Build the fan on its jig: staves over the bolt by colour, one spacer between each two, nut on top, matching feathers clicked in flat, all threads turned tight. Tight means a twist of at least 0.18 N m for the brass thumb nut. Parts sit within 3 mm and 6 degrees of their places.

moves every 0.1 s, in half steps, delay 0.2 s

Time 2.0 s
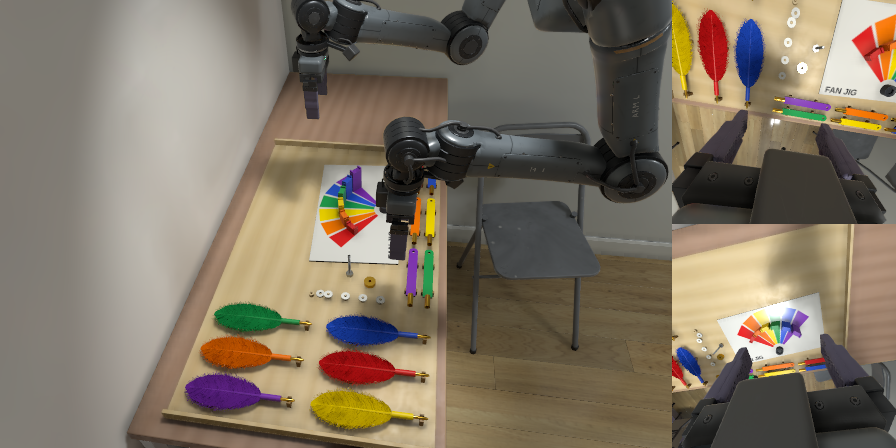C545 R484654502500600500515500599094e567626523 L525673412500600500515500599094e615629408

hold
B504497502
B515490508
B528481514
B537475519
B541472521
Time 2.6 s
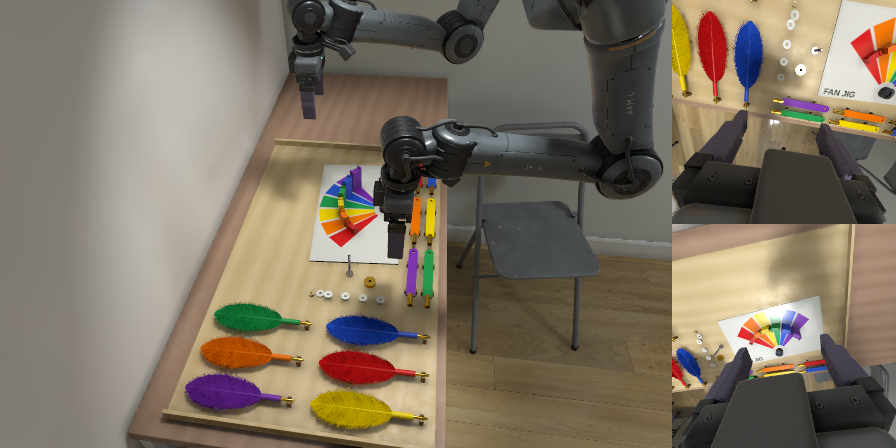C545 R478654504500600500513500599094e561626528 L521673415500600500513500599094e611629413

B538474520
B530480515
B517488509
hold
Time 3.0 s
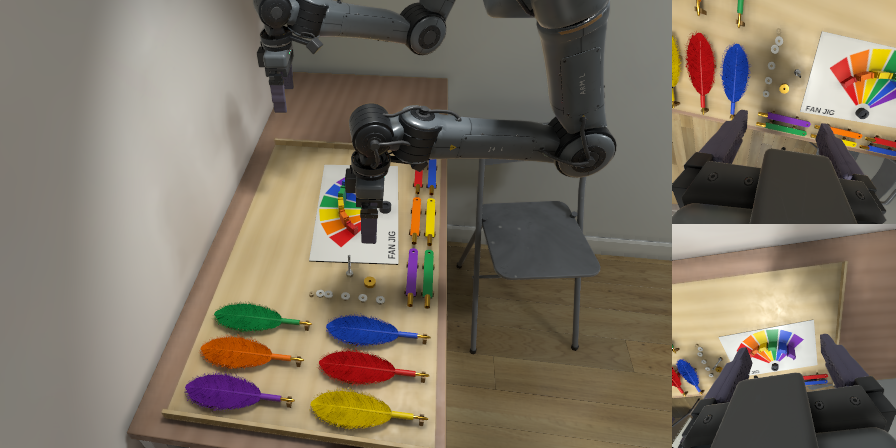C545 R461654510500600500507500600094e542626539 L509673425500600500507500600094e599629427

hold
hold
hold
hold
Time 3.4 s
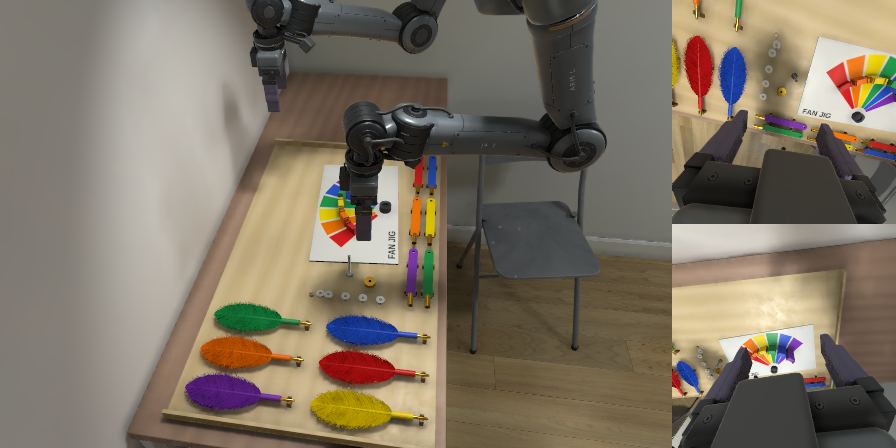C545 R460654510500600500507500600094e541626539 L509673425500600500507500600094e598629428

hold
R500504500 L500504500
R500516500e500516500 L500516500e500516500
R500532500e500534500 L500532500e500534500
R502540500e500542500 L502540500e500542500
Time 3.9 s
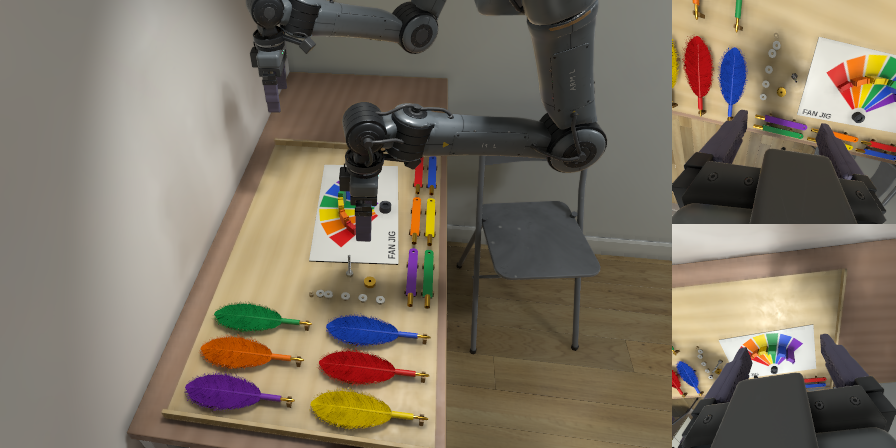C545 R460656510500600500507500600094e541627539 L508675425500600500507500600094e598630428

R500534500e500538500 L500534500e500538500
R500522500e498524500 L500522500e500526500
hold
hold
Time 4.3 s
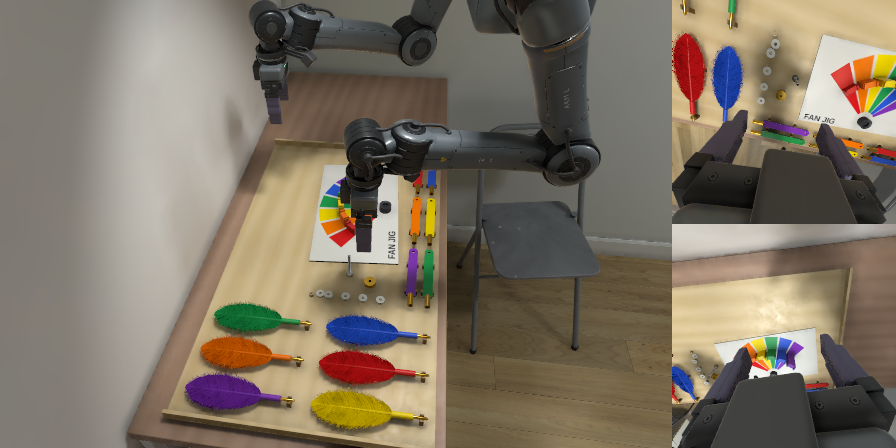C545 R460663510500600500507500600094e541635539 L509682425500600500507500600094e598638428

hold
hold
hold
R506504511500500502500
R514508527501500504500
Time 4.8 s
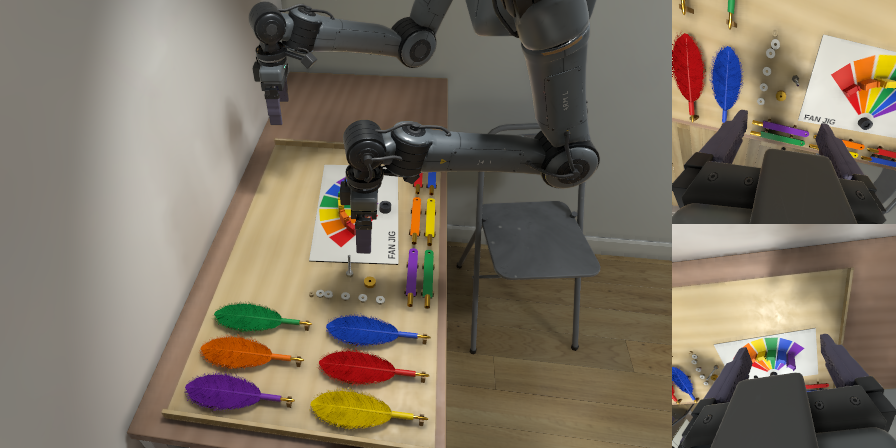C545 R460663510500600500507500600094e541635539 L509682425500600500507500600094e598638428

R526514549501500508500
R536516567500500512500
R542520578500500514500
R543522580502500514500
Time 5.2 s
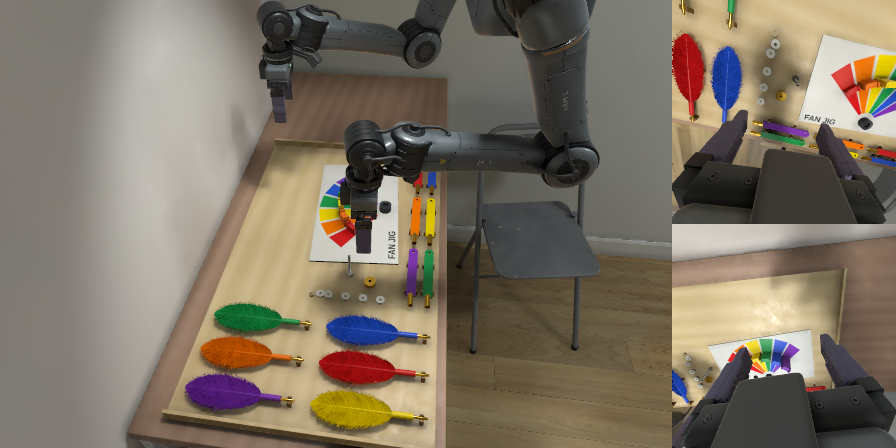C545 R464665518495600500507500600094e551640546 L508682425500600500507500600094e598638428

R543522580502500514500
R543522582502500514500
R543520582502500514500
R543520580502500512500
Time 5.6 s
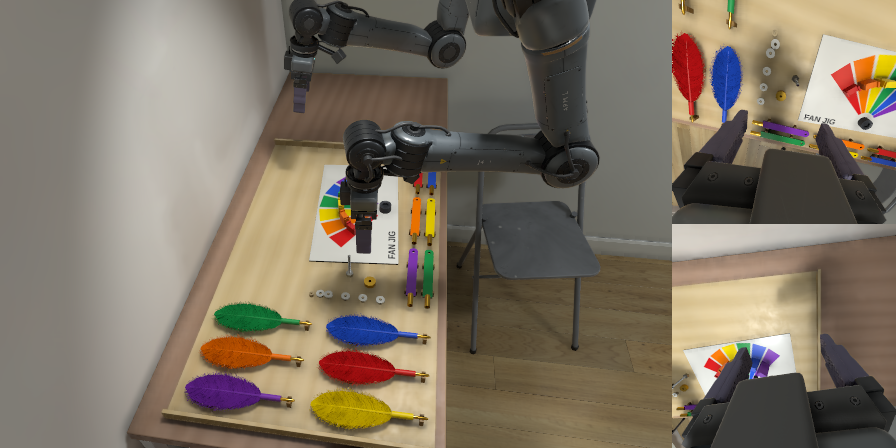C545 R474670536484599501507500600094e570644554 L509682425500600500507500600094e598638428

R540520574502500512500
R532516562500500512500
R523510544501500508500
R514506527501500504500
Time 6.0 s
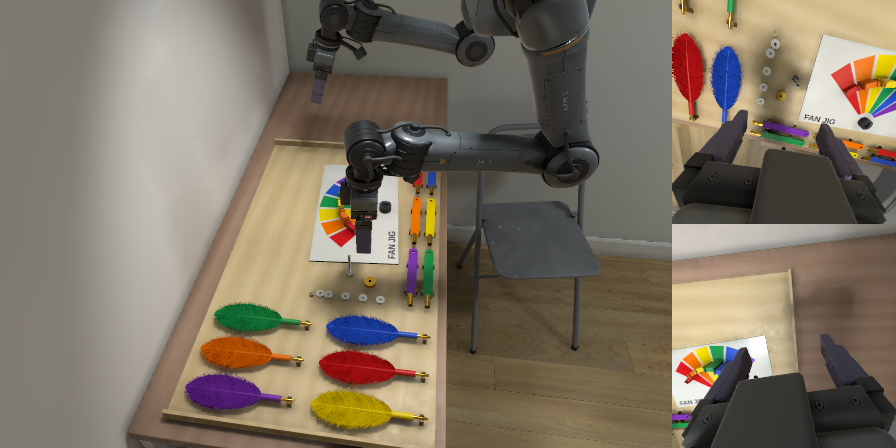C545 R483674553474596502506500600094e587643551 L509682425500600500507500600094e598638428

R506504513
R501502504
hold
hold
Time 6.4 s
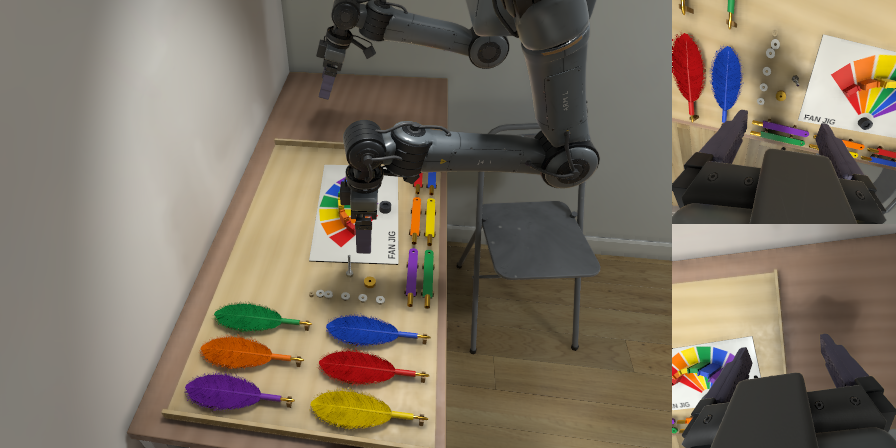C545 R486675559471596502506500600094e590643549 L509682425500600500507500600094e598638428

L496502501501500508460
L489504504501502516460
L480512509502504525460
L471518513501506529500
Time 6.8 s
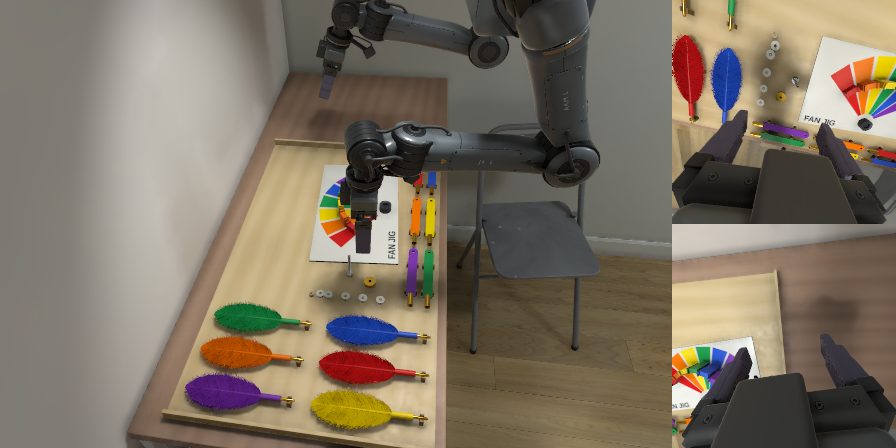C545 R486675559471596502506500600094e590643549 L507682425494600501507500600094e601637430

L464532522500508514500
L461546528499510492460
L468556521497508479460
L484562513496506475470
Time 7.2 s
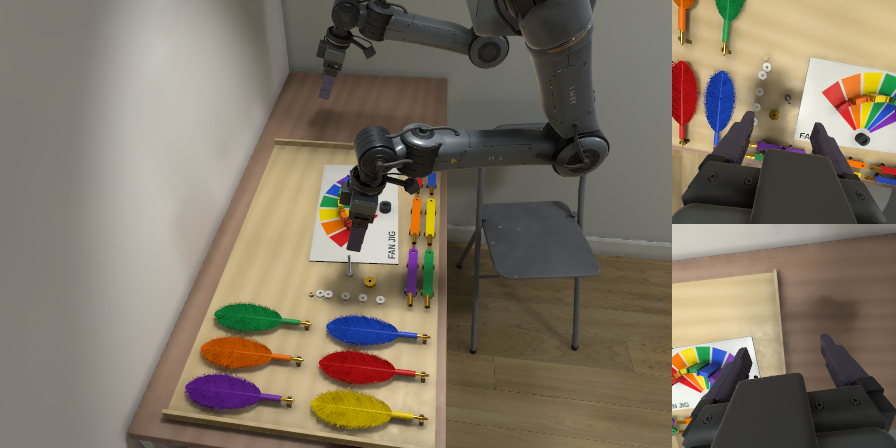C545 R486675559471596502506500600094e590643549 L500690430486599502513500599055e598638430

L497548504497504481500
L500528500500500490500
L502514500
hold
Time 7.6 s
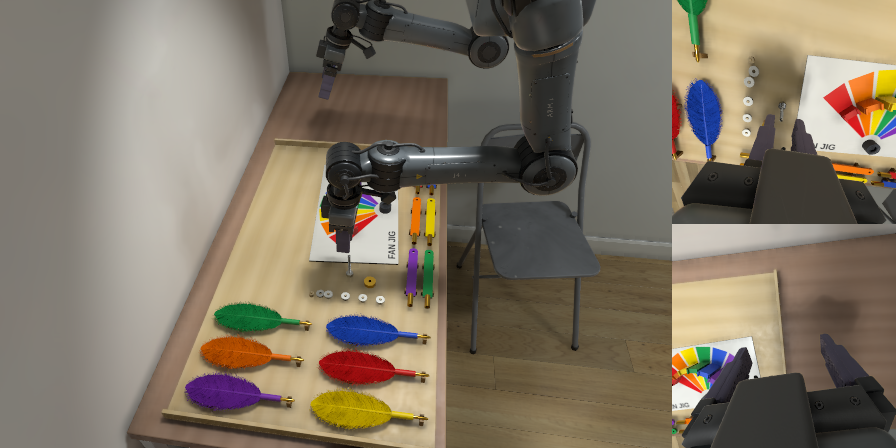C545 R486675559471596502506500600094e590643549 L498700431500600500516500599025e588641427

hold
hold
L507512497
L511526496
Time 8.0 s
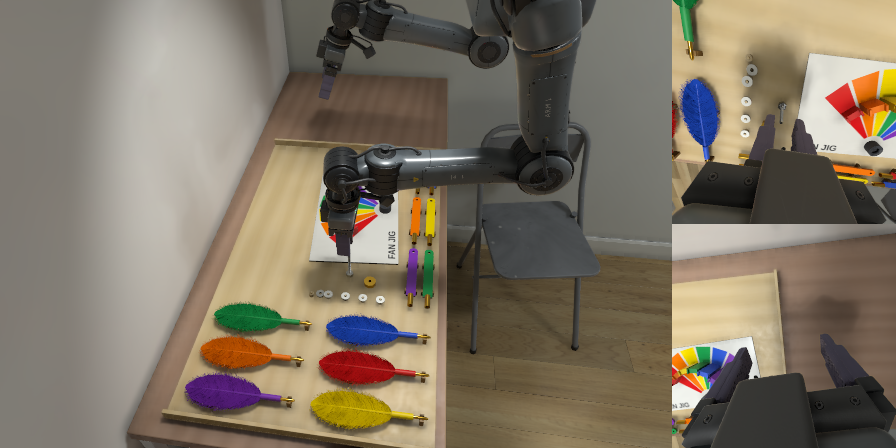C545 R486675559471596502506500600094e590643549 L498701431500600500516500599025e588641427

L511542496
L507552497
L502544498
L500528500
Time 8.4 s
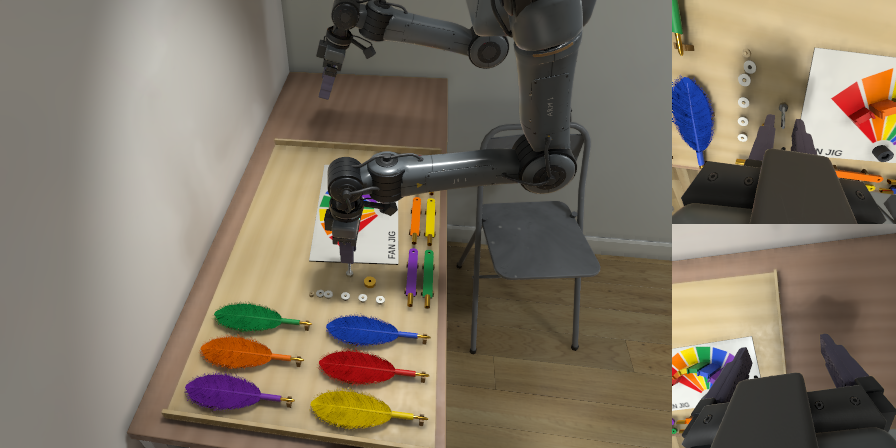C545 R486675559471596502506500600094e590643549 L500711431500600500516500599025e590641428

L500514500
hold
hold
L500500500500500500474
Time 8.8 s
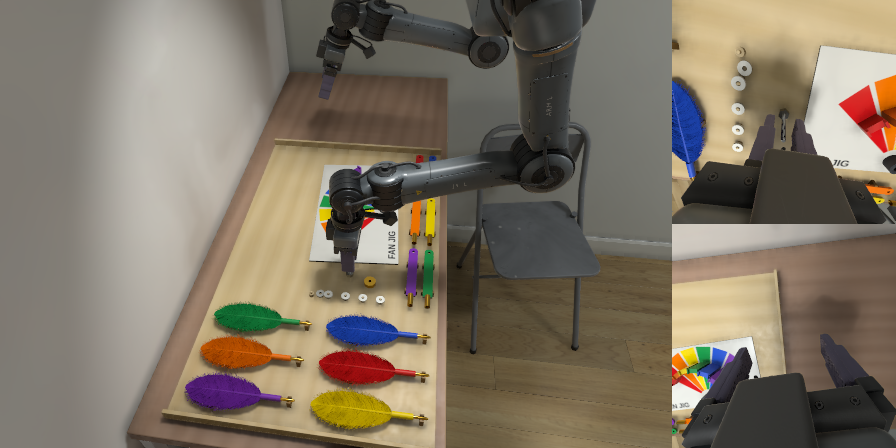C545 R486675559471596502506500600094e590643549 L500713431500600500516500599025e589641429

hold
hold
hold
hold
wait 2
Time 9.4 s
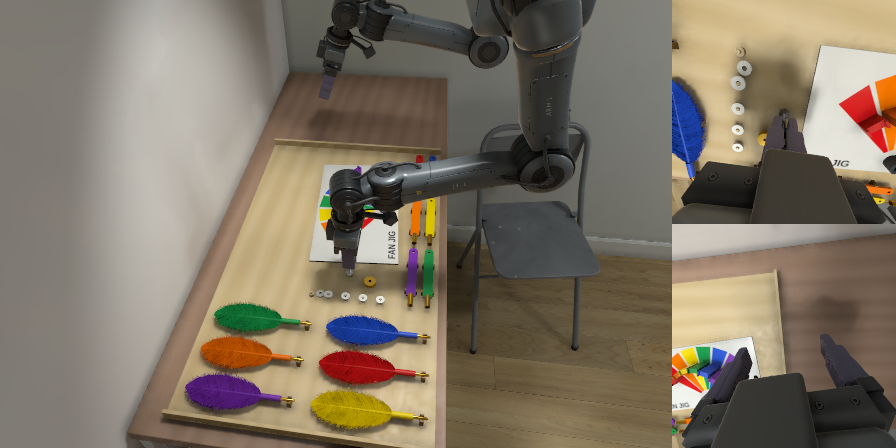C545 R486675559471596502506500600094e590643549 L500713431500600500516500599004e589641429

hold
L500486500
L501470504
L507458517
L516454535
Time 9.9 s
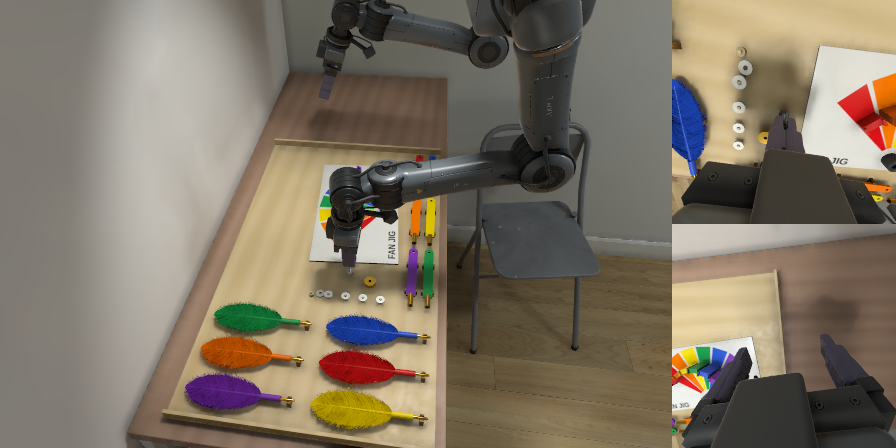C545 R486675559471596502506500600094e590643549 L500710431500600500516500599004e590641428

L527468557500498500500
L536486579500496500500
L538496587
L540500590500498498500
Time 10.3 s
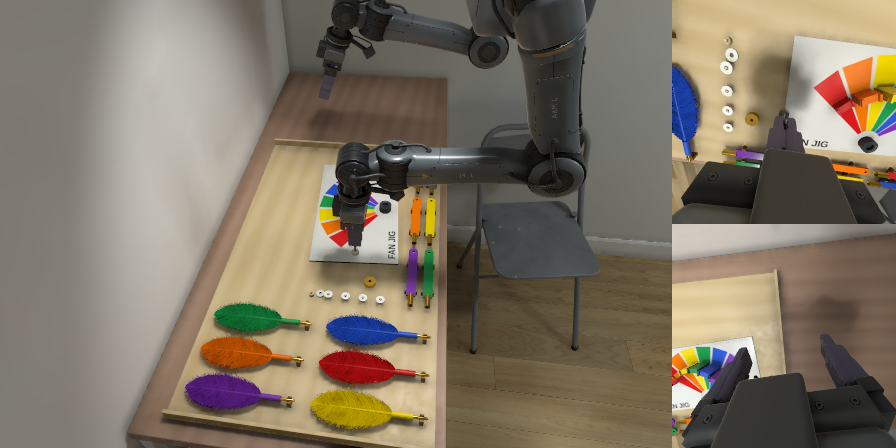C545 R486675559471596502506500600094e590643549 L507703446500600499514501599004e593640421

L540500592502496498500
L538500589
L540500590502498500500
L538502587500496500500
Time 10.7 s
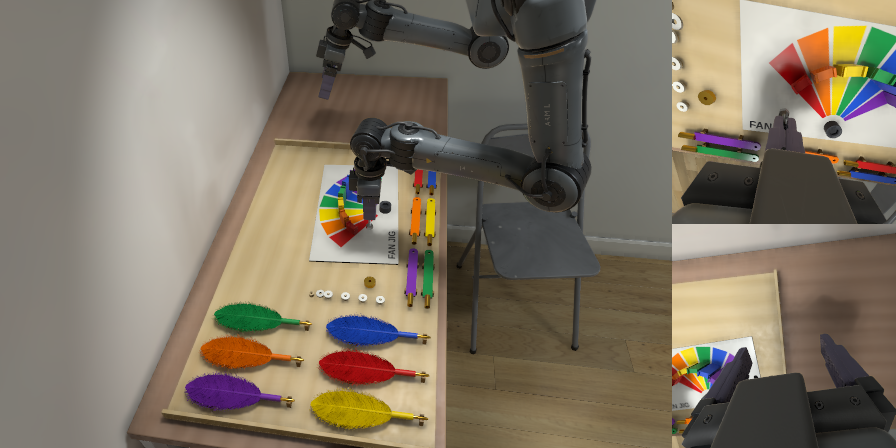C545 R486675559471596502506500600094e590643549 L516703466500600500512500599004e589640413

L536504579
L529506568
L519512542
L507516519502498500500
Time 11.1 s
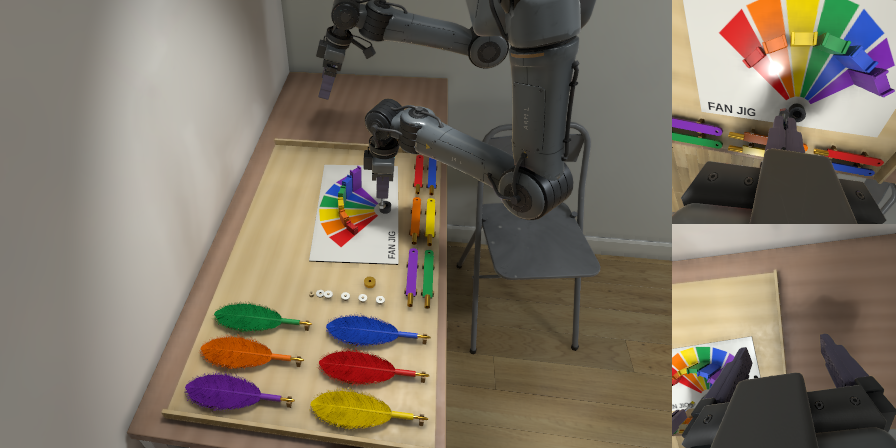C545 R486675559471596502506500600094e590643549 L524704482500600499511501599004e580641411

L501512506
hold
L500500500
hold
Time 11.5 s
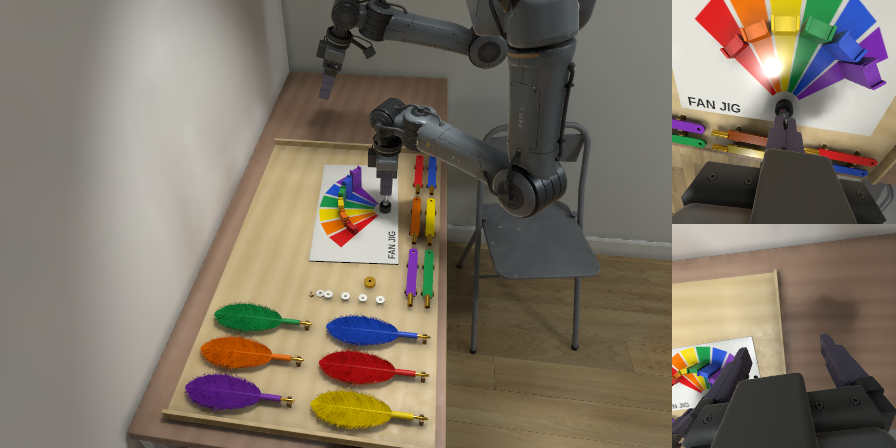C545 R486675559471596502506500600094e590643549 L524706483500600500509500600004e580642413

hold
L500508500
L500514500
L500512500500494500500
L498506500500488500500
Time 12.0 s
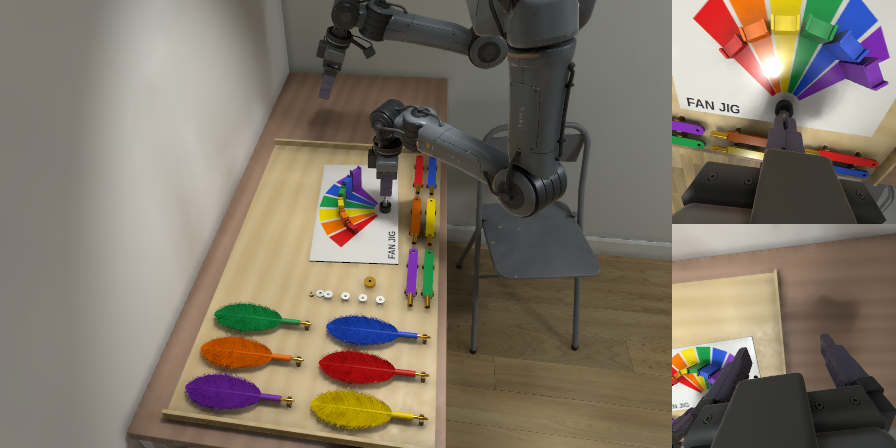C545 R486675559471596502506500600094e590643549 L524708483500600500510500600004e580642414

L498506500500484500500
L500506500500480500500
L500500500500480500500
L500500500500484500500
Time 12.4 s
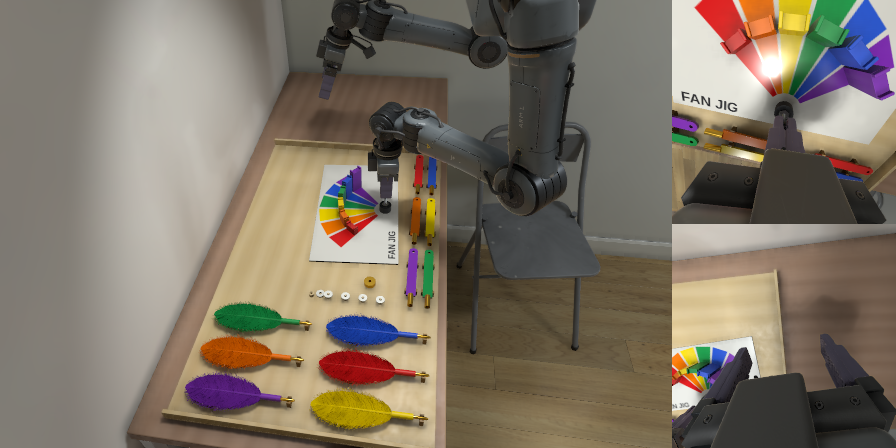C545 R486675559471596502506500600094e590643549 L524709483500600500496500600004e580642414

L500502500
L500504500
L500504500
hold
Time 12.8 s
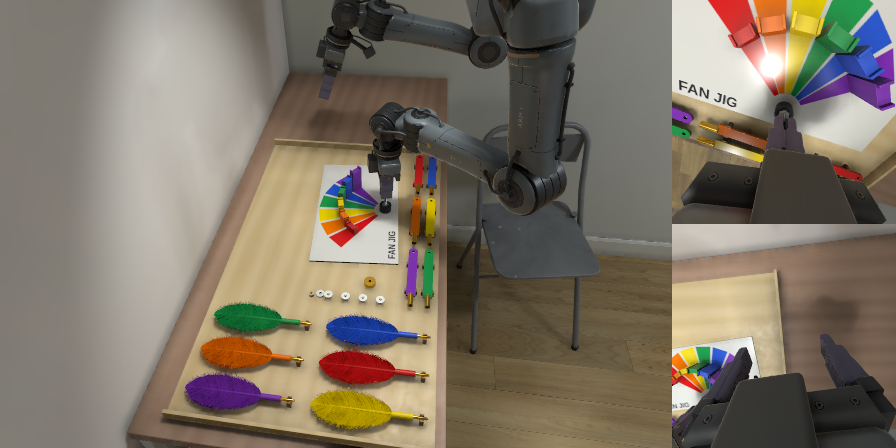C545 R486675559471596502506500600094e590643549 L524710483500600500491500600004e580642415

hold
L500502500500500500522
hold
hold
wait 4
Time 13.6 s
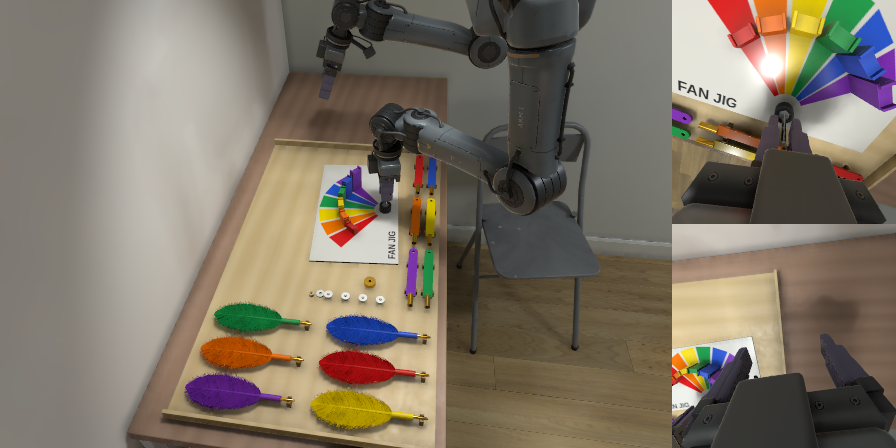C545 R486675559471596502506500600094e590643549 L524710483500600500491500600026e580642415

hold
L500482500
L500464502
L505450507500492500500
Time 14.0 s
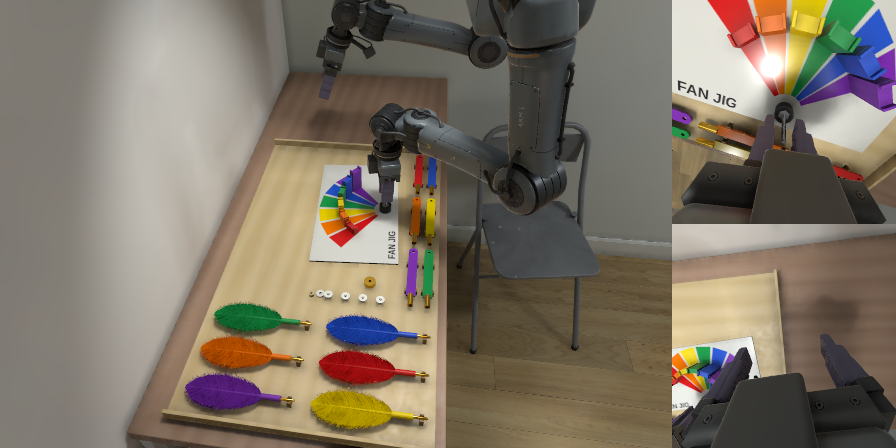C545 R486675559471596502506500600094e590643549 L524709483500600500491500600026e580642414

L513444518500482500500
L528460539500464500500
L539484555500448500500
L544502564500442498500
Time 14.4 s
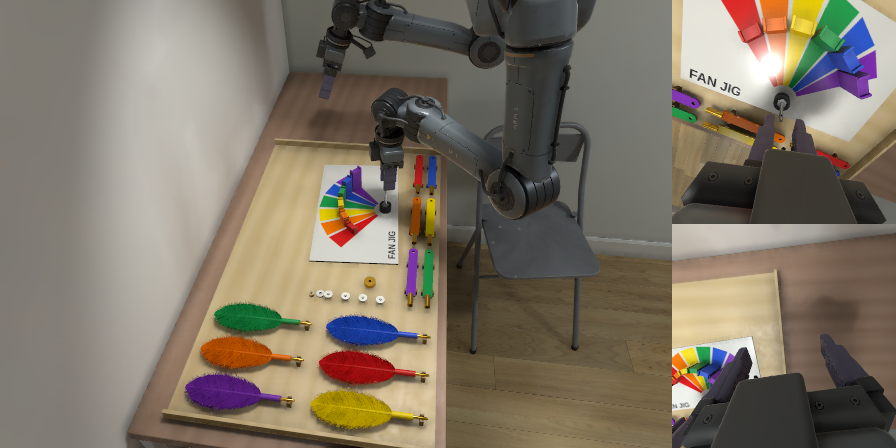C545 R486675559471596502506500600094e590643549 L526698486500600500480500598026e572642411

L544514564500438498500
L544524564500436500500
L542530562500436500500
L543536560500436500500
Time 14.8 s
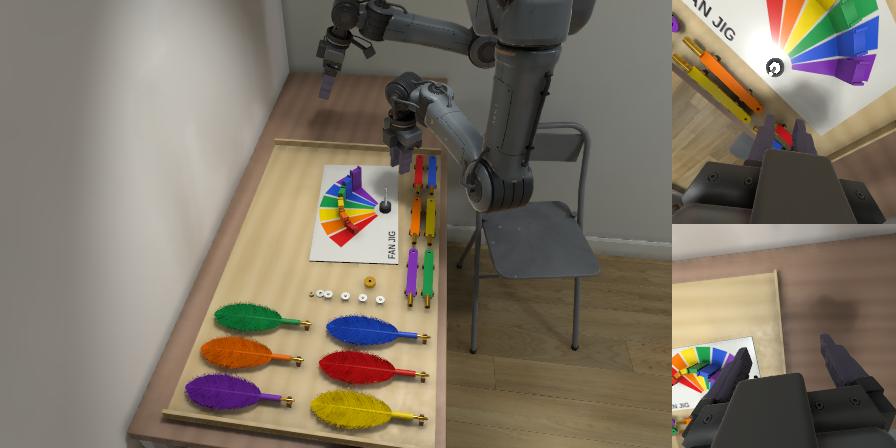C545 R486675559471596502506500600094e590643549 L537701502500600500434500575026e565643420

L541542558500438500500
L538540553500442500500
L533534546502448500500
L525526535502462500500
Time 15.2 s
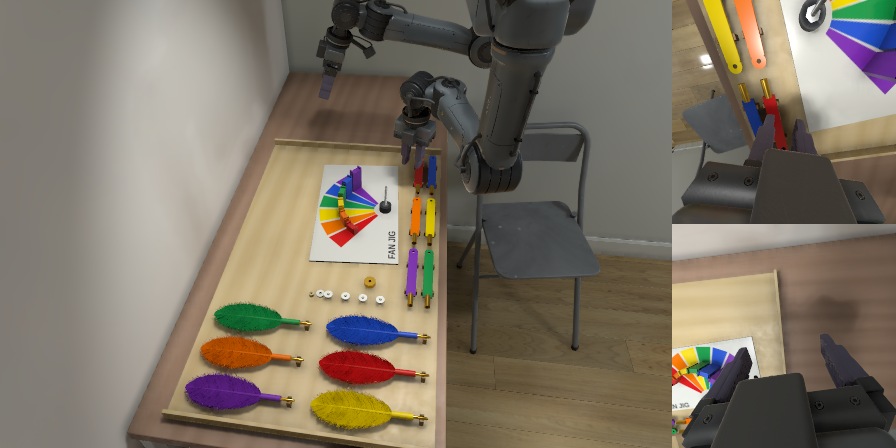C545 R486675559471596502506500600094e590643549 L546709515500600499407500536026e570644434

L515516519500478500500
L505506509500490500500
L502502502
hold
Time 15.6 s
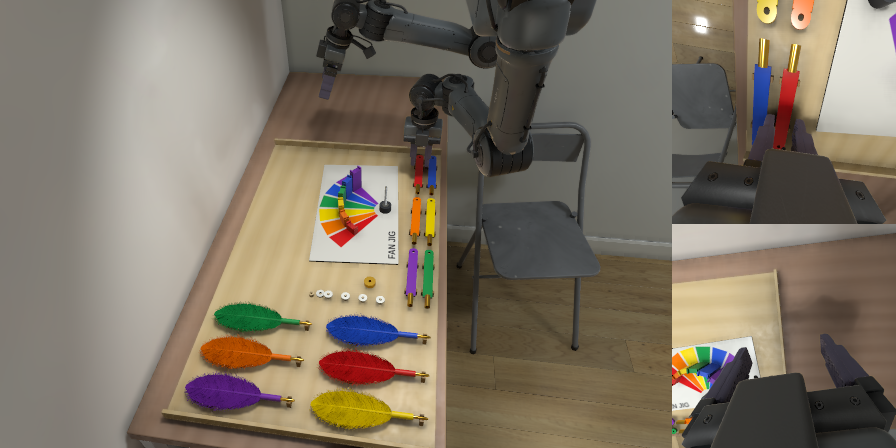C545 R486675559471596502506500600094e590643549 L550713520500600500401500516026e575643442

hold
L498516502500500500500
L496532501
L500534500
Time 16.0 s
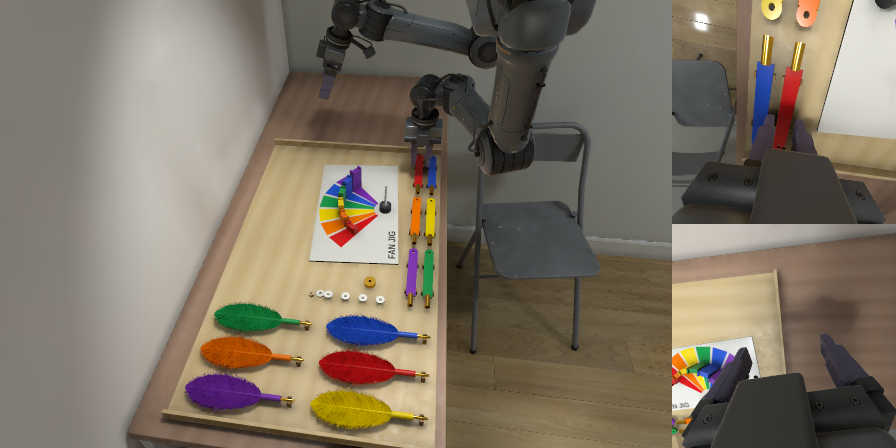C545 R486675559471596502506500600094e590643549 L550714520500600500401500516026e577642442

L500528500
L500516500
hold
hold
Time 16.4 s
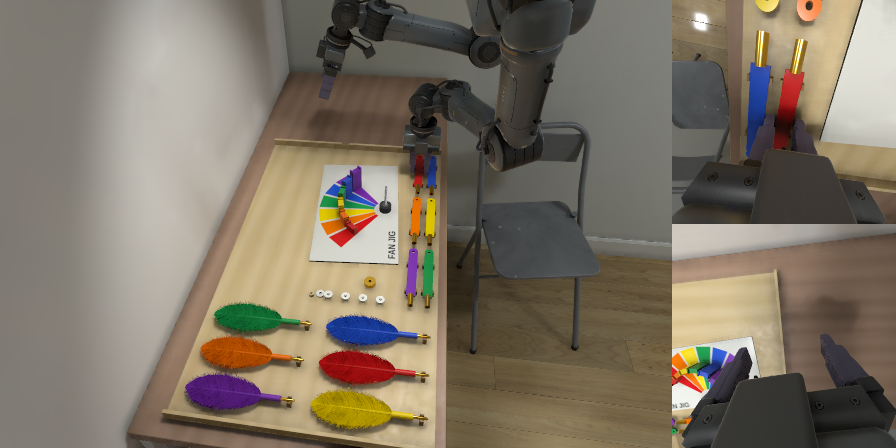C545 R486675559471596502506500600094e590643549 L550721520500600500401500516026e580641445

L500500500500500500474
hold
hold
hold
hold
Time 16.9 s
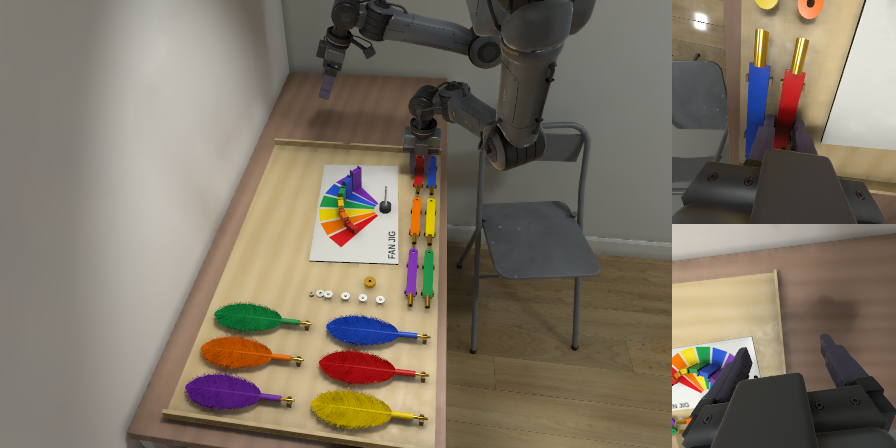C545 R486675559471596502506500600094e590643549 L550721520500600500401500516020e581641445

hold
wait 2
L500484500
L500464500
L498436502
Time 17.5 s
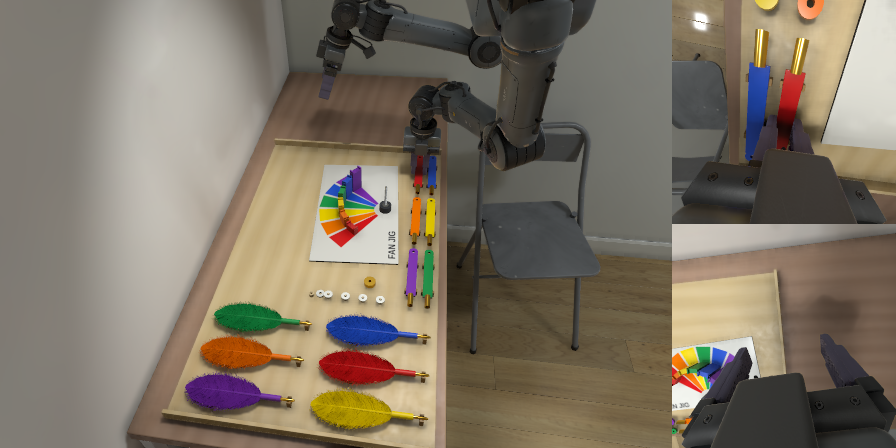C545 R486675559471596502506500600094e590643549 L550718520500600500401500516020e580642444

L496416499500500500500
L488418486500506500500
L477434468498512500500
L460460447498522498500
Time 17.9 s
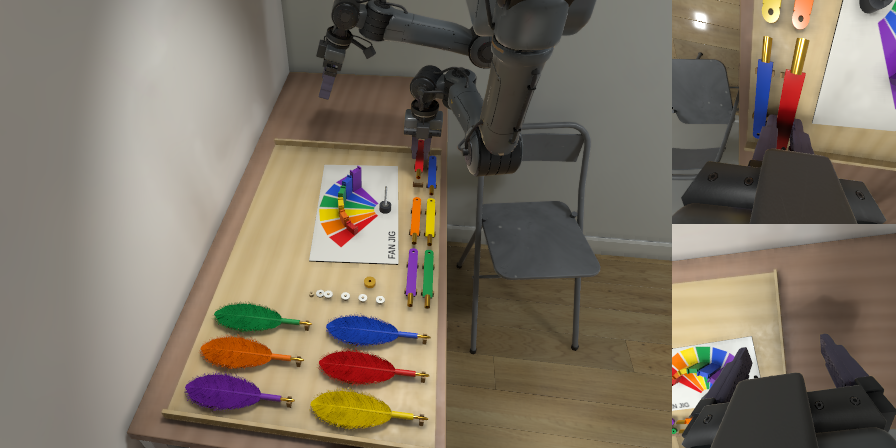C545 R486675559471596502506500600094e590643549 L549703519499600501402499518020e565643438

L445484430498532498500
L438496419500536500500
L435500416500536500500
L435500416500536500500
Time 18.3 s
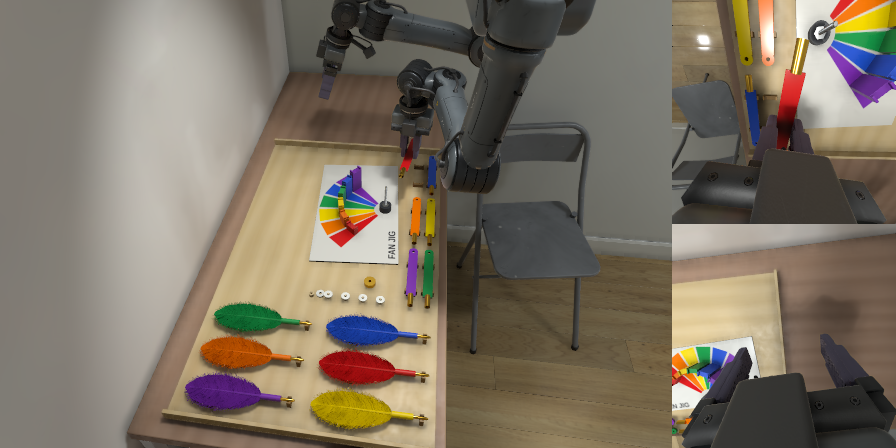C545 R486675559471596502506500600094e590643549 L536698502500600501409500542020e558643424

L435500418500536502500
L436502419500536502500
L436502420498534502500
L444502432498530500500
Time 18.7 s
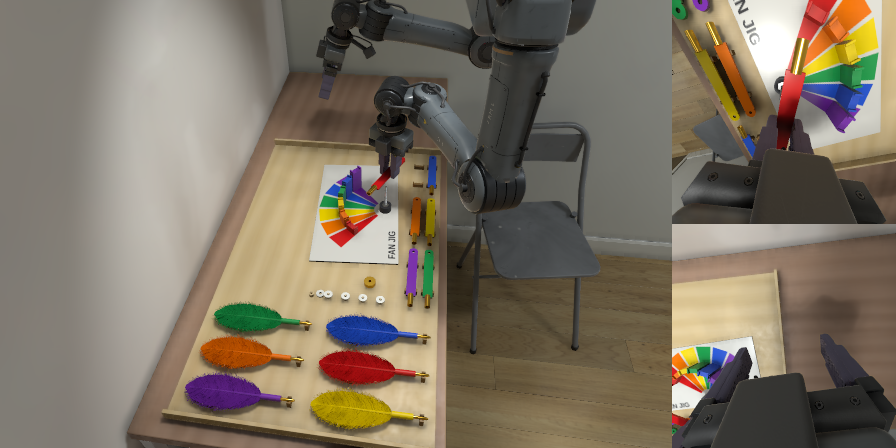C545 R486675559471596502506500600094e590643549 L521698484500600501424500565020e566642413

L456506446500524500500
L477516470500514502500
L490526488500506502500
L496524497500502500500
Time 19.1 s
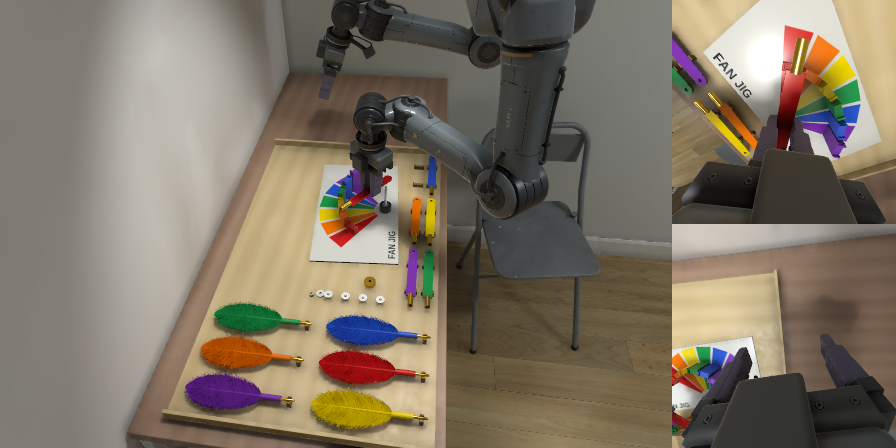C545 R486675559471596502506500600094e590643549 L514700474500600500435500576020e573642413

L500516500
hold
hold
hold
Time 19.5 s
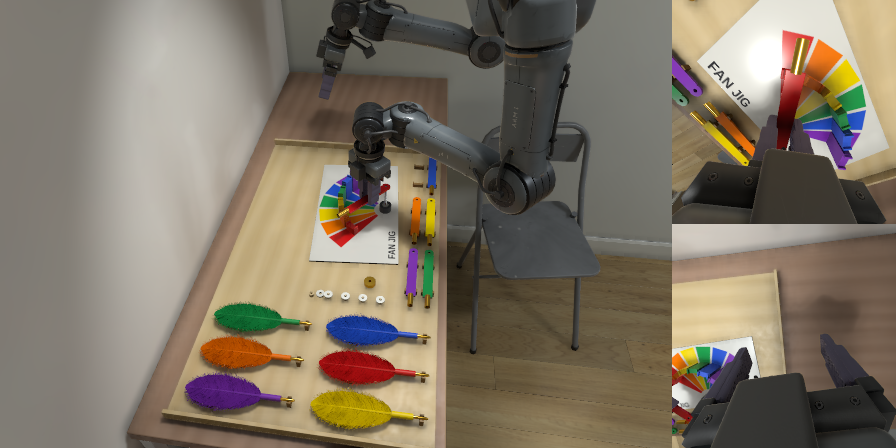C545 R486675559471596502506500600094e590643549 L513703474500600500435500576020e576642416

L500514500
L500532500
L502546502
L502550502
L500540500
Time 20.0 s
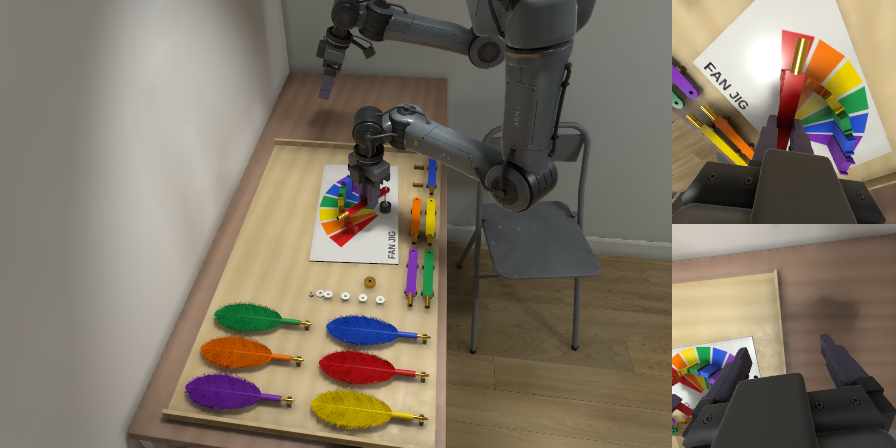C545 R486675559471596502506500600094e590643549 L513710474500600500435500576020e580643421

L500526498
L500518500
L500514500500500500510
L500506500500500500506
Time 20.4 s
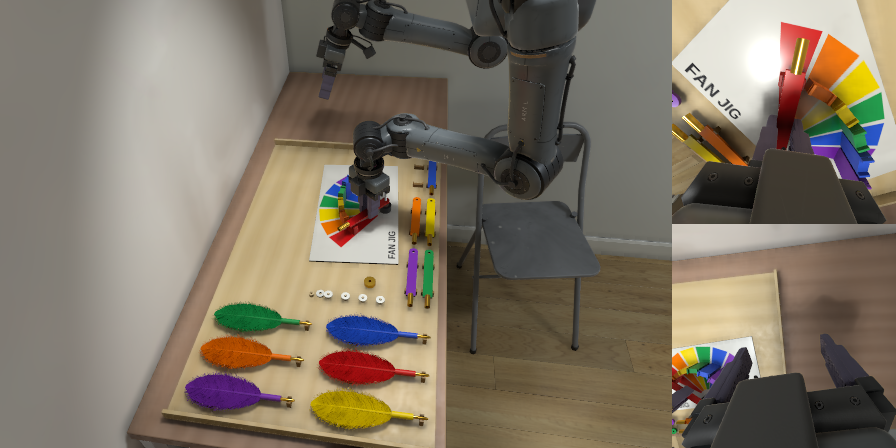C545 R486675559471596502506500600094e590643549 L513717474500600500435500576020e583642427

hold
hold
hold
hold
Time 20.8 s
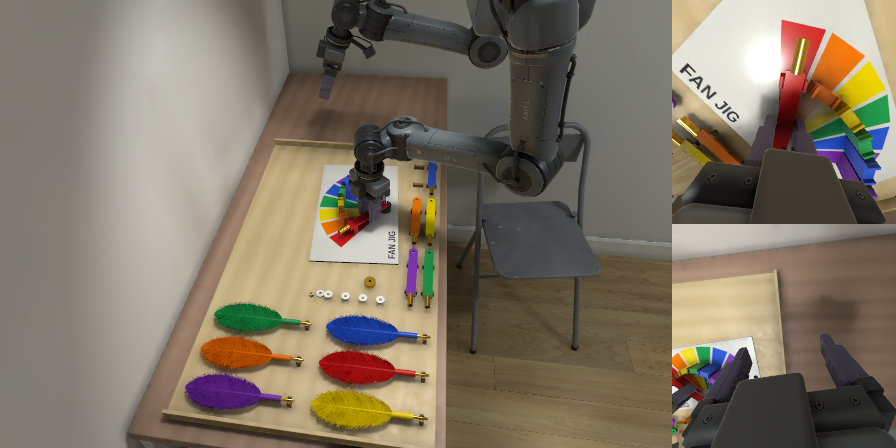C545 R486675559471596502506500600094e590643549 L513717474500600500435500576026e584642428

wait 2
L500486500
L499472494500502502500
L498466473499510504500
L502468450501518506500
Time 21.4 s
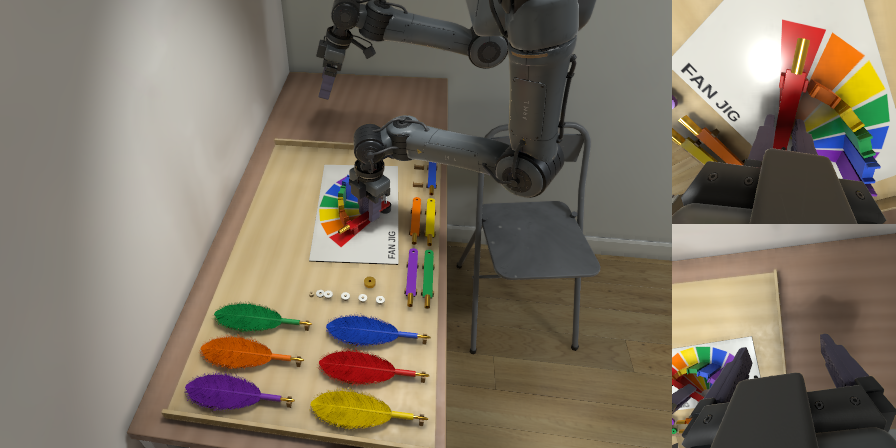C545 R486675559471596502506500600094e590643549 L513715474500600500436500576026e583642425

L504480426501526508500
L503494409500532510500
L502500401500534510500
L505502399499534508500
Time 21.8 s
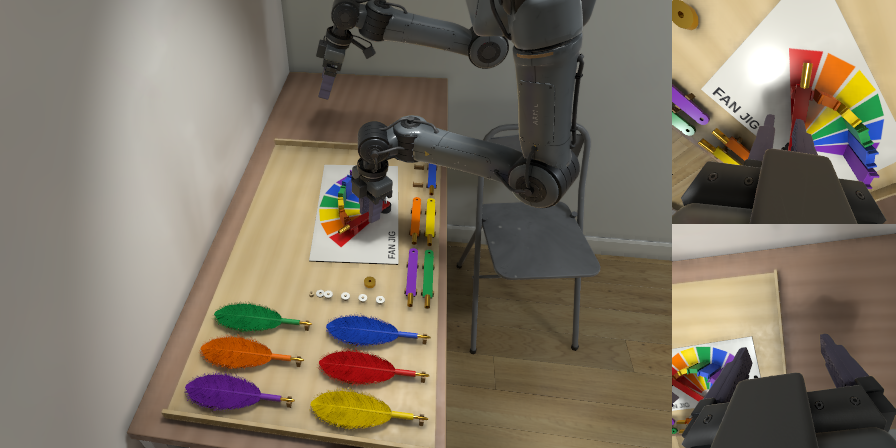C545 R486675559471596502506500600094e590643549 L513710461495600501449496586026e594639418

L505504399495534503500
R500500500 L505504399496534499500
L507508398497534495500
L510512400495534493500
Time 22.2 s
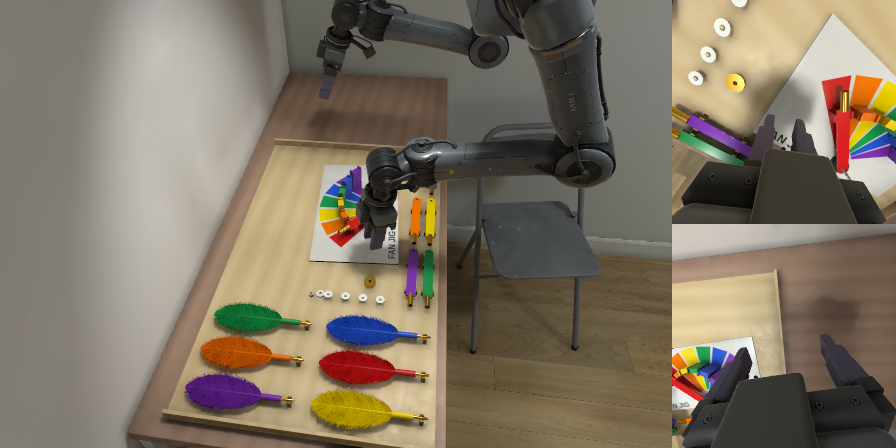C545 R486675559471596502506500600094e590643549 L514710438491600502474496596026e607634430

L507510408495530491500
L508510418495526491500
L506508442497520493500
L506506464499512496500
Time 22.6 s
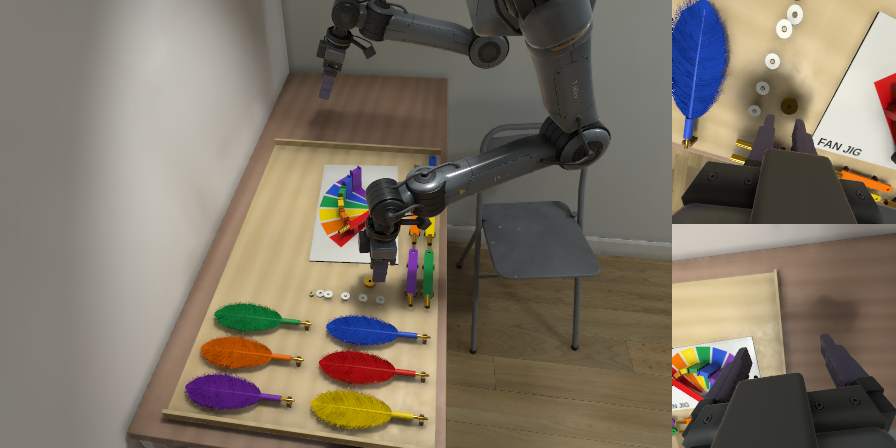C545 R486675559471596502506500600094e590643549 L516712417497600501498499600026e602636439

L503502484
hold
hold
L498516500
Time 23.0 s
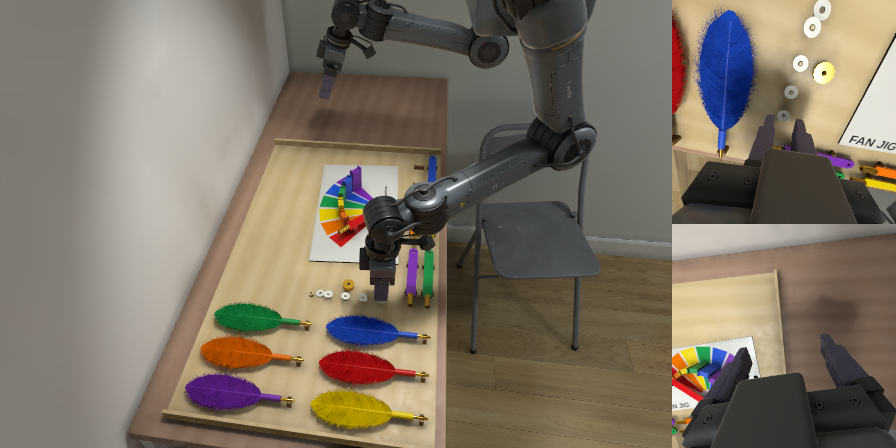C545 R486675559471596502506500600094e590643549 L517713410500600500506500600026e600637439

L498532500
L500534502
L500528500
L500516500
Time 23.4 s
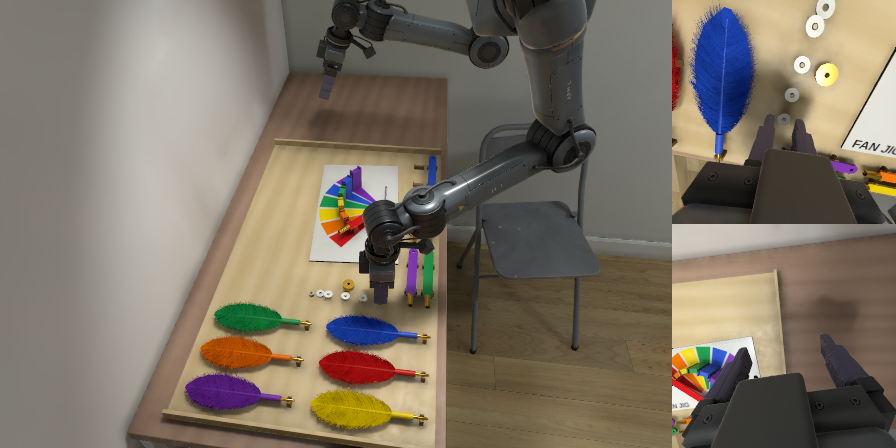C545 R486675559471596502506500600094e590643549 L517718411500600500506500600026e599638437

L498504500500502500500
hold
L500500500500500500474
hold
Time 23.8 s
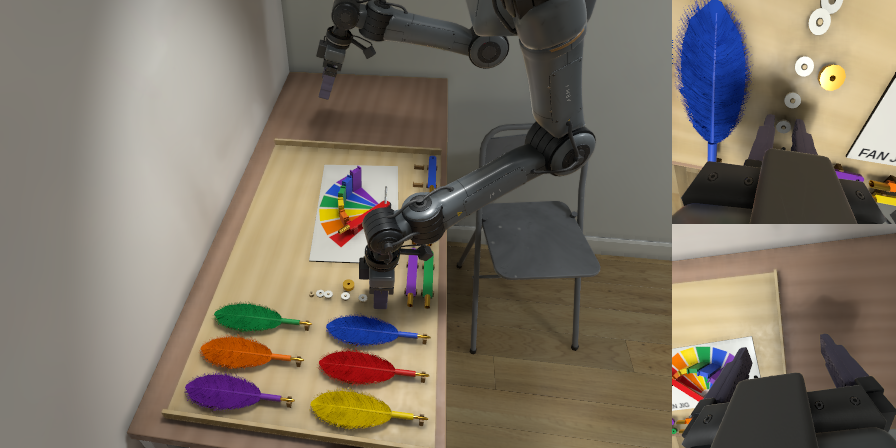C545 R486675559471596502506500600094e590643549 L516721410500600500507500600026e599638436

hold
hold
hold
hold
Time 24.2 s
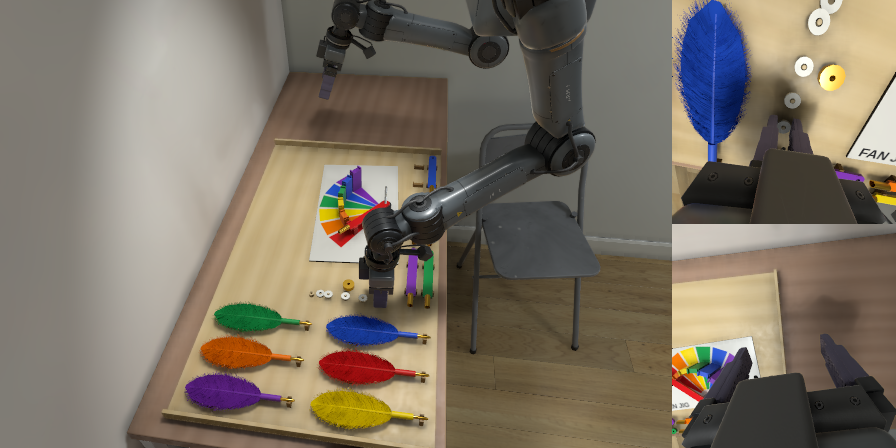C545 R486675559471596502506500600094e590643549 L517721411500600500506500600018e599638436

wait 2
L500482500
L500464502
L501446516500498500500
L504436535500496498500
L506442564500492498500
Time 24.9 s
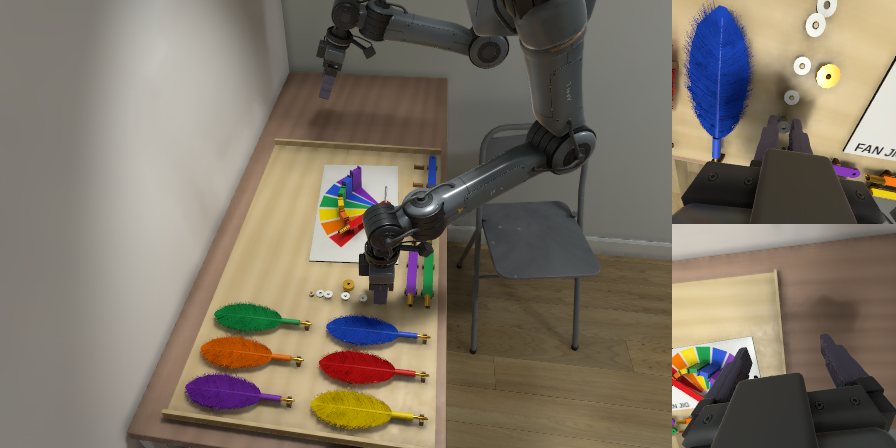C545 R486675559471596502506500600094e590643549 L517713412499600500506500600018e601637438

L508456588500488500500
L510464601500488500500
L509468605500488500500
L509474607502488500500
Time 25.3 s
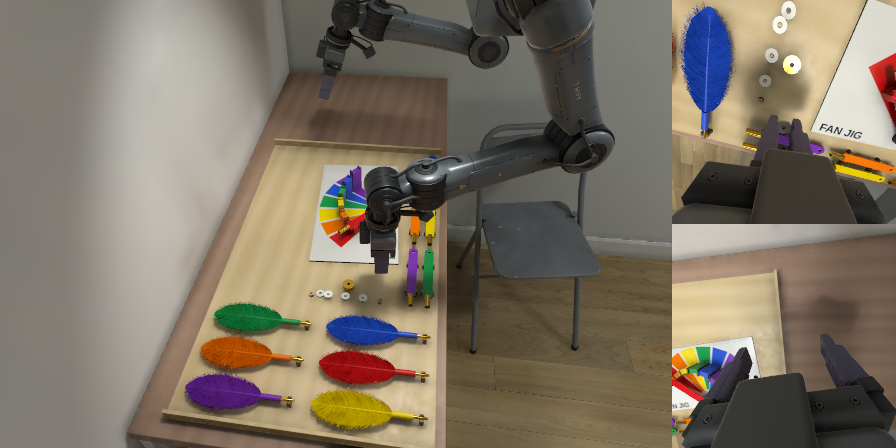C545 R486675559471596502506500600094e590643549 L519702430500600500498500600018e608634427

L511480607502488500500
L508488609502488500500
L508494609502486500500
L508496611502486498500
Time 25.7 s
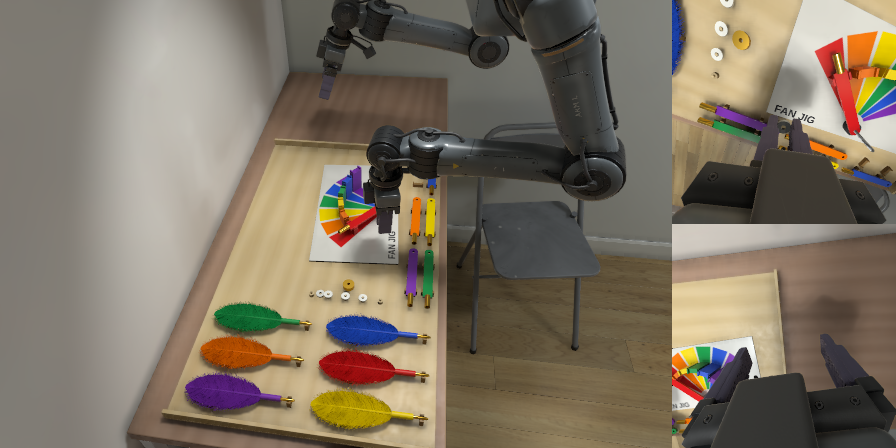C545 R486675559471596502506500600094e590643549 L521698451500600499490500599018e600635409

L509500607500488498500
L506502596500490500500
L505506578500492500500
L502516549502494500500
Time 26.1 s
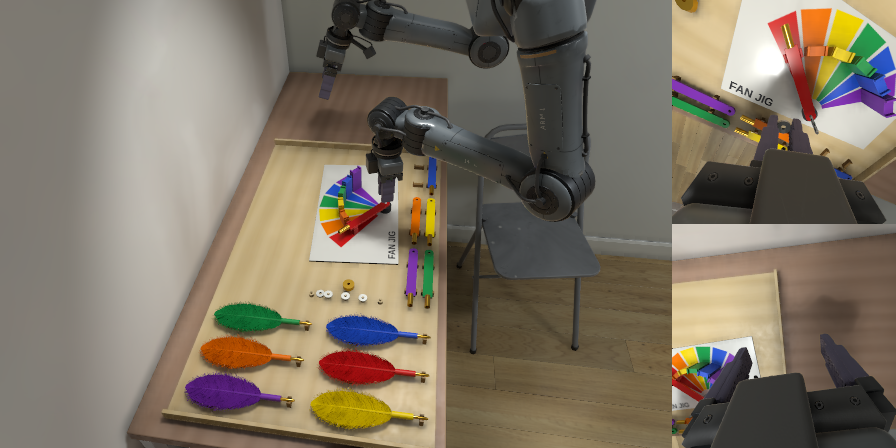C545 R486675559471596502506500600094e590643549 L523697474500600499480501598018e583640409

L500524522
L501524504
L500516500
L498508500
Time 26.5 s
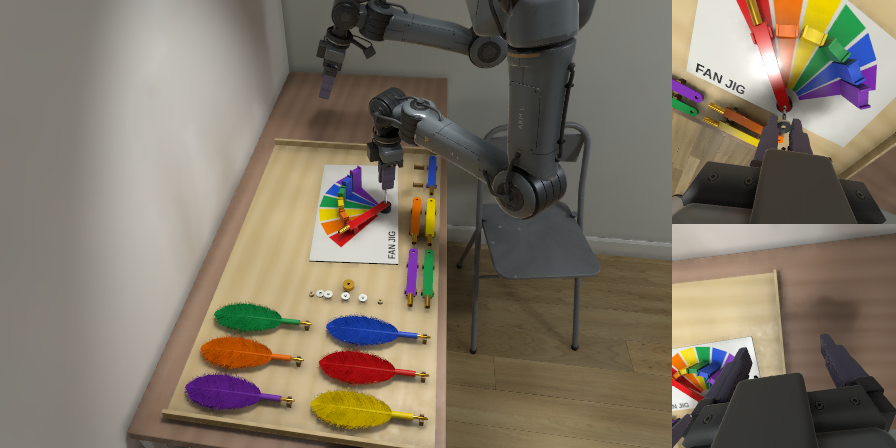C545 R486675559471596502506500600094e590643549 L524701483500600500476500597018e579641412

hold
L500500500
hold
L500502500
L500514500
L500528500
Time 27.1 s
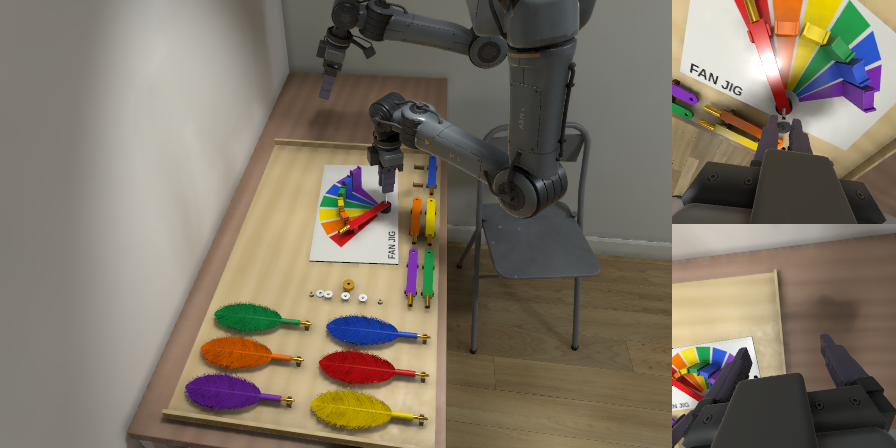C545 R486675559471596502506500600094e590643549 L524703483500600500476500597018e580641412

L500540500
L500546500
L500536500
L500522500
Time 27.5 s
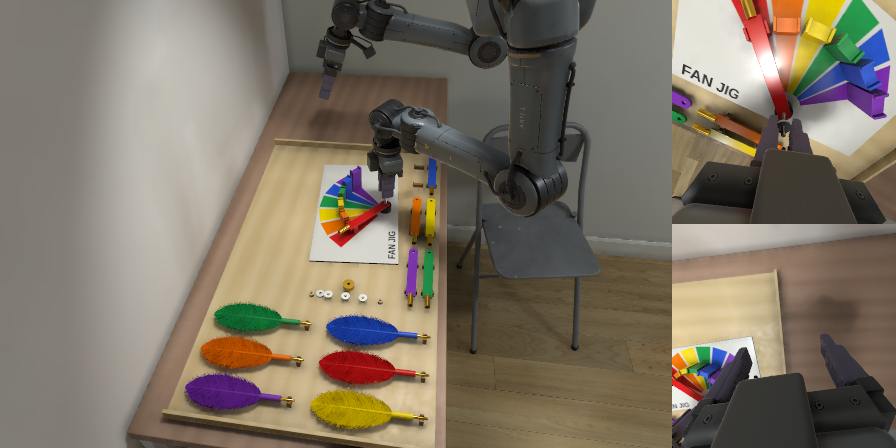C545 R486675559471596502506500600094e590643549 L524711483500600500476500597018e581642414

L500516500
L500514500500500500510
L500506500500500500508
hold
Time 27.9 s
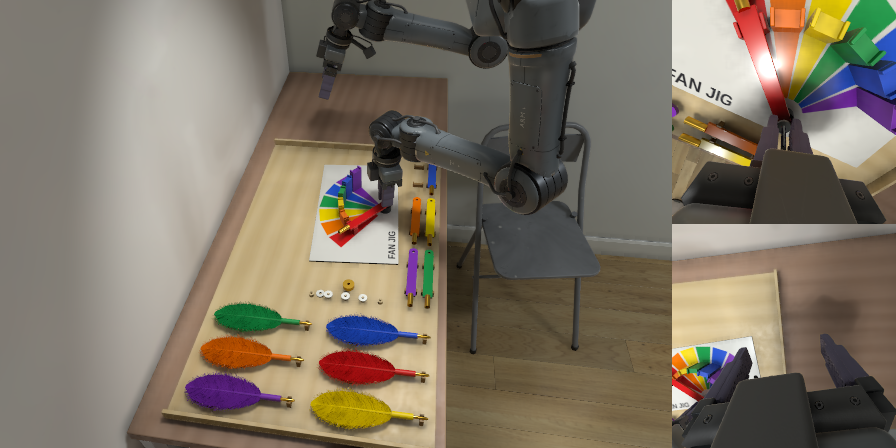C545 R486675559471596502506500600094e590643549 L524715483500600500476500597018e581642415

hold
hold
hold
hold
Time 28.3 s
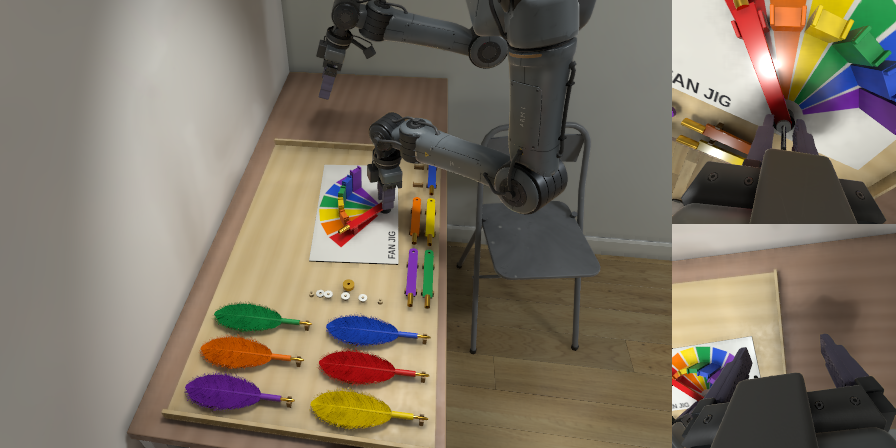C545 R486675559471596502506500600094e590643549 L524716483500600500476500597026e581642415

hold
L500486500
L500466500
L500440500500498500500
L502424498500494500500
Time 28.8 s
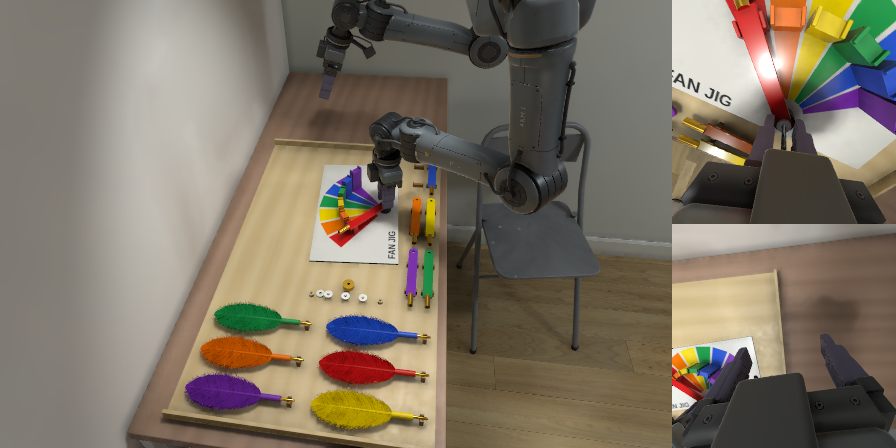C545 R486675559471596502506500600094e590643549 L524713483500600500476500597026e581642414

L513434494500482500500
L528456488500466500500
L539484482500452500500
L542506481500442498500
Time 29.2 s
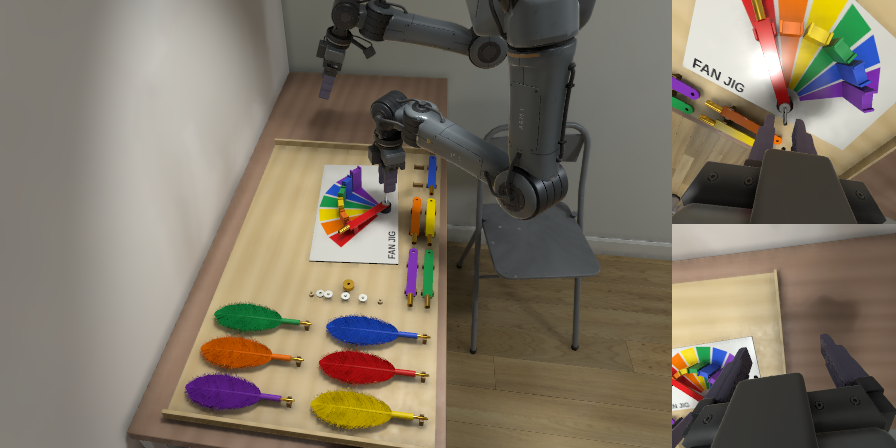C545 R486675559471596502506500600094e590643549 L526699482500600500466499594026e579641408

L541522485500438498500
L537530486498436500500
L531538485498436500500
L526542488500438500500
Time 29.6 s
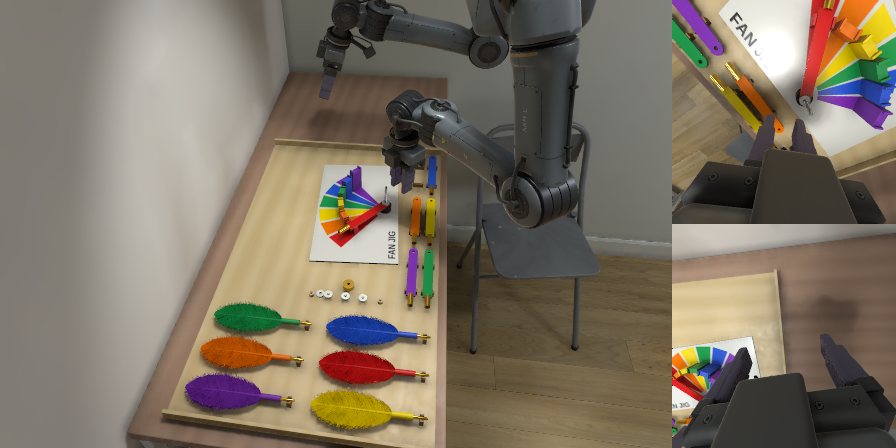C545 R486675559471596502506500600094e590643549 L535701479500600500429500570026e581638402

L528542490500442500500
L522538491500448500500
L515528492500464500500
L511518496500478502500e516496503
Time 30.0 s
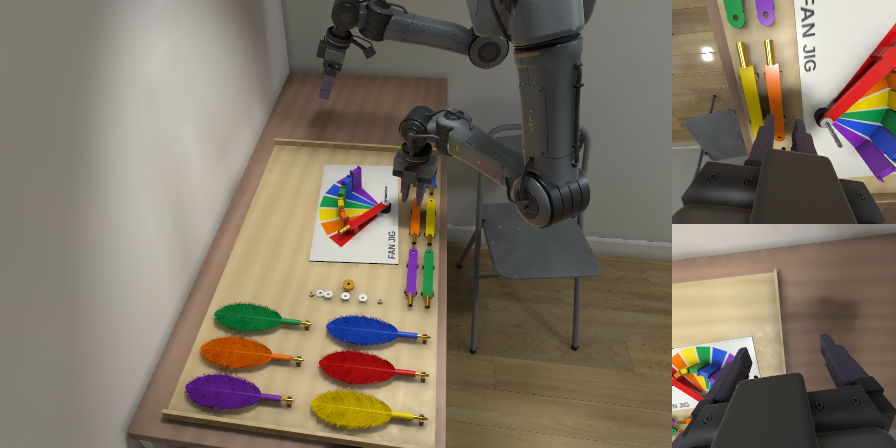C545 R486675559471596502506500600094e590643549 L541710476500600500405500530026e588638404

L502508498500490502500e503498496
hold
hold
hold
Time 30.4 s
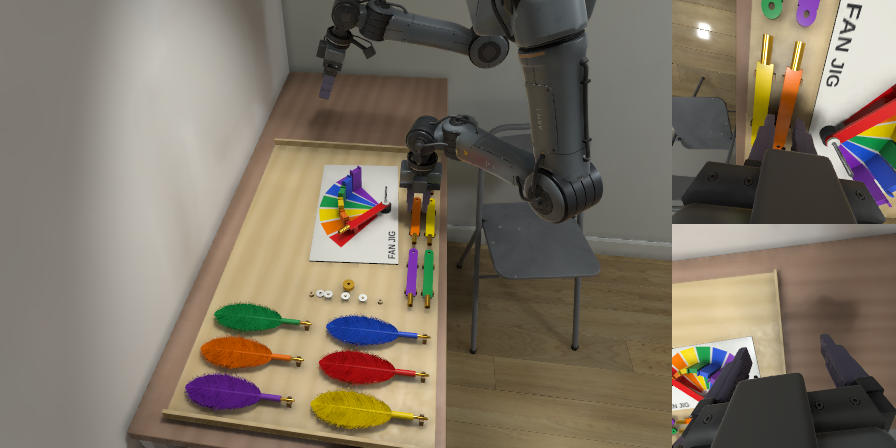C545 R486675559471596502506500600094e590643549 L543713475500600500401500516026e590637405

L500516500
L500532500
L502534502
L500528500
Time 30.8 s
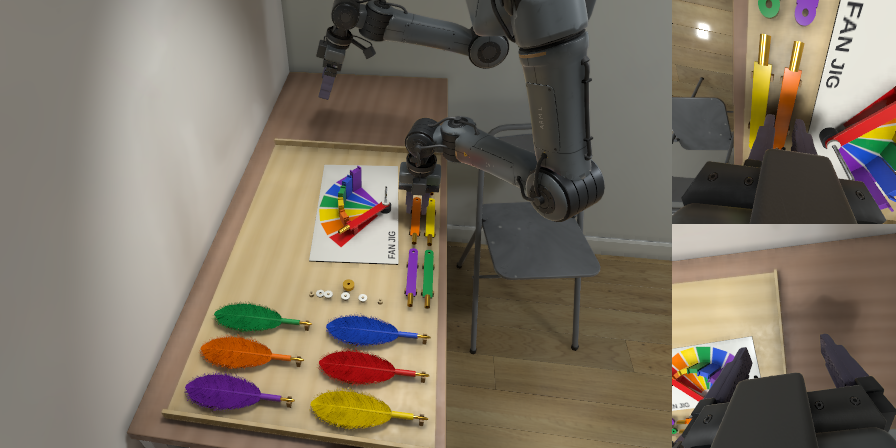C545 R486675559471596502506500600094e590643549 L543718475500600500401500516026e593637407

L500516498
L502504500
hold
L498500500500500500474
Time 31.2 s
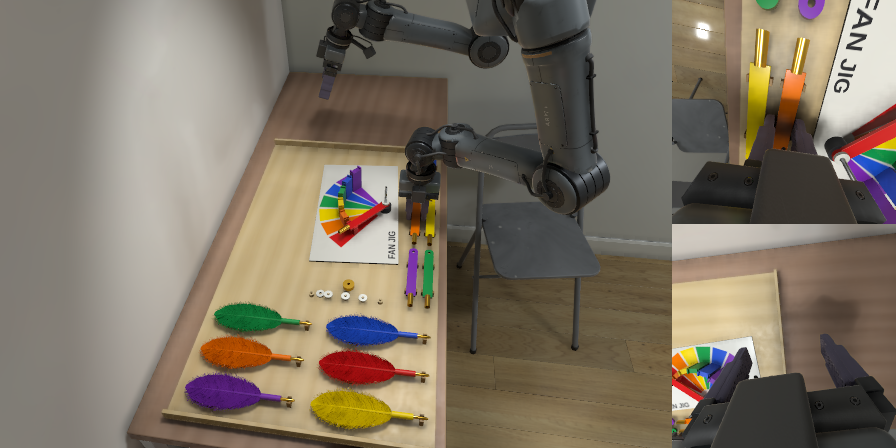C545 R486675559471596502506500600094e590643549 L543721475500600500401500516026e595637410

hold
hold
hold
hold
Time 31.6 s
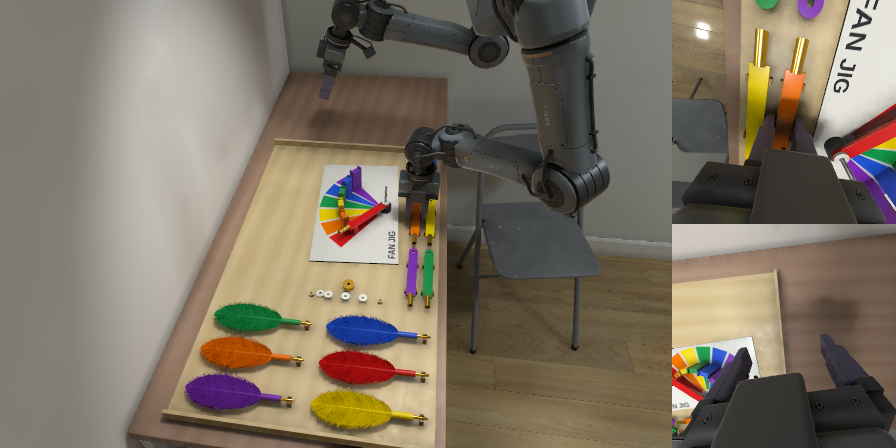C545 R486675559471596502506500600094e590643549 L543721475500600500401500516026e595637410

hold
hold
hold
L500484500
L500464500
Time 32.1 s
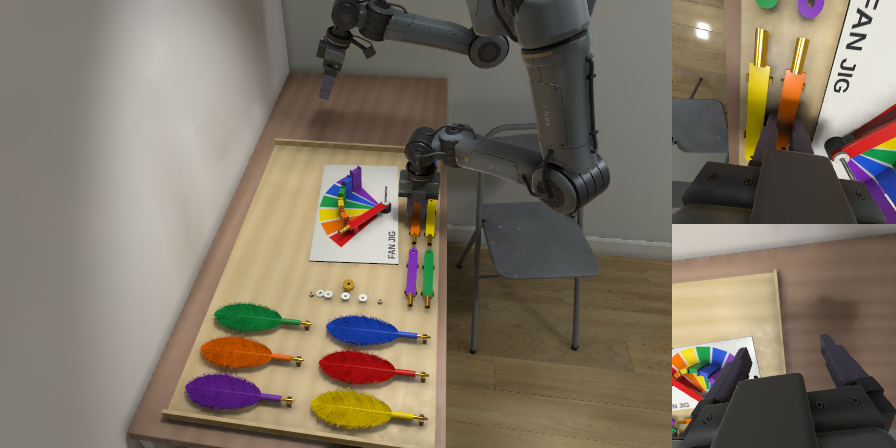C545 R486675559471596502506500600094e590643549 L543721475500600500401500516020e595637410

L498436500
L496416501500502500500
L484418499500514500500
L469434501500528498500
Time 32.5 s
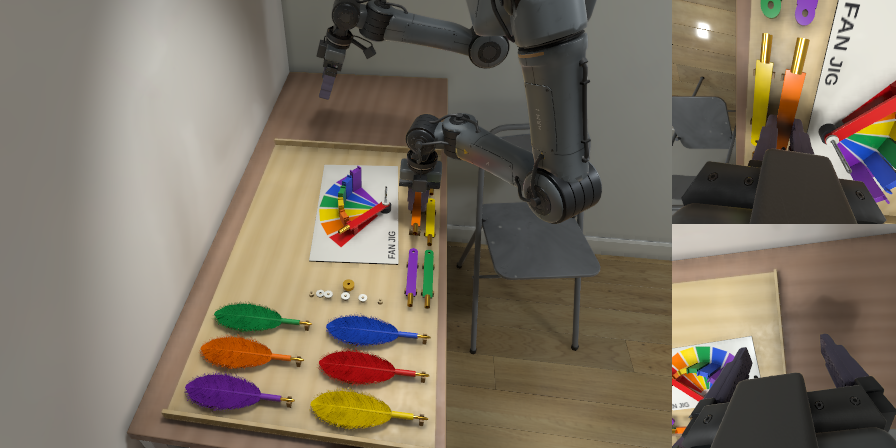C545 R486675559471596502506500600094e590643549 L542705475499600500402499518020e585637401

L453460504498544498500
L438482508500556500500
L430496507500562500500
L432500505500562500500
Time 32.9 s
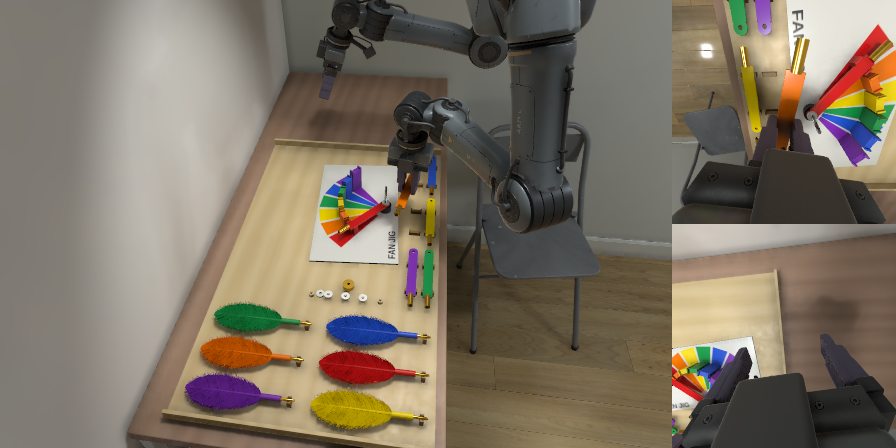C545 R486675559471596502506500600094e590643549 L532698476500600500412500547020e578639401

L430500505500562500500
L432500505500562502500
L442502505500554502500
L455506503500540500500
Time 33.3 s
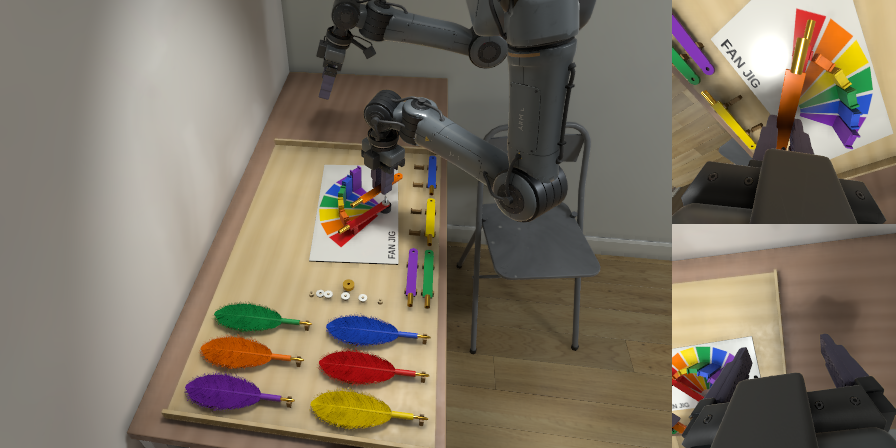C545 R486675559471596502506500600094e590643549 L516698477500600500448500585020e578641412

L473516502500524500500
L489524502500510500500
L498522500
L500516500
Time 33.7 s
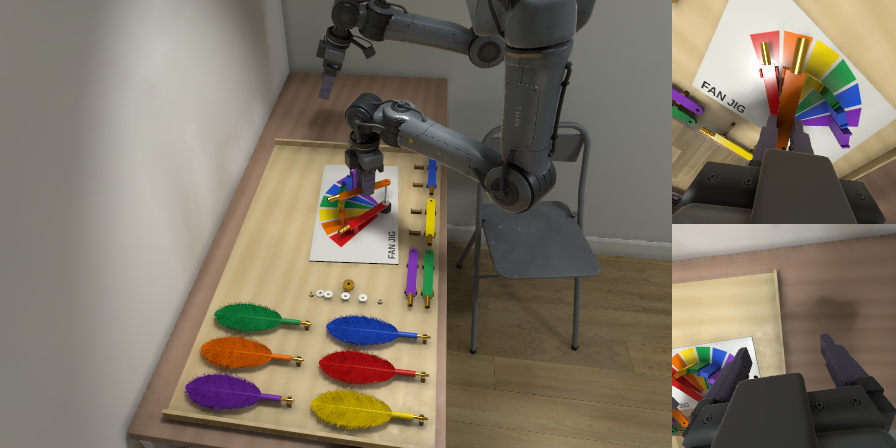C545 R486675559471596502506500600094e590643549 L511701478500600500462500592020e577643418

L500508500500500502500
hold
L500500498500500500500
L500500500
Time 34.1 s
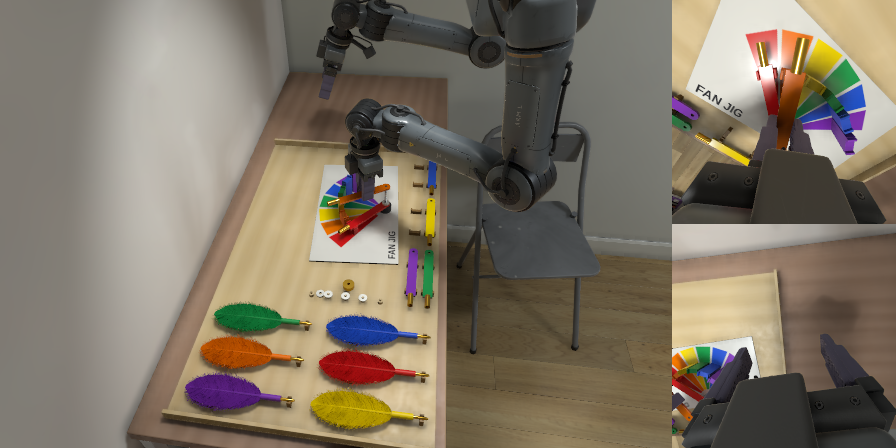C545 R486675559471596502506500600094e590643549 L511703478500600500462500592020e577643418

hold
L500512500
L500526500
L500536500
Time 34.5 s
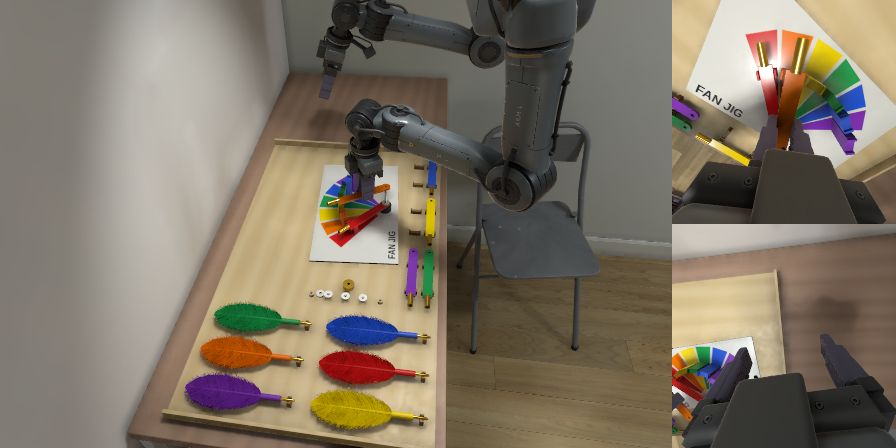C545 R486675559471596502506500600094e590643549 L511705478500600500462500592020e578643418

L500540500
L500534500
L500522500
L500514500
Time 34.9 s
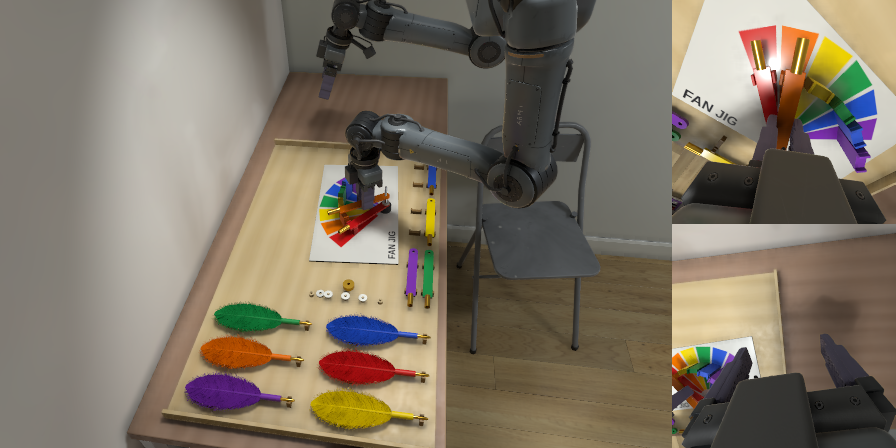C545 R486675559471596502506500600094e590643549 L511713478500600500462500592020e579643421

L500512500500500500510
L500508500500500500506
hold
hold
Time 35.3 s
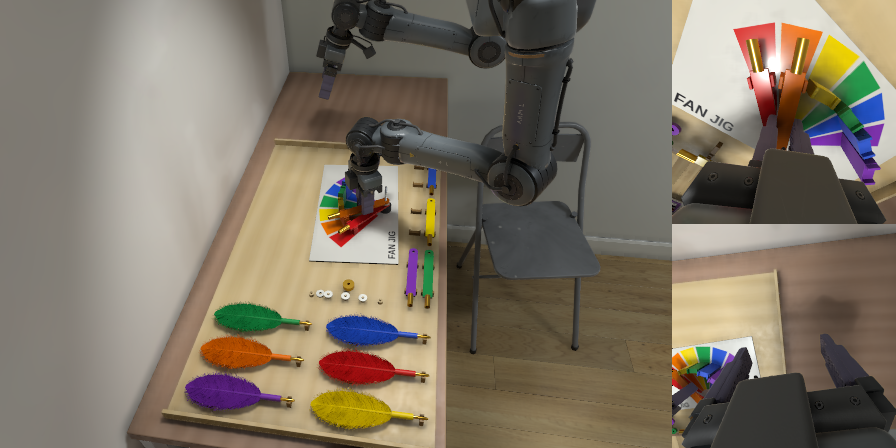C545 R486675559471596502506500600094e590643549 L511715478500600500462500592030e579643422

hold
hold
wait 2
L500484498
L501468492500502500500
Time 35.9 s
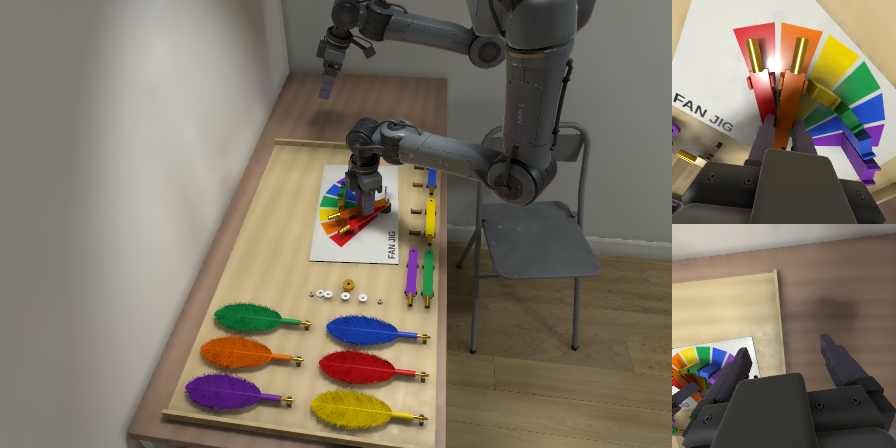C545 R486675559471596502506500600094e590643549 L511715478500600500462500592026e579643422

L499466471501506504500
L495470446501510506500
L493482420501516508500
L492494403500520510500
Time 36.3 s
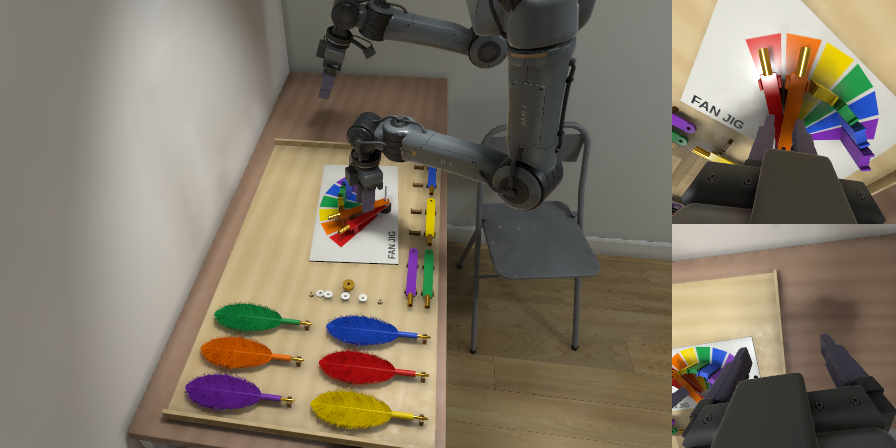C545 R486675559471596502506500600094e590643549 L510708472497600501466499594026e582642417

L493500397500520510500
L493500397499520508500
L493504397497520504500
L493508395496520499500
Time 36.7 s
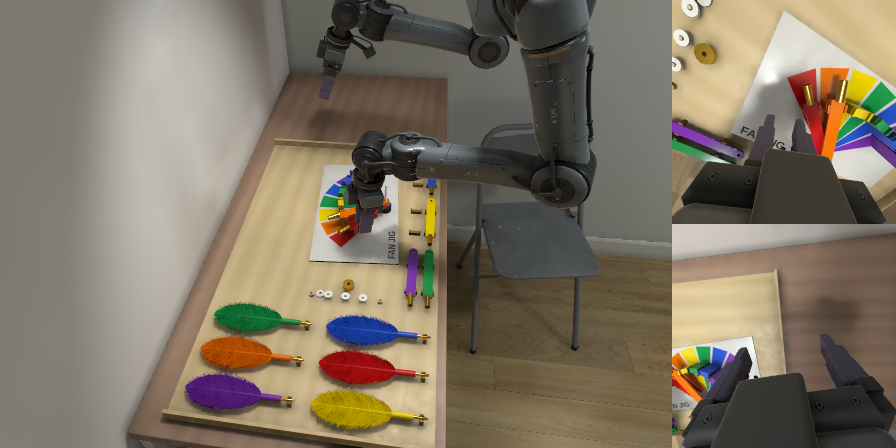C545 R486675559471596502506500600094e590643549 L508708446490600502483497599026e597638417

L495514398497518495500
L497516398497518491500
L500518405497518491500
L500518417495516491500
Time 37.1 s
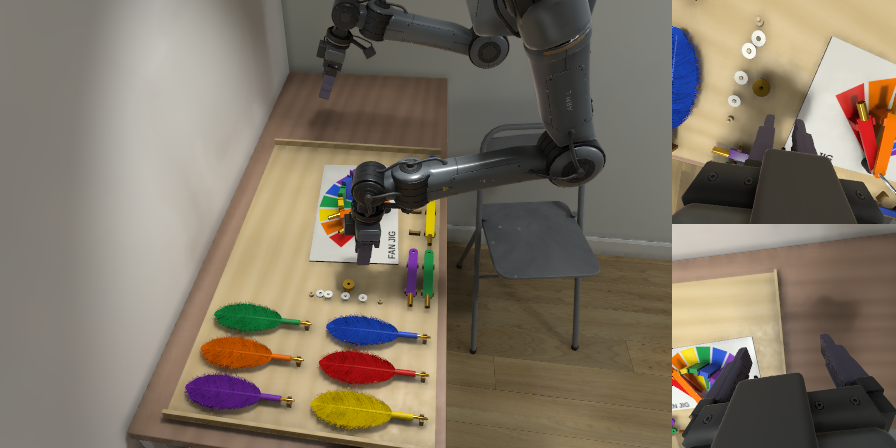C545 R486675559471596502506500600094e590643549 L507710426494600502496498600026e599638431

L498512439497512491500
L496506461499506494500
L499504484498502498500
hold
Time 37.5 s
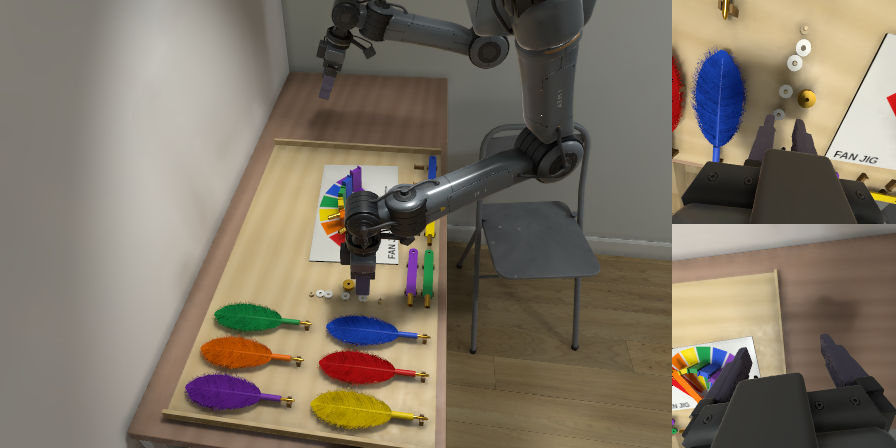C545 R486675559471596502506500600094e590643549 L507713413500600501506499600026e592640434

hold
hold
L500516500
L500532500
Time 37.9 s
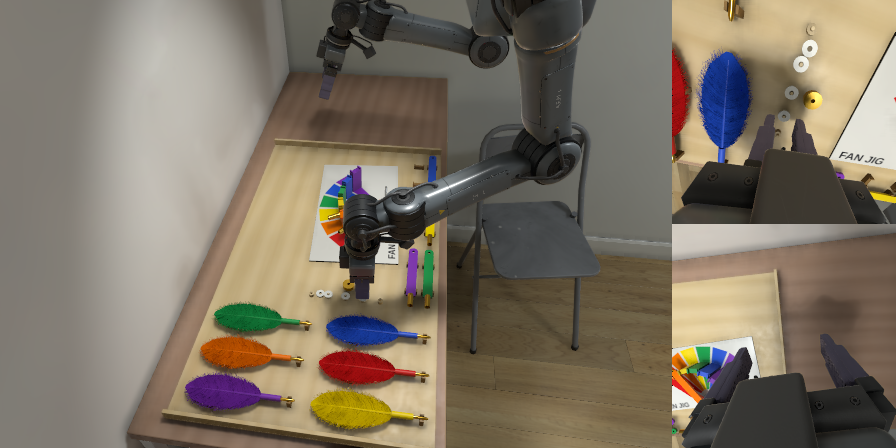C545 R486675559471596502506500600094e590643549 L507714412500600500506500600026e592640433

L500534500
L500528502
L500516500
hold
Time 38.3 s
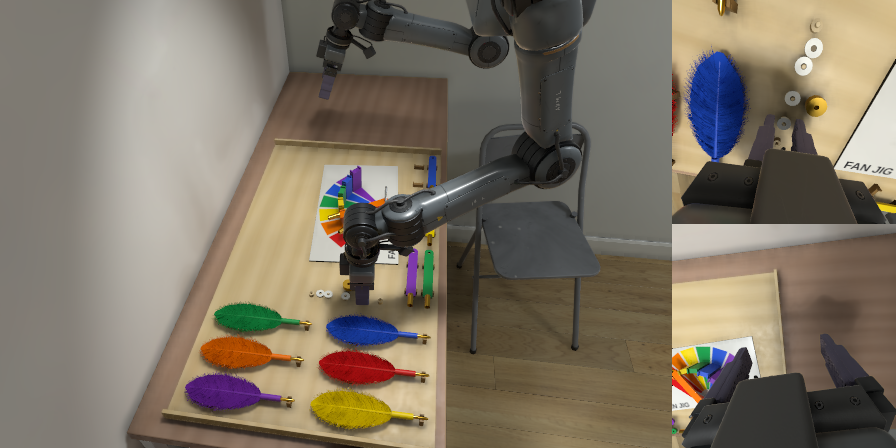C545 R486675559471596502506500600094e590643549 L507720412500600500506500600026e591640430

L500500500
L500500502500500500474
hold
hold
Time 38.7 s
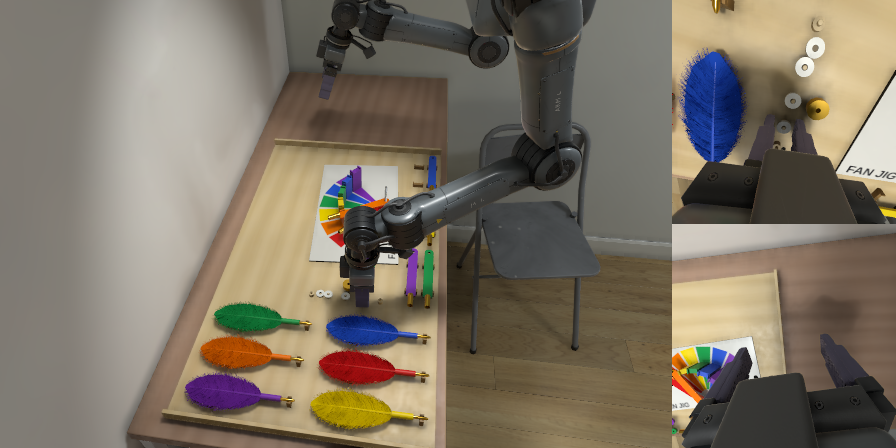C545 R486675559471596502506500600094e590643549 L507721412500600500506500600026e591641430

hold
hold
hold
hold
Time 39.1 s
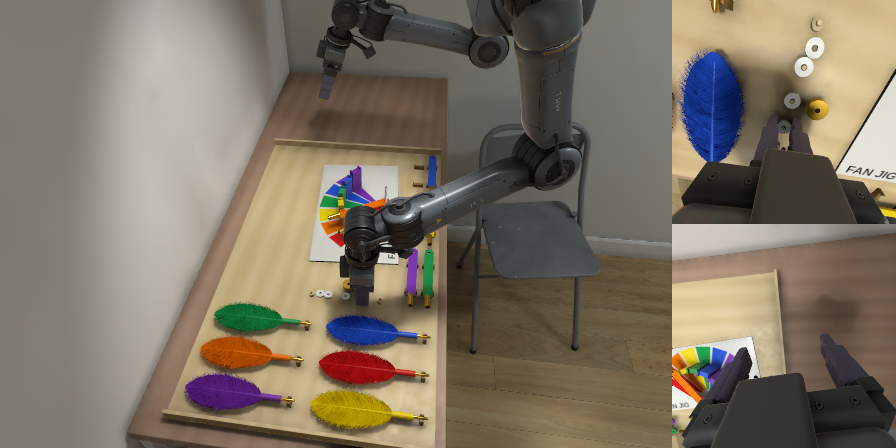C545 R486675559471596502506500600094e590643549 L507721412500600500506500600018e591641430

hold
L500482500
L502462502
L506446515500498500500
L509436534500496500500
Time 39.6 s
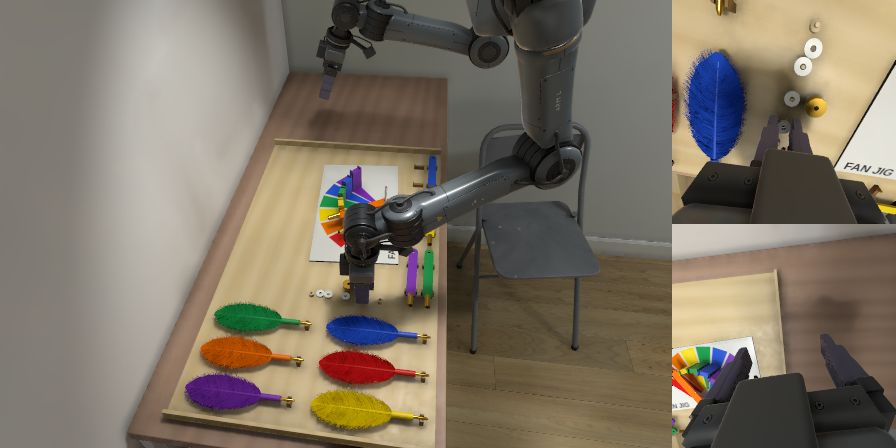C545 R486675559471596502506500600094e590643549 L507715413500600500505500600017e592640432

L514444565500492500500
L520456588500490500500
L522464597500488500500
L522468601500488500500
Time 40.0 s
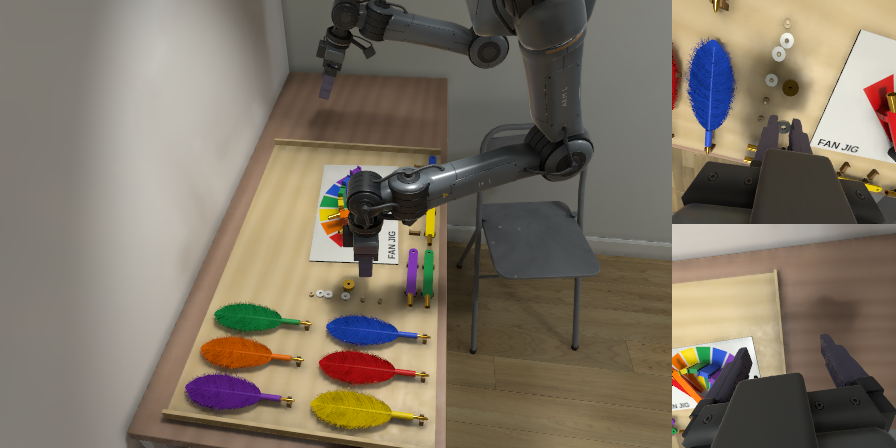C545 R486675559471596502506500600094e590643549 L510704426500600500500500600017e600638431

L523474605502488498500
L523482605502488498500e487502457
L523488607502488500500
L523492605502488500500
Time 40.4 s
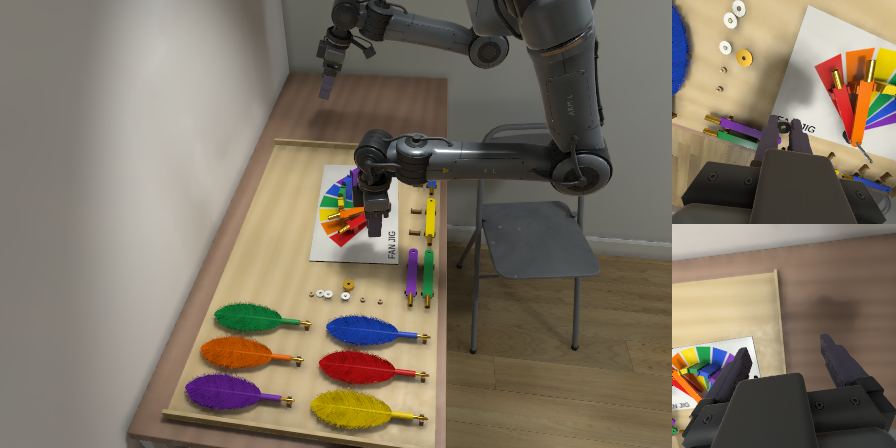C545 R486675559471596502506500600094e590643549 L516698449500600500491500600017e600637418

L523496607502486500500
L523500605500486500500
L521504591500490498500
L516506576502492498500
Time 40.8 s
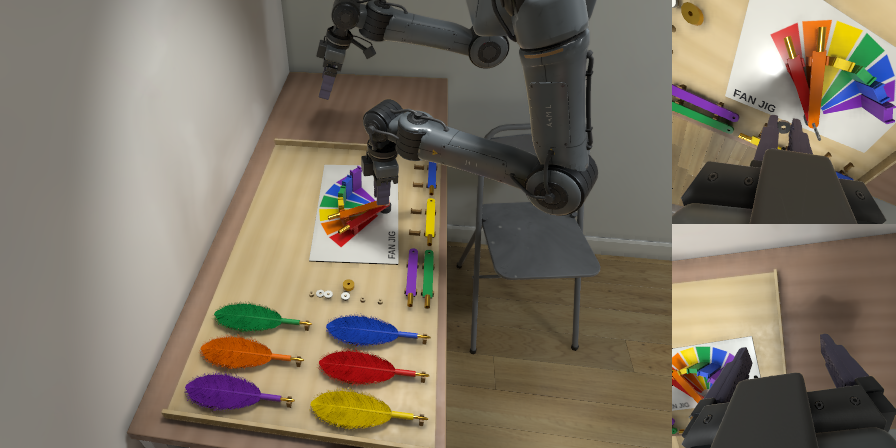C545 R486675559471596502506500600094e590643549 L522697474500600499480501598017e588639410

L508516550502494500500
L502526523
L499524504
L500516502
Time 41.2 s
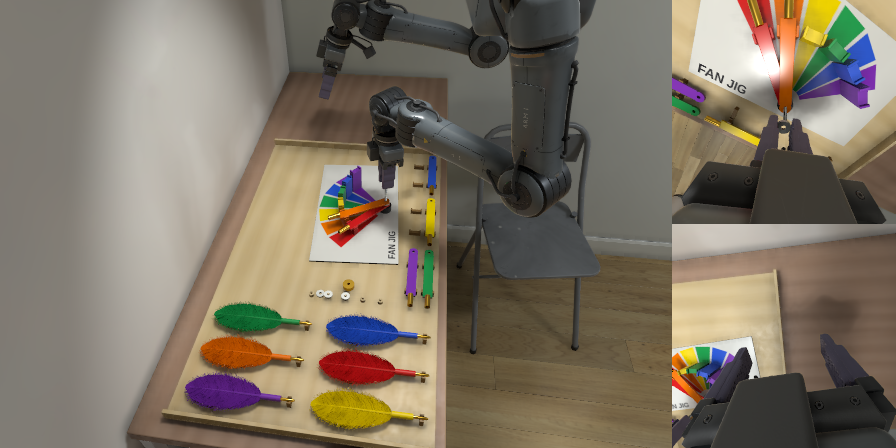C545 R486675559471596502506500600094e590643549 L524701483500600500477500597017e581641413

L500508500
hold
hold
hold
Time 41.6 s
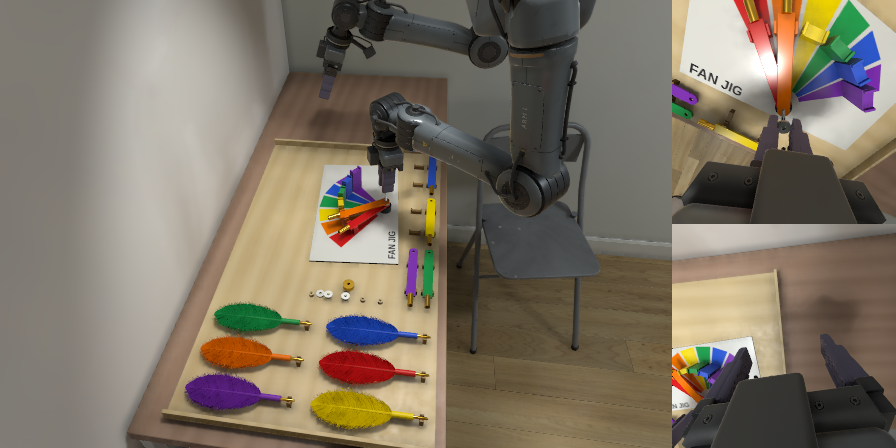C545 R486675559471596502506500600094e590643549 L524703483500600500477500597017e581641413

L500512500
L500524500
L498534500
L498538500500498500500
L500530500
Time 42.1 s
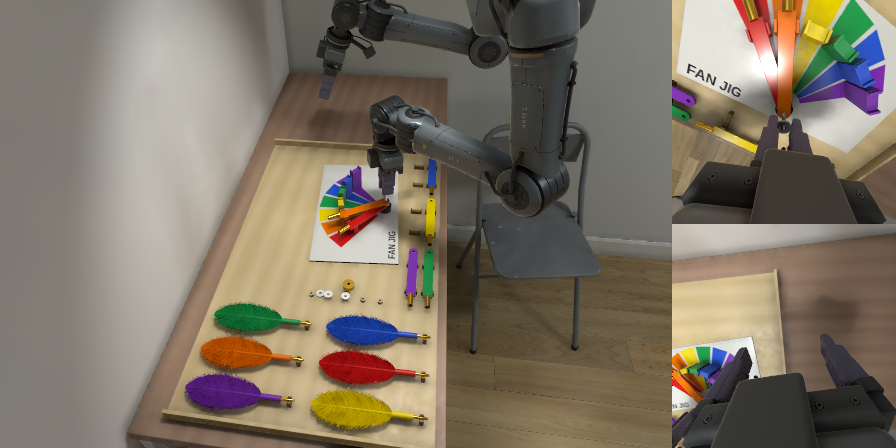C545 R486675559471596502506500600094e590643549 L524708483500600500477500597017e580641413

L500520500
L500514500
L500510500500500500510
L500506500500500500508
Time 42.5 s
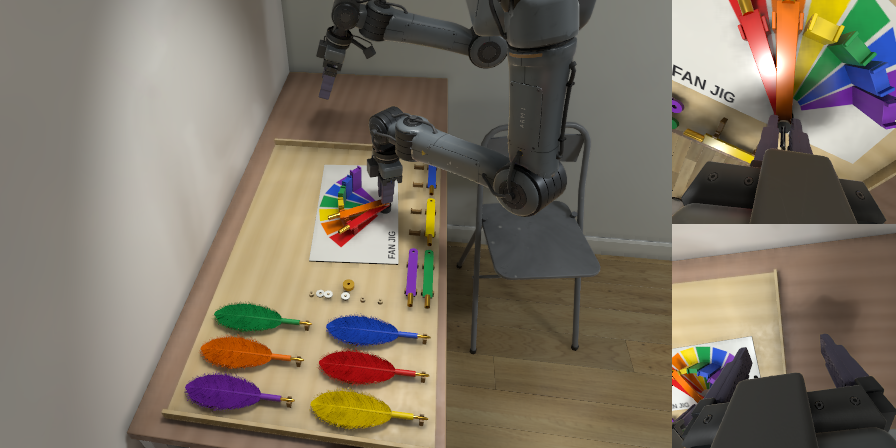C545 R486675559471596502506500600094e590643549 L524713483500600500476500597017e580642414

hold
hold
hold
hold
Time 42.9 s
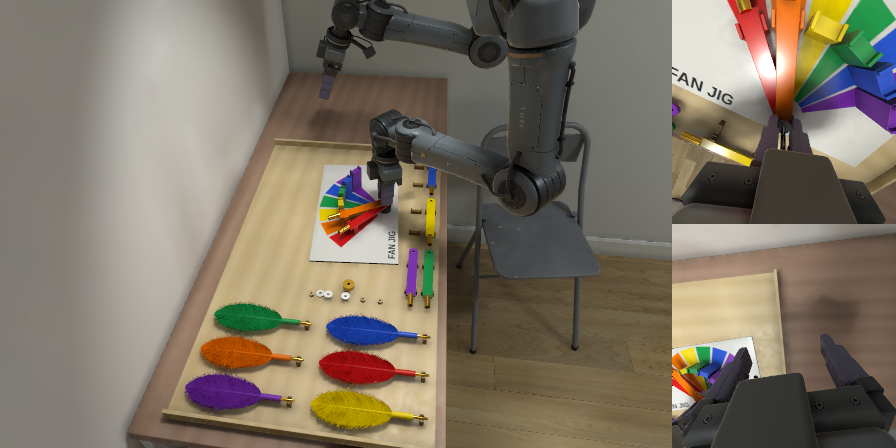C545 R486675559471596502506500600094e590643549 L524714483500600500476500597025e580642414

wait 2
L500486500
L502466500
L502444500500498500500
L507430497500494500500
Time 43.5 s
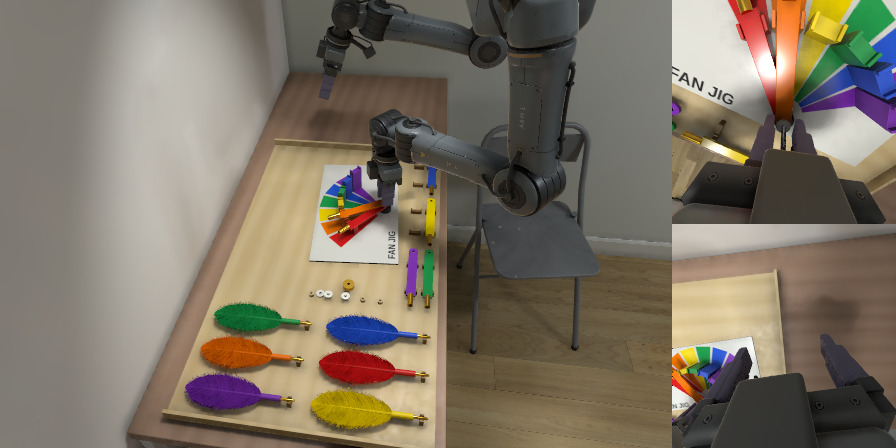C545 R486675559471596502506500600094e590643549 L524711483500600500476500597025e580642414

L522440491500478500500
L539466486500462500500
L549492484500450500500
L554512483500442500500
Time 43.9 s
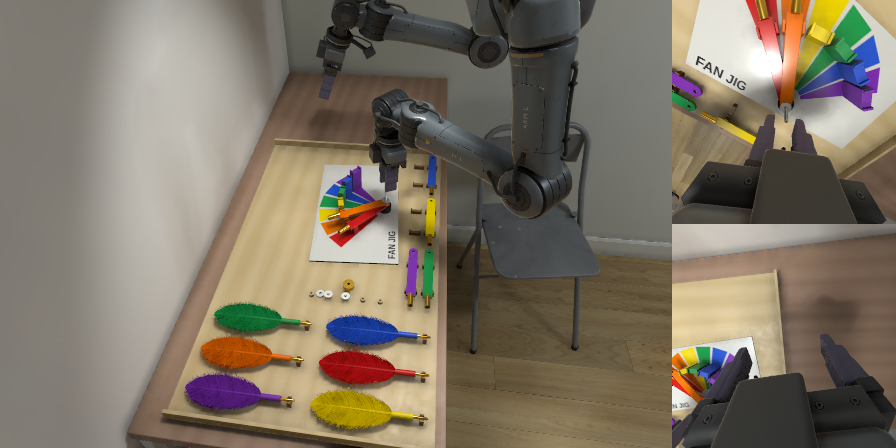C545 R486675559471596502506500600094e590643549 L529698482500600500460500592025e582640408

L554526483500440500500
L550534482500438500500
L547538484500438500500
L547540484500440500500
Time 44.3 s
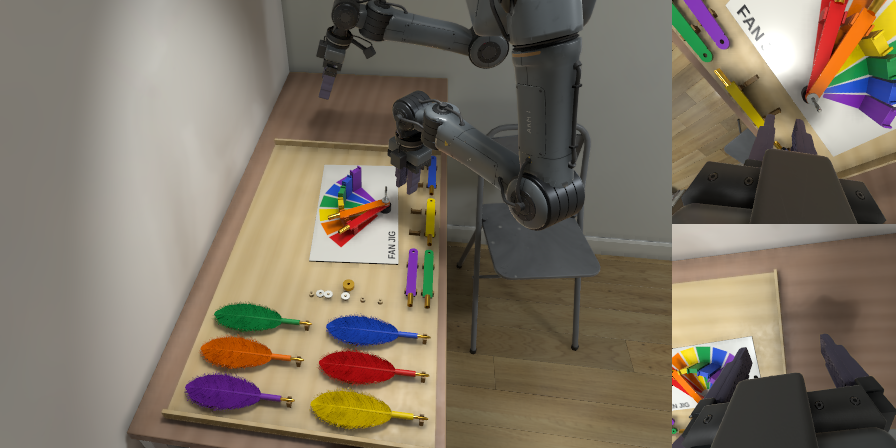C545 R486675559471596502506500600094e590643549 L539702478500600500428500569025e582637399

L543540485500444500500
L539536486500450500500
L528524492500464500500
L515514494500478500500e512496498
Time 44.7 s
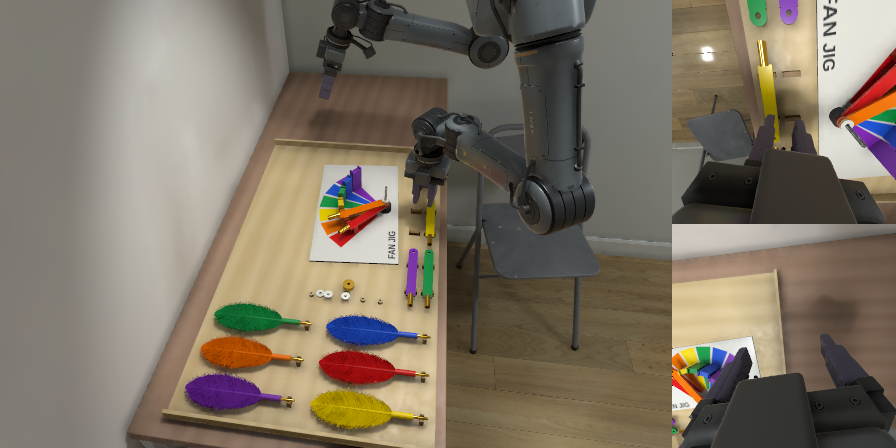C545 R486675559471596502506500600094e590643549 L549710474500600500405500530025e586635396

L507508497e507496497
L502502498500498500500e502498498
hold
hold
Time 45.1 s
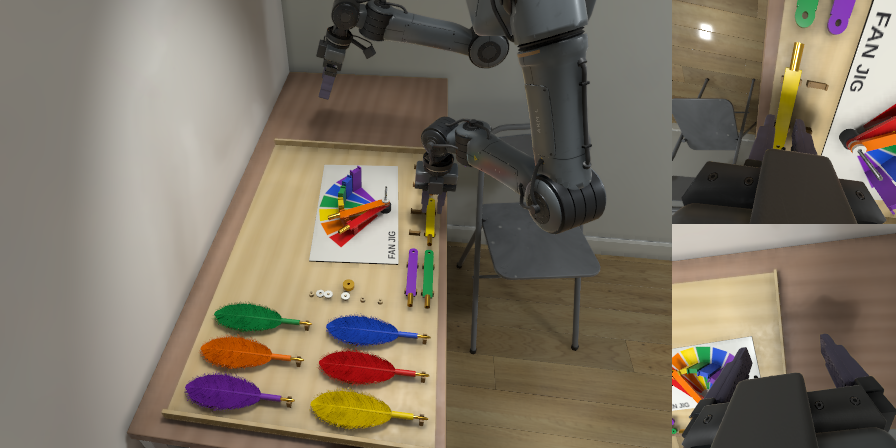C545 R486675559471596502506500600094e590642549 L552713473500600500401500516025e588634396

L500516502
L500532502
L500536502
L500530502
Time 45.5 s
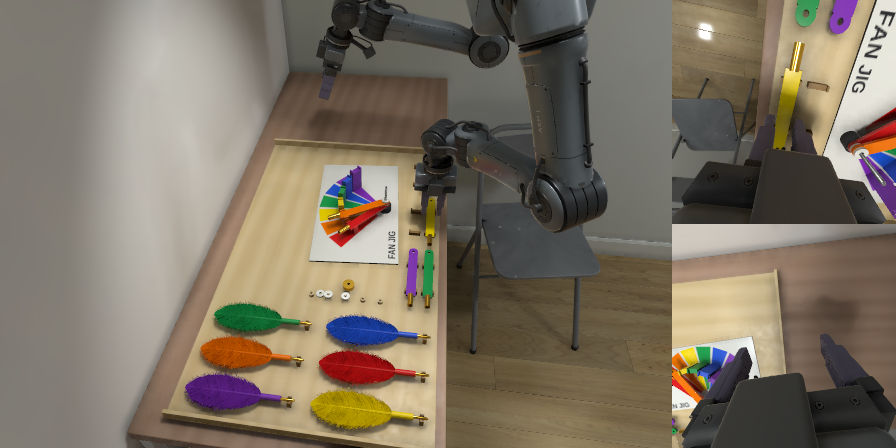C545 R486675559471596502506500600094e590642549 L552717474500600500401500516025e590635398

L498516500
L500504500
hold
L500500500500500500474
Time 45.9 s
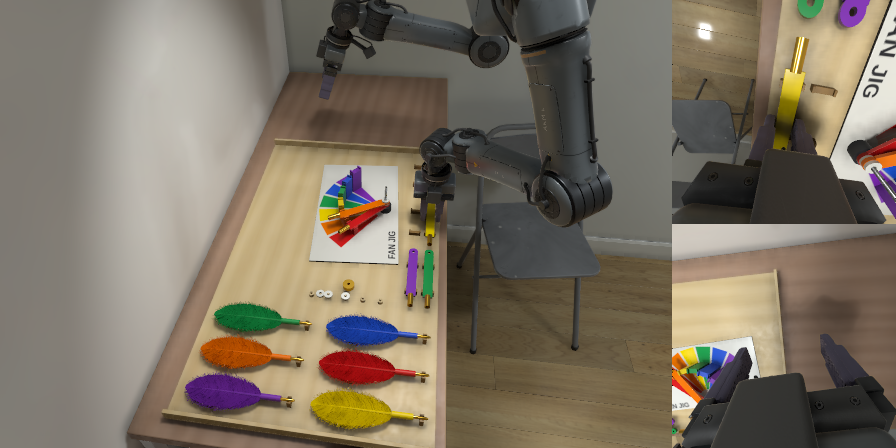C545 R486675559471596502506500600094e590642549 L552721474500600500401500516025e592635400

hold
hold
hold
hold
hold
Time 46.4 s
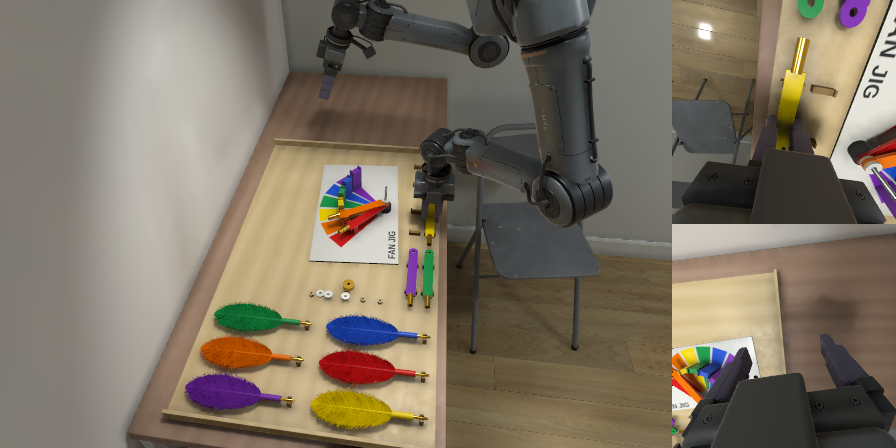C545 R486675559471596502506500600094e590642549 L552721474500600500401500516020e592635400

L500482500
L500462500
L498434500
L496412501500502500500
L483418503500516500500
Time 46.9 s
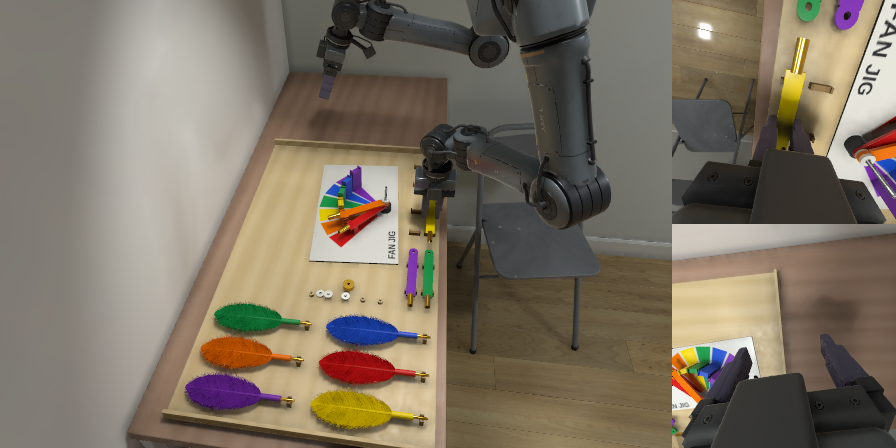C545 R486675559471596502506500600094e590642549 L552715474500600500401500516020e587635396

L466438507500532498500
L447464512500546498500
L437486514498558500500
L431496515498564500500
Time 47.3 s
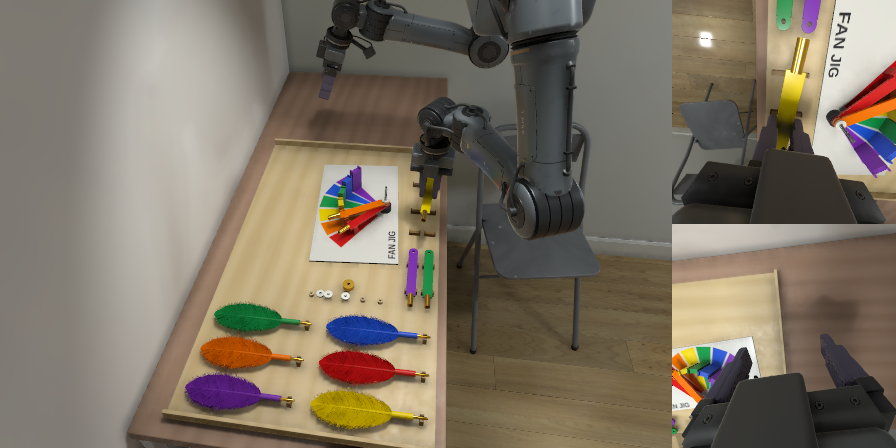C545 R486675559471596502506500600094e590642549 L545698475500600501407500538020e579635394

L427498514500564500500
L427500514502564500500
L429500513500566502500
L429500513500566502500
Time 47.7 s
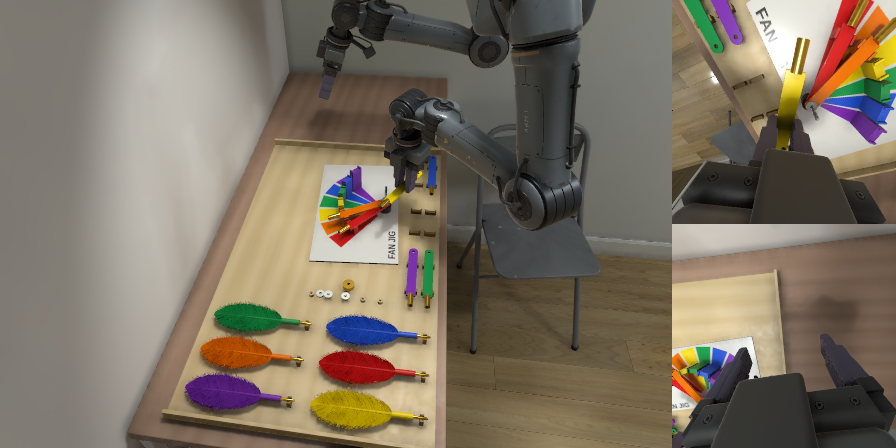C545 R486675559471596502506500600094e590642549 L529698479501600500436500577020e582639406

L429500513500564500500
L439502512500554500500
L452506510500544502500
L471514505500528500500
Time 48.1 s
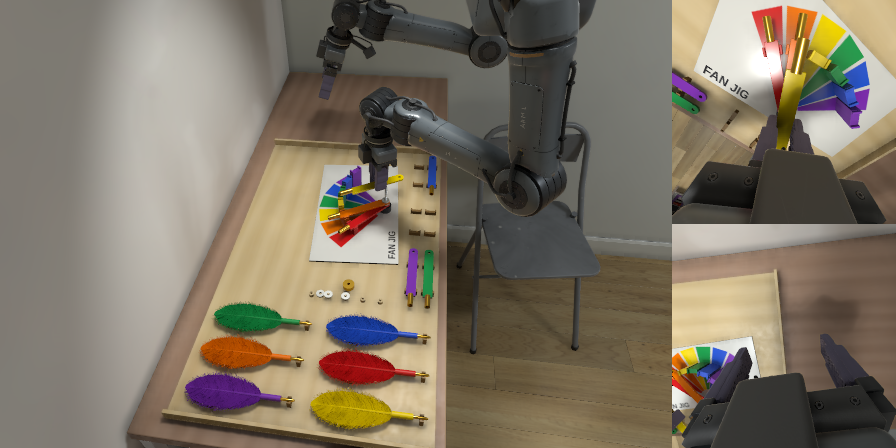C545 R486675559471596502506500600094e590642549 L515698481501600500475500597020e578642418

L488522502500512500500
L498522502
L500516500
L498508500
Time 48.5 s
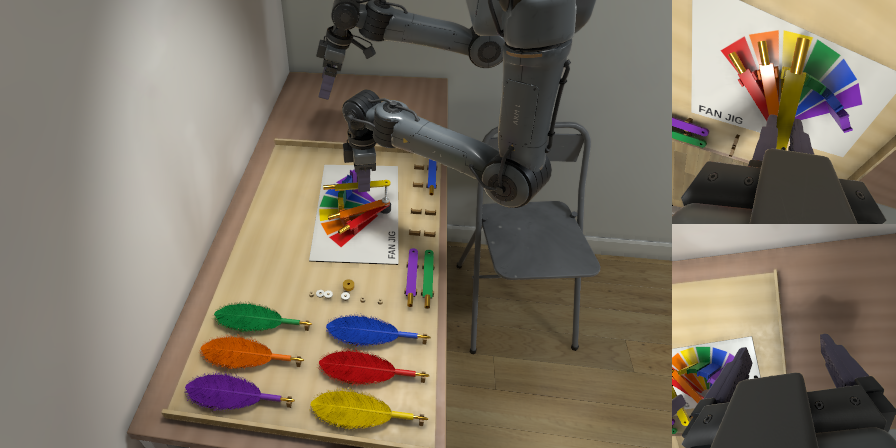C545 R486675559471596502506500600094e590642549 L510702482500600500492500600020e576643421

hold
L500500500
hold
hold
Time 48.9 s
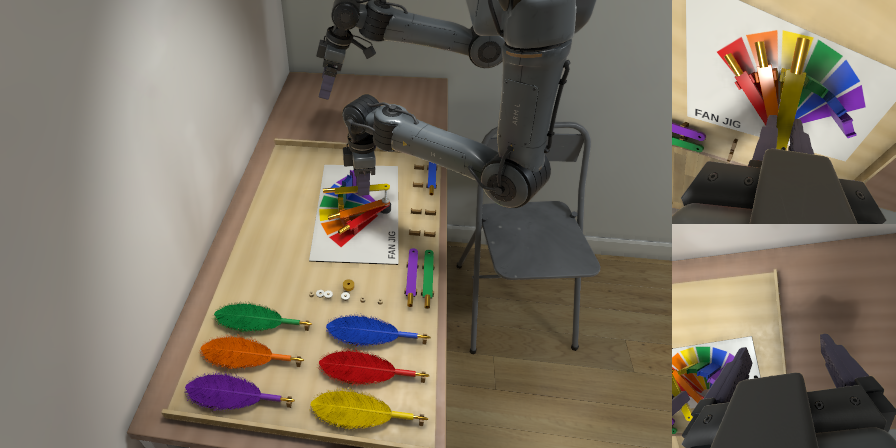C545 R486675559471596502506500600094e590642549 L510703482500600500492500600020e576643421

hold
L500510500500502500500
L500522500
L500532498
L500534500
L500526500
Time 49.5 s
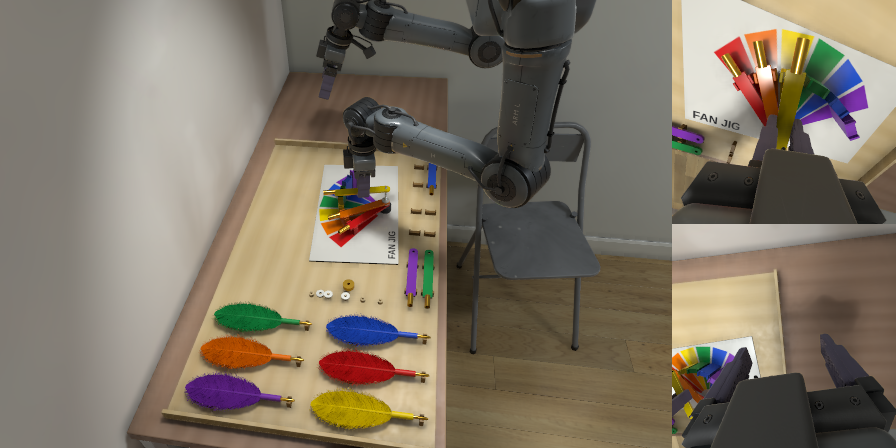C545 R486675559471596502506500600094e590642549 L510707482500600500493500600020e576643421

L500518500
L500512500
L500510500500500500510
L500506500500500500506
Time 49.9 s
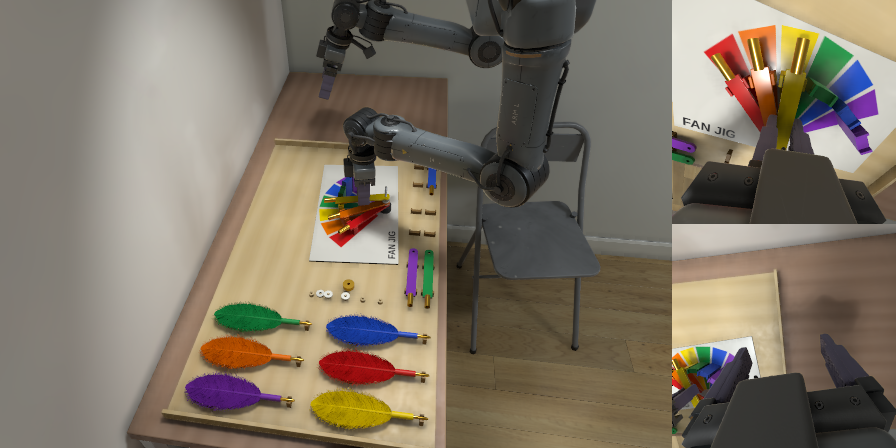C545 R486675559471596502506500600094e590642549 L510712482500600500493500600020e575643422

hold
hold
hold
hold
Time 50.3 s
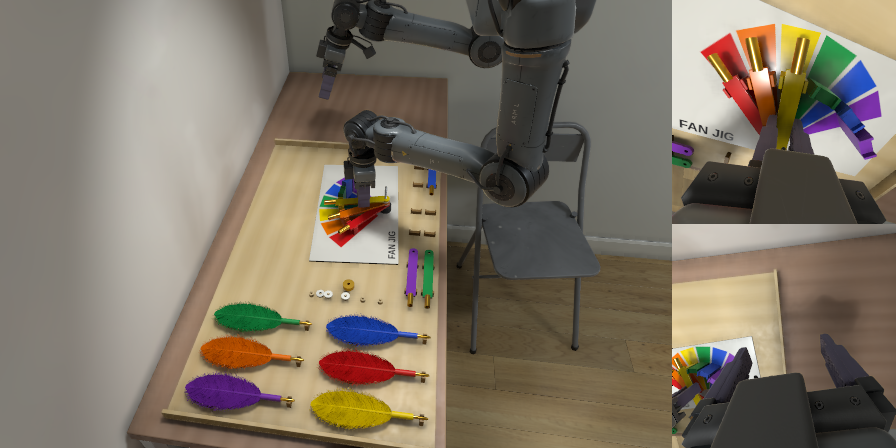C545 R486675559471596502506500600094e590642549 L510713482500600500493500600026e575643422

hold
hold
L500482498
L497466491
L493464468501502504500
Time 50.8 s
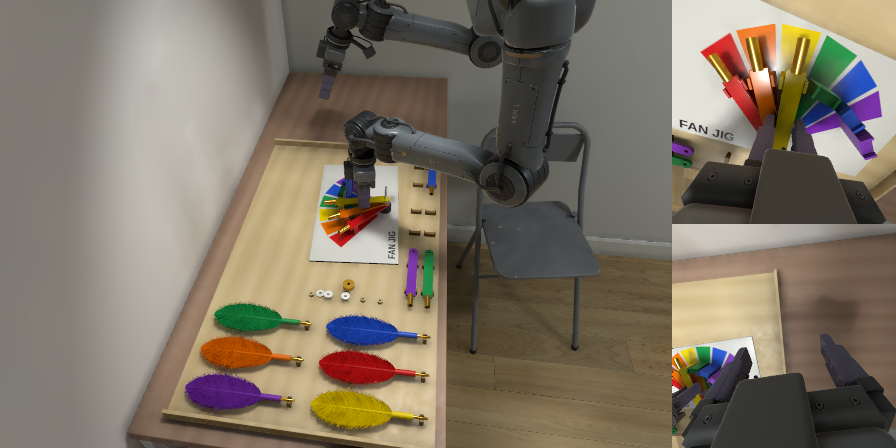C545 R486675559471596502506500600094e590642549 L510712482500600500493500600026e576643422

L489470441501504508500
L484484414500504510500
L480496399502506511500
L479500395503506509500
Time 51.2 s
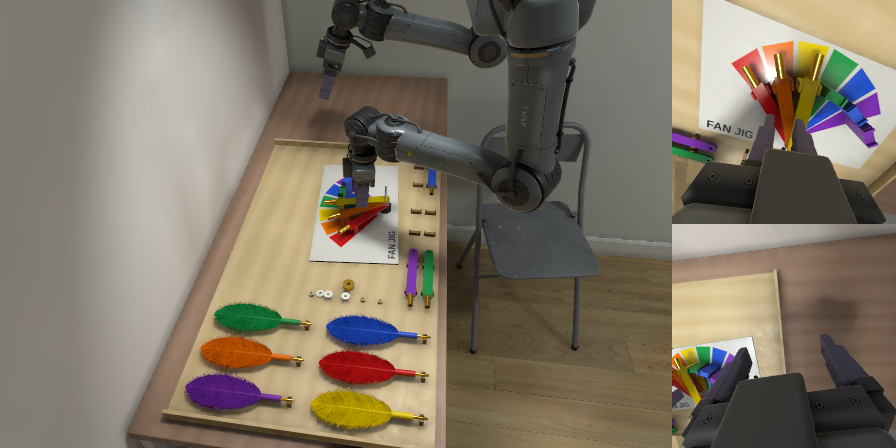C545 R486675559471596502506500600094e590642549 L506705467494600501496499600026e582641415

L479500395499506506500
L479504395498506502500
L481510393498506498500
L485516394499504496500
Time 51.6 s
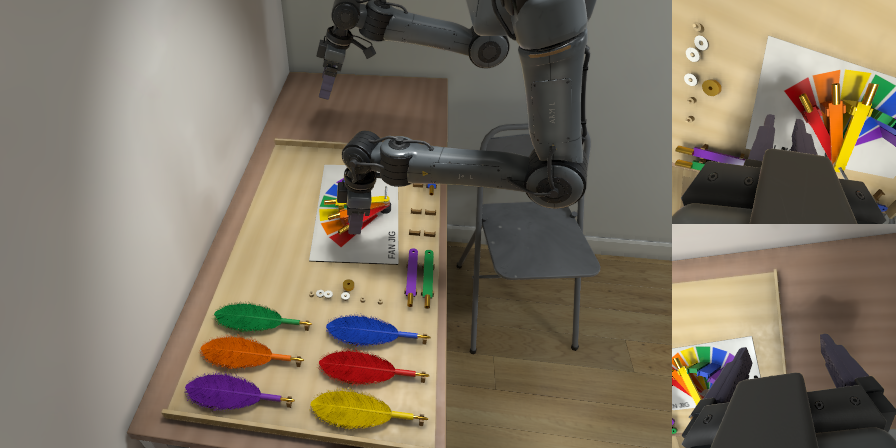C545 R486675559471596502506500600094e590642549 L502706446491600502500498600026e593639419

L485522394497504493500
L486526400497506491500
L486524413498504489500
L490518440497502491500
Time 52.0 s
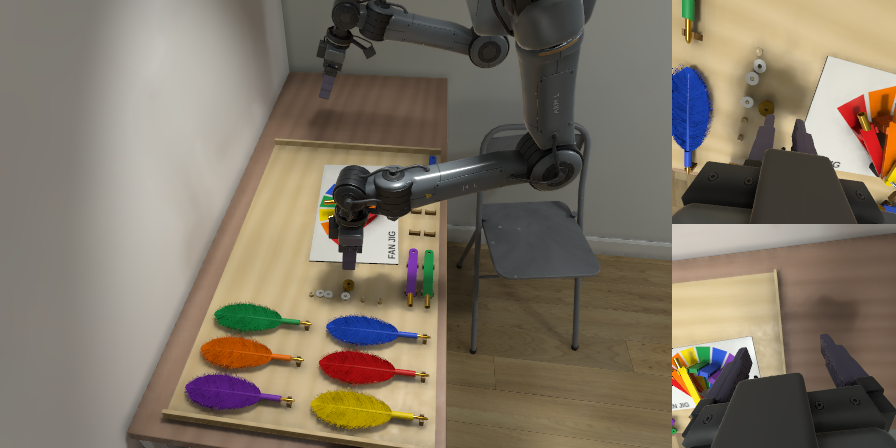C545 R486675559471596502506500600094e590642549 L499710423496600501505499600026e590641431

L494512463497502495500
L499506482
hold
L498500500500500500500
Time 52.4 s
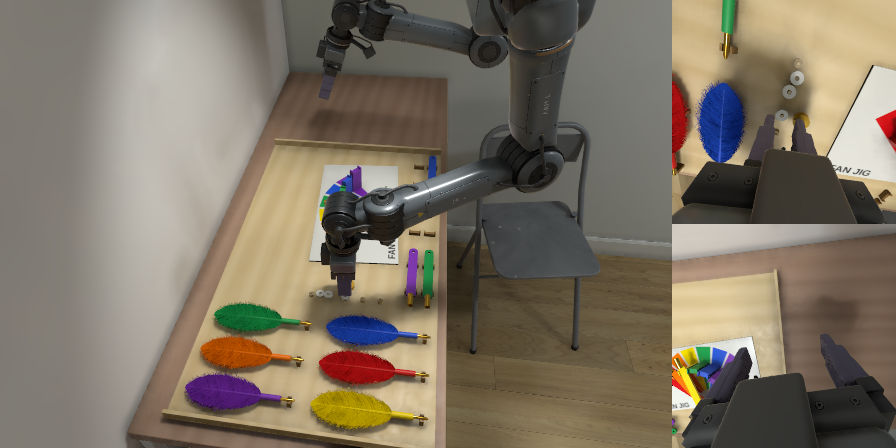C545 R486675559471596502506500600094e590642549 L498713413500600500506500600026e584642430

hold
L500500500500498500500
L502500502500490500500
L500500502500480500500
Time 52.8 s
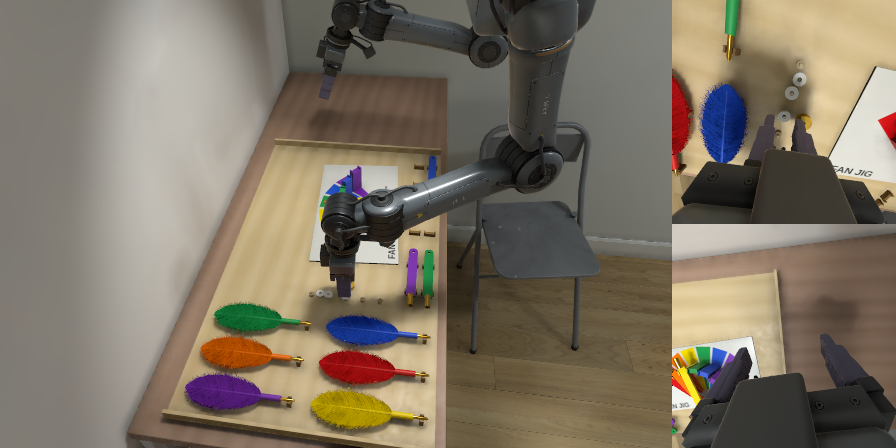C545 R486675559471596502506500600094e590642549 L497713413500600500506500600026e584642430

L500500500500464500500
L500500500500450500500
L500500500500442500500
L500500500500438500500
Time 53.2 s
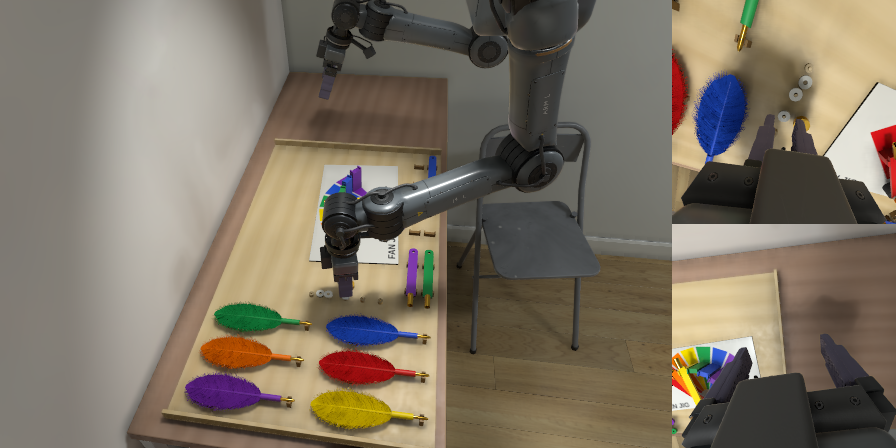C545 R486675559471596502506500600094e590642549 L498713413500600500474500596026e584642431

L500500500500438500500
L500500500500440500500
L500500500500444500500
L500500502500450500500
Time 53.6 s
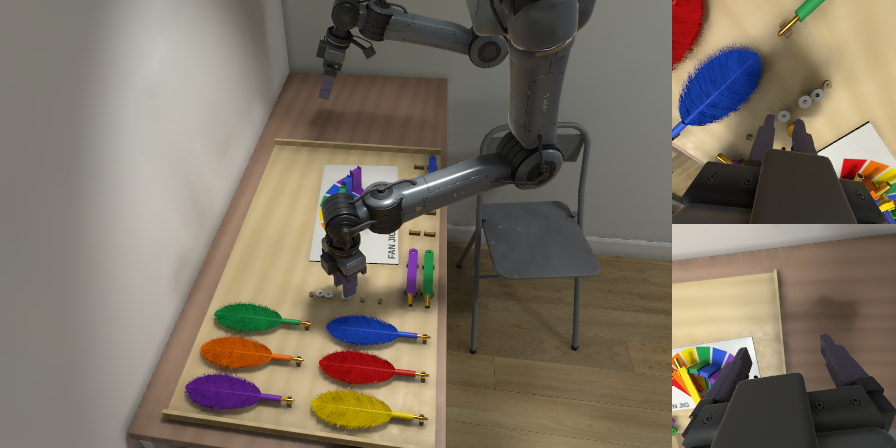C545 R486675559471596502506500600094e590642549 L498713413500600500436500577026e584642433

L500500502500464500500
L500500500500480500500
L500500498500490500500
hold
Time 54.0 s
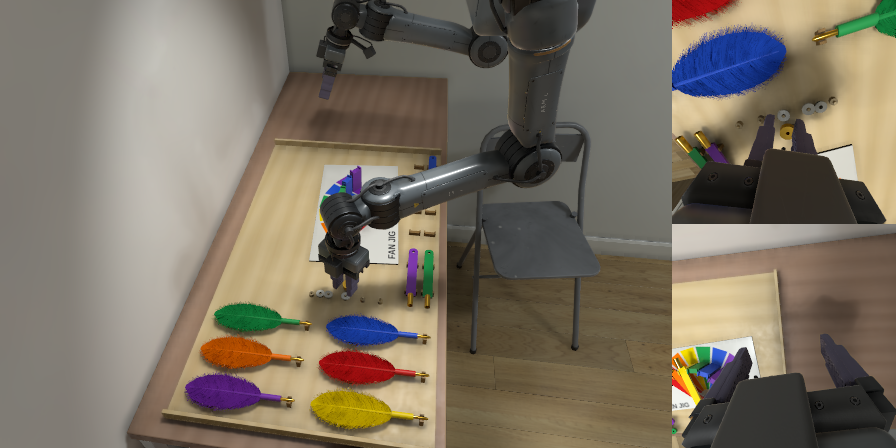C545 R486675559471596502506500600094e590642549 L498713414500600501417500555026e584642434

hold
L500516500498506500500
L500530500498512500500
L500534500e495502495
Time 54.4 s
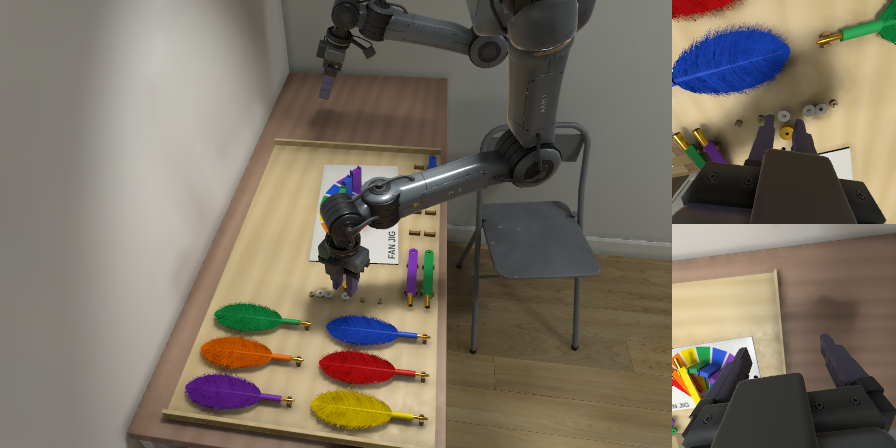C545 R486675559471596502506500600094e590642549 L498716413500600500418500557026e584642433

L500528500e495502495
L500516500500502500500e498502498
hold
hold
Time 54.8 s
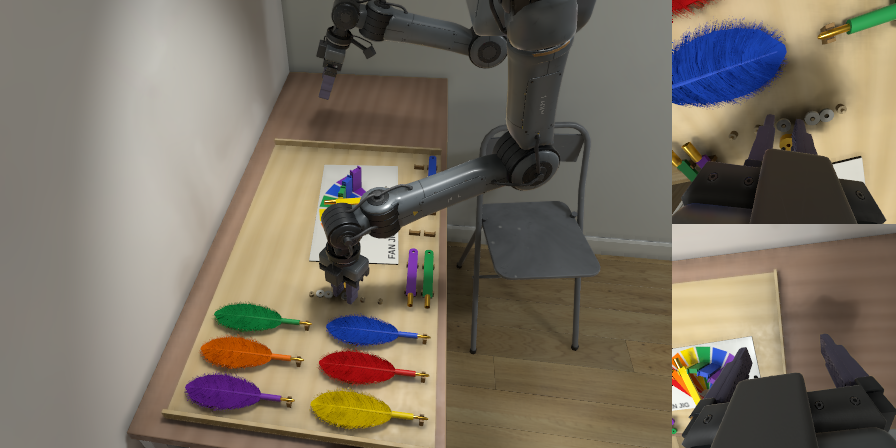C545 R486675559471596502506500600094e590643549 L498721413500600500419501559026e583642432

L500500500502500500474
hold
hold
hold
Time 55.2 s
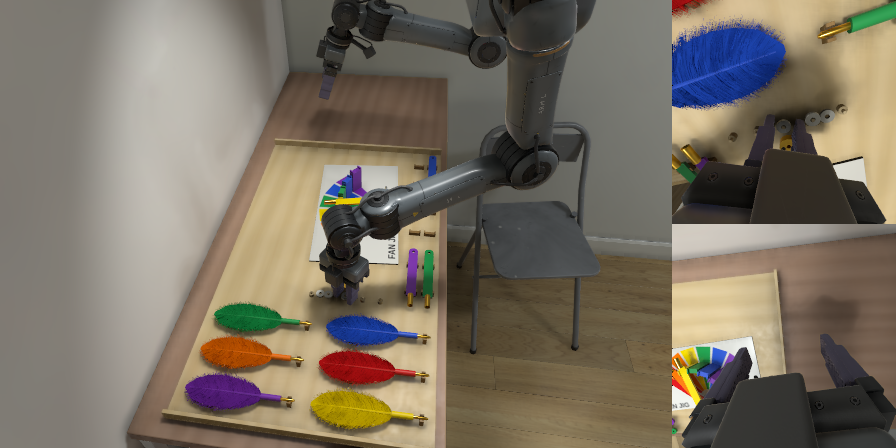C545 R486675559471596502506500600094e590643549 L498721413500600500420500560026e583643433

hold
hold
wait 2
L500482500
L502462502
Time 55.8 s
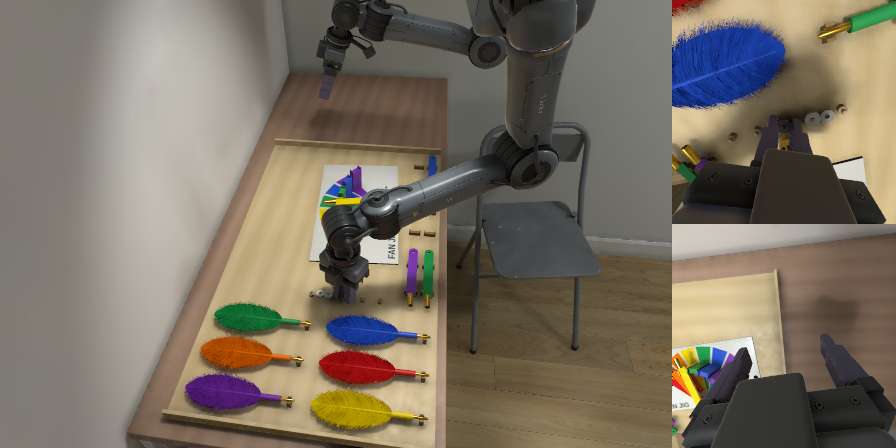C545 R486675559471596502506500600094e590643549 L498721414500600500420500560017e583643433

L506444515500504500500
L514436535500510500500
L524444563500518500500
L532458586500526500500
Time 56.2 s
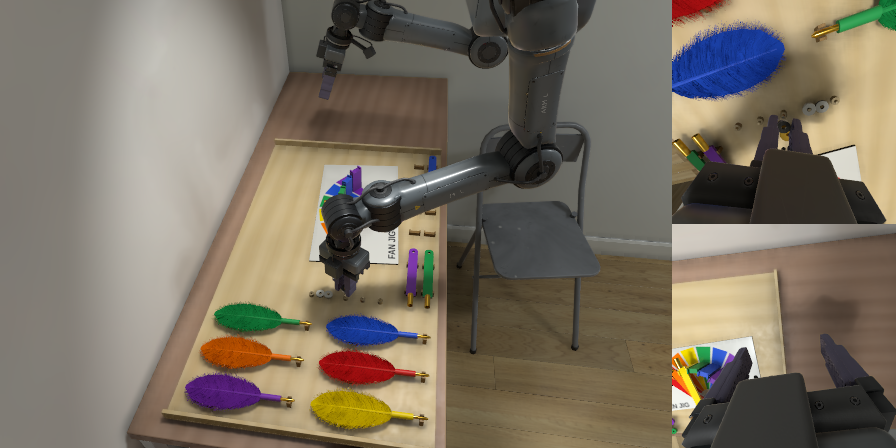C545 R486675559471596502506500600094e590643549 L499709417500600500422500562017e588642433

L537466597500530500500
L537468597500530498500
L536474599500528498500
L538480604502528500500
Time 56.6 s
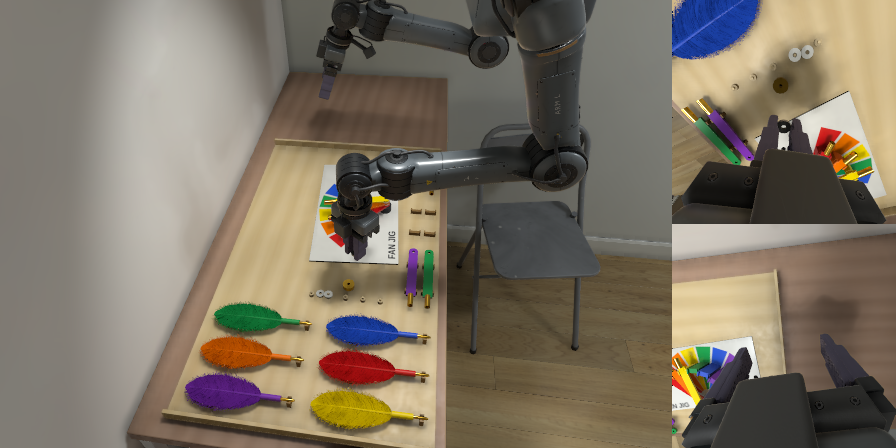C545 R486675559471596502506500600094e590643549 L506702435500600500435500576017e596639424

L540488604502530500500
L538494604500530500500
L536498603500530498500
L536500601502528498500
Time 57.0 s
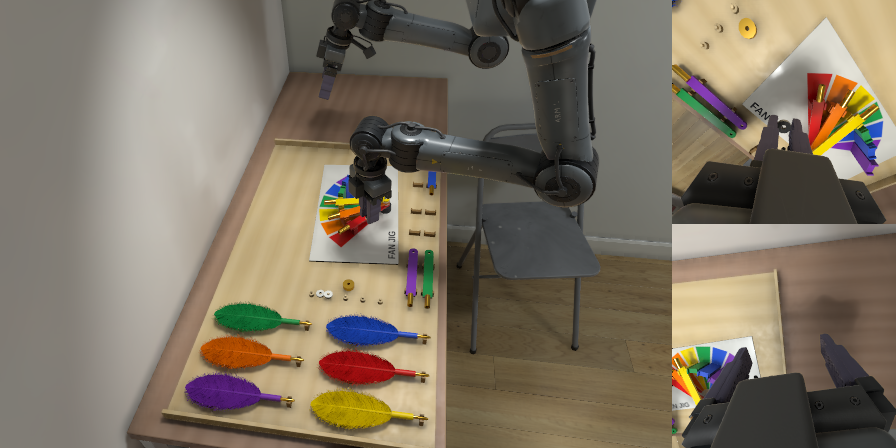C545 R486675559471596502506500600094e590643549 L516697461499600499456500590017e592639412

L533502593502524500500
L528506576500522500500
L516516547500514500500
L507526521
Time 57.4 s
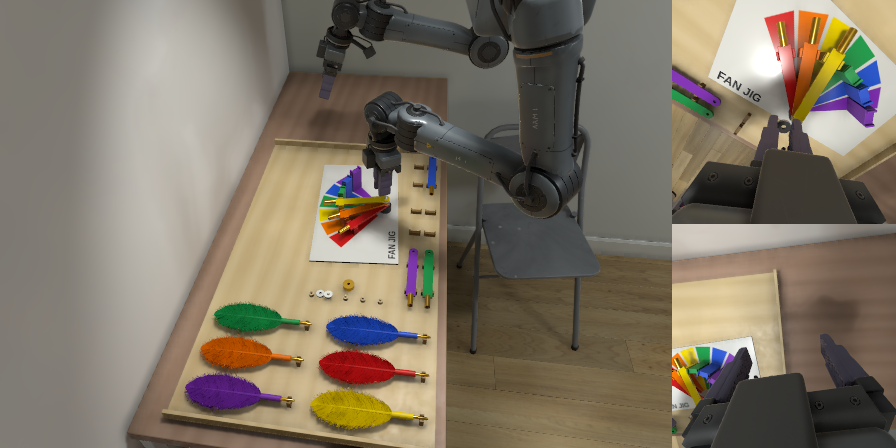C545 R486675559471596502506500600094e590643549 L523698479500600499472500596017e582641412

L501524506502502498500
L498516502
hold
L500502498
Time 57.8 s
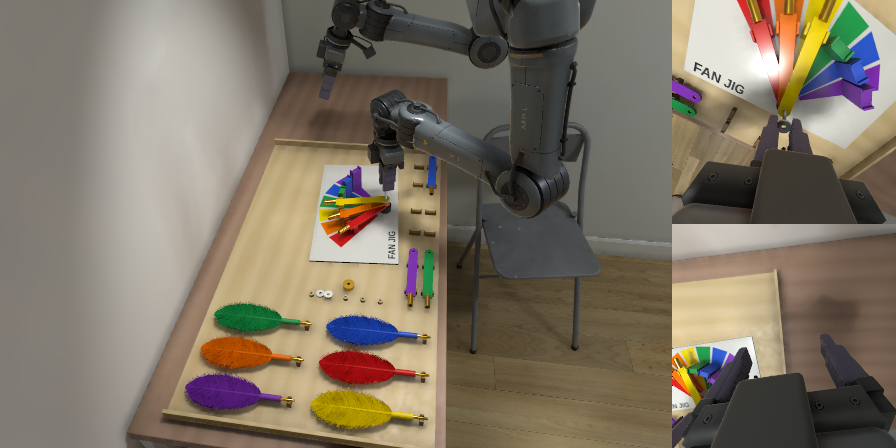C545 R486675559471596502506500600094e590643549 L524702483501600500476500597017e581641414

hold
hold
L500516500
L500532500
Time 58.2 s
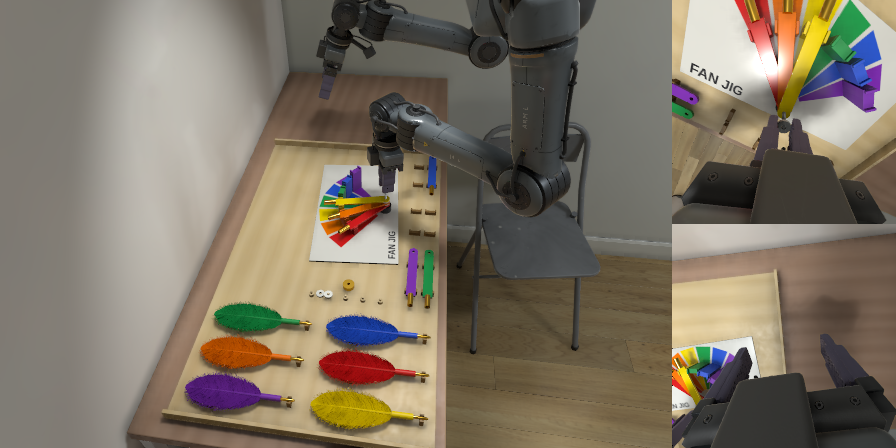C545 R486675559471596502506500600094e590643549 L524703483500600500476500597017e581641413

L500532500
L500526500
L498522500
L500516500500500502510
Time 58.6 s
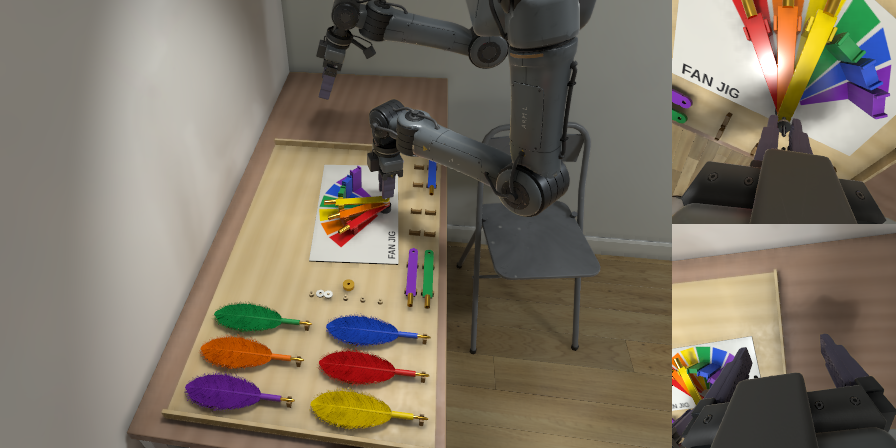C545 R486675559471596502506500600094e590643549 L524709483501600500476500597017e581642414

L500508502500498502508
hold
hold
hold
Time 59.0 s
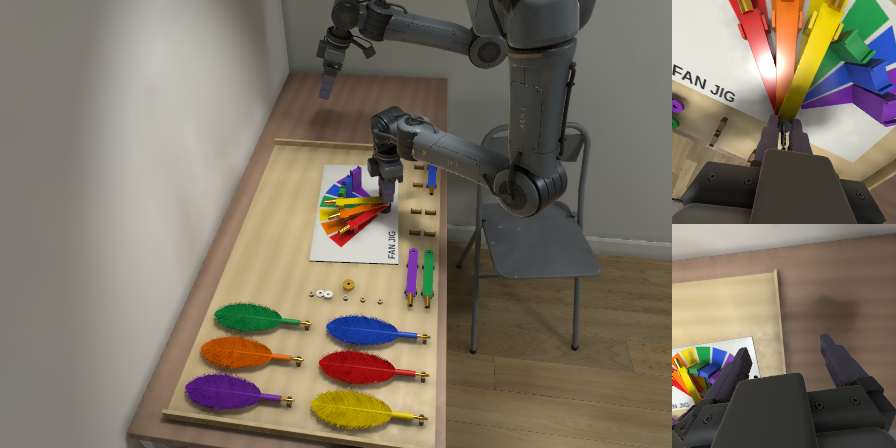C545 R486675559471596502506500600094e590643549 L524711483500600500476500597019e580642413

hold
hold
hold
L500482500
L500464498
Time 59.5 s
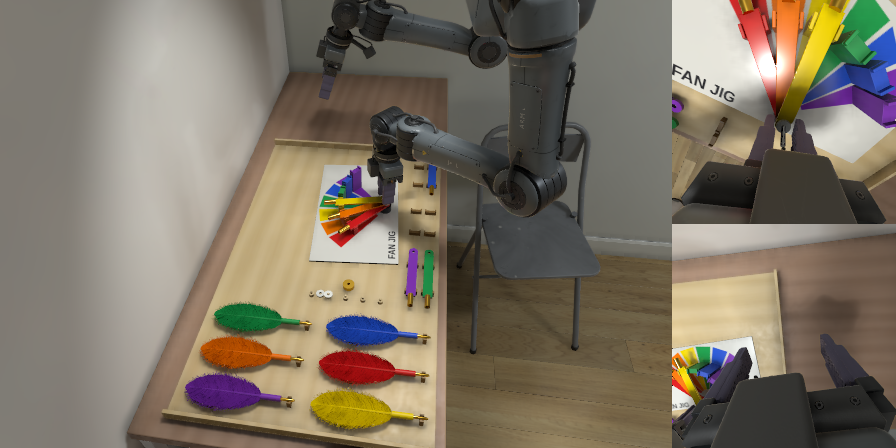C545 R486675559471596502506500600094e590643549 L524712483500600500476500597025e580642413

L502444490500496500500
L508434479500490500500
L518452452500474500500e539484470
L531480426500458498500e558474455
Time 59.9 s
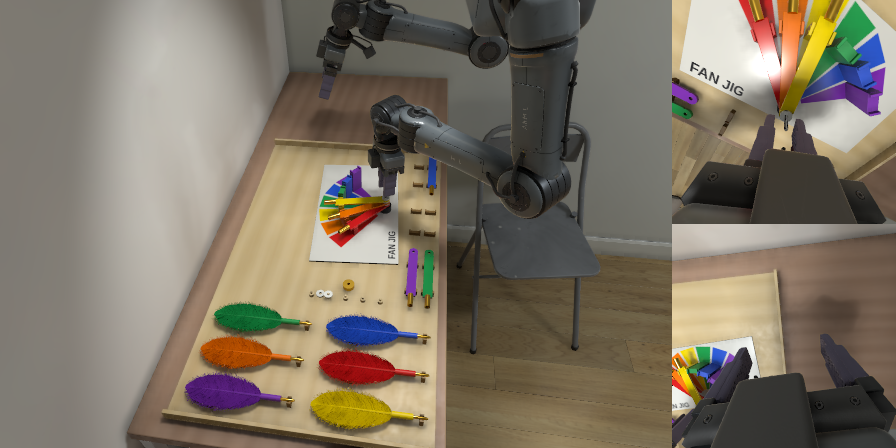C545 R486675559471596502506500600094e590643549 L525700481499600500472500596025e582641411

L537496409500448498500e568464444
L539502401500442500500e578456448
L539512401498440500500e588452468
L538524403498442500500e597452500
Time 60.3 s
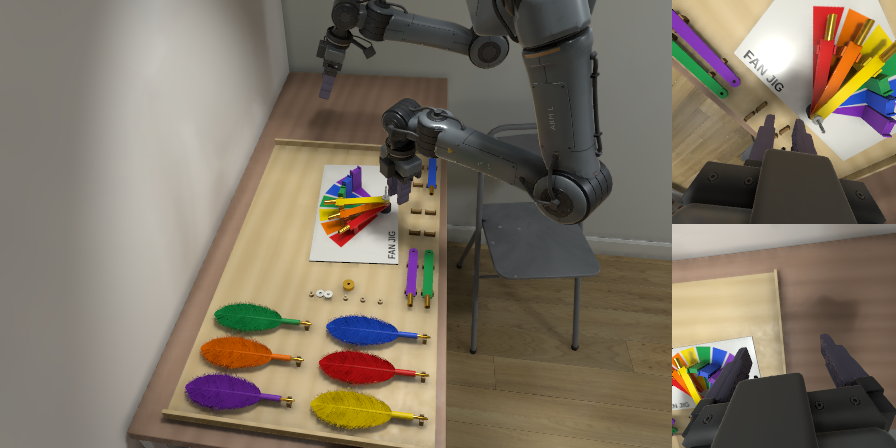C545 R486675559471596502506500600094e590643549 L533698459500600501434500575025e598633400

L533536408500442500500e602454543
L531544412500442502500e598460591
L530550418500446502500e575470622
L528550428498452500500e544480623
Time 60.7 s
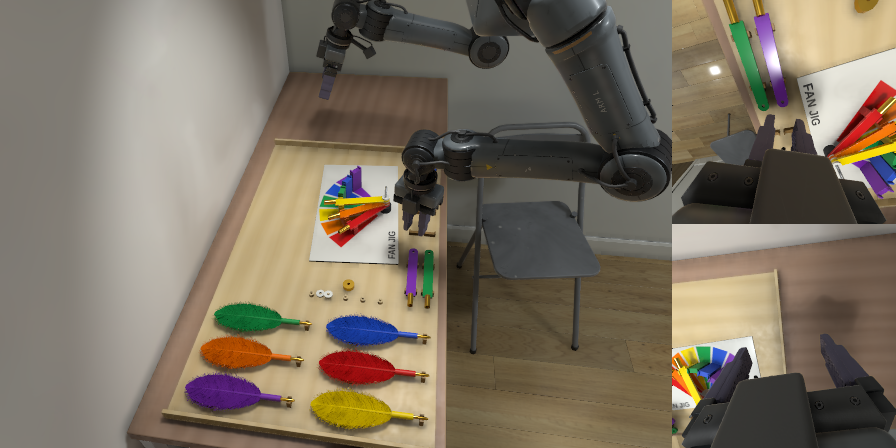C545 R486675559471596502506500600094e590643549 L541706439500600501408500539025e621623412

L521536447498466500500
L513522470498480500500
L504512487500490500500
hold
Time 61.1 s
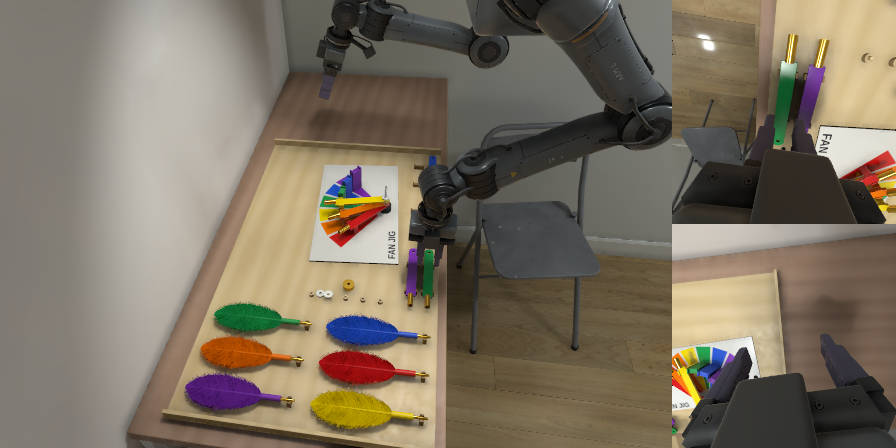C545 R486675559471596502506500600094e590643549 L545713429501600500402501517025e627620433

L498500502
hold
L500502500
L500516502
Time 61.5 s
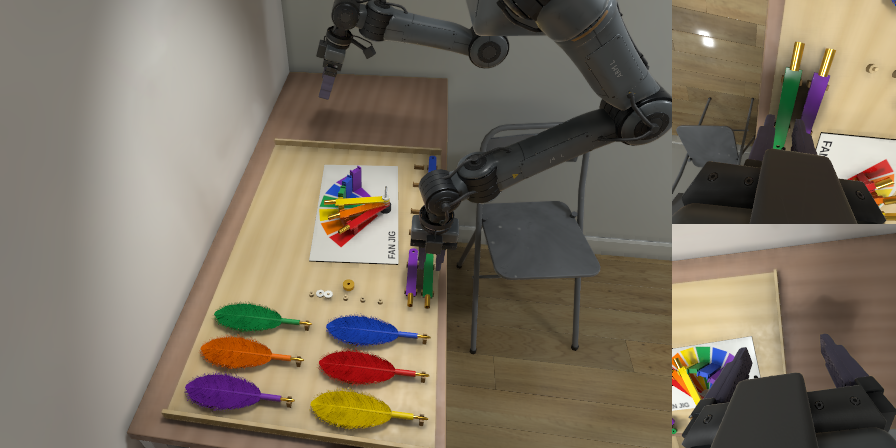C545 R486675559471596502506500600094e590643549 L545713428500600500401500516025e627620434

L500530502
L500534502
L500530500
L500516500
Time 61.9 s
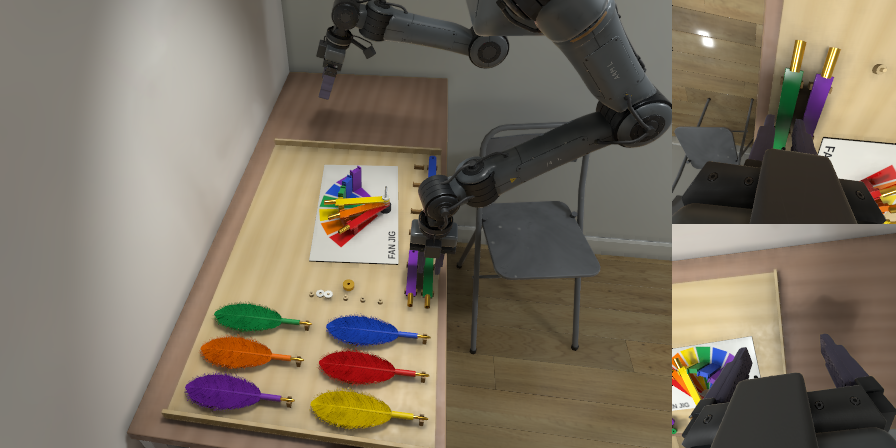C545 R486675559471596502506500600094e590643549 L545719429500600500401500516025e625622435

hold
hold
L500500500500500500474
hold
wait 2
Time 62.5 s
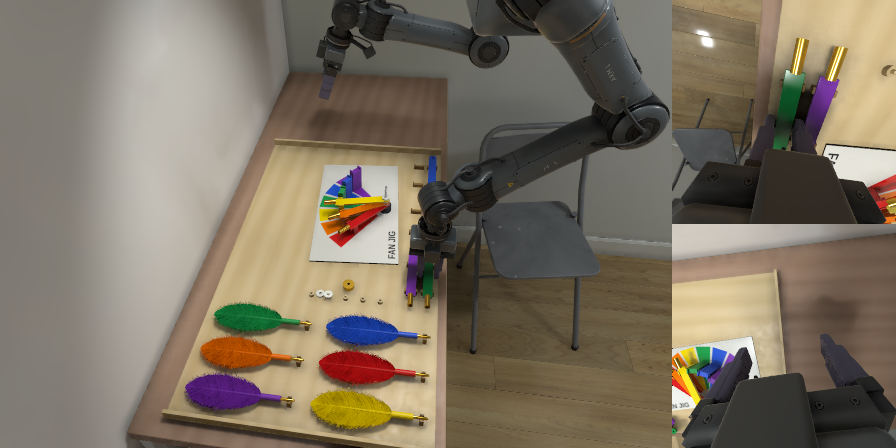C545 R486675559471596502506500600094e590643549 L545721428500600500401500516025e624622435

hold
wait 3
L500482500
L500460500
L500432500
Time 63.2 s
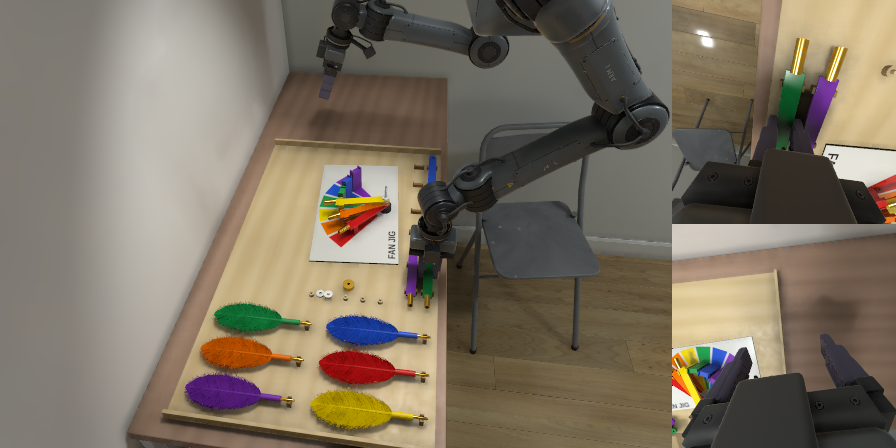C545 R486675559471596502506500600094e590643549 L545719428500600500401500516020e625622435

L497410504500502500500
L487416518500516500500
L475438538500532500500
L462466561500548500500
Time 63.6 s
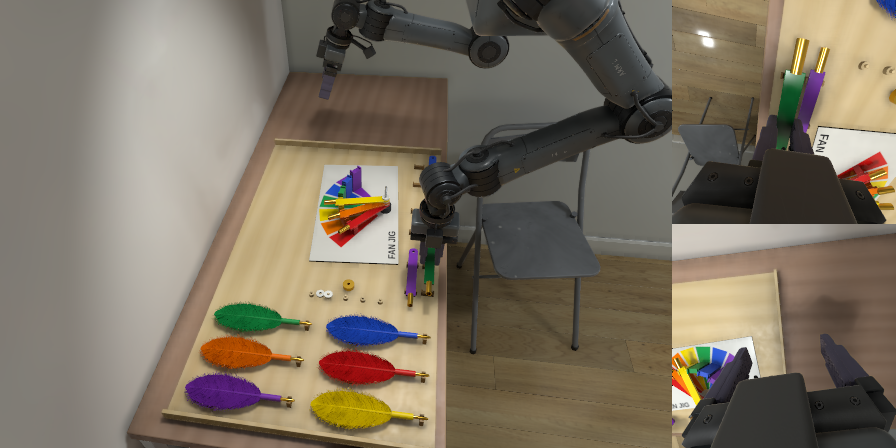C545 R486675559471596502506500600094e590643549 L544702430500600500402500521020e629618429

L453488575500560500500
L450498581500566500500
L452500583500568500500
L449502585502568498500
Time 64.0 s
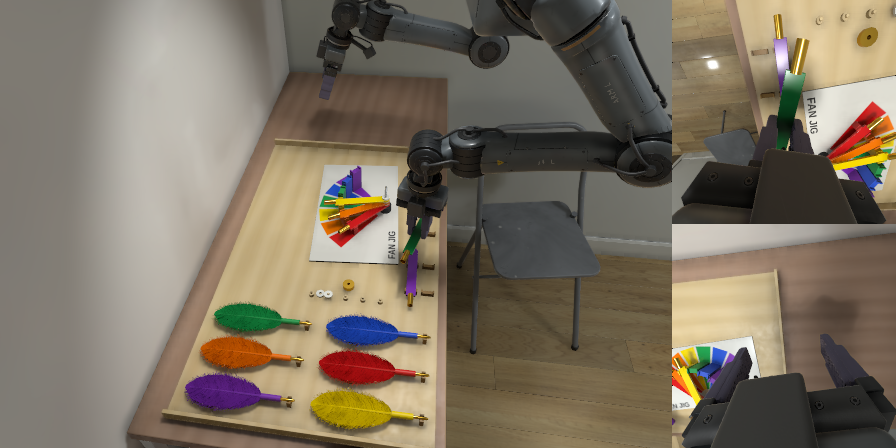C545 R486675559471596502506500600094e590643549 L535698445500600499420500560020e613626403

L447500585502568498500
L449500587502566500500
L448500581500566500500
L450500581500568500500
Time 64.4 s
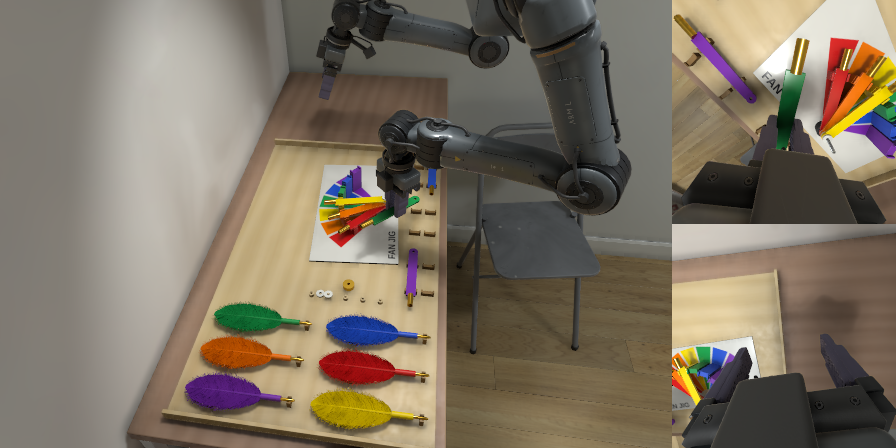C545 R486675559471596502506500600094e590643549 L525698462500600500455500589020e595637408

L452500583502566500500
L456500572500558500500
L464504557500546500500
L478516535502530500500
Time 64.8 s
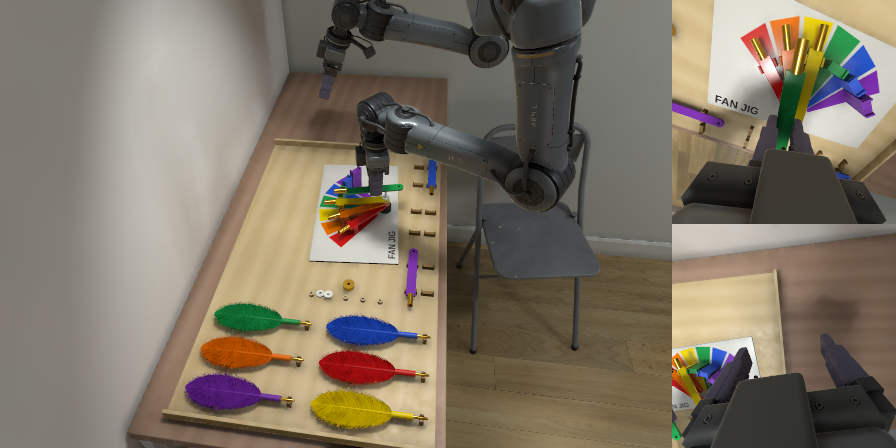C545 R486675559471596502506500600094e590643549 L513698482500600499509500600020e580643421

L491524517502514500500
L497522506500504500500
L498516502
L500508500
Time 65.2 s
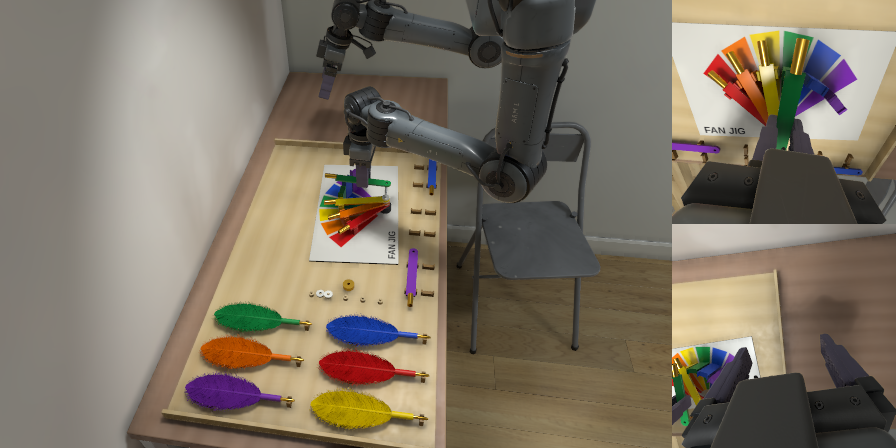C545 R486675559471596502506500600094e590643549 L510702487500600500524500597020e575643425

hold
hold
hold
L500514498
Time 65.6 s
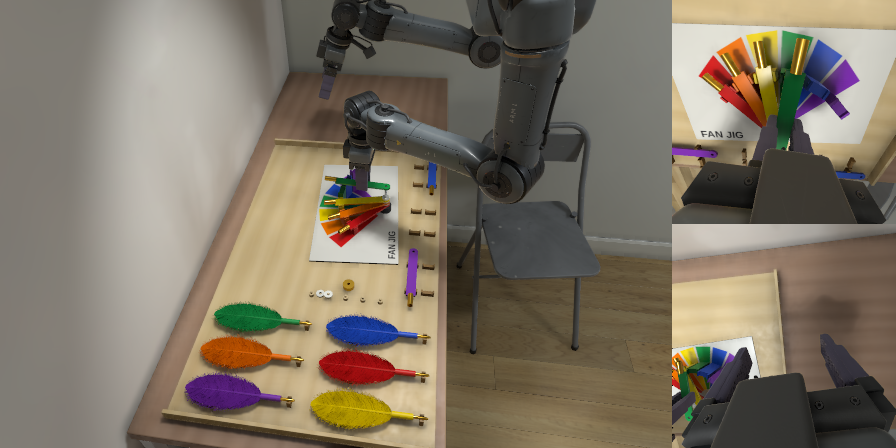C545 R486675559471596502506500600094e590643549 L510703487500600500523500597020e574643424

L500528498
L500528498
L500524500
L500520500
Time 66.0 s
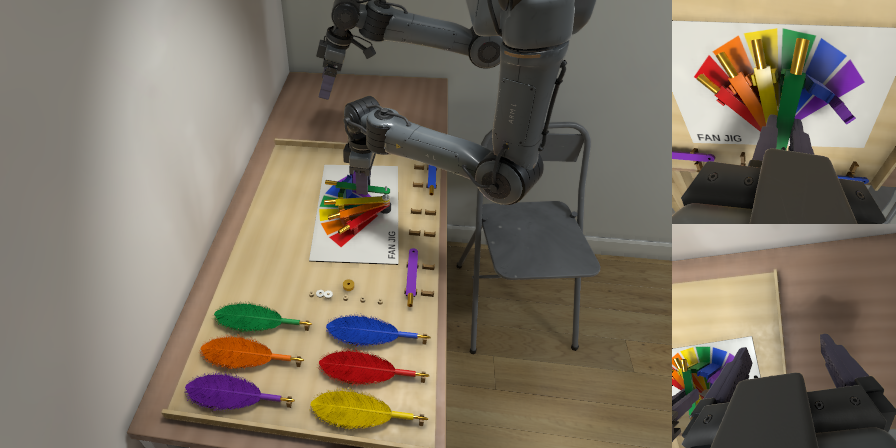C545 R486675559471596502506500600094e590643549 L510708487500600500523500597020e573643424

L498514500500500500510
L498506500500500500506
L500502500
hold
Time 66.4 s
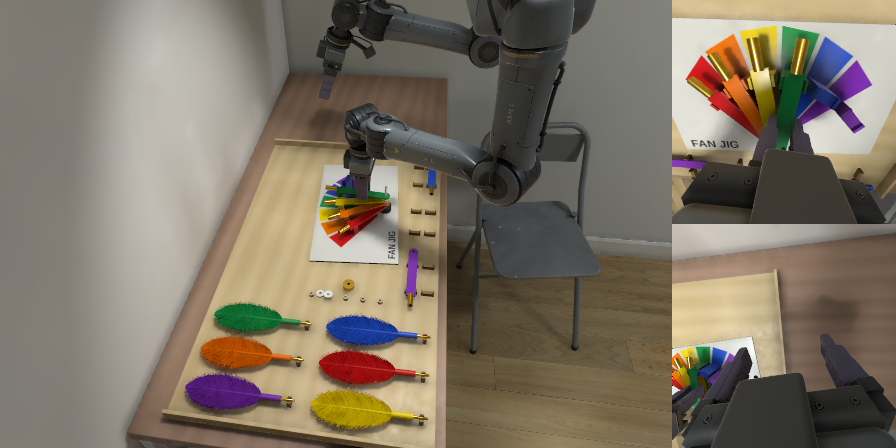C545 R486675559471596502506500600094e590643549 L510711487500600500523500597030e572643423

hold
hold
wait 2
L500484498
L497470493
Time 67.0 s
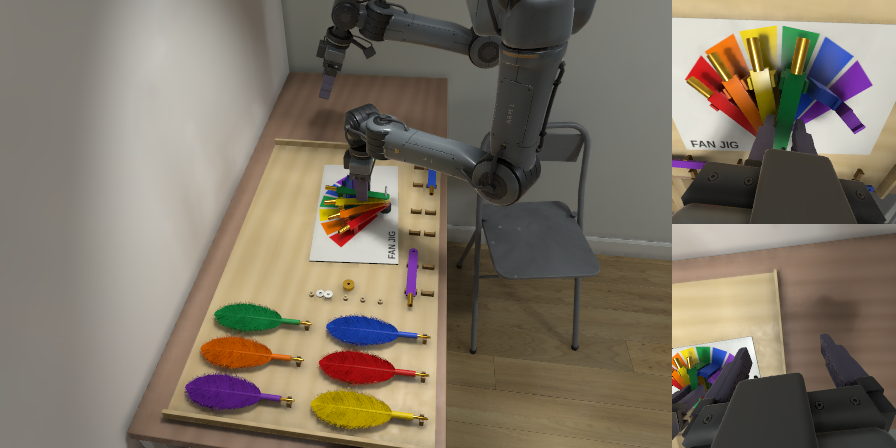C545 R486675559471596502506500600094e590643549 L510711487500600500523500597026e572643423

L490464474501498504500
L484468451501496506500
L478482425501496508500
L470494412502494511500
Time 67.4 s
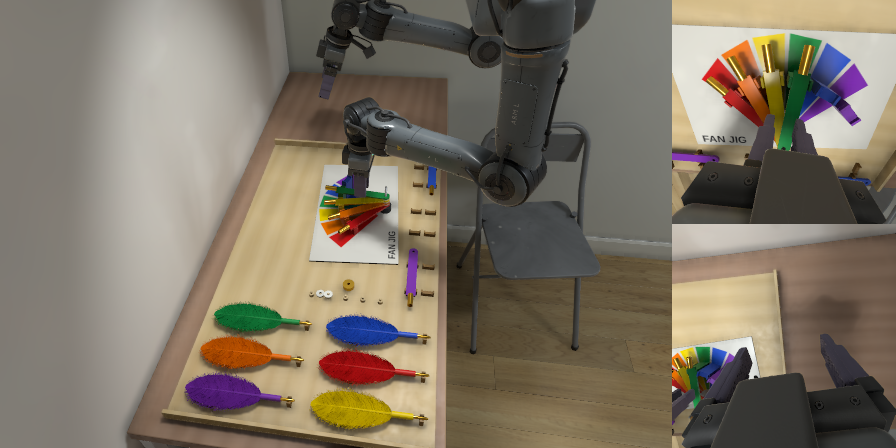C545 R486675559471596502506500600094e590643549 L507703479497600501522500598026e577643421

L468500401501494508500
L468500401501494506500
L469500406501492504500
L469502404500492502500
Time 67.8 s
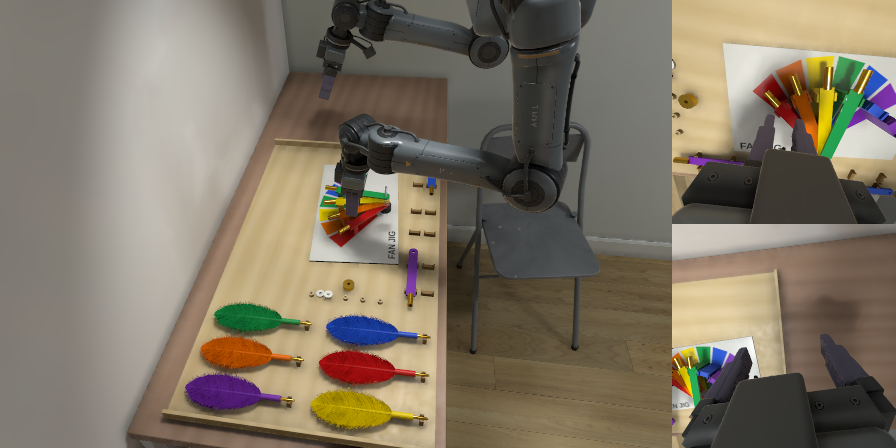C545 R486675559471596502506500600094e590643549 L500703457491600502517500599026e585641417

L469508404500494500500
L471514404499494496500
L475522405497492493500
L473528406497492491500
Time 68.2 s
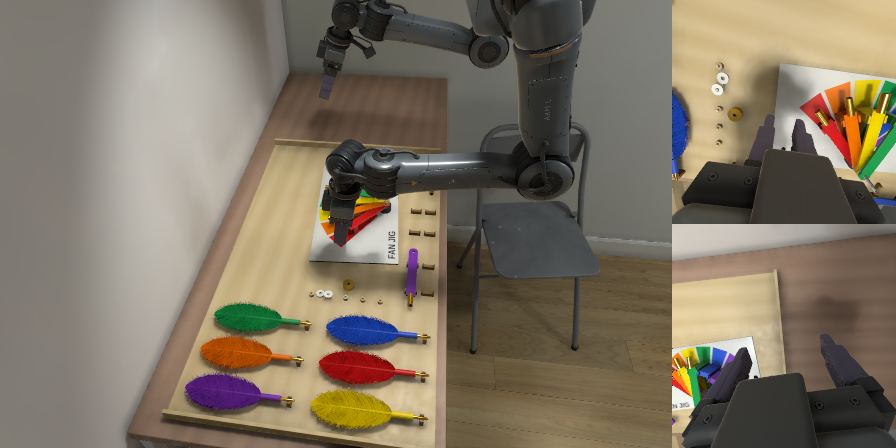C545 R486675559471596502506500600094e590643549 L494706436493600502512499599026e587642426

L476530415499494492500e449508500
L480528428499494492500e451506488
L487522445e466504484
L491514468499498496500e482502489
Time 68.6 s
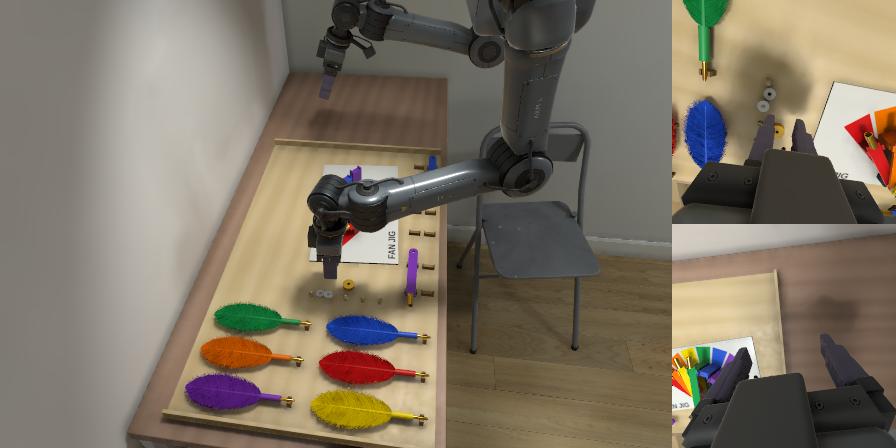C545 R486675559471596502506500600094e590642549 L489712419498600501507499600026e576643427

L496506487e493502493
L498500498
hold
hold
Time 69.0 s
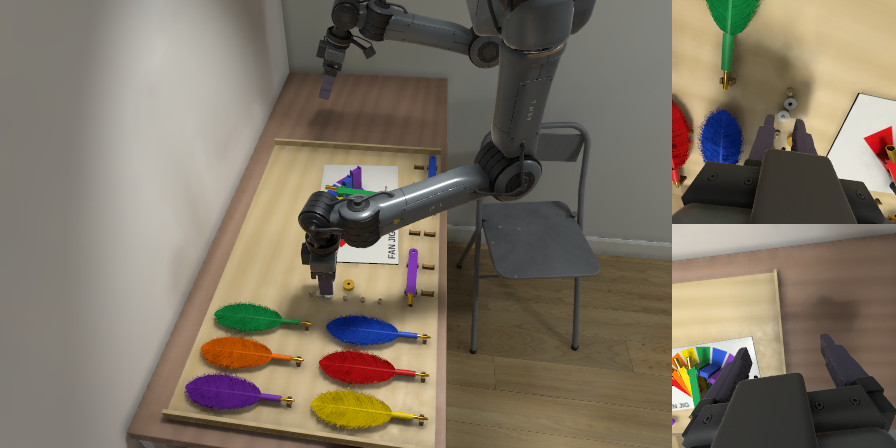C545 R486675559471596502506500600094e590643549 L488713415500600500506500600026e574644426

L500516500
L500532500
L500534500
L500528500
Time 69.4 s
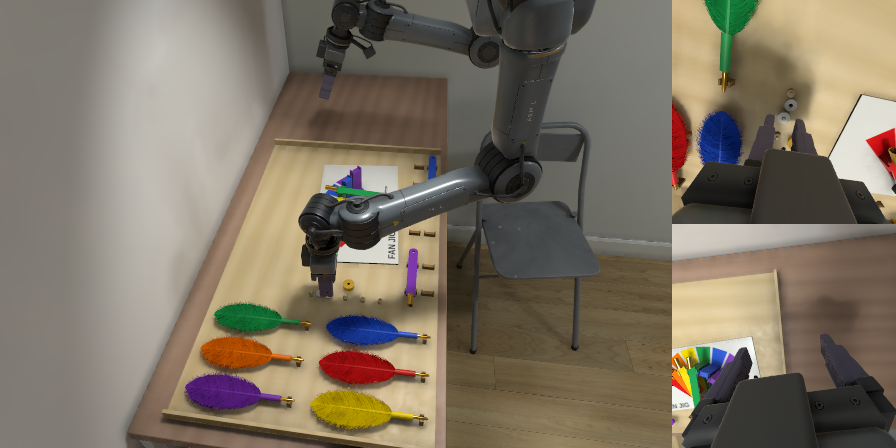C545 R486675559471596502506500600094e590643549 L488718415500600500506500600026e573643424

L500516500
hold
hold
L500500502500500500474
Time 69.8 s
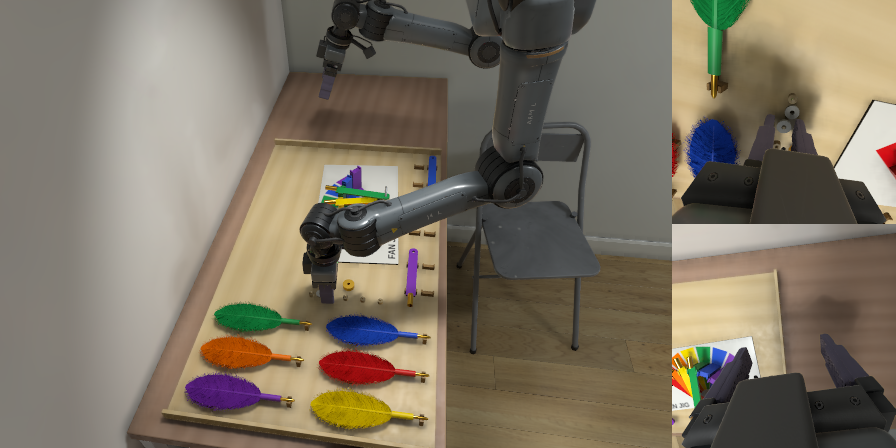C545 R486675559471596502506500600094e590643549 L488721415500600500506500600026e573643421

hold
hold
hold
hold
hold
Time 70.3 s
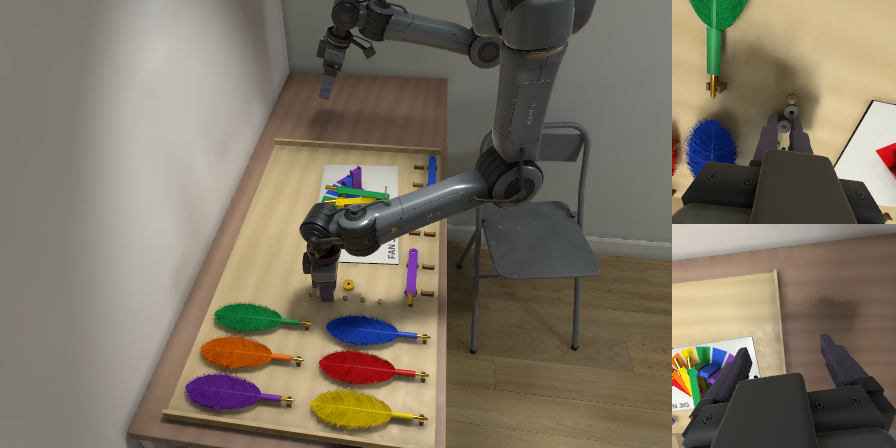C545 R486675559471596502506500600094e590643549 L488721415500600500506500600018e573643421

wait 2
L500484500
L502468502
L506450511500498500500
L512438524500496500500
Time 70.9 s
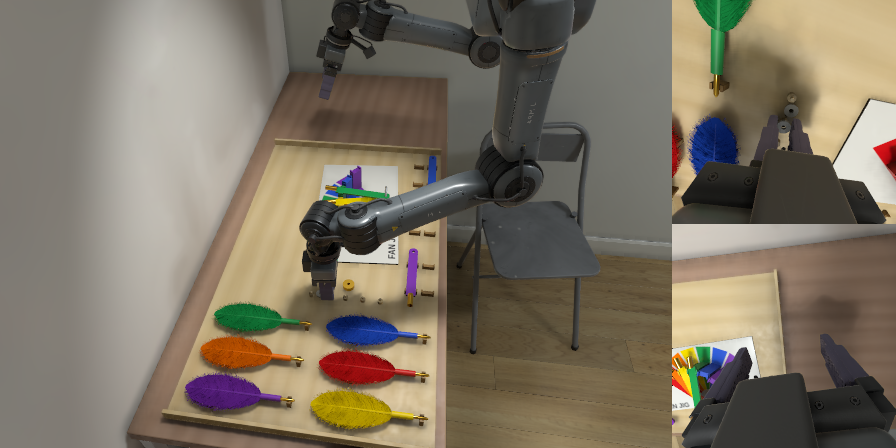C545 R486675559471596502506500600094e590643549 L488717415500600500506500600018e574643424

L526444549500494500500
L539458573498490500500
L545466584498488500500
L545470584500490500500
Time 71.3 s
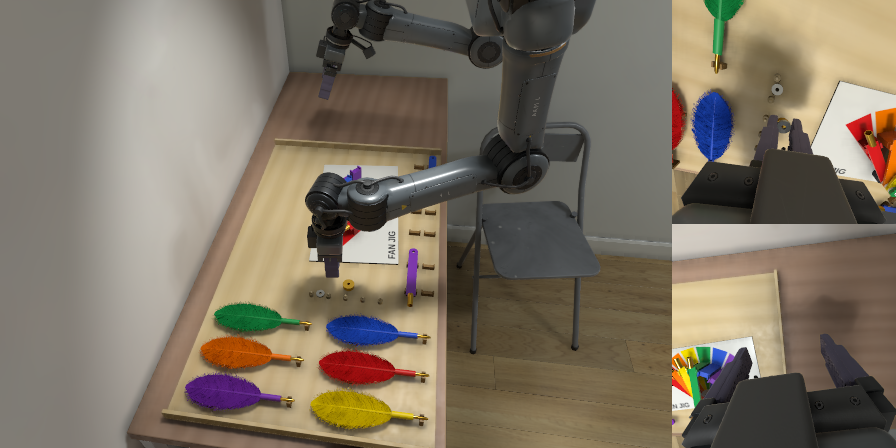C545 R486675559471596502506500600094e590643549 L495704428500600499500501600018e581643431

L544474586502490498500
L546478589502488498500
L546484589500488500500
L546488589500490500500
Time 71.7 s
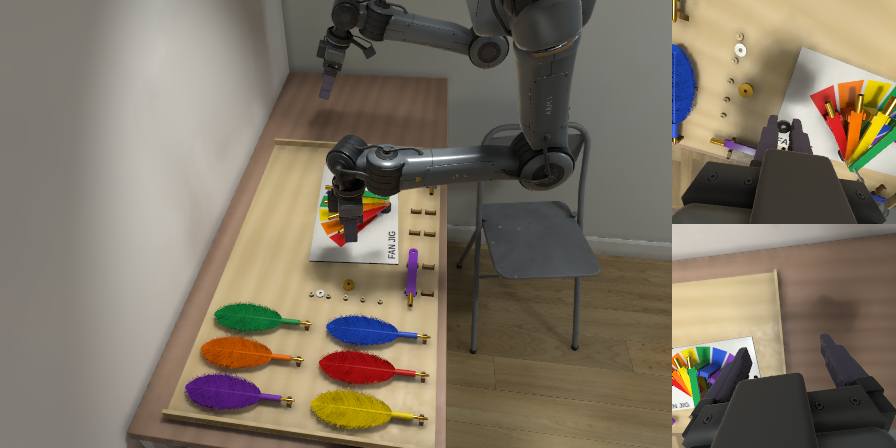C545 R486675559471596502506500600094e590643549 L505699448500600500491500600018e591641429

L546494591502490500500
L545498593502490500500
L546498591502490498500
L544500586502488498500
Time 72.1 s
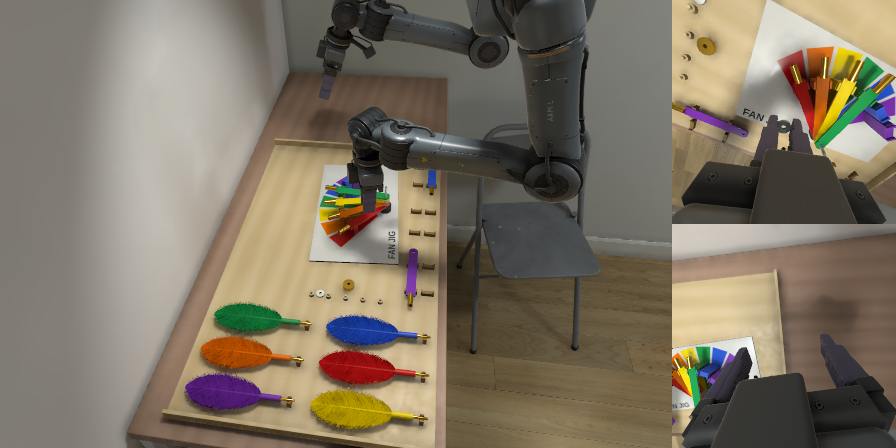C545 R486675559471596502506500600094e590643549 L516697468500600499483501599018e591640418

L538504575500490500500
L529508556500494500500
L515516531
L506524513
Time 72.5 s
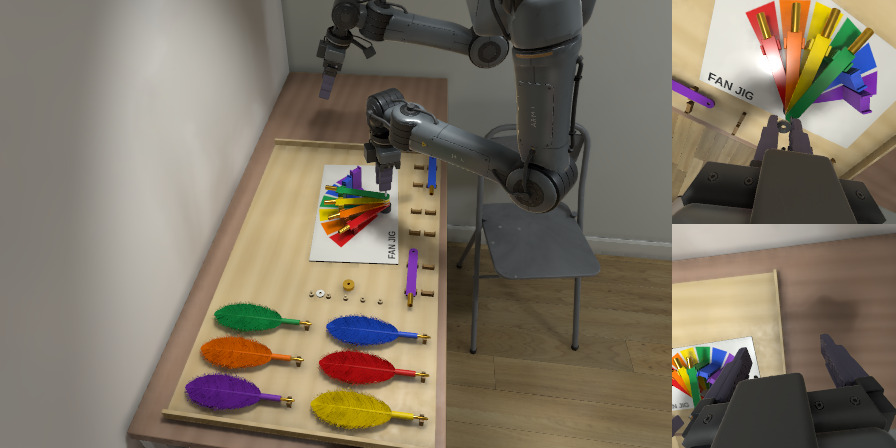C545 R486675559471596502506500600094e590643549 L523698482500600499477500597018e584641415

L501524504
L498516500
L498508500
L500502500500498500500
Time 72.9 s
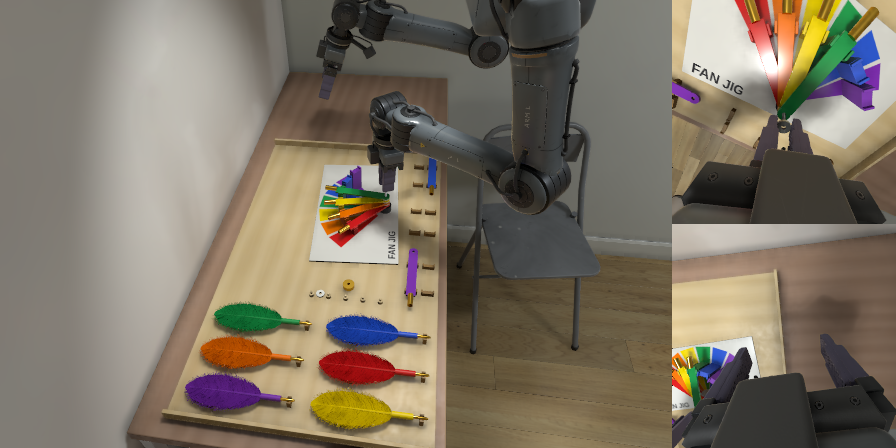C545 R486675559471596502506500600094e590643549 L524703483500600500477500597018e582641415

hold
hold
L500510498
L500522498
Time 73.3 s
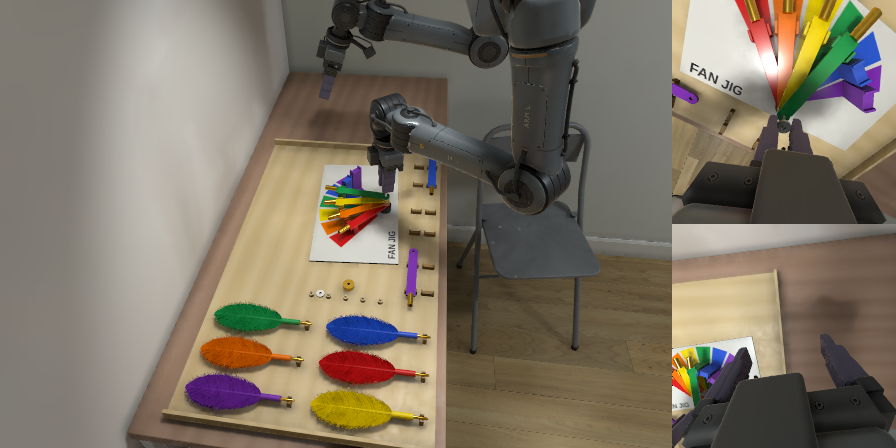C545 R486675559471596502506500600094e590643549 L524703483500600500476500597018e582641415

L500524500
L500520502
L500516502
L500512500500500500510
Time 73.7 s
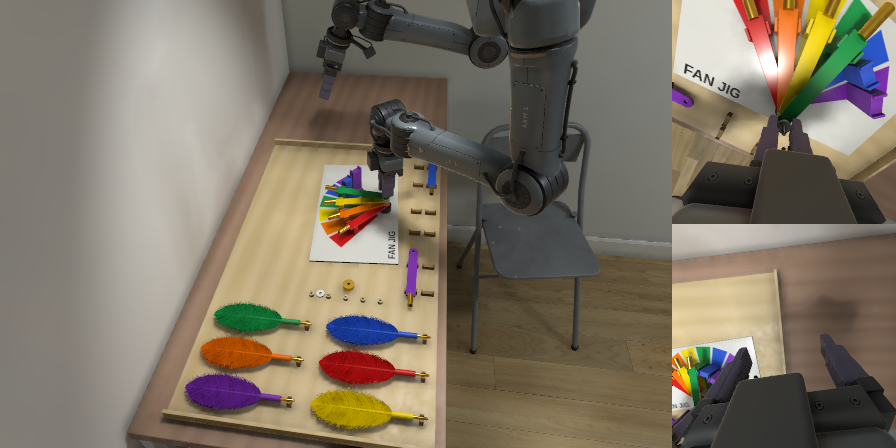C545 R486675559471596502506500600094e590643549 L524708483500600500476500597018e580642414

L500508500500500500508
L500502500
hold
hold
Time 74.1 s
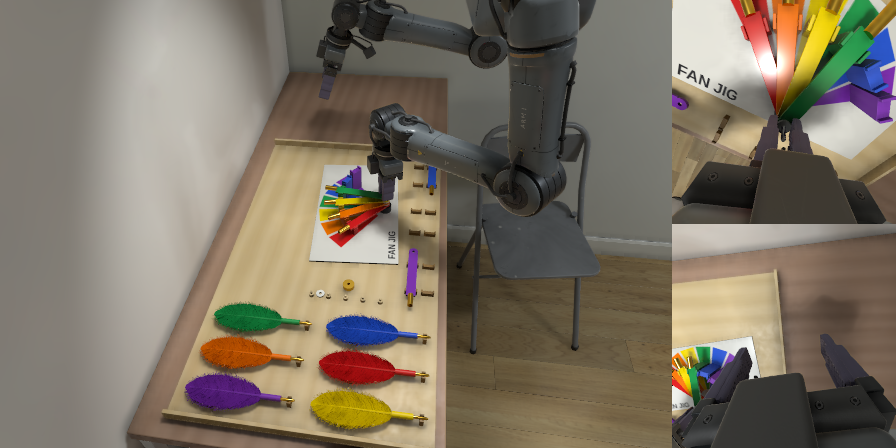C545 R486675559471596502506500600094e590643549 L524709483500600500476500597018e580642414

hold
hold
hold
L500486500
L500470500
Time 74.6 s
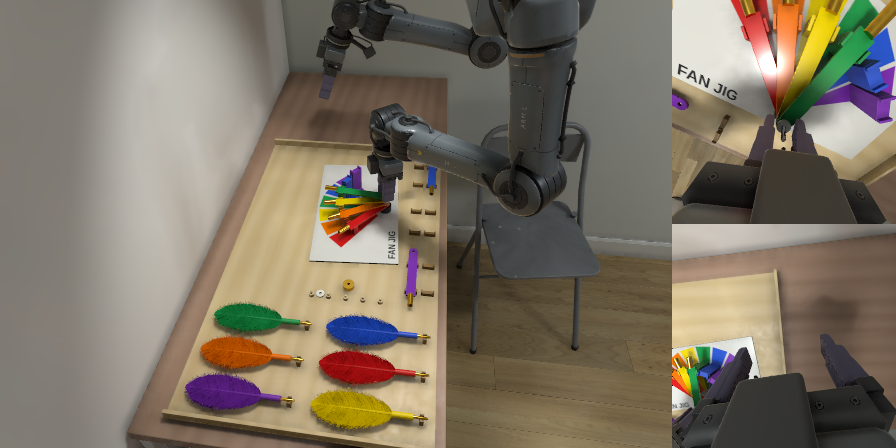C545 R486675559471596502506500600094e590643549 L524709483500600500476500597026e580642414

L505454507500494500500
L515446517500486500500
L533460534500472500500e497502504
L548482551500458500500
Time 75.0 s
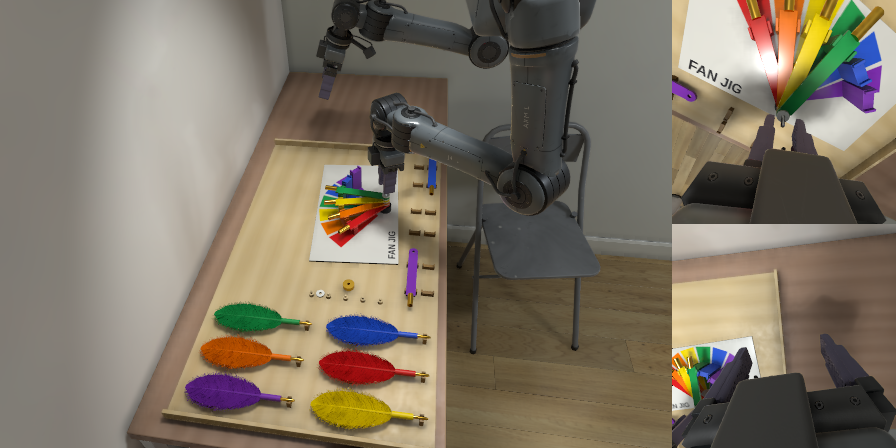C545 R486675559471596502506500600094e590643549 L526700485500600500471500596026e582641415

L559498560500448500500
L563508563500442500500
L563520563500440500500
L563530563500440498500
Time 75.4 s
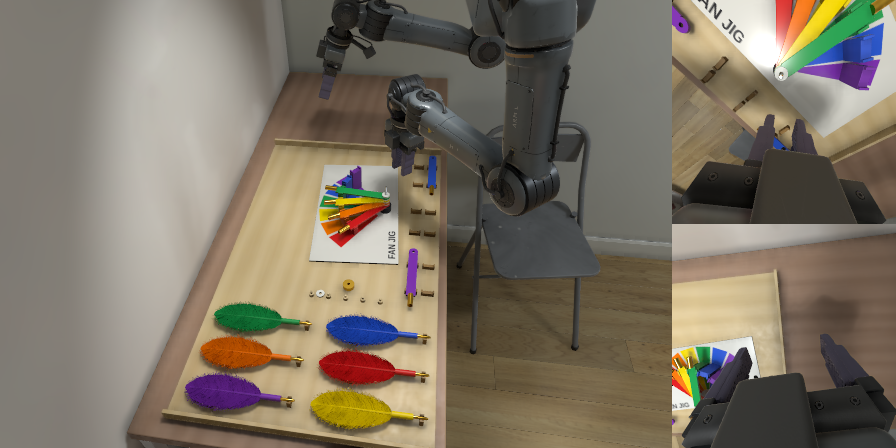C545 R486675559471596502506500600094e590643549 L540699499500600500433500574026e575642415

L561538561502442498500
L557542558502442500500
L550544553500446500500
L543540546500454500500
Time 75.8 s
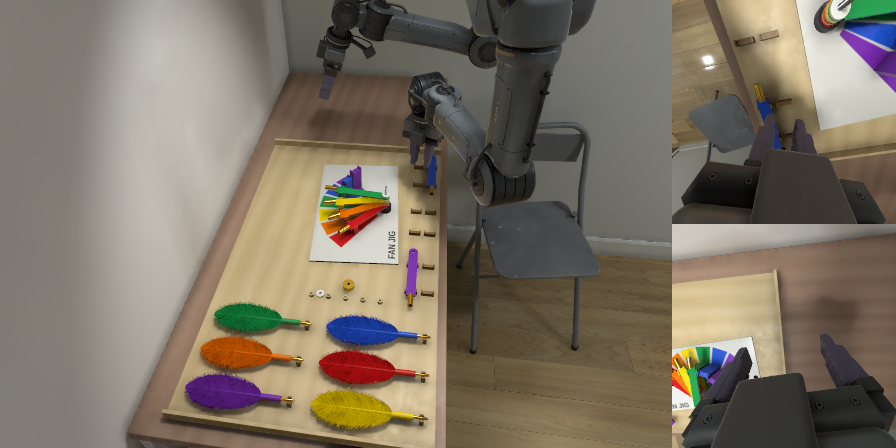C545 R486675559471596502506500600094e590643549 L553708513500600500407500537026e569644423

L531528532500468500500
L519516517502480500500
L509506508
L504500503500498500500
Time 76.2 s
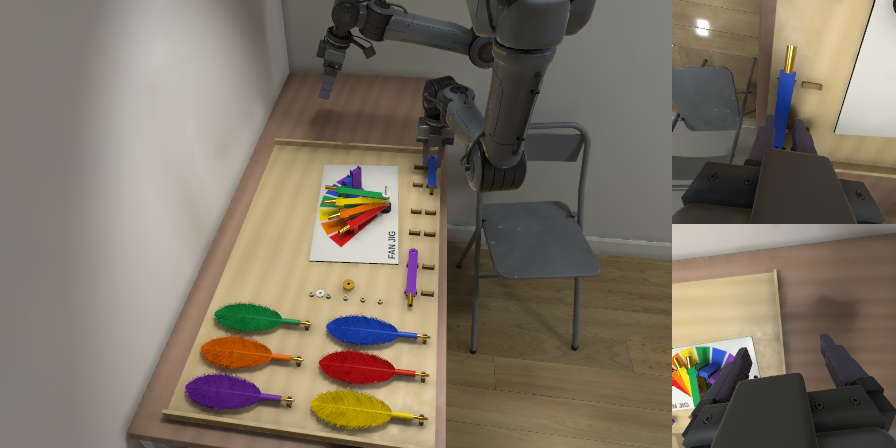C545 R486675559471596502506500600094e590643549 L559713519500600500401500516026e569644430

hold
L498500500
hold
hold
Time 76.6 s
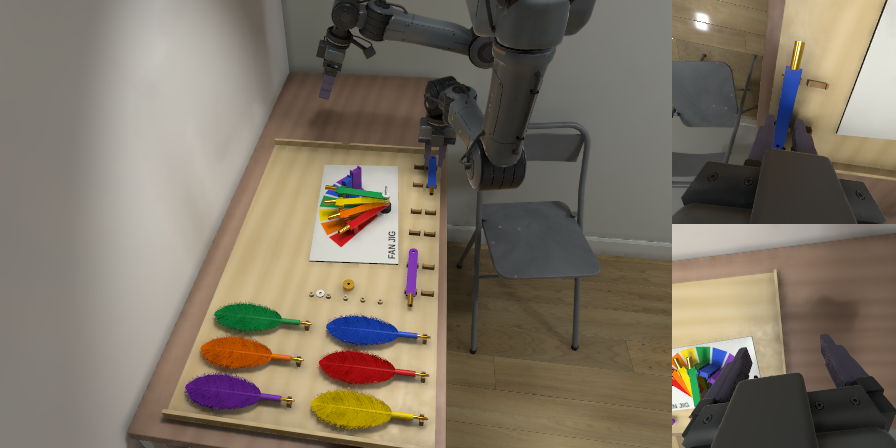C545 R486675559471596502506500600094e590643549 L559713519500600500401500515026e569644431

L500516500
L500532500
L500534500
L500528500
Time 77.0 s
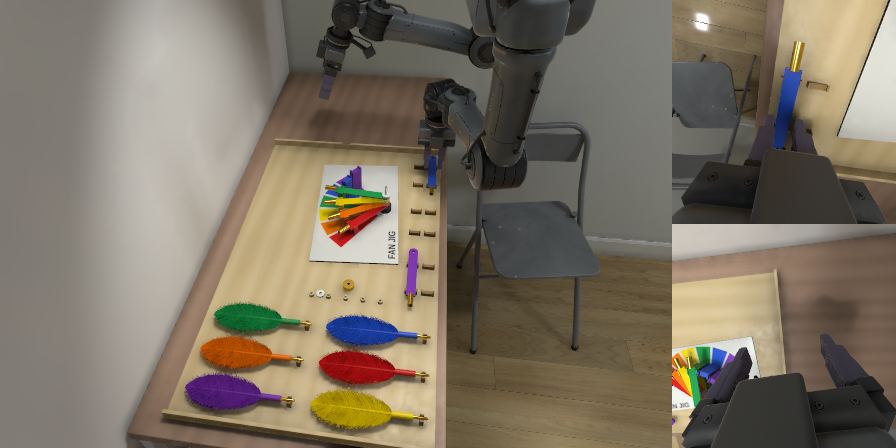C545 R486675559471596502506500600094e590643549 L559718519500600500401500516026e571644432

L500518500
hold
hold
L500498500500500500474
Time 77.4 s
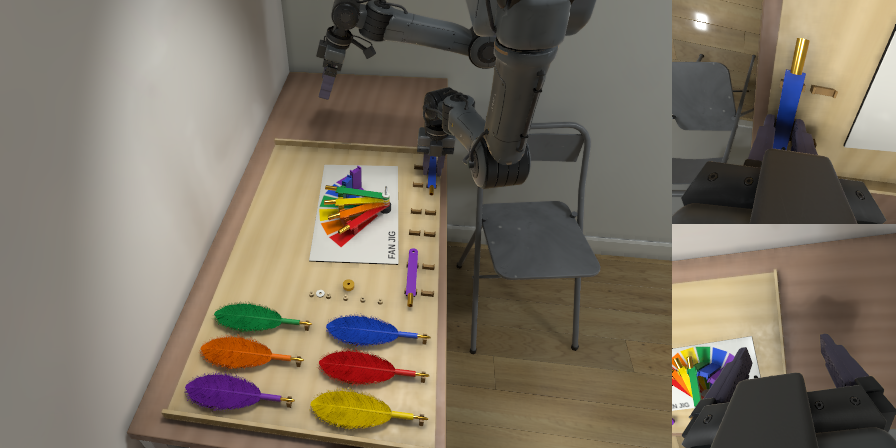C545 R486675559471596502506500600094e590643549 L559721519500600500401500516026e572644433

hold
hold
hold
hold
hold
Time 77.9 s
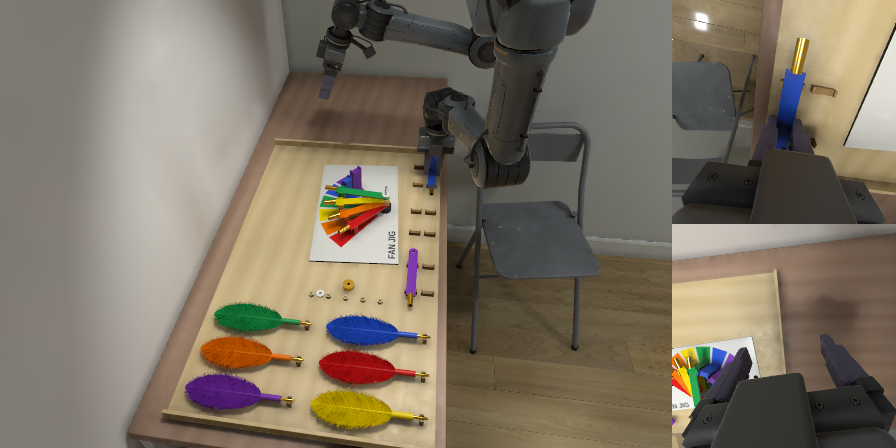C545 R486675559471596502506500600094e590643549 L559721519500600500401500516020e572644433

L500486500
L500466500
L500438500
L496418497500502500500
L489418494500514500500
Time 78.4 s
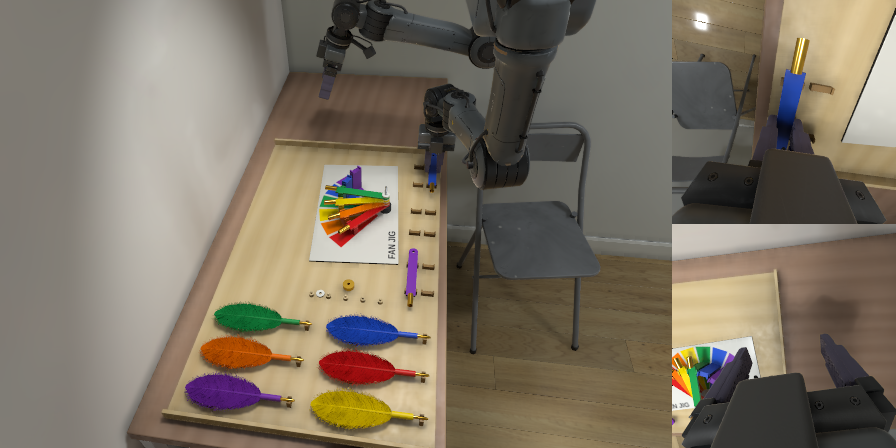C545 R486675559471596502506500600094e590643549 L559715519500600500401500516020e570644431

L478434486498528500500
L463460478498542498500
L452480474500554498500
L450494469500562500500
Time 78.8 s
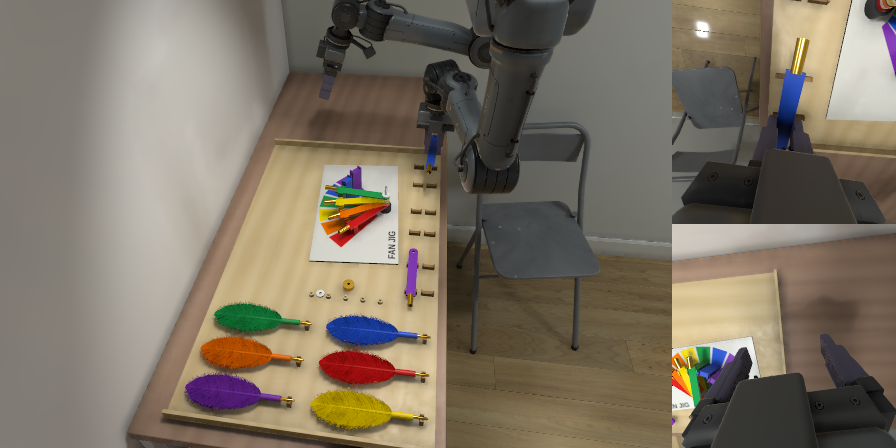C545 R486675559471596502506500600094e590643549 L554698516500600500406500535020e566644427

L448498469500562502500
L446500469500562500500
L448500469500562500500e525498494
L450500469500562500500
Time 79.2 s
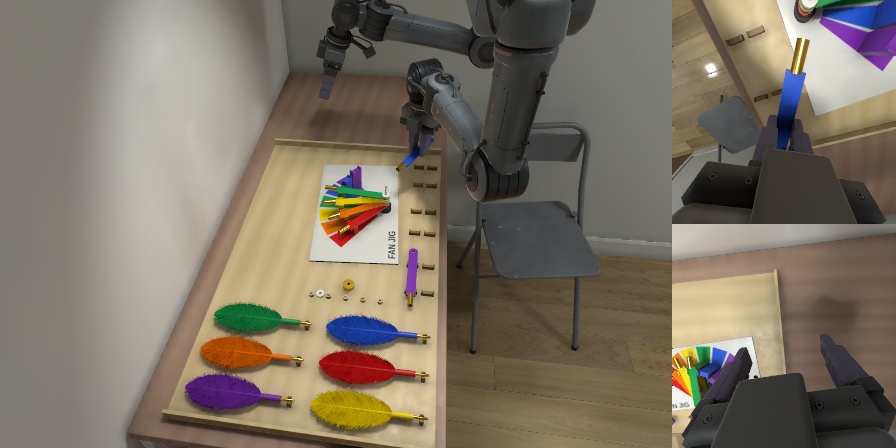C545 R486675559471596502506500600094e590643549 L542698509500600500433500575020e570644423

L448500469500562500500
L448500469500562502500
L448500469500562502500
L446500469500562500500
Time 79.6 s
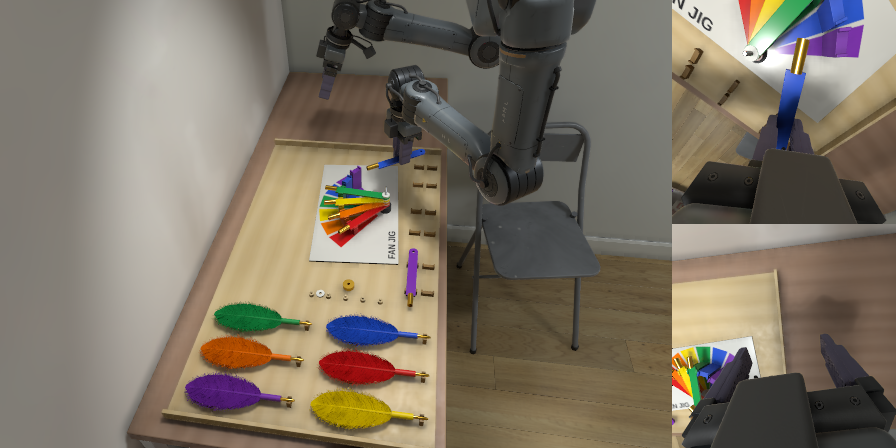C545 R486675559471596502506500600094e590643549 L531698502500600500476500597020e574643423

L448500469498562500500
L450500469498562500500
L450500471500560500500
L460504475500550500500
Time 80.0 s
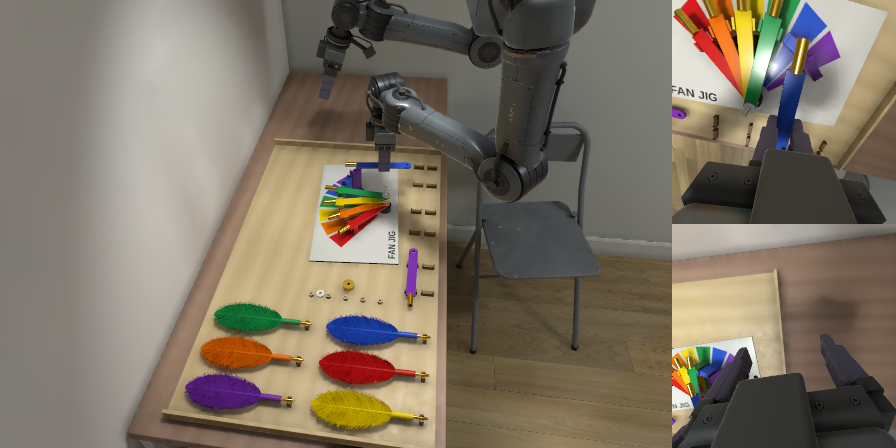C545 R486675559471596502506500600094e590643549 L519698495500600500524500597020e576643427

L469508481500538502500
L480516489500522502500
L490522496500510500500
L498520500
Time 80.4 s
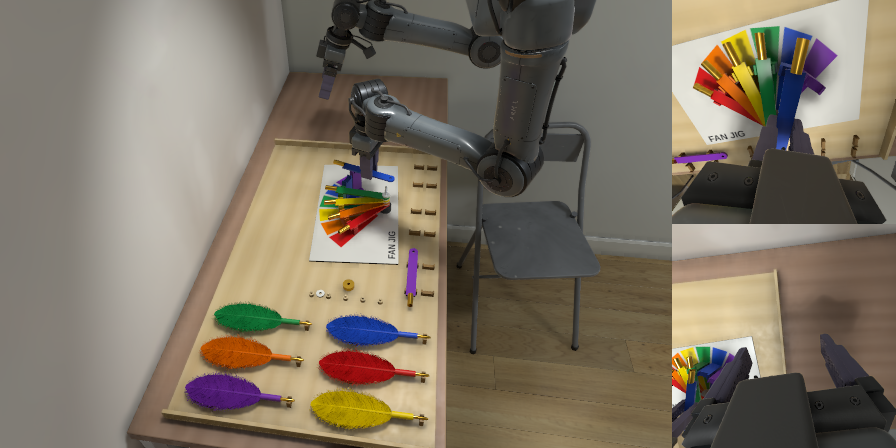C545 R486675559471596502506500600094e590643549 L512699491500600500550500586020e574644429

L500516500
L500508500
L500502500
hold
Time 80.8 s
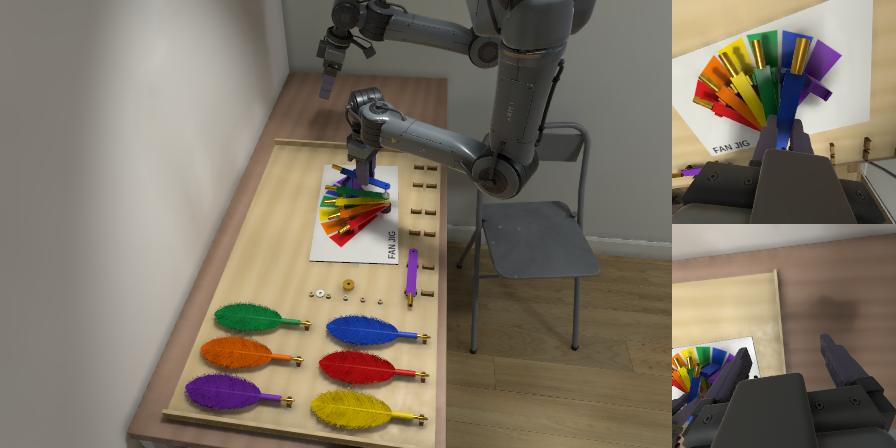C545 R486675559471596502506500600094e590643549 L512703491500600500552500585020e573644428

hold
L500508500
L500518500
L500520500
L500518500
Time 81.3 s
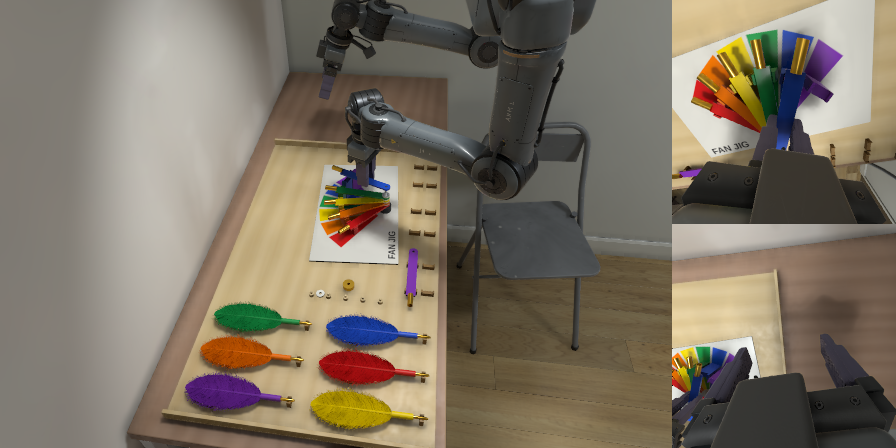C545 R486675559471596502506500600094e590643549 L512705491500600500552500585020e572644427

L500516500
L500510500500500500510
L500504500500500500506
L500502500
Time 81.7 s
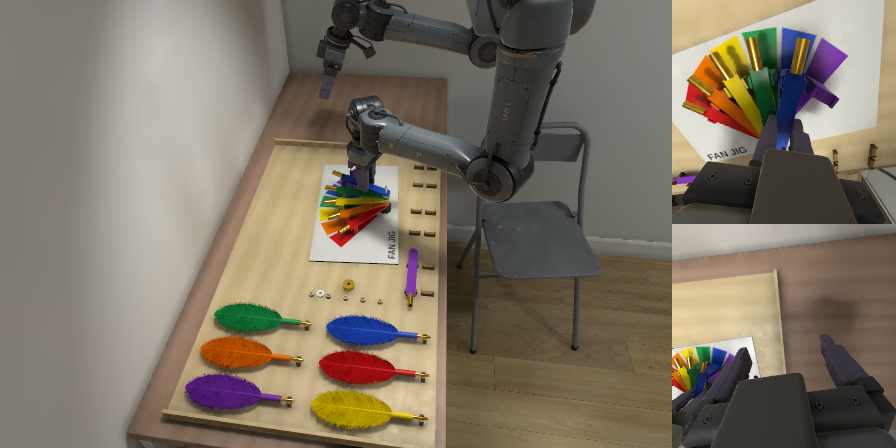C545 R486675559471596502506500600094e590643549 L512708491500600500552500585020e570644425

hold
hold
hold
hold
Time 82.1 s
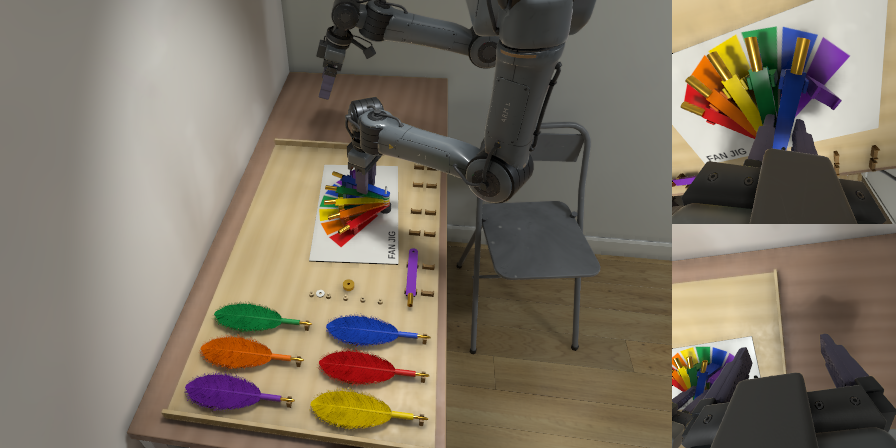C545 R486675559471596502506500600094e590643549 L512709491500600500552500585026e570644425

hold
L498484498
L497468491500498500500
L489464470500494500500
L479470444500490500500
L468482422500486500500
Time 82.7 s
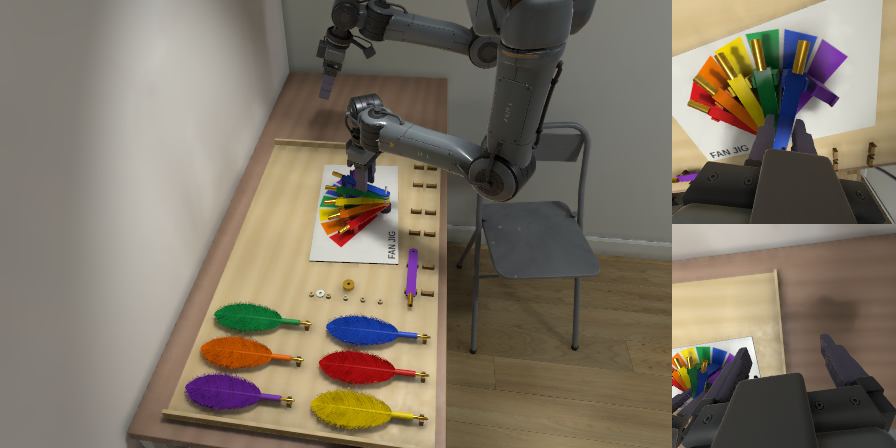C545 R486675559471596502506500600094e590643549 L510703488500600500551500586026e574644427

L465496407498484500500
L462500400498484500500
L460500400500482500500e513498516
L460500400500482500500e505500521
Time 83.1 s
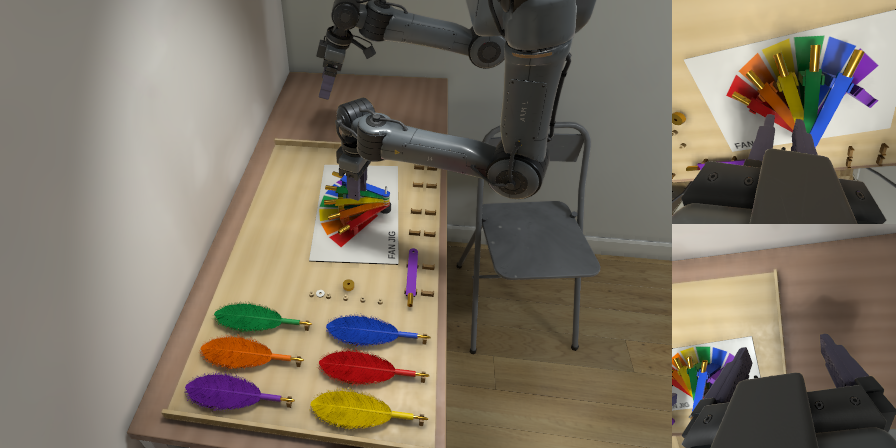C545 R486675559471596502506500600094e590643549 L504701471500600500542500591026e580643428

L462500400500482500500e495500517
L462500400498482502500e486502514
L460500400498482502500e476504510
L460498400500482500500e468504509
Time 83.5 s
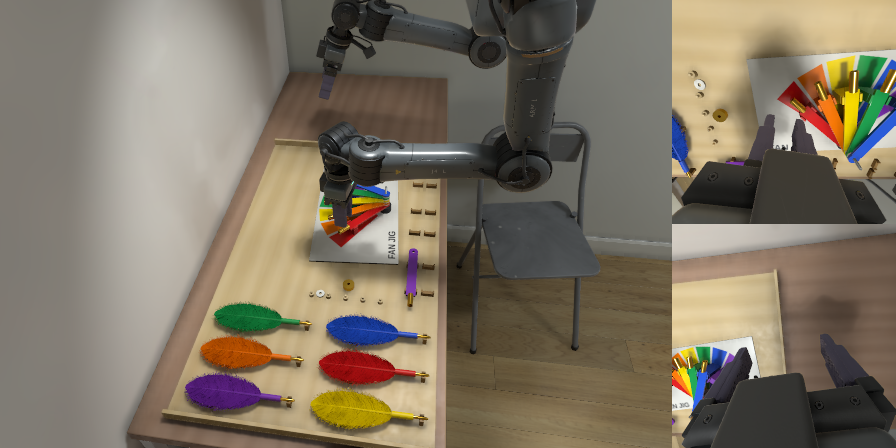C545 R486675559471596502506500600094e590643549 L495701448501600501528499596026e580643433

L461500402500482500500e461502502
L462508411498482500500
L468518422498484500500
L480542450500484502500
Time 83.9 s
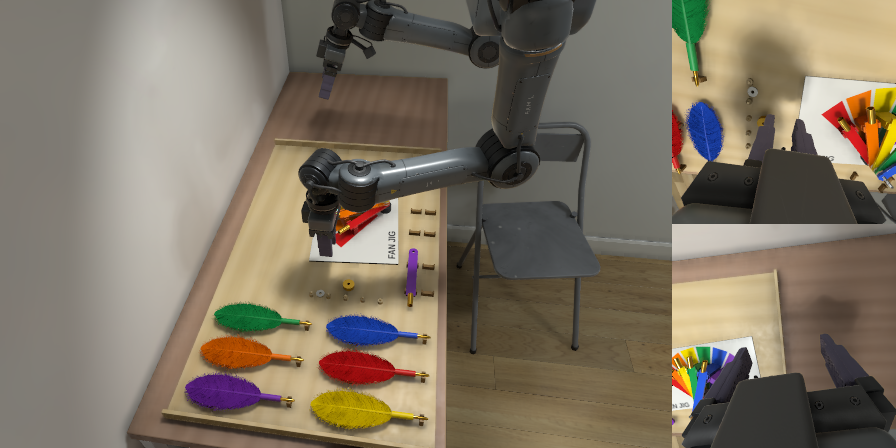C545 R486675559471596502506500600094e590643549 L485702424501600500513499599026e571643434

L492562476500484502500
L499556492498490500500
L498536498498494500500
L498518500
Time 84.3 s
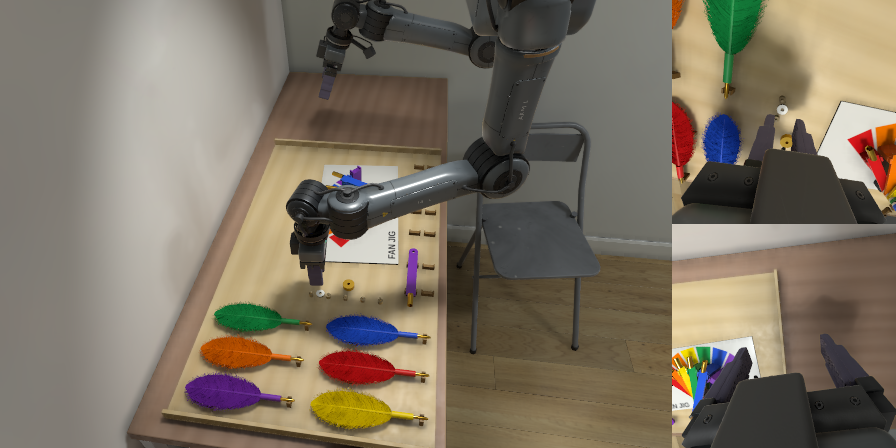C545 R486675559471596502506500600094e590643549 L483712417500600500503500600026e569644425

hold
hold
hold
L502516502
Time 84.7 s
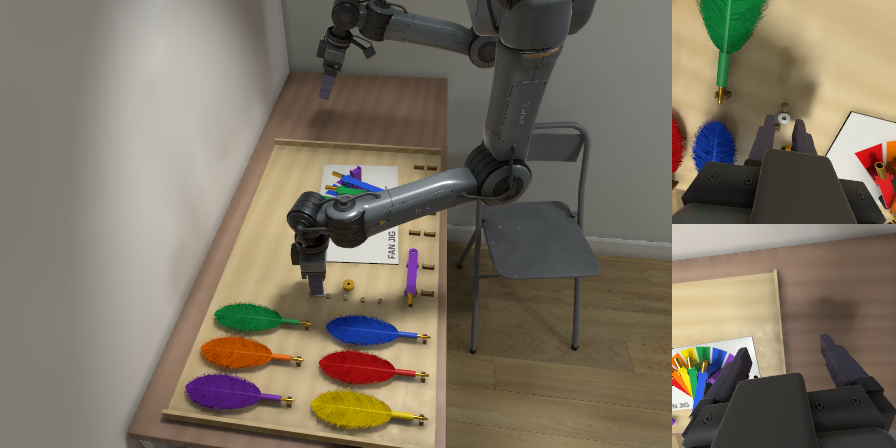C545 R486675559471596502506500600094e590643549 L482715417500600500501500600026e568644423

L502532502
L502534500
L500526500
L500516500
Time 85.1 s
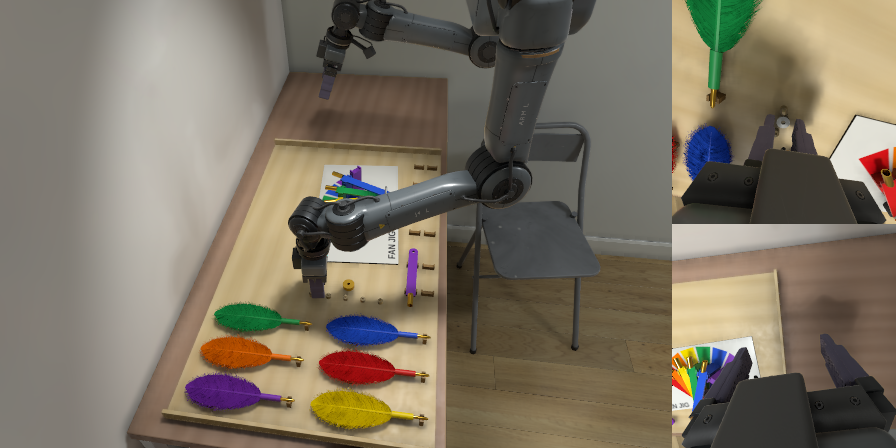C545 R486675559471596502506500600094e590643549 L483721417500600500501500600026e568643420

hold
hold
L500500502500498500474
hold
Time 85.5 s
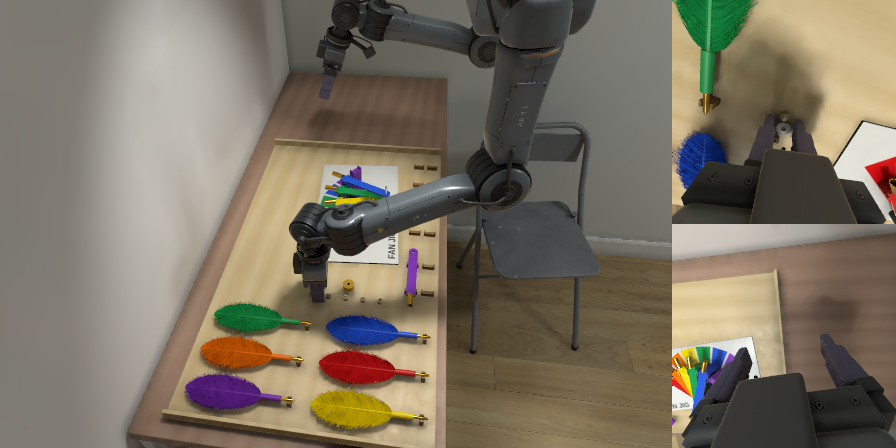C545 R486675559471596502506500600094e590643549 L483723417500600500501500600026e567643419

hold
hold
hold
hold
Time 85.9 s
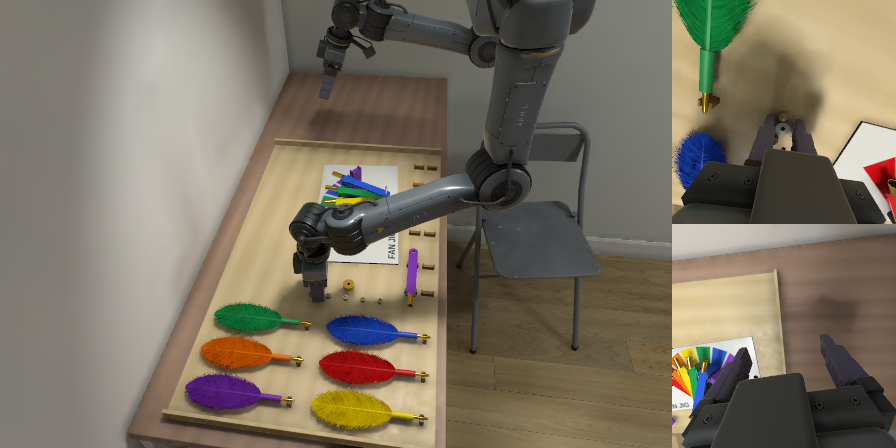C545 R486675559471596502506500600094e590643549 L483723417500600500500500600018e567643420

hold
hold
L500484500
L502466502
L506448511502500502500
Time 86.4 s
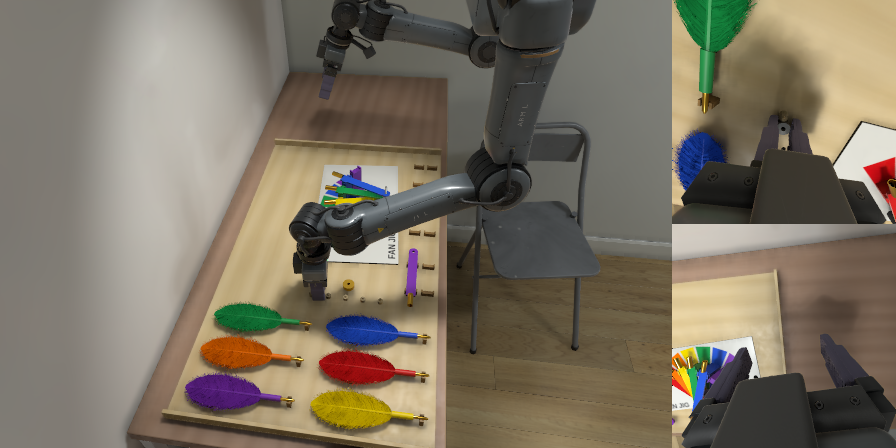C545 R486675559471596502506500600094e590643549 L483721417500600500500500600017e568643420

L514436525501498504500
L529442547501494506500
L539454569500492510500
L545462581502492511500
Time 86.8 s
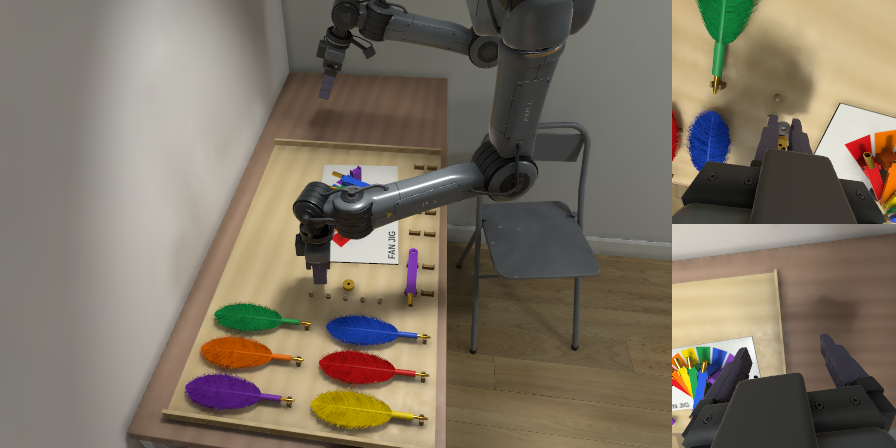C545 R486675559471596502506500600094e590643549 L486709423497600501498499600017e575643428

L547466581503492509500
L549470583503492507500
L551474585503492505500
L550480587502490502500
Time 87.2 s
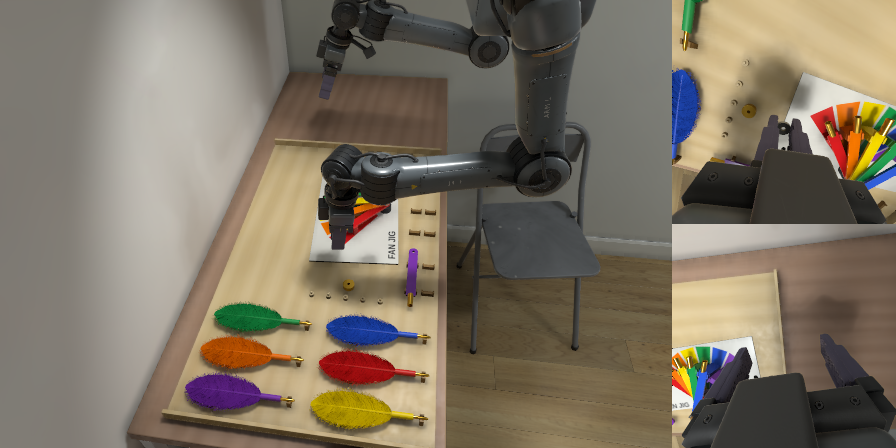C545 R486675559471596502506500600094e590643549 L498700443489599501491498600017e590641424

L552486588502490500500
L553492586503492496500
L554498588501492492500
L554500588500490490500
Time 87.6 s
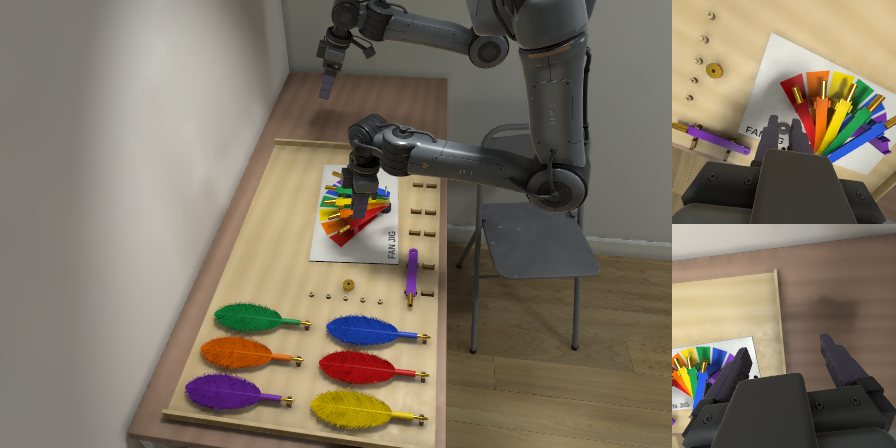C545 R486675558471596502506500600094e590643549 L509697460489599501485497599017e590639411

L553500584500490488500
L547504573500494488500
L537508557500496490500
L521516532499496494500
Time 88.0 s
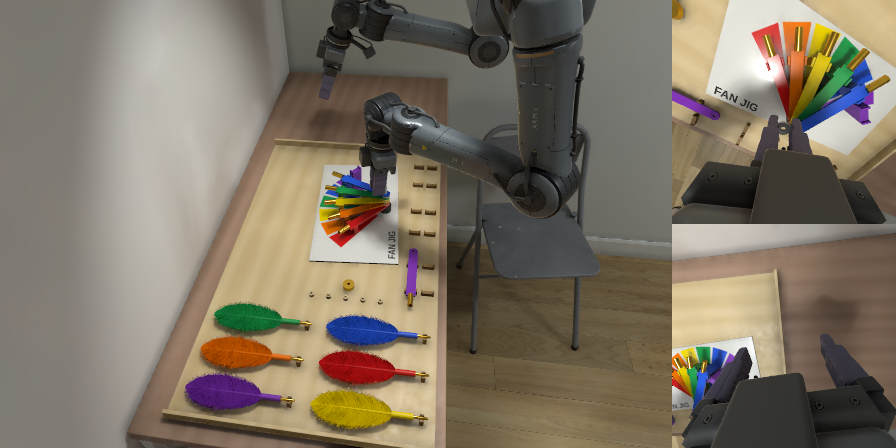C545 R486675559471596502506500600094e590643549 L521698480498600500478499597017e584641413

L508522513
L502522502
L500516500
L500508500
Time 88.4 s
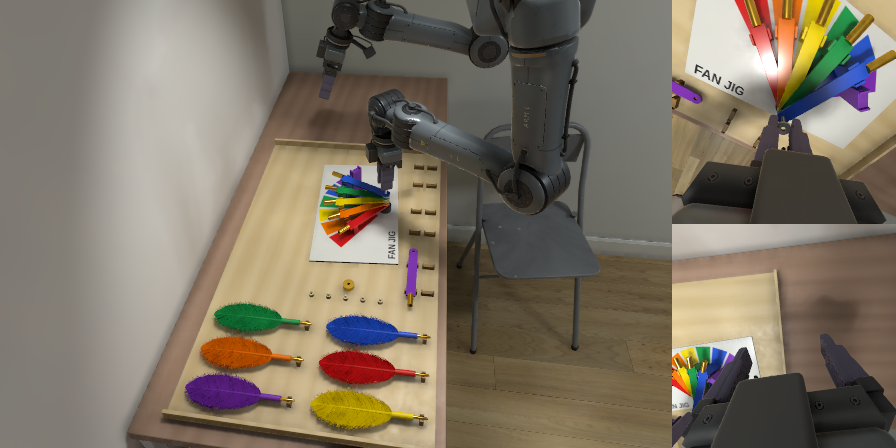C545 R486675559471596502506500600094e590643549 L523702483500600500476500597017e582641415

hold
hold
hold
L500510500
L500520500
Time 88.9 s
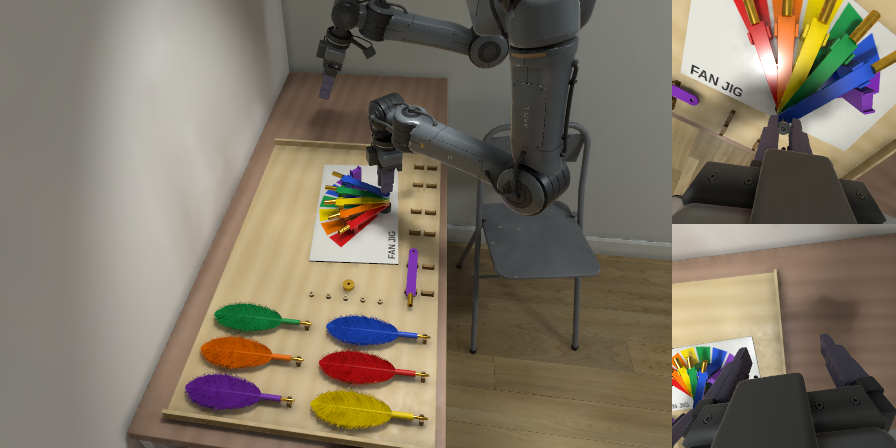C545 R486675559471596502506500600094e590643549 L523703483500600500476500597017e582641414

L498520500
L498514500500500500510
L500508500500500500509
hold
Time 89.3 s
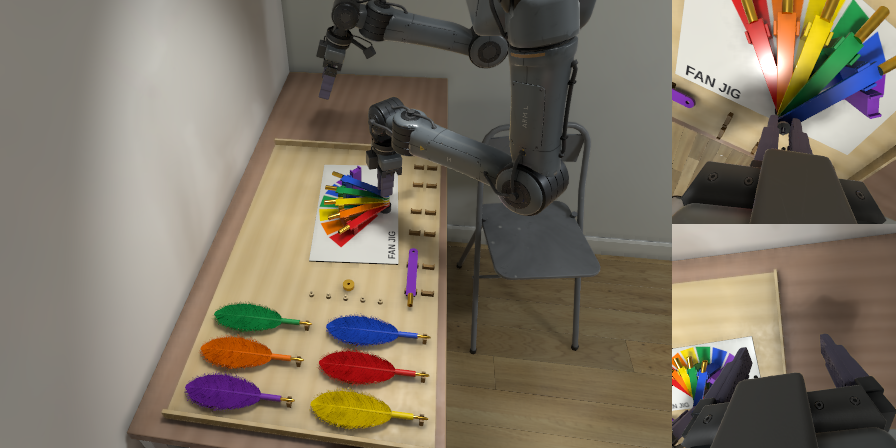C545 R486675559471596502506500600094e590643549 L523707483500600500476500597017e581641414

hold
hold
hold
hold
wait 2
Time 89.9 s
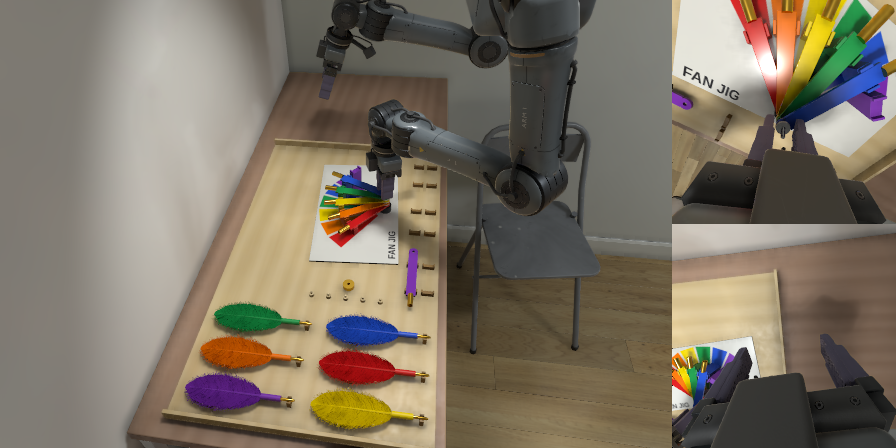C545 R486675559471596502506500600094e590643549 L523707483500600500476500597026e581641414

L500486500
L501472496500498500500
L505460485500490500500
L507456469500482500500e534492489
L514470441500468500500e549484476
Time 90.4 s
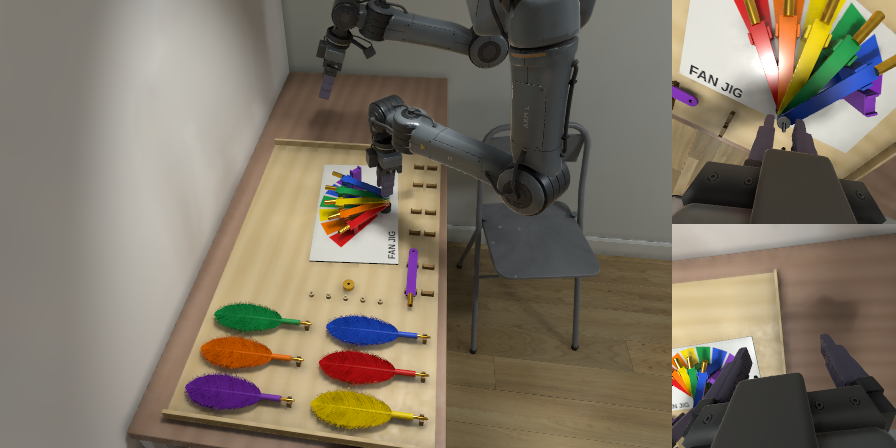C545 R486675559471596502506500600094e590643549 L524701482500600500473500596026e583641413

L520490418500454500500
L524502407500446500500
L524510407500444500500
L523518411498442500500
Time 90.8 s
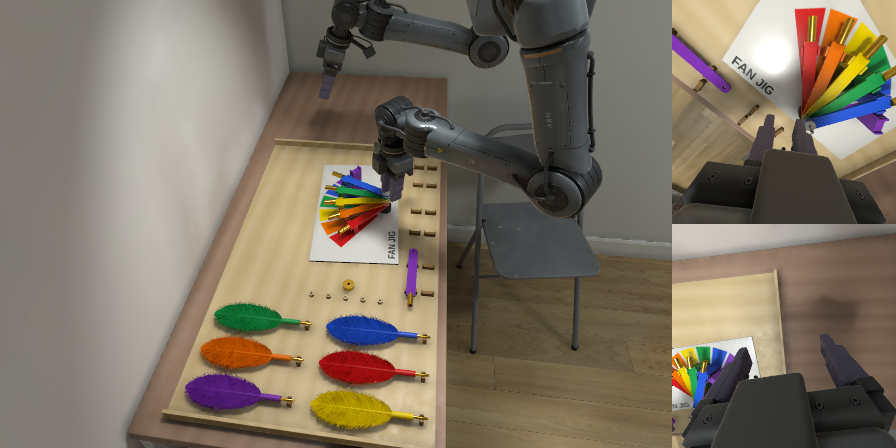C545 R486675558471596502506500600094e590643549 L527698465500600501444500583026e596636407

L521528412498442500500
L518538414500444500500
L520546418500446500500
L518546428498450502500
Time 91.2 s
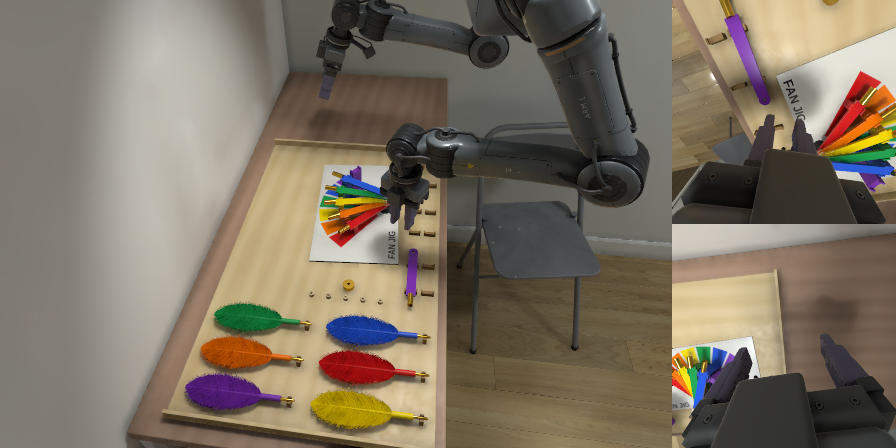C545 R486675559471596502506500600094e590643549 L533705443501600501411500546026e613628410

L514542438498456502500
L510530455500468500500
L506518475500482500500
L502508488
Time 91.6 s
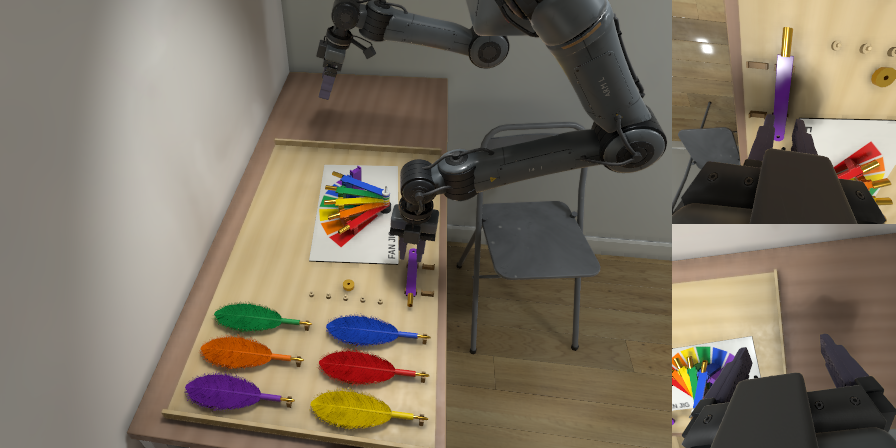C545 R486675559471596502506500600094e590643549 L536713431500600501402500517026e620626427

L499502496500498500500
hold
hold
L500516500e497504481
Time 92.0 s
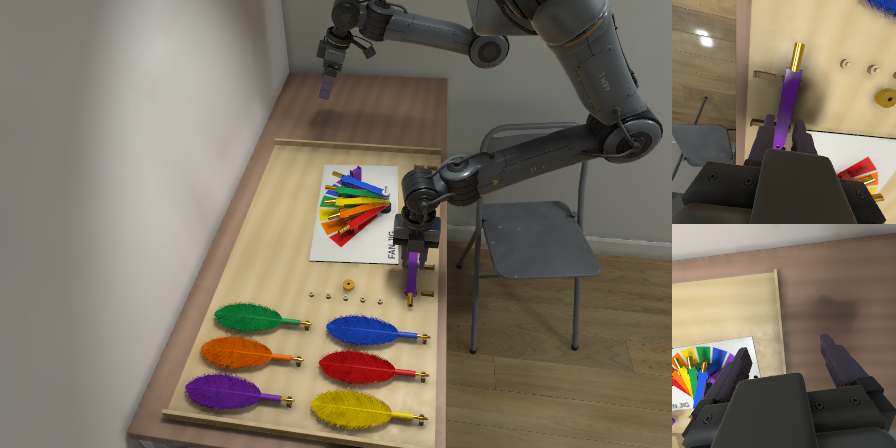C545 R486675559471596502506500600094e590643549 L536713430500600501401500515026e620626430

L500532502e491508482
L500534500e491508494
L501528504e491506503
L500516502e496504501
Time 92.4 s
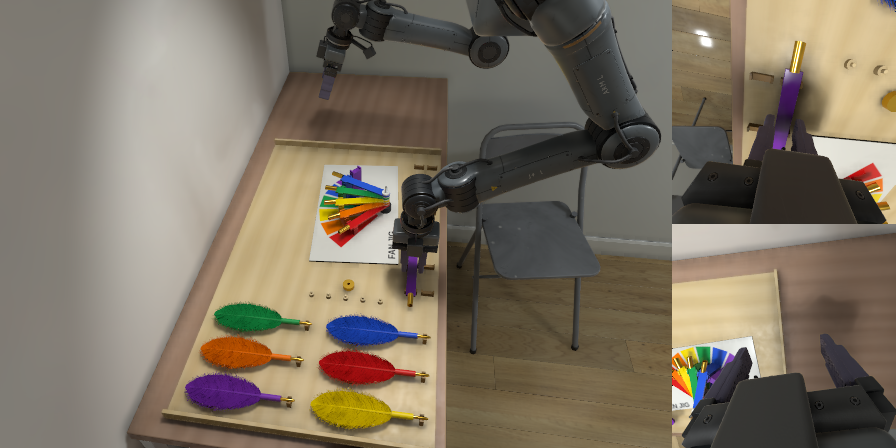C545 R486675559471596502506500600094e590643549 L536720430500600500401500516026e619627427

hold
hold
L502500500500500500474
hold
hold
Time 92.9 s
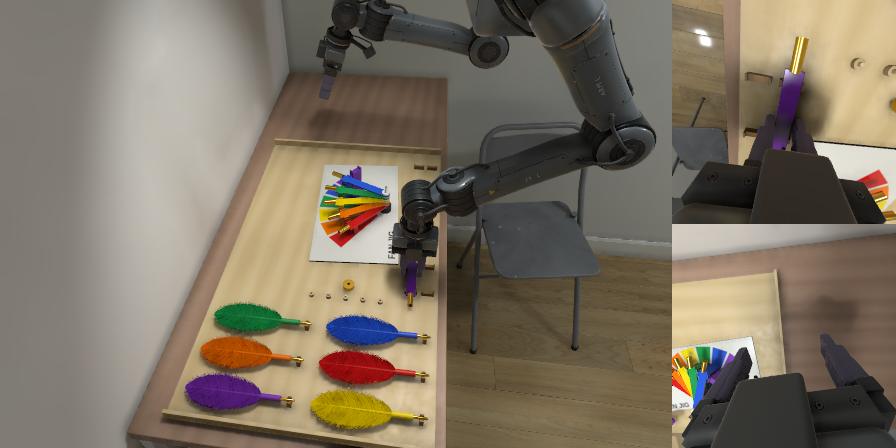C545 R486675559471596502506500600094e590643549 L536721430500600501401500516026e618628427

hold
hold
hold
hold
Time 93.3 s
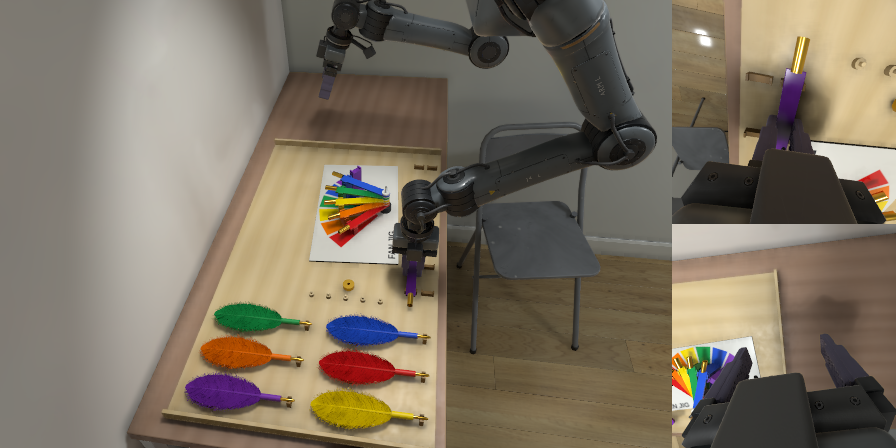C545 R486675559471596502506500600094e590643549 L536721430500600501401500516020e618628427

hold
L500484500
L500464500
L500436500
L498414502498504500500
L496418513498516500500
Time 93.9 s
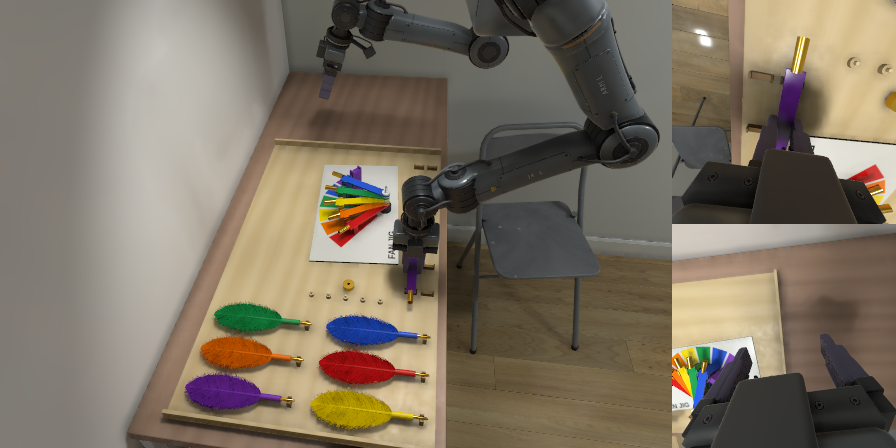C545 R486675559471596502506500600094e590643549 L536715430500600501401500516020e621626428

L491436527500530500500
L485462544500544500500
L478482557500556500500
L478494561500564498500
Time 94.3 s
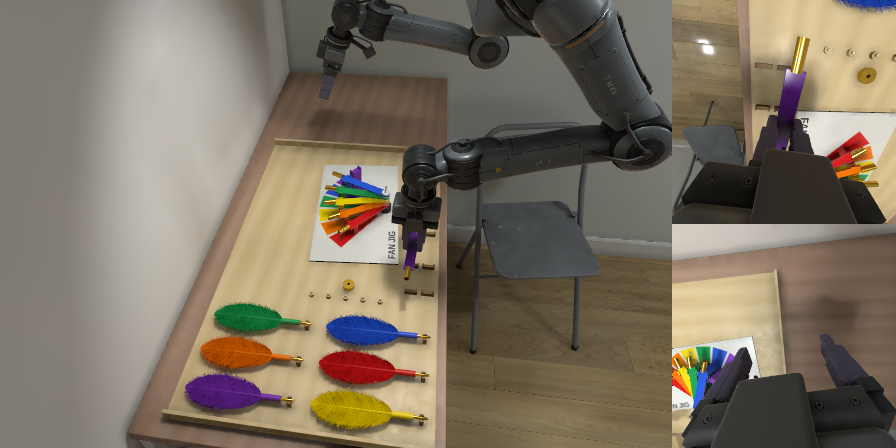C545 R486675559471596502506500600094e590643549 L535699435500600500405500532020e620625416

L479500563502564498500
L479502563502564500500
L479500563502564500500
L480500561500562500500
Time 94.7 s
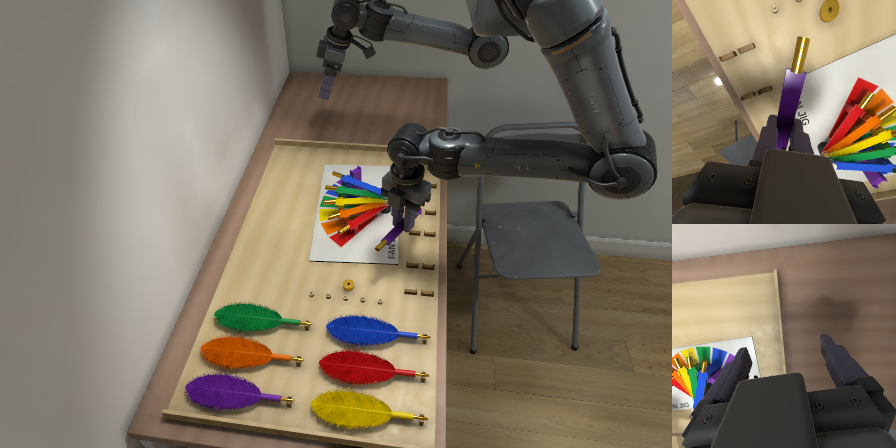C545 R486675559471596502506500600094e590643549 L530698448500600500431500572020e609631408

L479500563500562500500
L478500561500564500500
L479500563502564498500
L479500563500562498500
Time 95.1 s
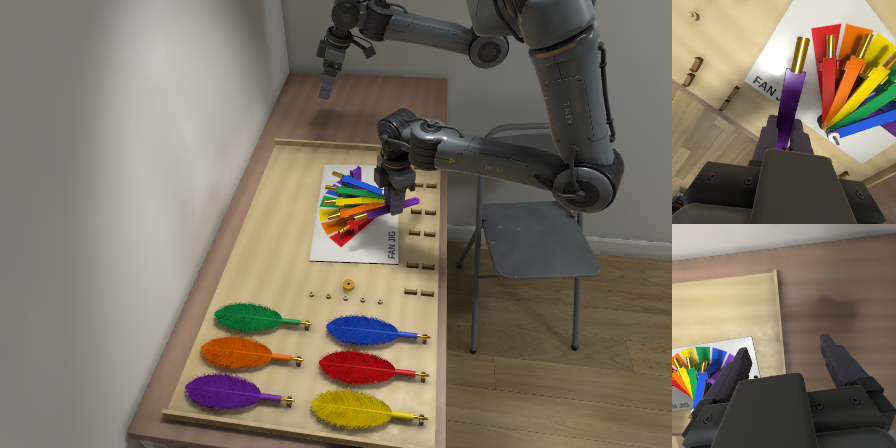C545 R486675559471596502506500600094e590643549 L525698462500600499474500596020e597637410

L479500563500562500500
L478498561500564500500
L480498561502562500500
L482500562502562500500
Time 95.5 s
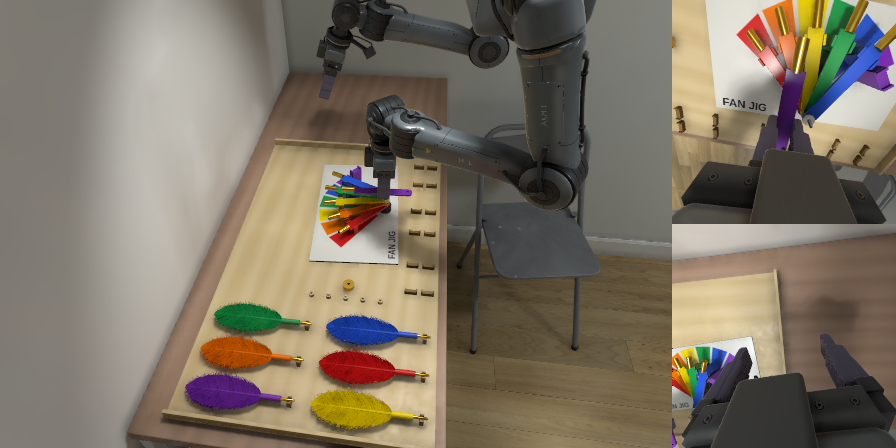C545 R486675559471596502506500600094e590643549 L520698478500600499529500596020e586641419

L480500560500560500500
L481502552500552500500
L485506540500540500500
L494516523500524500500
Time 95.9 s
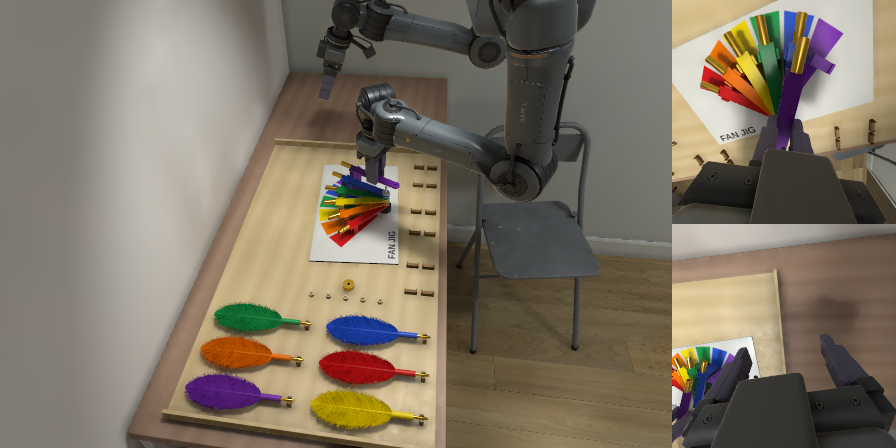C545 R486675559471596502506500600094e590643549 L516698490500600500565500576020e577643428

L496524510500510500500
L500522502
L500516500
hold
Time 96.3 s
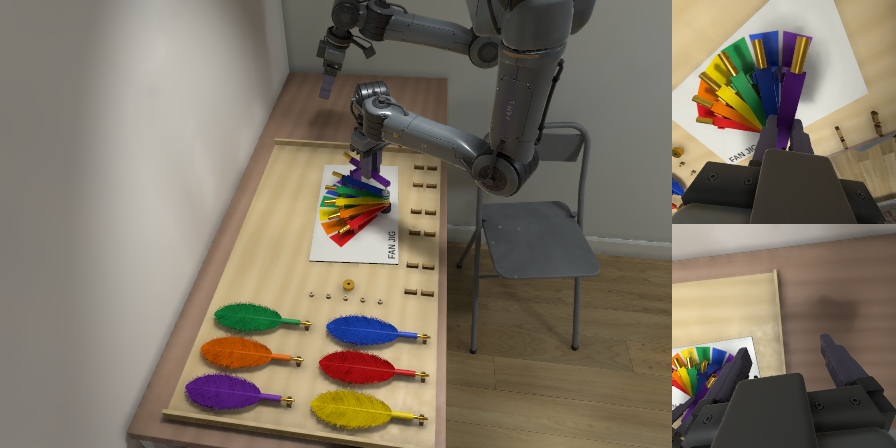C545 R486675559471596502506500600094e590643549 L515702494500600500576500565020e572644429

hold
hold
L500500500
L500502500
L500508500
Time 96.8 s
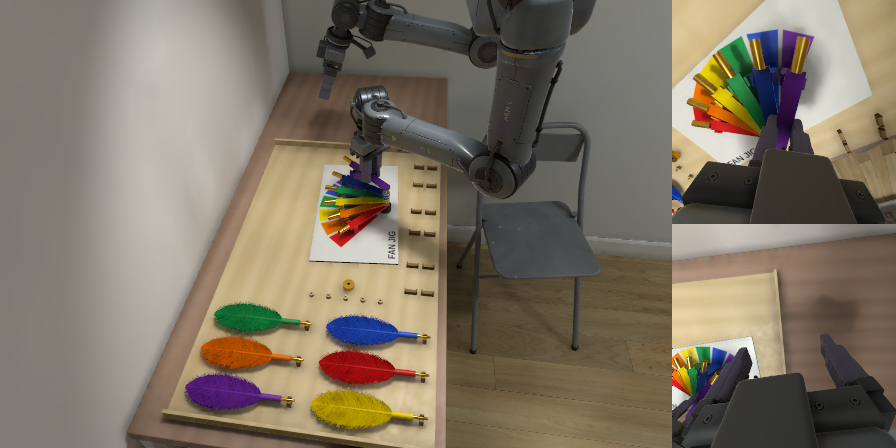C545 R486675559471596502506500600094e590643549 L515703494500600500576500565020e572644428

L500514500
L500514500
L500512500500502500510
L498506500500502500506
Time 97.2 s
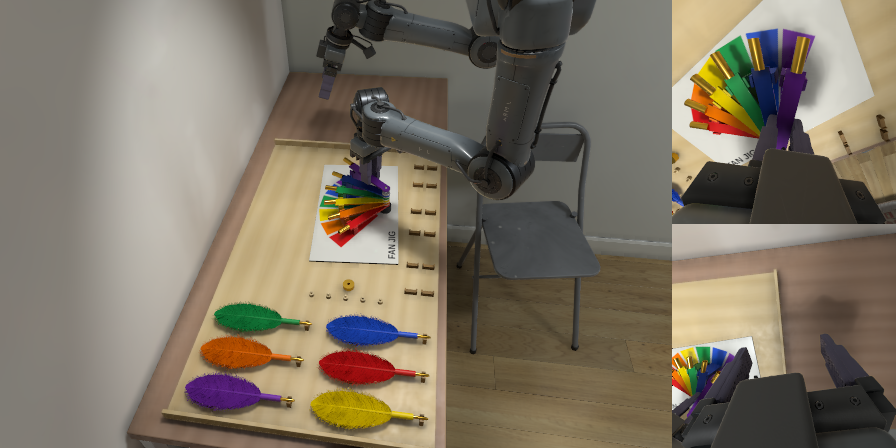C545 R486675559471596502506500600094e590643549 L515705494500600500576500565020e570644427

L498502500
hold
hold
hold
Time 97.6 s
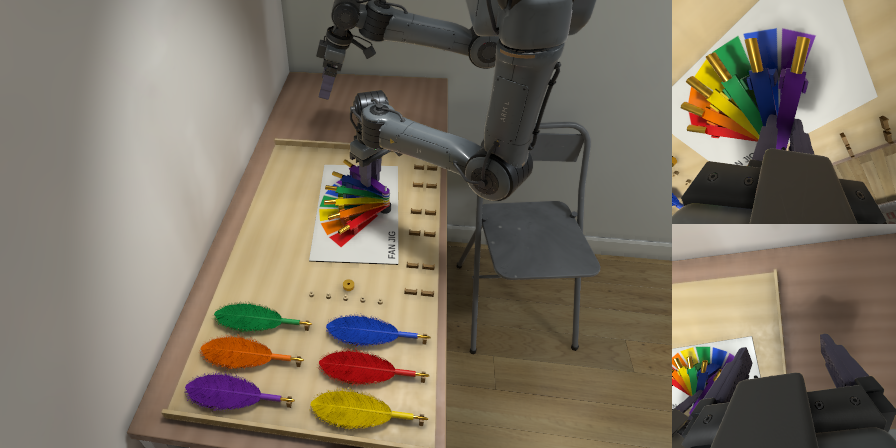C545 R486675559471596502506500600094e590643549 L515707494500600500577500564030e570644427

hold
hold
L500484500
L499466496500496500510
L495458479500488500500
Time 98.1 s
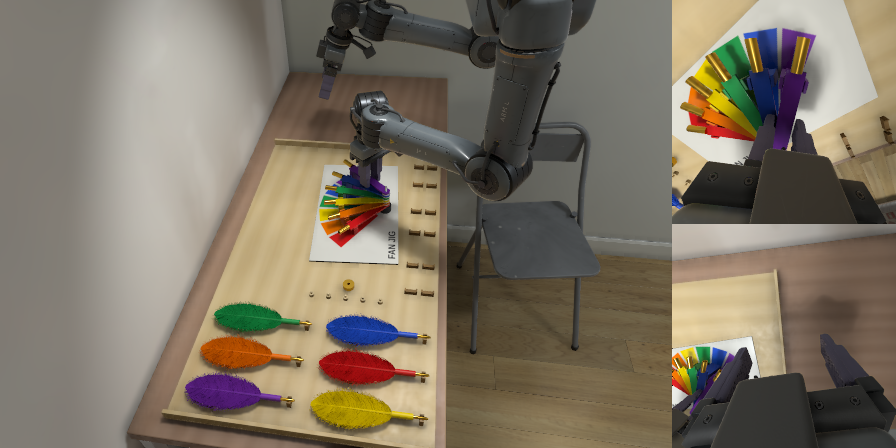C545 R486675559471596502506500600094e590643549 L515706494500600500577500564026e571644427

L493460456500478500500e543496511
L486474427500462500500
L481492406500450500500
L479500395500448500500
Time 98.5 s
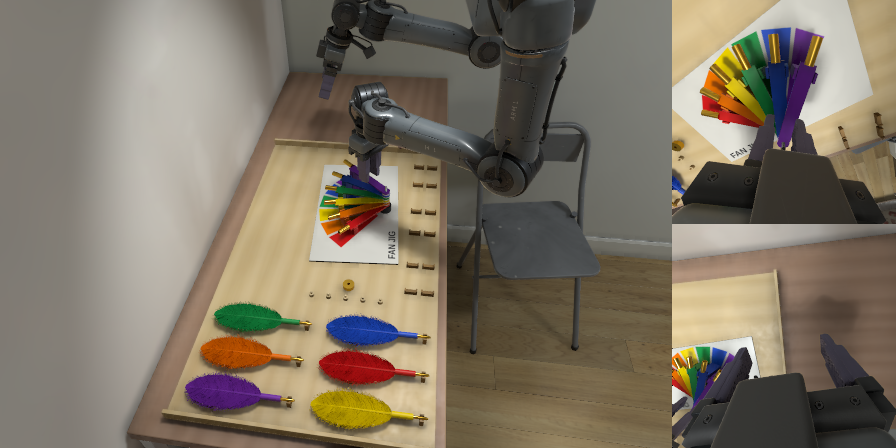C545 R486675559471596502506500600094e590643549 L513698487500600500567500574033e580643429

L479500397500446500500
L478502399498446500500
L479506397498446500500
L479514397500446500500
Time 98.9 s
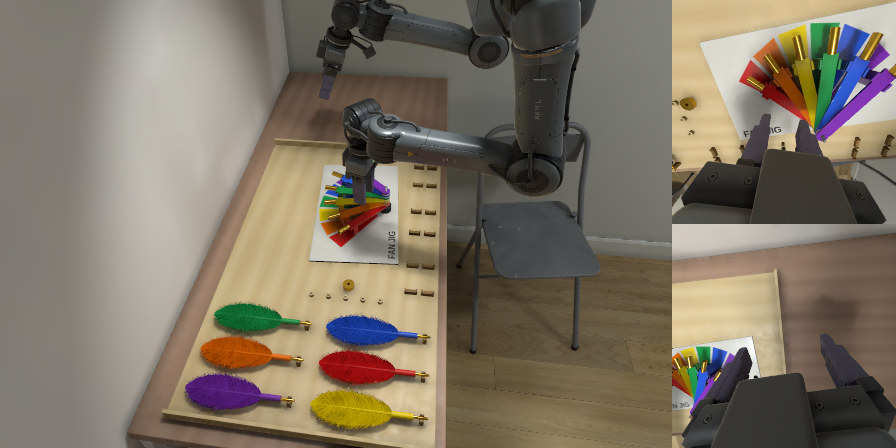C545 R486675559471596502506500600094e590643549 L508697464500600501532499595036e589641427

L480524399500444502500
L479536405498444502500
L481546410498446500500
L481550418500450500500
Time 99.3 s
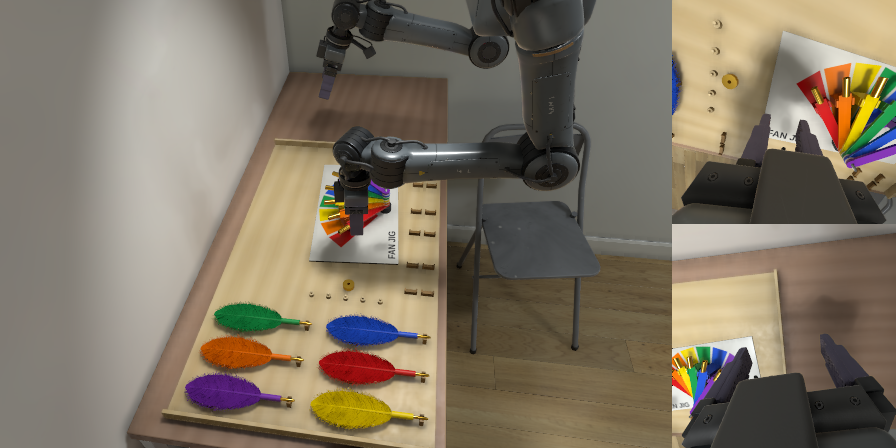C545 R486675559471596502506500600094e590643549 L503703439500600500484500599036e591641429

L484548428500456502500
L488534449498468502500
L493520466498480500500
L496510485500490500500
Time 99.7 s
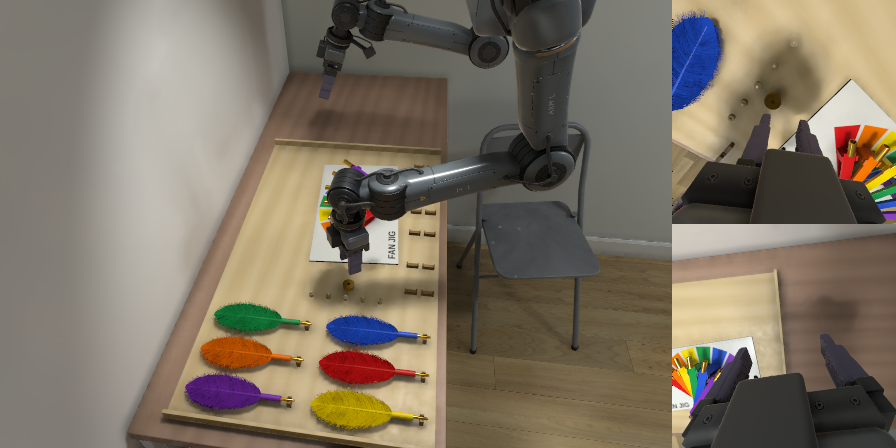C545 R486675559471596502506500600094e590643549 L500712424500600500454500589036e588641429

hold
hold
hold
L500508500
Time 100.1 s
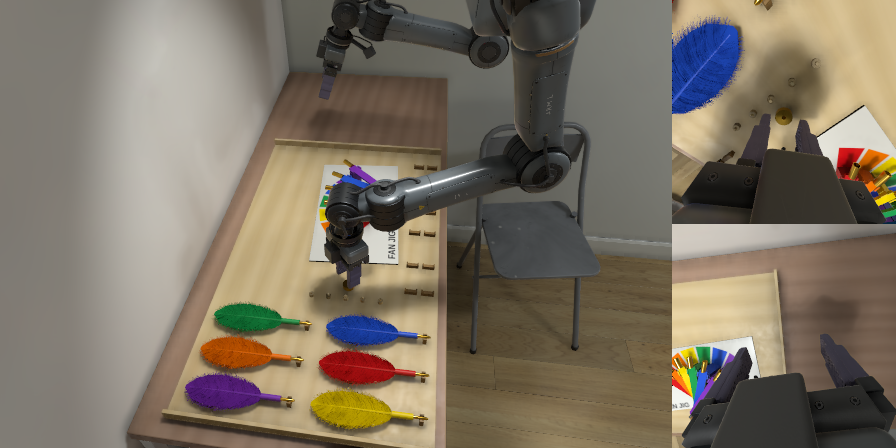C545 R486675559471596502506500600094e590643549 L499714421500600500448500586036e587642429

L500516500
L500524500
L500530500
L500526500
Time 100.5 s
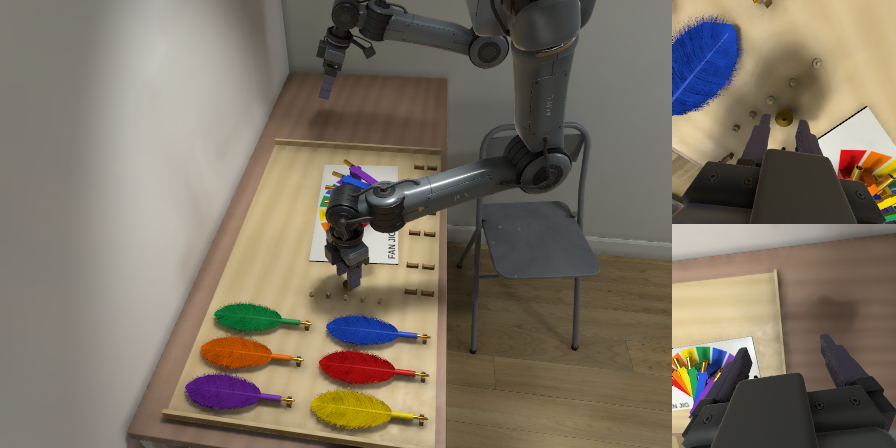C545 R486675559471596502506500600094e590643549 L499716421500600500449500586036e587642428

L500516500
L500508500
hold
hold
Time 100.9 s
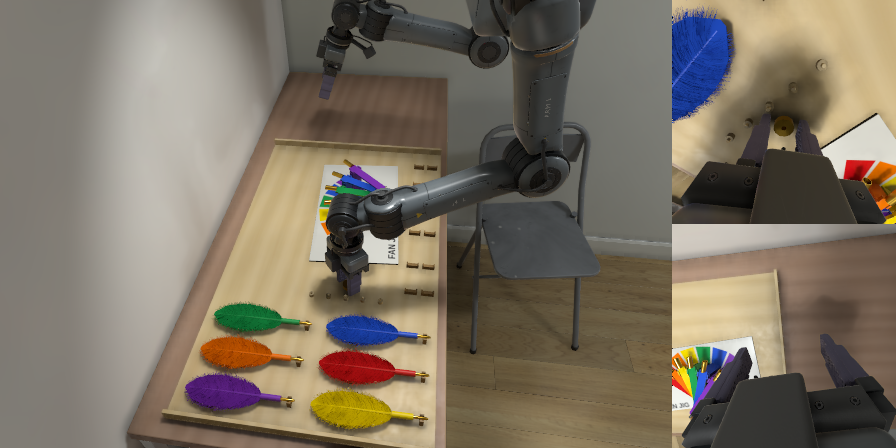C545 R486675559471596502506500600094e590643549 L499721421500600500449500586036e586642426

L500500502500500500464
hold
L500500500
hold
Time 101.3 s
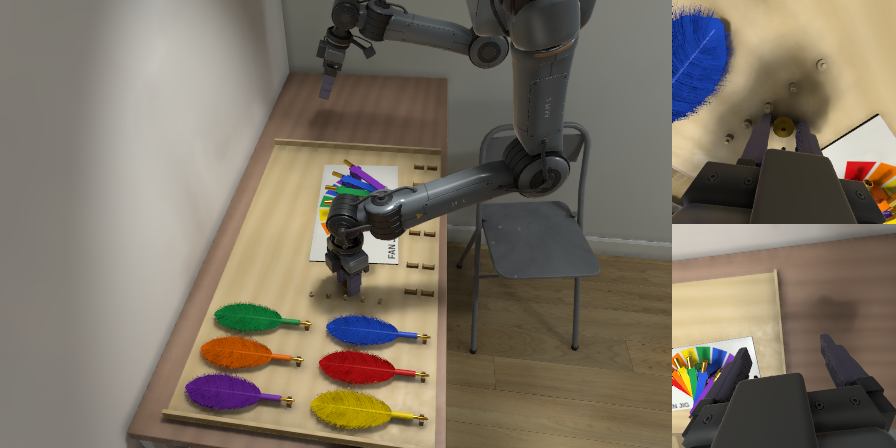C545 R486675559471596502506500600094e590643549 L499722421500600500449500586036e586642426

hold
hold
hold
hold
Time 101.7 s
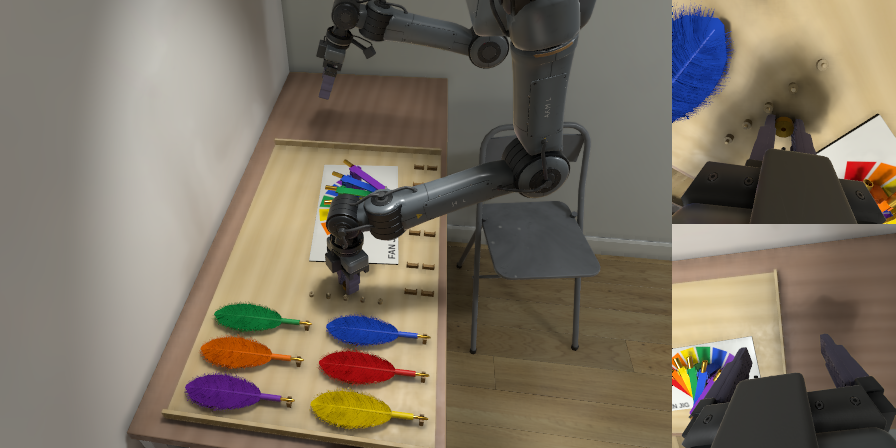C545 R486675559471596502506500600094e590643549 L499722421500600500449500586024e586642426

L500484500
L502464502500498500500
L506446513500490500500
L510434526500478500500
L517442545500460500500
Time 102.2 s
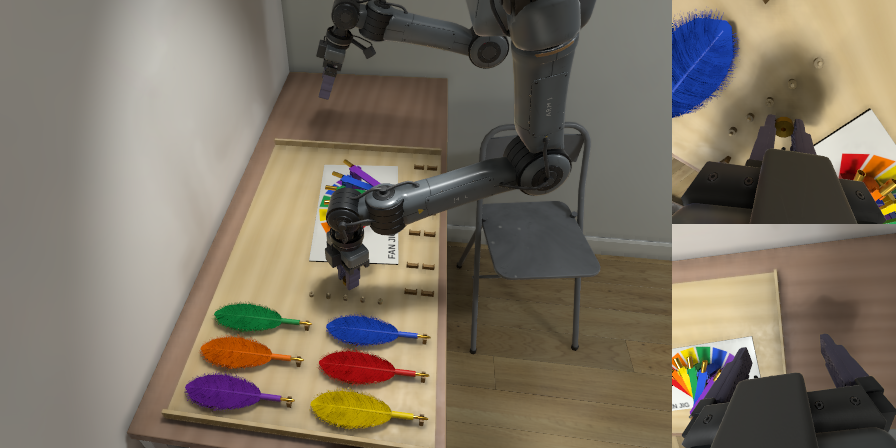C545 R486675559471596502506500600094e590643549 L500714422500600500446500584024e588641429

L524456563500444500500
L529464570500438500500
L529466572500436500500
L528470574500436498500
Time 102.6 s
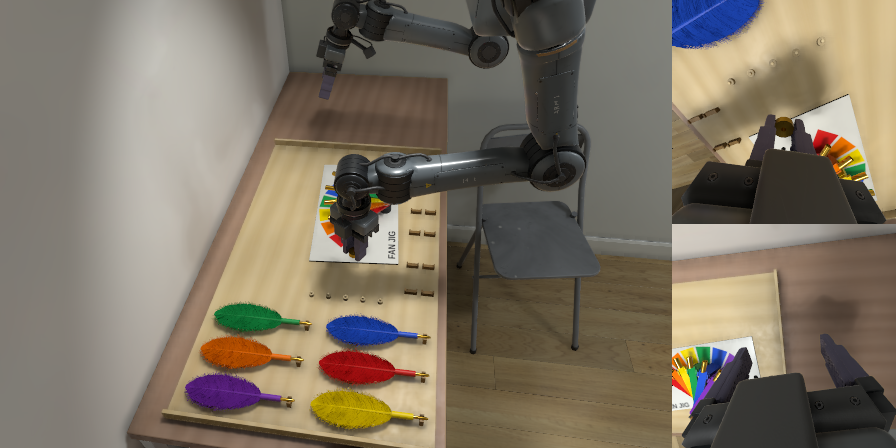C545 R486675559471596502506500600094e590643549 L505703435499600500418500557024e595639426

L528476576502438498500e497496459
L528482576502438500500e488498460
L528486578500436500500e475502457
L530490578500436500500e462504461
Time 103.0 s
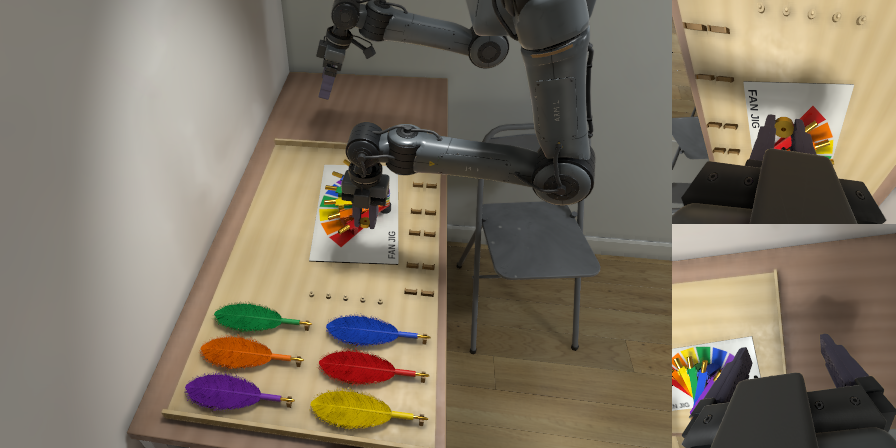C545 R486675559471596502506500600094e590643549 L512697452500600500401500512024e594638415

L530494578502436500500e454506472
L532498578502436500500e448508483
L532500578500438500500e444508495
L529502572500442498500e448508506
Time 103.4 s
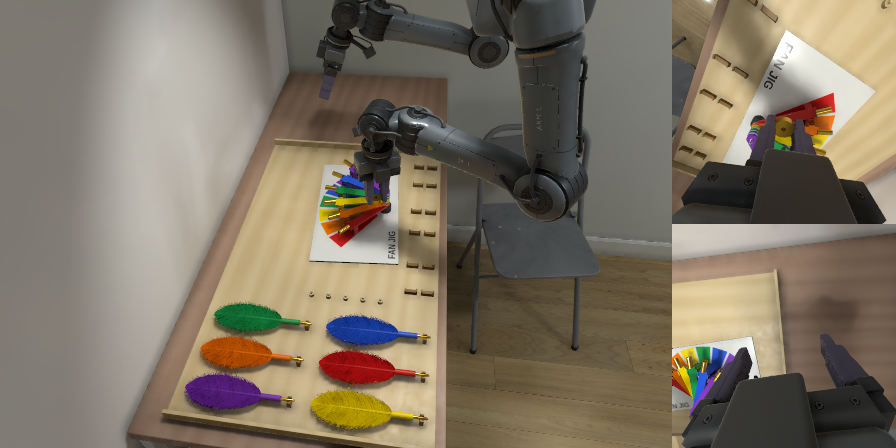C545 R486675559471596502506500600094e590643549 L519696469500600500407500463024e583640407

L524506561502450498500e455508515
L515512541502468500500e473508516
L507518519500484500500
L503512507
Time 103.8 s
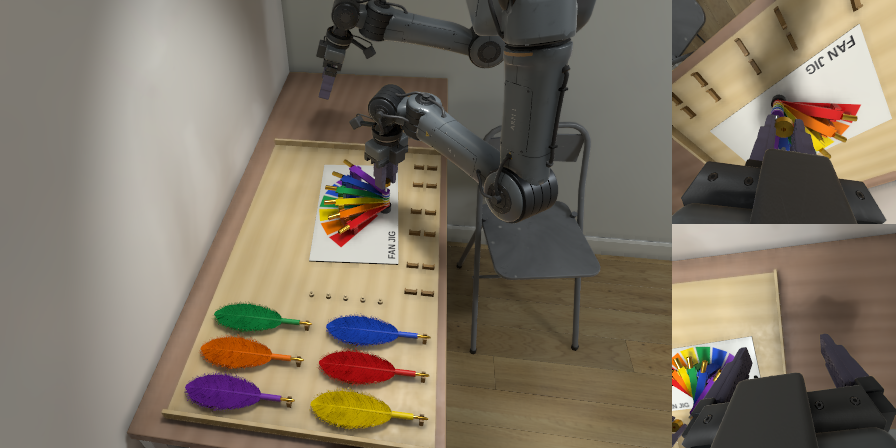C545 R486675559471596502506500600094e590643549 L524698483500600500427500432024e573641409

L502502502500498500500
hold
L498500500
hold
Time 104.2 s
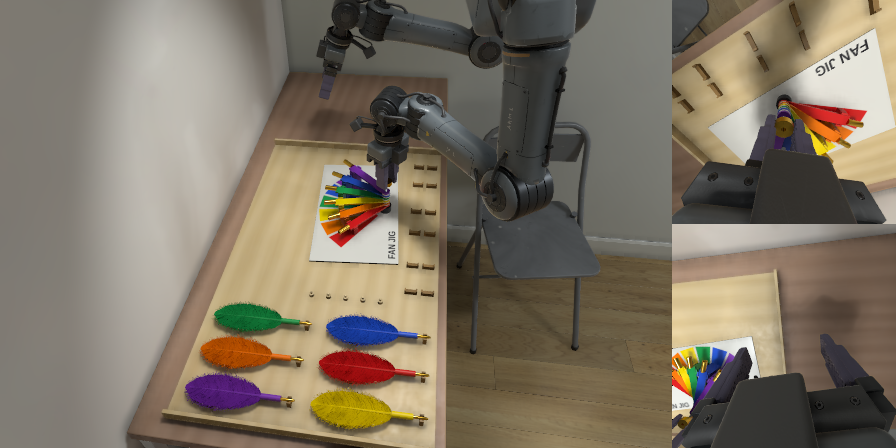C545 R486675559471596502506500600094e590643549 L524699483500600500428500430024e573642410

L500504502
L500510500
L498510500
L498508500
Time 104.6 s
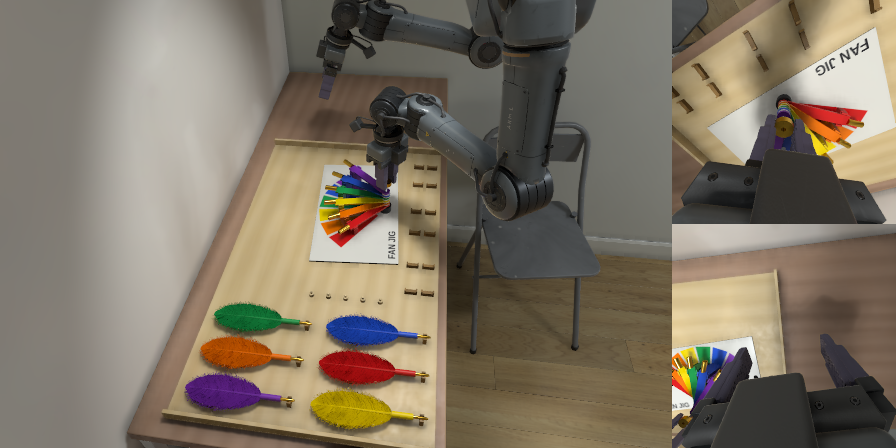C545 R486675559471596502506500600094e590643549 L524701483500600500428500430024e574642411

L500506500e495500505
hold
hold
hold
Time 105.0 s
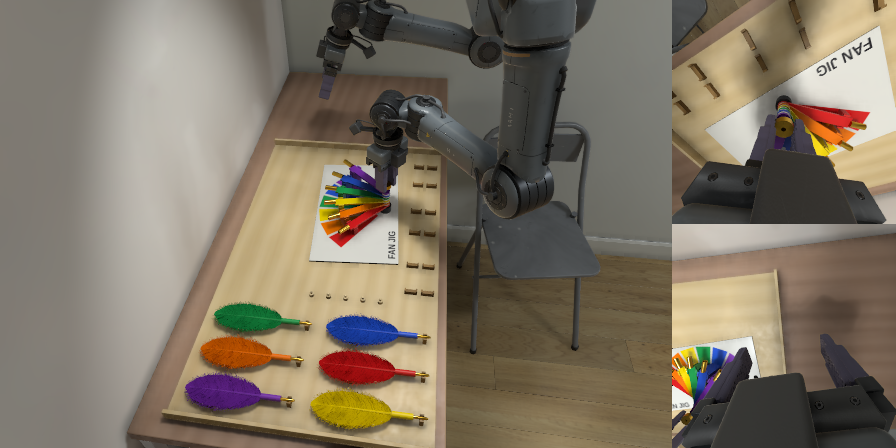C545 R486675559471596502506500600094e590643549 L524702483500600500428500430024e574642412

L500506500
L500510500500506500500
L500508500500530500500
L500504500500558500500
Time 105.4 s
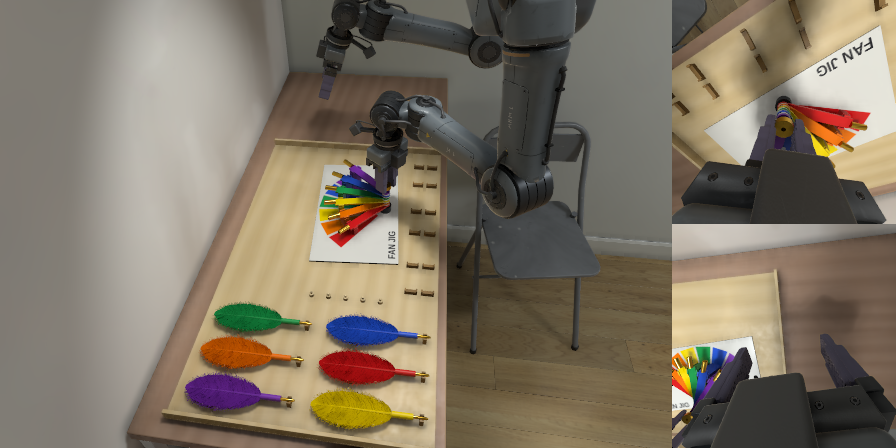C545 R486675559471596502506500600094e590643549 L524703483500600500427500432024e575642413

L500504500500582500500
L500504500500600500500
L500504498500606500500
L500504498500608500500
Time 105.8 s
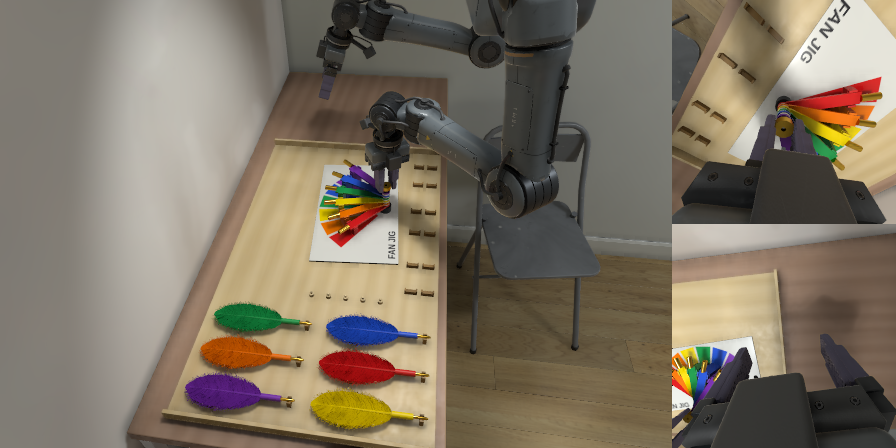C545 R486675559471596502506500600094e590643549 L524703483500600500400500494024e577642413

L500504498500608500500
L500504500500608500500
L500504500500608502500
L498504500500608502500
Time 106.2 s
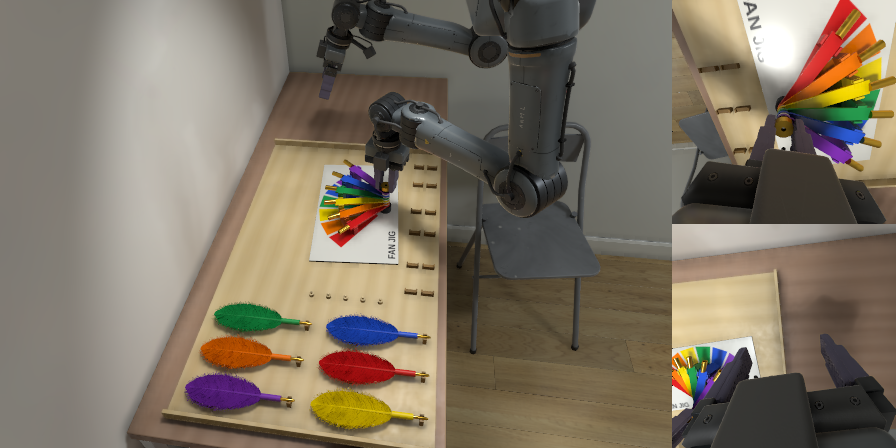C545 R486675559471596502506500600094e590643549 L524703483501600500428500569024e580641413

L498504498500608500500
L500504500500608500500
L500504500500608500500
L500504500500608500500
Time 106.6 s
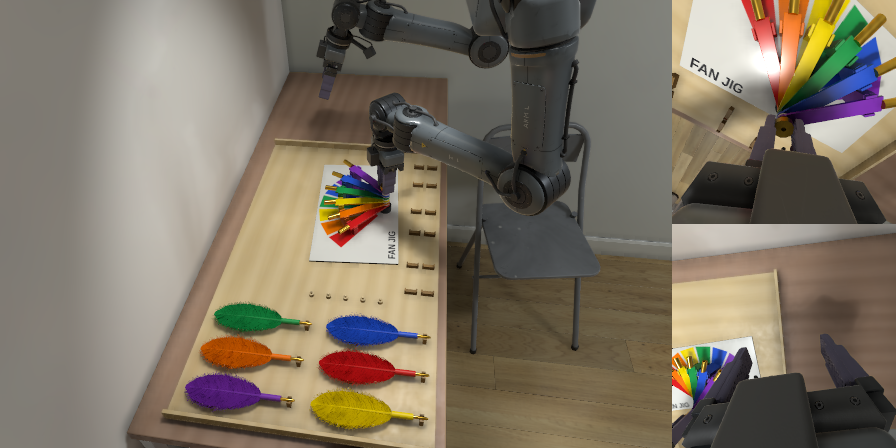C545 R486675559471596502506500600094e590643549 L524703483500600500502500600024e582641415

L500504500500606500500
L500504500500606500500
L500504500500608500500
L498504500500608500500
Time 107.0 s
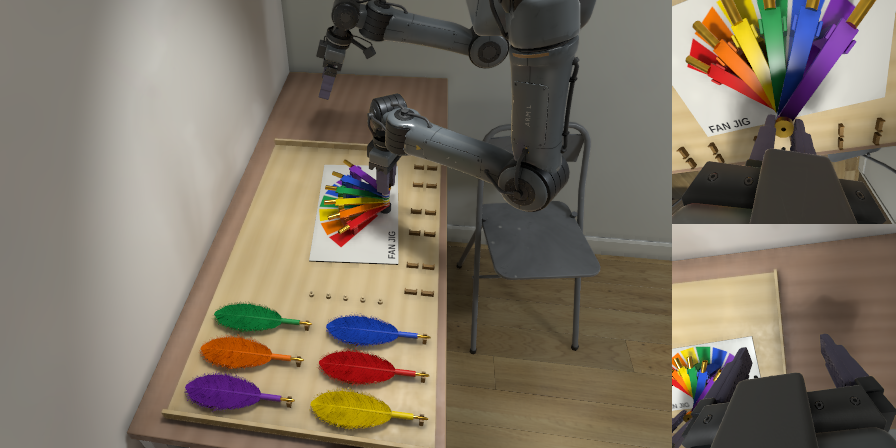C545 R486675559471596502506500600094e590643549 L524703483500600500566500575024e582642418

L498504500500608502500
L500504500500608502500
L498504500500608500500
L498504500500608500500
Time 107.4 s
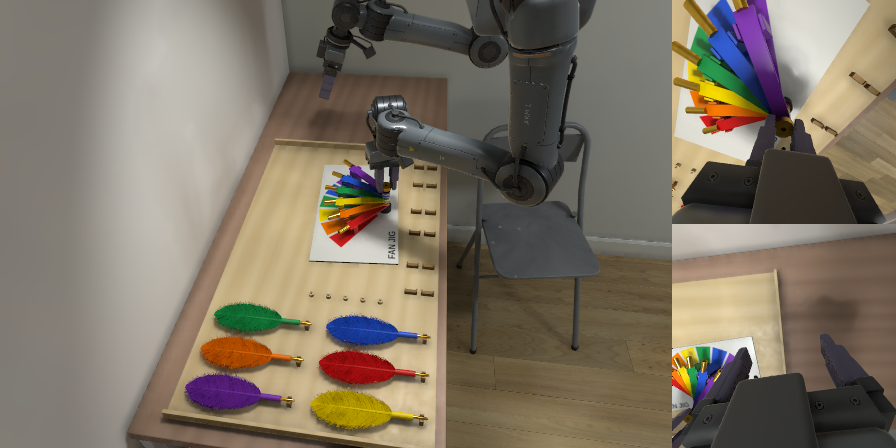C545 R486675559471596502506500600094e590643549 L524703483500600500600500502024e581642422

L500504500500608500500
L500504500500608500500e491502503
L498504500500608500500e496502489
L500504498502606500500
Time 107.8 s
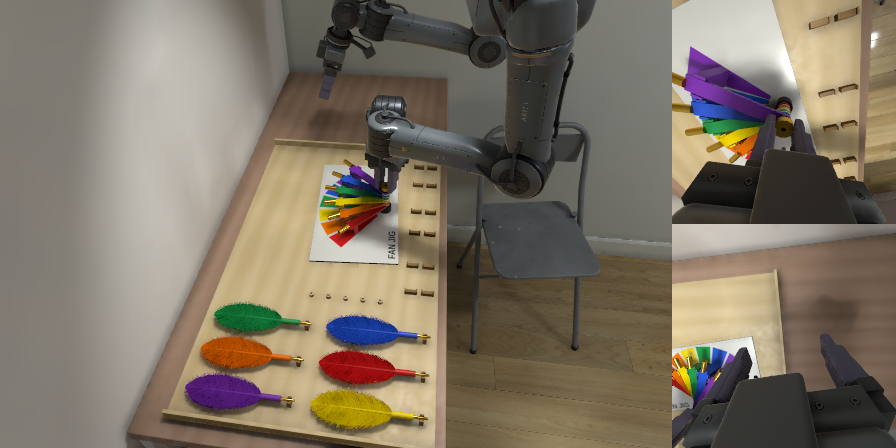C545 R486675559471596502506500600094e590643549 L524703483501600499562499421024e581643427

L500504498502606500500e491500492
L500504500500608502500e492500487
L500504500500608502500e494502487
L498504500500606500500e495500493
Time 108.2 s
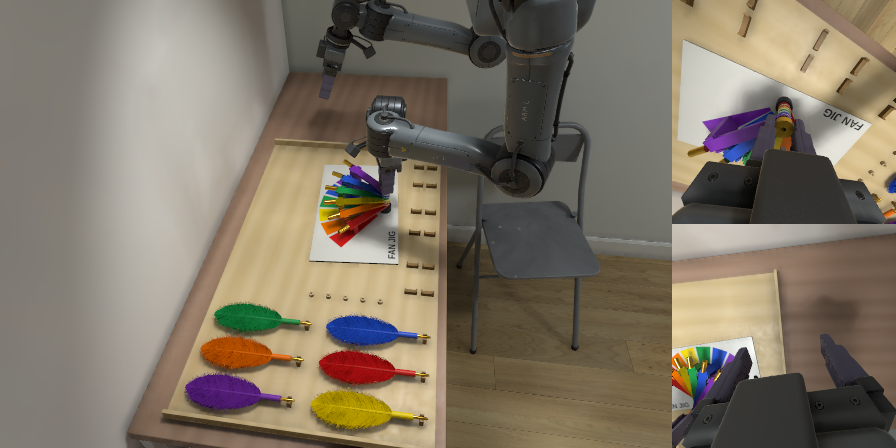C545 R486675559471596502506500600094e590643549 L524703483500600500495500400024e580643427

L498504500500592500500e493498491
L500504500500572500500e494500489
L500504500502542500500
hold
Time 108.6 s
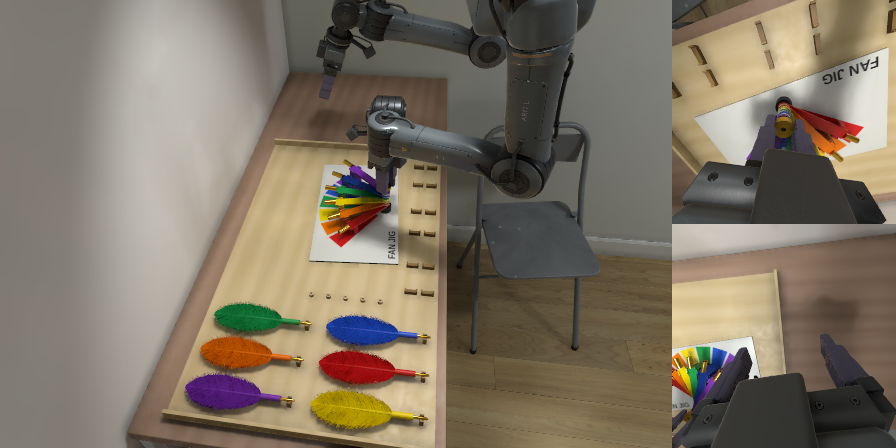C545 R486675559471596502506500600094e590643549 L524703483500600500433500426024e581643427

hold
L500504500500502502512
hold
L498504500500500500500
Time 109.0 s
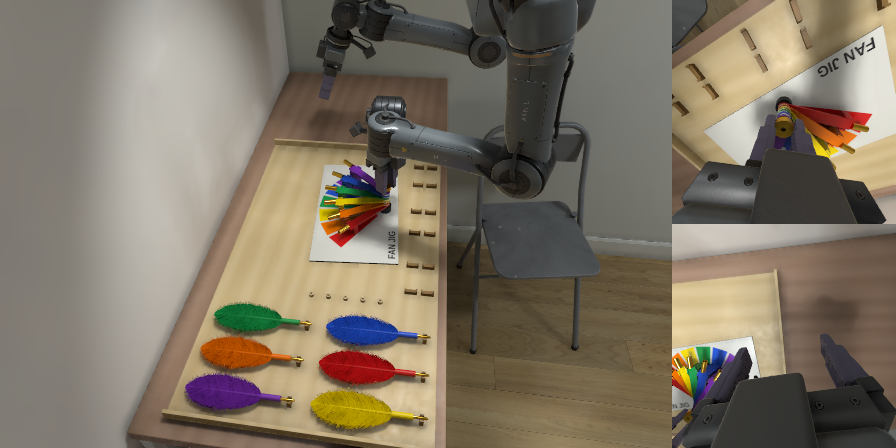C545 R486675559471596502506500600094e590643549 L524703483500600500428500431024e580643426

hold
hold
hold
L500498500500494500500
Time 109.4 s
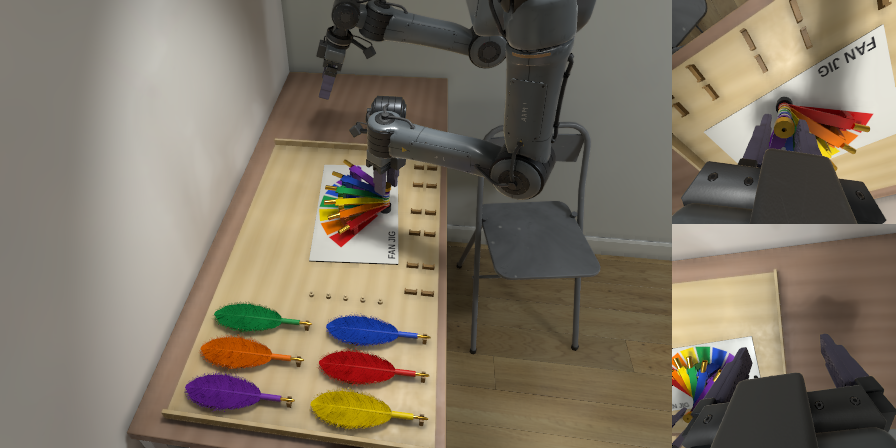C545 R486675559471596502506500600094e590643549 L524704483500600500428500431036e580643426

L502498500500470500500
L500500500500442500500
L500500500500418500500
L500500500500402502500
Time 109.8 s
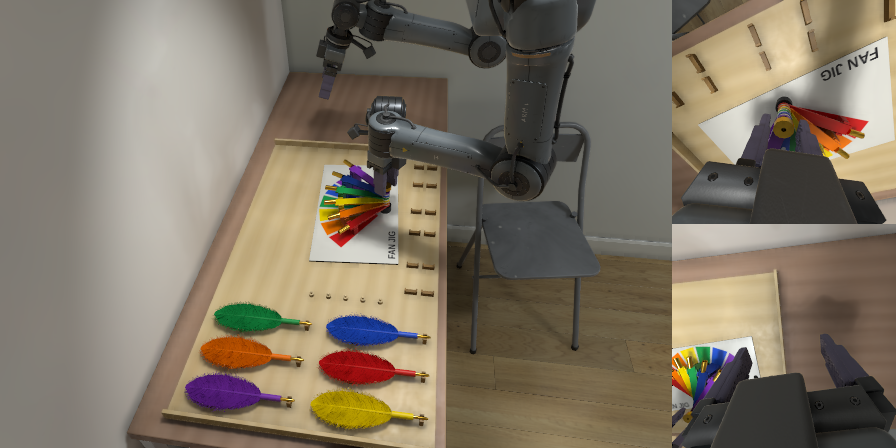C545 R486675559471596502506500600094e590643549 L524703483500600500446500416036e581643425

L500500500500396502500
L500500498500394500500
L500500500502394500500
L502500500500394500500
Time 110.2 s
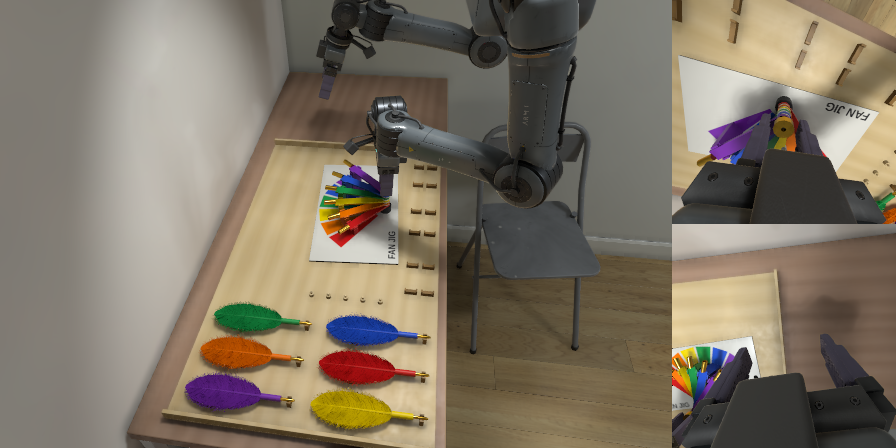C545 R486675559471596502506500600094e590643549 L524703483500600500522500402036e582642419

L500500500500394500500
L500500500500396500500
L498500500500394500500
L500500500500394500500
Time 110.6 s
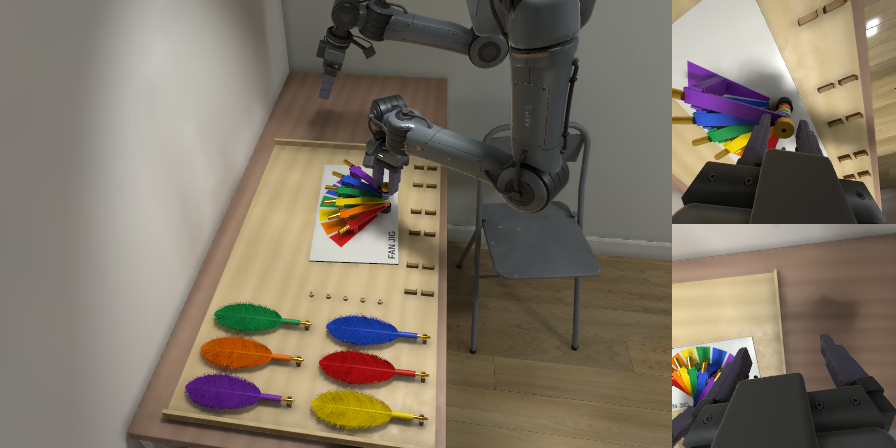C545 R486675559471596502506500600094e590643549 L524703483500600500586500449036e582642416

L500500500500396500500
L500500500500396500500
L500500500500394500500
L500500500500394500500
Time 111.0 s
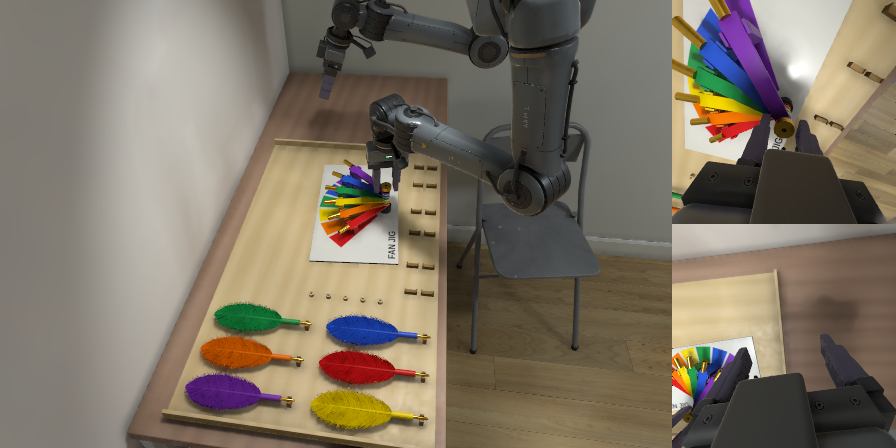C545 R486675559471596502506500600094e590643549 L524703483500600500592500538036e581641413

L500500500498394500500
L500502500498394500500
L500502500500394500500
L500500500500396500500
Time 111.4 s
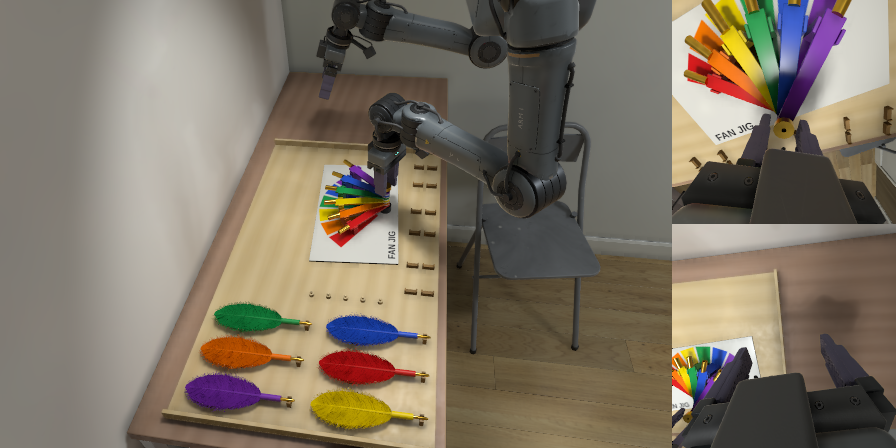C545 R486675559471596502506500600094e590643549 L524704483500600500534500594036e578642413

L500498502500396500500
L500500500500394500500
L500500500500394500500
L500500500500394500500
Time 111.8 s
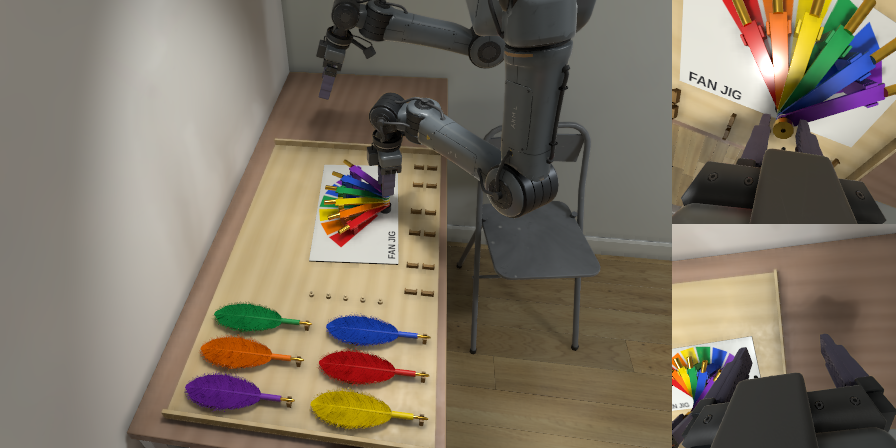C545 R486675559471596502506500600094e590643549 L524703483500600500464500593036e576642413

L500500500500394500500e470504511
L500500500500396500500
L498500500498396500500
L500500500498394500500e485500506
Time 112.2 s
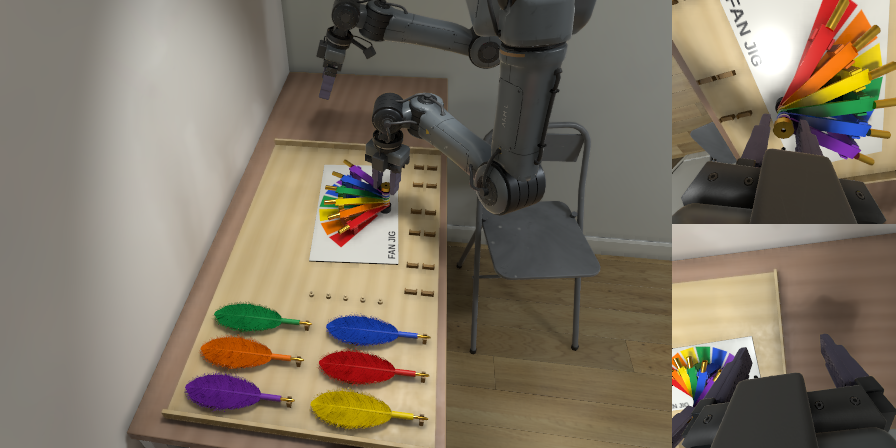C545 R486675559471596502506500600094e590643549 L524703483500600501407500538036e570643416

L498500500500394500500e502498500
L502502498500396500500e504500499
L500500500500410500500e500500498
L500500500500430500500
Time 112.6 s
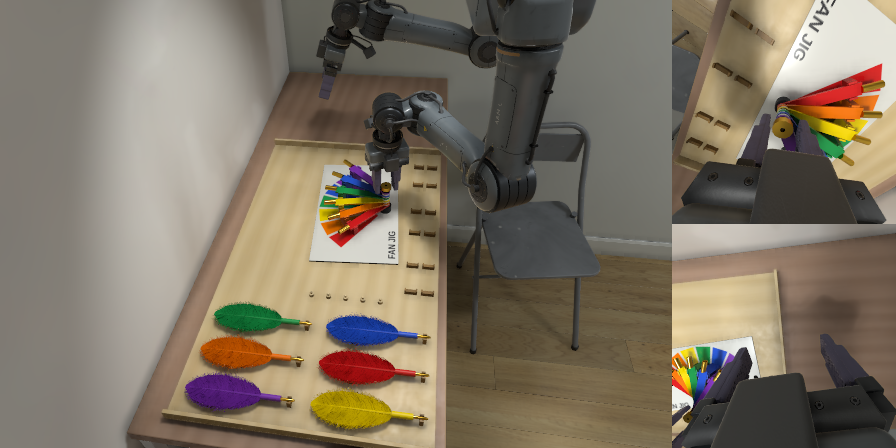C545 R486675559471596502506500600094e590643549 L524704483500600500409500458036e569643417

L500500500500460500500
Le502500498
hold
L500500498500500500464
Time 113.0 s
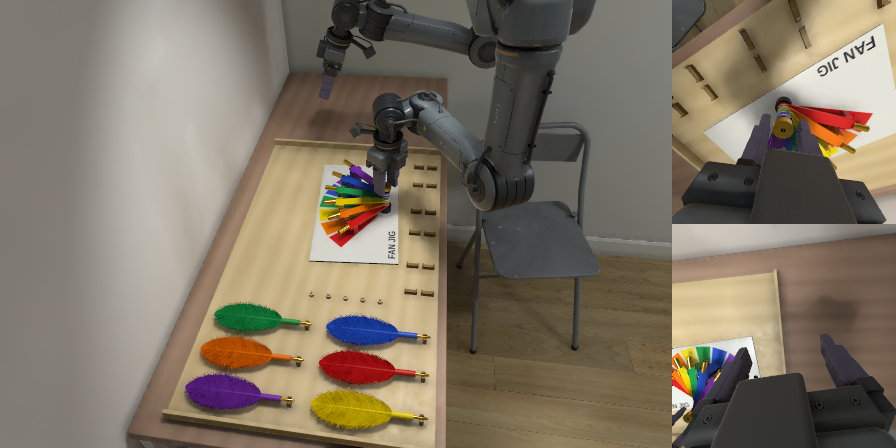C545 R486675559471596502506500600094e590643549 L524703483500600500428500430036e568643417

L500500500
hold
hold
hold
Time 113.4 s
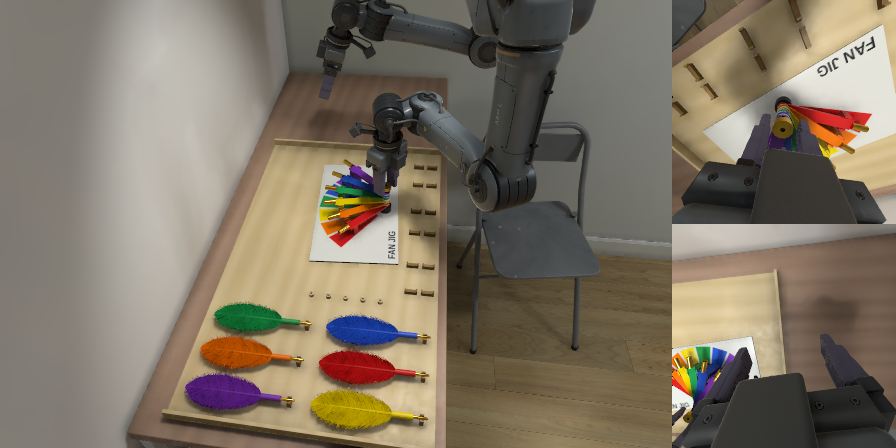C545 R486675559471596502506500600094e590643549 L524703483500600500428500430024e569643417

hold
L500500500500506500500
L500500500500530500500
L500500500500558500500
L500500500500582500500
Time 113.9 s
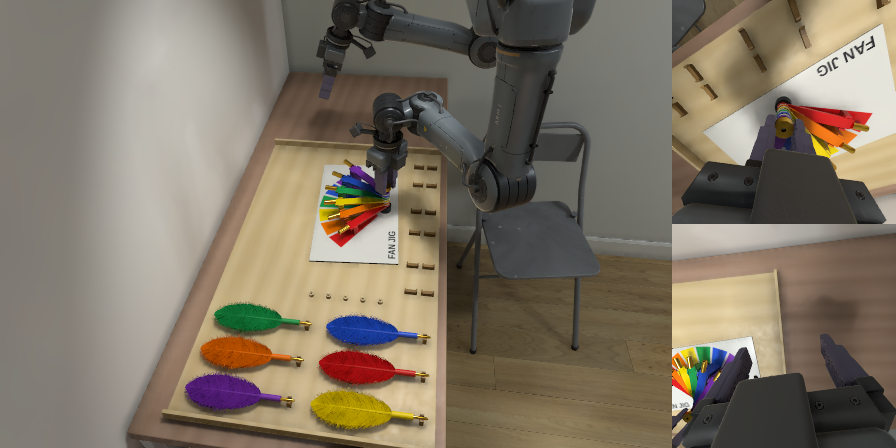C545 R486675559471596502506500600094e590643549 L524703483500600500425500434024e569643416

L500500500500598500500
L500500500500606500500
L500500500500606500500
L500500498500606500500
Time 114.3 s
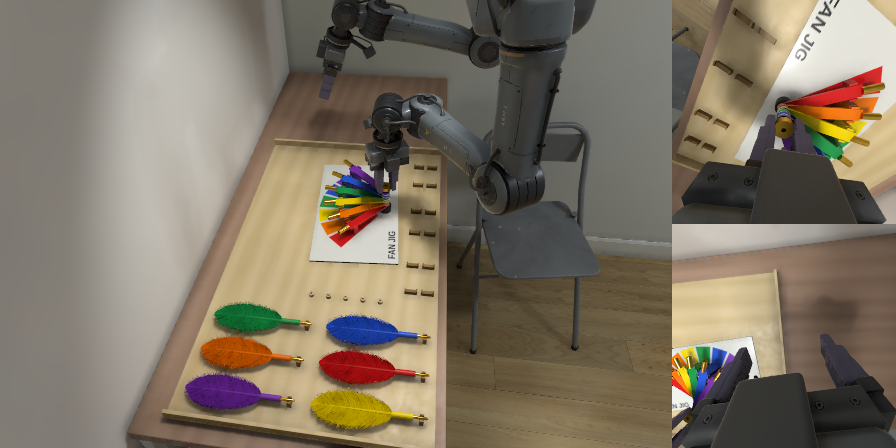C545 R486675559471596502506500600094e590643549 L524703483500600500400500505024e573642414

L500500498500606500500
L500500498498604500500
L500500498498604500500
L498500498500606500500
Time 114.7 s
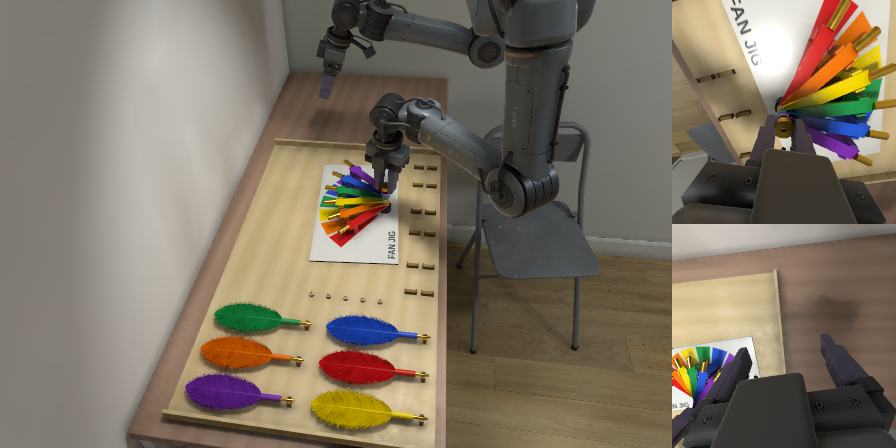C545 R486675559471596502506500600094e590643549 L524704483500600500436500577024e577642413

L498500498500606500500
L498500500498606500500
L498500500498606502500
L498500498500604502500
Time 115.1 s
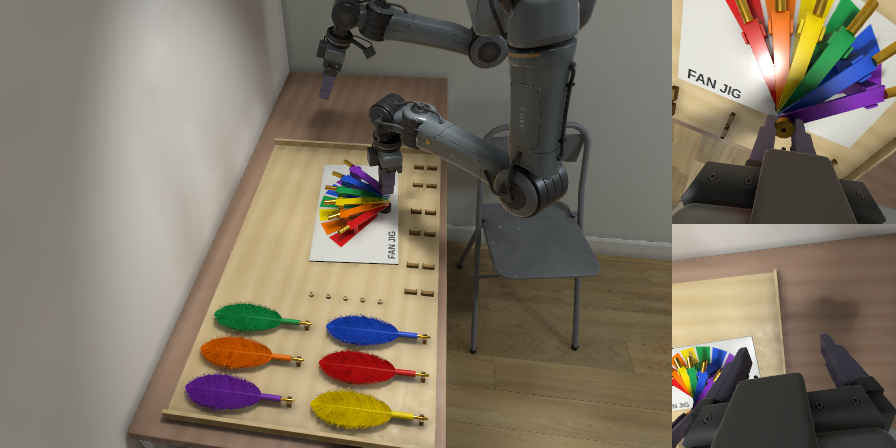C545 R486675559471596502506500600094e590643549 L524704483500600501502499600024e580641413

L498500498500604500500
L498500500500606500500
L498500500500606502500
L498500500500606502500
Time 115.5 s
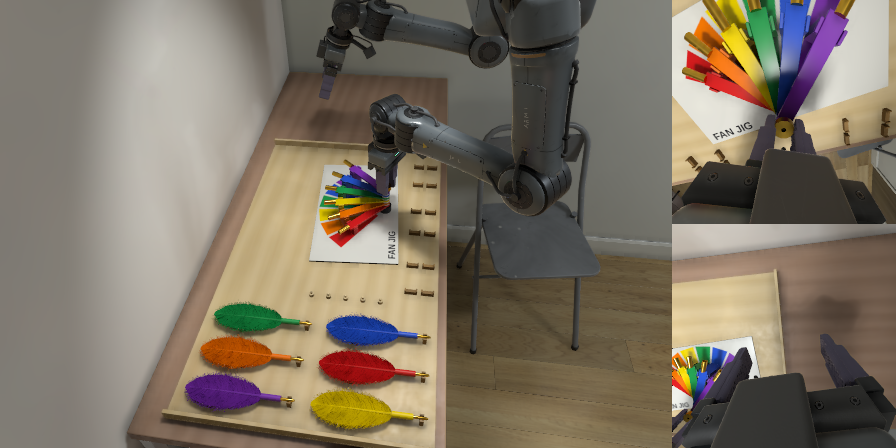C545 R486675559471596502506500600094e590643549 L524704483501600501581499558024e582641415

L498500500500604502500
L498500500500604502500
L498500500500606502500
L498500500500606502500
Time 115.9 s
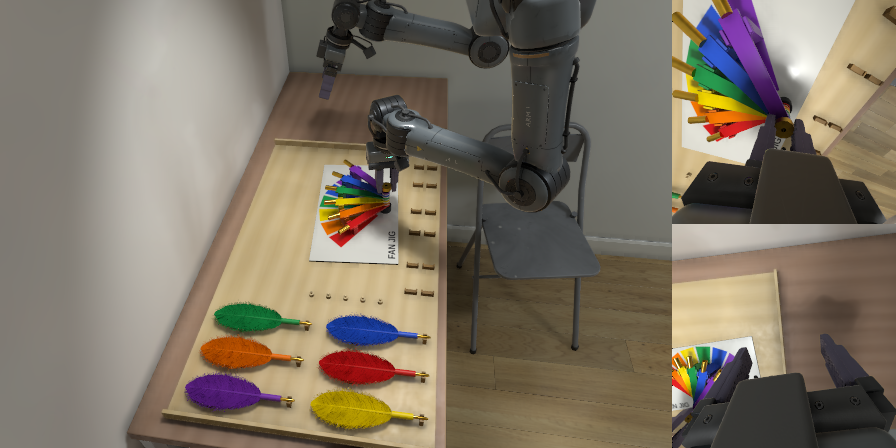C545 R486675559471596502506500600094e590643549 L524704483500600500598500481024e582642418

L498500502500606500500
L498500502500604500500
L498500502500604502500
L498500500502606502500
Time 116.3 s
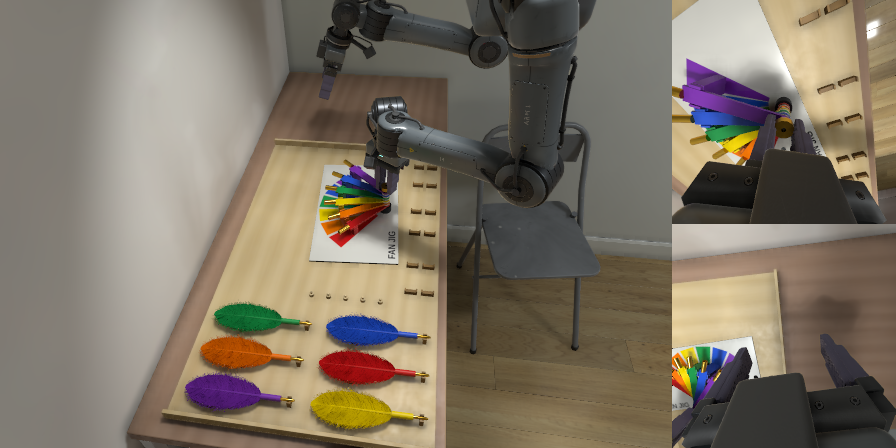C545 R486675559471596502506500600094e590643549 L524704483501600500553499415024e581643423

L498500500502606500500e492502513
L498500502500606500500e495500505
L500500502500602500500e498502498
L500500500500590500500
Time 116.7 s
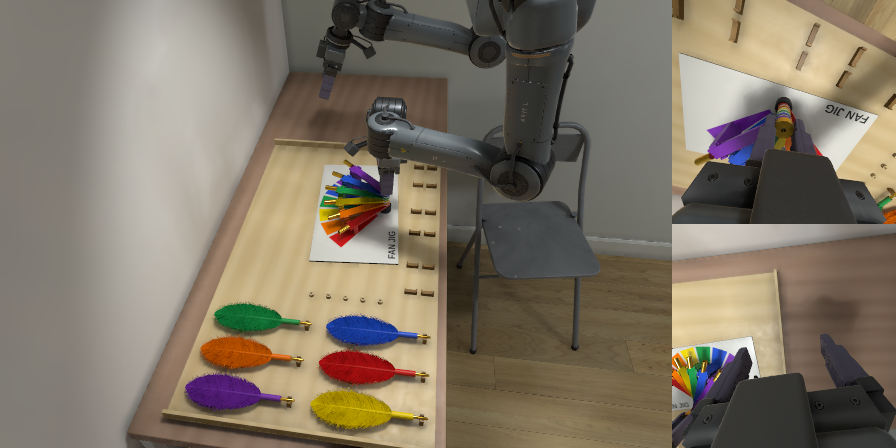C545 R486675559471596502506500600094e590642549 L524704483500600500473500404024e580643426

L500500500502572500500e499500496
L500500500500540500500
hold
hold
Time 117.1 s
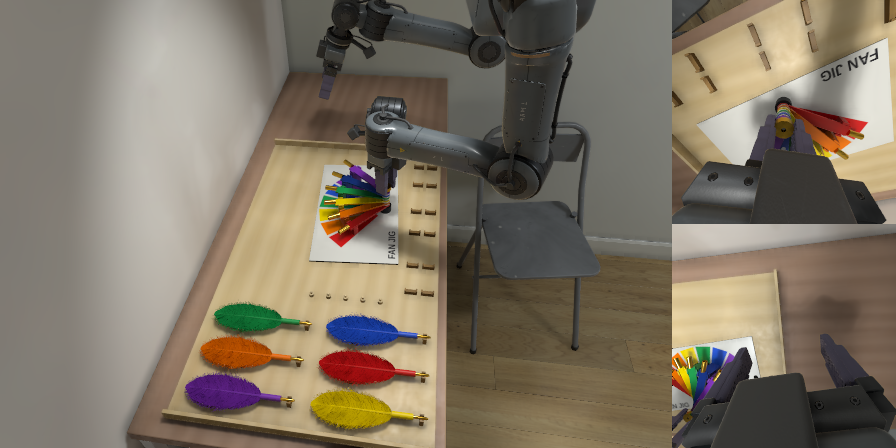C545 R486675559471596502506500600094e590642549 L524704483500600500428500430024e579643425

L500500500500500500512
hold
hold
hold
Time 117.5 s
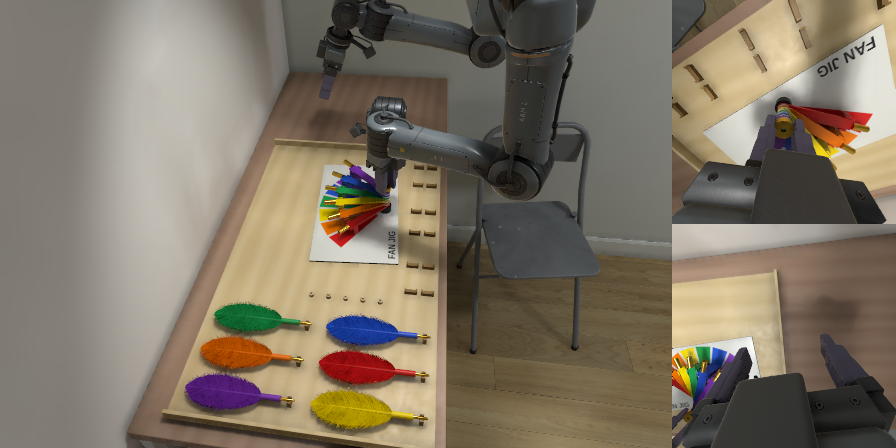C545 R486675559471596502506500600094e590642549 L524704483500600500428500431024e579643426

hold
hold
L500500500500494500500
L500500500500470500500
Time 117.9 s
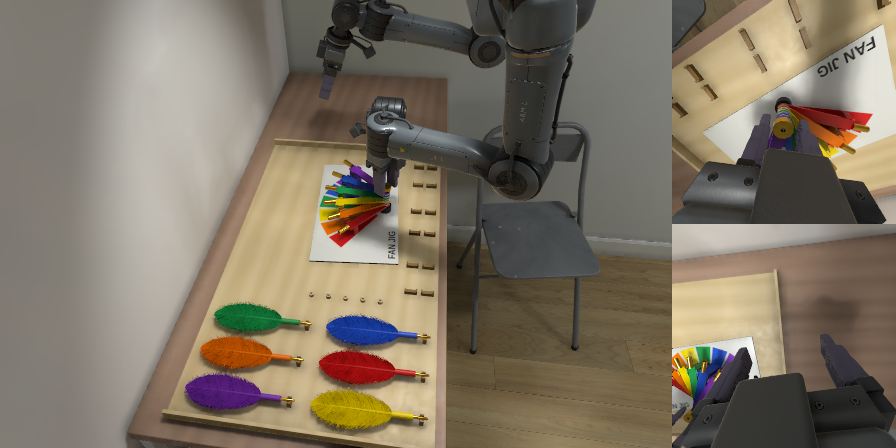C545 R486675559471596502506500600094e590642549 L524704483500600500428500430036e579643426

L500500500500442500500
L500500500500418500500
L500500500500402500500
L500500500500394502500
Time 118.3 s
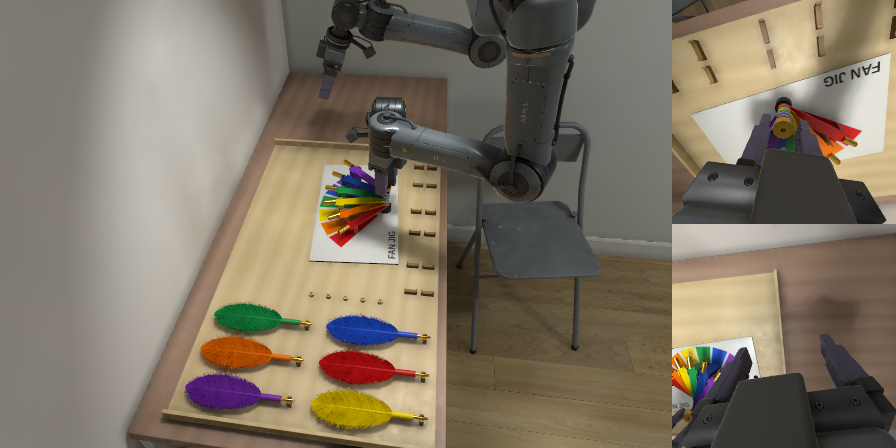C545 R486675559471596502506500600094e590642549 L524704483500600500471500404036e580643423

L500500500500394502500
L500500500500396500500
L500500500502396500500
L500500500500394500500
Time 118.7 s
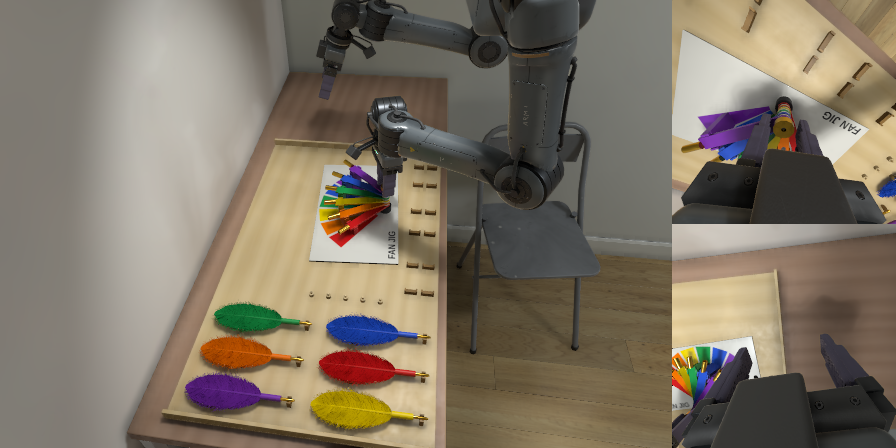C545 R486675559471596502506500600094e590642549 L524704483500600500550500414036e581642418

L500500500500394500500
L500500502500396500500
L500500500500394500500
L500500500500394500500
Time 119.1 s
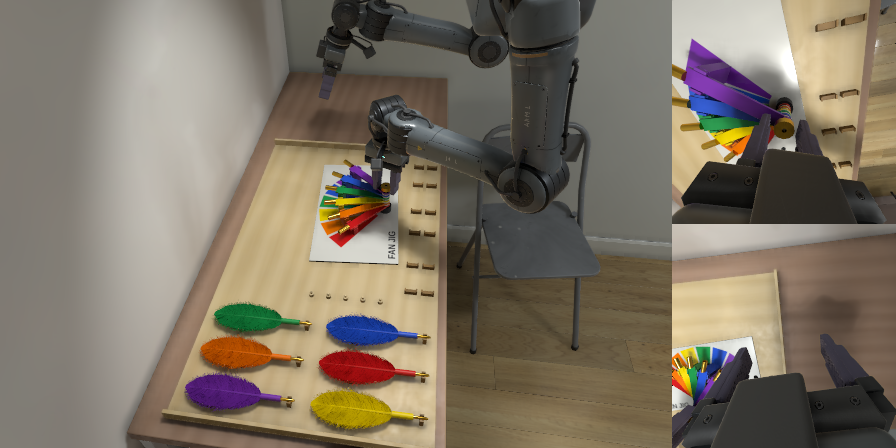C545 R486675559471596502506500600094e590642549 L524704483500600500595500468036e582641415

L500500500500396500500
L500500500500396500500
L500500500500394500500
L500500500498394500500
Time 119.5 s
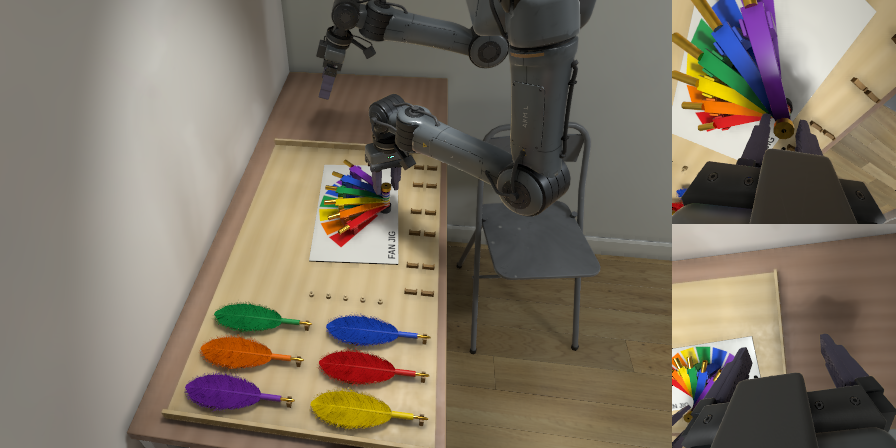C545 R486675559471596502506500600094e590642549 L524704483500600500588499548036e581641413

L498500500498396500500
L498500500500394500500
L500500500500394500500
L500500500500394500500
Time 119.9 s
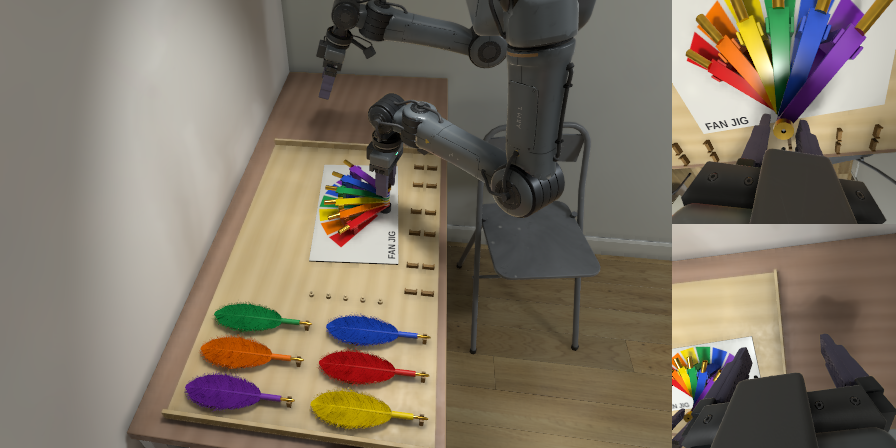C545 R486675559471596502506500600094e590642549 L524704483500600500525500597036e578642413

L500500500500396500500
L502500500500396500500e472504508
L500500500500394500500
L500500500500394500500
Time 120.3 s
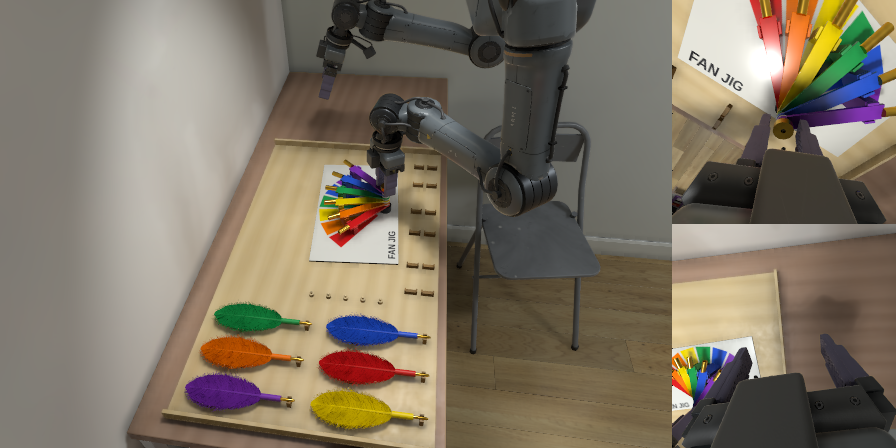C545 R486675559471596502506500600094e590643549 L524704483500600500446500584036e574642414

L500500500498394500500
L500500500498394500500e476502508
L498500500500394500500e491500505
L500500498500396500500e498500502
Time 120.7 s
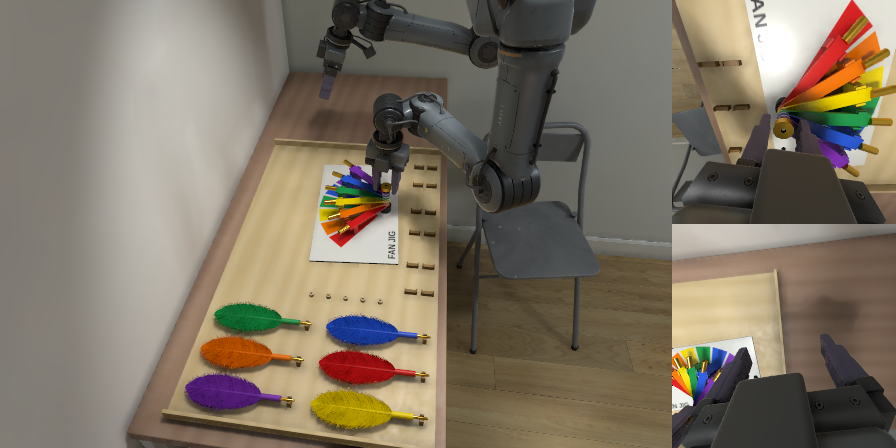C545 R486675559471596502506500600094e590643549 L524704483500600500402500517036e569643417

L500500500500398500500e498500500
L500500500500410500500e500500498
L502500500500428500500
L500500500500460500500e500500500
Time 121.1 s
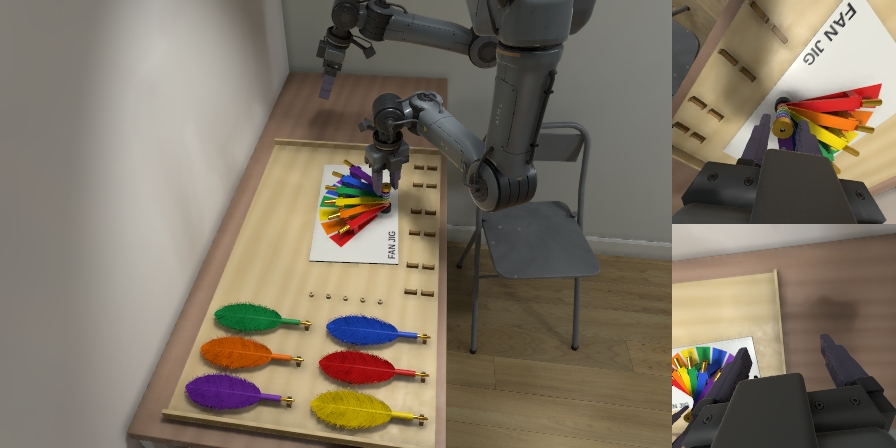C545 R486675559471596502506500600094e590643549 L524704483500600500417500445036e569643417

hold
hold
L500500500500500500464
hold
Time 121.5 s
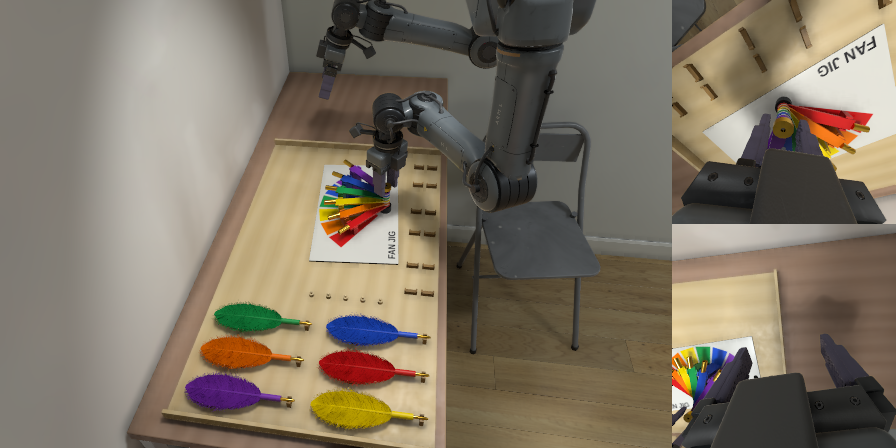C545 R486675559471596502506500600094e590643549 L524704483500600500428500431036e569643417

hold
hold
hold
hold
L500500500500504500500
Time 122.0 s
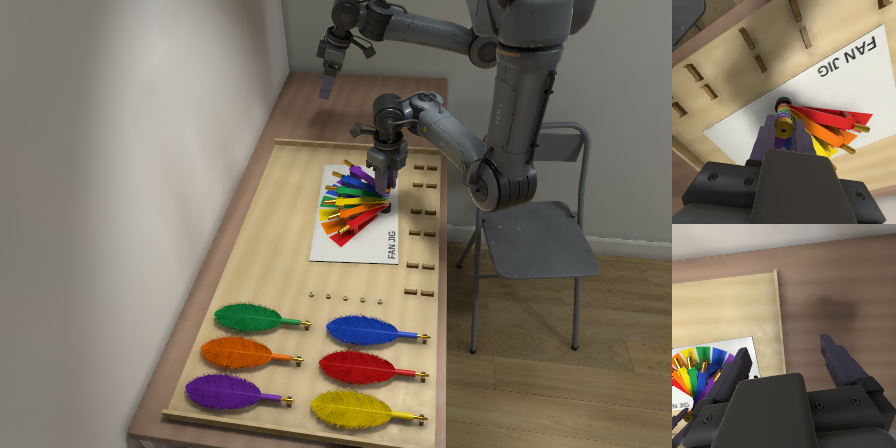C545 R486675559471596502506500600094e590643549 L524704483500600500428500431024e569643417

L500500500500530500500
L500500500500560500500
L500500500500582500500
L500500500500598500500
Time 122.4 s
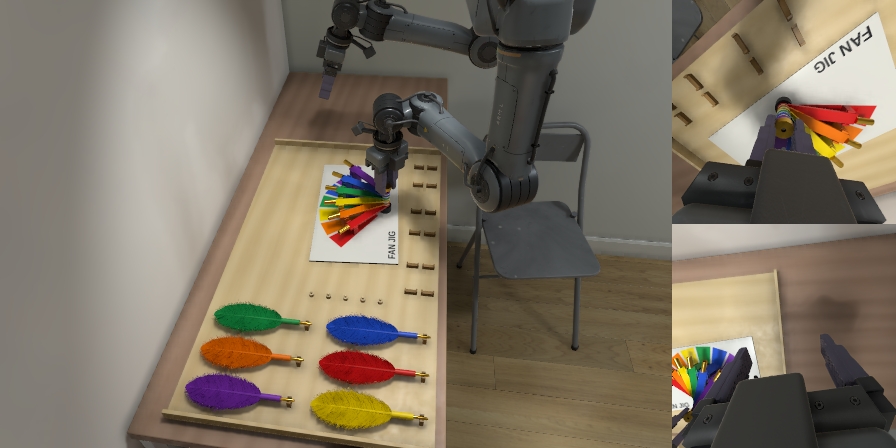C545 R486675559471596502506500600094e590643549 L524704483500600500414500449024e570643416

L500500500500606500500
L500500498500606500500
L500500498500604500500
L500500498500604500500
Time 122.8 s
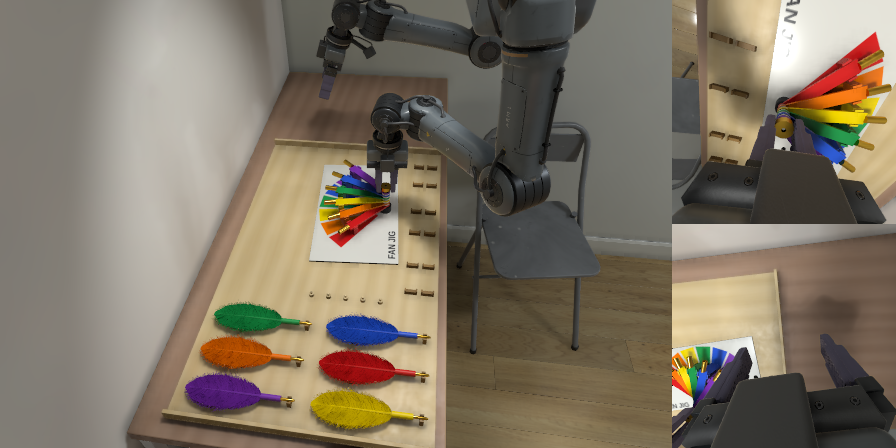C545 R486675559471596502506500600094e590643549 L524704483500600500403500526024e575642414

L498500500498606500500
L498500500498606500500
L498500498500606500500
L498500498500606502500
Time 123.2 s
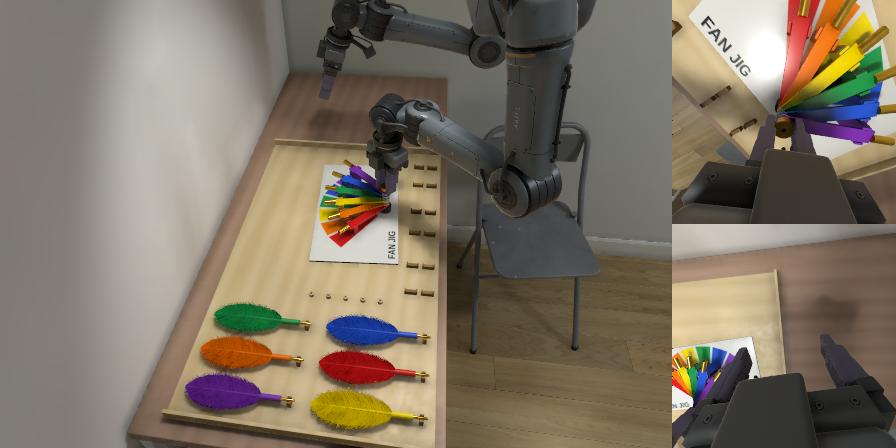C545 R486675559471596502506500600094e590643549 L524704483501600500462500593024e578642413

L498500500500606502500
L498500500500604500500
L498500500500604500500
L498500500500606502500
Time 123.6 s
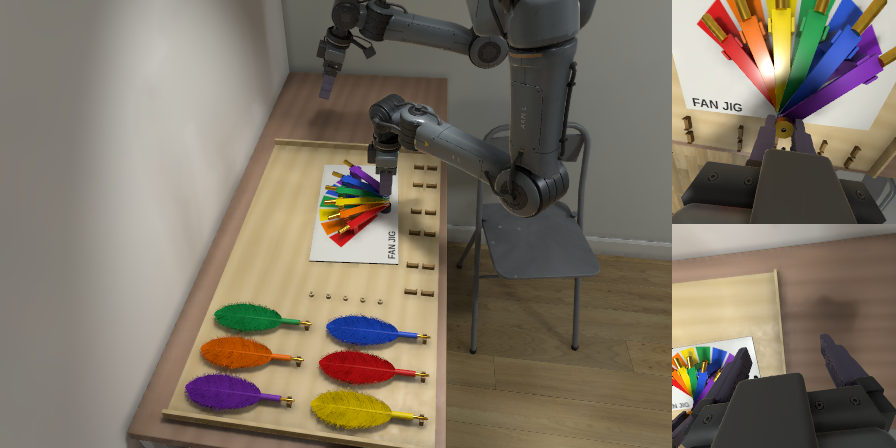C545 R486675559471596502506500600094e590643549 L524704483501600500542499591024e581641413

L498500500500606502500
L498500500500606502500
L498500500500606502500
L498500500500606500500
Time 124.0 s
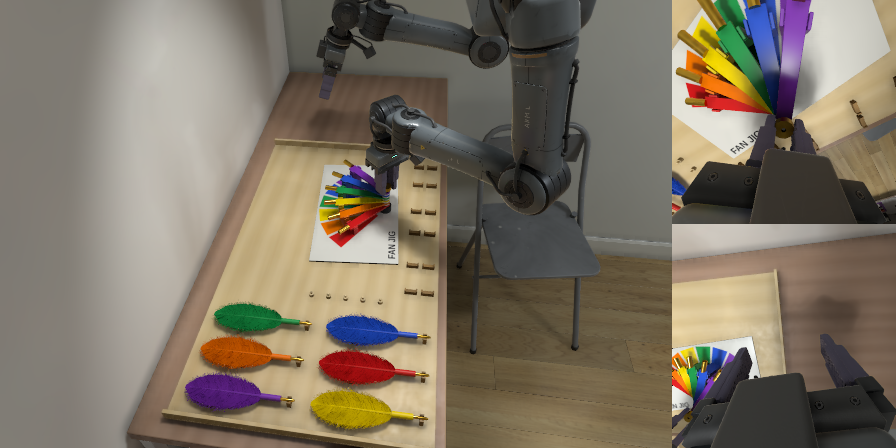C545 R486675559471596502506500600094e590643549 L524704483500600500591500541024e582642415

L498500500500604500500
L498500500500604502500
L498500500500606502500
L498500502500606502500
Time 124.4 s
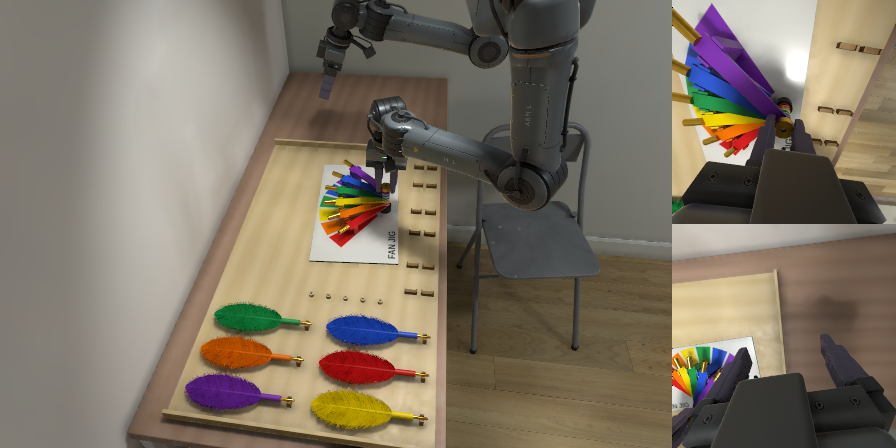C545 R486675559471596502506500600094e590643549 L524704483500600500588500452024e582642419

L498500502500606500500
L498500500500606500500
L500500500502604502500
L500500500502604500500e490502509
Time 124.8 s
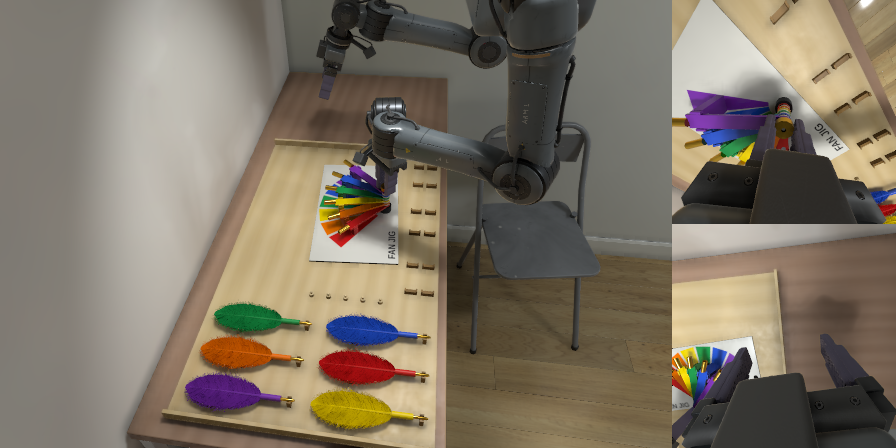C545 R486675559471596502506500600094e590643549 L524704483500600500534499406024e580643424

L500500502500606500500e497500506
L500500502500602500500e498500498
L500500500500590500500
L500500500500572500500e498502498
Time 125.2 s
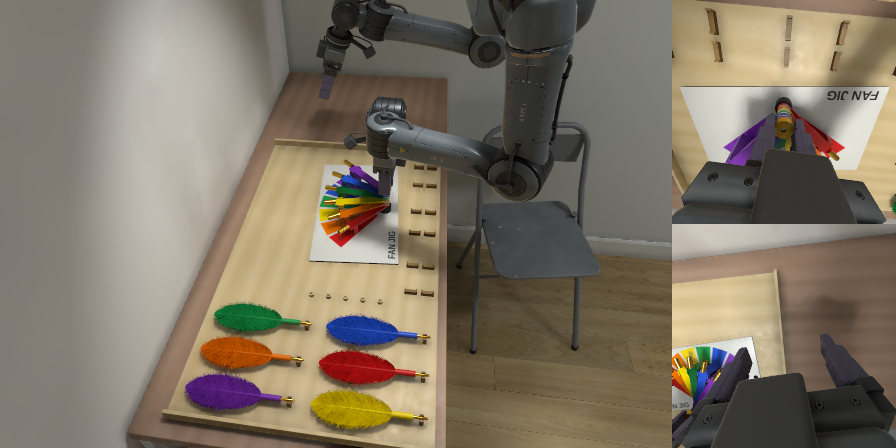C545 R486675559471596502506500600094e590643549 L524704483500600500456500410024e579643425

L500500500500540500500
hold
hold
L500500500500500500512
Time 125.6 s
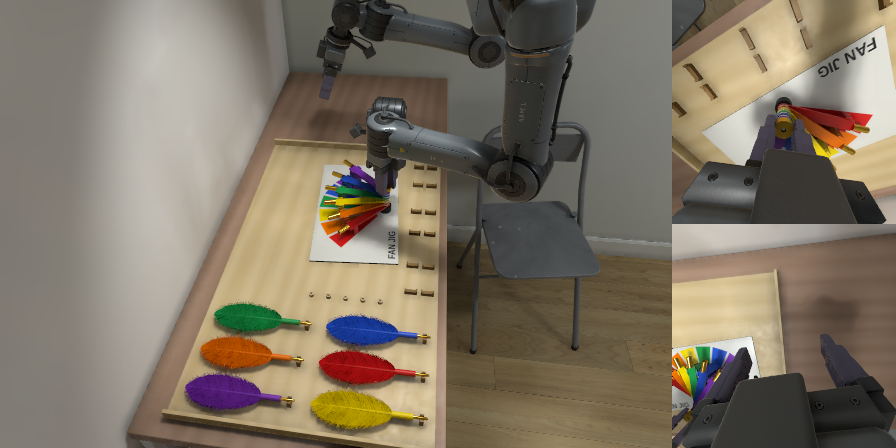C545 R486675559471596502506500600094e590643549 L524704483500600500428500431024e579643425

hold
hold
hold
hold
hold
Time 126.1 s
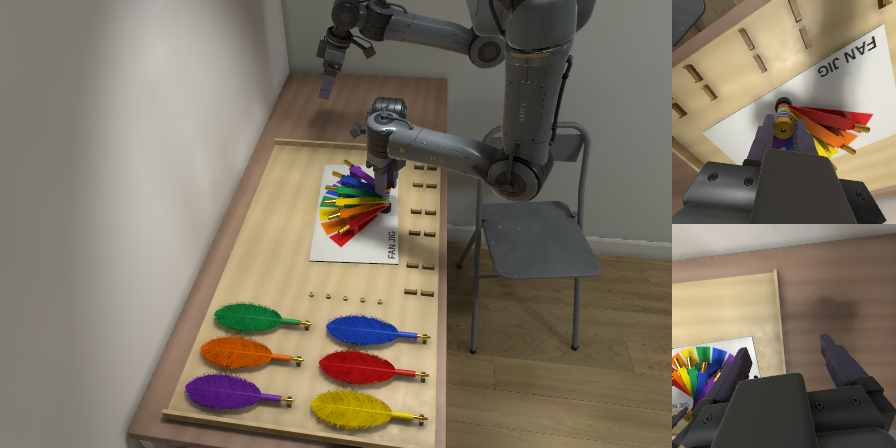C545 R486675559471596502506500600094e590643549 L524704483500600500428500431036e579643425

L500500500500494500500
L500500500500470500500
L500500500500442500500
L500500500500418500500
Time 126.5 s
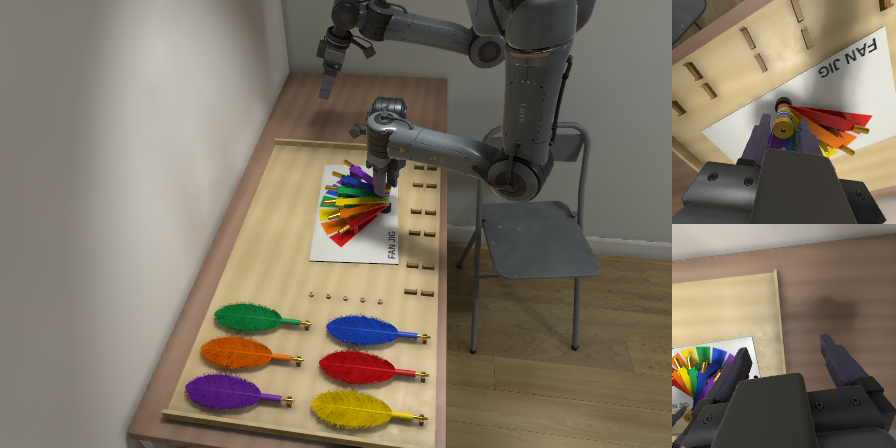C545 R486675559471596502506500600094e590643549 L524704483500600500435500424036e579643424

L500500500500402500500
L500500500500396500500
L500500500500394500500
L500500500500394502500
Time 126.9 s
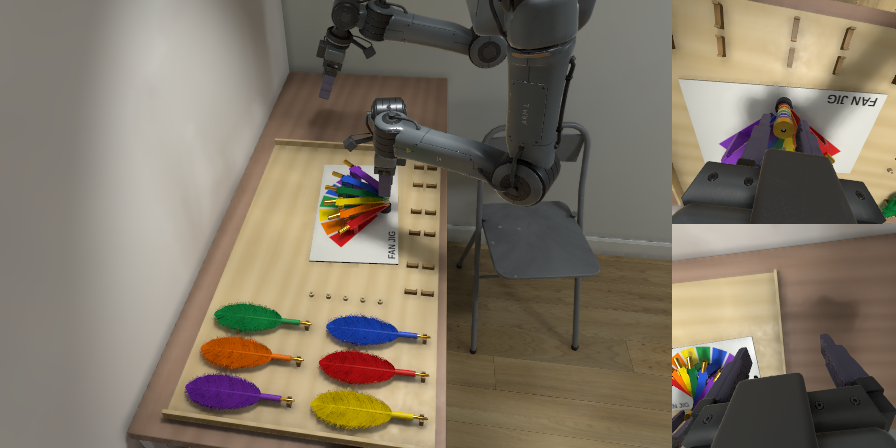C545 R486675559471596502506500600094e590643549 L524704483500600500501500400036e581642420

L500500500500394502500
L500500500500394500500
L500500500500396500500
L500500500500396500500
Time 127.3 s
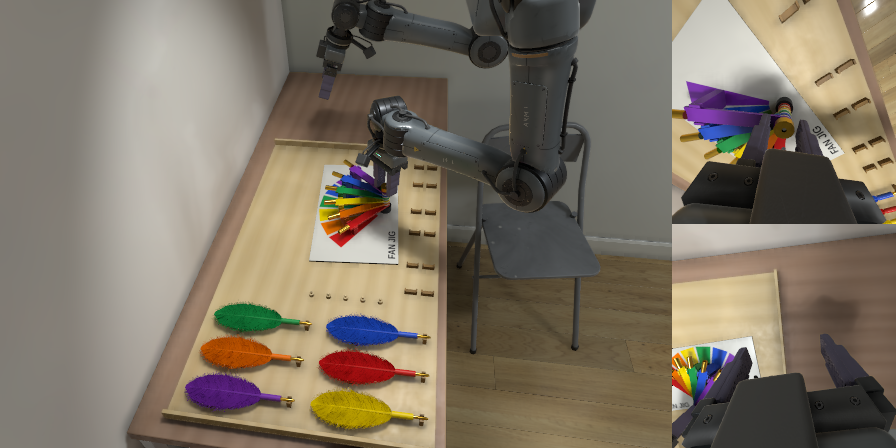C545 R486675559471596502506500600094e590643549 L524704483500600500581500441036e582642416

L498500500500394500500
L500500500500394500500
L500500500500394502500
L500500500500396502500
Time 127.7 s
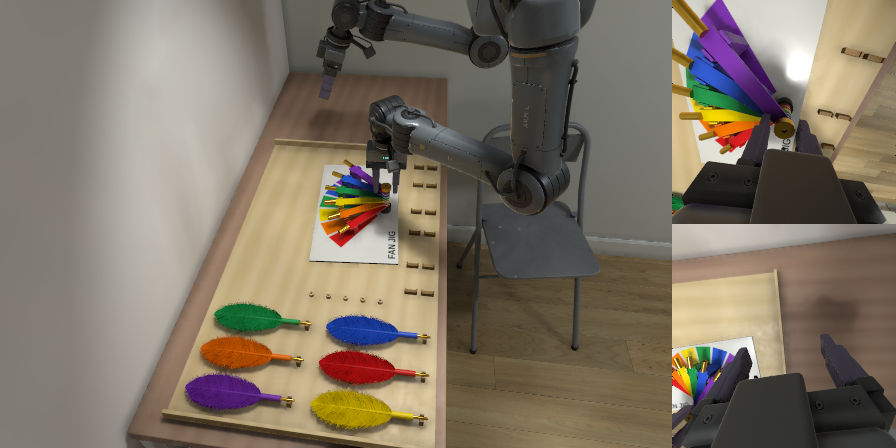C545 R486675559471596502506500600094e590643549 L524704483501600500600499509036e581641414

L500500500500396500500
L500500500500394500500
L500500500500394500500
L500500500500394500500
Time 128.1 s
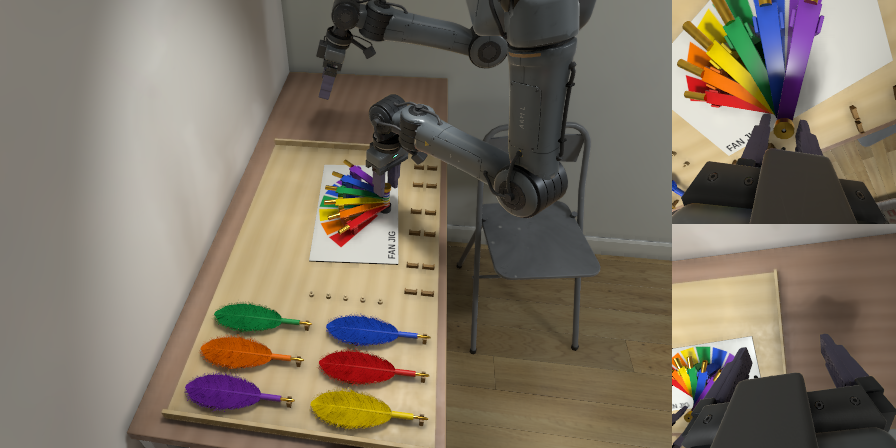C545 R486675559471596502506500600094e590643549 L524704483500600500553500585036e579641413

L500500502500394500500
L498500500500394500500
L500500500500396500500
L500500500500396500500
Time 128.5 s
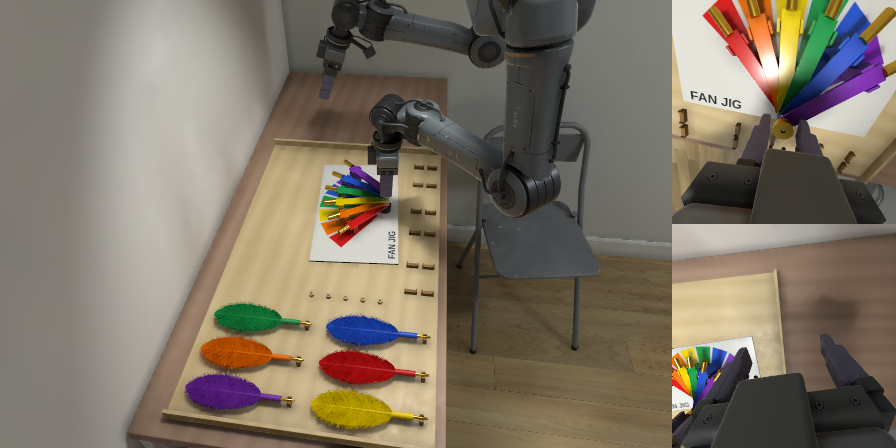C545 R486675559471596502506500600094e590643549 L524704483500600500474500596036e577642413

L500500500500394500500
L500500500500394500500
L500500500500396500500
L500500500500394500500
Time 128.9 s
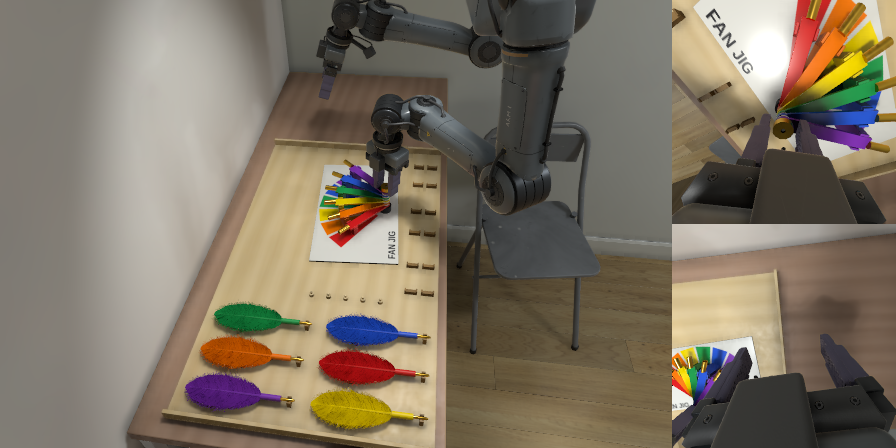C545 R486675559471596502506500600094e590643549 L524704483500600500417500555036e573643416

L500500500500394500500e478502509
L500500500500394500500e488502502
L500500500500398500500e496500497
L498500500500412500500e498498498
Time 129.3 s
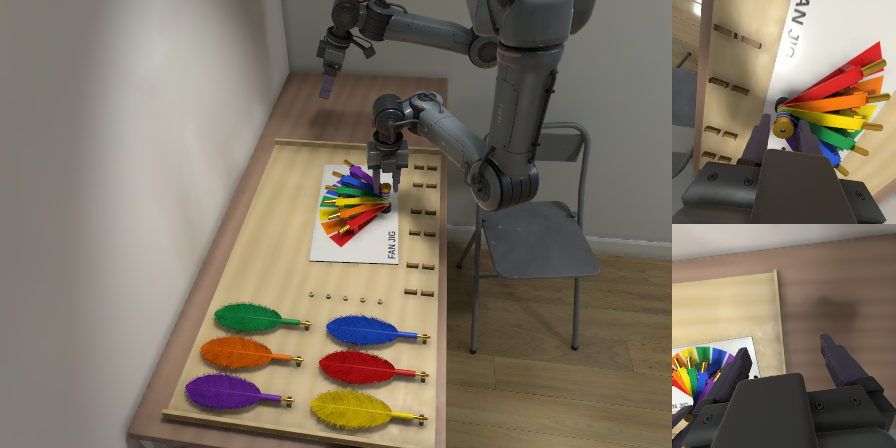C545 R486675559471596502506500600094e590643549 L524704483500600500403500477036e570643418

L500500500500430500500e498500500
L500500500500460500500
L500500500500486500500
hold
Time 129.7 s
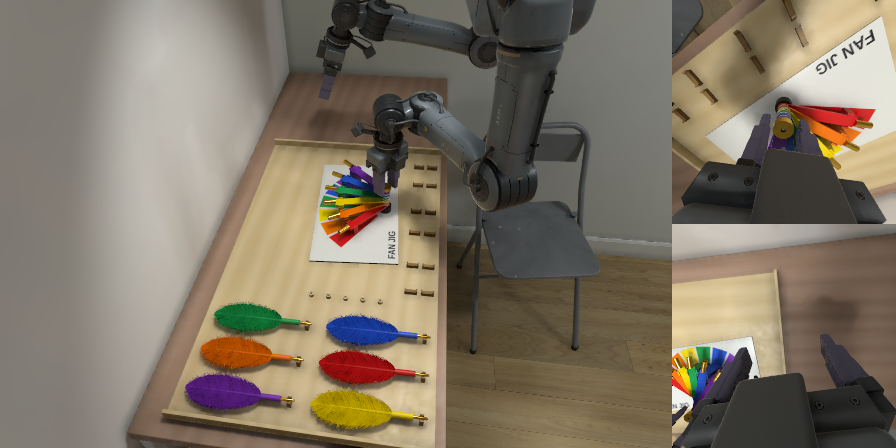C545 R486675559471596502506500600094e590643549 L524704483499600500428500431036e569643417

L500500500500500500464
hold
hold
hold
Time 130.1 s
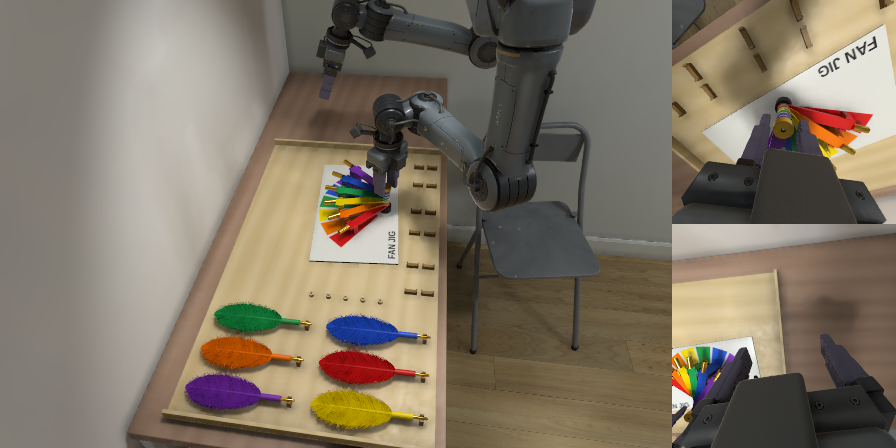C545 R486675559471596502506500600094e590643549 L524704483499600500428500430031e569643418

hold
hold
L500500500500506498500
L500500500500530498500
L502500500500558500500
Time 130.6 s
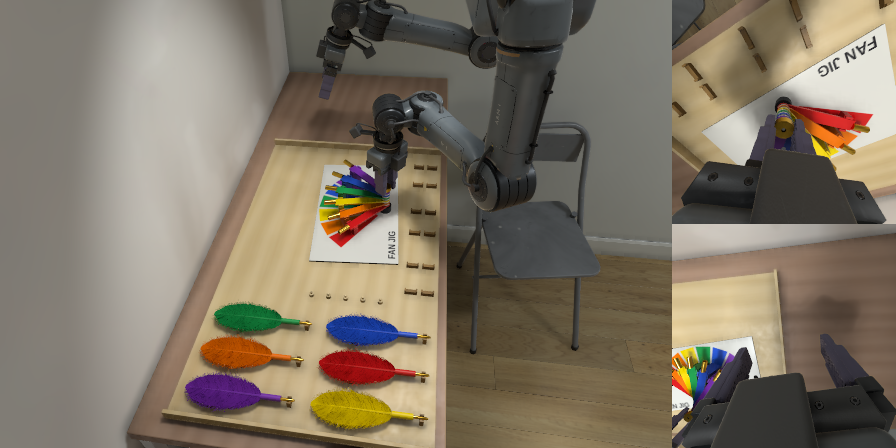C545 R486675559471596502506500600094e590643549 L524704483500600500427500432024e569643418

L502500500500584500500
L500500500500600500500
L500500498500604500500
L500500498500606500500
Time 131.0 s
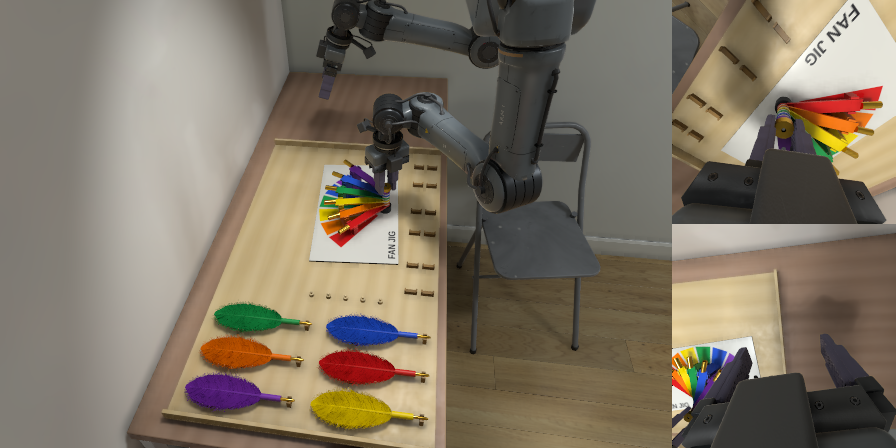C545 R486675559471596502506500600094e590643549 L524704483500600500403500475024e573643416

L500500498498606500500
L500500498498606500500
L498500498500604500500
L498500498500604500500
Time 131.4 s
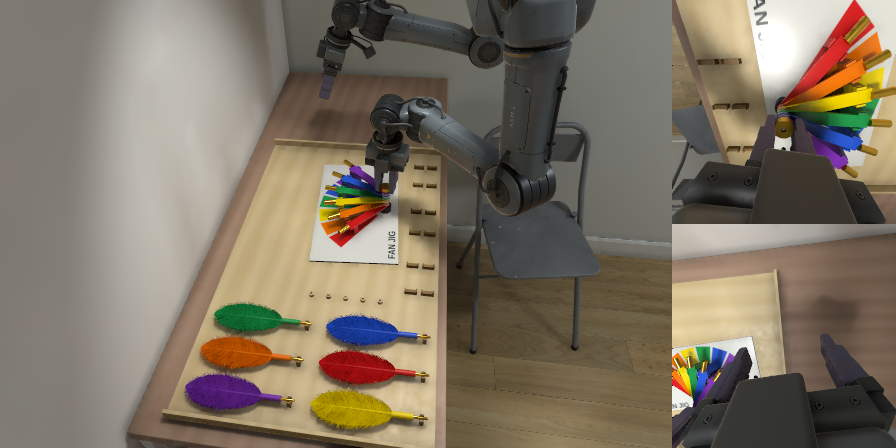C545 R486675559471596502506500600094e590643549 L524704484500600500422500562024e577642413

L498500498498606502500
L498500498498606502500
L498500498500606500500
L498500500500604500500
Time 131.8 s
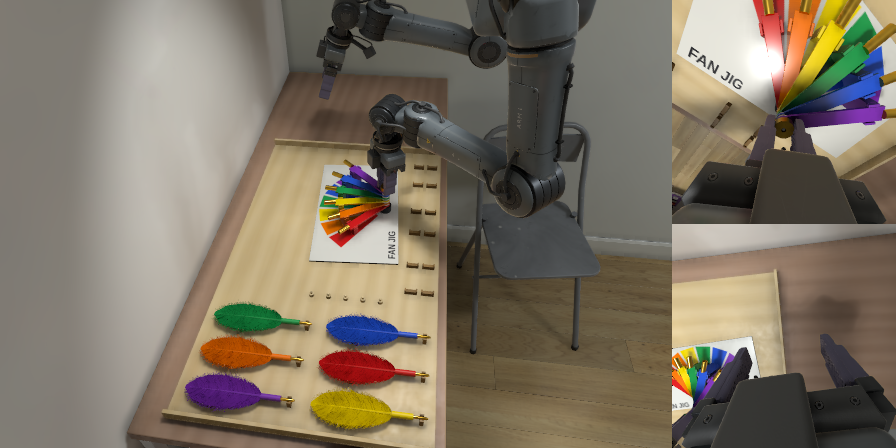C545 R486675559471596502506500600094e590643549 L524704483500600500492500600024e579642413

L498500500500604502500
L498500500500606502500
L498500500500606502500
L498500500500606500500
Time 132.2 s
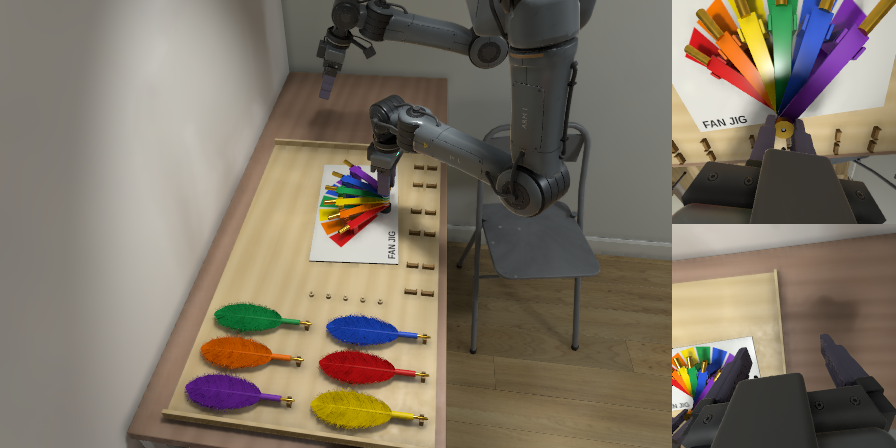C545 R486675559471596502506500600094e590643549 L524704483500600500567500574024e582641414

L498500500500606500500
L498500500500606502500
L498500502500604502500
L498500502500604502500
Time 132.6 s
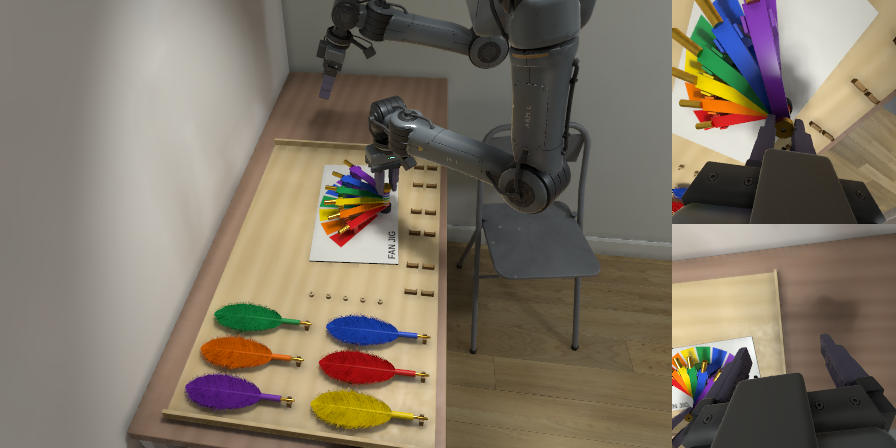C545 R486675559471596502506500600094e590643549 L524704483501600500599499511024e582642417

L498500502500606500500
L498500502500606500500
L500500502502606502500
L500500500502606500500
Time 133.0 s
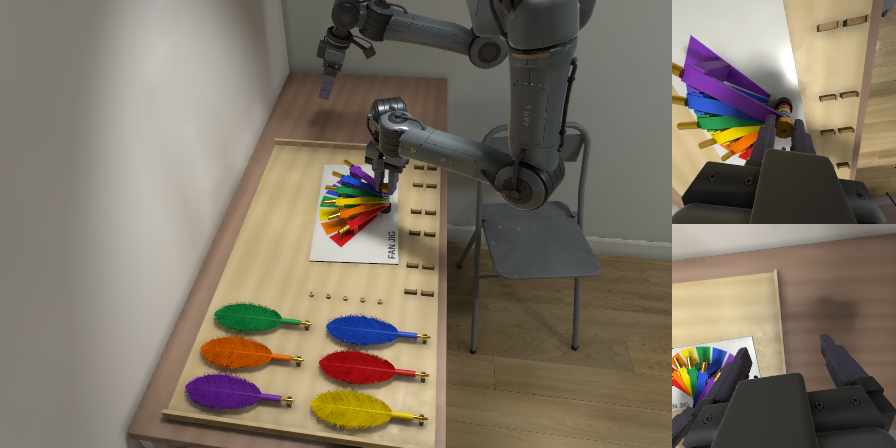C545 R486675559471596502506500600094e590643549 L524704483501600499576499435024e581643421

L498500502500606500500
L500500502500604500500
L500500500502604500500e494500501
L500500500502604500500e498500488
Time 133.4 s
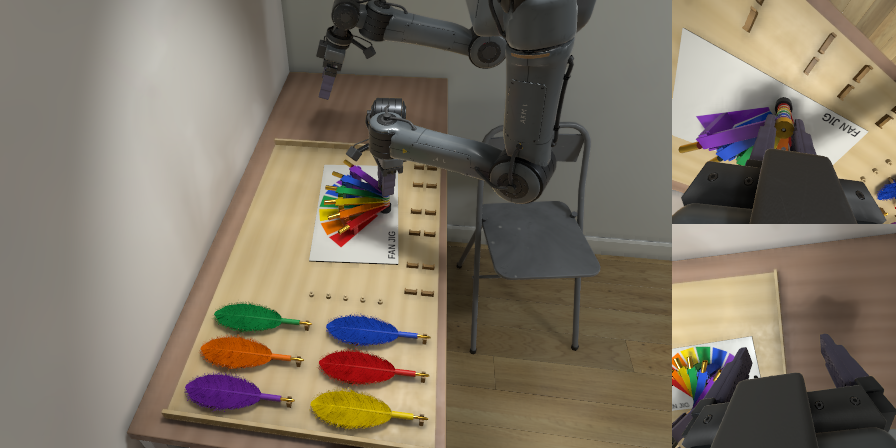C545 R486675559471596502506500600094e590643549 L524704483500600499504499400024e579643426

L500500500500592500500e497500491
L500500500500570500500
L500500500500540500500
hold
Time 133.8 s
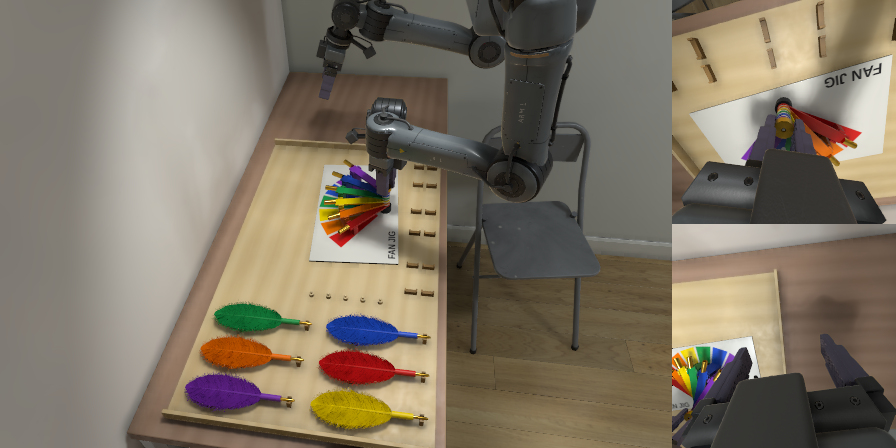C545 R486675559471596502506500600094e590642549 L524704483500600500432500427024e578643425

hold
L500500500500500500512
hold
hold
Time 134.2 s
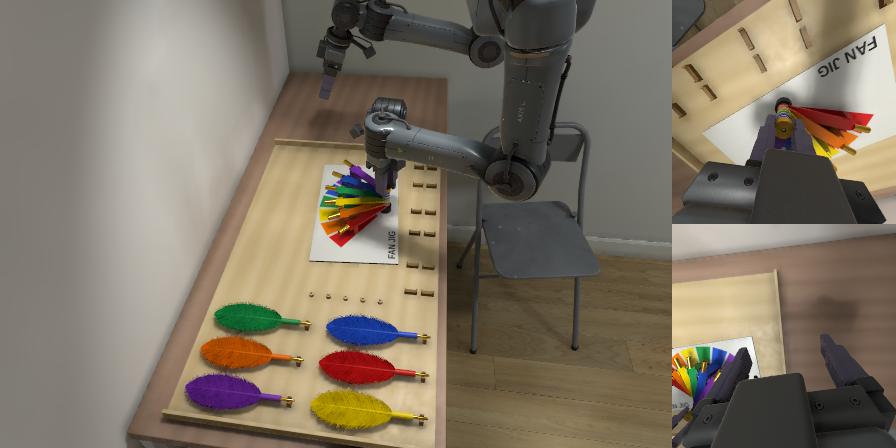C545 R486675559471596502506500600094e590642549 L524704483500600500428500431024e578643425

hold
L500500500500494500500
L500500500500470500500
L500500500500442500500
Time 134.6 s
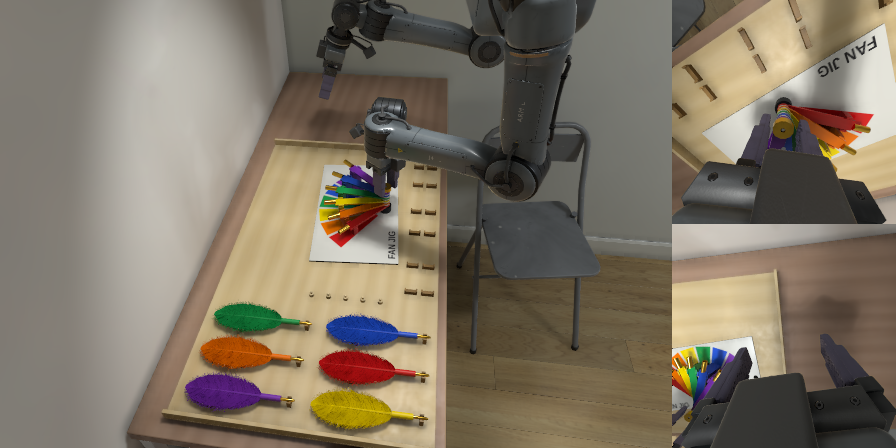C545 R486675559471596502506500600094e590642549 L524704483500600500429500429036e578643425

L500500500500418500500
L500500500500402500500
L502500500500394500500
L500500500500394500500
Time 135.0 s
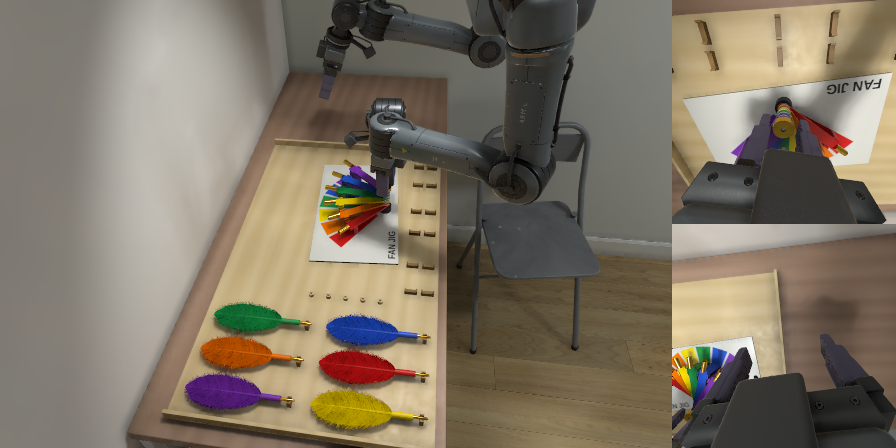C545 R486675559471596502506500600094e590642549 L524704483500600500491500400036e580643422

L500500500500394502500
L500500498500394502500
L500500500500396500500
L500500500500396500500
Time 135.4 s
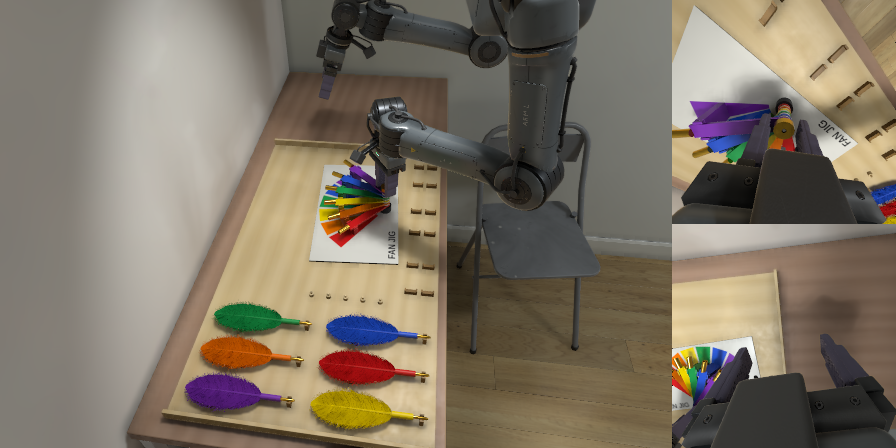C545 R486675559471596502506500600094e590642549 L524704483500600500567500426036e581642417

L500500500500394500500
L500500500500394500500
L500500502500394500500
L498500500500394502500
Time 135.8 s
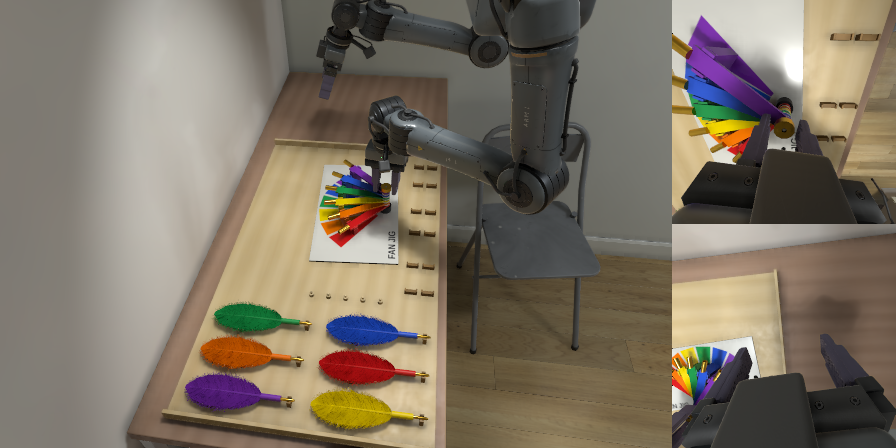C545 R486675559471596502506500600094e590642549 L524704483501600500599499488036e581641415

L500500500500394502500
L500500500500396500500
L500500500500396500500
L500500500500394500500
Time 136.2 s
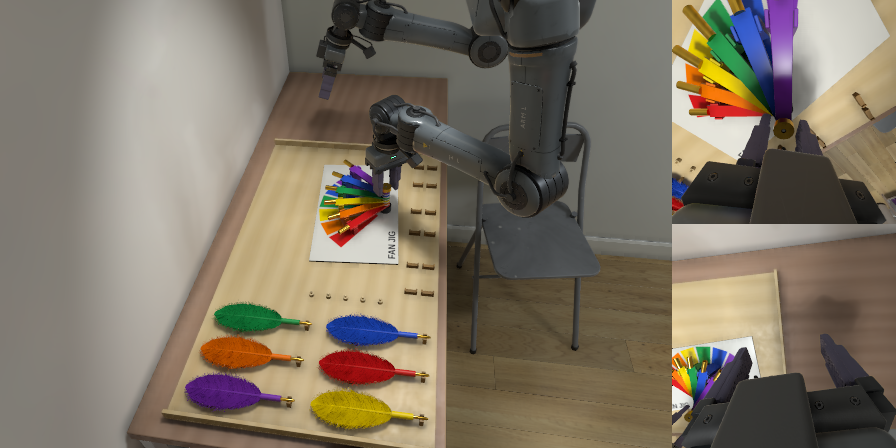C545 R486675559471596502506500600094e590642549 L524704483500600500569500572036e580641413

L500500500500394500500
L500500500500394500500
L498500500500394500500
L500500500500396500500e478506509
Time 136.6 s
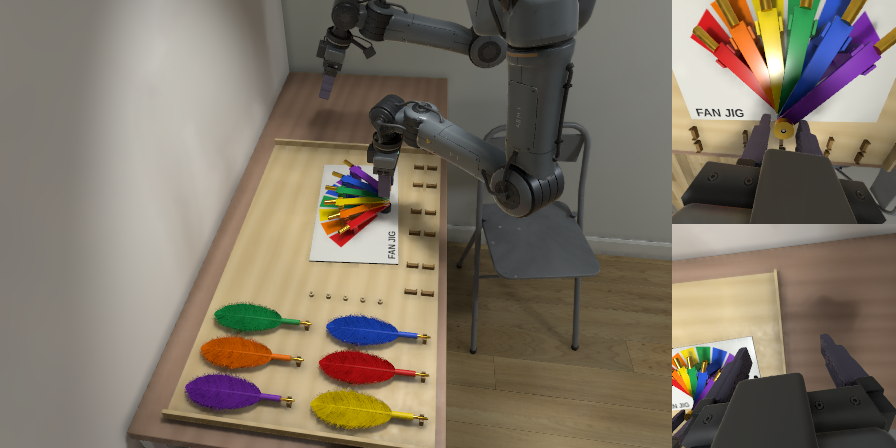C545 R486675559471596502506500600094e590642549 L524704483500600500494500600036e578642413

L502500500500396500500
L500500500500394500500
L500500500500394500500
L498500500498394500500
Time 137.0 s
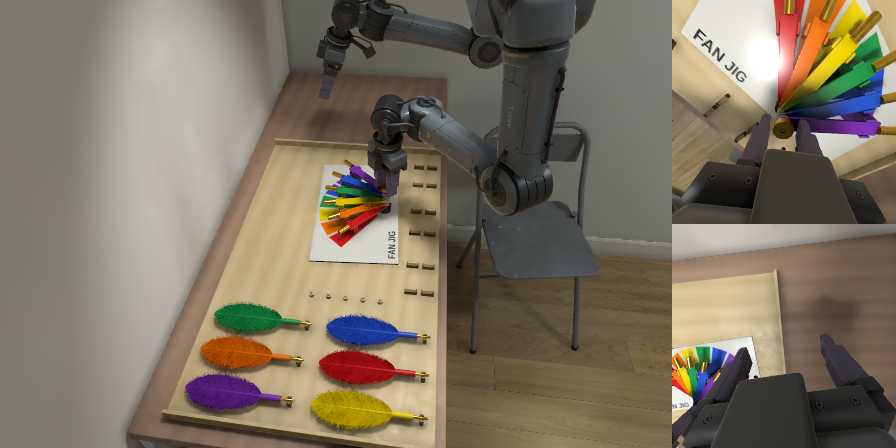C545 R486675559471596502506500600094e590643549 L524704483500600501423500564036e574643415

L500500500498394500500
L500500500500394500500e491500507
L500500500500396500500e504500501
L500500500500398500500e502500500
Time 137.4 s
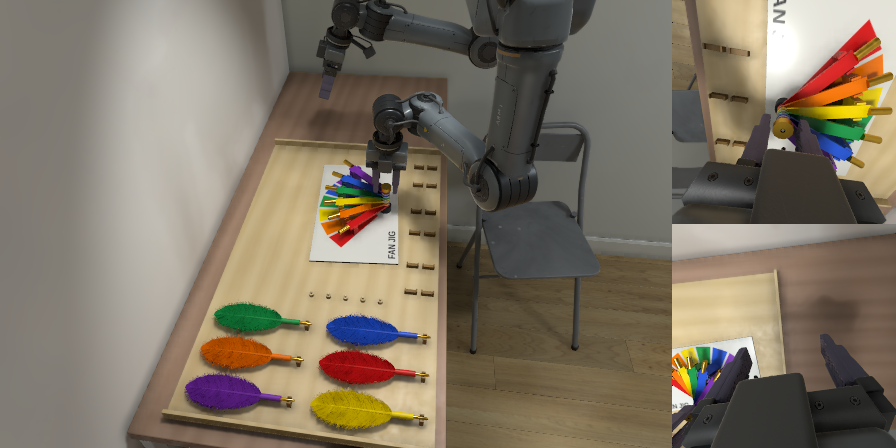C545 R486675559471596502506500600094e590643549 L524704483500600500401500487036e570643418

L498500500500410500500e500500500
L500500500500428500500e502500498
L500500498500460500500
L500500500500488500500
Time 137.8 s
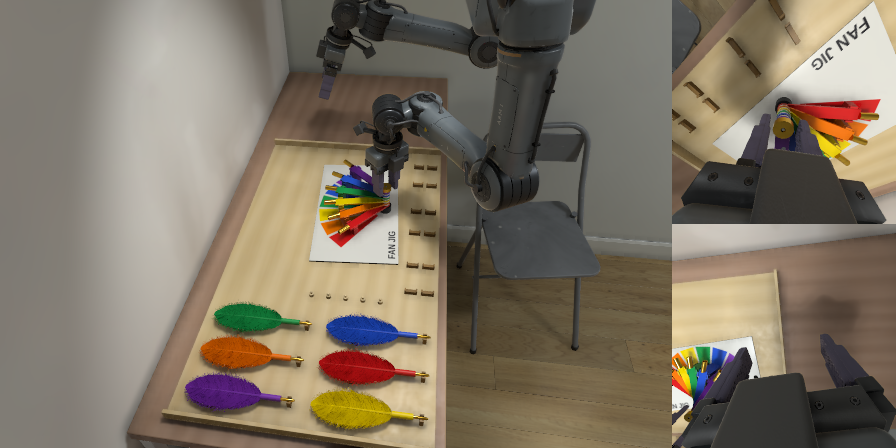C545 R486675559471596502506500600094e590643549 L524704483500600500425500434036e570643418

hold
L500500500500500500464
hold
hold
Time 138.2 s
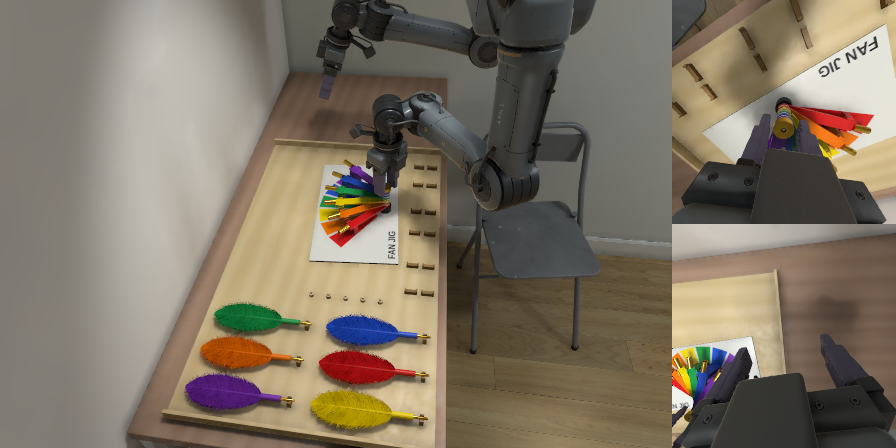C545 R486675559471596502506500600094e590643549 L524704483500600500428500430036e570643418

hold
hold
hold
L500500500500506500500
L500500500500528500500
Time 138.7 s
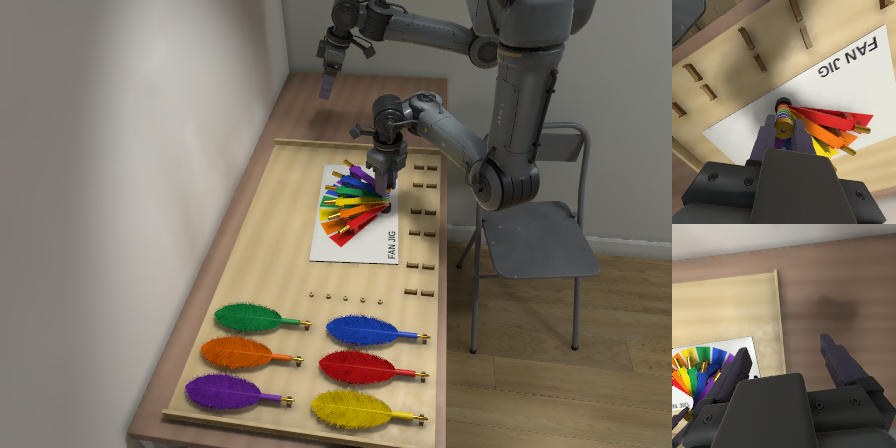C545 R486675559471596502506500600094e590643549 L524704483500600500428500430024e570643418

L500500500500554500500
L500500500500576500500
L500500500500592500500
L500500500500598500500
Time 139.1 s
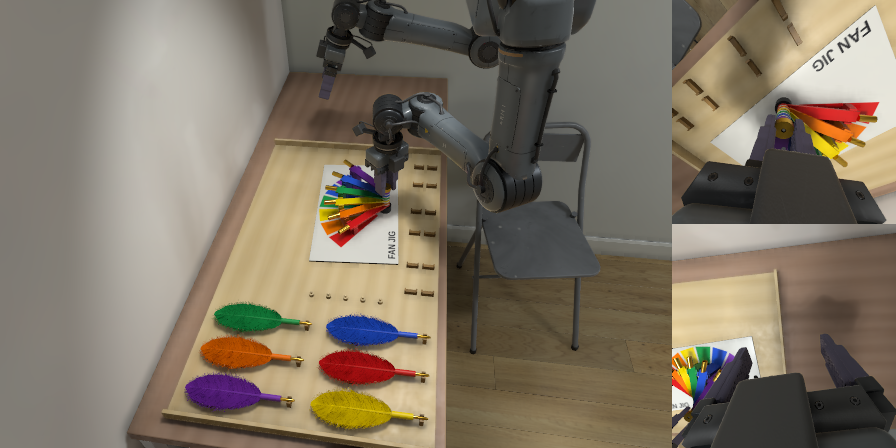C545 R486675559471596502506500600094e590643549 L524704483500600500411500454024e572643416

L500500500500596500500
L500500500500596500500
L500500500500598500500
L500500500498598500500
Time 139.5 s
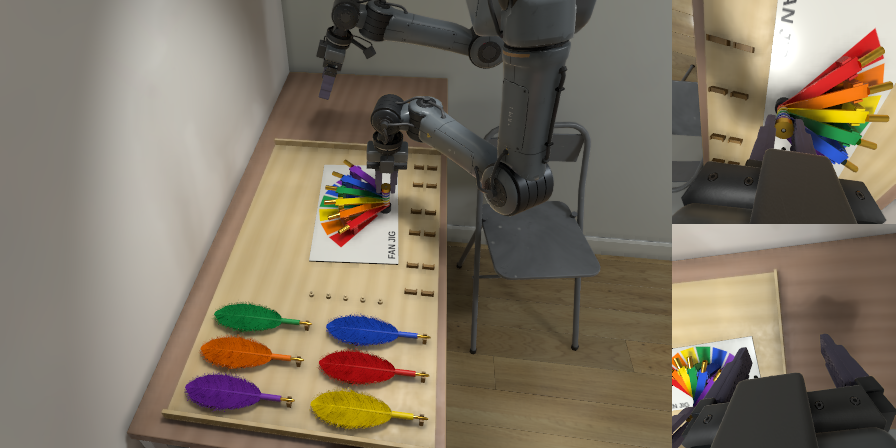C545 R486675559471596502506500600094e590643549 L524704483500600501407500536024e576642414

L498500500498598500500
L498500500500598500500
L498500500500598500500
L498500500498598500500
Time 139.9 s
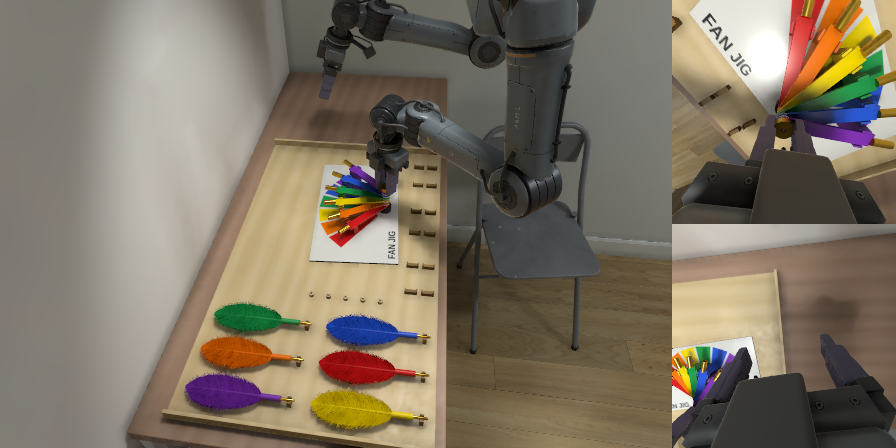C545 R486675559471596502506500600094e590643549 L524704483500600501457499590024e579641413

L498502500498596500500
L498502500498596500500
L498502500500598500500
L498502502500598500500
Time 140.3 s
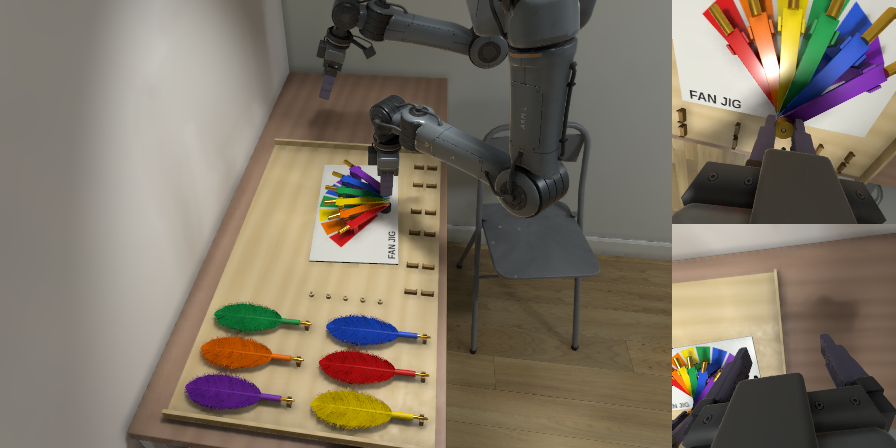C545 R486675559471596502506500600094e590643549 L524704483500600500531500595024e581641413

L498502502498596500500
L498500502500582500500
L498500502500564500500
L498500502500538500500
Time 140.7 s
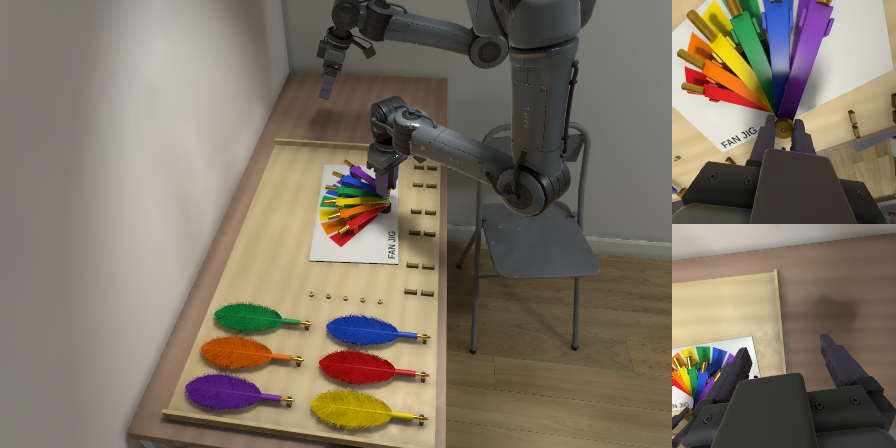C545 R486675559471596502506500600094e590643549 L524704483500600500585500552024e582641415

hold
hold
L498500502500502500512
hold
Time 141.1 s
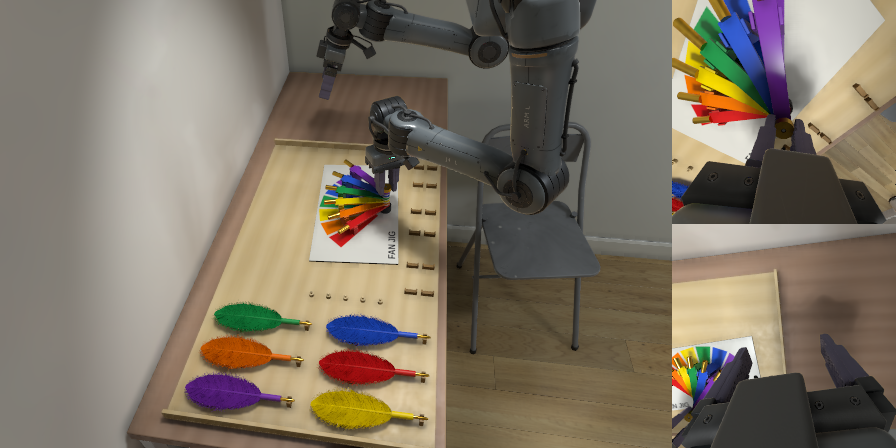C545 R486675559471596502506500600094e590643549 L524704483500600500593500537024e581642415

hold
hold
hold
hold
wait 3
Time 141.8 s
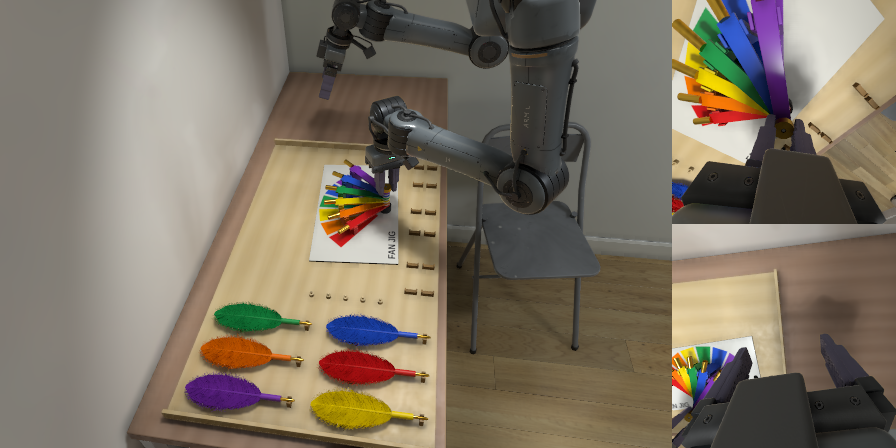C545 R486675559471596502506500600094e590643549 L524704483500600500593500537024e581642415

hold
hold
hold
L501484496500498500500
L500468490502496502490
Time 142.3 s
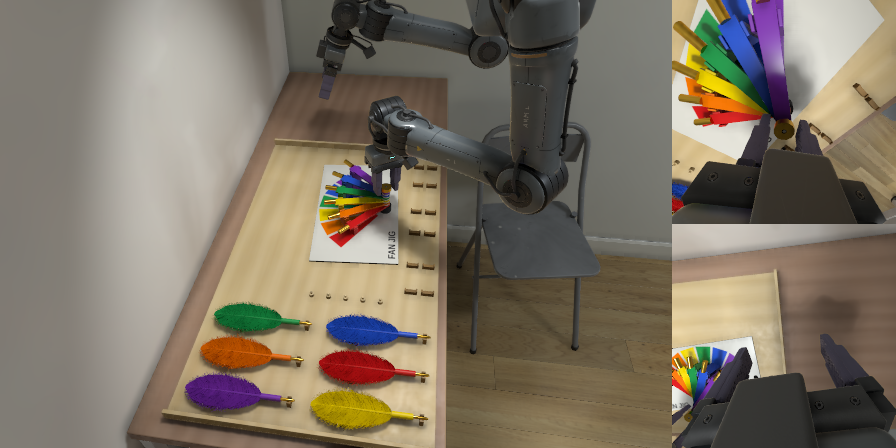C545 R486675559471596502506500600094e590643549 L524704483500600500593500537036e581642415

L500466465501490506500
L499474435500484510500
L499486411502478512500
L499496398504474513500
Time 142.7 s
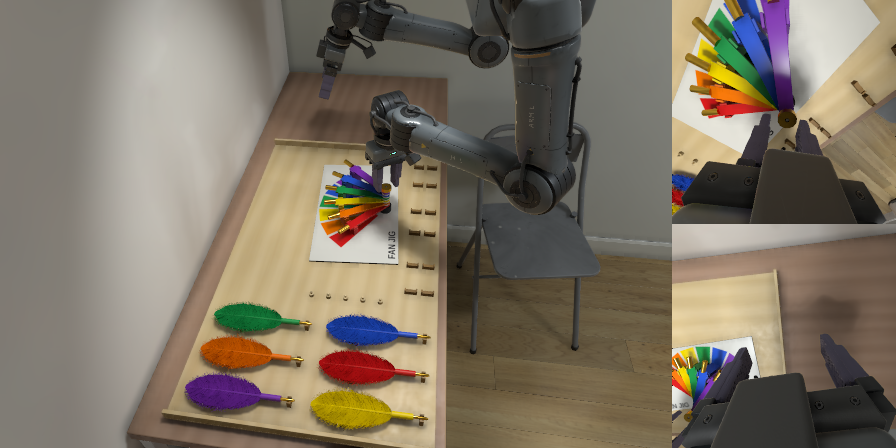C545 R486675559471596502506500600094e590643549 L524698478497600500591503542036e586639409

L497500394506474513500
L498500392506474513500
L498498392504472511500e577454478
L497498394505472509500e585464524
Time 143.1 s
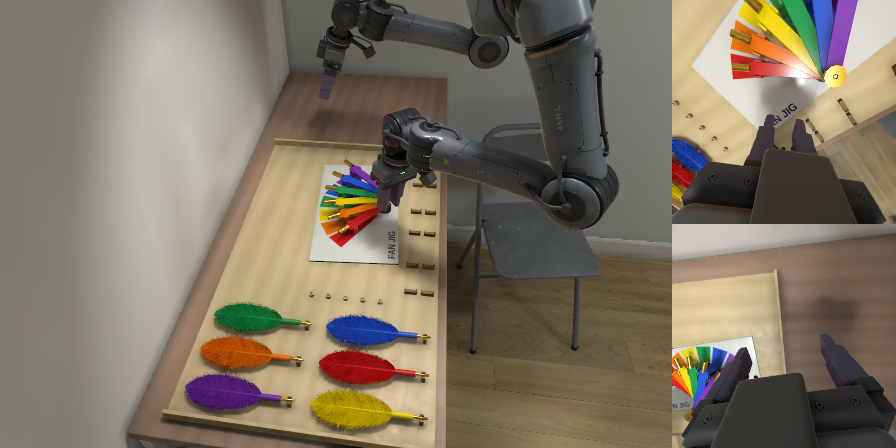C545 R486675559471596502506500600094e590643549 L523697452486599503579510561026e600630394

L497500394505474505500e583482575
L498500390506474503500e559500611
L501500387504474501500e517520620
L503500387503474496500
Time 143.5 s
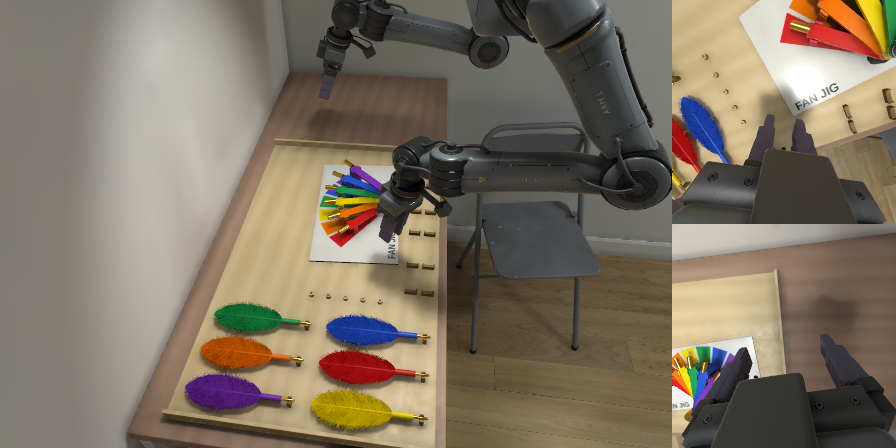C545 R486675559471596502506500600094e590643549 L523697431481598504566510574026e617625410

L504502389503474494500e442544547
L504504391503474492500e444528456
L502508389502474490500e458504390
L502516389500472488500e469482367
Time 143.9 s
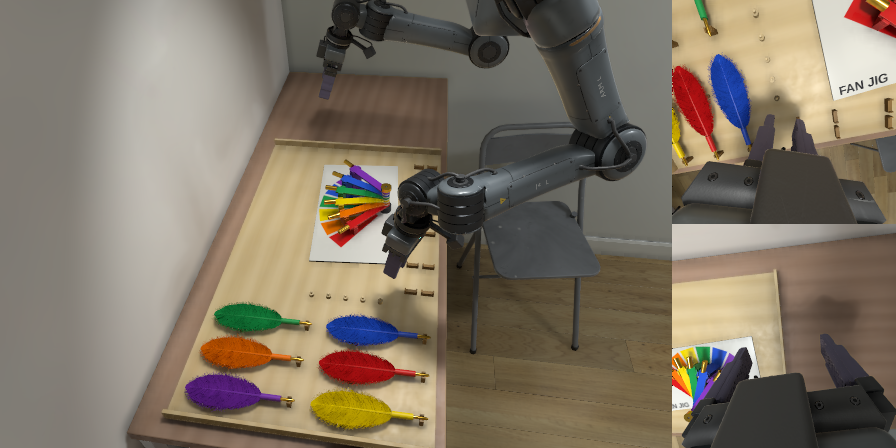C545 R486675559471596502506500600094e590643549 L524697407482598504550506587026e609633419

L503528395500472486500e473470372
L505538399500474486500e470462386
L503542407500476486500e468458397
L503540419498478488500e466460413
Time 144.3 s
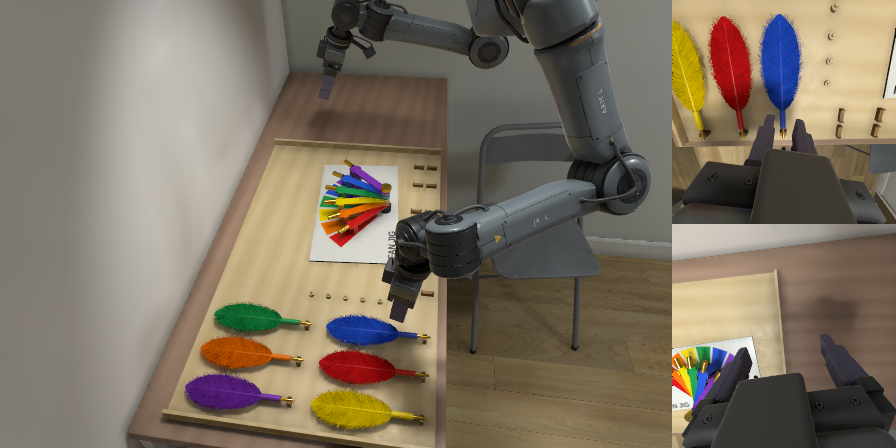C545 R486675559471596502506500600094e590643549 L524702383491600502531501595026e602627391

L504530440497484491500e474476449
L502518464499490496500
L500508486
L500502498500498500500
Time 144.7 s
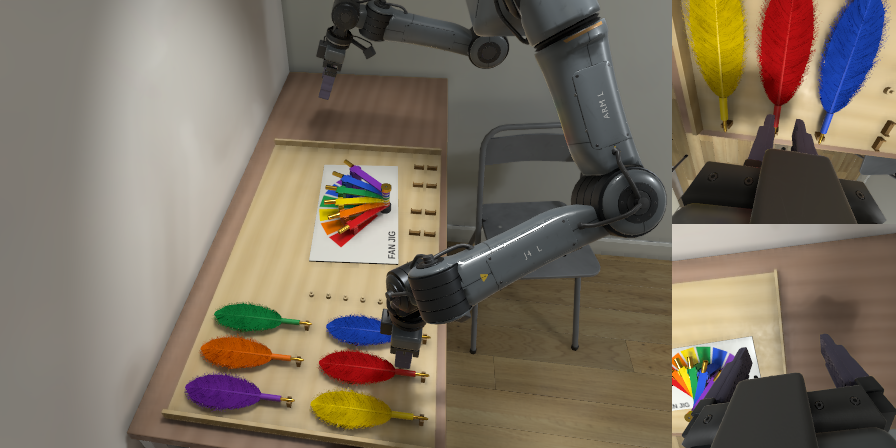C545 R486675559471596502506500600094e590643549 L525710366500600500516500599026e596621379

hold
hold
L500512500
L500524500500502500500
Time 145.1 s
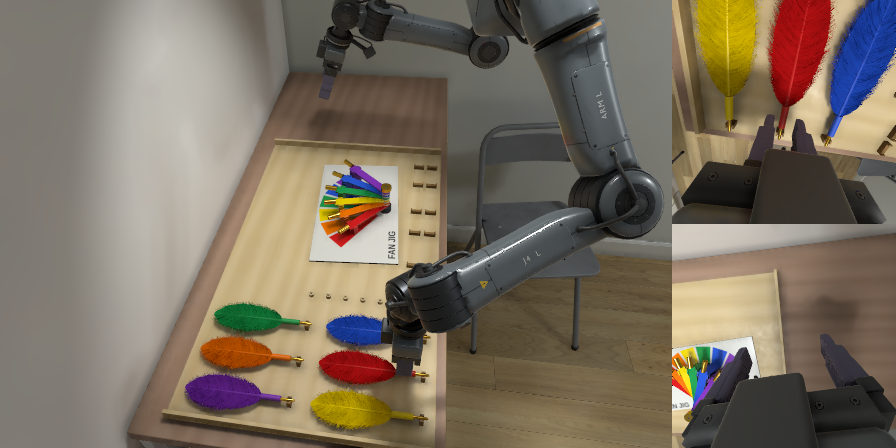C545 R486675559471596502506500600094e590643549 L525711366500600500515500599026e596622379

L502534502
L500536500
L500532500
L500522500
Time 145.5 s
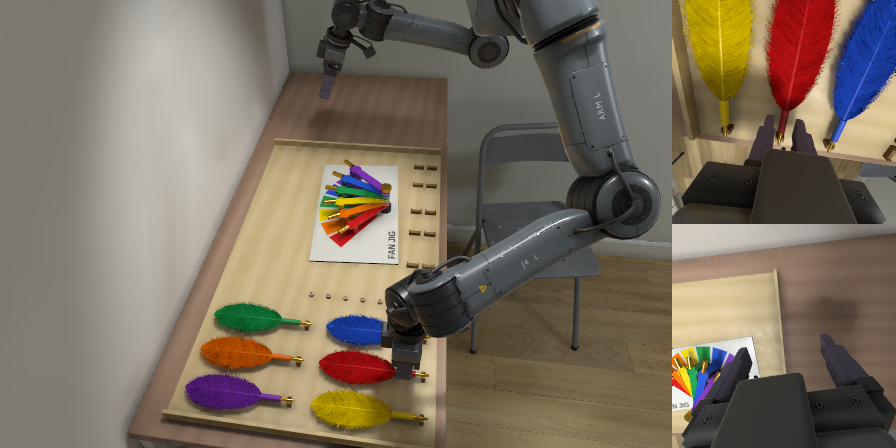C545 R486675559471596502506500600094e590643549 L525718366500600500516500599026e595623380

L500512500
hold
hold
L500498500500500500474
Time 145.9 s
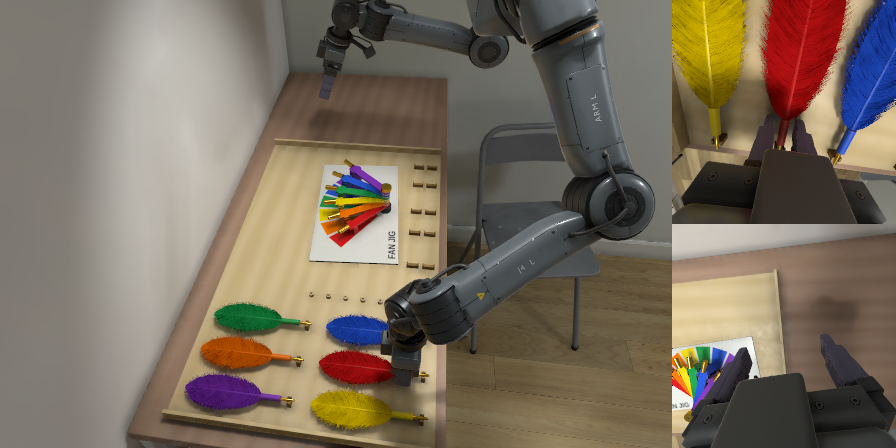C545 R486675559471596502506500600094e590643549 L525721366500600500516500599026e594623380

hold
hold
hold
hold
hold
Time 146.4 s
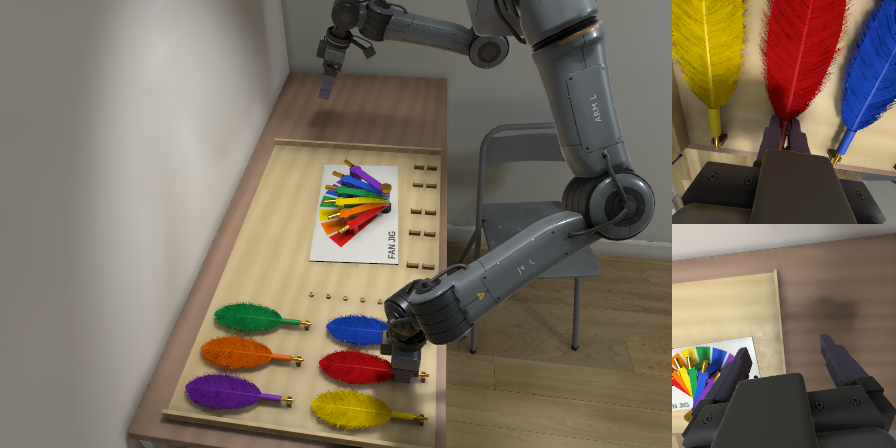C545 R486675559471596502506500600094e590643549 L525721366500600500516500599011e594623380

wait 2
L500484500499500504500
L498464500501500508500
L498438502502500512500
L493416505503500519500
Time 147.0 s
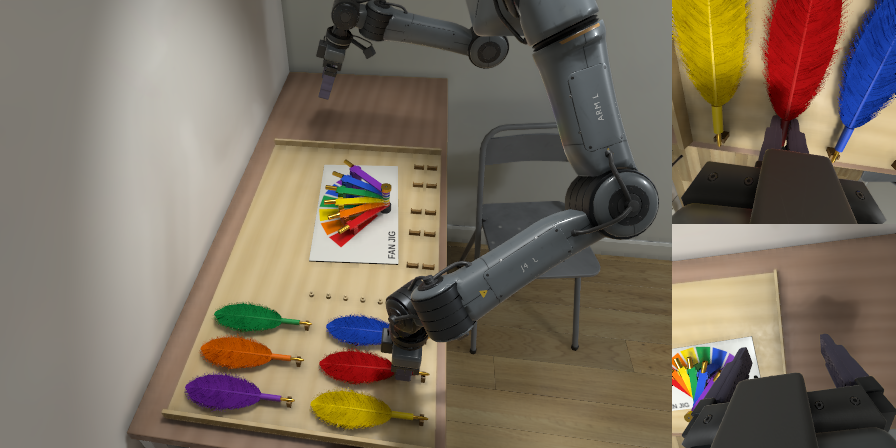C545 R486675559471596502506500600094e590643549 L525715366496600500516500599011e597622380

L487420518503496517500
L478440535504490513500
L464468561503482509500
L458490582502474502500
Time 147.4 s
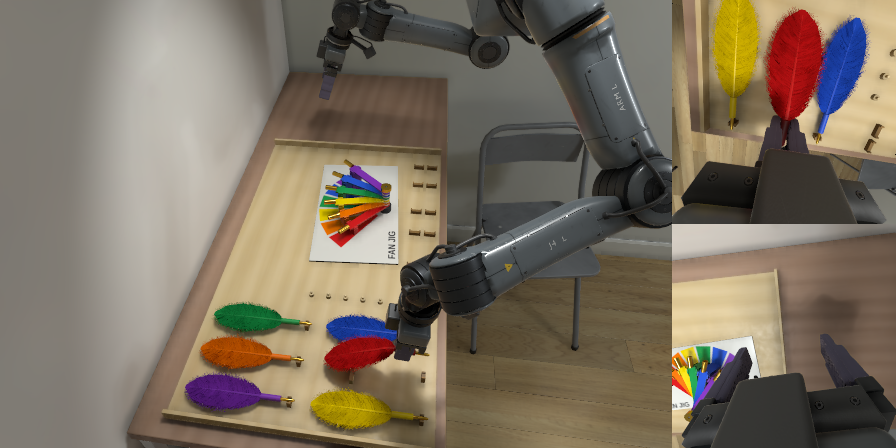C545 R486675559471596502506500600094e590643549 L521699372484599501510500599011e605619381

L452498591500472500500
L450500593500472500500e462548546
L450500593500472500500e457550554
L452500593500472500500e452546557
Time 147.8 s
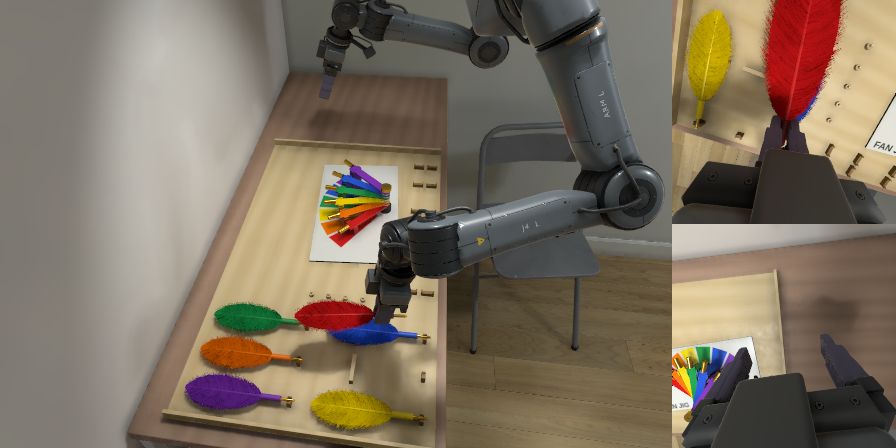C545 R486675559471596502506500600094e590643549 L511699392483599498489500599011e599628390

L452500591500472500500e451544563
L452502591500472500500e451542575
L452502593500474500500e460536585
L452500593500474500500
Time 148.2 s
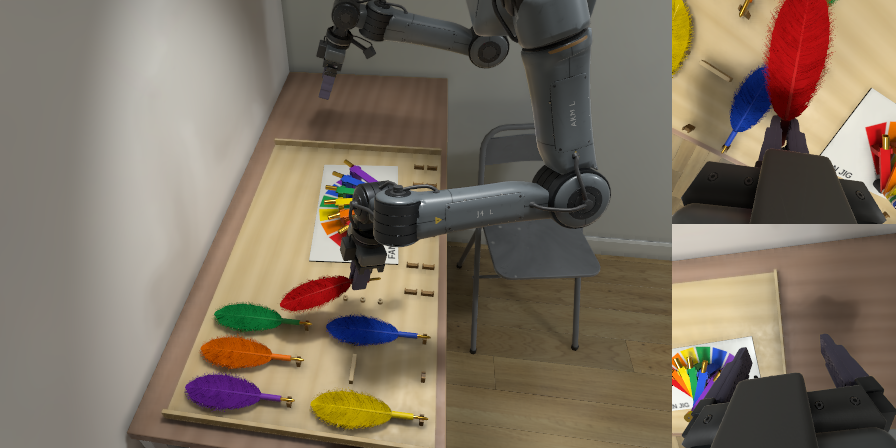C545 R486675559471596502506500600094e590643549 L500699413484599494468500595011e588638404

L454498592500472500500
L453498589500472500500
L452500591500472500500
L455504588502474500500
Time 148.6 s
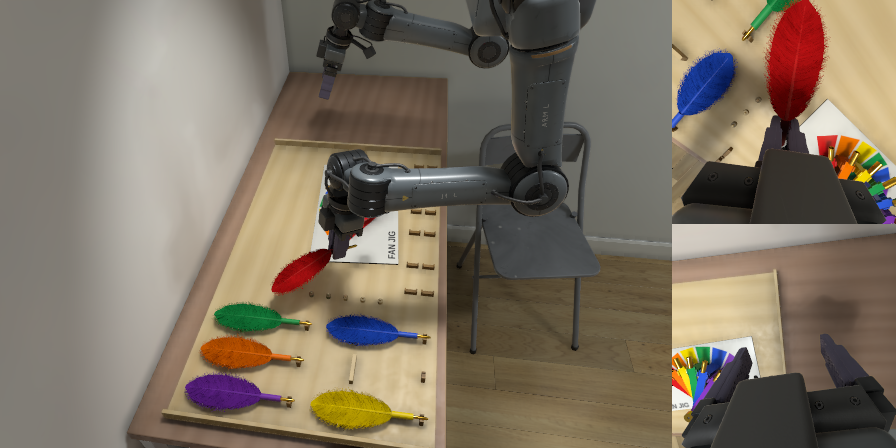C545 R486675559471596502506500600094e590643549 L489699434487599491448501585011e578642415

L466522571505480497500
L477542551507486493500
L491564529510492489500
L500576512512498486500
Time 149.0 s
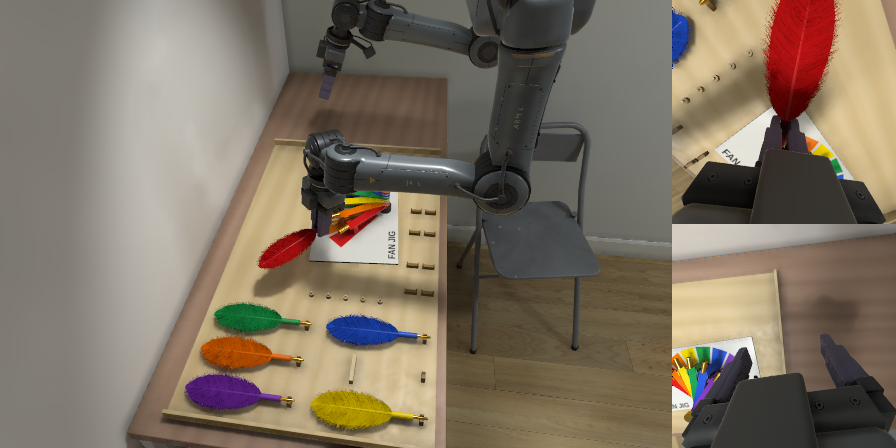C545 R486675559471596502506500600094e590643549 L483706448492599493436500577011e566643417

L504560503512500488500
L502536500507500493500e482498497
L502518500
hold
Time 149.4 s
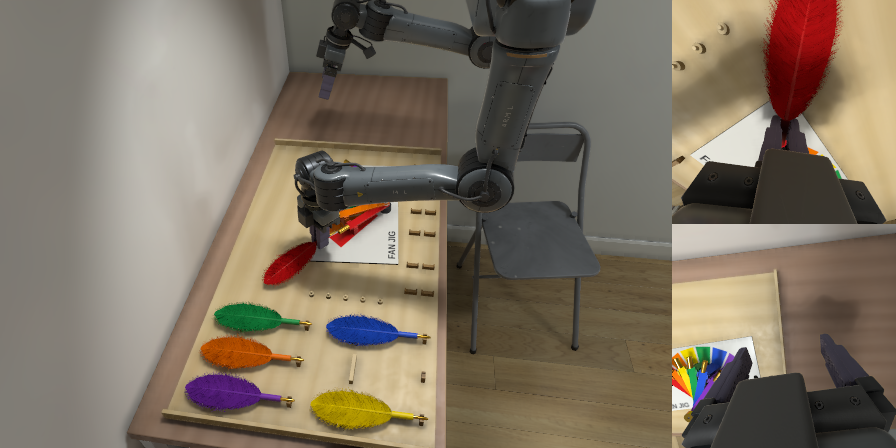C545 R486675559471596502506500600094e590643549 L483717449499600499436500577011e561643418

hold
hold
L505498505
L514498512
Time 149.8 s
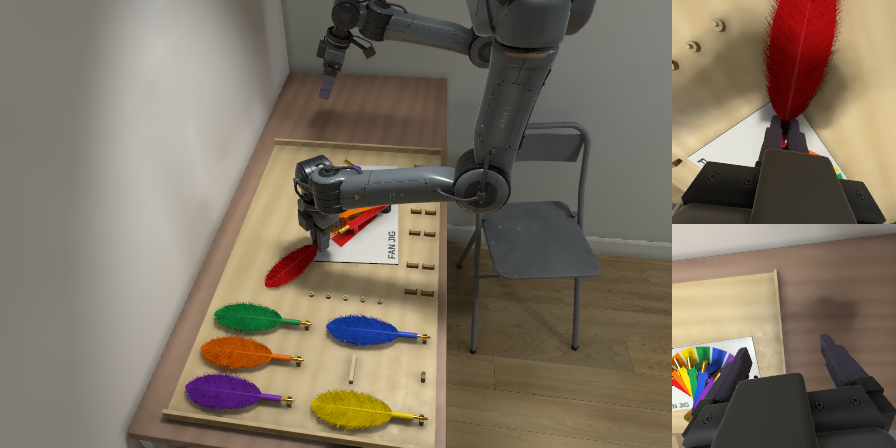C545 R486675559471596502506500600094e590643549 L483718449500600499436500577011e560643418

L519500517
L521500518
L519500517
L517500517
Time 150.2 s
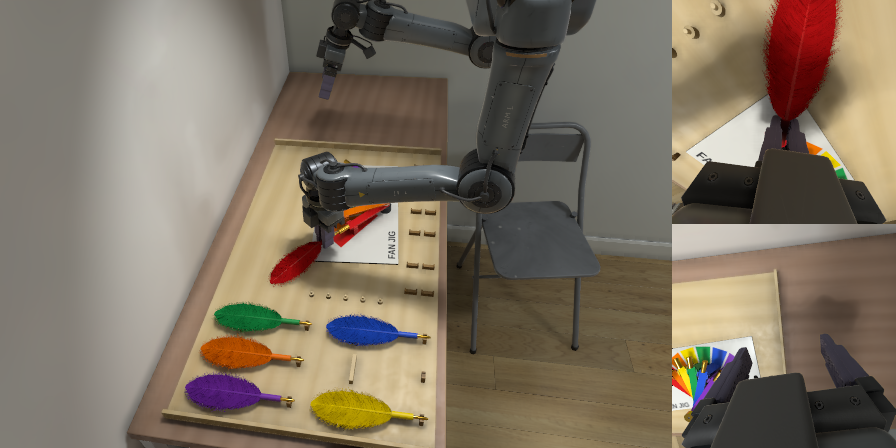C545 R486675559471596502506500600094e590643549 L488717453499600499436500577011e563643418

L516502515502498498500
L512502512505498497500
L514504514505500495500
L517506517505500495500
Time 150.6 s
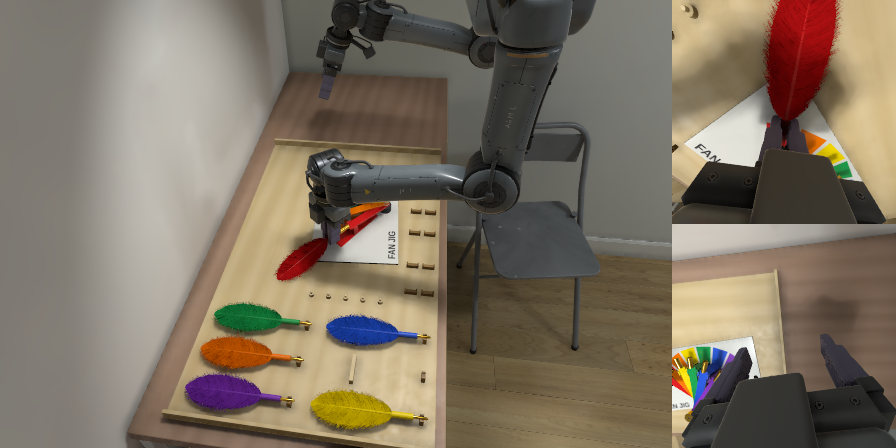C545 R486675558471596502506500600094e590643549 L490717454500600500435500576011e565643419

hold
hold
L510502512503502496500
L503500507500502500500
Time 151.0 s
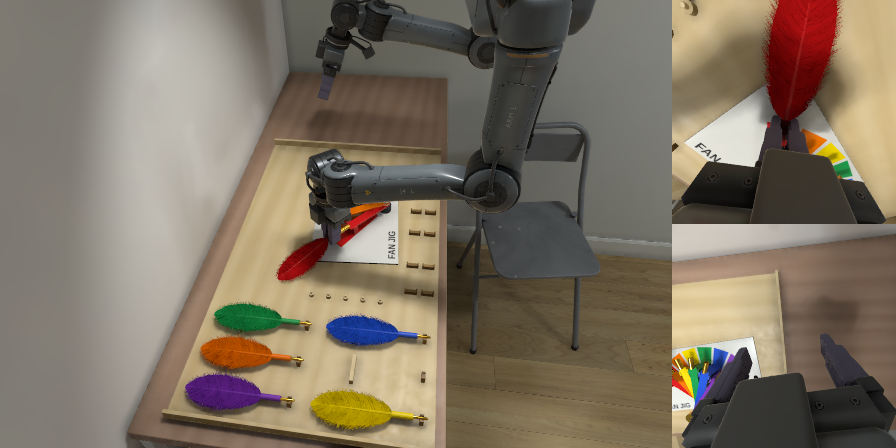C545 R486675558471596502506500600094e590643549 L490717454500600500435500576011e566643419

L498498502
L494498497500500502500
L492496497
hold
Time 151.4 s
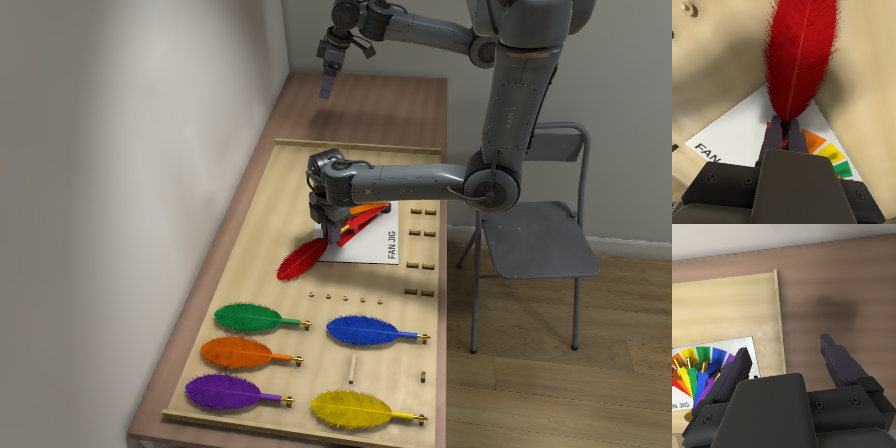C545 R486675559471596502506500600094e590643549 L490717454499600499436500576011e565643418

hold
L492498497500500502515
hold
hold
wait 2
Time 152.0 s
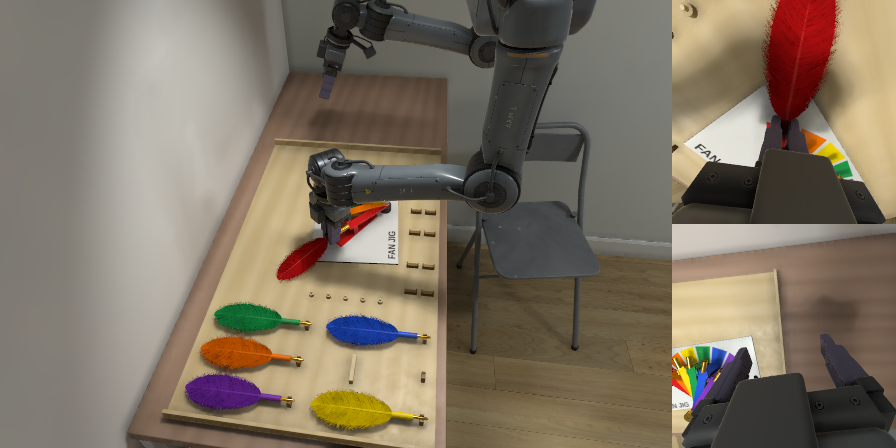C545 R486675559471596502506500600094e590643549 L489717454499600499436500576016e565643418

hold
L502500500
hold
hold
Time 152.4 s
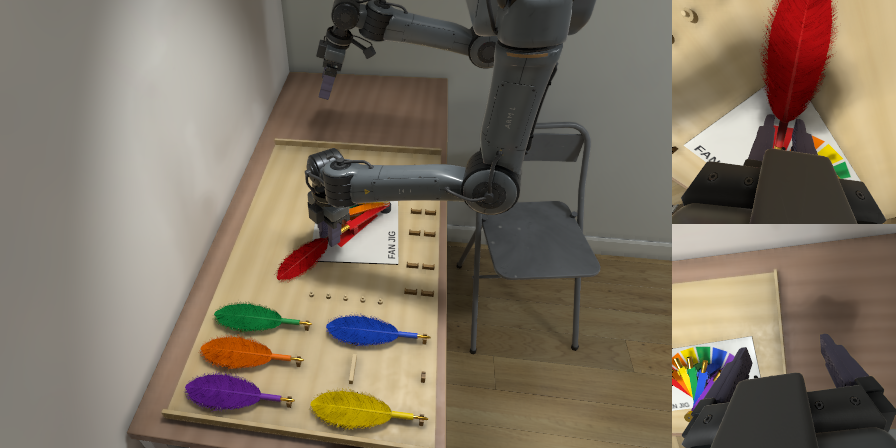C545 R486675559471596502506500600094e590643549 L489717454498600499436500576026e565643417

L500484498500500498500
L497468491500504498500
L489468470502512498500
L480474440500522498500
L471486418500530498500
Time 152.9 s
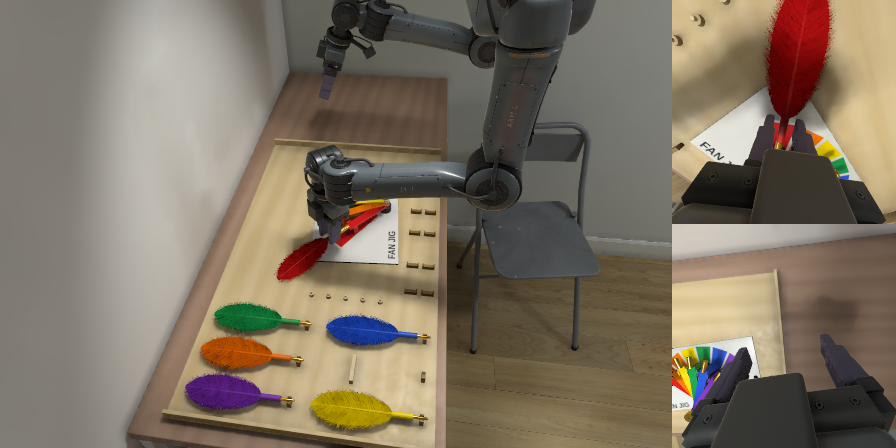C545 R486675559471596502506500600094e590643549 L488712452499600500438500578026e567644422

L465496405500536500500
L462500398500538500500e453494468
L462500396498538500500e452492462
L462500398498538500500e458490459
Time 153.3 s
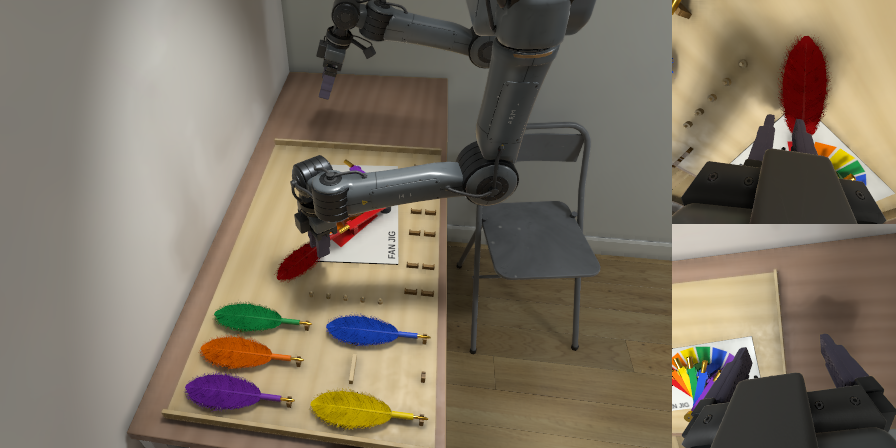C545 R486675559471596502506500600094e590643549 L481710433500600500458500591026e560643421

L466502401500538500500e461486457
L464502401500538500500e459480442
L464500399500538500500
L464500399500538500500
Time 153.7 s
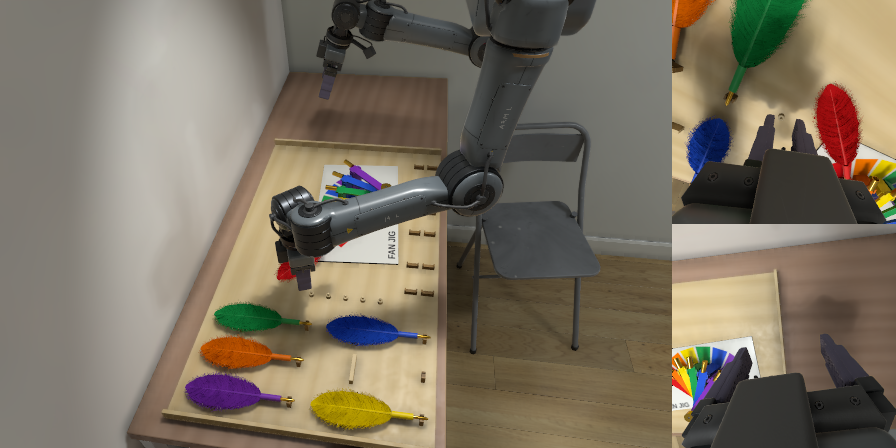C545 R486675559471596502506500600094e590643549 L473710411500600500487500599026e550640410

L464500401500536500500
L467500405498534500500
L471500416498532502500
L480502440500524502500
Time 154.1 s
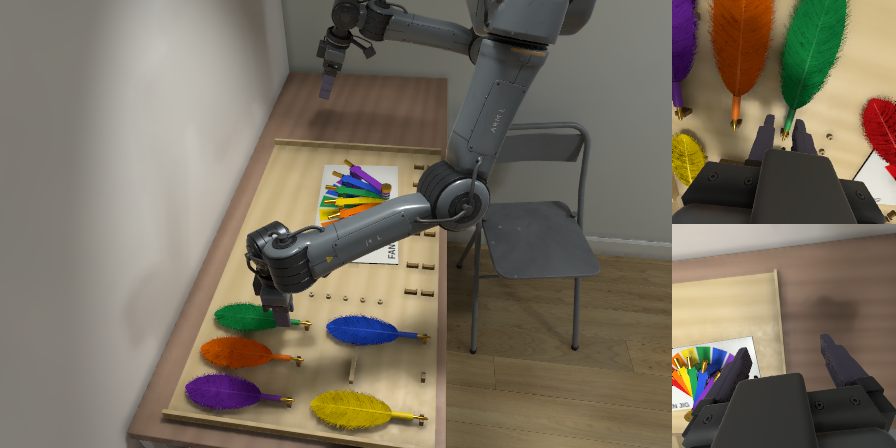C545 R486675559471596502506500600094e590643549 L464711386501600500519500598026e540631394

L488502464500514500500
L494500485
hold
L500500500
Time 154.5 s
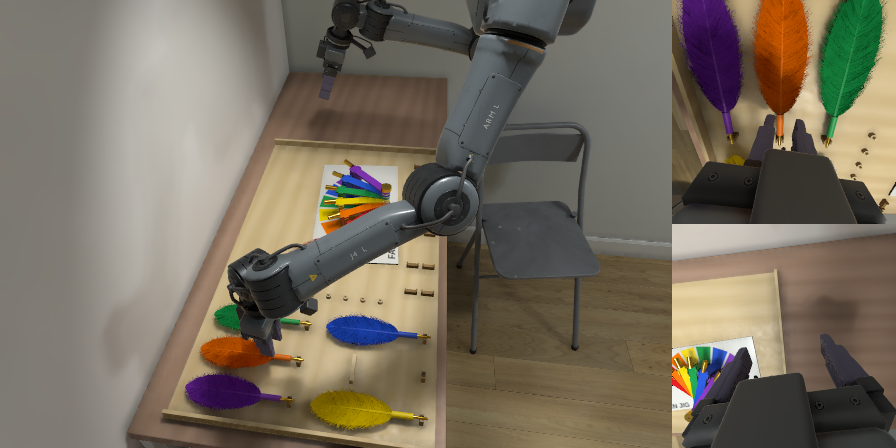C545 R486675559471596502506500600094e590643549 L461711376500600500531500595026e535626389

hold
L500502500
L508510499500492500500
L517522497500484500500
L519532497500480500500
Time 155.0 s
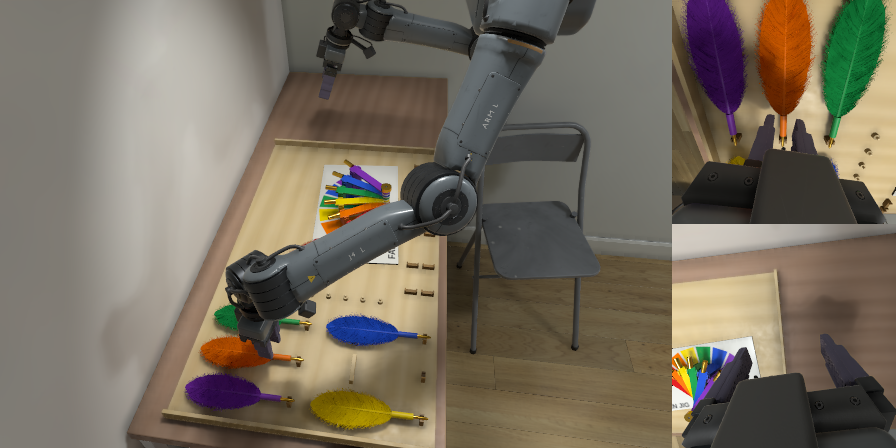C545 R486675559471596502506500600094e590643549 L461711376500600500530500595026e536626389

L514536498500482500500
L508532499500490500500
L502526498
L500514500
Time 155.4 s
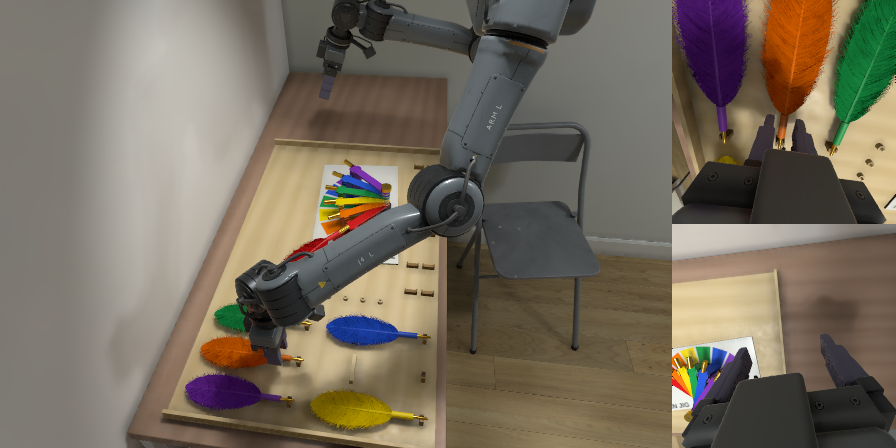C545 R486675559471596502506500600094e590643549 L465719376501600500517500599026e538628389

hold
L500500500
L500500500500500500474
hold
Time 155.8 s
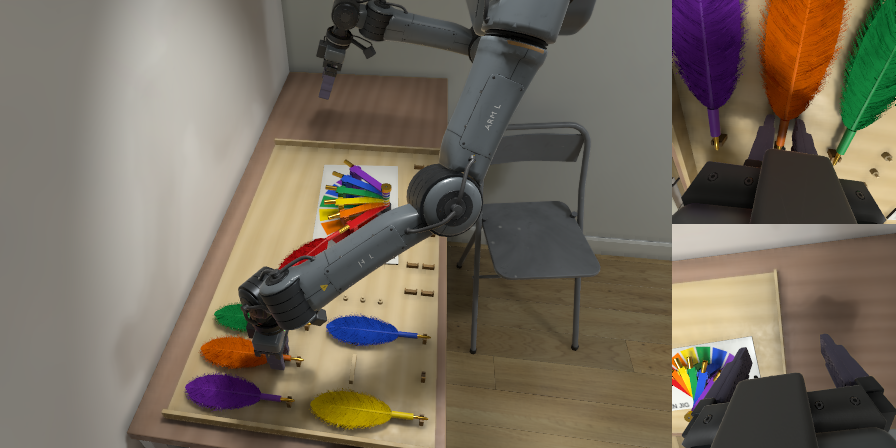C545 R486675559471596502506500600094e590643549 L465721376500600500517500599026e538628390

hold
hold
hold
hold
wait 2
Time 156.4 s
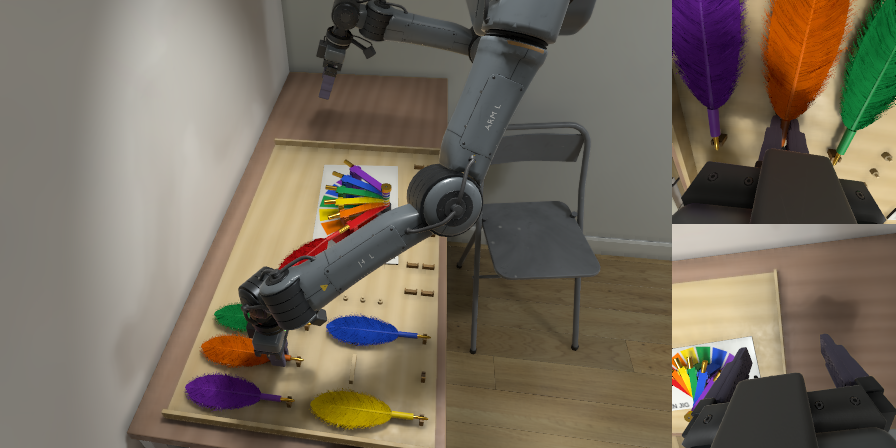C545 R486675559471596502506500600094e590643549 L465721376500600500517500599011e538628390

L498482500501500504500
L498460500503500509500
L498434500502500514500
L495414505503498519500
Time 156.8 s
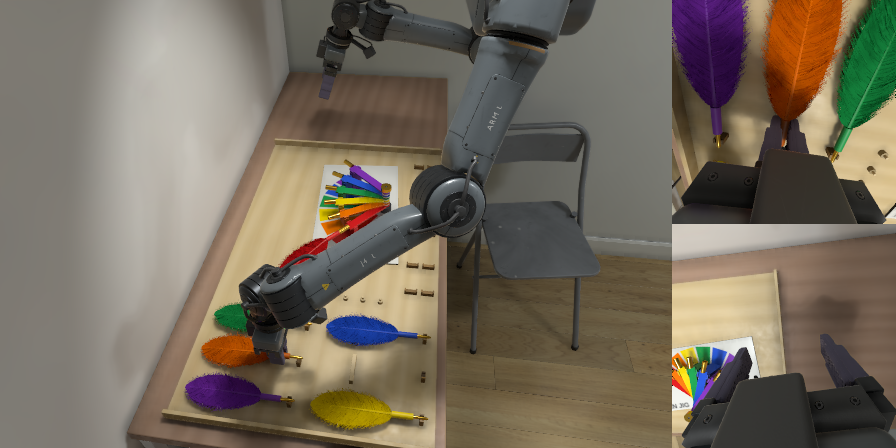C545 R486675559471596502506500600094e590643549 L464716376497600501517500599011e541629389

L498422524503496517500
L503444545502492512500
L508472576503486507500
L510492599502482502500
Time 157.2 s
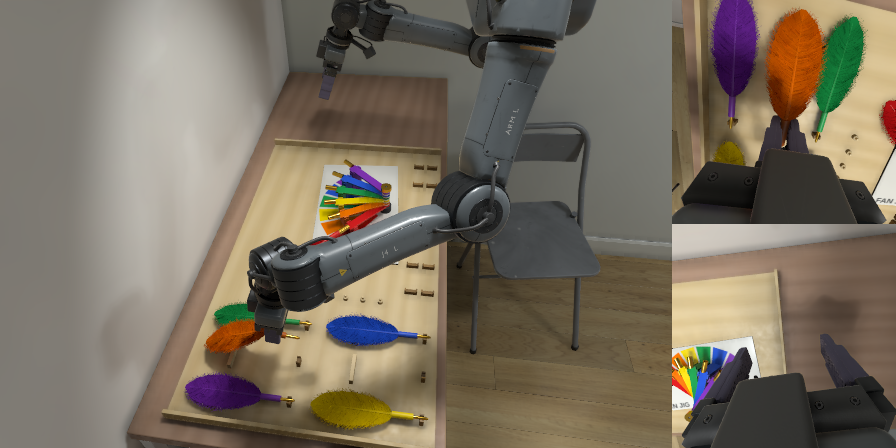C545 R486675558471596502506500600094e590643549 L464700381484599501513501599011e550633391

L510500609500482500500
L510500609500480500500
L513502608500480500500
L512502609500480500500
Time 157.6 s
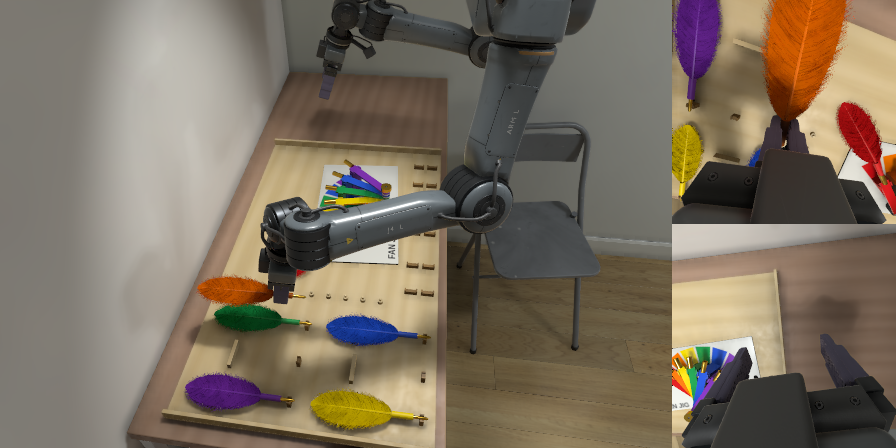C545 R486675559471596502506500600094e590643549 L466699403483599499499500600011e554639404

L513500608502480500500
L513500608502482500500
L513500608500482500500
L513500608500480500500
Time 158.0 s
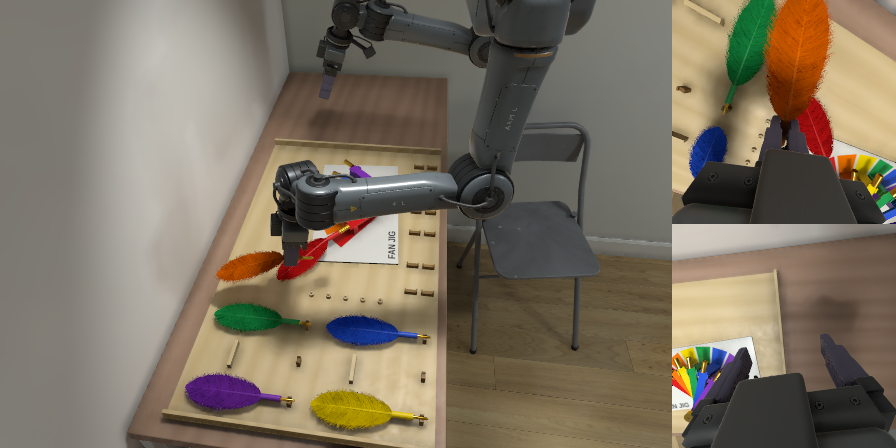C545 R486675559471596502506500600094e590643549 L470699431483599497482500598011e559642415

L511500607502480500500
L511502605502482500500
L511514591501484496500
L510530573501486492500
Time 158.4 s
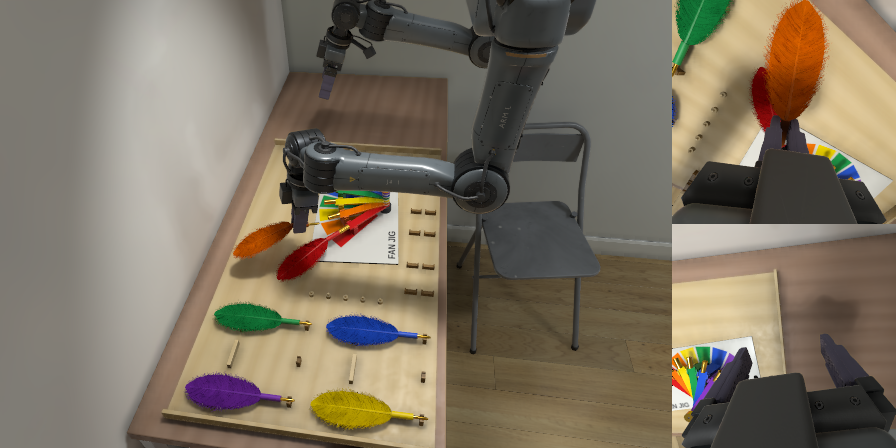C545 R486675559471596502506500600094e590643549 L472699452484599495469500595011e558643418

L507552546506492487500
L507570521509498481500
L505560507509500485500e473496516
L502538502506500491500
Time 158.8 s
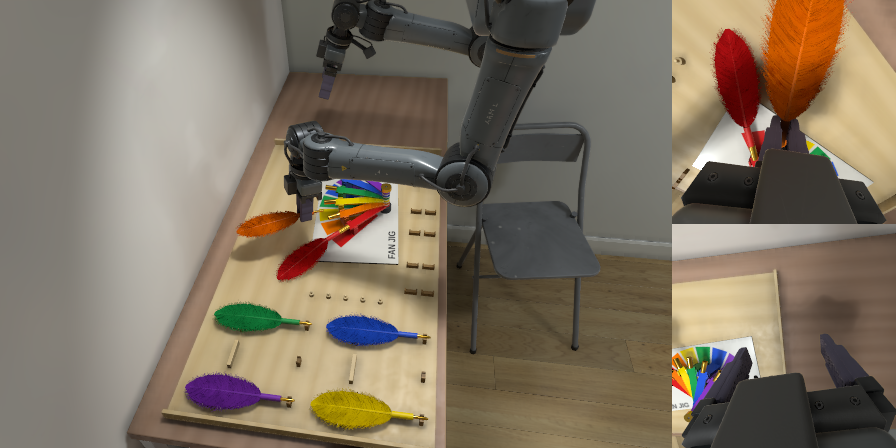C545 R486675559471596502506500600094e590643549 L474710463495600497462500593011e553642424

L502518498
hold
hold
hold
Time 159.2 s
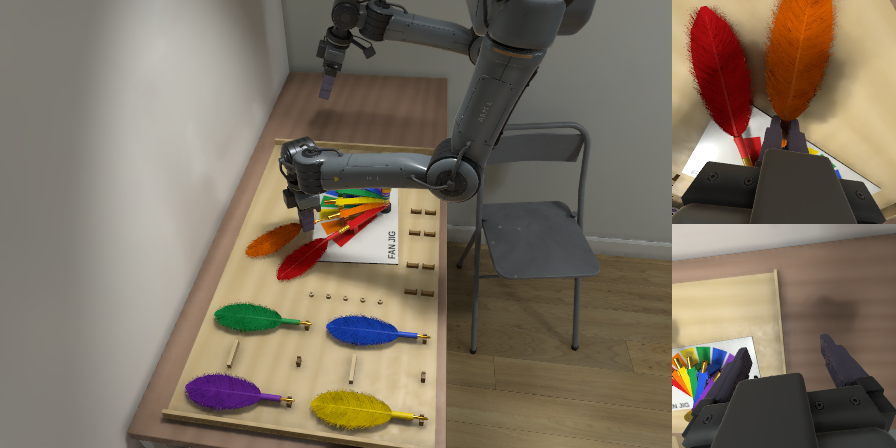C545 R486675559471596502506500600094e590643549 L475715463499600500462500593011e550642424

L508500503
L517500507500498500500
L525500508
L527500511
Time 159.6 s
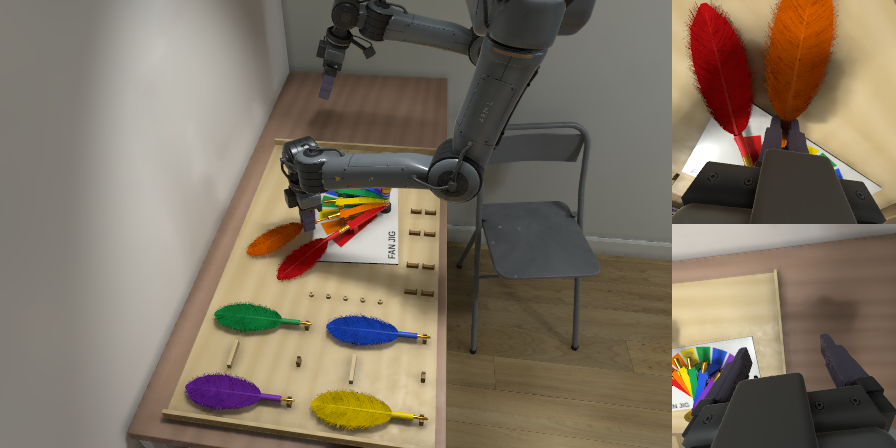C545 R486675559471596502506500600094e590643549 L477715464499600500462500592011e552642424

L523500510
L521500510500500498500
L519502507501500496500
L515502507501500496500
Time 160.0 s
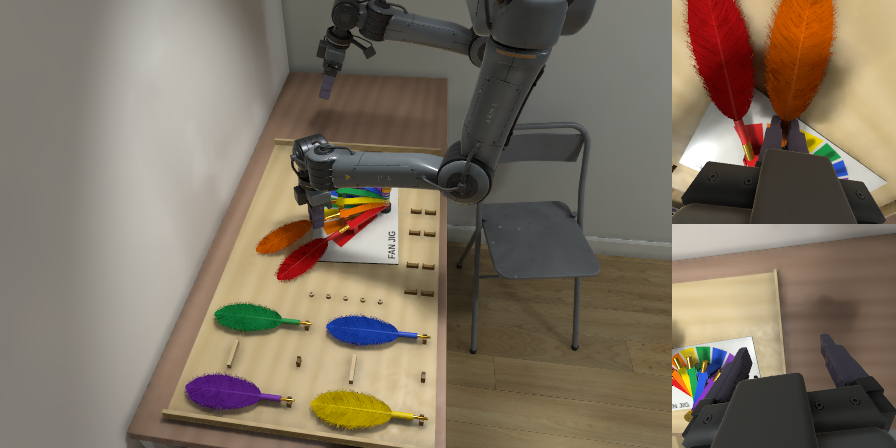C545 R486675559471596502506500600094e590643549 L482715466500600500461500592011e556643424

L515504507503500494500
L521506510503500492500
hold
hold
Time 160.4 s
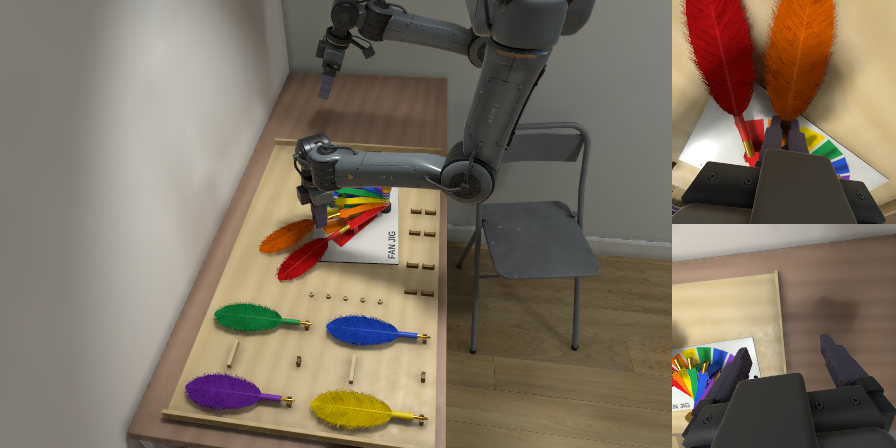C545 R485675558471596502506500600094e590643549 L482715466500600500461500592011e557643425

L513506506501502496500
L505504505500502498500
L498500500500500500500
L492498497498500502500
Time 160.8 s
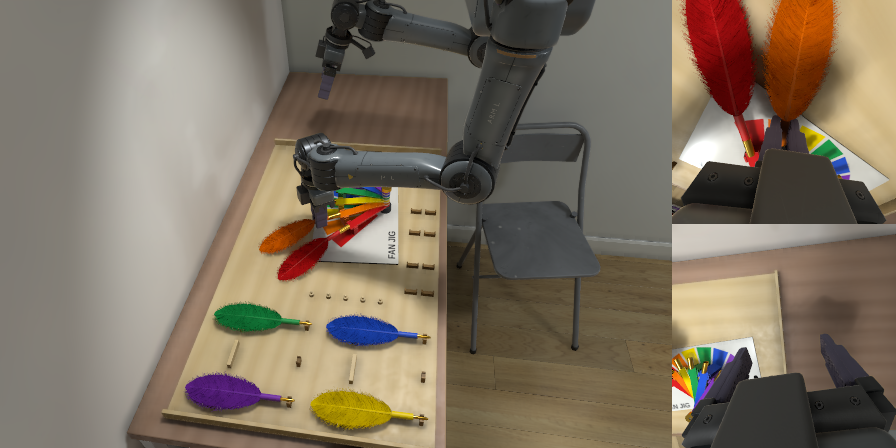C545 R486675559471596502506500600094e590643549 L482715466500600500462500592011e556643425

hold
hold
hold
L492496497499498504515
hold
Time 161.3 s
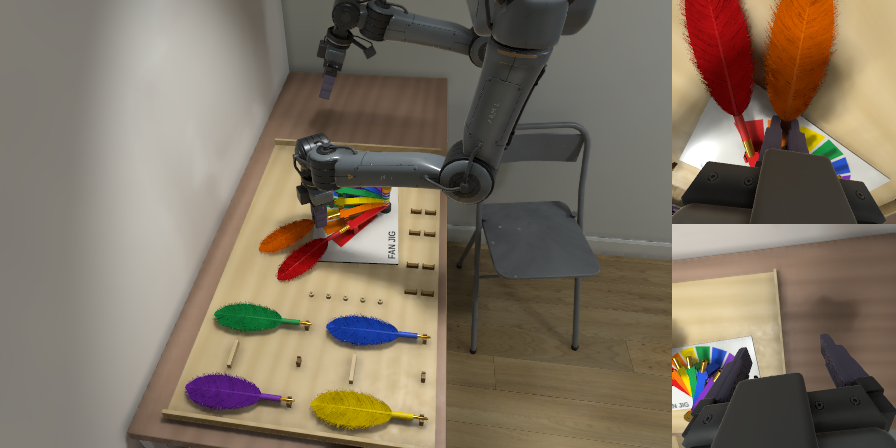C545 R486675559471596502506500600094e590643549 L482715466500600500462500593011e556643424

hold
hold
hold
hold
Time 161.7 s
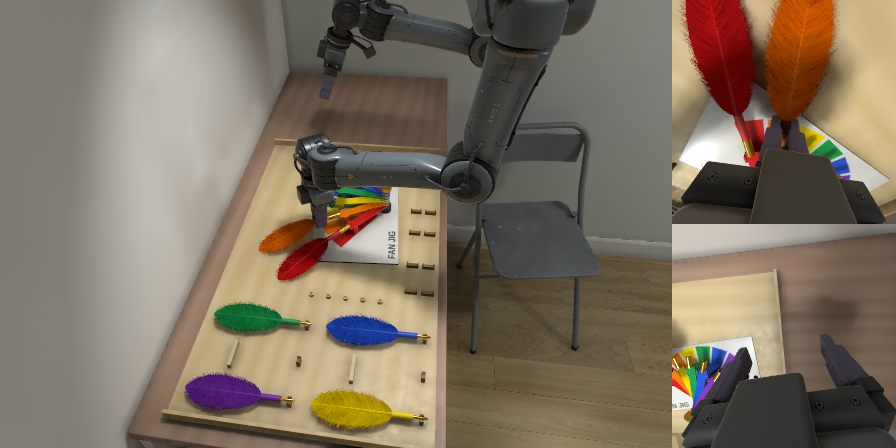C545 R486675559471596502506500600094e590643549 L481715466498600500461500592026e556643424

hold
hold
L500484498500502498500
L503470492
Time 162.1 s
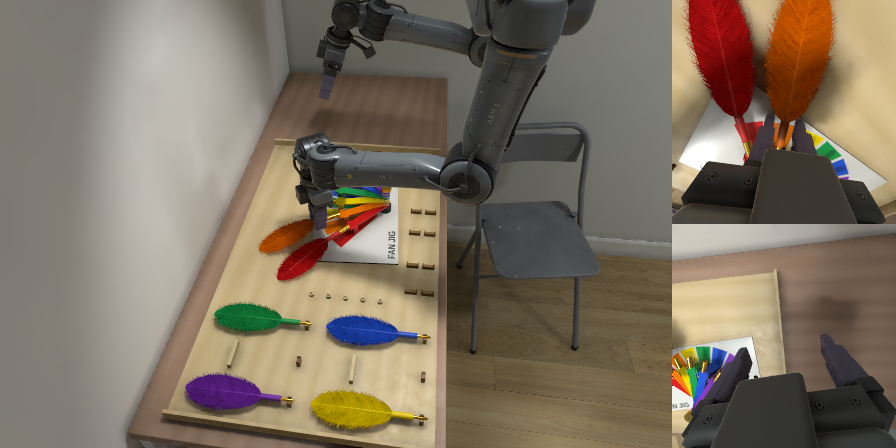C545 R486675559471596502506500600094e590643549 L481715466498600499461500592026e556643423

L511468471500504498500
L521472445501508496500
L528484419500510498500
L532496406500512500500
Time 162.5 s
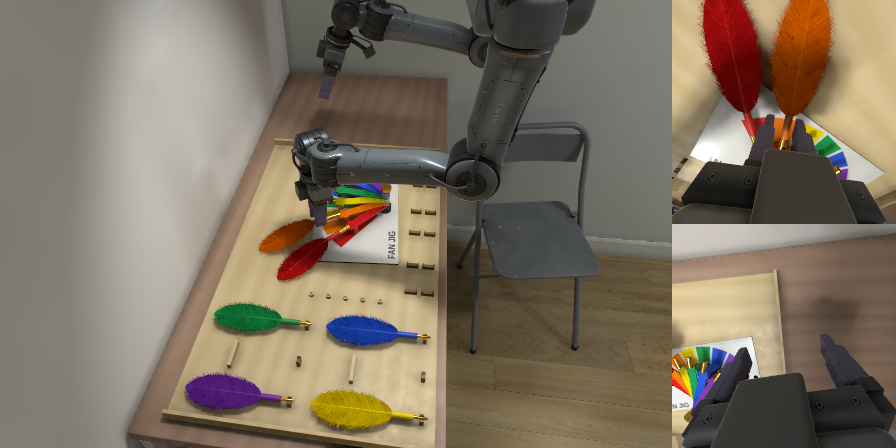C545 R486675559471596502506500600094e590643549 L483709461499600500464500593026e562644428

L535500398498514500500
L534500402498514500500
L532500402500514500500e524498504
L533500400500512500500
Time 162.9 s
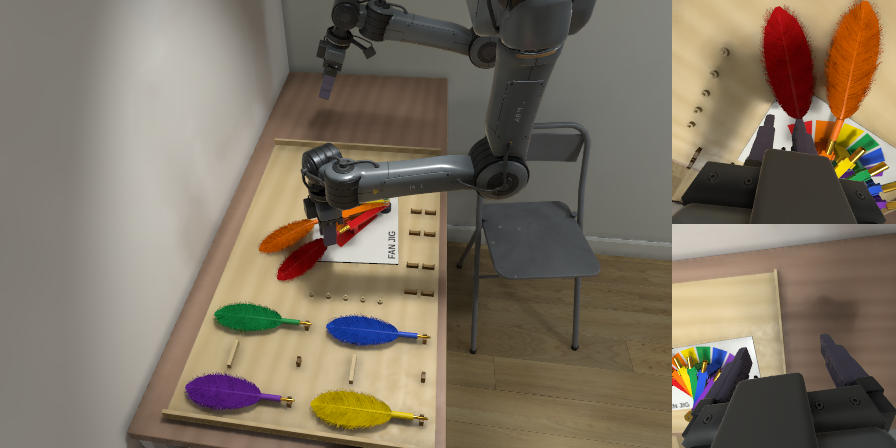C545 R486675559471596502506500600094e590643549 L490707440500600500473500596026e573644428

L533502400500512500500
L534502402500514498500e515500519
L532500402498514498500e511500520
L534500402498514500500e502500511
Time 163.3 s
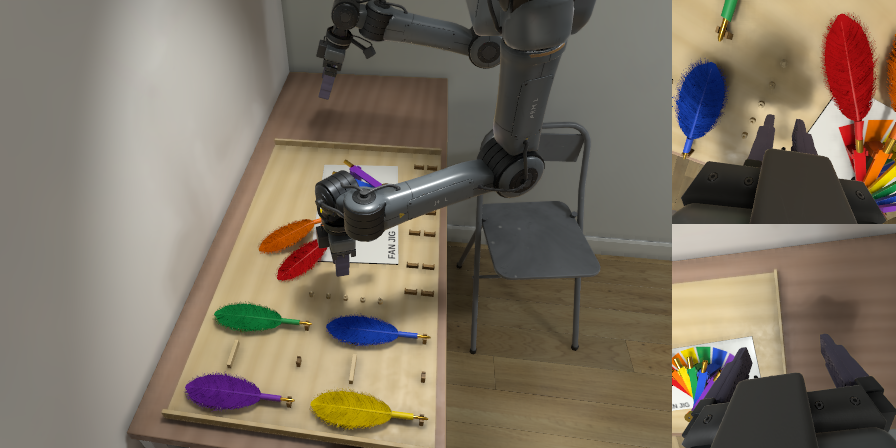C545 R486675559471596502506500600094e590643549 L497708418500600501483499599026e576643431

L533498400498512500500e493500505
L533498400498512500500e484500501
L532500402500514500500e479502492
L533500400500514500500e476502484
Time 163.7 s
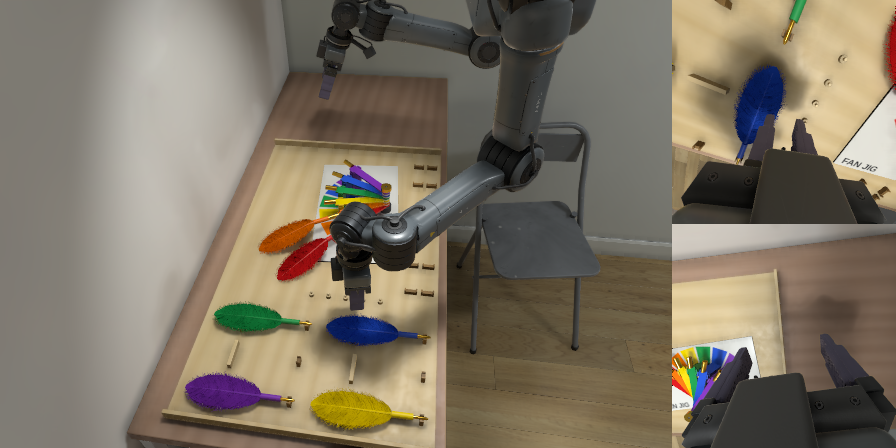C545 R486675559471596502506500600094e590643549 L506708393500600500495500600026e575643433

L533500400498514500500e480502474
L533502400498514500500
L535506400498514500500
L533506400498512500500
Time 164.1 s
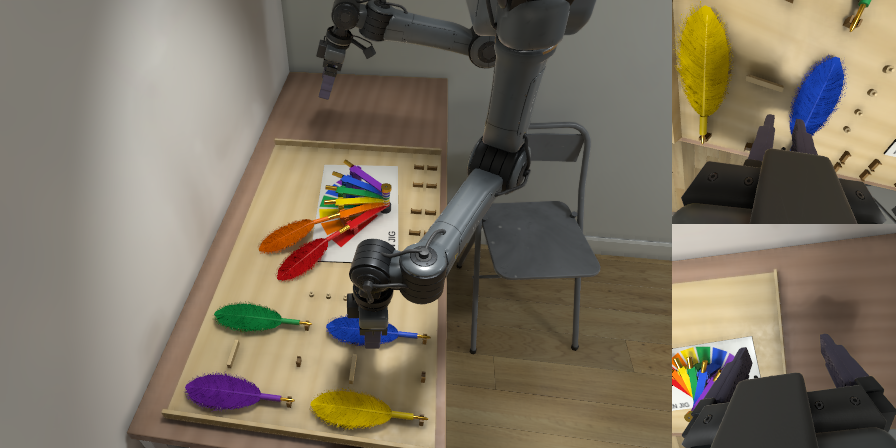C545 R486675559471596502506500600094e590643549 L513708373500600500505500600026e569644427

L532508406500512500500e503492436
L528510419500512500500e508490440
L519508444498508500500
L512504463498504500500
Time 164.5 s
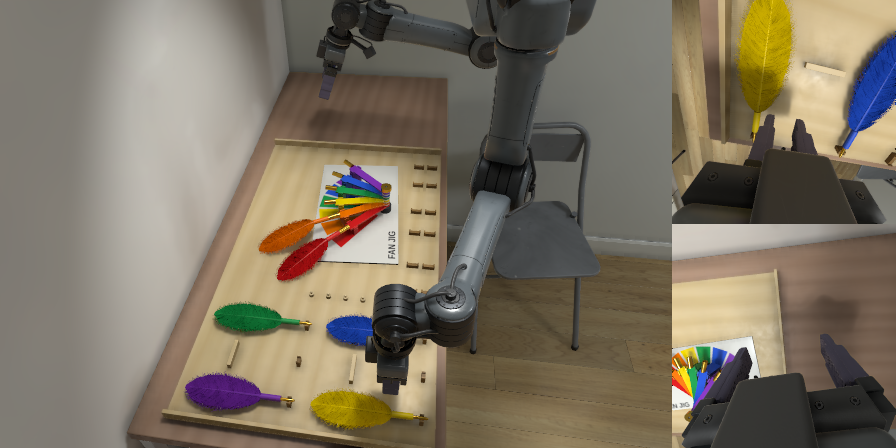C545 R486675559471596502506500600094e590643549 L520710350500600501516499599026e569642412

L505502485500502500500
hold
hold
L500512502500498500500
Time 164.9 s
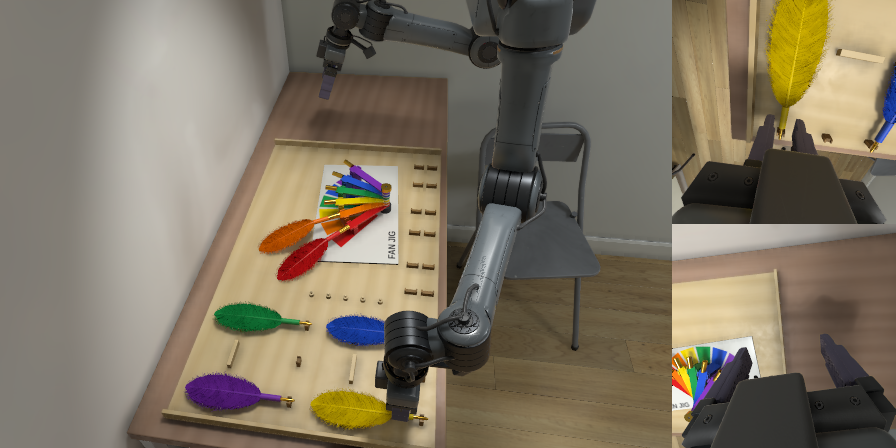C545 R486675559471596502506500600094e590643549 L522711345500600500518500598026e570641408

L500524502
L502534502500496500500
L500536500
L500532500
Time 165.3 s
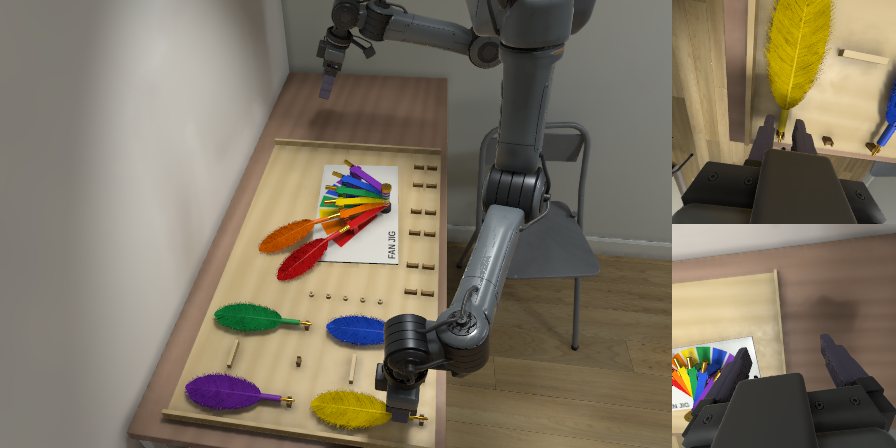C545 R486675559471596502506500600094e590643549 L522714345500600500517500599026e574640406

L500522500
L502512500
hold
hold
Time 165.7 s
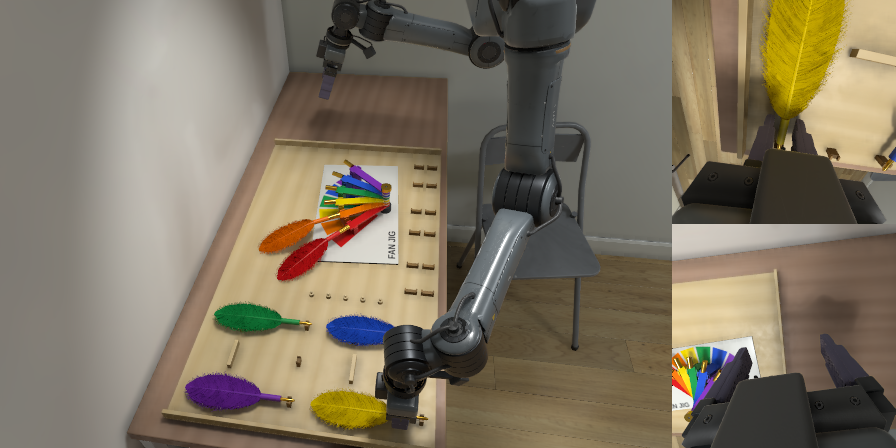C545 R486675559471596502506500600094e590643549 L522721345500600500516500599026e576640403

L500500500500500500474
L500500500
hold
hold
hold
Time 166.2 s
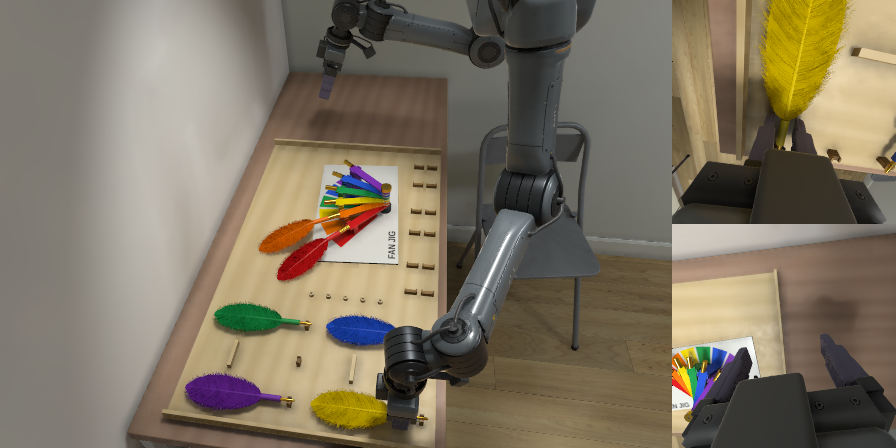C545 R486675559471596502506500600094e590643549 L522721345500600500516500599011e576640403

hold
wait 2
L498484500499500504500
L496464501501500508500
L494442501502500512500
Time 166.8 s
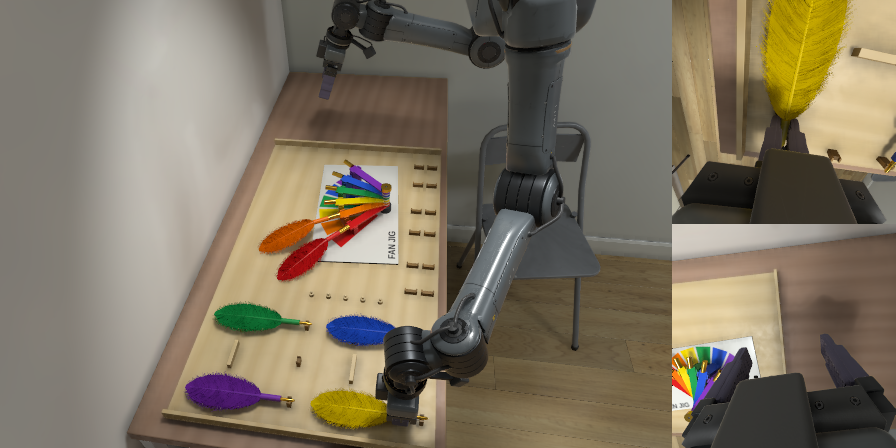C545 R486675559471596502506500600094e590643549 L522718345498600500516500599011e576640404

L494422499503500517500e422514552
L492424511503500517500e381512569
L485438532504498515500e361498578
L478462559e399492583
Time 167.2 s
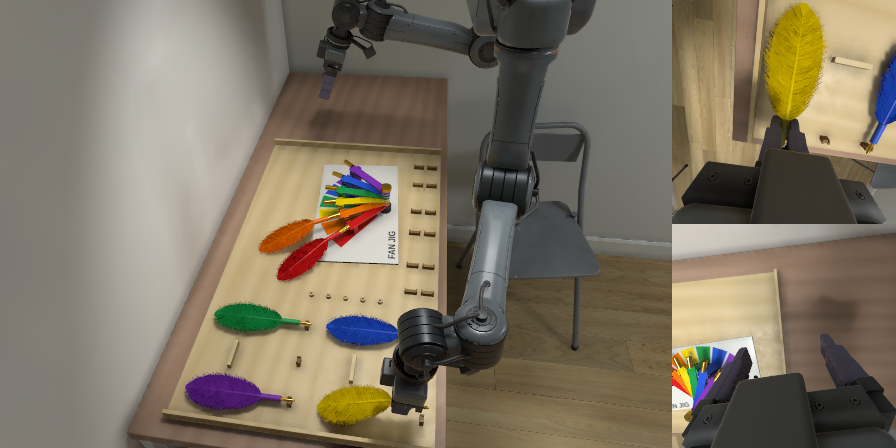C545 R486675559471596502506500600094e590643549 L520702347485599502515501599011e560642415

L470486584502496500500e462496583
L466498596500496500500
L462500597500496500500
L462500597502496500500
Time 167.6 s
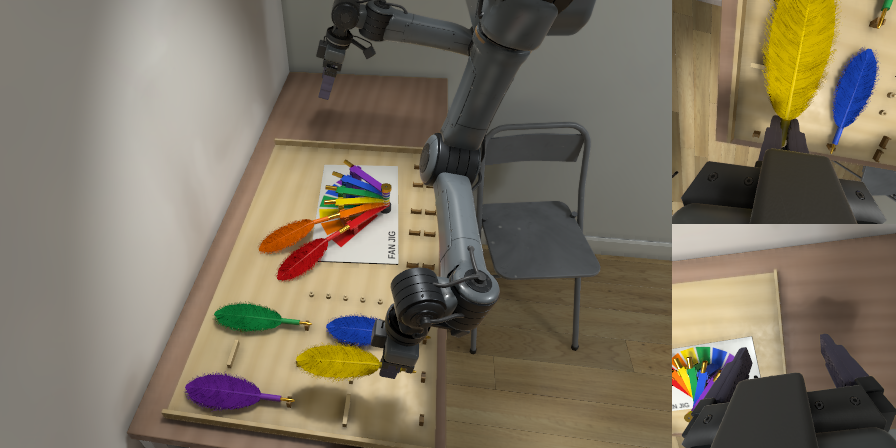C545 R486675559471596502506500600094e590643549 L514699363483599501513501599011e550642434

L460500597502494502500e567504537
L460502597500494502500e585504510
L464502595500496500500e591502499
L462502597502496500500e588496494
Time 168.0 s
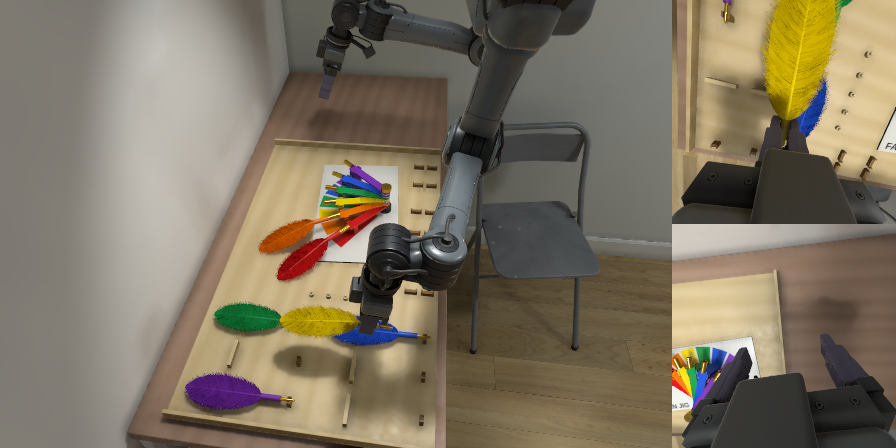C545 R486675559471596502506500600094e590643549 L505699387484599500508501600011e566643442

L459502599502496502500e581494477
L462502597502496502500e566496456
L464500595500496500500e545498447
L462500595500496500500
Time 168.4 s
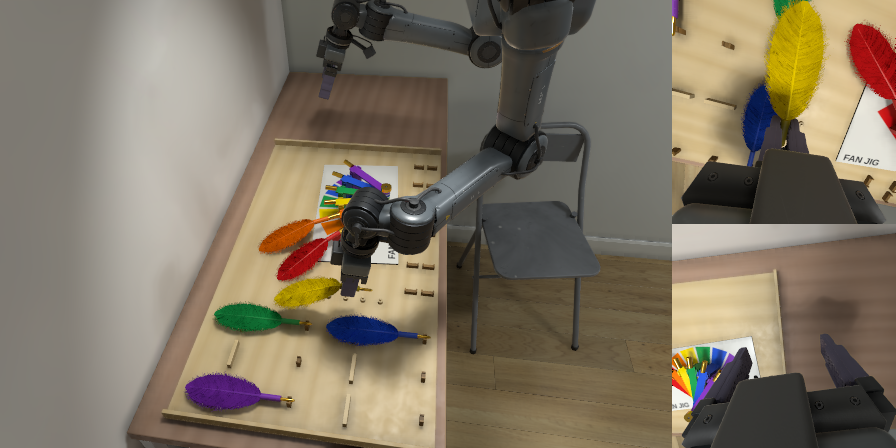C545 R486675559471596502506500600094e590643549 L497699407483599501505500600011e583642437

L462502597502496500500
L462502597502496502500
L460500595500496502500
L462500593500496500500
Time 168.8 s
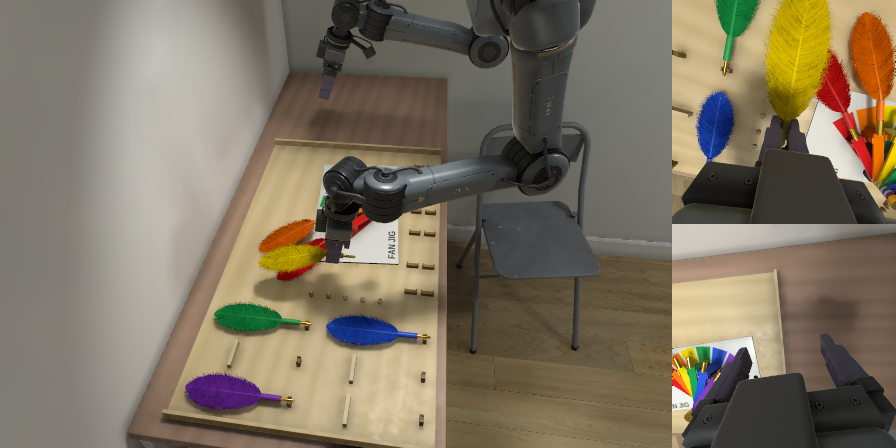C545 R486675559471596502506500600094e590643549 L489699429483599500501500600011e585642424

L462500595500494500500
L462500597500494500500
L462500595500496500500
L462498597502496500500
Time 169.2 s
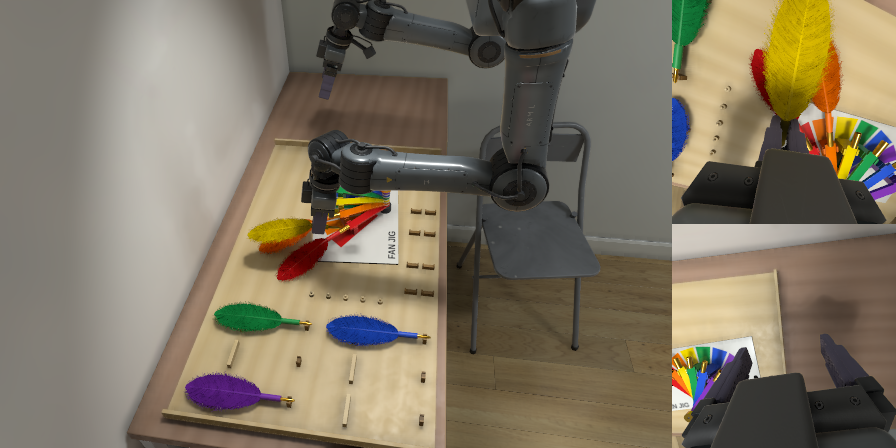C545 R486675559471596502506500600094e590643549 L481699450483599499497501600011e572643418

L462500597502496500500
L465506589500496498500
L471516578501496494500
L483538554502498488500
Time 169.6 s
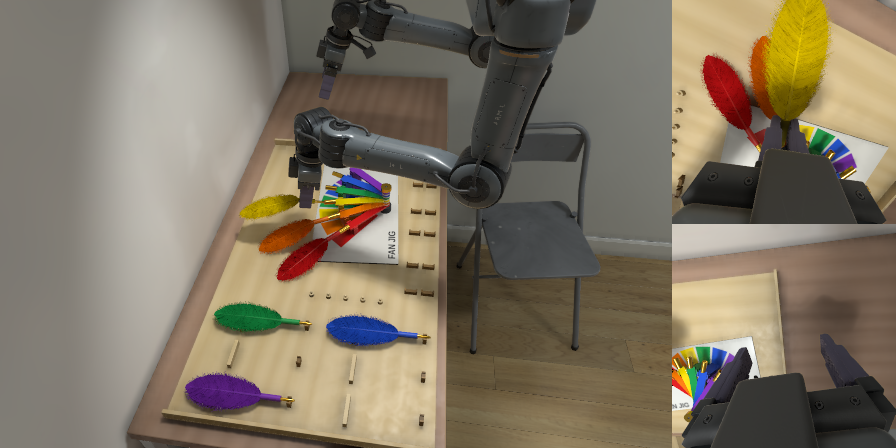C545 R486675559471596502506500600094e590643549 L473700471484599498494501600011e556643423

L495560528503500482500
L502558511503500482500
L503540505502500486500
L502520500
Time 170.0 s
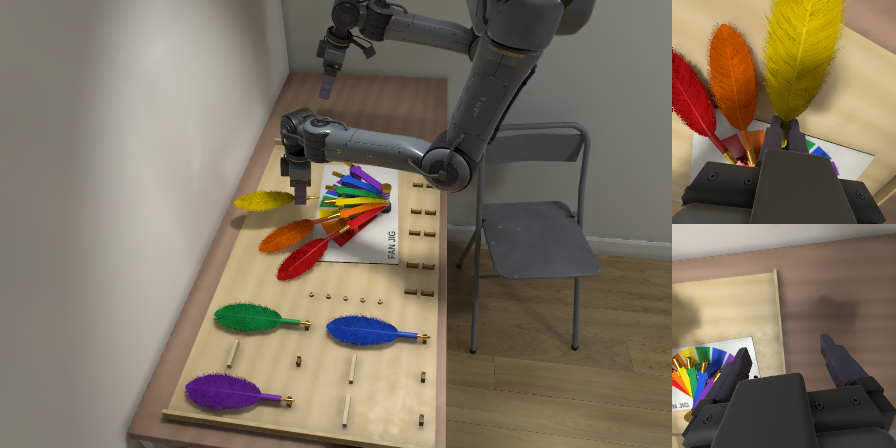C545 R486675559471596502506500600094e590643549 L471711479497600500493500600011e548641433

L502506498500500498500
hold
L500500500
hold
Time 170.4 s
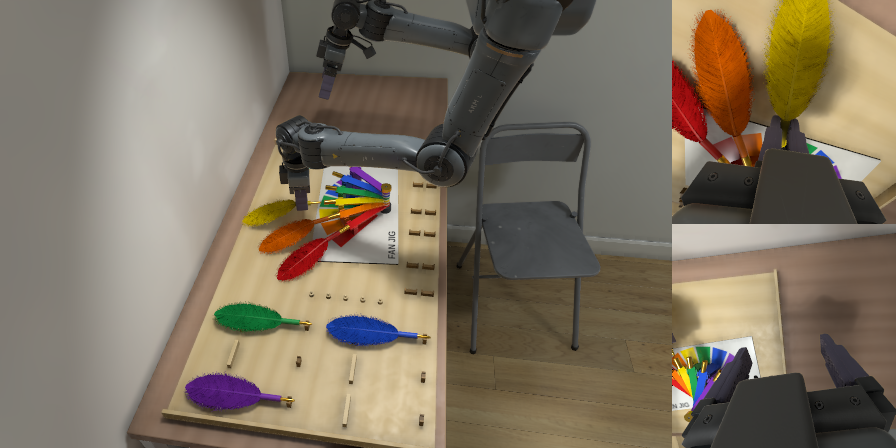C545 R486675559471596502506500600094e590643549 L471713479499600500493500600011e547641435

L506500499
L516500501
L524500500
L526500500
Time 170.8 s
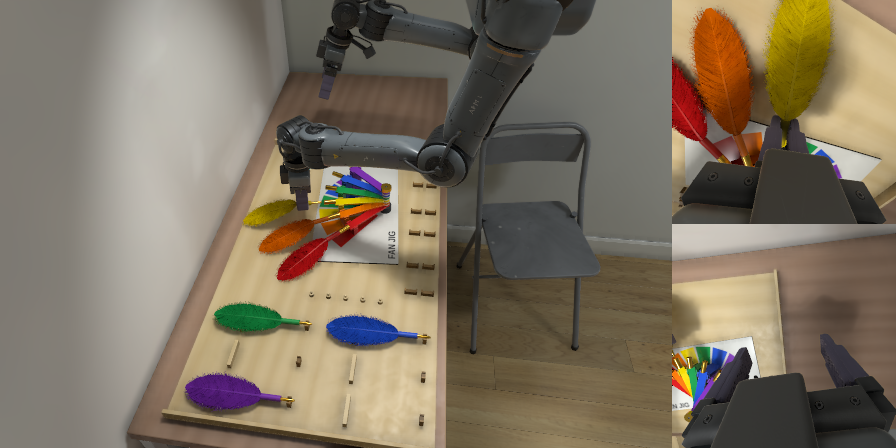C545 R486675559471596502506500600094e590643549 L473713480499600500493500600011e549641434

L526500502
L526500502
L520502501500500498500
L516504501501498496500
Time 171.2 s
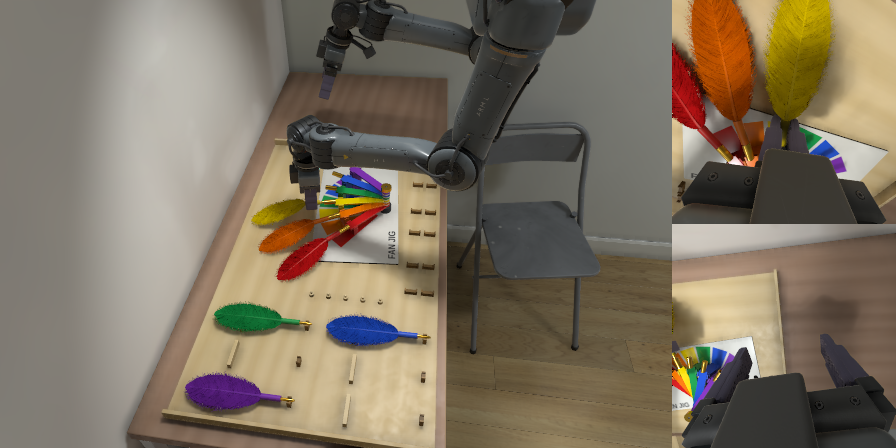C545 R486675559471596502506500600094e590643549 L479713480499600500493500600011e553642432

L518504501499500494500
L522506502499500494500
L524508502
hold
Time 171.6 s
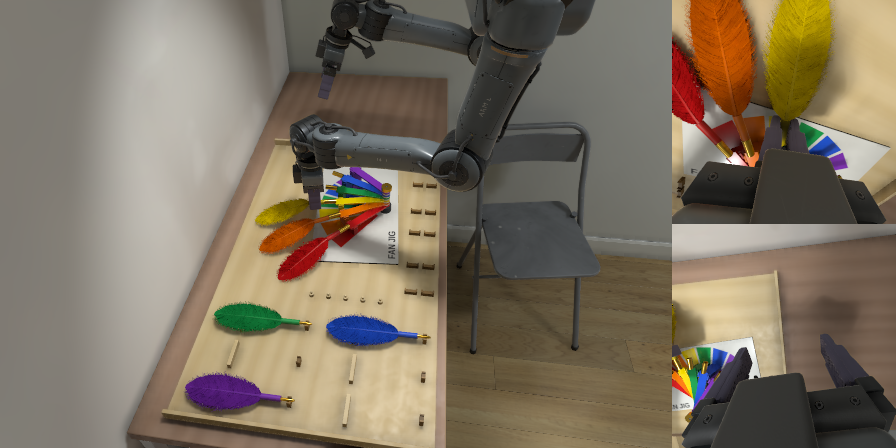C545 R485675559471596502506500600094e590643549 L479713480499600500492500600011e555643433

L516508503
L508506501500502498500
L500502500500500500500
L494498499500500502500
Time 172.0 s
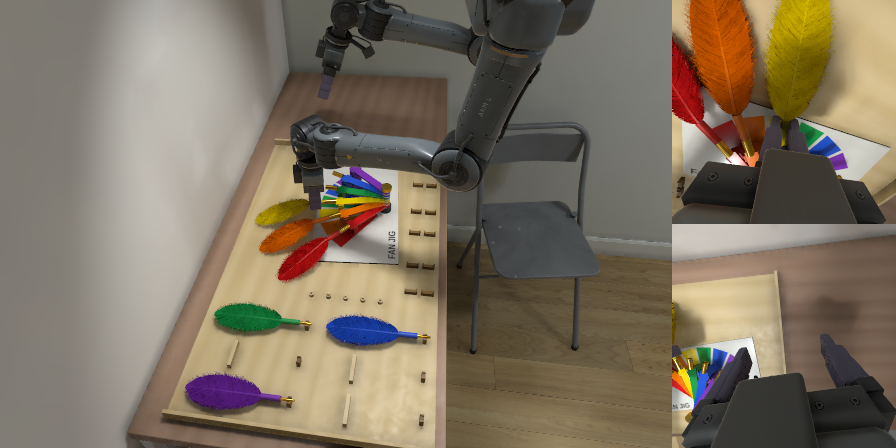C545 R486675559471596502506500600094e590643549 L479713480499600500492500600011e555643432

L492498499
L492498499
hold
hold
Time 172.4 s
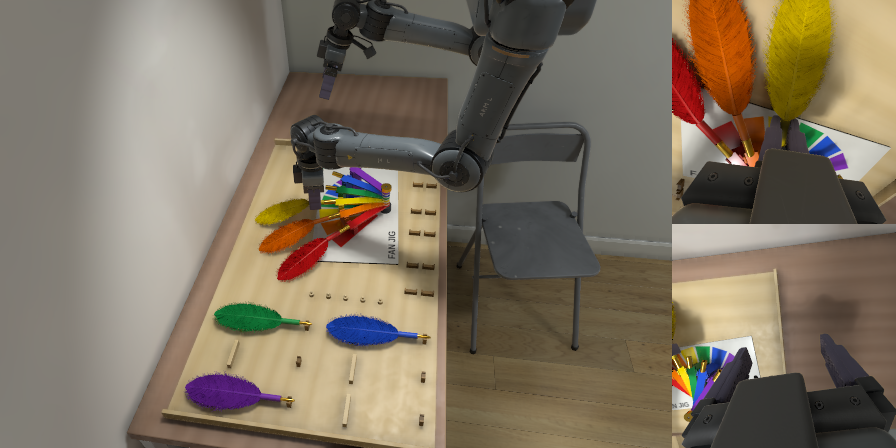C545 R486675559471596502506500600094e590643549 L479713480499600501493499600011e554643433

L492496499498500502515
hold
L492498499500498502500
hold
hold
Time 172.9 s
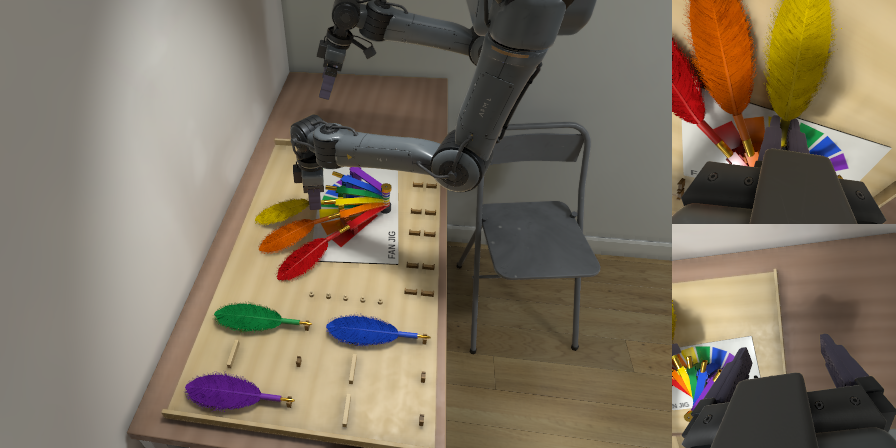C545 R486675559471596502506500600094e590643549 L478713480498600500492500600026e554642432

hold
hold
hold
L501482496
L498466489500502500500
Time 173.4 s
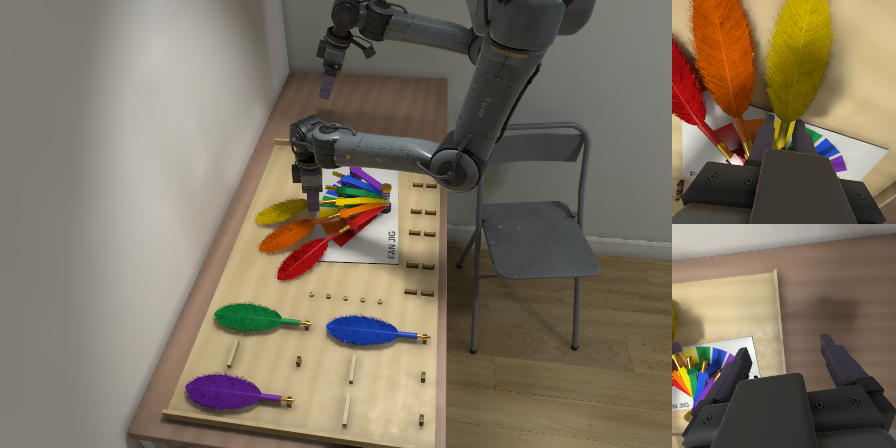C545 R486675559471596502506500600094e590643549 L478713480498600500492500600026e553642432

L493466466501504504500
L490474438502506511500
L486486411502506514500
L483496398501508518500e532502440
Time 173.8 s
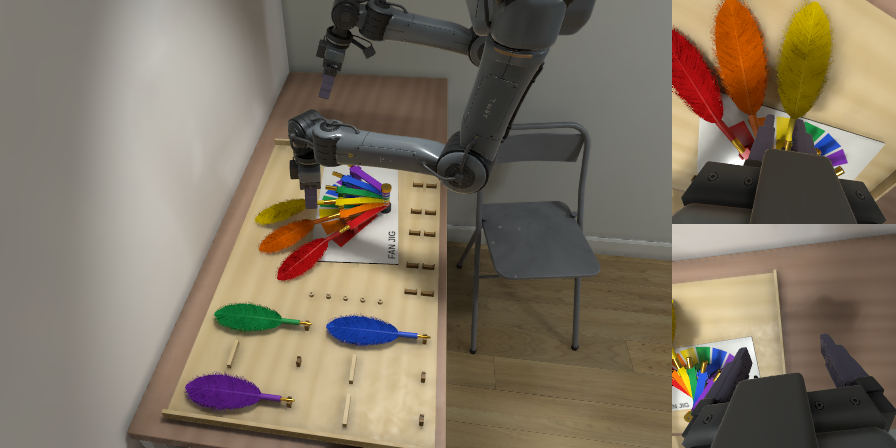C545 R486675559471596502506500600094e590643549 L476706469493600501495498600026e558643429

L483500392501508516500e530498444
L484500390502508512500
L483500392501508508500
L485500392497508504500
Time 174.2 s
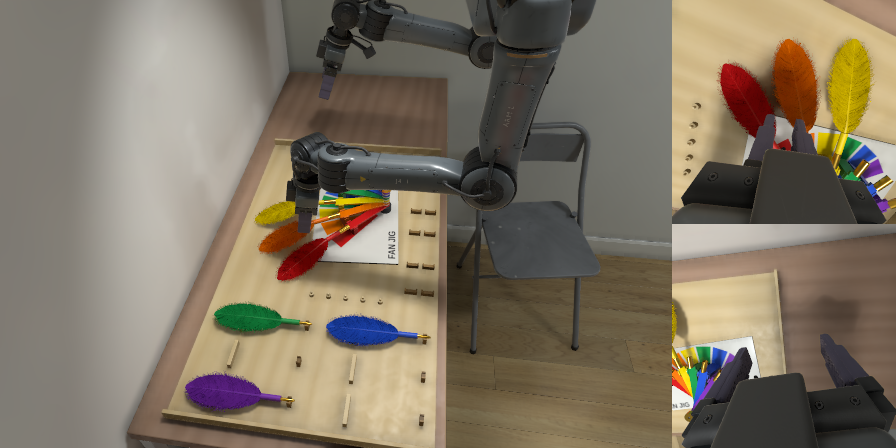C545 R486675559471596502506500600094e590643549 L473705448482598503501497600026e565643419

L487502392496508497500
L489506393497508493500
L489510393498508489500
L491514393496508485500
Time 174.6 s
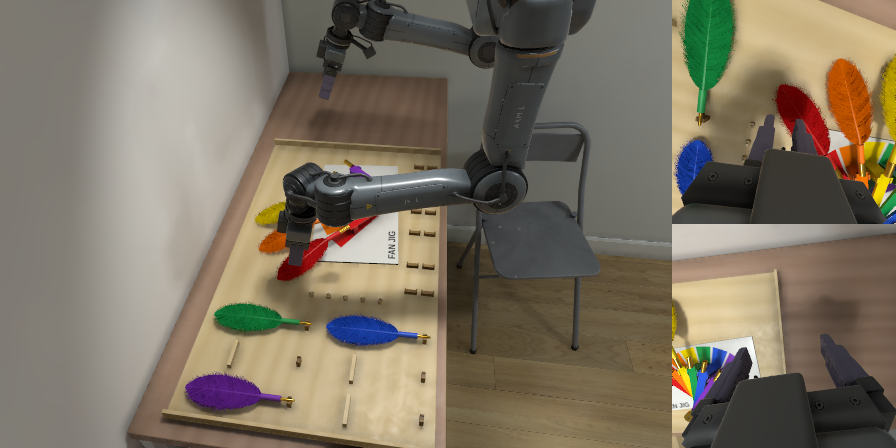C545 R486675559471596502506500600094e590643549 L470706421484599503508498600026e564643418

L490516401495508481500
L493518410495506481500
L495514434496504487500
L499508459497504491500
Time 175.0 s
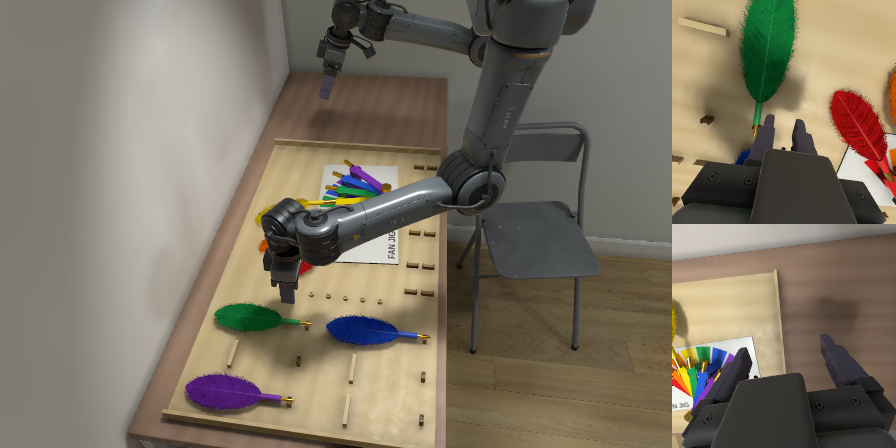C545 R486675559471596502506500600094e590643549 L468710400497600501514500599026e551641414

L501504482
hold
hold
hold
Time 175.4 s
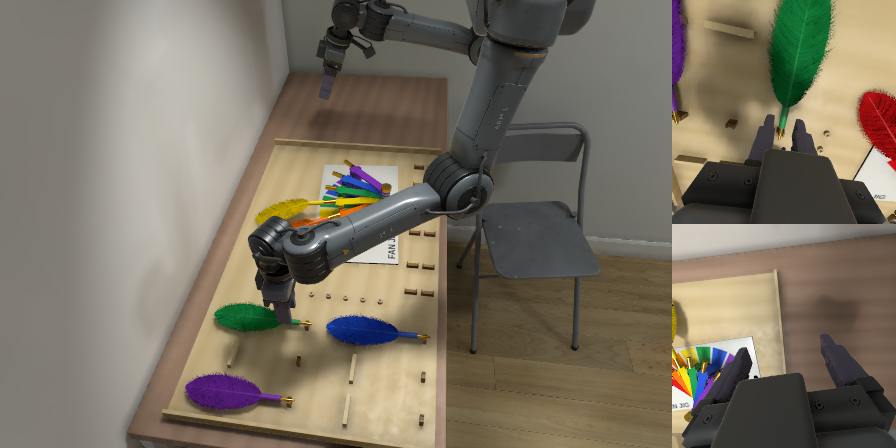C545 R486675559471596502506500600094e590643549 L468711396500600500515500599026e548639411

L498512502
L500524502
L502532500
L500536500
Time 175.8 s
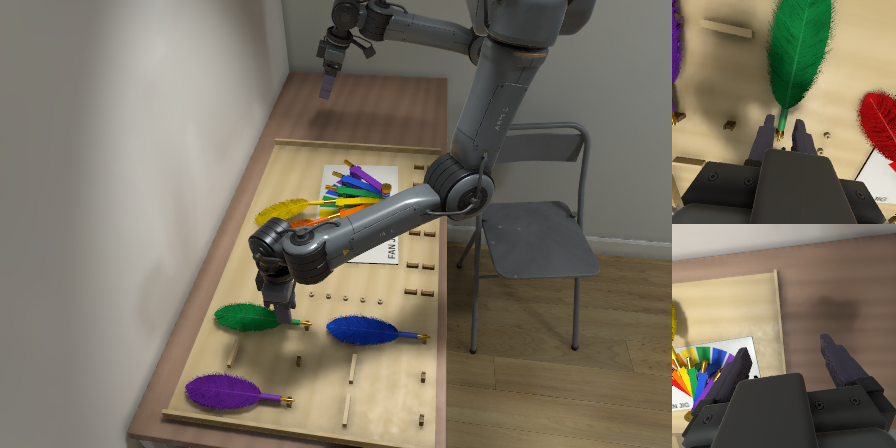C545 R486675559471596502506500600094e590643549 L468714397500600500515500599026e548639409

L500532500
L500522500
L500512500
hold
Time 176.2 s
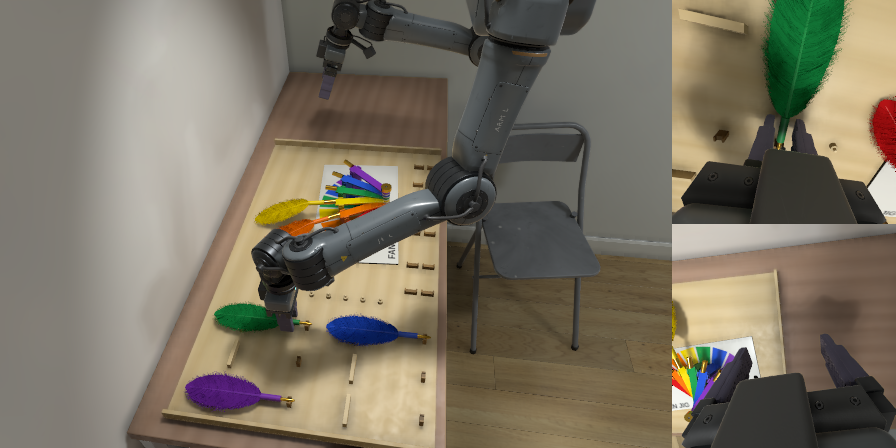C545 R486675559471596502506500600094e590643549 L468720397500600500515500599026e548638406

hold
L500500500500500500474
hold
hold
hold
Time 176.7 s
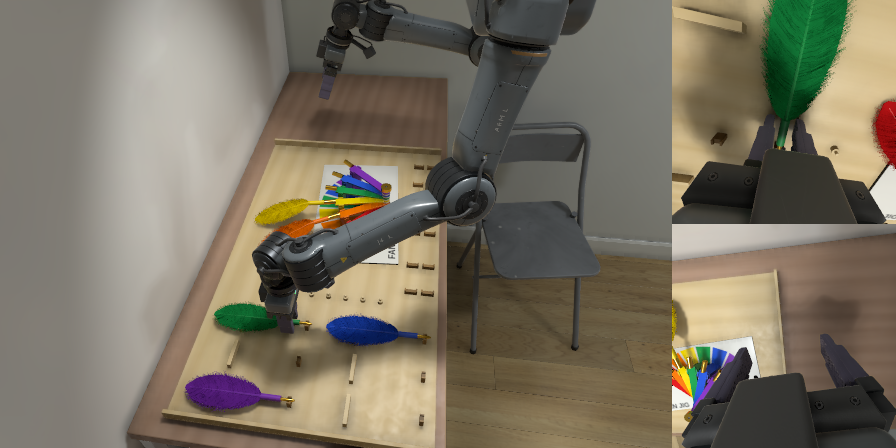C545 R486675559471596502506500600094e590643549 L468721396500600500515500599024e548638406

hold
hold
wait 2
L500484500501500504500e507502497
L498464502501500508500
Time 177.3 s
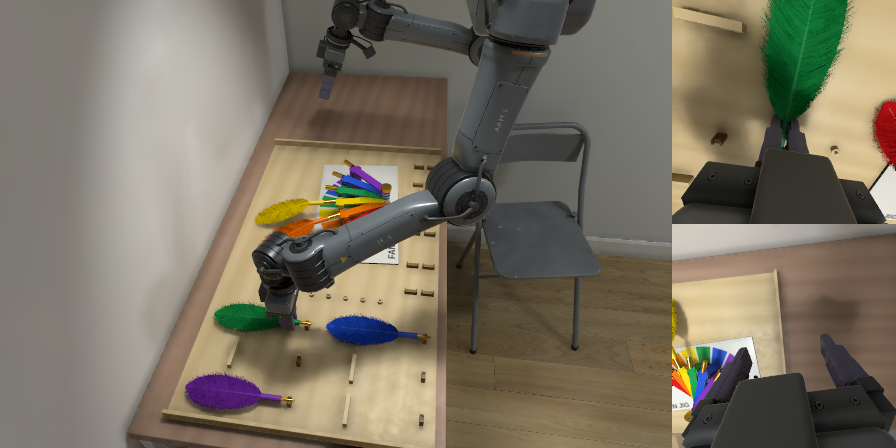C545 R486675559471596502506500600094e590643549 L468720397500600500515500599011e548638406

L496436501502500514500
L495416505503500519500
L497422518503502517500
L498440538502502512500
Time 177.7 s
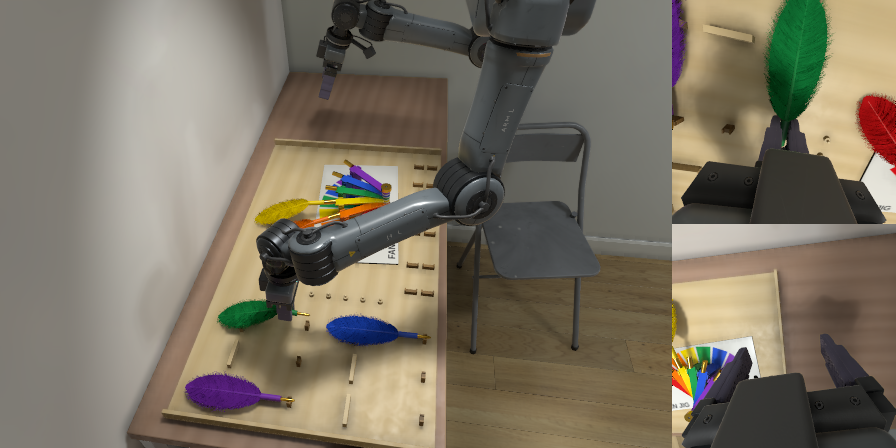C545 R486675559471596502506500600094e590643549 L467707397489599501515500599011e554641410

L501468569501502506500
L503490594502502502500
L503498604
L505500604500502500500
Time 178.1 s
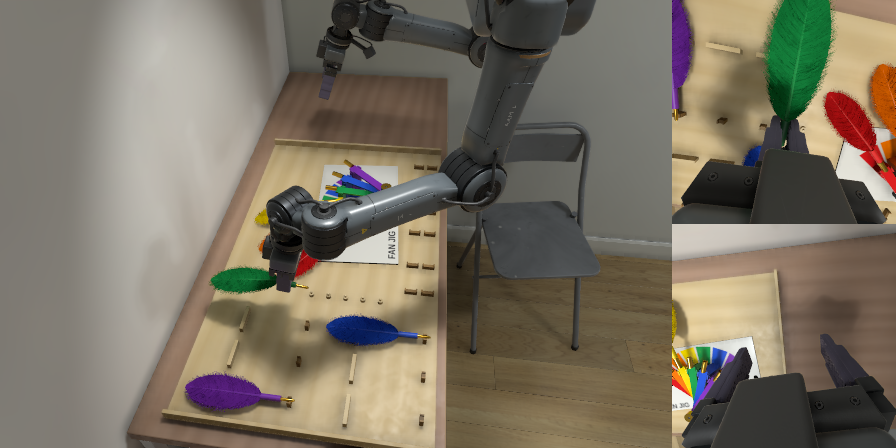C545 R486675559471596502506500600094e590643549 L467699414483599503517500599011e557643420

L505500606
L503500606502504500500
L503500604
L503500604500502500500
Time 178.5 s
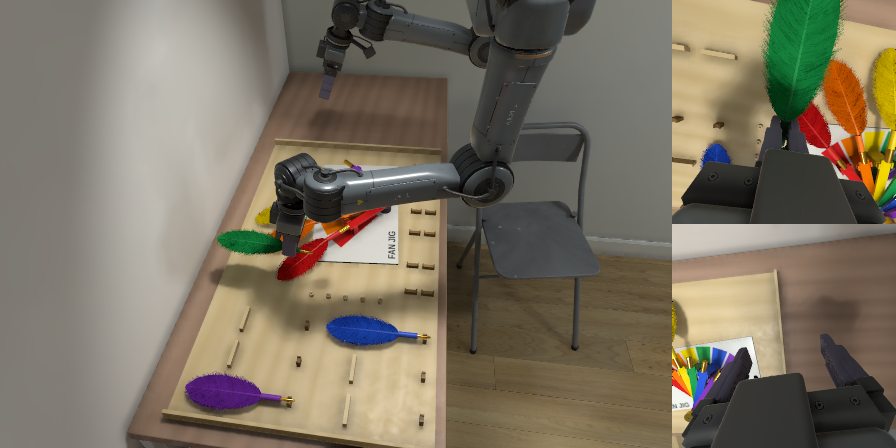C545 R486675559471596502506500600094e590643549 L468699437483599503519500598011e561643423

L505500606500502500500
L503500604
L503500604502504500500
L503500604
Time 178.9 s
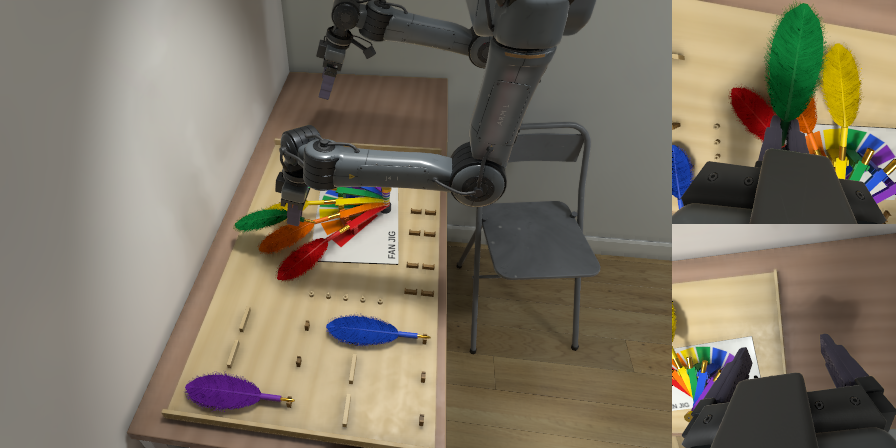C545 R486675559471596502506500600094e590643549 L469699461483599503520500598011e558643423

L505500604500502500500
L505502602500502500500
L504504598500504498500
L504512588501502496500
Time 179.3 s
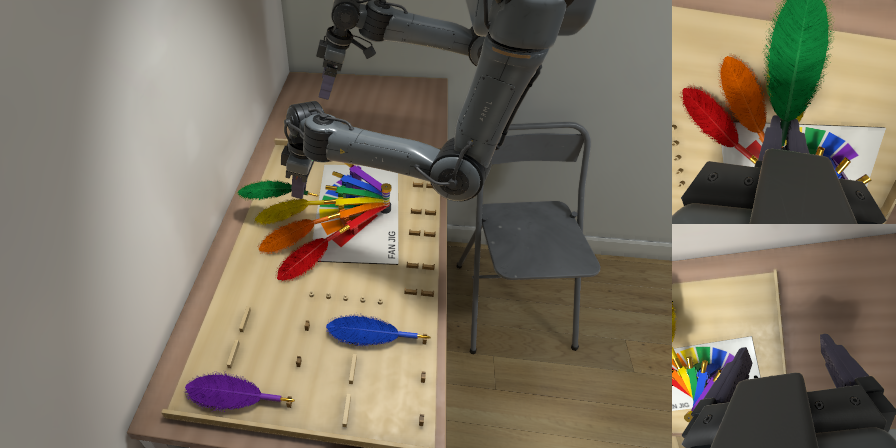C545 R486675559471596502506500600094e590643549 L470699484483599503522500598011e550642427

L504534561498502488500
L507552534495502479500
L506546513497500481500
L504532503498500488500
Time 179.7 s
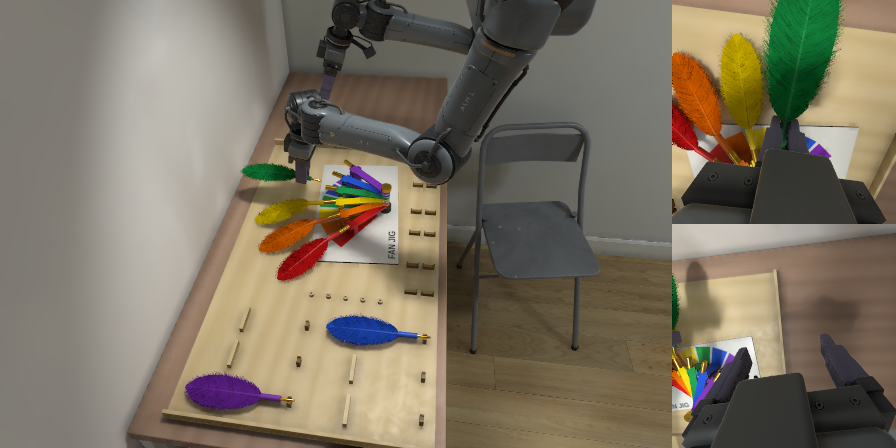C545 R486675559471596502506500600094e590643549 L472708496495600501524500597011e542639438

L502518498
hold
hold
hold
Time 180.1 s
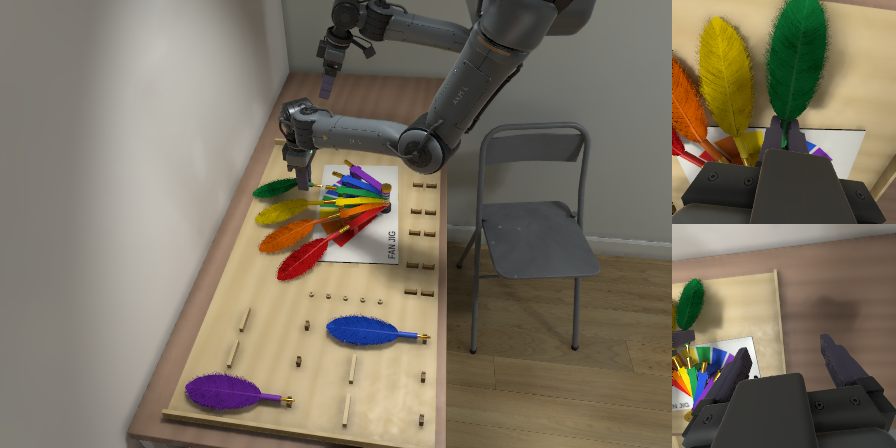C545 R486675559471596502506500600094e590643549 L472711496498600500524500597011e540638440

hold
L509500497
L519498495
L526500492
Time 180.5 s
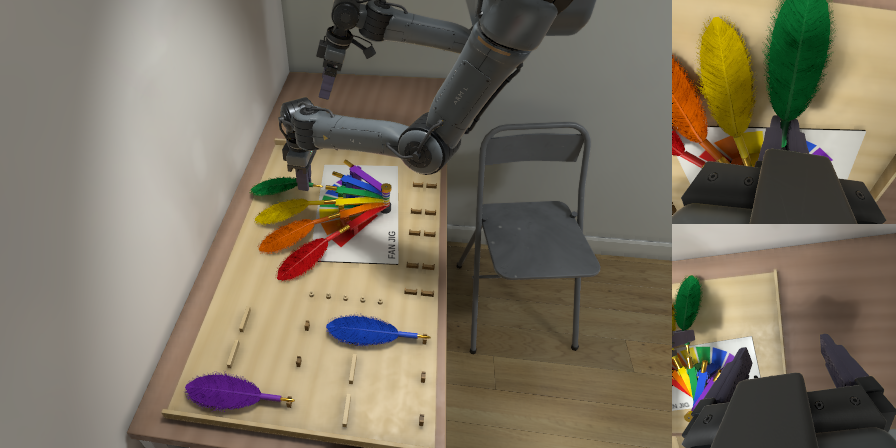C545 R486675559471596502506500600094e590643549 L472711496498600500524500597011e540638440

L528500492
L525500494
L523502494e512504492
L519502495499500496500
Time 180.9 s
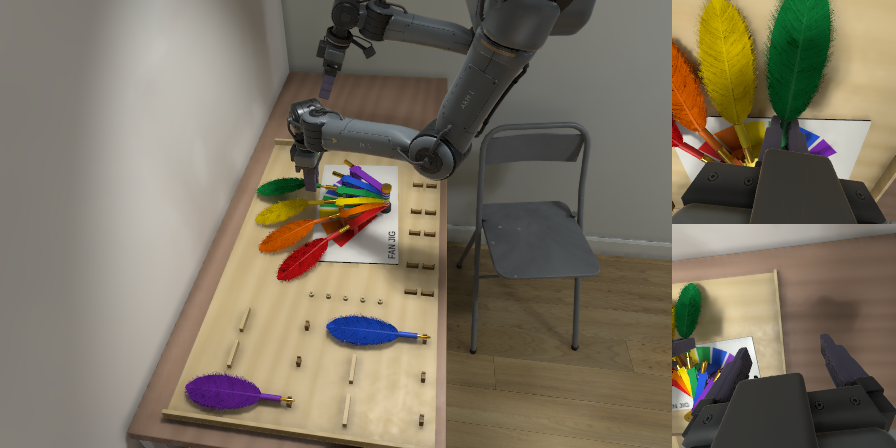C545 R486675559471596502506500600094e590643549 L479711494498600501524500597011e546640438

L515502496
L519506497499500494500
L523510496
L523508496497500493500
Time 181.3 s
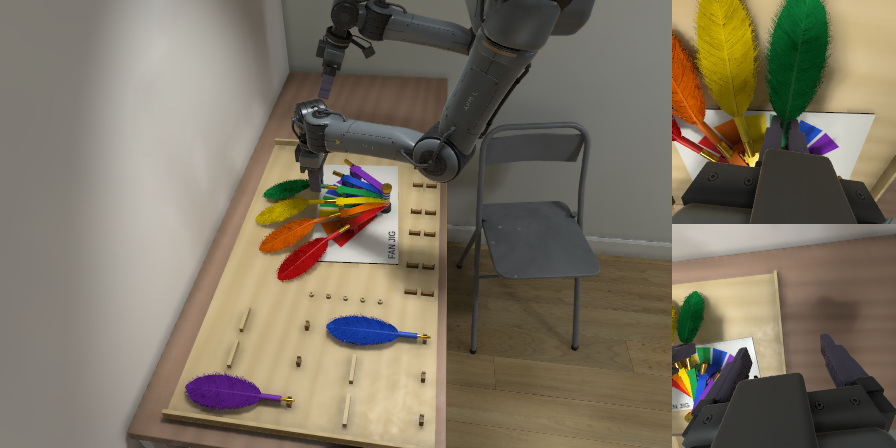C545 R486675559471596502506500600094e590643549 L480710494499600501523500597011e547641437

L521508495
L515508496499500496500
L506506499498500498500
L498502500500500500500
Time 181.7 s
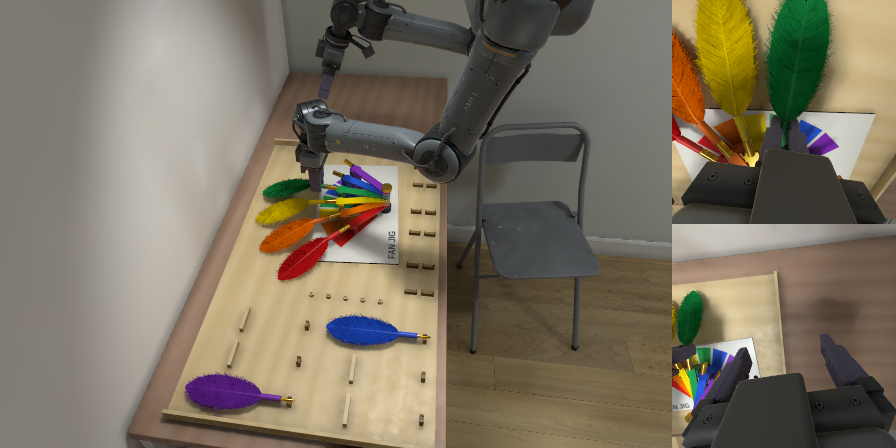C545 R486675559471596502506500600094e590643549 L480710494499600500523500597011e547641437

L493500503502500502500
L491498503
L493496503500500502500
L494496501
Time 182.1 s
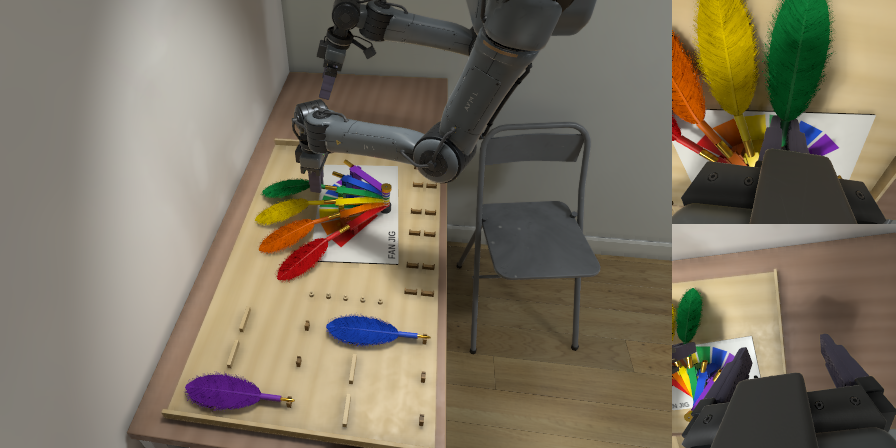C545 R486675559471596502506500600094e590643549 L480711494499600501523500597011e546641437

hold
L494498501500500502515
hold
hold
hold
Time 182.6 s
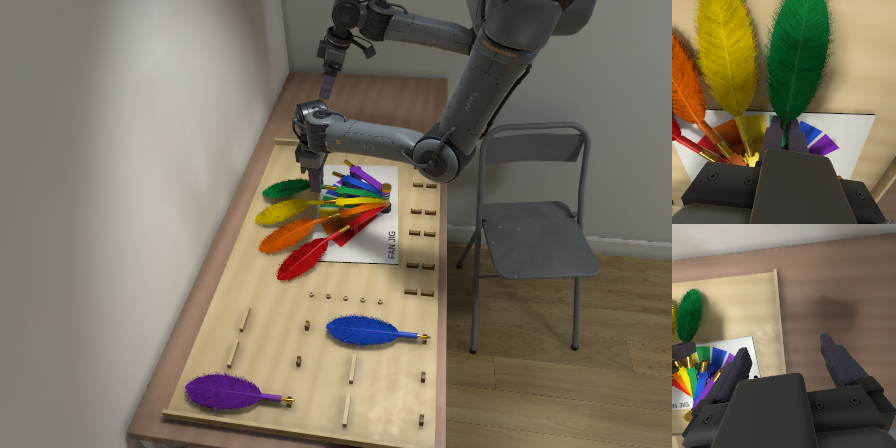C545 R486675559471596502506500600094e590643549 L480711494498600500523500597011e546641437

hold
L500500500
hold
hold
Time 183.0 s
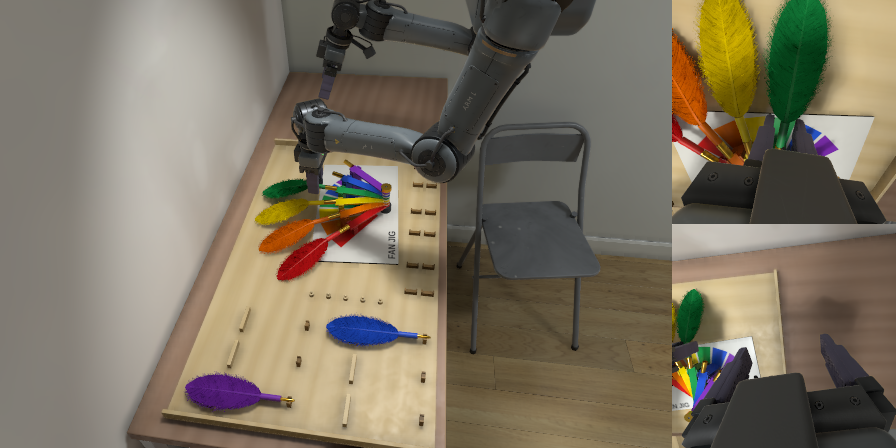C545 R486675559471596502506500600094e590643549 L479710494498600500523500597026e546641437

L500488502
L500476500500500498500
L500462500
L500454500499500496500
L502460500
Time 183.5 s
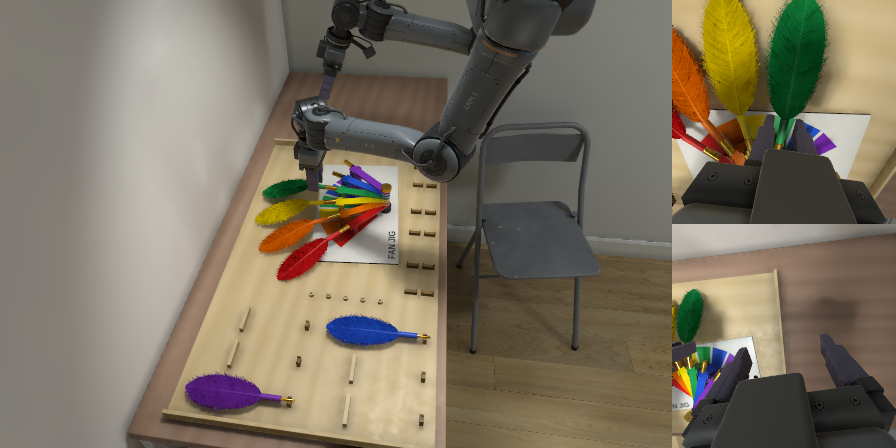C545 R486675559471596502506500600094e590643549 L479705494498600501523500597026e548641439

L502476500
L500490498
hold
hold
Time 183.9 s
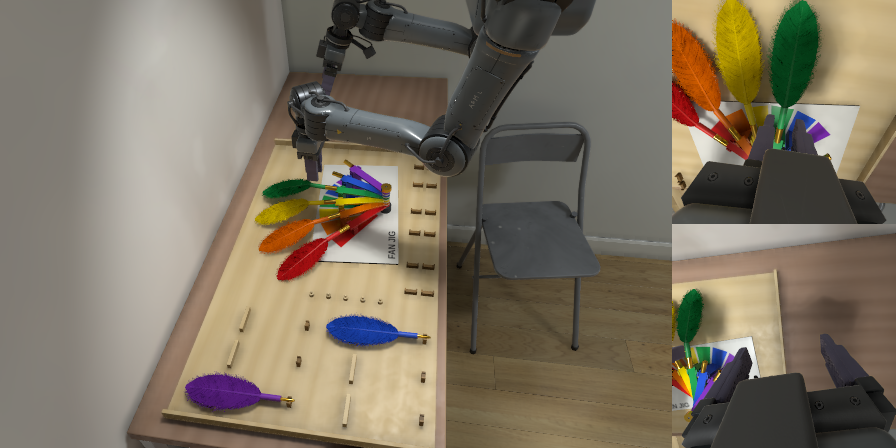C545 R486675559471596502506500600094e590643549 L479699494500600500523500597026e550641442

L500500500
B499500499
B495501490
B489503473
B483506456
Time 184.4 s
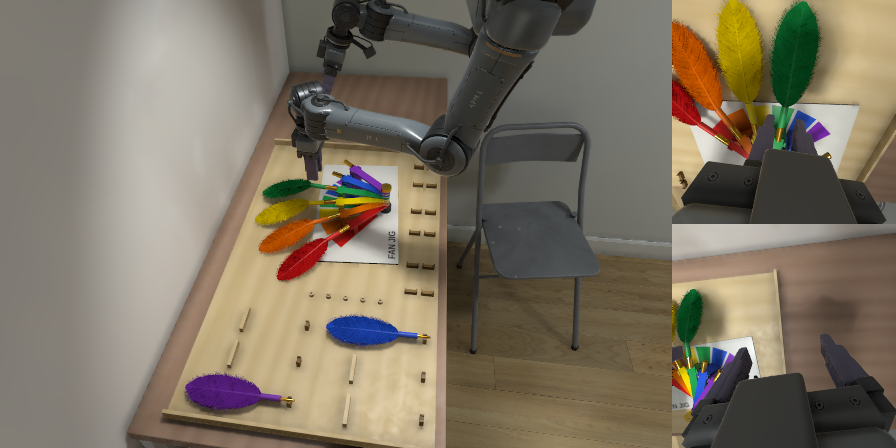C545 R487675559471596502507500600094e591643549 L480699495500600500524500597026e550641442

B478507445
B475507440
B476507442
B481506451
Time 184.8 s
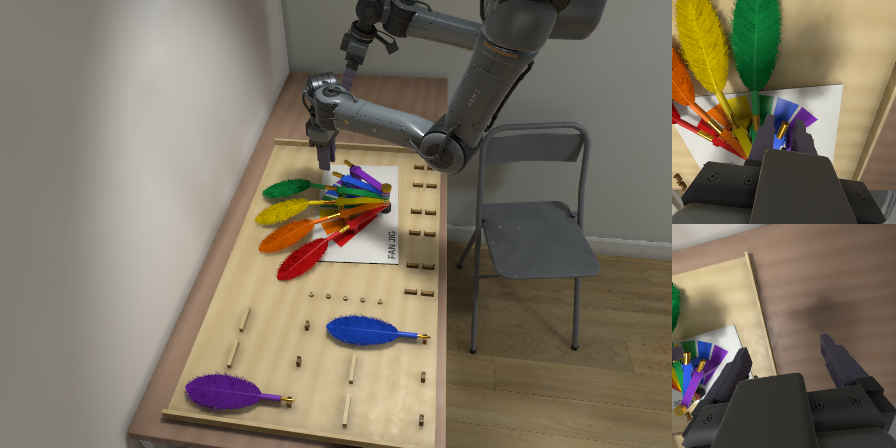C545 R509675570472596507523500597094e610643543 L491699507500600500539500592026e552641444

B487504466
B494502485
hold
hold
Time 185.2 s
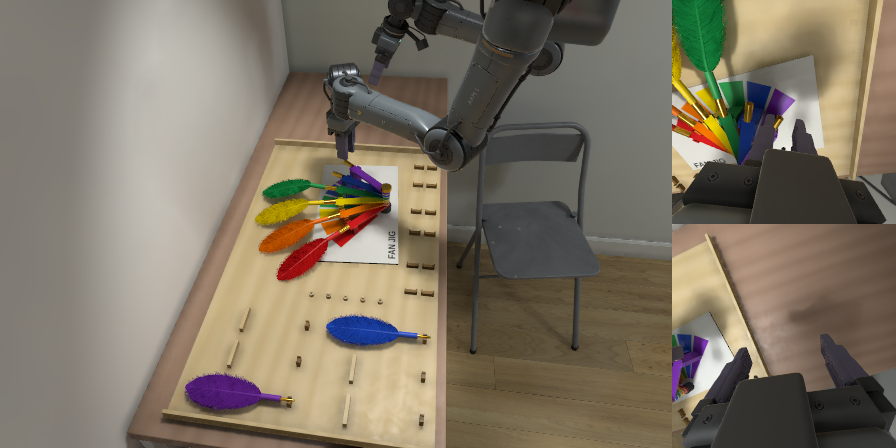C545 R525675575472596510534500594094e621643537 L500699515500600500549500587026e553641445

hold
hold
L503500484500498502500
L506500464501498504500
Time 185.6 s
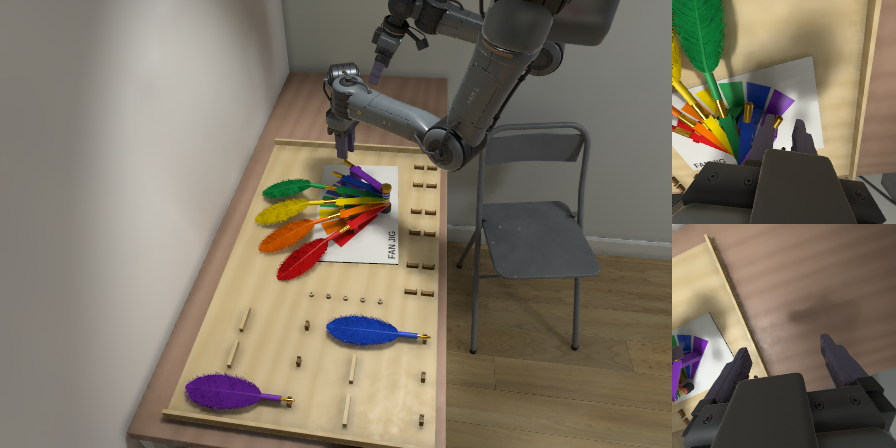C545 R524675575472596510533500594094e621643537 L499699514500600500549500587026e553641445

L514500438503496509500
L518500416502492512500
L520500402502492512500
L521500400502492512500
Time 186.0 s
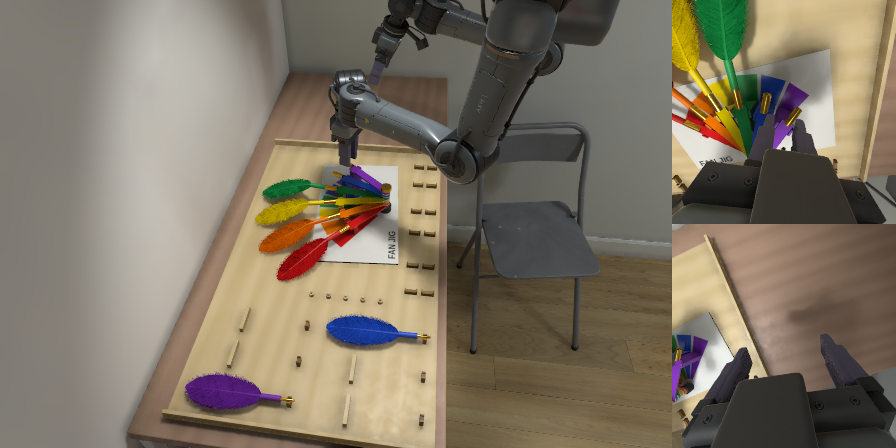C545 R524675575473596510533500594094e621643537 L502699499492600501545502589026e560643433

L521500400502492511500
L521500400503492509500
L521500400503492509500
L521500398501492506500
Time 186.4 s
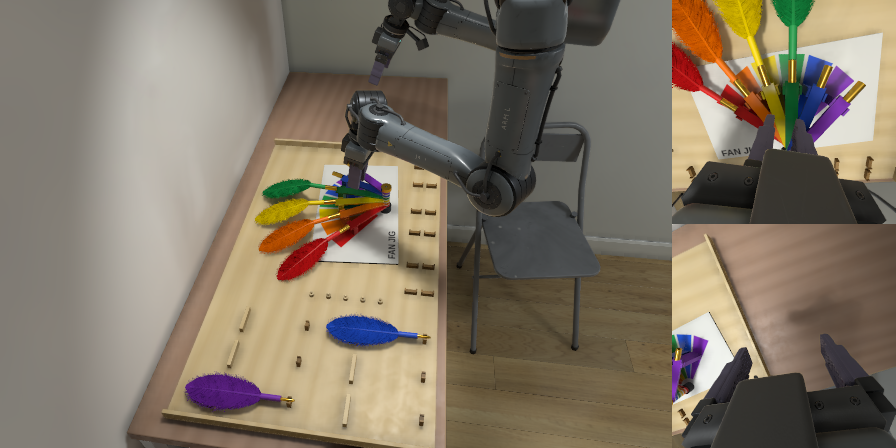C545 R524675575473596510533500594094e621643537 L507699476484599503539504592026e571642410

L521500398501492504500
L523502400501492504500e545460422
L523502398502492502500e549460435
L523500398502492500500e562462458
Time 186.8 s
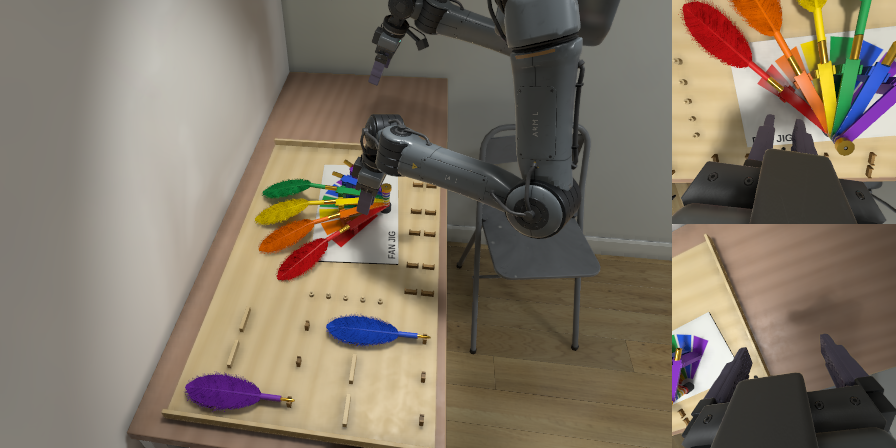C545 R524675575473596510533500594094e621643537 L511699456481598503534504594026e582634391

L527500401501492496500e568468481
L525500399499494496500e563474498
L523502398499494494500e552480503
L525504399499492492500e535482500
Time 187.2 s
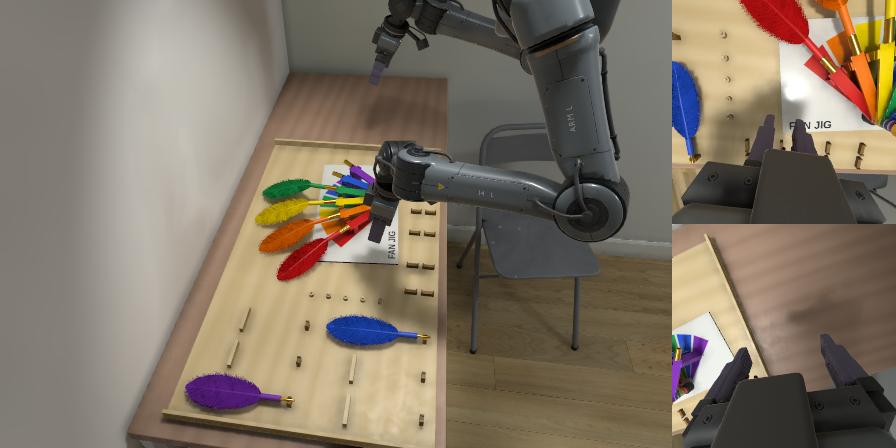C545 R524675575473596510533500594094e621643537 L517699431482598503528502596026e596627386

L525510399500492490500e520480487
L527518399500492490500e510478477
L526526403498492488500
L526532407498492488500
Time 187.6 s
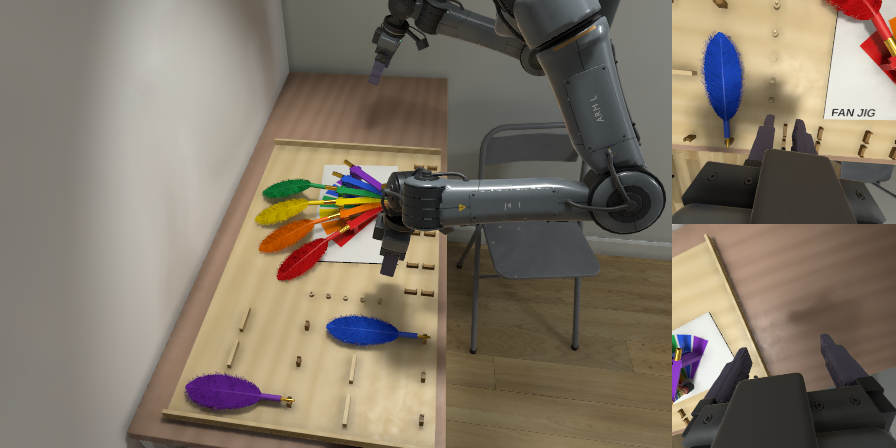C545 R524675575473596510533500594094e621643537 L522701411489599502523500597026e602622383

L522536414498492488500
L521536424498494489500
L513526445497496493500
L510516467499496496500
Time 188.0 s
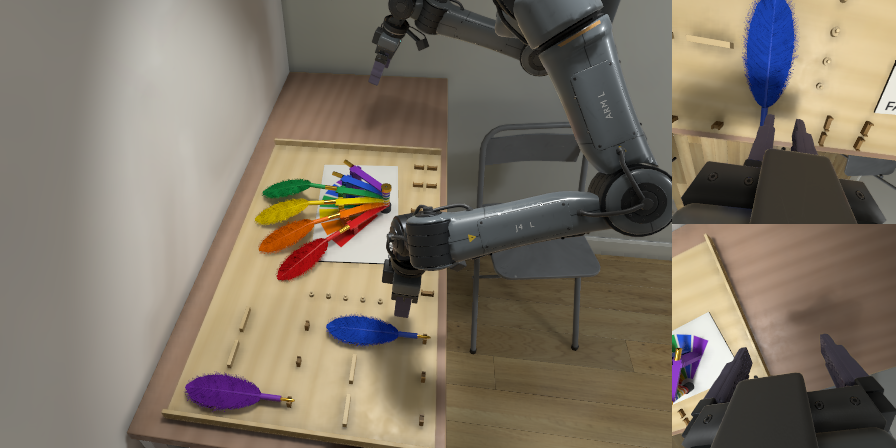C545 R524675575472596510533500594094e621643537 L528709390498600500517500599026e601619378

L504508487
L501502496
hold
hold
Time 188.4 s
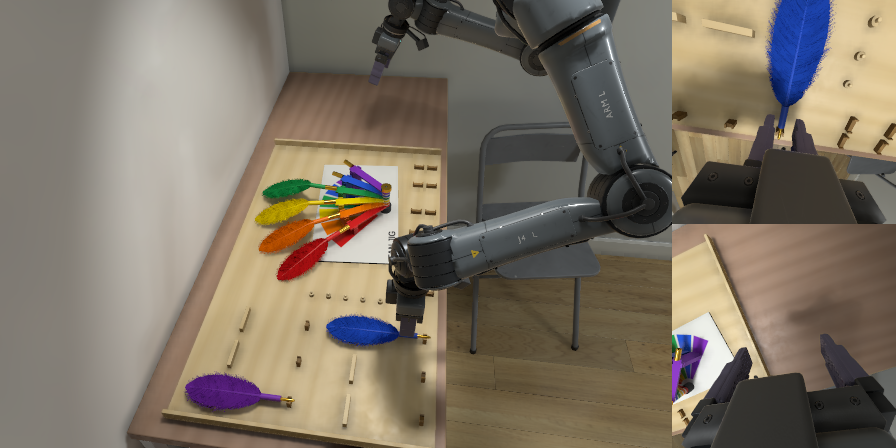C545 R524675575472596510533500594094e621643537 L529711387500600500516500599026e600618377

L500512500
L500524500
L500532502
L500536502
L500532500
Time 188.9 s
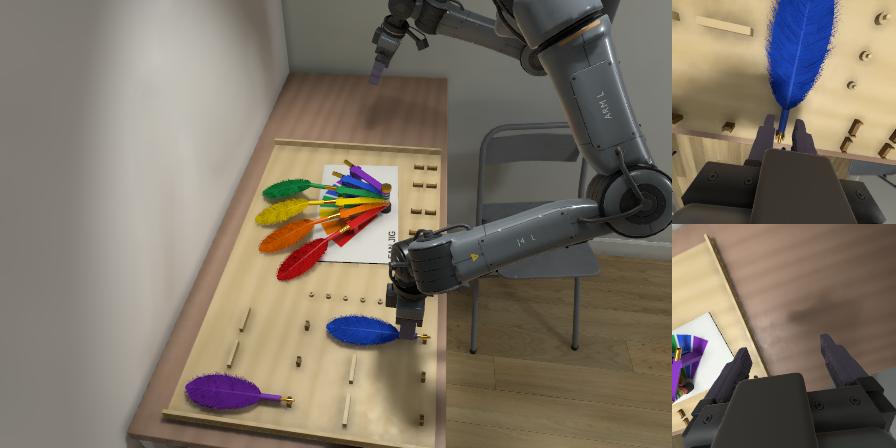C545 R524675575473596510533500594094e621643537 L529715387500600500516500599026e600619378

L500522500
L500510500
L500504500
hold
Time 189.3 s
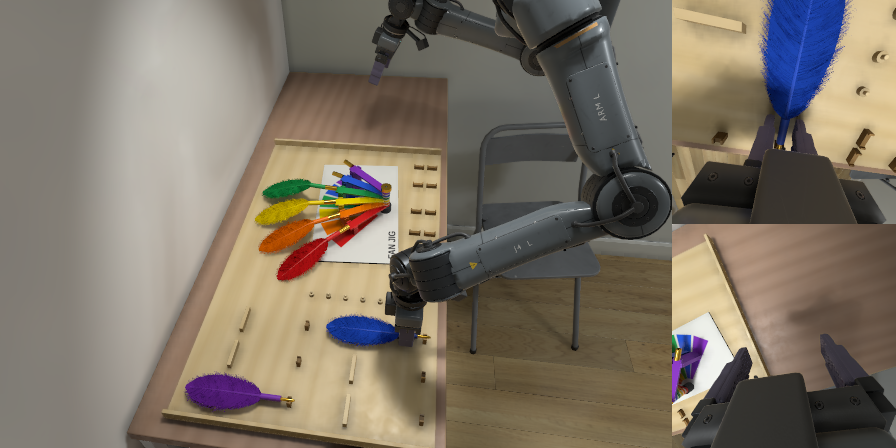C545 R524675575472596510533500594094e621643537 L529721387500600500516500599026e599621378

L500500500500502500474
hold
hold
hold
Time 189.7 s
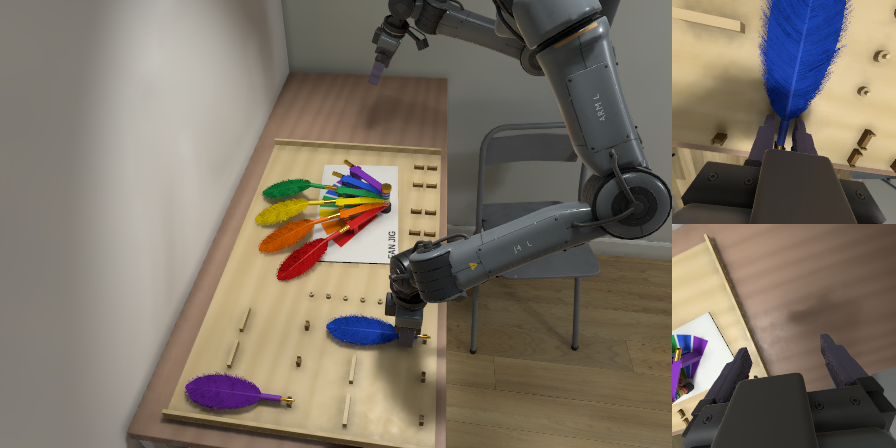C545 R524675575472596510533500594094e621643537 L529721387500600500516500599026e599620378

hold
hold
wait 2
L498482500499500504500
L496460499501500508500
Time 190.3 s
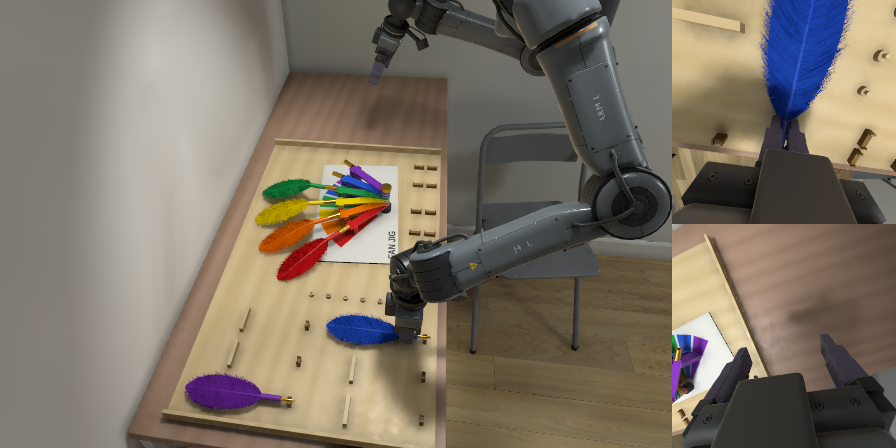C545 R524675575472596510533500594094e621643537 L529721387500600500516500599011e599620378

L498432502504498515500
L493412505505500521500
L488422522503502519500
L478444545502504512500
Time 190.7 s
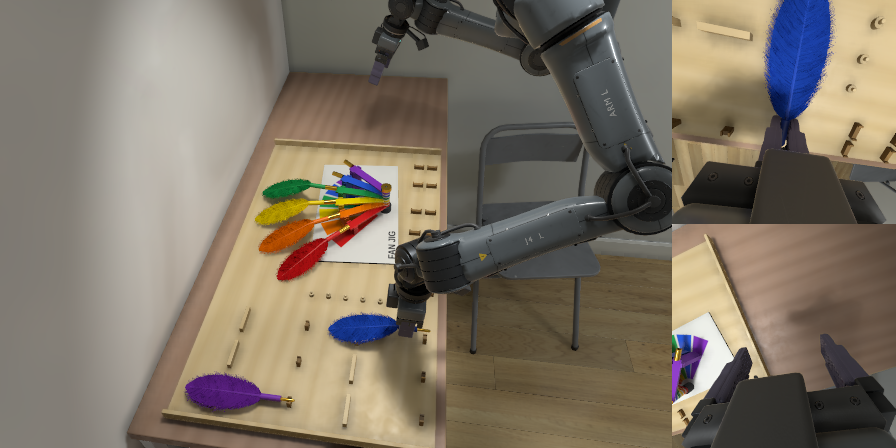C545 R524675575473596510533500594094e621643537 L528707387489599502516500599011e608614377

L467470574501506506500
L460492593502508502500
L459500603502510500500
L459500603500510500500
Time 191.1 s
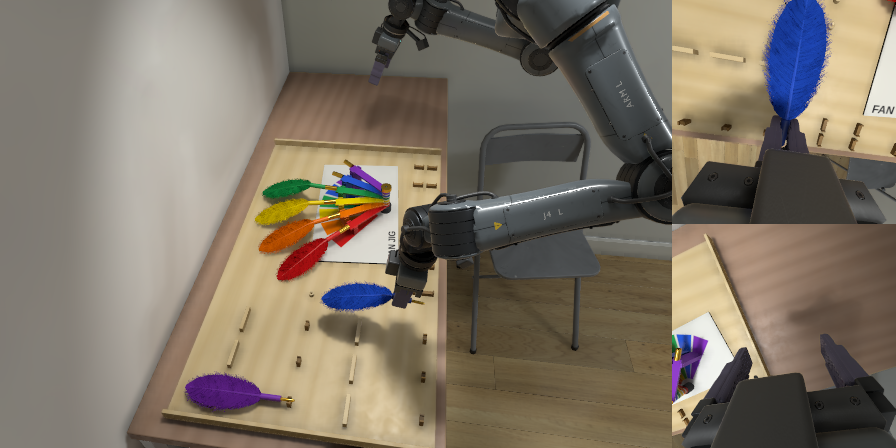C545 R524675575473596510533500594094e621643537 L521699402483598504521500598011e606617380

L459500603500508500500
L459500601500508500500e445554550
L459500601500510500500e446552558
L459500603500510500500e443548562
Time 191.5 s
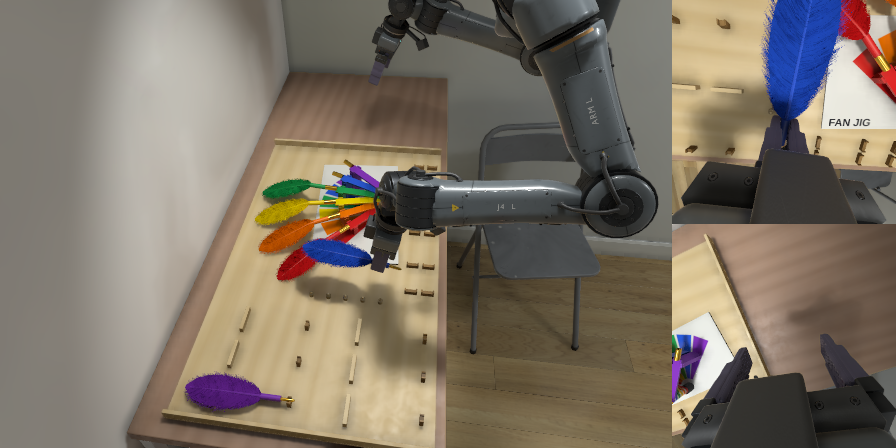C545 R524675575472596510533500594094e621643537 L513699423483598504526500596011e594629388

L459500603500508500500e441544563
L461500603500508500500
L461500601500510500500
L459500601502510500500
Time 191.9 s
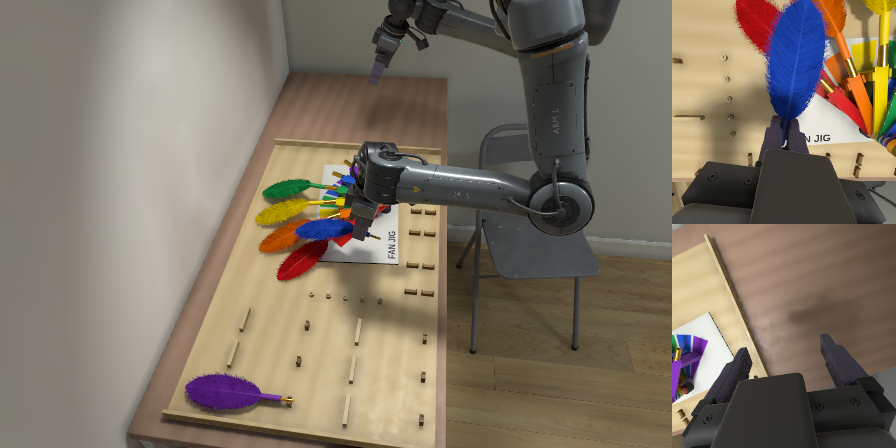C545 R524675575472596510533500594094e621643537 L503699448483598505534501594011e581639402

L459500601502508500500
L459500601500508500500
L459500603500510500500
L459498601502510500500
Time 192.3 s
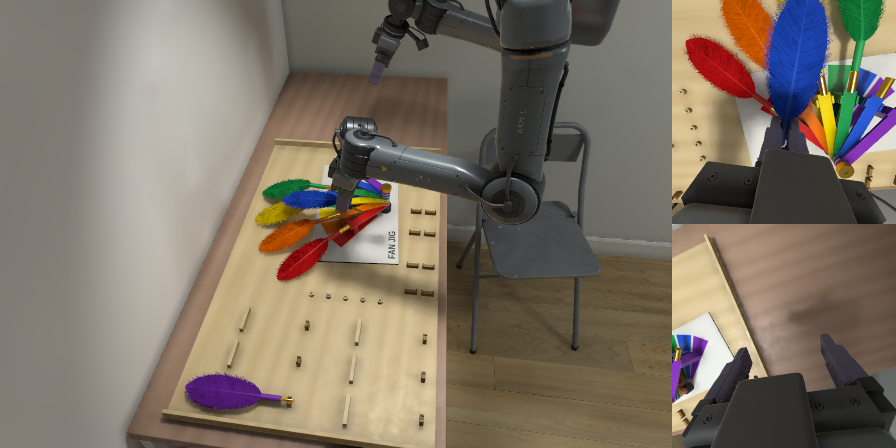C545 R524675575472596510533500594094e621643537 L494699471484598507540500591011e566643414

L459498601502510500500
L461500601500510500500
L459500599500508500500
L462504595500508498500
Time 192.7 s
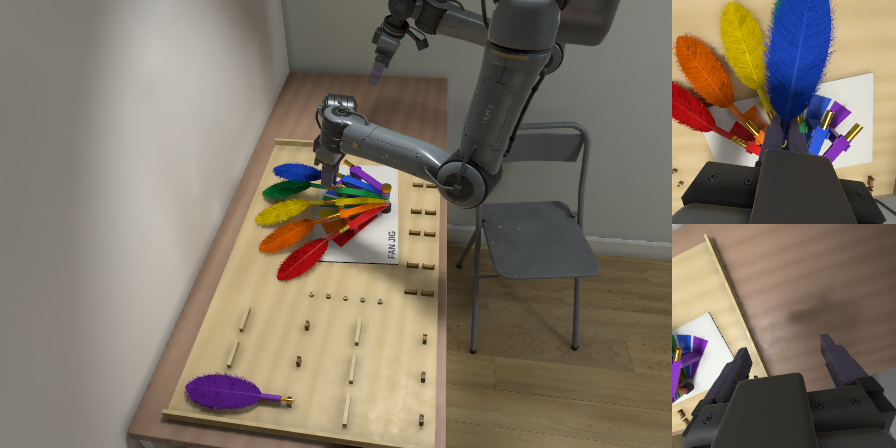C545 R524675575472596510533500594094e621643537 L485699494485598508548500588011e549642426

L472522572495506491500e432472566
L486540548490504484500
L496542522491504482500
L503534505492502485500
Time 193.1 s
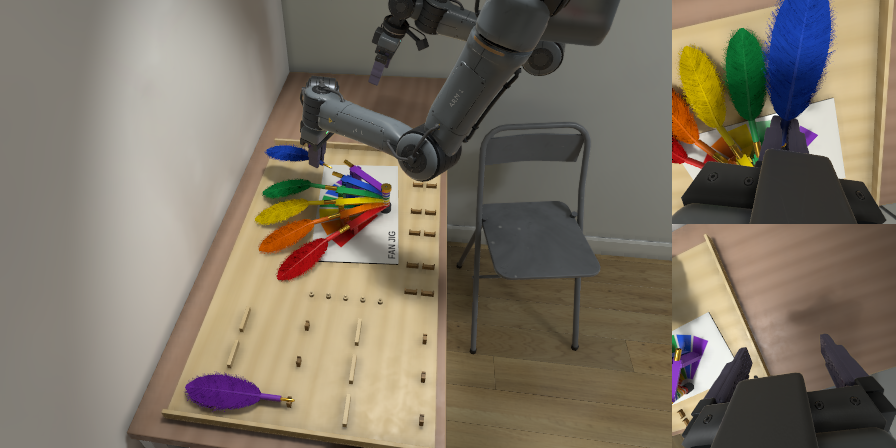C545 R524675575472596510533500594094e621643537 L479703509490599505551501586011e534636441

L502518498
hold
L500500498
hold
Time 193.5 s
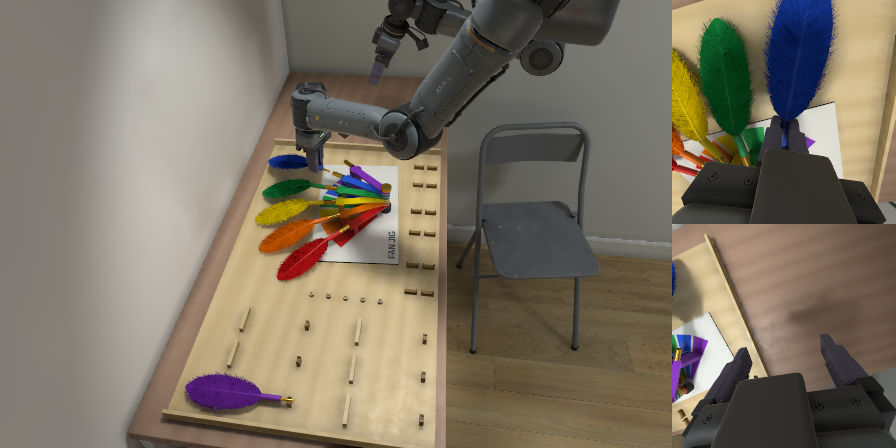C545 R524675575472596510533500594094e621643537 L479709511498600501552500585011e531634445

hold
hold
L509498495
L516498490500498500500
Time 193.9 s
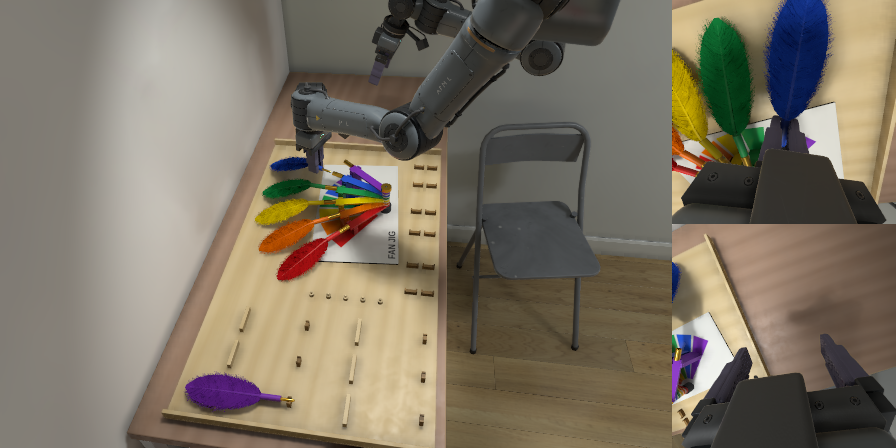C545 R524675575472596510533500594094e621643537 L479709511498600501552500585011e531634445

L523502486
L525502486
L522500487
L518500489
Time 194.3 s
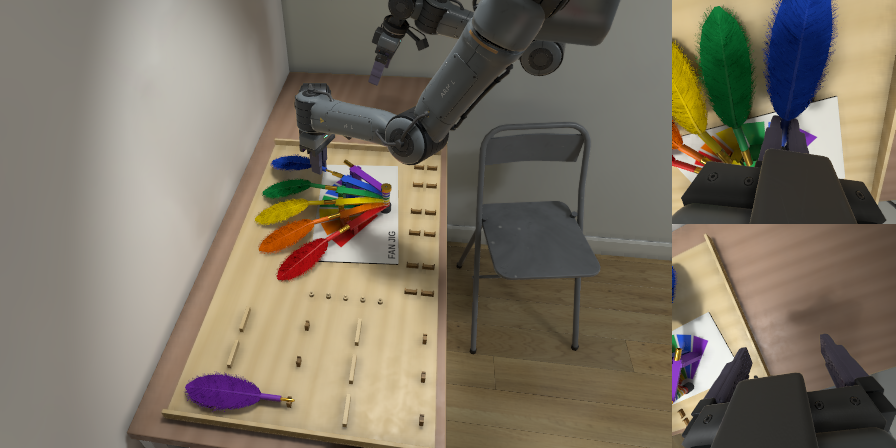C545 R524675575472596510533500594094e621643537 L482708509498600501552500586011e536636442

L516502490498500498500
L515502492497500495500
L518506491
L520510489497500493500
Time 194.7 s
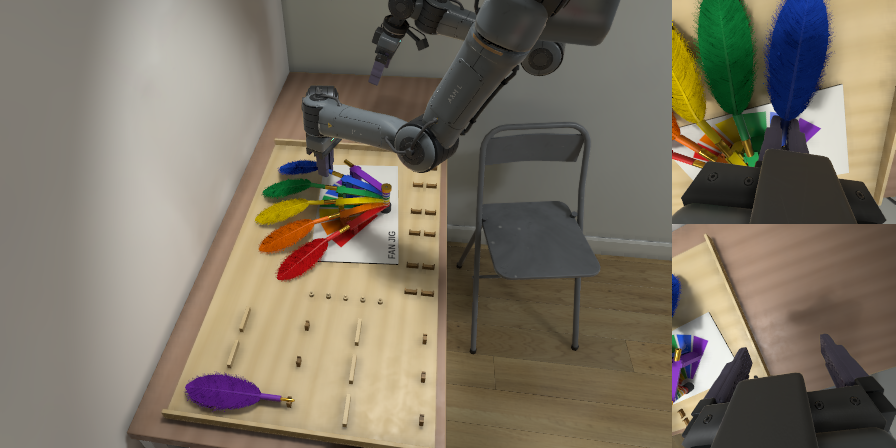C545 R523675575472596510533500594094e621643537 L486708507499600501551500586011e539638441

hold
hold
L511508494496500497500
L505506497498500500500
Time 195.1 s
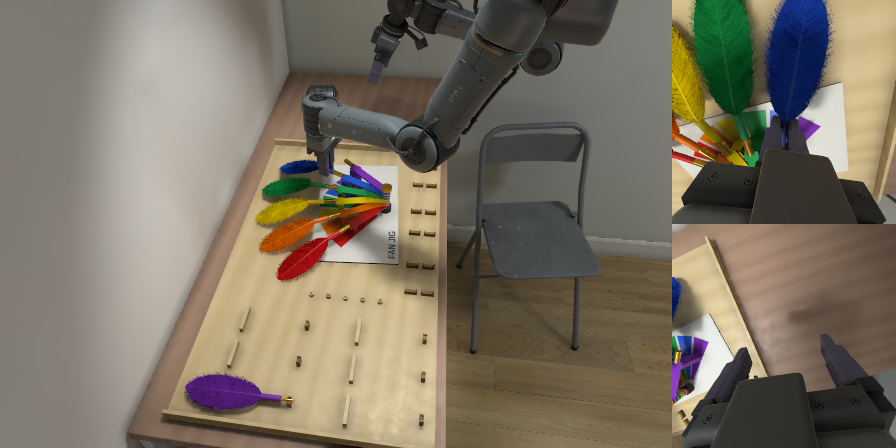C545 R523675575472596510533500594094e621643537 L486708507499600501552499586011e539638441

L498504502500500502500
L493500505502500502500
hold
hold
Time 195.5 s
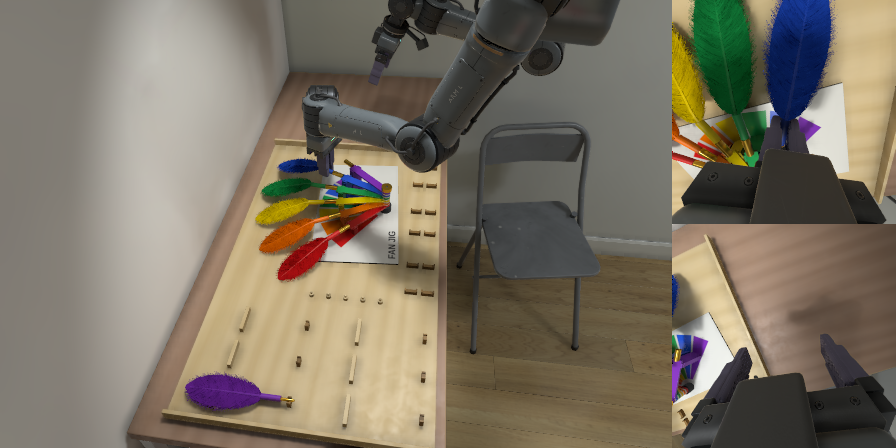C545 R524675575473596510533500594094e621643537 L486708507499600500552500585011e538638441

hold
L493498503502500502515
hold
hold
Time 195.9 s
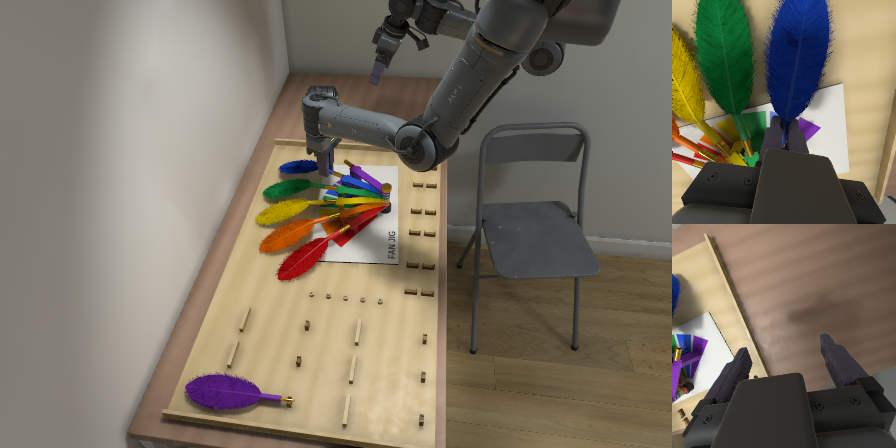C545 R524675575473596510533500594094e621643537 L486709507499600501552500585011e538638441

hold
L493496505
hold
hold
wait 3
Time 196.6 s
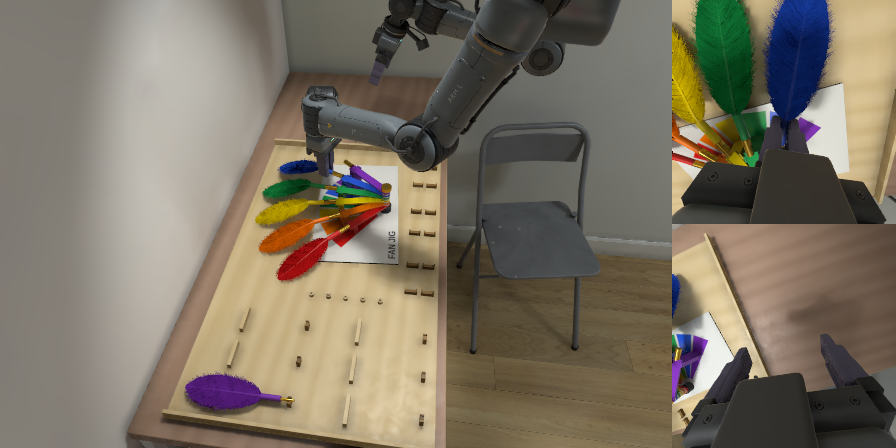C545 R524675575473596510533500594094e621643537 L485708507499600501552500585023e538637441

hold
L500500500
hold
hold
L500484498
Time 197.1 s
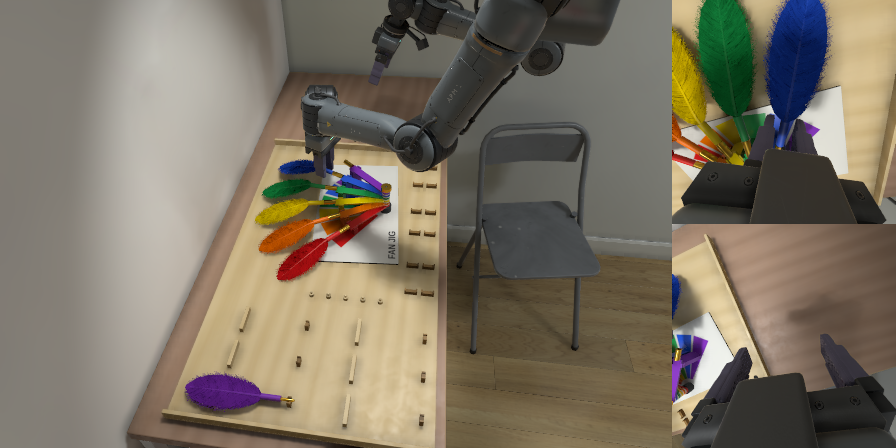C545 R524675575472596510533500594094e621643537 L485708507498600501552500585026e538637441

L500468490498498498500
L496466465497496495500
L490474436498496498500
L488488411498494500500
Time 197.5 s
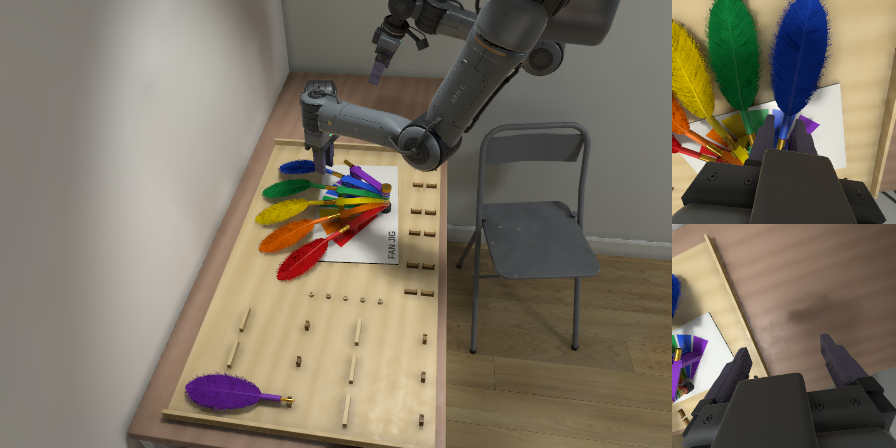C545 R524675575472596510533500594094e621643537 L484702502500600501550500586026e542639443

L487498396498492500500
L483500394500492500500
L483500394500492500500e523508486
L483500394498492500500e518506491
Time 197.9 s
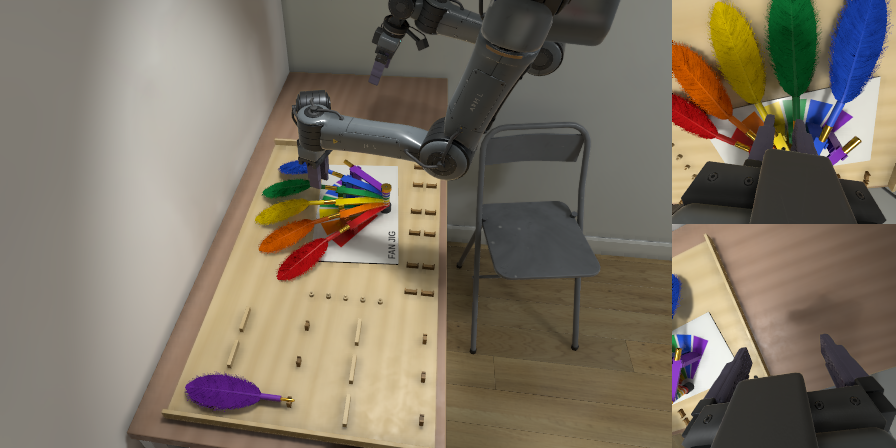C545 R524675575473596510533500594094e621643537 L481701479500600501545500589026e551642438

L483500394498492500500e522504487
L485500394500494500500
L483500394500494500500
L483500394498492500500
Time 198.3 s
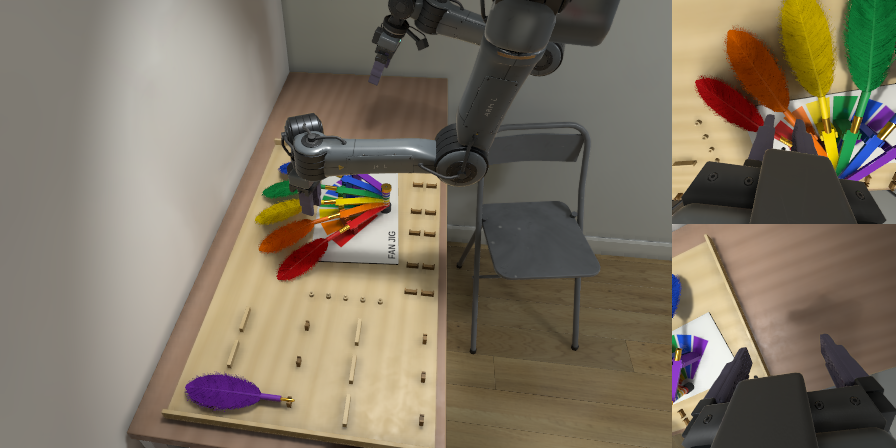C545 R524675575472596510533500594094e621643537 L477701455500600501541499591026e555643436

L483500394498492500500
L483500394500492500500
L483500394500492500500
L483500394498492500500
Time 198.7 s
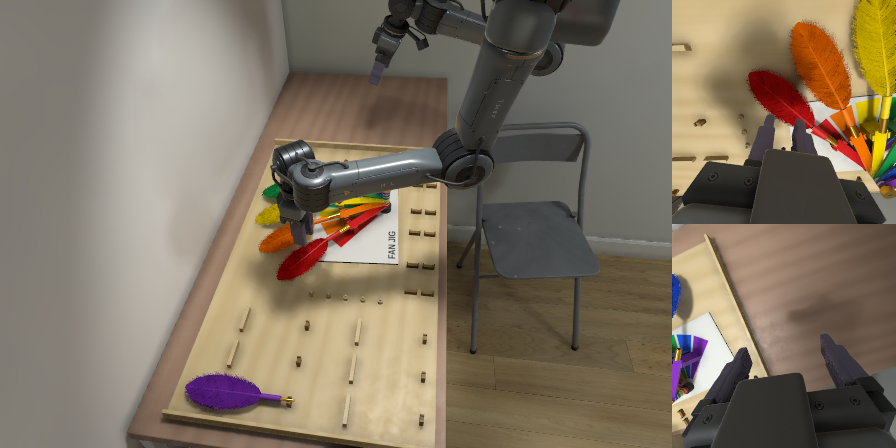C545 R524675575472596510533500594094e621643537 L473701431500600501535499594026e554643433

L483498394498492502500
L483498394500492502500
L483500394500492500500
L485500394498492500500
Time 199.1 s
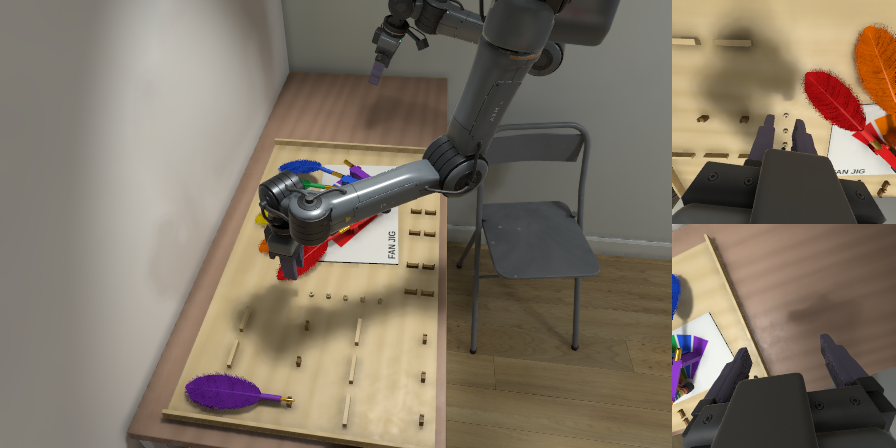C545 R524675575472596510533500594094e621643537 L470701410500600500530500595026e548642426

L483500394498494500500
L485504394500494500500
L483510394500492500500
L485520396500492500500
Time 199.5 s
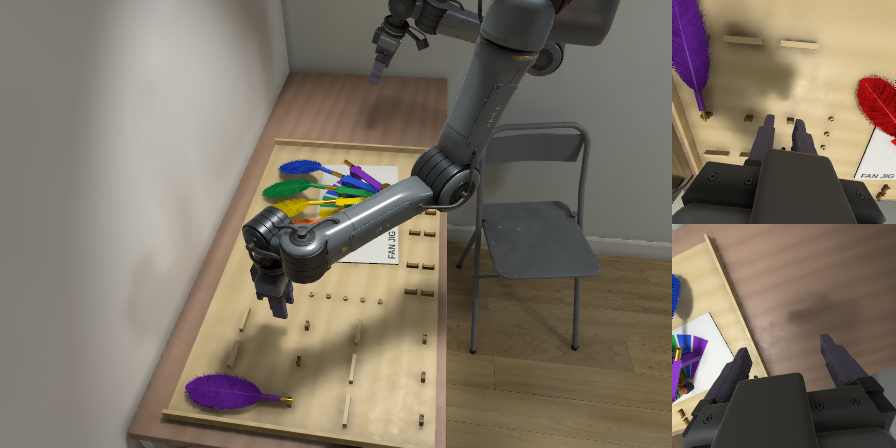C545 R524675575472596510533500594094e621643537 L466702383500600500524499597026e542639412

L484526398500492502500
L487530407498492502500
L487530417498494500500
L492524440500496500500
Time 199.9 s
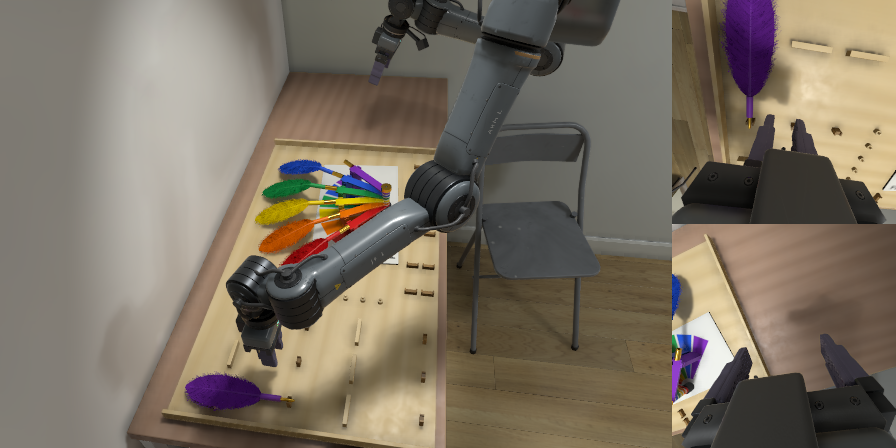C545 R524675575472596510533500594094e621643537 L463708362500600500518500598026e538631394

L494514464500498502500
L498508486
hold
hold
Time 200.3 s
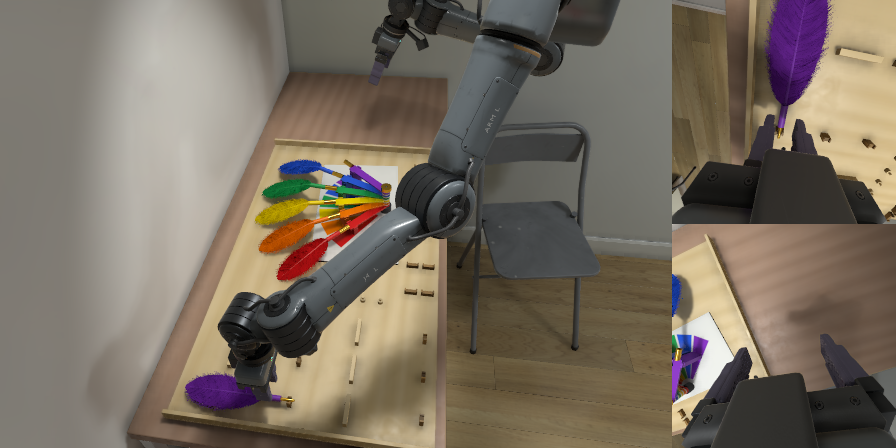C545 R524675575472596510533500594094e621643537 L461711354500600500516500599026e534626387

hold
hold
hold
L500512502500498500500
L500524502
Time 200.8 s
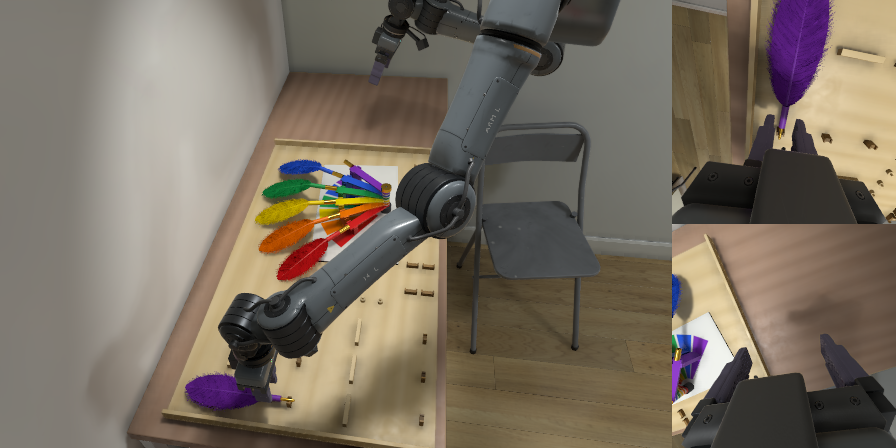C545 R524675575472596510533500594094e621643537 L461711354500600500516500599026e534626387

L500532502
L500536500
L500532500
L500524500
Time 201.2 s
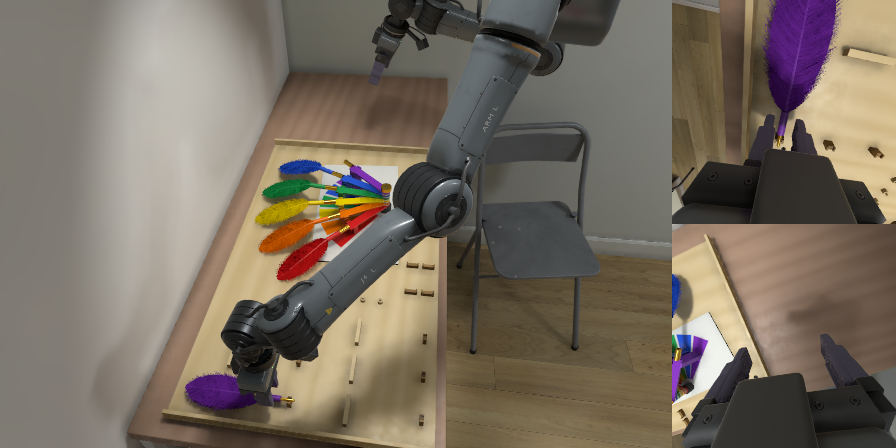C545 R524675575472596510533500594094e621643537 L461718355500600500516500599026e532625387

hold
hold
hold
L500502500500498500474
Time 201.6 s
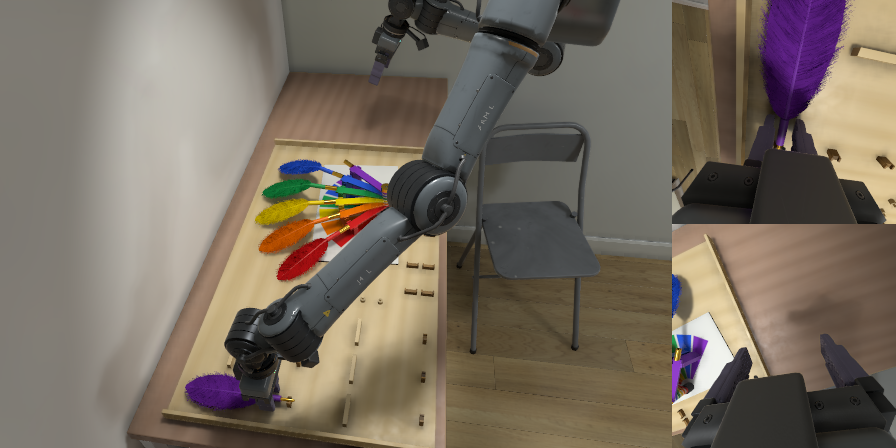C545 R524675575472596510533500594094e621643537 L461721355500600500516500599026e530624387

hold
L500500500500500500500
hold
hold
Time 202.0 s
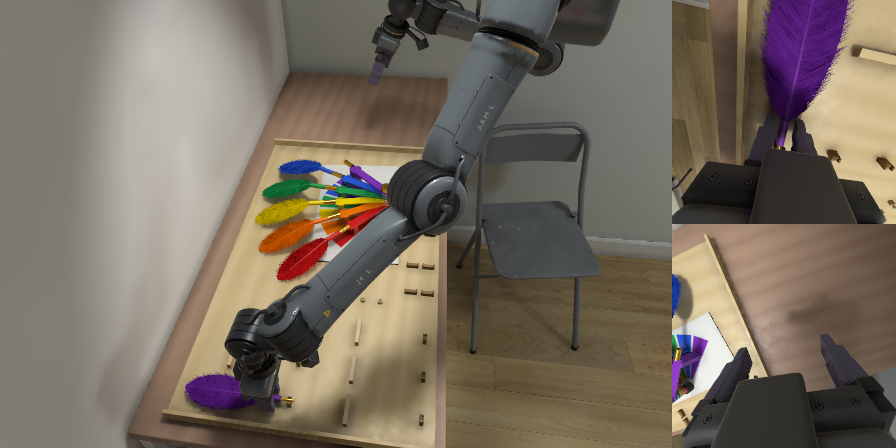C545 R524675575472596510533500594094e621643537 L461721355500600500515500599024e530624387

hold
hold
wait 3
L498482502501500504500
L496460501501500508500
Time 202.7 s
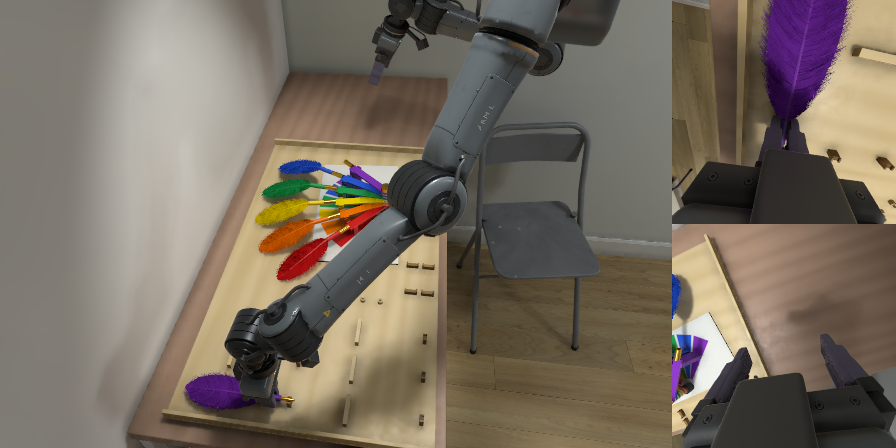C545 R524675575472596510533500594094e621643537 L461720355499600500515500599011e530624387

L498432502502500514500
L495410505505500519500
L499416518505502519500
L504438539504506515500
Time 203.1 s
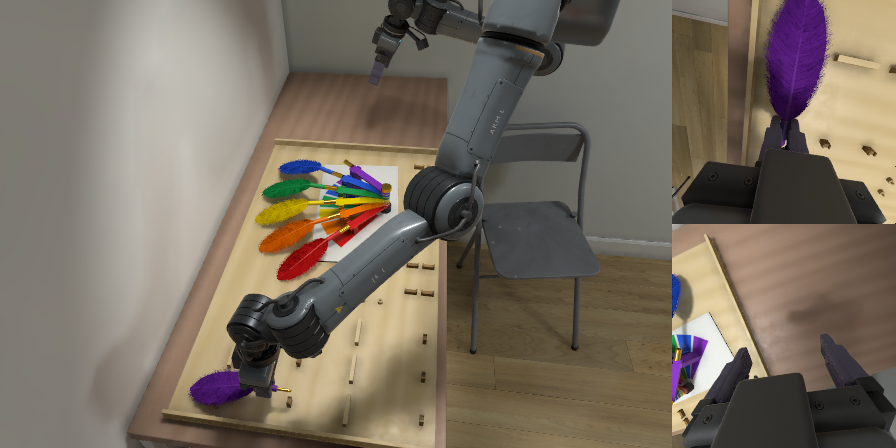C545 R524675575473596510533500594094e621643537 L460704356487599502515500599011e539629389

L512468573501510506500
L516490598500512500500
L516500610502512500500e518534586
L516502612502514500500e517532604
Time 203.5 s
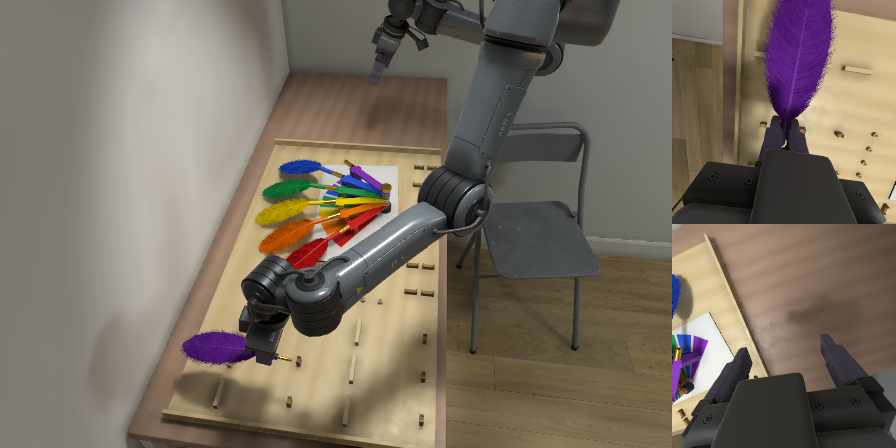C545 R524675575473596510533500594094e621643537 L463697370483598503521501598011e545636400

L518502612500514500500e524524599
L518502610500512498500
L518502608500512498500
L517500608500514500500
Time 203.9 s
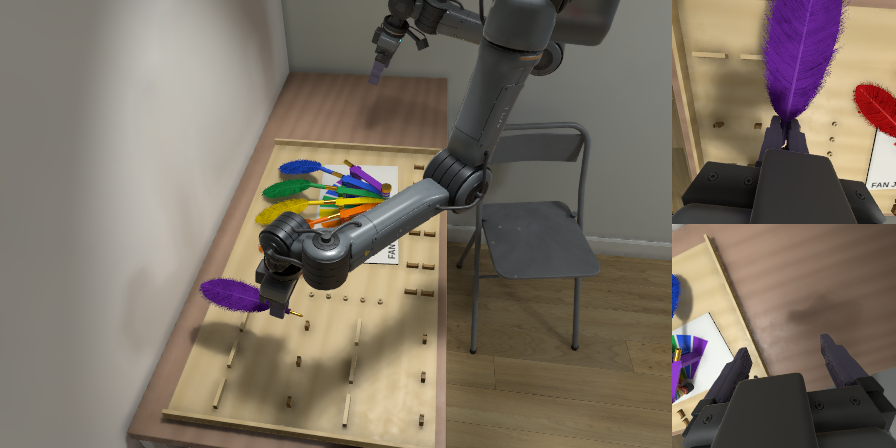C545 R524675575473596510533500594094e621643537 L467697397483598505532500595011e551642421

L516500610502514500500
L518502608502514500500
L518502608500514500500
L518502608500512500500
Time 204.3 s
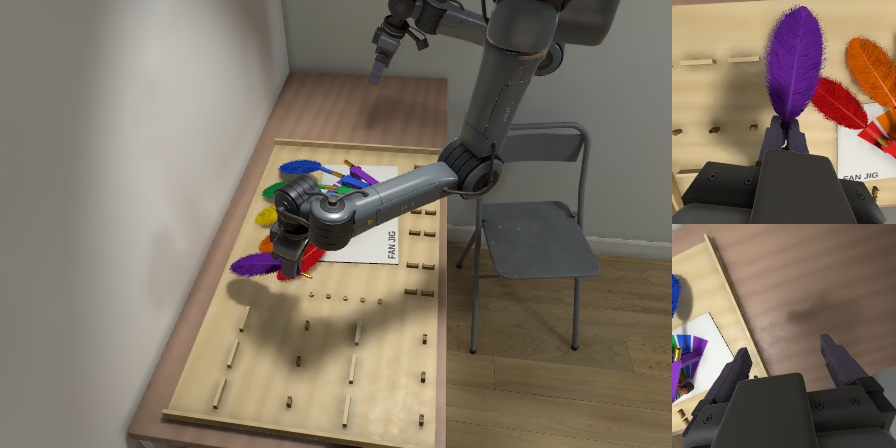C545 R524675575473596510533500594094e621643537 L471697422484598507542500591011e559643429

L516500610502512500500
L517500608502514500500
L517500608500514500500
L518500608500512500500
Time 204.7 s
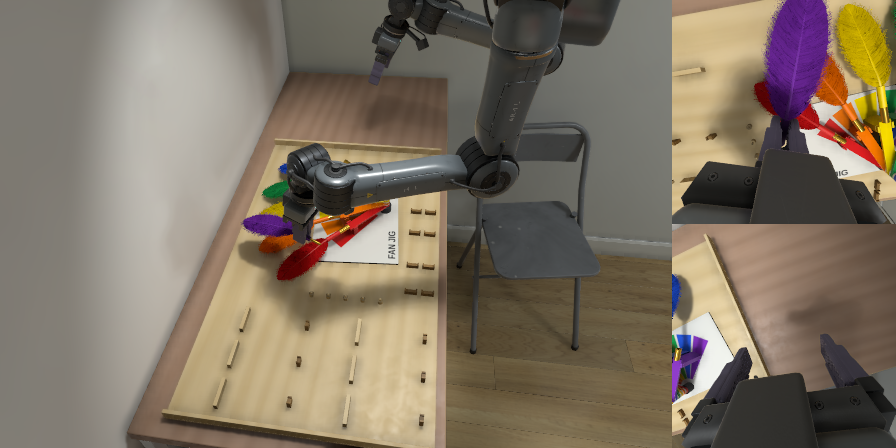C545 R524675575473596510533500594094e621643537 L475697444484598509550500587011e565644429

L518500608502512500500
L518500608502514500500
L517500608500514500500
L517500608500514500500
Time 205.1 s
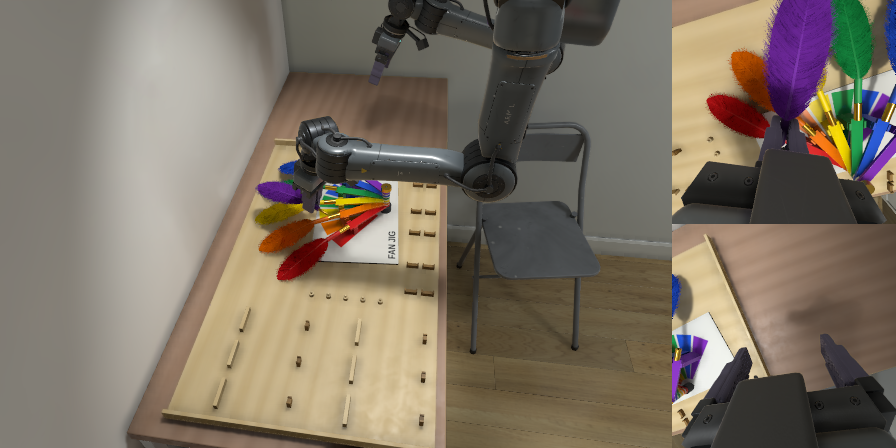C545 R524675575473596510533500594094e621643537 L479697468485598510558500581011e564644426

L518500608502514498500
L518500608502512498500
L516500610500512500500
L517498608500514500500
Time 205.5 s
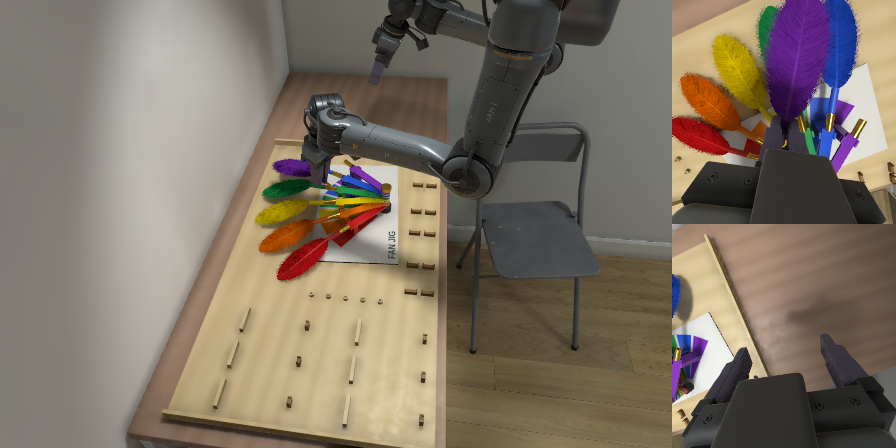C545 R524675575473596510533500594094e621643537 L483698492487598512566500575011e556643430

L518498608502514500500e450486542
L519504605500512500500
L515520582493510493500
L513536557488508486500
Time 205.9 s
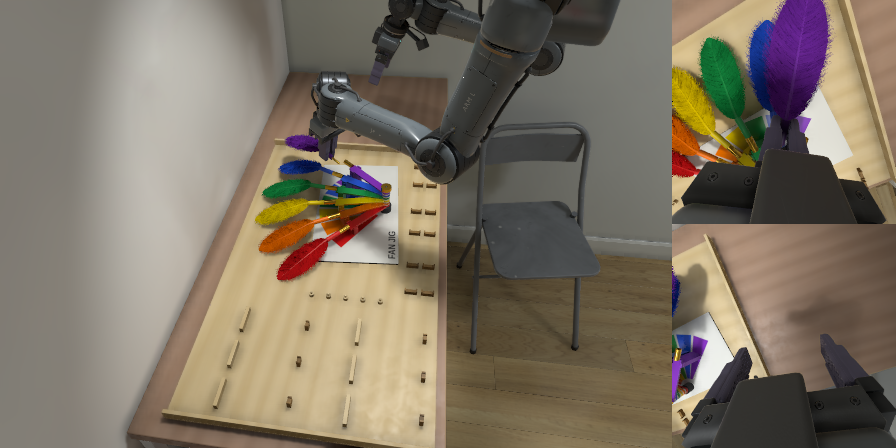C545 R524675575472596510533500594094e621643537 L487698516488599512574501568011e544640439

L510538528486504486500
L505530507487502490500
L502518498493500495500
hold
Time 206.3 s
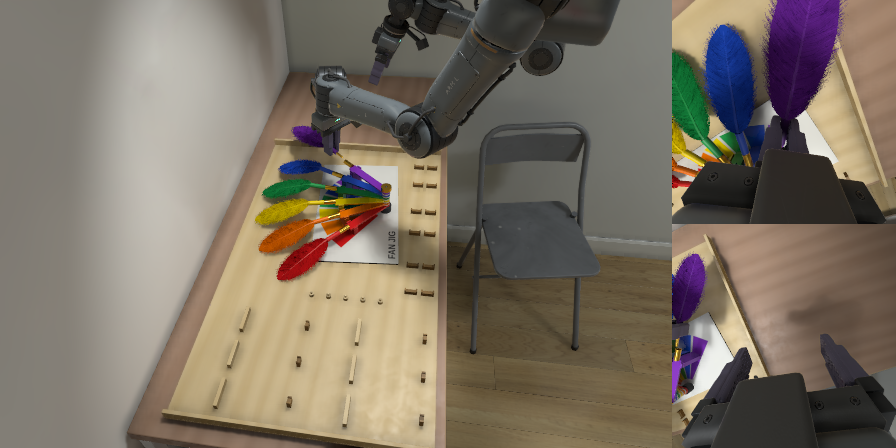C545 R524675575472596510533500594094e621643537 L490706524498600503576500565011e538635451

hold
L500500498
hold
hold
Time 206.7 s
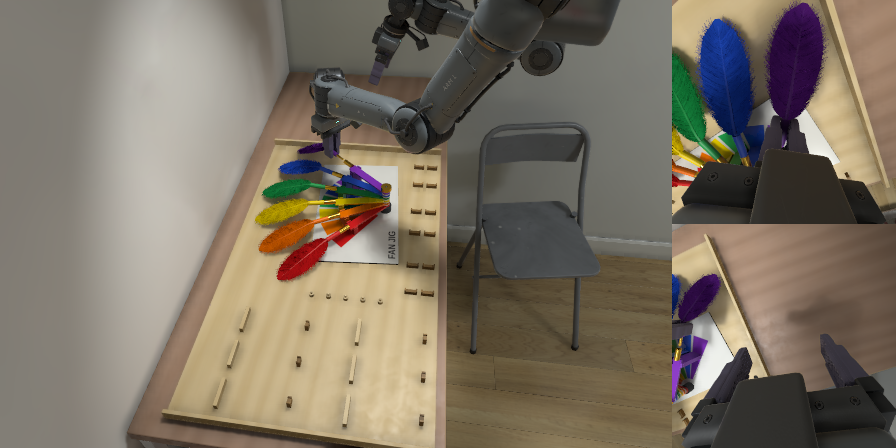C545 R524675575472596510533500594094e621643537 L490706524498600502576500565011e538635451

L505500493
L513498484
L517500481
L517500481
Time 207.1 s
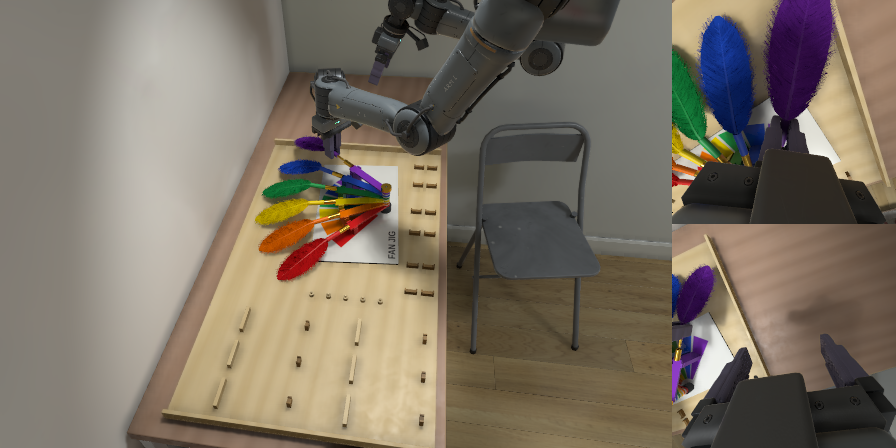C545 R524675575473596510533500594094e621643537 L491706521498600502576500565011e540636450

L517500481
L515500480
L513502484498500498500
L510504489497502495500
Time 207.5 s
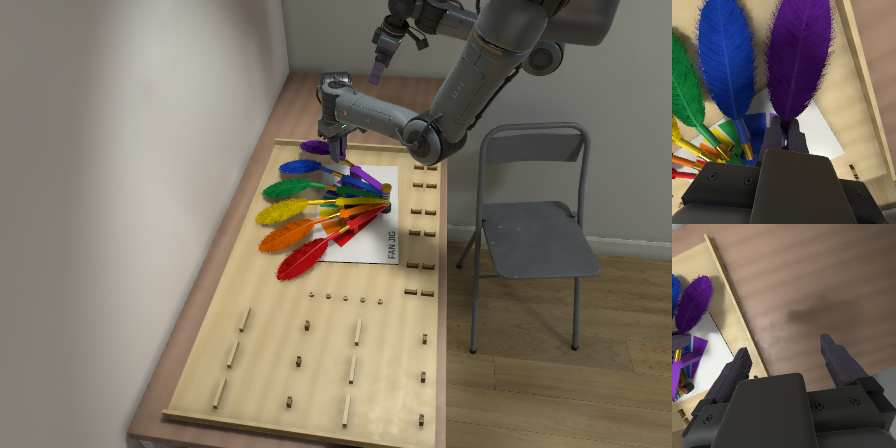C545 R524675575473596510533500594094e621643537 L495706518498600502576500565011e544639446

L512508486495502495500
L515508482492500497500
L515510482
L513510484
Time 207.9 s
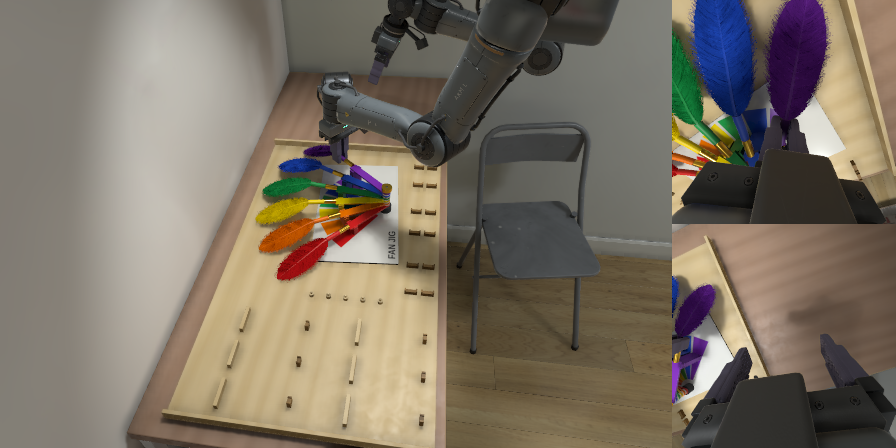C545 R523675575472596510533500594094e621643537 L495706517499600501576500565011e545639446

L508510489496500497500
L503506496498500498500
L498504502500500500500
L495500505504500503500
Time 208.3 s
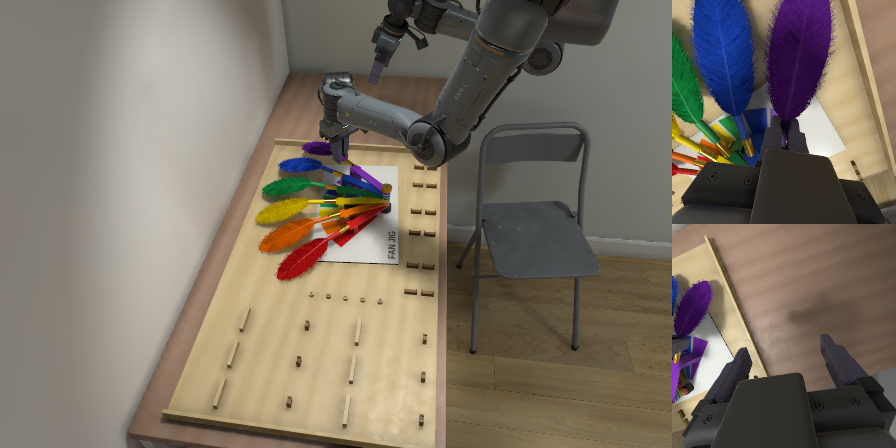C545 R524675575472596510533500594094e621643537 L495706517499600501576500565011e545639446

L495498505
hold
hold
L495498505502500502515
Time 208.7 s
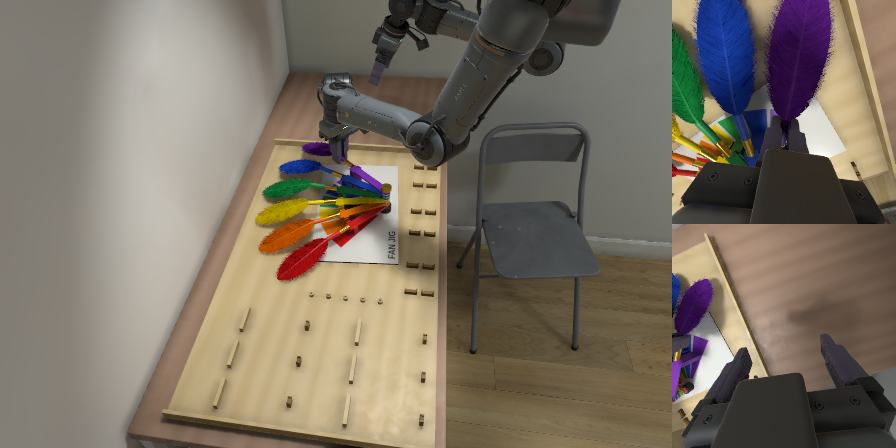C545 R524675575473596510533500594094e621643537 L495706517499600501576500565011e544639446

hold
hold
hold
hold
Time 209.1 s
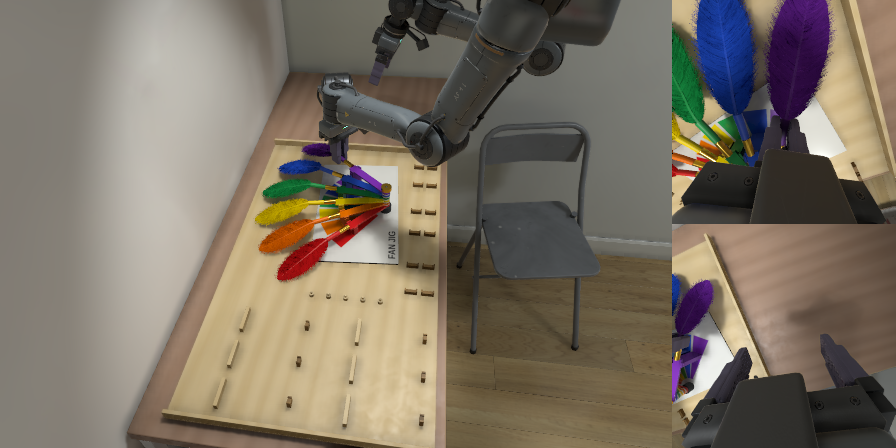C545 R524675575472596510533500594094e621643537 L494706518498600502576500565026e544638446

hold
hold
hold
L500488500502500502500
L500472502504500503500
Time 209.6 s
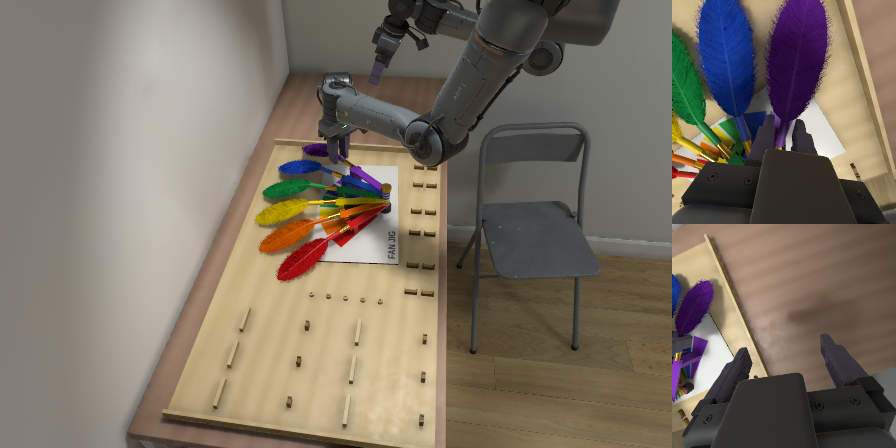C545 R524675575472596510533500594094e621643537 L494706518498600502576500565026e544639446

L500452502507500505500
L497434504509500508500
L498430500507500507500
L498436502507500505500
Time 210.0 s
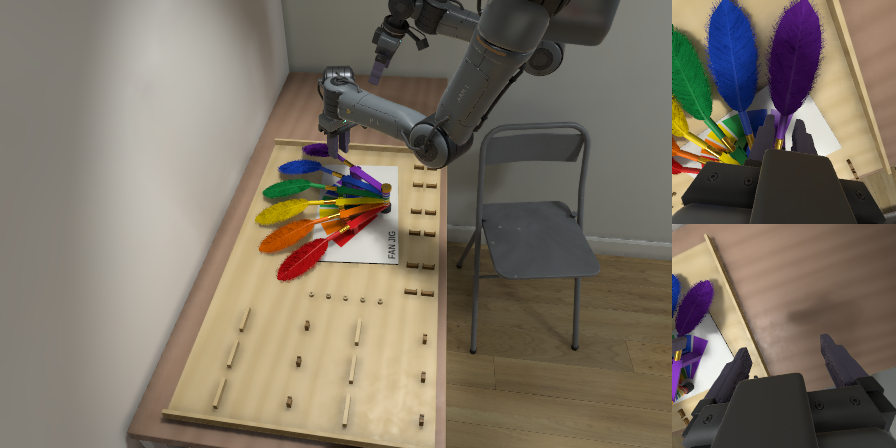C545 R524675575473596510533500594094e621643537 L494696519494600507576500565026e549640445

L500454502505500505500
L500474500
L500488500
L500496502502500500500
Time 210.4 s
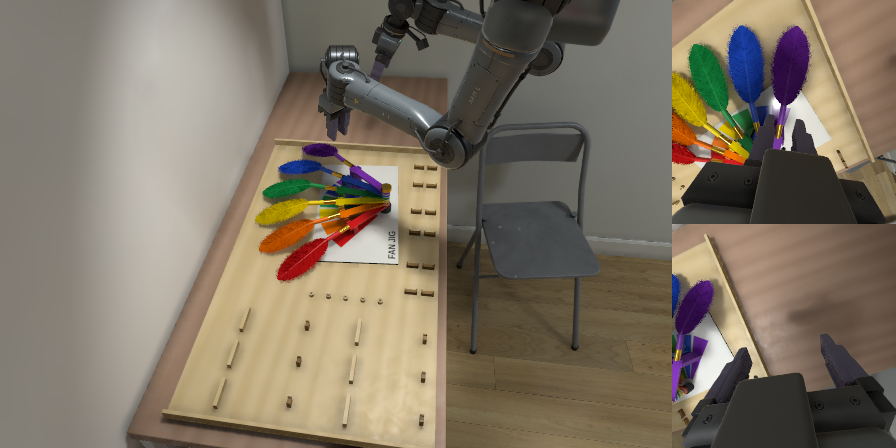C545 R524675575473596510533500594094e621643537 L494685519490599511576500565026e554641447

hold
hold
hold
hold
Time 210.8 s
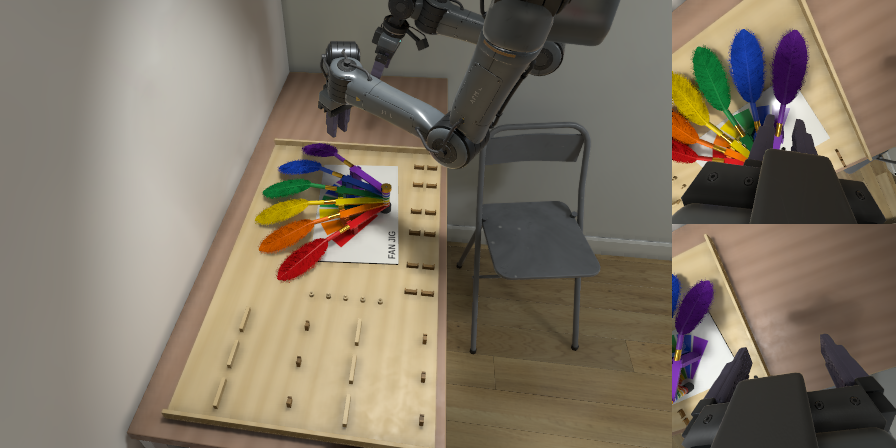C545 R524675575472596510533500594094e621643537 L494684519490599512576500565026e554641447

hold
hold
hold
hold
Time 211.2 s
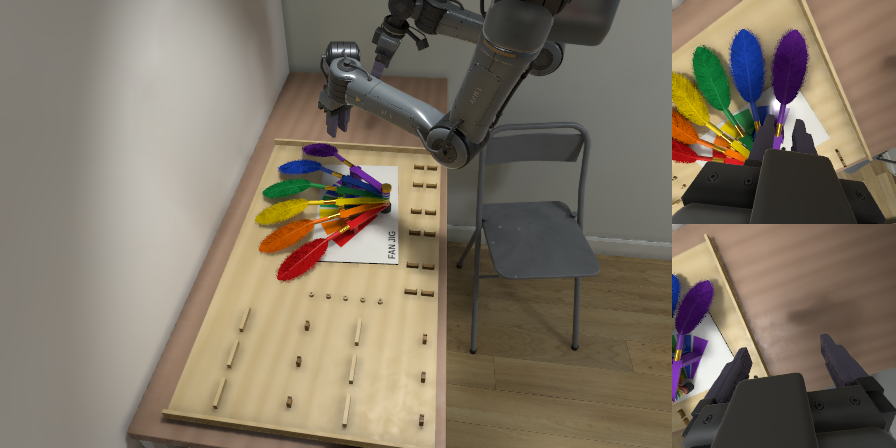C545 R524675575472596510533500594094e621643537 L494684519490599512576500565026e554641447

hold
hold
hold
hold
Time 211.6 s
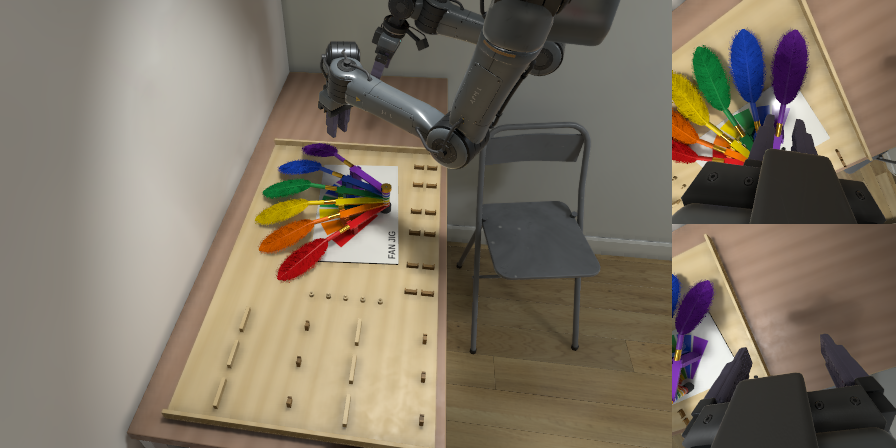C545 R524675575472596510533500594094e621643537 L494684519490599512576500565026e554641447

done
